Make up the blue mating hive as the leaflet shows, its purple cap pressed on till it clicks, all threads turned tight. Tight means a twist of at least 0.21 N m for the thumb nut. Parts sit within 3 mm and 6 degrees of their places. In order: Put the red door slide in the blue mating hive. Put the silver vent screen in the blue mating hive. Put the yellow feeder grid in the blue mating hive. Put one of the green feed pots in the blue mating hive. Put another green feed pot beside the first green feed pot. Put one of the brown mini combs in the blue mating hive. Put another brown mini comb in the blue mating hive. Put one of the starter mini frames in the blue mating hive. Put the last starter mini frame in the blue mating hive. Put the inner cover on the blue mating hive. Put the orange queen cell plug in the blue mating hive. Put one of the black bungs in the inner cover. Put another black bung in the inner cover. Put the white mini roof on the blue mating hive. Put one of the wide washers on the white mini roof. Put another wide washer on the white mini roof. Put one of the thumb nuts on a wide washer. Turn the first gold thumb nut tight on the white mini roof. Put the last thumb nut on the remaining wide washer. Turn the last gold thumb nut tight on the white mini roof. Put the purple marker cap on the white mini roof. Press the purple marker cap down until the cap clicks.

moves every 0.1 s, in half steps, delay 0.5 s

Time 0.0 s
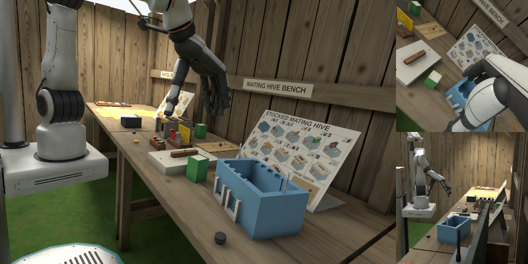C513 R497519403500600500572500570136t521485675i530648677m506649678r482650673l460647646e391445433

hold
R499498502
Ri501500500m501500500r500485502l500497502
Ri503500500m502500500r501441491l502469509
Ri503500500m503500500r502416458l509424494
Rr503430425l510414454
Rr502470440l506446436
Rr501494471l501487452
Ri501500500r501499495l500502479
Ri501498501r501500493l501501491
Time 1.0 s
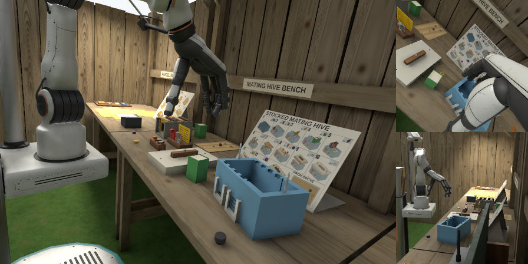C513 R497519404500600500572500570136t521485675i532648677m507649678r483607670l462626654e391445433

R500502508500504500500t500506501i500491501m500494500l501500495
R500504521500510500500t500511502i500486501m500488500r500501495
R503508545499518502500t500512501i500488500m500488500
R504512568499528502500t500513500i500490499m500488500
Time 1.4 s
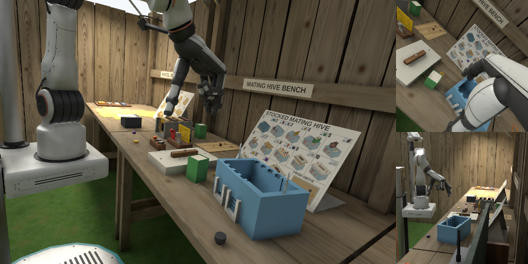C513 R497519404500600500572500570136t521484675i533648677m509649678r485557601l469555591e391445433

R505514585499536502500t500510500i500489500m500488500
R503516591499540504500t500511500i500488500m500488500
R503518593499540504500t500512500i500487500m500488500
R500516588499538502500t500511500i500488500m500488500
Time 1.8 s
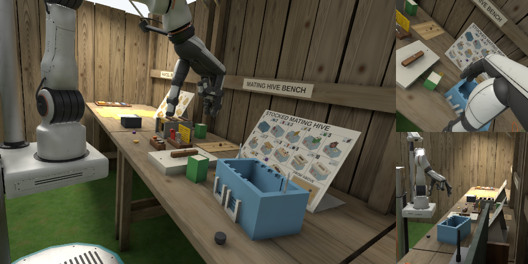C513 R497520406500600500576500566124t521493677i533636678m509640678r486557594l470555585e389444434

R497516583501536503500t500510500i500488500m500488500
R496516580502534501500t500509500i500488500m500488500
R495516578502532501500t500510500i500488500m500488500
R492516579502532501500t500510500i500488500m500488500
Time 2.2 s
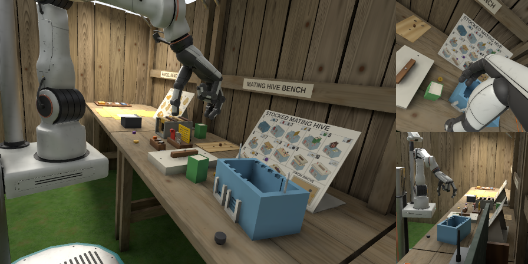C513 R499524424495600500590504543095t521507677i533622678m509625678r486557594l470555585e378445439

R490518579502532501500t500510500i500488500m500488500
R488520580504530499500t500510500i500490500m500488500
R486520579506530500500t500511500m500494500
R485520581504532499500t500511500i500497500m500495500
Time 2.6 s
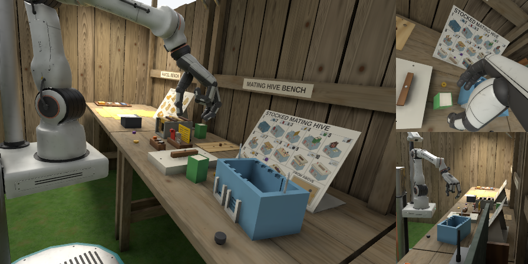C513 R498528442493600502598506517066t521520677i533606678m509610678r486557594l470555585e370446438

R483524583504534499500t500503499i500497499m500497499
R478526583504534499500t500501500i500499500m500498500
R476526585504536499500t500501500
R475526587505538497500t501514497i499495499m500495498r500500497l500500498
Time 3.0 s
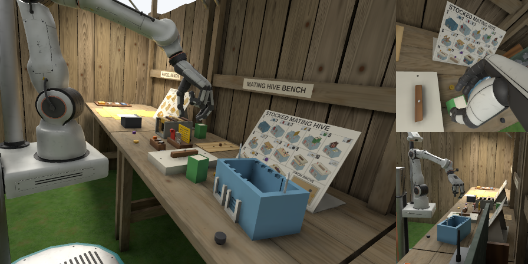C513 R496532459493600505600507494039t522532677i534592678m509594678r486557594l470555585e367446433

R472528583505540497500t500502500i500501500m500499500r500500499l501500500
R468530582504540499500t500503500i500499500m500498500
R466528584504540499500t500508498i500497499m500496499r500501498l500501498
R464528581504540499500t500499500i500501500m500501500r500500501l500500501
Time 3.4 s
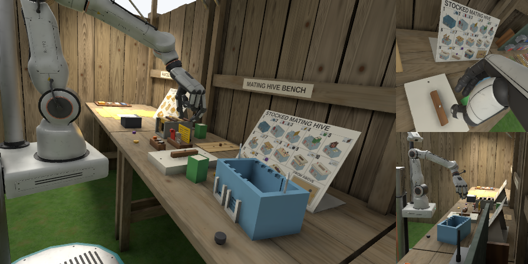C513 R492537478496600509595507469030t521538677i534589678m509591678r486557594l470555585e372445430

R461528580504540499500
R461530580504540499500
R461530580504540499500
R461530580504540501500t500499501
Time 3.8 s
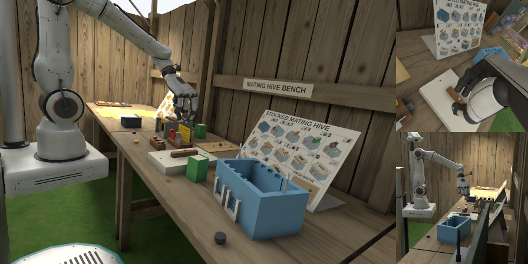C513 R486543496502599511581505442022t522544676i533588678m509589677r486557593l470555584e383444435

R461530580504540501500
R461530578504540501500
R464528575504538501500
R470524564504532501500
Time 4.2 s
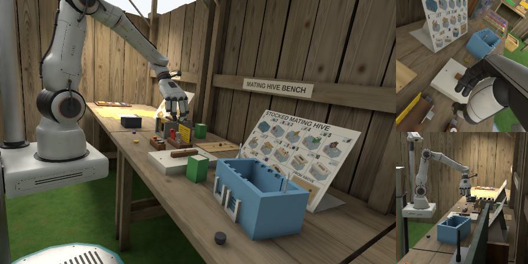C513 R478549514508599512560504420024t522544676i533589678m509590677r486557594l470555585e394446449

R480516544504522501500
R489508524504514501500
R496502507
hold
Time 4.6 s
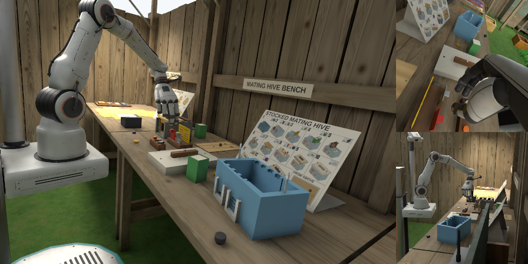C513 R470556532514599509534504406025t521543677i533589678m509590677r486557594l470555585e401451467

hold
hold
R501498498
R501496496502500501500
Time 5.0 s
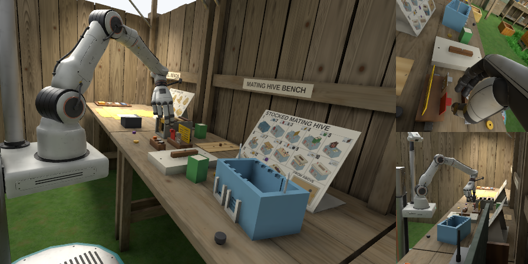C513 R466559541516598508519505402025t521543677i533589678m509590677r486557594l470555585e404458479

hold
hold
hold
R501508498
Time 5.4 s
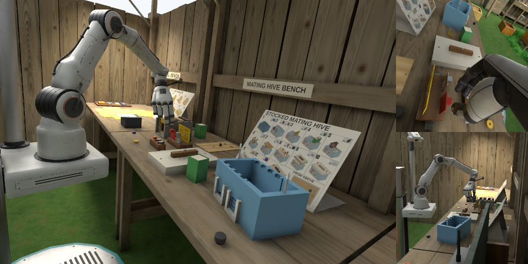C513 R466559541515598509519506402025t521543677i533589678m509590677r486557594l470555585e404458479

R501518498
R500532500
R500538500
R504536501501500503500
R506526502
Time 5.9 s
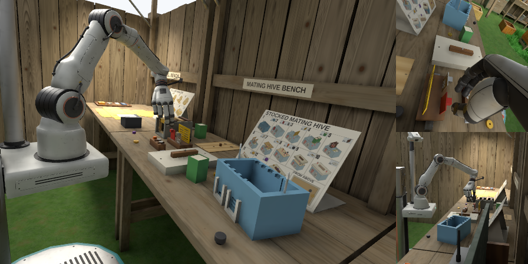C513 R466559541515598509519506402025t521543677i533589678m509590677r486557594l470555585e404457479

R510514503
R511504505t500504500i500498501m500498501
R511498505t500506500i500496501m500496501
R510498503t500506500i500495500m500495500
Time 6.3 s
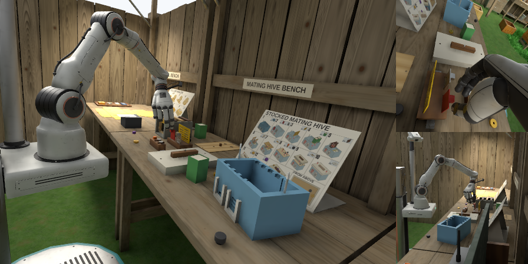C513 R467565541515598509519506402025t521543677i533589678m509590677r486557594l470555585e405459481

R506498500t500505500i500493500m500494500
R504498499t500505500i500496500m500494500
Rt500505500i500499499m500495500
R502498501t501500500m500494500
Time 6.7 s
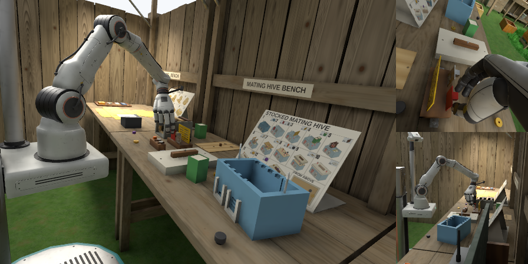C513 R468569543514599510519507402024t522544677i533589678m509590678r486557594l470555585e407461483

Rm500494500
R501498498m500494500
R501494498t502506499i500497500m500499499
R501488498t502512497i499495499m500499498r500500497l500501497
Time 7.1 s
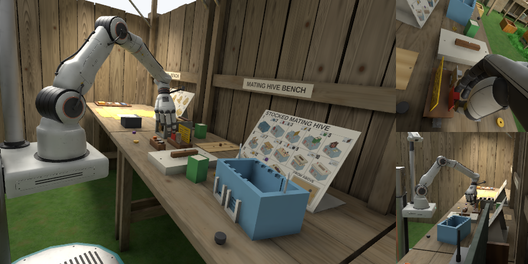C513 R470569543514599510519507402012t520550677i534584679m509582678r486557594l470555585e408462484

R501478498t503517495i499492498m500497497r500500496l501500496
R499470497i498490496r500500496l501501496
R499468497500502500500t502509497i498491497m500498499r500500496l501501496
R499470497t501504499i498492498m500502501r500500496l501501496
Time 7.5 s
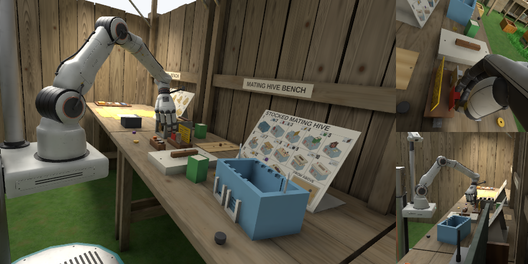C513 R470569544514599510519507402008t520550677i534585678m509575678r486557594l470555585e408462484

R501478496t502504499r500500496
R501486496r500501496l500501497
R499492497r499501496l500501497
hold
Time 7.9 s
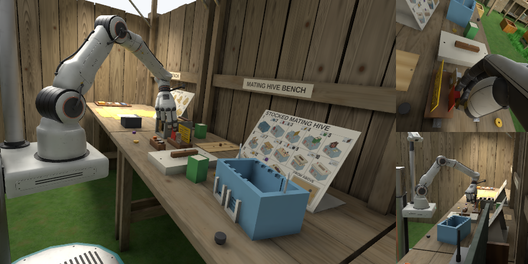C513 R470565544514599510519507402002t520555676i534586679m509572676r486557590l470556581e407461483

Rr499501497l500501498
hold
R501496496
R509484492501498498500r500502499
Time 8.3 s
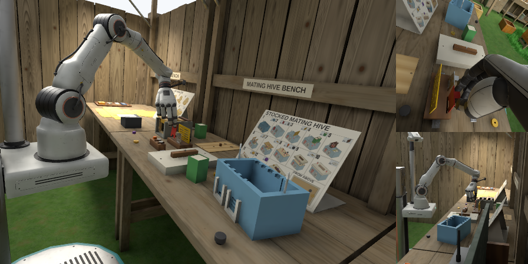C513 R470561544514599510518507402004t520554676i534586679m509574676r487557585l470557577e407460482

R519466485501496496500
R531442466504494495500
R543426448504494493500
R550422427t503507499m500499500r500501499l500500499
R548428412499502497500t503508498i499492497
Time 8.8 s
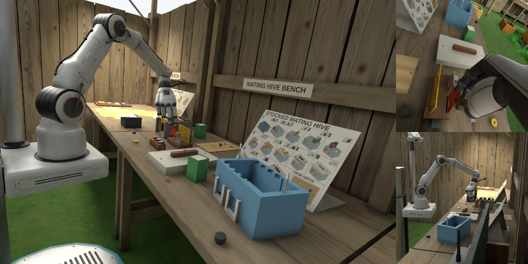C513 R470560544514599510518507402004t520554676i534585679m509574676r486558581l469559574e407460482

R546440397496506499500t503510497i499491497m500498499
R544454390496508499500t503511497i498490497m500498499r499501499
R544466384496510501500t503512496i498489496
R541474381496510501500t503513496m500498499
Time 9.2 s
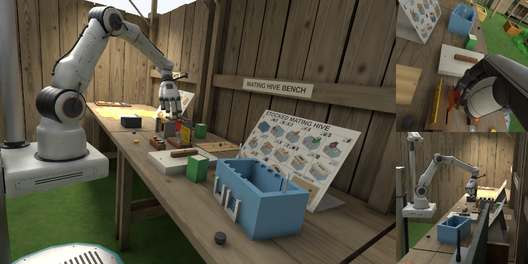C513 R477549537517598512522508403004t520554676i534585679m509574676r486560581l469559574e405455474

R540480378494512500500i498488496
R537486380494512498500
R538490378494510498500t504512496
R536492375497510497500
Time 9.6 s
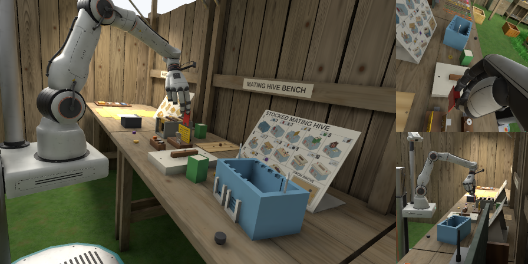C513 R487536516518598512520508402003t520554676i534585679m509572676r486561580l469559573e403449460

R536494377497510497500
R534496377495510496500
R532500376495510494500
R530502375495508494500
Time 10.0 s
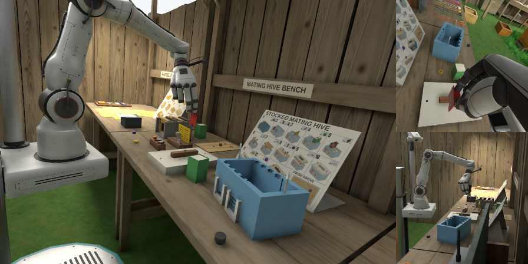C513 R496532491518598509513506401002t519555676i535585679m509571675r485561580l469559573e399446450

R530506377495508496500
R531510378497508497500
R533516378497508497500
R535520381495508496500
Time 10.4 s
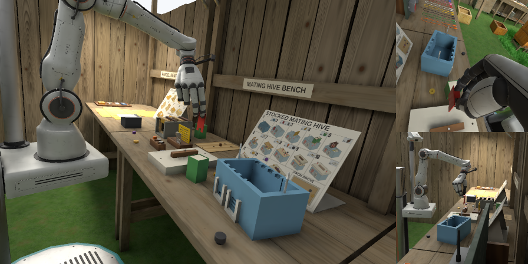C513 R504530464520598507507505400002t520555676i535586679m509571675r485561580l469559573e395445442

R535526387495506496500
R531532399497506495500
R523540425
R514540456
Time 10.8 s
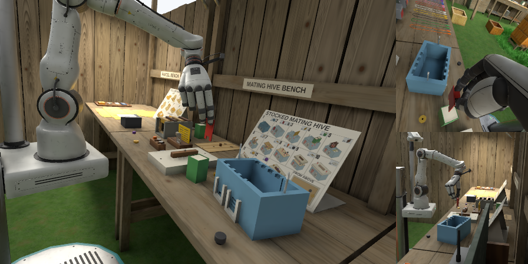C513 R510532437523597505502504400002t520555676i535585679m509571675r485561580l469559573e394445439

R506532481
R502522494t505512497i497487496
R500512500t505509497i497488496l500501499
Rt504505499i498491497m500502501
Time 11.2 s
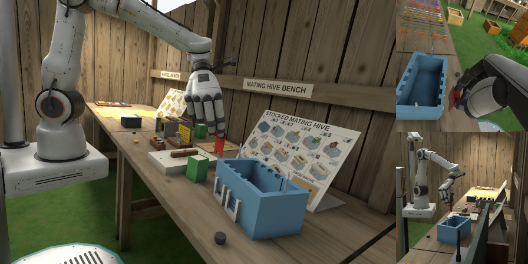C513 R518537412524597503497504400002t520555676i535585679m509571675r485561580l469559573e399445437

Rt503505499i498492498l501500500
R497498501
Ri498493498
Rr500500501l501500501
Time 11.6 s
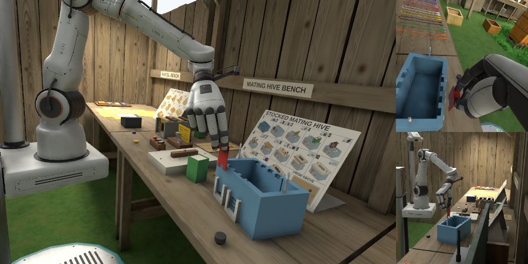C513 R520544406525597502497503400002t520555676i535585679m509571675r485561580l469559573e402446437

R497500501
hold
hold
R497498501
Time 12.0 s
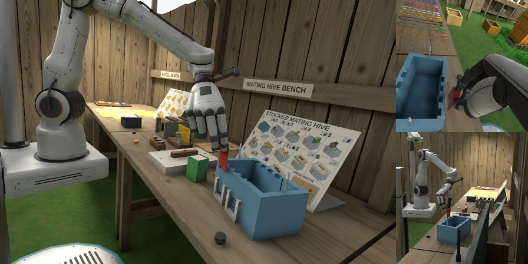C513 R520545406525597502497503400005t520553677i534585679m509573676r485561579l469559572e403446437

hold
hold
R501508496506500500500
R506516494514500502500
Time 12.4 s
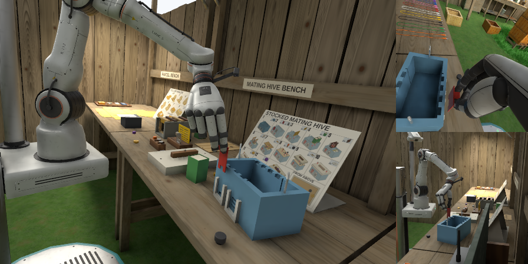C513 R519545407525597502497503400005t520553677i534585679m509573676r485561581l469559573e402446437

R509526490520498502500t503508498
R512530489523498501500r500500499
R507530492516498501500t503509497i499492497
R503524497508498500500t503510497i499491497m500499499l500500499
R502518501t503511497i498490497m500498499
R500512500t503509498i498491497m500499500
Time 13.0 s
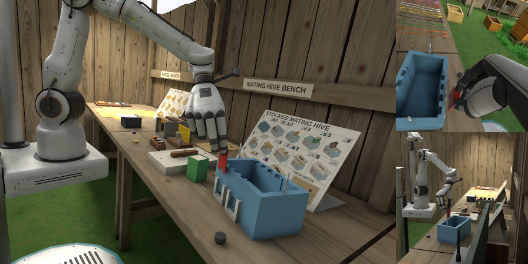C513 R520547406525597506496507400005t520553677i534585679m509573676r485561581l469559573e403446436

R500508500t503505499i498493498m500502501
R499504497m500502501
R498504499498500499500l501500501
R499502502496500499500
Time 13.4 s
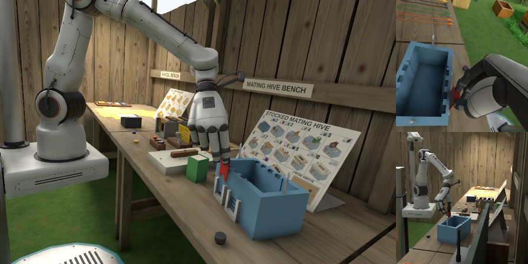C513 R522553405524595519498520402004t520554677i534585679m509573676r486561580l469559573e407447435

R498504506494500498500
R498504508492500498500
R498506508492500498500
R496508507492500498500
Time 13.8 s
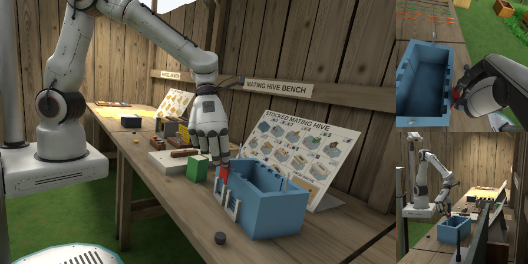C513 R522555405524595519498520402005t520553677i534585679m509574676r486561580l468559572e408447435

R496506505
R499502504496500499500
hold
hold
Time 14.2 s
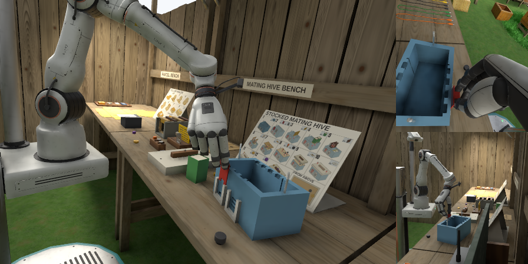C513 R522556406525596515498516401005t520553677i534585679m509574676r486561580l469559573e408447435

R498500499
hold
hold
hold
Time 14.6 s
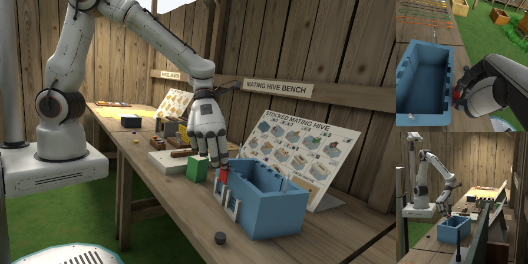C513 R522558406526596511498512401005t520553677i534585679m509574676r486561580l469559573e408447436

R497504501
R499514502498500499500t502506498
R499526504496500501500
R499534504496500501500
R499536504496500499500
R499530502496500499500
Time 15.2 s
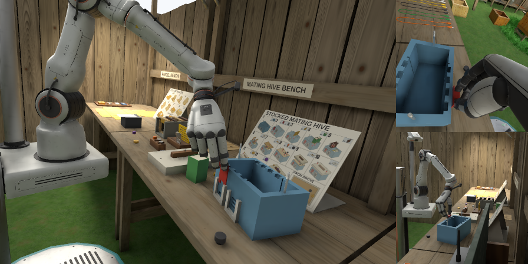C513 R522558406526596511498511401005t520553677i534585679m509574676r486561580l469559573e408447436

R497518501
R497510501t501505499i499495498
Rt500502500i500498500
Rt500499500i500501500
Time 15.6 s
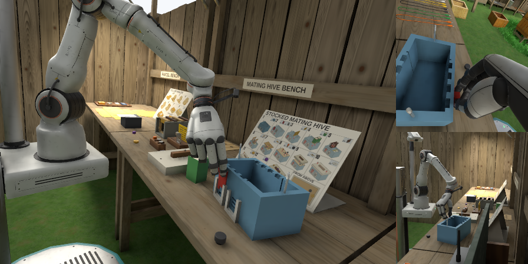C513 R522564407525596508498509400005t520553677i534585679m509574676r486561580l469559573e411448436

Rt500499500i500501500m500502500
Rt501498500i500502500m500503500
Rt501497500i500502500m500504500
Rt501494500i500505500m500508501r500499502l500499502
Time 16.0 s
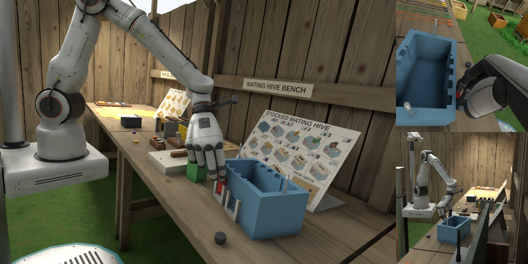C513 R522568407526596507498507400005t520553677i534585679m509574676r486561580l469559573e414449437

Rt501490499i500506499m500512501r500498506l500500504
Rt501490499i500503499m500510501r500498505l501497507
Rt502492500i500499500m500506501r500496506l501499505
Ri500497500r500497505l502497505
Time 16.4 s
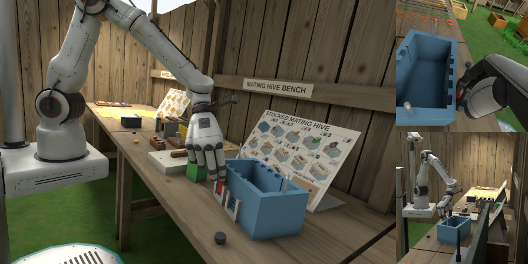C513 R522568407526596507498507400009t520551677i534587679m509576676r486561580l469559573e414449437

Rt503497501m500501500r500498505l501498504
R500500500t503499501l501499504
Rt503500500r500500503
Rt503501500r500501502
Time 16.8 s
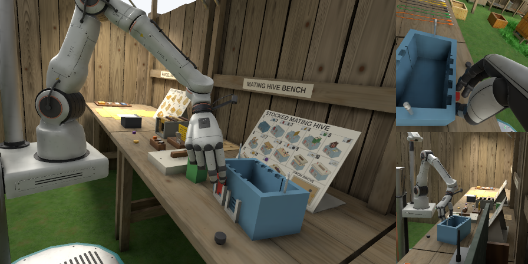C513 R522568407526596507498507400026t520542676i534592678m509588678r486559586l469557579e414449437

Rt503502500r500501502
R494498498t503502500
R490492497t503503500
R485478495500502500500
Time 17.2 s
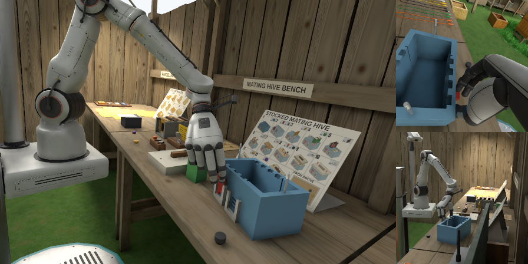C513 R522568407526596507499507400029t520539677i534590678m509589678r486556591l470555584e414449437

R483460495t500502500
R486440498t498501500
R491428510
R487438536499498502500
R478460564499496502500
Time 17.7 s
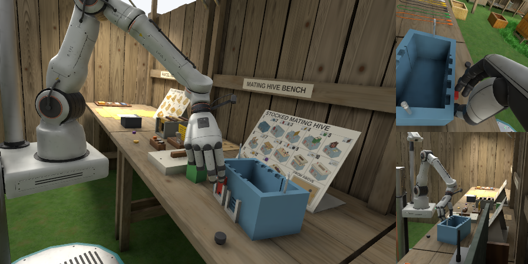C513 R521568407526596507499507400027t523541676i534590678m509589678r486557594l470556584e413449436

R469484595499496504500
R460498617501494504500
R457508625501494504500
R457510627501494504500
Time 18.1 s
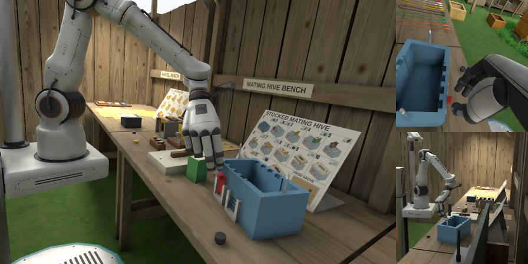C513 R518556407526596507498507400025t522543676i534590678m509589678r486557594l470556584e405446436

R457508627503492503500
R457508627503492503500
R455510626503492505500
R455510626503492505500
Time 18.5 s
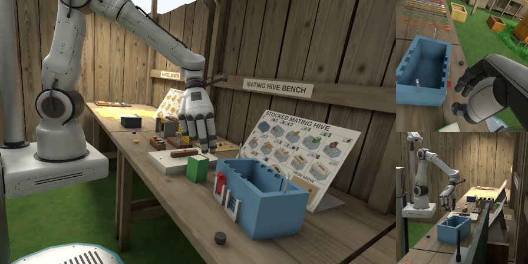C513 R512551426524597506501506400025t522543676i534590678m509589678r486557594l470556584e398445439

R455510626503492505500
R455510626503492505500
R455510626503492505500
R453510624503492505500
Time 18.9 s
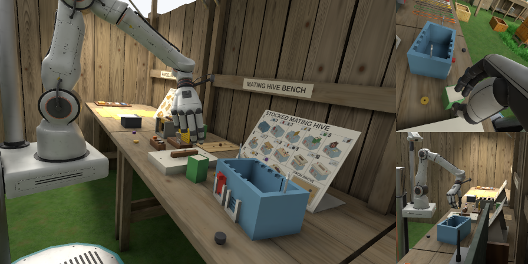C513 R503552453523597507505506400025t522543676i534590678m509589678r486557594l470556584e397445442

R453512626503492505500
R453512624503492505500
R455512618503492503500
R458514610503492503500
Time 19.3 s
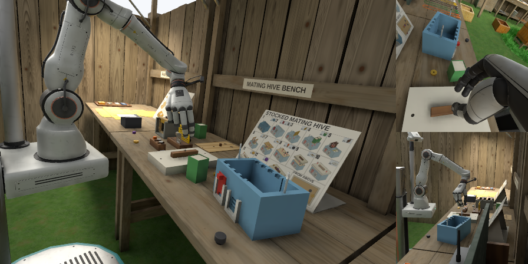C513 R493554480520598507510505401025t522543676i534590678m509589678r486557594l470556584e400446449

R468512584
R479508554503496503500
R490502524
R496500507
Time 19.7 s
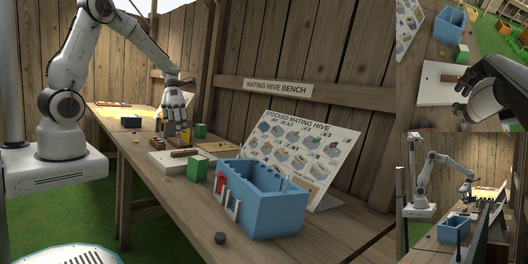C513 R484556507517598507514505401025t522543676i534590678m509589678r486557594l470556584e404450461

hold
hold
hold
hold
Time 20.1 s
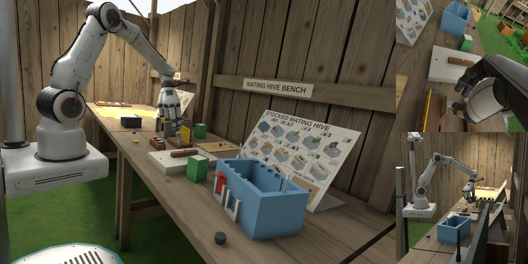C513 R477559526516598508518505402025t522543676i534590678m509589678r486557594l470556584e406454471

R501500496
R502500494
hold
hold
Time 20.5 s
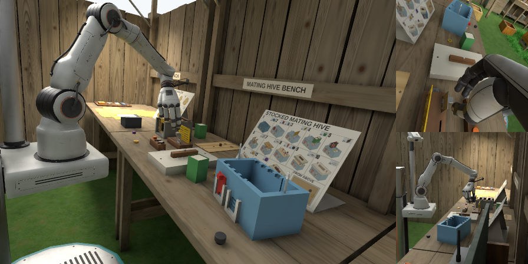C513 R476559527515598509518507402025t522543676i534590678m509589678r486557594l470556584e406454471

hold
R499506497
R497518497
R497530497
R499536497
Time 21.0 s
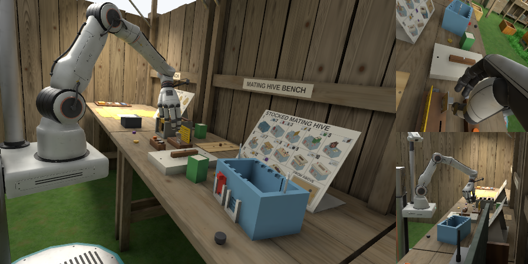C513 R476559527515598509518507402025t522543676i534590678m509589678r486557594l470556584e406454471

R503532499
R504524501
R510512503
R511504505t500502500i500497500m500498500
R511498505t500504500i500495500m500495500
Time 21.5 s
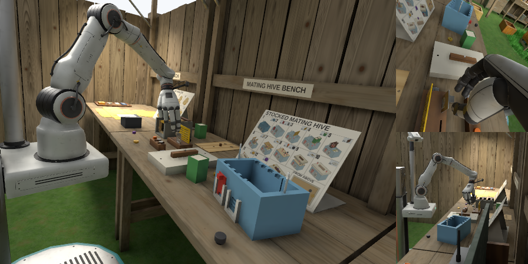C513 R476563527515598509518507402025t522543676i534590678m509589678r486557594l470556584e406455472

R508498502i500495500
R506498502t500504500i500494500m500495500
Rt500504500i500494500m500495500
R502498501i499499499m500495500
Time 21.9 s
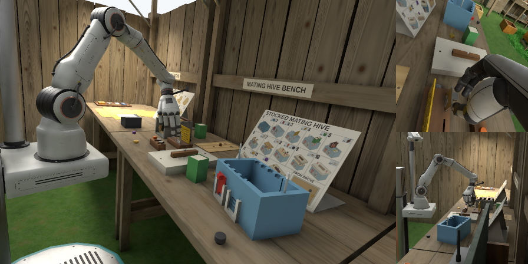C513 R477569527515598509518506402025t522543676i534590678m509589678r486557594l470556584e408456475

Rt501504500i499500499m500495500
Rt501499500m500495500
R501498498m500495500
R501494498t501500500m500500499
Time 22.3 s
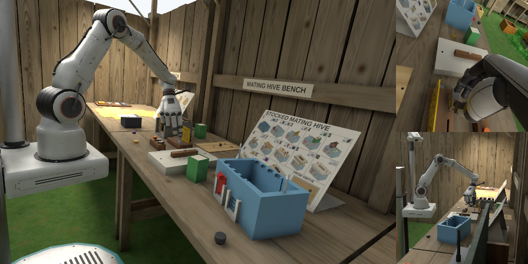C513 R479569528515598509518507402015t521547676i534584678m509584678r486557594l470556584e409457476

R501488498t502507499i499497499m500499499r500501499l500500499
R501478498t503512497i499494498m500497498r500500496l501500496
R501472498t503513496i499493498m500496498
R499468497t501506498i499494498m500499499r500500496l501501496
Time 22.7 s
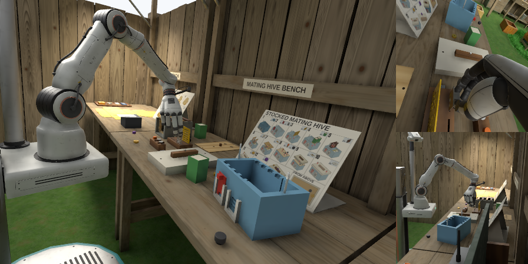C513 R479569529515598509518507402009t520550676i534585678m509578678r486557594l470556584e410458476

R499470497t501503499r500500496l501501496
R499476497m500502501r500501496
R499486497m500501501r500501496l500501497
Ri499495499r500501496l500501497
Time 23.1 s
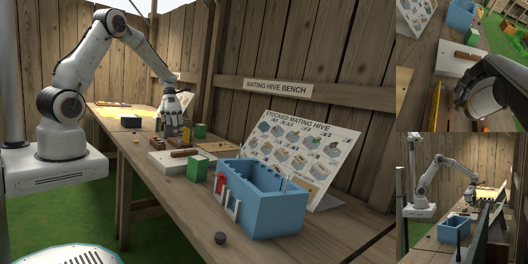C513 R480567529515598509519507402006t520552676i534585678m509575677r486557592l470556583e409457475

hold
R499498497r499501497l500501497
hold
R501496496501502498500
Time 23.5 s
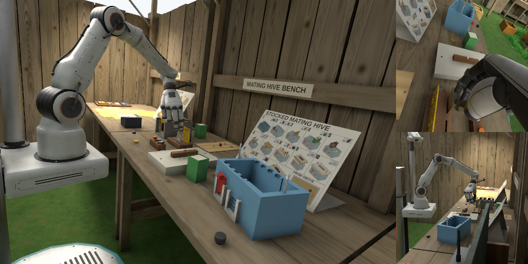C513 R480561529515598510518507402006t520552676i534585678m509574676r486557587l470557578e408456474

R505494483r500502499
R510488461500502500500
R519480431500504500500
R528472408501506498500
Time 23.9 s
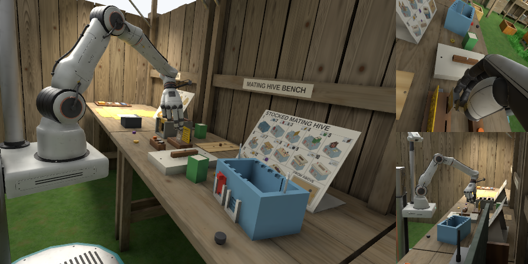C513 R480560529515598509518507402006t520552676i534585678m509575677r486558583l470558575e408456473

R534468391501506498500t502506499i499494498m500499500r500501499
R533468385499506497500t502508498m500498499l500501499
R535468381497506497500t502509498i499493498
R534468383497506497500t502510497i499492498m500498499r499501499
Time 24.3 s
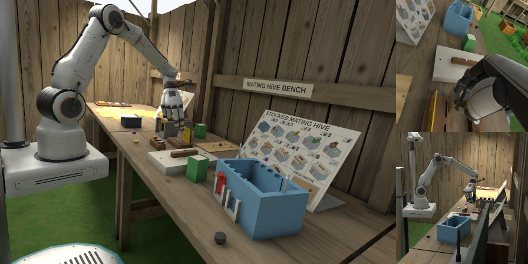C513 R481559525515598509517506402006t520552676i534585678m509575677r486560581l469559573e407454471

R535470381497508497500t502511497i499491497m500498499
R534472383497508495500t503511497i498490497
R534472383497508495500t503512496i498489496m500498499
R533470380497506497500
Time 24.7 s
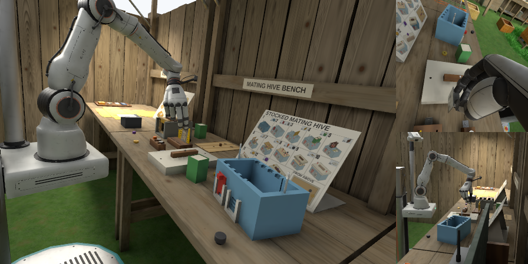C513 R487553503517598510514507401005t520552676i534585678m509574676r486560580l469559573e404449458

R533472380497506497500
R533472380495508496500
R533474380495508496500
R535476381495506496500
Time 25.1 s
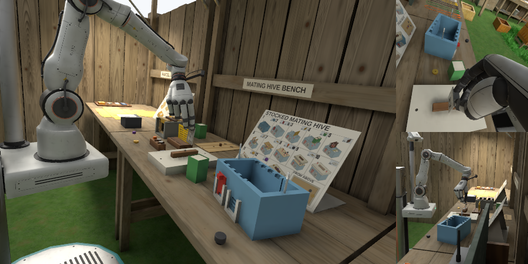C513 R495547478519598509509507401003t519554676i534585679m509572675r485561580l469560572e398446446

R534478383497506497500
R536480383497506497500
R538482382495506496500
R540488383495506494500
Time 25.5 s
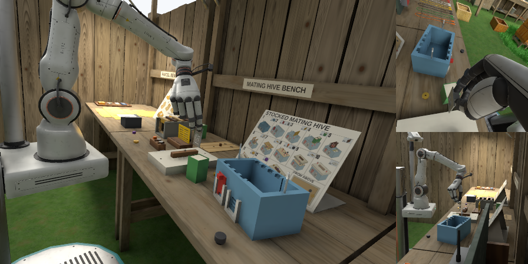C513 R502541452521597508505507400002t519554675i535585678m509571675r485561580l469560572e392445440

R542494383495506494500
R546502384495506496500
R548510393495504494500
R546520405t504511497i497488497
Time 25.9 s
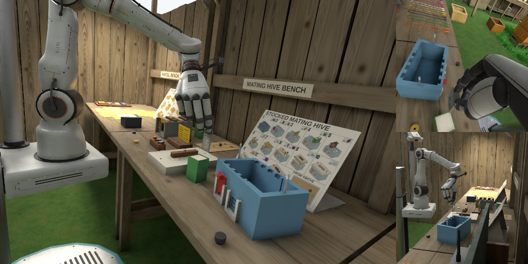C513 R509537427523597506501506400002t519554675i535585678m509571675r485561580l469560572e391445438

R533528433497504495500
R521534458
R510528482
R503520497
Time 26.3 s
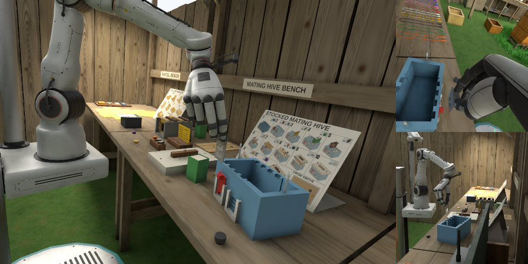C513 R518535401525597504498505400002t519554675i535585678m509571675r485561580l469560572e398445436

hold
R499502502t504508499i498491497m500501501
Rt504504499i499493497m500502501
Rm500502501
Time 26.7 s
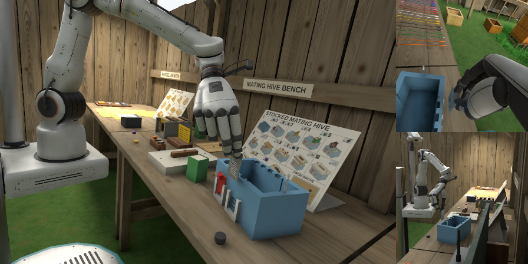C513 R526541386527596504496505400002t519554676i534584679m509571675r485561580l469560572e407447433

Rl501500501
hold
R497498503
hold
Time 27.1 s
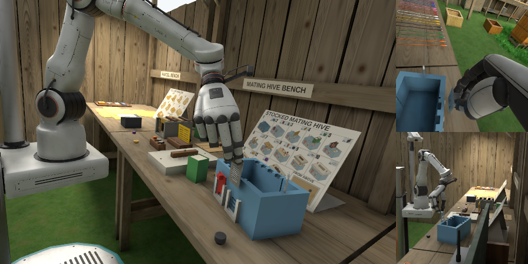C513 R526544385527596503496504400003t520553676i534584679m509571675r485561580l469560572e409448433

hold
hold
R503506499506498500500
R506516495514498502500
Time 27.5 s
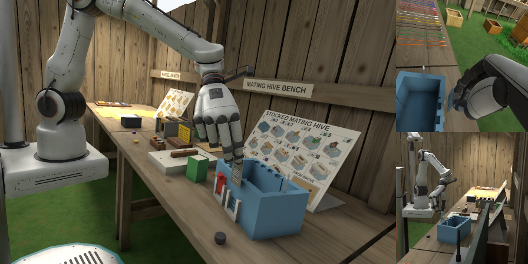C513 R526544385528596503496504400005t521552676i534584678m509573676r485561580l469560573e409448433

R509526492520498504500t502507498
R511532493522498503500t502509498i498493498m500499500
R508530496516498501500t502507498
R504524499508498500500t502508498
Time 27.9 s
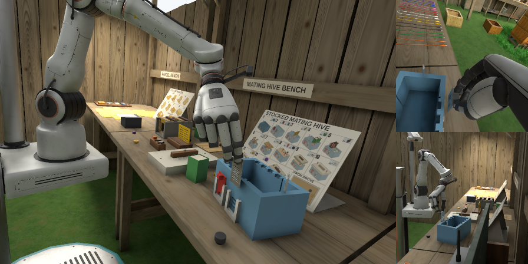C513 R526544385528596503496504400005t521552676i534584678m509573676r485561580l469560573e409448433

R502516501t502509497i498491497
R500512500t502508498i499492498l500500499
R498508499t502505499i499493498m500501501
R498504499l501500500
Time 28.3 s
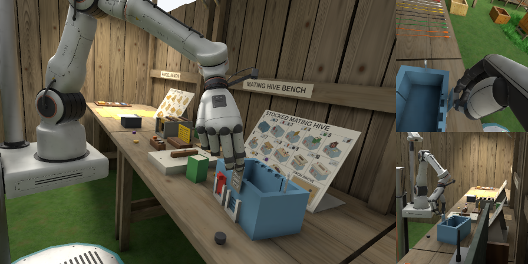C513 R528550385525595516497517401005t521552676i534584678m509573676r485561580l469560573e413449430

R500502500499500497500m500501500
R499504502496502499500l501499501
R496504505494502498500t503506499
R497506510492500498500t503508498i498492498m500499500
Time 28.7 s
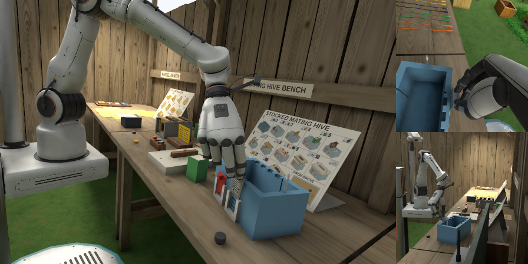C513 R529554385525595520498521402004t520553676i534584678m509572676r485561580l469560573e415450429

R496510511492500498500t503509497i498491497m500498499
R496514511492500500500t503510497i498490497
R498510508t503510497i498488496m500498499l500501500
R498506506496500499500t503511497m499498499
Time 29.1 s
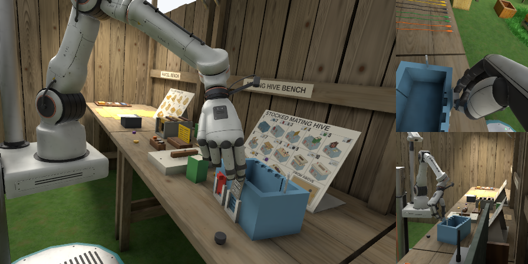C513 R529555384526595518497520402005t520552676i534584679m509573676r485561580l469559572e415450429

R496508505
hold
hold
hold
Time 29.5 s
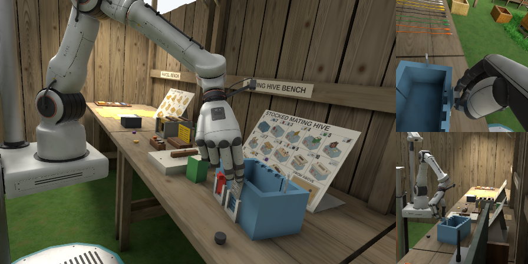C513 R529557385527595513497514401003t520554676i534585679m509571676r485561580l469559573e415450430

R499500504
R499494504
R499482504
R497470503498500499500t502508498
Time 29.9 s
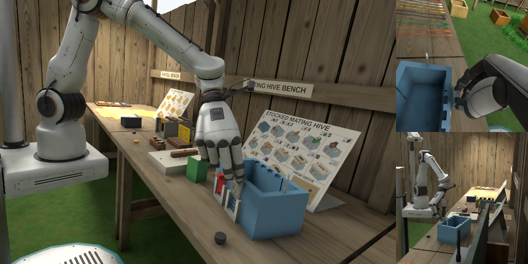C513 R529557385528595511497512401002t521555676i535585679m508570675r485561580l468560572e414449431

R493462502494504498500t502504499i498491497m501502501r500500499l501500499
R489464503493508496500t503503499i498492497m501503501l501500500
R490472505493508496500t503505498
R492482504495506496500t503506499m500501501
R495490503i499494498
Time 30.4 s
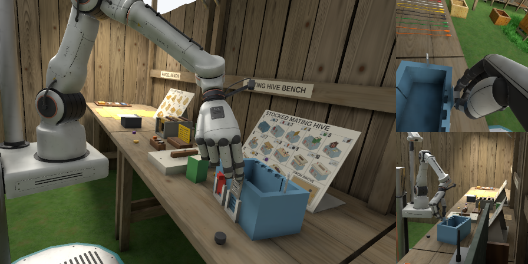C513 R529555386528595511498512401002t520554676i535585679m508570675r485561580l468560572e414449431

Rr500500501l501499501
Rt503507498
hold
R498500499
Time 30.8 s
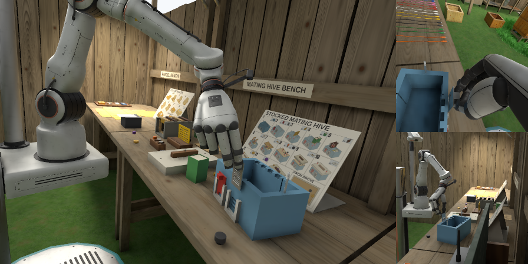C513 R527548386531595506493508401005t520551677i534583678m509573676r485561579l468560572e410448432

R501504496506498502500
R504508493513496504500
R509514490520496508500
R510520488520496508500
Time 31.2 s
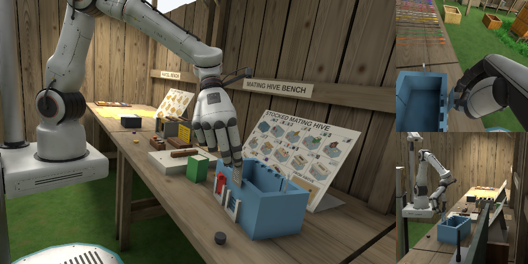C513 R527547387531595504492507401005t520552677i534583678m509573677r486561580l469559573e409448433

R509522492515496505500
R503520497t503509498i498493498m500499499r500500499
R502514501t503510497i498492498
R499510502500500500500t503508498i498493498l500501499
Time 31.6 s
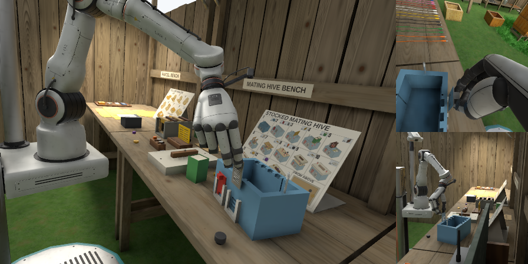C513 R527548386530595509493512401005t520552677i534584678m509573677r486561580l469559573e410448432

R500506500t503505499m500501501
R499504497l501500500
R498502499496500499500
R497502503t503506498i499493498
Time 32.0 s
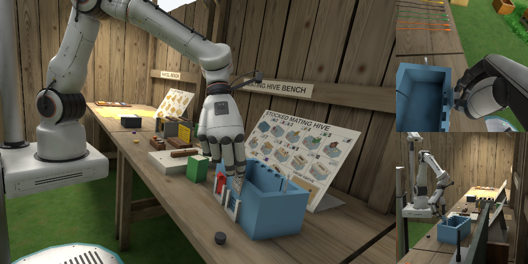C513 R529553385525595521495523403005t520552677i534584678m509573676r486561580l469559573e415450429

R498504508495500496500
R498506508492500498500
R495506509492500498500
R498506508492500498500
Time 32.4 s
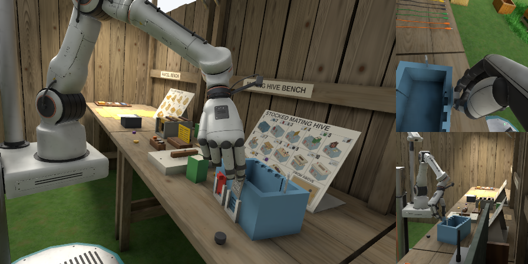C513 R529555385525595521495523403005t520552677i534584678m509573677r486561580l468560572e416450428

R496508507t502507498m500499499
R496508507496500501500t502508498i498492497
Rt502509498i498490497m500498499
Rt502510497m500498499
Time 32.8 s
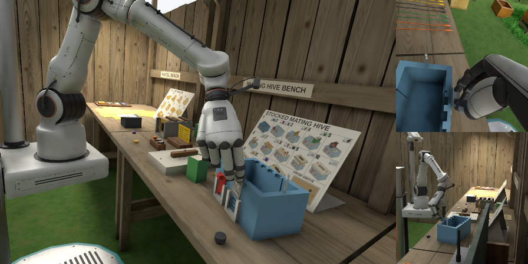C513 R529556385526595517496519402005t520552676i534584679m509573677r486561580l469559572e416450429

Rt503511497i498488496m500498499
Rt503512497m500498499
Rt502511497i497487496
R499500504
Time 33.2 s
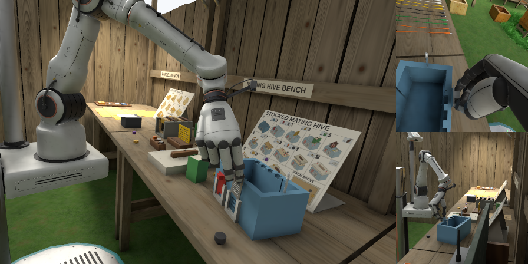C513 R529557386527595512496514401004t521553676i534585679m509572676r486561580l469559572e415450430

R499494504
R497482501
R497470501t503509497i498489496m499500500r500501499
R493462502497502497500t503505499i498491497m500502501
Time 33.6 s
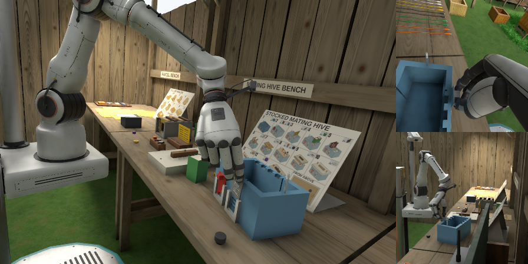C513 R529557386527595512496514401002t521554676i535585679m509570675r486561580l469559572e415450430

R490464505495502496500t503503499i498492497m500503501
R489472507495500496500t503504499i498493498
R492482506495500496500r500499500
R495490503t503507498i499494498
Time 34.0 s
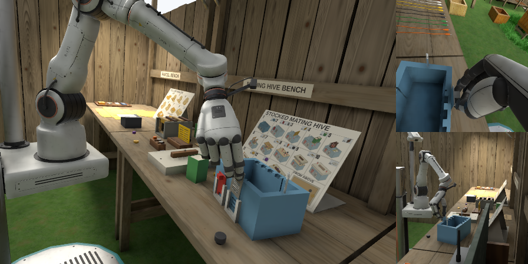C513 R529554386527596512496514401002t520554676i534585679m509570675r486561580l469559572e415450431

hold
hold
R501506496506498502500
R503514490512498502500
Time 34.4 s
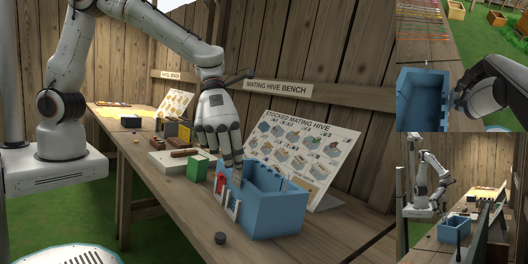C513 R527548387530595509495510401005t520551677i534584678m509573676r486561579l469559572e410448432

R506522487514498502500
R507524490513498500500
R506522495508500500500t503508498i498492498m500499500r499501500
R501518498t503510497m500498499
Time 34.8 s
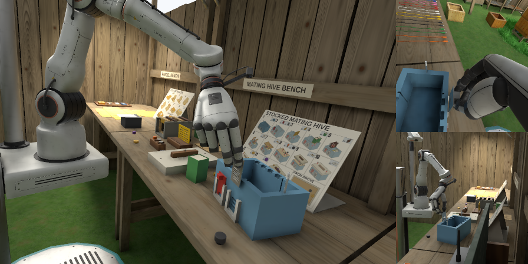C513 R527547387530595508495510401005t520552677i534584678m509573676r486561580l469559572e409448432

R500512500t503508498m500499500r500501499
R500508500t503506499i499493498m500501501
R500504500498500499500
R497502501497500497500r499500500
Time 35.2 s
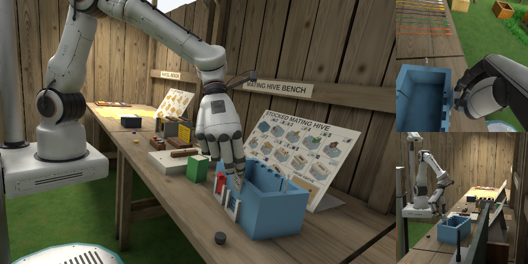C513 R529552385529594518497519402005t520552677i534584678m509573676r486561580l469559572e412449430

R497504503495500496500
R496504507492500498500
R497506510492500498500
R497508510492500498500
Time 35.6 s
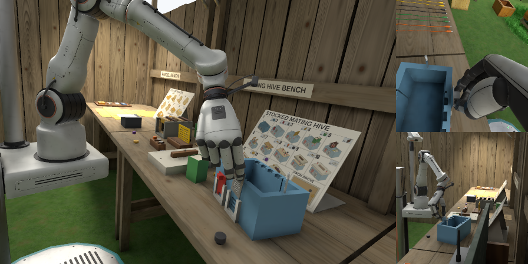C513 R529555385528594518496520402005t520552677i534584679m509572676r486561580l469559572e414450429

R498506508494500498500
R497504503496500501500
R497502501
hold
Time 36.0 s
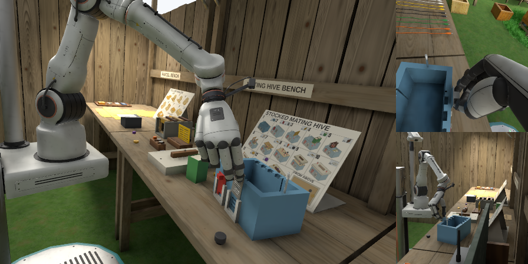C513 R529556386530594514497516401005t520552677i534584679m509573677r485561580l469559573e414449430

hold
R497492501
R497486501
R497476501501500498500
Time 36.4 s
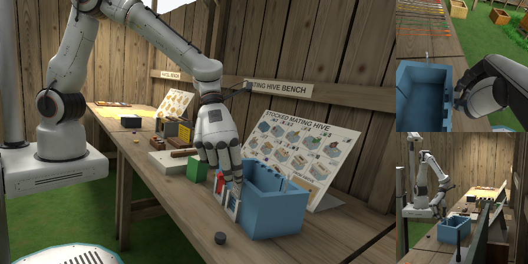C513 R529558386530595510497512401005t520552677i534584679m509573677r485561580l469559573e414449431

R498470499501500496500
R492464500502498488500
R488466498505498483500
R488472498505498483500t502507498
R490482499505498485500t502506498
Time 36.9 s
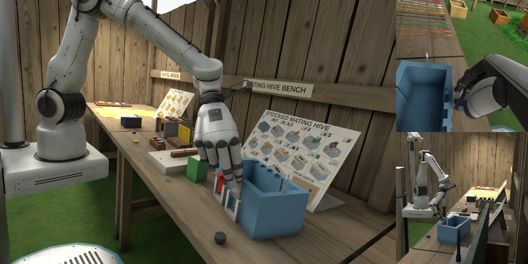C513 R529557387530595510497512401005t520552677i534584679m509573677r485561580l469559573e413449431

hold
R496496501
hold
hold
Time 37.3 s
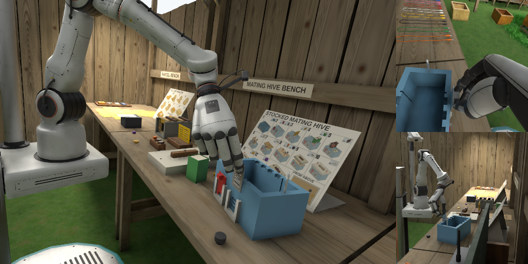C513 R528550386537592512499514401005t520552677i534584679m509573677r485561580l469559573e407447432

R502500501497502503500
R502502501493504508500
R502504501493504510500
R501502503495502511500
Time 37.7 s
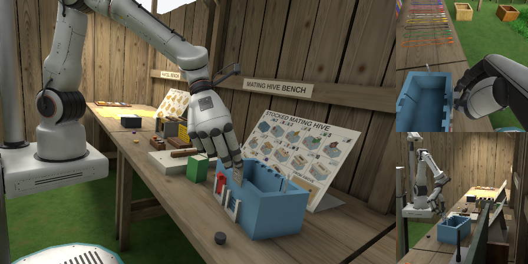C513 R527548386543589514500516401005t520552677i534584679m509573677r485561580l469559573e402446432

R499500502
hold
hold
hold
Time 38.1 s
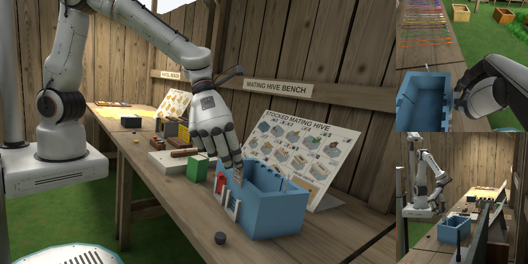C513 R527548386540591511498513401005t520552677i534584679m509573677r485561580l469559573e404446432

R501504496503500503500
R506510494509500505500
R508518494513500506500
R508522494513500506500t502507498
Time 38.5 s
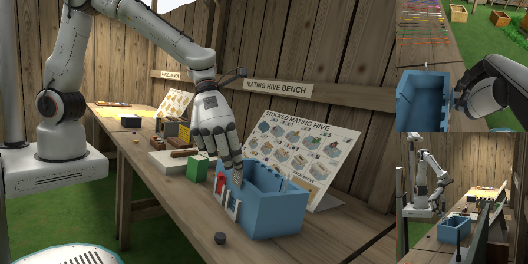C513 R527549386536593509497511401005t520552677i534584679m509573677r485561580l469559573e406447432

R505520497507500504500
R503516499t502506499
R499510502
R500506500
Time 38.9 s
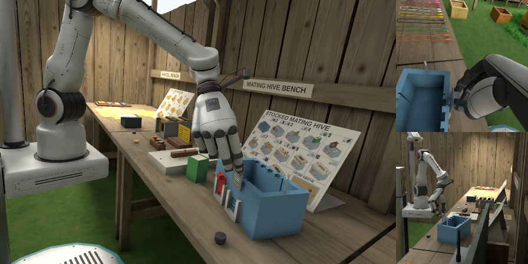C513 R528550385534593513497515401005t520552677i534584679m509573677r485561580l469559573e408447432

R500502500498500499500t503506498
R498502499496500499500
R497504503494500498500
R496506507494500498500
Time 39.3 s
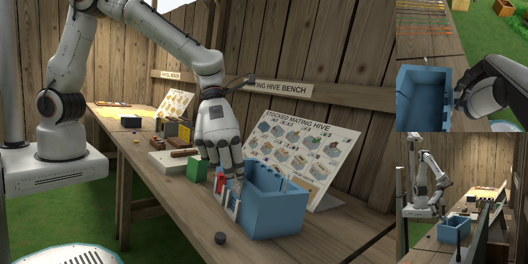C513 R529555385532593518496520402005t520552677i534584679m509573677r485561580l469559573e413449430

R497508510492500498500t502508498m500500499
R498510508492500498500t503510498m500499499
R498510508494500498500t503511497i498493497m500498499
R499510504496500499500t503513496
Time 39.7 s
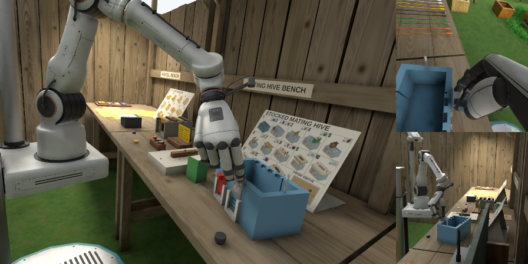C513 R529556385532593516496518402005t520551677i534583679m509573677r485561580l469559573e413449430

R497508501497502501500t503514496i498492497m500498499r500500499
Rt504515495i498491497m500498499
Rt505514496
hold
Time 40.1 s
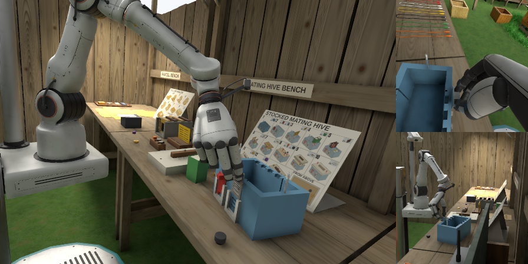C513 R529557386534593511497513401005t520551677i534583678m509572676r485561580l469559573e412449431

hold
R500502500
R500498500
R498490499
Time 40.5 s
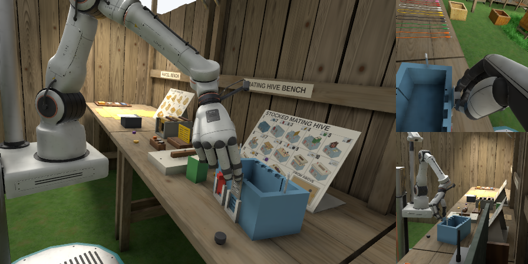C513 R529557386534594509496511401003t519553676i533583678m509570675r485561580l469559572e412449431

R496484499
R494478500497500501500t504508498i499491498m500501501
R492478500t504504499i499493498m500503501
R494482500497500501500m500503501
R496488501t503505499
R497494501r500500501
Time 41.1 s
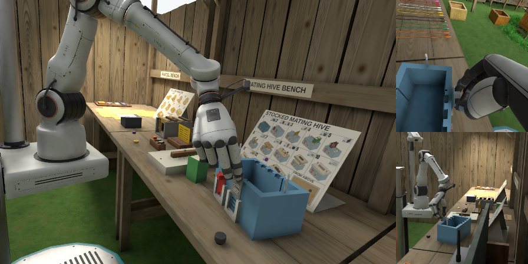C513 R529557386533594509496511401002t519553676i534584678m509570675r485561580l469559572e412449431

hold
hold
R499502497504498499500
R502504494511496499500
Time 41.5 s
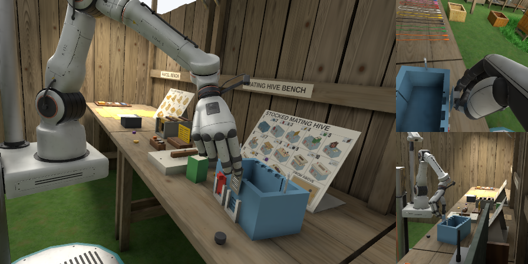C513 R527553386533594508496510401005t520552677i534584679m509572676r485561580l469559572e410448432

R505508491516494496500t502508498
R507508490518494497500
R504510493513496498500t503509498i499493498m500499500r500500499
R503508497507498498500t503510497i498492497m500498499
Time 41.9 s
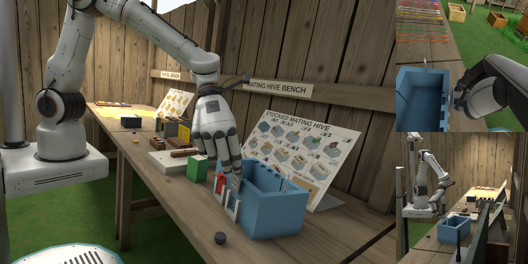C513 R527552386532594508496510401005t520551677i534584678m509573676r486561580l469559573e410448432

R500508500503502499500t503508498m500499500
R500506500500506500500t503505499i499493498m500501501
R500504500498508499500i499493498m500501501
R497502501498506499500
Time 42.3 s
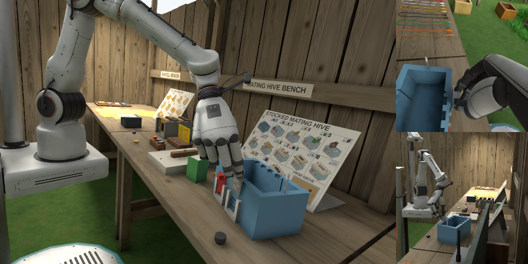C513 R528554385533592519500520402005t520552677i534584678m509573676r486561580l469559573e410448430

R497502503496504499500t502506498
R498504506494504500500
R498506508494502500500
R498506508492498500500t503508498
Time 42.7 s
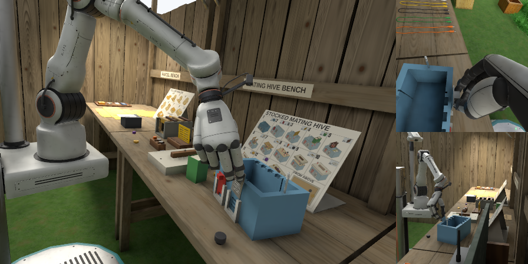C513 R529556385534592521499523403004t520552677i534584678m509572676r486561580l469559573e412449429

R498508508490496499500t503510497i499493498m500499499
R498510508492496500500t503512497m500498499
R498510506494496500500t503513496i498492497
R499510504t504514496i498491497m500498499
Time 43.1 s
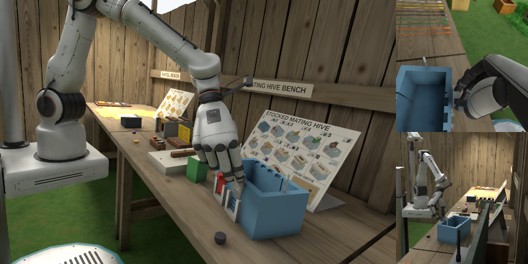C513 R529556385535592517495520402005t520552677i534584678m509573677r486561580l469559573e412449430

R499508502497498501500t504514496m500498499
Ri498490497
Rt500505498i499497499m500499500r500501499
Rt500506498
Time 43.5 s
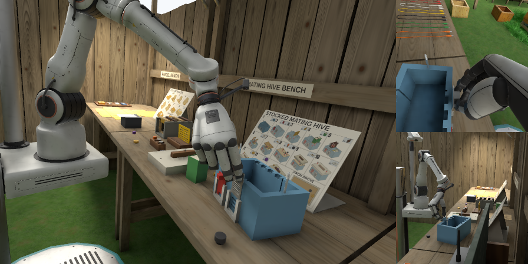C513 R529557386536593512497514401004t520552676i534583678m509572676r486561580l469559573e412448431

Rt500505498
R499504502t499500500i501502501m500501500
R499514502
R501526504498500499500t500502500i500501501m500499500
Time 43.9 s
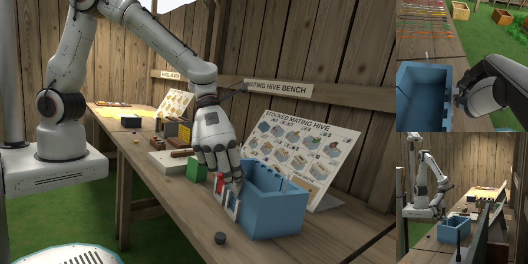C513 R529559386535593511499512401000t522559675i533577676m509572676r486561580l469559573e412449431

R501534504497500501500t500501500m500499500
R501534504497500501500t500502500i500499500
R499530502t500504499i500498499m500498499
R499520502t500506498i500497499m500497499
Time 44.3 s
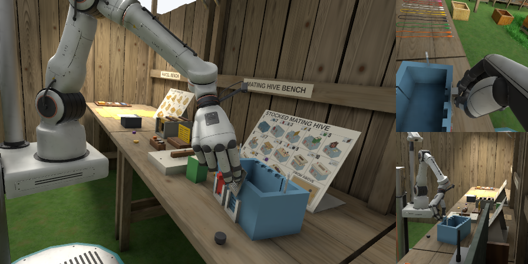C513 R529559386535593511499512401000t522559675i532577676m509572676r486562580l469559572e412449431

R499510502
Rt499500499i500501500m500502500r500499502l501499502
Rt499490501i501508501m500511501r500498504l501499505
Rt499484502i501512502m500514501r500496512l502496508
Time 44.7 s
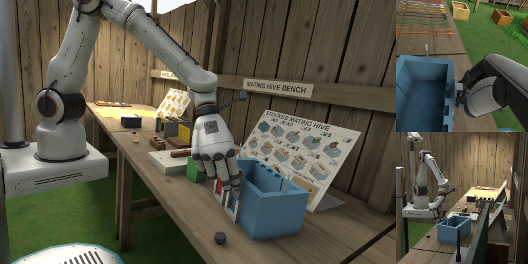C513 R529566387534594510498511401000t522559675i532578677m509573677r486562580l469559572e416450431

R500498500t499485502i501512501m500514501l501498509
Rt500490501
Rt501492501i500502500r500500503l500500503
Rt502493501r500500502l500500502
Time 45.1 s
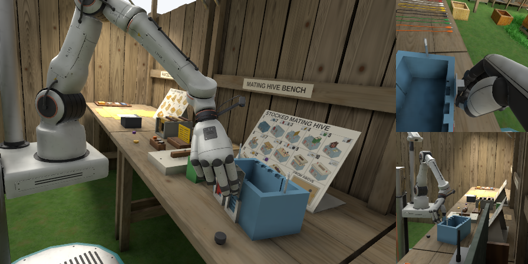C513 R529569387534593509498511401000t523560675i533577677m509573677r486561580l469559573e417450431

Rt502493501
Rt503494501
hold
Rt504496502
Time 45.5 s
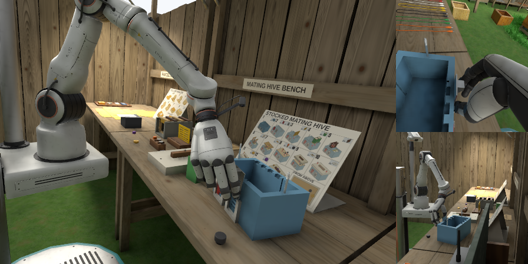C513 R529569387534594509498511401021t520547676i534590678m509589678r486557592l470556583e417451430

hold
hold
R501494503t505496501
R502490501501500503500
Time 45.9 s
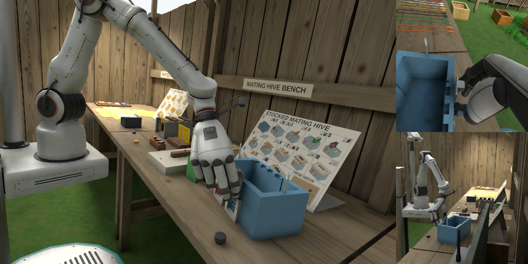C513 R529569387534594509499510401025t519543676i534590678m509590678r486557594l470556585e417451430

R504482499503502505500
R504474499503502505500
R504468499504502508500t506499500
R503466497504502508500
R504466495504502508500t505502500
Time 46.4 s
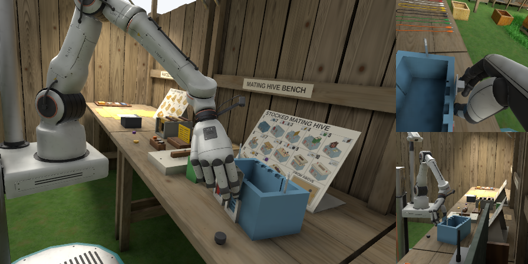C513 R529569387534594509499511401026t520543677i534590678m509590678r486557594l470556585e417450430

R503464497504502508500
R503466497504502508500t503501500
R503470497505502506500t503501500
R503478499505500506500
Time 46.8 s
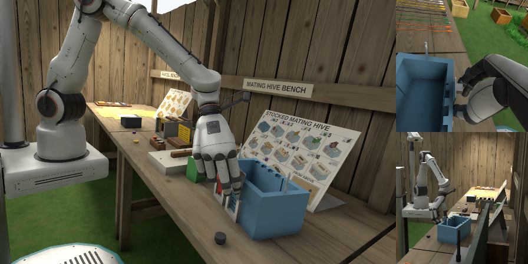C513 R529564387530595511497513401029t521539677i534590678m509590678r486557594l470556585e417450430

R500486500t501502500
R500492500i500498499
Rt500502499
Rt500502499
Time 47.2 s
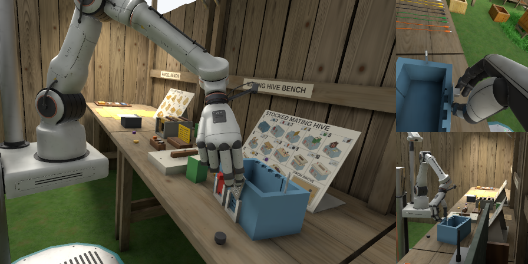C513 R529558386524596513495515401027t523542677i534590678m509590678r486557594l470556585e417451430

Rt499502499i500499500m500497500
Rt498500500i500501500m500495500
Rm500495500
Rm500495500
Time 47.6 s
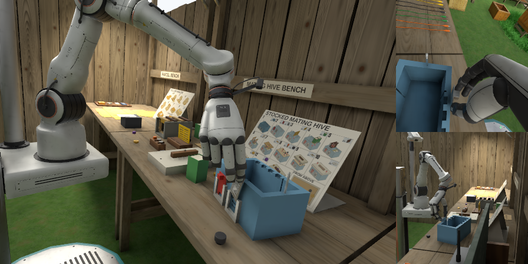C513 R529555385522596515495517402027t524542677i534591678m509590678r486557594l470556585e418451429

Rm500495500
Rm500495500
Rm500495500
Rm500495500
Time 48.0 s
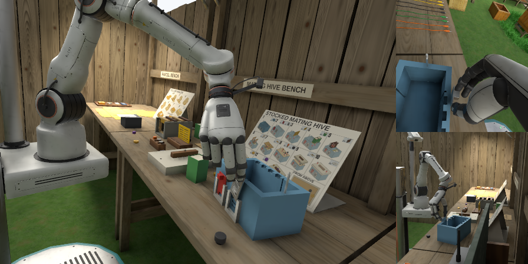C513 R529555385522596515495517402024t522543677i534591678m509586678r486557594l470556585e418451429

Rm500495500
Rt500504499i500499500m500499499
Rt501510498i499496499m499498498r500500497l501500497
Rt501515496i499493498m499496497r500500496l501500496
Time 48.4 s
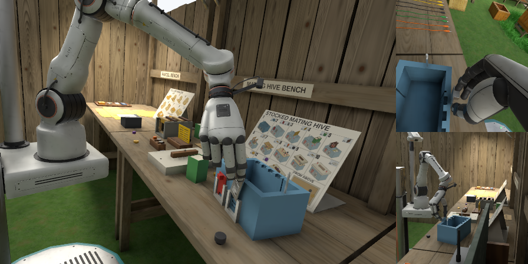C513 R530555385522596515495517402022t521542677i534591678m509580678r486557594l470556585e418451429

Rt501509498i499495499m500497499r500500496
Rt500500501i500499500m500500501r500500496l501501496
Rt500498501i500499500m500501501r500500496
R497496501t500500501i500498499r500501496l501501497
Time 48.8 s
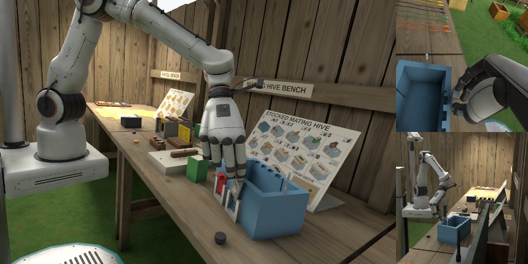C513 R529555385522596515495517402017t521544676i534591678m509575677r486557594l470556585e418451429

R497492501t500502500i500497500m500498500r500501496l500501497
R496488501498500499500t500503499r499501496l500501497
R493484502494498498500t500504499i500497500m500498500r499501496l500501497
R491486503494498498500t501505498i500496499m500498499r499501497l500501497
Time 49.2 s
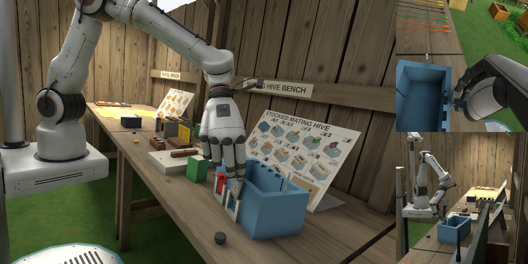C513 R529555385522596515495517402007t522552675i533588677m509573676r486557588l470556579e418451429

R492490504494498498500t501504499r500501497
R496494501t501504499i499496499r500502498l500501498
Rt501504499i499495499m500499500
Rt501505499r499502499
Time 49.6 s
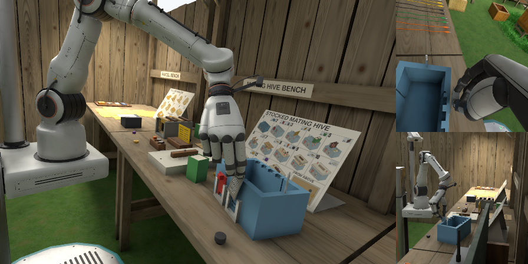C513 R529553385522596514495516401006t521552675i534587678m508571677r486558583l470558575e417450430

Rm500499500
R497498501501500498500t502506499i499495499m500498500
R498498499502500494500t502507498i499494498
R496500499504500489500
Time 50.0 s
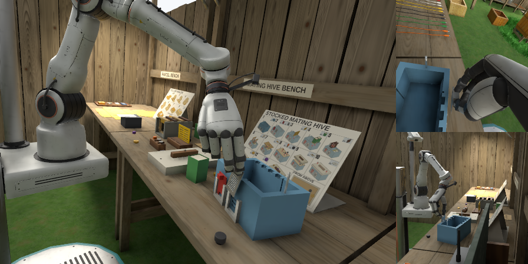C513 R528552386523597511497513401004t521553675i534586678m508570676r486559580l469559572e415450431

R495500496507500483500t502508498i499493498m500498499
R494500494508500481500t502509498
R494500494507500483500t502510497i498492498m500497499
R495498496507500485500t502511497
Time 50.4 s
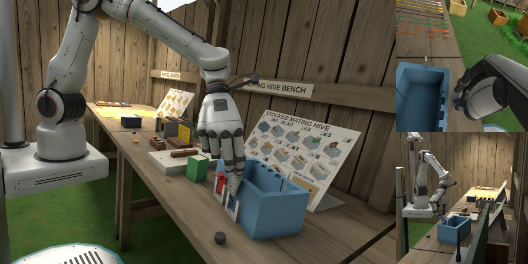C513 R528552386524596512497513401003t521553676i534586678m509569676r485561579l469559572e414449431

Rt502512496i498491497m499497498
Ri499490497m499496498
Rt503512496
Ri498490497
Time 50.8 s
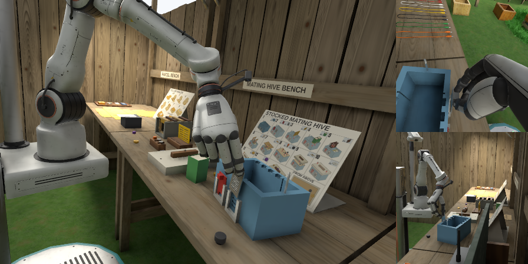C513 R528552385535592516498518402002t521553676i534586678m509568676r485561579l469559572e410448431

R499500502
hold
R502502501
R506504502500502500500
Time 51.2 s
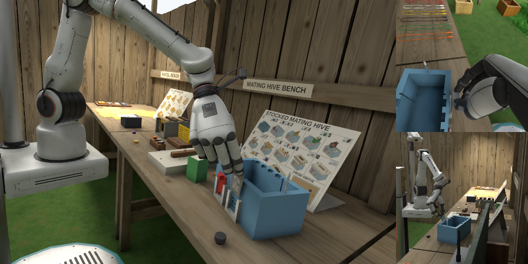C513 R528552384539590518499520402001t521554676i534586678m508567676r485561579l469559572e407447431

R506506502
R503506503499502502500
R501506503
R500506500498502499500
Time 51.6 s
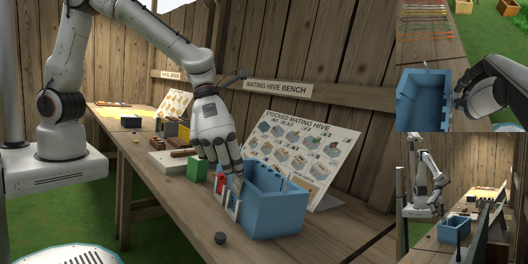C513 R528552385539590518499520402001t521554676i534586678m508567676r485561579l469559572e407447431

R498504499496502499500
R497500501494502498500
R500498500494502498500
R500498500
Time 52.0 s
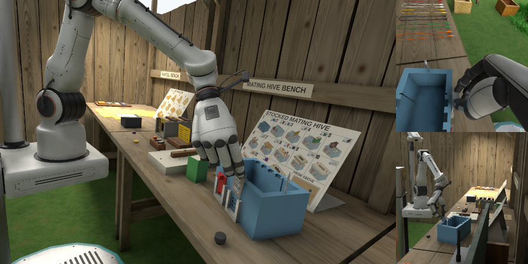C513 R529554385539591518498520402001t521554676i534586678m508567676r485561579l469559572e409448430

hold
hold
R497500501
R497500501499500497500
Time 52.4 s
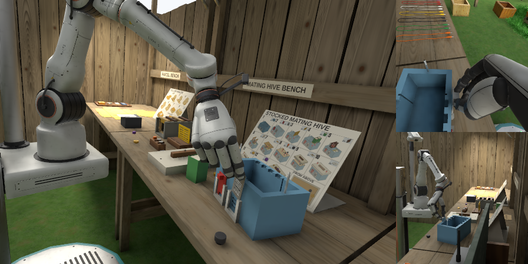C513 R529554384539591514497517402001t521554676i534586678m508567676r485561579l469559572e410448431

R497502503495500496500
R498502506494500498500
R498506508494500498500
R498506508494500498500t504512497i498489497
R495508509494500498500
R496508507494500500500
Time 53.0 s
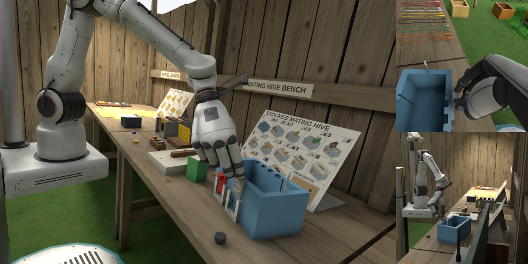C513 R529555384540591514496516401001t521554676i534586678m508567676r485561579l469559572e409448431

R496506505
R499504504498500499500
Rt504513496i498488496m500496498
hold
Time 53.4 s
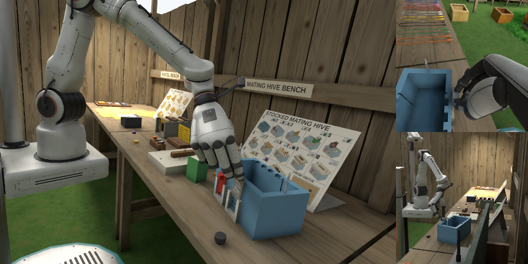C513 R529556385541590510497512401001t521554676i534586678m508567676r485561579l469559572e409448432

hold
R499504502
R499514502498500499500
R499528502497500501500
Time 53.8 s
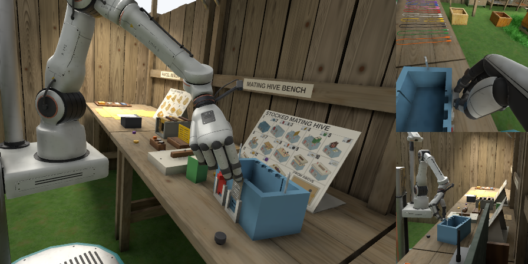C513 R529557386541591507497509400001t522554676i534586679m508567676r485561579l469559572e410448432

R499536504497500501500
R499534504
R499528502
R500518500498500499500
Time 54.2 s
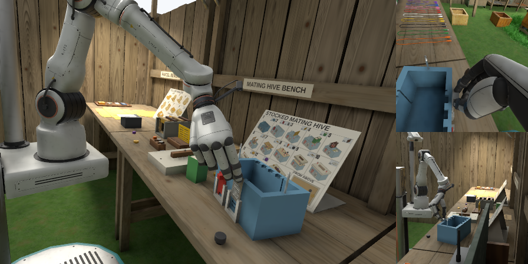C513 R529558386542591507497509400001t522554676i534586679m509566676r485561579l469559572e410448432

R499510502t504510497i498491497m500497499
R499504502t501503499i500497499m500499500
Rt500499500i500501500m500501500
Rt500499500i500501500
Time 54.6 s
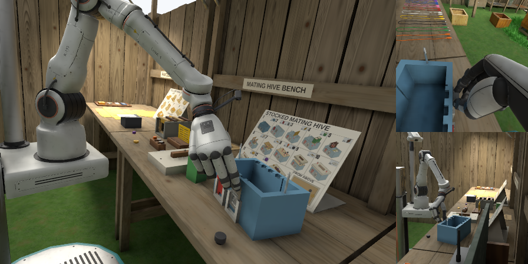C513 R529565387541591506497507400001t522554676i534585679m508566676r485561579l469559572e414449432

Rt500498500i500502500m500502500
Rt500497500i500502500m500503500
Rt500493500i500505499m500508500r500499502l500499502
Rt501490501i500505500m500516501r501496504
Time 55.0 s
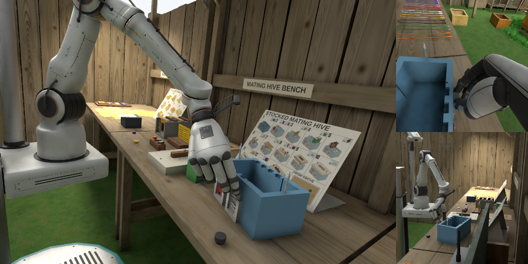C513 R529567387541591505497507400002t521553676i534586679m509567676r485561579l469559572e415450432

Rt501489501i500502500m500516502r500498508l501497507
Rt502490501i500498500r500499506l501499504
Rt502492501i500496500m500505501r500500504l501498507
Ri500496500r500500503l501499506
Rt503497501r500500503
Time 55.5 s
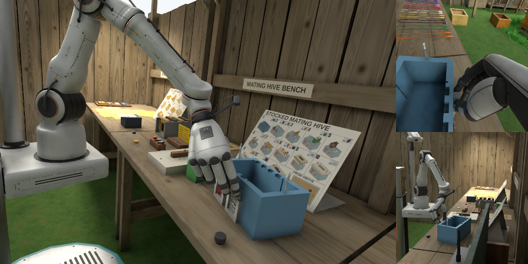C513 R529568387541591505497507400010t520550676i534591678m509573676r485560581l468559573e415450431

Rt503498501r500500503
Rt503499501r500500503l501500501
R499498502t502501501r500500503
R496496501t502503499i499498499m500499499
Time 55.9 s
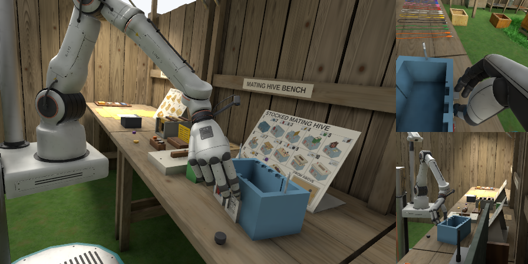C513 R529568387541591505497507400026t520541676i534590678m509587678r486557588l469556580e415450431

R492494498t502509498i499496498m500496498r500500498l500500498
R487480496t502511497i499493498m500494498r500500496l501500496
R483464495t501505499i500496499m500497499r500500496
R486440498t500502500i500497500m500498500r500500496l501501496
R492428506501498503500t499493502i501507501m500507502r500500503l500500503
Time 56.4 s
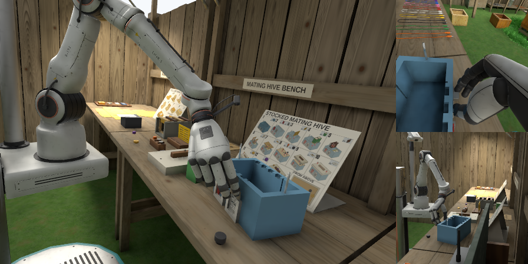C513 R529568387541591505497507400025t520542677i534588678m509588678r486557593l470556584e415450432

R493434529499488504500r500500503l500500503
R487450555498478506500r500501504
R482472585498466506500i500502501r500500503l500500502
R479488609498456508500
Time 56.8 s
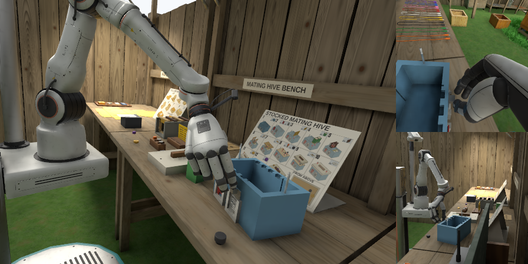C513 R526562386541591505497507400010t522551675i533582677m509583676r486557589l470556581e411448432

R475496620495452509500
R475498622495450509500
R474500626498448508500
R474500626498448508500
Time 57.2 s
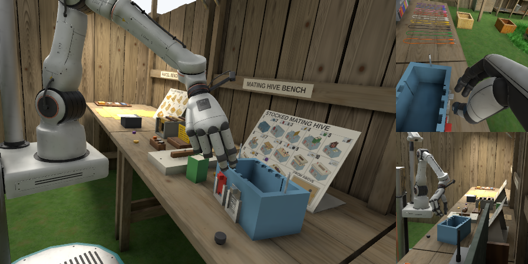C513 R524550394538592508508506400023t521544676i534589678m509589678r486558592l470556583e401446434

R474500624496450507500
R474500624496450507500
R474500626496448507500
R474500626494448506500
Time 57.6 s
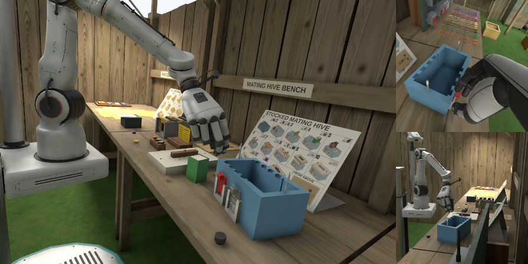C513 R519549420527595516542503409024t521544676i534590678m509589678r486557594l470556585e390444436

R474502626494448505500
R471502629494448505500
R469502627494448505500
R471502627495448503500
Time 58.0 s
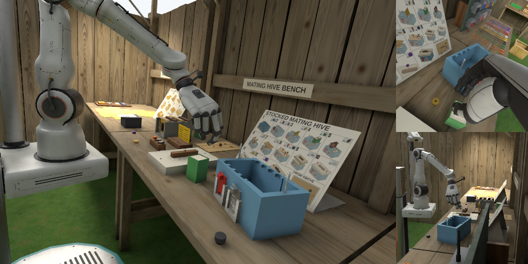C513 R513549447516597519572502430024t521544676i534589678m509589678r486557594l470556585e383444436

R471500627495448503500
R470502625493450502500
R467504626494450500500
R467506626496450499500
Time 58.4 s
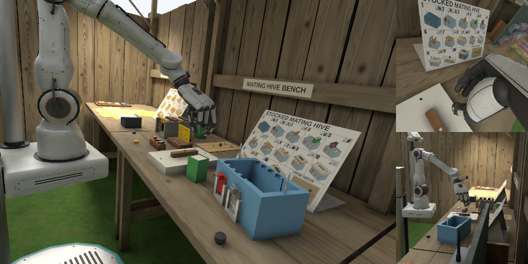C513 R506549475506599516592501461024t521544676i534589678m509589678r486557594l470556585e383444436

R465506625496450499500
R465508625494450498500
R465510619495452496500
R468510610497458497500
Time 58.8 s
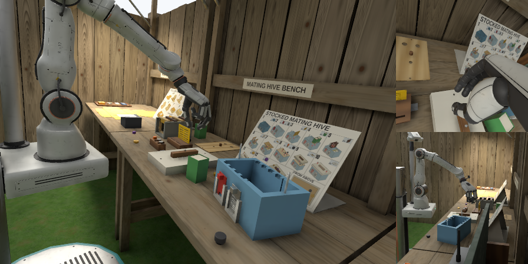C513 R500550502499600509600501498024t521544676i534589678m509589678r486557594l470556585e387444438

R475508582499468497500
R483506554501480498500
R490504524502490501500
R498500508504496501500
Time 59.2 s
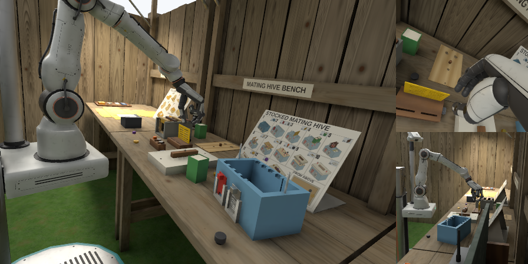C513 R493551528499600502594500535024t521544676i534589678m509589678r486557594l470556585e394445445

hold
hold
R499500497
hold
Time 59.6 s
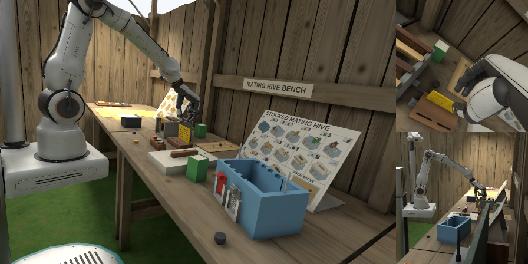C513 R488553544501600499585500553024t521544676i534589678m509589678r486557594l470556585e399447452

R499498496
R499498496
hold
hold
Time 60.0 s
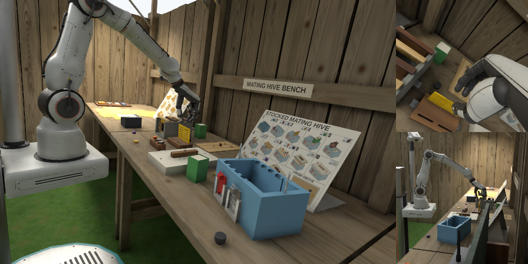C513 R488553544500600500584500554024t521544676i534589678m509589678r486557594l470556585e399447452

hold
R501506498
R499514497
R499524497
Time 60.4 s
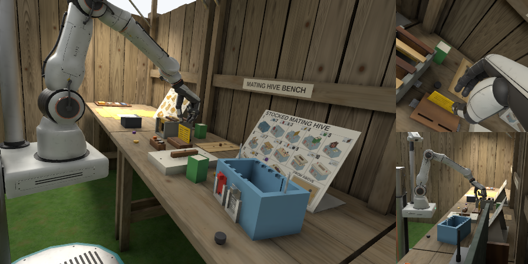C513 R488553544500600500584500554024t521544676i534589678m509589678r486557594l470556585e399447452

R499530497
R499532497
R499528497
R501516498
R501508498
R501502498
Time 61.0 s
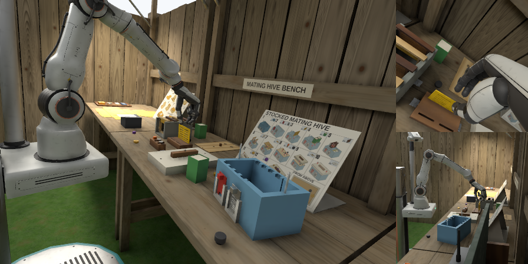C513 R488556544500600500584500554024t521544676i534589678m509589678r486557594l470556585e400447453

hold
hold
Rt500503500i500496500m500497500
Rt500505500i500494500m500495500
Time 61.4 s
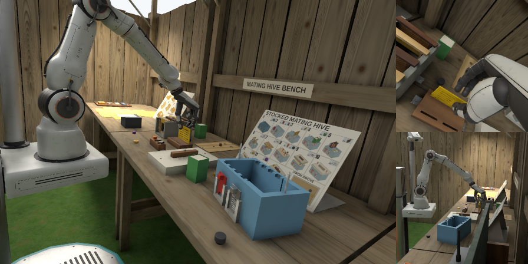C513 R488563544500600500584500554024t521544676i534589678m509589678r486557594l470556585e402448455

Ri500494500m500495500
Rt500504500i500493500m500495500
Rt500504500i500494500m500495500
Ri500493499m500495500
Rt500504500i500493499m500495500
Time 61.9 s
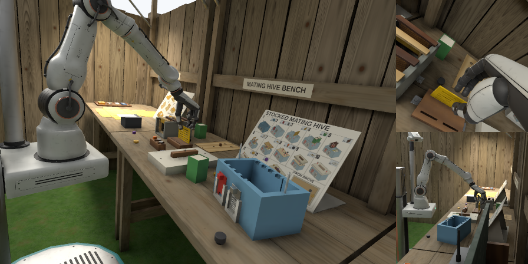C513 R489563544500600500584500554023t521544676i534589678m509589678r486557594l470556585e402448455

Rt500504500m500495500
Rt500504500m500495500
Rt500504499i499498499m500498499r500500499
Rt501513495i498494497m500496496r500500496l500500497
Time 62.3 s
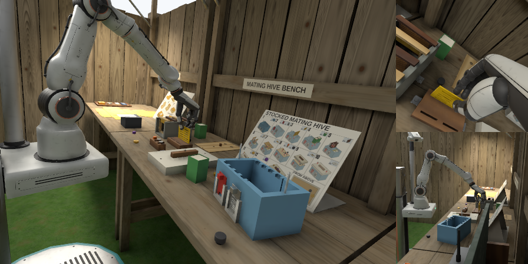C513 R488563544500600500584500554009t521550676i534580679m509582678r486557594l470556585e402448455

Rt502522492i497490496m499492495l501500496
Rt502522491i497488495m499491495r500500496l501501496
R499496497t502522492m499490496r500500496l501501496
R499492497i497487495r500500496
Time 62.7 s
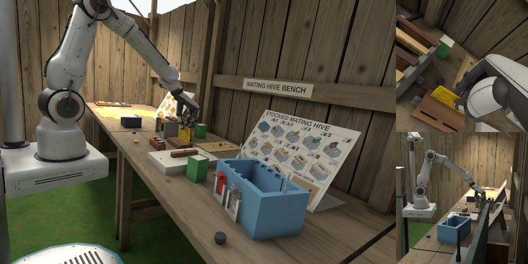C513 R489563544500600500584500554001t521553677i534575678m509576678r486557594l470556585e402448455

R499484497r500501496l500501497
R499476497r499501496l500501497
R499468497
R498466499i496488495r499501496l500501497
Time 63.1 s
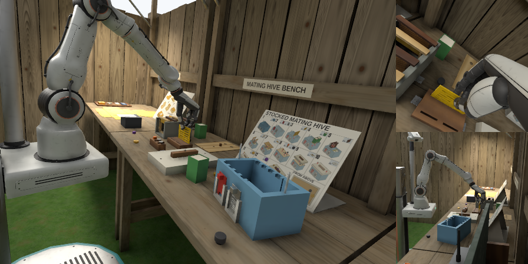C513 R489563544500600500584500554000t521556676i534575678m508575677r486557590l470556581e402448455

R498472499
R499482497r500501497l500501497
R501490498r500502498
hold
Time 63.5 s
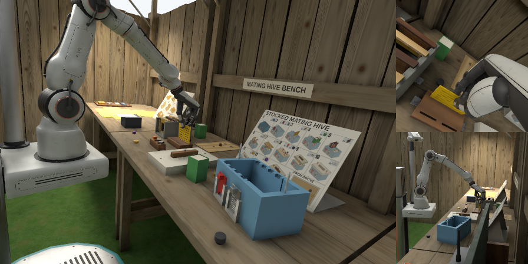C513 R488560544500600500584500554000t521556676i535574678m508575677r486558585l470558577e401448454

hold
hold
R511492485500506500500
R527486466500512500500
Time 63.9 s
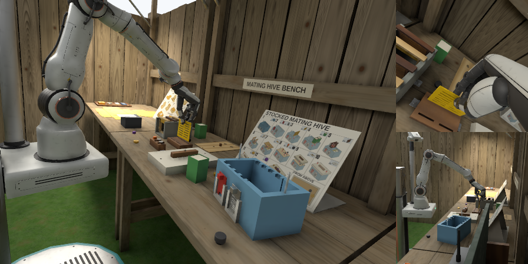C513 R488555544500600500584500554000t521556676i534574678m508575677r486558581l469559573e399447452

R549478442501520498500
R568472421501528498500
R579468407500534500500
R584468404500536500500
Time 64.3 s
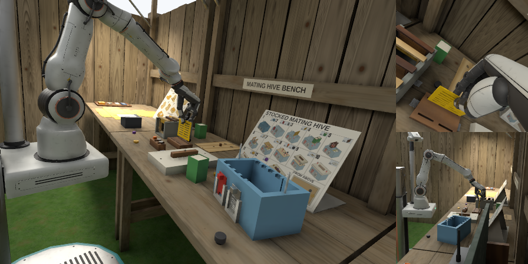C513 R489554544500600500585500553000t521556676i534574678m508575677r486560580l469559572e399447452

R583468402499536497500
R583468402497534497500
R583468400496536499500
R583470400496536499500
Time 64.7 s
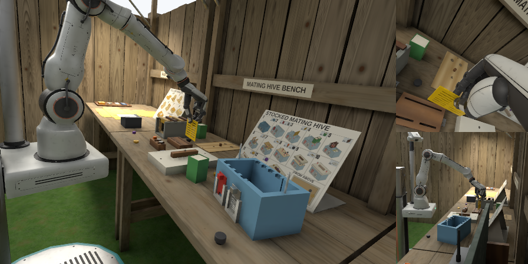C513 R500550530500600501592499538000t521556676i534574678m508575677r486560580l469559572e399446449

R581470399497536497500
R579470399497536495500
R580468397499536496500
R576470396499536496500
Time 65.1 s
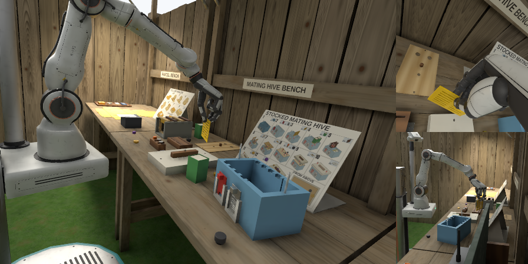C513 R518543509501600501599499513000t521556676i534574678m508575677r486560580l469559572e401446447

R573472393499536496500
R570474390499536496500
R563474385499536496500
R554476380497538495500
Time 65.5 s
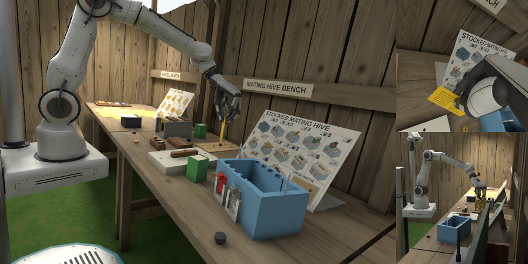C513 R536537487501600501599499486000t521556676i534574678m508575677r486560580l469559572e408448447

R542480377497538495500
R532484376497538497500
R521486372497540497500
R508490371498542499500
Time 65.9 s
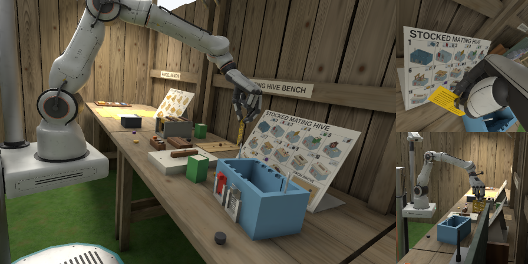C513 R551531464503600501592498460000t521556676i534574678m508575677r486560580l469559572e416450446

R495496369497544501500
R486502368496544501500
R479508370496544501500
R477512378497544501500
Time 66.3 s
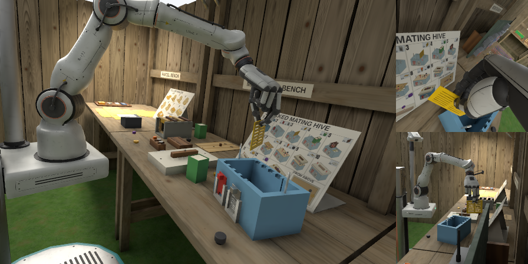C513 R560527437505600500577496436000t521556676i534574678m508575677r486560580l469559572e424454442

R477522399497536503500
R482528423497526503500
R488526457497516501500
R493518481497508501500
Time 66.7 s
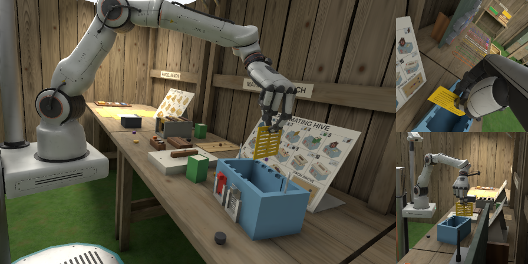C513 R559527409505600498553496415000t521556676i534574678m508575677r486560580l469559572e430456437

hold
R497502501
hold
hold
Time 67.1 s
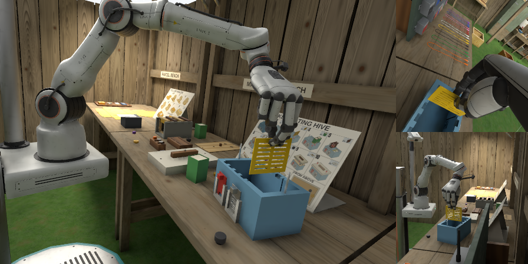C513 R554532389503600497531497405000t521556676i534574678m508575677r486560580l469559572e434459432

hold
hold
R497496503
hold
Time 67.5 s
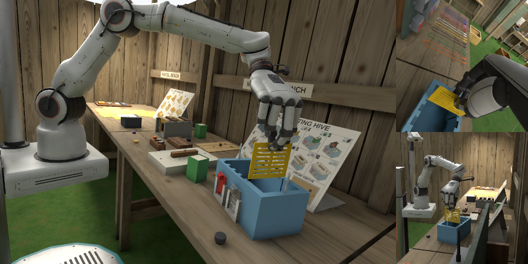C513 R554534388502600496529496404000t521556676i534574678m508575677r486560580l469559572e435460431

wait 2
R497498501
R497502503
R499506504
R499508502
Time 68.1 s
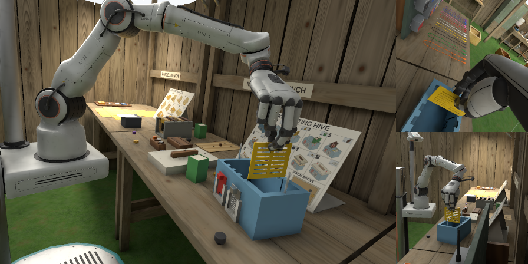C513 R554534388502600496529496405000t521556676i534574678m508575677r486560580l469559572e435460432

R497506501
R497506501
R497504501
hold
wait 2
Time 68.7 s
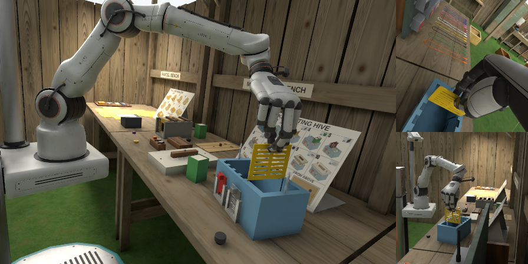C513 R554535389502600496529496405000t521556676i534574678m508575677r486560580l469559572e436460432

R497504501
R497510501t503522492i497487495m500492496r500501499
R497524501
R497534501
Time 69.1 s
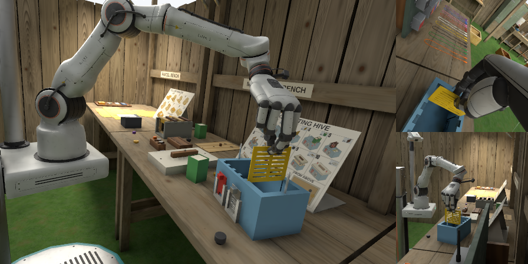C513 R554537389502600496529496405000t521556676i534574678m508575677r486560580l469559572e436460432

R497550501
R496560501
R496566499
R498560499
R497548501
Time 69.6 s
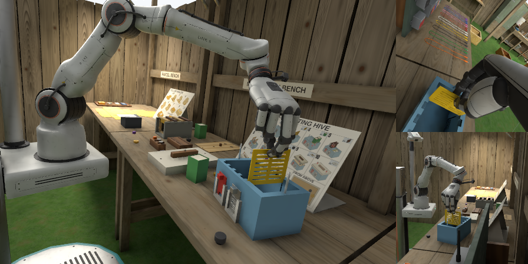C513 R554539389502600496529496405000t521556676i534573678m509575677r486561579l469559572e436461432

R497534501
R497520501
R497510501t502517494i497491496m499494497
Rt501506498i499497499m500498499
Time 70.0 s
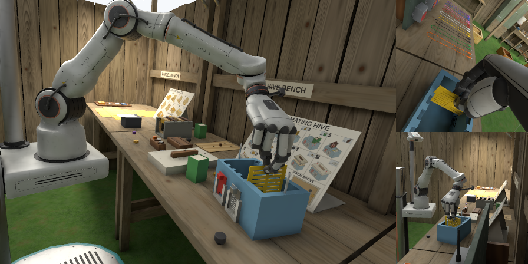C513 R554552389502600496529496404000t522555676i535573678m509575677r486561579l469559572e439462431

Rt500499500i500501500m500501500
Rt500499500i500501500m500501500
Rt500498500i500502500m500502500
Rt500498500i500502500m500502500
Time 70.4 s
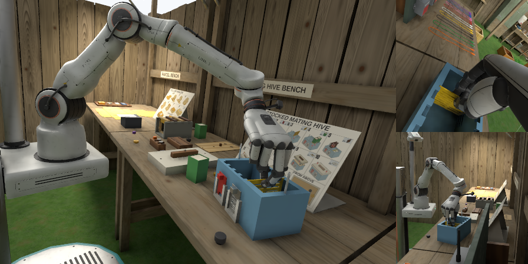C513 R554561389502600496529496404000t522556676i535573678m509575677r486561579l469559572e441464431

Rt500494500i501508500m500507500r500499502l500499502
Rt500493500i500510500m500508500r500496504
Rt500496500i499508500r500497509l501497507
Rr500499506l501498505
Rr500500504l502497505
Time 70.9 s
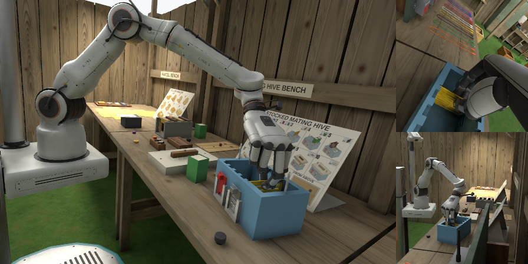C513 R554561389502600496529496405002t522553676i535576678m509577678r486561579l469559572e441464431

Rr500500503l501498504
hold
Rr500500503l500500503
Rr500500503
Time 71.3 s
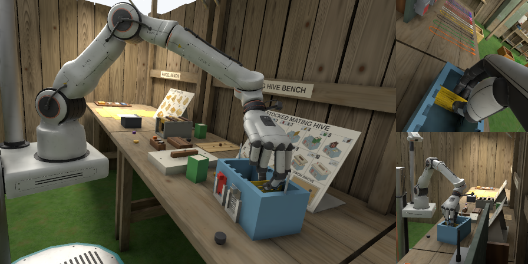C513 R554561389502600496529496405017t521547676i535585678m509585678r486557584l469557575e441464431

R497496501r500500503l500501502
R497486501
R497472501
R498450499
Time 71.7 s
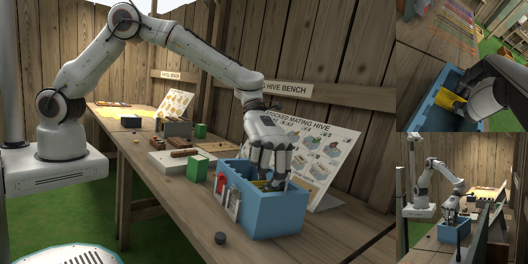C513 R554561389502600496529496405017t521547676i534586678m509586678r486557590l470554582e441464431

R498430499
R497418501499500502500
R497416501
R497432501
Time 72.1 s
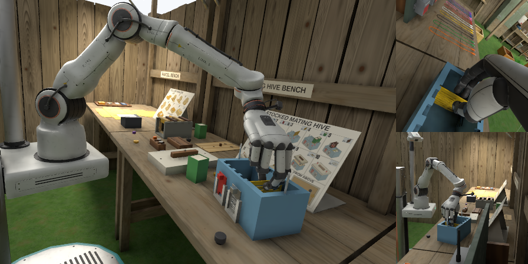C513 R554560389502600496529496405017t521547676i534586678m509586678r486557593l469555584e440464431

R498452499
R498476499
hold
hold
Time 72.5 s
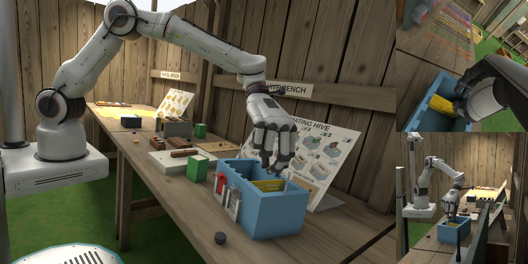C513 R554547389502600496529496405017t521547676i534586678m509586678r486557593l469555584e438462432

hold
hold
Rt500498501i500503501
Rt500485503i499518504m498490492
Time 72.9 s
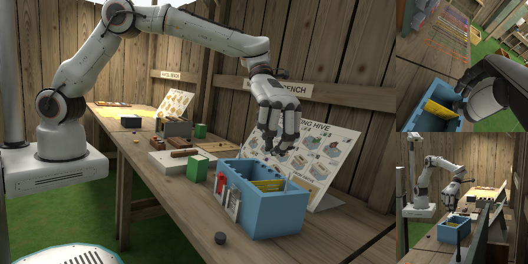C513 R554536389501600496530496405017t521547676i534586678m509586678r486557593l469555584e436461432

Rt499464504i498540504m498475465
Rt500450500i490547499m499476443
Rt501458497i491541494m501490444
Rt501471495i492524494m501500468
Ri496511497m501500488
Rm501501495
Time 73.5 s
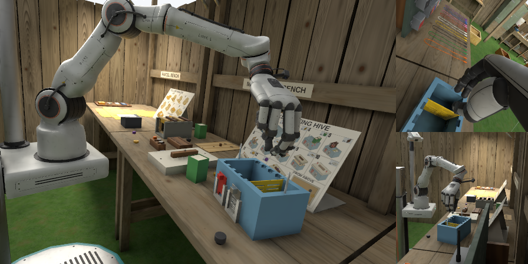C513 R554536389501600496530496405023t521543678i534592680m509583676r486557593l469555584e436461432

hold
R491498508500498500500t500510501i499496501
R477498520500494500500t499516501i499491501
R457498539500490500500t500516501i500488501
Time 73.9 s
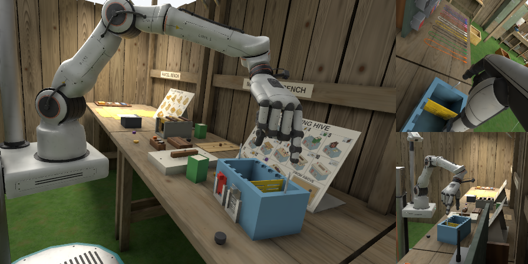C513 R554536389501600496530496405092t522490677i524646677m508561611r486557593l469555584e436461432

R435500562500484500500t500513500i500492499
R421506580502480501500t500513500i500495498
R414510589504480501500t500514500i500494499
R415516591503480503500t500512500i500489500
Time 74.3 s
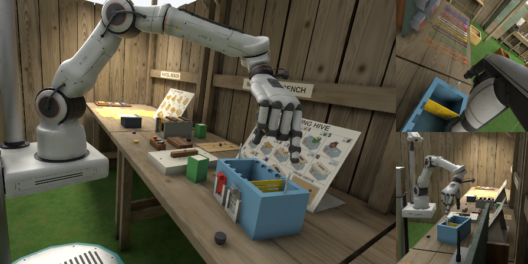C513 R554537389501600496530496405096t522487676i522646677m509562606r486557593l469555584e436460432

R417522594501480503500t500504500i500488500
R420528597503478503500t500503500i500488500
R421534593503478503500t500503500i500498500m500500499
R425544586503480503500t500513499i500492500m500500496r500500497l501501498
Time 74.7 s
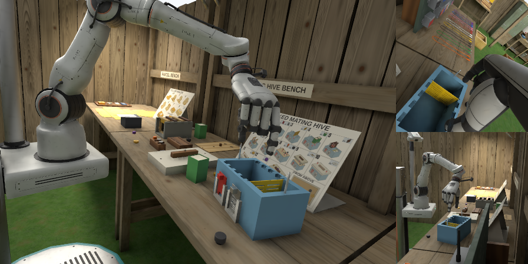C513 R542537402502600496541496409068t522507676i521631678m509562606r486557593l469555584e421452436

R431554575503480503500t500499500i500499500m499500500r500500501l501500501
R445554556503484503500t500506499i500489499m500500499r500500499l500500499
R464542535505490504500t500494501i500501500m500500502r500500502l500500502
R482526517505494504500l500500501
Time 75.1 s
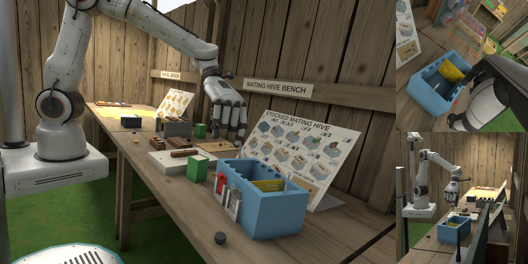C513 R524542422502600497555496416052t522517676i521618678m509562606r486557593l469555584e403446438

R494510505
hold
hold
hold
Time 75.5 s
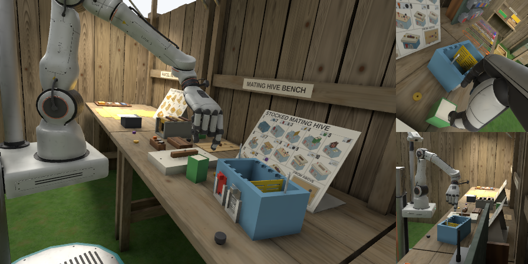C513 R510553439502600498566497425044t522522676i521612678m509562604r486557593l470555584e392445438

hold
hold
R500500500
hold
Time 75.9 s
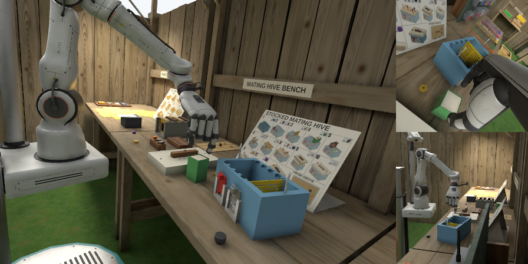C513 R507556441500600499568499427048t522519677i521614678m509562605r486557594l470555585e392445438

R500500500
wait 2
R501508498
R499516497
R499528497500502500500
R501536498
R500538500
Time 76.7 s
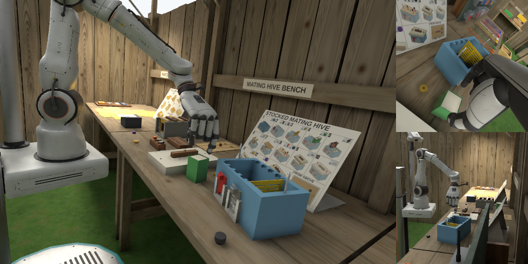C513 R508556441500600500568500427048t522519677i521614678m509562605r486557594l470555585e392445438

R498530499
R498520499
R500510500
hold
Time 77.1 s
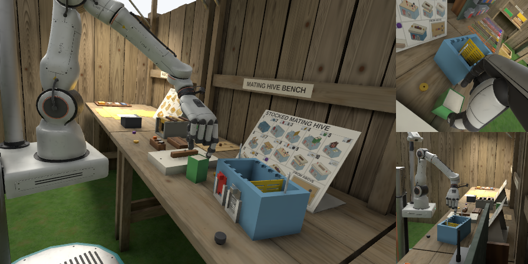C513 R508561441500600500567500426048t522519677i521614678m509562605r486557594l470555585e394445439

hold
Rt500505500i500497500
Rt500507500i500495500
Ri500495500
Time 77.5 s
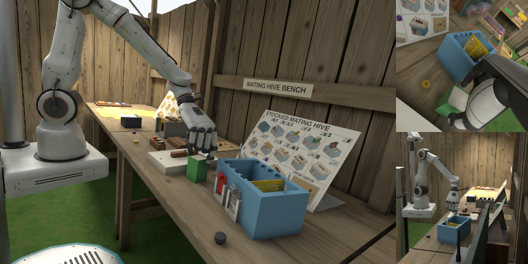C513 R508567440500600500567500426048t522519677i521614678m509562605r486557594l470555585e398445440

Rt500505500i500495500
Rt500505500i500495500
Ri500495500
Rt500505500i500495500
Rt500500499i500495500
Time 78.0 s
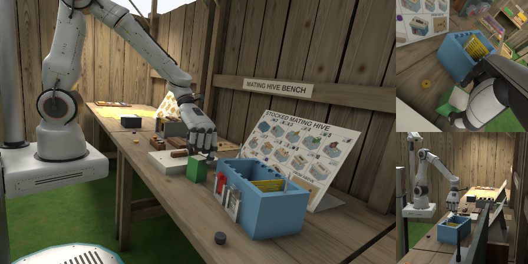C513 R508567441500600500567500426043t521522677i521611678m509562605r486557594l470555585e398445440

Ri500499500
Rt500507499i500495499m500500499r500500499l500500499
Rt501514498i501490498m500500495r500500496l501500496
Rt501518497i501486497
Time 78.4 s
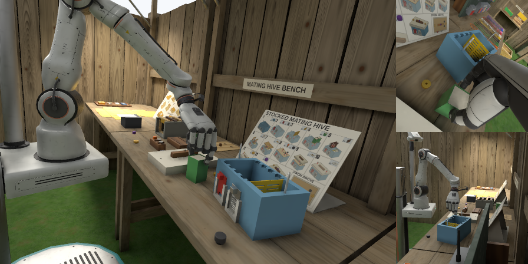C513 R508567441500600500567500426034t521528677i522605678m509562605r486557594l470555585e398445440

Ri501486497m500500495r500500496l501501496
R498496499i502485497m500500496r500500496l501501496
R498492499i502485497m500500496r500500496
R500482500m500500496r499501496l500501497
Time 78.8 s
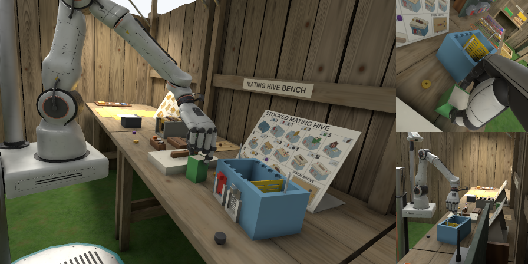C513 R508567441500600500567500426033t521528676i522603678m509562605r486557594l470555585e398445440

R500470500m500500496r499501496l500501497
R500462500m500500496r500501496l500501497
R498458499m500500496r500501496l500501497
R498466499
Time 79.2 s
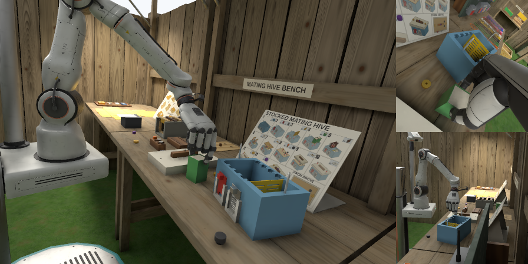C513 R508567441500600500567500426030t522530676i521602678m509562599r486557588l470556579e398445440

R501478498m500501497r499502498l500501498
R501490498
hold
Rm500501499r500502499l500501499
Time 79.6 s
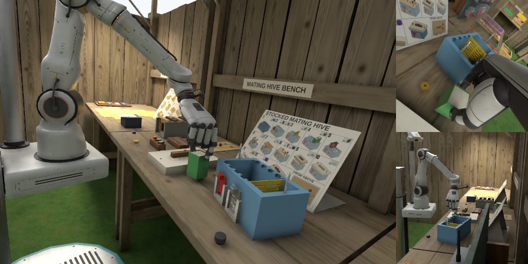C513 R508562441500600500567499426030t522530676i522602678m509562593r486558583l470557575e395445439

hold
R498494499
R500480494500494500500
R503458484500486500500
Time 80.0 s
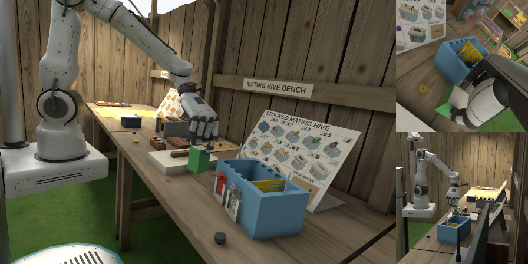C513 R508557440500600500567500426031t522530676i522602678m509563590r486559580l469559573e393445439

R506428466502476501500
R513406452502466501500
R522406444500464500500
R530418442500464500500
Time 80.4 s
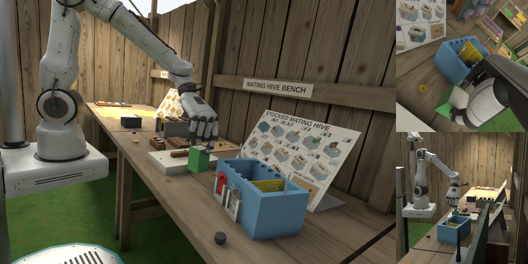C513 R508557440500600500567500426031t522530676i522602678m509564589r486561580l469560572e393445439

R539434441500464500500
R551450436498464499500
R559464432498464499500
R569476431498464499500
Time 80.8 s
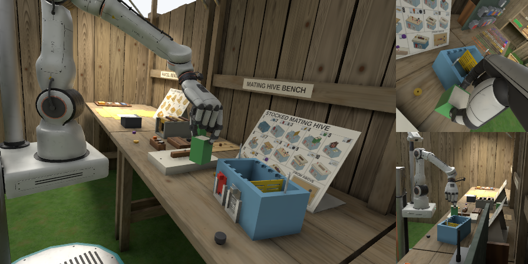C513 R509544434500600501579501439031t522530676i522602678m509564589r486561580l469560572e384444436

R579488428499462497500
R586498426499462497500
R593504424501460498500
R594510426501460496500
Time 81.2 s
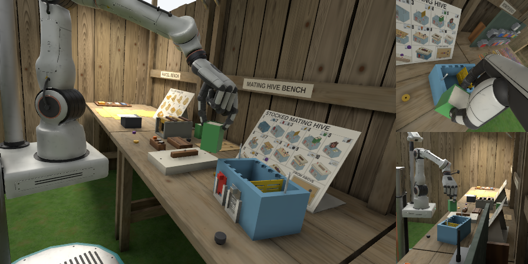C513 R518529421499600500593501462031t522530676i522602678m509564589r486561580l469560572e385444436

R590516433501460496500
R581516441501462496500
R570522448501468496500
R557528457501474496500
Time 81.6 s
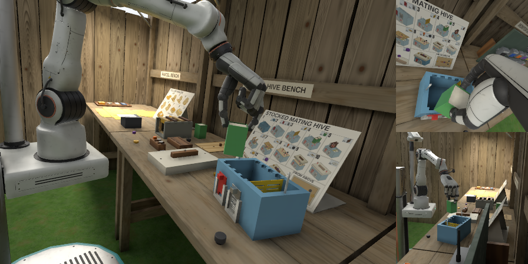C513 R535526405498600499599502490031t521530676i522602678m509564589r486561580l469560572e403446431

R537528476501484498500
R513520491501494498500
R501508503
hold
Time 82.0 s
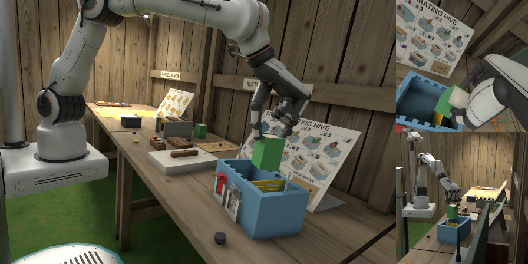C513 R554529390499600500598501520031t521530676i522602678m509564589r486561580l469560572e428457419

R497498503
hold
hold
hold
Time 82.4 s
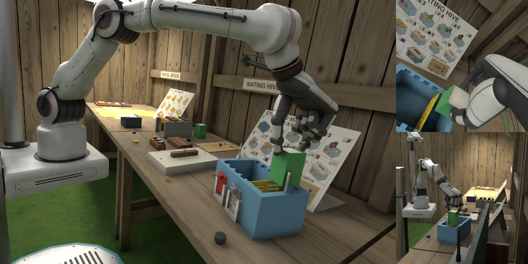C513 R563535383500600500594500533031t521530676i522602678m509564589r486561580l469560572e439467411

hold
R497496503
hold
hold
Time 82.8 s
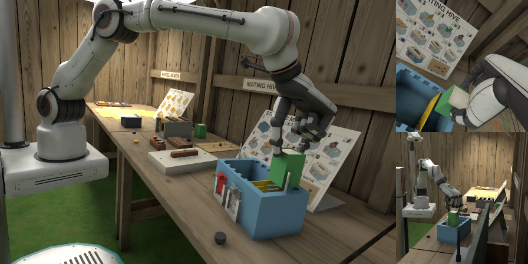C513 R563535383501600500595499533031t521530676i522602678m509564589r486561580l469560572e439467411

hold
R498502499
R498512499498500499500
R498528499
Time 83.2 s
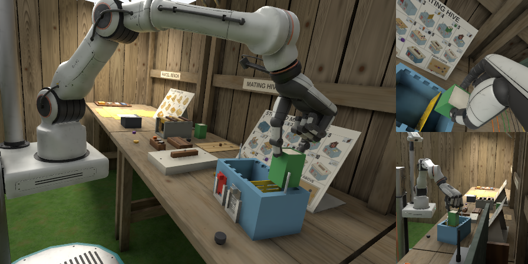C513 R563535383501600500595499533031t521530676i522602678m509564589r486561580l469560572e439467412

R499542502498500499500
R502552501
R501556503
R499548502
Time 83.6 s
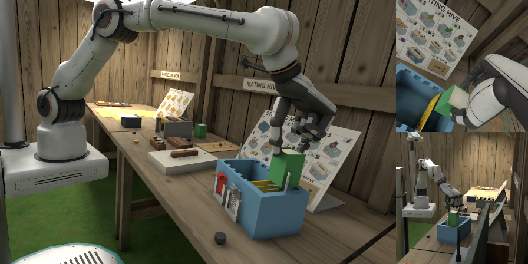C513 R563536383501600500595499533031t521530676i522602678m509564589r486561580l469560572e439467412

R497536501
R497520501
R497510501t502512498i501489498
Rt500504500i500496500
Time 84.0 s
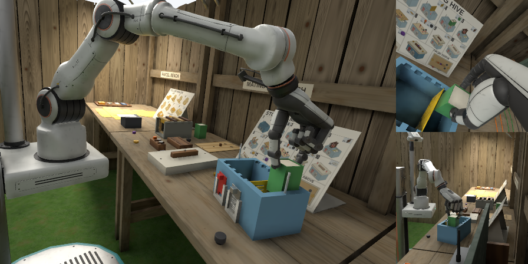C513 R563545383501600499595500533031t521530676i522602678m509564589r486561580l469560572e440468411

Rt500499500i500501500
R498496499i500501500
Rt500498500i501502500
Rt500495500i500505500m500499504r500499502l500499502
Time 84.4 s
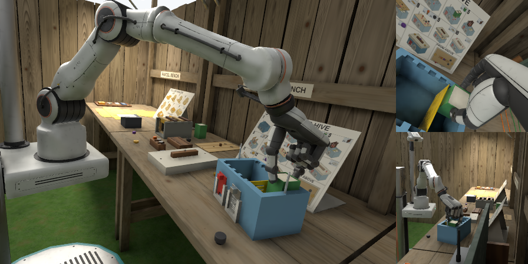C513 R564554383501600499595500532031t521530676i522602678m509564589r486561580l469560572e441469411

Rt500493500i500507500m500499508r500500505l502496504
Rm500499508r500498505l501498506
Rm500500509r500497509l501497505
Rm500500508l500499507
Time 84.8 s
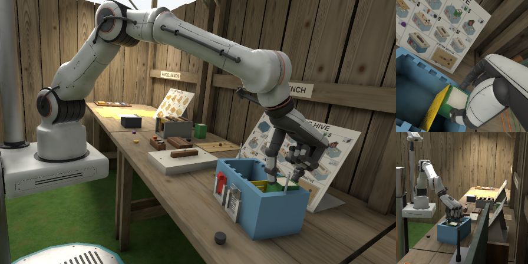C513 R564555383501600499595499532033t522529677i522603678m509564589r486561580l469560572e441469411

Rm500499507r500499507
Rr500500503l501501504
Rr500500503l501500502
Rl501500502
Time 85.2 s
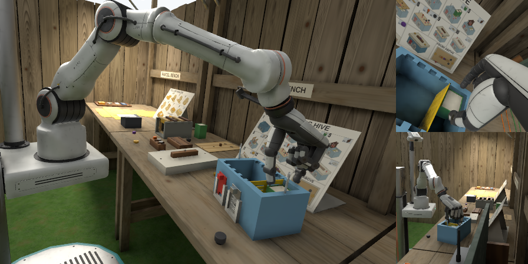C513 R564555383501600499595500532042t521523677i522610678m509563596r486560584l469557576e441469411

hold
R499498502t500498500i500502500
R501498503t500492500i500508500
R503500503500498500500i500508500
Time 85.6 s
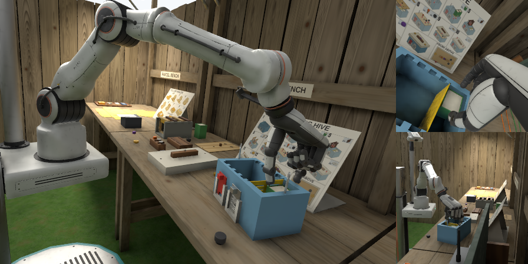C513 R564555383501600499595500532042t522522677i522611678m509562605r486557593l470556583e441469411

R507506504502498501500t500494500
R506516506
R505526506
R503530503
R500530500
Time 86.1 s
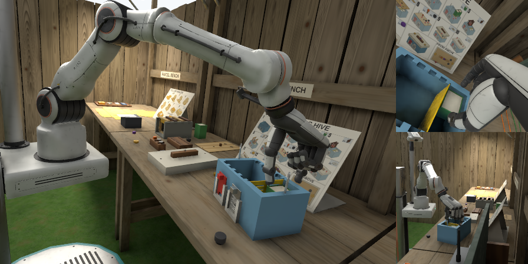C513 R564555383501600499595500533049t522518677i522615678m509562605r486557594l470556585e441469411

R498526499500498500500
R497516501
R497508501
hold
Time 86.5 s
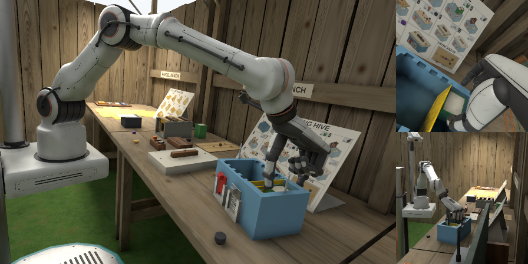C513 R566559384500600500594500533055t522514677i522619678m509562605r486557594l470556585e444472410

hold
hold
Rt500504500i500498500
Rt500508500i500494500m500500498r500500498l500500498
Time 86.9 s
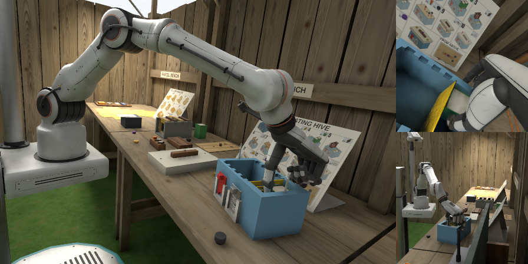C513 R566564384500600500594500534055t522514677i522619678m509562605r486557594l470556585e445473410

Rt500504500i500496500m500500501r500500499l501500500
R498500499t500505500i500496500m499500500l500500499
Rt500508499i500494499m500500497r500500497l500501497
Rt501513499i501489499m500500495r500500496l501500496
R499500502t501514499i501488499m501500495r500500496l501501496
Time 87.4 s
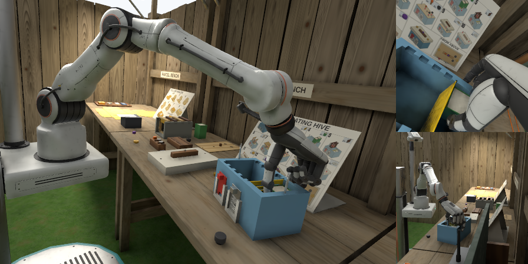C513 R566564384500600500594500534052t521516677i522618678m509562605r486557594l470556585e445473410

Rt500516499i501485499m500500495r500500496l501501497
Rt499516498m500500496r500500496l501501497
Ri501485498m500500496r500501496l500501497
Ri501485498m500500496r500501496l500501497
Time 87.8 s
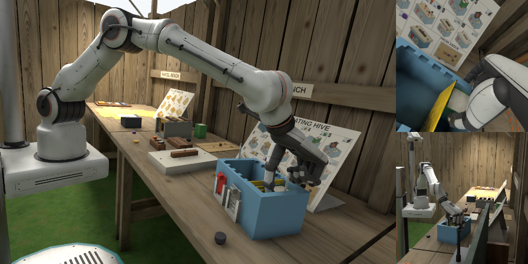C513 R566565384500600500594500534045t522521676i522613678m509562603r486557591l470556582e445473410

Rm500500496r499501496l500501497
Rm500500496r499501496l500501497
Ri501486498m500501497l500501497
Rt500508499i501493499m500500499r500500499l500500499
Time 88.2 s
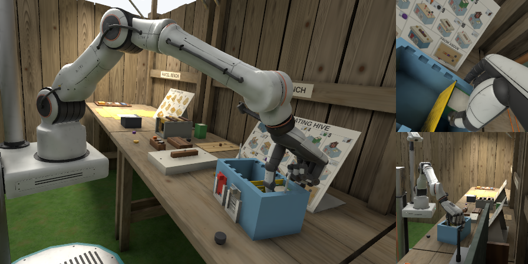C513 R566565384500600500594500534043t522522677i522612678m509562597r486557586l470557578e445473410

Rt501500500i500500501m500500502r500500502l500499502
Rt500499500i500501500
Rt500499500i500501500
Rt500498500i500502500
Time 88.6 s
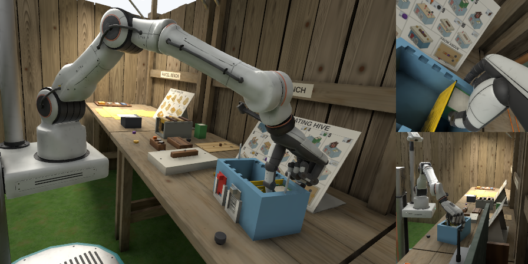C513 R566565384500600500594500534043t522522677i521611678m509562591r486558581l469559574e445473410

Rt500497500i500503500l501500500
Rt500496500i500504500
Ri500502500m500499503r500499503l501500502
Rt499498500m500499508l500500504
Rt499500500m500500509l500500504
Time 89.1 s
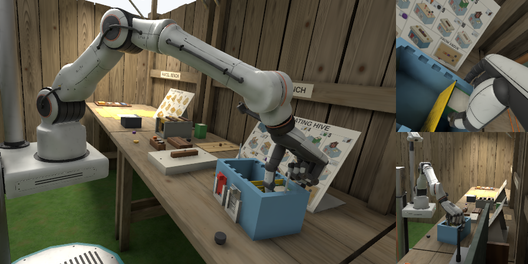C513 R566565384500600500594500534046t522520677i522613678m509562593r486558583l469558575e445474410

R497494501m500501508r500500503l500500504
R497486501
R497472501m500500503r500500503l500500502
R498454499r500500503l500499502
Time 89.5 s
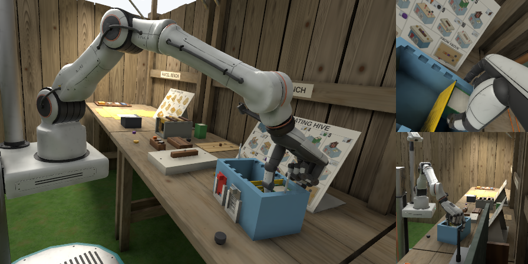C513 R566565384500600500594500534052t522516677i521617678m509562594r486558584l469558576e445474410

R498450499r500500503
R497458501r500500503
R497472501r500500503l501499501
hold
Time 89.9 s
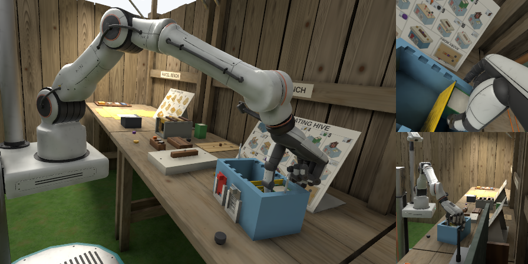C513 R566564384500600500594500534052t522516677i521617678m509562604r486557588l469558581e445473410

Rl501499501
Rl501499501
hold
R499492504
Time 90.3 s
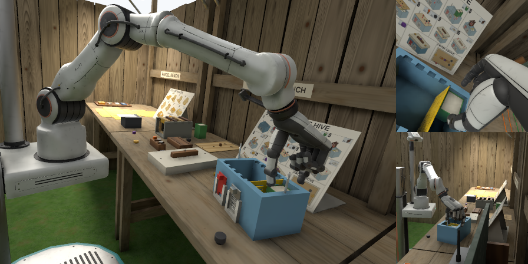C513 R566555384500600500594500534052t521516677i521617678m509562605r486557592l469557583e443471410

R498482506
R499472523t500501500i500499500
R500468548t500506500i500495500m500500499r500500499l500500499
R499474579499498502500t500502500i500498500m500500501r499500500l500500501
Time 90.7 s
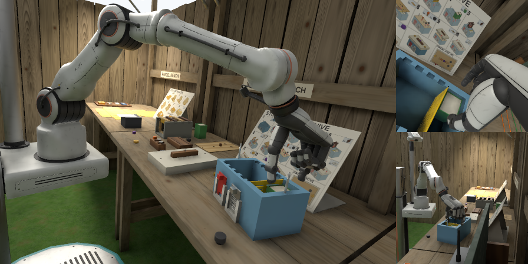C513 R566554384500600500594500534052t521516677i521617678m509562605r486557594l470555584e443471410

R498486608499496502500t500504500i500496500m499500500r500500499l500501500
R497498625499494502500t500499500i500501500m500500501r500500501l500500501
R494500628
R492498629500496500500i500501500
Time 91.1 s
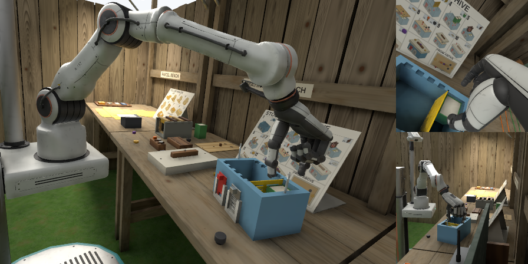C513 R566550388500600500594500534051t521516677i521617678m509562605r486557594l470555584e442470411

R486498627500494500500
R482500626
R478500625500496500500
R474500626501496498500
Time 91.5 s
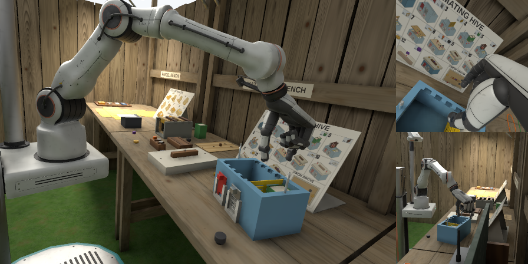C513 R566548411499600500593501537046t522520677i521614678m509562606r486557594l470556585e440465420

R470498625501494498500
R466500623
R464502623502496501500
R462502624502494501500
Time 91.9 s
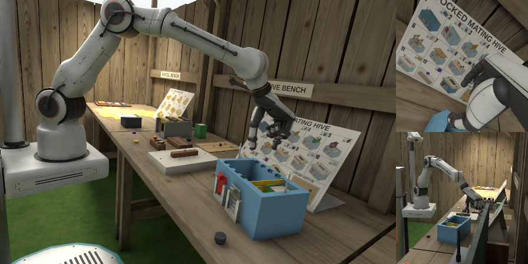C513 R564548438499600499592502539048t522519677i521614678m509562606r486557594l469555585e436461430

R461500620502494501500
R458502621502494501500
R458502621503494499500
R457502621503494499500
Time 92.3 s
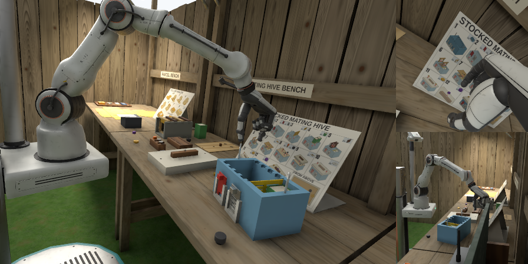C513 R558549466499600498591501542048t522519677i521614678m509562606r486557594l469555585e431457439

R458502617502494501500
R457504619502494501500
R457506621502494501500
R457504619502494501500
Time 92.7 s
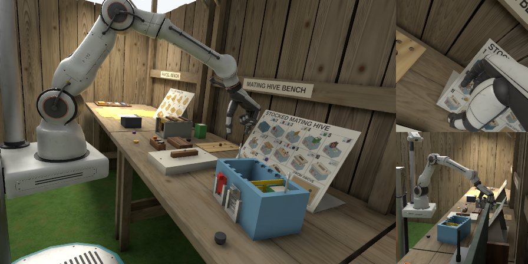C513 R550549493499600499589501546048t522519677i521614678m509562606r486557594l469555585e427456447

R457504619502494501500
R455506618503494499500
R455506618503494499500
R455504618503494499500
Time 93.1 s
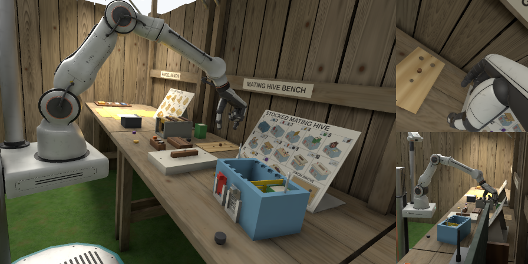C513 R541551519499600499587501550048t522519677i521614678m509562606r486557594l469555585e426456455

R453506617503494499500
R451508617
R452508615503496499500
R452506615503496499500
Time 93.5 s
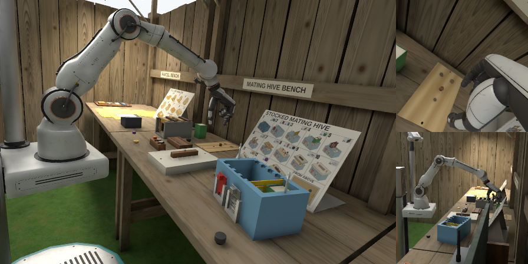C513 R532552545499600499585501553048t522519677i521614678m509562606r486557594l469555585e426459465

R456506608503496499500
R462504589
R473502561503498499500
R486498533
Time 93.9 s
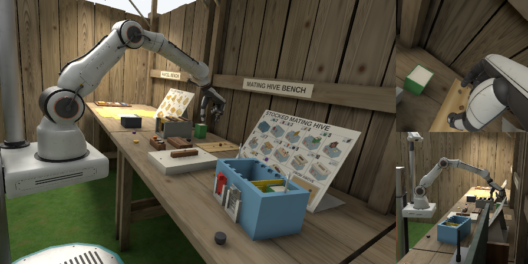C513 R522554571499600499583501556048t522519677i521614678m509562606r486557594l469555585e426465476

hold
R500498500
hold
hold
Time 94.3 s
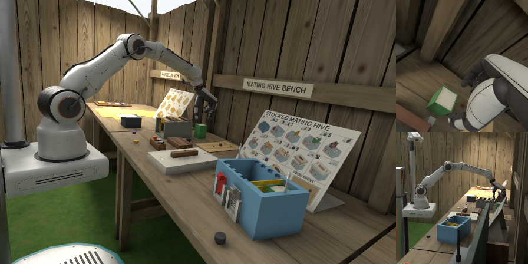C513 R514556593500600499581501558048t522519677i521614678m509562606r486557594l469555585e426474489

hold
hold
R502498494
hold
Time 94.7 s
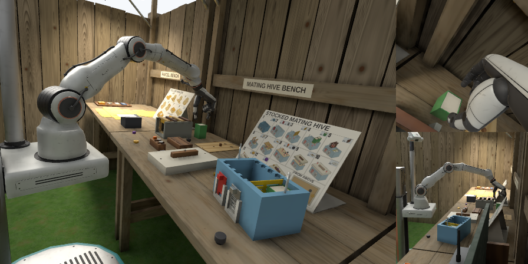C513 R513556596500600500581500558048t522519677i521614678m509562606r486557594l469555585e426476491

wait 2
R499504496
R499516496
R499530497
R499538497
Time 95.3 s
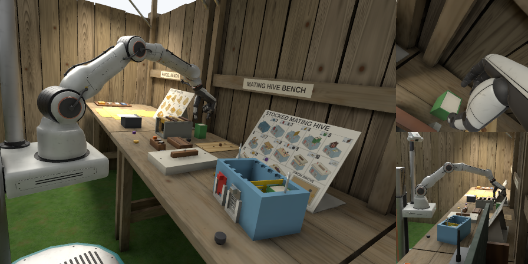C513 R513556596500600500581500558048t522519677i521614678m509562606r486557594l469555585e426476491

R499538497
R499532497
R501518498
R499510497
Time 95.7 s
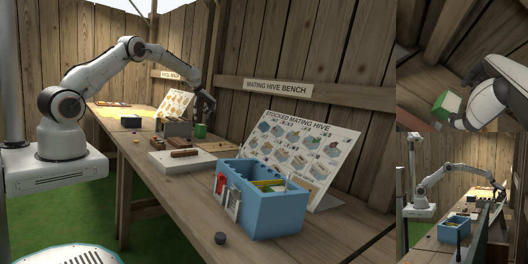C513 R513558596500600500581500558048t522519677i521614678m509562606r486557594l469555585e426476491

hold
hold
hold
Rt500506500i500495500
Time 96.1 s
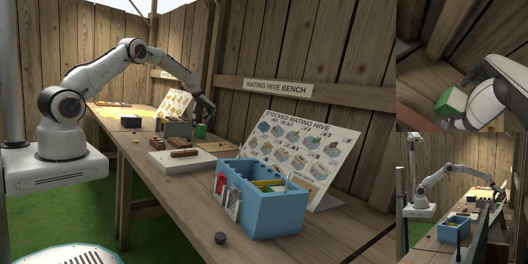C513 R513567596500600500581500558048t522519677i521614678m509562606r486557594l469555585e427478492

hold
Ri500495500
Rt500504500i500495500
Rt500504500i500495500
Rt500504500i500495500
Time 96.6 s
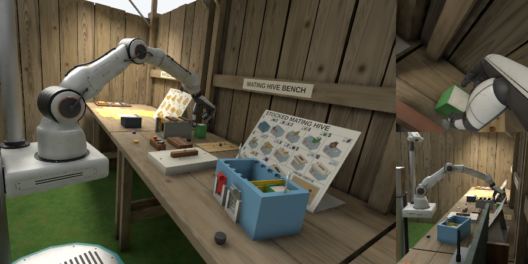C513 R513567596500600500581500558047t521519677i521614678m509562606r486557594l469555585e427478492

Rt500504500i500495500
Rt500505500i500494500
Rt500499500i500494500
Rt500505499i500495499m500500499r500500499l501500499
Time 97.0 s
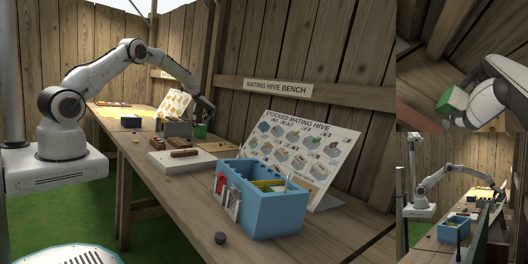C513 R513567596500600500581500558037t522525677i522607678m509562606r486557594l469555585e427478492

Rt501511498i501490498m500500496r500500496l501501496
Rt501517497i501486497m500499495
R501496498m500500495r500500496l501501496
R501494498t501517497i502485497m500500495r500500496l501501496
R501486496i502485497m500500495r500500496
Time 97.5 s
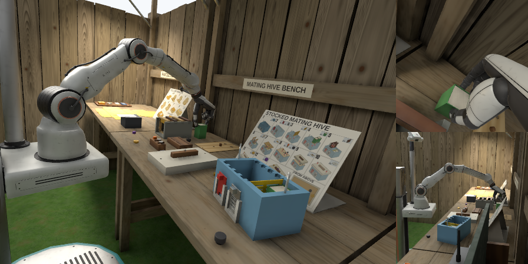C513 R513567596500600500581500558033t521527677i522602679m509562606r486557594l469555585e427478492

R499474497m500500496r500501496l500501497
R499462497m500500496r500501496l500501497
R499454497m500500496r500501496l500501497
R501460498m500500496r499501496l500501497
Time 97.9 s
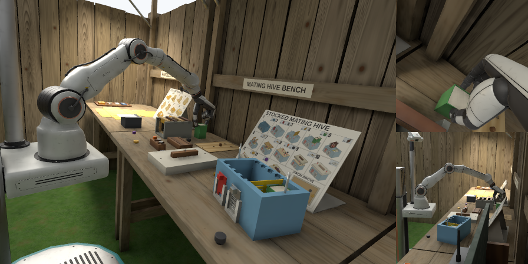C513 R513567596500600500581500558031t522529676i521601678m509561600r486557589l470556580e427478492

R501472498
R501484498m500501497r499502498l500501498
hold
Rm500502498r500502498
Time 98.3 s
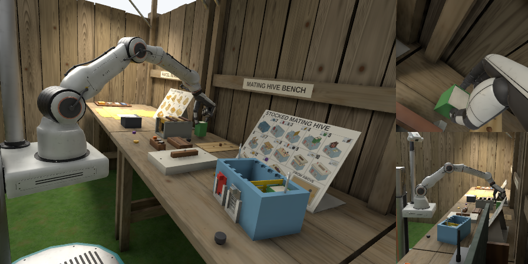C513 R513562596500600500581500558030t522529676i522601678m509561594r486558584l470558576e427477491

hold
R499496497
hold
R500494494
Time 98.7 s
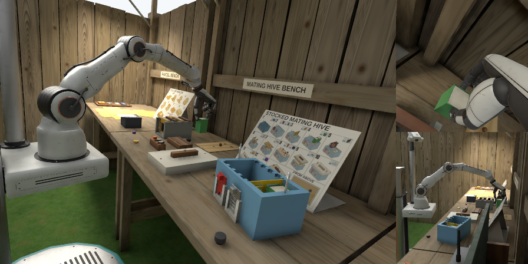C513 R513557596500600500581500558031t522529676i522601678m509562590r486559581l469559573e426476491

R506492479
R515488459
R527480427500502500500
R537472400499504502500
R544470384499504502500
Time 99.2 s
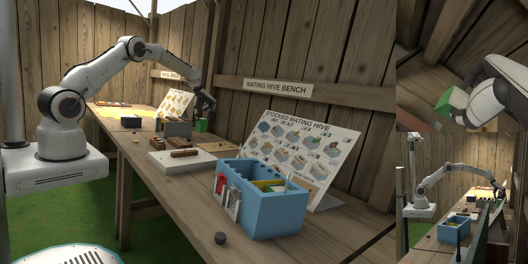C513 R513557596500600500581500558032t522529676i522601678m509564589r486560580l469559572e426476491

R546470378499504502500
R544472378499506502500
R544470378497506501500
R544470378497506501500
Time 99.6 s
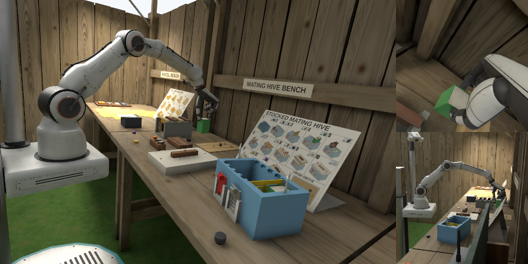C513 R517555584500600500582500558032t522529676i522601678m509564589r486560580l469559572e426471486

R545470376498506499500
R542472377498506499500
R542472377497506501500
R540472378497506501500
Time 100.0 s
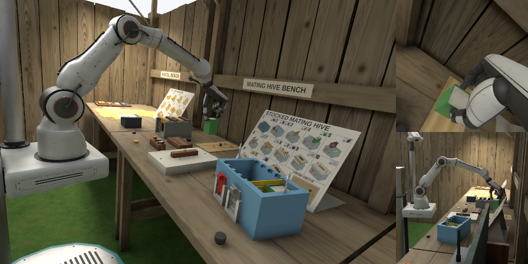C513 R527549558500600501584500555032t522529676i522601678m509564589r486560580l469559572e425462472

R540474376498506499500
R539474374498506499500
R538474376498506499500
R536474377498506499500
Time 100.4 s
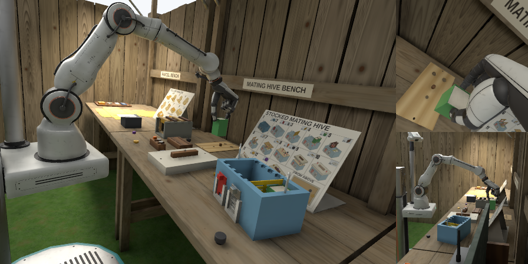C513 R536544532500600500586500551032t522529676i522601678m509564589r486560580l469559572e423456460

R536474377498506499500
R535474375499506497500
R533476374499506497500
R529476373501506498500
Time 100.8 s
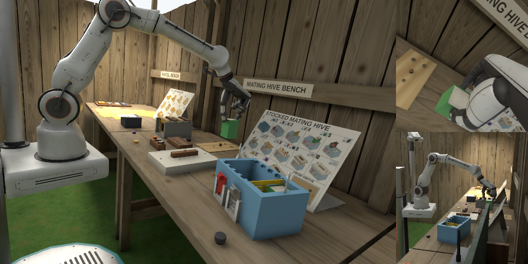C513 R545539505500600500588500547032t522529676i522601678m509564589r486560580l469559572e422454451

R525478372500506500500
R521480370498506499500
R517480371499506497500
R510484371
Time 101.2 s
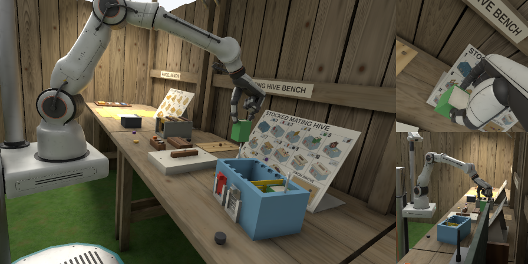C513 R553534478501600500590499543031t522529676i522601678m509564589r486560580l469559572e423453443

R503486369500504500500
R497488367498504499500
R492492370498504499500
R485496372497504501500
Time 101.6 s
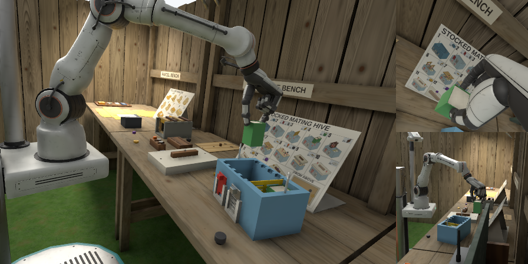C513 R558530450502600501592498540031t522529676i522601678m509564589r486560580l469559572e425454436

R481500371
R476504373499502502500
R473510379499502504500
R475516398
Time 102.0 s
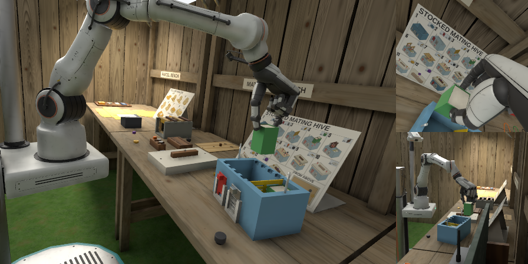C513 R559528421503600501593497537031t522529676i522601678m509564589r486560580l469559572e427455428

R481522425497502501500
R488522459
R494516486
R497506501
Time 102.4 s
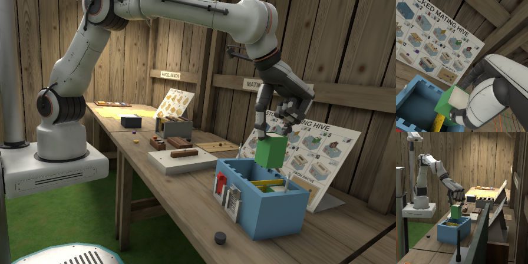C513 R555529393502600501593498535031t522529676i522601678m509564589r486560580l469559572e429458419

R499500502
hold
hold
hold
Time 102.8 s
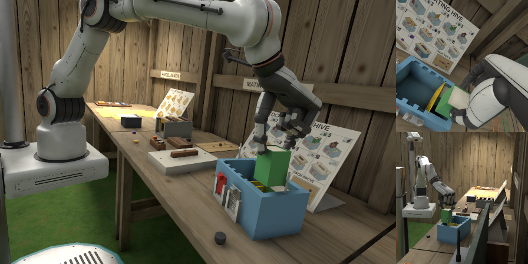C513 R551534378501600500594499535031t521529676i522601678m509564589r486560580l469559572e431461412

hold
R497496503
R496496507
hold
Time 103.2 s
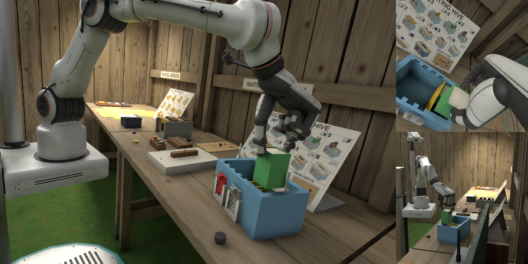C513 R551535378501600500594499535031t521529676i522601678m509564589r486560580l469559572e431461412

hold
hold
R496500501
R496504501
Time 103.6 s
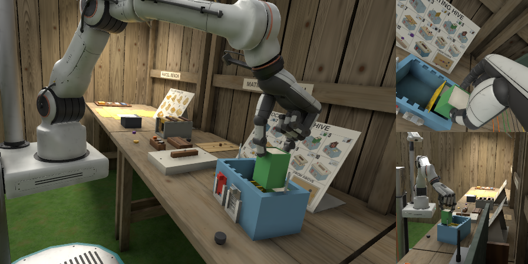C513 R551535379501600500594499535031t521529676i522601678m509564589r486560580l469559572e431461412

R496510501499500497500
R496516501
R494516500
R496516501
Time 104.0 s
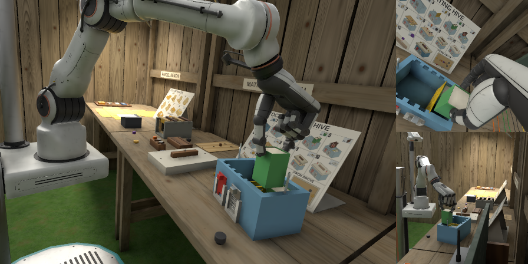C513 R551535379501600500594499535031t521529676i522601678m509564589r486560580l469559572e430461412

R497512501
R497512501
R497506501
R497502501
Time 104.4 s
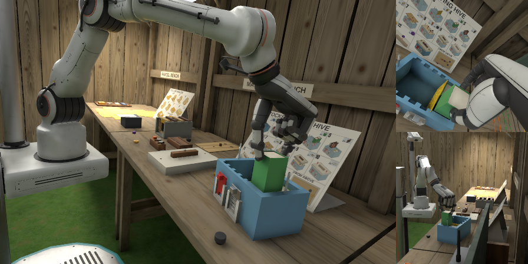C513 R550538379502600499594499535031t521529676i522601678m509564589r486560580l469559572e430460412

hold
hold
hold
R500506500
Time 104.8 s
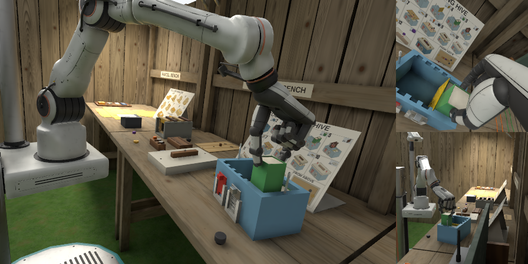C513 R550542379502600499594499535031t521529676i522601678m509564589r486560580l469559572e430460412

R500518500
R498532499
R497540501501500503500
R497542501
R499534502
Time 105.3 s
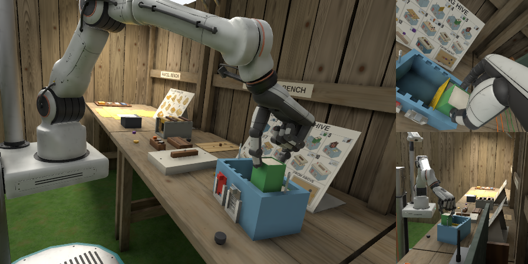C513 R550542379502600499594499535031t521529676i522601678m509564589r486560580l469559572e430460412

R498518499
R498508499t500512498i501488498
R497502501t500504499i500496499
Rt500499500i500501500
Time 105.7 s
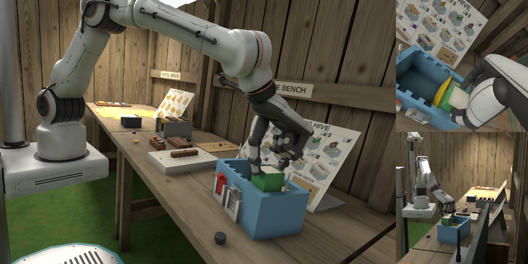C513 R550549379501600499594499535031t521529676i522601678m509564589r486560580l469559572e432462411

Rt500499500i500501500
Rt500498500i500502500
Rt500496500i500506500m500499504r500499502l500499502
Rt500493500i500509500m500498509r500496505l500499504
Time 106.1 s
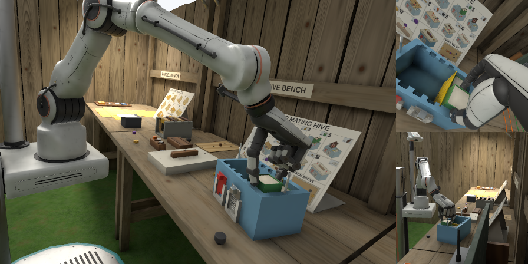C513 R550555379500600500594500535032t521529676i521601678m509564589r486560580l469559572e433463411

Rt500495500m500497511r500498508l500498505
Ri500503500m500499510l501497508
Rm500501507r500500503l501498506
Rm500501505r500500503l500501504
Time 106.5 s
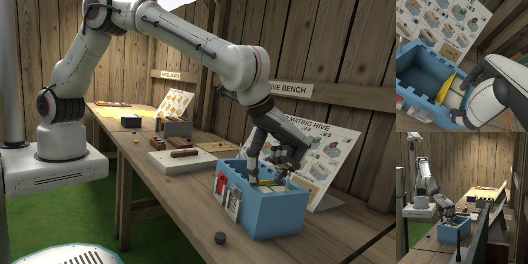C513 R550555379501600500594500535034t521528676i521603678m509564589r486560580l469559572e433463411

Rr500500503l501500503
Rr500500503
Rr500500503
Rr500500503
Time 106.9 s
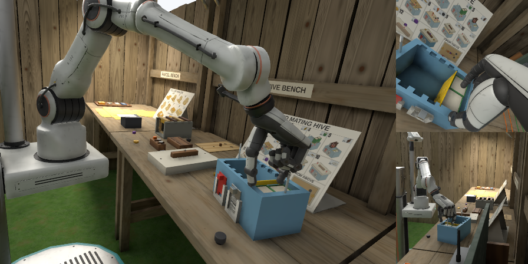C513 R550555379501600500594500535043t521522676i521611678m509561600r486558587l469557579e433463411

R497496501
R497486501
R497474501t500503500i500497500
R499462502t500509500i500491500
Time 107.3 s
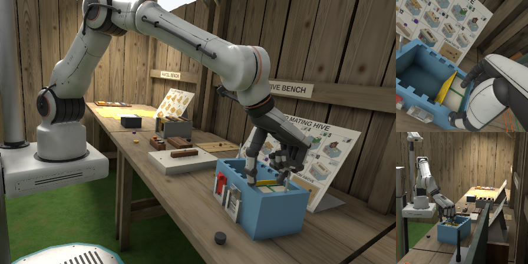C513 R550555379501600500594500535043t521521676i521611678m509562605r486557591l470556584e433463411

R500456500t500513500i500487500
R502464501t500512500i500487500
R502480501t500510500i500487500
R502494501t500510500i501487500
R503500499t500510500i501486500
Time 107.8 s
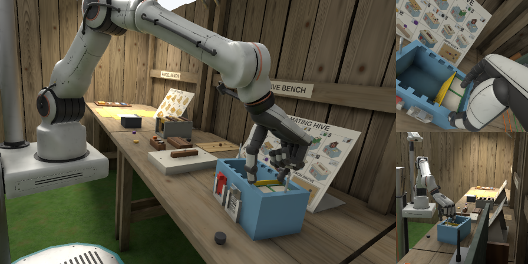C513 R550552379501600500594500535043t521522676i521610678m509562605r486557594l470556584e432462411

R503502497t500510500i501491500
R503502497t500510500i501493500
R503502497t500499500i500497499
R503502497t500504499i501491498m500500498r500500499l500500499
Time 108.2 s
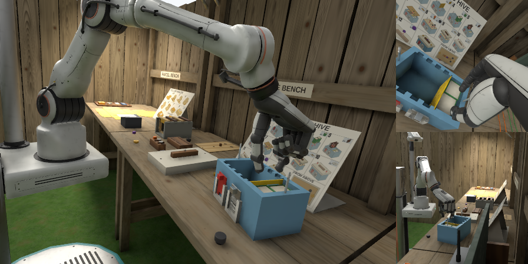C513 R551545379501600499594500535021t521536677i521595678m509562605r486557594l470556584e432462411

R503502497t500503500i500499500m499500500r500499500l500500501
hold
R501500498t500503501r500500501
Rt500502500m500500501
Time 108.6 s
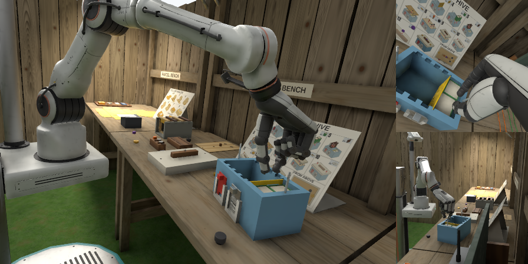C513 R552546378500600500594500535002t521548677i523582679m509562605r486557594l470556584e433463411

hold
hold
R497506501
R497518501
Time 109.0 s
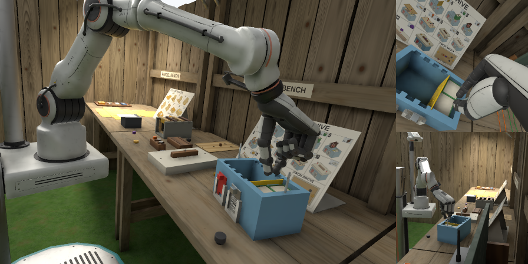C513 R553547377500600500594500535000t521552677i523578678m508562605r486557594l469556585e434464410

R497534501502500501500
R499542502
R500540500
R497530501
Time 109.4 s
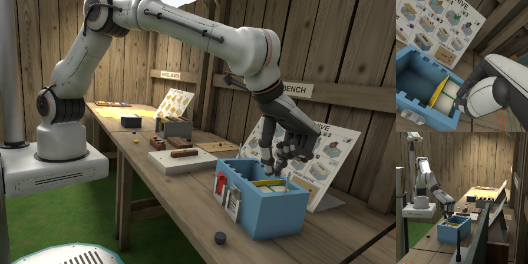C513 R553547377501600500594500535000t522554677i523579678m508562606r486557594l470556585e434464410

R498520499
R498514499
R499512497
R499504496
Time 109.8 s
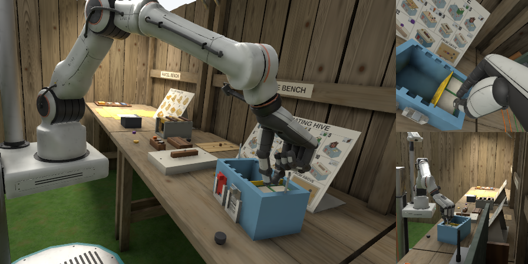C513 R553555377500600501594500535000t522554677i523579678m508562606r486557594l470556585e435465409

R502500494
R503498490
R502498488
R502498486500502500500m501501500
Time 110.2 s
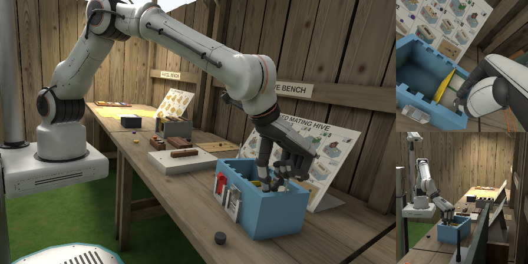C513 R553559377500600501594500534000t522554677i523579678m508562606r486557594l470556585e436466408

hold
R501498490
Ri500501500
R498496493
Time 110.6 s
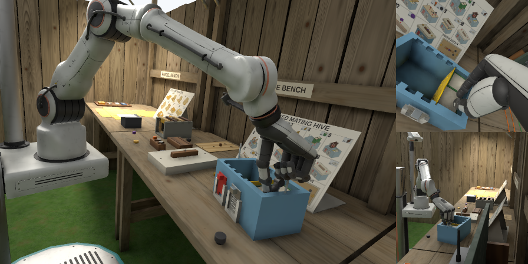C513 R554560376501600500594499535000t522554677i523579678m508561605r486557594l470556585e437467408

R497494497t499500500i499502500m500501501
R498490499
R497480501m499501500
R497470501i500499500r499500500
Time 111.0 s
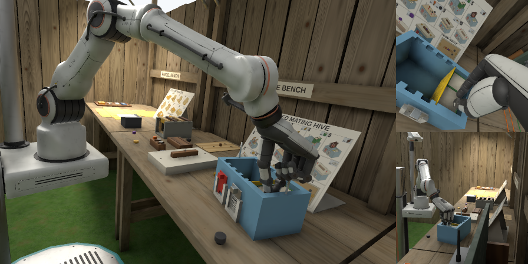C513 R554559375501600500594499535000t522554677i523578678m509562605r486557594l470556585e437467408

R494462505i500499500
R493460508
R496466507m500499500
R498476506r501500500
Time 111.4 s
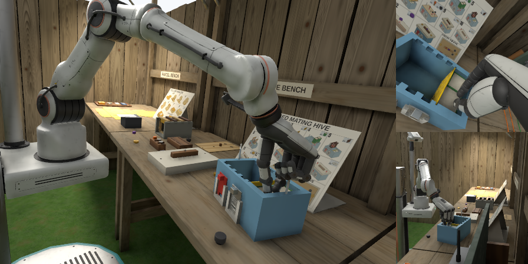C513 R554559376500600500594500535000t521554677i523580678m509562606r486557594l470556585e437467408

hold
hold
R497498501
hold
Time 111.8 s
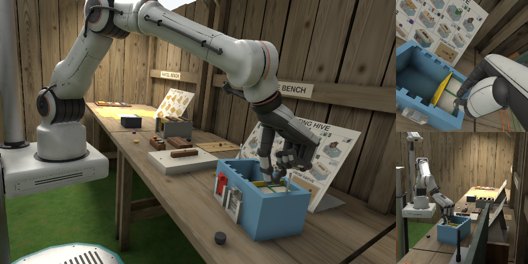C513 R553551376501600500594499534000t521554677i523579678m508563606r485557594l469556585e435465409

R497496501
R497488501
R497476501
R497470503
R498472506
R499488502
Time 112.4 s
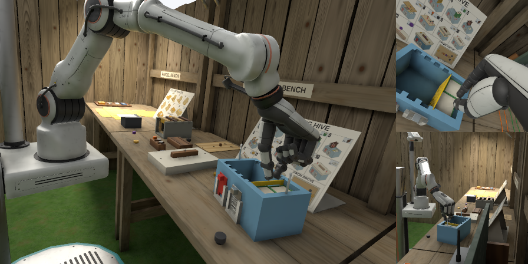C513 R553549377500600500594500534000t521554677i523579678m508562606r486557594l470556585e434464410

R499506497
R499516496
R501514496
R499506496
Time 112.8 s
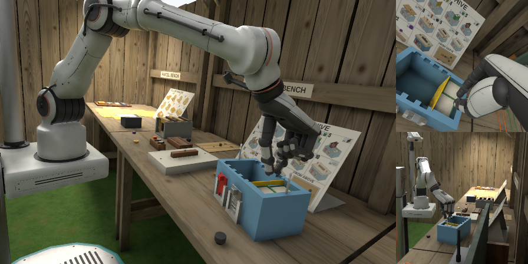C513 R553546377500600500594499534000t521554677i523579678m508562606r486557594l470556585e434464410

hold
R497498501
hold
R499500502
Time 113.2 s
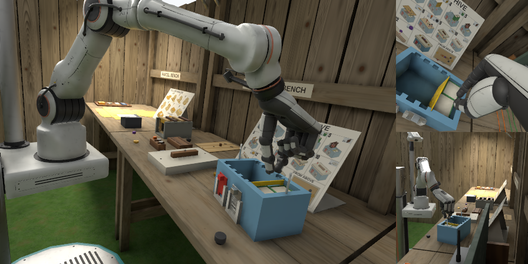C513 R553546377500600500594500534000t521554677i523579678m508562606r486557594l470556585e434464410

R499506502
R497516501
R497532501
R498542499
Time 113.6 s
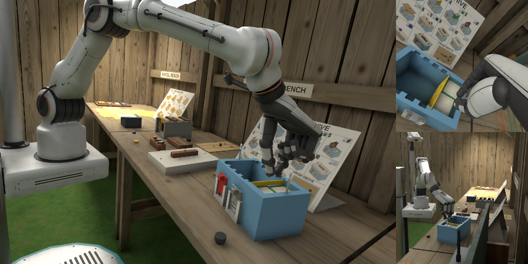C513 R553547376500600500594500534000t521554677i523579678m508562606r486557594l470556585e434464409

R497542501
R499532502
R500520500
R498516499
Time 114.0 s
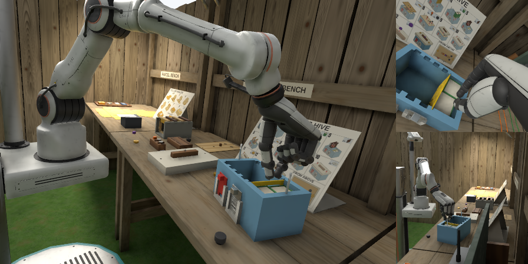C513 R553550376500600500594500534000t521554677i523579678m508562606r486557594l470556585e435465409

R498512499r499500500
R499504496
R500500494
R502498492m501500500
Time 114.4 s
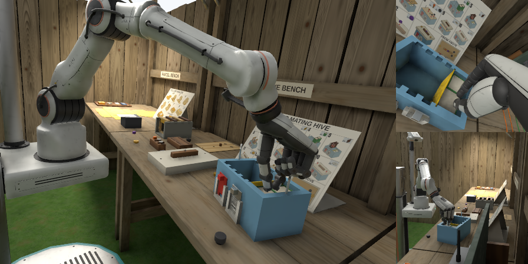C513 R554557376501600500594499534000t521554677i523579678m508562606r486557594l470556585e436466408

R503498490
R502498488
R502498486500500500500
hold
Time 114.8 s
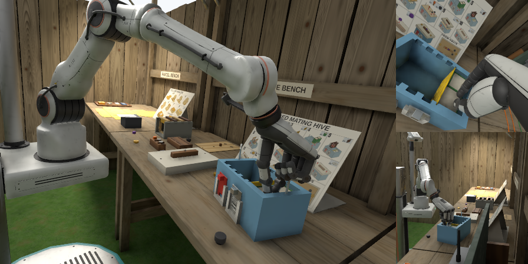C513 R554560376500600501594499534000t521554677i523579678m508562605r486557594l469556585e437467408

R500498492
R497496495t501500500i500501500
R497494497m499500501
R498490499t501500500r501501500
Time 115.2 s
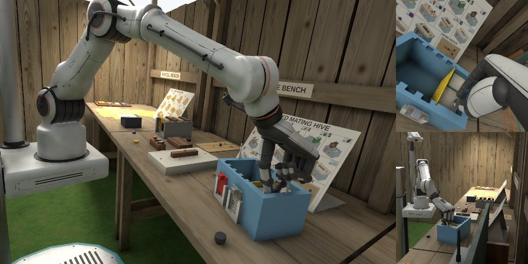C513 R554559375501600500594499535000t521554677i523579678m509562605r486557594l469556585e437468407

R497480501t499500500
R497470503t499500500
R496462505m500501500
R496458507r499500500
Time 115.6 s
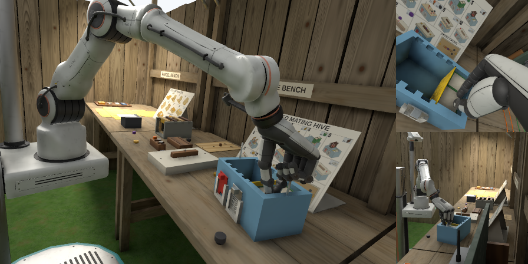C513 R554559374501600500594500535000t521554677i523579678m509562605r486557594l469556585e438468407

R495466509m500500499
R496476507
hold
hold
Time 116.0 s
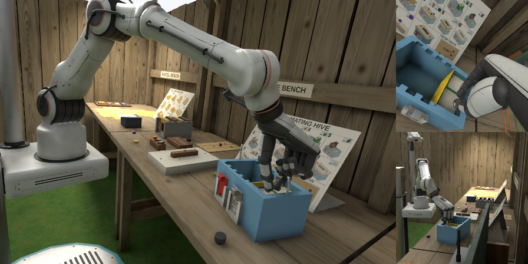C513 R554556375501600500594499535000t521554677i523579678m508562606r487558594l470556585e437467408

hold
hold
R497486501
R497472501
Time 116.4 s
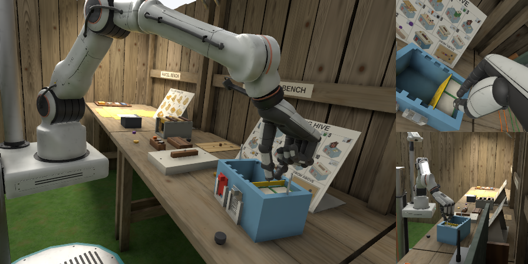C513 R553550376501600500594499534000t521554677i523580678m508562606r486557594l469556585e435465409

R498452499
R500440500
R499444502
R499460502
R497480501
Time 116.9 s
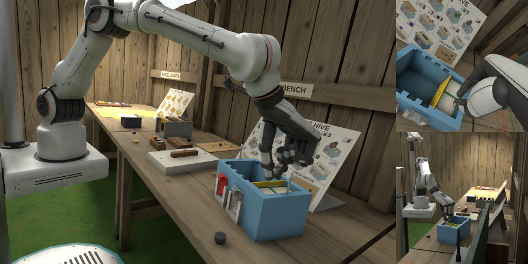C513 R553549376500600500594500535000t521554677i523580678m508562605r486557594l469556585e435465409

hold
hold
hold
hold
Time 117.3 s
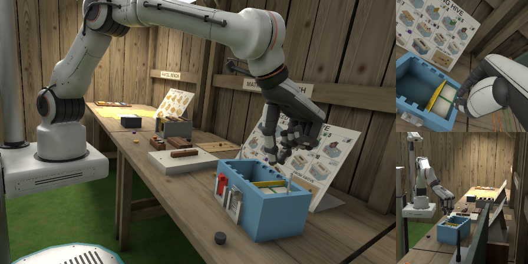C513 R553538376501600500594499535000t521554677i523580678m508562605r486557594l469556585e433463410

Rt500498500i500503501m500500501
Rt499484503i499514503m500498513
Rt500463504i503544504m498514544
Rt501452502i505552501m498555566
Rt501452497i508540498m501586554
Rt501468496i508525496
Rt500480496i506516496
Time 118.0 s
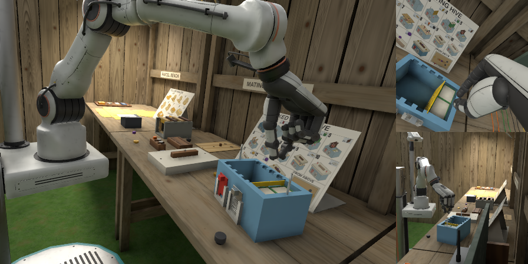C513 R553536376500600500594500535000t521553677i523580678m508562606r486557594l469556585e433463410

Rm501510499
hold
hold
R492496519t500507501i500492501m500494500
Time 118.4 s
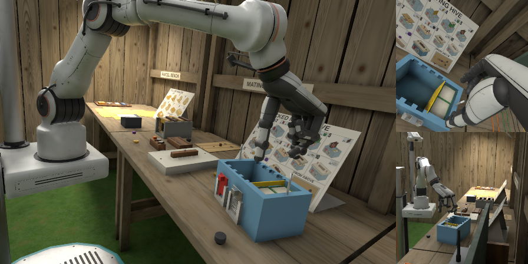C513 R553536376500600500594500535097t522504680i528633681m506612675r486557594l469556585e433463410

R485496541t500513502i500488501m500488500
R474494571t500516501i500488500m500488500
R464494598499498502500t500513500i500489500m500488500
R456494614t500510500i500488500m500488500
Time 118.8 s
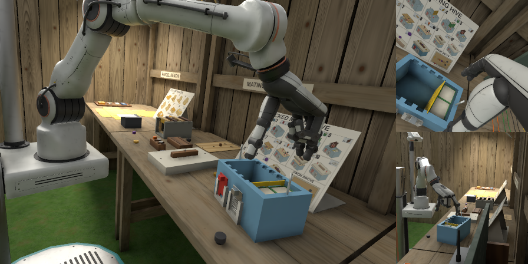C513 R553536376500600500594500535136t522485675i534649677m509649678r486557594l469556585e433463410

R455494620500498500500t500512500i500488500m500488500
R455494620t500514500i500489500m500488500
R455496620i500488500m500488500
R454498622500498500500t500510500i500488500m500488500
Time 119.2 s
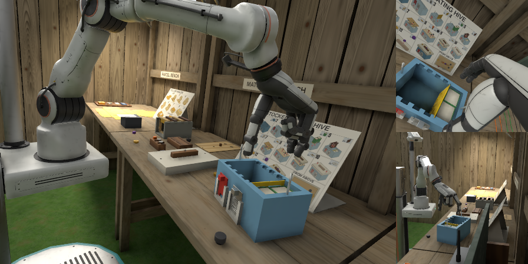C513 R551536385501600500594499534119t522497677i533637678m509638678r486557594l469556585e429459415

R452500621t500509500i500488500m500488500
R450500621t500509500i500488500m500488500
R451502619503496499500t500509500i500488500m500488500
R451504619t500509500i500488500m500488500
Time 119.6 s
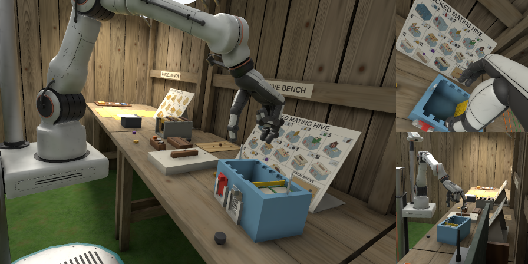C513 R542535410501600500594500535088t522513677i533622678m509623678r486557594l469556585e416450426

R449506616502496501500t500509500i500488500m500487500
R449506618502496501500t500510500i500495500m500494500
R449506618503496499500t500510500i500495500m500494500
R447508618503494499500t500502499i500497499m500497499l501500499
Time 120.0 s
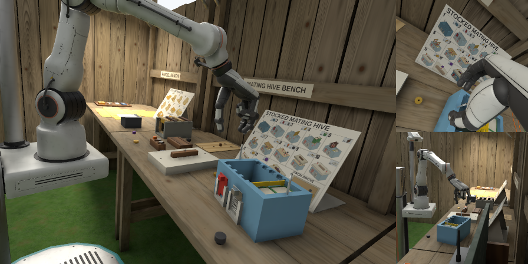C513 R532535436501600499593499536061t522525677i533606678m509607678r486557594l469556585e402446434

R448508616502494501500t499500500i500498500m500497500
R448510616502494501500t499500500m500499500
R448510616504494501500t500507499i500498500m500497499r500500498l500500499
R446510615504494501500t500502500i500499500m500500499r500499500l500499500
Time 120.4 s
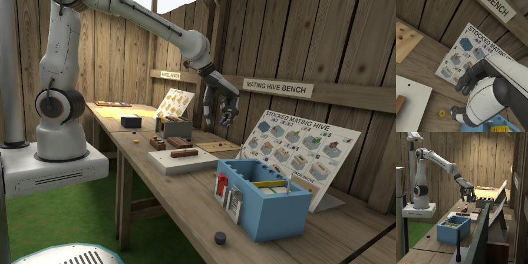C513 R522536462502600499592499538035t522536677i533592678m509593678r486557594l469556585e392445437

R446510615504492499500t500502500i500499500m500499500
R445512617504492499500t500505499i500497499m500498500r500500498l501500498
R446512615504494501500t500501500i500500499m500501501r500501500l501500500
R446512615504494501500i500502500
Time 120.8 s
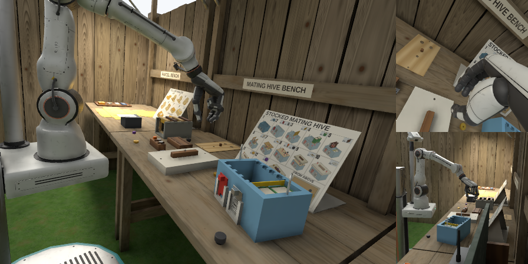C513 R511538488503600499591498542029t521539677i533590678m509590678r486557594l470556585e387444437

R444512613504494501500i500503501r500500502
R444514613502494501500
R444514613502494501500
R444514613504494499500
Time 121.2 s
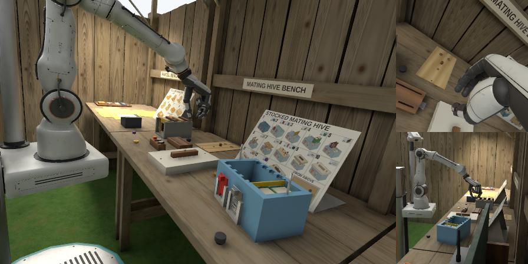C513 R499541513503600500589497546023t521544676i533588678m509588677r486557593l470555584e388444439

R444514613
R442514612503496499500
R443516610503496499500
R444514606
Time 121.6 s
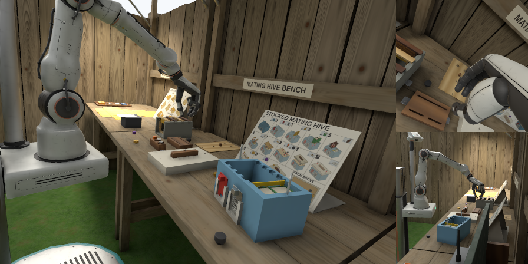C513 R487544539503600501587497550024t521544676i533590678m509590678r486557594l470555585e393445445

R450512595505498497500
R463508572
R476504543
R490500518
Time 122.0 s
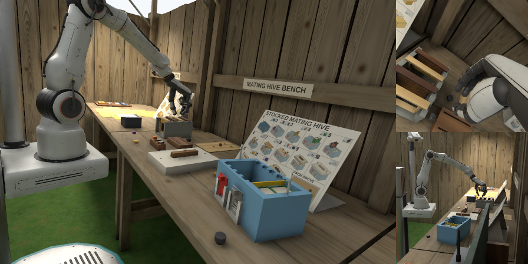C513 R475547564504600502585496553025t521544676i533590678m509590678r486557594l470555585e397448458

hold
R501498498
hold
hold
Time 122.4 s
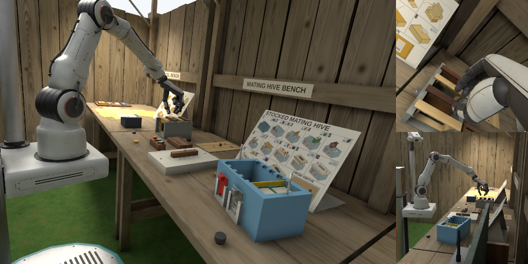C513 R465550585506600503584494554025t521544676i533590678m509590678r486557594l470555585e399452471

R501504496
R503512497
R503526497
R503532497
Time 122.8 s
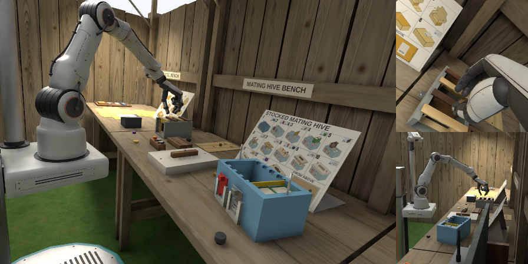C513 R463551588506600504584493554025t521544676i533590678m509590678r486557594l470555585e399453473

R501534496
R501528496
R501518496
R501506496
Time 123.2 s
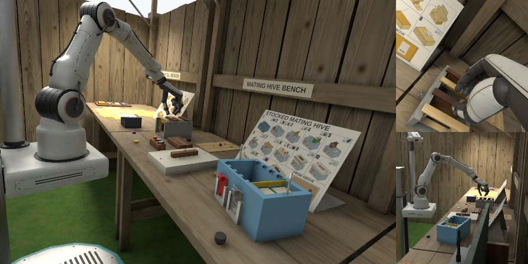C513 R464553588506600504584493554025t521544676i533590678m509590678r486557594l470555585e399453473

hold
hold
R501500498m500501500
Rt500504500i500495500m500495500
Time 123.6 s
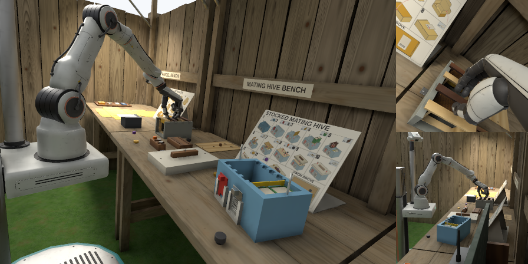C513 R464560588506600504584493554025t521544676i533590678m509590678r486557594l470555585e400455475

hold
Rt500504500i500494500
Rt500504500i500494500m500495500
Rt500499500i500499500m500499500
Rt501513496i499494497m500494497r500501498l500501498
Rt503527490i498489495m499489494r500500496l500500496
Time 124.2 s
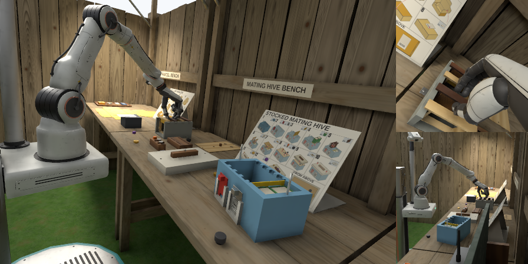C513 R464561588506600504584493554023t521544676i533589678m509588678r486557594l470555585e400455476

Rt504537485i497484493m499484492r500500496l501500496
R499496497t504535486i497484494r500500496l501501496
R499492496i497483494r500500496l501501496
R499480496m499484492r500501496
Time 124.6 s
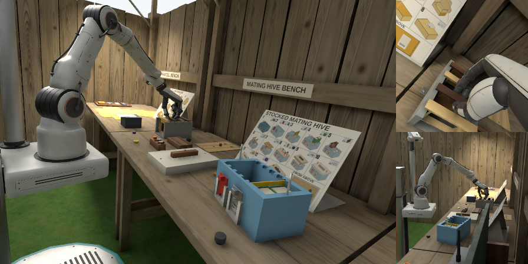C513 R464561588506600504584493554016t521546677i534583679m509584679r486557594l470555585e401455476

R501464498r500501496l500501497
R501444498r500501496l500501497
R499428497
R499420497r499501496l500501497
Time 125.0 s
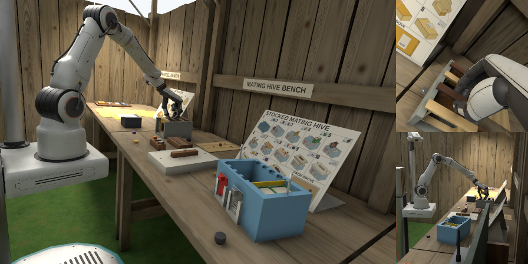C513 R464561588506600504584493554012t521549676i533583677m509583677r486557589l470556580e401455476

R501418498
R501432496
R501452496r500502499l500501499
R499474497
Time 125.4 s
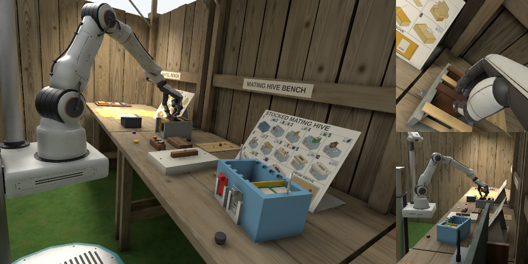C513 R464554588506600504584493554012t522549676i534583678m510583677r486558584l470557576e400454473

R499488497
Rr499502499
hold
hold
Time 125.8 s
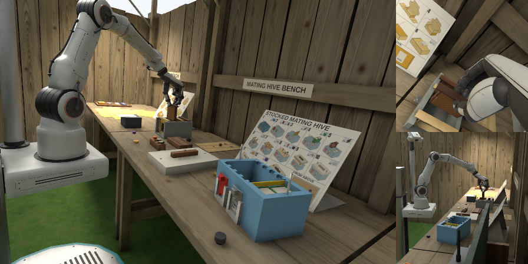C513 R464538588506600504584493554012t522549676i534583678m510583677r486558580l469558573e398452469

hold
R501498496
R502498494
R502498492
hold
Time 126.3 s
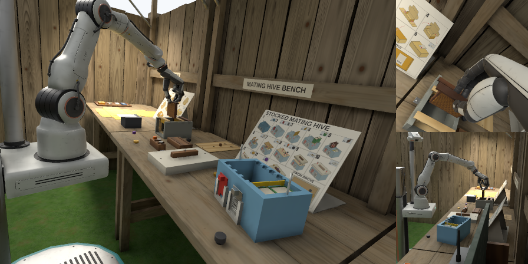C513 R464535588506600504584493554012t522549676i534583678m510583677r485561579l469559572e398451469

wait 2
R512492483500504500500
R525488466500508500500
R546480439500516500500
R563478419500522500500
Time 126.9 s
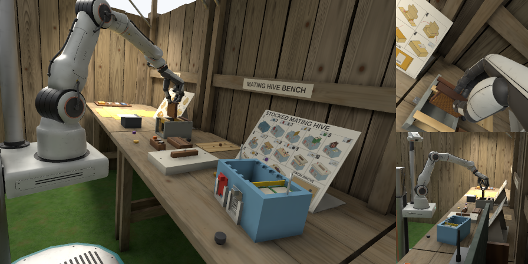C513 R464535587506600504584493554012t522549676i534583678m510583677r485561579l469559572e398451468

R576476404502524501500
R577478400500526500500
R579478399498528499500
R579482399498528499500
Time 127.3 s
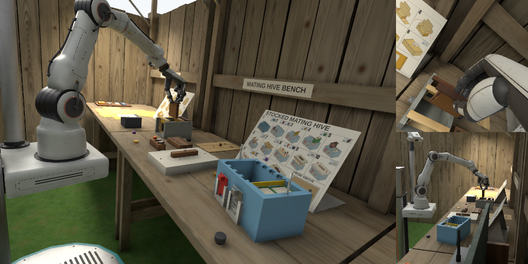C513 R468533583506600504586493550012t522549676i534583678m510583677r485561579l469559572e398451467

R579484399498528499500
R578486396498528499500
R579488394496528499500
R576490396496528499500
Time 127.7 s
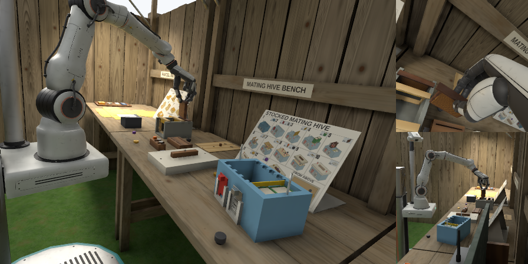C513 R484529562506600503594493533012t522549676i534583678m510583677r485561579l469559572e398448458

R576490398498528499500
R578490396498528499500
R579492394496528499500
R578492396496528499500
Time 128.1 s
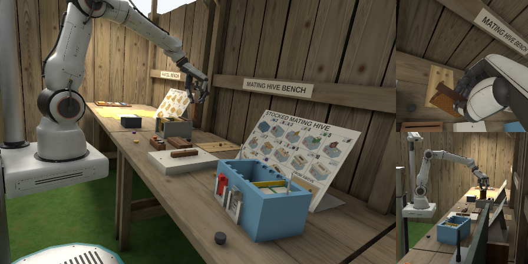C513 R501526540506600502599494513012t522549676i534583678m510583677r485561579l469559572e398447452

R577492398499530497500
R578492396499530497500
R576492396499528497500
R576492396499528496500
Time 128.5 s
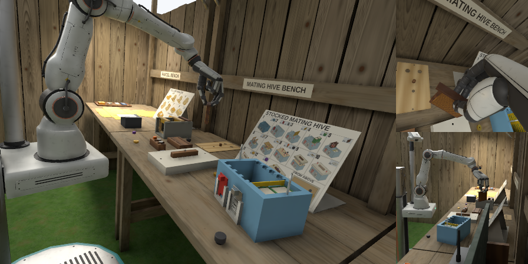C513 R518524518505600500600495492012t522549676i534583678m510583677r485561579l469559572e401447450

R574494395497528495500
R571496392497528495500
R566496388500528494500
R558498386500530494500
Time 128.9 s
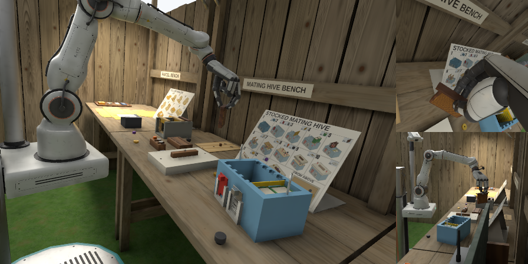C513 R534523495505600499596495471012t522549676i534583678m510583677r485561579l469559572e407448450

R549500383498530493500
R542502379498532493500
R526504376499534496500
R512508374499534496500
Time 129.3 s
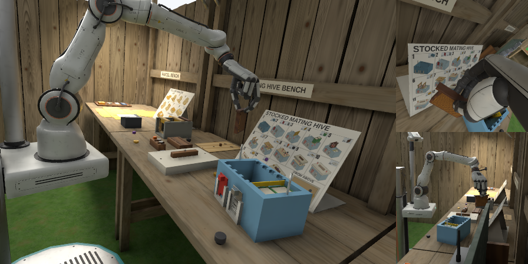C513 R550522472507600498588493452012t522549676i534583678m510583677r485561579l469559572e416451449

R497512375501534498500
R482514375499538502500
R468516379498538506500
R460520387498536506500
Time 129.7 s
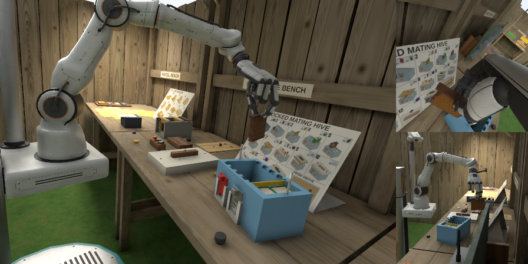C513 R560522446510599497574491433012t522549676i534583678m510583677r485561579l469559572e424454446

R459524408498532506500
R468528436498524506500
R480526464498514506500
R490518486499506504500
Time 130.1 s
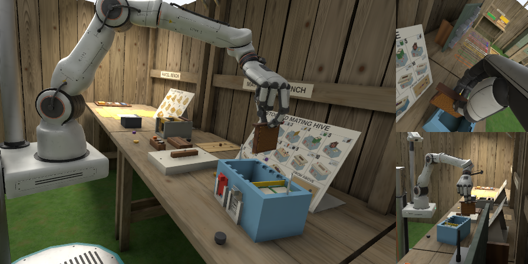C513 R558525419508600496554492416012t522549676i534583678m510583677r485561579l469559572e427455440

R496508499
hold
hold
hold
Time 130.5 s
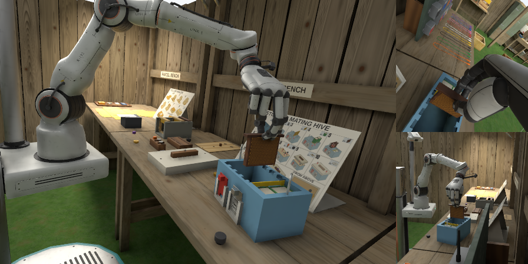C513 R551531401504600495535494407012t522549676i534583678m510583677r485561579l469559572e428456436

hold
hold
R496498501
R495498503
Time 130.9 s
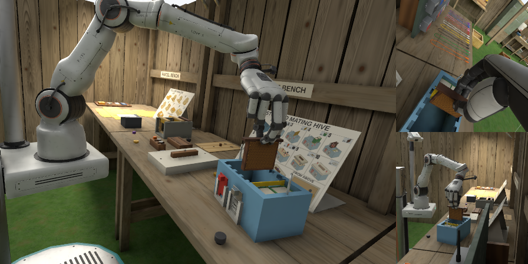C513 R550533400502600495534494406012t522549676i534583678m510583677r485561579l469559572e430456436

hold
Rt505534486
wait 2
R497502501
R497510501
R497526503
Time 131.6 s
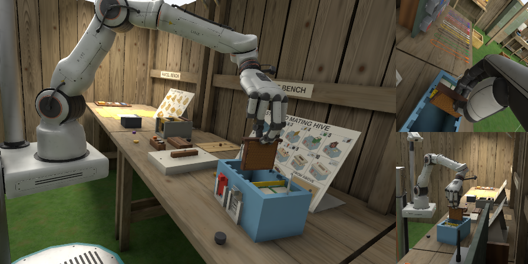C513 R550533401502600495534494406012t522549676i534583678m510583677r485561579l469559572e429456436

R497542503498500499500
R497560501
R497570501
R498572499
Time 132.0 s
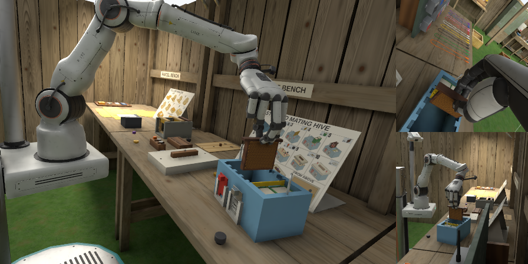C513 R550533401502600495534494406012t522549676i534583678m510583677r485561579l469559572e429456436

R497566501501500498500
R497550501
R496534501
R498518499
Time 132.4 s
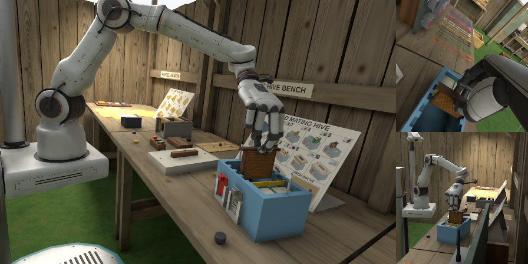C513 R550542401502600494534493406012t522549676i534583678m510583677r485561579l469559572e431457436

R498510499t503526491i498487495m498487494
Rt501509498i499496499m499496499
Rt500499500i500501500m500501500
Rt500499500
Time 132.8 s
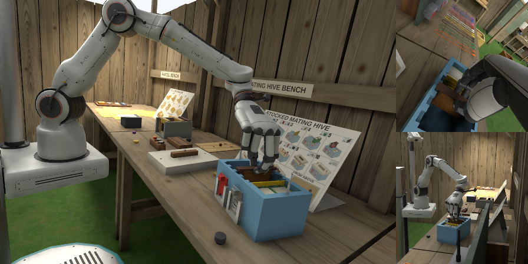C513 R550557401503600494534494406012t522549676i534583678m510583677r485561579l469559572e434459436

Rt500499500i500502500m501502500
Rt500499500
R497496501i500501500
R496486499t500500499
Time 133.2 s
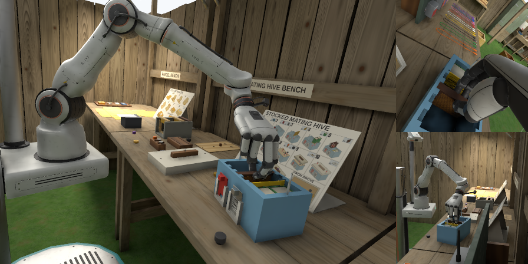C513 R550560401503600494534493406013t522548676i534583678m509583678r485561579l469559572e435460436

R494474498m500500499
R485456493
R474440488t500500501i500501500m500502500r501499502l500499502
R464430481m499502501r501500505l500497507
R461434477t500499501r501498506l500498505
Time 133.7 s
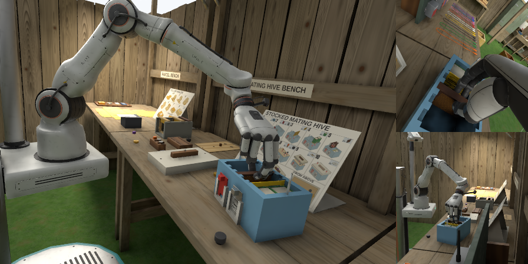C513 R550560401503600494534493406019t522546676i534586678m510586678r485561579l469559572e435460436

R468450482i500501500r501495506l501497505
R479466487r499497507l502498504
R489484495r499499507l502498504
Rl501500502
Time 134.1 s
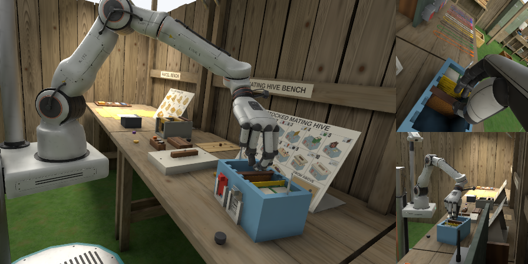C513 R547551400503600494534493406019t522546676i534586678m510586677r486561580l468559573e430457436

Rr500500503l500500502
hold
R497498503t500498500i500502500m500502500l500501502
R495494517500496500500
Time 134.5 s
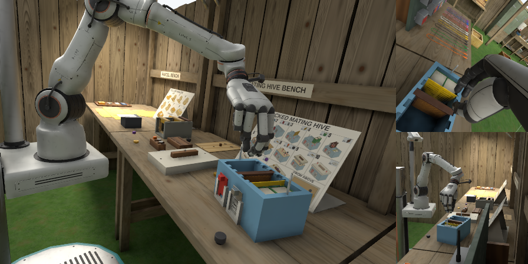C513 R541540396503600494534493406021t522545676i534587678m509588678r487556588l469555580e422452435

R488490538500490500500
R480484571499482502500
R474482597501476503500
R471482615502472501500
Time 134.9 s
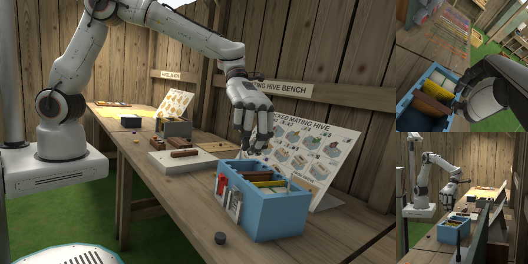C513 R541540396503600494534494406021t522545676i534588678m509588678r486557593l469555583e422452435

R468484618500470500500
R466486623500470500500
R468490624502470501500
R469494622501468503500
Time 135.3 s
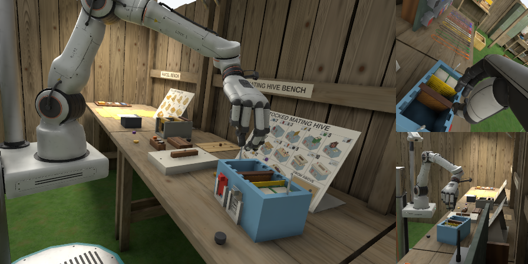C513 R539538404503600494541494409025t521544676i534590678m509590678r486557594l469556584e418451436

R469498622503468503500
R466500623504468501500
R466502623502468501500
R466504623502468501500
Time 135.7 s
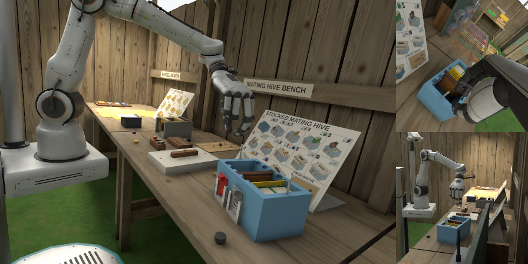C513 R533535430504600494560493420025t521543677i534590678m509590678r486557594l469556584e407447440

R466508623504468501500
R467510622504468501500
R467510620504468501500
R465512621504468501500
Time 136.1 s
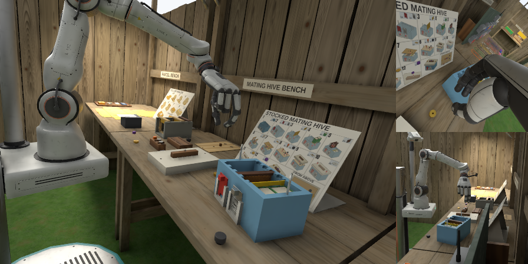C513 R526534456505600495577493436025t521543677i534590678m509590678r486557594l469556584e400446442

R465512621504468501500
R465512621504470501500
R464512623502468501500
R465512621502468501500
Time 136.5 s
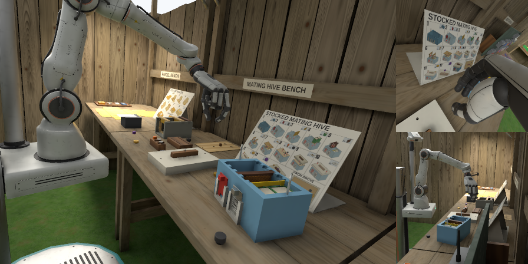C513 R519536483506600496589493456025t521543677i534590678m509590678r486557594l469556584e398446444

R463514620504468501500
R463514618504470501500
R463512618504470501500
R462514622504468501500
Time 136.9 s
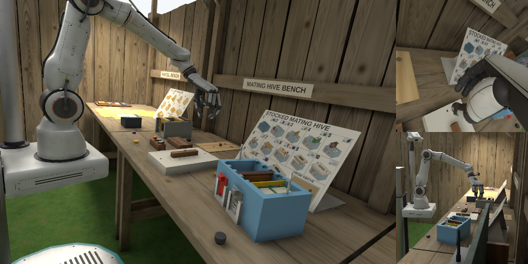C513 R512539510506600497597493478025t521543677i534590678m509590678r486557594l469556584e399446449

R462514618502468501500
R462514618502470501500
R462514618504470501500
R461516620504470499500
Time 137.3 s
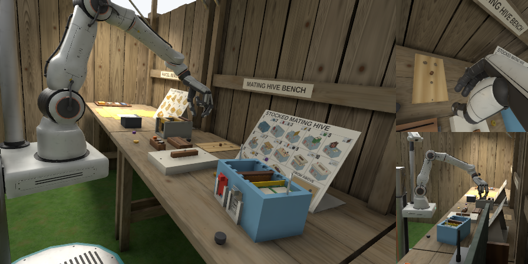C513 R504542536506600498600494501025t521543677i534590678m509590678r486557594l469556584e402448457

R462516618504470499500
R463516612504470499500
R466514603504474499500
R474510578504480499500
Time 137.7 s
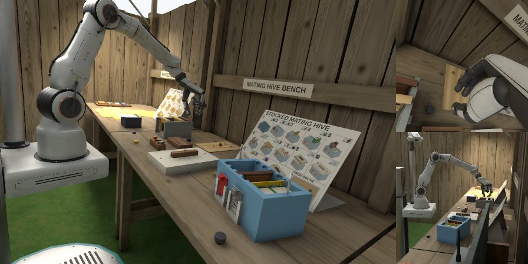C513 R496545562506600499597494523025t521543677i534590678m509590678r486557594l469556584e406453468

R485506550504488499500
R495500522504494499500
hold
hold
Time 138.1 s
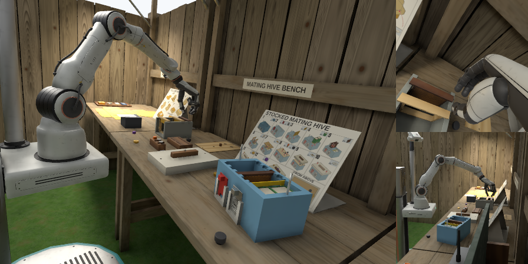C513 R488549588506600501589494545025t521543677i534590678m509590678r486557594l469556584e408459480

hold
hold
hold
R501498496
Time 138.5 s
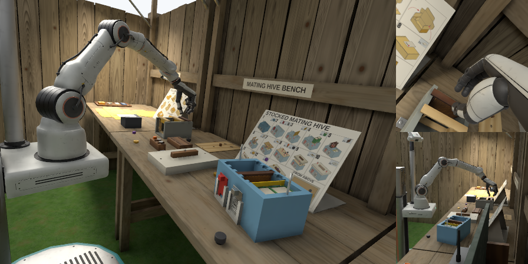C513 R484551601506600502584493554025t521543677i534590678m509590678r486557594l469556584e409464487

R502498494
hold
hold
hold
R499506496
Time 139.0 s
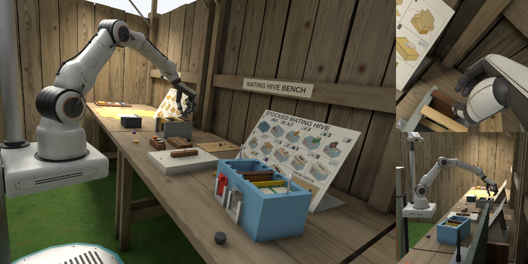C513 R484551601506600503584493554025t521543677i534590678m509590678r486557594l469556584e409464486

R499514496
R499526496
R501532498502500501500
R501532496
R501528496
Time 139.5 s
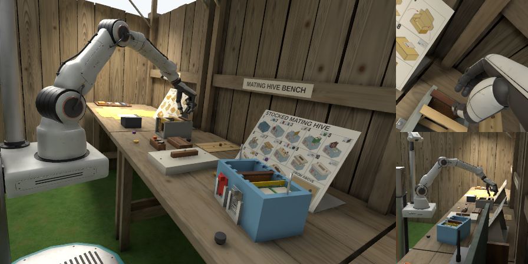C513 R484551601506600503584493554025t521543677i534590678m509590678r486557594l469556584e410464486

R499518496
R499508497
R499500497
hold
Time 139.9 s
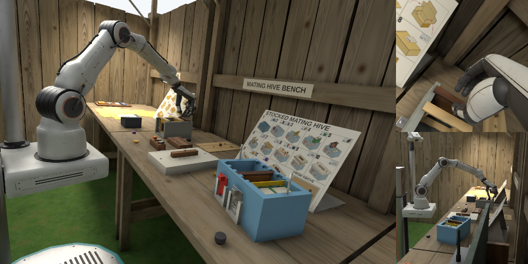C513 R484557600506600504584493554025t521543677i534590678m509590678r486557594l469556584e410464487

hold
Rt500503500i500497500m500497500
Rt500505500i500495500m500494500
Rt500505500i500495500
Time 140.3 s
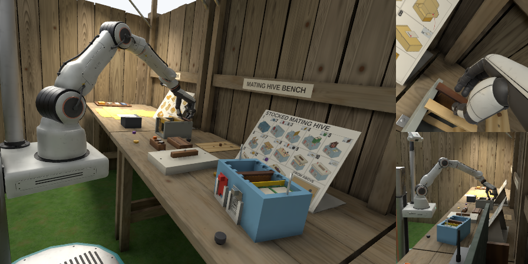C513 R484561600506600504584493554025t521543677i534590678m509590678r486557594l469556584e411465488

Rt500504500i500494500m500494500
Rt500499500i500497500m500500499
Rt501513496i498494498m499494497r500500498l501500499
Rt503528490i497489495m499488494r500500496l501501496
Rt504538485i497484493m499483492r500500496
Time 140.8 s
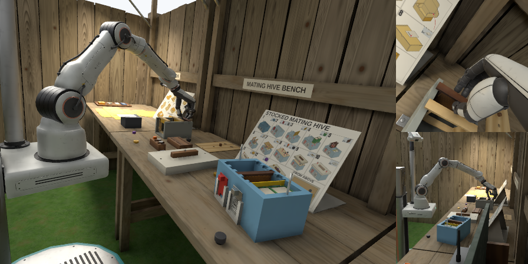C513 R484561600506600504584493554018t522547677i534586678m509586678r486557594l469556584e411465488

Rt504536485i497483493r500500496l501501496
R501494498t504535486r500500496l501501497
R501488498m499483492r500501496l501501497
R501472498r500501496l500501497
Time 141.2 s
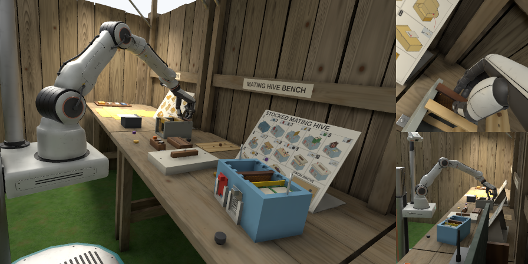C513 R484561600506600504584493553014t521548676i533583678m509584678r486557593l470556584e411465488

R499456497
R499434497r500501496l500501497
R499424496
R501418496r499501497l500501497
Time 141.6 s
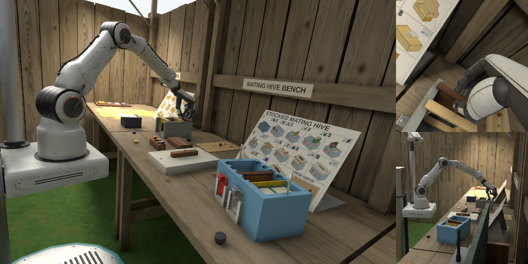C513 R484561600506600504584493553012t522549676i533583678m509583677r486557587l470557578e411465488

R501424496t503535486r499502498
R501442498
R501462498
R501484498r500502499
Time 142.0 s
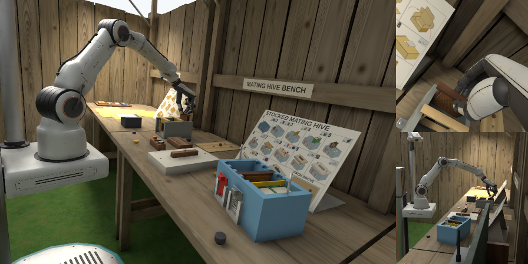C513 R484550600506600504584492553012t522549676i533583678m509583677r486558583l470559575e410463486

hold
R499498496
hold
hold
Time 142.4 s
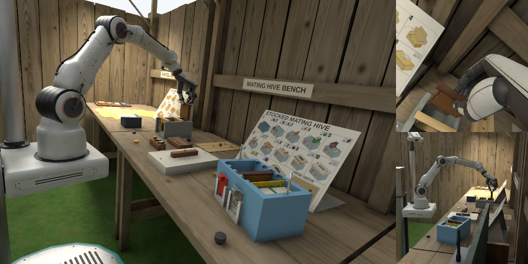C513 R484536600506600504584493553012t522549676i533583678m509583677r486560580l469559573e408461483

hold
R510494482499504502500
R521490465499508502500
R538482437500514500500
R552478413500518500500
R560476399500522500500
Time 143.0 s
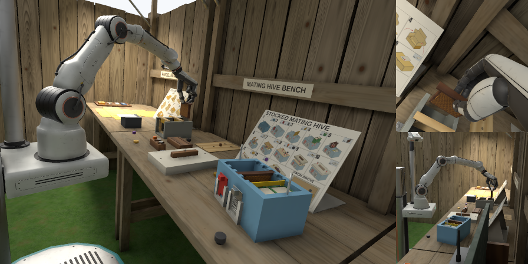C513 R484535600506600504584493554012t522549676i533583678m509583677r486561580l469559573e408461483

R564480394500524500500
R565482390498526499500
R565482390498526499500
R564484388498526499500
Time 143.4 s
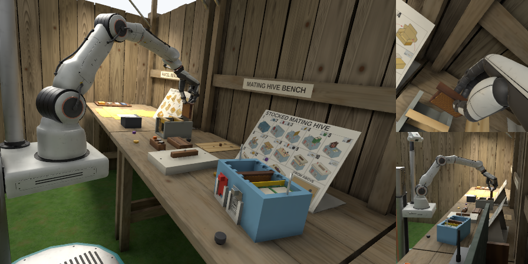C513 R488533593506600503587493548012t522549676i533583678m509583677r486561580l469559573e408459480

R562486387496526499500
R561488389496526499500
R561490389496526499500
R560492387497526501500
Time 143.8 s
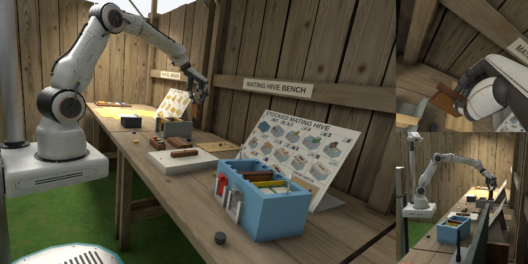C513 R502529571506600503594493533012t522549676i533583678m509583677r486561580l469559573e408454469

R560490387497526501500
R562490387497526501500
R561492389498526499500
R559492389498526499500
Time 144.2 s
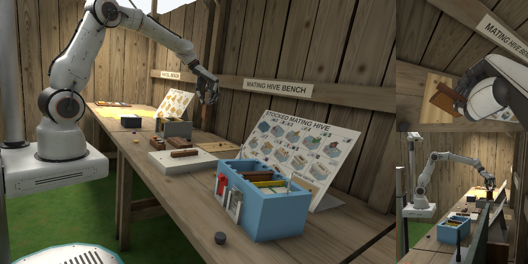C513 R515526547507600501599493514012t522549676i533583678m509583677r486561580l469559573e408451461

R559492389498526499500
R560492387497526497500
R560494387497526497500
R558492388497526497500
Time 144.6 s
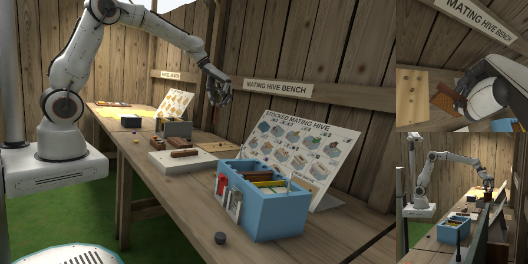C513 R528525523505600500600495495012t522549676i533583678m509583677r486561580l469559573e410450456

R556494387497526495500
R552494386497526495500
R548496385497526495500
R545496380496528492500
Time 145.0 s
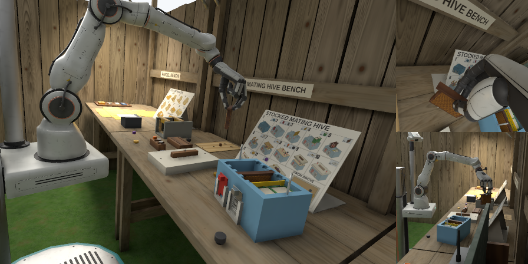C513 R541524498505600499597495476012t522549676i533583678m509583677r486561580l469559573e414451453

R537500382496530492500
R523500377497532495500
R511504378497534497500
R493508379497538497500
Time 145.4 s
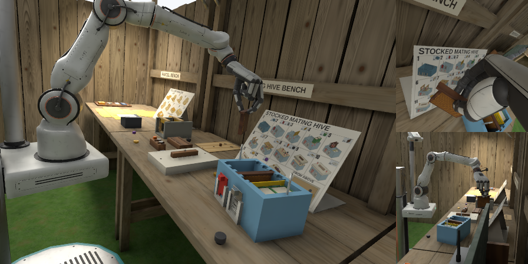C513 R553523474506600497590493458012t522549676i533583678m509583677r486561580l469559573e420452450

R476512382500542500500
R456516390501546504500
R445520399500548506500
R444526422500542506500
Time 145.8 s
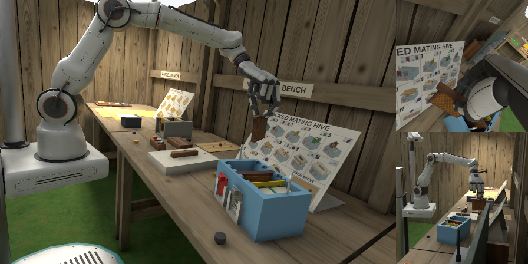C513 R562523448509599494579490439012t522549676i533583678m509583677r486561580l469559573e425454445

R454530444502532507500
R473524473501518504500
R486518491499508502500
R494510500
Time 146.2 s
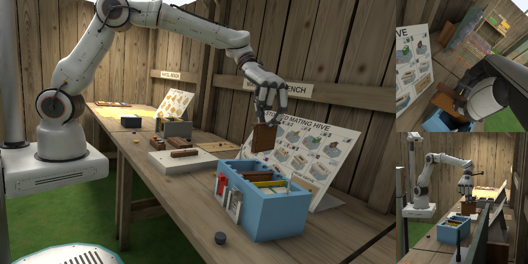C513 R557526422506600493557491418012t522549676i533583678m509583677r486561580l469559573e427455441

R497502501
hold
hold
hold
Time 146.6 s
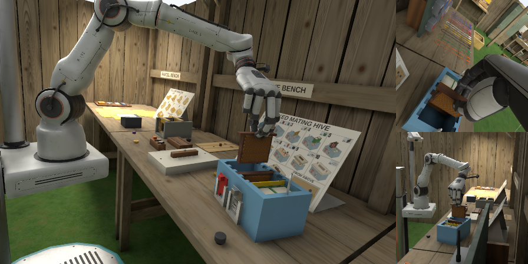C513 R548532409502600494536494407012t521549676i533583678m509583677r486561580l469559573e427455438

hold
R495498503
Rt502535486i498484494m498484493
R495498503
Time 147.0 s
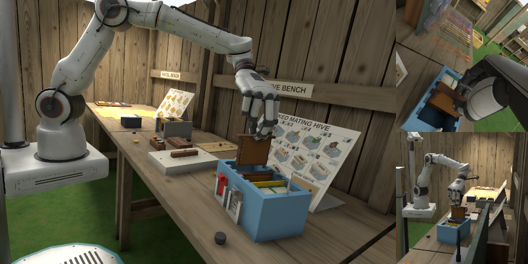C513 R547533409501600494535494406012t521549676i533583678m509583677r486561580l469559573e428455438

R497498501
hold
hold
R498504499499502502500
R497516501
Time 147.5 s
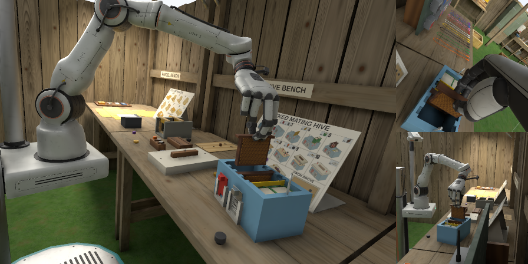C513 R547533409501600494535494407012t521550676i534583678m509584678r486561580l469559573e427455438

R497536501498502499500
R497554501498504499500
R498570499
R498578499
R498566499
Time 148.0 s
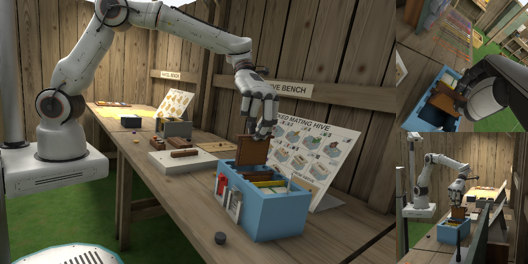C513 R547533409500600494534494406012t521550676i534583678m508584678r486561580l469559573e428455439

R497546501
R497526501
R497512501t503526490i498488496m500487494
Rt501509498i499496499m500495499
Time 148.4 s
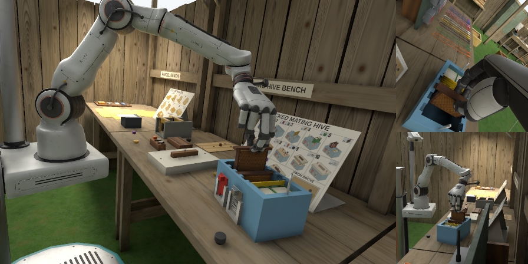C513 R547545410500600493532493406012t521550676i534583678m508584678r486561580l469559573e431457439

Rt500499500i500501500m500501500
R496498499i500501500
Rt500499499i500502499m500502499
Rt500499500i500502500m500502500
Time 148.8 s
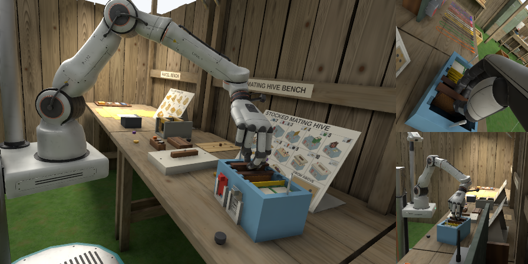C513 R547557410500600493532493406012t521550676i534583678m508584678r486561580l469559573e434459439

Rt500499500i500502500
Ri500501500r500499501l500499501
R498496499r500497504l501497504
R498488499r500496505l501497505
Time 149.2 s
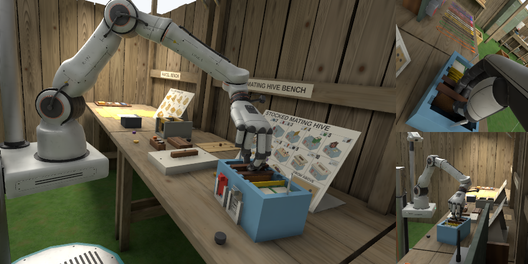C513 R547557410500600493532493406017t521547676i534585678m508585678r486561580l469559573e434459439

R494476498t501499500r500498509l501498507
R485460493
R477446487r500500506l501500505
R464440481i500501501
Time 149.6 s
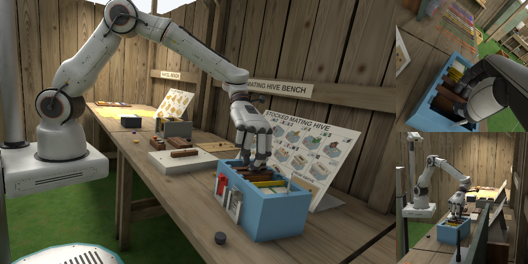C513 R547557410500600493532493406019t521546676i534587678m508587678r486561580l469559573e434459439

R459442477r500500503l500500503
R466456481
R477472487
R489488495
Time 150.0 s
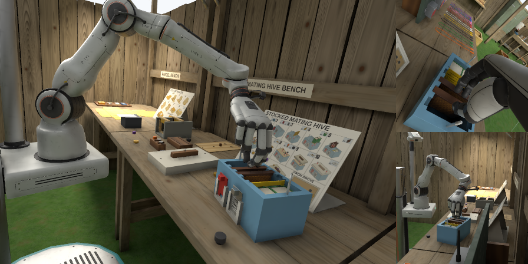C513 R546553409500600493532493406020t521545676i534587677m508587678r486557589l469556580e432458439

R496496499
hold
hold
R489496515498496499500t500498501i500502500m501503500
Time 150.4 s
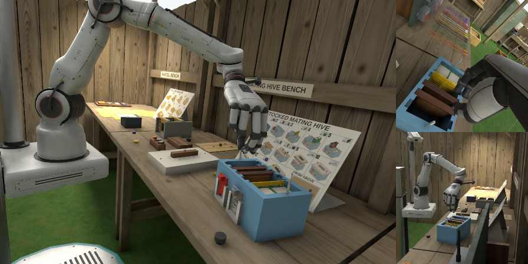C513 R539541405501600493533493406021t521545676i534588678m508587678r486557593l469556584e422453437

R477496535498490499500
R460494563500482500500t500498500
R447492584500476500500
R440492601500472500500
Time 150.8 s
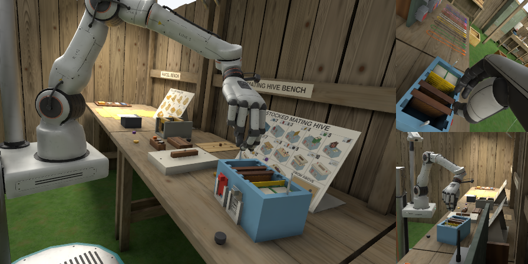C513 R538540404500600493532493406021t521545676i534588678m508587678r486557593l469556584e421452437

R438494606502470501500
R437498610501468503500
R438500613501468503500
R442502612503468503500
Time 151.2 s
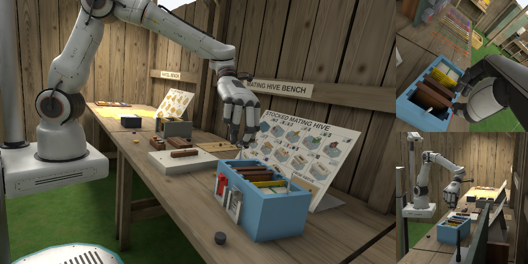C513 R533539411501600492539492408025t521543677i534590678m509590678r486557593l469556584e415450439

R444504613504466501500
R446506613504466501500
R446508615503466503500
R449508612503466503500
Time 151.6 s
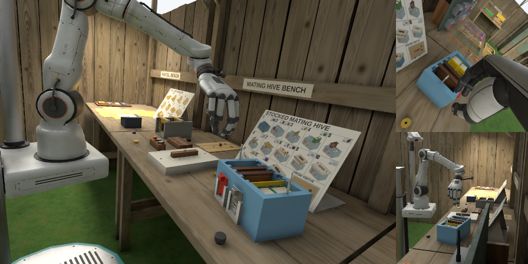C513 R521538434503600491559491419026t521543676i534590678m509590678r486557593l469556584e399445440

R448508614503466503500
R450508614505466504500
R451510612505464504500
R448510614504464501500
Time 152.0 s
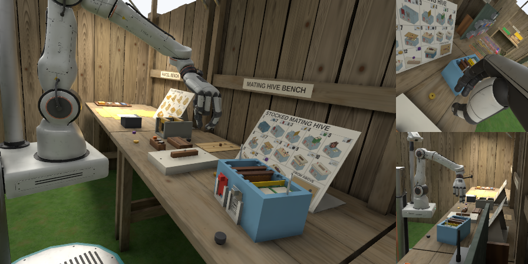C513 R509539459505600492577491436026t521543676i534590678m509590678r486557593l469556584e389444438

R448510616504466501500
R448510614503466503500
R450510614503466503500
R449510612505466504500
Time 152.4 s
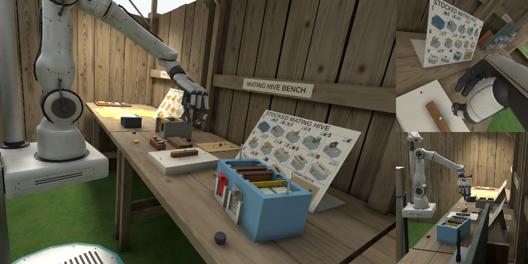C513 R498541484506600494590492457026t521543676i534590678m509590678r486557593l469556584e386444437

R449510612505464504500
R448510614504464501500
R448510614504466501500
R448512614504466501500
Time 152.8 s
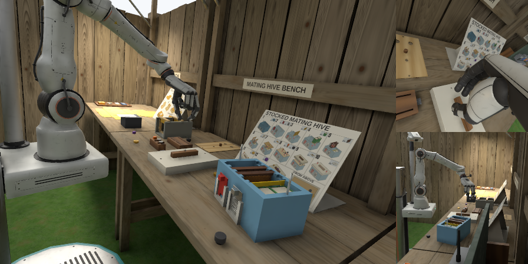C513 R487543508507600495598492482026t521543676i534590678m509590678r486557593l469556584e387444438

R448510614503466503500
R448510614503466503500
R449510612506466502500
R451510606506468502500
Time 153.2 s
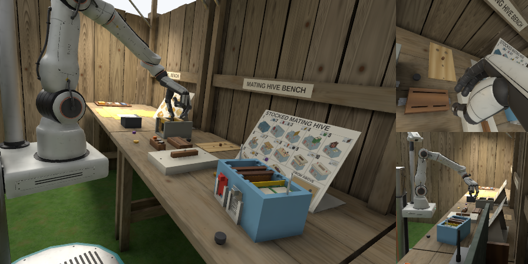C513 R476546533507600498599493508026t521543676i534590678m509590678r486557593l469556584e390445444

R453508597504470501500
R467506573504478501500
R479504548504486501500
R491500522504492501500
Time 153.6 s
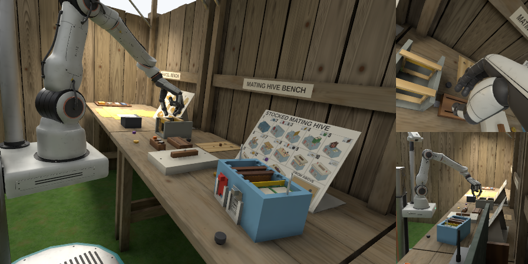C513 R465549558507600499595494532026t521543676i534590678m509590678r486557593l469556584e393447455

hold
hold
hold
hold
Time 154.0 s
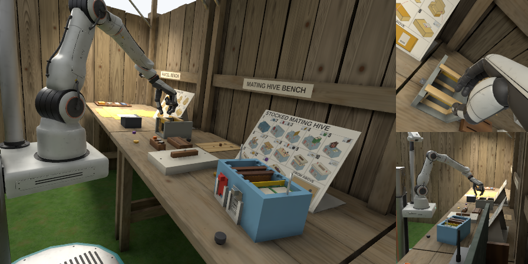C513 R455551578506600501586494551026t521543676i534590678m509590678r486557593l469556584e394450465

hold
R501498496
R504498495
hold
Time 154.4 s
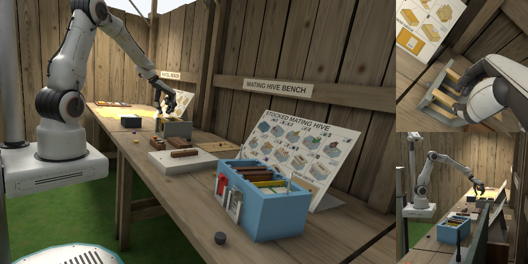C513 R454551582506600503584494554026t521543676i534590678m509590678r486557593l469556584e395450466

hold
hold
R501504496
R499512496
R499524497
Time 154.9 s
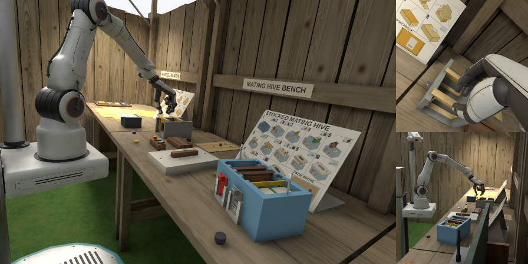C513 R454551581506600503584494554026t521543676i534590678m509590678r486557593l469556584e395450466

R498530499503500499500
R501532498
R499528496
R501516496
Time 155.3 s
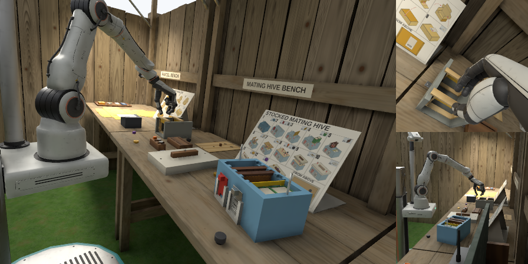C513 R454552581506600503584494554026t521543676i534590678m509590678r486557593l469556584e395450466

R501506498
hold
R499500497
Rt500503500i500496499m500496499
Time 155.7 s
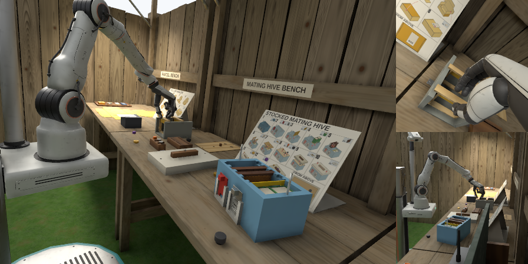C513 R454559581506600504584493554026t521543676i534590678m509590678r486557593l469556584e396451468

Rt500505500i500493499m500494499
Rt500505500i500494500m500494500
Rt500504500i500496500m500496500
Rt500501500i499500500m499500500
Rt501513496i498494498m499495497r500500498l501500499
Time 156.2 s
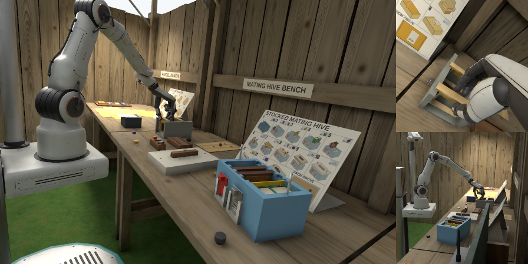C513 R454561582506600504584493554026t521543676i534590678m509590678r486557593l469556584e396451469

Rt503527490i497488495m499488494r500500496l501501496
Rt504536485i497482493m499484492r500500496
Rt504533486r500500496l501501496
R501494496i497482493m499483492r500500496l501501497
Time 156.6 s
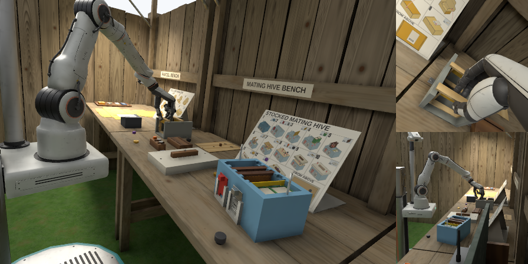C513 R454561582506600504584493554016t521546677i534584678m509585678r486557593l469556584e396451469

R501488496t504533487r500501496l501501497
R501472498r500501496l500501497
R499456497
R499436497m499484493r499501496l500501497
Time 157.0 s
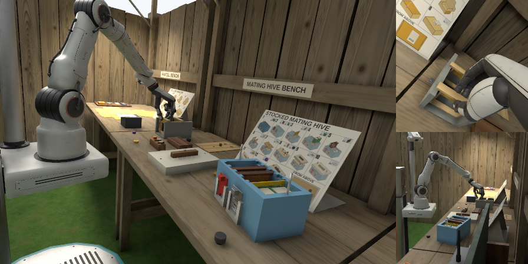C513 R454561582506600504584493554013t521550676i533584678m509584677r486557590l470557581e396451469

R501422498
R501418496t503533487r499501497l500501497
R501424496
R501442498r500502498
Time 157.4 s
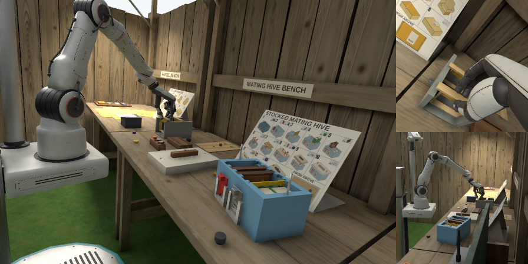C513 R454558581506600504584493554012t521550676i533584678m509584677r486558585l470558577e396451468

R501462498
R501482498
hold
hold
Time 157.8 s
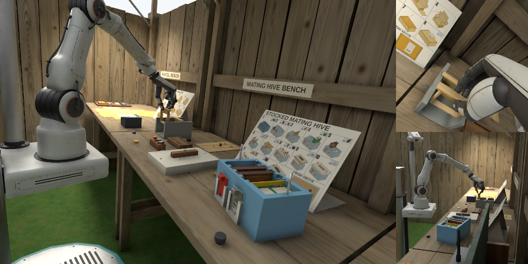C513 R454543581506600504584492554012t521550676i533584678m509584677r486559581l469559574e394449463

hold
R512494483500506500500
R530488465500510500500
R552480441500516500500
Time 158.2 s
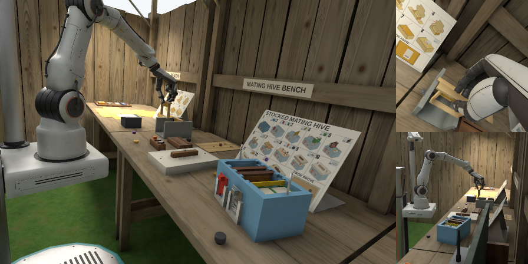C513 R454534581506600504584493554012t521550676i533584678m509584677r486560580l469559573e393448461

R570476421500522500500
R583474408500526500500
R588478404500528500500
R591482401498528499500
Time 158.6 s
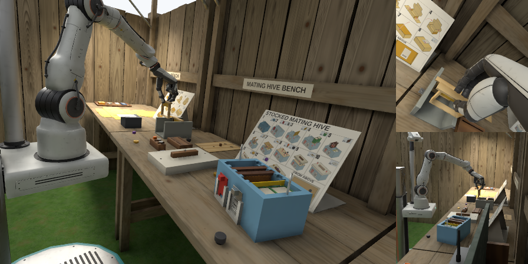C513 R456534579506600504586493551012t521550676i533584678m509584677r486561580l469559573e393448461

R589484402498528499500
R588486399498530499500
R586488397497530497500
R586490397497530497500
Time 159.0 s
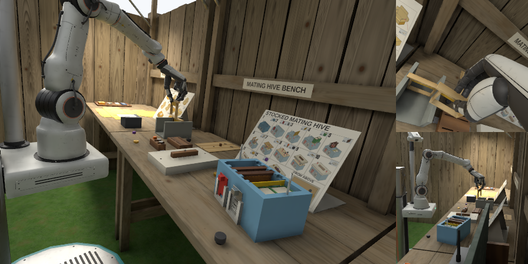C513 R471529563506600503593493537012t521550676i533584678m509584677r486561580l469559573e393446454

R586492399496530499500
R586492399496528499500
R586494399496528499500
R586494397496530499500
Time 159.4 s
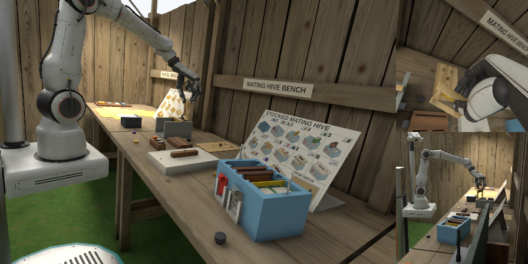C513 R490526541506600502598494516012t521550676i533584678m509584677r486561580l469559573e393445448

R586494397496530499500
R586494397499528497500t502532487m499483492
R586494397499530497500
R585496394499530497500
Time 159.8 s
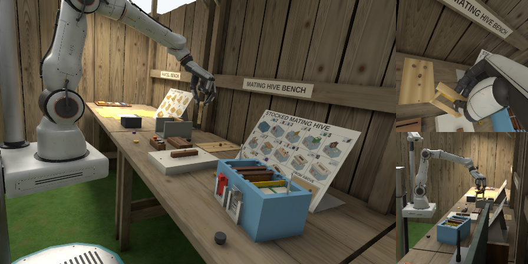C513 R509525519506600500600494495012t521550676i533584678m509584677r486561580l469559573e396446447

R581496395497528495500
R578496390498528493500
R573498391500528494500
R570500388500528494500
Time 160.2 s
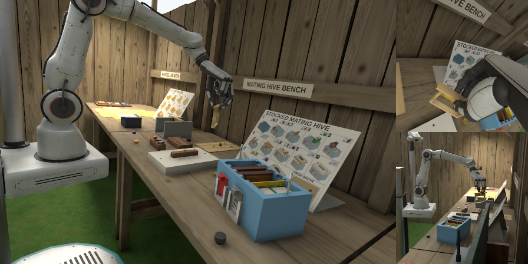C513 R527524497505600498596495474012t521550676i533583678m509584677r486561580l469559573e402447448

R563500385499530496500
R554502380499530496500
R545504376497530495500
R531506372497532495500
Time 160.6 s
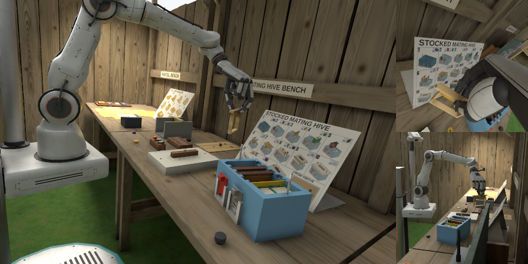C513 R544523474506600497589493454012t521550676i533583677m509584677r486561580l469559573e411449448

R519506372499534497500
R503508369498534499500
R490510369497534501500
R479512372497536501500
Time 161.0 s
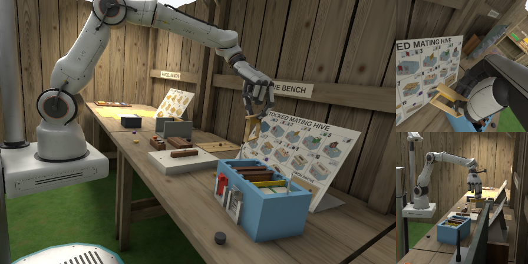C513 R557524448508600497577492436012t521550676i533583677m509584677r486561580l469559573e422453446

R471512378497536503500
R469516398497530503500
R475522425499522504500
R484522457497514503500
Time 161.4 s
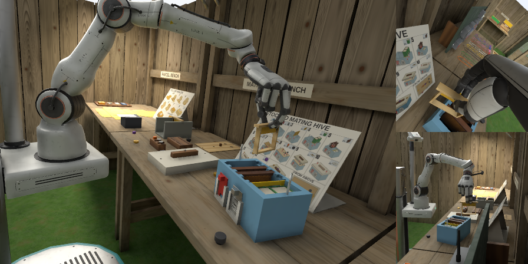C513 R560526420507600495559492419012t521550676i533583677m509584677r486561580l469559573e428456441

R493518481
R497508497497502501500
R497502501
hold
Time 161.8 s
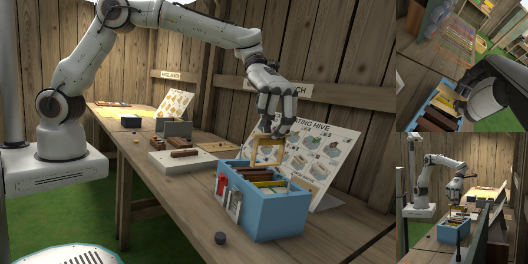C513 R554529397504600494538493408012t521550676i533583677m509584677r486561580l469559573e431457435

hold
hold
hold
R496498501
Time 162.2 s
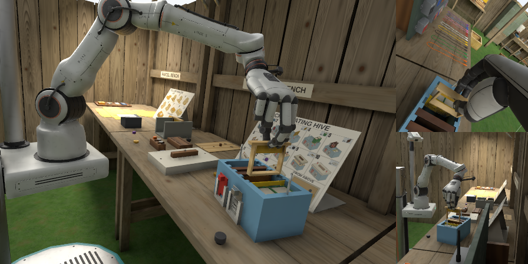C513 R553533392502600493534493406012t521550676i533583677m509584677r486561580l469559573e432458433

R495498503
R495498503
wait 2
R497504501
R499514502
R501534503500502500500
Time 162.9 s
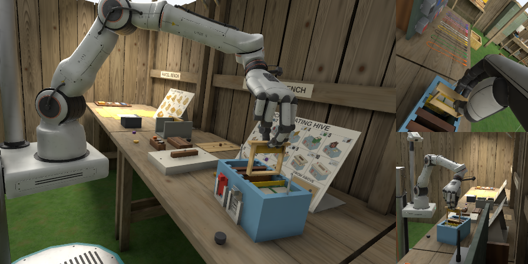C513 R552533393502600493534493406012t521550676i533583677m509584677r486561580l469559573e432458434

R501554503
R499572504
R497576501
R497566501501500498500
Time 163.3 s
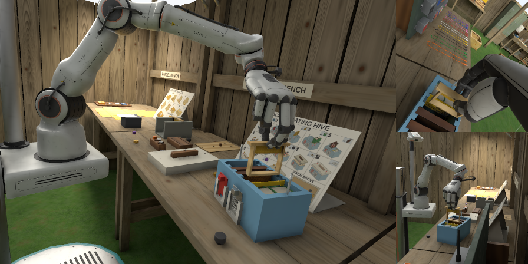C513 R552534393502600493534493406012t521550676i533583677m509584677r486561580l469559573e432458434

R497548501
R497526501
R496512501t501524492i499487496m499487494
Rt500508498i500496499m500495498
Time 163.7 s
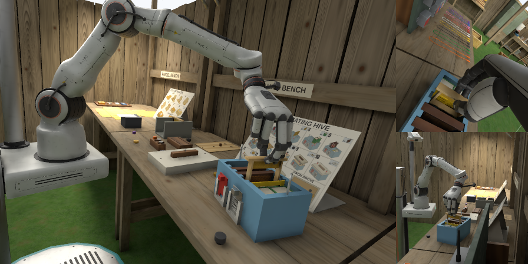C513 R553547393501600493533493406012t521550676i533583677m509584677r486561580l469559573e435460434

R498498499t500499500i500501500m500501500
Ri499502500
Rt500499500i499502500m500502500
hold
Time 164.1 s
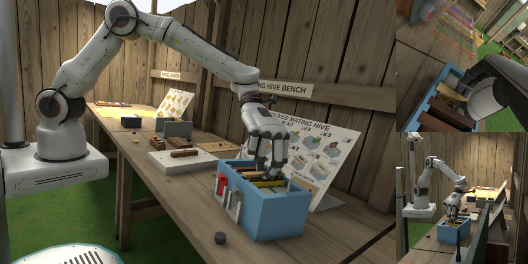C513 R553556393502600493533493406012t521550676i533583677m509584677r486561580l469559573e437461434

R497496501t500499500i500501500
R496488501
R494476500
R485460493r500499501l500499501
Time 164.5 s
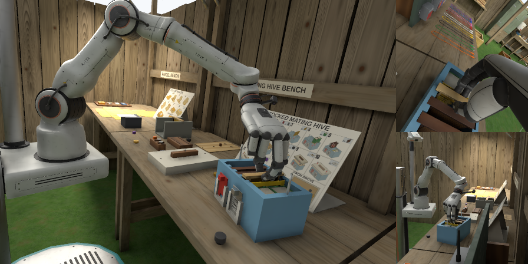C513 R553557393502600493533493406017t520547676i533585678m509586678r486561580l469559573e438462434

R477448487m500501500r500499502l501497504
R464440481t501499500i501501500r500497509l500498504
R459444477r500498506l501498508
R464458481r500499504
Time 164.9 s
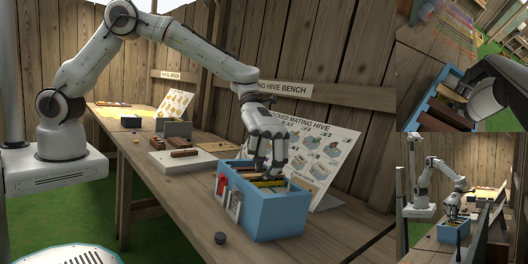C513 R553555393502600493533493406019t520546676i533586678m509587678r486561580l469559573e437461434

R476474489r500500503l500500504
R489488495l500500503
Rr500500503
Rr500500503
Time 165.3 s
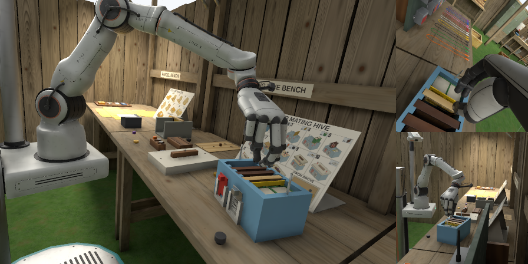C513 R547544390503600493533493406020t521546676i533587678m509587678r486558586l469557576e431457433

Rr500500503l501499501
R497498501r500500503
R497498503t500498500i500502500m500502500l501500501
R499496518500496500500
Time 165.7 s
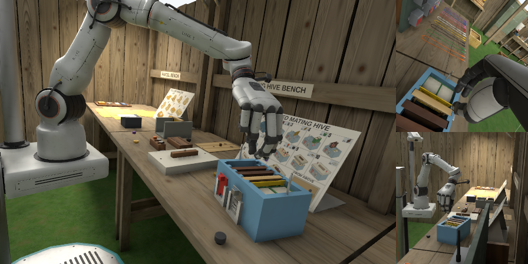C513 R543540388503600493533493406020t521546676i534587678m509587678r486557590l469556583e425454432

R498494539499492502500
R498490573499486502500
R500486602501480503500
R497484618501476503500
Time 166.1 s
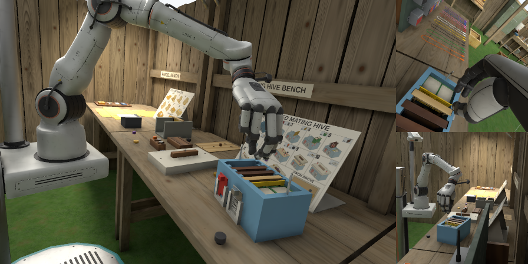C513 R543540388502600493533493406020t521545676i534587678m509587678r486557593l470555584e426454432

R495486626501474503500
R492488627501472503500
R490488627502470501500
R486490627504470501500
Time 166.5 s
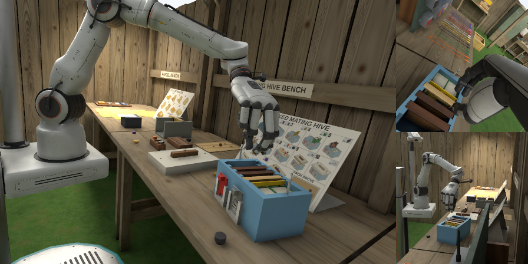C513 R544539399502600493541493409024t521544676i534589678m509589678r486557594l470556585e424453435

R482492626504472501500
R480496626502470501500
R476498626502470501500
R472500625504470501500
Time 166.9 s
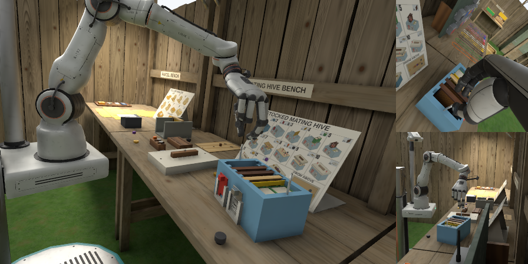C513 R543536426501600493558493419024t521544676i534589678m509589678r486557594l470556585e419451441

R469502622504470501500
R465506621502470501500
R460506622502470501500
R459506619504470501500
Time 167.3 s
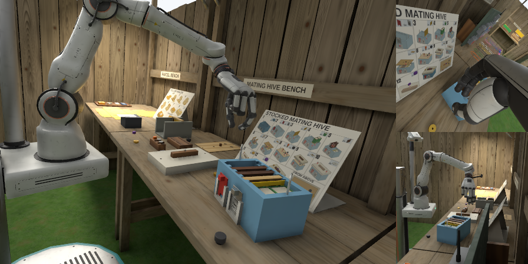C513 R540535454502600493574494433024t521544676i534589678m509589678r486557594l470556585e414450445

R455506620504468501500
R451510619504468501500
R451510617504470501500
R450510614504470501500
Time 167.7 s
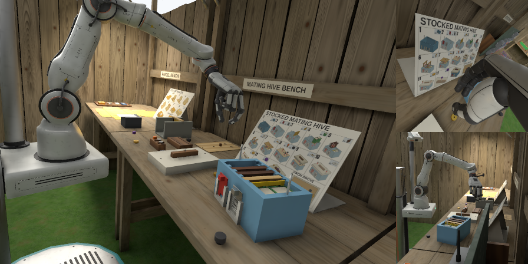C513 R533536481503600494587494451024t521544676i534589678m509589678r486557594l470556585e411449449

R446510613504470501500
R442512612504470501500
R442512612504470501500
R441512609504470499500
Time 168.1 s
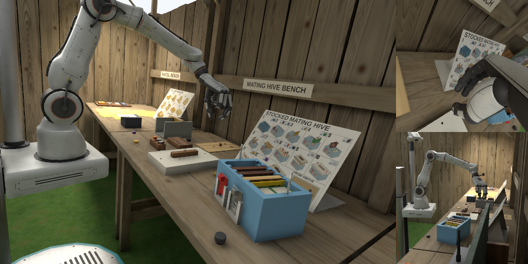C513 R524538507504600495596495472024t521544676i534589678m509589678r486557594l470556585e408449453

R439512611504470499500
R435512610504470501500
R433514607504470501500
R434514605504470499500
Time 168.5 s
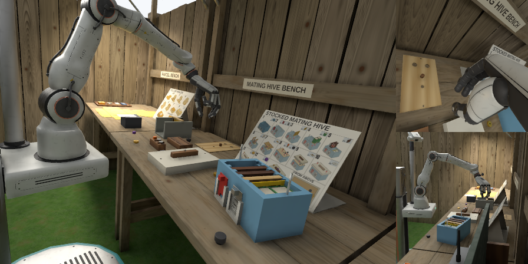C513 R512541532504600497600495494024t521544676i534589678m509589678r486557594l470556585e407450458

R433516603504470501500
R431516602504470501500
R429516602504470499500
R430516598504472499500
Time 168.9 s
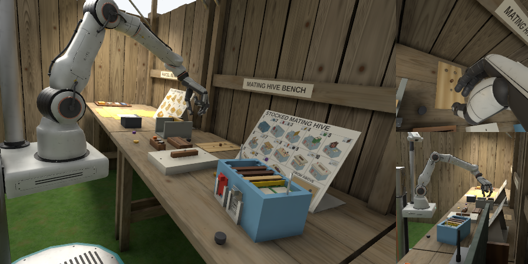C513 R499544557505600499599495516024t521544676i534589678m509589678r486557594l470556585e406452465

R437516589504476499500
R452512567504480499500
R471506541504486501500
R486500519
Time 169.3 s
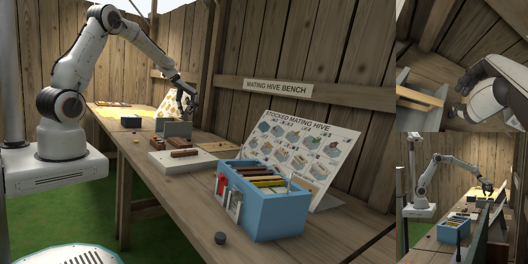C513 R484548580506600500592495538024t521544676i534589678m509589678r486557594l470556585e405455473

hold
hold
hold
hold
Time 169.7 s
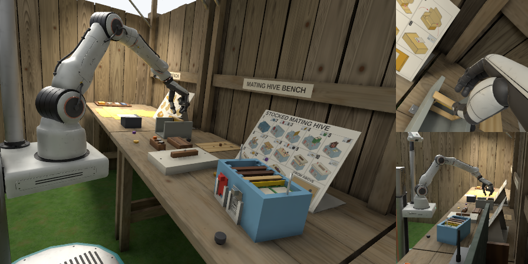C513 R472551597507600502585493552024t521544676i534589678m509589678r486557594l470556585e404459482

R501498496
R504498495
hold
hold
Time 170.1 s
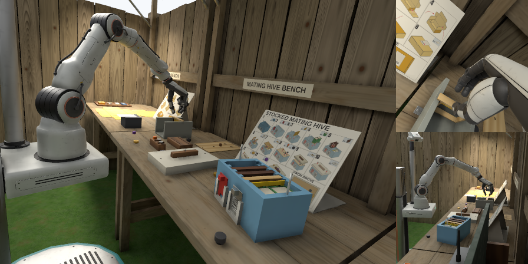C513 R471551599506600503584493554024t521544676i534589678m509589678r486557594l470556585e404460483

hold
R499504496
R498512493
R498524493501498498500
R497532495
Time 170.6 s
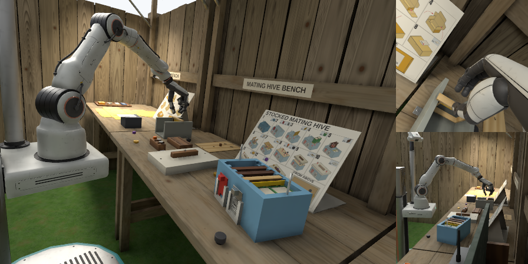C513 R472551599506600503584493554024t521544676i534589678m509589678r486557594l470556585e404460482

R499532496
R499526497
R499516497
R499506497
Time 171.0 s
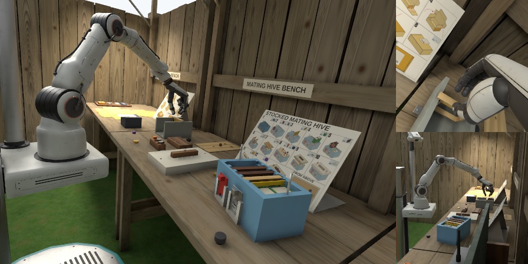C513 R472553598506600503584493554024t521544676i534589678m509589678r486557594l470556585e404460482

R501500496
hold
hold
Rt500502500i500498500m500498500
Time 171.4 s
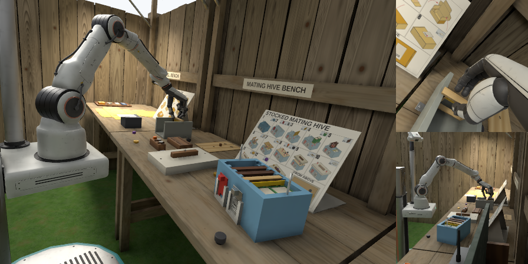C513 R471560598506600503584493554024t521544676i534589678m509589678r486557594l470556585e405461484

Rt500504500i500496500m500496500
Ri500495500m500496500
Rt500503500i500495500m500495500
Rt500500501i500495500m500495500
Rt500499500i500499500m499500500
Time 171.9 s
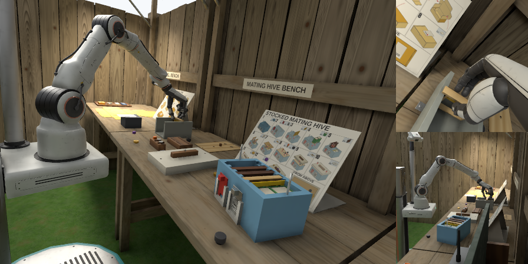C513 R471561598507600504584493554024t521544676i534589678m509589678r486557594l470556585e405461484

Rt502514496i499495498m499496498r500500498l500500498
Rt503528490i497489496m499490495r500500496l500500496
Rt504536485i497484493m499484492r500500496l501500496
R499494497t504534486i497483493r500500496l501501496
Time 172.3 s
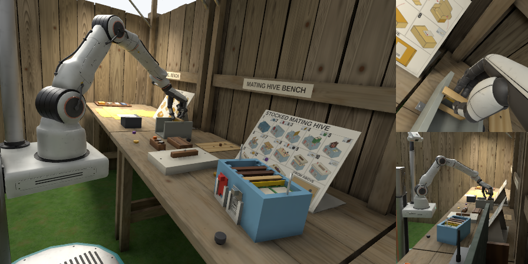C513 R471561598507600504584493554017t521546676i534584678m509585678r486557594l470556585e405461484

R499488497i497482493m499483492r500500496l501501496
R501472498t504533487r500500496
R501456498r500501496l500501497
R501436498r500501496l500501497
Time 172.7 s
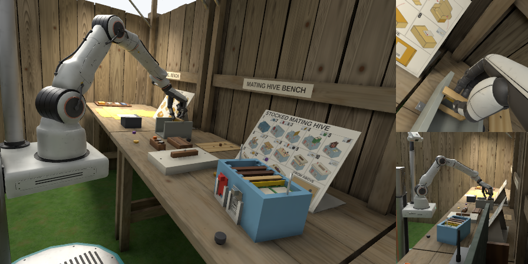C513 R471561598507600504584493554013t521549676i533584678m509584678r486557591l470556582e405461484

R499422497
R499416496r499501496l500501497
R499424496
R501444498
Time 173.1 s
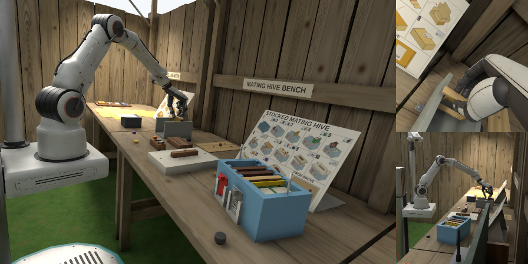C513 R471557598507600504584492554012t521549676i534583678m509584677r486557586l470557578e404460483

R501462498r500502498l500501499
R501482498
hold
hold
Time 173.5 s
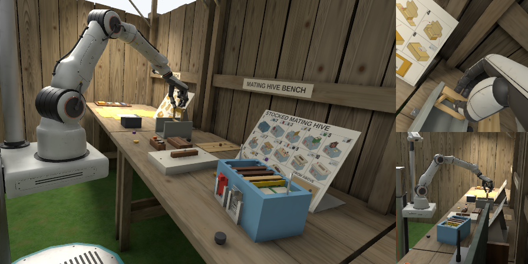C513 R471541598507600504584492554012t521549676i534583678m509584677r486558582l469558574e403458480

R499498496
R500496494500502500500
R508492481500506500500
R518488462500512500500
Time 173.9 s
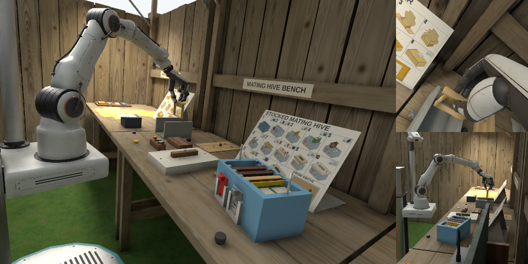C513 R471534598506600504584493554012t521549676i534583678m509584677r486560579l469559572e402457478

R532480430500524500500
R544474405500534500500
R553476391500540500500
R555480383499542497500
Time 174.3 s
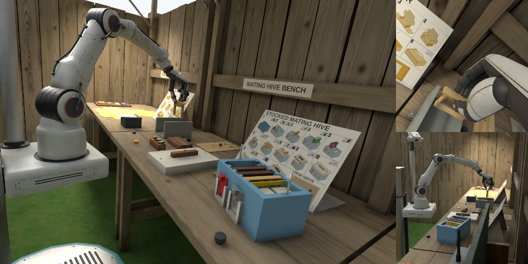C513 R471534597506600503584493553012t521549676i534583678m509584677r486560579l469560572e402457478

R557484382498542499500
R557488382497544501500
R558492380497546501500
R556494381497544501500
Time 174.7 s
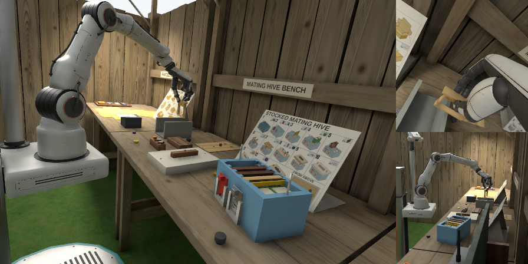C513 R479530582507600503593492536012t521549676i534583678m509584677r486560579l469560572e401453472

R554496379496544501500
R554498379496544501500
R552500380496544501500
R555500377494544498500
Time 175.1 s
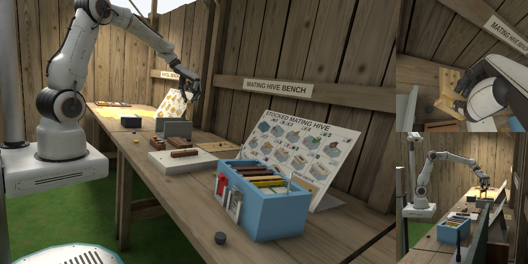C513 R491528556507600501600493504012t521549676i534583678m509584677r486560579l469560572e400449462

R554502379495542496500
R554502379495540496500
R554502379496540499500
R552502378497538501500
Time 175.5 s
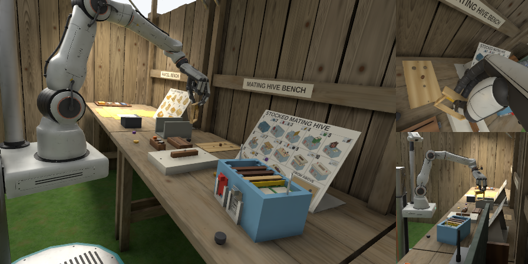C513 R502527531506600499596494472012t521549676i534583678m509584677r486560579l469560572e401448457

R553502376501538503500
R551500375503538503500
R551500375505536506500t503533487r499501500
R552500374506534506500
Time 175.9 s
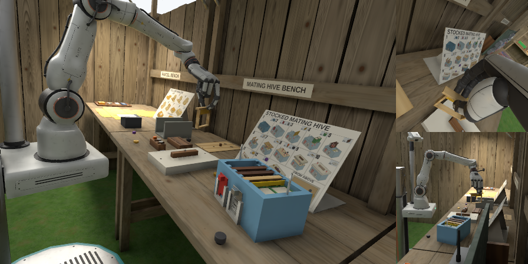C513 R514527504506600496583492444012t521549676i534583678m509584677r486560579l469560572e403448453

R552500374506532506500
R549500375505528504500
R548502379501524503500
R548500379496522499500
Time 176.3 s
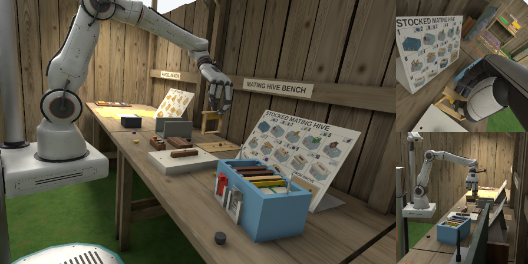C513 R525528478502600498564497424012t521549676i534583678m509584677r486560579l469560572e408449451

R547500381491518495500
R543502388485514493500
R535510406485510495500
R528516431485506495500
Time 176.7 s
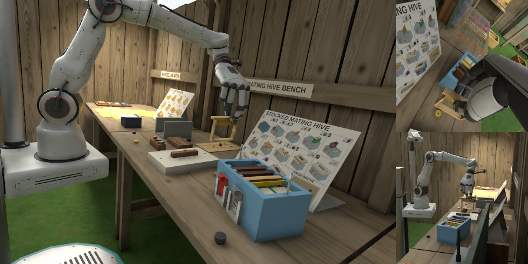C513 R535528452498600504546504411012t521549676i534583678m509584677r485561580l469560572e417451447

R515516459
R505514485495500496500t504519491i498489496m499491496
hold
R497502501t500490505i501503503m501503504r500496514l501496512
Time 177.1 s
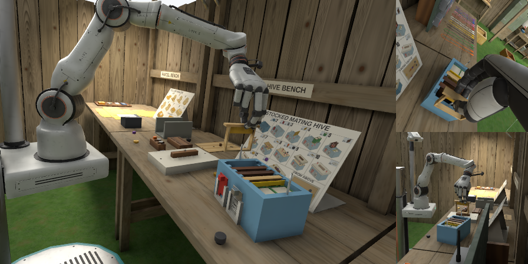C513 R545529426500600498534498406012t521549676i534583678m509584677r485561580l469560572e426455443

Rt500491505i501502502m501503504
Rt500494505i501500502m501501503
Rt500500502i500497501m500497501r500500503
Rt500504500i500496500
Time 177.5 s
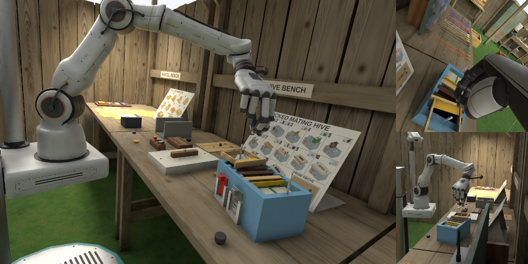C513 R548533418501600493533493406000t522564671i532575675m508574674r485561580l469560572e430456442

Rt501514495i498493497m499493497r500501498l501500499
Rt503527489i497487494m499487493r500500496l501501496
Rt502521492i498491496r500500497l501500497
Rt501506498i500510503m499485486r500500498l501500498
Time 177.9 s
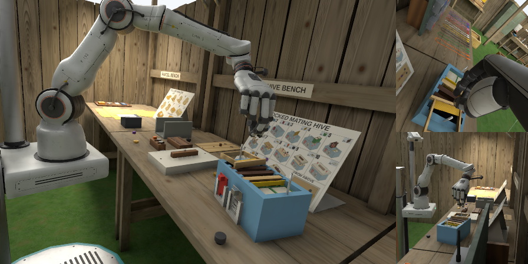C513 R548533418501600492533492406000t521556677i534577678m509576678r485557593l469555584e429456442

Rt500473505i498542506m498482466r500500501
Rt497444504i495558503m501486444r500500502l500500501
Rt495430500i493550499m502500447r500500503l500500503
Rt501453497i494533495m501509466r500500503
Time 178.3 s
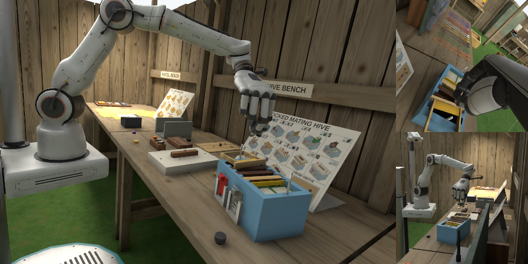C513 R548533419501600492533492406000t521562675i533573677m509572677r486557591l470556582e429456442

Rt503474496i493520495l500500502
Rt502489497m500502495
hold
hold
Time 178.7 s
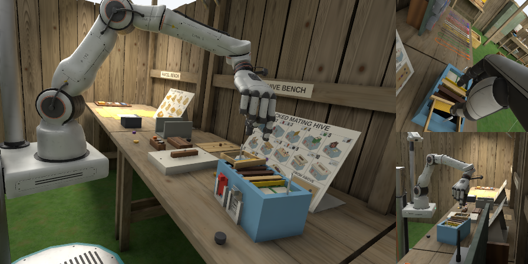C513 R548533419501600492533492406043t520524681i530622683m508554629r486557591l470556582e429456442

hold
hold
hold
hold
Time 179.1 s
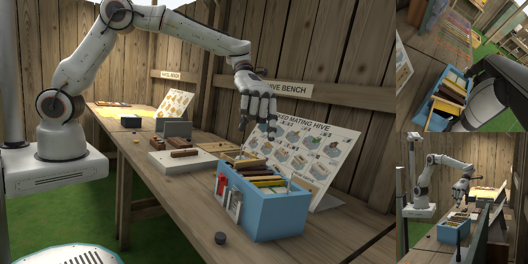C513 R548533419501600492533492406098t522486676i522648676m509562606r486557594l469556584e429456442

hold
Rt500503501i500497501
R499498497503492497500t500511502i500488502
R500498494504482495500i499488502
R502494488507466492500
R504496489512454489500t499500500
R504496487519448487500t499505501i500494501m500500498r500500499l501500499
R504496489521446488500t500501500i500499500m500499500r500501500l501500500
R504494489518452489500t500503500i500497500
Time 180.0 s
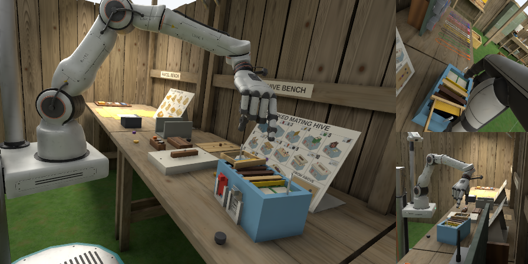C513 R548533419502600493535493407094t522488676i522644677m509562605r486557594l469556584e429456441

R503496490516458490500t500507501i500492501m500500497r500501497l500500498
R502500492516462490500t500499500i500501500m500501500r500499500l500500501
R503502490518464491500t500498499i500505499r500499501l500500501
R501506490517468493500i500507499
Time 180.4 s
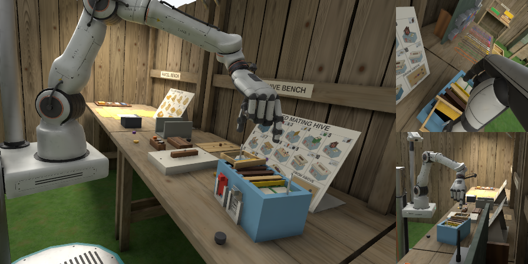C513 R550533417509600503562497421082t521495677i521635678m509562605r486557594l470556584e418451437

R501508490516468495500m500500501
R500512494516466495500
R500516494519464493500
R497516495519464493500
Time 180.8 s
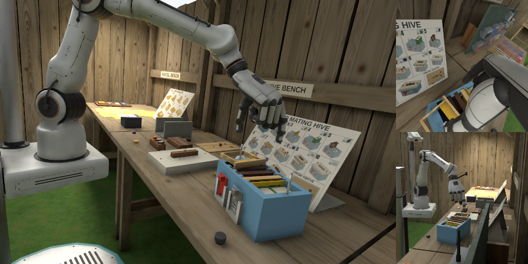C513 R551533416511598518584500446073t521501678i521629679m509562603r486558592l470556583e413449432

R497522495522460496500
R497526497526452496500
R495532494530446499500
R491532495529446501500
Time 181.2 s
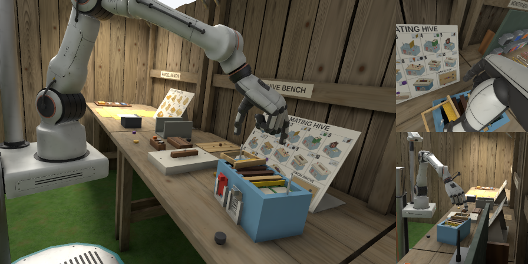C513 R552535415509595531595502469081t521497676i521636678m509562605r486557594l470556585e416450428

R491536495528448504500
R490534497525450508500
R490528499519460508500
R492520500513474506500
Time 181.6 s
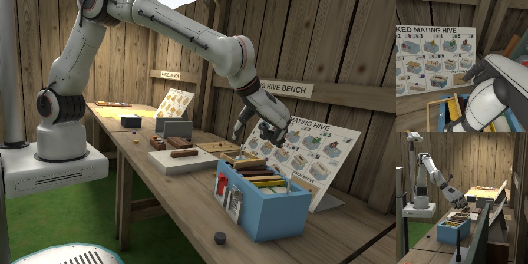C513 R551540414500589546600501500081t521497676i521636678m509562605r486557594l470556585e426456419

R494508500510486503500
hold
R497498501
hold
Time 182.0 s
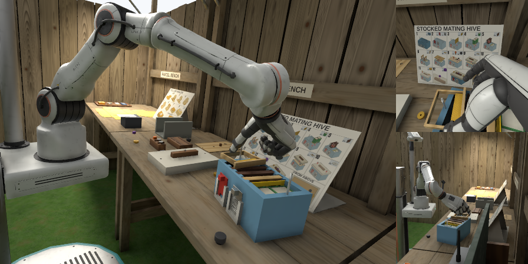C513 R548547414477579557592499538081t521497676i521636678m509562605r486557594l470556585e444474407

hold
hold
hold
R497500503
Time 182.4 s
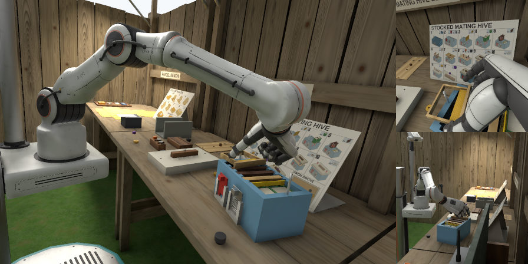C513 R547549414468574559587498549081t521497676i521636678m509562605r486557594l470556585e451483403

R494500505
hold
hold
hold
R497502503
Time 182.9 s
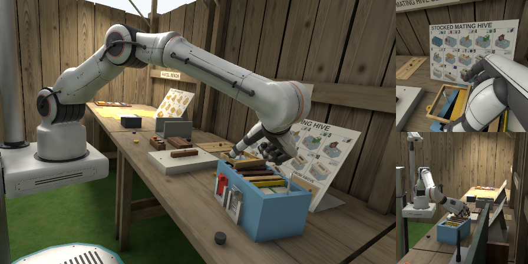C513 R547549414468574559587498549081t521497676i521636678m509562605r486557594l470556585e451483403

R495506509500498500500
R491512516502498501500
R488518519
R488518517502500501500
R490514514
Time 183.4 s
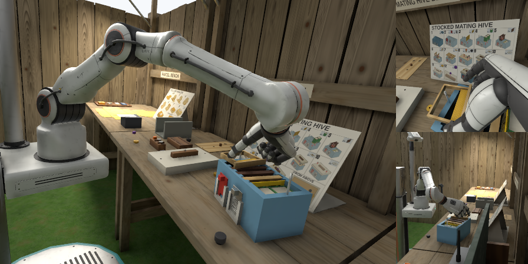C513 R547549414468574559587498549081t521497676i521636678m509562605r486557594l470556585e450483403

R493512508
R496508505
R497506503
hold
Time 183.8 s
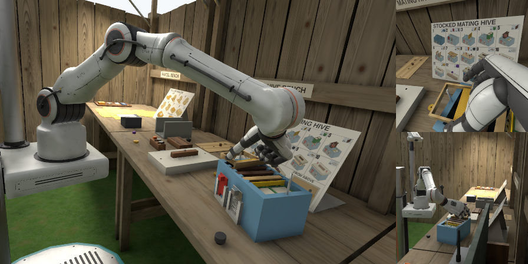C513 R545552417467574559587498550081t521497676i521636678m509562605r486557594l470556585e450482404

hold
hold
R497498501
R497496501
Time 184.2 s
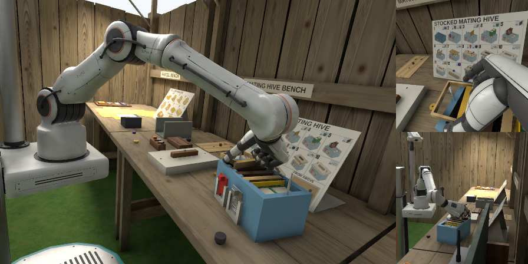C513 R544555419467573560587498550081t521497676i521636678m509562605r486557594l470556585e450481405

Rt500504500i500497500
R498496499t500506500i500495500
R498496499t500506500
Rt500506500i500496500
Rt500506500i500495500
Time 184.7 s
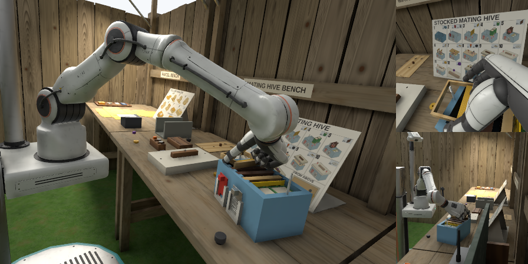C513 R544556419467573559586499550081t521497676i521636678m509562605r486557594l470556585e450481405

Rt500505500
Rt500503500i500498500
Rt500507501i500493501m500500497r500501497l500500498
Rt500512501i501488501m500499495r500500496l501500496
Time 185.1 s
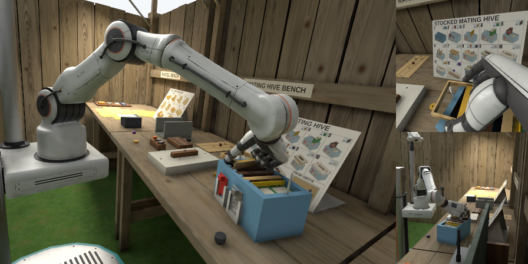C513 R544555419467573560587498550072t522503676i521631678m509562605r486557594l470556585e450481405

Rt500513501i501487501r500500496l501501496
Rt501513500i501487501m500500495r500500496l501501496
Rm500500496r500500496l501501496
Rm500500496r500501496
R497496501m501500496r500501496l500501497
R497492501m501500496r500501496l500501497
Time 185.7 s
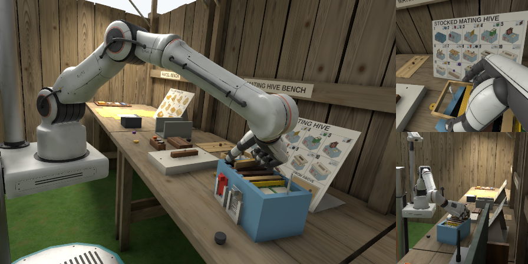C513 R544555419467573560587498550068t521506677i521629678m509562602r486557591l470556583e450481405

R497486501m500500496r500501496l500501497
R497480501m500501496r499501497l500501497
R500470500
R500464500m500502498r499502498l500501498
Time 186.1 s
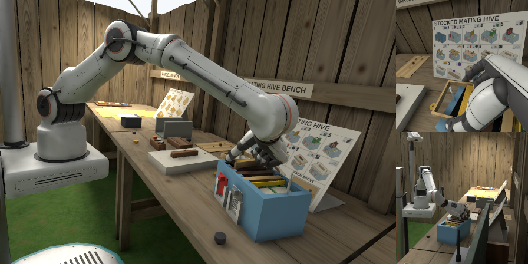C513 R544555419467573560587498550067t522507677i522629678m509562597r486557586l470557578e450481405

R497460501
R497458501
R497458501
R497464501
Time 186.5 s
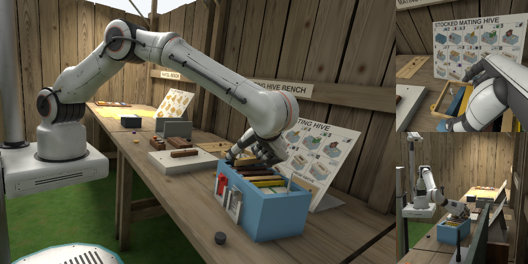C513 R544553419467573560587498550067t522507677i522629678m509562592r486558582l470558574e449480405

R497472501
R497480501
hold
hold
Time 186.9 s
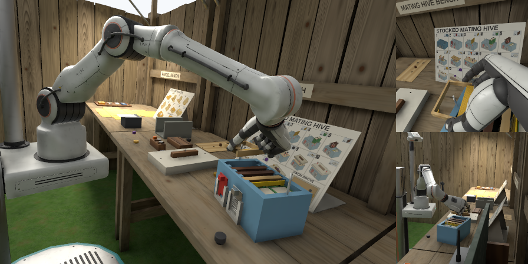C513 R544545419467573560587498550068t522507677i522629678m509564590r485560580l469559572e448478406

hold
R494496506495502496500
R490492518485506493500
R484488531474512488500
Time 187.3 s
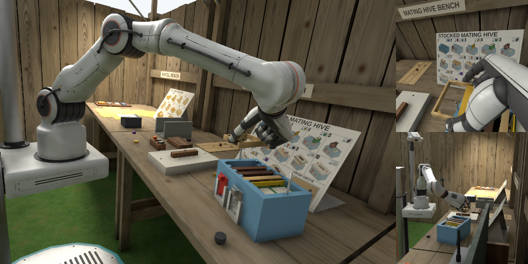C513 R544539419467573559587498550068t522507677i522629678m509564590r485560580l469559572e447477406

R479488540465516485500
R474488544459518483500
R476490545455518482500
R475496549451518481500
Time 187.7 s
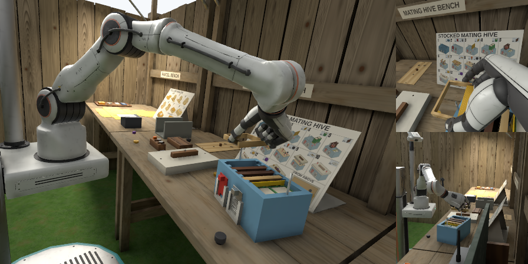C513 R544539419468574559587498550068t522507677i522629678m509564590r485560580l469559572e446476407

R473504552446520483500
R473510548448518484500
R475512540454512486500
R477516533459508490500
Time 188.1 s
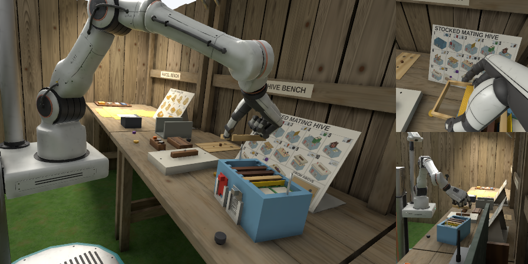C513 R541538426481588543592501540068t522507677i522629678m509564590r485560580l469559572e431459419

R482520526464508493500
R483524522466506494500
R485528516470504495500
R485528514472504496500
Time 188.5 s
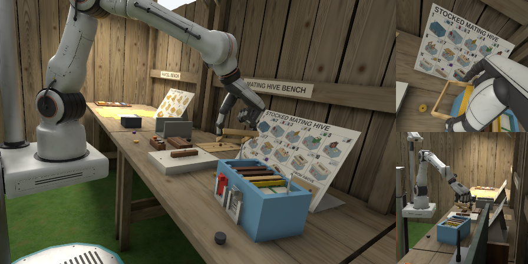C513 R537540435496599510597502525068t522507677i522629678m509564590r485560580l469559572e410448432

R484532512470504495500
R484536510470504495500
R486540506470506495500
R486542504470506495500
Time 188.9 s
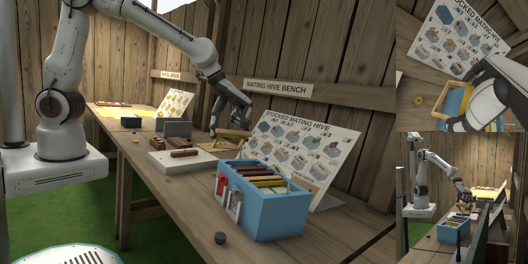C513 R533544439501598482598502519068t522507677i522629678m509564590r485560580l469559572e402446437

R483548501466506494500
R482558499462506495500
R482560499461508492500
R485548500466506494500
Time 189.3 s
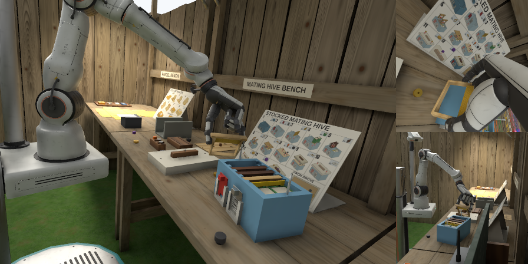C513 R530551441504592462599502515068t522507677i522629678m509564590r485560580l469559572e402446439

R490532499476504495500
R494516498
hold
R497498497
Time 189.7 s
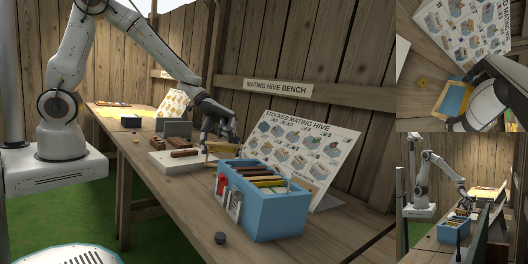C513 R526561440505580441599501510068t522507677i522629678m509564590r485560580l469559572e409448444

hold
hold
hold
R499500497
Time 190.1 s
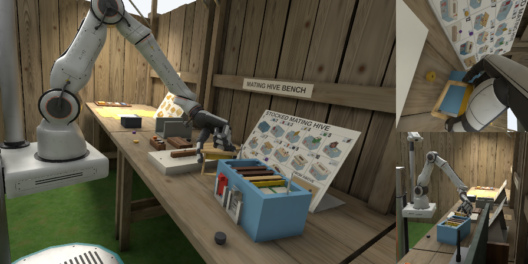C513 R524568440505569427600499506068t522507677i522629678m509564590r485560580l469559572e417451450

R499500496
hold
hold
hold
R498504499498500499500
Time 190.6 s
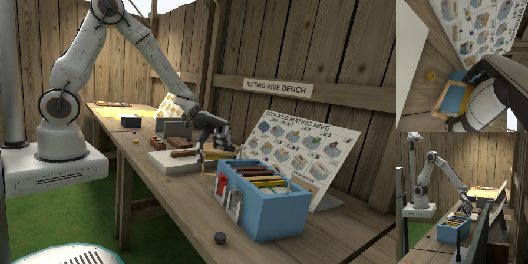C513 R524568439505569427600499506068t522507677i522629678m509564590r485560580l469559572e417451450

R497512501
R497522501496500499500
R498526499496498499500
R498524499496498499500
R497518501
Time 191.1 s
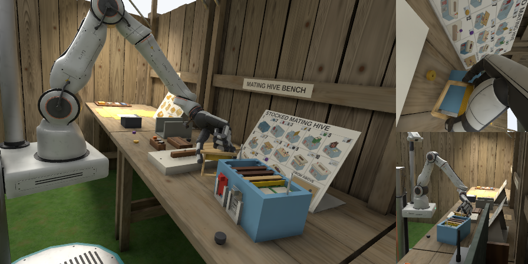C513 R524568439505569427600499506068t522507677i522629678m509564590r485560580l469559572e417451450

R499512502
R500506500t500509500i500490500m500500499r500501499
R498502499t501503500i500497500m500500499
Rt501500500i500501500m500500501r500499500
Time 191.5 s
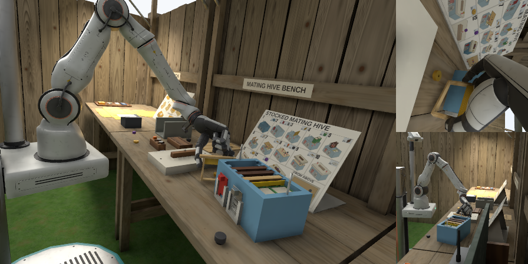C513 R524573439506567426600499507068t522507677i522629678m509564590r485560580l469559572e420453452

Rt501499500i500501500m500500501r500499500
Rt501498500i500502500
Rt501497500i500502500
Rt500493500i500506500m500499502r500500502l500499502
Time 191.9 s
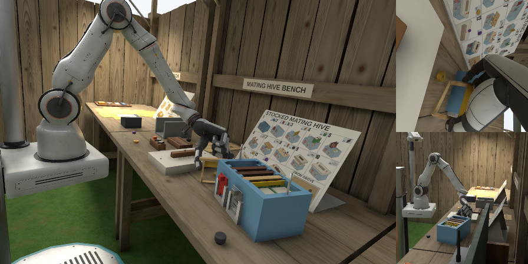C513 R524576439506566425600499507069t520506676i521629678m509564589r486560579l469559572e422454453

Rt500493500m500499507r500499505
Ri500502500m500499508l501497507
Rt500498500m500500509r500498509l501499504
Rm500500508r500499507l501498507
Rm500499506r500499506l501499506
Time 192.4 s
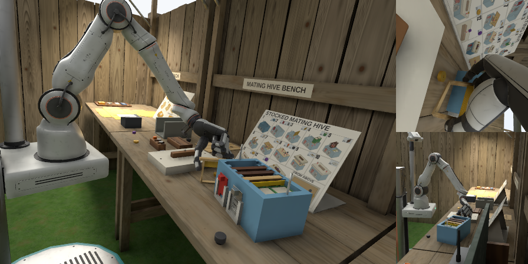C513 R524576439506566425600499507072t522504676i521632678m509564590r486559580l469559572e422454453

Rr500500503
Rm500500502r500500503
Rl500500501
hold
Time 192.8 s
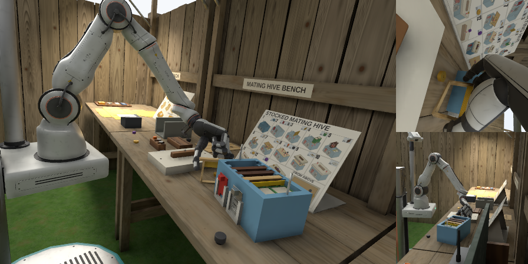C513 R524576439506566425600499507081t522497676i521636678m509562599r486558586l469557578e422454453

hold
R499496504
R498490508
R497478516
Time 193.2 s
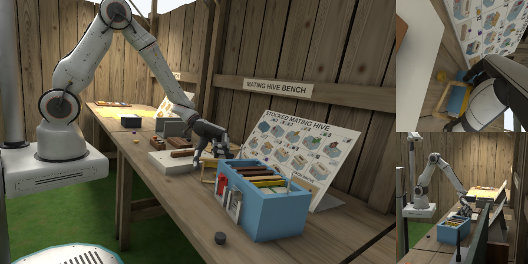C513 R524576439506566425600499507081t521497676i521636678m509562605r486557593l470556584e422454453

R497466522
R498452520
R498444514
R498450508
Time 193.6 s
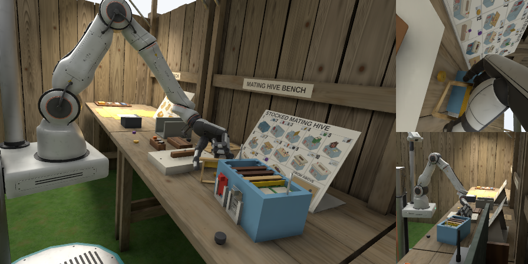C513 R524576440506566425600499507081t521497676i521636678m509562606r486557594l469556584e422454453

R497462501
R499480497
hold
hold
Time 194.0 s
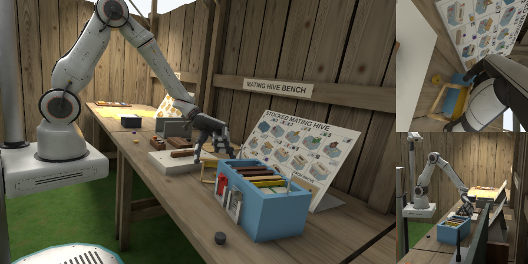C513 R524569444507566425600498507081t521497676i521636678m509562606r486557594l469556584e418452453

hold
hold
hold
hold
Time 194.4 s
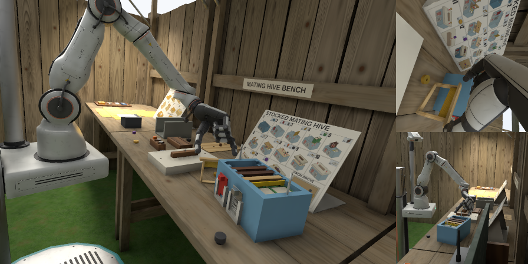C513 R524561445506566425600499507081t521497676i521636678m509562606r486557594l469556584e414450451

hold
Rt500499500i502502500m499500505
Rt500495500i506507500m498502528
R498498499t500491500i509510500m498530559
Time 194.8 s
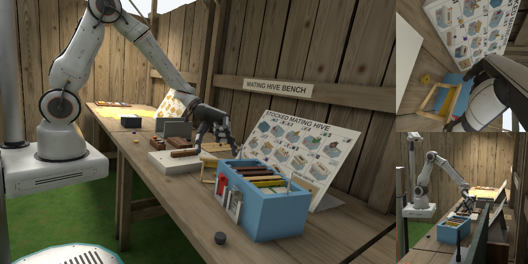C513 R524561445506566425600499507081t521497676i521636678m509562606r486557594l469556584e414450451

Rt500490499i509505500m500576563
Rt500493499i507505499m502573540
Rm502552512
Rm501523500
Rm500511499
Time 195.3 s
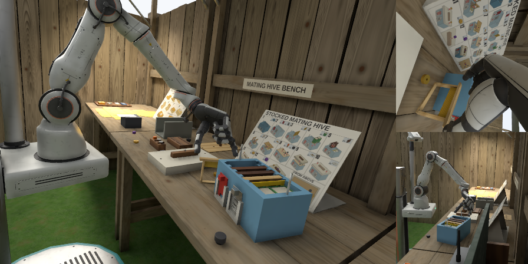C513 R524561445506566425600499507087t521493676i525641678m508562625r486557594l469556584e414450451

Ri500503499
hold
hold
hold
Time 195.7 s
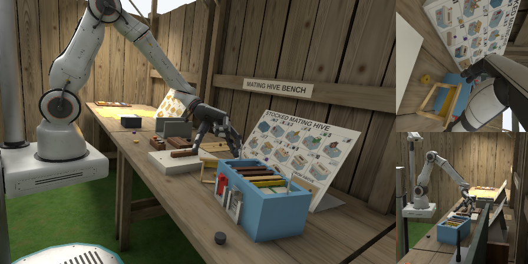C513 R524561445506566425600499507136t521485675i534645678m509642679r486557594l469556584e414450451

hold
R498496499503504499500t500509502i500497501m500497500
R496494499507510498500t500515502i500491501m500491500
R495492496511518497500t500516501i500489500m500488500
R494488494513524498500t500511500i500491499m500488500
R494488494516528496500t500510500i500492499m500488500
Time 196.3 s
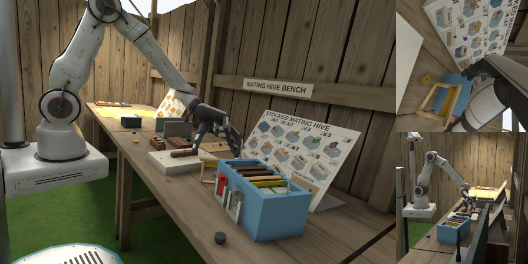C513 R524561445506566425600499507136t521484675i534647678m509649678r486557594l469556584e414450451

R491488495516530496500t500512500i500489500m500488500
R489490495516530496500t500513500i500488500m500488500
R492490493514530494500t500510500i500488500m500488500
R492492491514530494500t500509500i500488500m500488500
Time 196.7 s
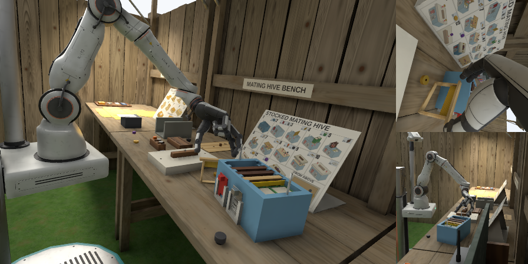C513 R523560445500571429600497497115t522500677i534636678m509639678r486557594l469556584e414450451

R490492491514530494500t500509500i500488500m500488500
R490492491515530492500t500508500i500488500m500488500
R490492491513530491500t500508500i500488500m500488500
R490492491513530491500t500509500i500488500m500488500
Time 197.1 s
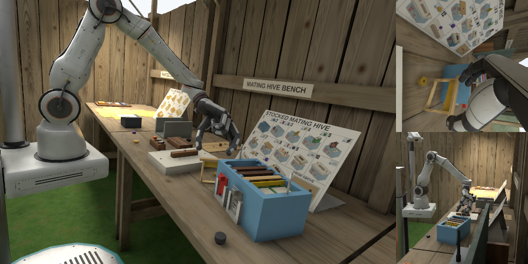C513 R520558444488579440597496475087t521514677i533623678m509623678r486557594l469556584e415451451

R492494491513530491500t500509500i500488500m500488500
R492494491511532491500t500510500i500488500m500488500
R492494491512530489500t500511500i500495500m500495500
R493494489510530488500t500501500
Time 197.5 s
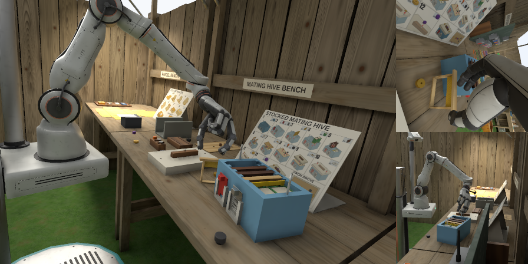C513 R518558443480586453588494453061t521525677i533607678m509608678r486557594l469556584e416451450

R493494487510530488500t500504499i500497499m500497499r500500499l501500499
R497494489508530488500t500502500i500498500m500497500r499500500l501500500
R498494487509530486500t500504499m500499499r499500500
R500494487509530486500t500508498i500498499m500498499r500501497l500500498
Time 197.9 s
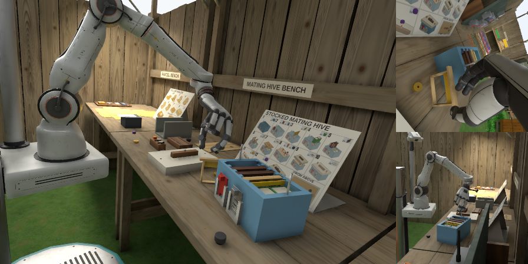C513 R516557442477591466574494433035t521536677i534592678m509592678r486557594l469556584e417451449

R502494486507530485500t500501500i500499500m500499500r501500500l500500501
R507496485507528485500t500504500i500498500m500497500r500500499l500500499
R509496484507530485500t500506498i499497499m500496499r500501496l501501497
R510494482505530485500t500499500i500501500m500501500r500500501l501500501
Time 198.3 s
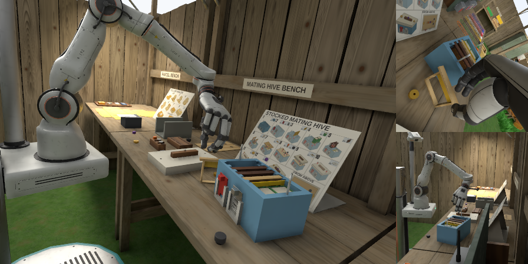C513 R516556441480596478556493418027t522541677i534590678m509590678r486557593l470556584e417451448

R512496483502530486500t500496501m500503501
R512498483502528486500r500500503l500500502
R514498483502526486500t500498501r500500501l500500501
R509498486502520488500
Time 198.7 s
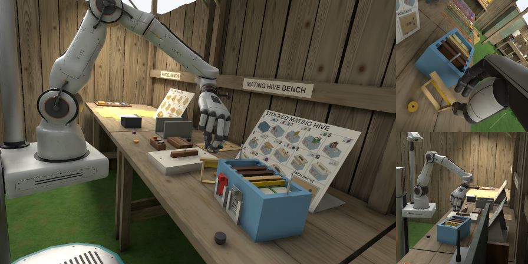C513 R517555438488599488536493407021t522546676i533588678m509588677r486557592l469556583e418451447

R505498491502512494500
R501498496501506498500
hold
hold
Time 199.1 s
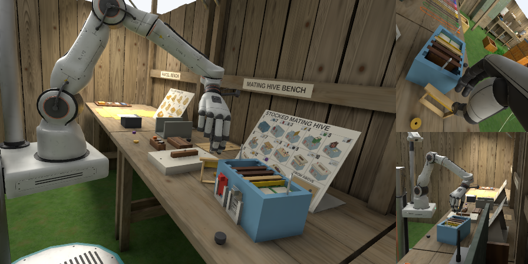C513 R520555435497600492513493401024t522544676i533589678m509590678r486557593l470556584e421452447

hold
hold
R499498502
hold
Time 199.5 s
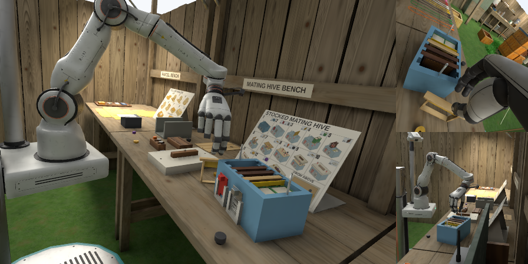C513 R522555433500600493504493400025t521543677i533589678m509590678r486557594l470556585e422453446

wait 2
R495498503501498498500
R492498506
R489496507500498500500
R489498509500498500500
R489500509500498500500
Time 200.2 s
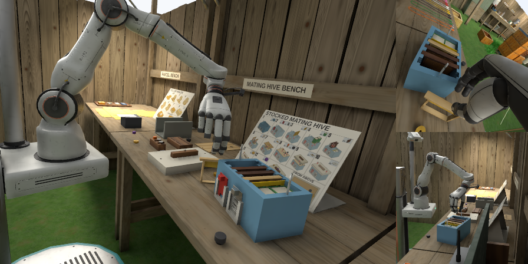C513 R522555433500600493504493400025t521543677i533589678m509590678r486557594l470556585e423453447

R492500506500498500500
hold
hold
R498506499
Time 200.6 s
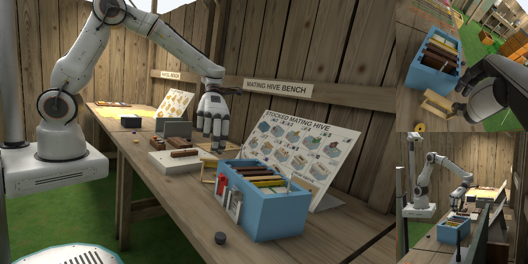C513 R521554435501600493506493400025t521543677i533589678m509590678r486557594l470556585e421453447

R498516499
R498528499
R498534499500502500500
R498536499
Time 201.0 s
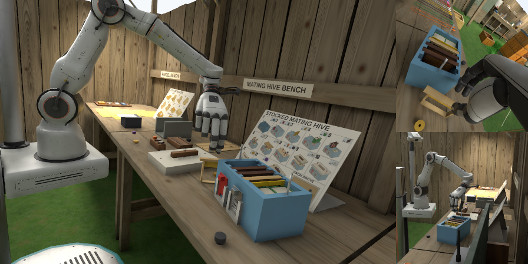C513 R520555436501600493507493400025t521543677i533589678m509590678r486557594l470556585e420452447

R498530499
R498518499
R498510499
hold
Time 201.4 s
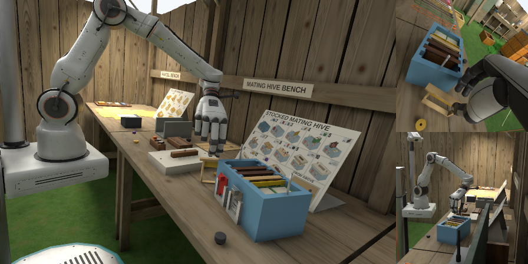C513 R520559436501600493507493400025t521543677i533589678m509590678r486557594l470556585e421453447

hold
Rt500503500i500498500m500497500
Rt500506500i500496500m500495500
Rm500495500
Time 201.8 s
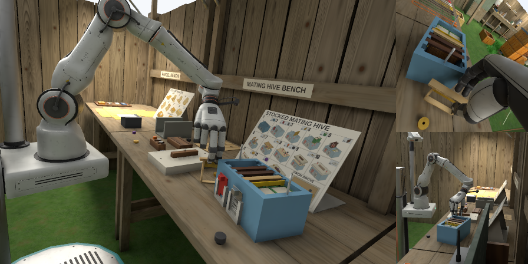C513 R520565436501600493506493400025t521543677i533589678m509590678r486557594l470556585e424454448

Rt500505500i500496500m500495500
Rt500499500i500496500m501500500
Rt500507498i500498499m500497498
Rt502521493i498492497m499491496r500500497l500500497
Rt504534487i497487495m499485493r500500496l501500496
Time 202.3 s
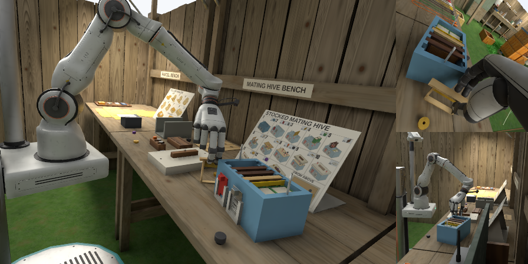C513 R520565436501600493506493400020t522546677i534588678m509587678r486557594l470556585e424454448

Rt504536485i497484494m499483492r500500496l501501496
R498494499i498483494m499483492r500500496l501501496
R498488499r500500496l501501496
R498474499r500501496
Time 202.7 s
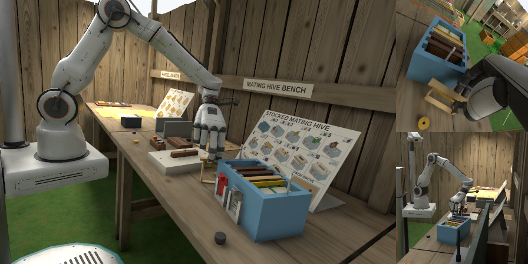C513 R520565436501600493506493400016t521547677i534584678m509585678r486557594l470556585e424454448

R498458499r500501496l500501497
R498436499
R498422499r499501496l500501497
R498420499
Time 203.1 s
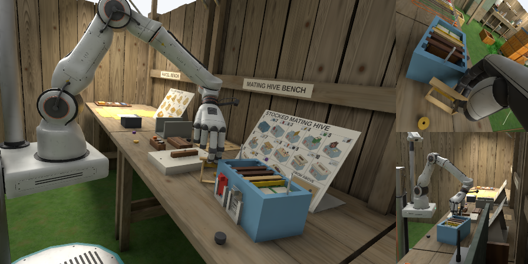C513 R520565436501600493506493400012t522551676i533585678m509584677r486557589l470556580e424454448

R498426499r499501497l500501497
R498444499
R500462500r500502498l500501499
R500484500
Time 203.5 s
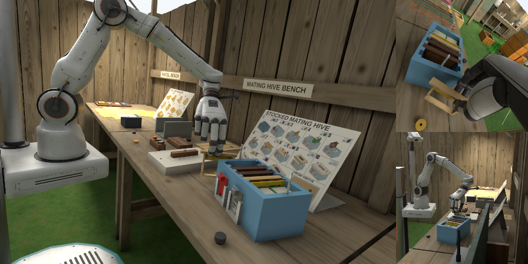C513 R520556436501600493506493400012t522551676i534585678m509584677r487558584l470558576e421452447

hold
hold
hold
R503480499500496500500
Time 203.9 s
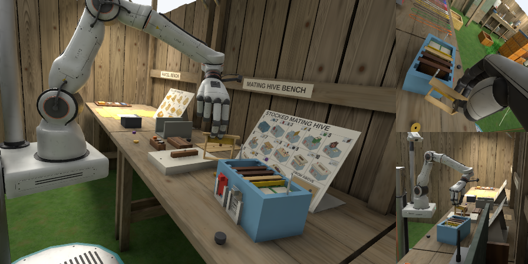C513 R519541436501600493506493400012t522551676i534585678m509584677r486559580l469559573e416450445

R509454497500490500500
R522420490501484498500
R534400479501478498500
R547406456501478496500
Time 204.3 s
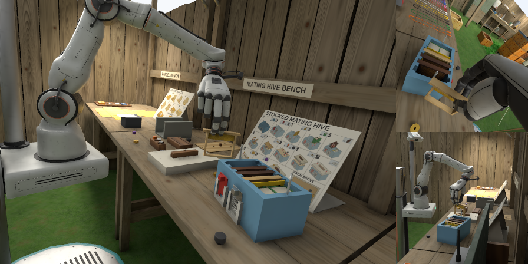C513 R520539436501600493506493400012t522551676i534585678m509584677r486560580l469559572e416450445

R555432435499480496500
R555486425499482497500
R548536427497484497500
R532572449499488497500
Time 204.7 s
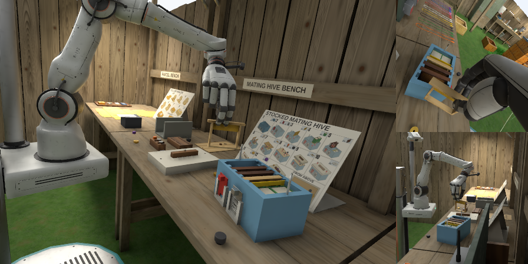C513 R523527434502600493515493401012t522551676i534585678m509584677r486560580l469559572e413449444

R517584478501490498500
R506564495
R500540500
R497516501
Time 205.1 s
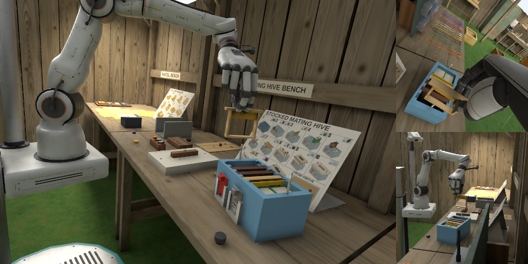C513 R535517421503600494530493405012t522551676i534585678m509584677r486560579l469559572e415450441

R496506501501498498500
hold
R498498499500500500500
hold
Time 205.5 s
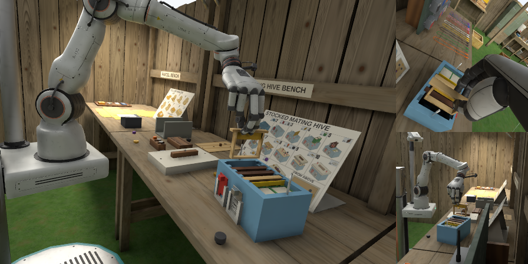C513 R539532416504600494535493407012t522551676i534585678m509584677r486560579l469559572e418451440

hold
R497506501
R497514501
R497532501
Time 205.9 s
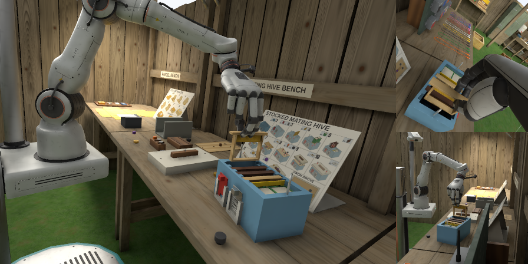C513 R539533416505600494536493407012t522551676i534585678m509584677r486560579l469559572e418450440

R499550502t503533486i496482493r499501500
R499564502499500502500
R497570501
R497560501
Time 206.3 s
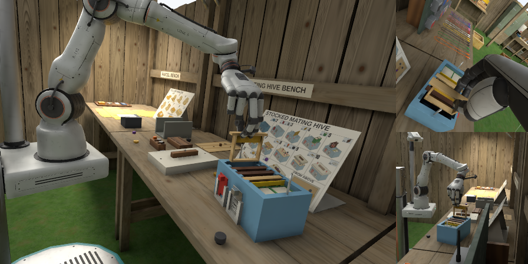C513 R539534416505600494536493407012t522551676i534585678m509584677r486560580l469559572e418451440

R497544501
R498522499
R498510499t502526490i499486495m500487494
Rt501509497i500495498m500496498
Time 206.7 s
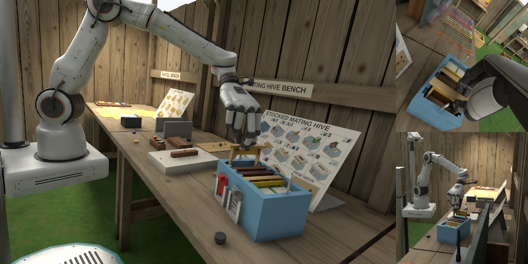C513 R539546416503600494536493407012t522551676i533585678m508584677r485561580l469559573e421452440

R497500501t500499500i500501500m500501500
Rt500499500i499502500
Rt500499500i499502500m500502500
hold
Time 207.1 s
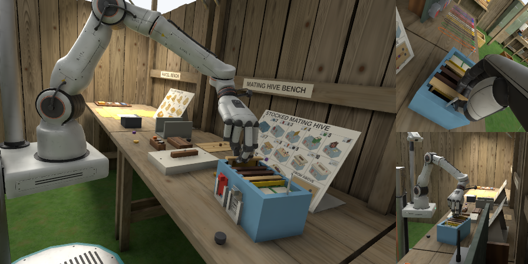C513 R539555416503600494536493407012t522551676i533585678m508584677r485561580l469559573e424454440

R498496499i500501500
R498490499
R496482499
R493466496
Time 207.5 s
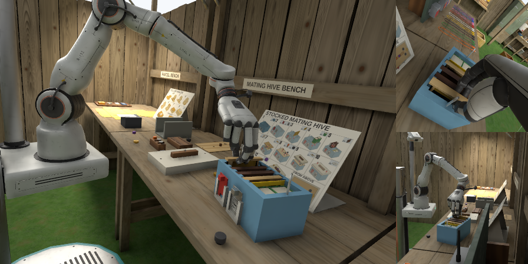C513 R539555416504600494536493407017t522548676i533587678m509586678r485561580l469559573e424454440

R488454492i500499500r501500500l499500500
R483448486t500498500r501499502l500497504
R480450483i501499500r501497509l500498504
R481460486r500499507l501498508
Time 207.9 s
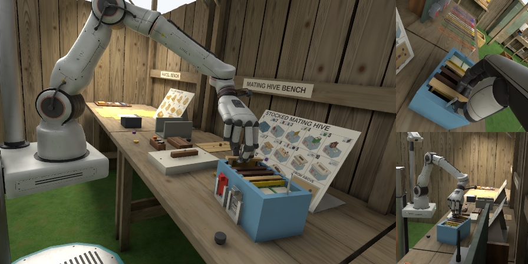C513 R539554416504600494536493407018t522548676i533588678m509587678r485561580l469559573e424453440

R488474490r499499504l501500505
R493488496r499500503
Rl501500502
Rr500500503l501500502
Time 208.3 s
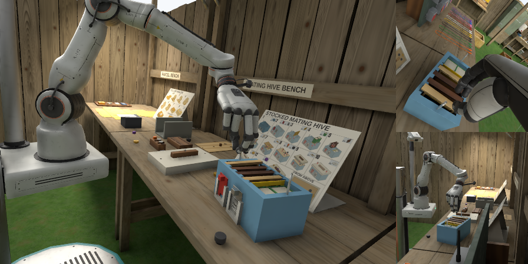C513 R537544414504600494536493407019t521547676i533587678m509587678r486560581l468558575e420451440

Rr500500503l500500502
R500498500t500496500i500504500m500504500r500500503l500500502
R507498504t500494500i500506500m500506500
R517498507502502501500r500499502l501499501
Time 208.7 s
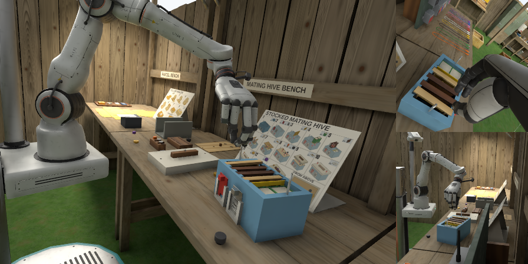C513 R534540412504600494536493407020t521546676i534587678m509587678r486558589l469557581e416450439

R533496516504502501500
R546494520506502502500l501499501
R553496525505502504500
R554498523505500504500
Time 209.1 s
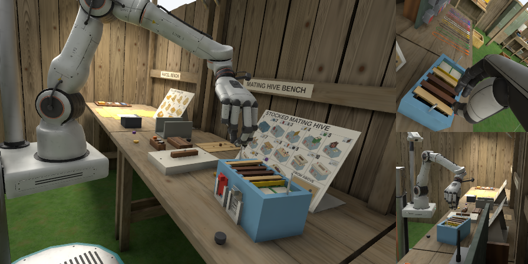C513 R535540412504600494536493407024t521544676i534589678m509589678r486558592l469557583e416450439

R542510519506500502500
R529524513
R512542508503500499500
R503550503
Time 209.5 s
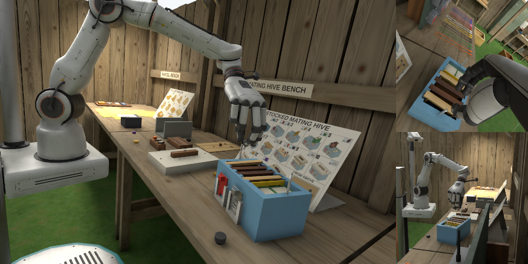C513 R543539416502600497534496406031t521540676i534593678m509593678r486557594l470556585e423453440

R498546499
R496538499
R496526499
R498512499t500501500i500499500m500498500
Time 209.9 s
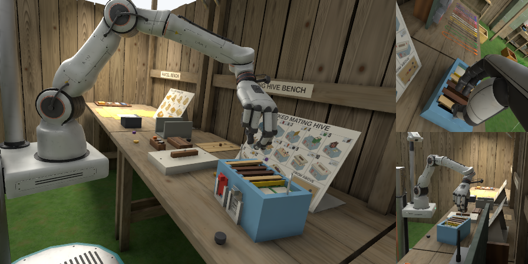C513 R551543420500600500534500406031t521540676i534593678m509593678r486557594l470555585e433459441

R498504499i500499500m500499500l500500499
R496502499t501505499i500498500m500497499r500501496l500501497
Rt500503500i500497500m500498500r500501500l501500500
R497500501t500501500i499500500m500499500r500500501
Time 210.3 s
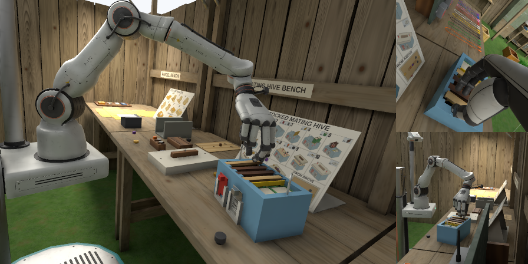C513 R551553420500600500534500406031t521540676i534593678m509593678r486557594l470555585e436460441

Rt499498501i500499500m500500501
R498498499t500502501i500496501m500496501
R498498499i501496500m500496500
Rt500505500i500495500m500495500
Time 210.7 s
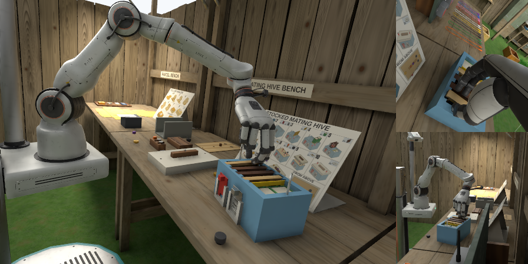C513 R551555420500600500534500406027t522543676i534591678m509591677r486557592l469556583e436461441

Rt500502499i500498499m500498499
Rt500505498i499497499m500497499r500500498l500500498
Rt500503500i500497500m500497500r500500501l500500501
Rt500502500i500499500m500499500r500500499l500500499
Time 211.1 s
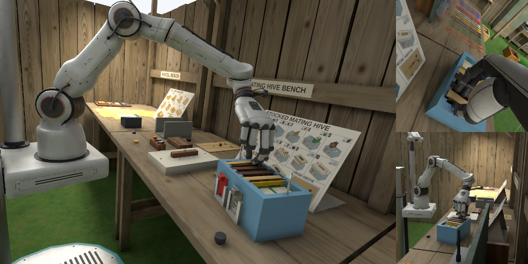C513 R552555420500600500534500406023t521544677i533589678m509588678r486557594l470555585e436461441

R498498499500498500500t500504499i500498499m500498499r500501497l500501498
R499498497t500503499i500499499m500499499r500500496l501500496
R497498497500502500500t500503499i500498500m500498499r500500496l501501496
R496496499500506500500t500503500m500498500r500500496l501501496
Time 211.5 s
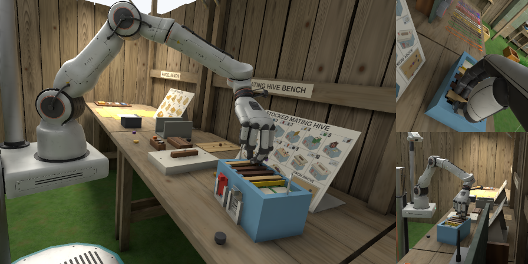C513 R552555420500600500534500406014t522549675i533585677m509584677r486557593l470555584e436461441

R497496501t499497501i500502501m500501501r500500504l500499504
R497498503500498500500i500502500l500499505
R497500503500498500500t500501500i500499500m500499500r500500503l500499503
R497498503500502500500t500499500i500501500m500500501r500500502l500500501
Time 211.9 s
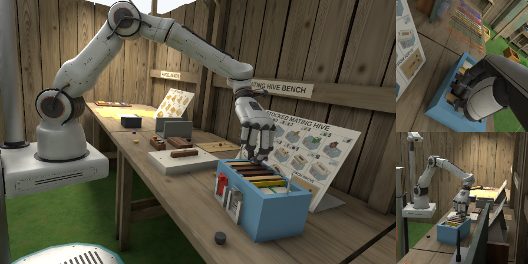C513 R552555420500600500535500406009t522552675i533582677m509582677r486557590l470556581e436461441

R497498501500500500500t500503500i500499500m500498500r500500499l500500499
R496498501500494500500t500506499i500497500m500497499r500500496l501501497
R496498499500496500500t501508498i499496499
R499496497500502500500
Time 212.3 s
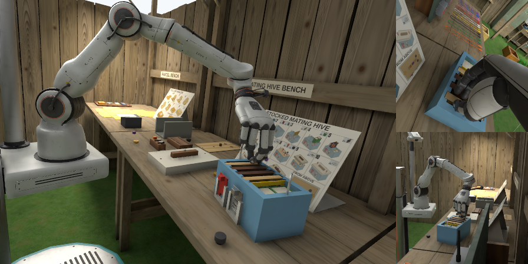C513 R552555420500600500534500406011t521550676i533583677m509583677r486557593l470555584e436461441

Rt500499500i500501500m500501500r499500500
Rt499491502i501506501m500506501r500500503l500500502
Rt499487502i501508501m500509501r500500503
Rt499490502m500507501r500500503l500500503
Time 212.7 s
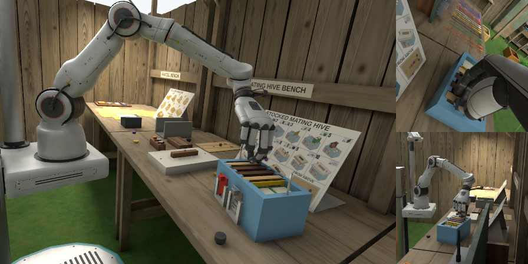C513 R551555421500600500535500406003t522555675i533581677m509580677r486557590l470556582e436461441

Rt500494501r500500503
Rl500499502
R498488499r500500501
R498472499
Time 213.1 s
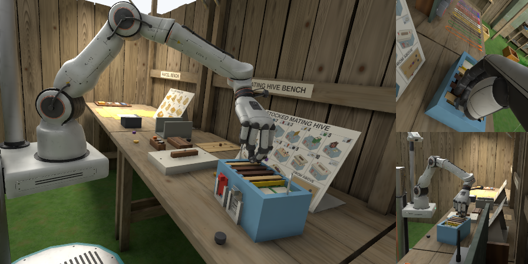C513 R552555420500600500534500406008t522553675i533583677m509582677r486557591l470556582e436461441

R496450499
R496440499
R496458499
hold
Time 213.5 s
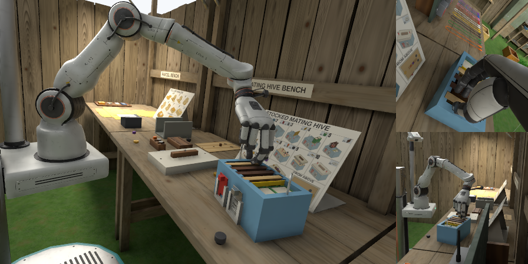C513 R551555420500600500534500406021t521545677i534587678m509587678r486557594l470556584e436461441

R498498499
hold
R494494498
R480482492501500498500
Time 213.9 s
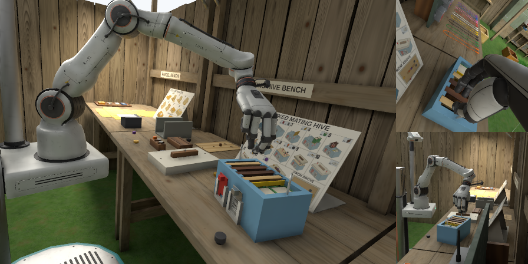C513 R551545420500600500534500406021t521545677i534587678m509587678r486557594l469555585e434459441

R460470481
R440474471
R428488467
R439496473
R460498481
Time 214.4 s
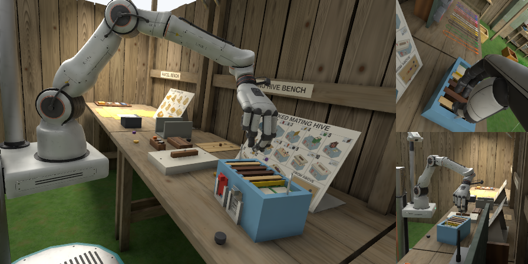C513 R551544420500600500534500406021t521545677i534587678m509587678r486557594l469555585e434459441

R480500490
hold
hold
hold
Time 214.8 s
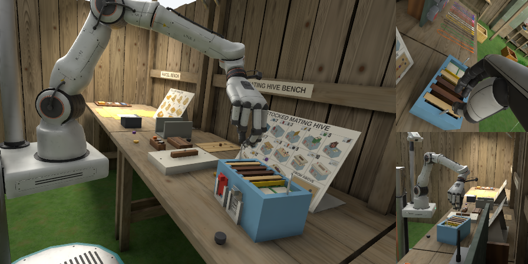C513 R540540415501600500534500406021t521545677i534587678m509587678r486557594l469555585e422452439

R499492516500494500500t500497500i500503500m500503500
R499486537500488500500i500504500m500504500
R502480568501478503500t500497500
R507480592501470503500
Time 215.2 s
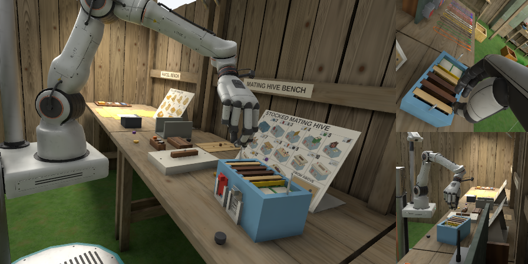C513 R535540412501600501534500406021t521545677i534587678m509587678r486557594l469555585e417450438

R512488610502464501500
R513500619502462501500
R518512619502462501500
R520522617502462501500
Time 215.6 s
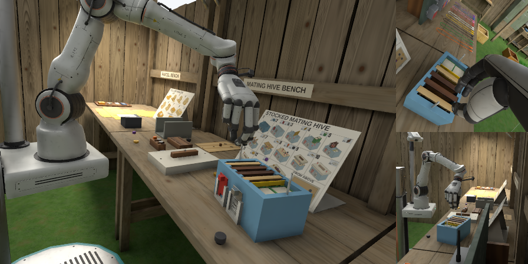C513 R535539416500600500538500408025t521543677i534590678m509590678r486557594l469555585e416450438

R521530615502464501500
R520534617503464499500
R519538615503464499500
R518542612503464499500
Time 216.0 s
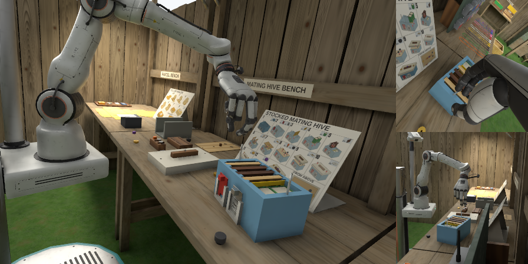C513 R538536438499600500560501420028t521542677i534591678m509591678r486557594l469555585e415450442

R513542613503464497500
R509542614503464497500
R504542616505464497500
R502542616504464499500
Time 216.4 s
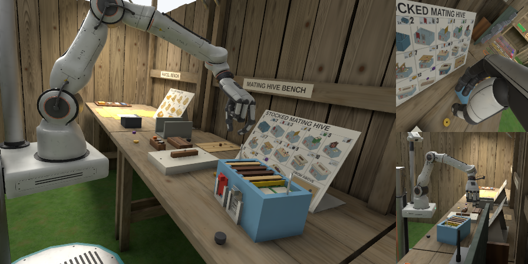C513 R543542464498600499580502440028t521542677i534591678m509591678r486557594l469555585e419452448

R500538615505464497500
R496538614503466497500
R492536615503468499500
R489536616503468499500
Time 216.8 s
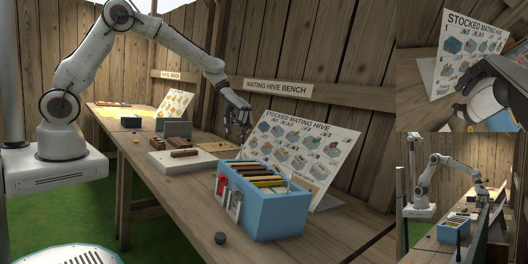C513 R546551489498600499593501463028t521542677i534591678m509591678r486557594l469555585e425456455

R489536618504466499500
R487536617504468499500
R487534609503470497500
R486530598503472497500
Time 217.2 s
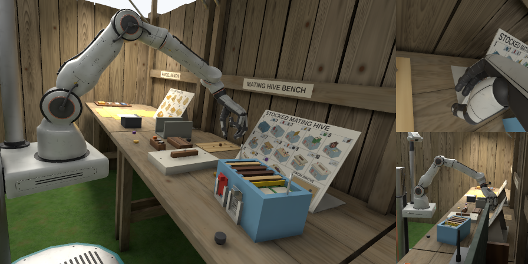C513 R547560514499600499599501489028t521542677i534591678m509591678r486557594l469555585e429461463

R488522574503480499500
R494512546504488499500
R498504520504494499500
R499500504
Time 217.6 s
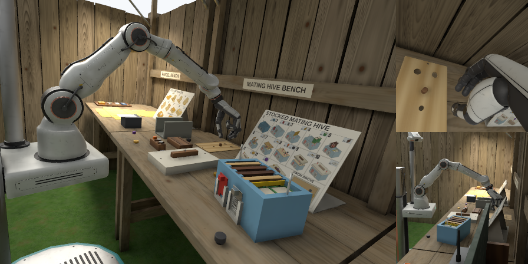C513 R544568540499600499599501513028t521542677i534591678m509591678r486557594l469555585e434469473

hold
R501498498
R501500498
R501506498
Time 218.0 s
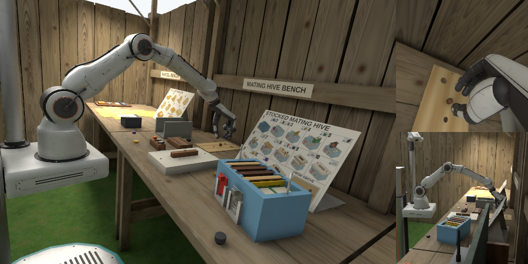C513 R542573557500600499596500529028t521542677i534591678m509591678r486557594l469555585e436475480

R499514496
R499528496
R499536496
R499538496
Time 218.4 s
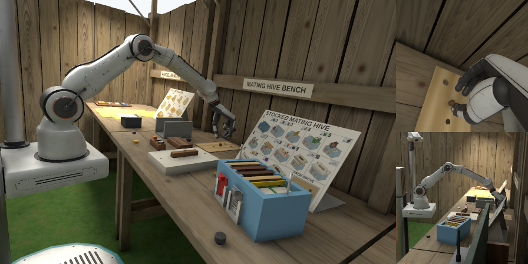C513 R542574558500600500595500530028t521542677i534591678m509591678r486557594l469555585e437475480

R499532496
R501520498
R500508500
R498502499
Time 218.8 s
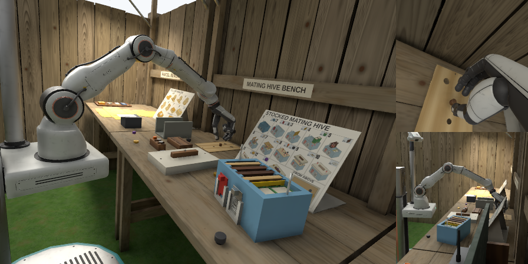C513 R543577557500600500595500530028t521542677i534591678m509591678r486557594l469555585e437476480

hold
R499502497t500506500i500496500m500495500
hold
Ri500496500m500495500
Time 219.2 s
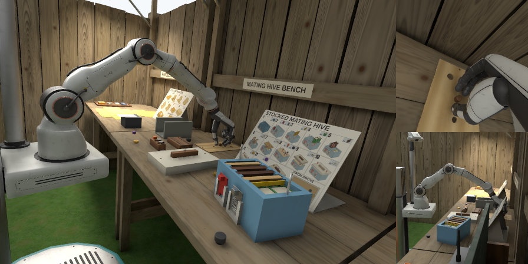C513 R543584557500600500596500530028t521542677i534591678m509591678r486557594l469555585e439479482

Rt500506500i500496500m500495500
Ri500496500m500495500
Rt501506499i500496500m500495500
Rt501507499i500496500m500495500
Rt500507499i500496500m500495500
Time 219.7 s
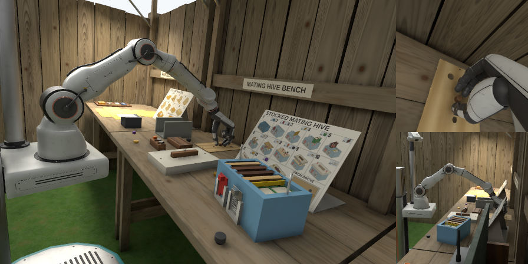C513 R543584557500600500595500530022t521544677i534588678m509588678r486557594l469555585e439479482

Rt500501500i500496500m500495500
Ri500496500m500500499
Ri500495500m500501499
Ri500495500
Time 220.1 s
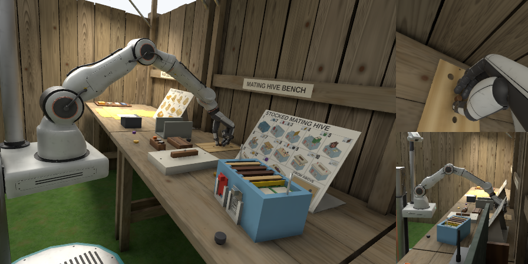C513 R543584557500600500595500530013t521548677i534584678m509582678r486557594l469555585e439479482

Rt500504499i500500499m500498500
Rt501509498i499499499m500496499r500501497l501501498
Rt501511497i499498498m500495498r500500496l501501496
Rr500500496
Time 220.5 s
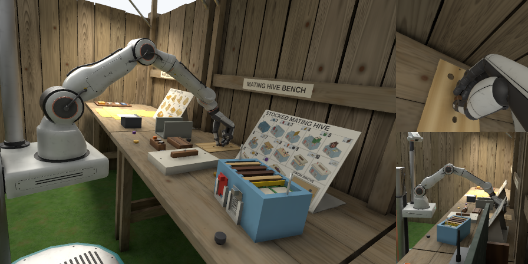C513 R543584557500600500596500530007t521550677i534579678m509578678r486557594l469555585e439479482

R499500497i499496498m500495498r500500496l501501496
R499498497r500500496l501501496
R499490497r500500496
R498480499i499496499r499501496l500501497
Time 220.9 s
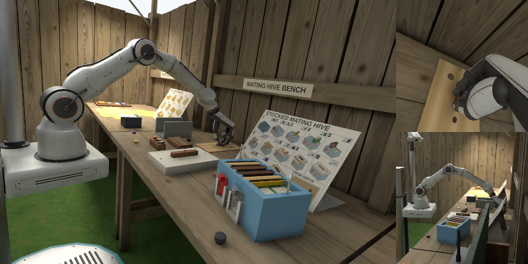C513 R543584557500600500596500530006t521550677i534578678m509578678r486557593l470555584e439479482

R498470499m499495498r499501496l500501497
R500464500
R501466498r500501496l500501497
R499474497
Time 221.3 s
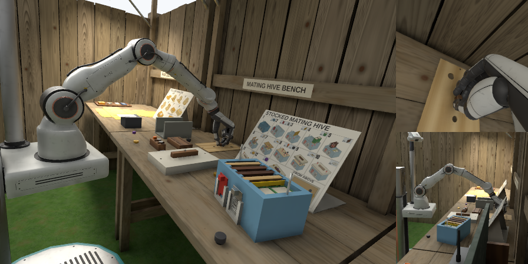C513 R543584557500600500596500530005t521552676i534578677m509578678r486557588l470557579e439479482

R499486497
Rr499502499l500500499
hold
hold
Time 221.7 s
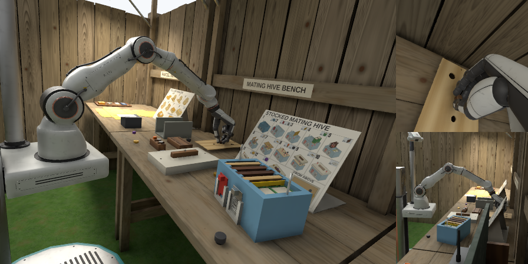C513 R543579557500600500596500530005t522552677i534578678m509578678r486558583l470558575e438477481

Rr500502499
hold
hold
hold
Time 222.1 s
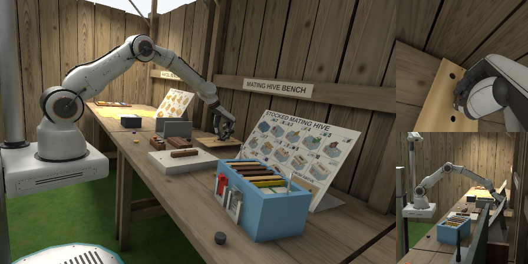C513 R543576557500600500596500530004t522552677i534578678m509578678r486559580l469559573e437476480

R493488483500504500500
R488476465499512502500
R478458441499522502500
R470446420497530501500
R467436404497534501500
R467434396497538501500
R471438391497540501500
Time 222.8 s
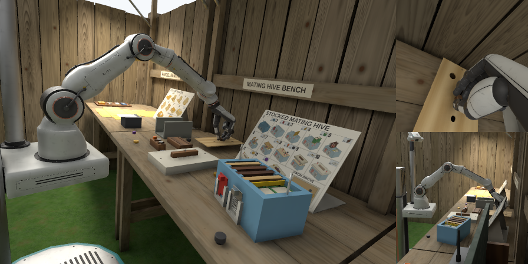C513 R542575555500600500596500527004t522552677i534578678m509578678r486561579l469559572e437475479

R473440389497538503500
R480442387497538503500
R487444385496538501500
R493448381496536501500
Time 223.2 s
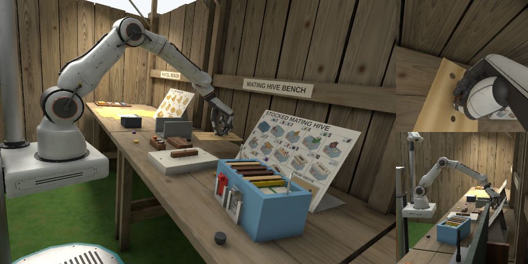C513 R536563538500600500600500505004t522552677i534578678m509578678r486561579l469559572e428464471

R499452380497534503500
R504456378497536503500
R509458377497536503500
R511462376497536501500
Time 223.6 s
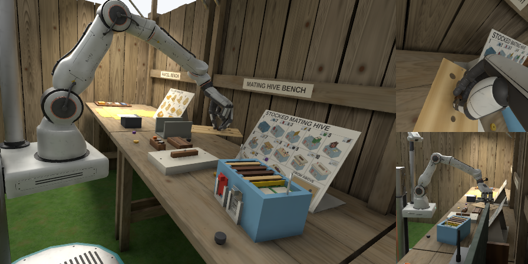C513 R531551514500600501597500477004t522552677i534578678m509578678r486561579l469559572e418454461

R515466377497534501500
R517470378497534503500
R517474376497536503500
R516480373497538501500
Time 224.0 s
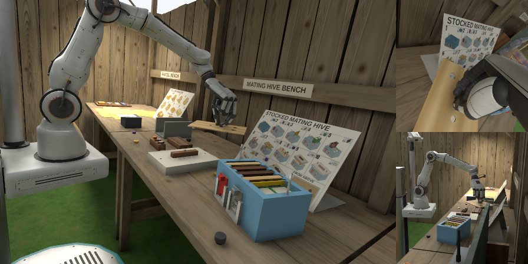C513 R531541488499600500588501452004t522552677i534578678m509578678r486561579l469559572e412450452

R516484375497536501500t499508498m500495498
R516490375497536501500
R516496373497538501500
R516504373497538501500
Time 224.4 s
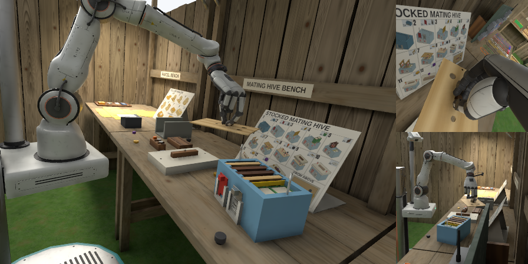C513 R534535462498600501573502431004t522552677i534578678m509578678r486561579l469559572e411449447

R514510373498538499500
R512516380498536499500
R511520390497534501500
R508516421497526501500
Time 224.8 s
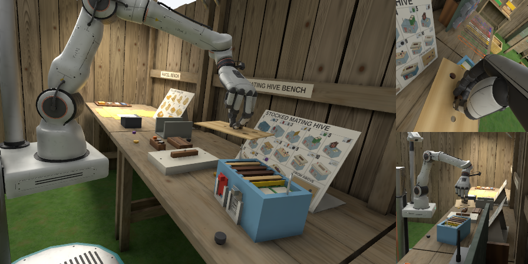C513 R537532435497600502552503414005t521551677i534577678m509578678r486561579l469559572e415450443

R505512449498516499500
R501504475498508499500
hold
hold
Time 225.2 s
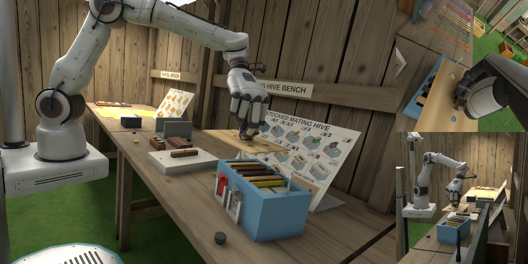C513 R540535409497600503526503404005t521551677i534577678m509578678r486561579l469559572e424453438

hold
hold
hold
R497496501
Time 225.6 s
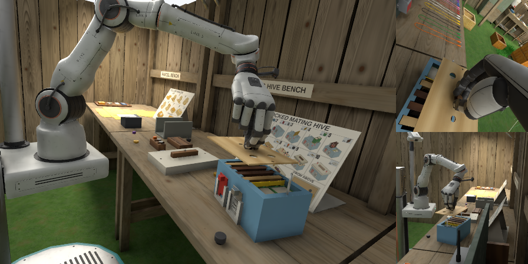C513 R541537399497600503516503401005t521551677i534577678m509578678r486561579l469559572e430456435

hold
hold
R497498501
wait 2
R505498497
R513500493502500501500
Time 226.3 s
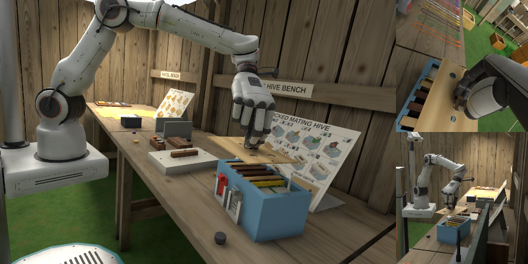C513 R541537400497600502516503401005t521551677i534577678m509578678r486561579l469559572e430456435

R525504487504500501500
R537506482504502499500
R539508483
R532508485503500499500
R519506491
R510506495
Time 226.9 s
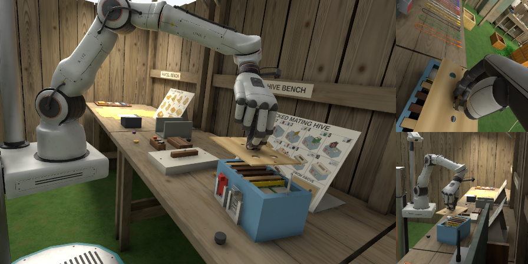C513 R543538399497600503516504401005t521551677i534577678m509578678r486561579l469559572e432457434

R503506499
R498506499
R497504501
R497502501
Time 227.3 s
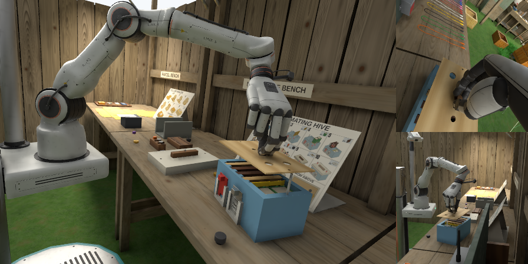C513 R551540395497600506515506401005t521551677i534577678m509578678r486561579l469559572e440463432

hold
hold
hold
R496500501
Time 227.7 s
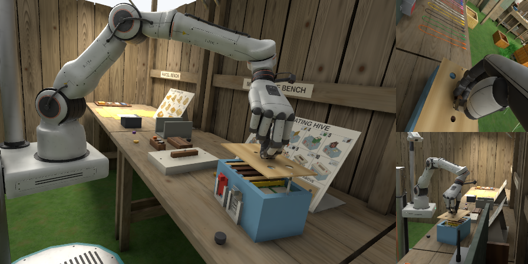C513 R552542395497600505515506401005t521551677i534577678m509578678r486561579l469559572e441464432

R496506501
R497516501
R497526501
R497532501
R497534501
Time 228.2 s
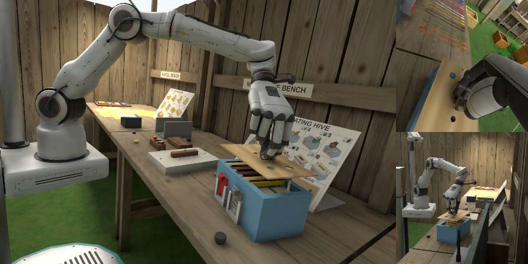C513 R552542395497600505515506401005t521551677i534577678m509578678r486561579l469559572e441464432

R497530501
R497522501
R496512501
R496506501t499507498i499498500
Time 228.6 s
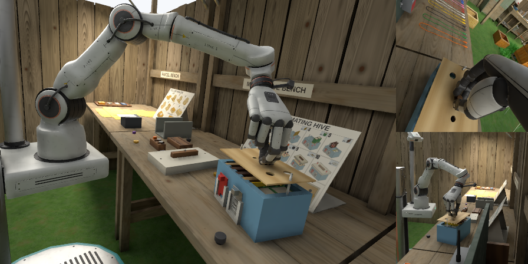C513 R552547395497600505515506401004t521551677i534577678m509578678r486561579l469559572e441465432

Rt500502499i500499500m500498499
Rt500499500i500501500m500501500
Rt500499500m500501500
Rt500498500i500502500m500502500
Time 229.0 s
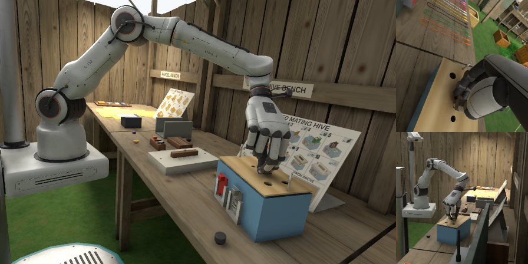C513 R552553395497600505515506401004t521552677i534577678m509578678r486561579l469559572e443466432

Rt500497500i500502500m500502500
R498498499t500495500i500506500m500507500r500499502l500499502
Rt500495500i500509500m500510500r500500505
Rt500497500i500507500m500507500r500498505l501498507
Rr500497509l501499504
Rm500499500l502497505
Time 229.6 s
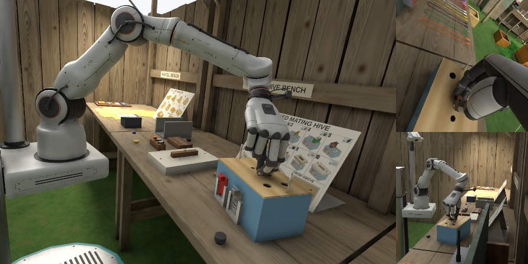C513 R552554395497600505515506401008t521550677i534580678m509580678r486561579l469559572e443466432

Rm500499500r500501505l501498504
Ri499501500r500500503l501498504
Rr500500503
Rl501500502
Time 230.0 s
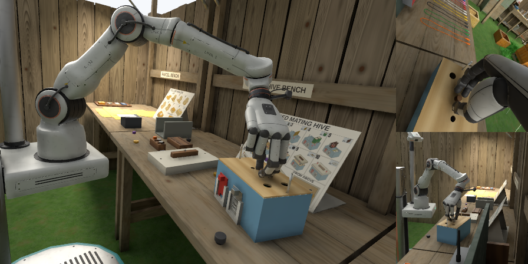C513 R552554395497600505515506401022t521545677i534587678m509589678r486560584l469558575e443466432

R497496501r500499502l500501502
R497484501r500499501
R497468501500502500500
R494444506i501499500
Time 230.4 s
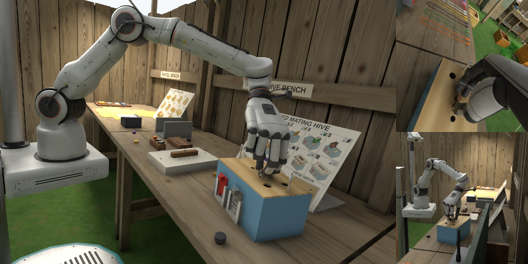C513 R552554395497600505515506401022t521544677i534588678m509588678r486559591l470555582e443466432

R486432517502504501500t500498500i501502500m500503500
R468434542502510501500t500496500i500503500m500504500
R452450569499514502500t500497500
R436466593499518502500
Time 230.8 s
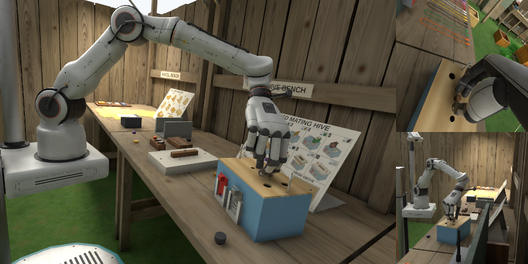C513 R552552395497600505515506401023t521544677i533589678m509588678r486557594l470555584e443466432

R428476605499522502500
R423488608499522502500
R420498611497522501500
R418508611499522502500
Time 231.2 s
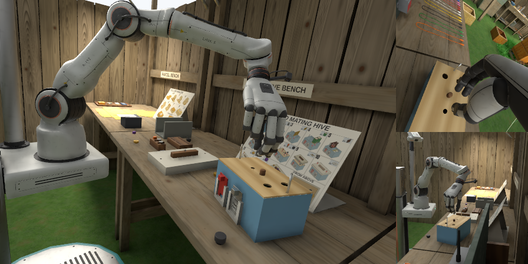C513 R548539401498600506510507401028t521542677i534591678m509591678r486557594l470555584e439463434

R421516607499520502500
R419522605499520504500
R419526607501520504500
R419530605501518503500
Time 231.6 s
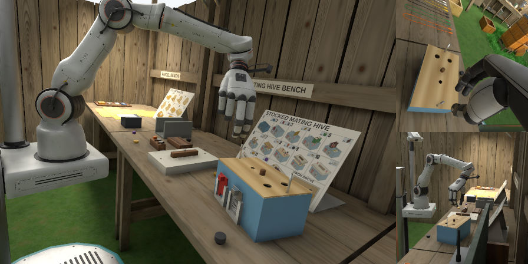C513 R533535424500600505494505400029t521541677i533592678m509592678r486557594l470555584e429456441

R418532602501518503500
R419534601501520504500
R421534601501520504500
R418536602499518502500
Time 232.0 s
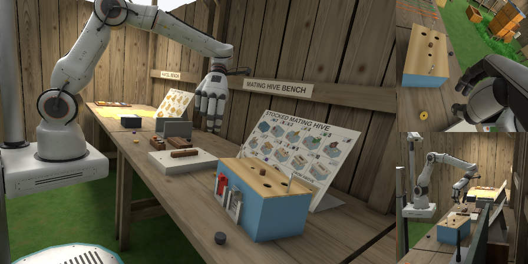C513 R517538447501600503479503402029t521541677i533592678m509592678r486557594l470555584e422453447

R418534602499518502500
R416534602501518503500
R419534599501518503500
R417536600501518503500
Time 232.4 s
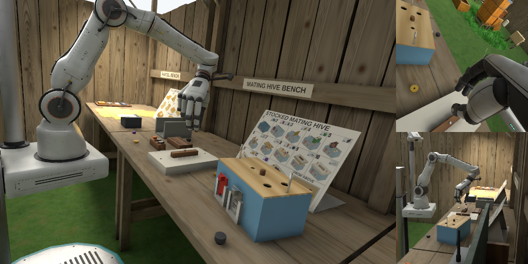C513 R500545470501600503465503406029t521541677i533592678m509592678r486557594l470555584e418452453

R417536600501518503500
R417534600504518501500
R417534598504518501500
R421534595501518503500
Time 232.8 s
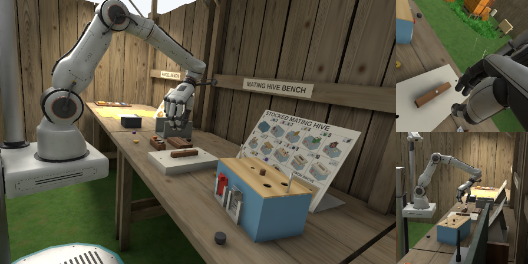C513 R483552492501600501453501412029t521541677i533592678m509592678r486557594l470555584e417454461

R427532588501516503500
R442524566503512503500
R462514541504508501500
R484506518504504501500
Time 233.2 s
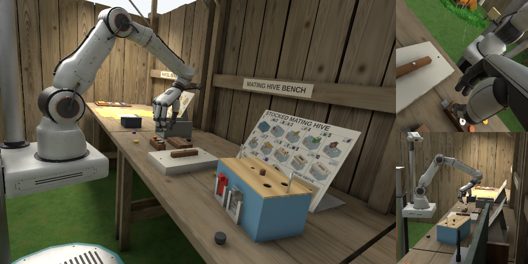C513 R466560514501600500441501419029t521541677i533592678m509592678r486557594l470555584e416457471

R494502505
hold
hold
hold
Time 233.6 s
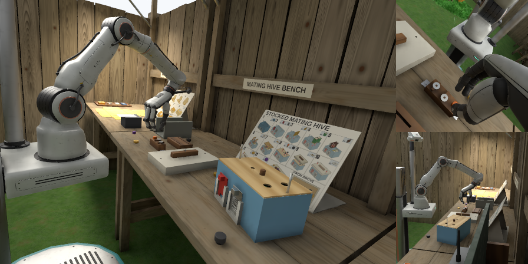C513 R452566531501600499433500425029t521541677i533592678m509592678r486557594l470555584e415462480

hold
R501500496
R502500494
hold
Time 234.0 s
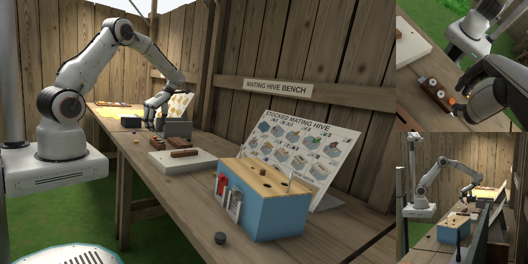C513 R451566533501600500433500426029t521541677i533592678m509592678r486557594l470555584e415463482

hold
hold
R499508497
R497520497
R497532497
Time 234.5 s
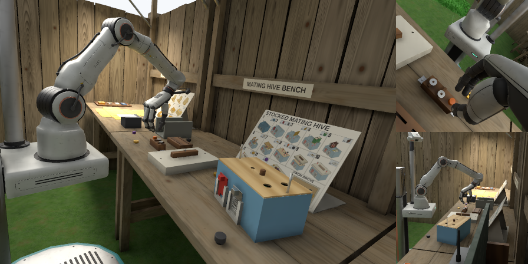C513 R451567532500600500433500426029t521541677i533592678m509592678r486557594l470555584e415463481

R497538497
R499534497
R499526497502500501500
R499514497
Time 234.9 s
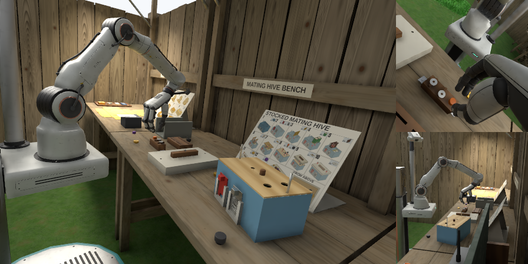C513 R451568532500600500432500426029t521541677i533592678m509592678r486557594l470555584e415463481

R501506498
Rt500505500i500499501m500497500
Rt500507500i500496501m500495500
Ri500496500m500495500
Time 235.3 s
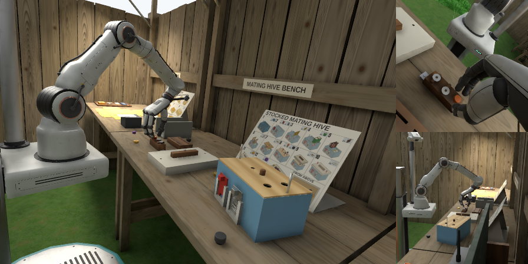C513 R450576532500600500433500426029t521541677i533592678m509592678r486557594l470555584e417465484

Rt500506500i500493500m500494500
Rt500505500i500492499m500494500
Rt500505500m500494500
Rt500500499i500492499m500494499
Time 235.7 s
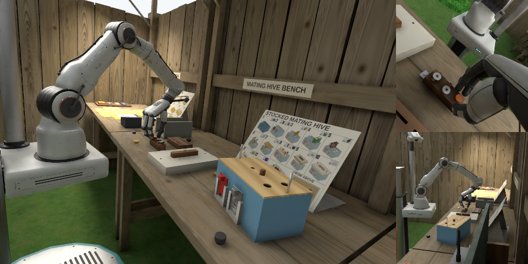C513 R450577532500600500432500426026t521543677i533591678m509590678r486557594l470555584e417465484

Rt500502499i500498499m500499499
Rt501507498i499497499m500498499r500500498l501500499
Rt501512497i499496499m500498499r500500496l501501496
Rt501512496i499495498m500496498r500500496
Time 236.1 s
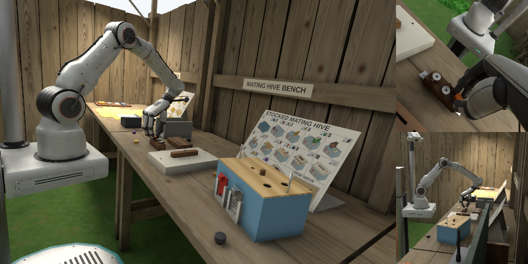C513 R450577532500600500432500426013t521550677i534586679m509583678r486557594l470555584e417465484

R501500498t501511497i499494498r500500496l501501496
R501496498m500495498r500500496l501501497
R501482498r500500496l501501497
R501470498r500501496l500501497
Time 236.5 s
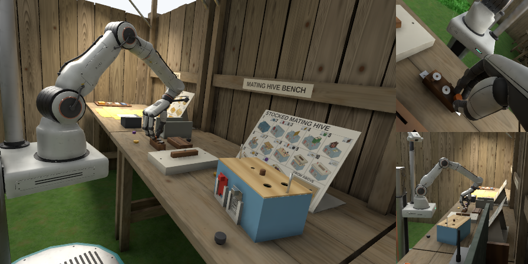C513 R450577532500600500432500426011t521551677i534585678m509581678r486557593l470555584e417465484

R501460498t501509498m500496499r500501496l500500497
R499458497t501507498i499495499m500497499r500501496l500501497
R499464497r499501496l500501497
R499476497t501509497
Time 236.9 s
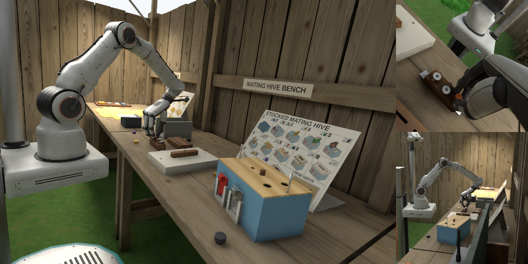C513 R450577532500600500432500426010t521552677i534585678m509581678r486557588l470557579e417465484

Rt501510497i499494498m499496498r499502498l500501498
R501496498t501508497i499495498m499497498l500501499
Rt501508498r500502499
Rr500502499
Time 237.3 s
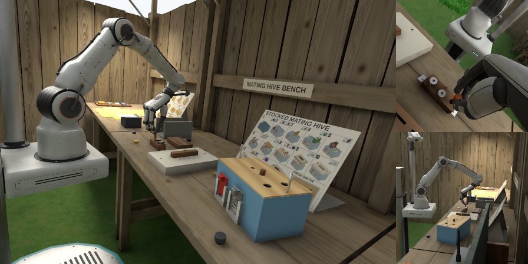C513 R450568532500600501432501426010t521551677i534584678m509581678r486558583l470558575e415463482

R502498494
R512490487
R527480475500498500500t501509497
R551468457500496500500
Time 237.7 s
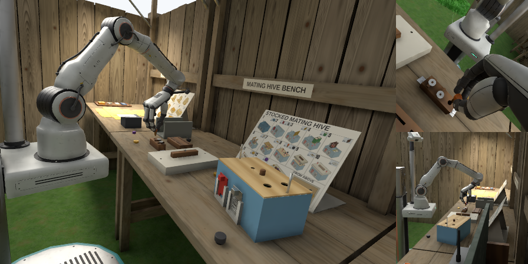C513 R450566532500600500433500426009t521551676i534584678m508581677r486560580l469559573e415462481

R573460441500494500500i499494498
R586456430500492500500t501510497m500497499
R591458423498492499500
R591462421496492499500
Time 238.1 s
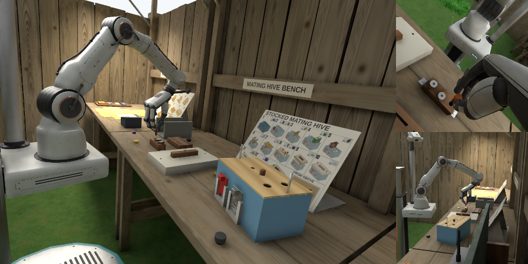C513 R452565531500600500433500426009t521552677i534584678m508581677r486561580l469560572e415462480

R592466419496492499500
R592468418496492499500
R593470416496492499500
R593472416497492501500
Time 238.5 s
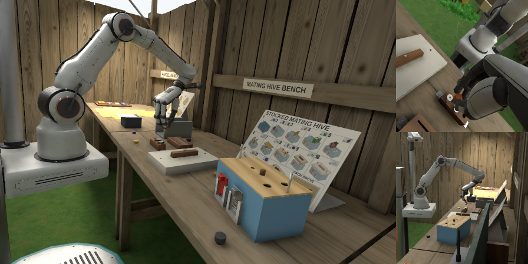C513 R468556518499600501436501423009t521552676i534584678m508581677r486561580l469560572e418460474

R595474416497492501500
R595476416496490499500
R596476414496490499500
R593478416498490499500
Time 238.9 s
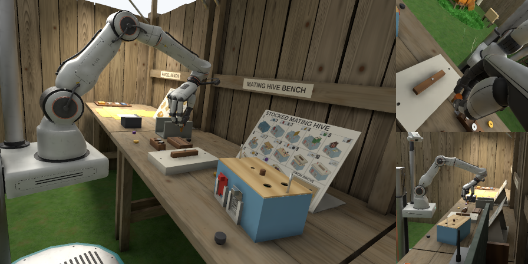C513 R488549500499600501441500419009t521552676i534584678m508581677r486561580l469560572e424460469

R592480418499490497500
R593480416499490496500
R592478413498490493500
R588480412499488491500
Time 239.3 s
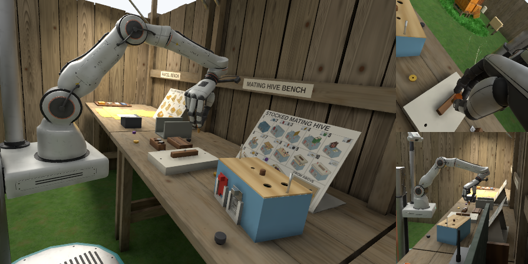C513 R508544482497600500447498415009t521552676i534584678m508581677r486561580l469560572e432463464

R585480409499488491500
R579482401499490491500
R567488397498492493500
R553496391
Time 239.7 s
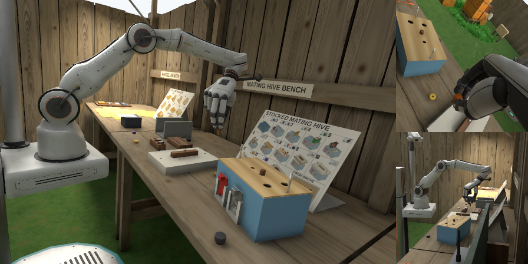C513 R528539464497600500453499412009t521552676i534584678m508581677r486561580l469560572e443470460

R535502385497498497500
R513512385497500501500
R493522387498504506500
R481532406498506506500
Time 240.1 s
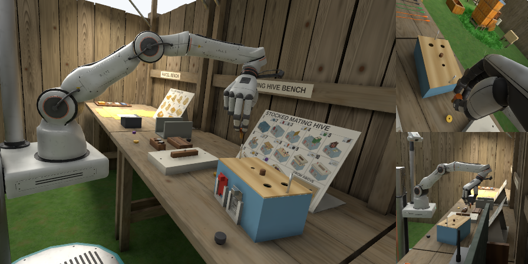C513 R546536443501600499459500409009t521552676i534584678m508581677r486561580l469560572e452477454

R479534433496504505500
R483526466
R491518489i498493498
R496508499
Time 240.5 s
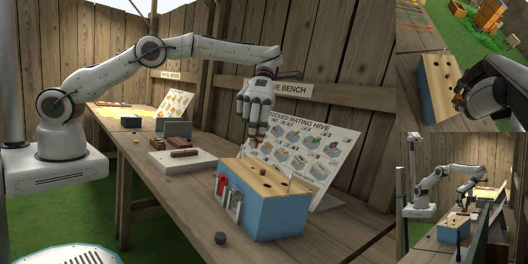C513 R551538418500600499460499408009t521552676i534584678m508581677r486561580l469560572e457481444

hold
hold
hold
hold
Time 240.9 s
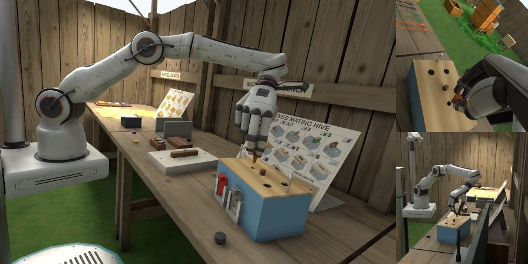C513 R548544406496600498458497409009t521552676i534584678m508581677r486561580l469560572e456480438

hold
R496496501
R493496502
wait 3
R497502501
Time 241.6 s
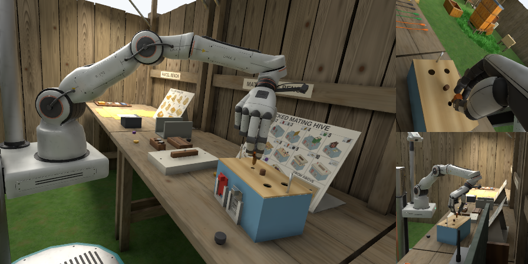C513 R548545406497600497458496409009t521552676i534585678m508581677r486561580l469560572e456479438

R499506502501502498500
R499510504
R499512504501500496500
R499510502
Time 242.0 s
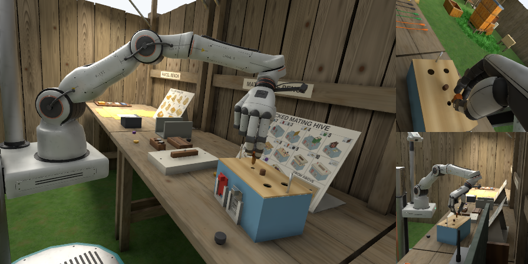C513 R548545406497600497458496409009t521552676i534585678m508581677r486561580l469560572e455479438

R497508501
hold
R497502501
hold
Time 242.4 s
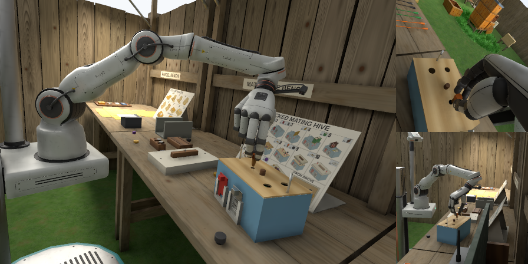C513 R548547406497600498457497410009t521552676i534585678m508581677r486561580l469560572e456479438

hold
hold
R496502499502500501500
R497508497504500501500
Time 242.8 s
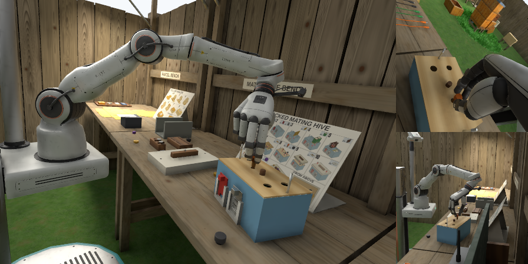C513 R548549407498600498457497410009t521552676i534585678m508581677r486561580l469560572e455479438

R497516497503500503500
R498520499503500503500
R497516501
R497508501t500507498i499494498m500498499
Rt500502500i500498500m500499500
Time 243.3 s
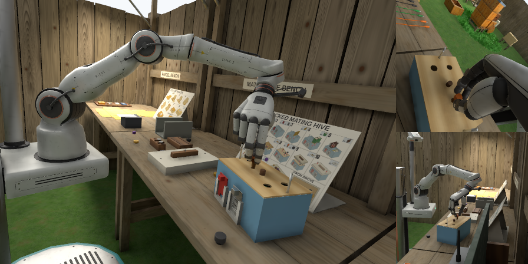C513 R548550407498600499457498410009t521552676i534585678m508581677r486561580l469560572e455479438

Rt500499500i500501500m500501500
Rt500499500i500502500
Rt500498500i500502500m500502500
Rt500498500i500502500m500503500
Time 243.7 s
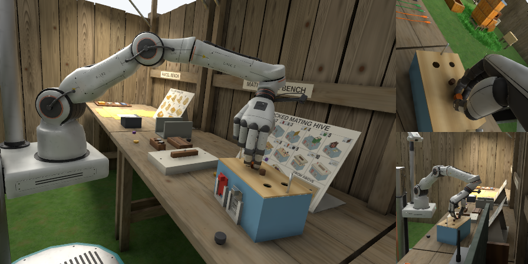C513 R548554406496600501457499410009t521552676i534585678m508581677r486561580l469560572e457480438

Rt500494500i500505500m500507500r500499502l500499502
Ri500504500r500500505l500500504
Ri500501500r500498505l500498505
Rt501498500m500502500r500495506l501497508
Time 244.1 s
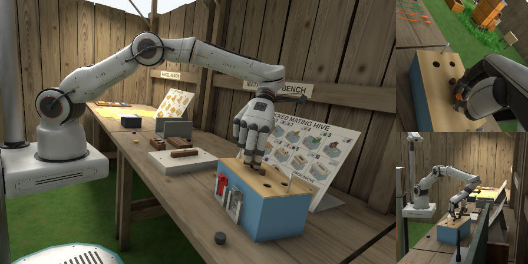C513 R548554407496600501457499410012t521550677i534586678m508582678r486561580l469560572e457480438

Rr500497506
R496494499r500498505l501499505
R496488499
R498478499r500500503l501500502
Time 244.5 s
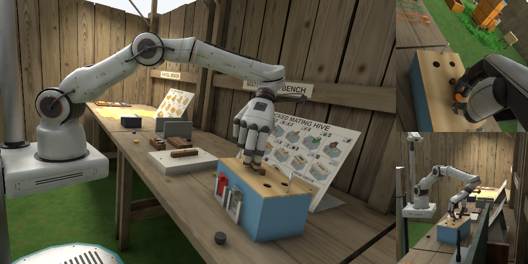C513 R548554407496600501457499410023t521545677i534591678m508588678r486560583l469559575e457480438

R497472501
R496474501502500501500r500501502
R496478501r500501502
hold
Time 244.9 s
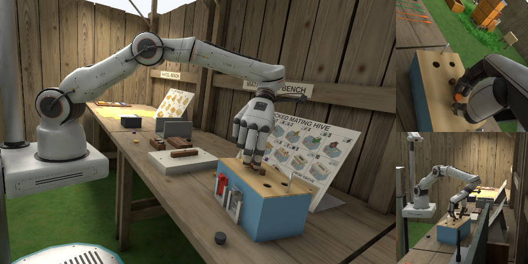C513 R548554406496600501457499410025t521544677i534590678m508590678r486556590l469556583e457480438

hold
hold
hold
R498484499
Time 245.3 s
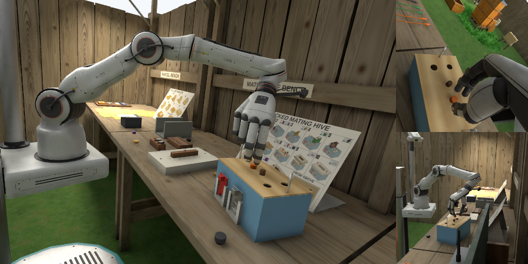C513 R548549406496600501457500410025t521544677i534590678m508590678r486557593l470556584e456480438

R495470496t500497500i500503500m500503500
R483464480500498500500t500494500i500506500m500506500
R467470458498496499500
R448488432499494497500
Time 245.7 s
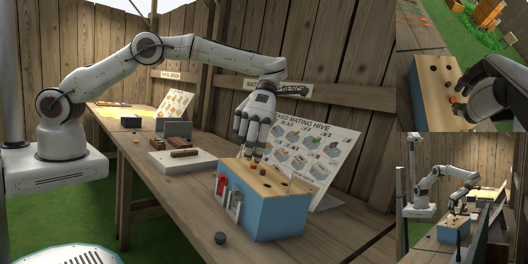C513 R548548406496600501457500409025t521544677i534590678m508590678r486557594l470556584e456480437

R432510414501494498500
R427530404501492498500
R428544402499492497500
R437560407499492497500
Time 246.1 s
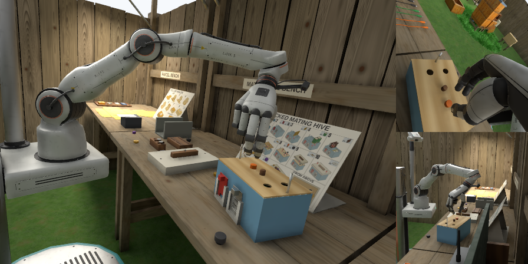C513 R546543404496600501459499409033t521539677i534594678m508594678r486557594l470556584e455478437

R450576411499490497500
R466588420499490497500
R478592430497492497500
R486574450
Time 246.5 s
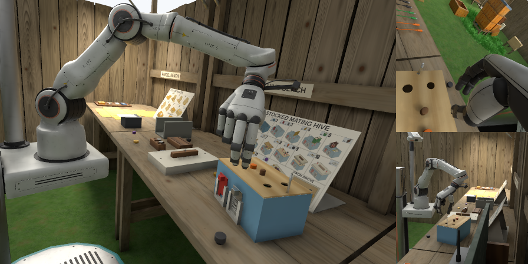C513 R533547385498600501464500407036t521538677i534595678m508596678r486557594l470556584e442465431

R493550469498498499500
R498524485498498499500
hold
hold
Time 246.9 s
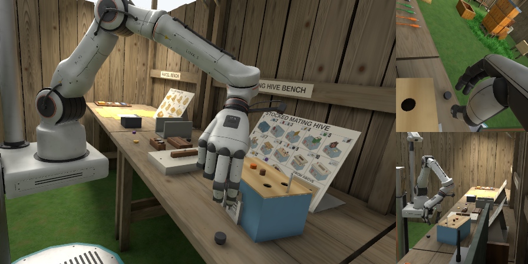C513 R523564366500600502470501404036t521538677i534595678m508596678r486557594l470556584e435461424

hold
hold
hold
R499500502
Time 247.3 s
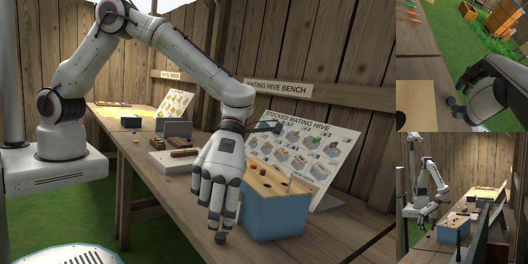C513 R522574360500600501472501404036t521538677i534595678m508596678r486557594l470556584e437463421

hold
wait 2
R500506500
R501518498
R499530497
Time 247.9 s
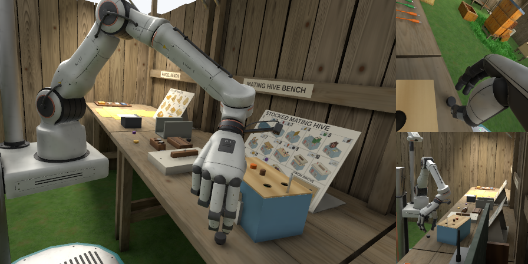C513 R522574360500600500472500404036t521538677i534595678m508596678r486557594l470556584e437463421

R499536497
R498532499
R497524501
R499512502
R500506500
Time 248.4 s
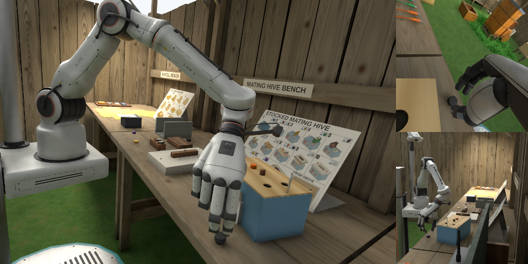C513 R522576360500600500472500404036t521538677i534595678m508596678r486557594l470556584e438464420

hold
hold
R497498501t500504500i500496500m500498500
Rt500506500i500494500m500496500
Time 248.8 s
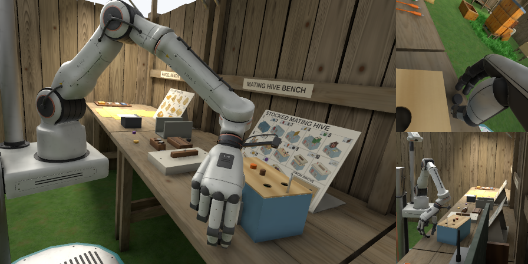C513 R522583360500600500472500404036t521538677i534595678m508596678r486557594l470556584e441466420

Rt500506500i500494500m500496500
Rt500505500i500494500m500496500
Rt500504500i500494500m501496500
Rt500504500i500494500m501496500
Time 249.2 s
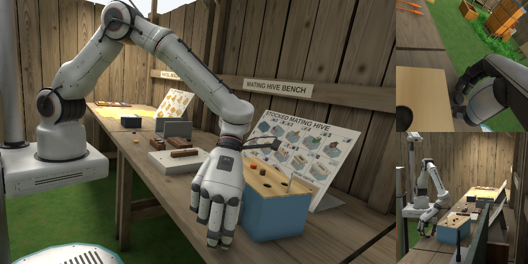C513 R522584359500600500472500404036t521538677i534595678m508596678r486557594l470556584e441467419

Rt500501500m500496500
Rt500499500i499499499m500495500
Rt500504499i499496499m500499500r500500499
Rt501509498i499495499m500499499r500500497l500500498
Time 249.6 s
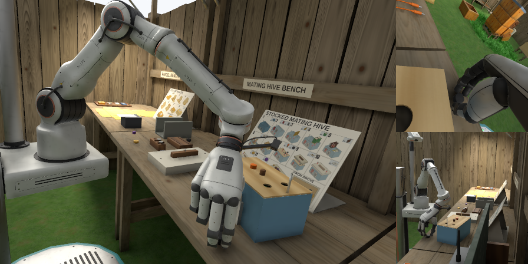C513 R522584360500600500472500404023t522545677i534588678m508591678r486557594l470556584e441467419

Rt501510498r500500496l501500496
R497496501r500500496
R497492501t501508498i499495498m500498499r500500496l501501496
R499484502r500500496l501501496
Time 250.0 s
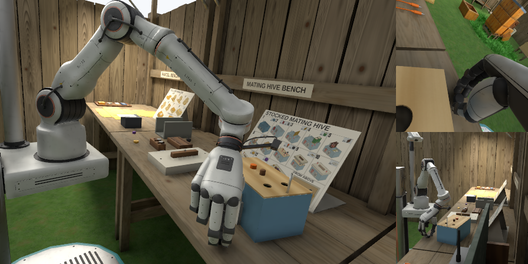C513 R522584359500600500472500404020t521544677i534585678m509586678r486557594l470556584e441467419

R500476500m500497499r500501496
R498468499t501508498r500501496l500501497
R498466499r499501496l500501497
R497472501r499501496l500501497
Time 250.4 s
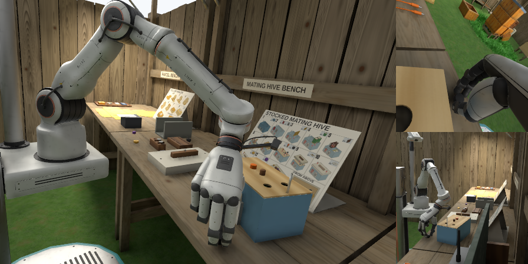C513 R522583360500600500472500404018t521546677i534584679m509588678r486557590l470556581e441466419

R497482501t501509497i499494498r499501497l500501497
R499490502r500502497
Rl500501498
Rr500502499
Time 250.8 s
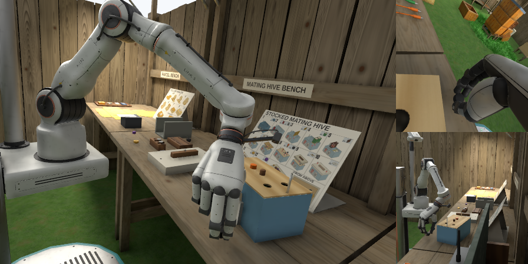C513 R522578359500600500472500404018t521546677i534584678m509587678r486558585l470558576e440465420

Rm499496498r499502499
R497496501500498500500t502510498
R499488504500492500500
R501476509500482500500
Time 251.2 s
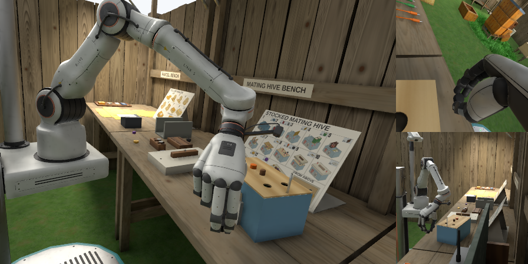C513 R522575360500600500472500404018t521547676i534584678m509588678r486559580l469559573e438464420

R507458517500468500500
R510442522500454500500
R513432527500446500500
R515430528501442498500
R518434529503442499500
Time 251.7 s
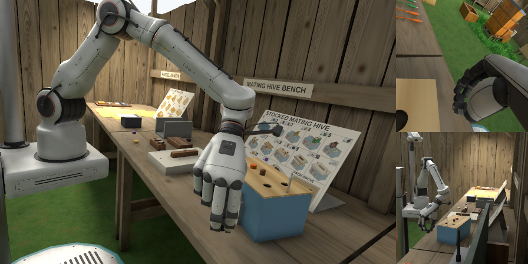C513 R522574360500600500475500403017t521547676i534584678m508587677r485561579l469560572e437463421

R520438531502442501500
R525444535500442500500
R531450537501442498500
R538458539503442499500
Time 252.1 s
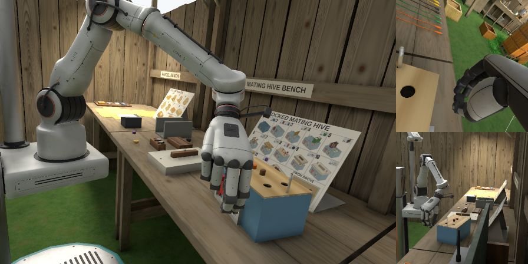C513 R525563364499600500506500400017t521547677i534584678m508587677r485561579l469560572e428456424

R546464539503442499500
R553474539501442496500
R557484539501444496500
R559492533503446499500
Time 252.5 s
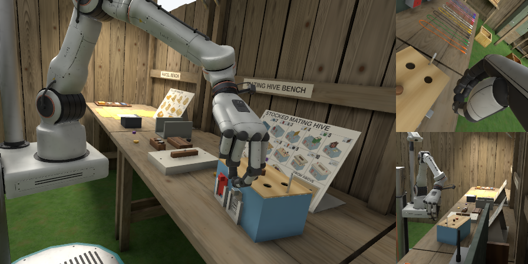C513 R530550371498600500548501413017t521547677i534584678m508587677r485561579l469560572e417451427

R561498527503446499500
R560506514503448497500
R561512506503448497500
R555520498503454497500
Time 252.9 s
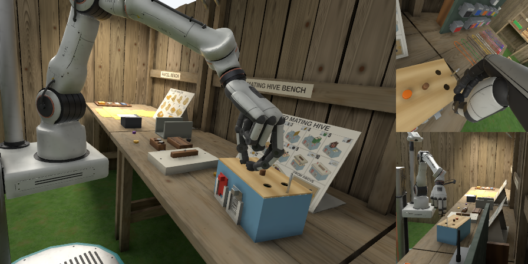C513 R540543379498600499581501441017t521547677i534584678m508587677r485561579l469560572e416450426

R546528493503462497500
R530528492503474497500
R514522494503488497500
R503514497
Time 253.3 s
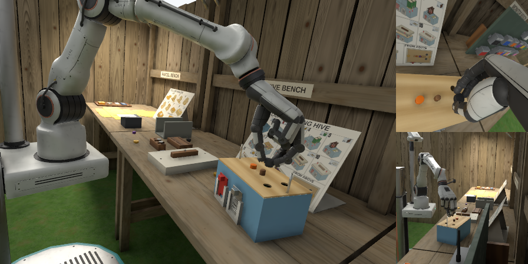C513 R553542384498600498598501479017t521547677i534584678m508587677r485561579l469560572e425455422

hold
hold
hold
R497504501
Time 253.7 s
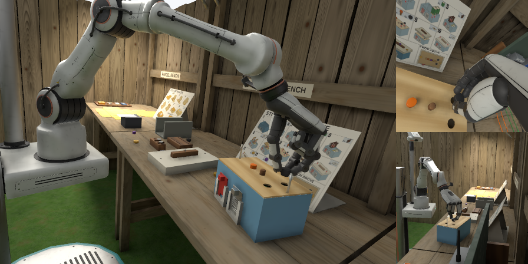C513 R563547383499600498600501508017t521547677i534584678m508587677r485561579l469560572e436464416

R497508501503500499500
R497512501
R498514499502500501500
R500514500
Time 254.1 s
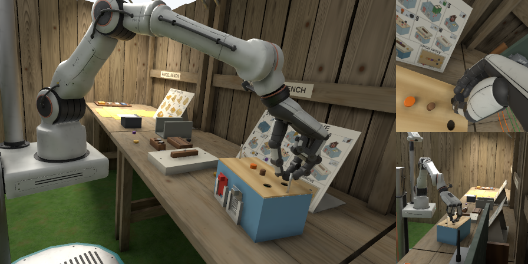C513 R564549383500600499600500509017t521547677i534584678m508587677r485561579l469560572e437464415

R500510500
R497504501
R497502501
hold
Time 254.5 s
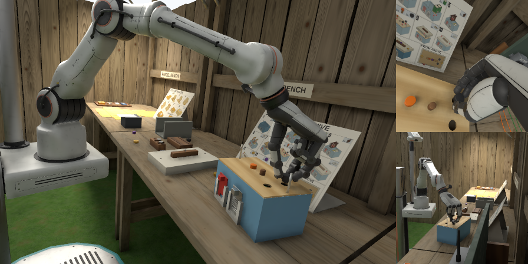C513 R564551383501600500600499509017t521547677i534584678m508587677r485561579l469560572e437465415

hold
R497498501t501508498i499495499m500497499
Rt500503500i500498500m500499500
Rt500499500i500501500m500501500
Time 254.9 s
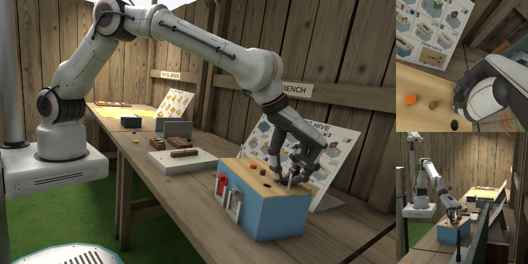C513 R564554383500600501600500509017t521547677i534584678m508587677r485561579l469560572e438466414

Rt500499500m500501500
Rt500498500i500502500m500502500
Rt500497500i500502500m500503500
Rt500494500i500507500m500506500r500499502l500499502
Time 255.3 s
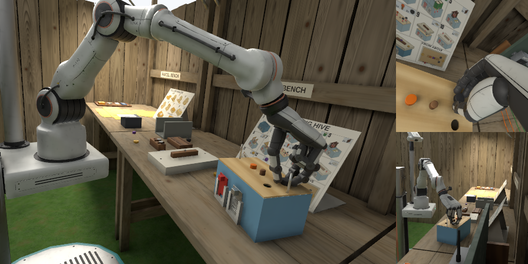C513 R564554383500600501600500509017t521547677i534584679m508587677r485561579l469560572e438466414

Rt501494500i499508500
Rt501495499i499505499m500502500r500497508l501497507
Rm500499500r500498506l501498504
Rt500499500l501498507
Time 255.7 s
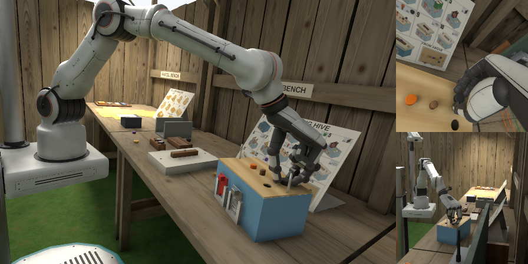C513 R564554383500600501600500509021t521545677i535586679m508589678r485561579l469560572e438466414

R497494501t500501500r500500503l501499506
R497488501r500500503l501499506
R497478501t500502500r500500503l501500503
R500472500r500500503
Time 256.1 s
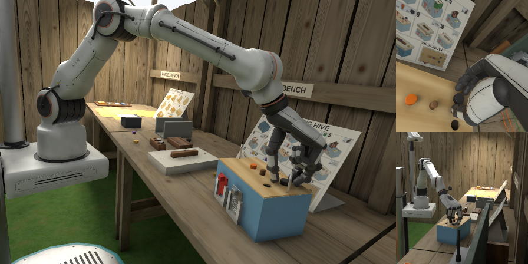C513 R564554383500600501600500509033t521539676i534593678m508594678r486558585l469557577e438466414

R500472500r500500503
R497480501
R497488501r500499502
hold
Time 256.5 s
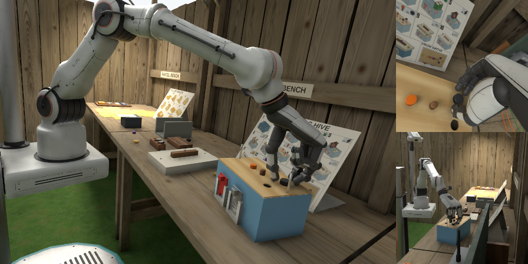C513 R564553383500600501600500509032t522539676i534593678m508593678r486558590l469555584e438465414

hold
R497486501
R496472505t500497500i500502500m501502500
R497462522500502500500
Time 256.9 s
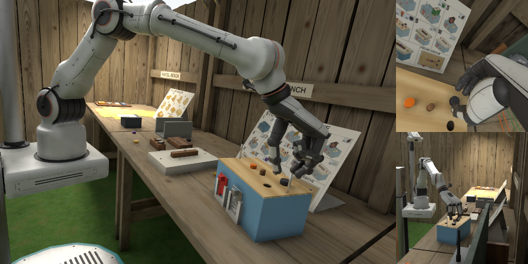C513 R564548383500600501600499509031t522540676i534593678m508593678r486558593l470556584e437465415

R497462545500504500500t500498500
R495474578499508502500m500501500
R493490605499510502500
R490502620499512502500
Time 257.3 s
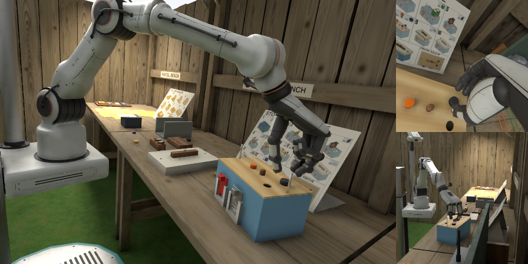C513 R564546383500600501600500509031t522540676i534593678m508593678r486557594l470556584e437464415

R486506626498514499500
R482508626498512499500
R478510625500512500500
R474510624502512501500
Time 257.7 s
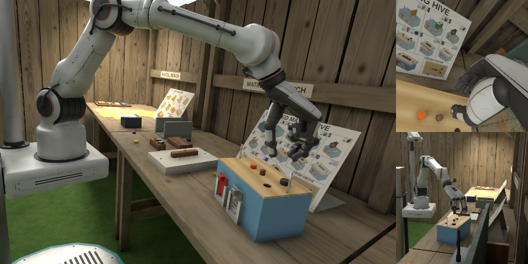C513 R563540395500600501600500504036t521538676i534595678m509595678r486557594l470556584e434461419

R469512622502510501500
R462514622500510500500
R457518619499510502500
R454520616501510503500
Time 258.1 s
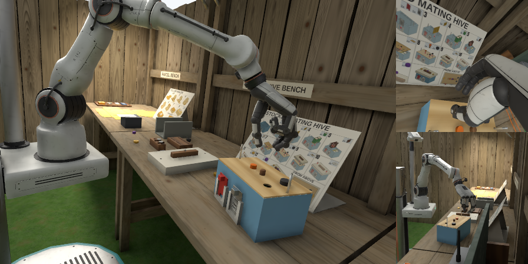C513 R561542422500600500600500494036t521538676i534595678m509595678r486557594l470556584e428455430

R452520615502510501500
R448522614502510501500
R446522613501510503500
R443524610501510503500
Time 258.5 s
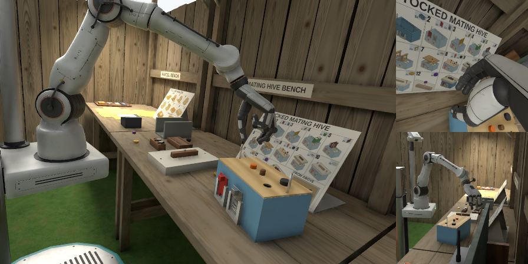C513 R554545449500600500599500486036t521538676i534595678m509595678r486557594l470556584e422452439

R444524608501510503500
R442526608502510501500
R441524609500510500500
R439526609499510502500
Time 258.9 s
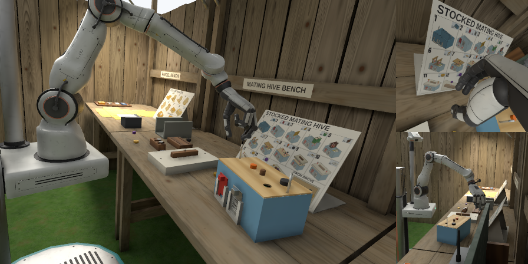C513 R544550474499600500598500478036t521538676i534595678m509595678r486557594l470556584e418451446

R440526607502510501500
R438526604502510501500
R438526604502510501500
R438526606501510503500
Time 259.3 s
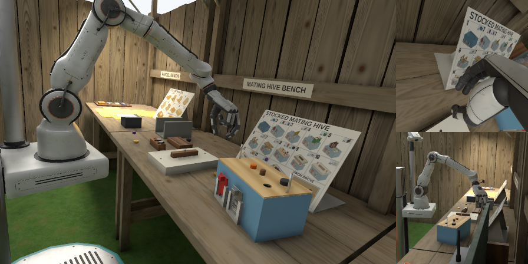C513 R532556498500600500595500470036t521538676i534595678m509595678r486557594l470556584e416452454

R437528604499510502500
R437528604500510500500
R437528604502510501500
R440526599502510501500
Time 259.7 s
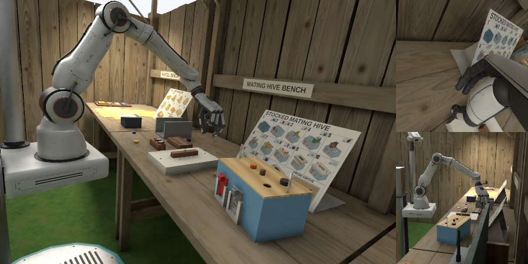C513 R519562522500600500593500462036t521538676i534595678m509595678r486557594l470556584e416455464

R445524590502510501500
R458518567502506501500
R474512542
R489504515
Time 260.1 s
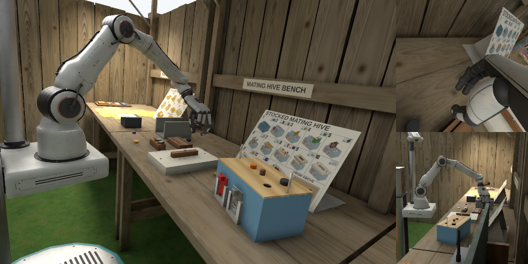C513 R506568545501600499589499455036t521538676i534595678m509595678r486557594l470556584e417461478

R497498501501500503500
hold
R501498496502500501500
hold
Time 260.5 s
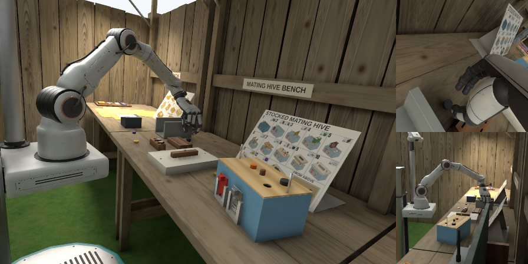C513 R495573563501600499586499449036t521538676i534595678m509595678r486557594l470556584e416470491

hold
hold
R501498498
R501502498
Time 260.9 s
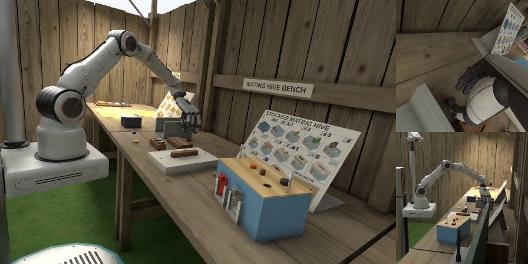C513 R494573564500600500586500449036t521538676i534595678m509595678r486557594l470556584e416471492

R501512498
R503526497500502500500
R503538497
R503538499
R501530498
R499518497
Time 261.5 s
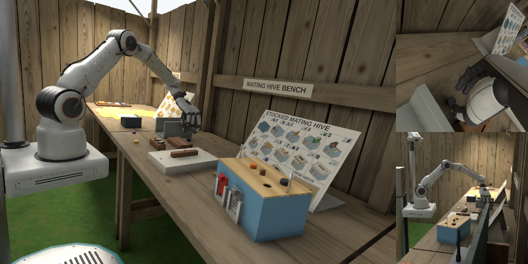C513 R495574564500600500586500449036t521538676i534595678m509595678r486557594l470556584e416471492

R499510496
R501504498
R501500498
hold
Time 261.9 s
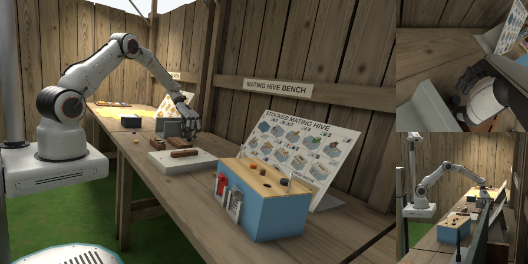C513 R495581564500600500586500448036t521538676i534595678m509595678r486557594l470556584e417474495

Rt500502500i500499500m500498500
Rt500504500i500497500m500495500
Rt500504500
Rt500504500i500496500m500495500
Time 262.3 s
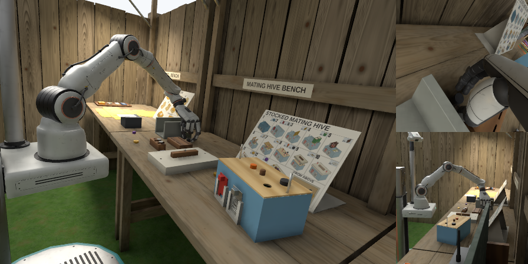C513 R495584564500600500586500449036t521538676i534595678m509595678r486557594l470556584e418475495

Rt500503500i500496500m500495500
Rt500503500m500495500
Rt500503500i500496500m500495500
Rt500503500i500496500m500495500
Rt499498500m500501500
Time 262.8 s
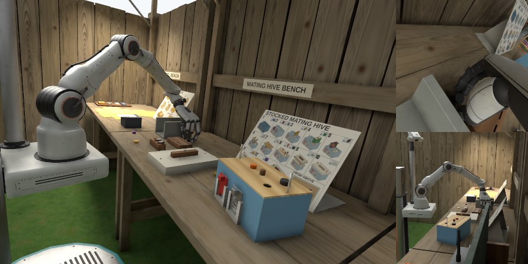C513 R495584564500600500586500449029t522541676i534592678m509591678r486557594l470556584e418475495

Ri500496500
Ri500496500m500501499
Ri500496500
Rt501504500i500501500m500498500
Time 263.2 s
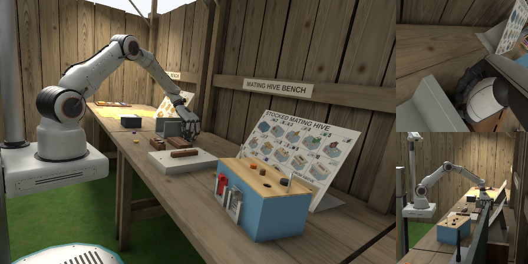C513 R495584564500600500586500449022t522544676i534588678m509586678r486557594l470556584e418475495

Rt501508498i499500499m500497499r500501497l500500498
Rt501506499r500500496l501500496
R499496497t500505499i499497499r500500496
R499492497t500505499i500496499m500497499r500500496l501501496
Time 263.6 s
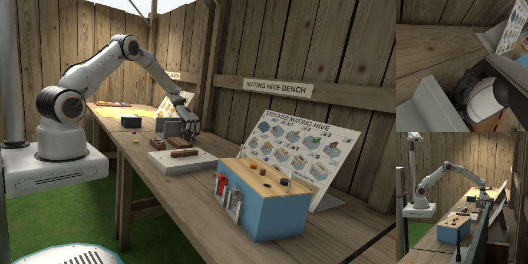C513 R495584564500600500586500449022t521542677i534584678m509587678r486557594l470556584e418475495

R501482498t500507499i500495499r500500496l501501496
R501474498m499496499r500501496
R501468498r500501496l500501497
R499468497t501507498r500501496l500501497
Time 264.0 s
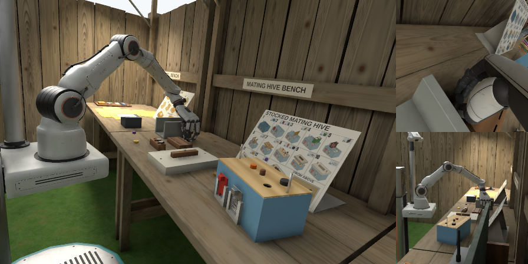C513 R495584564500600500586500449019t521544676i533585678m509586678r486557591l470556582e418475495

R499472497r500501496l500501497
R499480497t501508498l500501497
Rr499502498
R501496498r499502498l500501498
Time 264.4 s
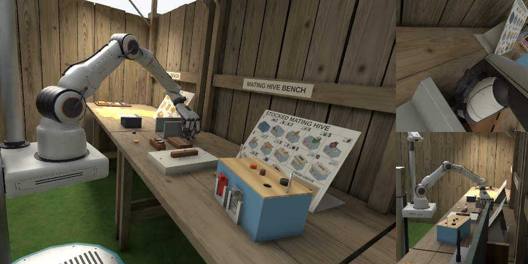C513 R495581564500600500586500448018t521544677i534583678m509585678r486557586l470557578e417474494

Ri499496499
Rr500502498
Rt500508498
hold
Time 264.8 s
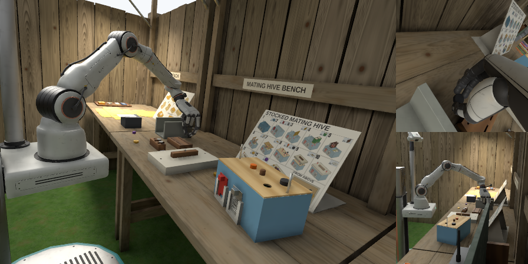C513 R495576564500600500586500449018t521544676i534583678m508585678r486558582l470558574e416472493

R501498496t500509498
R502498494
Rm500495498
hold
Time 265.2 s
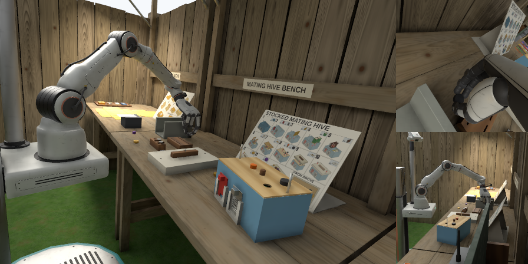C513 R495575564500600500586500449018t521545676i534583678m508585678r486561579l469559572e416472493

Ri499495498
hold
R504496489500502500500
R512492474500504500500
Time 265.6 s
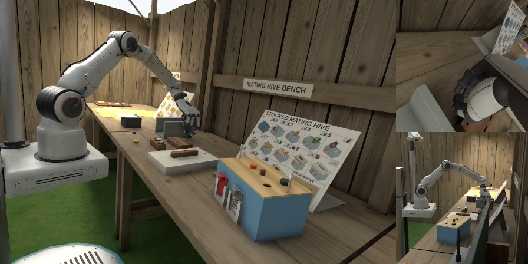C513 R495575564500600500586500449018t521545676i534583678m508585678r486561579l469559572e416472493

R528484450500508500500
R544476424500514500500
R555470404500520500500
R560468395500522500500
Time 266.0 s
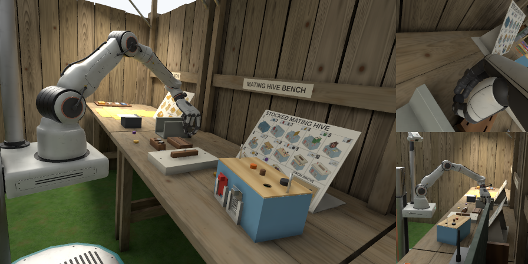C513 R495575564500600500586500448018t521545677i534583677m509585678r486561579l469559572e416472493

R561468391500522500500
R561468389498520499500
R559468391498520499500
R559468391497522501500
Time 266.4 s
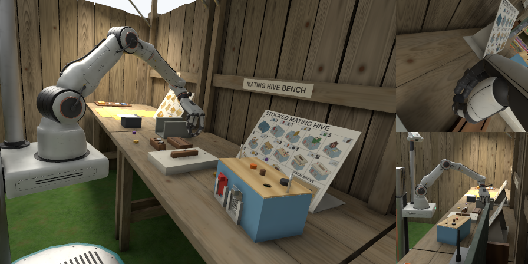C513 R502572551500600500581500442018t521544677i534583677m509585678r486561579l469559572e418469488

R559468389497522501500
R559468389498522499500
R557470390499520497500
R555470389498520499500
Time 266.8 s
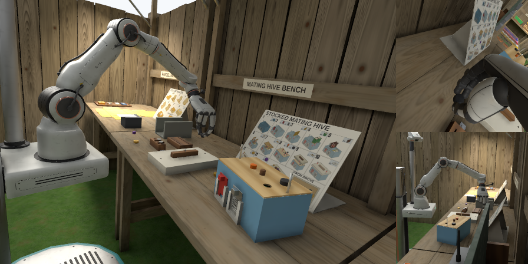C513 R516565528500600501571500430018t521544677i534583677m509585678r486561579l469559572e422464478

R555470389498520499500
R556470387499520497500
R552470386499522497500
R550468386498520499500
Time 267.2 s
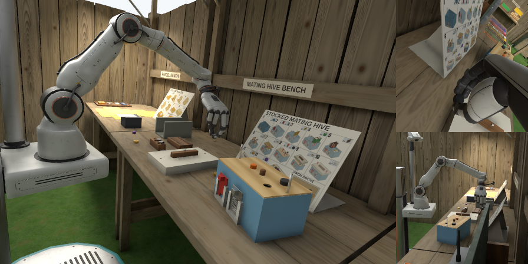C513 R528559504499600501559501419018t521545677i534583677m509585678r486561579l469559572e426461469

R548470385498520499500
R542474383499520497500
R537474382499522497500
R531474380499520497500
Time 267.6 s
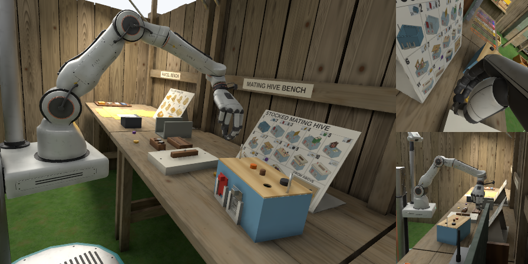C513 R540552480500600501546501411018t521544677i534583677m509585678r486561579l469559572e430461461

R528476377498520499500
R519478376498522499500
R511484376498522499500
R505486376498522499500
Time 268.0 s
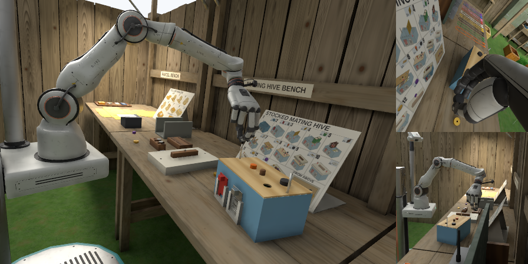C513 R550547454500600501532501405018t521545677i534583677m509585678r486561579l469559572e436463454

R497490374498524499500
R491498374498524499500
R486506374498524499500
R484512376498524499500
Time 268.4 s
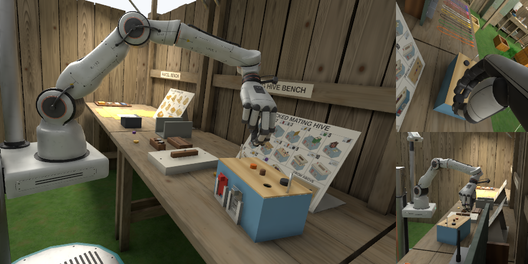C513 R556542428500600501516501401018t521544677i534583677m509585678r486561579l469559572e442466446

R483520392498522499500
R484528416498518499500
R489528448497510501500
R493522475497504501500
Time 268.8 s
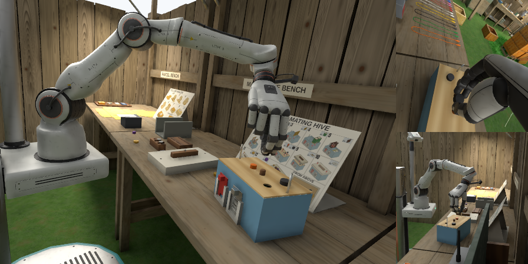C513 R555541400500600501499501400018t521544677i534583677m509585678r486561579l469559572e446468437

R497514495498502499500
hold
R497498501498500499500
hold
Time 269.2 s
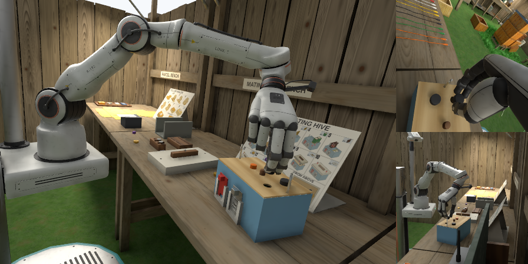C513 R552546379500600502484502401018t521545677i534583677m509585678r486561579l469559572e449472428

R497498501
R499500502
R497504503
R497510503
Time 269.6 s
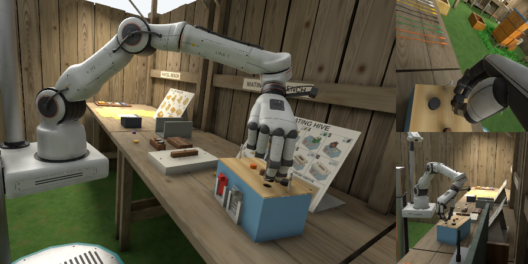C513 R551549377500600501483501402018t521544677i534583677m509585678r486561579l469559572e450473426

R497514503
R497516503
R495512503
R495508503
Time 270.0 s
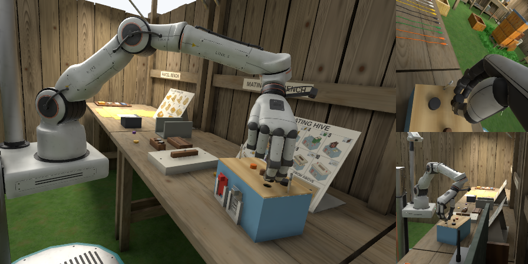C513 R552550377500600500483500401018t521545677i534583677m509585678r486561579l469559572e450473427

R497502501
hold
R498500499
hold
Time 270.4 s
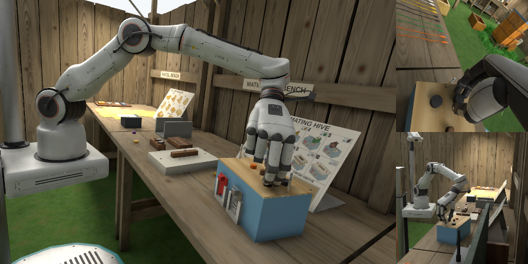C513 R551553377500600500483500401018t521544677i534583677m509585678r486561579l469559572e450474427

hold
hold
hold
R497496501
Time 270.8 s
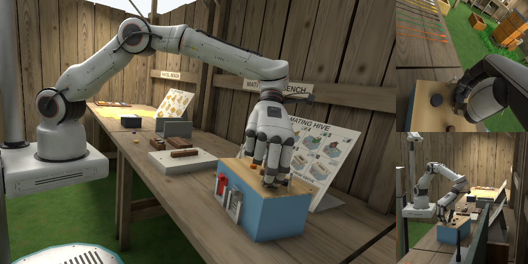C513 R551554377500600500483500401018t521545677i534583677m509585678r486561579l469559572e450474427

R495496503
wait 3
Rt500505499i499498500m500498499
Rt500499500i500499500m500499500
Ri500501500m500501500
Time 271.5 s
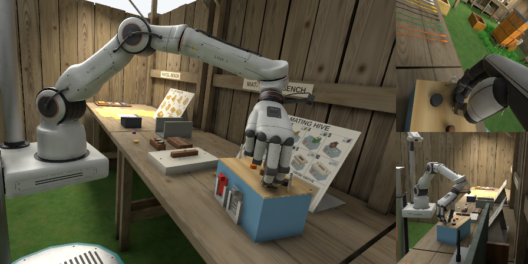C513 R551554378500600500483500401018t521545677i534583677m509585678r486561579l469559572e450473427

Rt500498500i500501500m500502500
Rt500498500i500503500m500503500
R497498501t500497500i500503500m500503500
Rt500497500i500507500m500505500r500498505l501498505
Rt501499500l500498504
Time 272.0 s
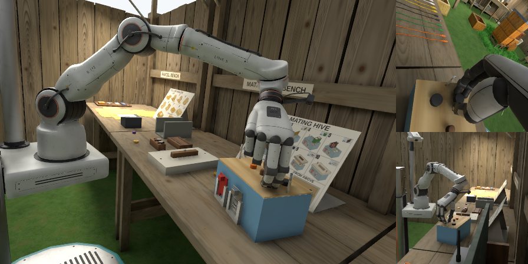C513 R551554378500600500483500401019t521544677i534583678m509585678r486561579l469559572e450473427

Rm500503500r500497510l501497508
Ri500502500l500499505
R497494501r500500505
R497490501r500500503l501500502
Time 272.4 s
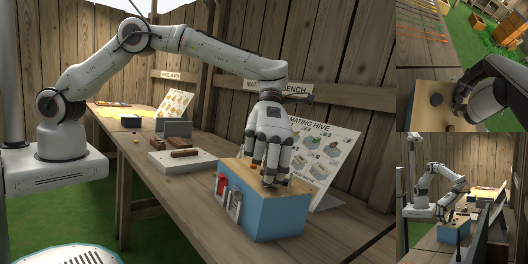C513 R551554378500600500483500401024t520541677i534586678m509588678r486561579l469559572e450473427

R498484499r500500503l501500502
R498476499l501500502
R498472499r500499502l500500503
R497474501
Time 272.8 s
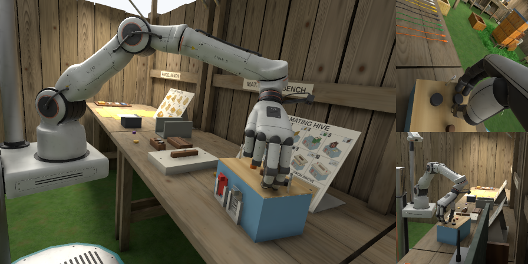C513 R551554378500600500483500401031t521540677i534592678m509592678r486557589l469556580e450473427

R496484501r500500501
hold
hold
hold
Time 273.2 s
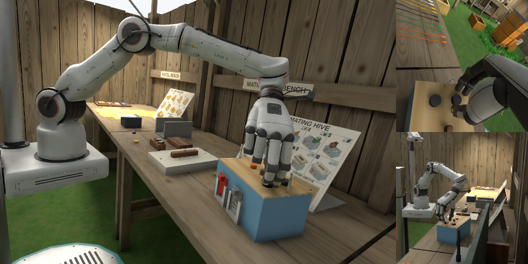C513 R551551378500600500483500402031t521540677i534592678m509592678r486558592l470556582e450473427

R497486501
R497472503t500499500i500502500m500502500
R488462519500498500500
R473464540499494502500
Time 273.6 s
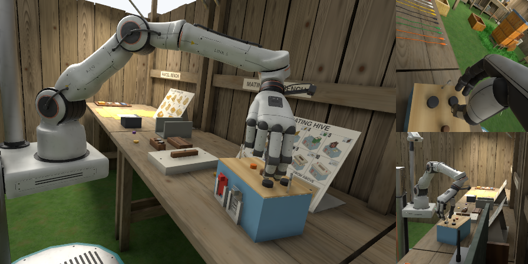C513 R551548378500600500483500401031t521540677i534592678m509592678r486557594l469556584e449472427

R454478567499488502500
R439498588499482502500
R433510601500480500500
R432514607500480500500
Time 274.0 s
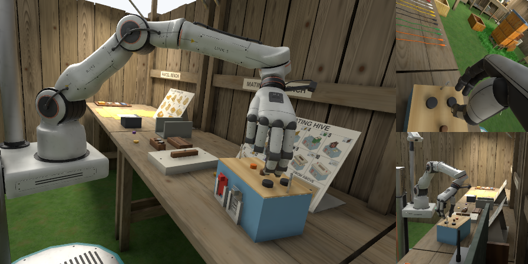C513 R551544378500600500483500401032t521540677i534594678m509593678r486557594l469556584e449472427

R431516608502478501500
R433518609501478503500
R435522610501478503500
R437526610501476503500
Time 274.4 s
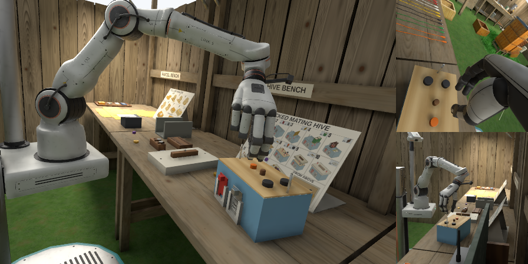C513 R541541394499600500494500400034t521539677i534594678m509594678r486557594l469556584e438462433

R438528606502476501500
R440528607502476501500
R442532608504476501500
R442534608504474501500
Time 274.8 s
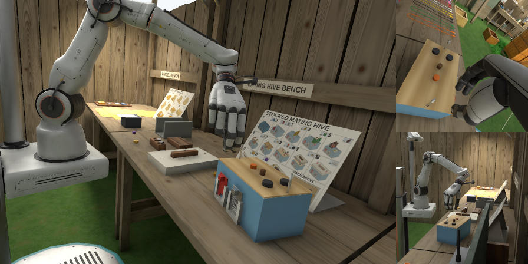C513 R527545418500600499510499400034t521539677i534594678m509594678r486557594l469556584e421452440

R440536607503474503500
R440536605502474501500
R442536601502474501500
R446532592504476501500
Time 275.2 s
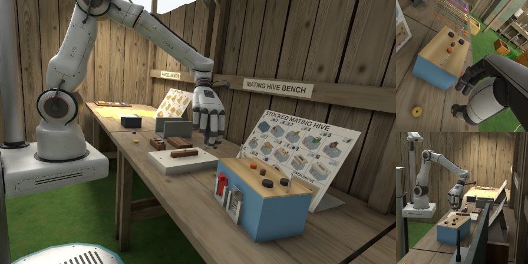C513 R514552441501600498528498404034t521539677i534594678m509594678r486557594l469556584e409448444

R460524567503482503500
R476516545503488503500
R489508522
hold
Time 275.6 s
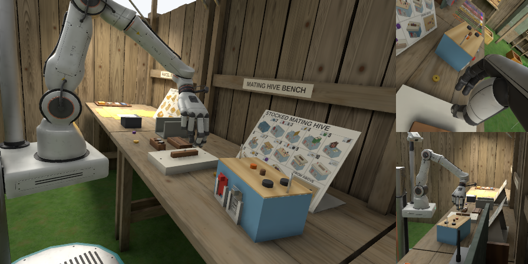C513 R501560465501600498546498411034t521539677i534594678m509594678r486557594l469556584e403447446

hold
hold
hold
hold
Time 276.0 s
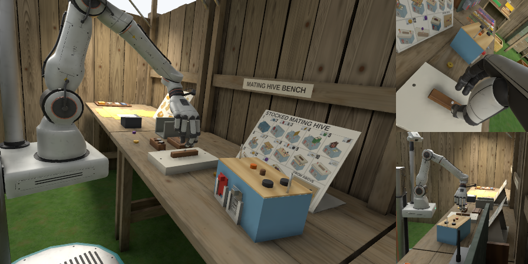C513 R493565478501600499556499417034t521539677i534594678m509594678r486557594l469556584e401447449

R503498499
R503500499
hold
hold
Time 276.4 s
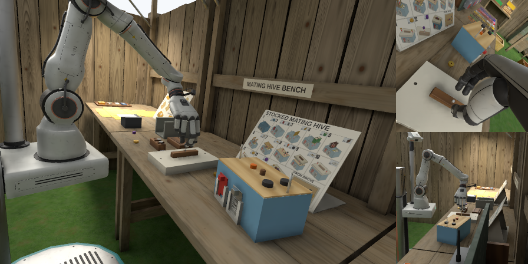C513 R493565478500600500556500417034t521539677i534594678m509594678r486557594l469556585e401447449

hold
R499506497
R499516497
R499532497
R499540497
R499540497
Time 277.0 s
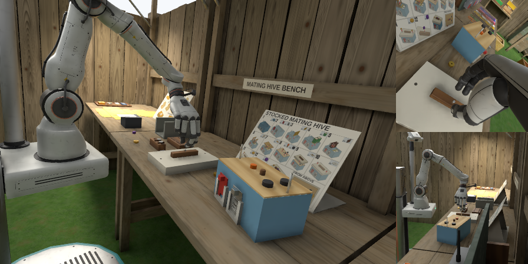C513 R494565478500600500556500417034t521539677i534594678m509594678r486557594l469556585e401447449

R500532500
R498520499
R498510499
R499502497
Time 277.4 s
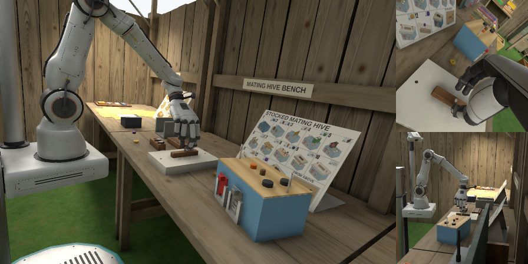C513 R494570478500600500556500417034t521539677i534594678m509594678r486557594l469556585e402447450

hold
hold
R500500500t500504500i500497500m500497500
Rt500506500i500495500m500495500
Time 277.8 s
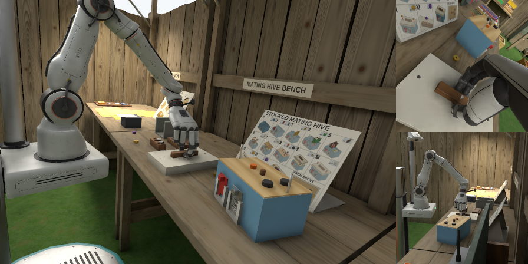C513 R494576478500600500556500417034t521539677i534594678m509594678r486557594l469556584e406448453

Rm500495500
R499500497t500506500i500495500m500495500
Rt500505500i500495500m500495500
Rt500502500i500495500m500495500
Rt500503499i500499500m500499499
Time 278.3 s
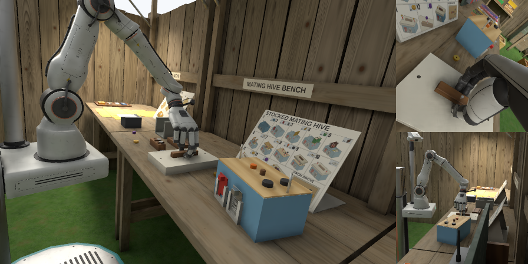C513 R494577478500600500556500417031t521540677i534593678m509593678r486557594l469556585e406448453

Rt501516495i499494498m500494497r500500498l501500498
Rt503530490i497488496m499488494r500500496l501500496
Rt504539485i497483494m499483492r500500496
Rt504537485m499483492r500500496l501501496
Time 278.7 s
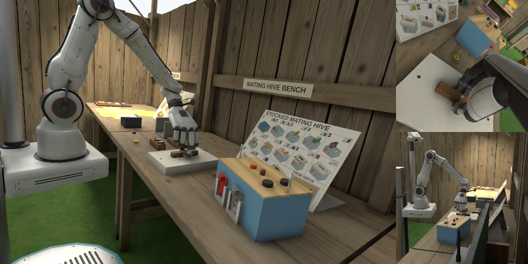C513 R494577478500600500556500417021t521545678i534587678m509587679r486557594l469556585e406448453

R501496498t504537485i497482493m499482492r500500496l501501496
R500492500r500500496
R500482500r500501496l500501497
R498470499m500482492r499501496l500501497
R500462500500498500500
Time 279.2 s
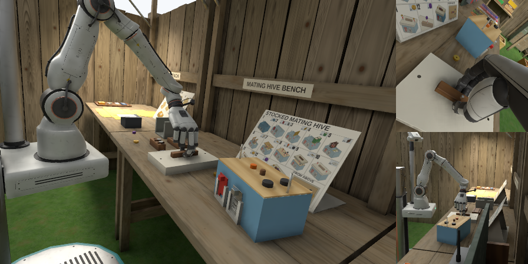C513 R494577478500600500556500417018t521547677i533586678m508587678r486557590l470556581e406448453

R500458500r499501496l500501497
R501464498
R499476497
R498488499r500502499l500501499
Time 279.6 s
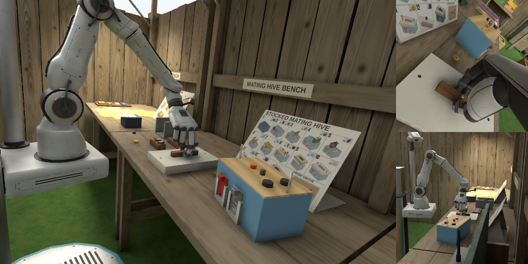C513 R494576478500600500556500417017t521548676i533587678m508586678r486557586l470557577e405448452

R500494500
hold
Rr500502499
R499494497
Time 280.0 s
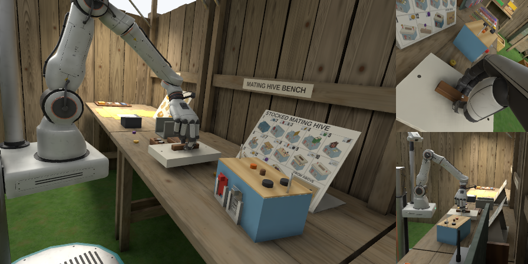C513 R494568478500600500557500418017t521548676i533586678m509587678r486558581l469559573e402447450

R505484489500496500500
R512466474500490500500
R524440455500482500500
R533420439500474500500
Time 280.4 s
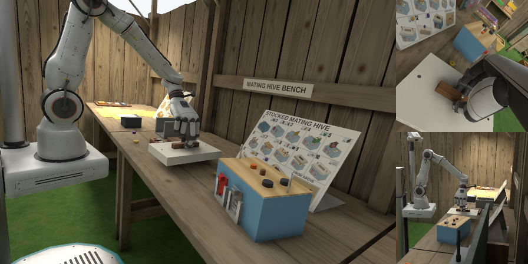C513 R494567478500600500557500418017t521548676i533586678m509587678r486560580l469560572e401447449

R538408430500468500500
R542404425501466498500
R547406422499468497500
R551410417499466497500
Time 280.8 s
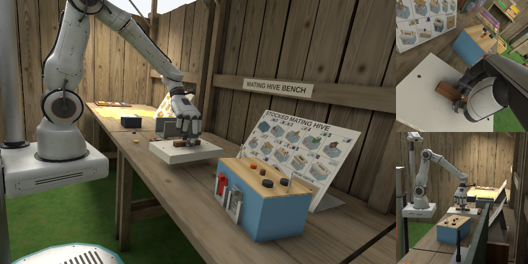C513 R496562474500600500561500421017t521548677i533586678m509587678r486561579l469560572e399446447

R556418415499466497500
R558426413499466497500
R561442412498466499500
R563454411498466499500
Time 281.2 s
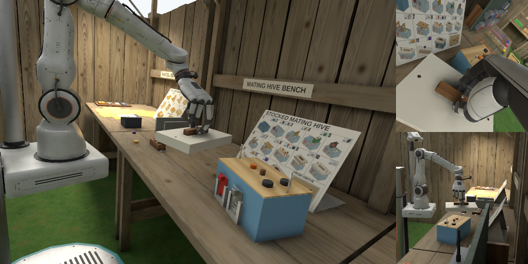C513 R504543459499600501578501438017t521548676i533586678m509587678r486561579l469560572e387444437

R566468409499468497500
R570478409499468497500
R571490407501466498500
R573500405503466499500
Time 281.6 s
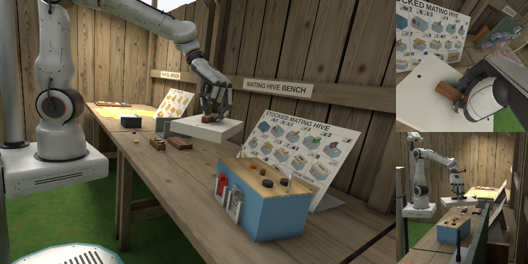C513 R517526441499600500592501461017t521548676i533586678m509587678r486561579l469560572e383444436

R574508403503466499500
R576514404503464497500
R574522408503464497500
R571530411501464496500
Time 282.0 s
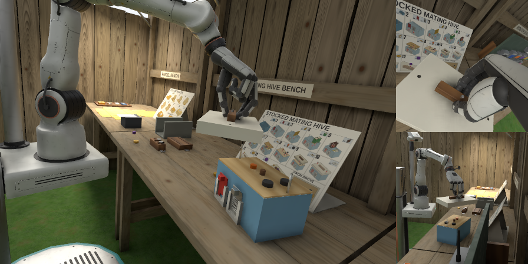C513 R531520421498600499599502485017t521548676i533586678m509587678r486561579l469560572e394445435

R560532427501468496500
R541524450499476496500
R522514475499486496500
R508504494
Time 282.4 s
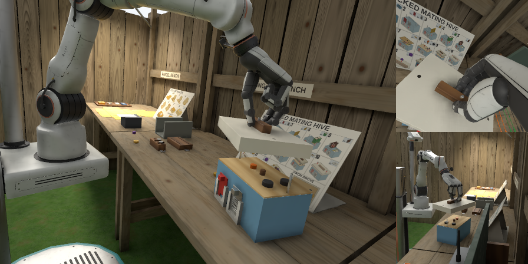C513 R547522399499600501599501512017t521548676i533586678m509587678r486561579l469560572e415450426

hold
R497496501
hold
R494498505
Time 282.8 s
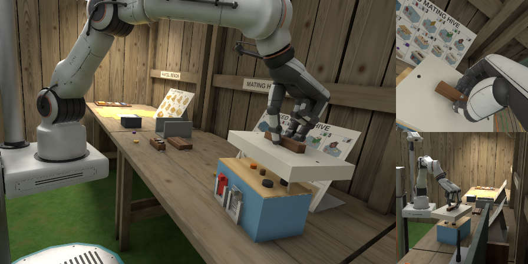C513 R559529384500600500594500533017t521548676i533586678m509587678r486561579l469560572e434463414

R490498514
R484500526
R474500538
R469504545500498500500
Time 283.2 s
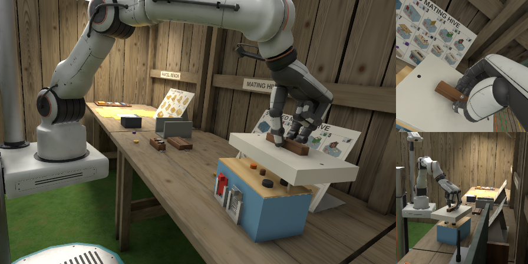C513 R559529384501600500594499534017t521548676i533586678m509587678r486561579l469560572e436464413

R469504545
R475506534
R482506524
R491506514
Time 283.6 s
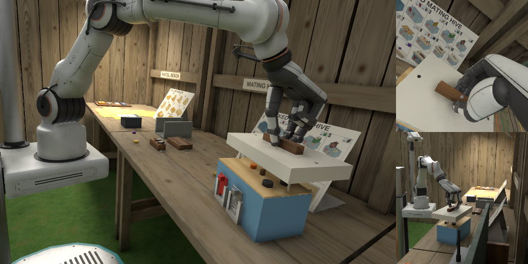C513 R557530388501600501594499534017t521548676i533586678m509587678r486561579l469560572e433462414

R496508507
R497504501
R498502499
R498500499
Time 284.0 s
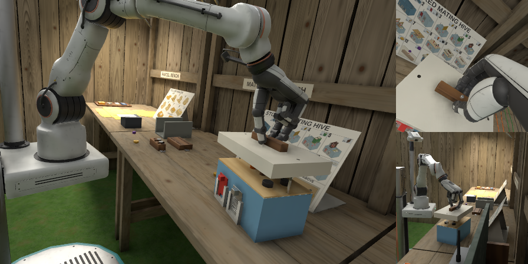C513 R552532396501600500594499534017t521548676i533586678m509587678r486561579l469560572e427457419

hold
hold
hold
hold
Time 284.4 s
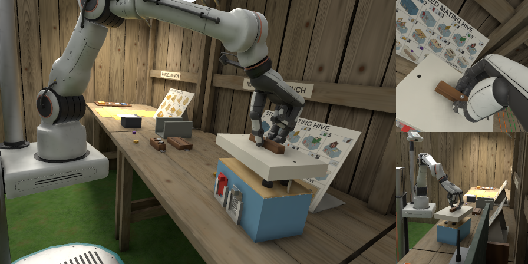C513 R551534397501600500594499534017t521548676i533586678m509587678r486561579l469560572e426456420

Rt504536486
R495494503
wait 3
R497500501
R497504501
R498514499
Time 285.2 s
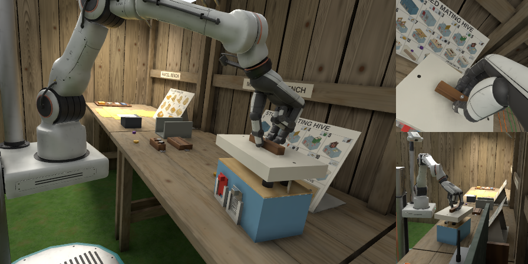C513 R551534397501600501594499534017t521548677i533586678m509587678r486561579l469560572e426456420

R498522499
R497530501502500501500
R497532501
R497528501
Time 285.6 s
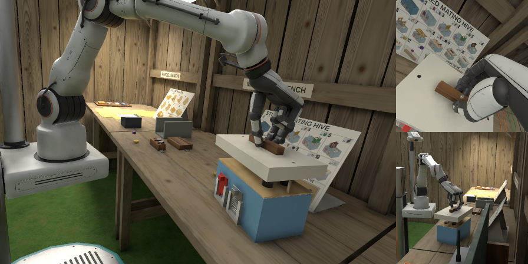C513 R551535397501600500594499534017t521548677i533586678m509587678r486561579l469560572e426456420

R499520502
R497510501
R497506501t503527490i499486495m499486494
Rt501509497i500495498m500495498
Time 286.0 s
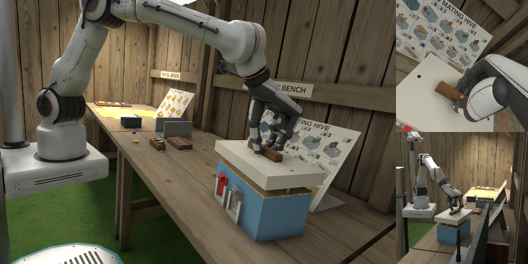C513 R551541397501600501594499534017t521548677i533586678m509587678r486561579l469560572e427457419

Rt500499500i500501500m500501500
Rt500499500
Rt500499500i499502500m500502500
Rt500499500i499502500m500502500
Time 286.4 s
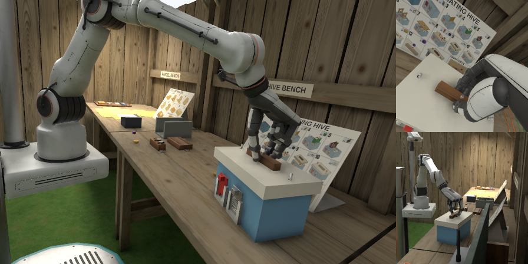C513 R551545397500600501594499534017t521548677i533586678m509587678r486561579l469560572e428457419

Rt500497500i499504500m500504500
Ri500502500m500502500
Rt500497500r500499501l500499501
Rt500499500r500496504l501497504
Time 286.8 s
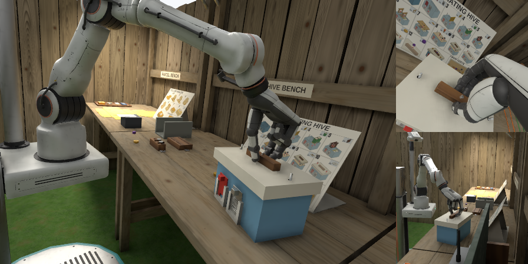C513 R551545397501600501594499534022t521544677i534588678m509588678r486561579l469560572e428457419

Rr500497509l501495506
Rr500500507l500499506
Rr500499505l500499504
Rr500500503l501500502
Rr500500503l501500502
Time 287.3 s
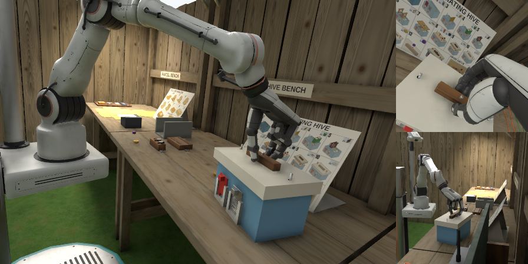C513 R551545397501600501594499534028t521542677i533591678m509591678r486561580l469560572e428457419

R497496501r500500503l501500502
R497486501r500500503l500500502
R498474499l500500503
R498454499r500499502
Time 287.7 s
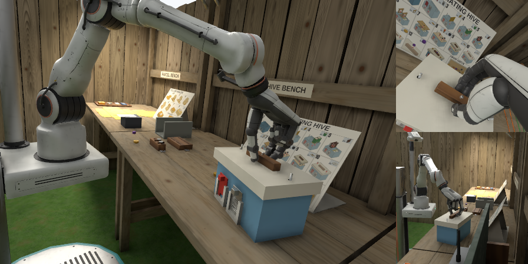C513 R551545397501600501594499534029t521541677i533591678m509591678r486558588l469556579e428457419

R498442499498500499500l501500502
R497438501
R497448501
R500462500
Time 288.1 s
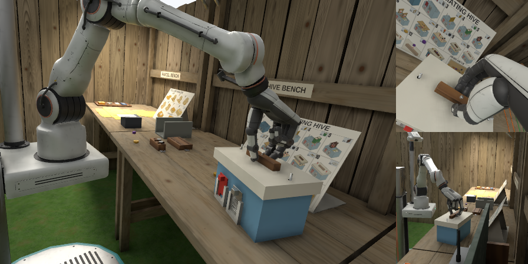C513 R551544397501600501594499534029t521541677i533591678m509591678r486558592l470556582e428457419

R499476502
hold
R497494501
hold
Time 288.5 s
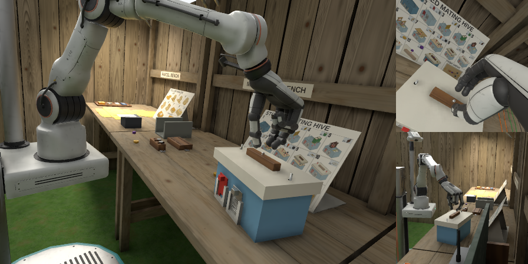C513 R551534397501600501594499534029t521541677i533591678m509591678r486557594l470556585e426456420

hold
hold
B500494500
B499484500
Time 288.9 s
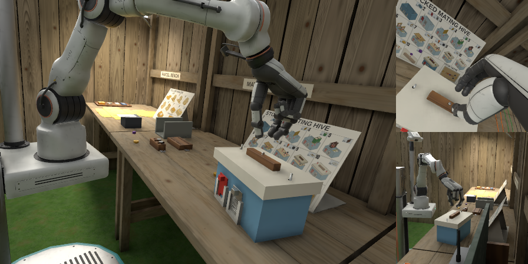C513 R551528397501600501594499534029t521541677i533591678m509591678r486557594l470556585e426456420

B498472500
B497461500
B496452500
B496444500
B495439500
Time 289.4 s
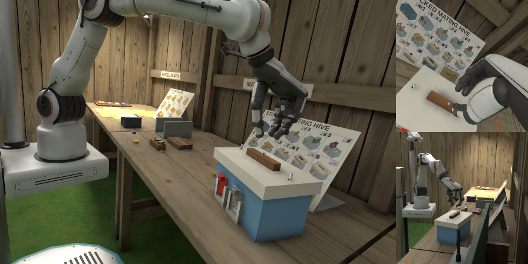C513 R552528396501600500594499534029t521541677i533591678m509591678r486557594l470556585e426456419

B495435499
B495434499
B496435500
B496438500
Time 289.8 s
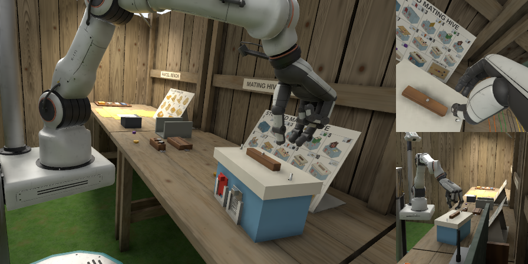C513 R564528382501600500594499534029t521541677i533591678m509591678r486557594l470556585e436456407

B496443500
B496449500
B497458500
B497468500
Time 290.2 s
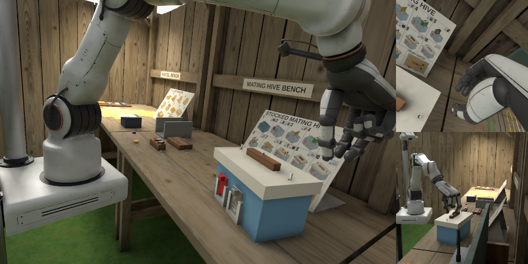C513 R582528360501600501594499534029t521541677i533591678m509591678r486557594l470556585e454456386

B498479500
B499490500
hold
hold
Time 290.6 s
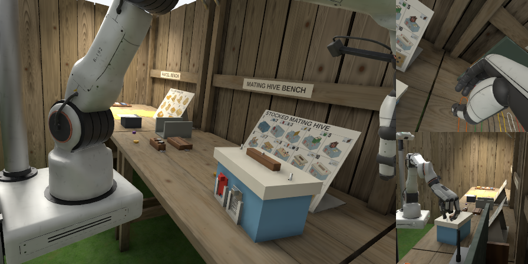C513 R597528342501600501594499534029t521541677i533591678m509591678r486557594l470556585e470456367

hold
hold
hold
hold
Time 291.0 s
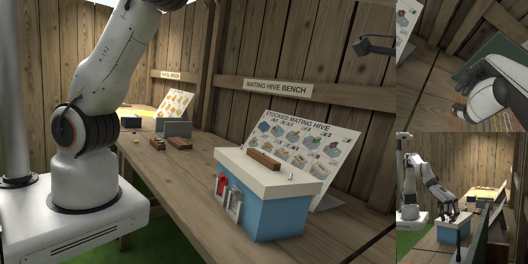C513 R602528336501600501594499534029t521541677i533591678m509591678r486557594l470556585e476456359

hold
Ri500502501
Rt500490502i500513503m499491493
Rt500471503i497533504m498474472
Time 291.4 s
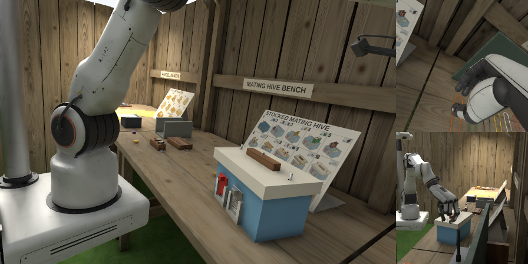C513 R602528336501600501594499534029t521541677i533591678m509591678r486557594l470556585e476456359

Rt500456501i491545500m499471447
Rt500456497i492539496m500481444
Rt501471495i495524494m501496464
Ri496510496m501501482
Rm501502492
hold
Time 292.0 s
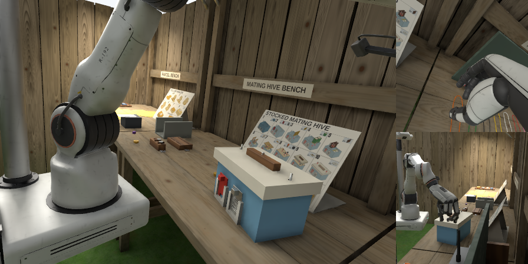C513 R602528336501600501594499534050t521522680i532616682m508571658r486557594l470556585e476456359

hold
hold
hold
hold
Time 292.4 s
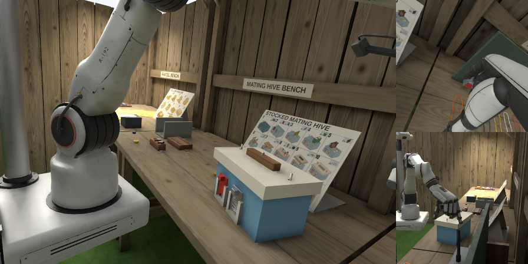C513 R602528336501600501594499534096t522485675i523643678m508561609r486557594l470556585e477456359

hold
R488498517500502500500t499509501i499498500
R474500538500504500500t499515502i499492500
R457500566497508501500t500515501i500493499
R441502589497512501500t500512500i500494498
R432502607497516501500t500510500i500493499
R428502610499516502500t500510500i500489500
R428502610499514502500t500510500i500487500
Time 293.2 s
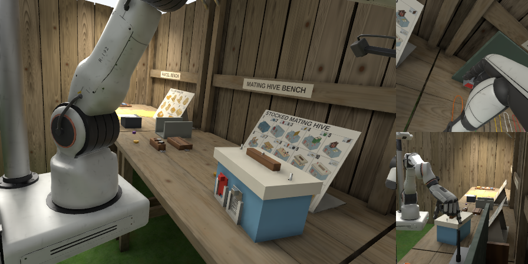C513 R601528337501600501594499534093t522487676i522640679m509562606r486557594l470556585e476455360

R429502608499512504500t500509500i500488500
R428502610499512504500t500509499i500488493
R426504611499512502500t500509495i500488486
R427506609500510500500t500509490i502488480
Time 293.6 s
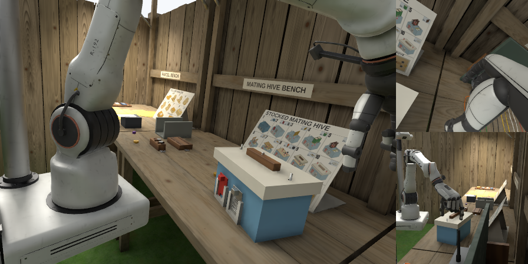C513 R590529355500600500597500525070t521505677i521630678m509562606r486557594l470556585e460448369

R427508607501508503500t501509483i502490486
R427512607503508503500t501505488i502490493
R426514605503508503500t501504490i501490499
R424516604503508503500t502508494i501494500
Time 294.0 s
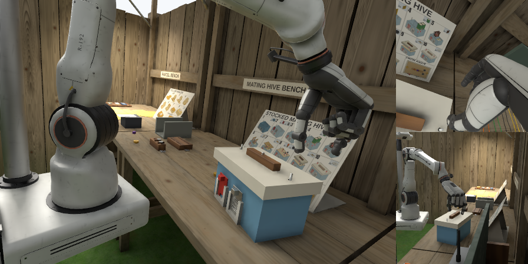C513 R575530379499600499599501515049t521517677i521613676m509562606r486557594l470556585e442444375

R424520604503510503500t502511495i501495500
R424524604503510503500t501510498
R423524602503510503500t500507499
R421528599503510503500t500502500
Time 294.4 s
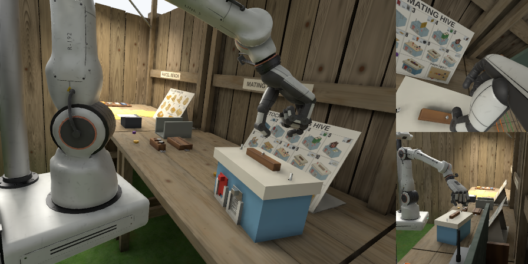C513 R559532403499600498600501507029t522529661i524598657m509562606r486557594l470556585e428445374

R421530599503510503500t501501500
R417532598503512503500t501502500
R419532594501514503500t500501499i500497499m500500499r499500499l500500499
R417534592501514504500t500501500i500499500m499500500r499500500l500499500
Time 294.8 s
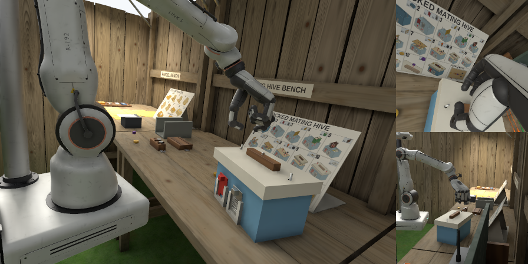C513 R543536425499600499600501500015t524539655i525590657m509562606r486557594l470556585e425445369

R413536592501514504500t500501500
R412536590501514503500
R412538588501514503500
R410540587501516504500
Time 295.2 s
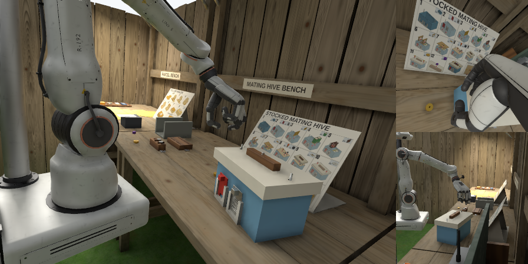C513 R526542447500600500600500492012t525542655i525590657m509562606r486557594l470556585e430445368

R410542587501516504500
R411544586499516504500
R411544584499516504500
R413546584501516504500
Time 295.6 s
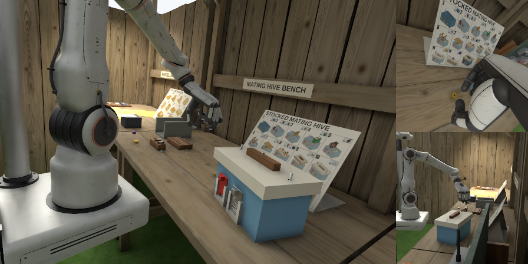C513 R507549467501600500598499481010t525544655i525589657m508562605r486556594l470555585e438444380

R415546585503516505500
R418546582501516504500
R425544575501514503500
R443536556503510503500
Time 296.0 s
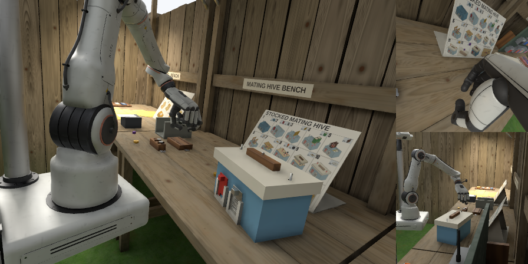C513 R488558487502600499595498470010t525544655i525589657m508562606r486556594l470555585e440448400

R464524535503506505500
R483510516
hold
hold
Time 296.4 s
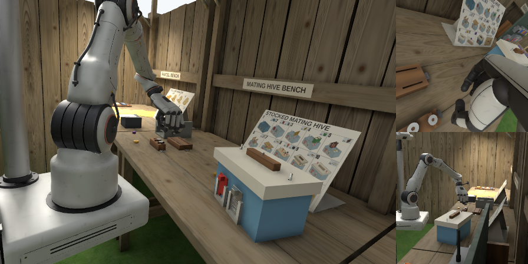C513 R470567505502600499591498459010t525544655i525589657m508562606r486556594l470555585e436457422

hold
hold
hold
R503500497
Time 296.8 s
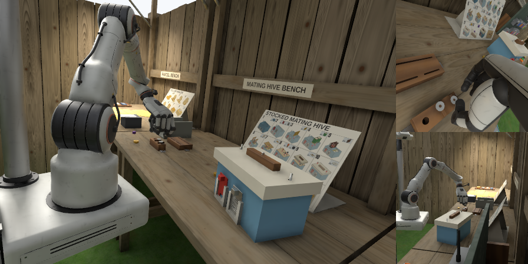C513 R460573514501600499589499454010t525544655i525589657m508562606r486556594l470555585e433464432

hold
hold
R501498496
hold
hold
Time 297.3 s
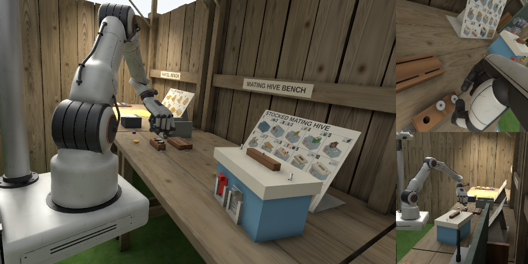C513 R460573514500600500589500454010t525544655i525589657m508562606r486556594l470555585e433464431

R499506497
R499514497
R501524498501502498500
R501530498
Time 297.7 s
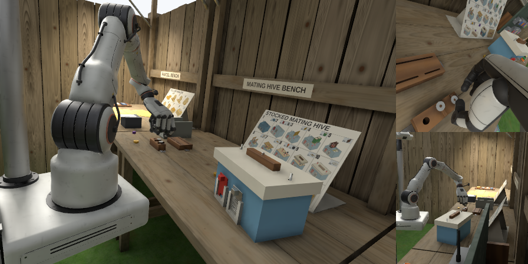C513 R461573514500600500589500454010t525544655i525589657m508562606r486556594l470555585e433464431

R501528498
R501520498
R501510498
R501504498
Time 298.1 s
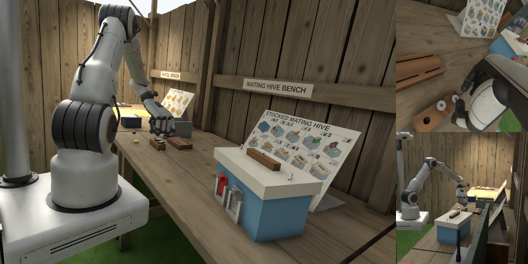C513 R461575514500600500589500454010t525544655i525589657m508562606r486556594l470555585e433464432

hold
hold
Rt500502500i500497500
Rt499505500i500495500
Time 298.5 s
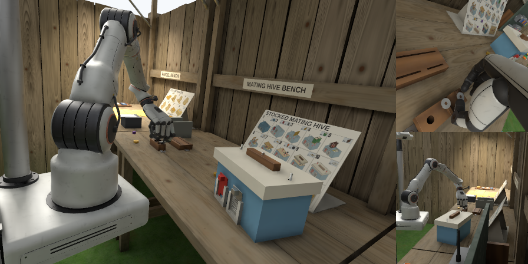C513 R461581514501600500588499453010t525544655i525589657m508562606r486556594l470555585e433466434

Ri500495500
Rt500504500i501494500
Rt500503500i500494500
Rt500500499i500498498m500500499r500501499l500501499
Rt501502498i501497497m501500496r500501496l501501497
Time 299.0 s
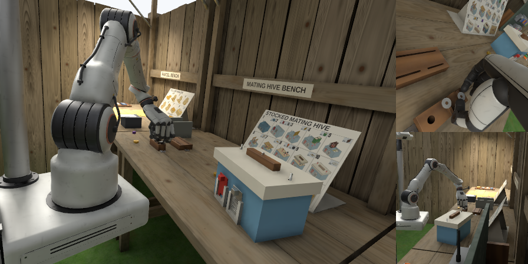C513 R461581514501600500588499453008t525545655i525587657m508562605r486556594l470555585e433467434

Rm501500495r500500496l501501496
Rt501504499i501496499m500500495r500500496l501501496
Rt500503499m500500495r500500496l501501496
Ri500497499m500500496r500501496
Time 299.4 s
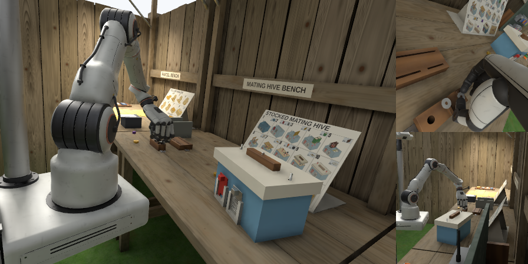C513 R461581514501600500588499453002t524549655i525583658m508562605r486556594l470555585e433467434

R501496496m500500496r500501496l500501497
R499490496i500497499m500500496r500501496l500501497
R499478497
R501468498m500501497r500501497l500501498
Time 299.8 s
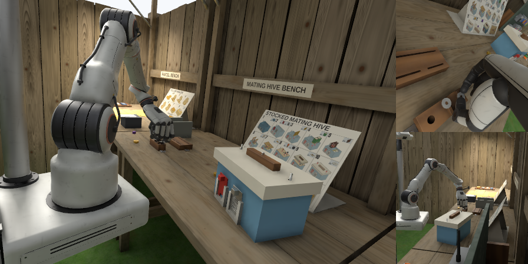C513 R461581514501600500588499453002t524549654i526582656m509562599r486557589l470557580e433467434

R501470498
R501476498r499502498
hold
R501494498
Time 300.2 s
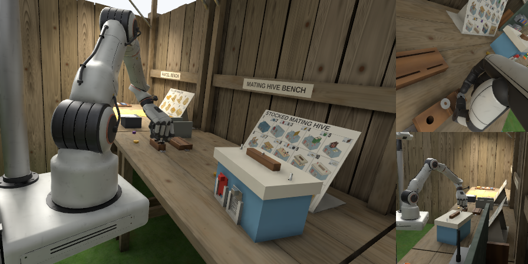C513 R461580514501600500588499453002t524548654i526582656m509562594r486558584l469558576e433466434

hold
hold
R511492485500498500500
R528484469500496500500
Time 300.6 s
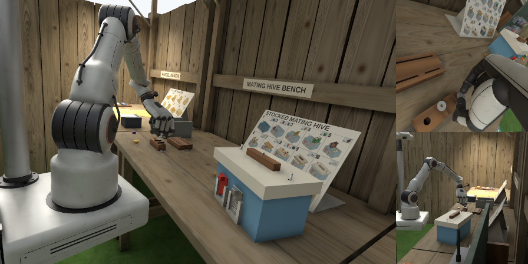C513 R461574514501600500589499453002t524548654i526582657m509563592r486559582l469559574e433464432

R551472444502494501500
R569462425500494500500
R580456412500492500500
R583454408500492500500
R583454406498492499500
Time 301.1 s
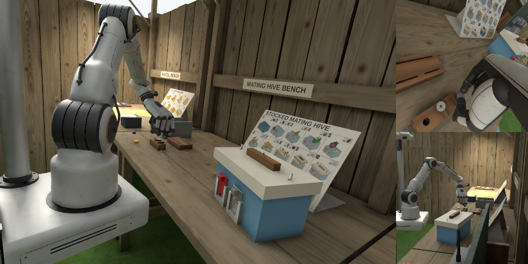C513 R462574513501600500589499454002t524548654i526582657m509563592r485560581l469559574e433464431

R586454405499490497500
R586456405499490497500
R585456407499492497500
R583456406499492497500
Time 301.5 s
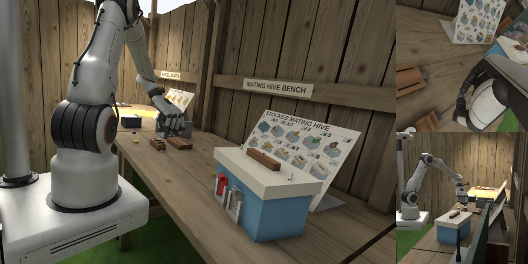C513 R475567499500600501591500459002t524548654i526582657m509563592r485560581l469559574e438454416

R584456404499492497500
R584458404499492497500
R584462404499492497500
R584464403499492497500
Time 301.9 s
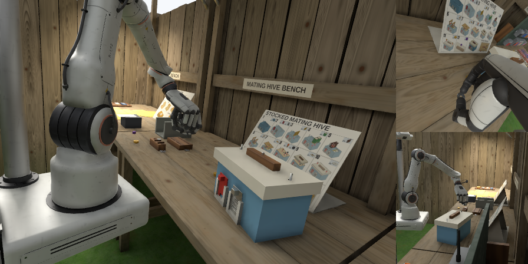C513 R493558479499600501594501466002t524548654i526582657m509563592r485560581l469559574e440446394

R585466401497492495500
R585472401497492495500
R581480406499492496500
R569494419499494496500
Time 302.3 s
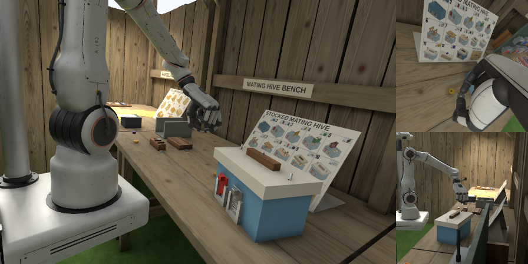C513 R511549459499600502596502472002t524548654i526582657m509563592r485560581l469559574e436444376

R553508437497496497500
R530516463497498497500
R513516485
R503508497
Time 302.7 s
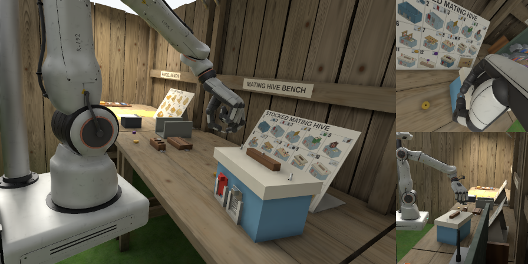C513 R529542437499600502598501479002t524548654i526582657m509563592r485560581l469559574e428445367

hold
hold
hold
hold
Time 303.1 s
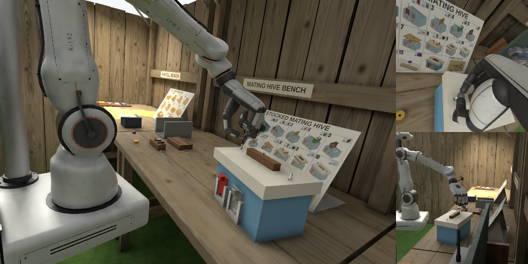C513 R541543424499600501599501483002t524548654i526582657m509563592r485560581l469559574e426445369

hold
R500500500
hold
hold
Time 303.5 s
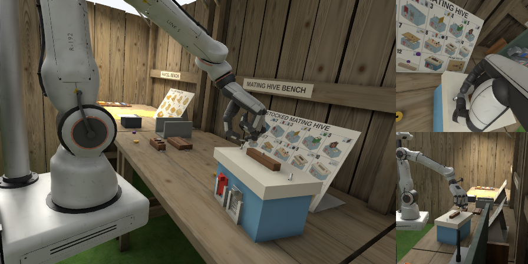C513 R541544423501600501599500483002t524548654i526582657m509563592r485560581l469559574e426445369

R500504500
R502508501
R502514501
R502516501
R502514501502498501500
R500510500
R499508497500500500500
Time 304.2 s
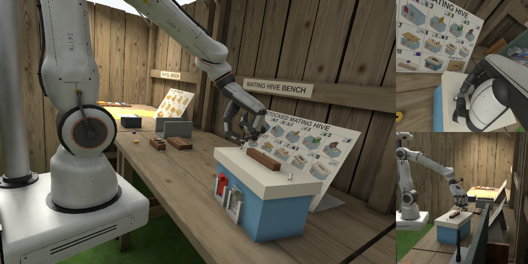C513 R541544423501600501599499483002t524548654i526582657m509563592r485560581l469559574e427445369

hold
R500500500
hold
hold
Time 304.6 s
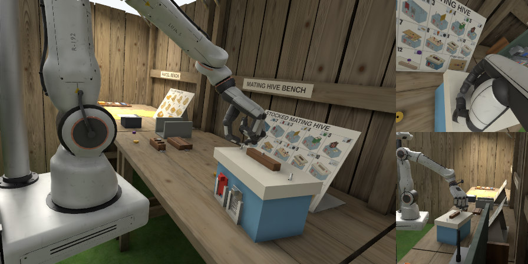C513 R542548424500600501599500484002t524549654i526582657m509563592r485560581l469559574e428445370

R500502500
R500506500502500501500
R501510498
R499510497502500501500
R498508499
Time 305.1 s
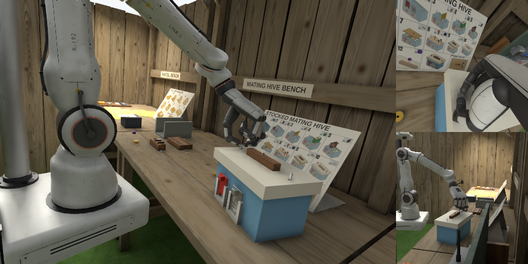C513 R542549424500600501599500484002t524549654i526582657m509563592r485560581l469559574e428445371

R500506500503500499500t501503499i500498499
Rt500501500i500499500
Rt500499500i500501500
Rt500498500i500502500
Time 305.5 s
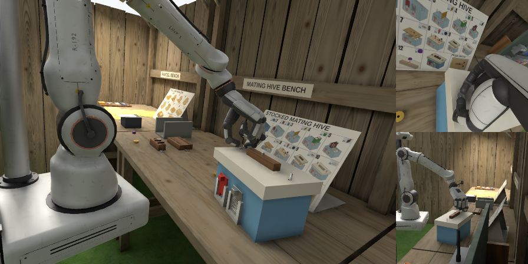C513 R542550424500600502599500484002t524549654i526582657m509563592r485560581l469559574e429445371

Rt500497500i500503500
Rt500497500i500503500
Rt500496500i499505500
Rt500498500
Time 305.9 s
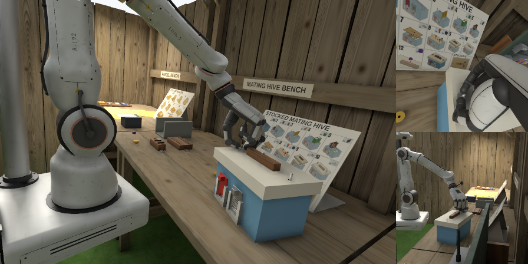C513 R542551424500600503599500484002t524548654i526582657m509563592r485560581l469559574e429445371

Ri499504500
hold
hold
R500494500
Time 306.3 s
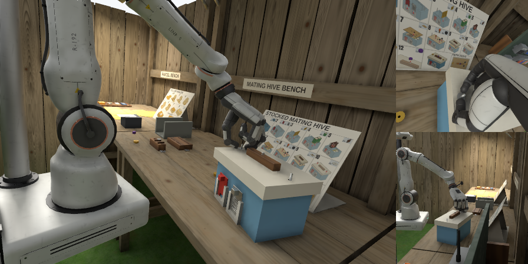C513 R542551424500600503599500484007t524545654i526585656m509563592r485560581l469559574e429445371

R500488500i500500501
R499476497m500499504r500499502l500499502
R499468497m500499508r501498506l499500504
R500468500m500500509r501499505l500497507
R500476500m500500508l501499504
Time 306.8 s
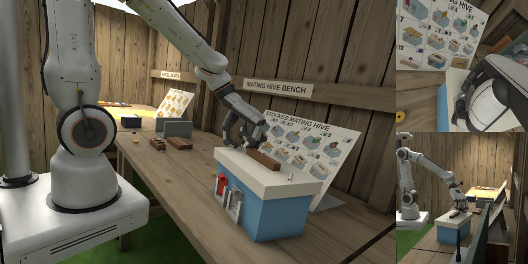C513 R542551424500600503599500484011t524544654i525589656m509563592r485560581l469559574e429445371

R500488500i500500499m500500503r500500503l501500503
Rm500500503l501500502
Rm500500503r499500503
Rr499500503l500499502
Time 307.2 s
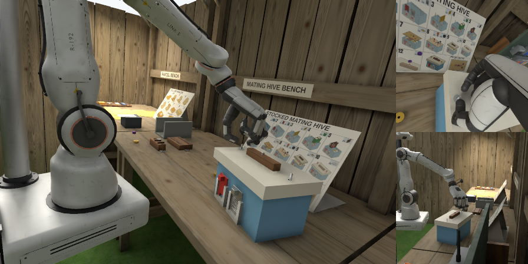C513 R542546424501600503599500483010t524544654i525589657m509562598r486558586l468558577e427445370

R500498500r500500503l500499502
R497488501r500500503l501499501
R494480506500502500500r500499502l501499501
R480478523
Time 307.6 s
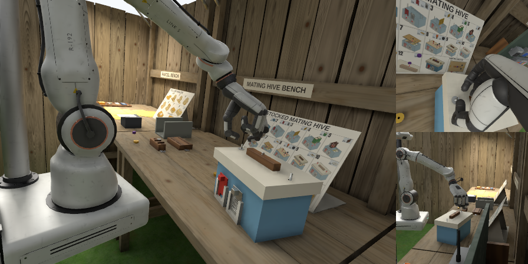C513 R542544424500600503599500484010t524544654i525589656m509562603r486558589l469557582e426445369

R463486545499504502500
R443504568497506501500
R431522588497508501500
R422530595499508502500
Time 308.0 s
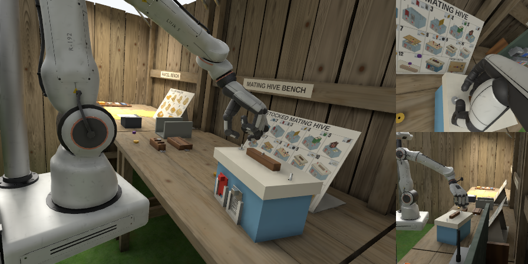C513 R541542424500600503599500483010t524544654i525590656m509561605r486558593l469556584e426445369

R422532595501506503500
R421532595501506503500
R421532595499508504500
R421534595499508504500
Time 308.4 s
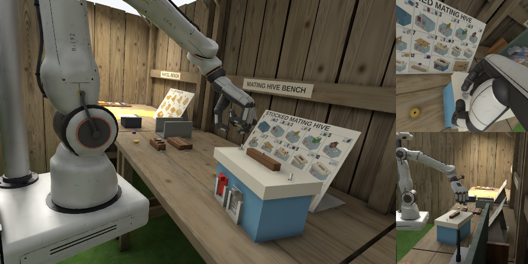C513 R532541436501600502598500479010t524544654i525590656m509561605r486557594l470555585e427445367

R418534596501508504500
R419534594501508503500
R419534592501508503500
R419534592501508503500
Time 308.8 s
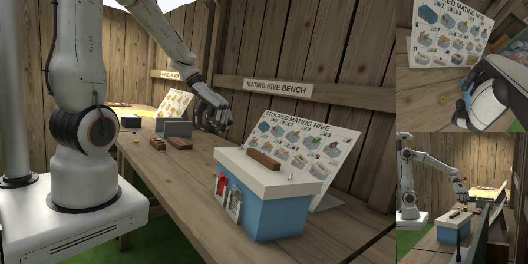C513 R515548456501600501596499473010t524544654i525590656m509561605r486557594l470555585e435444374

R419534592501506503500
R419534592501506504500
R417534592501508504500
R417534592501508503500
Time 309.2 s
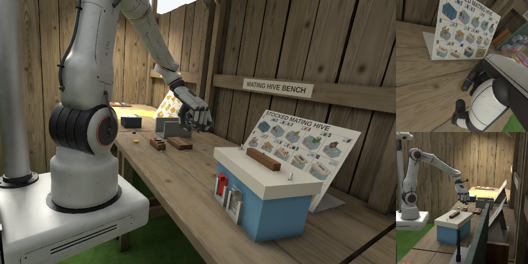C513 R498555477502600500594499467010t524544654i525590656m509561605r486557594l470555585e440446390

R418536590501508503500
R423534585501508503500
R427532580501506503500
R444524558503504503500
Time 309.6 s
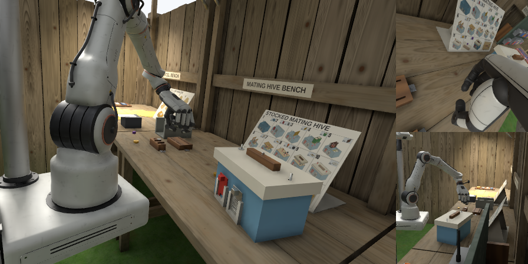C513 R481562498501600500592499461010t524544654i525590656m509561605r486557594l470555585e439451410

R465514537
R486506517
hold
R501498498502500501500
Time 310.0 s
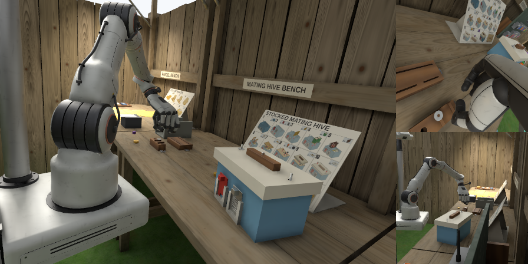C513 R463569517501600499589498455010t524544654i525590656m509561605r486557594l470555585e434463430

hold
R499498497
hold
hold
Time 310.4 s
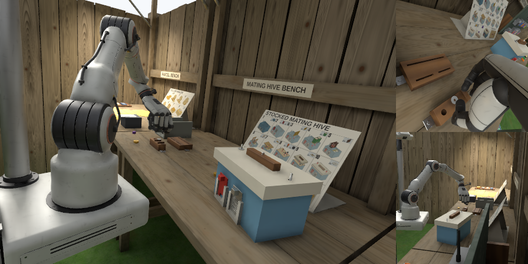C513 R457573524500600500589500454010t524544654i525590656m509561605r486557594l470555585e431471439

hold
R501498496
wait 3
R499506497
R499514497
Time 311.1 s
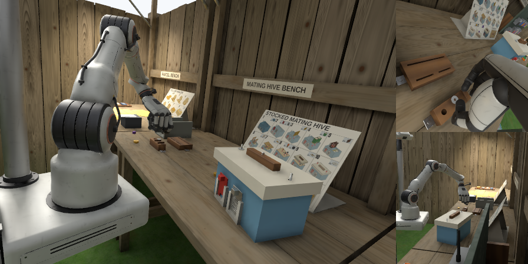C513 R457573524500600500589500454010t524544654i525590656m509561605r486557594l470555585e431470438

R499524497
R501530498
R501528498
R501520496
R499510496500500500500
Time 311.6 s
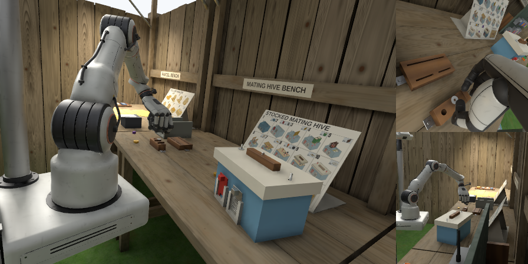C513 R457573524500600500589500454010t524544654i525590656m509561605r486557594l470555585e431470438

R499504497
hold
R501498498
Rt500503500i500498500
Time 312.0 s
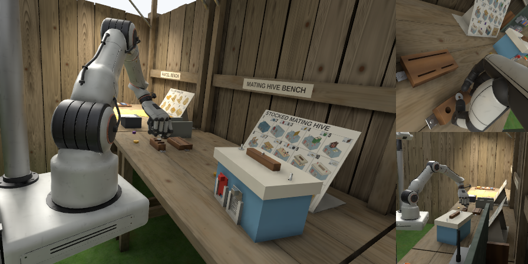C513 R457579524500600500589500454010t524544654i525590656m509561605r486557594l470555585e431473440

Rt500505500i500495500
hold
Rt500503500i500495500
Rt500502500i500495500
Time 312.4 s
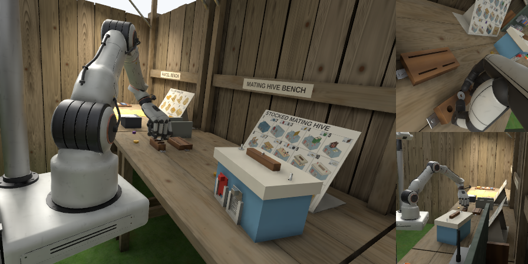C513 R457581524500600500589500454010t524544654i525590656m509561605r486557594l470555585e431473441

Ri500495500
Rt500499499i500499499
Rt501502498i501497498m500500496r500501497l501501497
Rm500499495r500500496l501501496
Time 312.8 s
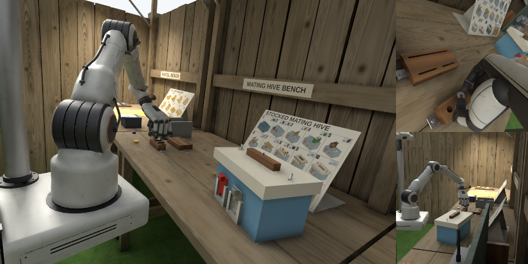C513 R457581524500600500589500454004t524548654i525586656m509561605r486557594l470555585e431473441

Rt501503499i501496498r500500496
Rm500500495r500500496l501501496
R501494498m500500495r500500496
R501488498r500501496l500501497
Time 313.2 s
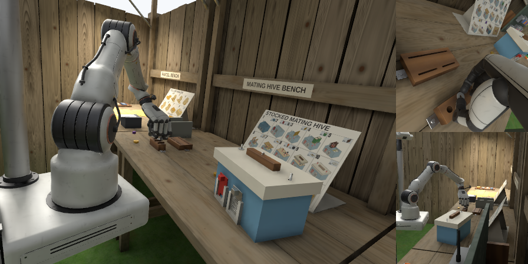C513 R457581524500600500589500454003t524548654i525584657m509561605r486557593l470555585e431473441

R501478498t500503499m500500496r500501496l500501497
R499470497l500501497
R499470497m500501497r500501497l500501497
R501476498
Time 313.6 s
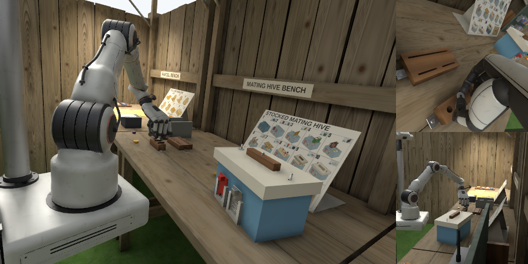C513 R457581524500600500589500454003t524548654i526584657m509561599r486557588l470557579e431473441

R501486498m500502498r499502498
hold
hold
R510494482
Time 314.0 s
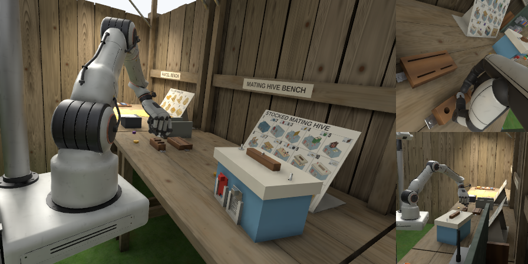C513 R457576524500600500589500454003t524548654i526583656m509561594r486558584l469558575e431472440

R523488465
R542478440
R554470418
R566466403
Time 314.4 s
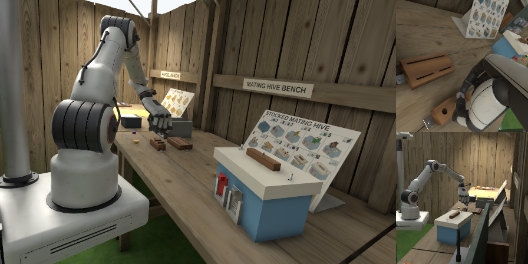C513 R457574524500600500589500454004t524548654i526583656m509563592r485560581l469559574e431471439

R569466398498500499500
R568466395
R568466395498500499500
R568466393
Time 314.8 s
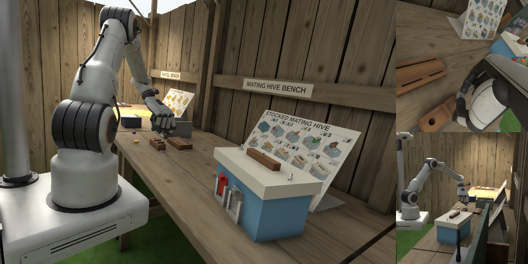C513 R463571515500600500589500454004t524548654i526583656m509563592r485560581l469559574e433465433

R568466393
R568466393496500499500
R570466396496498499500
R570466394499498497500
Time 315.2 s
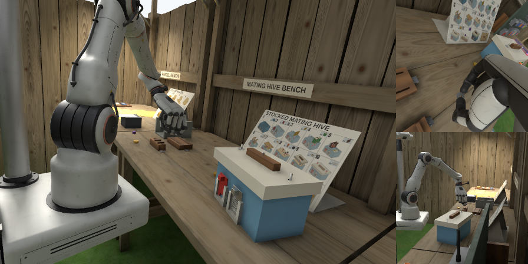C513 R477564493499600501589501454004t524548654i526583656m509563592r485560581l469559574e438453414

R570468394
R570470394
R570470394
R568470395
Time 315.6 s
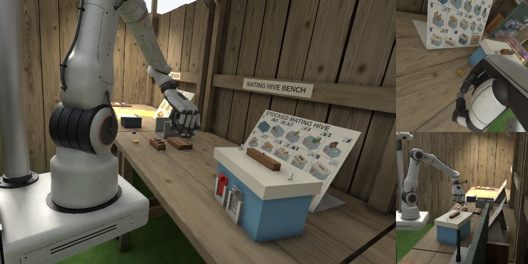C513 R492557471499600501589502455004t524548654i526583656m509563592r485560581l469559574e440446393

R568470395499500497500
R570472394
R571472392
R570474394
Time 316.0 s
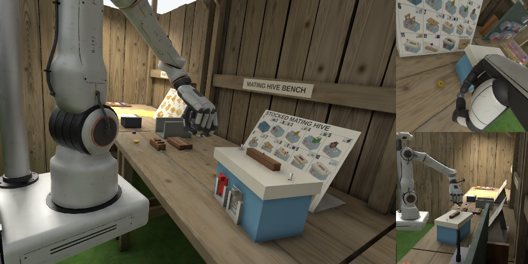C513 R507551448498600502590502456004t524548654i526583656m509563592r485560581l469559574e435444374

R570476394
R570480394495500496500
R572482395
R576486398497500495500
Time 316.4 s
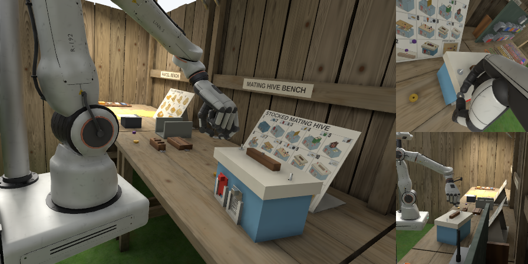C513 R521545426498600502590503457004t524548654i526583656m509563592r485560581l469559574e425446363

R578492396
R578496396
R576502402497500497500
R565510419
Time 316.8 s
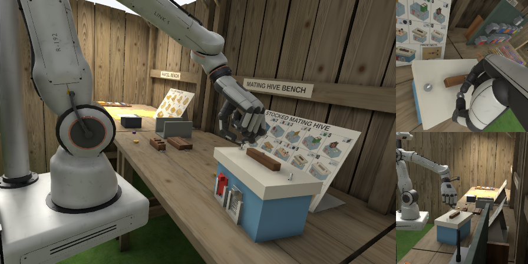C513 R536541403498600502590502457004t524548654i526583656m509563592r485560581l469559574e417447365

R548518439497500495500
R528518465
R510514486
R503508497
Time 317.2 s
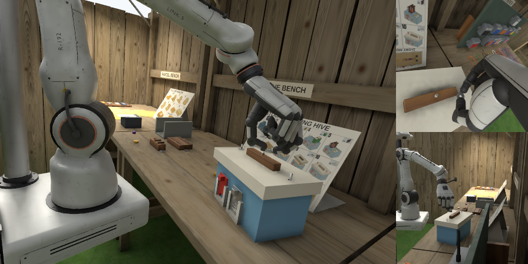C513 R552539381499600502590502457004t524548654i526583656m509563592r485560581l469559574e421446373

R500502500498500499500
hold
hold
hold
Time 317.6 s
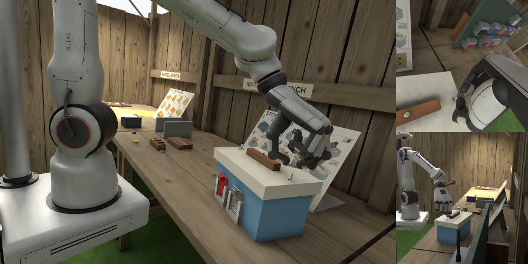C513 R561543370500600502591501458004t524548654i526583656m509563592r485560581l469559574e430444375

hold
hold
R499500502
hold
hold
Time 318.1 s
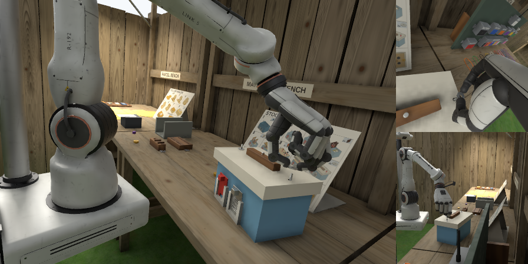C513 R561544370500600501591500458004t524548654i526583656m509563592r485560581l469559574e431444375

hold
R500504500
R501508498
R501514498
R501516498498498499500
R500514500
R500510500
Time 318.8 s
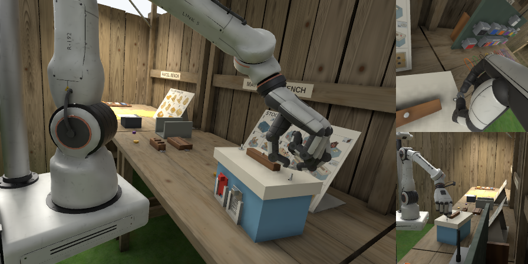C513 R561544370500600501591500458004t524548654i526583656m509563592r485560581l469559574e431444375

R500506500
R498504499
R498502499
hold
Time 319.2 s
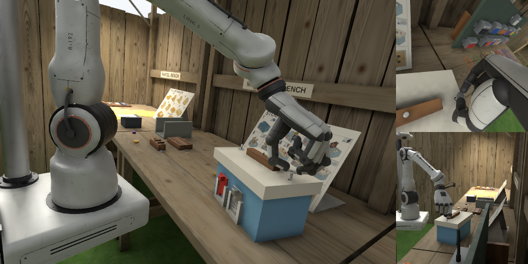C513 R561547369500600500591500458004t524548654i526583656m509563592r485560581l469559574e432444375

hold
R500502500
R500504500
R500508500
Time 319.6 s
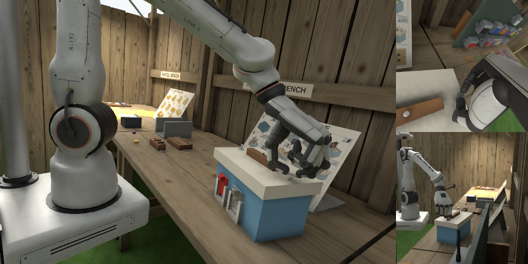C513 R561549369500600500591500459004t524548654i526583656m509563592r485560581l469559574e433444375

R497510501
R497510501
R500504500501502498500i500498500
Rt500501500i500499500
R500500500500500500500t500499500i500501500
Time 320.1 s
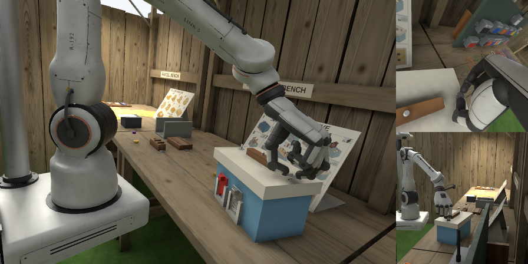C513 R561549369500600500591500459004t524548654i526583656m509563592r485560581l469559574e434444375

Rt500498500
Rt500497500i500503500
Rt500497500i500503500
Ri499504500
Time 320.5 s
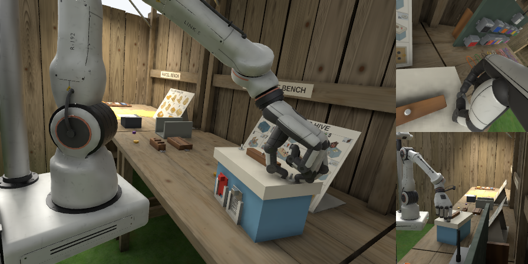C513 R561551369501600500591499458004t524548654i526583657m509563592r485560581l469559574e434444375

hold
hold
hold
hold
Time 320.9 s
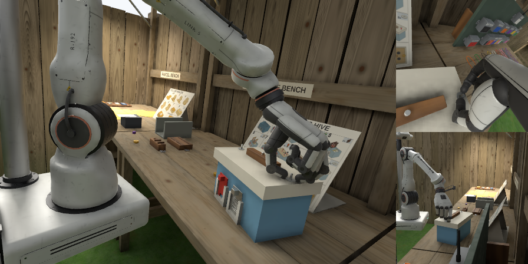C513 R561551369501600500591500458006t524546654i526584656m509563592r485560581l469559574e434444375

R498494499
R498488499r501500500l499500500
R500476500m500499505r501499502l500498503
R500468500i500501500m500499508l500498505
R500468500m500500509r500498509l500500505
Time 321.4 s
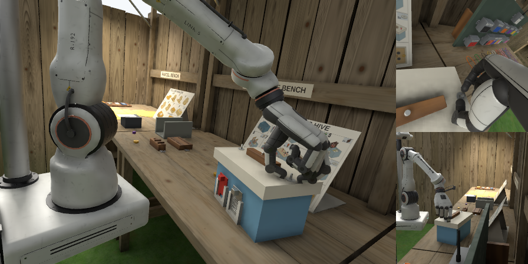C513 R561551369501600500591500458010t524544654i525588656m509563592r485560581l469559574e434444376

R499478502m499500508l501500504
R499488502m499500503
Rm500500503r499500503l501500502
Rm500500502r499500503l500500502
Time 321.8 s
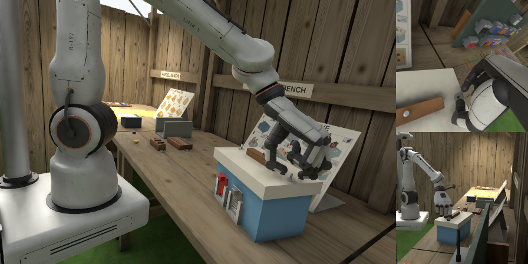C513 R561548369501600500591499458010t524544654i525588656m509562594r486559583l468557576e433444375

Rr500500503l500500502
R498498499m500500502
R498488499m500500501l501499501
R499476497l501499501
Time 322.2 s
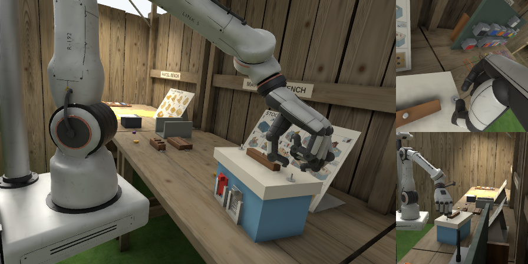C513 R561544370501600500591499458010t524544654i525589656m509562603r486557591l469557581e431444375

R501470498
R500472500l501499501
R500482500
hold
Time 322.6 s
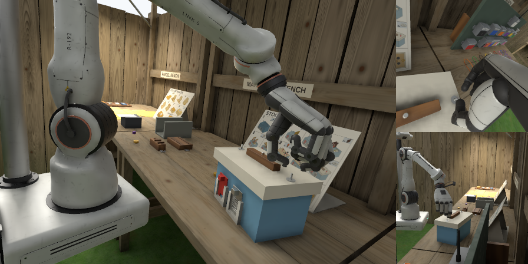C513 R561544370500600500591500458010t524544654i525589656m509562605r486557594l469557583e431444375

hold
hold
hold
Rt500499502i500502503m500500501
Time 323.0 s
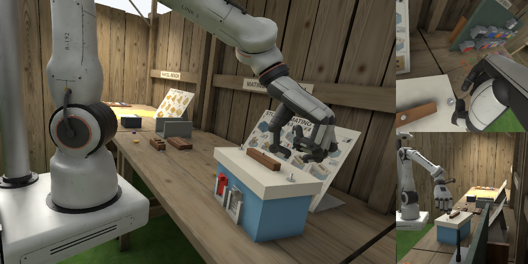C513 R561538369501600500591499458010t524544654i525589656m509562605r486557594l470556584e429445375

Rt500491510i498514514m499501516
Rt500472522i501535522m498514545
Rt501454520i507549516m498555566
Rt498453509i506539505m500582552
Rt497469499i508521498m502570524
Ri504507498m502532502
Rm501511499
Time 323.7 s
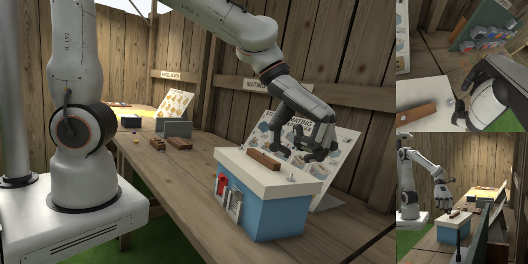C513 R561538369501600500591500458015t524542658i524594662m509561610r486557594l470555584e429445375

Rt500498500
hold
hold
hold
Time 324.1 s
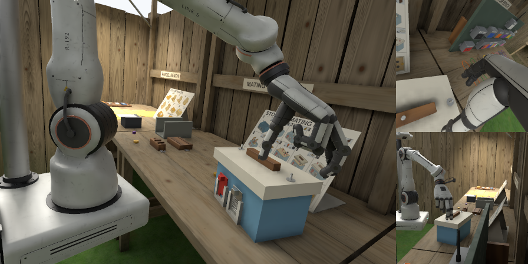C513 R561538369500600500591500458131t523489677i531646678m508638679r486557594l470555584e429445375

hold
hold
hold
hold
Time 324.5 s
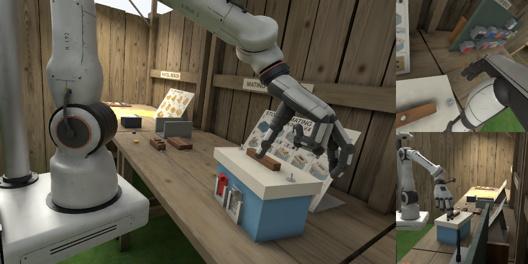C513 R561538369501600500591500458136t522484675i533648677m509649678r486557594l470555584e429445375

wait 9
R496496513t500509501i500491501m500494500
R491492529498498499500t500515501i500485501m500488500
R484486552498496499500t500514501i500486500m500487500
R481482569500494500500i500488500m500487500
R477484583502494501500i500487500m500487500
R473488588502494501500t500498498i500486500m500488500
R472492592502494501500t499486498i500487500m500488500
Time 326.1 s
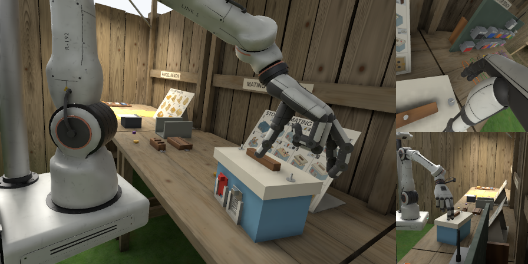C513 R561537371501600500591499458134t522488675i533642678m509645678r486557594l470555584e429445375

R472494592501494503500i501488500m500488500
R472496592501494503500i501488500m500488500
R472498592501494503500i500488500m500488500
R470502591501494503500i500488500m500488500
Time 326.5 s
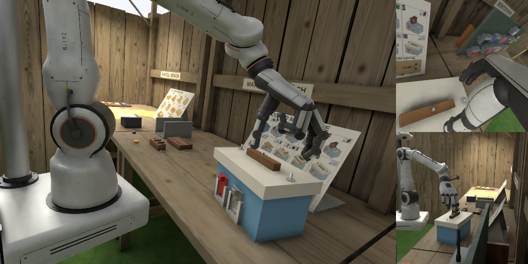C513 R556534387501600499592499462103t522501678i533624678m509627678r486557594l470555584e425445373

R470506591502492501500i500489500m500489500
R468510589502492501500i500495500m500489500
R467512588502494501500i500497500m501496500
R468522584502494501500m501496500
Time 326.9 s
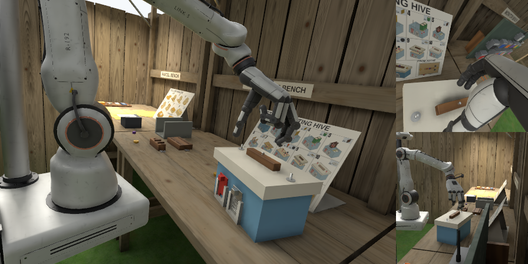C513 R550533406501600499594498465101t521488676i534608678m508612678r486557594l470555584e425445371

R467530580504494501500t500506502i500498500m500501500r500500499l500500499
R467544573t500504500i500499500m500498500r499500500l500500501
R467554565t500508500
R468566555501498503500t500509499i500501500l500500501
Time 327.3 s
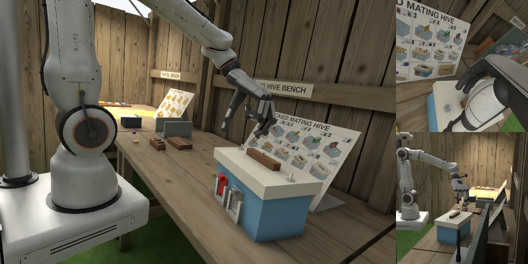C513 R544534426502600498595498470088t521488676i534596678m508598678r486557594l470555584e429445371

R470574543t500510499
R475584528501500503500t500511500
R478588518t500513500r501500500
R481588509502502501500t500515500
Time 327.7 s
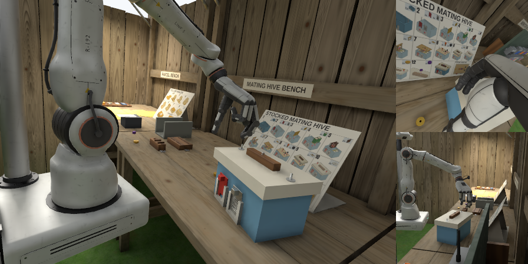C513 R537542443502600499596498473081t521493677i534595678m509596678r486557594l470555584e435444375

R485578500t500515500
R490560497504500501500t500515500
R495538496t500515500
R497516497t500514500
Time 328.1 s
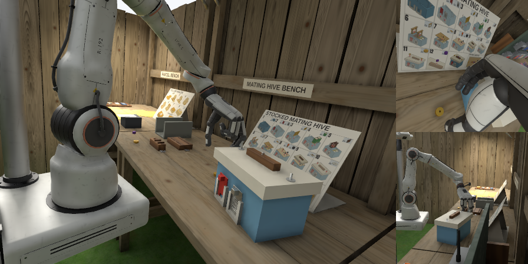C513 R531559452501600498596499473068t521506676i534595678m509595678r485557594l470555585e442445383

Rt500501500i500499500m500499500
Rt500502499i499497499m500497499r499500497l500500498
Rt500504500i500499500m500500501r500500499l501500500
Rt500504500m499500500l501500500
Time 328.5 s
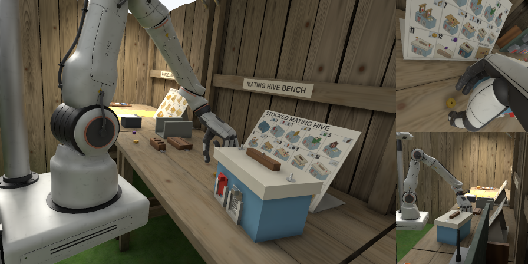C513 R528574453500600500596499472049t521525677i534595678m509595678r486557594l470555585e447446391

Rt500506499i500499500m500499499r500501497l500501497
Rt500502500i500501500m500501500r500500501l500500501
R501498498t500502500i500499500m501500500r500500501l500500501
Rt500499501i500502501m500502501
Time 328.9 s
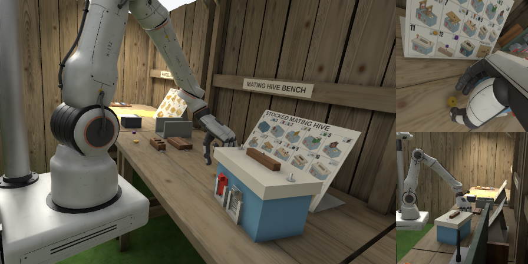C513 R528576452500600500596500472040t521532676i533594677m509594677r486557593l470555584e447446391

Rt500501500i500499500m500499500
Rt499500500i500501500m500501500
hold
R501504498
R501514496
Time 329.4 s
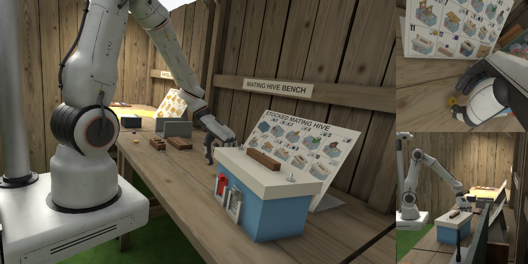C513 R528575452500600500596500472035t522538676i534594678m509594678r486557593l470555584e447446391

R501524496
R503534497
R503536499
R501532498
R499520497500500500500
R499510497
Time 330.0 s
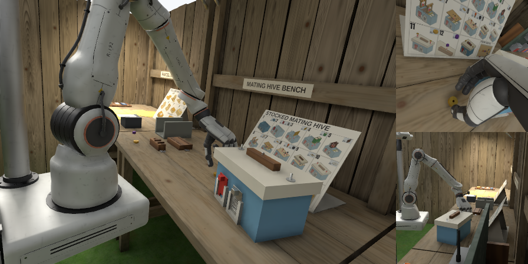C513 R528578452500600500596500472036t521538676i534595678m509595678r486557594l470556584e448447392

Rt501500500
Rt501502500i500497500m500498500
Rt501504500i500495500m500496500
Rm500496500
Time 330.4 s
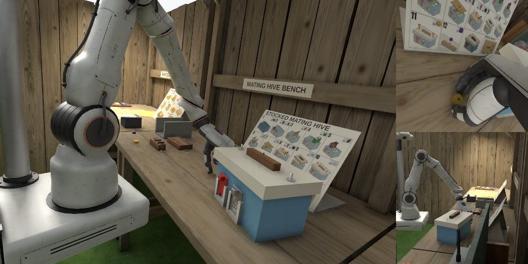C513 R529585452500600500596500472036t521538676i534595678m509595678r486557594l470556584e451448396

Rt501504500i500495500m500496500
Rt501505500i500495500m500496500
Ri500495500m500496500
Rt500506500i500495500m500495500
Rt500506500i500495500m500495500
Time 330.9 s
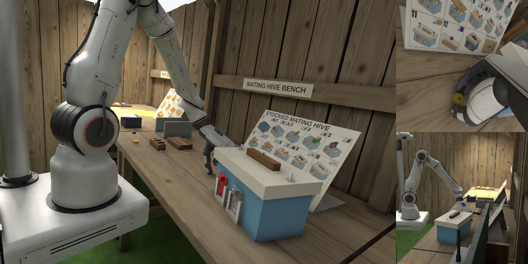C513 R529585452500600500596500472033t521538676i534593678m509594678r486557594l470556584e452448397

R501504496t500507500i500495500m500495500
Rt501503499i500499499m500495500
Rt501506498i499498499m500499499
Rt501512497i499496499m499498499r500500497l500500498
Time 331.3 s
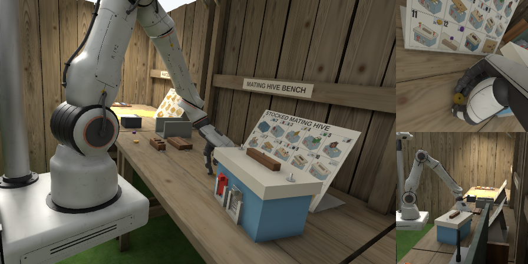C513 R528585452500600500596500472026t521540677i534587678m509588678r486557594l470556584e451448397

Rt501517496i499494499m499497498r500500496l501500496
Ri499494498m499496498r500500496l501501496
Ri499494498m500494498r500500496l501501496
R501500498r499500496l501501496
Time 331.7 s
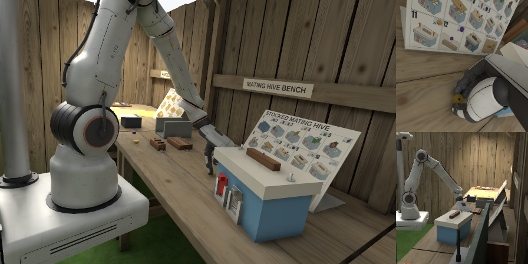C513 R529585452500600500596500472020t521542678i534582678m509583678r486557594l470556584e451448397

R501496498r499500496
R501488498r500501496l500501497
R501478498i498493498m500494497r500501496l500501497
R501468498
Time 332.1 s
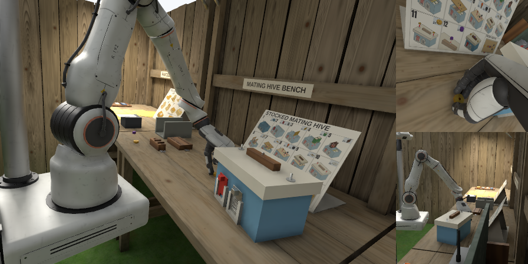C513 R529585452500600500596500472017t521544677i534582678m508584678r486557590l470556581e451448397

R499466497r499501497l500501497
R500472500
R500482500r500502498l500501498
R500490500
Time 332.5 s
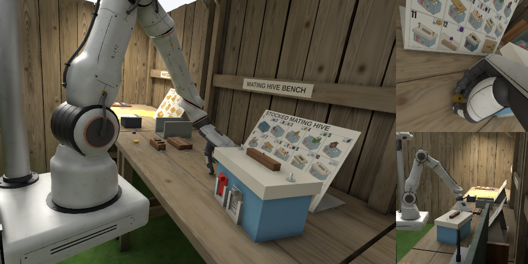C513 R529584452500600500596500472017t521545677i534582678m509584678r486557585l470557577e451448396

hold
Rr499502499
hold
R501498498
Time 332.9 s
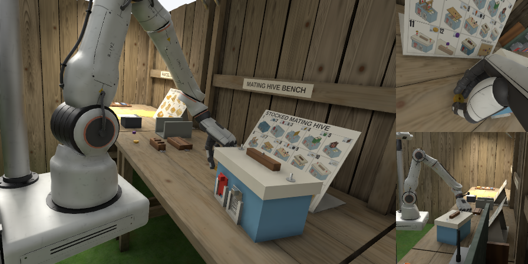C513 R529578452500600500596500472017t521544677i534582678m509584678r486558581l469559573e448447393

R500490500500492500500
R499478504499480502500
R500460506499464502500
R504446508501454503500
R503442503501450504500
R503446499501450504500
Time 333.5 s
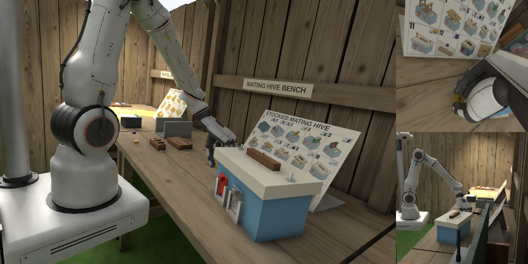C513 R529577452500600500596500472017t521544677i534582678m509584678r485561580l469559572e448447392

R505448497501454504500
R506452494499460502500
R507458492500464500500
R506460487502466501500t500513496
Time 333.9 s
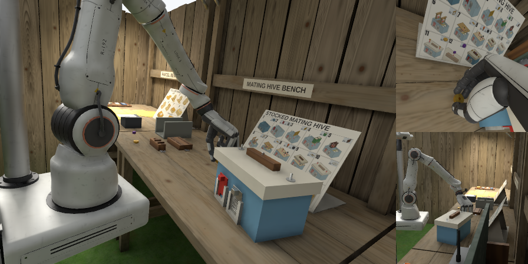C513 R529569454499600499600501496017t521544677i534582678m509584678r485561580l469559572e443445384

R507462485500466500500
R507464483500466500500
R507468483500466500500
R507468483500466500500
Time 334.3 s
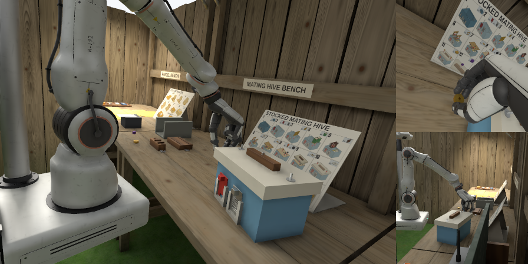C513 R530559453497600498595504530017t521544677i534582678m509584678r485561580l469559572e436444376

R508472481500464500500
R508474481500464500500
R508474481500462500500
R506474479500458500500
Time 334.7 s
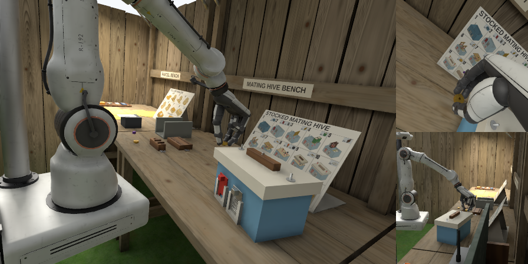C513 R531551450498600497584504554017t520544676i534582678m509584678r485561580l469559572e432444372

R509472478502456501500
R510474476502452501500
R511474472501446503500
R511478466501442503500
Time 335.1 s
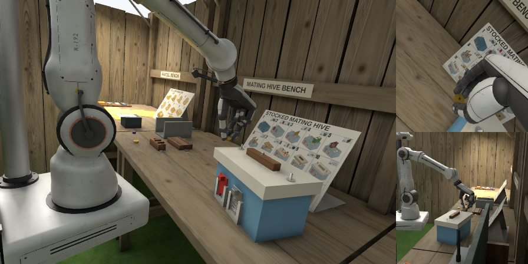C513 R533544447499600496567503574017t520544676i534582678m509584678r485561580l469559572e430445372

R512480462501440503500
R512486460501440504500
R513490458500440506500
R514496456498438506500
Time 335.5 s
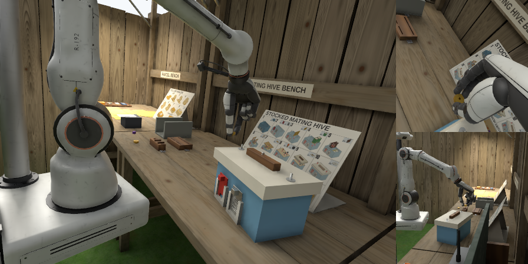C513 R535538442502600498539501592017t520544676i534582678m509584678r485561580l469559572e433444375

R513502458496440505500
R511510466496446505500
R508518473499456504500
R506522481497470503500
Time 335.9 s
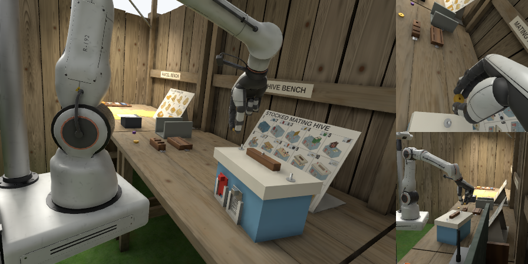C513 R538533435503600501496500600017t520544676i534582678m509584678r485561580l469559572e445445378

R502522488497486503500
R497516495
R497506497497500501500
hold
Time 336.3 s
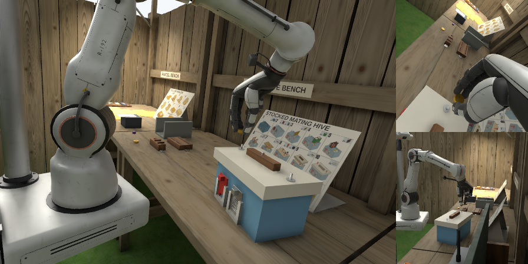C513 R540533427501600502454499589017t520544676i534582678m509584678r485561580l469559572e460448380

hold
hold
hold
R496500499
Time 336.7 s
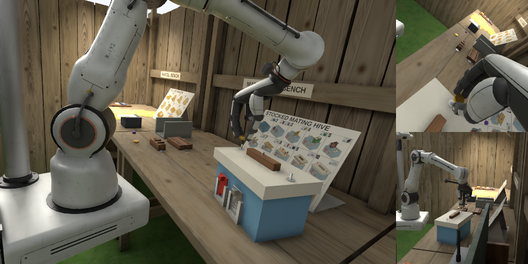C513 R541538424500600502442498582017t520544676i534582678m509584678r485561580l469559572e466450381

hold
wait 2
R501502498
R501506496
R501508496500498500500
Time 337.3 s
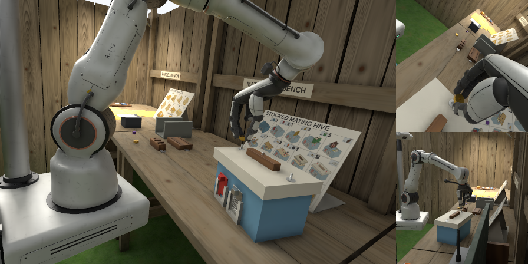C513 R541538424500600501442499582017t520544676i534582678m509584678r485561580l469559572e466450381

R501508496
R500508500
R499506502t501512497m500493496
hold
R497502501
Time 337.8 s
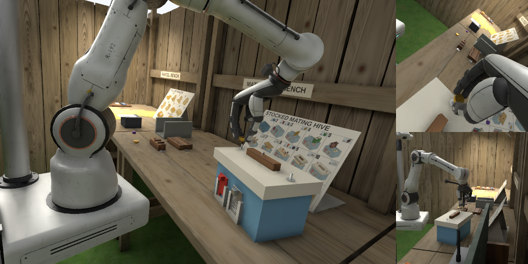C513 R541539424500600501442499582017t520544676i534582678m509584678r485561580l469559572e466450381

R497502501
R499502502
R499502502
R498502499
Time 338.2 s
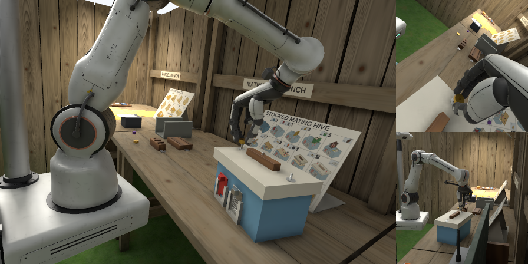C513 R542541424500600501442499581017t520544676i534582678m509584677r485561580l469559572e467450381

R498502499
R498504499
R498504499
R499502497
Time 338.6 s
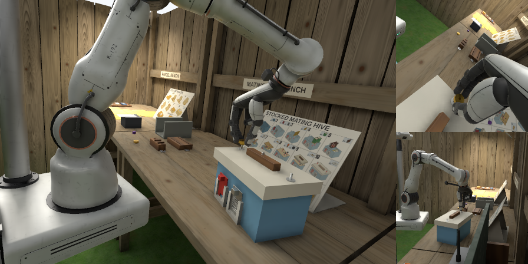C513 R542542424500600501442499581017t520544677i533582678m509583677r485561580l469559572e467450382

hold
Ri499493497m499494498
hold
hold
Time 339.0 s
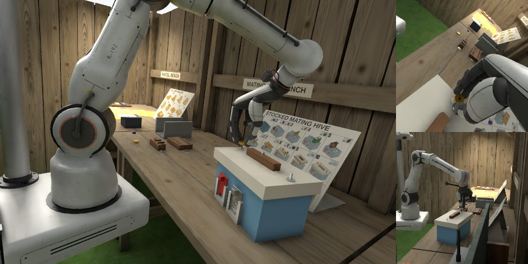C513 R541542425500600501442499581017t521544677i533582678m509583677r485561580l469559572e468450382

R498500499t501514497i498493498
R497502501499500497500
R497504501
R497504501
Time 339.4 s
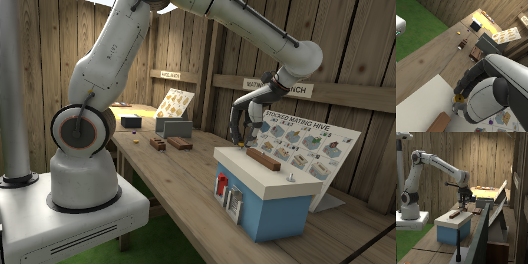C513 R541543424500600501442499581017t520544677i534582678m509583677r485561580l469559572e468450382

R498504499
R498502499500502500500
R498500499500514500500
R499500502500530500500
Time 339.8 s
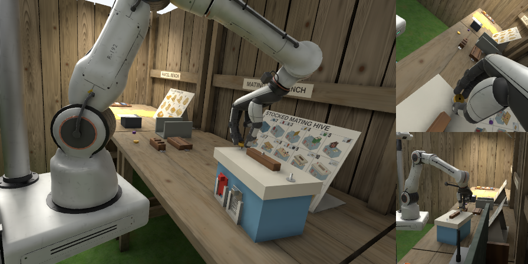C513 R542543424500600501442500581017t520544677i534582678m508583677r485561580l469559572e467450382

R499500502500552500500
R499500502501570498500
R497500501501578496500
R500500500501580496500
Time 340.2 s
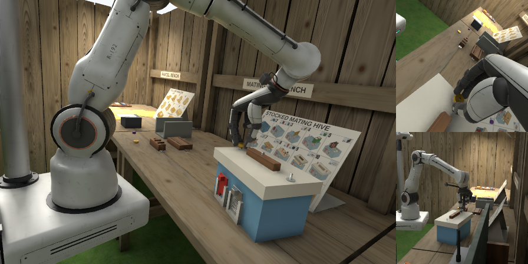C513 R541544424501600500442500582017t520544677i533582678m508583677r485561580l469559572e467450382

R500502500501580498500
R500502500501578496500
R500500500501570496500
R498500499501564496500
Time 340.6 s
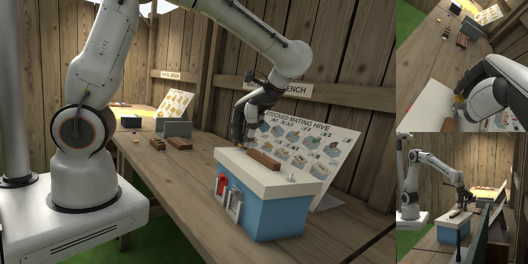C513 R542544425500600499475501597017t520544677i533581678m508583677r485561580l469559572e458447379

R500502500501558496500
R500502500499550496500
R500502500499544497500
R500502500499540497500
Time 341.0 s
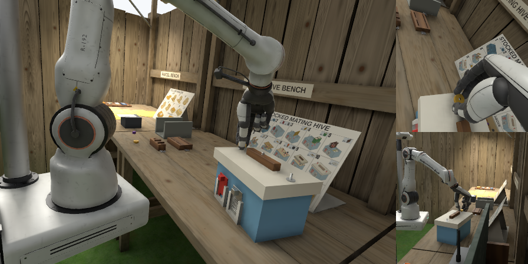C513 R542544425499600500534501594017t520544677i533581678m508583677r485561580l469559572e440444376

R500502500498538499500
R500502500498534499500
R500500500499524497500t501507499i500497499m500497499
Rt501500500i500501500m500499500
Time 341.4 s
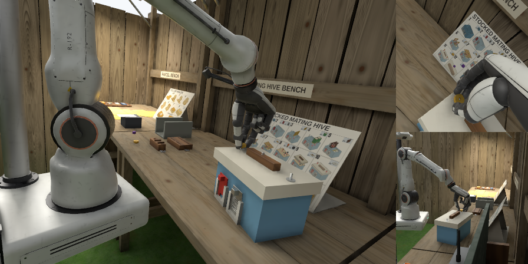C513 R542544425500600501571500571017t520544677i533581678m508583677r485561580l469559572e428445374

Rt500499500m500501500
R501500498t500499500i500502500m500502500
Rt500498500i500502500m500502500
Rt500497500i500504500m500504500
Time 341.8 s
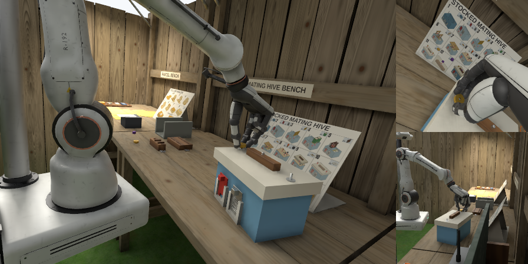C513 R542544425500600501588500547017t519544677i533581678m508583677r485561580l469559572e424445371

Rt501495499i500510500m500506500r500500504l500499502
Rt502499499i500508500r500499506l501497508
Ri500505500r501495507l501498505
R498498499500498500500t501502500m500502500r500497508l502497505
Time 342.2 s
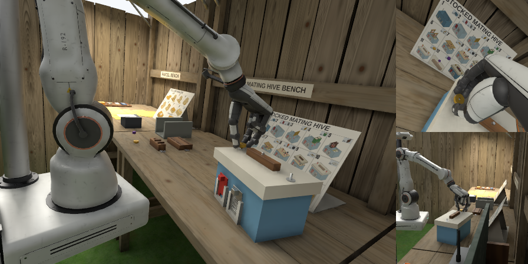C513 R542544425501600500590499543021t519542677i534583678m508585678r485561580l469559572e423445371

R498500499499484502500r500500505l501498504
R499500497499470502500r500501505
R499500496500464500500r500500503l500500503
R499498497502460501500
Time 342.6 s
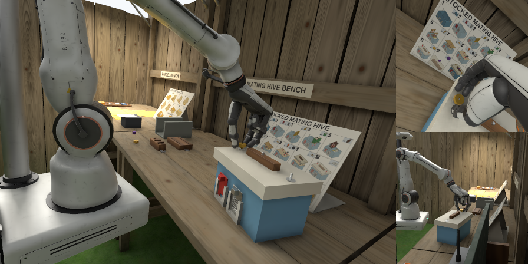C513 R542544425501600500590499543032t520539676i534592678m508591678r486560585l469557577e423445371

R498498499501456503500r500499502l500501502
R500498500502454501500
R500498500502452501500
R501500498501446503500
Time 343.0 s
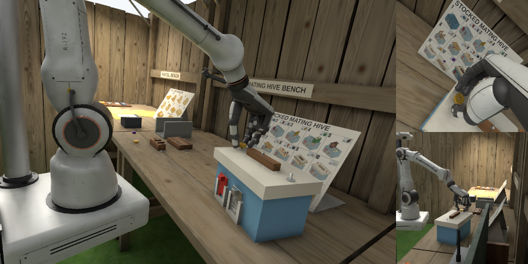C513 R542544424500600499583500556031t521540677i534592678m508593678r486558592l470554582e424445372

R501500498499436502500
R500500500499428502500
R500500500501418503500
R501502498501408504500t500502500i500498500m500499500
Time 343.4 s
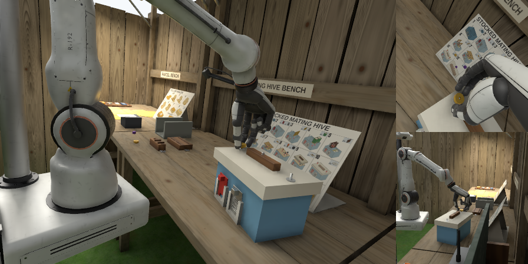C513 R542544424501600500560500580031t521540677i534592678m508593678r486557594l469555584e429445374

R501502498499414504500t501503500r500500499
R500500500499430504500t500501500i500499500
R500500500499458504500t500505500i500495500m500496500
R501502498499484504500i500495500
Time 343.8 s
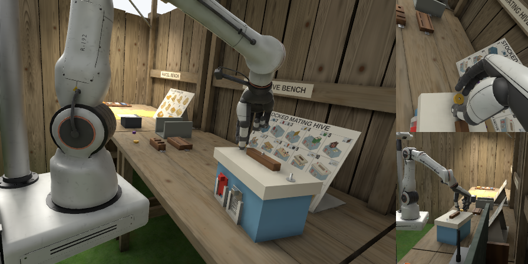C513 R542544425501600500514500599031t521540677i534592678m508593678r486557594l469555584e442445377

R497504497t500505500i500495500m500496500
Rt500499500i500494500m501496500
R498500499500514500500i500499500m501496501
R497500501500532500500m500496500
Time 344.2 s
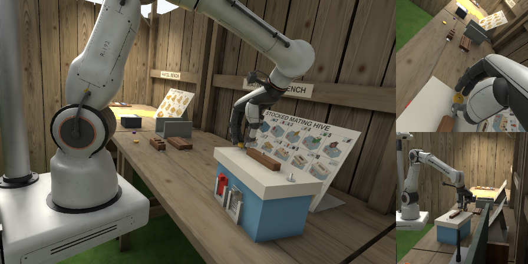C513 R542544425501600501457500590028t521542677i534591678m508592678r486557594l469555584e461448380

R498500499498558499500m500498500
R498498499498582499500t501507499i499494499m500498499
R497496497501590498500t502513497i499492498m500496498r500501496l501501497
R497498497501588496500t502517496i499491498m499494497r500500496l501501496
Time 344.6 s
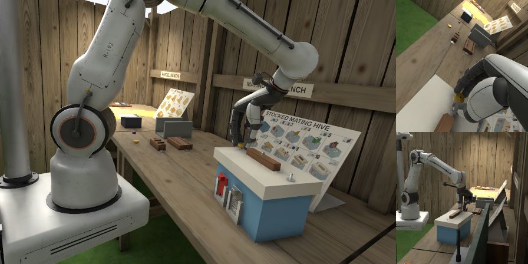C513 R542545424500600500455500589020t521544677i534585679m509586678r486557593l469555584e464449380

R496498499501578496500m499493497r500500496
R498496499501568496500t503515496r500500496l501501497
R498498499499560496500r500500496l501501497
R498498499499554496500m500493497r500501496l501501497
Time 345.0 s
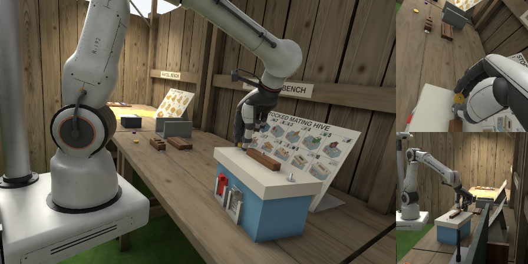C513 R542545425499600499502501600020t520543677i534584678m509585678r486557593l469555584e454446378

R498498499499546497500t504514496r500501496l500501497
R498498499499542497500
R498498499499538497500i498493497r499501496l500501497
R498498499499536497500
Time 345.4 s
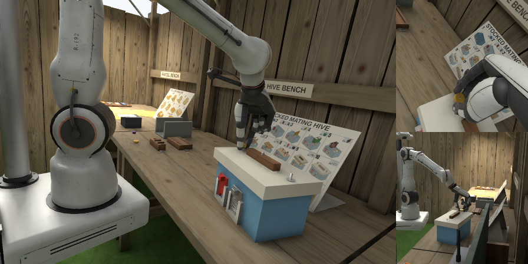C513 R542545424499600500555501584018t519545677i534583678m509585678r486557588l470557579e435444375

R498498499498538499500t504514496m499492496r499501497l500501497
R498496499498538499500
R500496500498536499500r500502499
R500496500501536498500
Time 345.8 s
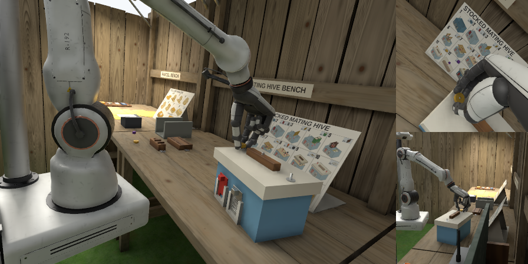C513 R542545424499600500580500560018t520545676i534583679m509586678r486558583l470558576e426445373

R500496500501536498500
R500496500498536499500r499502499
R500496500497544501500
R500496500498552499500
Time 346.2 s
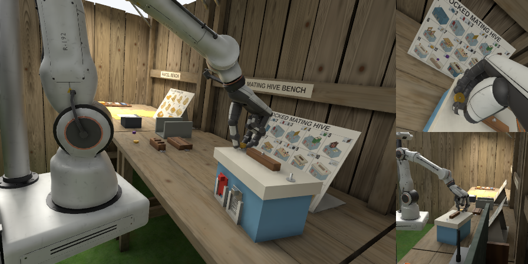C513 R542545424499600500593501535018t520546676i534584678m508586678r486559580l469559573e423445370

R500496500498556499500
R500496500498554499500
R500496500498548499500
R500496500498534499500t502507499i499495499m500496499
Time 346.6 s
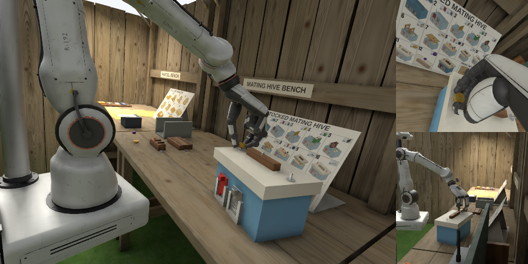C513 R542545424499600501600501508017t520546676i534584678m508585678r486561580l469560572e424445369

R500494500498516499500t500501500i500499500m500499500
Rt500499500i500501500m500501500
Rt500499499i500502499m500501499
Rt500498499i500502499m500502499
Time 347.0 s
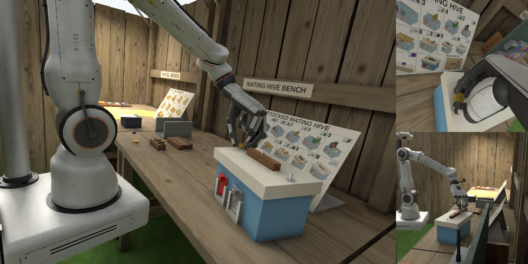C513 R542545424500600501595500469017t521546676i534584678m508585678r485561579l469560572e429445371

Rt500498500i500503500m500503500
Rt500496500i500507500m500505500r500499502l500499502
Rt501498500r500497508l501497507
R501500498499488502500t501499500r501498506l500498505
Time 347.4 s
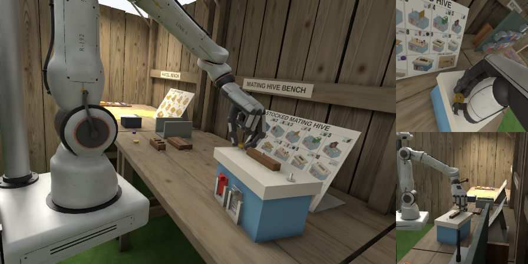C513 R542545424500600500591500458021t520544677i534585678m508587678r485561579l469560572e433444373

R501500498499464502500r501498509l501496505
R501498498500446500500i499500500r500499507l501498504
R499498497500448500500m501500500r500499506l502498504
R499498497500452500500
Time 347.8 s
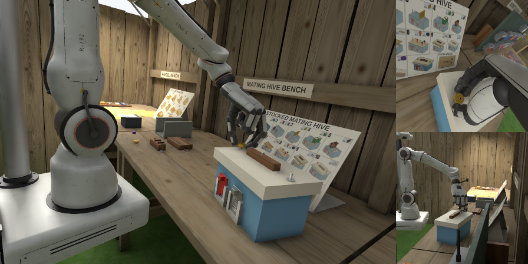C513 R542544424500600500591500458029t520541676i534590678m508591678r485560581l469559573e433444373

R499500497503454499500l500500502
R499498497503456499500r500500501l500501502
R499498497502458501500
R501498498502460501500
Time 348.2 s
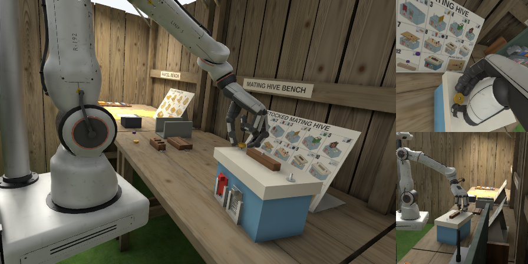C513 R542544424499600499599501485031t521540676i534593678m508592678r486558592l470555581e429445371

R501498498503462499500l500500501
R501498498503464499500
R501500498502464501500
R500500500501464503500
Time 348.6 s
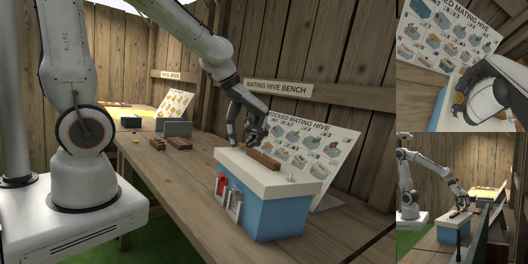C513 R541544424499600499598501520031t521540676i533592678m509592678r486557593l470555584e424445369

R500500500502460501500
R500500500502458501500
R500500500502458501500
R500500500502456501500
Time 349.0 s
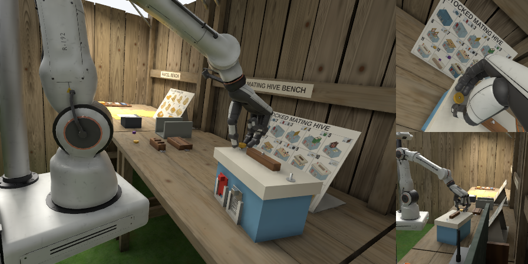C513 R542544424500600499588500547031t521540676i533592678m509592678r486557594l470555585e423445371

R501498498501450503500
R501500498501440503500
R500500500501432503500
R500500500499424502500
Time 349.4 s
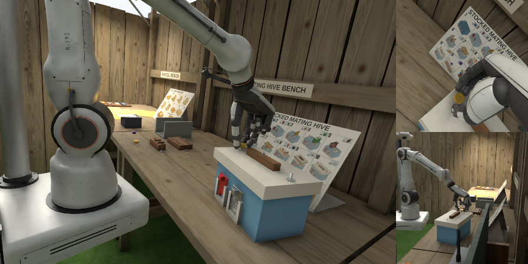C513 R542544424500600499570501571031t521540676i533592678m509592678r486557594l470555585e427445373

R499500497499414502500
R499502497499412504500i500501500
R501502498498422506500t501503500i500499500m500498500r500500499l501501499
R500502500498442506500t500501500i500500501m500499500r499500500l501500500
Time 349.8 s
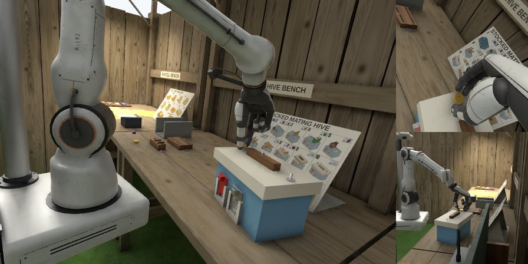C513 R542544424501600500536500593031t521540676i533592678m509592678r486557594l470555585e437444376

R498502499499470504500t500504500i500496500m500495500
Rt500504500i500495500
R497502497i500494500m500495500
R498502499499508502500t500498500i500495500m500495500
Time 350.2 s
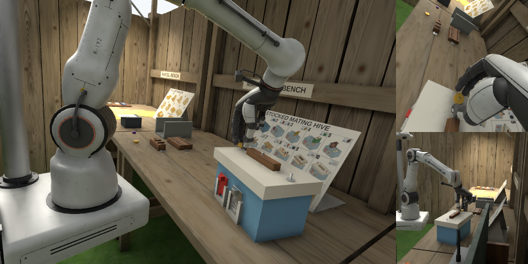C513 R542544424502600500474501597031t521540676i533593678m509592678r486557594l470555585e455446378

R498500499499522502500i500495500m499500500
R498500499500544500500i500494500m500501500
R499500497501570498500t500502500i500499500m500498500
R499498497499586497500t501507499i499498499m500495499r500500498l500501498
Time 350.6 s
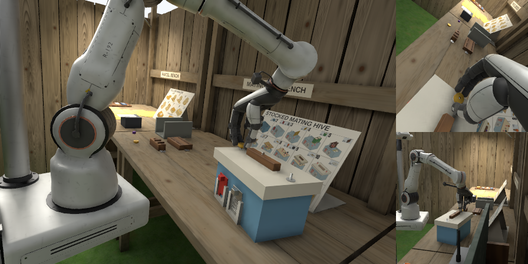C513 R542545424500600500455500589023t521544677i533588678m509588678r485557594l470555585e464449380

R499496497499590496500t501512498i499496498m499493498r500500496l501500496
R499498497501584496500t501513497i499494498m499493497r500500496l501501496
R499496497501572496500i499494498r500500496l501501496
R501496498499562496500t501513497i499492498m500492497r500500496l501501496
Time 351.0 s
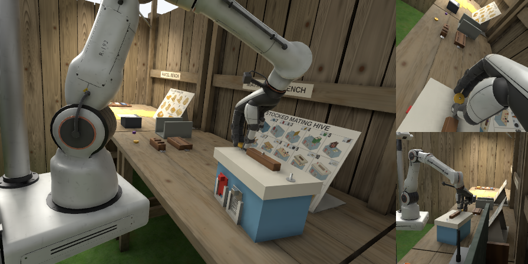C513 R542545425499600499478500597022t521542676i534583679m509587678r485557594l470555585e460448379

R501496498499558496500r500501496
R499496497499550496500r500501496l500501497
R499498497499542497500m500492497r500501496l500501497
R500498500499538497500
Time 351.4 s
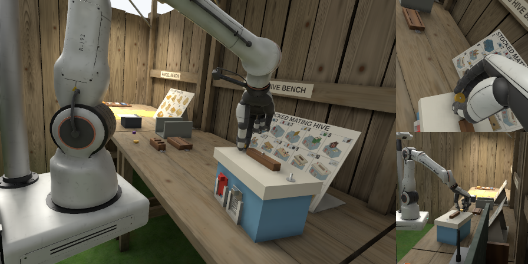C513 R542545424498600500540501592017t521546676i534584678m508585678r486557590l470556581e441444376

R501498498499538497500i498492497r500501496l500501497
R499498497499538497500
R499498497499536497500
R500498500498536499500r499502498l500501499
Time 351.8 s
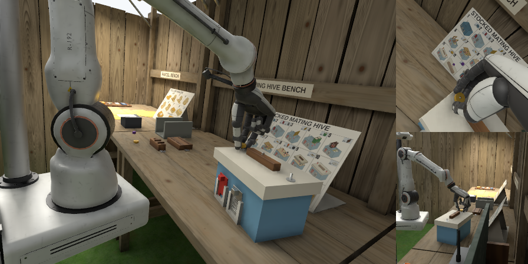C513 R542545424499600500573501568017t521546677i534583679m509585678r486558585l470557576e429445374

R500498500500536500500
R501498498500538500500
R499498497498538499500
R499498497498540499500
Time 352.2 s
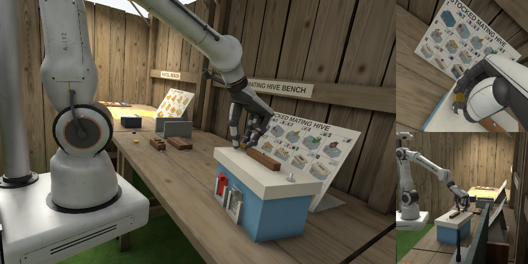C513 R542545424499600500589500545017t522546677i534583678m509585678r486559581l469559573e424445371

R501498498498546499500
R501496498498554499500
R501496498498558499500
R501496498500552500500
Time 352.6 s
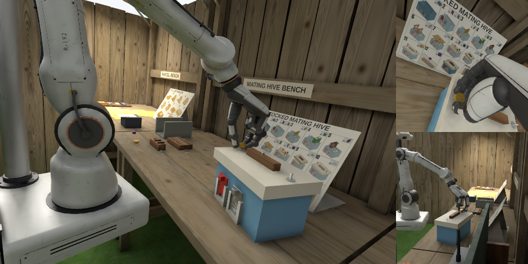C513 R542545424499600500598501518017t522546677i534583678m509585678r485560579l469560572e423445369

R501496498500540500500t500509497i498494498m500494497
R501496498498522499500t500503499i499498499m500498499
Rt501500500i500501500m500501500
R499494497t500499500i500502500m500502500
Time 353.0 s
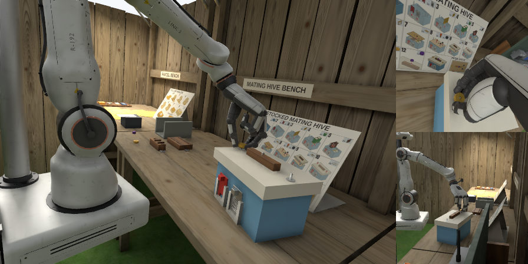C513 R542545424500600500598500482017t522546677i534583678m509585678r485560579l469560572e427445370

Rt500499500i500502500m500503500
Rt500499500i500502500m500503500
Rt500496500i500507500m500506500r500499502l500499502
Ri500507500r501496504l500500504
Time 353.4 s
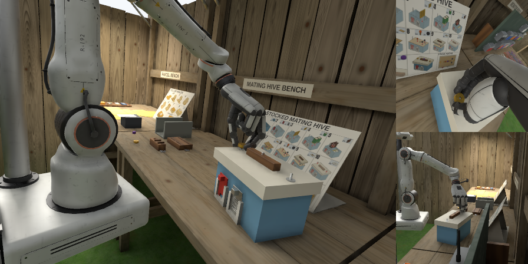C513 R542545424500600500591500458018t522544677i534584678m509584678r485560579l469560572e433444373

Rt500498500i500505500r500498508l501498505
R500500500500496500500r500499506l502497508
R500500500502474501500r500500505
R498500499502450501500r500500503l500500504
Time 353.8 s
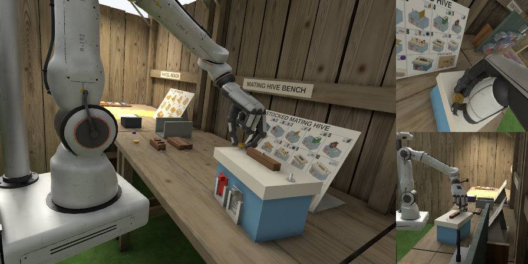C513 R542544424500600500591500458024t522542677i534587678m509588678r485560580l469560572e433444373

R498498499502446501500r500500503l500500503
R498498499500450500500r500500503
R499498497500454500500r500500503
R501498498503456499500r500500503l501499501
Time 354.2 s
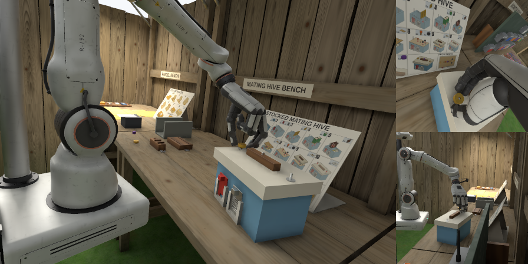C513 R542545424500600500592500462032t522539677i534593678m509592678r486557587l470556580e433444373

R501498498503456499500
R501498498503460499500
R501498498502464501500
R500500500502464501500
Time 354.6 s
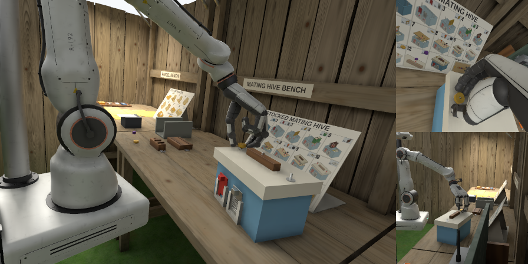C513 R541545424499600499600501499031t522540677i534593678m509592678r486557592l469556584e426445370

R500500500502464501500
R501498498502464501500
R501498498502462501500
R500500500502458501500
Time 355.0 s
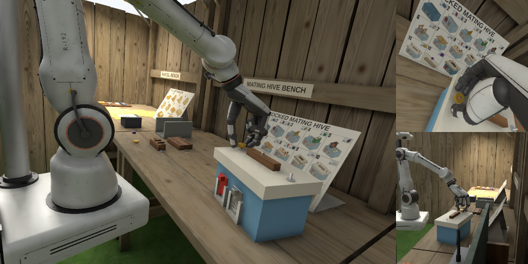C513 R541545424499600499595501531031t522540677i534593678m509592678r486557594l470555585e423445369

R500500500502456501500
R500498500502456501500
R500498500502456501500
R500500500501448503500
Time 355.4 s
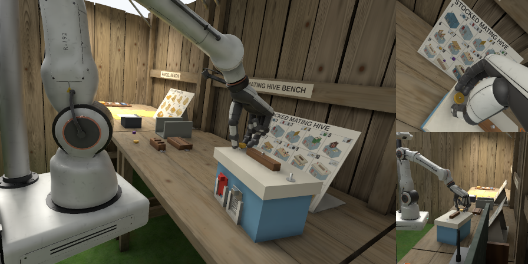C513 R542545424499600499583501556031t522540677i534593678m509592678r486557594l470555585e424445372

R501500498501436503500
R501500498501428503500
R501500498499418502500
R501502498499410502500t499503500i499498500m500498500
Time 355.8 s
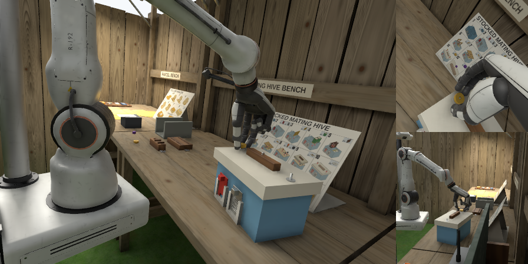C513 R542544424500600500560500580031t522540677i534593678m509592678r486557594l470555585e430445374

R501502498501414504500t500505499i499497499m500498499r500500499
R498500499499426504500t500502500i500499500r499500500
R498502499499452504500t500505500i500495500m500495500r500500501
Ri500496500r500500501
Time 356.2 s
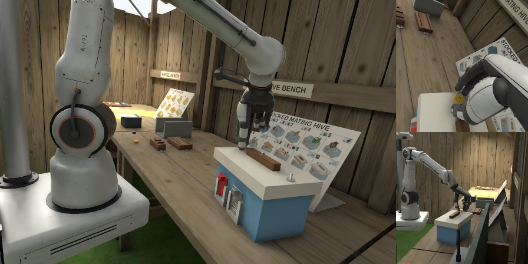C513 R542544424501600500515500599031t522540677i534593678m509592678r486557594l470555585e443445377

R499502497t500501500i500495500m500496500
Ri500495500m500495500
R498502499499512502500i500495500m500499500
R498502499500528500500t500503499i500499499
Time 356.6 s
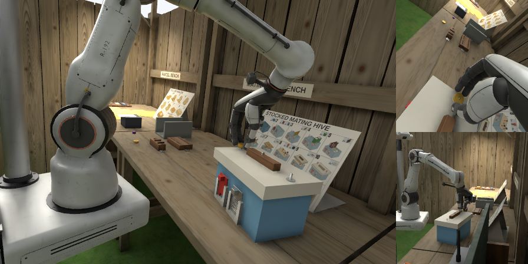C513 R542544425502600501458500591026t522543677i534591678m509590677r486557594l470555585e461448380

R497500497498554499500t501509498i499499499m500498499r500500498l500501499
R498498499498580499500t501514497i499497499m500495498r500500496l501500496
R498498499501590498500t502515496i499494498m499493497r500500496l501501496
R496498499501588496500r500500496l501501496
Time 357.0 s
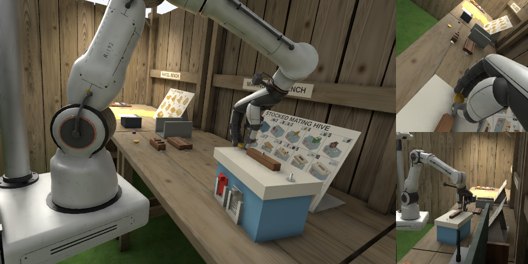C513 R542545424500600501455499589020t521543677i534585678m509585678r486557594l470555585e465449381

R498498499501582496500t502515496i499493498m500493497r500500496l501501496
R498498499499568496500t502514496m500493497r500500496
R498498499499560496500r500501496l500501497
R497498501499556497500r500501496l500501497
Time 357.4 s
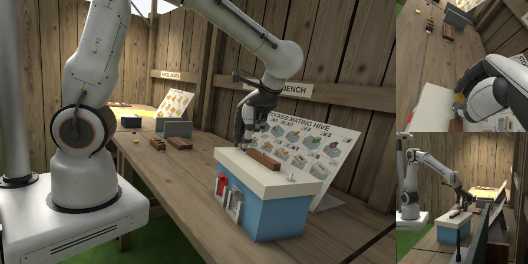C513 R542545424498600499500501600018t521545677i534585678m509585678r486557591l470556582e455446378

R498498499499550497500
R498498499499540497500r500501496l500501497
R498498499499538497500
R500498500499538497500
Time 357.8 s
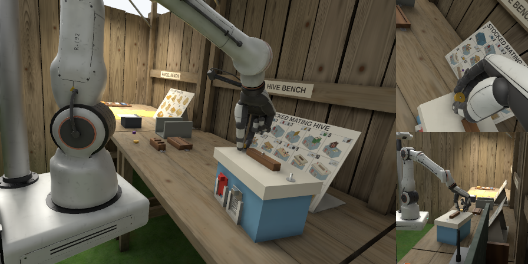C513 R542545424499600500553501585017t521546676i534584678m509585678r486557586l470557578e436444376

R500498500499536497500r499502498l500501499
R498498499498536499500
R500498500498536499500
R500498500500536500500r500502499
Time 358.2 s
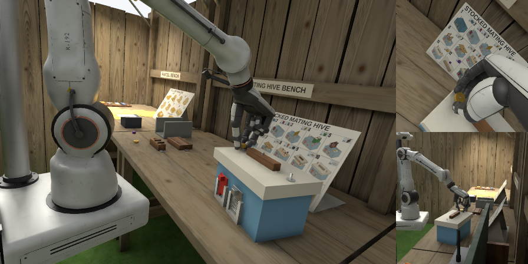C513 R542545424499600500579501561017t521546676i534584678m509585678r486558582l470558574e427445373

R500498500500536500500
R500498500498538499500
R500498500498542499500
R500498500498550499500
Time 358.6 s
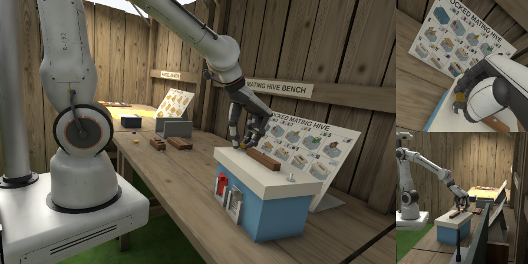C513 R542545424499600500593501536017t521546676i534584678m509585678r486560580l469559573e423445371

R500496500498556499500
R500496500498554499500
R500496500497548501500
R501496498497536501500t502508498i499496499m500496498
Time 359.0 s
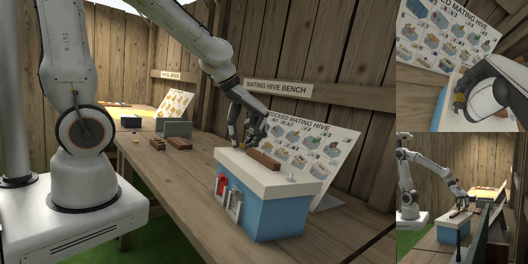C513 R542545424499600501600501509017t521546676i534584678m509585678r486561579l469560572e424445369

R503496499497518501500t500501500i500499500m500499500
Rt500499500i500501500m500501500
R500496500t500499500i500502500m500502500
R498496499500500500500t500499500i500503500m500503500
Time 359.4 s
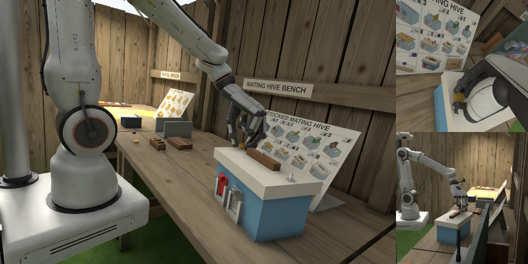C513 R542545424500600501595500470017t521546676i534584678m509585678r486561579l469560572e429445371

Rt500499500i500503500m500503500
Rt500496500i500506500m500505500r500498503l501498503
Rr500499505l501497504
Rt501498500r500495507l501497508
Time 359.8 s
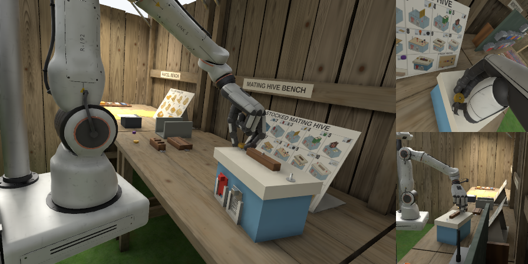C513 R542545424500600500591500458020t521544677i534585678m509586678r486561579l469560572e433444373

R501500498500490500500i499501500m500502500r500498508l500499505
R501500498500466500500m500501500r500500505l500499503
R499498497500448500500r500501505l500500502
R499498497500446500500r500500503l501500502
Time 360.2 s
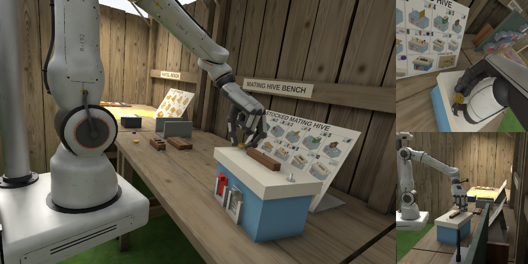C513 R542545424500600500591500458028t520541677i534590678m509590678r486560581l469558574e433444373

R499498497500452500500r500500503l501500502
R499498497502454501500r500500502l501500503
R501498498503456499500
R501498498503458499500l500500502
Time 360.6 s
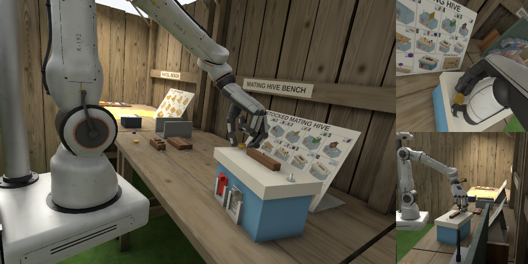C513 R542545424499600500597500474031t521540677i533592678m509593678r486558590l469556580e431444372

R501498498502462501500
R501498498502464501500
R500500500502464501500
R500500500503462499500
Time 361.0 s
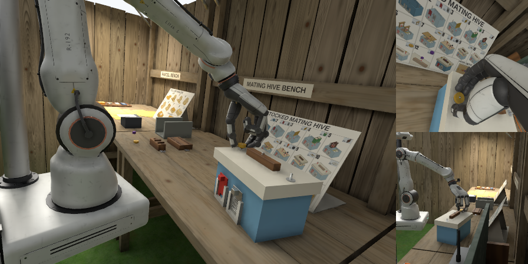C513 R542545424499600499599501511031t521540677i533592678m509593678r486558593l470556584e425445369

R501498498502462501500
R501498498502462501500
R500500500502460501500
R500500500502458501500
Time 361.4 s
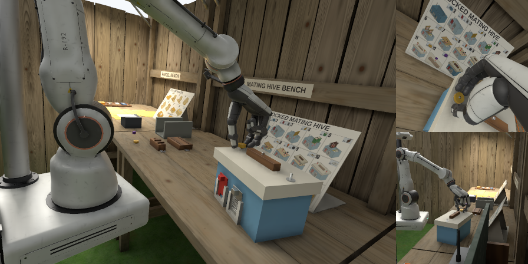C513 R542545424499600499592501539031t521540677i533592678m509593678r486558594l470556585e423445370

R500498500502456501500
R500498500501454503500
R500500500501442503500
R500500500501432503500
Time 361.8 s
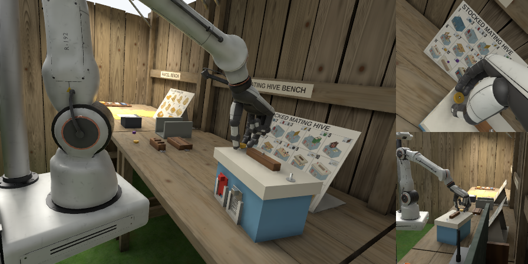C513 R542545424500600499577501564031t521540677i533592678m509593678r486558594l470556585e425445372

R501500498501424503500
R501500498501416503500
R501500498499412504500t500502500i500499500
R500500500499418504500t500505499i500498499m500498499r500500499l501500499
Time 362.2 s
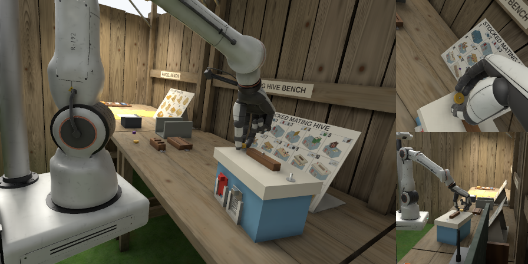C513 R542545424500600499550500586031t521540677i533592678m509593678r486558594l470556585e433444375

R498502499499434504500t500503500i500497500m500497500r499500500l501500500
R499502497499462504500t500505500i500495500m500495500
R498502499t500504500m500496500r500500501
R498502499499498504500t500505500i500495500m500495500
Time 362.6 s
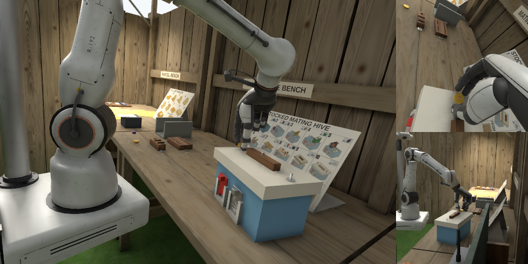C513 R542544424502600500492500600031t521540677i533592678m509593678r486557594l470556585e449445377

R498502499499502502500t500499500i500495500m500495500
R498502499500518500500t500502500i500499500m501500500
R496500499500536500500t501507498i500498499m500499499r500500498l500500499
R496500499500562500500t501514496i499497498m500498498r500500496l500500496
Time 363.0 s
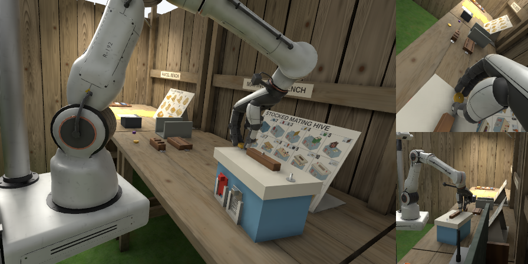C513 R542545424501600500454500589022t522545677i533588678m509589678r486557594l470556585e464449380

R498498499500584500500t502516496i499494498m499495498r500500496l501500496
R498498499501590498500t502515496r500500496l501501496
R497498501499588496500m500494498r500500496l501501496
R497498501499578496500i499493498r500500496
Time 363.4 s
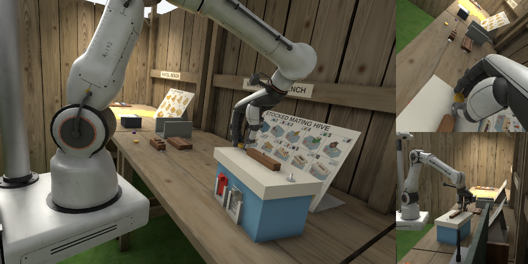C513 R542545424500600500462500593020t521544677i534586678m509586678r486557594l470556585e464449380

R497498501501566496500m500495498r500501496l500501497
R498498499501558496500t503514496r499501496l500501497
R498498499499554497500
R499498502499546497500r499501496l500501497
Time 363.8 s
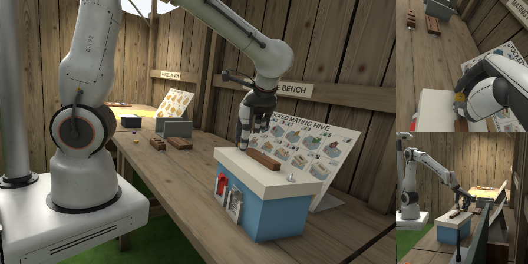C513 R542546424498600500520501598017t521547677i534586678m508586677r486557589l470556580e448445377

R500498500499540497500
R500498500499538497500
R500498500499536497500r500502498l500501499
R500498500499536497500
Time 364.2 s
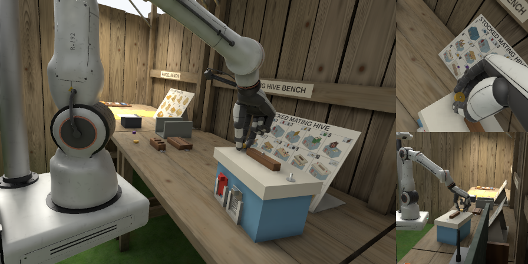C513 R542545424499600500564501577017t521547677i534585678m509586677r486558584l470558576e432444375

R500498500498536499500
R500498500498536499500
R502498501498538499500
R500498500500538500500
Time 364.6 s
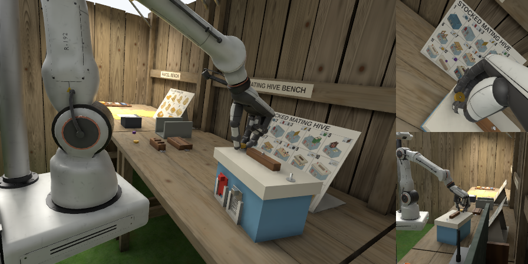C513 R542545424499600500585501553017t521547677i534585678m509586677r486559581l469559573e425445372

R500498500500538500500
R502498501498544499500
R502498501498552499500
R503496499498556499500
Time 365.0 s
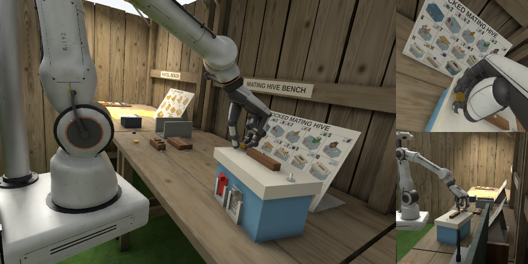C513 R541545424499600500596501528017t521547677i534585678m509586677r486560580l469560573e423445370

R503496499498554499500
R503496499498546499500i498493498r500501499
R503496499498532499500t501507498i499497499m500498499r500501500
Rt500501500i500501500m500501500r500499500
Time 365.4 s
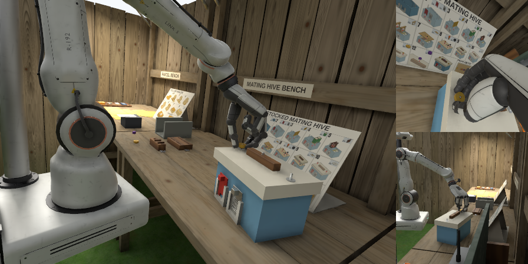C513 R541546424499600500600501497017t521547677i534585678m509585677r486560580l469560573e425445369

Rt500499500r500499500
Rt500499500i500502500m500502500
Rt500499499i500503500m500503500
Rt501499499i500504500m500504500
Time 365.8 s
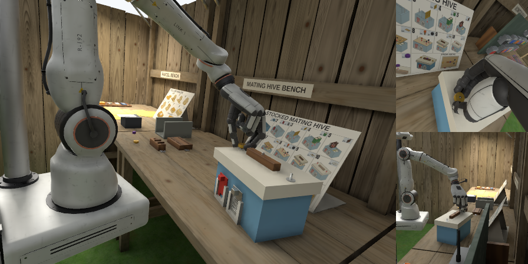C513 R541545424500600500592500461017t521547677i534585678m509585677r486561579l469560573e432444372

Rt501497499i500505500m500504500r500499502l500500503
Rt501499500i500501500m500501501r500498509l501497507
R498498499502484501500t500498500i500502500m500503500l501498504
R498498499501458503500m500502500r500499505l501497507
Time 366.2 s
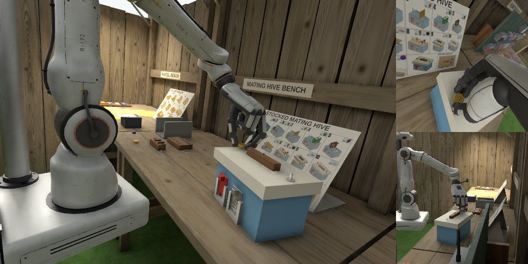C513 R542545424500600499591499458022t521543677i534587678m509587677r486560580l469560573e433444373

R499496497502446501500m500502500r500500503l501498505
R499498497502448501500i499501500r500500503l501499505
R498498499502452501500
R498498499501454498500r500500503l500500502
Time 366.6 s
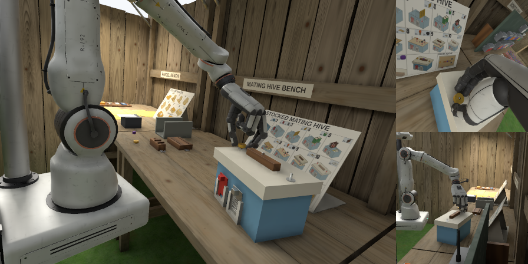C513 R542545424500600500591500460028t522541676i534591678m509590678r486558585l469558577e433444373

R499498497501456498500r500500503
R501498498503460499500
R501500498502460501500
R501500498502462501500
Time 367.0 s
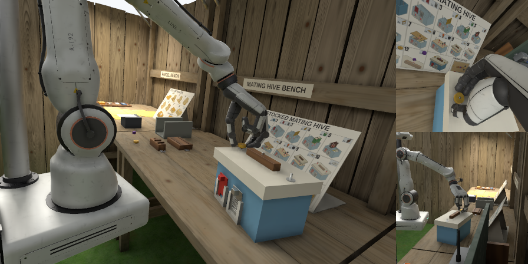C513 R542545424499600500600501496031t522540676i534592678m509593678r486557590l470555583e427445370

R501498498503464499500
R501498498503464499500
R501500498502462501500
R500500500501460503500
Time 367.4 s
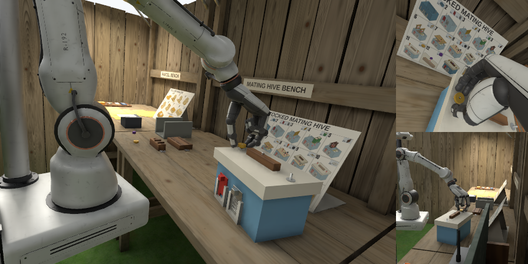C513 R542545424499600499596501528031t522540676i533593678m509593678r486557594l469555585e423445369

R500500500502456501500
R500498500502456501500
R500498500502456501500
R500500500501450503500
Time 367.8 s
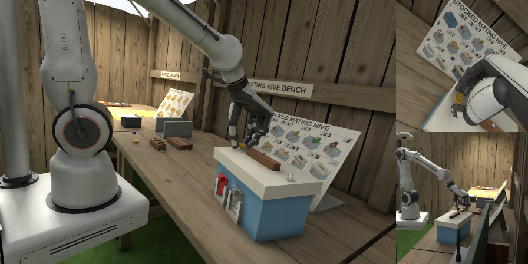C513 R542545424500600500584500554031t522540676i533593678m509593678r486557594l469555585e424445371

R501500498501438503500
R501500498501430503500
R501500498501422503500
R498500499501412503500
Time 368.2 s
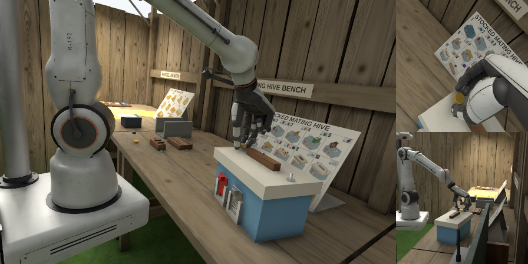C513 R542545424500600500563500578031t522540676i533593678m509593678r486557594l469555585e429445374

R498500499499414504500t500501500
R500502500499424504500t500505499i500498499m500498499r500500499l501500498
R501502498499446504500t500504500i500495500m500495500r500499500l501500500
R499502497499476504500t500503500i500496500
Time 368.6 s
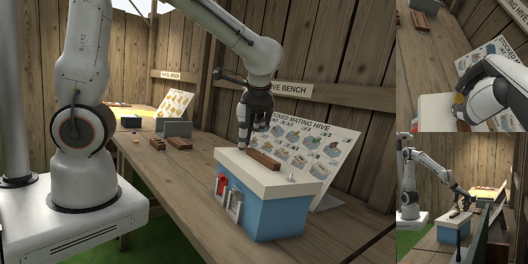C513 R542544424501600500519500598031t522540676i533593678m509593678r486557594l469555585e442444376

R496502499t500502501m500496501r500500501l500500501
Rt500503500i500496500m500495500
R498500499499510502500t500499500m500495500
R498500499500526500500i500496500m500500499
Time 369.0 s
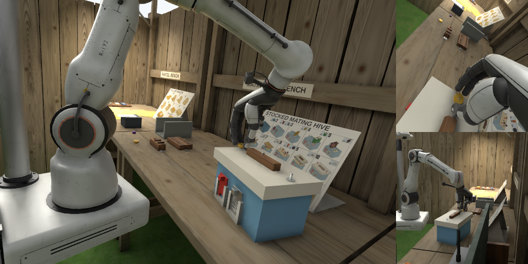C513 R542545424501600501461500592027t522543676i533591677m509592677r486557593l470555584e460448379

R498500499500548500500i500495500
R499500497500574500500t500506499i500499500m500497499r500500499l500500499
R499498497501588498500t501512498i499497499m500494499r500500496l500500496
R499498497499590497500t502516496i499495498m500492498l501501496
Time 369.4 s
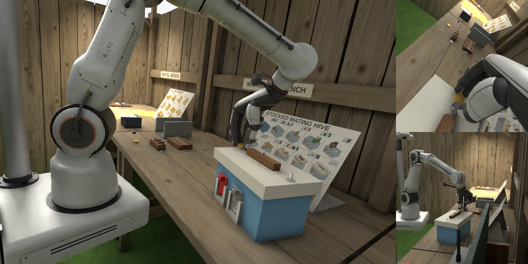C513 R542545424500600500456500590021t522544677i533586678m509586678r486557594l470555585e464449380

R498498499499582496500i499494497r500500496l501501496
R498498499499572496500t501513496r499500496l501501496
R498498499501562496500r499500496
R498498499501556496500r500501496l501501497
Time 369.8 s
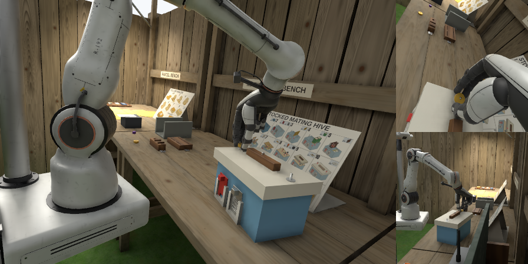C513 R542545424498600500498500600020t521544677i534585678m509585678r486557593l470555584e455446378

R498498499499550497500r500501496l500501497
R498498499499542497500
R498498499499538497500t501512497r500501496l500501497
R498498499498538499500
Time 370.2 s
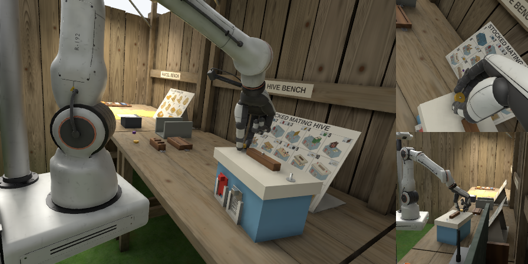C513 R542545424498600500552501585018t522546676i534585677m509585678r486557588l470557579e437444376

R500498500498538499500
R500498500499536497500r499502498l500501498
R498498499499536497500
R498498499500536500500
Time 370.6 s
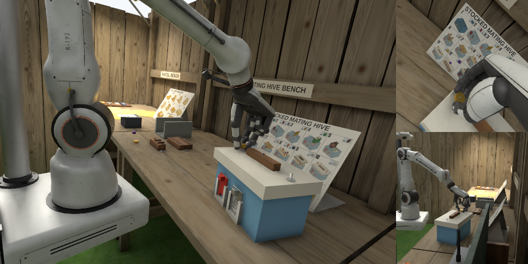C513 R542546424499600501579500562017t522546676i534585677m509585678r486558583l470558575e427445373

R500498500500536500500
R500498500498538499500
R500498500498542499500
R500498500498548499500
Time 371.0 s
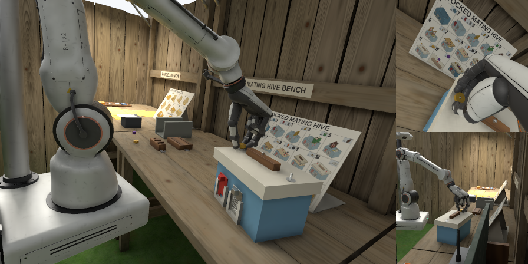C513 R542545424499600500593500537018t522546676i534585677m509585678r486559580l469559573e423445371

R501496498498554499500m500492497r500501499
R501496498498554499500
R500496500498548499500
R500496500497538501500t500509498i499496499m499495498
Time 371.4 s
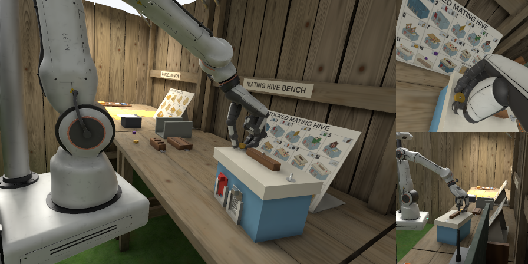C513 R542546424499600501600501510018t522546676i534585677m509585678r486560580l469559572e424445369

R501496498499522502500t500503499i500499499m500499499
R501496498t500499500i500501500m500501500
Ri500502500m500502500
Rt500499500i500502500m500502500
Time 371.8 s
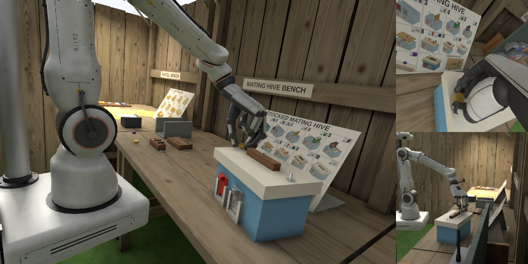C513 R542545424500600501596500471018t522546676i534585677m509584678r486561579l469559572e429445371

Rt500498500i500503500m500503500
Rt500497500i500503500m500504500
hold
R498498499500494500500i500502501m500504500r500498505l501498505
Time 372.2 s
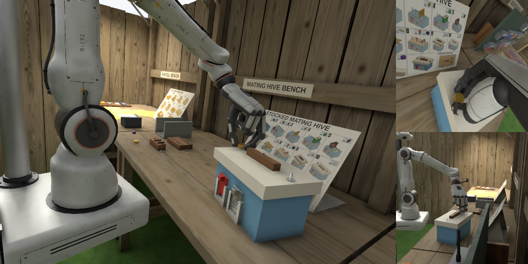C513 R542545424500600501591501458021t522544677i534586677m509586678r486561579l469559572e433444373

R498498499500470500500i500502501l500498504
R500498500501450498500t499500500r500498510l501497508
R501498498501448498500i499501500r500499507l500499504
R499498497500452500500r500500505
R498498499500454500500r500500503l500500502
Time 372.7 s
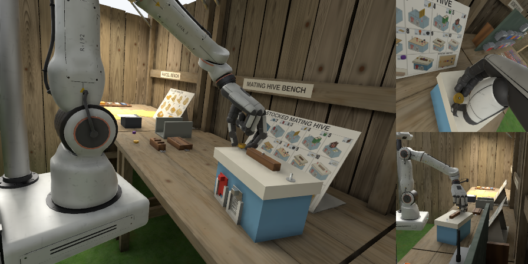C513 R542545424499600500591501458028t522541677i534590677m509590678r486561579l469559572e433444373

R498498499503454499500r500500503
R499500497503456499500l501500502
R501498498503460499500r500499502l501500502
R501498498502464501500l501500502
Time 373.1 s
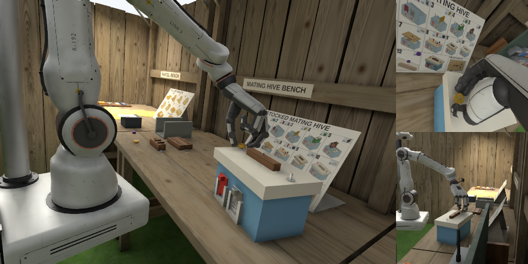C513 R542545424500600500599500487030t521540677i534592678m509593678r486558589l469556579e428445370

R501498498502464501500l500500502
R500500500502464501500l500499502
R500500500502464501500
R500500500502462501500
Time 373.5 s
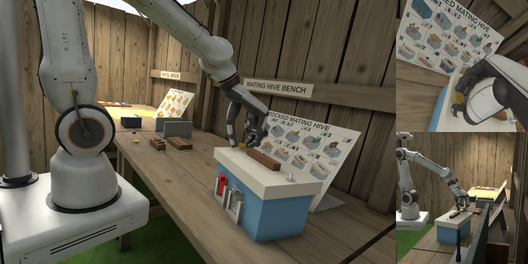C513 R541545424500600499598500521031t521540677i533592678m509593678r486558592l469556582e423445369

R501498498502458501500
R501500498502458501500
R500500500502458501500
R500500500501456503500
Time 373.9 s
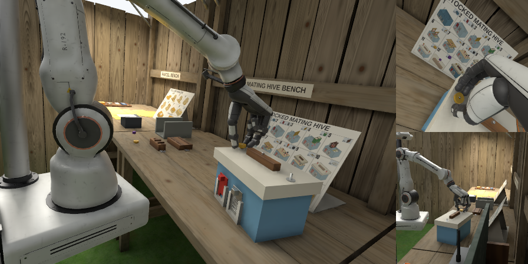C513 R542545424500600499588500547031t521540677i533592678m509593678r486557594l469556584e423445371

R500498500499448502500
R500500500499436502500
R500500500501428503500
R501500498501420503500
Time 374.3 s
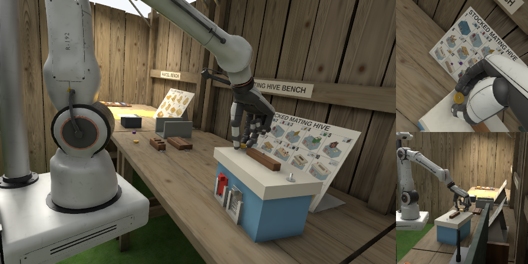C513 R542545424501600500570500571031t521540677i533592678m509593678r486557594l469555585e428445373

R501500498499410502500t500502500i500498500m500498500
R501500498499414504500t500504499m500498499l501500499
R500502500498428506500t500501500i500499500m500499500l501500500
R499502497499454504500t500505500i500494500m500495500
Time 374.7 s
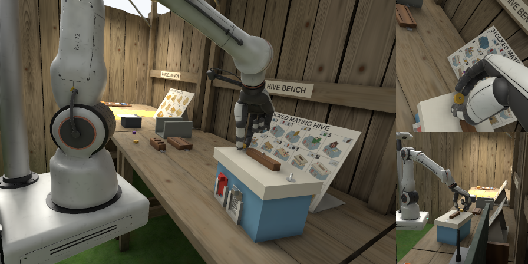C513 R542545424501600499536500593031t521540677i533592678m509593678r486557594l469555585e438444376

R498502499499482504500t500503500
R498502499t500504500i500494500m500495500
Rt500499500i500499500m500495500
R498500499499512502500m500495500
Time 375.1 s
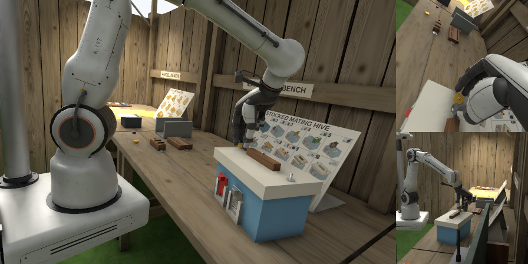C513 R542544424502600500474500597027t521542677i533591678m509591678r486557594l470555585e457447379

R498500499500530500500t500505499i500496499m500499499
R497500497500556500500t501511497i499494498m500498498r500501496l500501497
R497500497501580498500t502516496i499492497m499496497r500500496l501500496
R496498499501590498500r500500496l501501496
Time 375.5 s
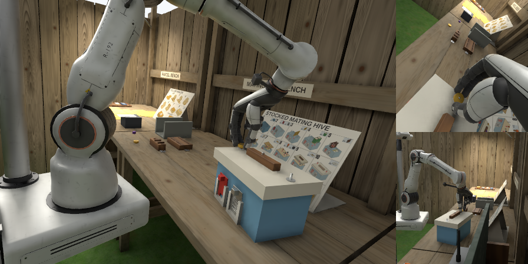C513 R542545424501600500455500589020t521544677i534586679m509586678r486557594l470555585e464449381

R496498499501586498500i499492498m500495498r500500496l501501496
R498498499501580496500r500500496
R498498499499568496500r500501496l500501497
R498498499499560496500t503514496r500501496l500501497
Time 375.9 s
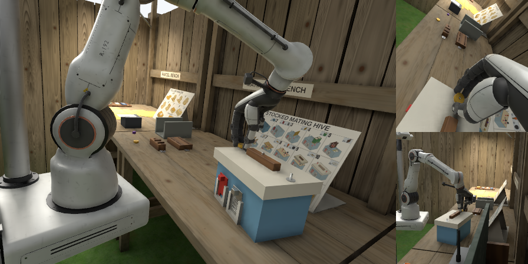C513 R542545424499600500475500597019t520545677i534585678m509585678r486557593l470555584e459447379

R498498499499556496500
R498498499499550497500m499494498r499501496l500501497
R498498499499540497500
R498498499501538498500t503513496i498492497r499501497l500501497
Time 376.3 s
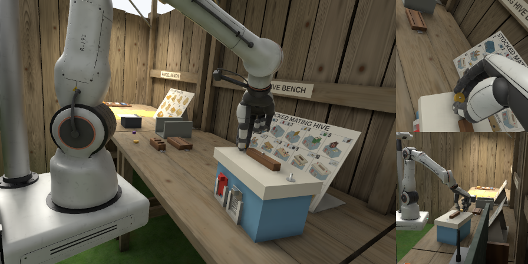C513 R542545424499600500538500593017t520546676i535584678m509585677r486557587l470557579e440444376

R500498500501538498500
R500498500499536497500r500502499l500501499
R500498500498536499500
R500498500498536499500
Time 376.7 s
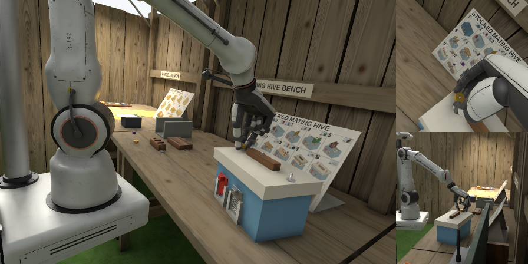C513 R542545424499600500572501569017t521546676i535585678m509585678r486558583l470558575e428445374

R500498500498536499500r499502499
R500498500498536499500
R500498500500536500500
R500498500500540500500
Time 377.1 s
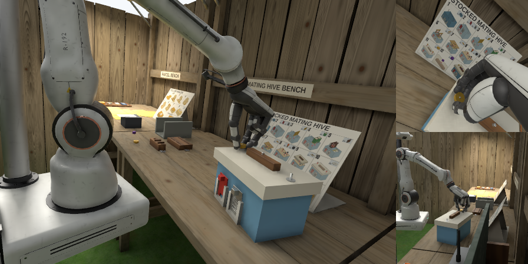C513 R542545424500600500589500546017t521546676i535584678m508584678r486559580l469559572e424445371

R500498500498548499500
R500498500498554499500
R500496500498554499500
R502496501498550499500
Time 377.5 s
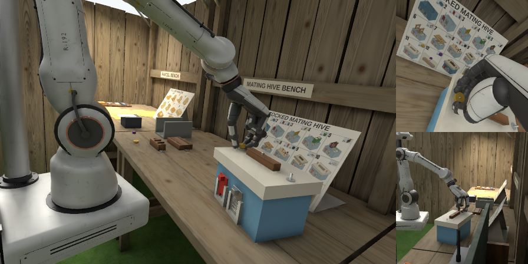C513 R542545424499600500598500521017t521546676i535584678m508584678r485561580l469560572e423445369

R502496501498540499500t501509497i498494498m500497498
R500496500499522502500t500503500i500499500m500499500
R501496498499508502500t501500500i500501500m500501500
Rt501499500i500502500m500501500
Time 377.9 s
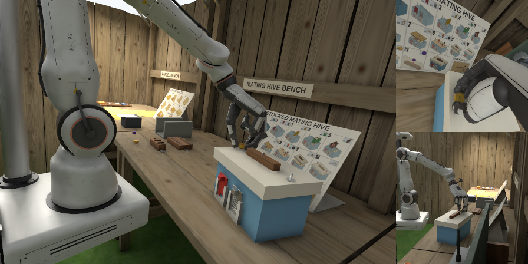C513 R542545424500600501599500486017t522546676i534584678m508584678r485561580l469560572e427445370

Rt501499500i500502500m500502500
Rt500499500i500503500m500503500
Rt500496500i500506500m500506500r500499502l500499502
Rr501496505l501497504
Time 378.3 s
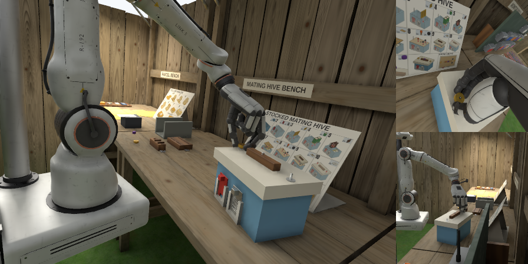C513 R542546424500600500591500459018t521545676i534585678m508584678r485561580l469560572e433444373

Rt500498500r501495507l501497508
R500498500500494500500i499501500m501502500r500498508l501499504
R500498500500470500500r500500506l500500502
R498498499500448500500r500501505l500500502
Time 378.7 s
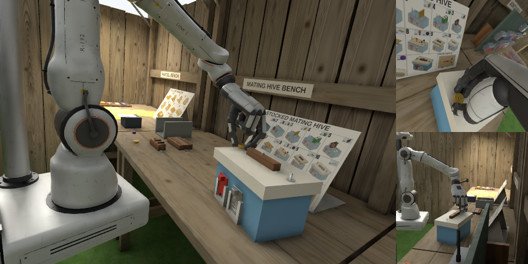C513 R542545424500600500591500458023t521543677i534587678m508587678r485561580l469560572e433444373

R497498497500446500500r500500503
R499498497500452500500r500500503l501500502
R498500499502454501500l501500502
R500498500503454499500l501500502
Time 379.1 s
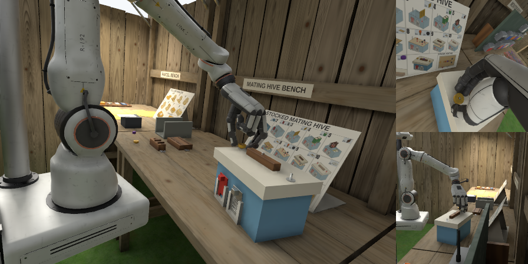C513 R542545424500600500591500459031t521540677i534592678m509592678r486556587l469557579e433444373

R501498498503456499500l500500502
R501498498503460499500l500499502
R501498498502464501500
R501498498500464500500
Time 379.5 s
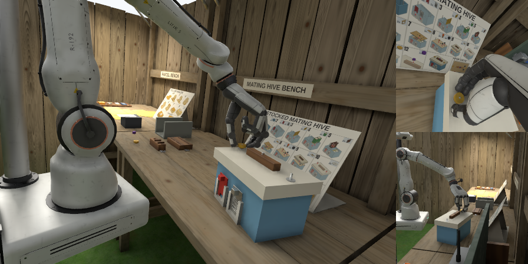C513 R542545424499600499600501496031t521540677i533592678m509593678r486557592l469556581e426445369

R501500498500464500500
R498500499502464501500
R500500500502462501500
R501498498502460501500
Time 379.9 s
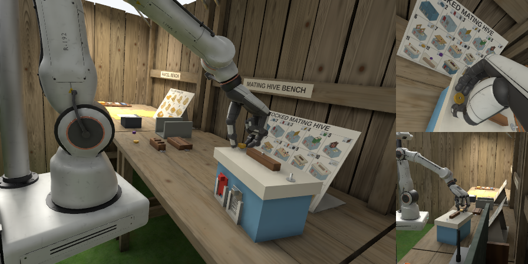C513 R542545424500600499596500528031t521540677i533592678m509593678r486557593l469556584e423445370

R501500498502458501500
R500500500501458503500
R500500500501456503500
R500498500502446501500
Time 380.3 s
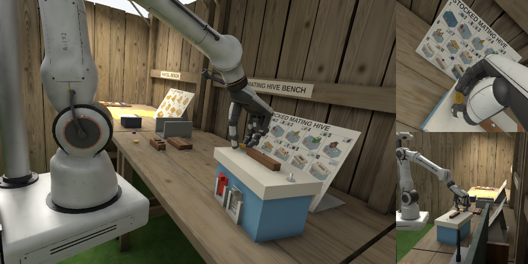C513 R542545424500600499585501553031t521540677i533592678m509593678r486557593l469555584e424445372

R499500497501436503500
R500500500501428503500
R500500500499418502500
R501500498499410504500t500502500i500498500m500498500
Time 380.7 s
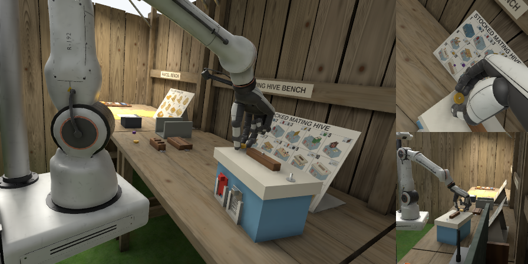C513 R542545424500600499564500577031t521540677i533592678m509593678r486557593l469555584e430445374

R501500498499416504500t500504499
R501502498499430504500t500501500m500499500
R499502497499456504500t500504500i500495500m500495500
Ri500495500
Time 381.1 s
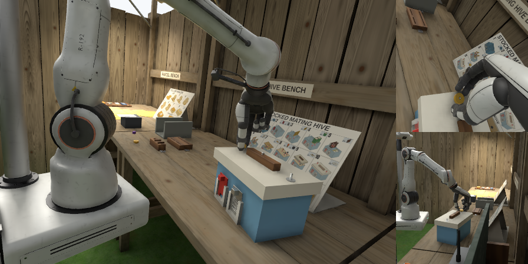C513 R542545424501600500523500597031t521540677i533592678m509593678r486557593l469555584e442445377

R496502499499498504500t500504500i500494500m500495500
Rt500499500i500499500m500495500
R498502499499514502500t500501500i500499500m500499500
R498500499500532500500t501507498i500497499m499498499r500500499l501500499
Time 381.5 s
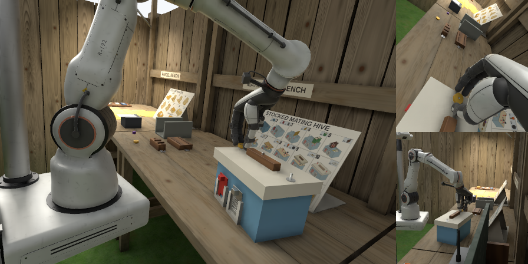C513 R542545424502600500464500593027t521542676i533591678m509591678r486557593l469555584e461448380

R498500499500558500500t501513497i499494498m499497498r500500496l501501496
R496498499500580500500t502515496i499493498m500495498
R496498499501588498500m500496498r500500496l501501496
R496498499499588496500t503514496i499493498m500495498r500500496l501501497
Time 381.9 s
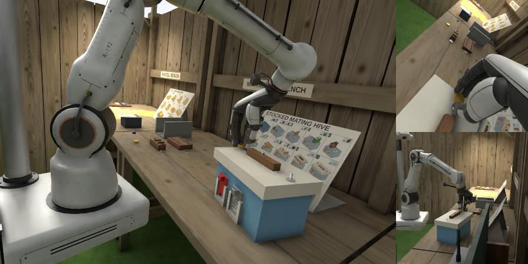C513 R542545424500600500456500590020t521544677i534586678m509586678r486557593l469555584e464449380

R496498499499580496500r500500496l501501497
R498498499501566496500r500501496l500501497
R498498499501558496500r500501496l500500497
R498498499499556497500r499501496l500501497
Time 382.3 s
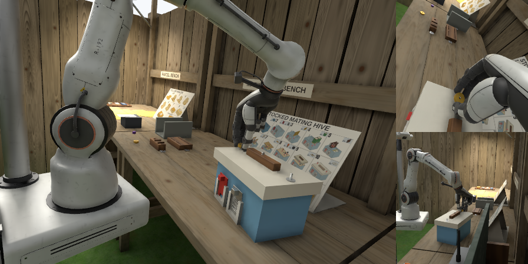C513 R542546424499600499495500600018t520545676i534585678m509584677r486557590l470556581e453446378

R497498501499548497500
R497498501499542497500t503513497r499501497l500501497
R498498499499538497500
R498498499499538497500
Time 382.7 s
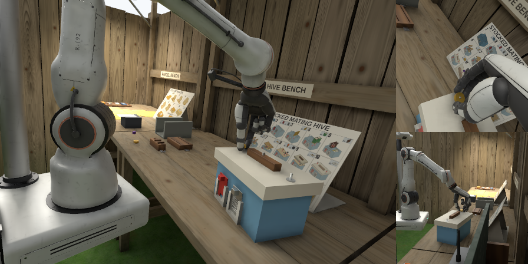C513 R542546424499600500550501586017t520546676i534585678m509585677r486557586l470558577e435444375

R499498502499538497500i498492498r500502499l500501499
R499498502499536497500
R500498500500536500500
R500498500500536500500
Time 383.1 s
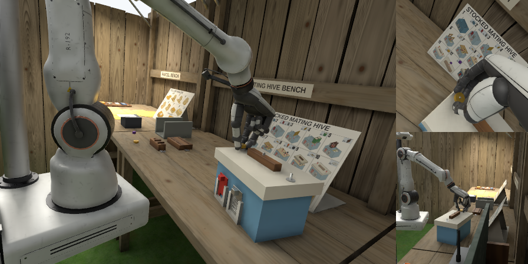C513 R542546424499600500578501563017t520546676i534585678m509585677r486558582l469559574e427445373

R500498500498538499500
R500498500498538499500
R500498500498544499500
R500498500498552499500
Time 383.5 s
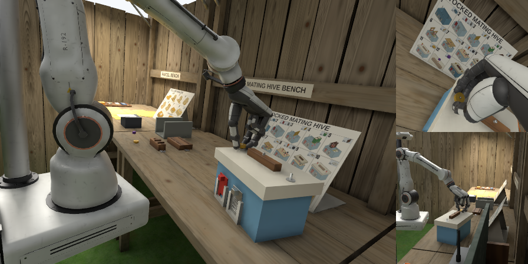C513 R542545424500600500592500539017t521546676i534585678m509585677r486560580l469560572e423445370

R500498500498558499500
R502498501498554499500
R502498501498548499500
R500496500498534499500t502507498i499496498m500497499
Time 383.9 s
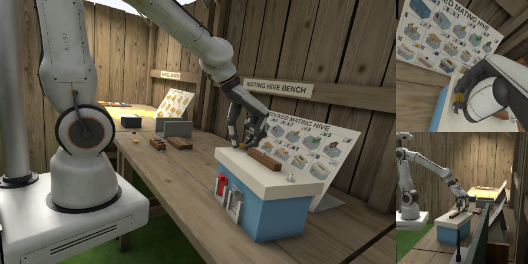C513 R542546424499600500599501512017t521546676i534585679m509585678r486560580l469560572e424445369

Rt500501500i500501500m500501500
Rt500499500i500501500
Rt500499500i500501500m500502500
Rt500498500i500502500m500502500
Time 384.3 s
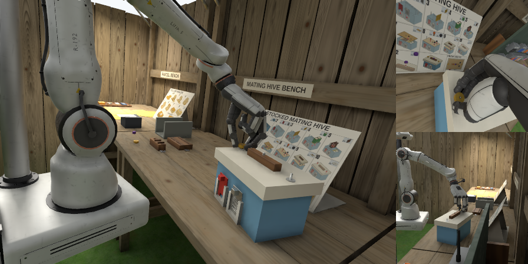C513 R542546424500600501596500473017t521546677i534585679m509585677r486560580l469560572e430445371

Rt500498500i500503500m500503500
Rt500495500i500506500m500505500r500500504l501498504
Rt501497500i499505500r500498505l500498504
Rt501499500i499503500r500496506l501497508
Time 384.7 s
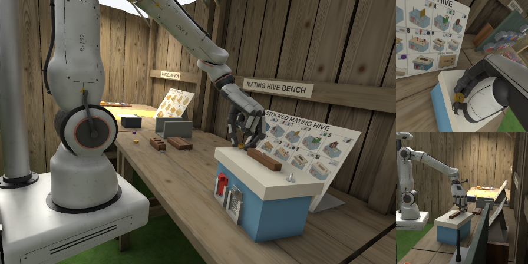C513 R542545424500600500591500459020t521545677i534586679m509586678r486560580l469560572e433444373

R501498498500486500500m500502500r500498508l500499505
R503498497500460500500m500501500l500500505
R503496497502448501500r500501505l500500502
R499498497502450501500r500500503l501500502
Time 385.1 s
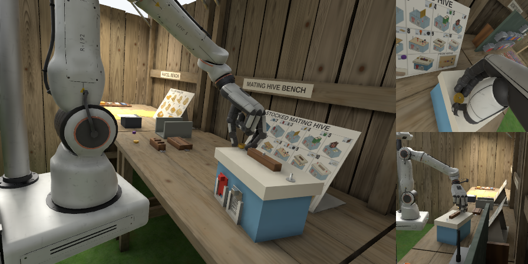C513 R542545424500600500591500459026t521542677i534590679m509589678r486560580l469559573e433444373

R499498497503452499500r500500503l501500502
R499498497503454499500l501500502
R499498497500456500500l500499502
R501498498500458500500
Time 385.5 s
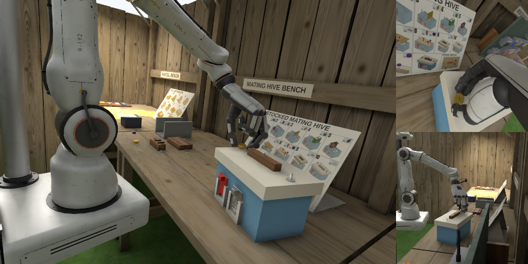C513 R542545424500600499596500472031t521541677i533593679m509593678r486557590l469557580e431445372

R501498498503462499500l501499501
R501498498503464499500
R501500498502464501500
R500500500502464501500
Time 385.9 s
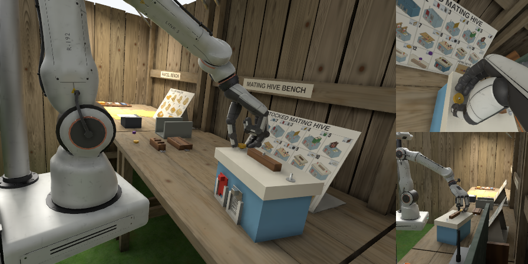C513 R542545424499600500600501508031t521541677i533593679m509593678r486557594l470557583e425445369

R500500500502464501500
R501498498502460501500
R501500498502458501500
R500500500502458501500
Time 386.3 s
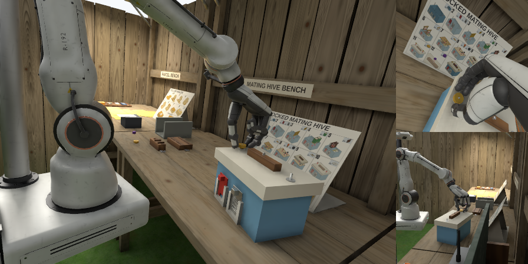C513 R542545424500600499593500537031t521541677i533593679m509593678r486557594l470556585e423445370

R498500499501458503500
R500498500499450502500
R500500500500440500500
R500500500501432503500
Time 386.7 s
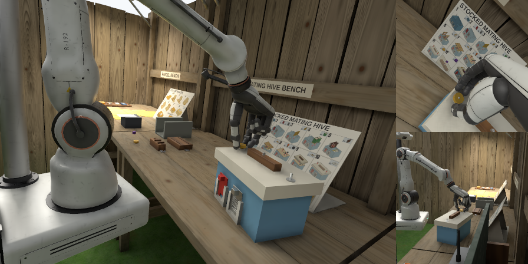C513 R542545424500600499578500562031t521541677i533593679m509593678r486557594l470556585e426445373

R499500497501422503500
R501500498501414503500
R501502498499412504500t500502500i500498500m500498500
R501502498499422504500
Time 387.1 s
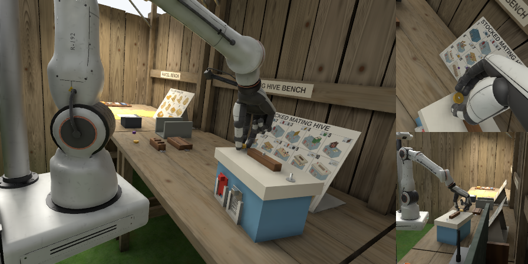C513 R542545424501600499553500585031t521541677i533593679m509593678r486557594l470556585e434444375

R498502499499442504500t500505500i500494500m500496500
R498502499499470504500t500505500i500493500m500495500
R498502499t500505500i500493499m500495500
R499502497t500500499i500498499m500495500
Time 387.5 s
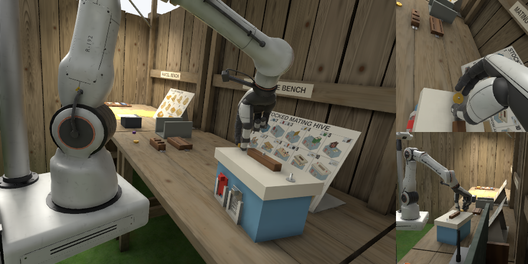C513 R542544424502600501498500600031t521541677i533593679m509593678r486557594l470556585e450445378

R497502497497508501500t500500499m500495500
R499502497497522501500t500502499i500498499m500500499
R499500497500542500500t500507499i499495499m500499499r500500499l500500499
R499500497501570498500t501512497i499493498m500497498r500500496l500500496
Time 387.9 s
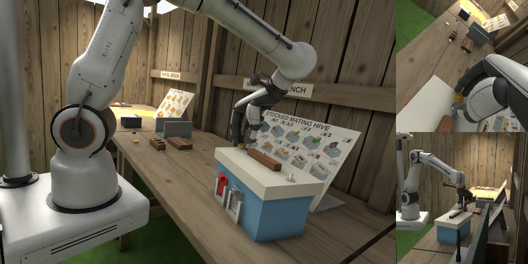C513 R542545424501600501456500590022t522545677i534588679m509589678r486557594l470556585e464449380

R496498499501588498500t502515496i498491498m500494498l501500496
R496498499501588498500r500500496l501501496
R498498499501584498500r500500496l501501496
R498498499499574496500r500500496
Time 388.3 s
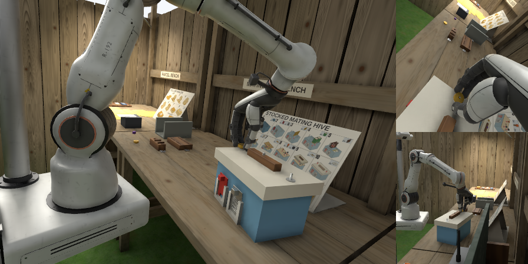C513 R542545424500600500463500593020t521544676i534587678m509585678r486557594l470556585e463449380

R498498499499562496500r500501496l500501497
R500498500499556496500t503514496r500501496l500501497
R500498500499552497500
R500498500499544497500r499501496l500501497
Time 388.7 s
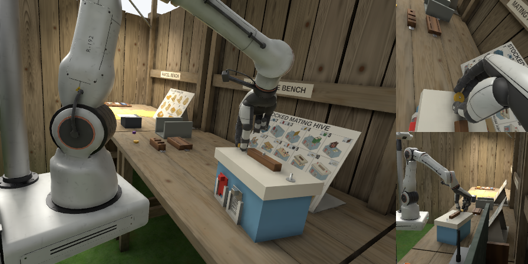C513 R542545424499600500519500598017t520546676i534586678m509584677r486557590l470556580e446445377

R500500500499538497500
R500500500499536497500
R500498500499536497500r500502498l500501499
R500498500499536497500
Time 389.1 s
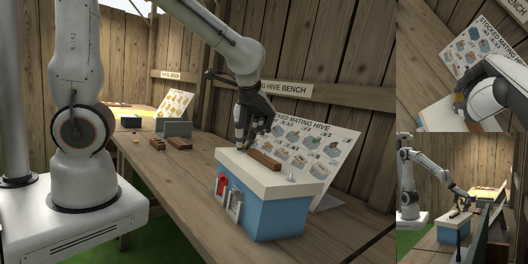C513 R542545424499600500564501577017t521546676i534586678m509584677r486558585l470557576e431444375

R500498500500536500500
R500498500500536500500t503515496r499502499
R502500501498536499500
R502498501498536499500
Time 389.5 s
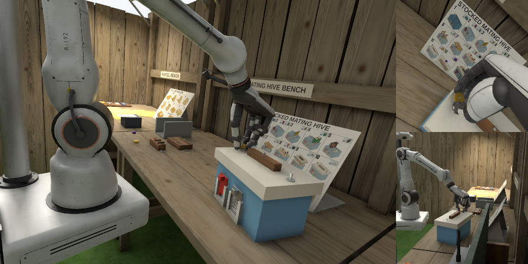C513 R542545424499600500584500554017t521546676i534586679m509584677r486558581l469559573e425445372

R502498501498540499500
R502500501498548499500
R502498501498554499500
R503498499498556499500
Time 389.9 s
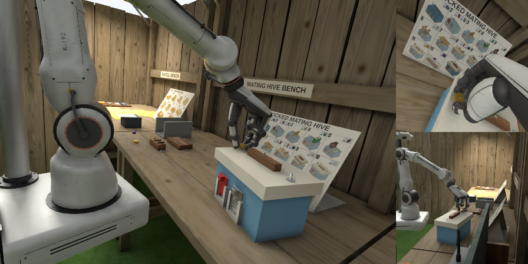C513 R542545424499600501596500529017t521546676i534586679m509584677r486560580l469559573e423445370

R503498499498550499500
R504498501497542501500t503512497i499494498m500496498
R504496499497526501500t501505499i500498499m500499499
Rt500500499i500501500m500501500
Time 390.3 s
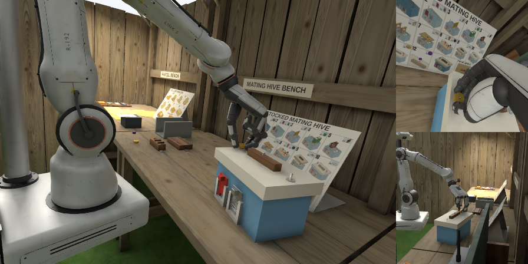C513 R542546424500600501600500498017t521546676i534585678m509584677r485561580l469560572e425445369

Rt500500499i500502500m500502500
Rt501500499i500503500m500503500
R500498500t501500500i500503500m500503500
Rt501497500i500506500m500506500r500499501l500499501
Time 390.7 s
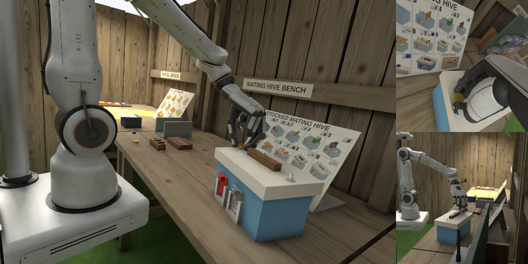C513 R542546424501600501593500462017t521546677i534585678m509584677r485561580l469560572e432444373

Rt501497500r501496504l501497504
R499500497500498500500t501498500i500503500r501496505l500498504
R498500499500476500500t501500500i500501500m500502501r500498508l501498508
R496498499501452503500r500500507l501499506
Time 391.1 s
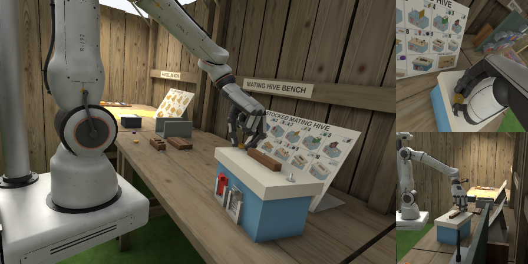C513 R542545424500600500591500458023t520542676i534587678m509586677r485561580l469560572e433444373

R496498499502446501500r500499505l501500504
R499498497503450499500r500500503l501500502
R499500497500454500500r500500503l500500502
R499498497500454500500
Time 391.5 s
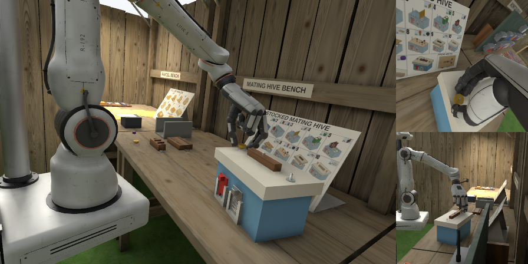C513 R542545424500600500591500459031t521539676i534592678m509591677r486557583l469557576e433444373

R498498499503456499500r500500502l500499502
R501496498503460499500
R501498498502462501500
R501500498502464501500
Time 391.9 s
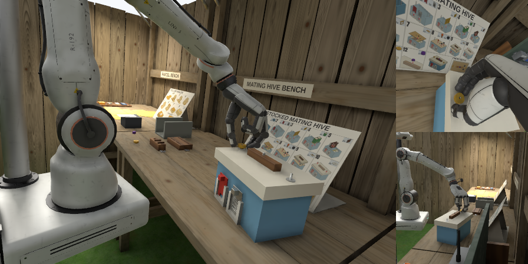C513 R542545424499600500600501494031t521540676i534593678m509592678r486556591l470556582e426445370

R501500498502464501500
R500498500502464501500
R500498500502462501500
R501500498502460501500
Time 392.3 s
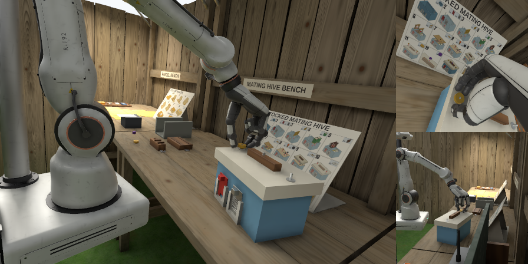C513 R542545424500600500596500526031t521540676i534593678m509592678r486557593l469555584e423445369

R501500498502458501500
R500498500502458501500
R500500500502458501500
R500500500502448501500
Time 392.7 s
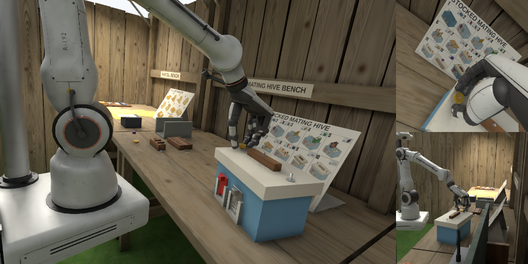C513 R542545424500600500585501552031t521540676i534593678m509592678r486557593l469555585e424445372

R498500499501436503500
R500500500499428502500
R501500498499418502500
R501500498501412504500t500501500i500498500m500498500
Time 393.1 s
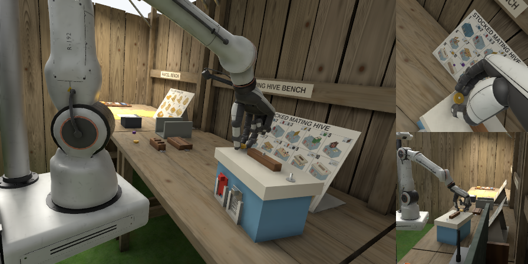C513 R542545424500600500565500576031t521540676i534593678m509592678r486557593l469555585e429445374

R501500498501418504500t500502500
R500502500499430504500t500501500
R498502499499456504500t500504500i500494500m500494500
Rt500504500
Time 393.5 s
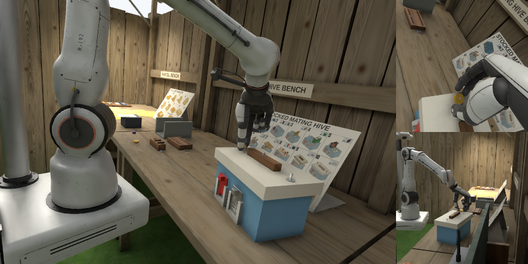C513 R542545424501600500525500597031t521540676i534593678m509592678r486557593l469555585e442444376

R497502497t500504500i500494500m500494500
Rt500501500i500499500m500494500
R498500499499516502500t500502499i499498499m500498499
R498500499500536500500t501507498i499496498m500497498r500501498l501501498
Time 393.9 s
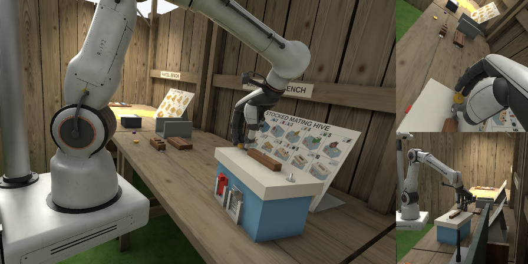C513 R542545424501600501466500594028t522541676i534591678m509591678r486557593l469555585e460448379

R497500497498562499500t501513497i499494498m499495497r500500496l501501496
R497500497499584497500t502514496i499494498r500500496
R498500499501588498500i499493498m500494497r500500496l501501496
R498498499501582496500r500500496l501501496
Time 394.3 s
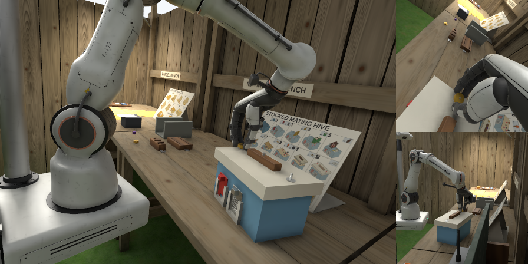C513 R542545424500600501459499591020t521544677i534586679m509585679r486557593l469555585e463449380

R498498499501576496500t502512497r500500496
R496498499501566496500r499501496l500501497
R498498499499554497500r499501496l500501497
R498498499499546497500
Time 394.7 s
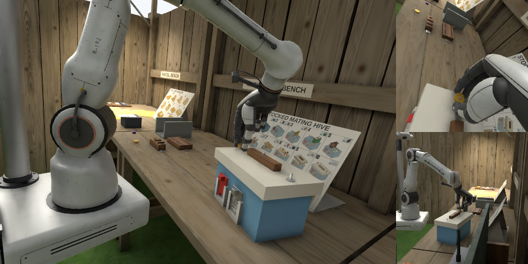C513 R542546424499600499500501600018t521545676i534585678m508584678r486557590l470556581e452446378

R498498499499542497500i498493498m499493498r500501497l500501497
R498500499499542497500
R498500499499542497500
R498498499499538497500t502512497r499502498l500501499
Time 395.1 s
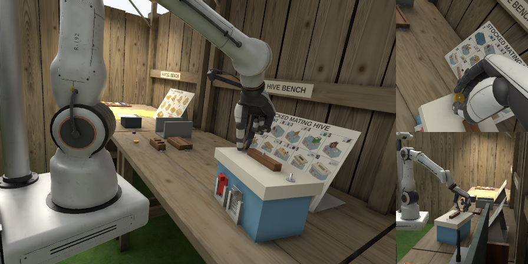C513 R542546424499600501554500584017t521546676i534585678m509584677r486557585l470557577e434444375

R498500499500536500500
R498500499500536500500
R498498499498536499500
R498500499498536499500
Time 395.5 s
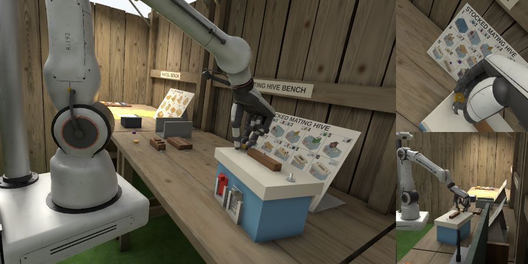C513 R542546424499600500579501562017t521546676i534585678m509584678r486558581l469559573e427445373

R500500500498538499500
R500500500498542499500
R500500500498546499500
R500498500498550499500
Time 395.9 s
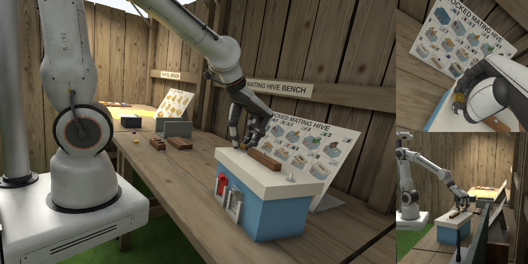C513 R542546424499600501593501538017t521546676i534585678m508584678r485560580l469560572e423445371

R500498500498550499500
R500498500498548499500
R500498500498548499500m500494497r500502499
R500498500500536500500t500506499i499497499m500497499r500501500
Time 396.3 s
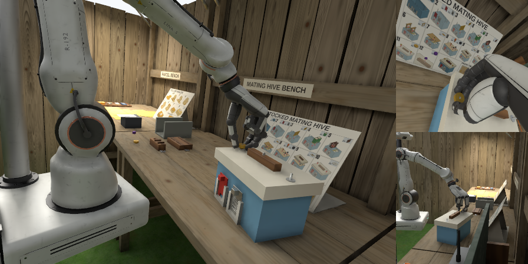C513 R542546424499600501600501509017t522546676i534585678m508584678r485560580l469560572e424445369

Rt499500500i500501500m500501500r500499500
R500496500t500499500r500499500
Rt501499500i500502500m500502500
Rt501498500i500502500m500502500
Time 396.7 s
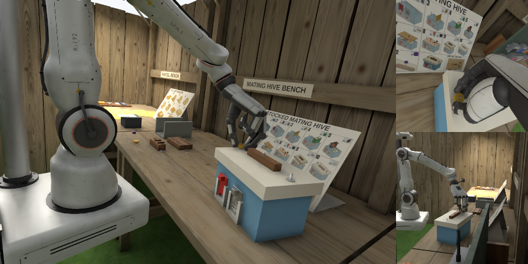C513 R542546424500600501596500473017t522546676i534585678m508584678r485560580l469560572e430445371

Rt501497500i500503500m500503500
Rt500496500i500503500m500504500
Rt500498500i500504500m500505500r500499502l501498503
Rt500502500i500501500m500502500r500499505l500498504
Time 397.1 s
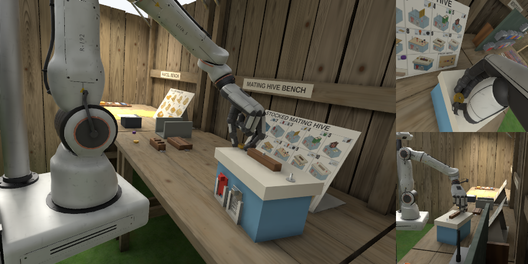C513 R542545424500600501591500458020t521544677i534586678m508585678r486560580l469560572e433444373

R501498498498484499500t500501500i500502500m500503500r500499505l501497508
R501498498498460499500r500499509l500499505
R499498497500448500500t499499500r500499507l500500504
R499498497502448501500r500499506l501500502
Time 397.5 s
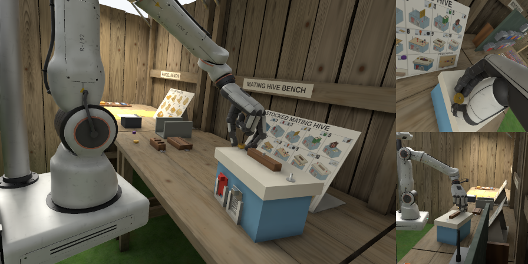C513 R542545424500600501591500458028t522540677i534590678m508589678r486560580l469560572e433444373

R499498497502450501500r500500503l501500502
R499498497500452500500r500500503l501500502
R499498497501454498500l500500502
R501498498503460499500l500499502
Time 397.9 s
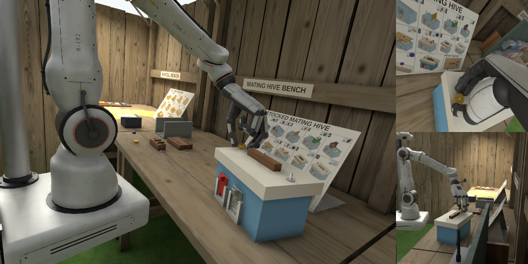C513 R542545424500600499597500476030t522541677i534592678m508593678r486558588l469557580e431445372

R501498498502464501500
R500500500502464501500l501499501
R500500500502464501500
R501500498502464501500
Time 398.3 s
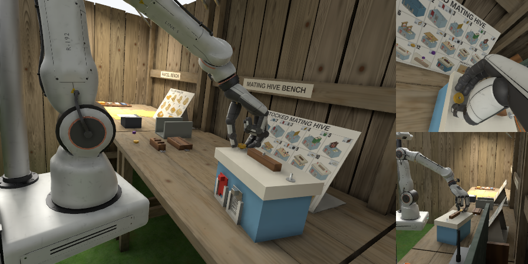C513 R542545424499600499599501514030t521541677i534592678m508593678r486557593l469557583e425445369

R501498498502462501500
R501498498502460501500
R500500500502460501500
R500500500502460501500
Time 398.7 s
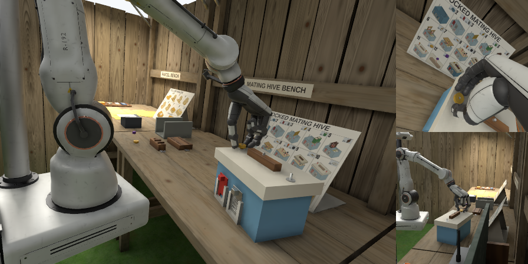C513 R542545424500600499591501541030t521541677i534592678m508593678r486557594l469556584e423445370

R500500500501458503500
R500500500501448503500
R498500499501438503500
R499500497501432503500
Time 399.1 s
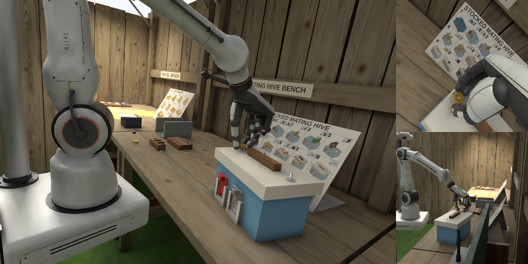C513 R542545424500600499575500566031t521541677i534592678m508593678r486557594l470556584e426445373

R501500498499422502500
R500500500499416502500m500499500
R501500498501422504500t501504499i499498499m500497499r500500499l500500499
R501500498501436504500t500502500i500497500r500500499l501500500
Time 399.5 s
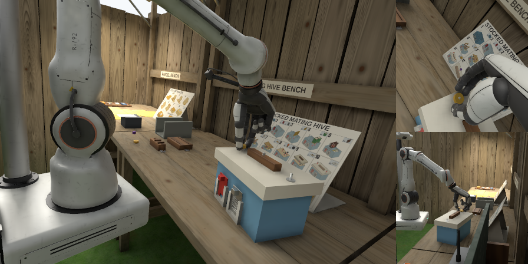C513 R542545424501600499547500588031t521541677i534592678m508593678r486557594l470556584e434444375

R499502497499466504500t500504500i500496500m500495500r499500500
R498504499i500497500m500496500r500500501l500500501
R496502499499498504500t500504500i500495500m500496500
R498502499499502502500t500499500i500496500m500495500
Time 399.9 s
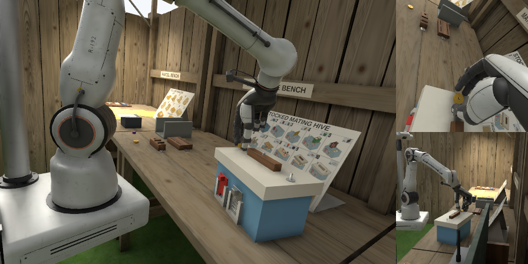C513 R542545424502600500490500599030t521541677i534592678m508593678r486557594l470556584e450445378

R498500499500520500500i500496500
R498500499500540500500t500501500i500499500m501500500r500500499
R499500497498562499500t501508499i499498499m500500499r500500498l501500499
R499500497499582497500t502513497i499496499m500497498r500500496l501500496
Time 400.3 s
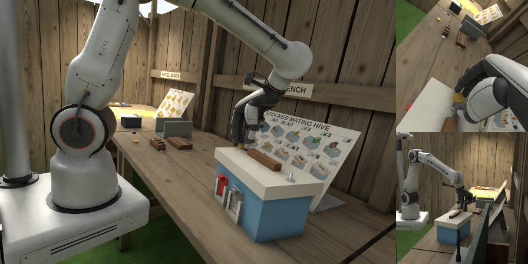C513 R542545424501600500468500595022t521544677i534588678m508587678r486557594l470556585e460448379

R496498499501584498500t503515496i499494498m499494497r500500496
R496498499501574496500i499493498r500500496l501501496
R497498501501568496500t503514496m500493497r500500496l501501496
R497498501501562496500i499493498r500500496
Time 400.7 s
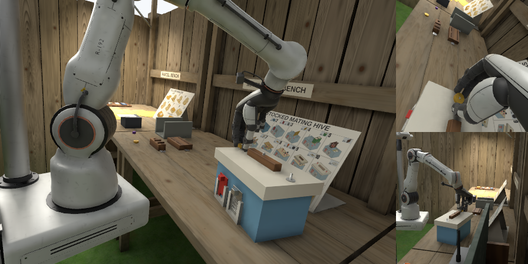C513 R542546424499600500487500599021t520543677i534586678m509585678r486557594l469556585e457447379

R498498499499550497500r500501496l500501497
R497498501499544497500r500501496l500501497
R497498501499542497500
R498498499499540497500r499501496l500501497
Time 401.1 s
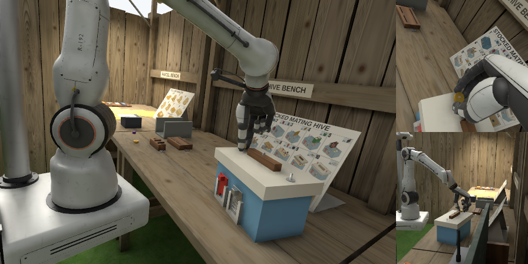C513 R542546424499600500545501590018t520546676i534586678m508585677r486557589l470556580e440444376

R497498501499538497500
R499498502499538497500
R499498502498538499500i498493498r500502498l500501498
R499498502498536499500
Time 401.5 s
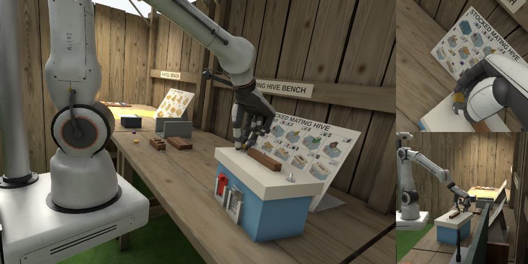C513 R542546424499600500574501567018t520546676i534585678m509585677r486558584l470558576e429445374

R500498500499536497500
R500498500499536497500t505514496r499502499
R499498502498540499500
R499498502498546499500
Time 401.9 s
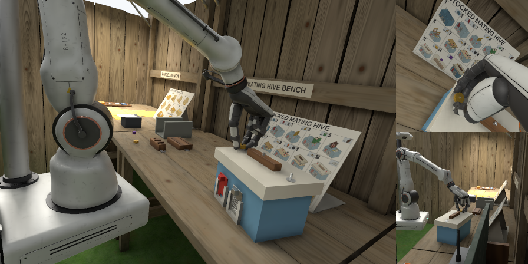C513 R542546424499600500590501543018t520546676i534585678m509585678r486558581l469559573e424445371

R502498501498550499500
R502498501498550499500
R502498501498550499500
R502498501498548499500
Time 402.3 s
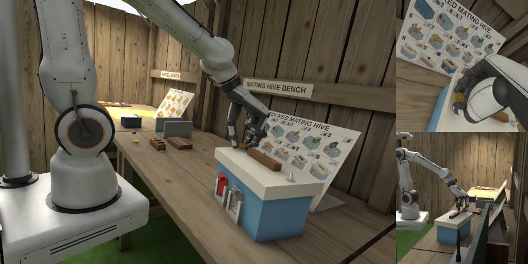C513 R542546424500600500599500517018t521546676i534585678m509585677r486561579l469559572e423445369

R502496501498540499500t502509498i499496499m500497499
R502496501498522499500t500502500i500499500m500499500
Rt500499500i500501500m500501500
R502496501t500499500i500502500m500502500
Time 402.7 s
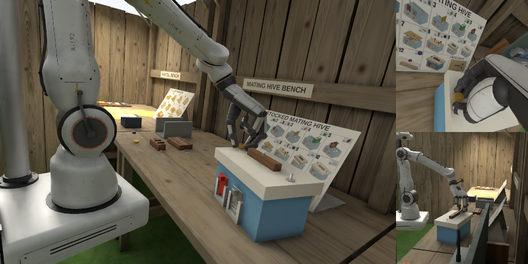C513 R542546424500600500598500480018t521545676i534585678m509584677r485561579l469560572e428445370

Rt500499500i500503500m500503500
Rt500499500i500503500m500503500
Rt500497499i500504500m500504500
Rt501497499
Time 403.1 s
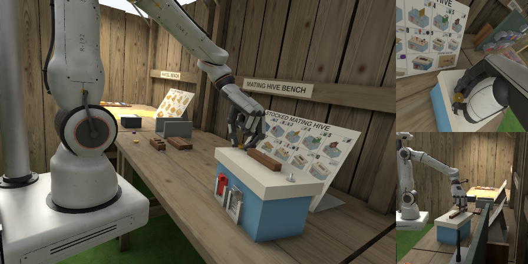C513 R542546424500600500591500458020t521544677i534586678m509585678r485561579l469560572e433444373

Rr501500501l500500501
R500498500500490500500t501500500i500502500m500502500r501499502l499499502
R500498500502466501500t500501500m500502500r501497509l500497508
R498498499502450501500m500502500r500498506l500498505
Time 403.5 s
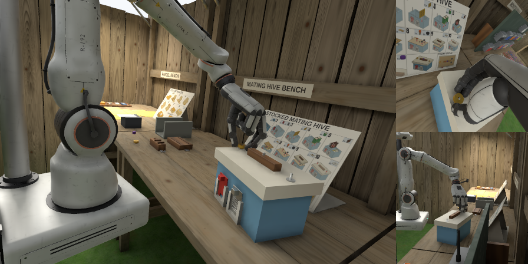C513 R542545424500600499591500458026t521541677i534589678m509588678r485561579l469560572e433444374

R497498497502448501500r500496506l502498507
R498498499502450501500r499499507l501500504
R501498498501452498500l501500502
R501498498501454498500l501500502
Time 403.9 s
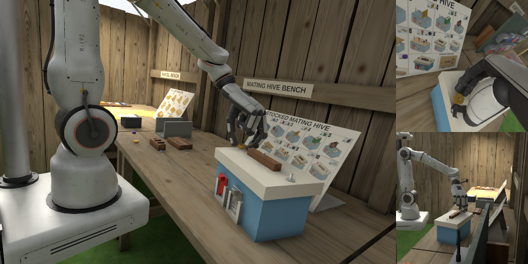C513 R542545424500600499593500464031t522539676i534592678m509591678r486560581l468559573e433444373

R499498497503458499500l501500502
R501498498503462499500r500500501
R501498498502464501500l500499502
R501498498502464501500
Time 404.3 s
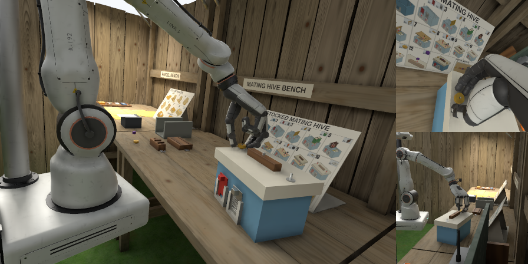C513 R542545425499600500600501502031t522540676i534593678m509593678r486557591l469556582e426445369

R501498498502464501500
R501500498500464500500
R500500500502462501500l501500500
R498500499502460501500
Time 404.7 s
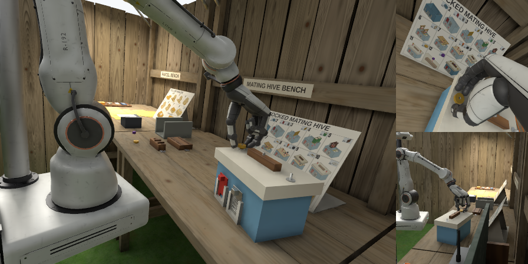C513 R542545424500600499595500533031t522540676i534593678m509593678r486557594l470556583e423445370

R501498498502458501500
R500498500502458501500
R500500500501454503500
R500500500501442503500
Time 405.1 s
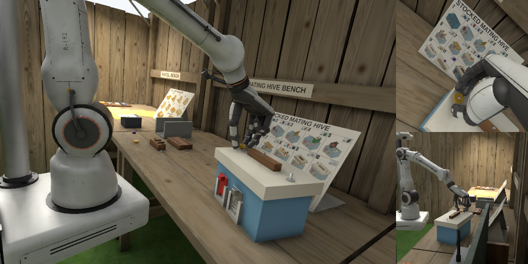C513 R542545424500600499582500557031t522540676i534593678m509593678r486557594l469555584e425445372

R501500498501434503500
R501500498499426502500
R498500499499418502500
R501502498499416502500t500499500i500499499
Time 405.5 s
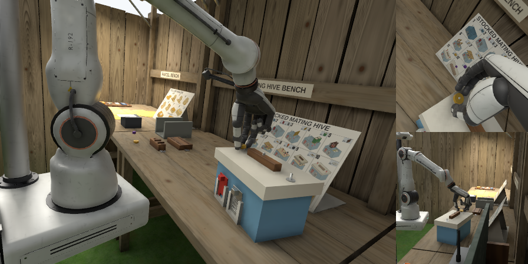C513 R542545424501600500560500580031t522540676i534593678m509593678r486557594l470555584e430444374

R501502498499426504500t500503499i500497499m500498499r500500499l500500499
R501502498499446504500t500500501i500498500m500499500r501500500l500500501
R499502497499474504500t500503501i500497501m500496501r501500500
Ri500496501r500500501l500500501
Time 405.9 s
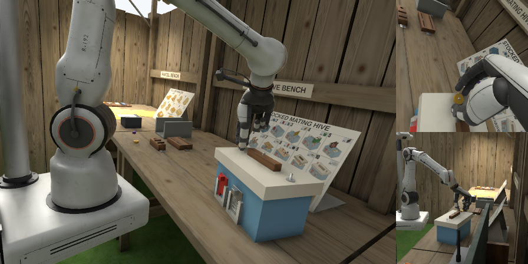C513 R542545424501600500512500599031t522540676i534593678m509593678r486557594l470555584e444445377

R498502499t500505500i500495500m500495500r499500500
R498500499499510502500t500506500i500493500m500494500
R498500499500528500500t500501500i500493500m500494500
R496500499500550500500i500499500m500498500
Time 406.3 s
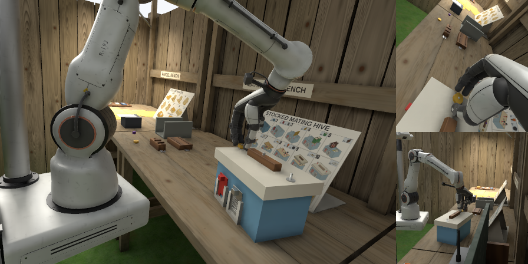C513 R542545424501600501465500594029t522541676i534591678m509591677r486557594l470555585e460448379

R496500499500576500500t501508498i499497498m500498498r500500499l501500499
R499500497501588498500t501514496i499496498m500496497r500500496l501501496
R497500497501584496500t502517495i499494498m499493497
R498498499499576496500r500500496l501501496
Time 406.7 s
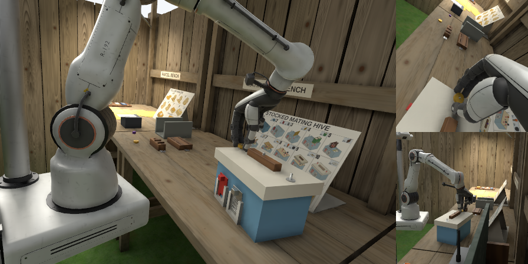C513 R542545424500600500469500595020t521544677i534585679m509586679r486557594l469555585e462448380

R498498499499568497500i498493498r500500496l501501496
R498498499501556498500r500501496
R498498499499546496500m500493497r500501496l500501497
R500498500499542497500t504514497r500501496l500501497
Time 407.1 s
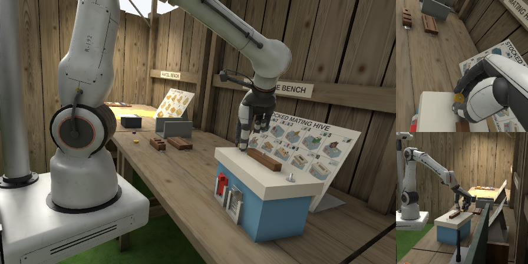C513 R542546424499600500523500597018t520545677i534584678m509585678r486557591l470556583e447445377

R500498500499540497500
R500500500499540497500r500501496l500501497
R498498499499540497500
R500500500498538499500t504514496r499501497l500501497
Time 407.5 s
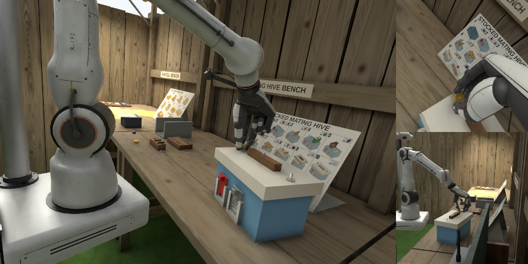C513 R542546424498600501565500576017t520546676i534583678m508585678r486557586l470557578e432444375

R500500500498536499500
R500498500498534499500r499502499
R500498500498536499500
R500498500500538500500
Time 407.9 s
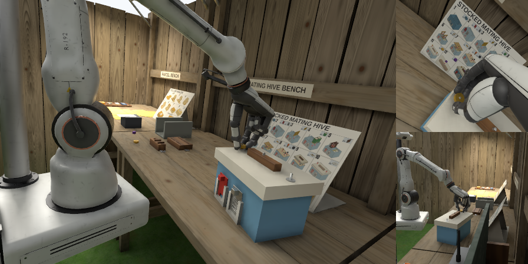C513 R542545424499600501585500553017t520546677i534584678m509585678r486558582l469559574e425445372

R500500500500542500500
R501498498498546499500
R501498498498550499500t507514496r500501499
R501498498498552499500
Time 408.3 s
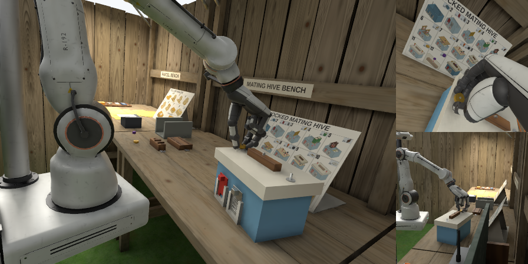C513 R542546424499600500596500528017t520546677i534584678m509585678r485560580l469560572e423445370

R501498498498550499500t507512497i499494498m500494497
R503498499497548501500
R502498501499534502500t502506499i499497499m500497499
R502496501499516502500t498500500i499500500m500501501
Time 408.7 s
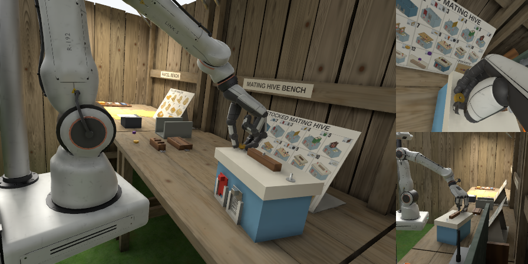C513 R542546424500600501600500496016t519546677i534583678m509585678r485560580l469559572e425445369

Rt498500500i500501500m500502501
Rt499499500i500502500m500502500
Rt500499499i500502499m500503499
Rt500498499i500503500m500504499
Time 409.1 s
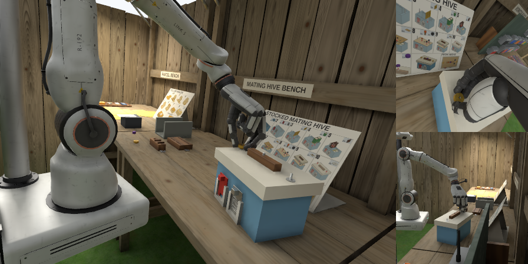C513 R542546424500600500592500461017t522546677i534584678m509584677r486561579l469559572e432444372

Rt501495499i500507500m500505500r500499502l500499502
Rt501496500r500497509l501497508
Rt501500500i500502500m500501500r500498507l501498505
R498500499500484500500t501498500i500504500m500504500r500499504l501498508
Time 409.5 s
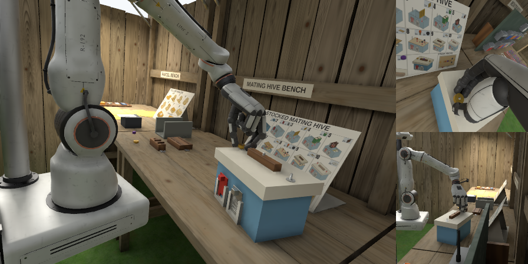C513 R542545424500600500591500458021t519543677i534586678m509587678r486561579l469559572e433444374

R498498499499460497500r500498505l501499506
R497496497501448498500
R497498497500448500500r500499504
R499500497500450500500r500500503
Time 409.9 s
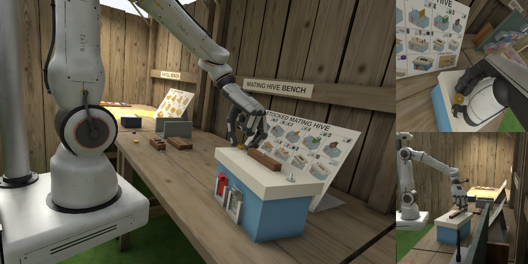C513 R542545424500600500591501458031t520539676i534592678m509592678r486558585l469557577e434444374

R501498498502450501500r500501502
R501498498502456501500r500501502l500500501
R501496498503460499500
R501498498503464499500
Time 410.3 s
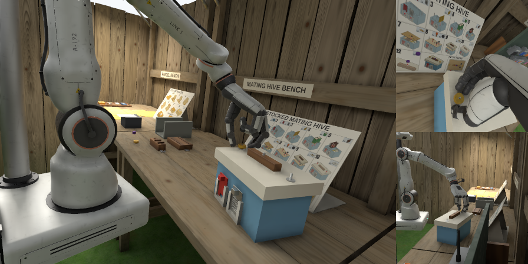C513 R542545424500600499599500486036t521538676i534595678m509595678r486556591l470556584e429445370

R501498498503464499500
R501500498502464501500
R501500498502464501500
R500498500502464501500
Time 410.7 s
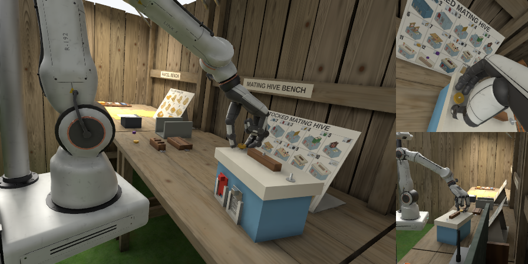C513 R542545424499600499598501521036t521538676i534595678m509595678r486557594l469556585e424445369

R500498500502462501500
R500500500502462501500
R500500500500462500500
R501498498500456500500
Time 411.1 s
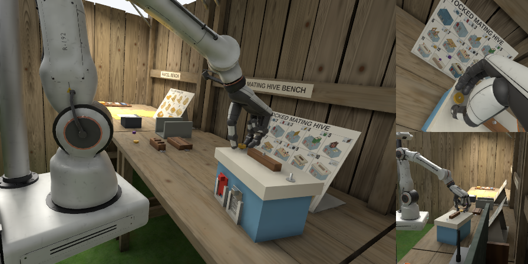C513 R542545424500600499588500547036t521538676i534595678m509595678r486557594l469556585e423445371

R499500497501448503500
R500500500501442503500
R500500500501440503500t500504500i500495500m500495500
R501500498499442502500
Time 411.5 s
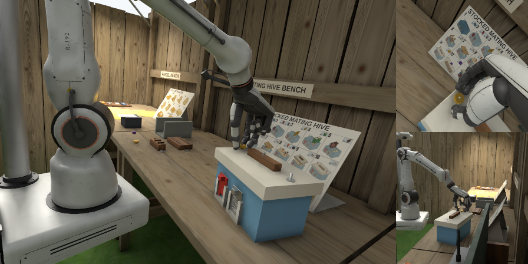C513 R542545424501600500571500570036t521538676i534595678m509595678r486557594l469556585e427445373

R501502498499454502500i500495500m500495500
Rt500503500
R499502497t500503499i499497499m500498499r500500499l501500499
R496502499499500502500t500500501i500499500m500499500r499500500l501500500
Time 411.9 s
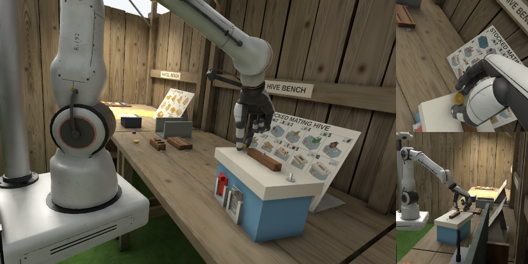C513 R542545424501600500538500592036t521538676i534595678m509595678r486557594l469556585e436444376

Rt500503500i500495500m500496500r499500500
Rr500500501
Rt500505500i500495500m500495500r501500500
Rt500499500i500495500m500501500
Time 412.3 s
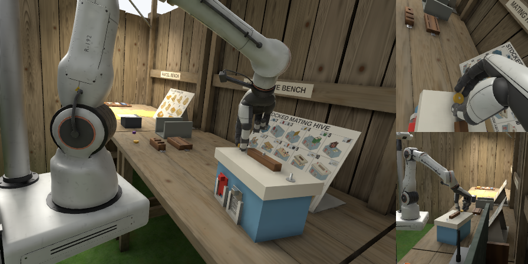C513 R542545424501600500513500599026t521542676i534590678m509590678r486557594l469556585e446445377

Rt501507498i499496498m500497498r500500498l500500499
Rt502516495i498493497m500493496r500500496l500500496
Rt502517495m500492497r500500496l501500496
Rt501515496m500493498r500500496l501501496
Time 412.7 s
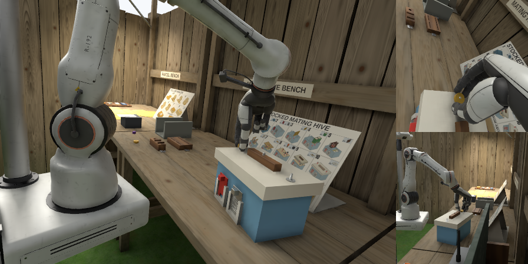C513 R542545424500600500513500599020t521544677i534585678m509586678r486557594l470556585e447445377

R500498500500518500500r500500496l501501496
R500498500500550500500r500500496
R499498497501568498500t502515496i499493498r500501496l500501497
R499498497501564496500t503518495i499493498m499491497r500501496l500501497
R501498498501558498500t505519494i498492497m499489495r499501496l500501497
R501498498499548497500t507520494i498492497r499501496l500501497
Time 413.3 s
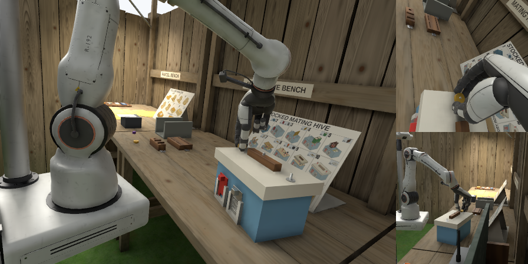C513 R542546424500600500513500599018t522545676i533584678m509586677r486557589l470556581e447445377

R502498501499528497500l500501497
Rr500502498l500501498
R501498498
hold
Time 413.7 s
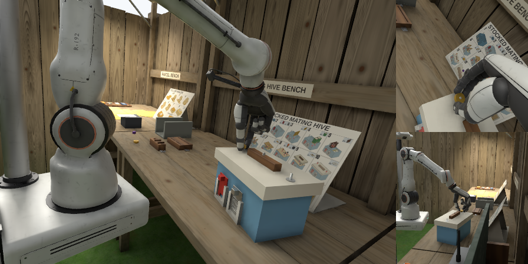C513 R542546424500600500552500585016t518547676i534582677m509586678r486558584l470558576e434444375

R501498498500504500500t507519494i498491497r499502499
R501498498500522500500
R501498498500536500500
R500498500498538499500t506517495i497492497m500491496
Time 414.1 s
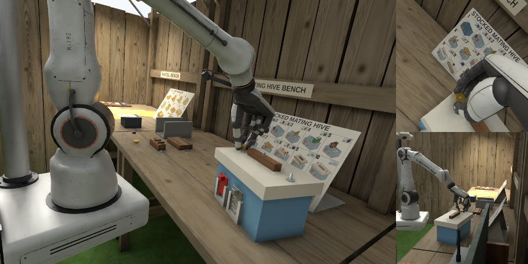C513 R542546424500600500570500571016t519547676i534583677m509586677r486559580l469559573e428445374

R500498500498536499500t506512497i498494498m500493497
R501498498501522498500
Rt507515496i498493498m499491497
R501498498500502500500t506517495i497491497m499490496
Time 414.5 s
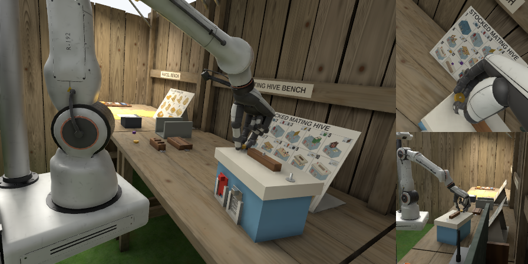C513 R542546424500600500575500566015t520547676i535583677m509586677r485561579l469559572e427445373

Rt506519494i497490497m500489496
hold
R501498498500502500500m500490496
R500500500500514500500
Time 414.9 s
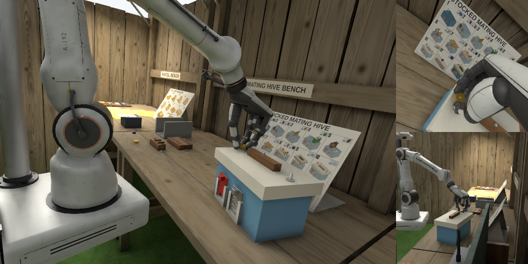C513 R542546424500600500588500547016t520547676i534583677m509586677r485561579l469559572e424445371

R500500500500526500500
R501498498500528500500
R501498498500524500500
R501498498498516499500
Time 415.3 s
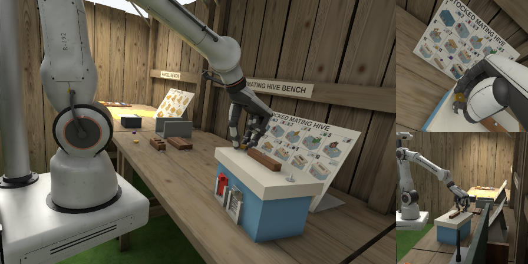C513 R542546424500600500589500547016t521547676i534584678m509585678r485561579l469559572e424445371

hold
hold
hold
R499498497500514500500
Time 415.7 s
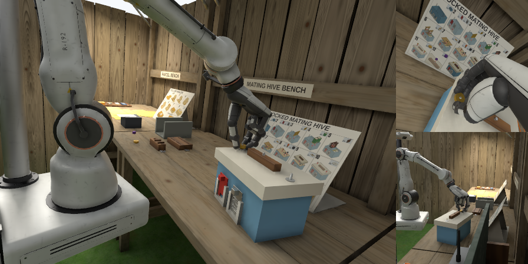C513 R542546424500600500594500533016t521547676i534583678m508585678r485561579l469559572e423445370

R501498498500528500500
R501498498500530500500
R501498498500524500500
R501498498500514500500
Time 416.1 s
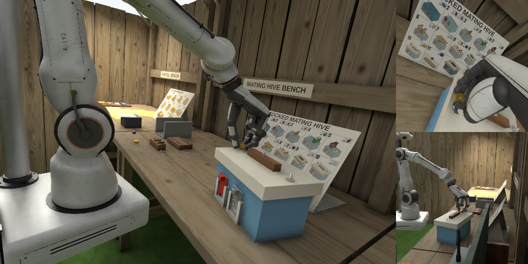C513 R542546424500600500596500527016t521547676i534583678m508585678r485561579l469559572e423445369

hold
hold
R501498498500514500500
R501498498500528500500
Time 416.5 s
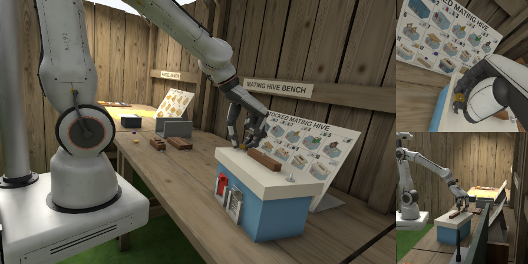C513 R542546424500600500599500512016t521547676i534583678m508585678r485561579l469559572e424445369

R501498498500530500500
R501498498498524499500
R501498498498514499500
hold
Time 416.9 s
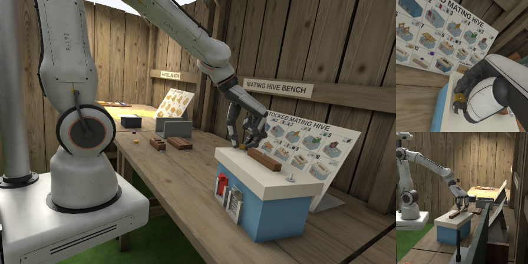C513 R542546424500600500600500506016t521547676i534583678m508585678r485561579l469559572e424445369

hold
hold
R501498498499514502500
R501498498499528502500
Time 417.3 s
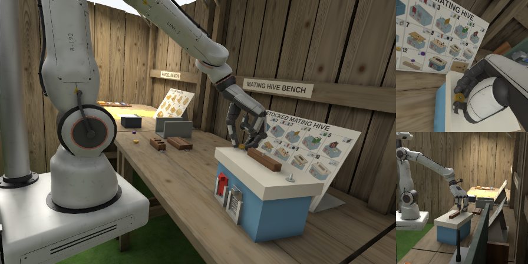C513 R542546424501600500599499487016t521547676i534583678m508585678r485561579l469559572e427445370

R501498498500530500500
R499498497500524500500
R499498497500514500500
hold
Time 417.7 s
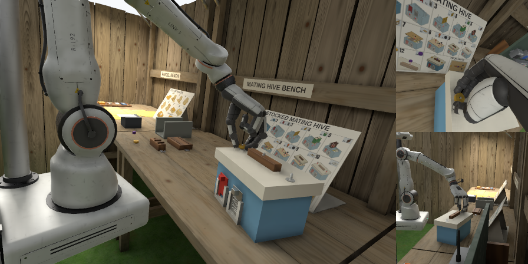C513 R542546424501600500599499485016t521547676i534583678m508585678r485561579l469559572e428445370

R499498496499502502500
hold
hold
Rt506515496i498493497m500492496
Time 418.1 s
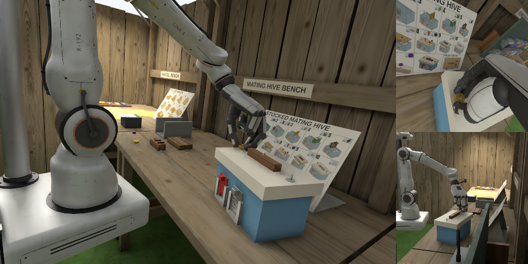C513 R542546425501600500594499467016t520547676i534583678m509585678r485561579l469559572e431444372

Rt502505499i499497499m500497499
Rt500499500i500501500m500501500
Rt500499500i500501500m500501500
R499498497t500499500i500502500m500502500
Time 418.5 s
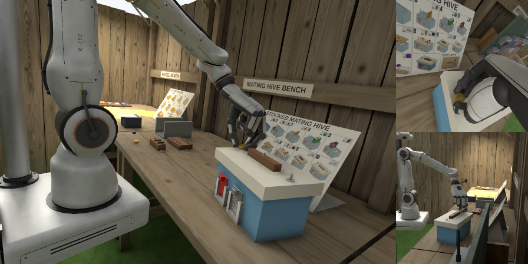C513 R542546425501600500594499465016t520547676i534583678m509585678r485561579l469559572e432444372

Rt500498500i500502500m500502500
Rt501495500i500507500m500506500r500499502l500499502
Rt502494500i499509500l500500504
Rt502497500i499507500r500497508l500499505
Rt501500500i500502500r500498506l502497508
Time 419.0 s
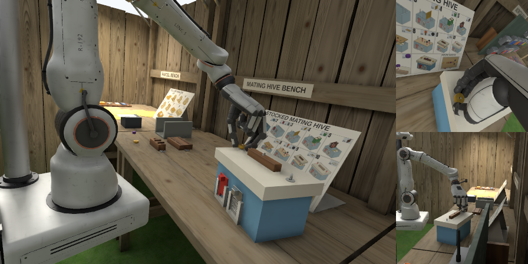C513 R542546424500600500594499465020t519545676i534585678m509587678r485561579l469559572e432444372

hold
Ri500499500r500500503l501499503
Rr500500503l500500503
Rr500500503
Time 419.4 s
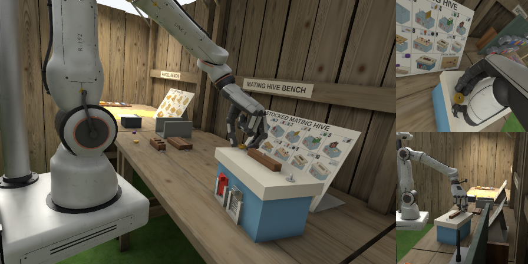C513 R542545424500600500594500465032t520539676i534593678m509593678r485560582l468559575e432444372

Rr500500503
R500498500500496500500t500498500i500502500m500502500r500500503
R501498498500472500500
R501498498500450500500l501499501
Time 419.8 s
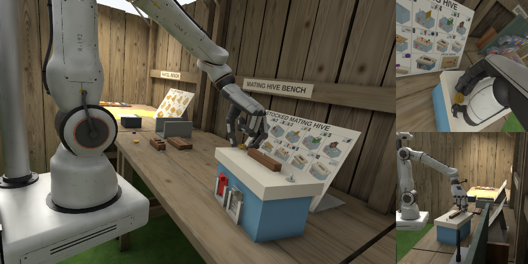C513 R542545424500600500594500465032t521540676i534593678m509593678r486558589l469556582e432444372

R499496497502448501500r500500501
R499496497502454501500
R501496498503458499500
R500498500501460498500
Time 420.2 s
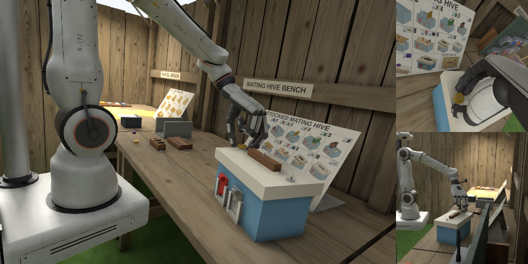C513 R542545425500600500595500469034t521539676i534594678m509594678r486558592l469556584e432444372

R500498500501462498500
R501498498502462501500
R499500497502462501500
R501500498502464501500
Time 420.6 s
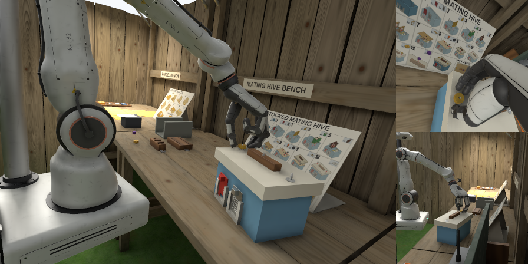C513 R542545424499600500600501505036t521538676i534595678m509595678r486557594l470555585e426445369

R501500498500464500500
R501498498502464501500
R500498500502464501500
R500498500502462501500
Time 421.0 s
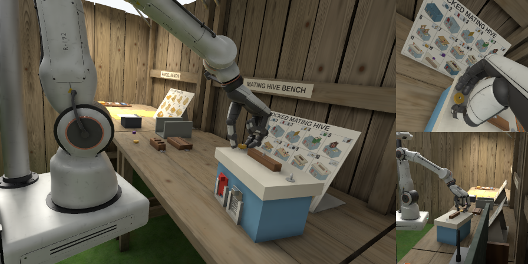C513 R542545424500600499594500534036t521538676i534595678m509595678r486557594l470555585e423445370

R500500500502456501500
R500500500502452501500
R500500500500450500500
R501498498499450502500t501503501i500495500m500496500
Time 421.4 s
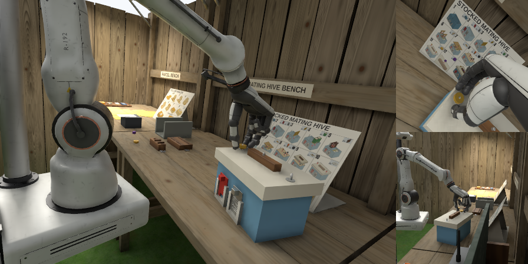C513 R542545424500600499581500558036t521538676i534595678m509595678r486557594l470555585e425445372

R501500498501442503500t501503499i500498499m500498499l500500499
R501502498501446503500t500501500i500499500m500499500
R498502499499470502500t500504500i500497500m500497500
R498502499t500506499i500497500m500496499r500500499l501501499
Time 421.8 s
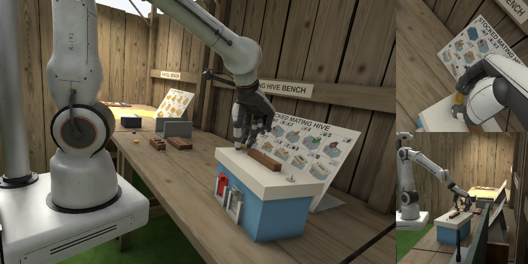C513 R542545424501600500557500582036t521538676i534595678m509595678r486557594l470555585e431444374

Rt500499500i500499500m500499500r500499500l501500500
R499502497t500498500i500496500m500496500
Rr500500501
Rt500499500i500495500m500495500
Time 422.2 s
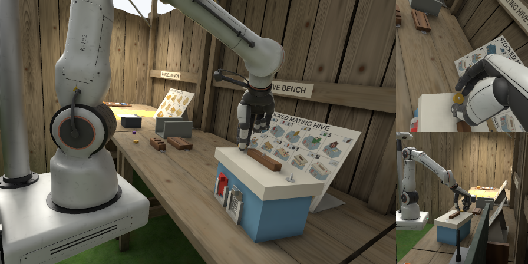C513 R542545424501600500522499597031t521540676i534593678m509593678r486557594l469555584e442445377

Ri500495500m500495500
Ri500495500m501500500
Rt500502500i500499499m500499499
Rt501508499i499497499m500496498r500500497l500501498
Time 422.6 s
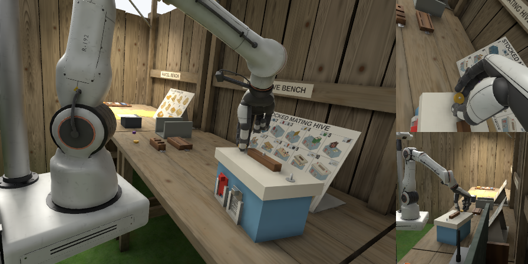C513 R542546424500600500522500598026t521541676i534589678m509588678r486557594l470555584e444445377

Rt502516496i498493497m499492497r500500496l501500496
Rt502520494i498490497m499489496r500500496l501501496
Rr500500496l501501496
R498498499500512500500t501518495i498489497m500489496r500500496l501501496
R498498499500540500500r500501496
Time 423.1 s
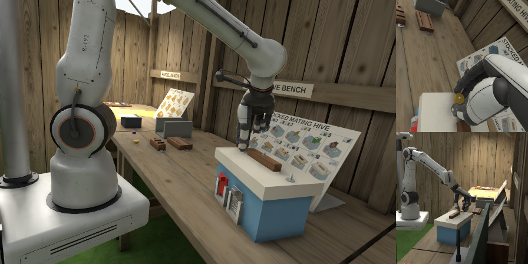C513 R542546424500600500522500598022t521542676i534585678m509586678r486557594l470555584e444445377

R500498500500562500500t502516495i498491497m500491496r500501496l500501497
R501498498501564498500t504519494i498491496m499489495r500501496l500501497
R501498496499560497500t507519494i498492497r500501496l500501497
R501498496499540497500t510519495r499501496l500501497
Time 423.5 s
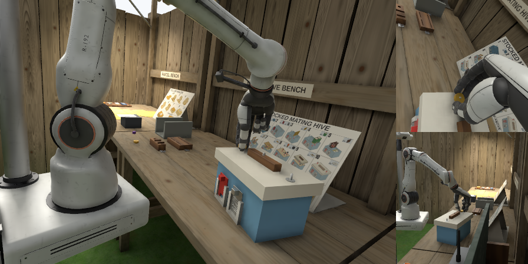C513 R542546424500600500523500597016t522546675i534584678m508584677r486557588l470557579e444445377

R501498498499518497500t512519495i498491497r499501497
hold
Rt512519495r500502499l500501499
hold
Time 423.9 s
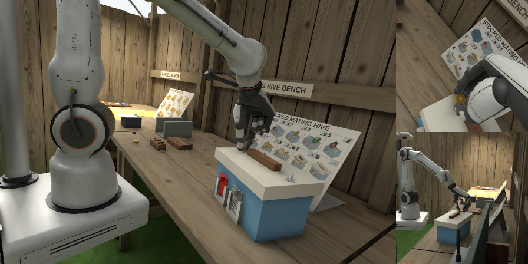C513 R542546424499600500560500580016t515546675i534582677m509585678r486558583l470558575e434444375

R499498497500512500500
R499498497500526500500
R498498499500530500500t512519494i497489496r499501499
R497498501501526498500
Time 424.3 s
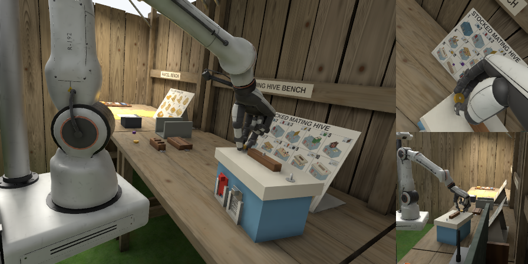C513 R542546424500600500570500572017t516546675i534583678m508585678r486559580l469559573e429445374

R497498501501518498500
Rt513519494i497488496m500492497
hold
Rt505519495r500501500
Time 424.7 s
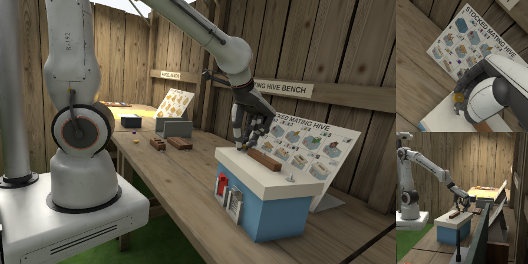C513 R542546424500600500577500563016t517546675i534584678m508582677r486560580l469560572e427445373

Rt503517495i498489496m500492496
Rt501507498i499495498m500496498
Rt500499500i500501500m500500499r500499500
Rm500501500
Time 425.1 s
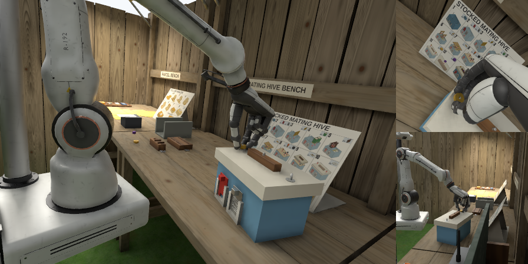C513 R542546424500600500583499555015t524546676i534584678m508583677r485561579l469560572e425445372

Rt501499500i500502500m500502500
Rt501498500i500502500m500502500
Rt501496500i500504500m500504500
Rt499495500i500507500m501508500r500498506l501498505
Rt498497500m501509500r500498505l500498504
Rm501505501r500498510l501497508
Rt498500501m500501501l500499505
Rr500499506l500501504
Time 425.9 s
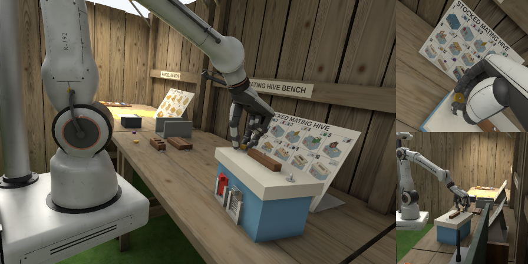C513 R542545424500600500583499555022t524543676i534587678m508586677r486560580l469560572e425445372

Rm500499500r500500503l501500502
Rr500500503l501500502
hold
Rm500501500l500499502
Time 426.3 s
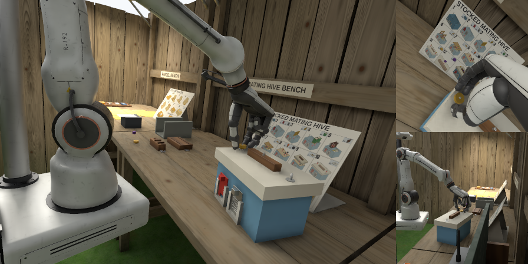C513 R542545424500600500583499555033t523539676i534593678m509594678r486557588l469556579e425445372

R499500497499488502500t499498500i500502500m500502500
R498498499499470502500t499498499
R500498500500460500500l501500501
R502496501500458500500l501500501
R502496501500456500500t500502500i500498500m500497500
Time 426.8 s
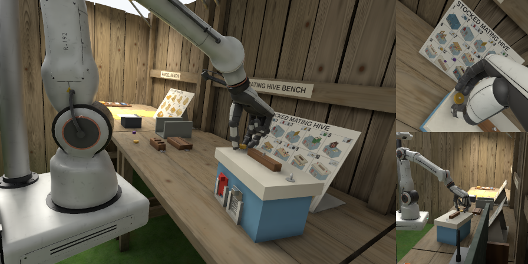C513 R542545424500600500583499555032t522539677i534593678m509593678r486557593l469557583e425445372

R501498498502446501500t501504500i499498500m500497499l501500500
R499500497501436503500t500500501i500499500m500498500
R500500500501436503500t500501500i500499500m500498500
R502502501499460502500t501509498i499495499m500495499r500500497l500500498
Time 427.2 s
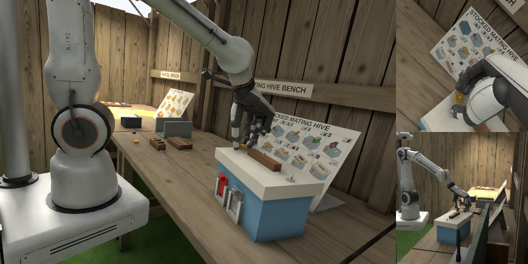C513 R542545424500600499569500572036t521538676i534595678m509595678r486557594l470556584e428445373

R501502498t500505500i500496500m500497500r499500500l500499500
Rt500506499i500497499m500497499r500500499l500500499
R498500499t501510497i500496499m500496498r500501496l500501497
Rt502517495i499493498m500493497r500500496l501501496
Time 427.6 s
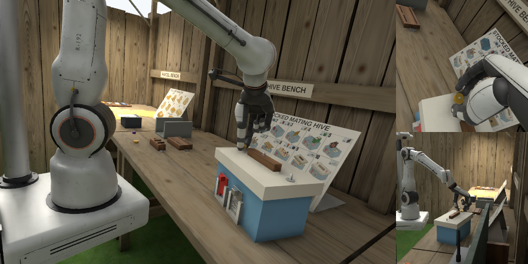C513 R542545424501600500533500595032t521539677i534594678m509593678r486557594l470556584e438444376

Rt502519494i499492498m500492497r500500496l501501496
Rr500501496l501501497
R499500502502504501500t502520494i499492498m499491497r500501496l501501497
R499500502500530500500r500501496l500501497
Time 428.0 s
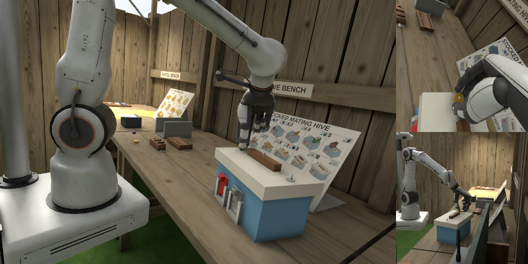C513 R542545424501600500522500598022t521545676i534589677m509589677r486557593l470556583e444445377

R497500501500558500500r500501496l500501497
R497498501501566498500i498492498m500493498r500501496l500501497
R499500502501562498500r500501496l500501497
R502500501499548497500t508520494m500491497r499501497
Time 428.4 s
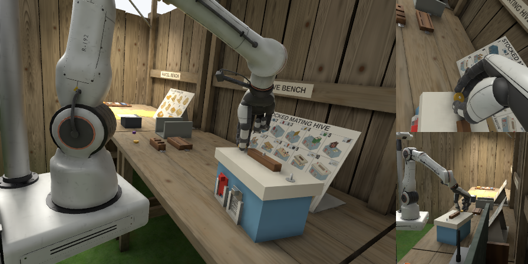C513 R542545424500600500522500598017t522548675i533586677m509586676r486558587l470557578e444445377

R502500501499526497500
R499500502t511520494i498492497r499502499l500500499
hold
hold
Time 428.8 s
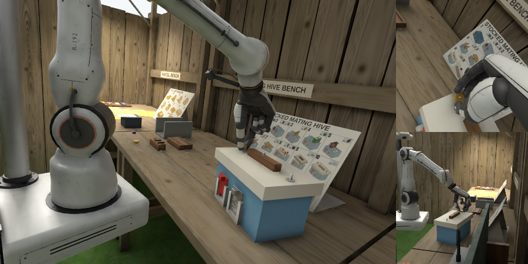C513 R542545424499600500557500582016t516548675i534585677m508586677r486559582l469559574e434444375

R499500502500518500500t512520494m500491496
R499500502500536500500
R497500501501542498500
R497498503501538498500t513521494i498490497m500494498
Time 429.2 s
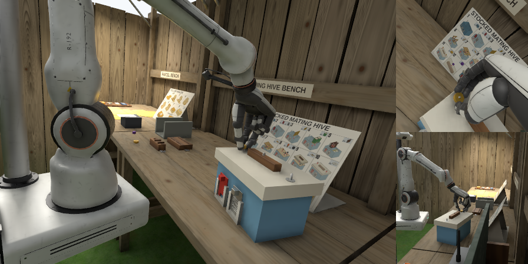C513 R542545424500600500570500571016t516548675i533586677m508586677r485560580l469559572e429445374

R499498504500526500500
Rt516520494
hold
hold
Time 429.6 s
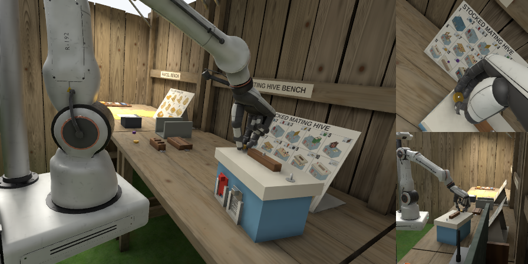C513 R542545423500600500581500559015t516548675i534586677m509584676r485561579l469559572e426445373

R499500504500516500500t517521493m499494497
R499500504500532500500
R499498504500538500500
R501498503499536497500
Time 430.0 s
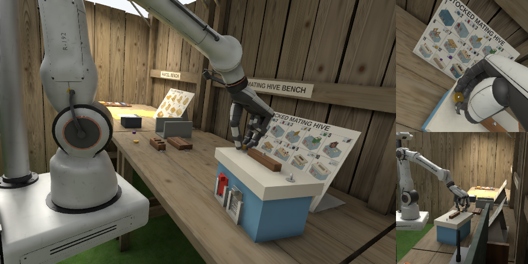C513 R542545423500600500588500547015t515548675i534586677m509584676r485561579l469559572e424445371

R502498501499530497500
R502498501498518499500t507521493
hold
hold
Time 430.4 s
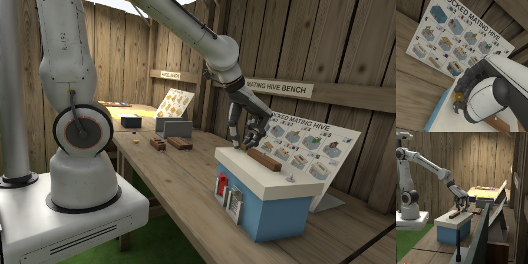C513 R542545424499600501594501533016t524548675i534586677m508585676r485561579l469559572e423445370

Rt506517494i498492497m500493497
Rt503507498i499496499m500497499
Rt500499500i500501500m500501500
R503498499
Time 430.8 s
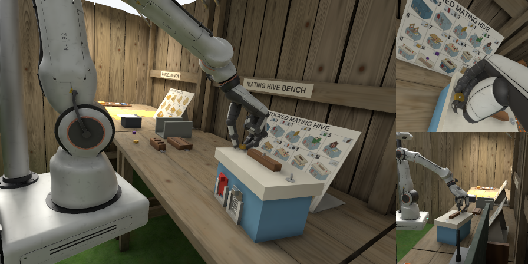C513 R542545424500600500599500517016t524548675i534586677m508586677r485561579l469559572e423445369

Rt501499500i500502500m500502500
Rt501499500i500502500m500503500
Rt501498500i500503500m500504500
Ri500503500
Ri500501500m500501500
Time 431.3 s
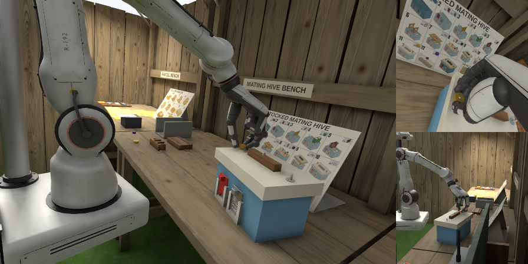C513 R542545424500600500599500517019t523546676i534587677m508586677r485561579l469559572e424445369

hold
Rt499498500i500501500m500501500r500497504l500499502
Rr501497504
Rm501502501r501498508l501497507
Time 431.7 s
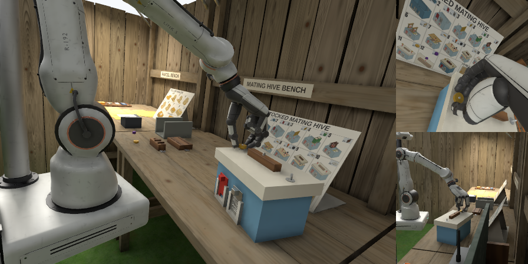C513 R542545424500600500599500516025t523543676i534590677m508590677r485561579l469559572e424445369

Rt499498501i500501501r501499507l500499505
Rr500499505l501499503
Rt499497500i500503500m500503500r499500503l501500502
R500498500500488500500t499498500r499500503l501500502
R500498500500472500500r500500503l501500502
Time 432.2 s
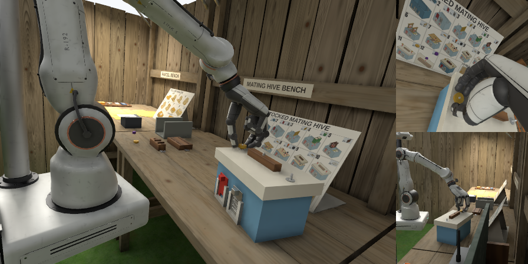C513 R542545424500600500599500516028t523541676i534592677m508591677r486558583l468558574e424445369

R501498498500464500500r500500503l500500502
R501498498500462500500l500500502
R501498498502464501500l500500502
R501500498502464501500r500500501l501500502
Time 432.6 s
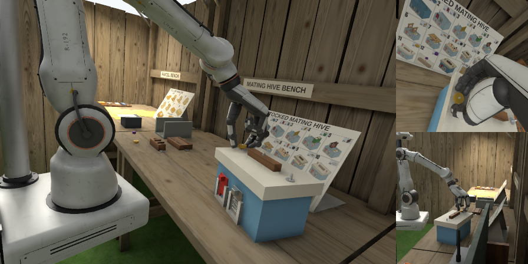C513 R542545424500600500598500517033t522539677i534594678m509594678r486557590l469556579e424445369

R500500500502464501500
R500500500502464501500l501499501
R499500497502464501500l500499501
R501498498500456500500
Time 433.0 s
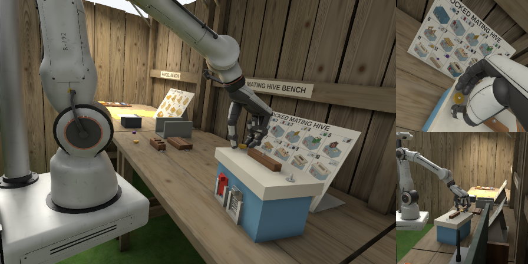C513 R542545424500600499590501543036t521538677i534595678m509595677r486557593l469556582e423445370

R500498500500450500500
R500500500502448501500
R499500497501446503500t500504500i500496500m500496500
R501500498499442502500
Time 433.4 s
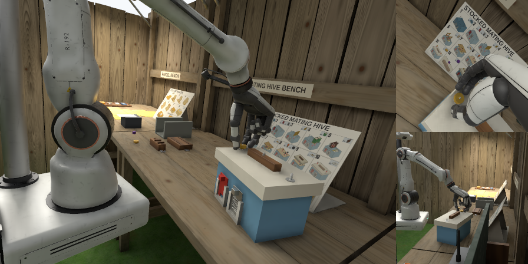C513 R542545424500600499575500566036t521538677i534595678m509595677r486557594l470556584e426445373

R501502498499454502500t500505500i499496500m500496500
R500504500501478503500t500502499i499500500m501500500
Rt501510498i499496499m500496499r500501497l501500498
R498500499499500502500t500501500i500501500m500500501r500500499l501500500
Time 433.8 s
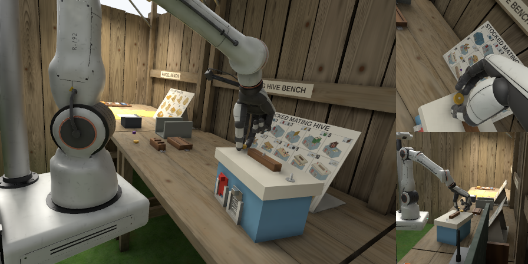C513 R542545424501600500546500589036t521538677i534595678m509595677r486557594l470555584e434444375

Rt500506499i500498500m500497500r500500498l500500499
R498500499t501513496i499495499m500495498r500500496l500501497
Rt502523492i499490497m499490495l501501496
Rm499492496r500500496l501501496
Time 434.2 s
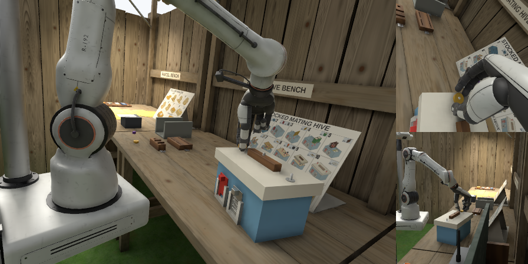C513 R542545424501600500521500598027t522543676i533591678m509591677r486557594l470555584e444445377

R499498502500518500500t502521494i499492498m499491497r500500496l501501497
R499498502500546500500i499492498r500501496l500501497
R499498502501564498500r500501496l500501497
R499498502501564498500t503520493r500501496l500501497
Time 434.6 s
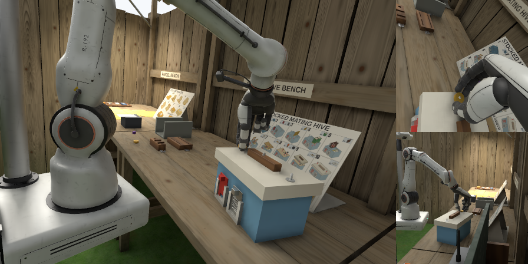C513 R542545424500600500521500598019t522547676i533587677m509588677r486557590l470556581e444445377

R499498502499556497500t506520493r499501496l500501497
R502498501499538497500
Rt511520494r499502498l500501498
hold
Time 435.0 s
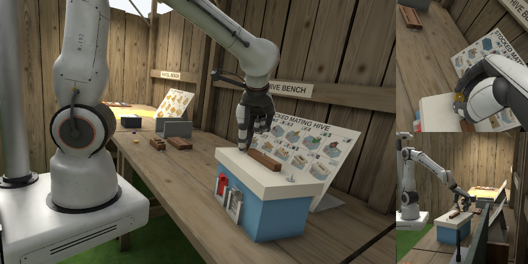C513 R542546424499600500542501591016t520548675i534586677m508586676r486558585l470557577e440444376

hold
R504500499501520498500t512520494m500490496r500502499
R504500499501540498500
R503498499501544498500
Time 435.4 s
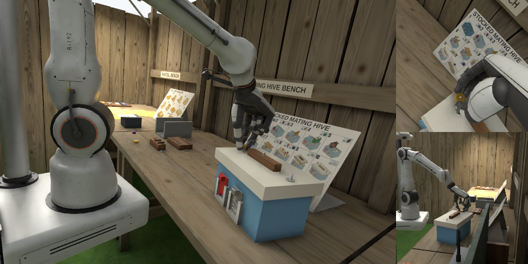C513 R541546424499600500569501572015t515549675i534584677m508587677r486559581l469559574e429445374

R504498499499538497500t512520494i497493498
R504498499498526499500
R502498501500512500500t513521493i498491497m500492496
hold
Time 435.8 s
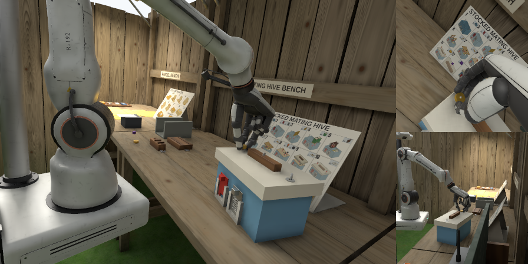C513 R542546424500600500576500565016t517549675i534585677m508587677r486561580l469559573e428445373

R499498502
hold
R499498502500512500500
R499498504500526500500
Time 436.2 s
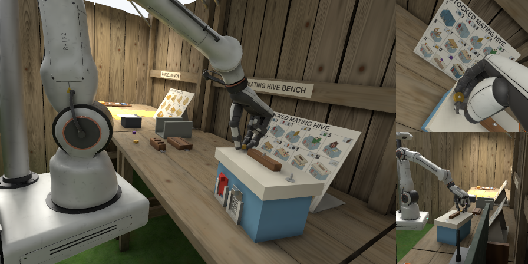C513 R542546424500600500588500547016t517548675i533587677m508585676r486561580l469559573e424445371

R499498504501534498500t513521493i497489496m500495498
R501498504499536497500
R501498504498534499500
R502498501498524499500
Rt505520493i498490497m500493498
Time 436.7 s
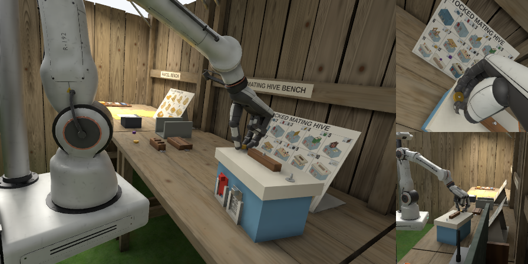C513 R542546423499600500590500544016t518548675i534587677m508585676r486561580l469559573e424445371

hold
hold
R503498499t503511496i499495498m500496498
Rt500501500i500499500m500499500
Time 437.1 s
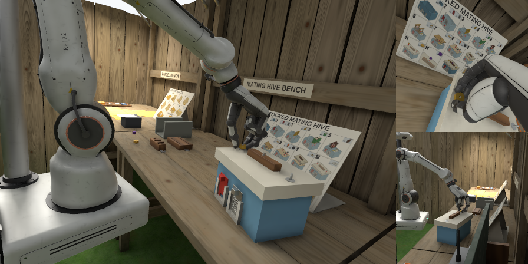C513 R542546424500600500598500521016t525549676i533586677m508586676r486561580l469559573e423445369

Rt500499500i500501500m500501500
Rt500499500i500502500m500502500
Rt501499500i499503500m500503500
Rt501499500i500503500m500503500
R500498500i500502500
Rt500499499
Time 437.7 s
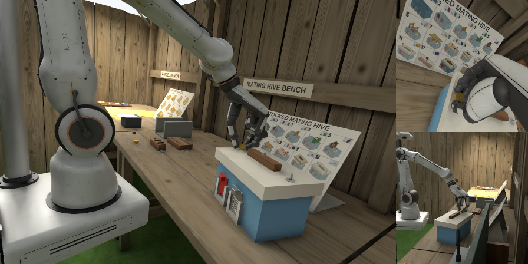C513 R542546424500600499599500517017t524547676i534586677m508587676r486561580l469559573e424445369

Ri500499500
hold
hold
Rt498498501i500501500m500501501r500497504l501497504
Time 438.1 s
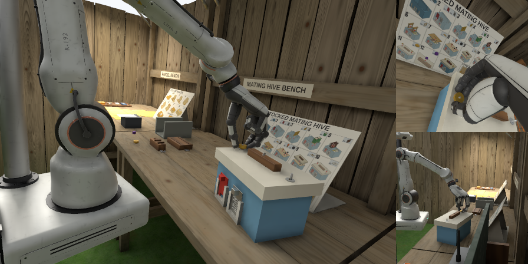C513 R542545424500600499599500516024t525544676i533590677m509590676r486561580l469559573e424445369

Rt498497501i500503500m500502501r500498504l500498504
R501500498502492501500t498495501i500505501m500504501r501497509l500498508
R500498500502478501500t498496501r500499507l501499506
R501498498500468500500m500503500r500500505l501500504
R501498498500466500500i500501500r499500503l501500502
R501498498500464500500r500500503l500500502
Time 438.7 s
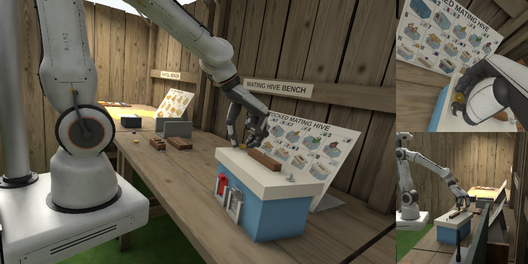C513 R542545424500600499599500516026t524543676i533590677m509591677r486559582l469557575e424445369

R500498500500464500500l500500502
R500500500502464501500r500499502l500499502
R501500498502464501500l501499501
R501500498502462501500
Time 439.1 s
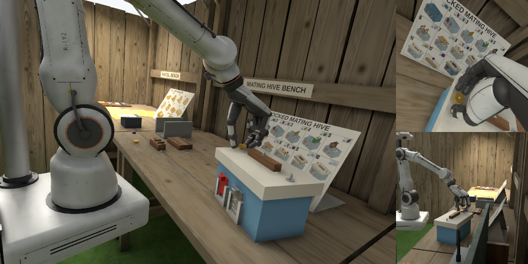C513 R542545424500600499594500533035t522538677i533594678m509595678r486558590l469556581e423445370

R498500499502458501500
R500498500500452500500
R501500498499448502500
R501500498501446503500t500504500i500497500m500498501
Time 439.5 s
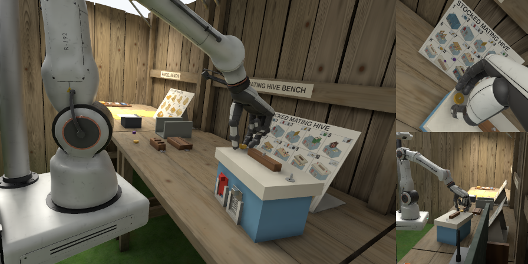C513 R542545424500600499582500558036t521538677i534595678m509595677r486557593l469556584e425445372

R499500497501444503500i500496500m500496501
R499500497499448502500t500505500i500495500m500495500
R500502500499468502500t500504499i500499500m500498499
R498504499t501511497i499495499m500495498r500501498l500501498
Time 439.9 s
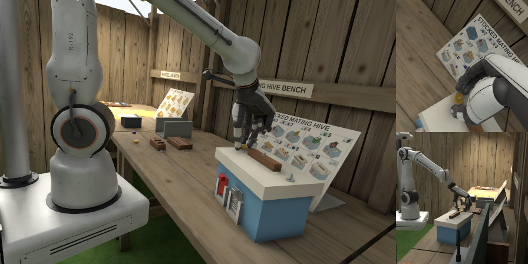C513 R542545424501600499558500581036t521538677i534595678m509595677r486557593l470555584e431444374

Rt500504499i500498500m500498500r500501500l501500500
R498502499t500509498i500496499m500496499r500500497l500501498
Rt501516496i499494498m500494498r500500496l501501496
Rt502526491i498489496m500490495
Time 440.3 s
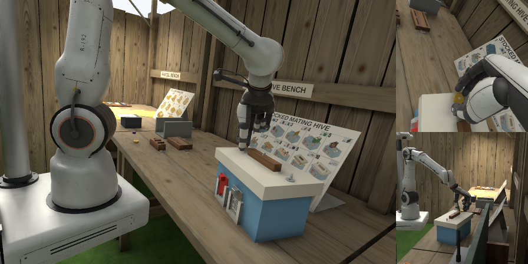C513 R542545424501600500523500597027t522542677i534590678m509591678r486557593l470555584e442445377

Rm500491496r500500496l501501497
R499500502500508500500i499490497m500490496r500501496l500501497
R499500502500534500500r500501496l500501497
R499500502500558500500t502524492r500501496l500501497
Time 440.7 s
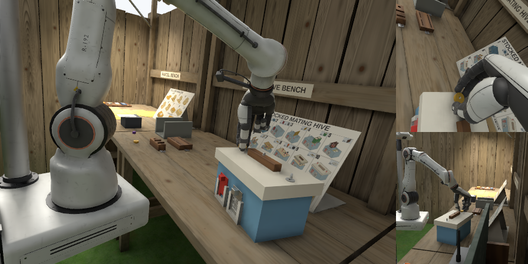C513 R542545424501600500521500598021t522545676i533587677m509588677r486557591l470556583e444445377

R499498502501564498500m499490496r500501496l500501497
R500500500501562498500t505524492m499489496r499501496l500501497
R502498501499546497500
R502498501499522497500t510523493r499502498l500501498
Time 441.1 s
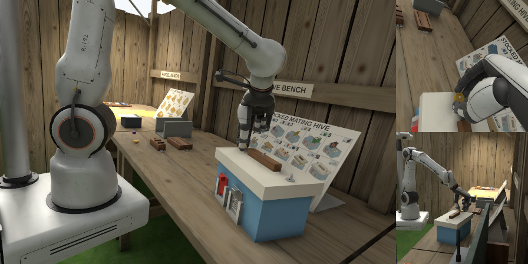C513 R542546424500600500527500596017t522547676i533585677m509587676r486558586l470558578e444445377

hold
Rt512523493r500502499
hold
R503498499499512497500t512523492m499488495
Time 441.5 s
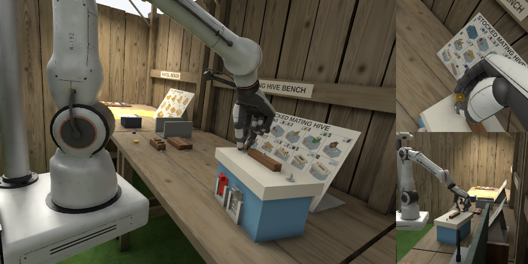C513 R542546424499600500566500575015t516548675i534584676m509587677r486559581l469559574e431444375

R503500499498530499500
R503500499500540500500
R504498499501540498500t513523492
R504498499499534497500
R505498497499520497500
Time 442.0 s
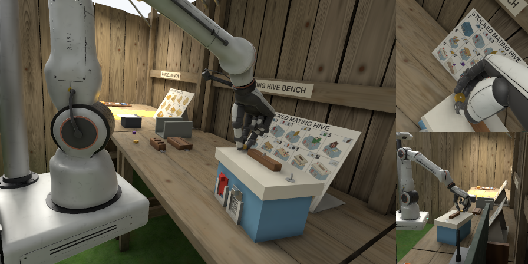C513 R542546424500600500569500572015t517548675i534583676m509587677r486561580l469560572e429445374

hold
hold
R503498497500518500500t514524492
R503498497500532500500
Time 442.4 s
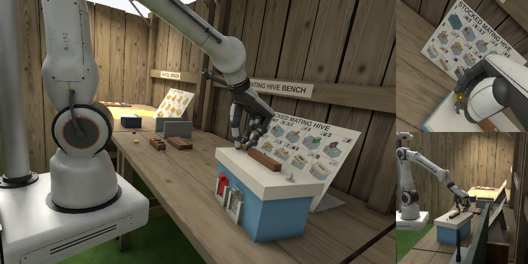C513 R542546424499600500584500554015t517548675i534583676m508587677r486561580l469560572e425445372

R503498499498538499500
R503498499499538497500
R504498495499532497500t502520493i497491498m500484494
R504498493498518499500t500520493i498492498
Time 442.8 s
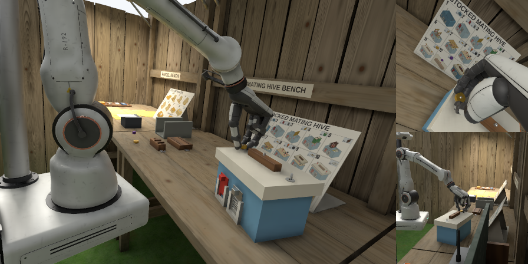C513 R542546424500600500588500547016t518548675i534584676m508587677r486561580l469560572e424445371

R502500492498508499500t495515495i498494498m500483493
Rt492514495i499495498m499483493
hold
Rt490515495
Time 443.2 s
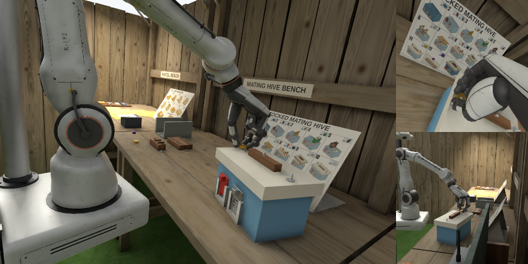C513 R542546425500600500597500525012t529552675i534582676m508589677r486561580l469560572e423445370

Rt493510497i499498499m500489496
Rt499503499i500499500m500497499
R501498490t500499500i500501500m500501500
Ri500501500m500501500
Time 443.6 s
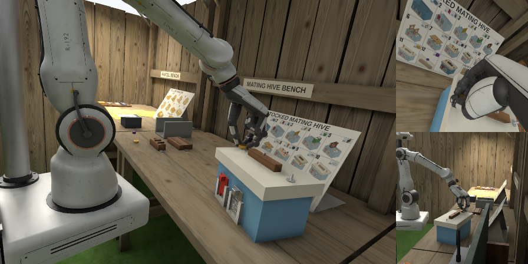C513 R542546425501600500599499517004t533557674i532578675m509586677r486561580l469560572e424445369

Rt499499499i500502499m500502499
Rt498498499i499501499m500503499
Rt493491501i500507500m500506500r500499502l500499502
Rt488487502i500510502m501504501r500500505l501497507
Rt485485503i501511502r500498505l501498505
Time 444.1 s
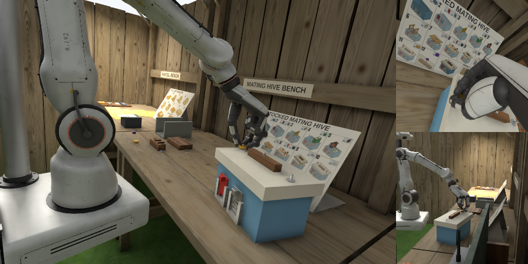C513 R542545425501600500599499517007t535555674i533580676m508587678r486561580l469560572e424445369

Rt485489502i500505502r500497509l501498507
Rt494497501l500500504
Rt500502500r500501505l500500502
Rr500500503l501500502
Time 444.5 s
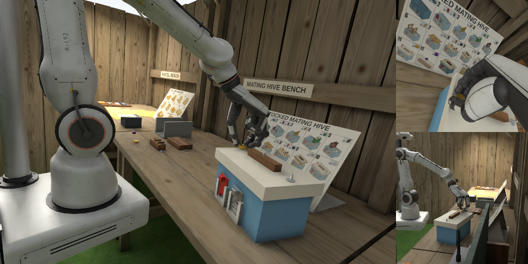C513 R542545424501600500599499516018t534549674i533585676m508592677r486560581l468559573e424445369

Rt502502500r500500503l501500502
Rr500499502
Rm500501500l500499502
hold
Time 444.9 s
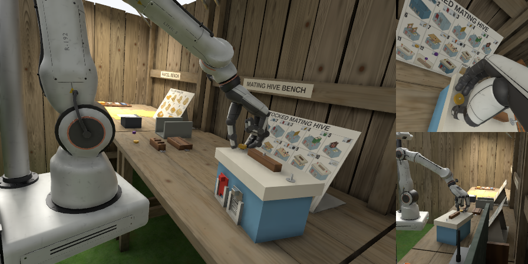C513 R542545424501600500599499516034t518537677i533593678m509593678r486557590l469557581e424445369

R500496500
R498490499
R498474499l501500500
R497456501t501499500i501501500
R485452514t501498500i501502500m500502500
R467462532499498502500t500498500
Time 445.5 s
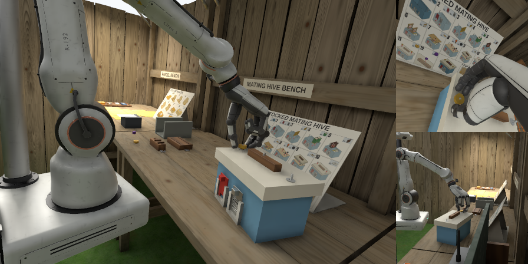C513 R542545424501600500599499516032t521540677i533593678m509594678r486557593l469556584e424445369

R444484552
R426508571499498502500
R414524582499496502500
R411528586
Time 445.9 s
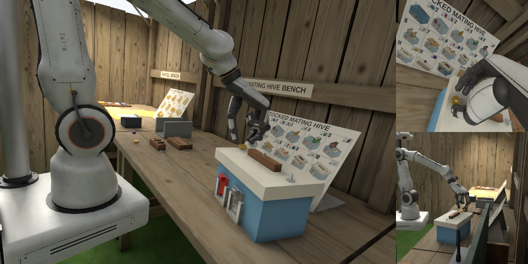C513 R542539425501600500599499516033t521539677i534593678m509594678r486557593l470556584e422446368

R409532585501496503500
R409534585
R409534583501496503500
R409534585
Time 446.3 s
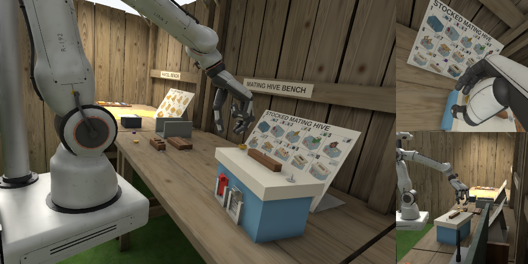C513 R529537438501600499598500518036t521538677i534595678m509596678r486557593l470556584e420447363

R407536584503496505500
R405536584
R408536581501496504500
R408536581
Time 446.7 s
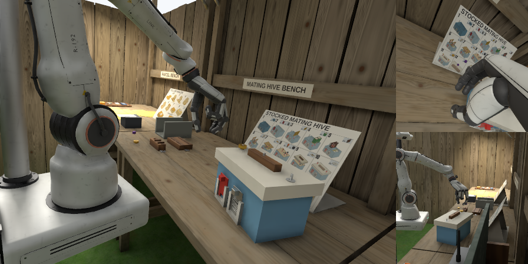C513 R509543456501600499598499519036t521538677i534595678m509596678r486557593l470556584e426446360

R408536581501498503500
R406536582
R406536580
R407536578501498503500
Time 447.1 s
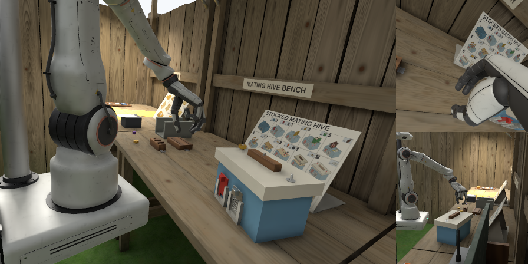C513 R489550474501600499598499521036t521538677i534595678m509596678r486557593l470556584e434445369

R407538578
R407538578
R407538578501498503500
R409538579
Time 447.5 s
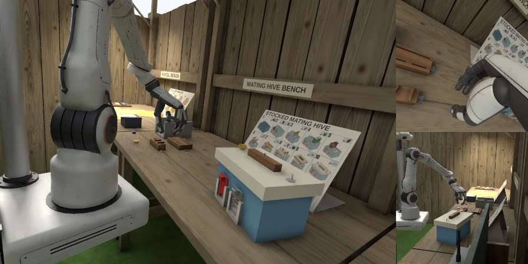C513 R469558492501600499598499522036t521538677i534595678m509596678r486557593l470556584e436445387

R409538577503496503500
R416536570
R433526555
R455518538
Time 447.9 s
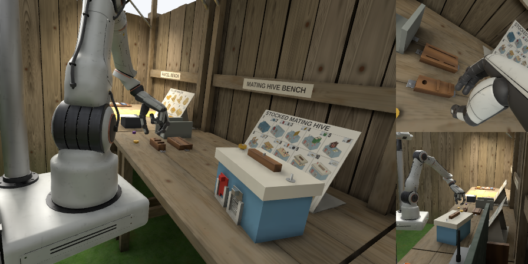C513 R449566510501600499597499523036t521538677i534595678m509596678r486557593l470556584e432450406

R477510520
hold
hold
hold
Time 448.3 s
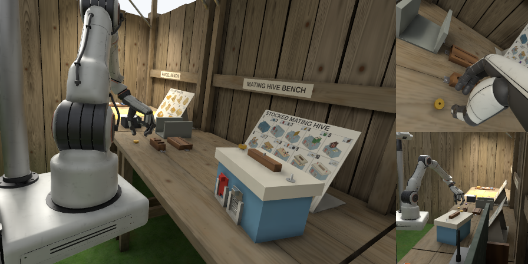C513 R430574526501600499597499524036t521538677i534595678m509596678r486557593l470556584e423459423

hold
R501498498
hold
R503496499
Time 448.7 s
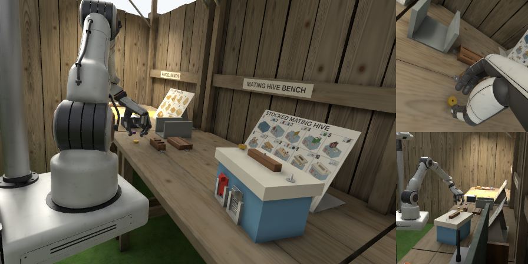C513 R426576530501600500597499524036t521538677i534595678m509596678r486557593l470556584e420464429

hold
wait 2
R501508498
R503518499
R503530499
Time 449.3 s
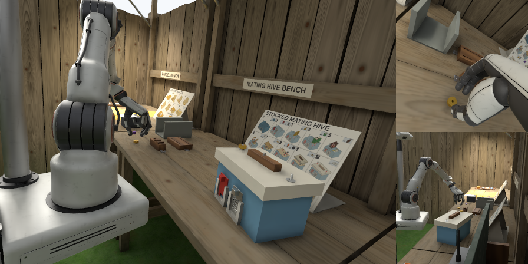C513 R426576530500600500597500524036t521538677i534595678m509596678r486557593l470556584e420463428

R503536499
R503534497
R503524499
R501514498
hold
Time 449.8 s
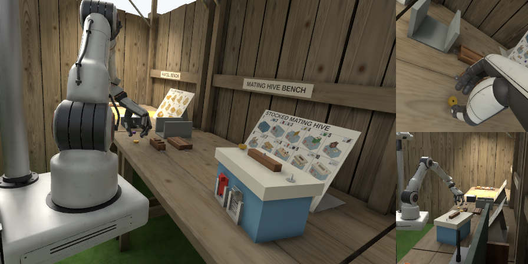C513 R426578530500600500597500524036t521538677i534595678m509596678r486557593l470556584e420464429

R501502496
Rt500503500i500496500m500498500
Rt500506500i500494500m500495500
R501502498i500494500
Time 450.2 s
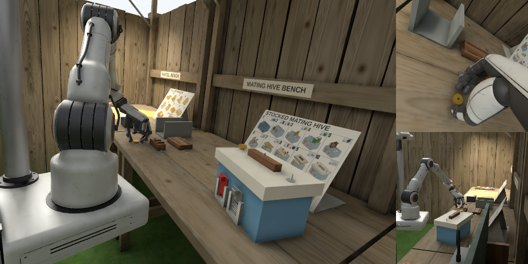C513 R427585530500600500597500524036t521538677i534595678m509596678r486557593l470556584e420466432

Rt500506499i500493499m500495500
Rt500506499i500494499m500495500
Rt500505500i500494500m500495500
Rm500495500
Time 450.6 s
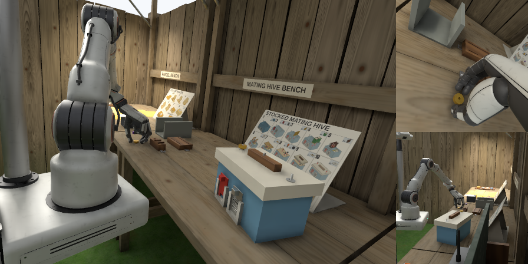C513 R427585530500600500597500524034t521538677i534593678m509595678r486557593l470556584e420466432

Rt500499500i499501500m500495500
Rt501505498i499498499m500499499
Rt501510497i499496498m500497498r500500496l500500497
Rt501515496i499494498m499496497l501500496
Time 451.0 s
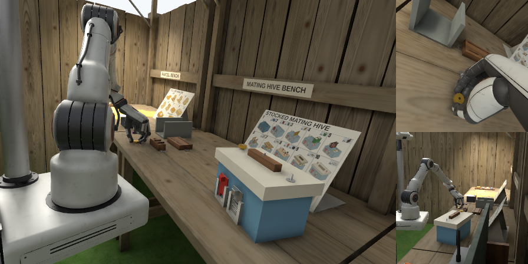C513 R426585530500600500597500524021t521543677i534585678m509588678r486557593l470556584e420466432

R501500496r500500496l501501496
R501496496t501513497r500500496l501501496
R501486498i499494498r500500496
R501476498r500501496l500501497
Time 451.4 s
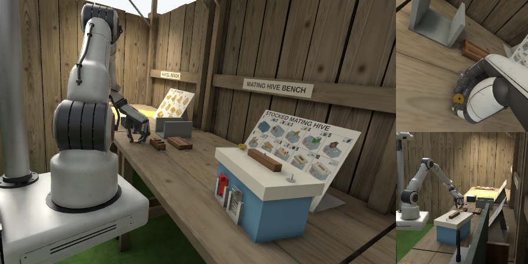C513 R427585530500600500597500524020t521543677i534583678m509586678r486557593l470556584e420466432

R501466498r500501496l500501497
R501464498
R500470500r499501496l500501497
R501482498
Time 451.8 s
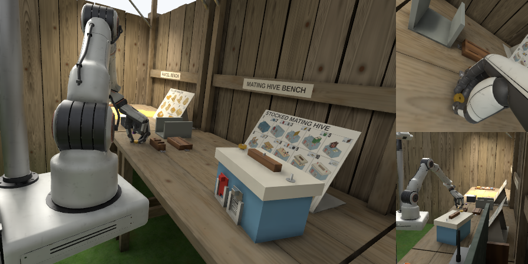C513 R427585530500600500597500524017t521546676i534583678m508585677r486557588l470557579e420466432

hold
Rt501511497r500502498l500501498
R501498498
hold
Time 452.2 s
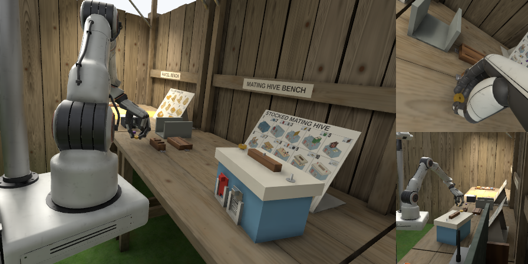C513 R427579530500600500597500524017t521546676i534583678m508585677r486558583l470558575e420464429

R503496497
R514492488
R529486473
R553474451
R573466434498498499500
R586460424
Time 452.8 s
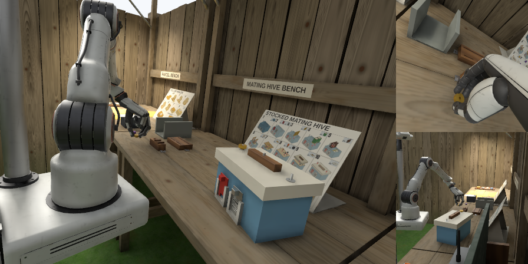C513 R427577530500600500597500524017t520546676i534583678m508585677r486560580l469560572e420464429

R591460421499496502500
R594458420
R594458418500498500500
R592458418499496497500
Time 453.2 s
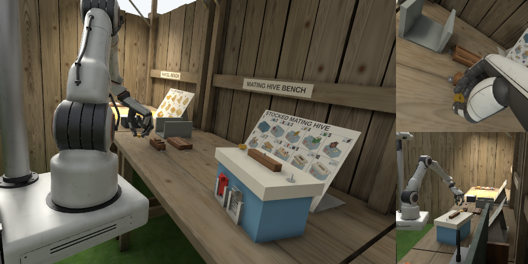C513 R433574525500600500597500524017t520546676i534583678m508585677r486560580l469560572e424459423

R592460418498496499500
R592460418
R592462418500498500500
R591462417
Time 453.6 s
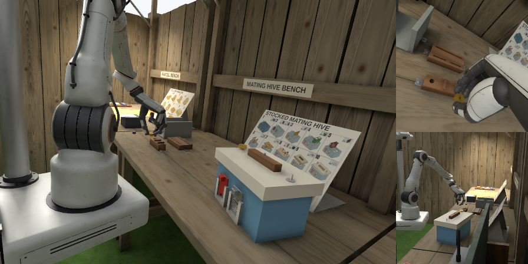C513 R452566508499600500596501527017t520546676i534583678m508585677r486560580l469560572e432449405

R591462415499498497500
R591462415
R591462417496500499500
R589462416
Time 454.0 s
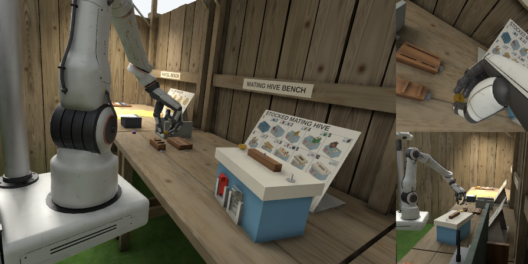C513 R472558490498600500595502530017t520546676i534583678m508585677r486560580l469560572e436445384

R590462413
R586464411
R586464411497502497500
R585466409496502499500
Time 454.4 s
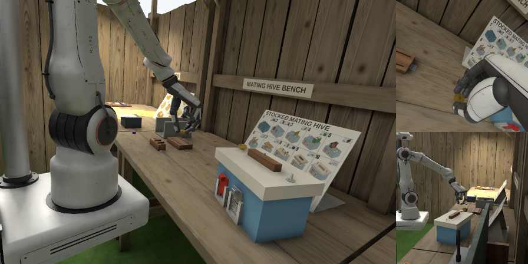C513 R491550472497600501595502532017t520546676i534583678m508585677r486560580l469560572e433445366

R585466407
R582470404496502499500
R579472401
R576478398498502499500
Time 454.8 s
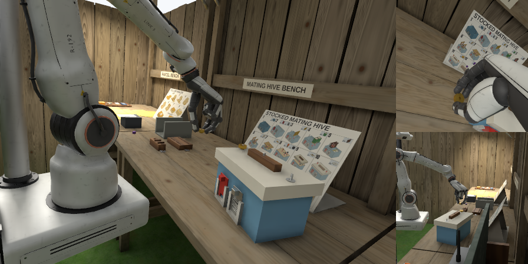C513 R510542453496600500595503532017t520546676i534583678m508585677r486560580l469560572e423447358

R572480395
R569486392
R566490388499500497500
R561496385501498498500
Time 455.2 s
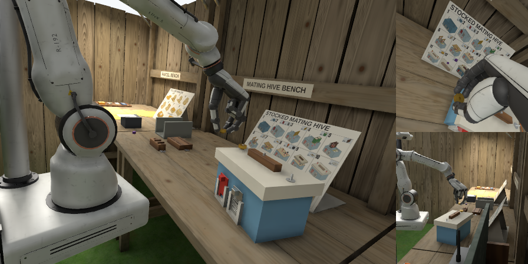C513 R527535433496600499595504531017t520546676i534583678m508585677r486560580l469560572e416448362

R555502383501498496500
R550508386i498493498m501496499r499501499
R546512386499500496500
R535520406500500494500
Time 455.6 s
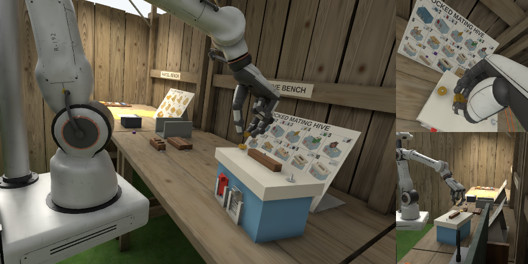C513 R543531410495600499595505531017t520546676i534583678m508585677r486560580l469560572e417446371

R526526430
R514524462
R504518487
R500508500
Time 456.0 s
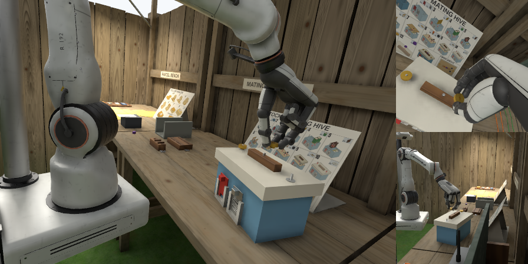C513 R555532385497600501595502532017t520546676i534583678m509585677r486560579l469560572e426445376

R499502502
hold
hold
hold
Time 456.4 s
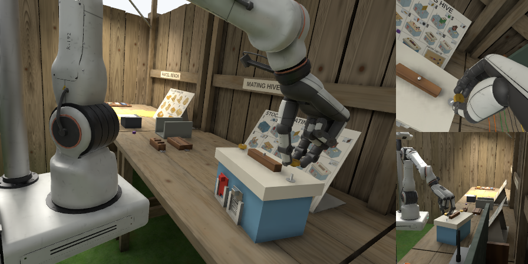C513 R561536369500600502595500533017t520546676i534583678m509586678r485561579l469560572e434444376

hold
R497500501
hold
hold
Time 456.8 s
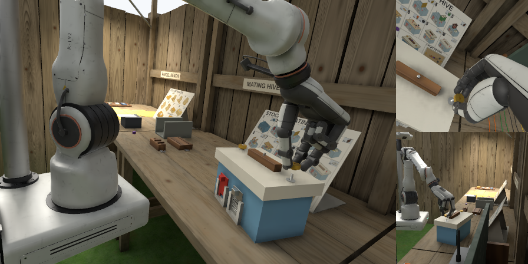C513 R561538369500600501595500532017t520546676i534583678m509586678r485561579l469560572e435444376

R499498502
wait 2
R498504499
R497508501499500497500t503511497m499495498
R497510501
R499508502
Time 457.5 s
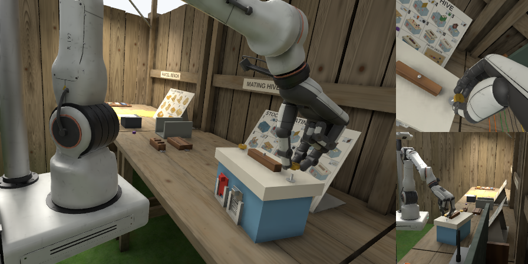C513 R561538369500600501595500532017t520546676i534583678m509586678r485561579l469560572e434444376

R500508500
R502506501
R503504499
hold
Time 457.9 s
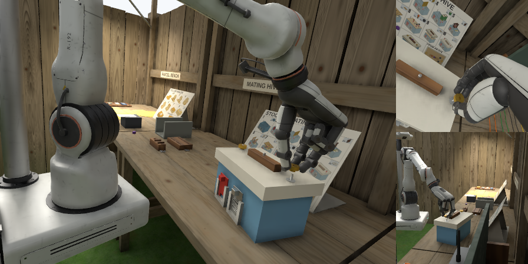C513 R560539369501600500595499532017t521546676i534584678m509586678r485561579l469560572e434444376

R500502500
R500502500
R500504500
R500506500
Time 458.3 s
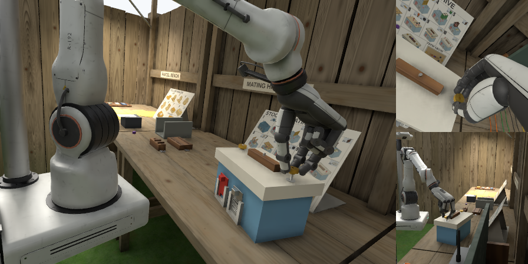C513 R561541370501600500595499532017t521546676i534584678m508585678r485561579l469560572e435444376

Rt501511497
R497508501
R497510501
hold
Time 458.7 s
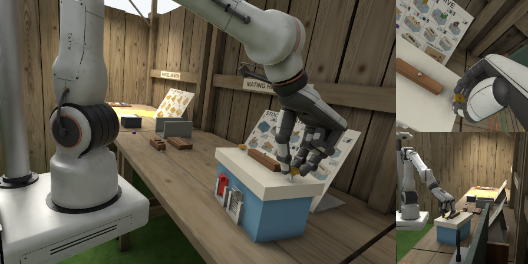C513 R561541369501600500595499532017t521546676i534584678m508585677r485561579l469560572e435444376

R497510501
hold
hold
R500508500
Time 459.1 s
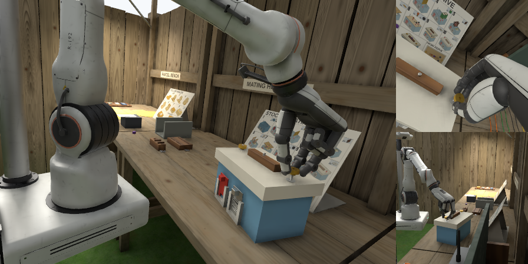C513 R561541369501600500595499532017t521546676i534583678m508585677r485561579l469560572e435444376

R500504500
R497498501
R497492501
R500486500
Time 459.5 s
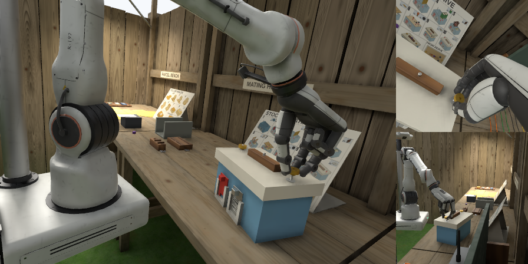C513 R561542369501600500595499532017t521546676i533583678m508585677r485561579l469560572e435444376

R500482500
R500486500
R500490500
R500494500
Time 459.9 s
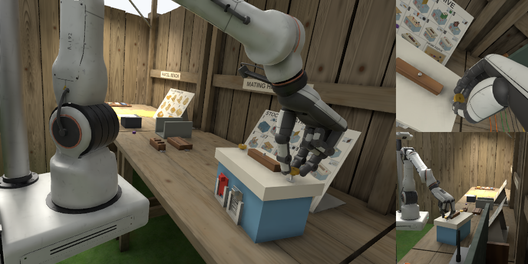C513 R561541369501600500595499532017t521546676i534583678m508585677r485561579l469560572e435444376

hold
hold
R497502501
R495506503
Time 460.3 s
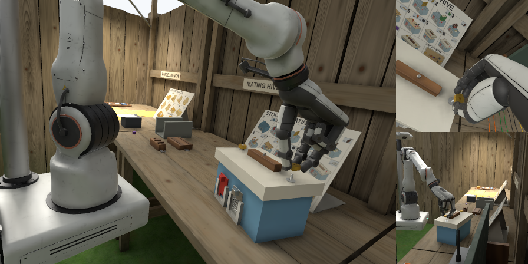C513 R561538369501600500595499532017t521546676i534583678m508585677r485561579l469560572e434444376

R495510503
R496510501
R498508499t500511497i499492497m500497499
R502504501
R503504499498498499500
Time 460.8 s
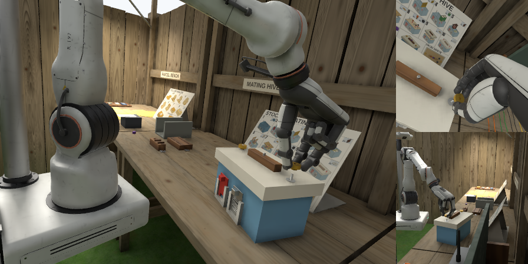C513 R561538369501600500595499532017t521546676i534583678m508585677r485561579l469560572e434444376

R503504499
R503502499500500500500
R502502501t503510497i498494498m500496498
R500502500
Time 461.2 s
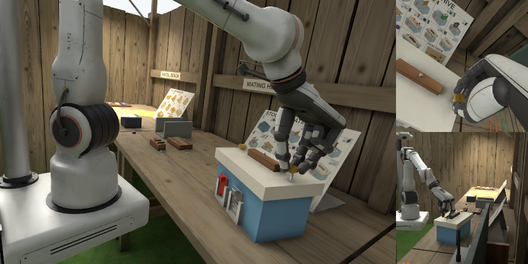C513 R560540370501600500595499532017t520546676i534583678m508585677r485561579l469560572e434444376

R497504501
R497506501
R497508501
hold
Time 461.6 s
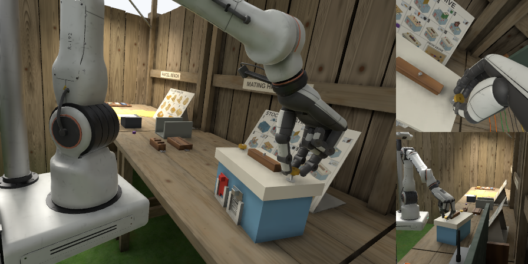C513 R561541369501600500594499533017t519546676i534582677m508586678r485561579l469560572e435444376

R497510501
hold
hold
R497506501
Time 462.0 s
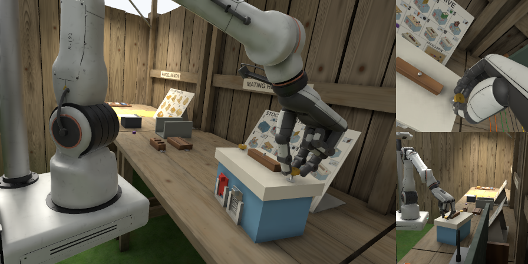C513 R561541369501600500594499533017t520546676i533583678m508585677r485561579l469560572e435444376

R497502501
R497498501
R498490499
R498484499
R500482500
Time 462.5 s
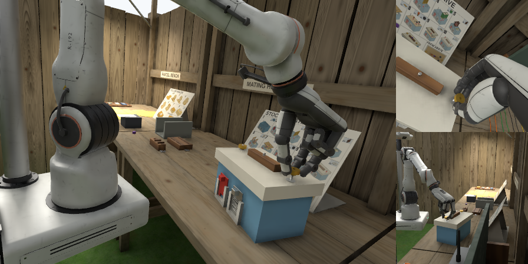C513 R561542369501600500594499533017t520545676i533582677m508585677r485561579l469560572e435444376

R499486502
R499490502
hold
hold
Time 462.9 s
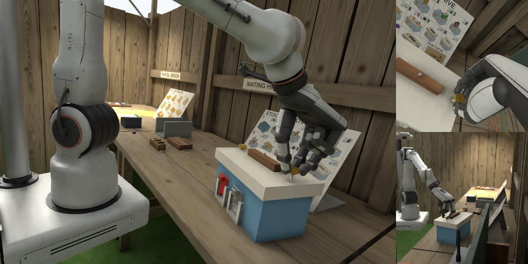C513 R561540369501600500594499533017t520545676i533583678m508585677r485561579l469560572e435444376

hold
R498502499
R496506499
R496510499
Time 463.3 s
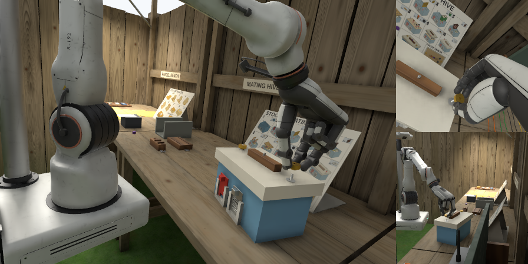C513 R561538370501600500594499533017t520545676i533583678m508585677r485561579l469560572e434444376

R496510499
R498508499
R502506501
R503504499
R503502499
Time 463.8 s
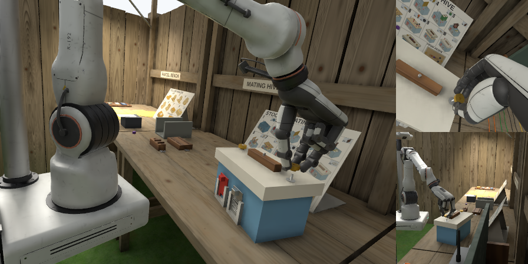C513 R561539369501600500594499533017t520545676i533583678m508585677r485561579l469560572e434444376

R503502499
R502504501
hold
R497504501
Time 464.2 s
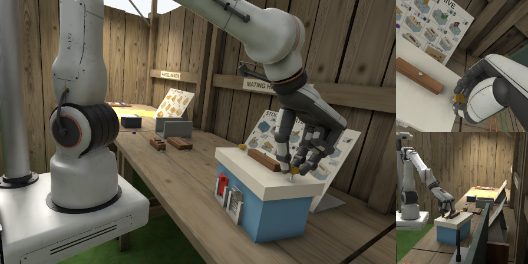C513 R561541369501600500594499533017t520545676i533583678m508585677r485561579l469560572e435444376

R497506501
R497508501t503511498i499492497m500497499
R497510501
hold
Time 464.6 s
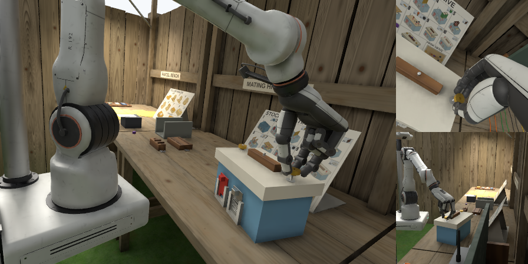C513 R561541369501600500594499533017t520545676i533583678m508585677r485561579l469560572e436444376

hold
R497506501
R497504501
R497498501
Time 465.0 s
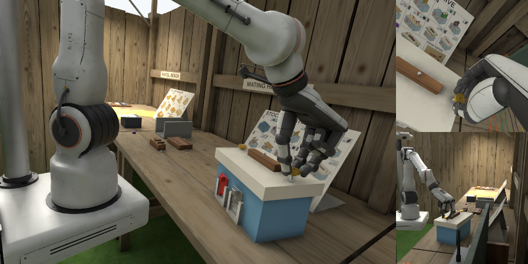C513 R561542369501600500594499533017t520545676i534582677m508585677r485561579l469560572e436444376

R497490501
R497484501
R500482500t503507498i498496499m500498500
R500486500
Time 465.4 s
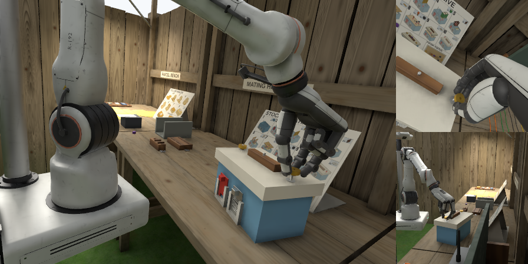C513 R561542369501600500594499533017t520545676i534582677m508585677r485561579l469560572e436444376

R500490500
Ri499494498
hold
hold
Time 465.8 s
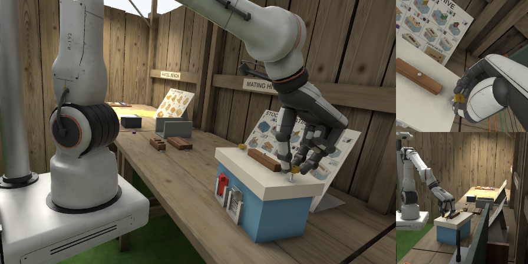C513 R561540369501600500594499533017t520545676i534582677m508585677r485561579l469560572e435444376

R497502501
R497506503t500507498
R494508505
R494508505
R497508503
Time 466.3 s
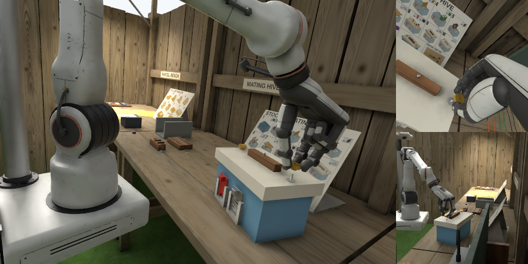C513 R561538369501600500594499533018t522545676i534583678m508585678r485561579l469560572e434444376

R502506501
R503504499
R503504499
hold
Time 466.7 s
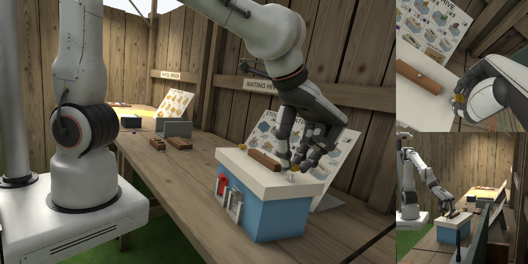C513 R561539370501600500594499533018t521545676i534583678m508585678r485561579l469560572e434444376

R500502500
R500502500
R500504500
R497506501
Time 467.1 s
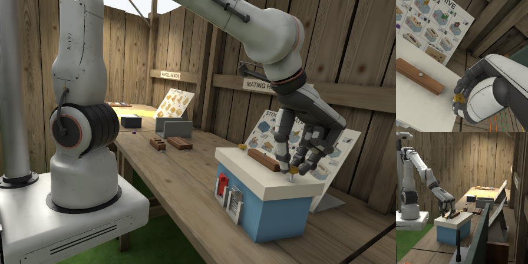C513 R561541370501600500594499533018t520545676i534583678m508585678r485561579l469560572e435444376

R497508501t502509498
Rt502510498i499494498m500497499
R498508499t502511498i499493498
hold
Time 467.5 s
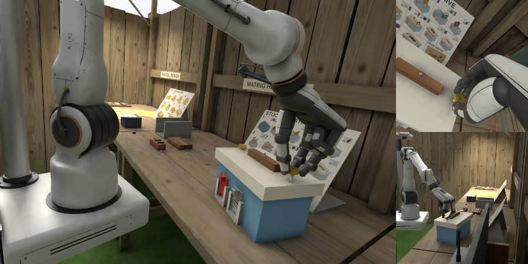C513 R561541370501600500594499533018t520545676i534583678m508585678r485561579l469560572e435444376

hold
hold
R499506502
R499502502
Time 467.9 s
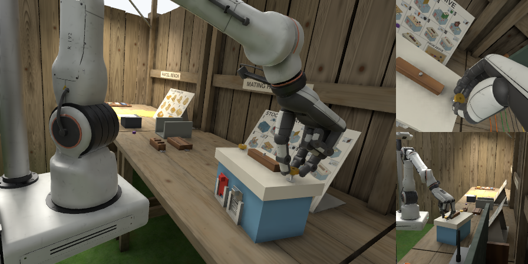C513 R561542370501600500594499533017t520545676i534582677m508585678r485561579l469560572e435444376

R500496500
R500490500
R500484500
R498482499
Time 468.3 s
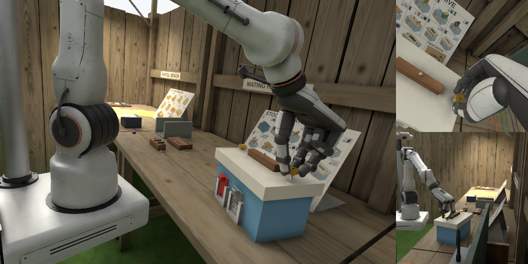C513 R561542370501600500594499533017t520545676i534582677m508585677r485561579l469560572e435444376

R498486499
R499490502
hold
hold
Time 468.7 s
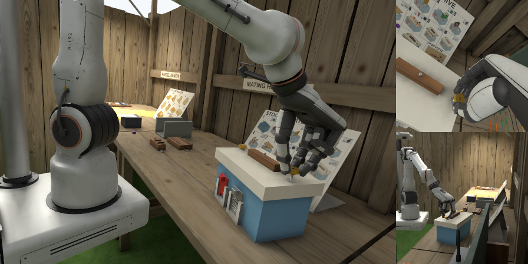C513 R561541370501600500594499533017t520546676i534583678m508585678r485561579l469560572e435444376

hold
R498502499
R498506499
R498510499
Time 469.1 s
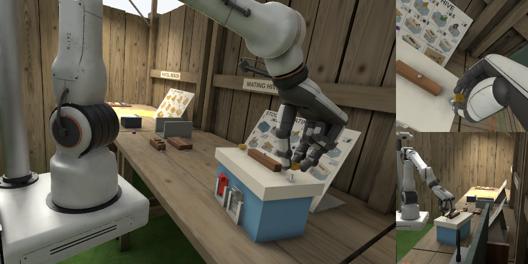C513 R561538370501600500594499533017t520546677i534583678m508585678r485561579l469560572e434444376

R498510499
R500508500
R502506501
R502504501499500502500
R501502498
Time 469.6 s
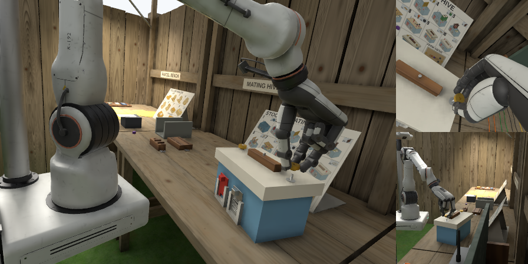C513 R561539370501600500594499533017t520546677i534583678m508585678r485561579l469560572e434444376

R503502499m500496498
hold
R500504500
hold
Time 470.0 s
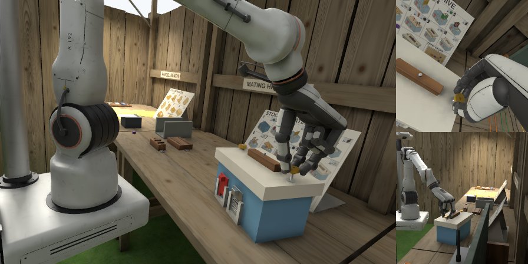C513 R561541370501600500594499533017t520546677i534583678m508585678r485561579l469560572e435444376

R497506501
R497508501
R497508501
hold
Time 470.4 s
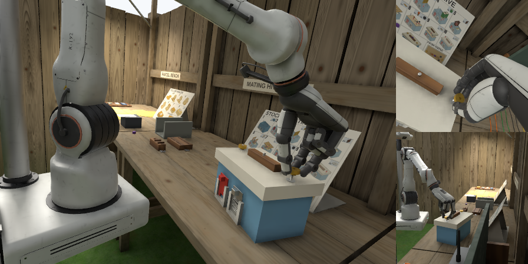C513 R561541369500600500594500533017t520545677i534582678m508585678r485561579l469560572e436444376

R497510501
hold
hold
hold
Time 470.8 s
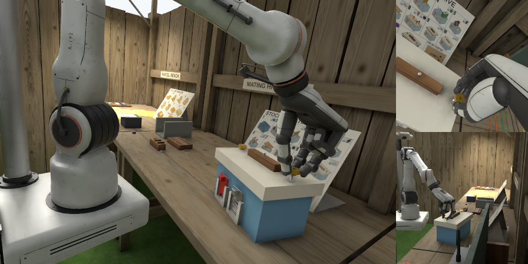C513 R561542369500600500594500533017t520545677i534582678m508585677r485561579l469560572e436444376

R497506501
R497502501
R497496501
R497490501
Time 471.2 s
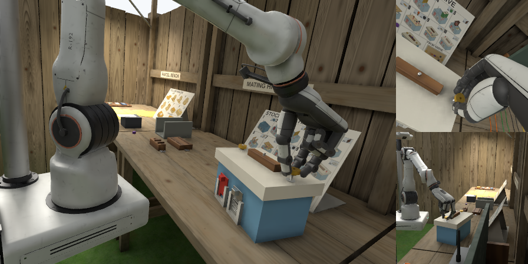C513 R562542369501600500594500533017t520545677i534582677m508585677r485561579l469560572e436444375

R498484499
R498482499
R500486500
R500490500
hold
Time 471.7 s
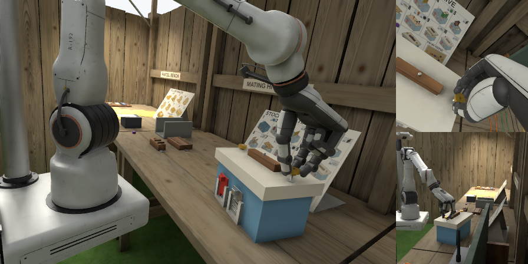C513 R561541369500600500594500533017t520545677i534582678m508585677r485561579l469560572e436444376

hold
hold
R497504501
R494508500
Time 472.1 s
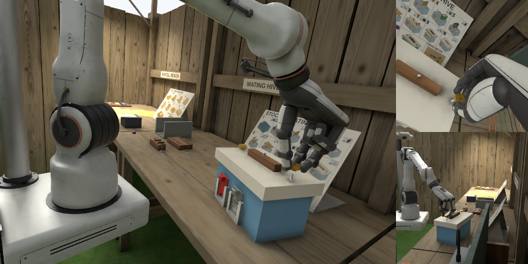C513 R561539369500600500594500533017t520545677i534582678m508585677r485561579l469560572e435444376

R493508502
R493508502
R497506501
R501506498
R503504499
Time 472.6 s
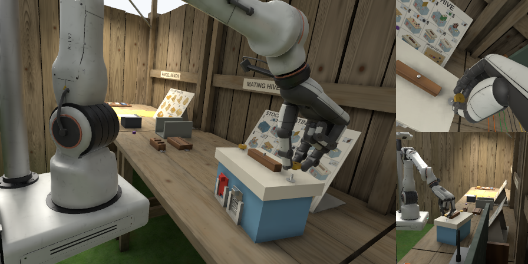C513 R561538369500600500594500533017t520545677i534582678m508585677r485561579l469560572e435444376

R503504499
hold
R500502500
R500504500
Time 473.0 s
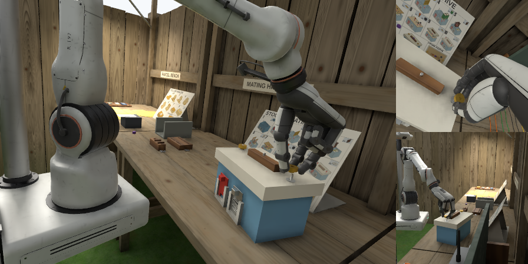C513 R560540370500600500594500533017t520545677i534582678m508585677r485561579l469560572e434444376

hold
R497504501
R497506501
R497508501
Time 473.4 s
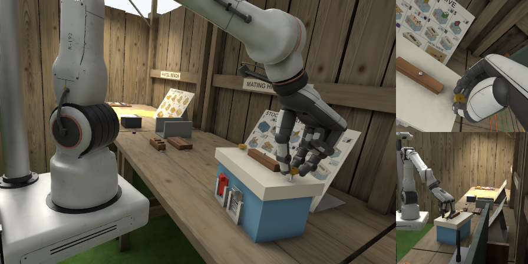C513 R561541369500600500594500533017t520545677i534582678m508585677r485561579l469560572e435444376

hold
R498508499
hold
hold
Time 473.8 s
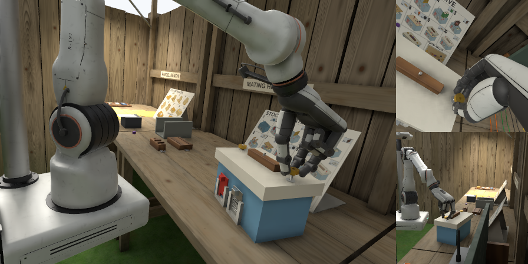C513 R561542369500600500594500533017t520545677i534582678m508585677r485561579l469560572e436444376

R497506501
R497502501
R497496501
R498490499
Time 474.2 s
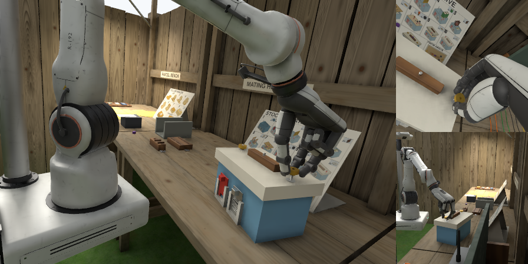C513 R561542369501600500594500533017t520545677i534582677m508585677r485561579l469560572e436444376

R500484500
R500482500
R499486502
R500490500
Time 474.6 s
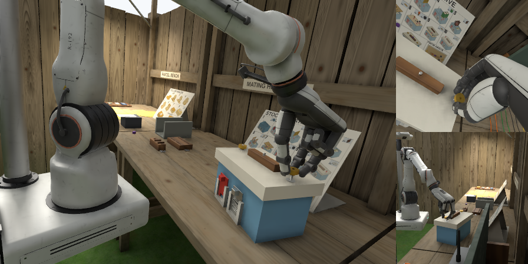C513 R561542369500600500594500533017t520545677i534582677m508585677r485561579l469560572e435444376

R500494500
hold
hold
R497504501502502501500
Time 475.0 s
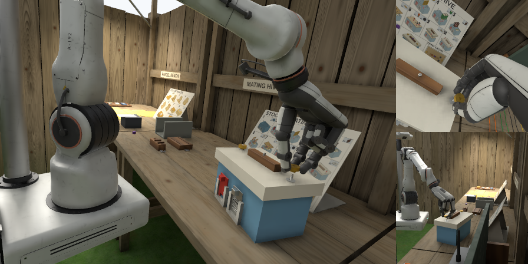C513 R561539369500600500594500533017t520545677i534582678m508585677r485561579l469560572e435444376

R496508505
R496508505
R498506506
R499506504
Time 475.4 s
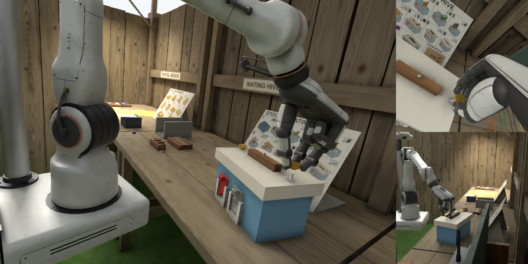C513 R561538369500600500594500533017t520545677i534582678m508585677r485561579l469560572e434444376

R502506501
R503506499
R503504499
R500502500
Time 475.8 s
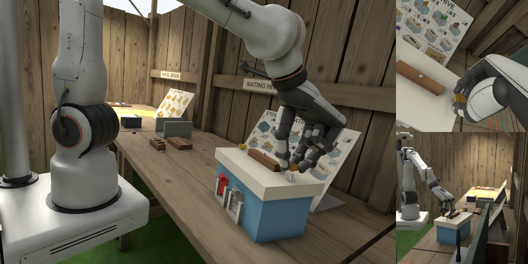C513 R560540370500600501595500532017t520545677i534582678m508585677r485561579l469560572e434444376

R500502500
R500504500
R500504500
R497504501t502511497i498493498m501497499
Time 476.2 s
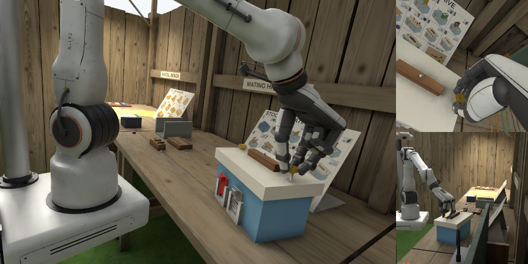C513 R561541370500600501595500532017t520545677i534582678m508585677r485561579l469560572e435444376

R497504501
R497504501
R497504501
hold
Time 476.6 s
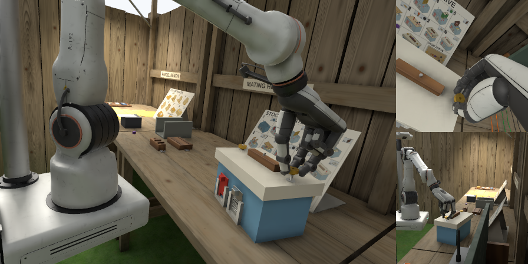C513 R561542370500600501595500532017t520545677i534582678m508585677r485561579l469560572e436444376

hold
hold
R498502499
hold
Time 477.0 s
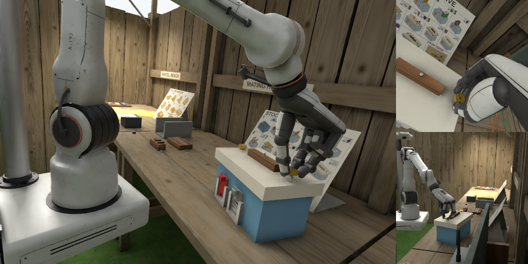C513 R561543370500600500595500532017t520546676i534583678m509586678r485561579l469560572e436444376

R497504501
R497506501t503512497i498491497
R496506501
R496504501500502500500
R497502501500514500500t503511497m500494498
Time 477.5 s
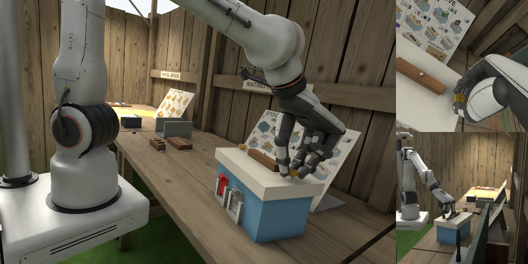C513 R561543370500600501595500532017t520546676i534583678m509586678r485561579l469560572e436444376

R497500501500526500500
R497500501498534499500
R497498501498536499500
R497498501500536500500
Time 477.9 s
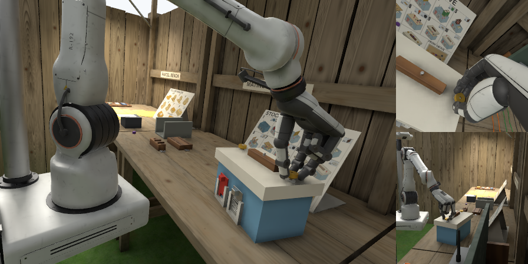C513 R561544370500600500595500532017t520547676i534583678m509587678r485561579l469560572e436444375

R497500501500538500500
R497500501498538499500
R497498501498538499500
R497498501500538500500
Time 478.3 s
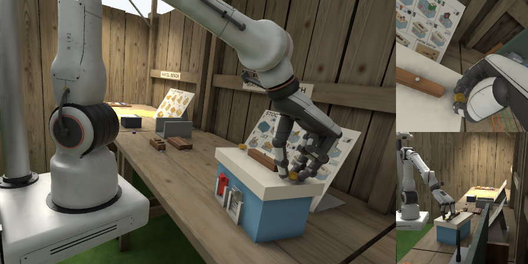C513 R561545370500600500599500513017t520547676i534583678m509587678r485561579l469560572e433444376

R497500501499538502500
R497500501497542501500
R499498502497550501500
R500498500498558499500
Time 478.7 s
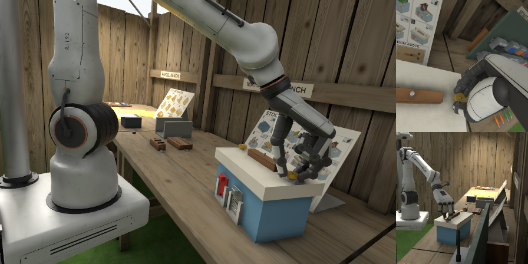C513 R561545370500600501599500485017t520547676i534583678m509587678r485561579l469560572e430444376

R500498500500566500500
R500498500499576502500
R500498500499580502500
R500498500497578501500
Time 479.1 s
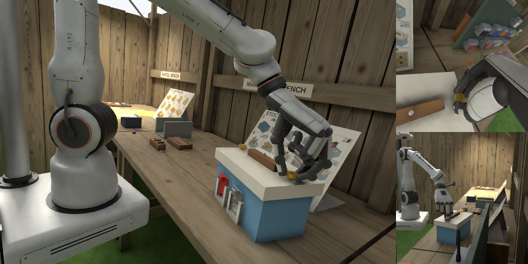C513 R561545370500600501590500455017t520547676i534583678m509587678r485561579l469560572e431444375

R500498500497564501500
R500498500499544502500t502509498i498492497m499495498
R500496500499524502500t501504499i499497499m500498499
Rt501500500i500501500m500501500
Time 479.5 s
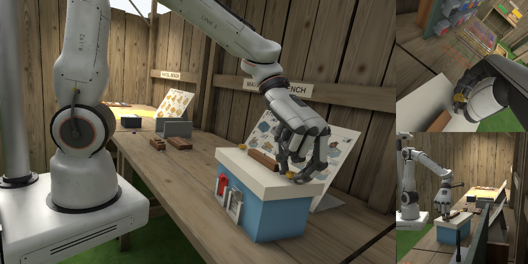C513 R561545370501600501556500417017t521546676i534583678m509586678r485561579l469560572e440444376

Rt500499500i500502500
Rt500499500i500502500m500502500
Rt500498500i500502500m500502500
Rt500496500i500505500m500505500r500500501l500500501
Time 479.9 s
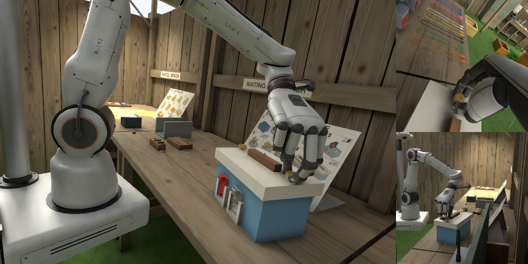C513 R561545370501600500517500401017t521546676i534583678m509586678r485561579l469560572e454446380

Rt501496500i500507500r500499502l500499502
Rt501498500i500505500r500497509l501497507
Rm500500499r500498506l502495507
R498498499502482501500r501496506l501498507
R496498499502458501500r501498505l500500504
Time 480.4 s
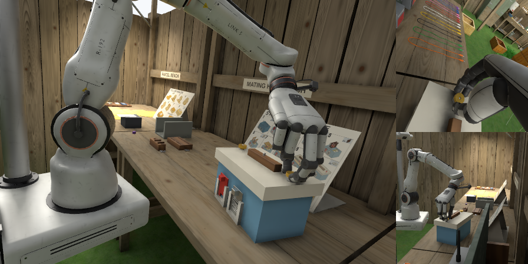C513 R561544370500600500516500401022t521544677i534586678m509589678r485561579l469560572e456447380

R495498496500436500500m500501501l500501504
R496498499501420498500r500500503
R496498499501418498500r499501502l501500502
R496498499501422498500r499501502l501499501
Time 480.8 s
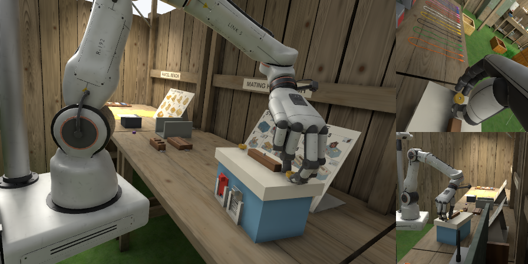C513 R561544370500600500516500401030t521541677i534592678m509593678r486558586l469556578e456447380

R497498501501432498500r500501502
R498498499501444496500
R498498499503454497500
R498498499503458499500
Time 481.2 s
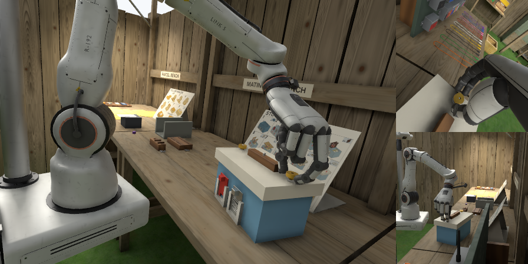C513 R561545370499600500556501417030t521541677i534592678m509593678r487556591l469556583e443445377

R499498497501460498500t500501500i499499500m500499500
R499498497501462498500t500505499i499497499m500497499r500500499l500500499
R501498498501462498500t500501500i500499500m500499500r499500500l500500501
R500498500501468498500t500504499i500498499m500497499r500500499l500500499
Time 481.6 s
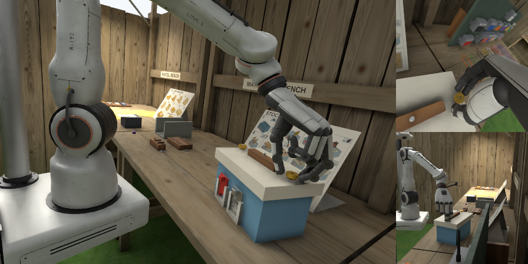C513 R561544370499600500590501456031t521541677i534592678m509593678r486557593l470555584e432444375

R500500500503484499500t500502500i500497500m500496500r500500501l500500501
R500502500502496501500t500503500i500496500m500495500
Rt500497501m500496501
R500502500500506500500i500499500m500495500l501500500
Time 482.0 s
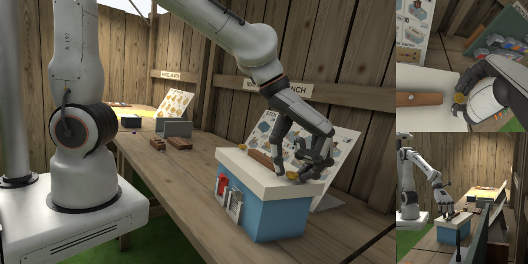C513 R561544370500600500599500485028t522542676i533591678m509592678r486557593l470555584e430444376

R498502499500520500500t500504499m500499499r500500499l501500499
R497500501500532500500t501510498i499497499m499497498r500500496l501501497
R497498501500538500500t501515496i499494498m499495497l501501496
R500498500500540500500t501512497m499493497r500500496l501501496
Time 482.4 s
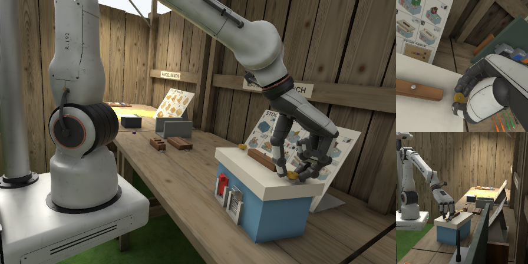C513 R561544370500600500600500500022t522545676i534588678m509588678r486557594l469555585e431444376

R500498500500540500500t501512497i499493498m500492497r500500496l501501496
R500498500498540499500r500500496
R500498500497542501500r500501496l500501497
R500498500497554501500r500501496l500501497
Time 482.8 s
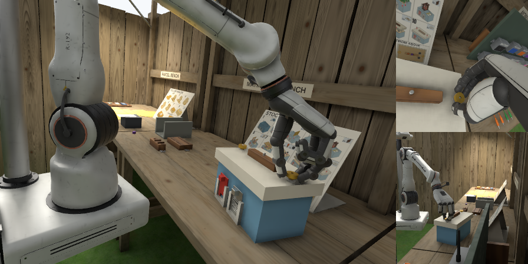C513 R561545370500600501599500486020t521545676i534587678m509587678r486557593l470555584e431444376

R500498500498568499500
R500498500498580499500r499501496l500501497
R501498498499590502500
R501498498499598502500m500494498r499501497l500501497
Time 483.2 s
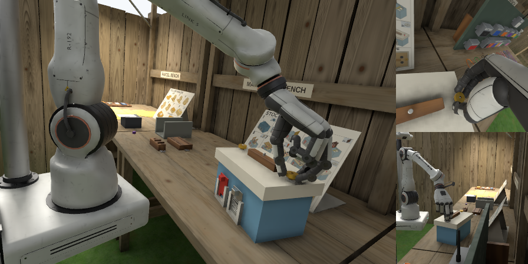C513 R561545370500600501591500458019t521546676i534586678m509586678r486557587l470557579e432444375

R501498498499600504500
R501498498501598504500i499495499r500502499
R501498498501600503500
R499498497501600503500
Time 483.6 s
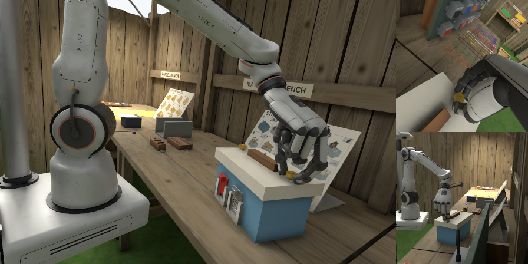C513 R561545370501600501560500420019t521546676i534586678m509586678r486558583l470558575e441444376

R499498497501600503500t502514496r499502499
R499498497503600503500
R499498497503600503500
R497498497504600501500
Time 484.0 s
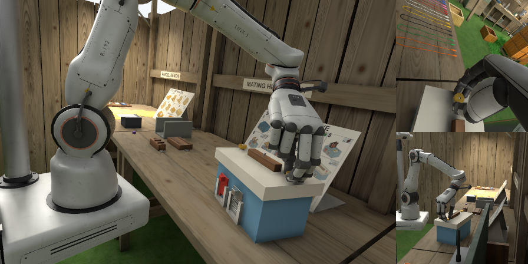C513 R561545370501600500490500401019t521545677i533585677m509585678r486559580l469559572e462449382

R496498499504600501500
R496498499504590501500
R496498499504568501500
R496496499503540499500t502508498i500498499m500497499
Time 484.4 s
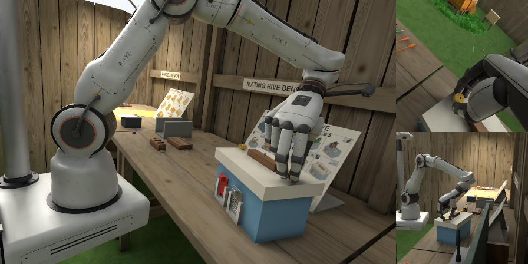C513 R561545370501600499425500434019t521545677i533585678m509585678r485561579l469559572e482457382

R496496499503516499500t500501500i500499500m500499500
Rt500499500i500501500m500501500
R496496499503500499500t500499500i500502500m500502500
Rt500499500i500503500m500503500
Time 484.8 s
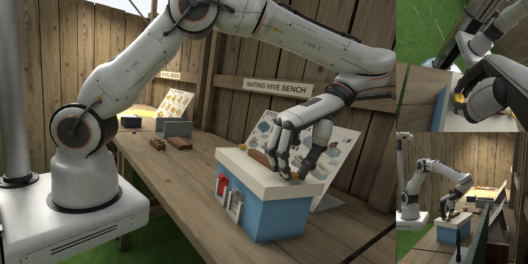C513 R561545370500600499400500501019t521545677i533585678m509585678r485561579l469559572e492464376

Rt500498500i500503500m500503500
Rt501496500i500504500m500504500
hold
Rt501500499m500503499r501498505l500498504
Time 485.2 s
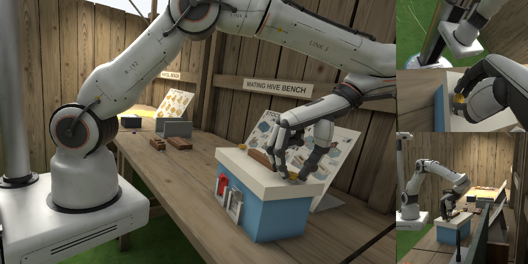C513 R561545370500600500402500519021t520543677i534586678m509586678r485561579l469559572e493465374

R497498501500498500500i500502500
R499498502500476500500t500501500m500501500r501497509l500498508
R499498502501448498500r500499506l500498506
R499500502501420498500r499500505l501500504
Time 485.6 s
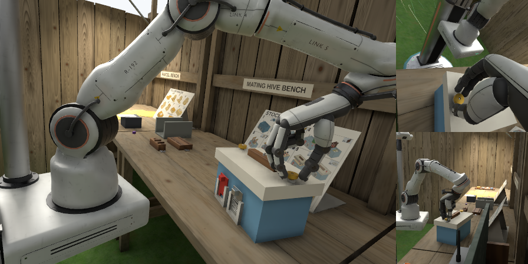C513 R561545370500600500402500519028t520540677i533589678m509590678r485561579l469559572e493465373

R497498501498400499500r499500503l501500502
R497496501497394501500r500500503l501500502
R497496501498390499500r500500503l501500502
R498496499498390499500r500499502l501500502
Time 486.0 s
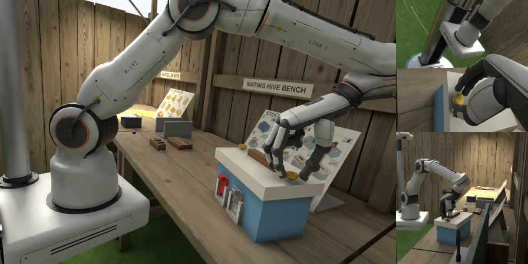C513 R561545370500600500401500513031t521540676i534592678m509592677r486559585l469557577e493465374

R497496501498392499500r500499502l501499502
R497496501499394497500
R497496501499394497500
R497496501499394497500
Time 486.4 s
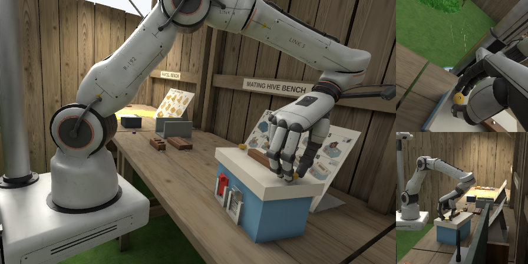C513 R561545370500600501415501447031t521540677i534592678m509592678r486558591l469556582e486460381

R497498501499396497500
R497498501501398496500
R496498501501400496500
R496498501501416496500
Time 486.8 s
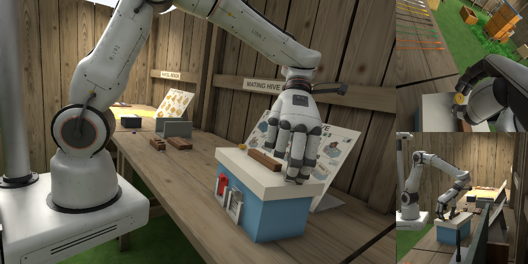C513 R561545370499600501480501402031t521540677i534592678m509592678r486557594l470555585e466450382

R497496501501438496500
R500496500501454496500
R500498500501458498500
R498500499501458498500t500502500m500499500
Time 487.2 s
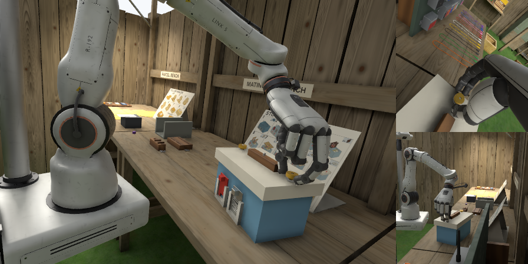C513 R561545370499600500556501417031t521540677i534592678m509592678r486557594l470555585e444445377

R498498499503458499500t500503499
R499496497503462499500t500501500
R501496498503462499500t500503499m500499499
R501498498501468498500t501506499i500498500m499497499r500500497l500501498
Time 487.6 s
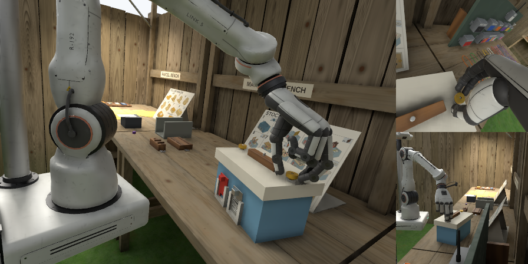C513 R561545370499600500590501456031t521540677i534592678m509592678r486557594l470555585e433444375

R503500499501482498500t500502500m500497500r500500499l500501500
Rt500502501i500496501m500496501r500500501
R500500500t500497501i500496501m500496501r500500501l500500501
R497502501503506499500t500498500i500495500m500495500
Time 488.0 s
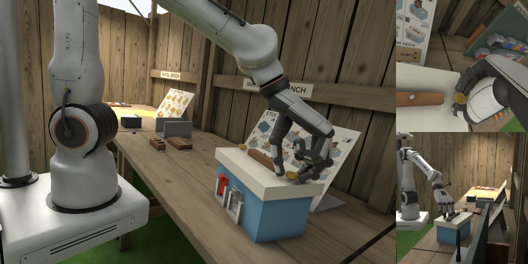C513 R561545370499600500599501485029t521542676i534592678m509592678r486557594l470555585e431444376

R499502502502520501500i500493500m500499500
R499500502500532500500i500493500
R497500501500536500500t500504499i500498499m500497499
R497500501500538500500t501509498i499497498m500494498r500500497l501500498
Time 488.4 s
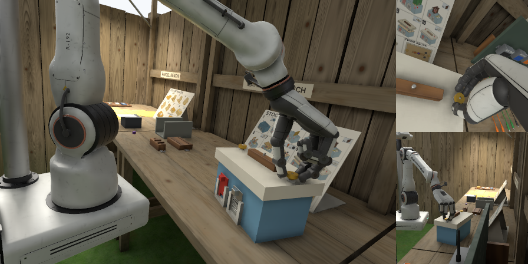C513 R561545370500600500600500501024t521544677i534590678m509588678r486557593l470556584e432444376

R498500499499540502500t501514497i498495497m499492497r500500496l501501496
R498500499497540501500t501513497i499494498m499491497r500500496
R498500499498540499500t501511497i499494498m499491496r500500496l501501496
R498498499498552499500r500500496l501501497
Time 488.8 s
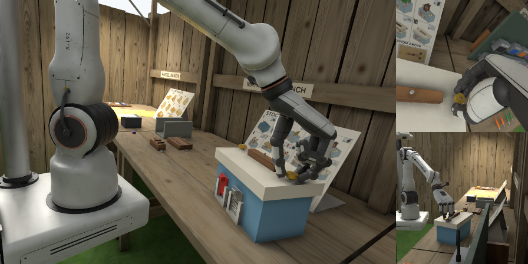C513 R561545370500600501599500488022t521542677i534584679m509587679r486557594l469556585e431444376

R499498497499568502500r500501496l500501497
R499498497499578502500t500510497r500501496l500501497
R499498497499588502500
R498498499499596502500t499511497r499501496l500501497
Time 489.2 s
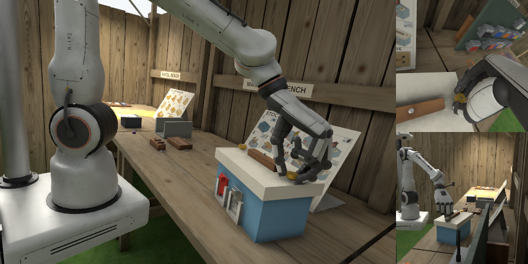C513 R561545371500600501592500460018t522546676i534584678m509587679r486557590l470557581e432444375

R498498499499600504500
R498498499499600504500m500492497r499501497l500501497
R498498499499598504500r500502498
R496498499501600503500
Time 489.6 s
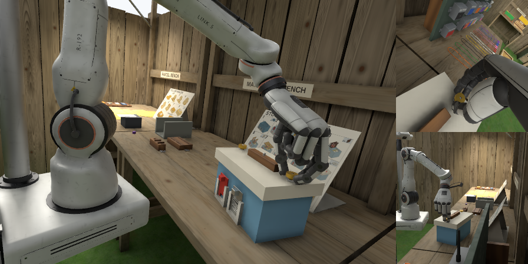C513 R561545370501600501563500422018t523546676i534584678m509586678r486558585l470558577e440444376

R496498501501600503500
R496498501503600503500i499495498r499502499
R496498501504600501500
R496498501504600501500
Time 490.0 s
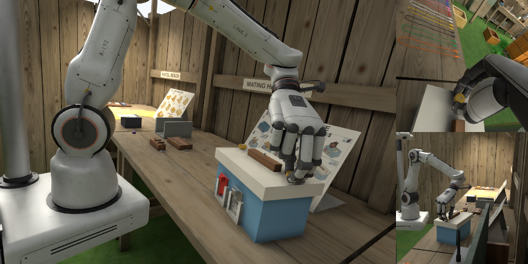C513 R562545370502600500494500400018t522545676i534583678m509586678r486558581l469559574e461448382

R497498503504598501500
R497498503502592501500
R497498503502570501500
R497496503504544499500t499507498i499497499m500494498
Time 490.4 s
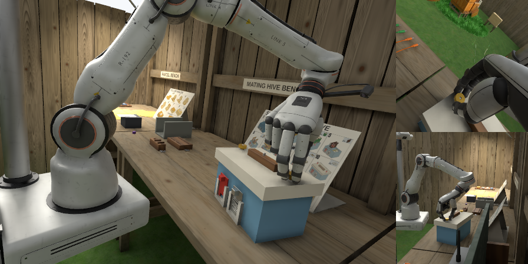C513 R562545370501600499427500432018t522545676i534583678m509586678r486560580l469560573e482457383

R497496503503520499500t500502500i500499500m500499500
R497496503t500499500i500501500m500501500
Rt500499500i500502500m500501500
R497496501503498499500t499498500i500502500m500502500
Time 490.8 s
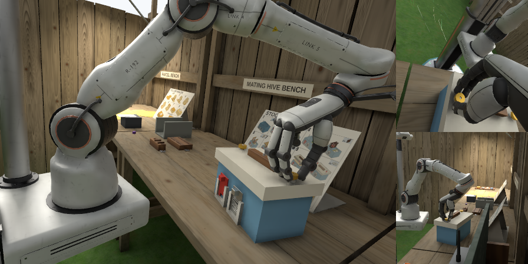C513 R561545370500600499400500499018t522546676i534584678m509586678r485561579l469560573e492464376

Rt500498500i500502500m500503500
Rt500497500i500503500m500504500
hold
Rt500499500i500503500m500503499r500497504l501497503
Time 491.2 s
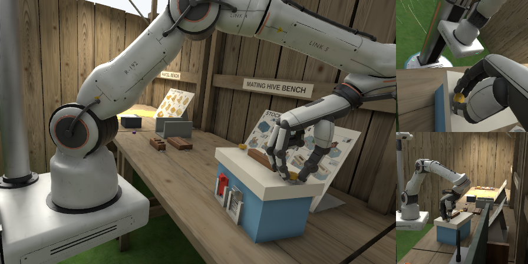C513 R561545370500600499402500520020t522544677i534585678m509587679r485561579l469560573e493465374

R496500499i500503500m500501499r501496505l500498504
R494500498r501498509l500497508
R496498499t499500500r501499505l500499505
Rr500500503l501500503
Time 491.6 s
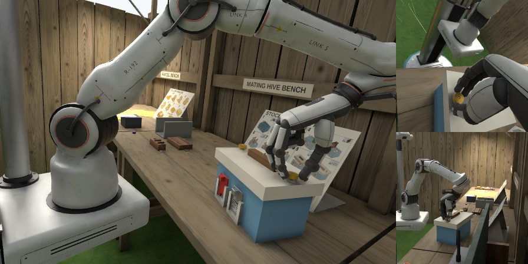C513 R562545370500600501402500519026t522542676i534588678m509591679r485561579l469560573e493465373

Rr499500503l501500502
Rr499501504l501500502
R497498501500480500500r500500503l500500502
R497498501497454501500r500500503l500500502
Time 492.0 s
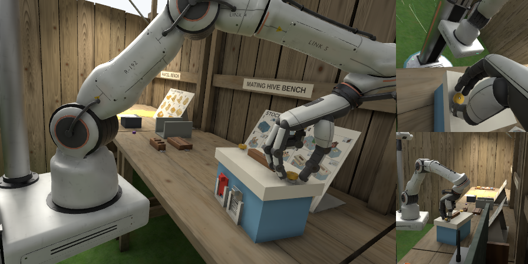C513 R561545370500600501402500519030t522541676i534592678m509593678r486558585l469557577e492464373

R497498501497426501500
R497498501500404500500r500499502
R497496501500392500500l501499501
R497496501498390499500
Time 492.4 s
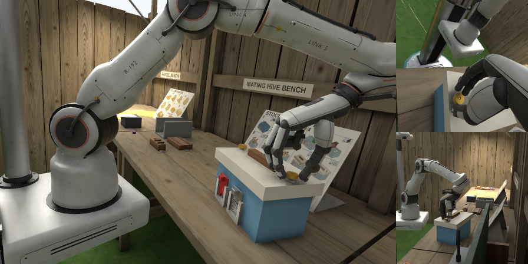C513 R561545370500600501402500519030t521541676i534592678m509593678r486558590l469556582e492464373

R497496501496392499500
R497496501498392499500
R497496501498392499500
R497498501498392499500
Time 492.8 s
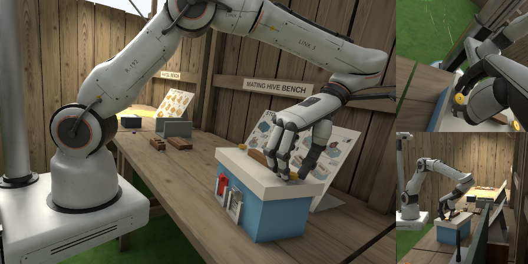C513 R561545370500600501405501469030t521541676i534592678m509593678r486557593l469556584e489462379

R497498501499392497500
R496498501501394498500
R496496501501398498500
R496498501501404498500
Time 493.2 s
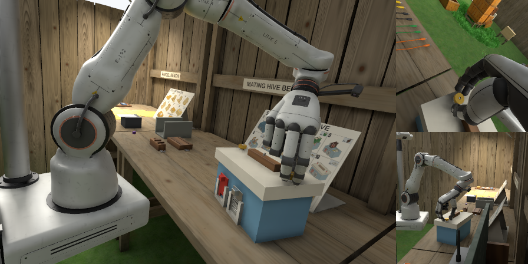C513 R561545370500600501458501409030t521541676i534592678m509593678r486557594l470555584e473453383

R497498501501414496500
R497498501501434496500
R497496501501452496500
R497498501503456499500
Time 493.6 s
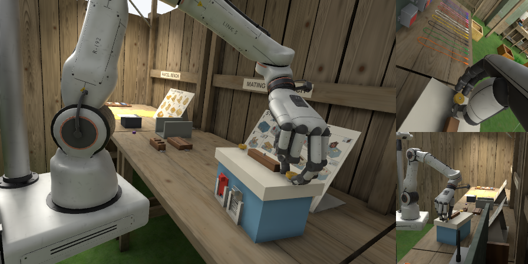C513 R561545370499600500537501407030t521541676i534592678m509593678r486557594l470555584e450445379

R498498499503456499500
R499498497501458498500t500501500m500499500
R501496498501462498500t501505499i499498499m499497499r500501498l500500499
R500498500503464499500t500501500i499500500m500499500r500501500l501500500
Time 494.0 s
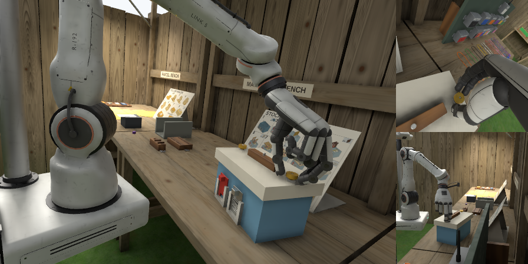C513 R561545370499600499585501447030t521541676i534592678m509593678r486557594l470555584e434444375

R500500500503464499500
R501500498503474499500t500502501i500497501m500496501r500500501l500500501
Rm500495500
R498500499t500505500i500495500m500494500
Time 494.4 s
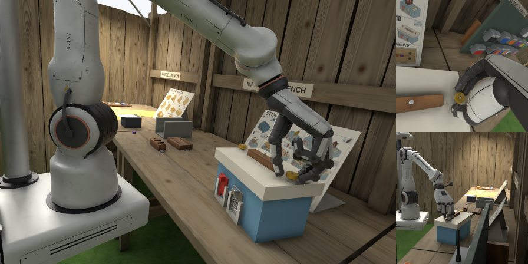C513 R561545370499600499597501477030t521541676i534592678m509593678r486557594l470555584e431444376

Rt500501500i500494500m500494500
R499502502500512500500i500494500m500499500
R499502502500526500500t500505498i500498499m500497498r500500499l501500499
R497502501500536500500t501512497i499497498m499496497r500500496l501501497
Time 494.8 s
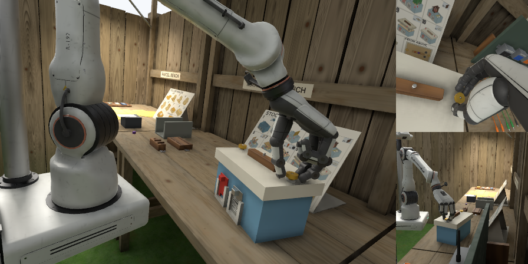C513 R561545370500600499600500502027t521543677i533591678m509591678r486557594l470555584e432444376

R497500501500538500500t502516496i499495498m499493497l501501496
R497500501498540499500t502515496i499494498m499492497r500500496l501501496
R500500500498540499500r500500496l501501496
R500498500500538500500r500500496
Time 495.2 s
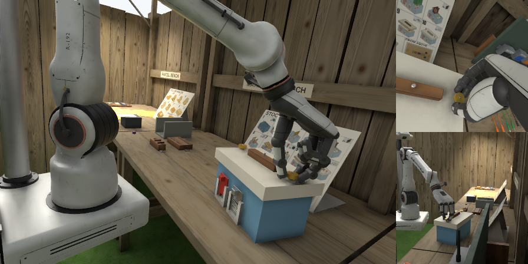C513 R561545370500600500600500499021t521544677i534586679m509586679r486557594l469555585e432444376

R500498500499542502500r500501496l500501497
R500498500497556501500r500501496l500501497
R500498500498568499500
R501498498498580499500t501513496r499501496l500501497
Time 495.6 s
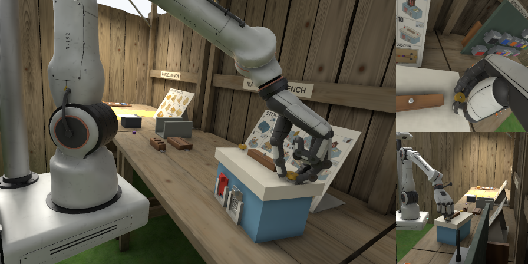C513 R561545370500600500596500472018t521547676i534586678m509587678r486557590l470556581e431444376

R501498498499590502500
R501498498499598502500
R501498498499602502500t500514496m500494498r500502498l500501498
R501498498499600502500
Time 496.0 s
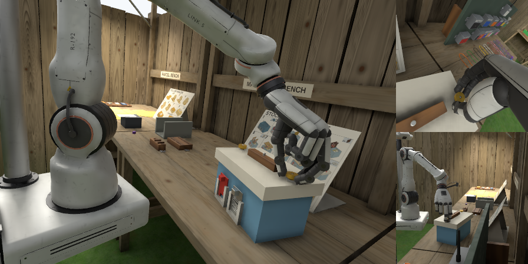C513 R561545370500600501580500440018t522547676i534587678m508586678r486558585l470558577e435444375

R499498497501600503500
R499498497501602503500
R499498497501600503500
R499498497503600503500
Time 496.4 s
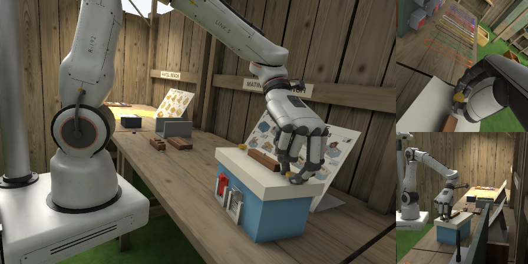C513 R561545370501600500527500404018t522545677i534586678m508585678r486559581l469559574e451446379

R497498497504602501500
R496498499504602501500
R496498499504602501500
R496498499504588499500
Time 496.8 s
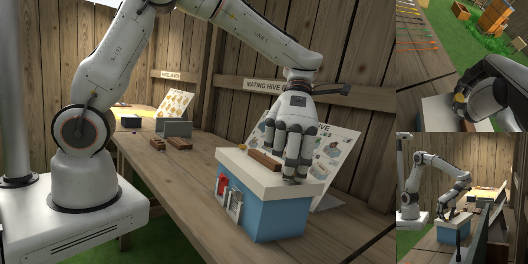C513 R561545370502600499453500412019t521545677i534585678m509585678r486560580l469560572e473453383

R496498499503564499500
R496496501503538499500t501507498i499498499m500497498
R496496501504516499500t501500500i500501500m500499500
Rt500499500m500501500
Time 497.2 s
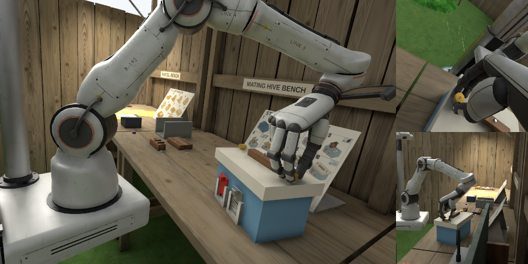C513 R561545370500600498405500468019t521545677i534585678m509585678r486560580l469560572e489462380

R496496501503500499500t500499500i500502500m500502500
R498496499t500499500i500503500m500503500
Rt500498499i500503500m500503500
Rt500497499i500504500m500505500r500499502l501498504
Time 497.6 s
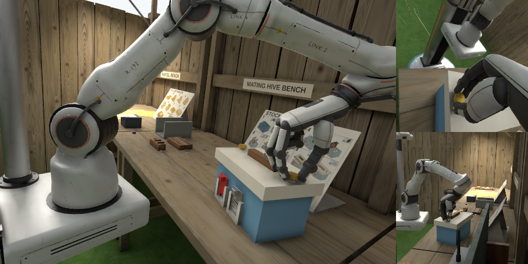C513 R561545370500600498402500518019t521545677i534585678m509585678r486560580l469560572e493465374

Rt500499500r500497509l500498504
R497498501500496500500i500503501m500503500l501497508
R497498501500472500500r500499504l500499505
R497498501500444500500t501500500i500501500r500500503l500500504
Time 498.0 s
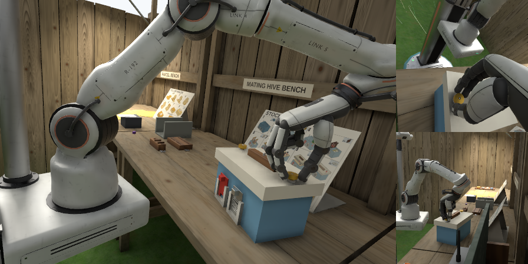C513 R561545370500600500402500520024t521542677i534587678m509587678r486560580l469560572e493465374

R497498501500418500500r500500503l500500502
R497498501500400500500l501500502
R497496501498392499500r500500503l501500502
R497496501498392499500r500500503l501500502
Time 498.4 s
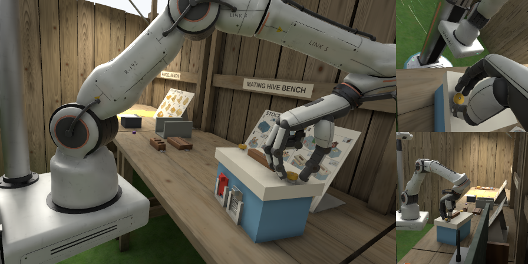C513 R561545370500600500402500518030t521540677i534591678m509592678r486557587l469557577e493465374

R498496499498392499500l500499502
R498496499498392499500
R497496501499392497500l500499501
R497496501499390497500
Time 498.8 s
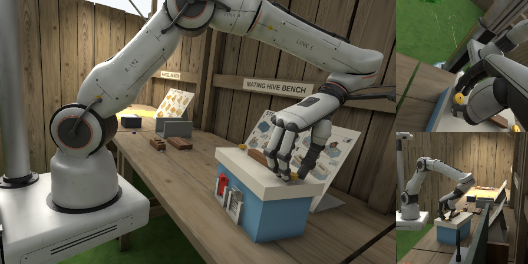C513 R561545370500600501407500463031t521540677i534592678m509593678r486557591l469557582e488462380

R497498501499394497500
R497498503501396498500
R497498503501398498500
R497496501501402496500
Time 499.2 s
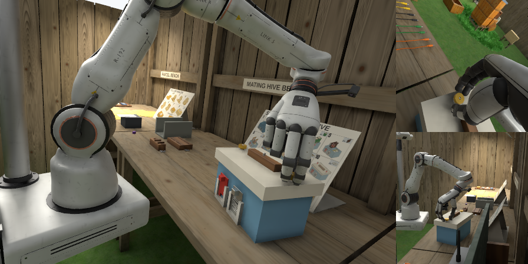C513 R561545370499600501463501407031t521540677i534592678m509593678r486557594l469556584e471452383

R497496501501420496500
R498496499501440496500
R498498499501452496500
R498498499501456496500
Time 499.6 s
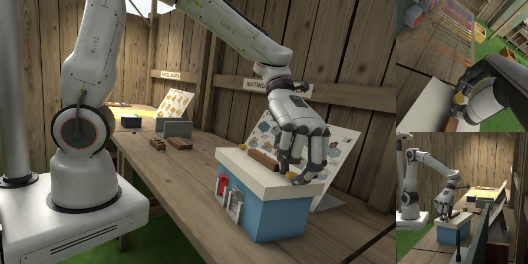C513 R561545370499600500541501409031t521540677i534592678m509593678r486557594l469555585e449445378

R498498499501456498500t500501500m500498500
R501496498501460498500t500503499i500499500m500498499
R501498498503462499500t500501500i500500501m500499500
R500498500503464499500t500503500i500499500m500499500
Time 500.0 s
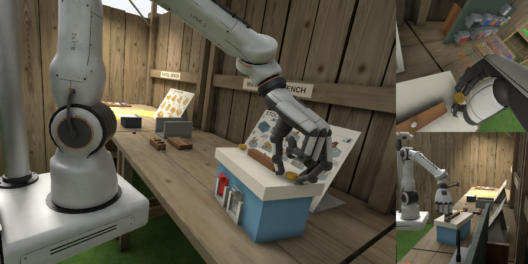C513 R561545370499600500586501448031t521540677i534592678m509593678r486557594l469555585e434444375

R500498500501468498500t500501500i500498500m500498500
R500500500501480498500t500504500i500494500m500495500
Rt500504500i500495500m500495500
R500500500i500494500m500495500
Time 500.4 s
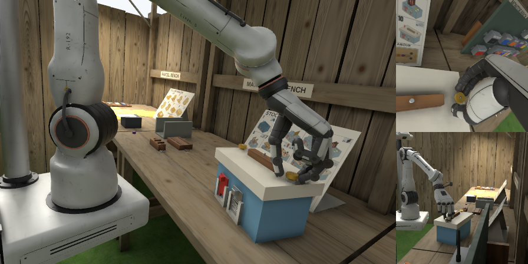C513 R561545370499600499598500479029t522541677i534592678m509591678r486557594l469555585e431444376

R500500500502504501500t500499500i500494500m500501500
R500502500500518500500t500503499i500498499m500498499
R498502499500530500500t500509498i499497498m500496498r500500497l501501497
R497500501500536500500t501514497i499496498m500494498r500500496l501501496
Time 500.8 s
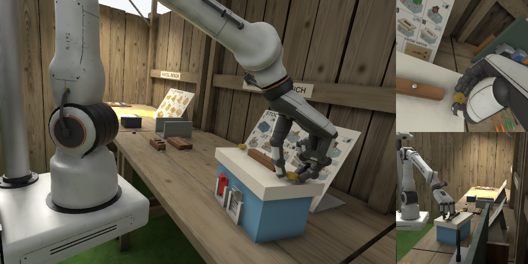C513 R561545370500600499600500501024t522544676i534590678m509589678r486557594l469555585e432444376

R498500499500538500500t502514496i499494498m500493497r500500496
R500500500500538500500r500500496l501501496
R500498500498538499500i498493498r500500496
R500498500498540499500r500500496l501501497
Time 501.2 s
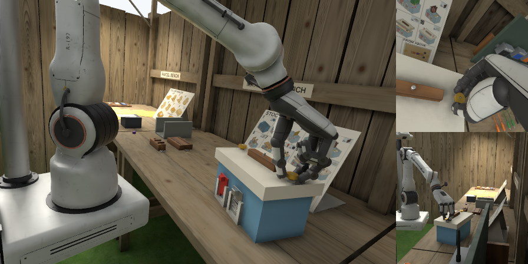C513 R561545370500600500600500496021t522544677i534585679m509587678r486557594l469555585e431444376

R500498500499548502500r500501496l500501497
R500498500499562502500
R500498500498572499500t500512497r499501496l500501497
R501498498498584499500
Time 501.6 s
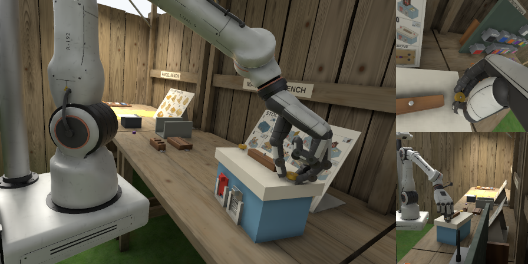C513 R561546370500600501595500468018t522547676i534586678m509587678r486557589l470557580e431444376

R501498498499594502500r499501497l500501497
R501498498499598502500
R499498497499600502500t500513496r500502498
R499498497501600503500
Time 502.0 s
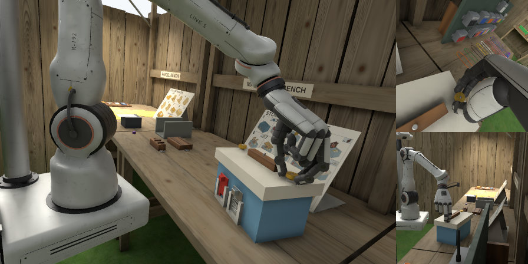C513 R561546370500600501577500436018t523547676i534586678m509587678r486558584l470558576e436444376

R499498497501600503500
R496496499501600503500
R496498499503600503500
R496498499503600503500
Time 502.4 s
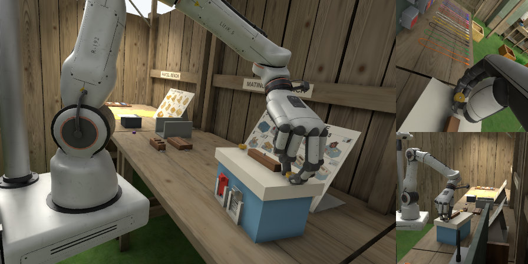C513 R561546370502600500519500402018t522546677i534585678m509586678r486559581l469559573e454446380

R496496499504600501500
R496498501502600501500
R496498501502596501500
R496496501504576501500
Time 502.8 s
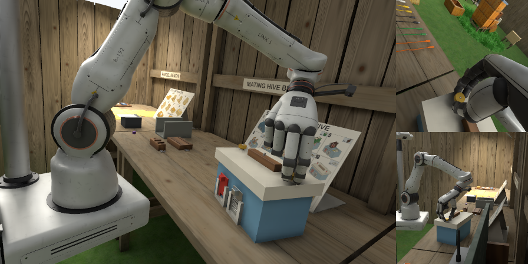C513 R561546370502600499446500416018t522546676i534585678m509586678r486560580l469559572e475454383

R496496501504554499500t500510497i499495498m500496498r500501499
R495496503503528499500t500504499i500498499m500498499
R495494503503508499500t500499500i500501500m500501500r500499500
Ri500502500r500499500
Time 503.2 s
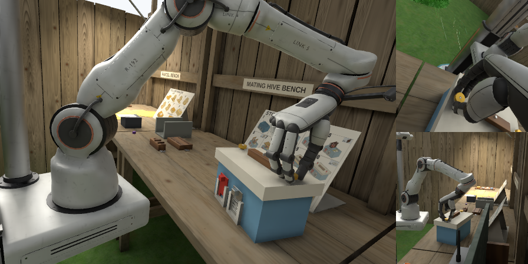C513 R561546370501600499403500476018t522546676i534585678m509586677r486560580l469559572e490463379

Rt500499500i500502500m500502500
Rt500499500i500502500m500503500
Rt500497499i500504500m500504500
hold
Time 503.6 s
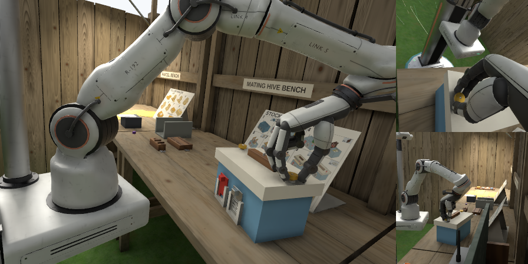C513 R561546370500600499402500519019t522545676i534585678m509586677r486561579l469559572e493465374

R498498499500496500500r500500501l500500501
R498498499500476500500t500499500i500502500m500502500r500500505l500499502
R498498499501448498500t499500501r500499505l501497508
R497498501501422498500r500498510l501498505
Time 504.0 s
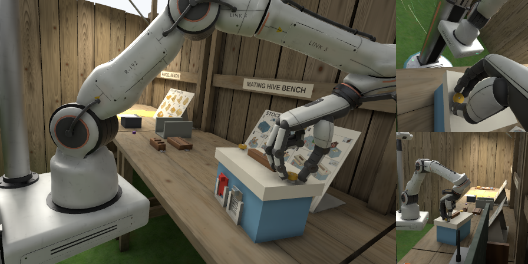C513 R561545370500600500402500519024t522543677i534588678m509588677r486559580l469559572e493465374

R497496501498402499500l501497505
R497496501496394501500r499499506l501498504
R497496501496392501500r499500503
R498496499498392499500r500500503l500500503
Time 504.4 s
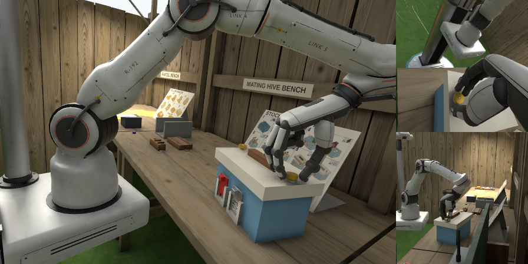C513 R561545370500600500401500512029t522540676i534592678m509591677r486559581l469559573e493465374

R498496499498394499500
R497496501498392499500r500500501l500501502
R497498501499392497500
R496498501499394497500
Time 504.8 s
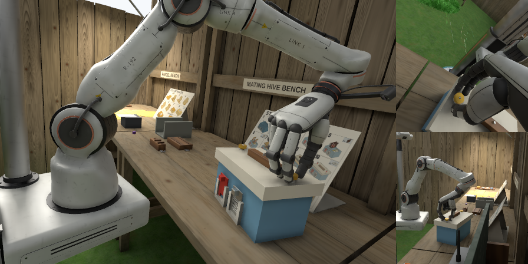C513 R561545370500600501415501447031t521540677i534593678m509592677r486557591l470555581e485460381

R496498501501396498500
R497498501501398498500
R497498501501400498500
R496496501499416496500
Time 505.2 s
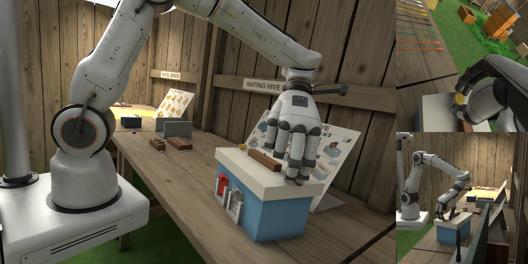C513 R561545370499600500479500402031t521540677i534593678m509592677r486557594l470555584e467450382

R496496501501438496500
R497498501501450496500
R500498500501454496500
R498498499503456499500t500502500i500498500m500498501
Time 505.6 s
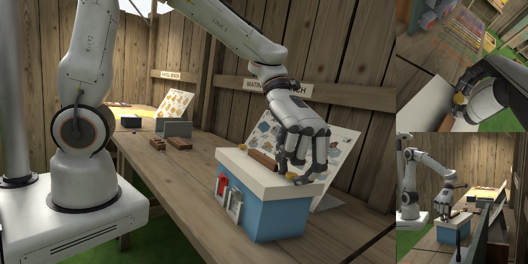C513 R561545370499600500554501416031t521540677i534593678m509592677r486557594l470556584e444445377

R501496498503460499500t500505499m500499500r500500499
R501498498501462498500t500501500m500499500r500500499
R500498500501462498500t500501500m500499500r501500500
R500500500503472499500t500503500i500495500m500495500r500500501
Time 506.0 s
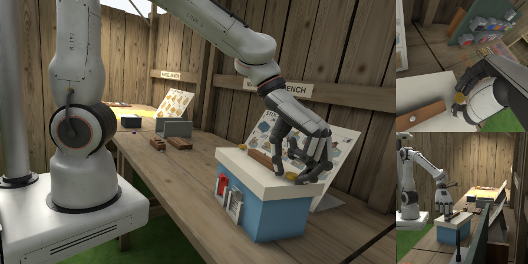C513 R561545370499600499589500455031t521540677i534593678m509592677r486557594l470556584e433444375

R501500498t500504500
Rt500504500i500495500m500495500
R498500499t500499500i500495500m500501500
R498502499500510500500i500495500
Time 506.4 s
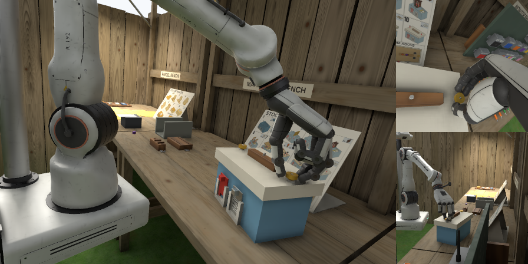C513 R561545370500600499599500485026t521543676i534591678m509591678r486557593l470556584e431444376

R499502502500524500500t500504499i499499499m500497499r500500499
R499502502500534500500t500508498i499498498m500495498r500500497l501500498
R498500499500538500500t501512497i499496498m499493498r500500496l501501496
R498500499500540500500t502514496i499494498m499493497r500500496
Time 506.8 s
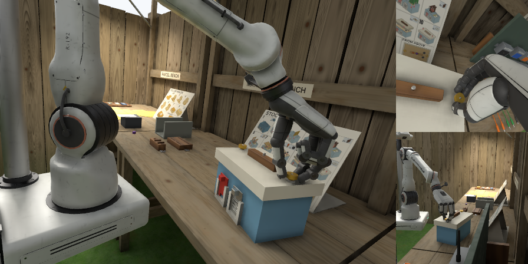C513 R561545370500600500600500497020t522545677i534586678m509588678r486557594l470556585e431444376

R500500500498540499500i498493498m499492497r500500496l501501496
R500498500497540501500r500500496l501501497
R500498500499548502500m500493498r500501496l500501497
R501498498500564500500t500512497r500501496l500501497
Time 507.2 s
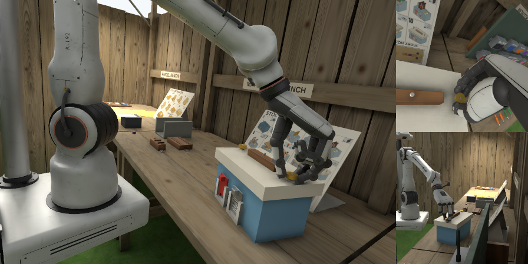C513 R561546370500600501598500482019t521545677i534585678m509587678r486557593l470556584e431444376

R501498498500576500500
R501498498499586502500i499493498r500501496l500501497
R501498498499594502500
R499498497499598502500t500514496r499501497l500501497
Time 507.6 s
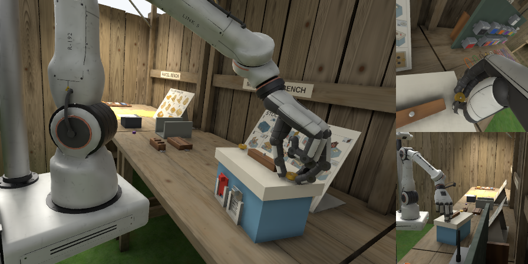C513 R561546370500600500589500454017t522547676i534585678m508586678r486557588l470557579e432444375

R499498497499600502500r499502498
R498498499499598504500
R498498499501598504500
R499498497501598503500t499514496r500502499
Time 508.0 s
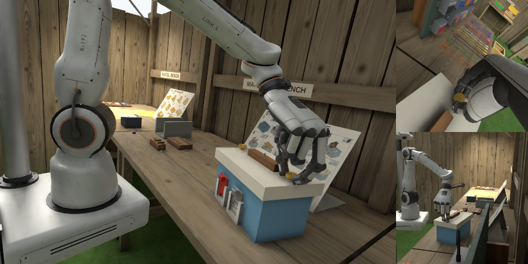C513 R561546370501600501551500414017t522546676i534584678m509586678r486558584l470558575e444445377

R497498497502600501500
R496498499504598501500
R496498499504598501500
R496498501504600501500
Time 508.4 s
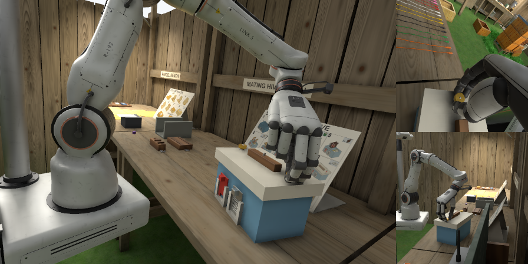C513 R561546370502600499479500402017t522546677i534584678m509585678r486560580l469559573e466450382

R496498501504596501500
R496496501504578499500
R496496501504552499500t500511497i499496499m500495498
R496496501504528499500t500504499i500498499m500498499
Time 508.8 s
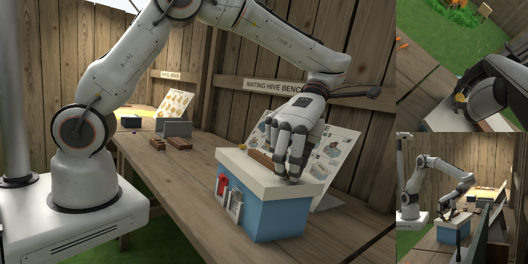C513 R561546370501600499418500442017t521546677i534584678m509585678r486561580l469559572e484459382

Rt500499500i500501500m500501500
Ri500502500m500501500
R497496503t500499500i500502500m500502500
Rt500499500i500502500m500503500
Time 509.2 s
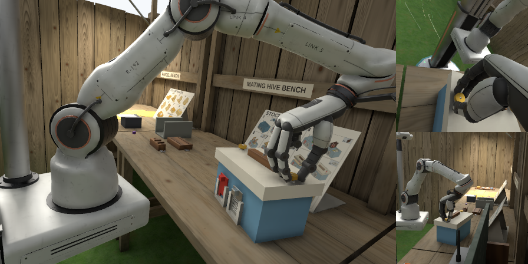C513 R561546370500600499400500507017t521546676i534584678m509585678r486561580l469559572e493465375

Rt500496500i500505500m500505500r500499501l500499501
R498498499i499506500r500497504l501497504
Rm500503500r500498504l501496505
R498498499500496500500r500498509l501498507
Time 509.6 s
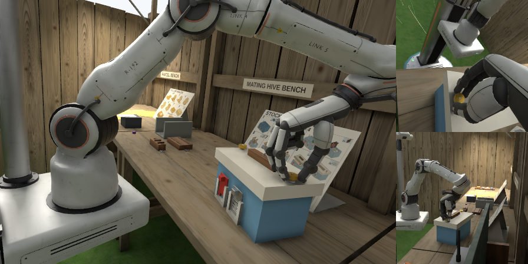C513 R561546370500600500402500520021t521544677i534585678m509586678r486561580l469559572e493465373

R498498499498476499500t501500500
R498496499499450497500r500500505l501500503
R497496501500422500500r500500503l501500502
R497498501500404500500r500500503l500500503
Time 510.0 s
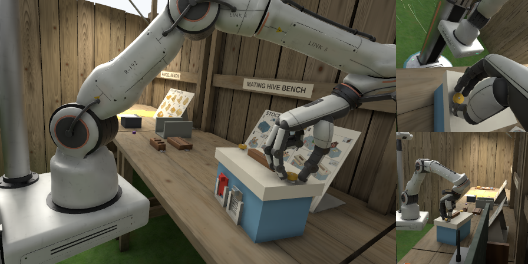C513 R561545370500600500402500519029t521540677i534590678m509591678r486560581l469558574e493465373

R497498501498396499500
R498496499496394499500r500499502l500500502
R497496501496394499500
R497496501498394499500
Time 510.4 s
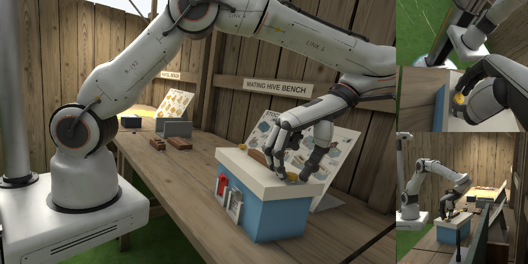C513 R561545370501600500400501501031t521540677i533592678m509592678r486558590l470556581e492464376

R497496501498396499500
R497496501498394499500
R496498501499396497500
R496498501499400497500
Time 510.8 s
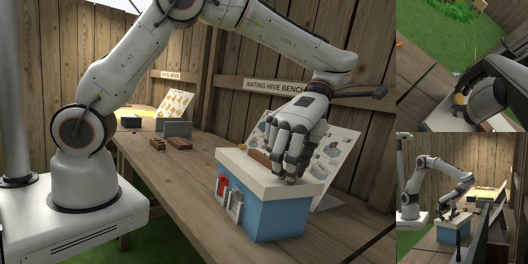C513 R561545370501600501426501432031t522540677i533592678m509592678r486558593l469556584e482457382

R496498501499400497500
R497498501501400498500
R497498501501414496500
R497496501501436496500
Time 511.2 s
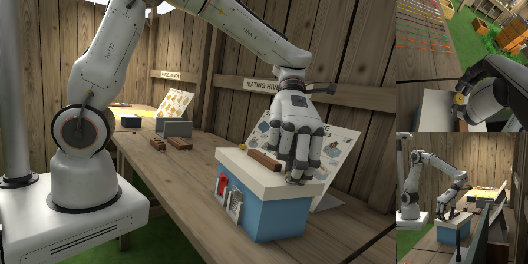C513 R561545370499600500497500400031t522540677i533592678m509592678r486557594l469555584e461448381

R497498501501448498500
R498498499501450498500
R499498497503454499500t500502499m500499499
R499498497503460497500t500507499i500498500m500497499r500500498l501500499
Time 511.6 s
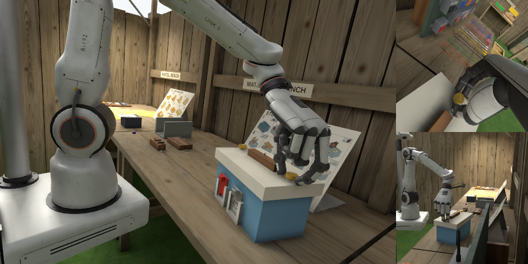C513 R561545370499600500567501425031t522540677i533592678m509592678r486557594l469555584e440444376

R500498500503462497500t500502500i500501500m500499500r499500500l501500500
R500498500501466498500t500504499i500499500m500498500r500500498l501500499
R501500498501480498500t500499500i500499500r500500501l500500501
Rt500503500i500496500m500496500
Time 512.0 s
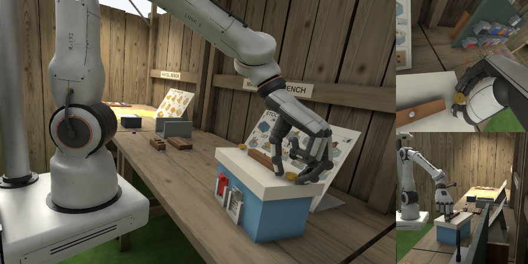C513 R561545370499600499592500462031t522540677i533592678m509592678r486557594l469555584e432444375

Rt500497500i500496500m500496500
R500500500502504501500t500498500i500496500m500496500
R500502500502516501500i500496500m500501500
R497502501500528500500t500499500i500496500m500501500
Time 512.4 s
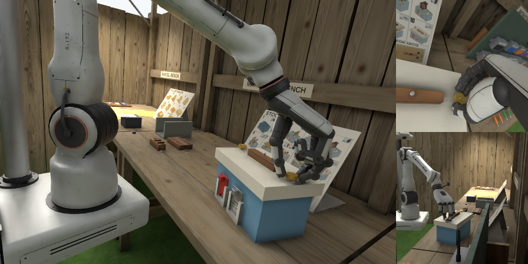C513 R561545370500600499600500490026t522544676i533592678m509591678r486557593l470555584e431444376

R497500501500536500500i500496500
R499498502500540500500t500503500i500499500m500498500
R500500500500544500500t501508498i499497498m500495498r500501496l501501497
R498500499497544501500t501513497i499495498m500493498r500500496l501501496
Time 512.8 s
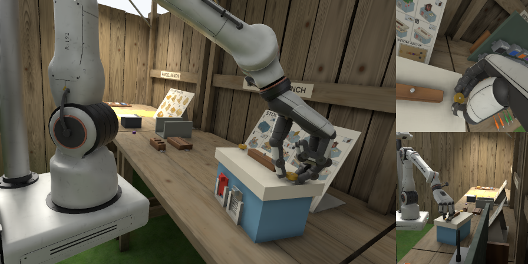C513 R561545370501600500600499492023t522543676i533588678m509587678r486557594l470555585e431444376

R498498499497544501500r500500496
R501498498500552500500i499493498r500500496l501501496
R501498498500572500500m500493497r500500496
R501498498499586502500r500501496l500501497
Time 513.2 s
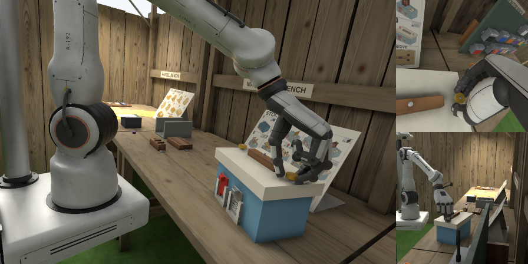C513 R561546370501600501595500467023t522542676i534586678m509588678r486557594l470555585e431444376

R501498498499594502500r500501496l500501497
R499498497499600502500
R498498499499602502500t500511497i499495498m499495498r499501496l500501497
R498498499501606503500
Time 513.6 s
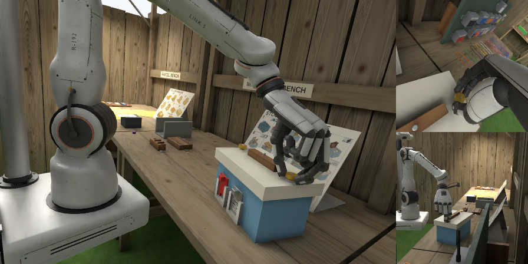C513 R561546370501600501577500436019t522546676i534585678m509586678r486557589l470557580e436444375

R498498499501610503500r499501497l500501497
R498498499501610503500
R498498499503610503500r500502498
R498498499504610501500
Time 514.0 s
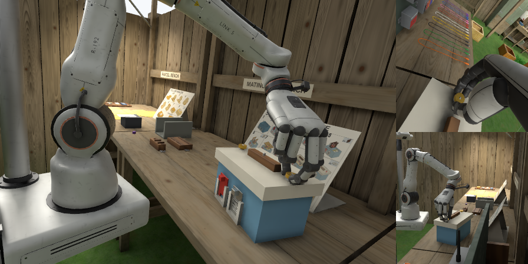C513 R561546370502600500518500402019t522545676i534585678m509585677r486558584l470558576e454446380

R498498499504610501500
R496498499504608499500
R498498499504590499500
R497496501504562499500t500510497i499495499r500501500
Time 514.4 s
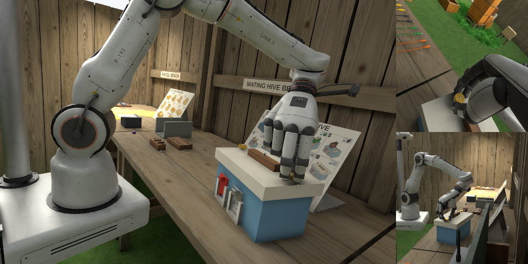C513 R561546370502600499441500419019t522545676i534585677m508585677r486559580l469559573e477455383

R497496501504532499500t500504499i500498500m500498499
Rt500499500i500501500m500501500r500499500
R497496501503502499500r500499500
Rt500498500i500502500m500502500
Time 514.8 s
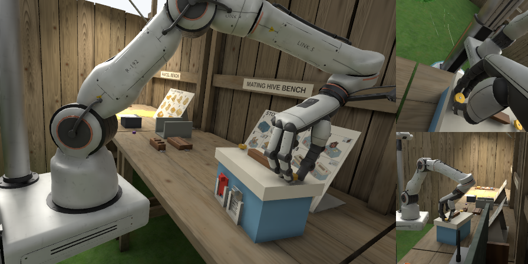C513 R561546370501600498401500489019t522545676i534585677m508585677r486560579l469559572e491464377

Rt500498500i500502500m500502500
Ri500502500m500502500
R498498499500498500500i500502500m500503500r500500502l500499502
R496498499500478500500t500499500i500504500m500504500r500499502
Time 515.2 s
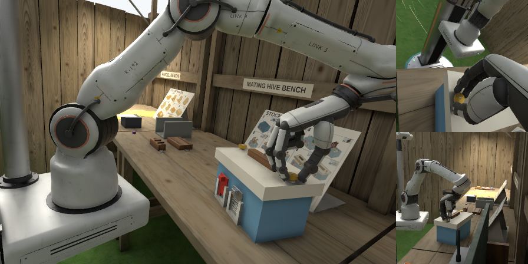C513 R561546370500600499402500519020t521544676i534585678m508586677r486560580l469559572e493465374

R496498499500452500500r500498508l501497507
R497496501498428499500i499503500r500498506l501498504
R497496501498410499500l501498508
R497496501498400499500r500500503
R497498501498398499500l501499505
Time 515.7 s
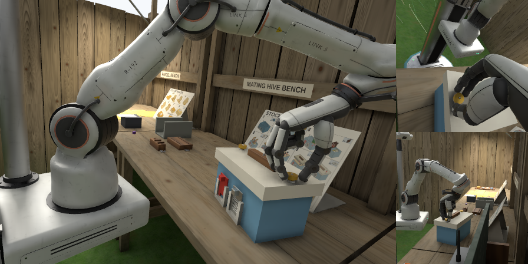C513 R561545370500600500402500519026t521541676i534588678m508589677r486560580l469559573e493465374

R497498501497400501500r500500503
R497496501497398501500r500500503
R497496501498398499500r499500503l500500501
R497496501499400497500r499500503
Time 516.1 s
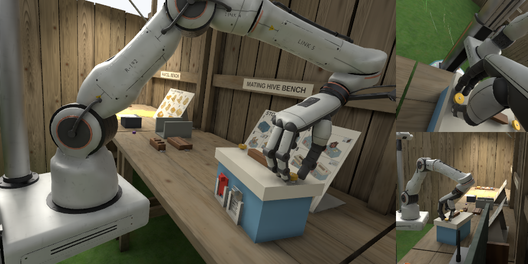C513 R561545370501600501405501470030t521541676i534592678m508592677r486557587l469556579e489462379

R497498501499398497500
R497498501499398497500r500500501
R496498501501398498500
R496496501501400498500
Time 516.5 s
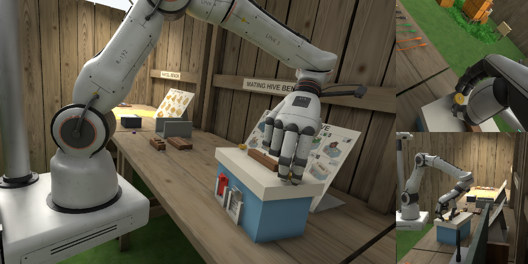C513 R561545370500600501452500412030t521541676i533592678m508592677r486557591l470555584e474453383

R496496501501412498500
R497498501501428496500
R498500499501436496500t500499500i500501500
R498498499501444496500t500500501
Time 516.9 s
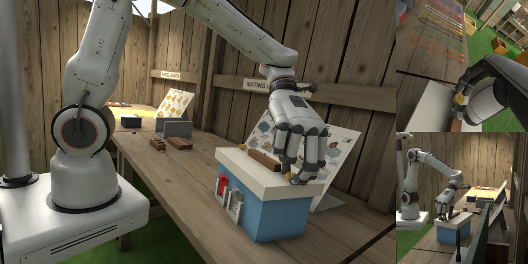C513 R561545370499600500526500404030t521541676i533592678m508592677r486557594l469555585e453446379

R499496497501454498500t501504500i500499500m500498500r500500499l501501498
R499498497501458498500t500501500r500500501l501500500
R501498498501470498500t500505500i500497500m501496500
R501500498503488499500i500497500m501496500r500500501
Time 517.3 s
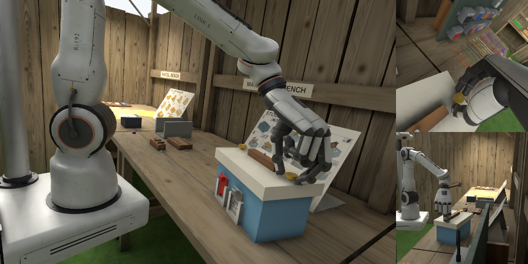C513 R561545370499600500580501440030t521541676i533592678m508592677r486557594l469555585e436444376

R500502500503498499500i500497500m500496500
Rt500499500i500496500m500496500
R500500500500512500500m500501500
R497500501500528500500i500496501m500501500
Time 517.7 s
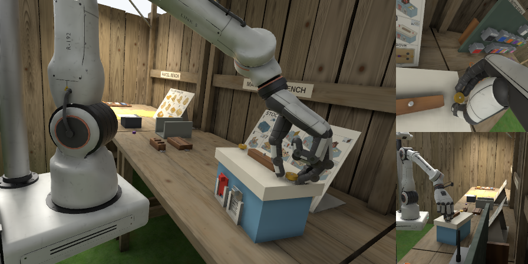C513 R561545370500600499597500475027t521543676i533592678m508591677r486557593l470556584e431444376

R497500501500540500500i500496500
R500500500500548500500t500503500i500500499m500498500
R500500500500554500500t501508498i499498498m500495498r500500497l500501498
R500498500498556499500t501513496i499496498m500493497r500500496l501500496
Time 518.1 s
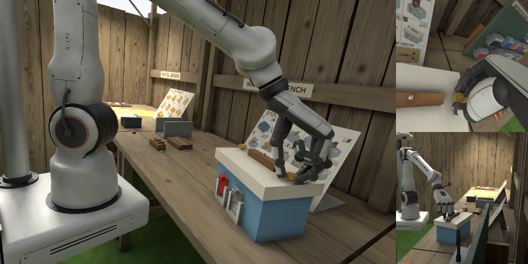C513 R561545370500600500598500480022t521544677i533588678m509587678r486557594l470555585e431444376

R500500500498568499500t501513496i499494498r500500496l501501496
R500498500499586502500m499494498r500500496l501501496
R503498499499598502500t501511497r500500496l501501496
R503498499499604502500r500501496
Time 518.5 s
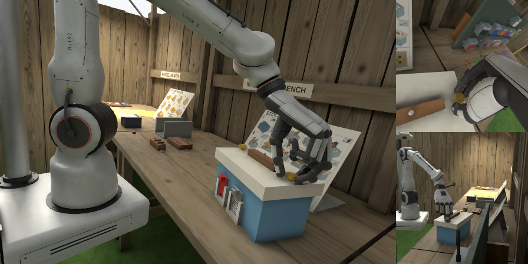C513 R561546370500600501589500454022t521544677i534586678m509589678r486557594l470555585e432444375

R501498498499606502500t501512497i499495499m500496499r500501496l500501497
R501498498501606503500m500497499r500501496l500501497
R499498497501606503500
R499498497501606503500r499501496l500501497
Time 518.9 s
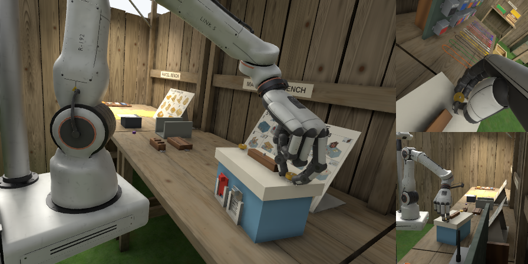C513 R561546370501600501554500416018t521547676i534586677m509586677r486557589l470556580e443445377

R499498497503604503500
R499498497503606503500
R496498499504606501500r500502499l500501499
R496498499504608499500
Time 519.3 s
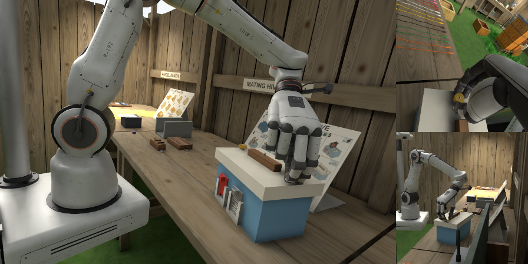C513 R561546370502600500478500402018t521546676i534585677m508585677r486558584l470558576e465450382

R496498499504594499500
R498498499504566501500r500502499
R497496501504540501500t501506498i499498499m500498499r500501499
R497496501503516499500t500499500i500499500m500499500r500499500
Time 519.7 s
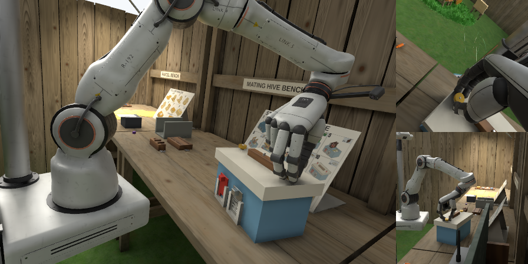C513 R561546370501600499415500447017t520546676i534585677m508585677r486558581l469559573e485459382

Rt500499500i500501500m500501500
Rt500498500i500502500m500502500
Rt500498500i500502500m500503500
Rt500497500i500503500m500503500
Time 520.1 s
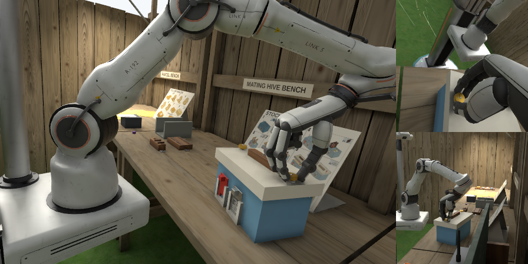C513 R561546370500600499401500512017t520546676i534585677m508585677r486560580l469560572e493465375

Ri500503500m500503500
hold
Rt501499500i500502500m500502500r500499506l501498505
R498498499500496500500i500502500m500502500r500499505l500498504
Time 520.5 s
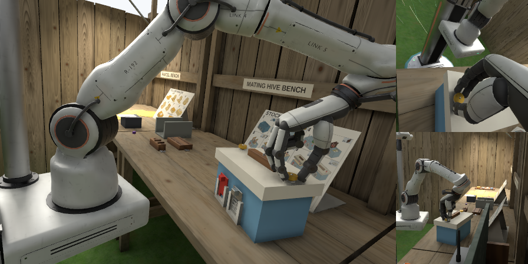C513 R561546370500600499402501519022t520544676i534587678m508587677r486560580l469560572e492465374

R496496499500472500500r500498510l501497508
R496496501502444501500l500500505
R497496501500418500500i500501500r500499506l500501504
R497498501498400499500r500500503l500500502
R497496501498392499500r500500502
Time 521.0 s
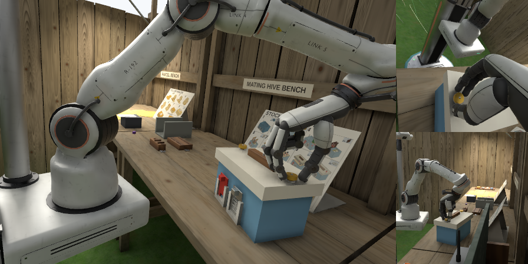C513 R561546370501600500402501518028t520541676i534591678m508591678r486559583l469558575e492465374

R497496501498390499500t501499500l501499501
R497496501498390499500r500500501l501499502
R497496501498390499500
R497496501498390499500
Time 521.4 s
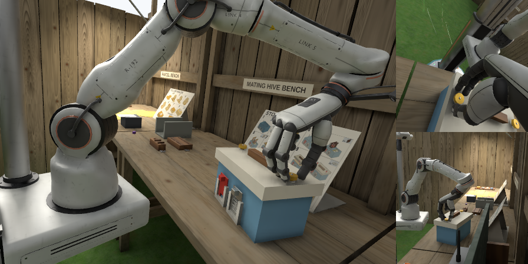C513 R561545370501600501404501472030t521541676i534592678m508592678r486557592l469558581e490463378

R497498501499392497500
R497498501499394497500
R496498501499398497500
R496498501501404498500
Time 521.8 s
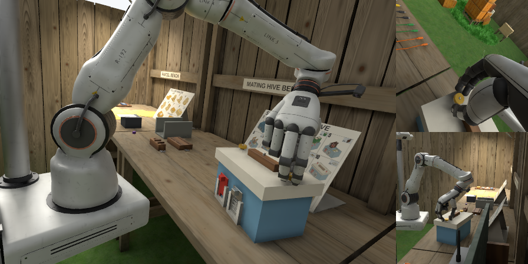C513 R561545370500600501456501410031t521540676i534593678m508592678r486557593l470556584e476454383

R497498501501408496500
R497496501501420496500
R497496501501438496500
R498498499501452496500
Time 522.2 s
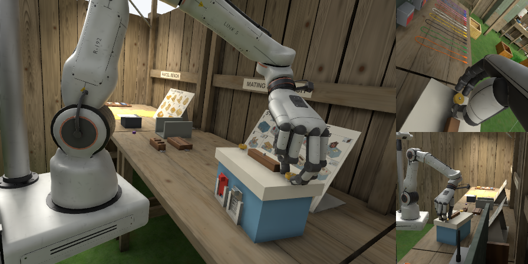C513 R561545370499600500533501406031t521540676i534593678m508592678r486557594l470556584e453446379

R498498499501458498500
R498498499501460498500
R500496500501460498500t500502500i500498500m500499500
R500498500503460499500t500503500i500499500r500500499
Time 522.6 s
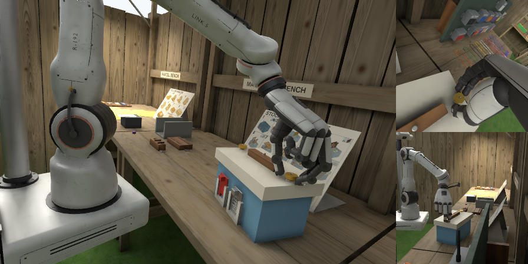C513 R561545370499600500583501444031t521540676i534593678m508592678r486557594l470556584e436444376

R500500500503462499500t500499500i500501500m501500500r499500500
R499500497503464499500t500501500i499500500m501500500
R501498498501474498500t500505499i499497500m500498500r500500498l500500498
R500500500t500504500i500496500m500496500r500500501l500500501
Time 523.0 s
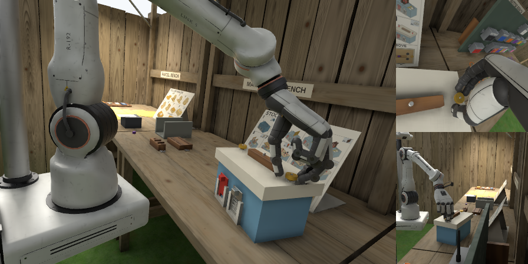C513 R561545370499600499596500474031t521540676i534593678m508592678r486557594l470556584e431444376

Rt500503500i501496500m500496500r500500501
R500502500t500497500i501496500m500496500
R500500500502510501500t500497500i500496500m500501500
R498500499502524501500i500496500
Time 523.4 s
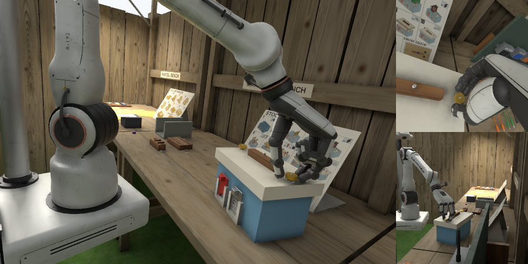C513 R561545370500600500600500501029t522541676i533592678m509592678r486557594l470556584e431444376

R497500501500534500500i500496500l501500500
R499500502498536499500t500502500i500499500m500498500r500500499l501500499
R500500500498536499500t500507499i499498499m500495499r500501497l501500497
R500500500500538500500t501512497i498496498m499493498r500500496l501500496
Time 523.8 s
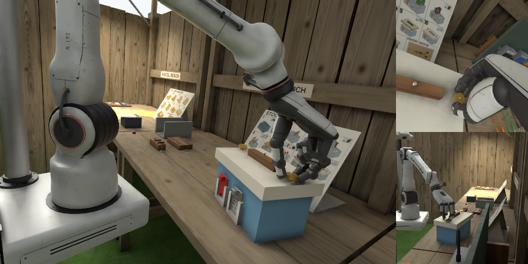C513 R561546370500600500600500503022t522543676i534587678m509588678r486557594l469556585e432444376

R498500499500538500500t501511497i499495498r500500496
R498498499499538502500t501511497i499493498m500493498r500500496l501501496
R500498500499550502500t501510498r500500496
R501498498498564499500r500501496l501501497
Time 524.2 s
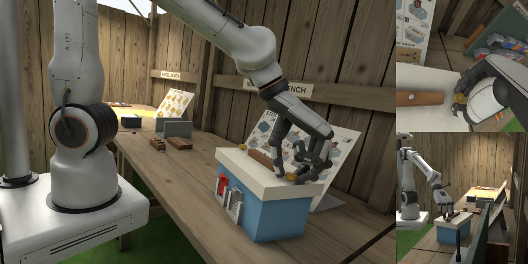C513 R561546370500600500598500478022t522543676i534584678m509589678r486557594l470556584e430444376

R500498500498574499500r500501496l500501497
R500498500499586502500t500510497m499495498r500501496l500501497
R501498498499596502500
R501498498499602502500r500501496l500501497
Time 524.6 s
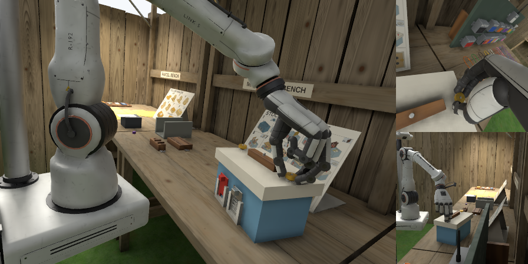C513 R561546370500600501587501450017t522547675i534584678m509587678r486557588l470556579e432444375

R499498497499600502500
R498498499501600503500
R498498499501600503500t500513497i498493498m500495498r499502499l500501499
R498498499501600503500
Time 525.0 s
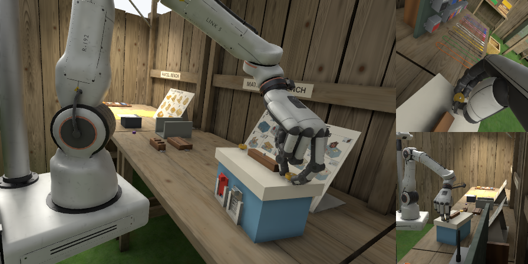C513 R561546370501600501544500410017t522546676i534584678m509586678r486558584l470558576e443445377

R496498499503602503500
R496498499503602503500r500502499
R496498499504600501500
R496498501504600501500
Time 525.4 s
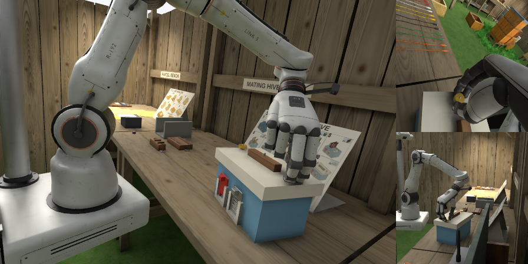C513 R561546370502600500469500405017t522546676i534583678m508585678r486558581l469559573e465450382

R496498501504596501500
R497498501504574501500
R496496501503546499500t500509498i499495499m500496499
R495496503503522499500t500502500i500499500m500499500
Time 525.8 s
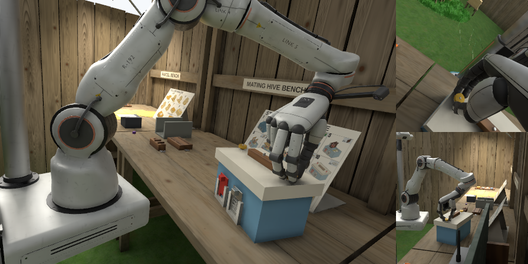C513 R561546370501600499412500452017t522546676i534583678m508585678r486561580l469560572e485459382

Rt500499500i500501500m500501500
Ri500502500m500502500
Rt500499500i500502500m500502500
Rt500498500i500502500m500503500
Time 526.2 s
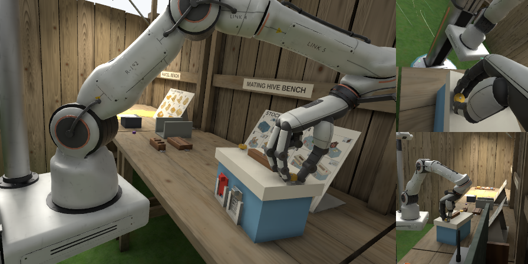C513 R561546370500600499401500513017t521546676i534583678m508585678r486561579l469560572e493465375

R498498499t500496500i500507500m500504500r500499502l500499502
Rm500504500r500496505l501497504
R498498499t500499500r500497509l501497508
R498498499500496500500t501500500m500502500r500500506l501499504
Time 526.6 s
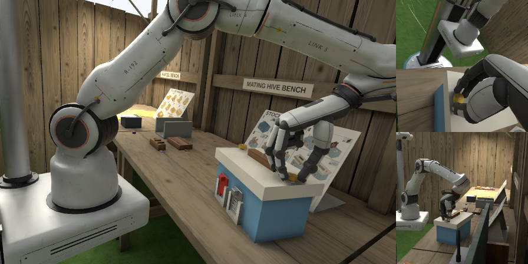C513 R561545370500600500402500519021t521543677i534586678m508587678r486561579l469560572e492465373

R498498499500474500500t500498500i500503500m500504500r500499504l500500502
R498496499498448499500r500500503l500500502
R497496501498426499500
R497498501498410499500r500500503l500500502
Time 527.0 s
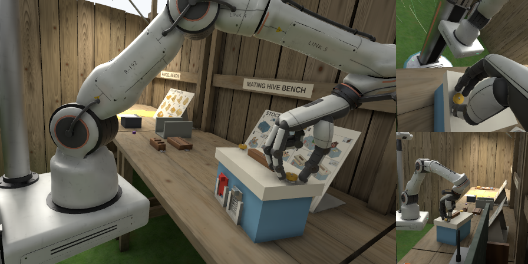C513 R561545370500600500402500519031t521540677i534592678m508591678r486558583l469557575e492465373

R497498501498404499500r500500503l501500502
R497496501498404499500l501500502
R497496501498404499500r500499502
R497496501498402499500l500499502
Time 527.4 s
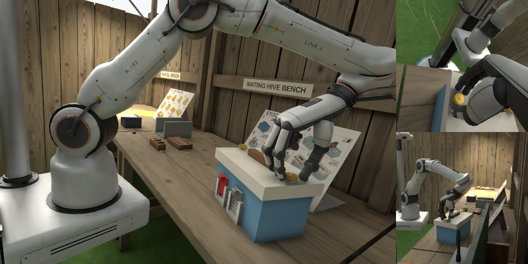C513 R561545370500600500400500493035t521538677i534595678m508595678r486558590l469557580e492464376

R497496501498402499500
R497496501498404499500
R497498501498404499500
R497498501499408497500t500504500i500495500m500496500
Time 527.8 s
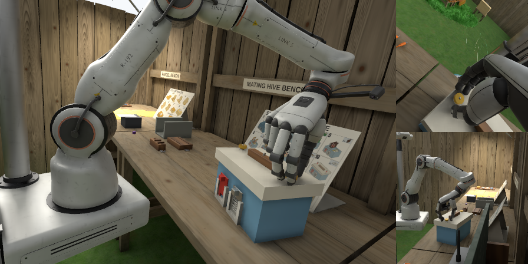C513 R561545370501600501429501429036t521538677i534595678m508596678r486558593l470557583e483458382

R496498501499420497500t500505499i499497499m500498499l501500500
R496496501501440498500t501511497i499494498m500495498r500501497l501500497
R497498501501468498500t500503500i500497500m500496500r499500500l501500500
R498500499t501506499i500496500m500497500r500500499l500500499
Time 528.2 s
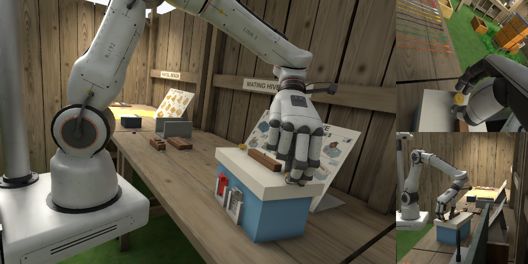C513 R561545370500600500494500400036t521538677i534596678m508596678r486557594l469556584e465449382

R500502500t501514496i499493498m500494498r500501496l500501497
Rt501515495r500500496l501501496
Rt502520493i499491497m500493497r500500496l501501496
R501498498500504500500t503520494r500500496l501501497
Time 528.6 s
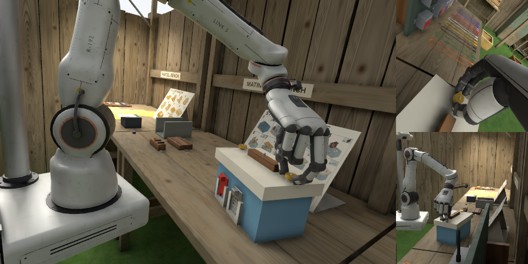C513 R561545370499600500545500411025t522544675i533590677m508591677r486557592l470556583e447445378

R501498496500518500500i498489497m500493497r500501496l500501497
R501498496500538500500t503521493r500501496l500501497
R501498496500566500500m500492497r500501496l500501497
R501498496500588500500r499501496l500501497
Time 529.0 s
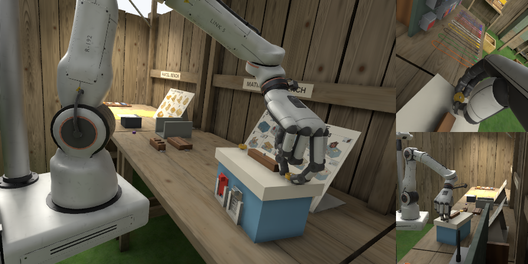C513 R561546370500600500547500411019t521547675i533587677m508587676r486557589l470557580e446445378

R501498496500596500500m499493498r499501497l500501497
R499498497499592502500
R499498497499572502500t505522493r500502498
R497500497499548502500
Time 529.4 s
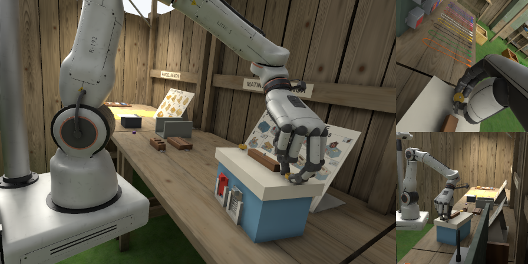C513 R561545370500600500528500404018t521547675i533587677m509586676r486558584l470558576e450445379

R497498497502524501500
hold
R497498497500502500500
hold
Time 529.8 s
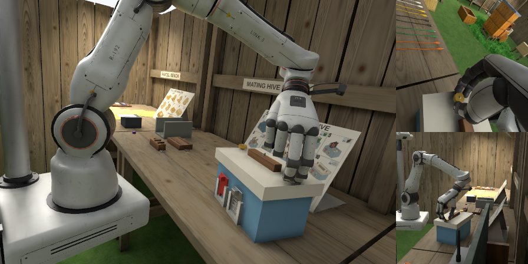C513 R561546370501600500463500407018t519547675i533586677m508587676r486559581l469559573e469451383

R496498499500506500500t507522493r499501499
R497498497500524500500
R497498497499540502500
R497498497499544502500
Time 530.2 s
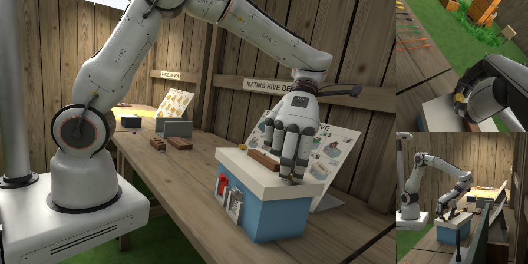C513 R561546370501600500449501414018t519547675i533586677m508587676r486560580l469559572e475454383

R496498499500536500500
R496498499500520500500
Rt509522493m500491496
hold
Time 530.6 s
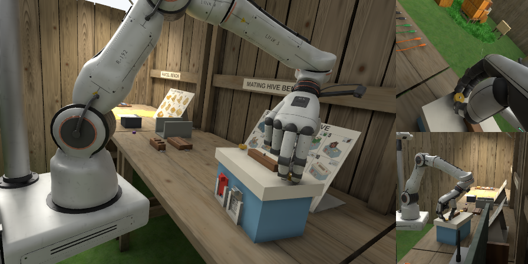C513 R561546370501600500440500420018t519547675i533586677m508587676r485561579l469559572e477455383

hold
R496498499503524499500
R496498499503544499500
R497498497500544500500
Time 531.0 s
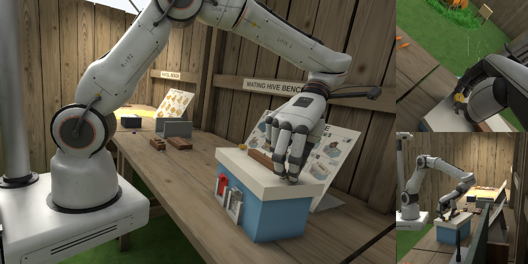C513 R561546370500600499425500434018t519547675i533586677m508587677r485561579l469559572e483458383

R496500499500536500500
R496500501500522500500
hold
hold
R496498501502516501500
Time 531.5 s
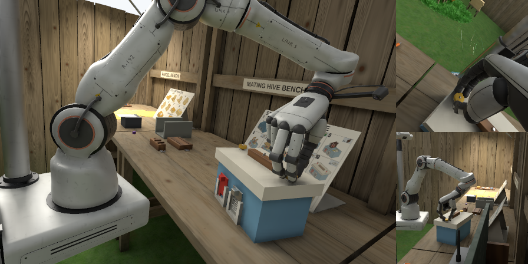C513 R561546370501600500416501446016t522548675i533585677m508587676r485561579l469559572e485459381

R496498501502528501500
R496500501500530500500
R496498501500526500500
hold
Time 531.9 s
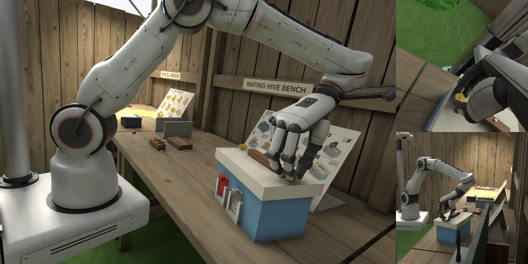C513 R561546370501600499408500461016t522548675i533585677m508587676r485561579l469559572e488461380

hold
hold
R495498503500516500500
R495498503500530500500
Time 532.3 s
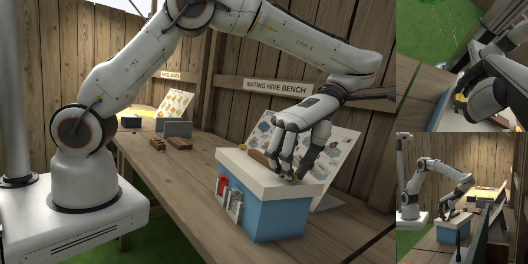C513 R561546370500600499403500474016t521548675i533585677m508587676r485561579l469559572e490463379

R495498503502532501500
R495498503503526499500
R495498503503516499500i499493498m500490496
R494498505
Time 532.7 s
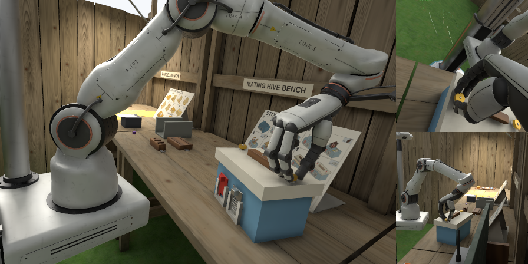C513 R562546370500600500402500480016t521548675i533584677m508587676r485561579l469559572e491463378

hold
hold
R495498503500514500500
R494498505499524502500
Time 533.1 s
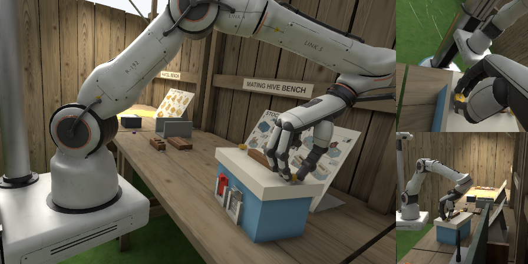C513 R561546369501600500400501499016t520548675i533584677m508587676r485561579l469559572e492464376

R494500505500526500500
R496500505502522501500t509521493m499489495
R494498505502514501500
hold
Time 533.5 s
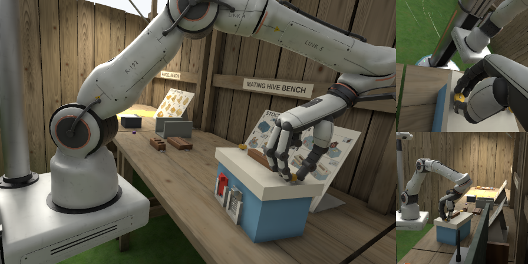C513 R561545370501600500400501502016t520548675i534584677m509587676r485561579l469559572e492464375

hold
Rt508516495i498495498m500492497
Rt503505499i499498500m500497499
Rt500499500i500501500m500501500
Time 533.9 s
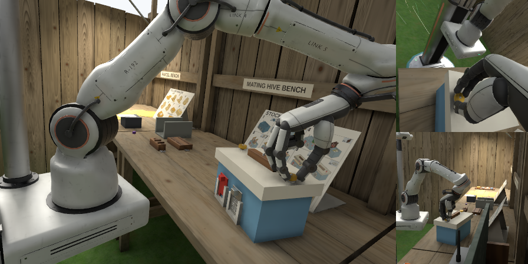C513 R561545369500600500402500517016t520548675i534584677m508587676r485561579l469559572e492465374

Rt500499500i500501500m500501500
Rt500499500i500502500m500502500
Rt500499500i500502500m500503500
Rt500499500i500502500
R498498499i500502499m500501500
Rt501499499
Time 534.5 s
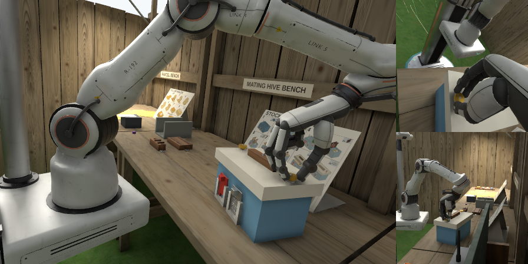C513 R561545370500600500402500518018t519546676i534585677m508587676r485561579l469559572e492464374

Ri499500500r501500500l499500500
Ri500500501
Rt500499501i500502501m500501501r501498503l500499502
Rt501498501m501502501r500497509l501497507
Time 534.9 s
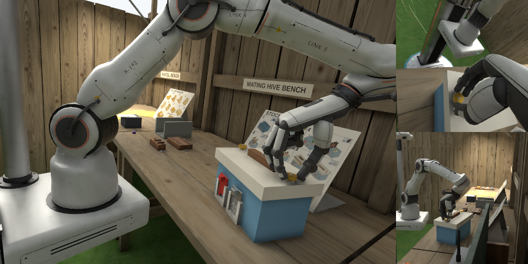C513 R561545370500600500402500519024t519544676i535588677m508590676r485561579l469559572e492465374

Rt501497501i499503500r500499507l501498505
Rt501498501m501502501r499499504l502498508
R497498501500496500500t500496501i499504501m500503501r499500503l501499506
R498498499500478500500l501499505
R496496499500454500500m500502500r500500503
R496496501498432499500r500500503l501500501
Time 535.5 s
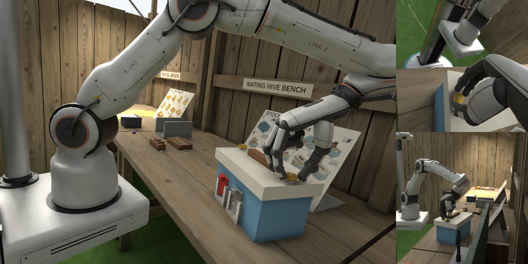C513 R561545370500600500402500519027t520542676i535591678m508591677r487559583l468558575e492465373

R497496501498416499500r500500503
R497498501498410499500
R497498501497410501500r500499502
R497498501497408501500
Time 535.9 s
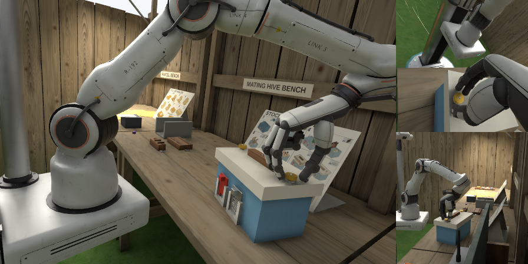C513 R561545370500600500401500512034t521539677i533595678m509594678r486558589l469555583e492465374

R497496501498410499500
R497496501500410500500
R497496501498412499500t501503500i500496500m500497500
R497498501499426497500t501504499i500497499m500499499
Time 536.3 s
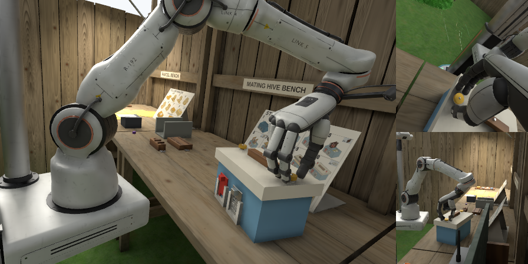C513 R561545370501600500410501456036t521538677i533595678m509595678r486558593l470555584e487460380

R496498501499442497500t501510498i500494499m500496499r500501497l500501498
R497498501501468498500t500504500i500497500m500496500r500501500l500500501
R497500501501488498500t500505499i500497499m500497499r500500499l500500499
R498502499t501512497i499494498m499495498r500500497l500500497
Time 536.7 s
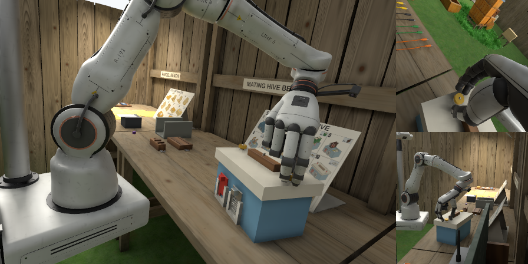C513 R561545370500600501459500409036t521538677i533595678m509595678r486557594l470555584e472452383

Rt501516495i499491497m499493497r500500496l501501496
Rt502520494i499490498m500492498r500500496l501501496
R499500497500506500500t502521494m500493498r500500496l501501497
R499498497500532500500t502521493i499490497m500493498r500501496l501501497
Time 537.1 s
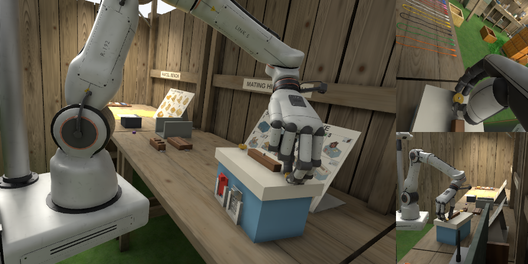C513 R561545370500600500501500400024t522544676i533590678m509591677r486558592l470556583e460448381

R499500496500560500500t502522493i498489497m500492497r500501496l500501497
R499500496500574500500m500491497r500501496l500501497
R497500497500572500500t506523493r500501496l500501497
R496502499499546502500t510523493r500501496l500501497
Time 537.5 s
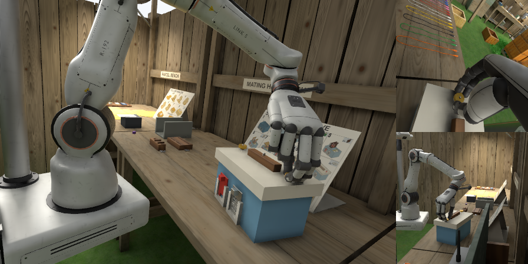C513 R561545370501600500502500400017t522547675i533586677m508586676r486557589l470556580e459448381

R496500499501518503500
Rt514523493m499489496r499502498l500501498
hold
R499500497500504500500
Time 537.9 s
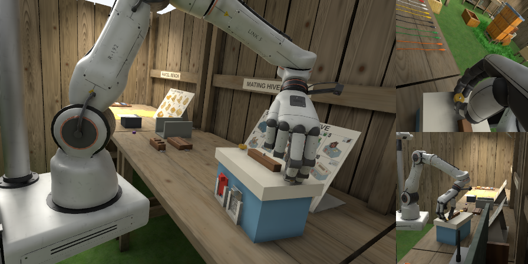C513 R561545370501600500467500406016t516548675i534584677m509587676r486558584l470558576e469451383

R499500497500516500500
R499502497500528500500t514523492i498489496r500501499
R499502497500530500500
R499500496500526500500t515523492i497488496
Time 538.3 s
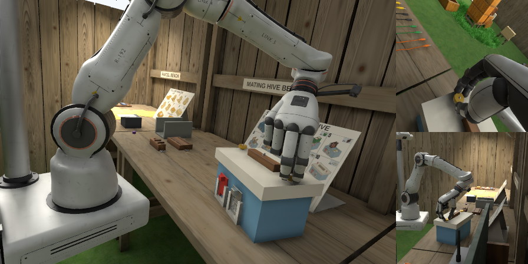C513 R561545370500600500449500414016t515548675i534584677m509587677r486559580l469559573e475454383

hold
R499500497500506500500t516523492
Rt508523492
hold
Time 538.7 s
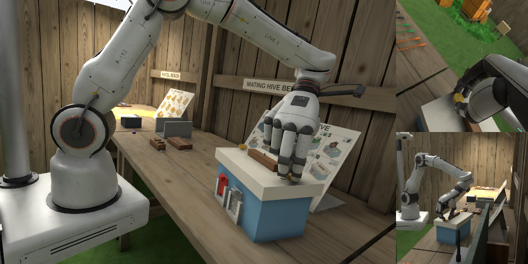C513 R561545370500600500441500419016t516548675i534585678m509585677r486560580l469560572e477455383

Rt504517495i498491497m500494497
Rt501506498i499497499m500498499
R497500497t500499500i500501500m500501500
Rm500501500
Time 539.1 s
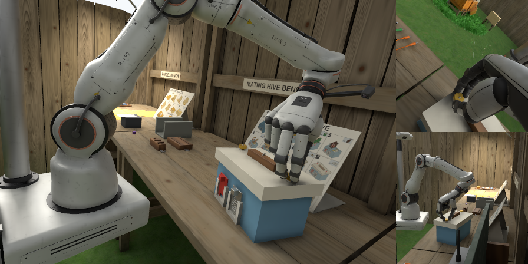C513 R561545370500600500432500427015t524548675i534585678m509585677r486561579l469560572e480456383

Rt501499500i500502500m500502500
Rt501499500i500503500m500503500
Rt501497500i500505500m500504500
Ri500503500
hold
Rt499499500i500502500m500501500r500499502l500499502
Rt498498500m500502501r500497509l501497508
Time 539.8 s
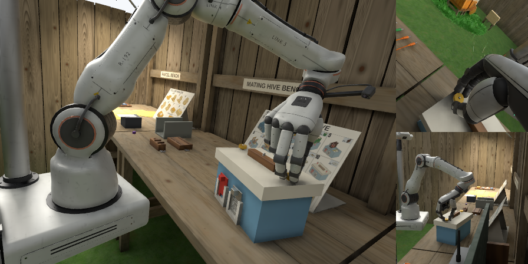C513 R561545370500600500432500427020t524545676i534586678m508587677r486561579l469560572e480456383

Rt497498501r500499507l501498505
Rr500499504l501498508
Rr500500503l501499506
Rm500501500
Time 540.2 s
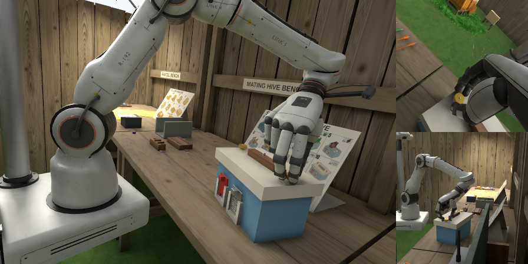C513 R561546370500600500432500427027t525542676i534591678m509591677r486561579l469560572e480456383

Rr500500503
R498492499r500500503l500500501
R498484499r500500503
R497468501i500501500
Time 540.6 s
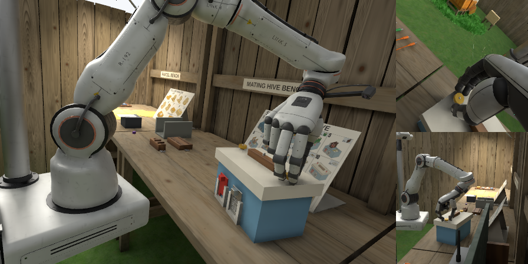C513 R561545370500600500432500427031t522540677i534592678m509592678r486559587l469557579e480456383

R494454506500498500500t500501500r500499502
R482448524500490500500i499500500m500499500
R467456546500482500500
R448474572497472501500
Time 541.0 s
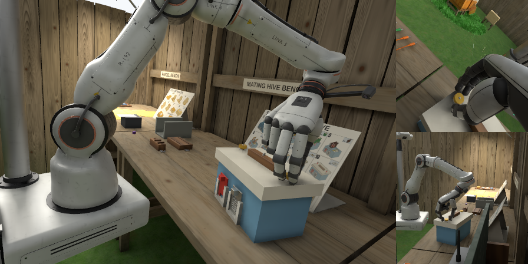C513 R561545370500600500432500427031t522540677i534592678m509593678r486558591l470556584e480456383

R434490593497462501500
R429502602500458500500
R428506603502458501500
R428510603501458503500
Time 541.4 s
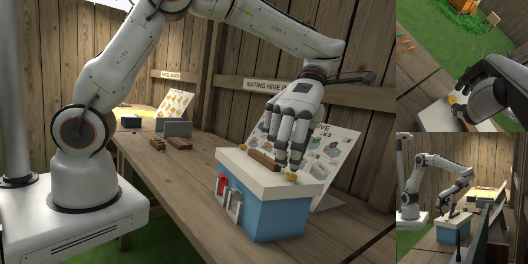C513 R559536372500600500434501425031t522541677i534593678m509593678r486557593l469556584e476454383

R428512605501456503500
R428514603501458503500
R428514603502458501500
R428518603502456501500
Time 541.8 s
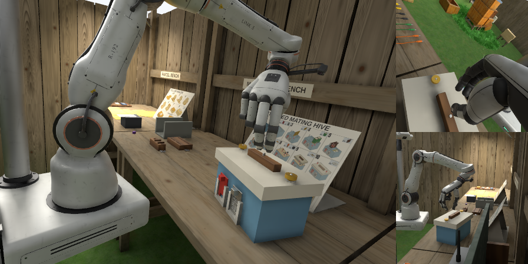C513 R547533391501600499456500410030t522541677i533593678m509592678r486557593l469556584e462449386

R429518602503458503500
R429520602503458503500
R429520602503458503500
R427522601503458503500
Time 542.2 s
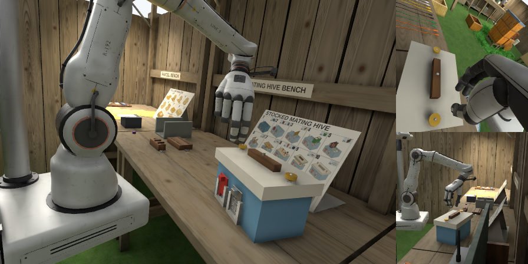C513 R532536414500600499487499401030t522541677i533593678m509592678r486557593l469556584e451446387

R428522599503458503500
R428522599504456501500
R426522598504456501500
R425522600503456503500
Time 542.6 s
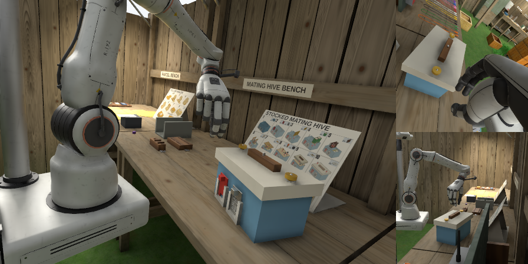C513 R516540437501600498520498402030t522541677i533593678m509592678r486557593l469556584e446446389

R427522601503458503500
R427522601503458503500
R426522598503458503500
R425524600503456503500
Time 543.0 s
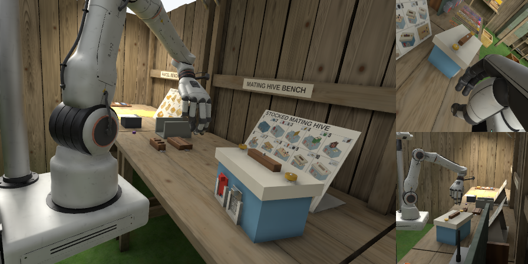C513 R500545459501600498550498413030t522541677i533593678m509592678r486557593l469556584e443447395

R426524598504456501500
R426524598504456501500
R428524599503456503500
R428526599503456503500
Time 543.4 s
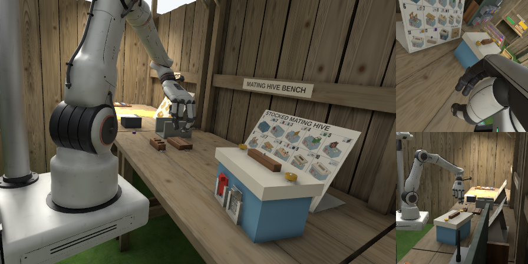C513 R484550481501600498575498434030t522541677i533593678m509592678r486557593l469556584e440449405

R427526601503456503500
R428524599503456503500
R428524599503456503500
R428526599505456504500
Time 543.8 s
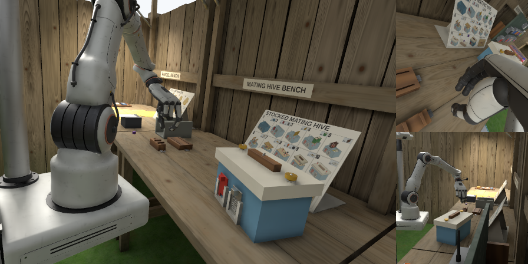C513 R467556502501600497592498461030t522541677i533593678m509592678r486557593l469556584e435454416

R428526599505454504500
R426526598504454501500
R428524599504456501500
R426526598503456503500
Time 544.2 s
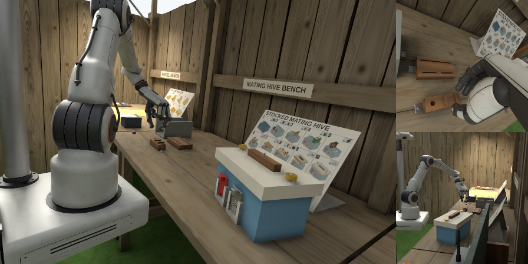C513 R451562524501600497600499494030t522541677i533593678m509592678r486557594l469556584e429461427

R428526599505456504500
R429524595506456502500
R436522587506460502500
R453516565506470502500
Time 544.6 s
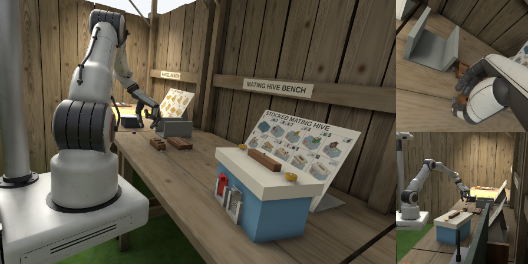C513 R435568545501600497596500527030t522541677i533593678m509592678r486557594l469556584e423470437

R472510542506482502500
R489502522506492502500
R500500506503498503500
hold
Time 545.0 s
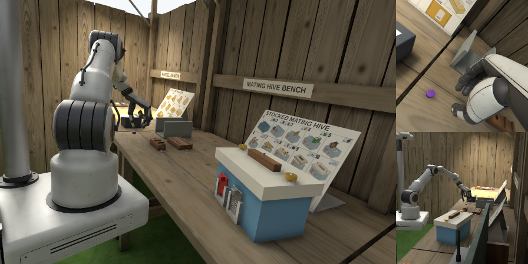C513 R418574566501600497582501557030t522541677i533593678m509592678r486557594l469556584e418484447

hold
R503498499502500501500
R503498499
R503502499
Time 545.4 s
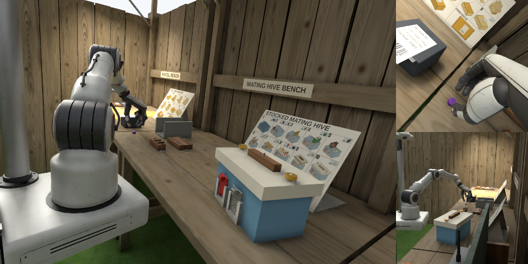C513 R410576577502600499572500569030t522541677i533593678m509592678r486557594l469556584e415492452

R503510499
R501520496
R501530496502500501500
R501532496
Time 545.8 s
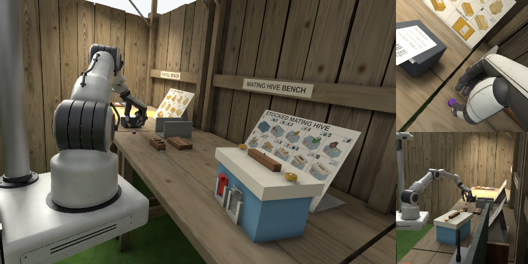C513 R411577577500600500572500569030t522541677i533593678m509592678r486557594l469556584e416492452

R501526496
R501516498
R501506498
R501502498
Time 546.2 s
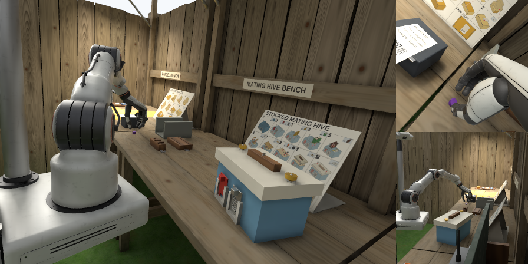C513 R411579577500600500572500569030t522541677i533593678m509592678r486557594l469556584e416492452

hold
Rt500503500i500499500m500498500
Rt500505500i500497500m500496500
Ri500496500m500496500
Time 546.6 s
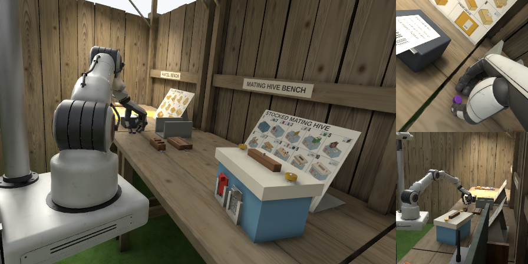C513 R411585577500600500572500569030t522541677i533593678m509592678r486557594l469556584e416494453

Rt500506499m500496500
Rt500506499i500496500m500496500
Ri500496500m500496500
Rt500504500m500496500
Rt500504500i500496500m500496500
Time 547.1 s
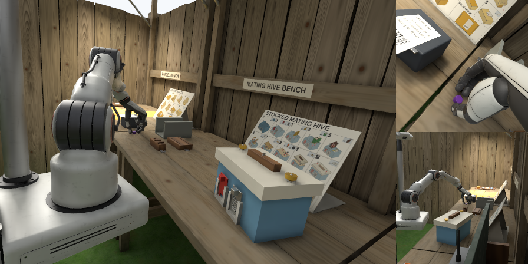C513 R411585577500600500572500569026t521543677i533591678m509590678r486557594l469556584e416494453

Rt500499500i500496500m500501500
hold
Rt500502499i500501500m500499499
Rt500506499i500500499m500497500r500500499
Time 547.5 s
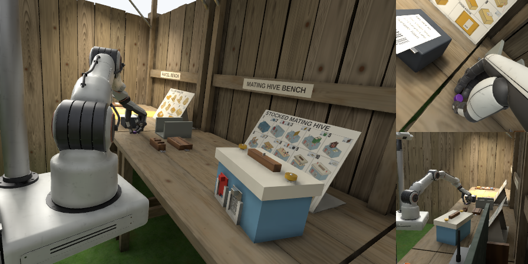C513 R411585577500600500572500569017t521547677i533586678m509585678r486557594l469556584e416494453

Rt500510498i500498499m500495499r500500496l501500497
Rt501512497i499496499m500495498l501501496
Rm500495498r500500496
R501498498i499496499r500500496l501501496
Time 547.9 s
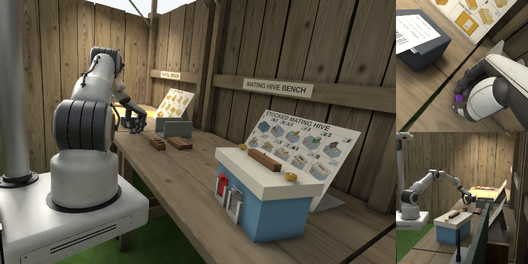C513 R411585577500600500572500569016t522546677i533583678m509585678r486557594l469556584e416494453

R501494498r500500496
R501484498t500509498m500495498r500501496l501501497
R501474498r500501496l500501497
R501466496
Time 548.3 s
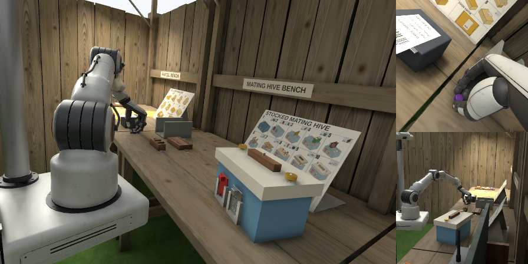C513 R411585577500600500572500569013t522549676i533583678m509583678r486557590l470556581e416494453

R501466496r499501496l500501497
R501470498
R501480498r499501497l500501497
R499490496
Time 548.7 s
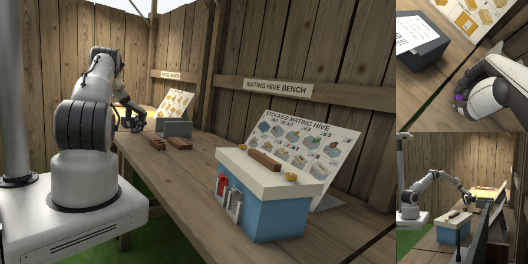C513 R411584577500600501572500569012t522549676i533583678m509584678r486558585l470558577e416494453

Rr500502499
hold
R501498498
R503498497
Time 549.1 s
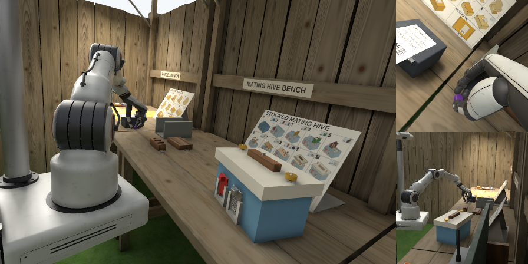C513 R411577577500600501572499569012t522549677i533583678m509584678r486559581l469559574e416491451

R513494485
R526486468
R550476446498498499500
R569468427497496501500
R580464412497496501500
R583462406498496499500
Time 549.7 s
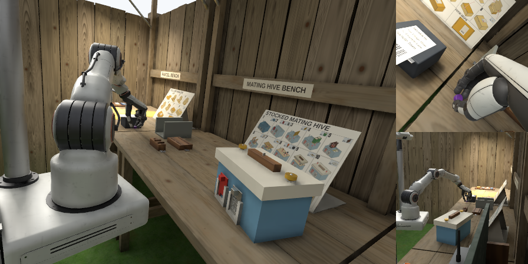C513 R411577577500600500572500569012t522549677i533583678m509584678r486560580l469559572e416491451

R584466404498496499500
R584466404497496501500
R583466406497496501500
R583466406497496501500
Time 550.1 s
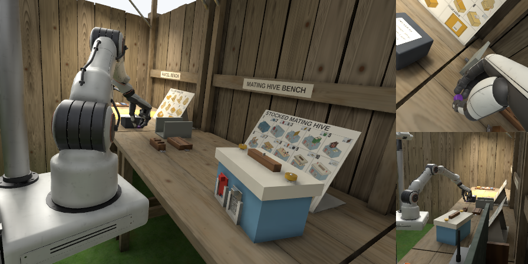C513 R421573567500600500571500570012t522549677i533583678m509584678r486560580l469559572e421477443

R584468404496496501500
R582468404496496499500
R582468404498496499500
R582468404
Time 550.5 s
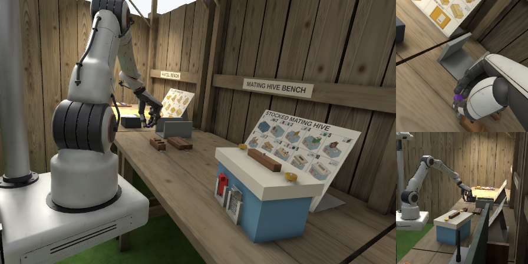C513 R439566547499600500568500573012t522549677i533583678m509584678r486560580l469559572e430459424

R582468404
R580470403496500501500
R580470403
R580472403498500499500
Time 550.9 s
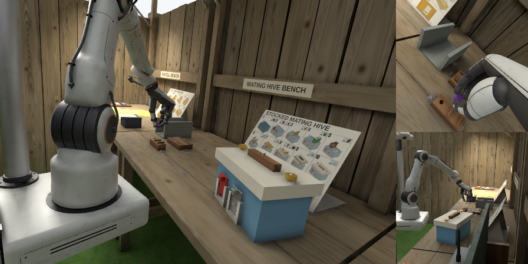C513 R456559526499600500566501575012t522549677i533583678m509583678r486560580l469559572e437449404

R581472401
R581472401
R581472399497502497500
R579474401497504497500t499508497m500494497r499501499
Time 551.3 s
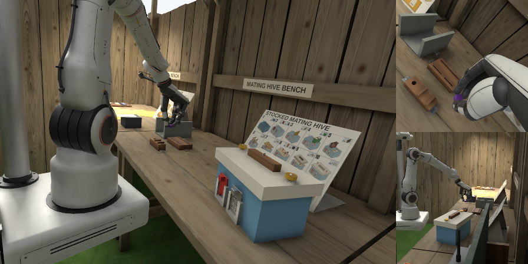C513 R474552505498600500565502576012t522549677i533583678m509583678r486560580l469559572e438445384

R579476401497504497500
R579478401
R577478400496502499500
R577478398494504498500
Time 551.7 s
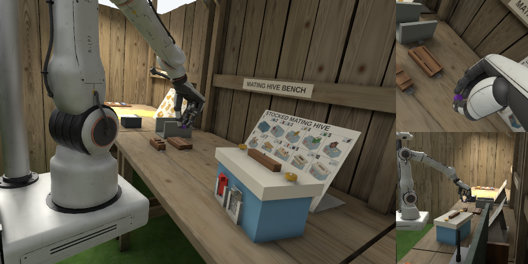C513 R491546484498600500565501576012t522549677i533583678m509584678r486560580l469559572e432445368

R578478396
R576478398
R574480397
R574480395498500499500
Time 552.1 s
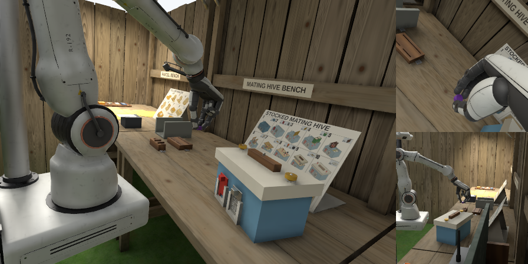C513 R507541462499600500566501575012t521549676i533582678m509583677r485561579l469559572e423446361

R575482393
R573484393498500499500
R571486392500498500500
R567488397
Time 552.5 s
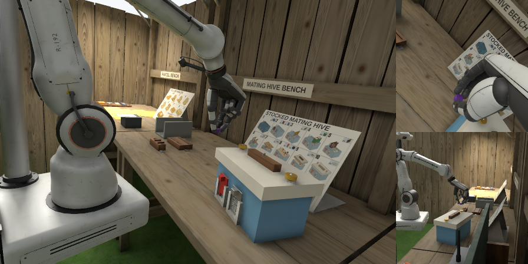C513 R523537440500600499567501574012t521549676i533582678m509583677r485561579l469559572e417447365

R556498415
R543506436498500499500
R523512465
R510514486
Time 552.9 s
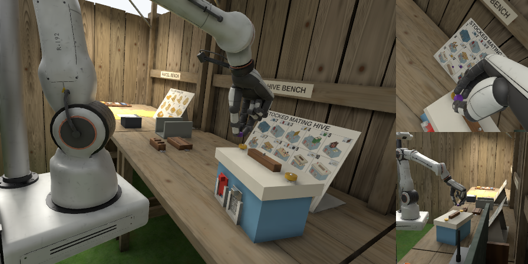C513 R539533417500600500567500574012t521549676i533582678m509583677r485561579l469559572e421446373

hold
R500502500t500506499i500498500m499496499
hold
Rl500500501
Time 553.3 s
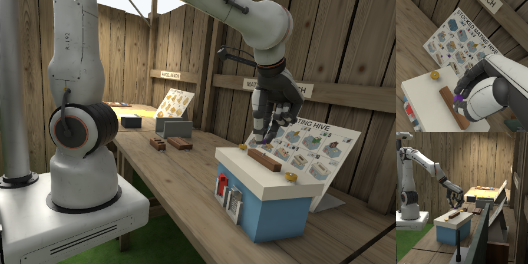C513 R550532398500600501567499575012t521549676i533582678m509583677r485561579l469559572e432444376

Ri500498499m500496498r500500501
hold
R501500503
hold
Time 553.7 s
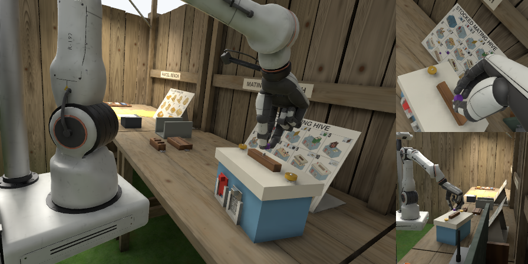C513 R552534396500600501567499575013t521548676i533582678m509583677r485561579l469559572e433444376

R502500501
hold
hold
hold
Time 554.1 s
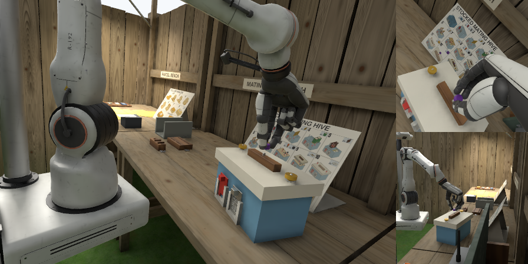C513 R552534396500600500567500575013t521548677i534582678m508583677r485561580l468559573e433444376

R496504499
R494508500
R494512500
R496512501
R497510501
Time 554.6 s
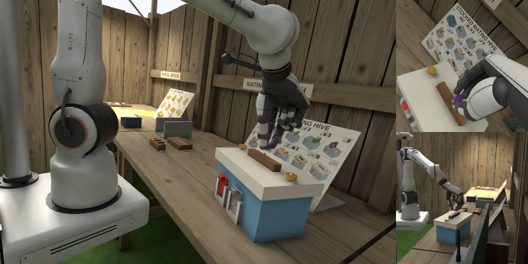C513 R552535396500600500567500575013t521548677i534582678m508583677r485561580l468559573e434444376

R500506500
R502504501
R502502501
R502502501
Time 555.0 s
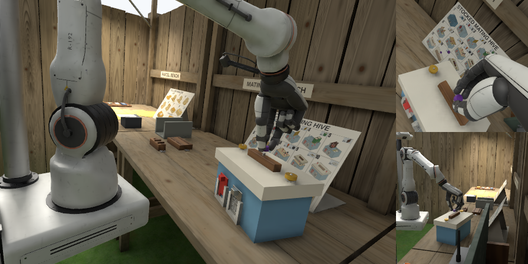C513 R551537396500600500567499575013t521548677i534582678m508583677r485561580l468559573e433444376

R502502501
R502504501
R500504500
Rt501509497i499498499r500501499
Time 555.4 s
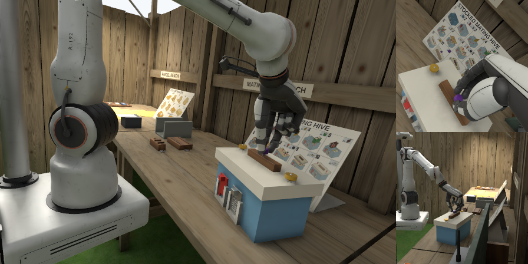C513 R551538397500600500567500575013t521548677i534582678m508583677r485561580l468559573e434444376

R500502500t501510497i499497499m500496498
Rl501500499
Rt500509498
hold
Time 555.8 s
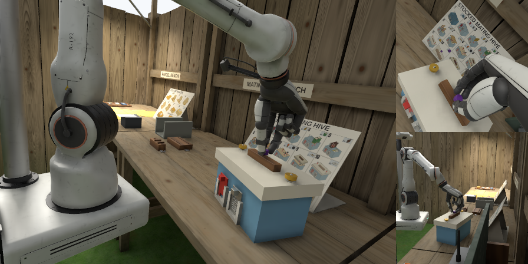C513 R552539397500600500567500575013t522548677i534582678m508583677r485561580l468559573e435444376

hold
Rt500505498i500498499m500498499
Rt500500499i500501500m500500501
Rt500499500m500501500
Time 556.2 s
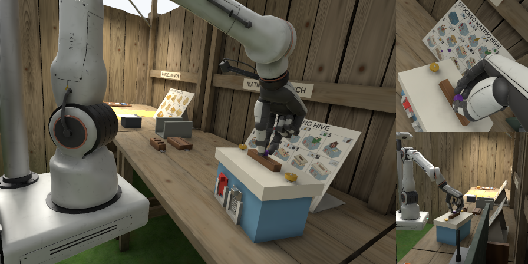C513 R552539396500600500567500575012t522549677i533582678m509582677r486561580l469560572e435444376

Rt500499500i500502500m500502500
Rt500498500i500503500m500502499
R498500499t500498500i500503500m500503500
Rt500496500i500505500m500505500r500497504l501498505
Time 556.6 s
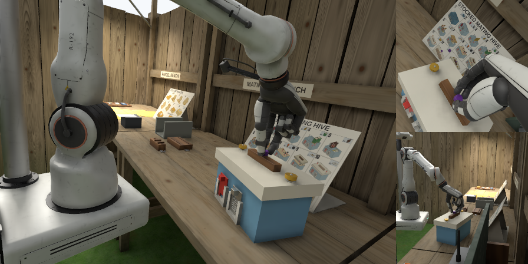C513 R552539396500600500567500575013t522548677i534582677m509583677r486561580l469559572e435444376

Rt500497500r500498504l500498504
Rr500497509l501497508
Ri500501501r500499506l500499505
R500496500l501500504
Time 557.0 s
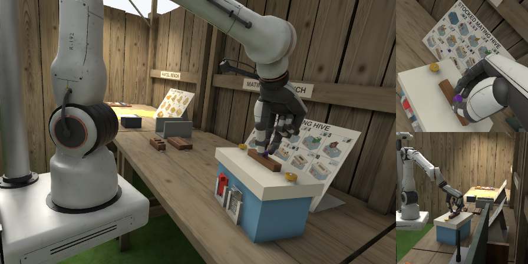C513 R552539397500600500567500575018t522546677i534585677m509585677r486561580l469559572e435444376

R500492500r500500503l501500502
R500482500r500500503l501500502
R498472499r500500503l500500502
R498468499r500500503l500500502
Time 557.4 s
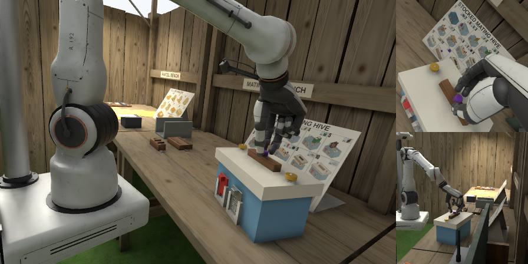C513 R552539396500600500567500575025t522542677i534589677m509589677r486558587l469556579e435444376

R498474499m500501501r500499502
R500482500l501499501
Rl501499501
hold
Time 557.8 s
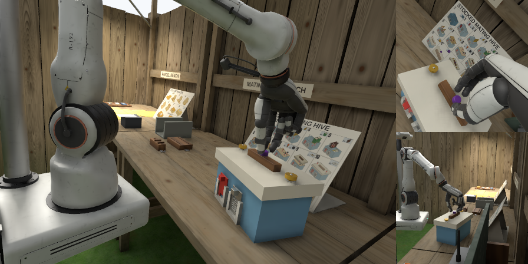C513 R552537396500600500567499575026t522542677i534590678m509590677r486558591l469556582e434444376

hold
Rt506503500i501507501m500501500
Rt538518496i503536501m501517505r500499507l500500502
Rt564544479i505575488m501561505r498513549l500500520
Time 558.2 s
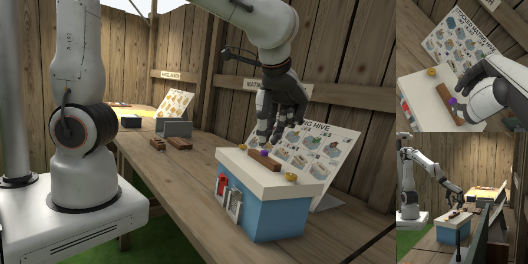C513 R552532396501600500567499575026t522542677i534590678m509590678r486557593l469556584e433444376

Rt563567456i503593467m499601485r491573576l489531557
Rt528578441i500567467m497594470r490635544l475591552
Rt494563449i499533477r492624499l469613512
Rt481537470i500513488m498520484l482583479
Rt487512492i498501500m499503497l497526485
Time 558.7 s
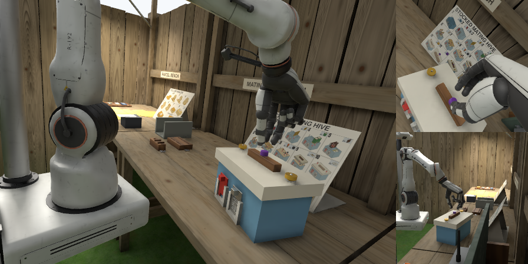C513 R552532396500600500567500575030t534547677i535601680m509595680r486557595l470555585e433444376

Rt497491507i491470524m498469519r501491507l501505496
Rt494470518i486422540m499402521r503435524l504471518
Rt480451517i490389529m502365473r508377494l516415512
Rt462439504i496404508m504395433r509382441l524392471
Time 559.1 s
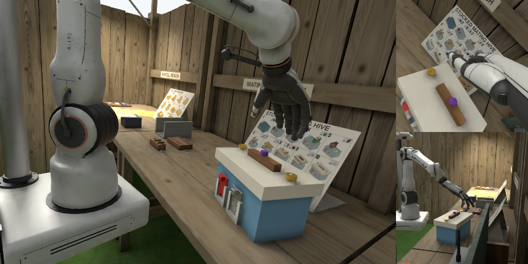C513 R552532397500600500567499575045t595633615i537695647m507705658r476680660l445639645e433444376

Rt459446491i501445495m504455436r506433430l519423445
Rt473467491i501481496l512475449
Rt488487496i501495499m500499492r501498489l504498478
Rt495498497i501496499m500500497r500500492l502501492
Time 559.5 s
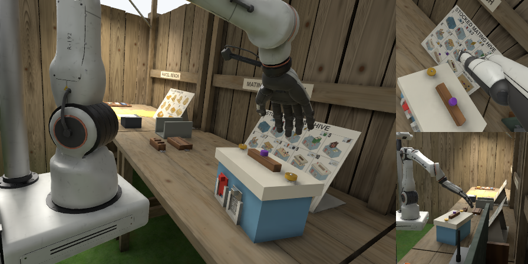C513 R552532396500600500567500575010t579635617i528665670m505666677r477674662l443662632e433444376

R498498499504496499500t498498498r500501494
R499496497512492495500t498498498i500498499m500500499
R498496493523486493500i500499500
R498496487537480488500t497499499
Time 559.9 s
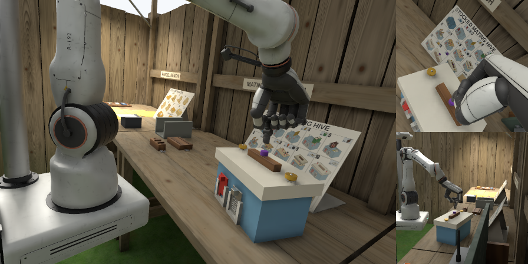C513 R551532396500600500567499575000t538566619i524572678m509562609r486556602l467554593e433444376

R500494485539478489500t498500499
R504494489530482490500
R502496494520488496500
hold
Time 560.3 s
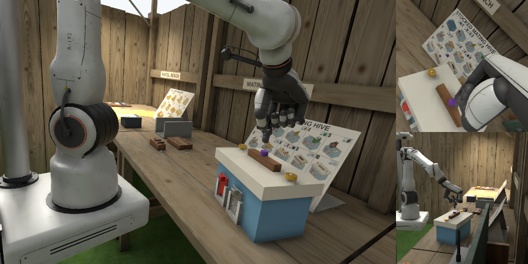C513 R551532397502600504564495576000t532563615i525568677m509562606r486557594l469555585e433444376

hold
hold
R499506502
R500514500
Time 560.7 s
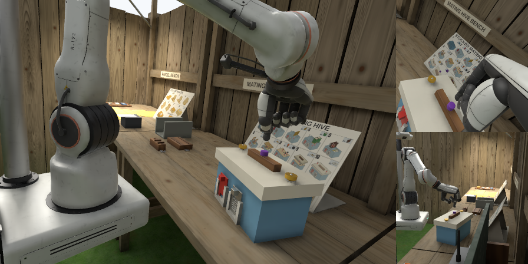C513 R552530395508595529551471581000t530563614i525568677m509562606r486557594l469555585e440444374

R500522500
R500528500
R498528499
R498524499
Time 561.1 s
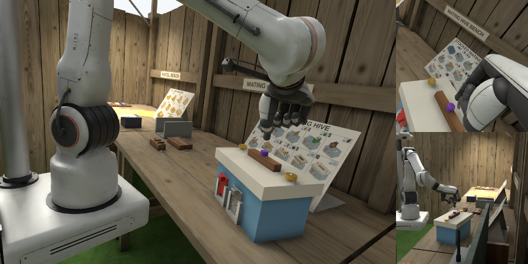C513 R552530395508594533549468581000t530563614i525568677m509562606r486557594l469555585e443445374

R498518499
R500516500
R498518499i500499500
R498524499
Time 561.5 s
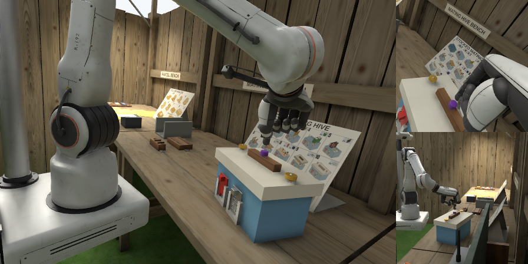C513 R552534395508594533550468581000t530563614i525568677m509562606r486557594l469555585e444445373

R497528501
R497530501
R498534499
R498536499
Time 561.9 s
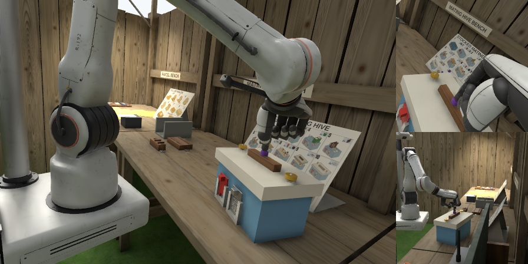C513 R552538395508594533550467580000t530563614i525569677m509562606r486557594l469555585e446445372

hold
hold
R499530502
R499524502
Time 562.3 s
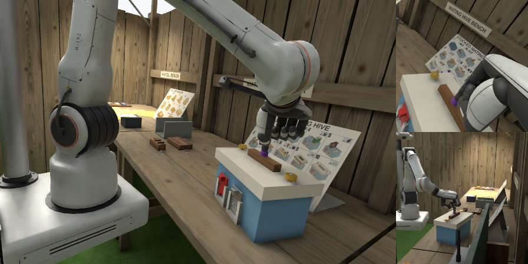C513 R552538395509594534549466580000t530563614i525568677m509562606r486557594l469555585e446445372

R499512502
R498496499i499499500
R498476499
R500460500
R499458502i500501500
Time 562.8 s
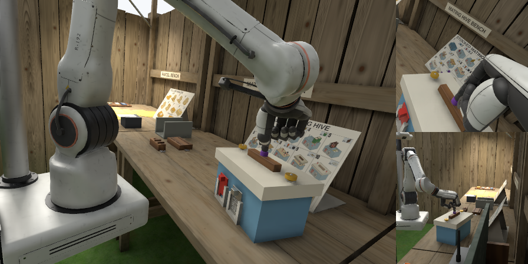C513 R552538395509593534549466580000t530563614i525568677m509562606r486557594l469555585e447445372

R497470501
R498486499
R500494500
hold
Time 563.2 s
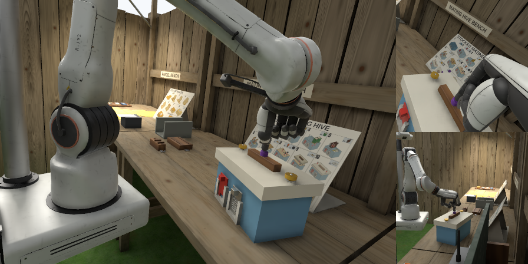C513 R552537395508594533550468581000t530563614i525567676m509562606r486557594l469555585e445445373

hold
R500490500
R500476500
R496456499
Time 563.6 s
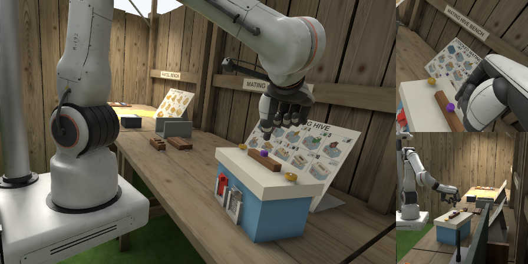C513 R552530395508594533550468581000t530563614i525568676m509562606r486557594l469555585e443445374

R490440499
R475428494
R457426491
R441430486
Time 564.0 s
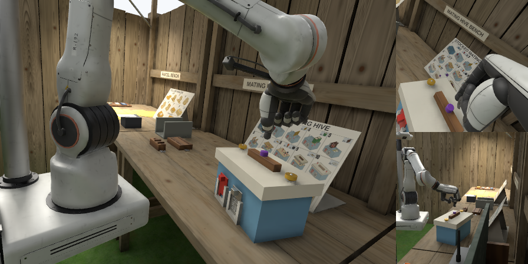C513 R552528395508594533550468581000t530563614i525568676m509562606r486557594l469555585e442445374

R434438484
R445456487
R465472491
R485490495
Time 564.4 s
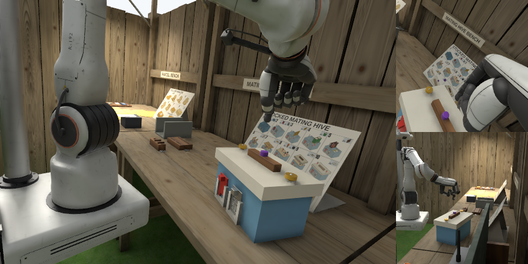C513 R548515394508594533550468581000t530563614i525568676m509562606r486557594l469555585e437444375

R496498499
hold
hold
Ri500498500
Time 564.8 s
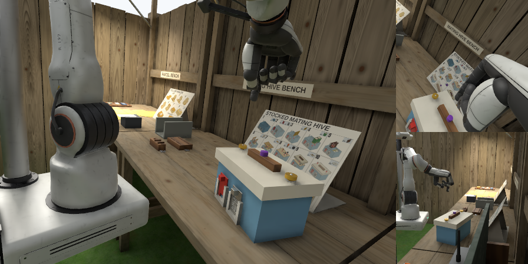C513 R536503391509594533550467580000t530563614i525568676m509562606r486557594l469555585e424445380

Rt500501510i499510503m500500505r500500501
Rt497490540i499534507m499505529r500497518l500497507
Rt494457560i500562504m497537560r498514554l500500537
Rt492425547i503559499m497572562r496566575l495535565
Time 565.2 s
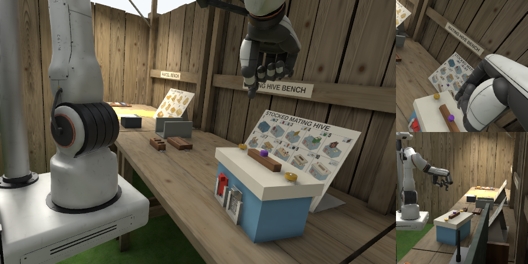C513 R535502391508594533550468581000t530563614i525568676m509562606r486557594l469555585e423445381

Rt495434521i507546494m499571538r497590555l490585553
Rt498467502i506522495m500545511r499576520l492586521
R498498499500502500500t500490498i503510497m500520500r500533500l498549496
Rt500496499m500512500r500511498l501515494
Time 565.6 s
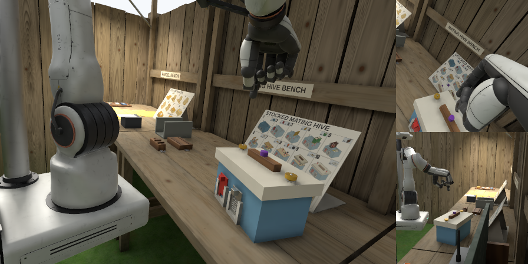C513 R535502391508594533549468581000t528560641i523591682m508563626r486554606l469553590e423445381

Rl500507496
Rl500507497
Rl500503499
hold
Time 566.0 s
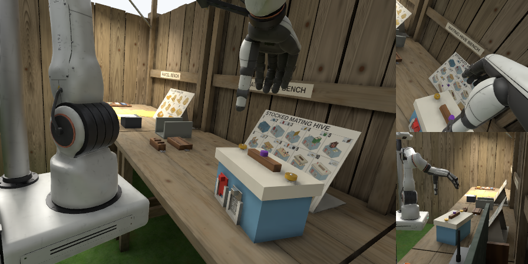C513 R535502391508594533550468581133t522488676i530647677m506640678r482644674l460636651e423445381

Rl500500501
Rl500501499
hold
Rl500500501
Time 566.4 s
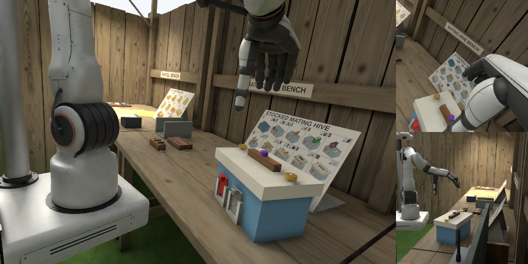C513 R535502391508594533550468580136t522485675i530648677m506649678r482650673l460647646e423445381

Rl500498501
Rl500501500
hold
Rl499504498
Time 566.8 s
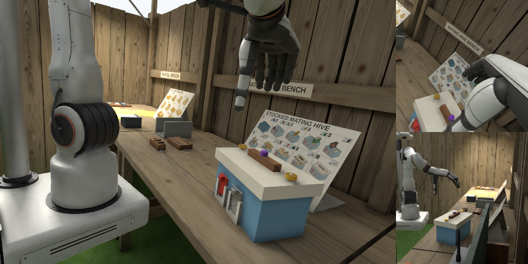C513 R535502391508594533550468580136t522485675i530648677m506649678r482650673l460646646e423445381

hold
hold
hold
hold
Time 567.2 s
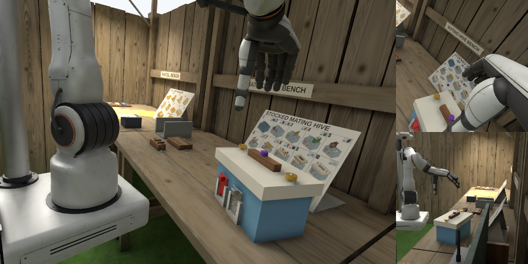C513 R535502391508594533550468580136t522484675i530648677m506649678r482650673l461644648e423445381

hold
hold
hold
hold
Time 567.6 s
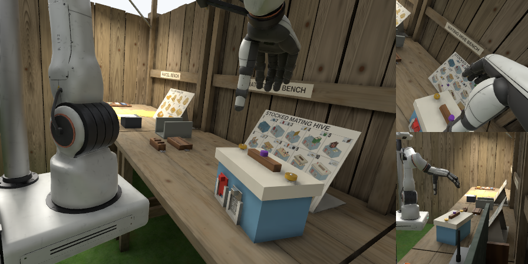C513 R535502391508594533550468580136t522484675i530648677m506649678r482650673l460646646e423445381

done
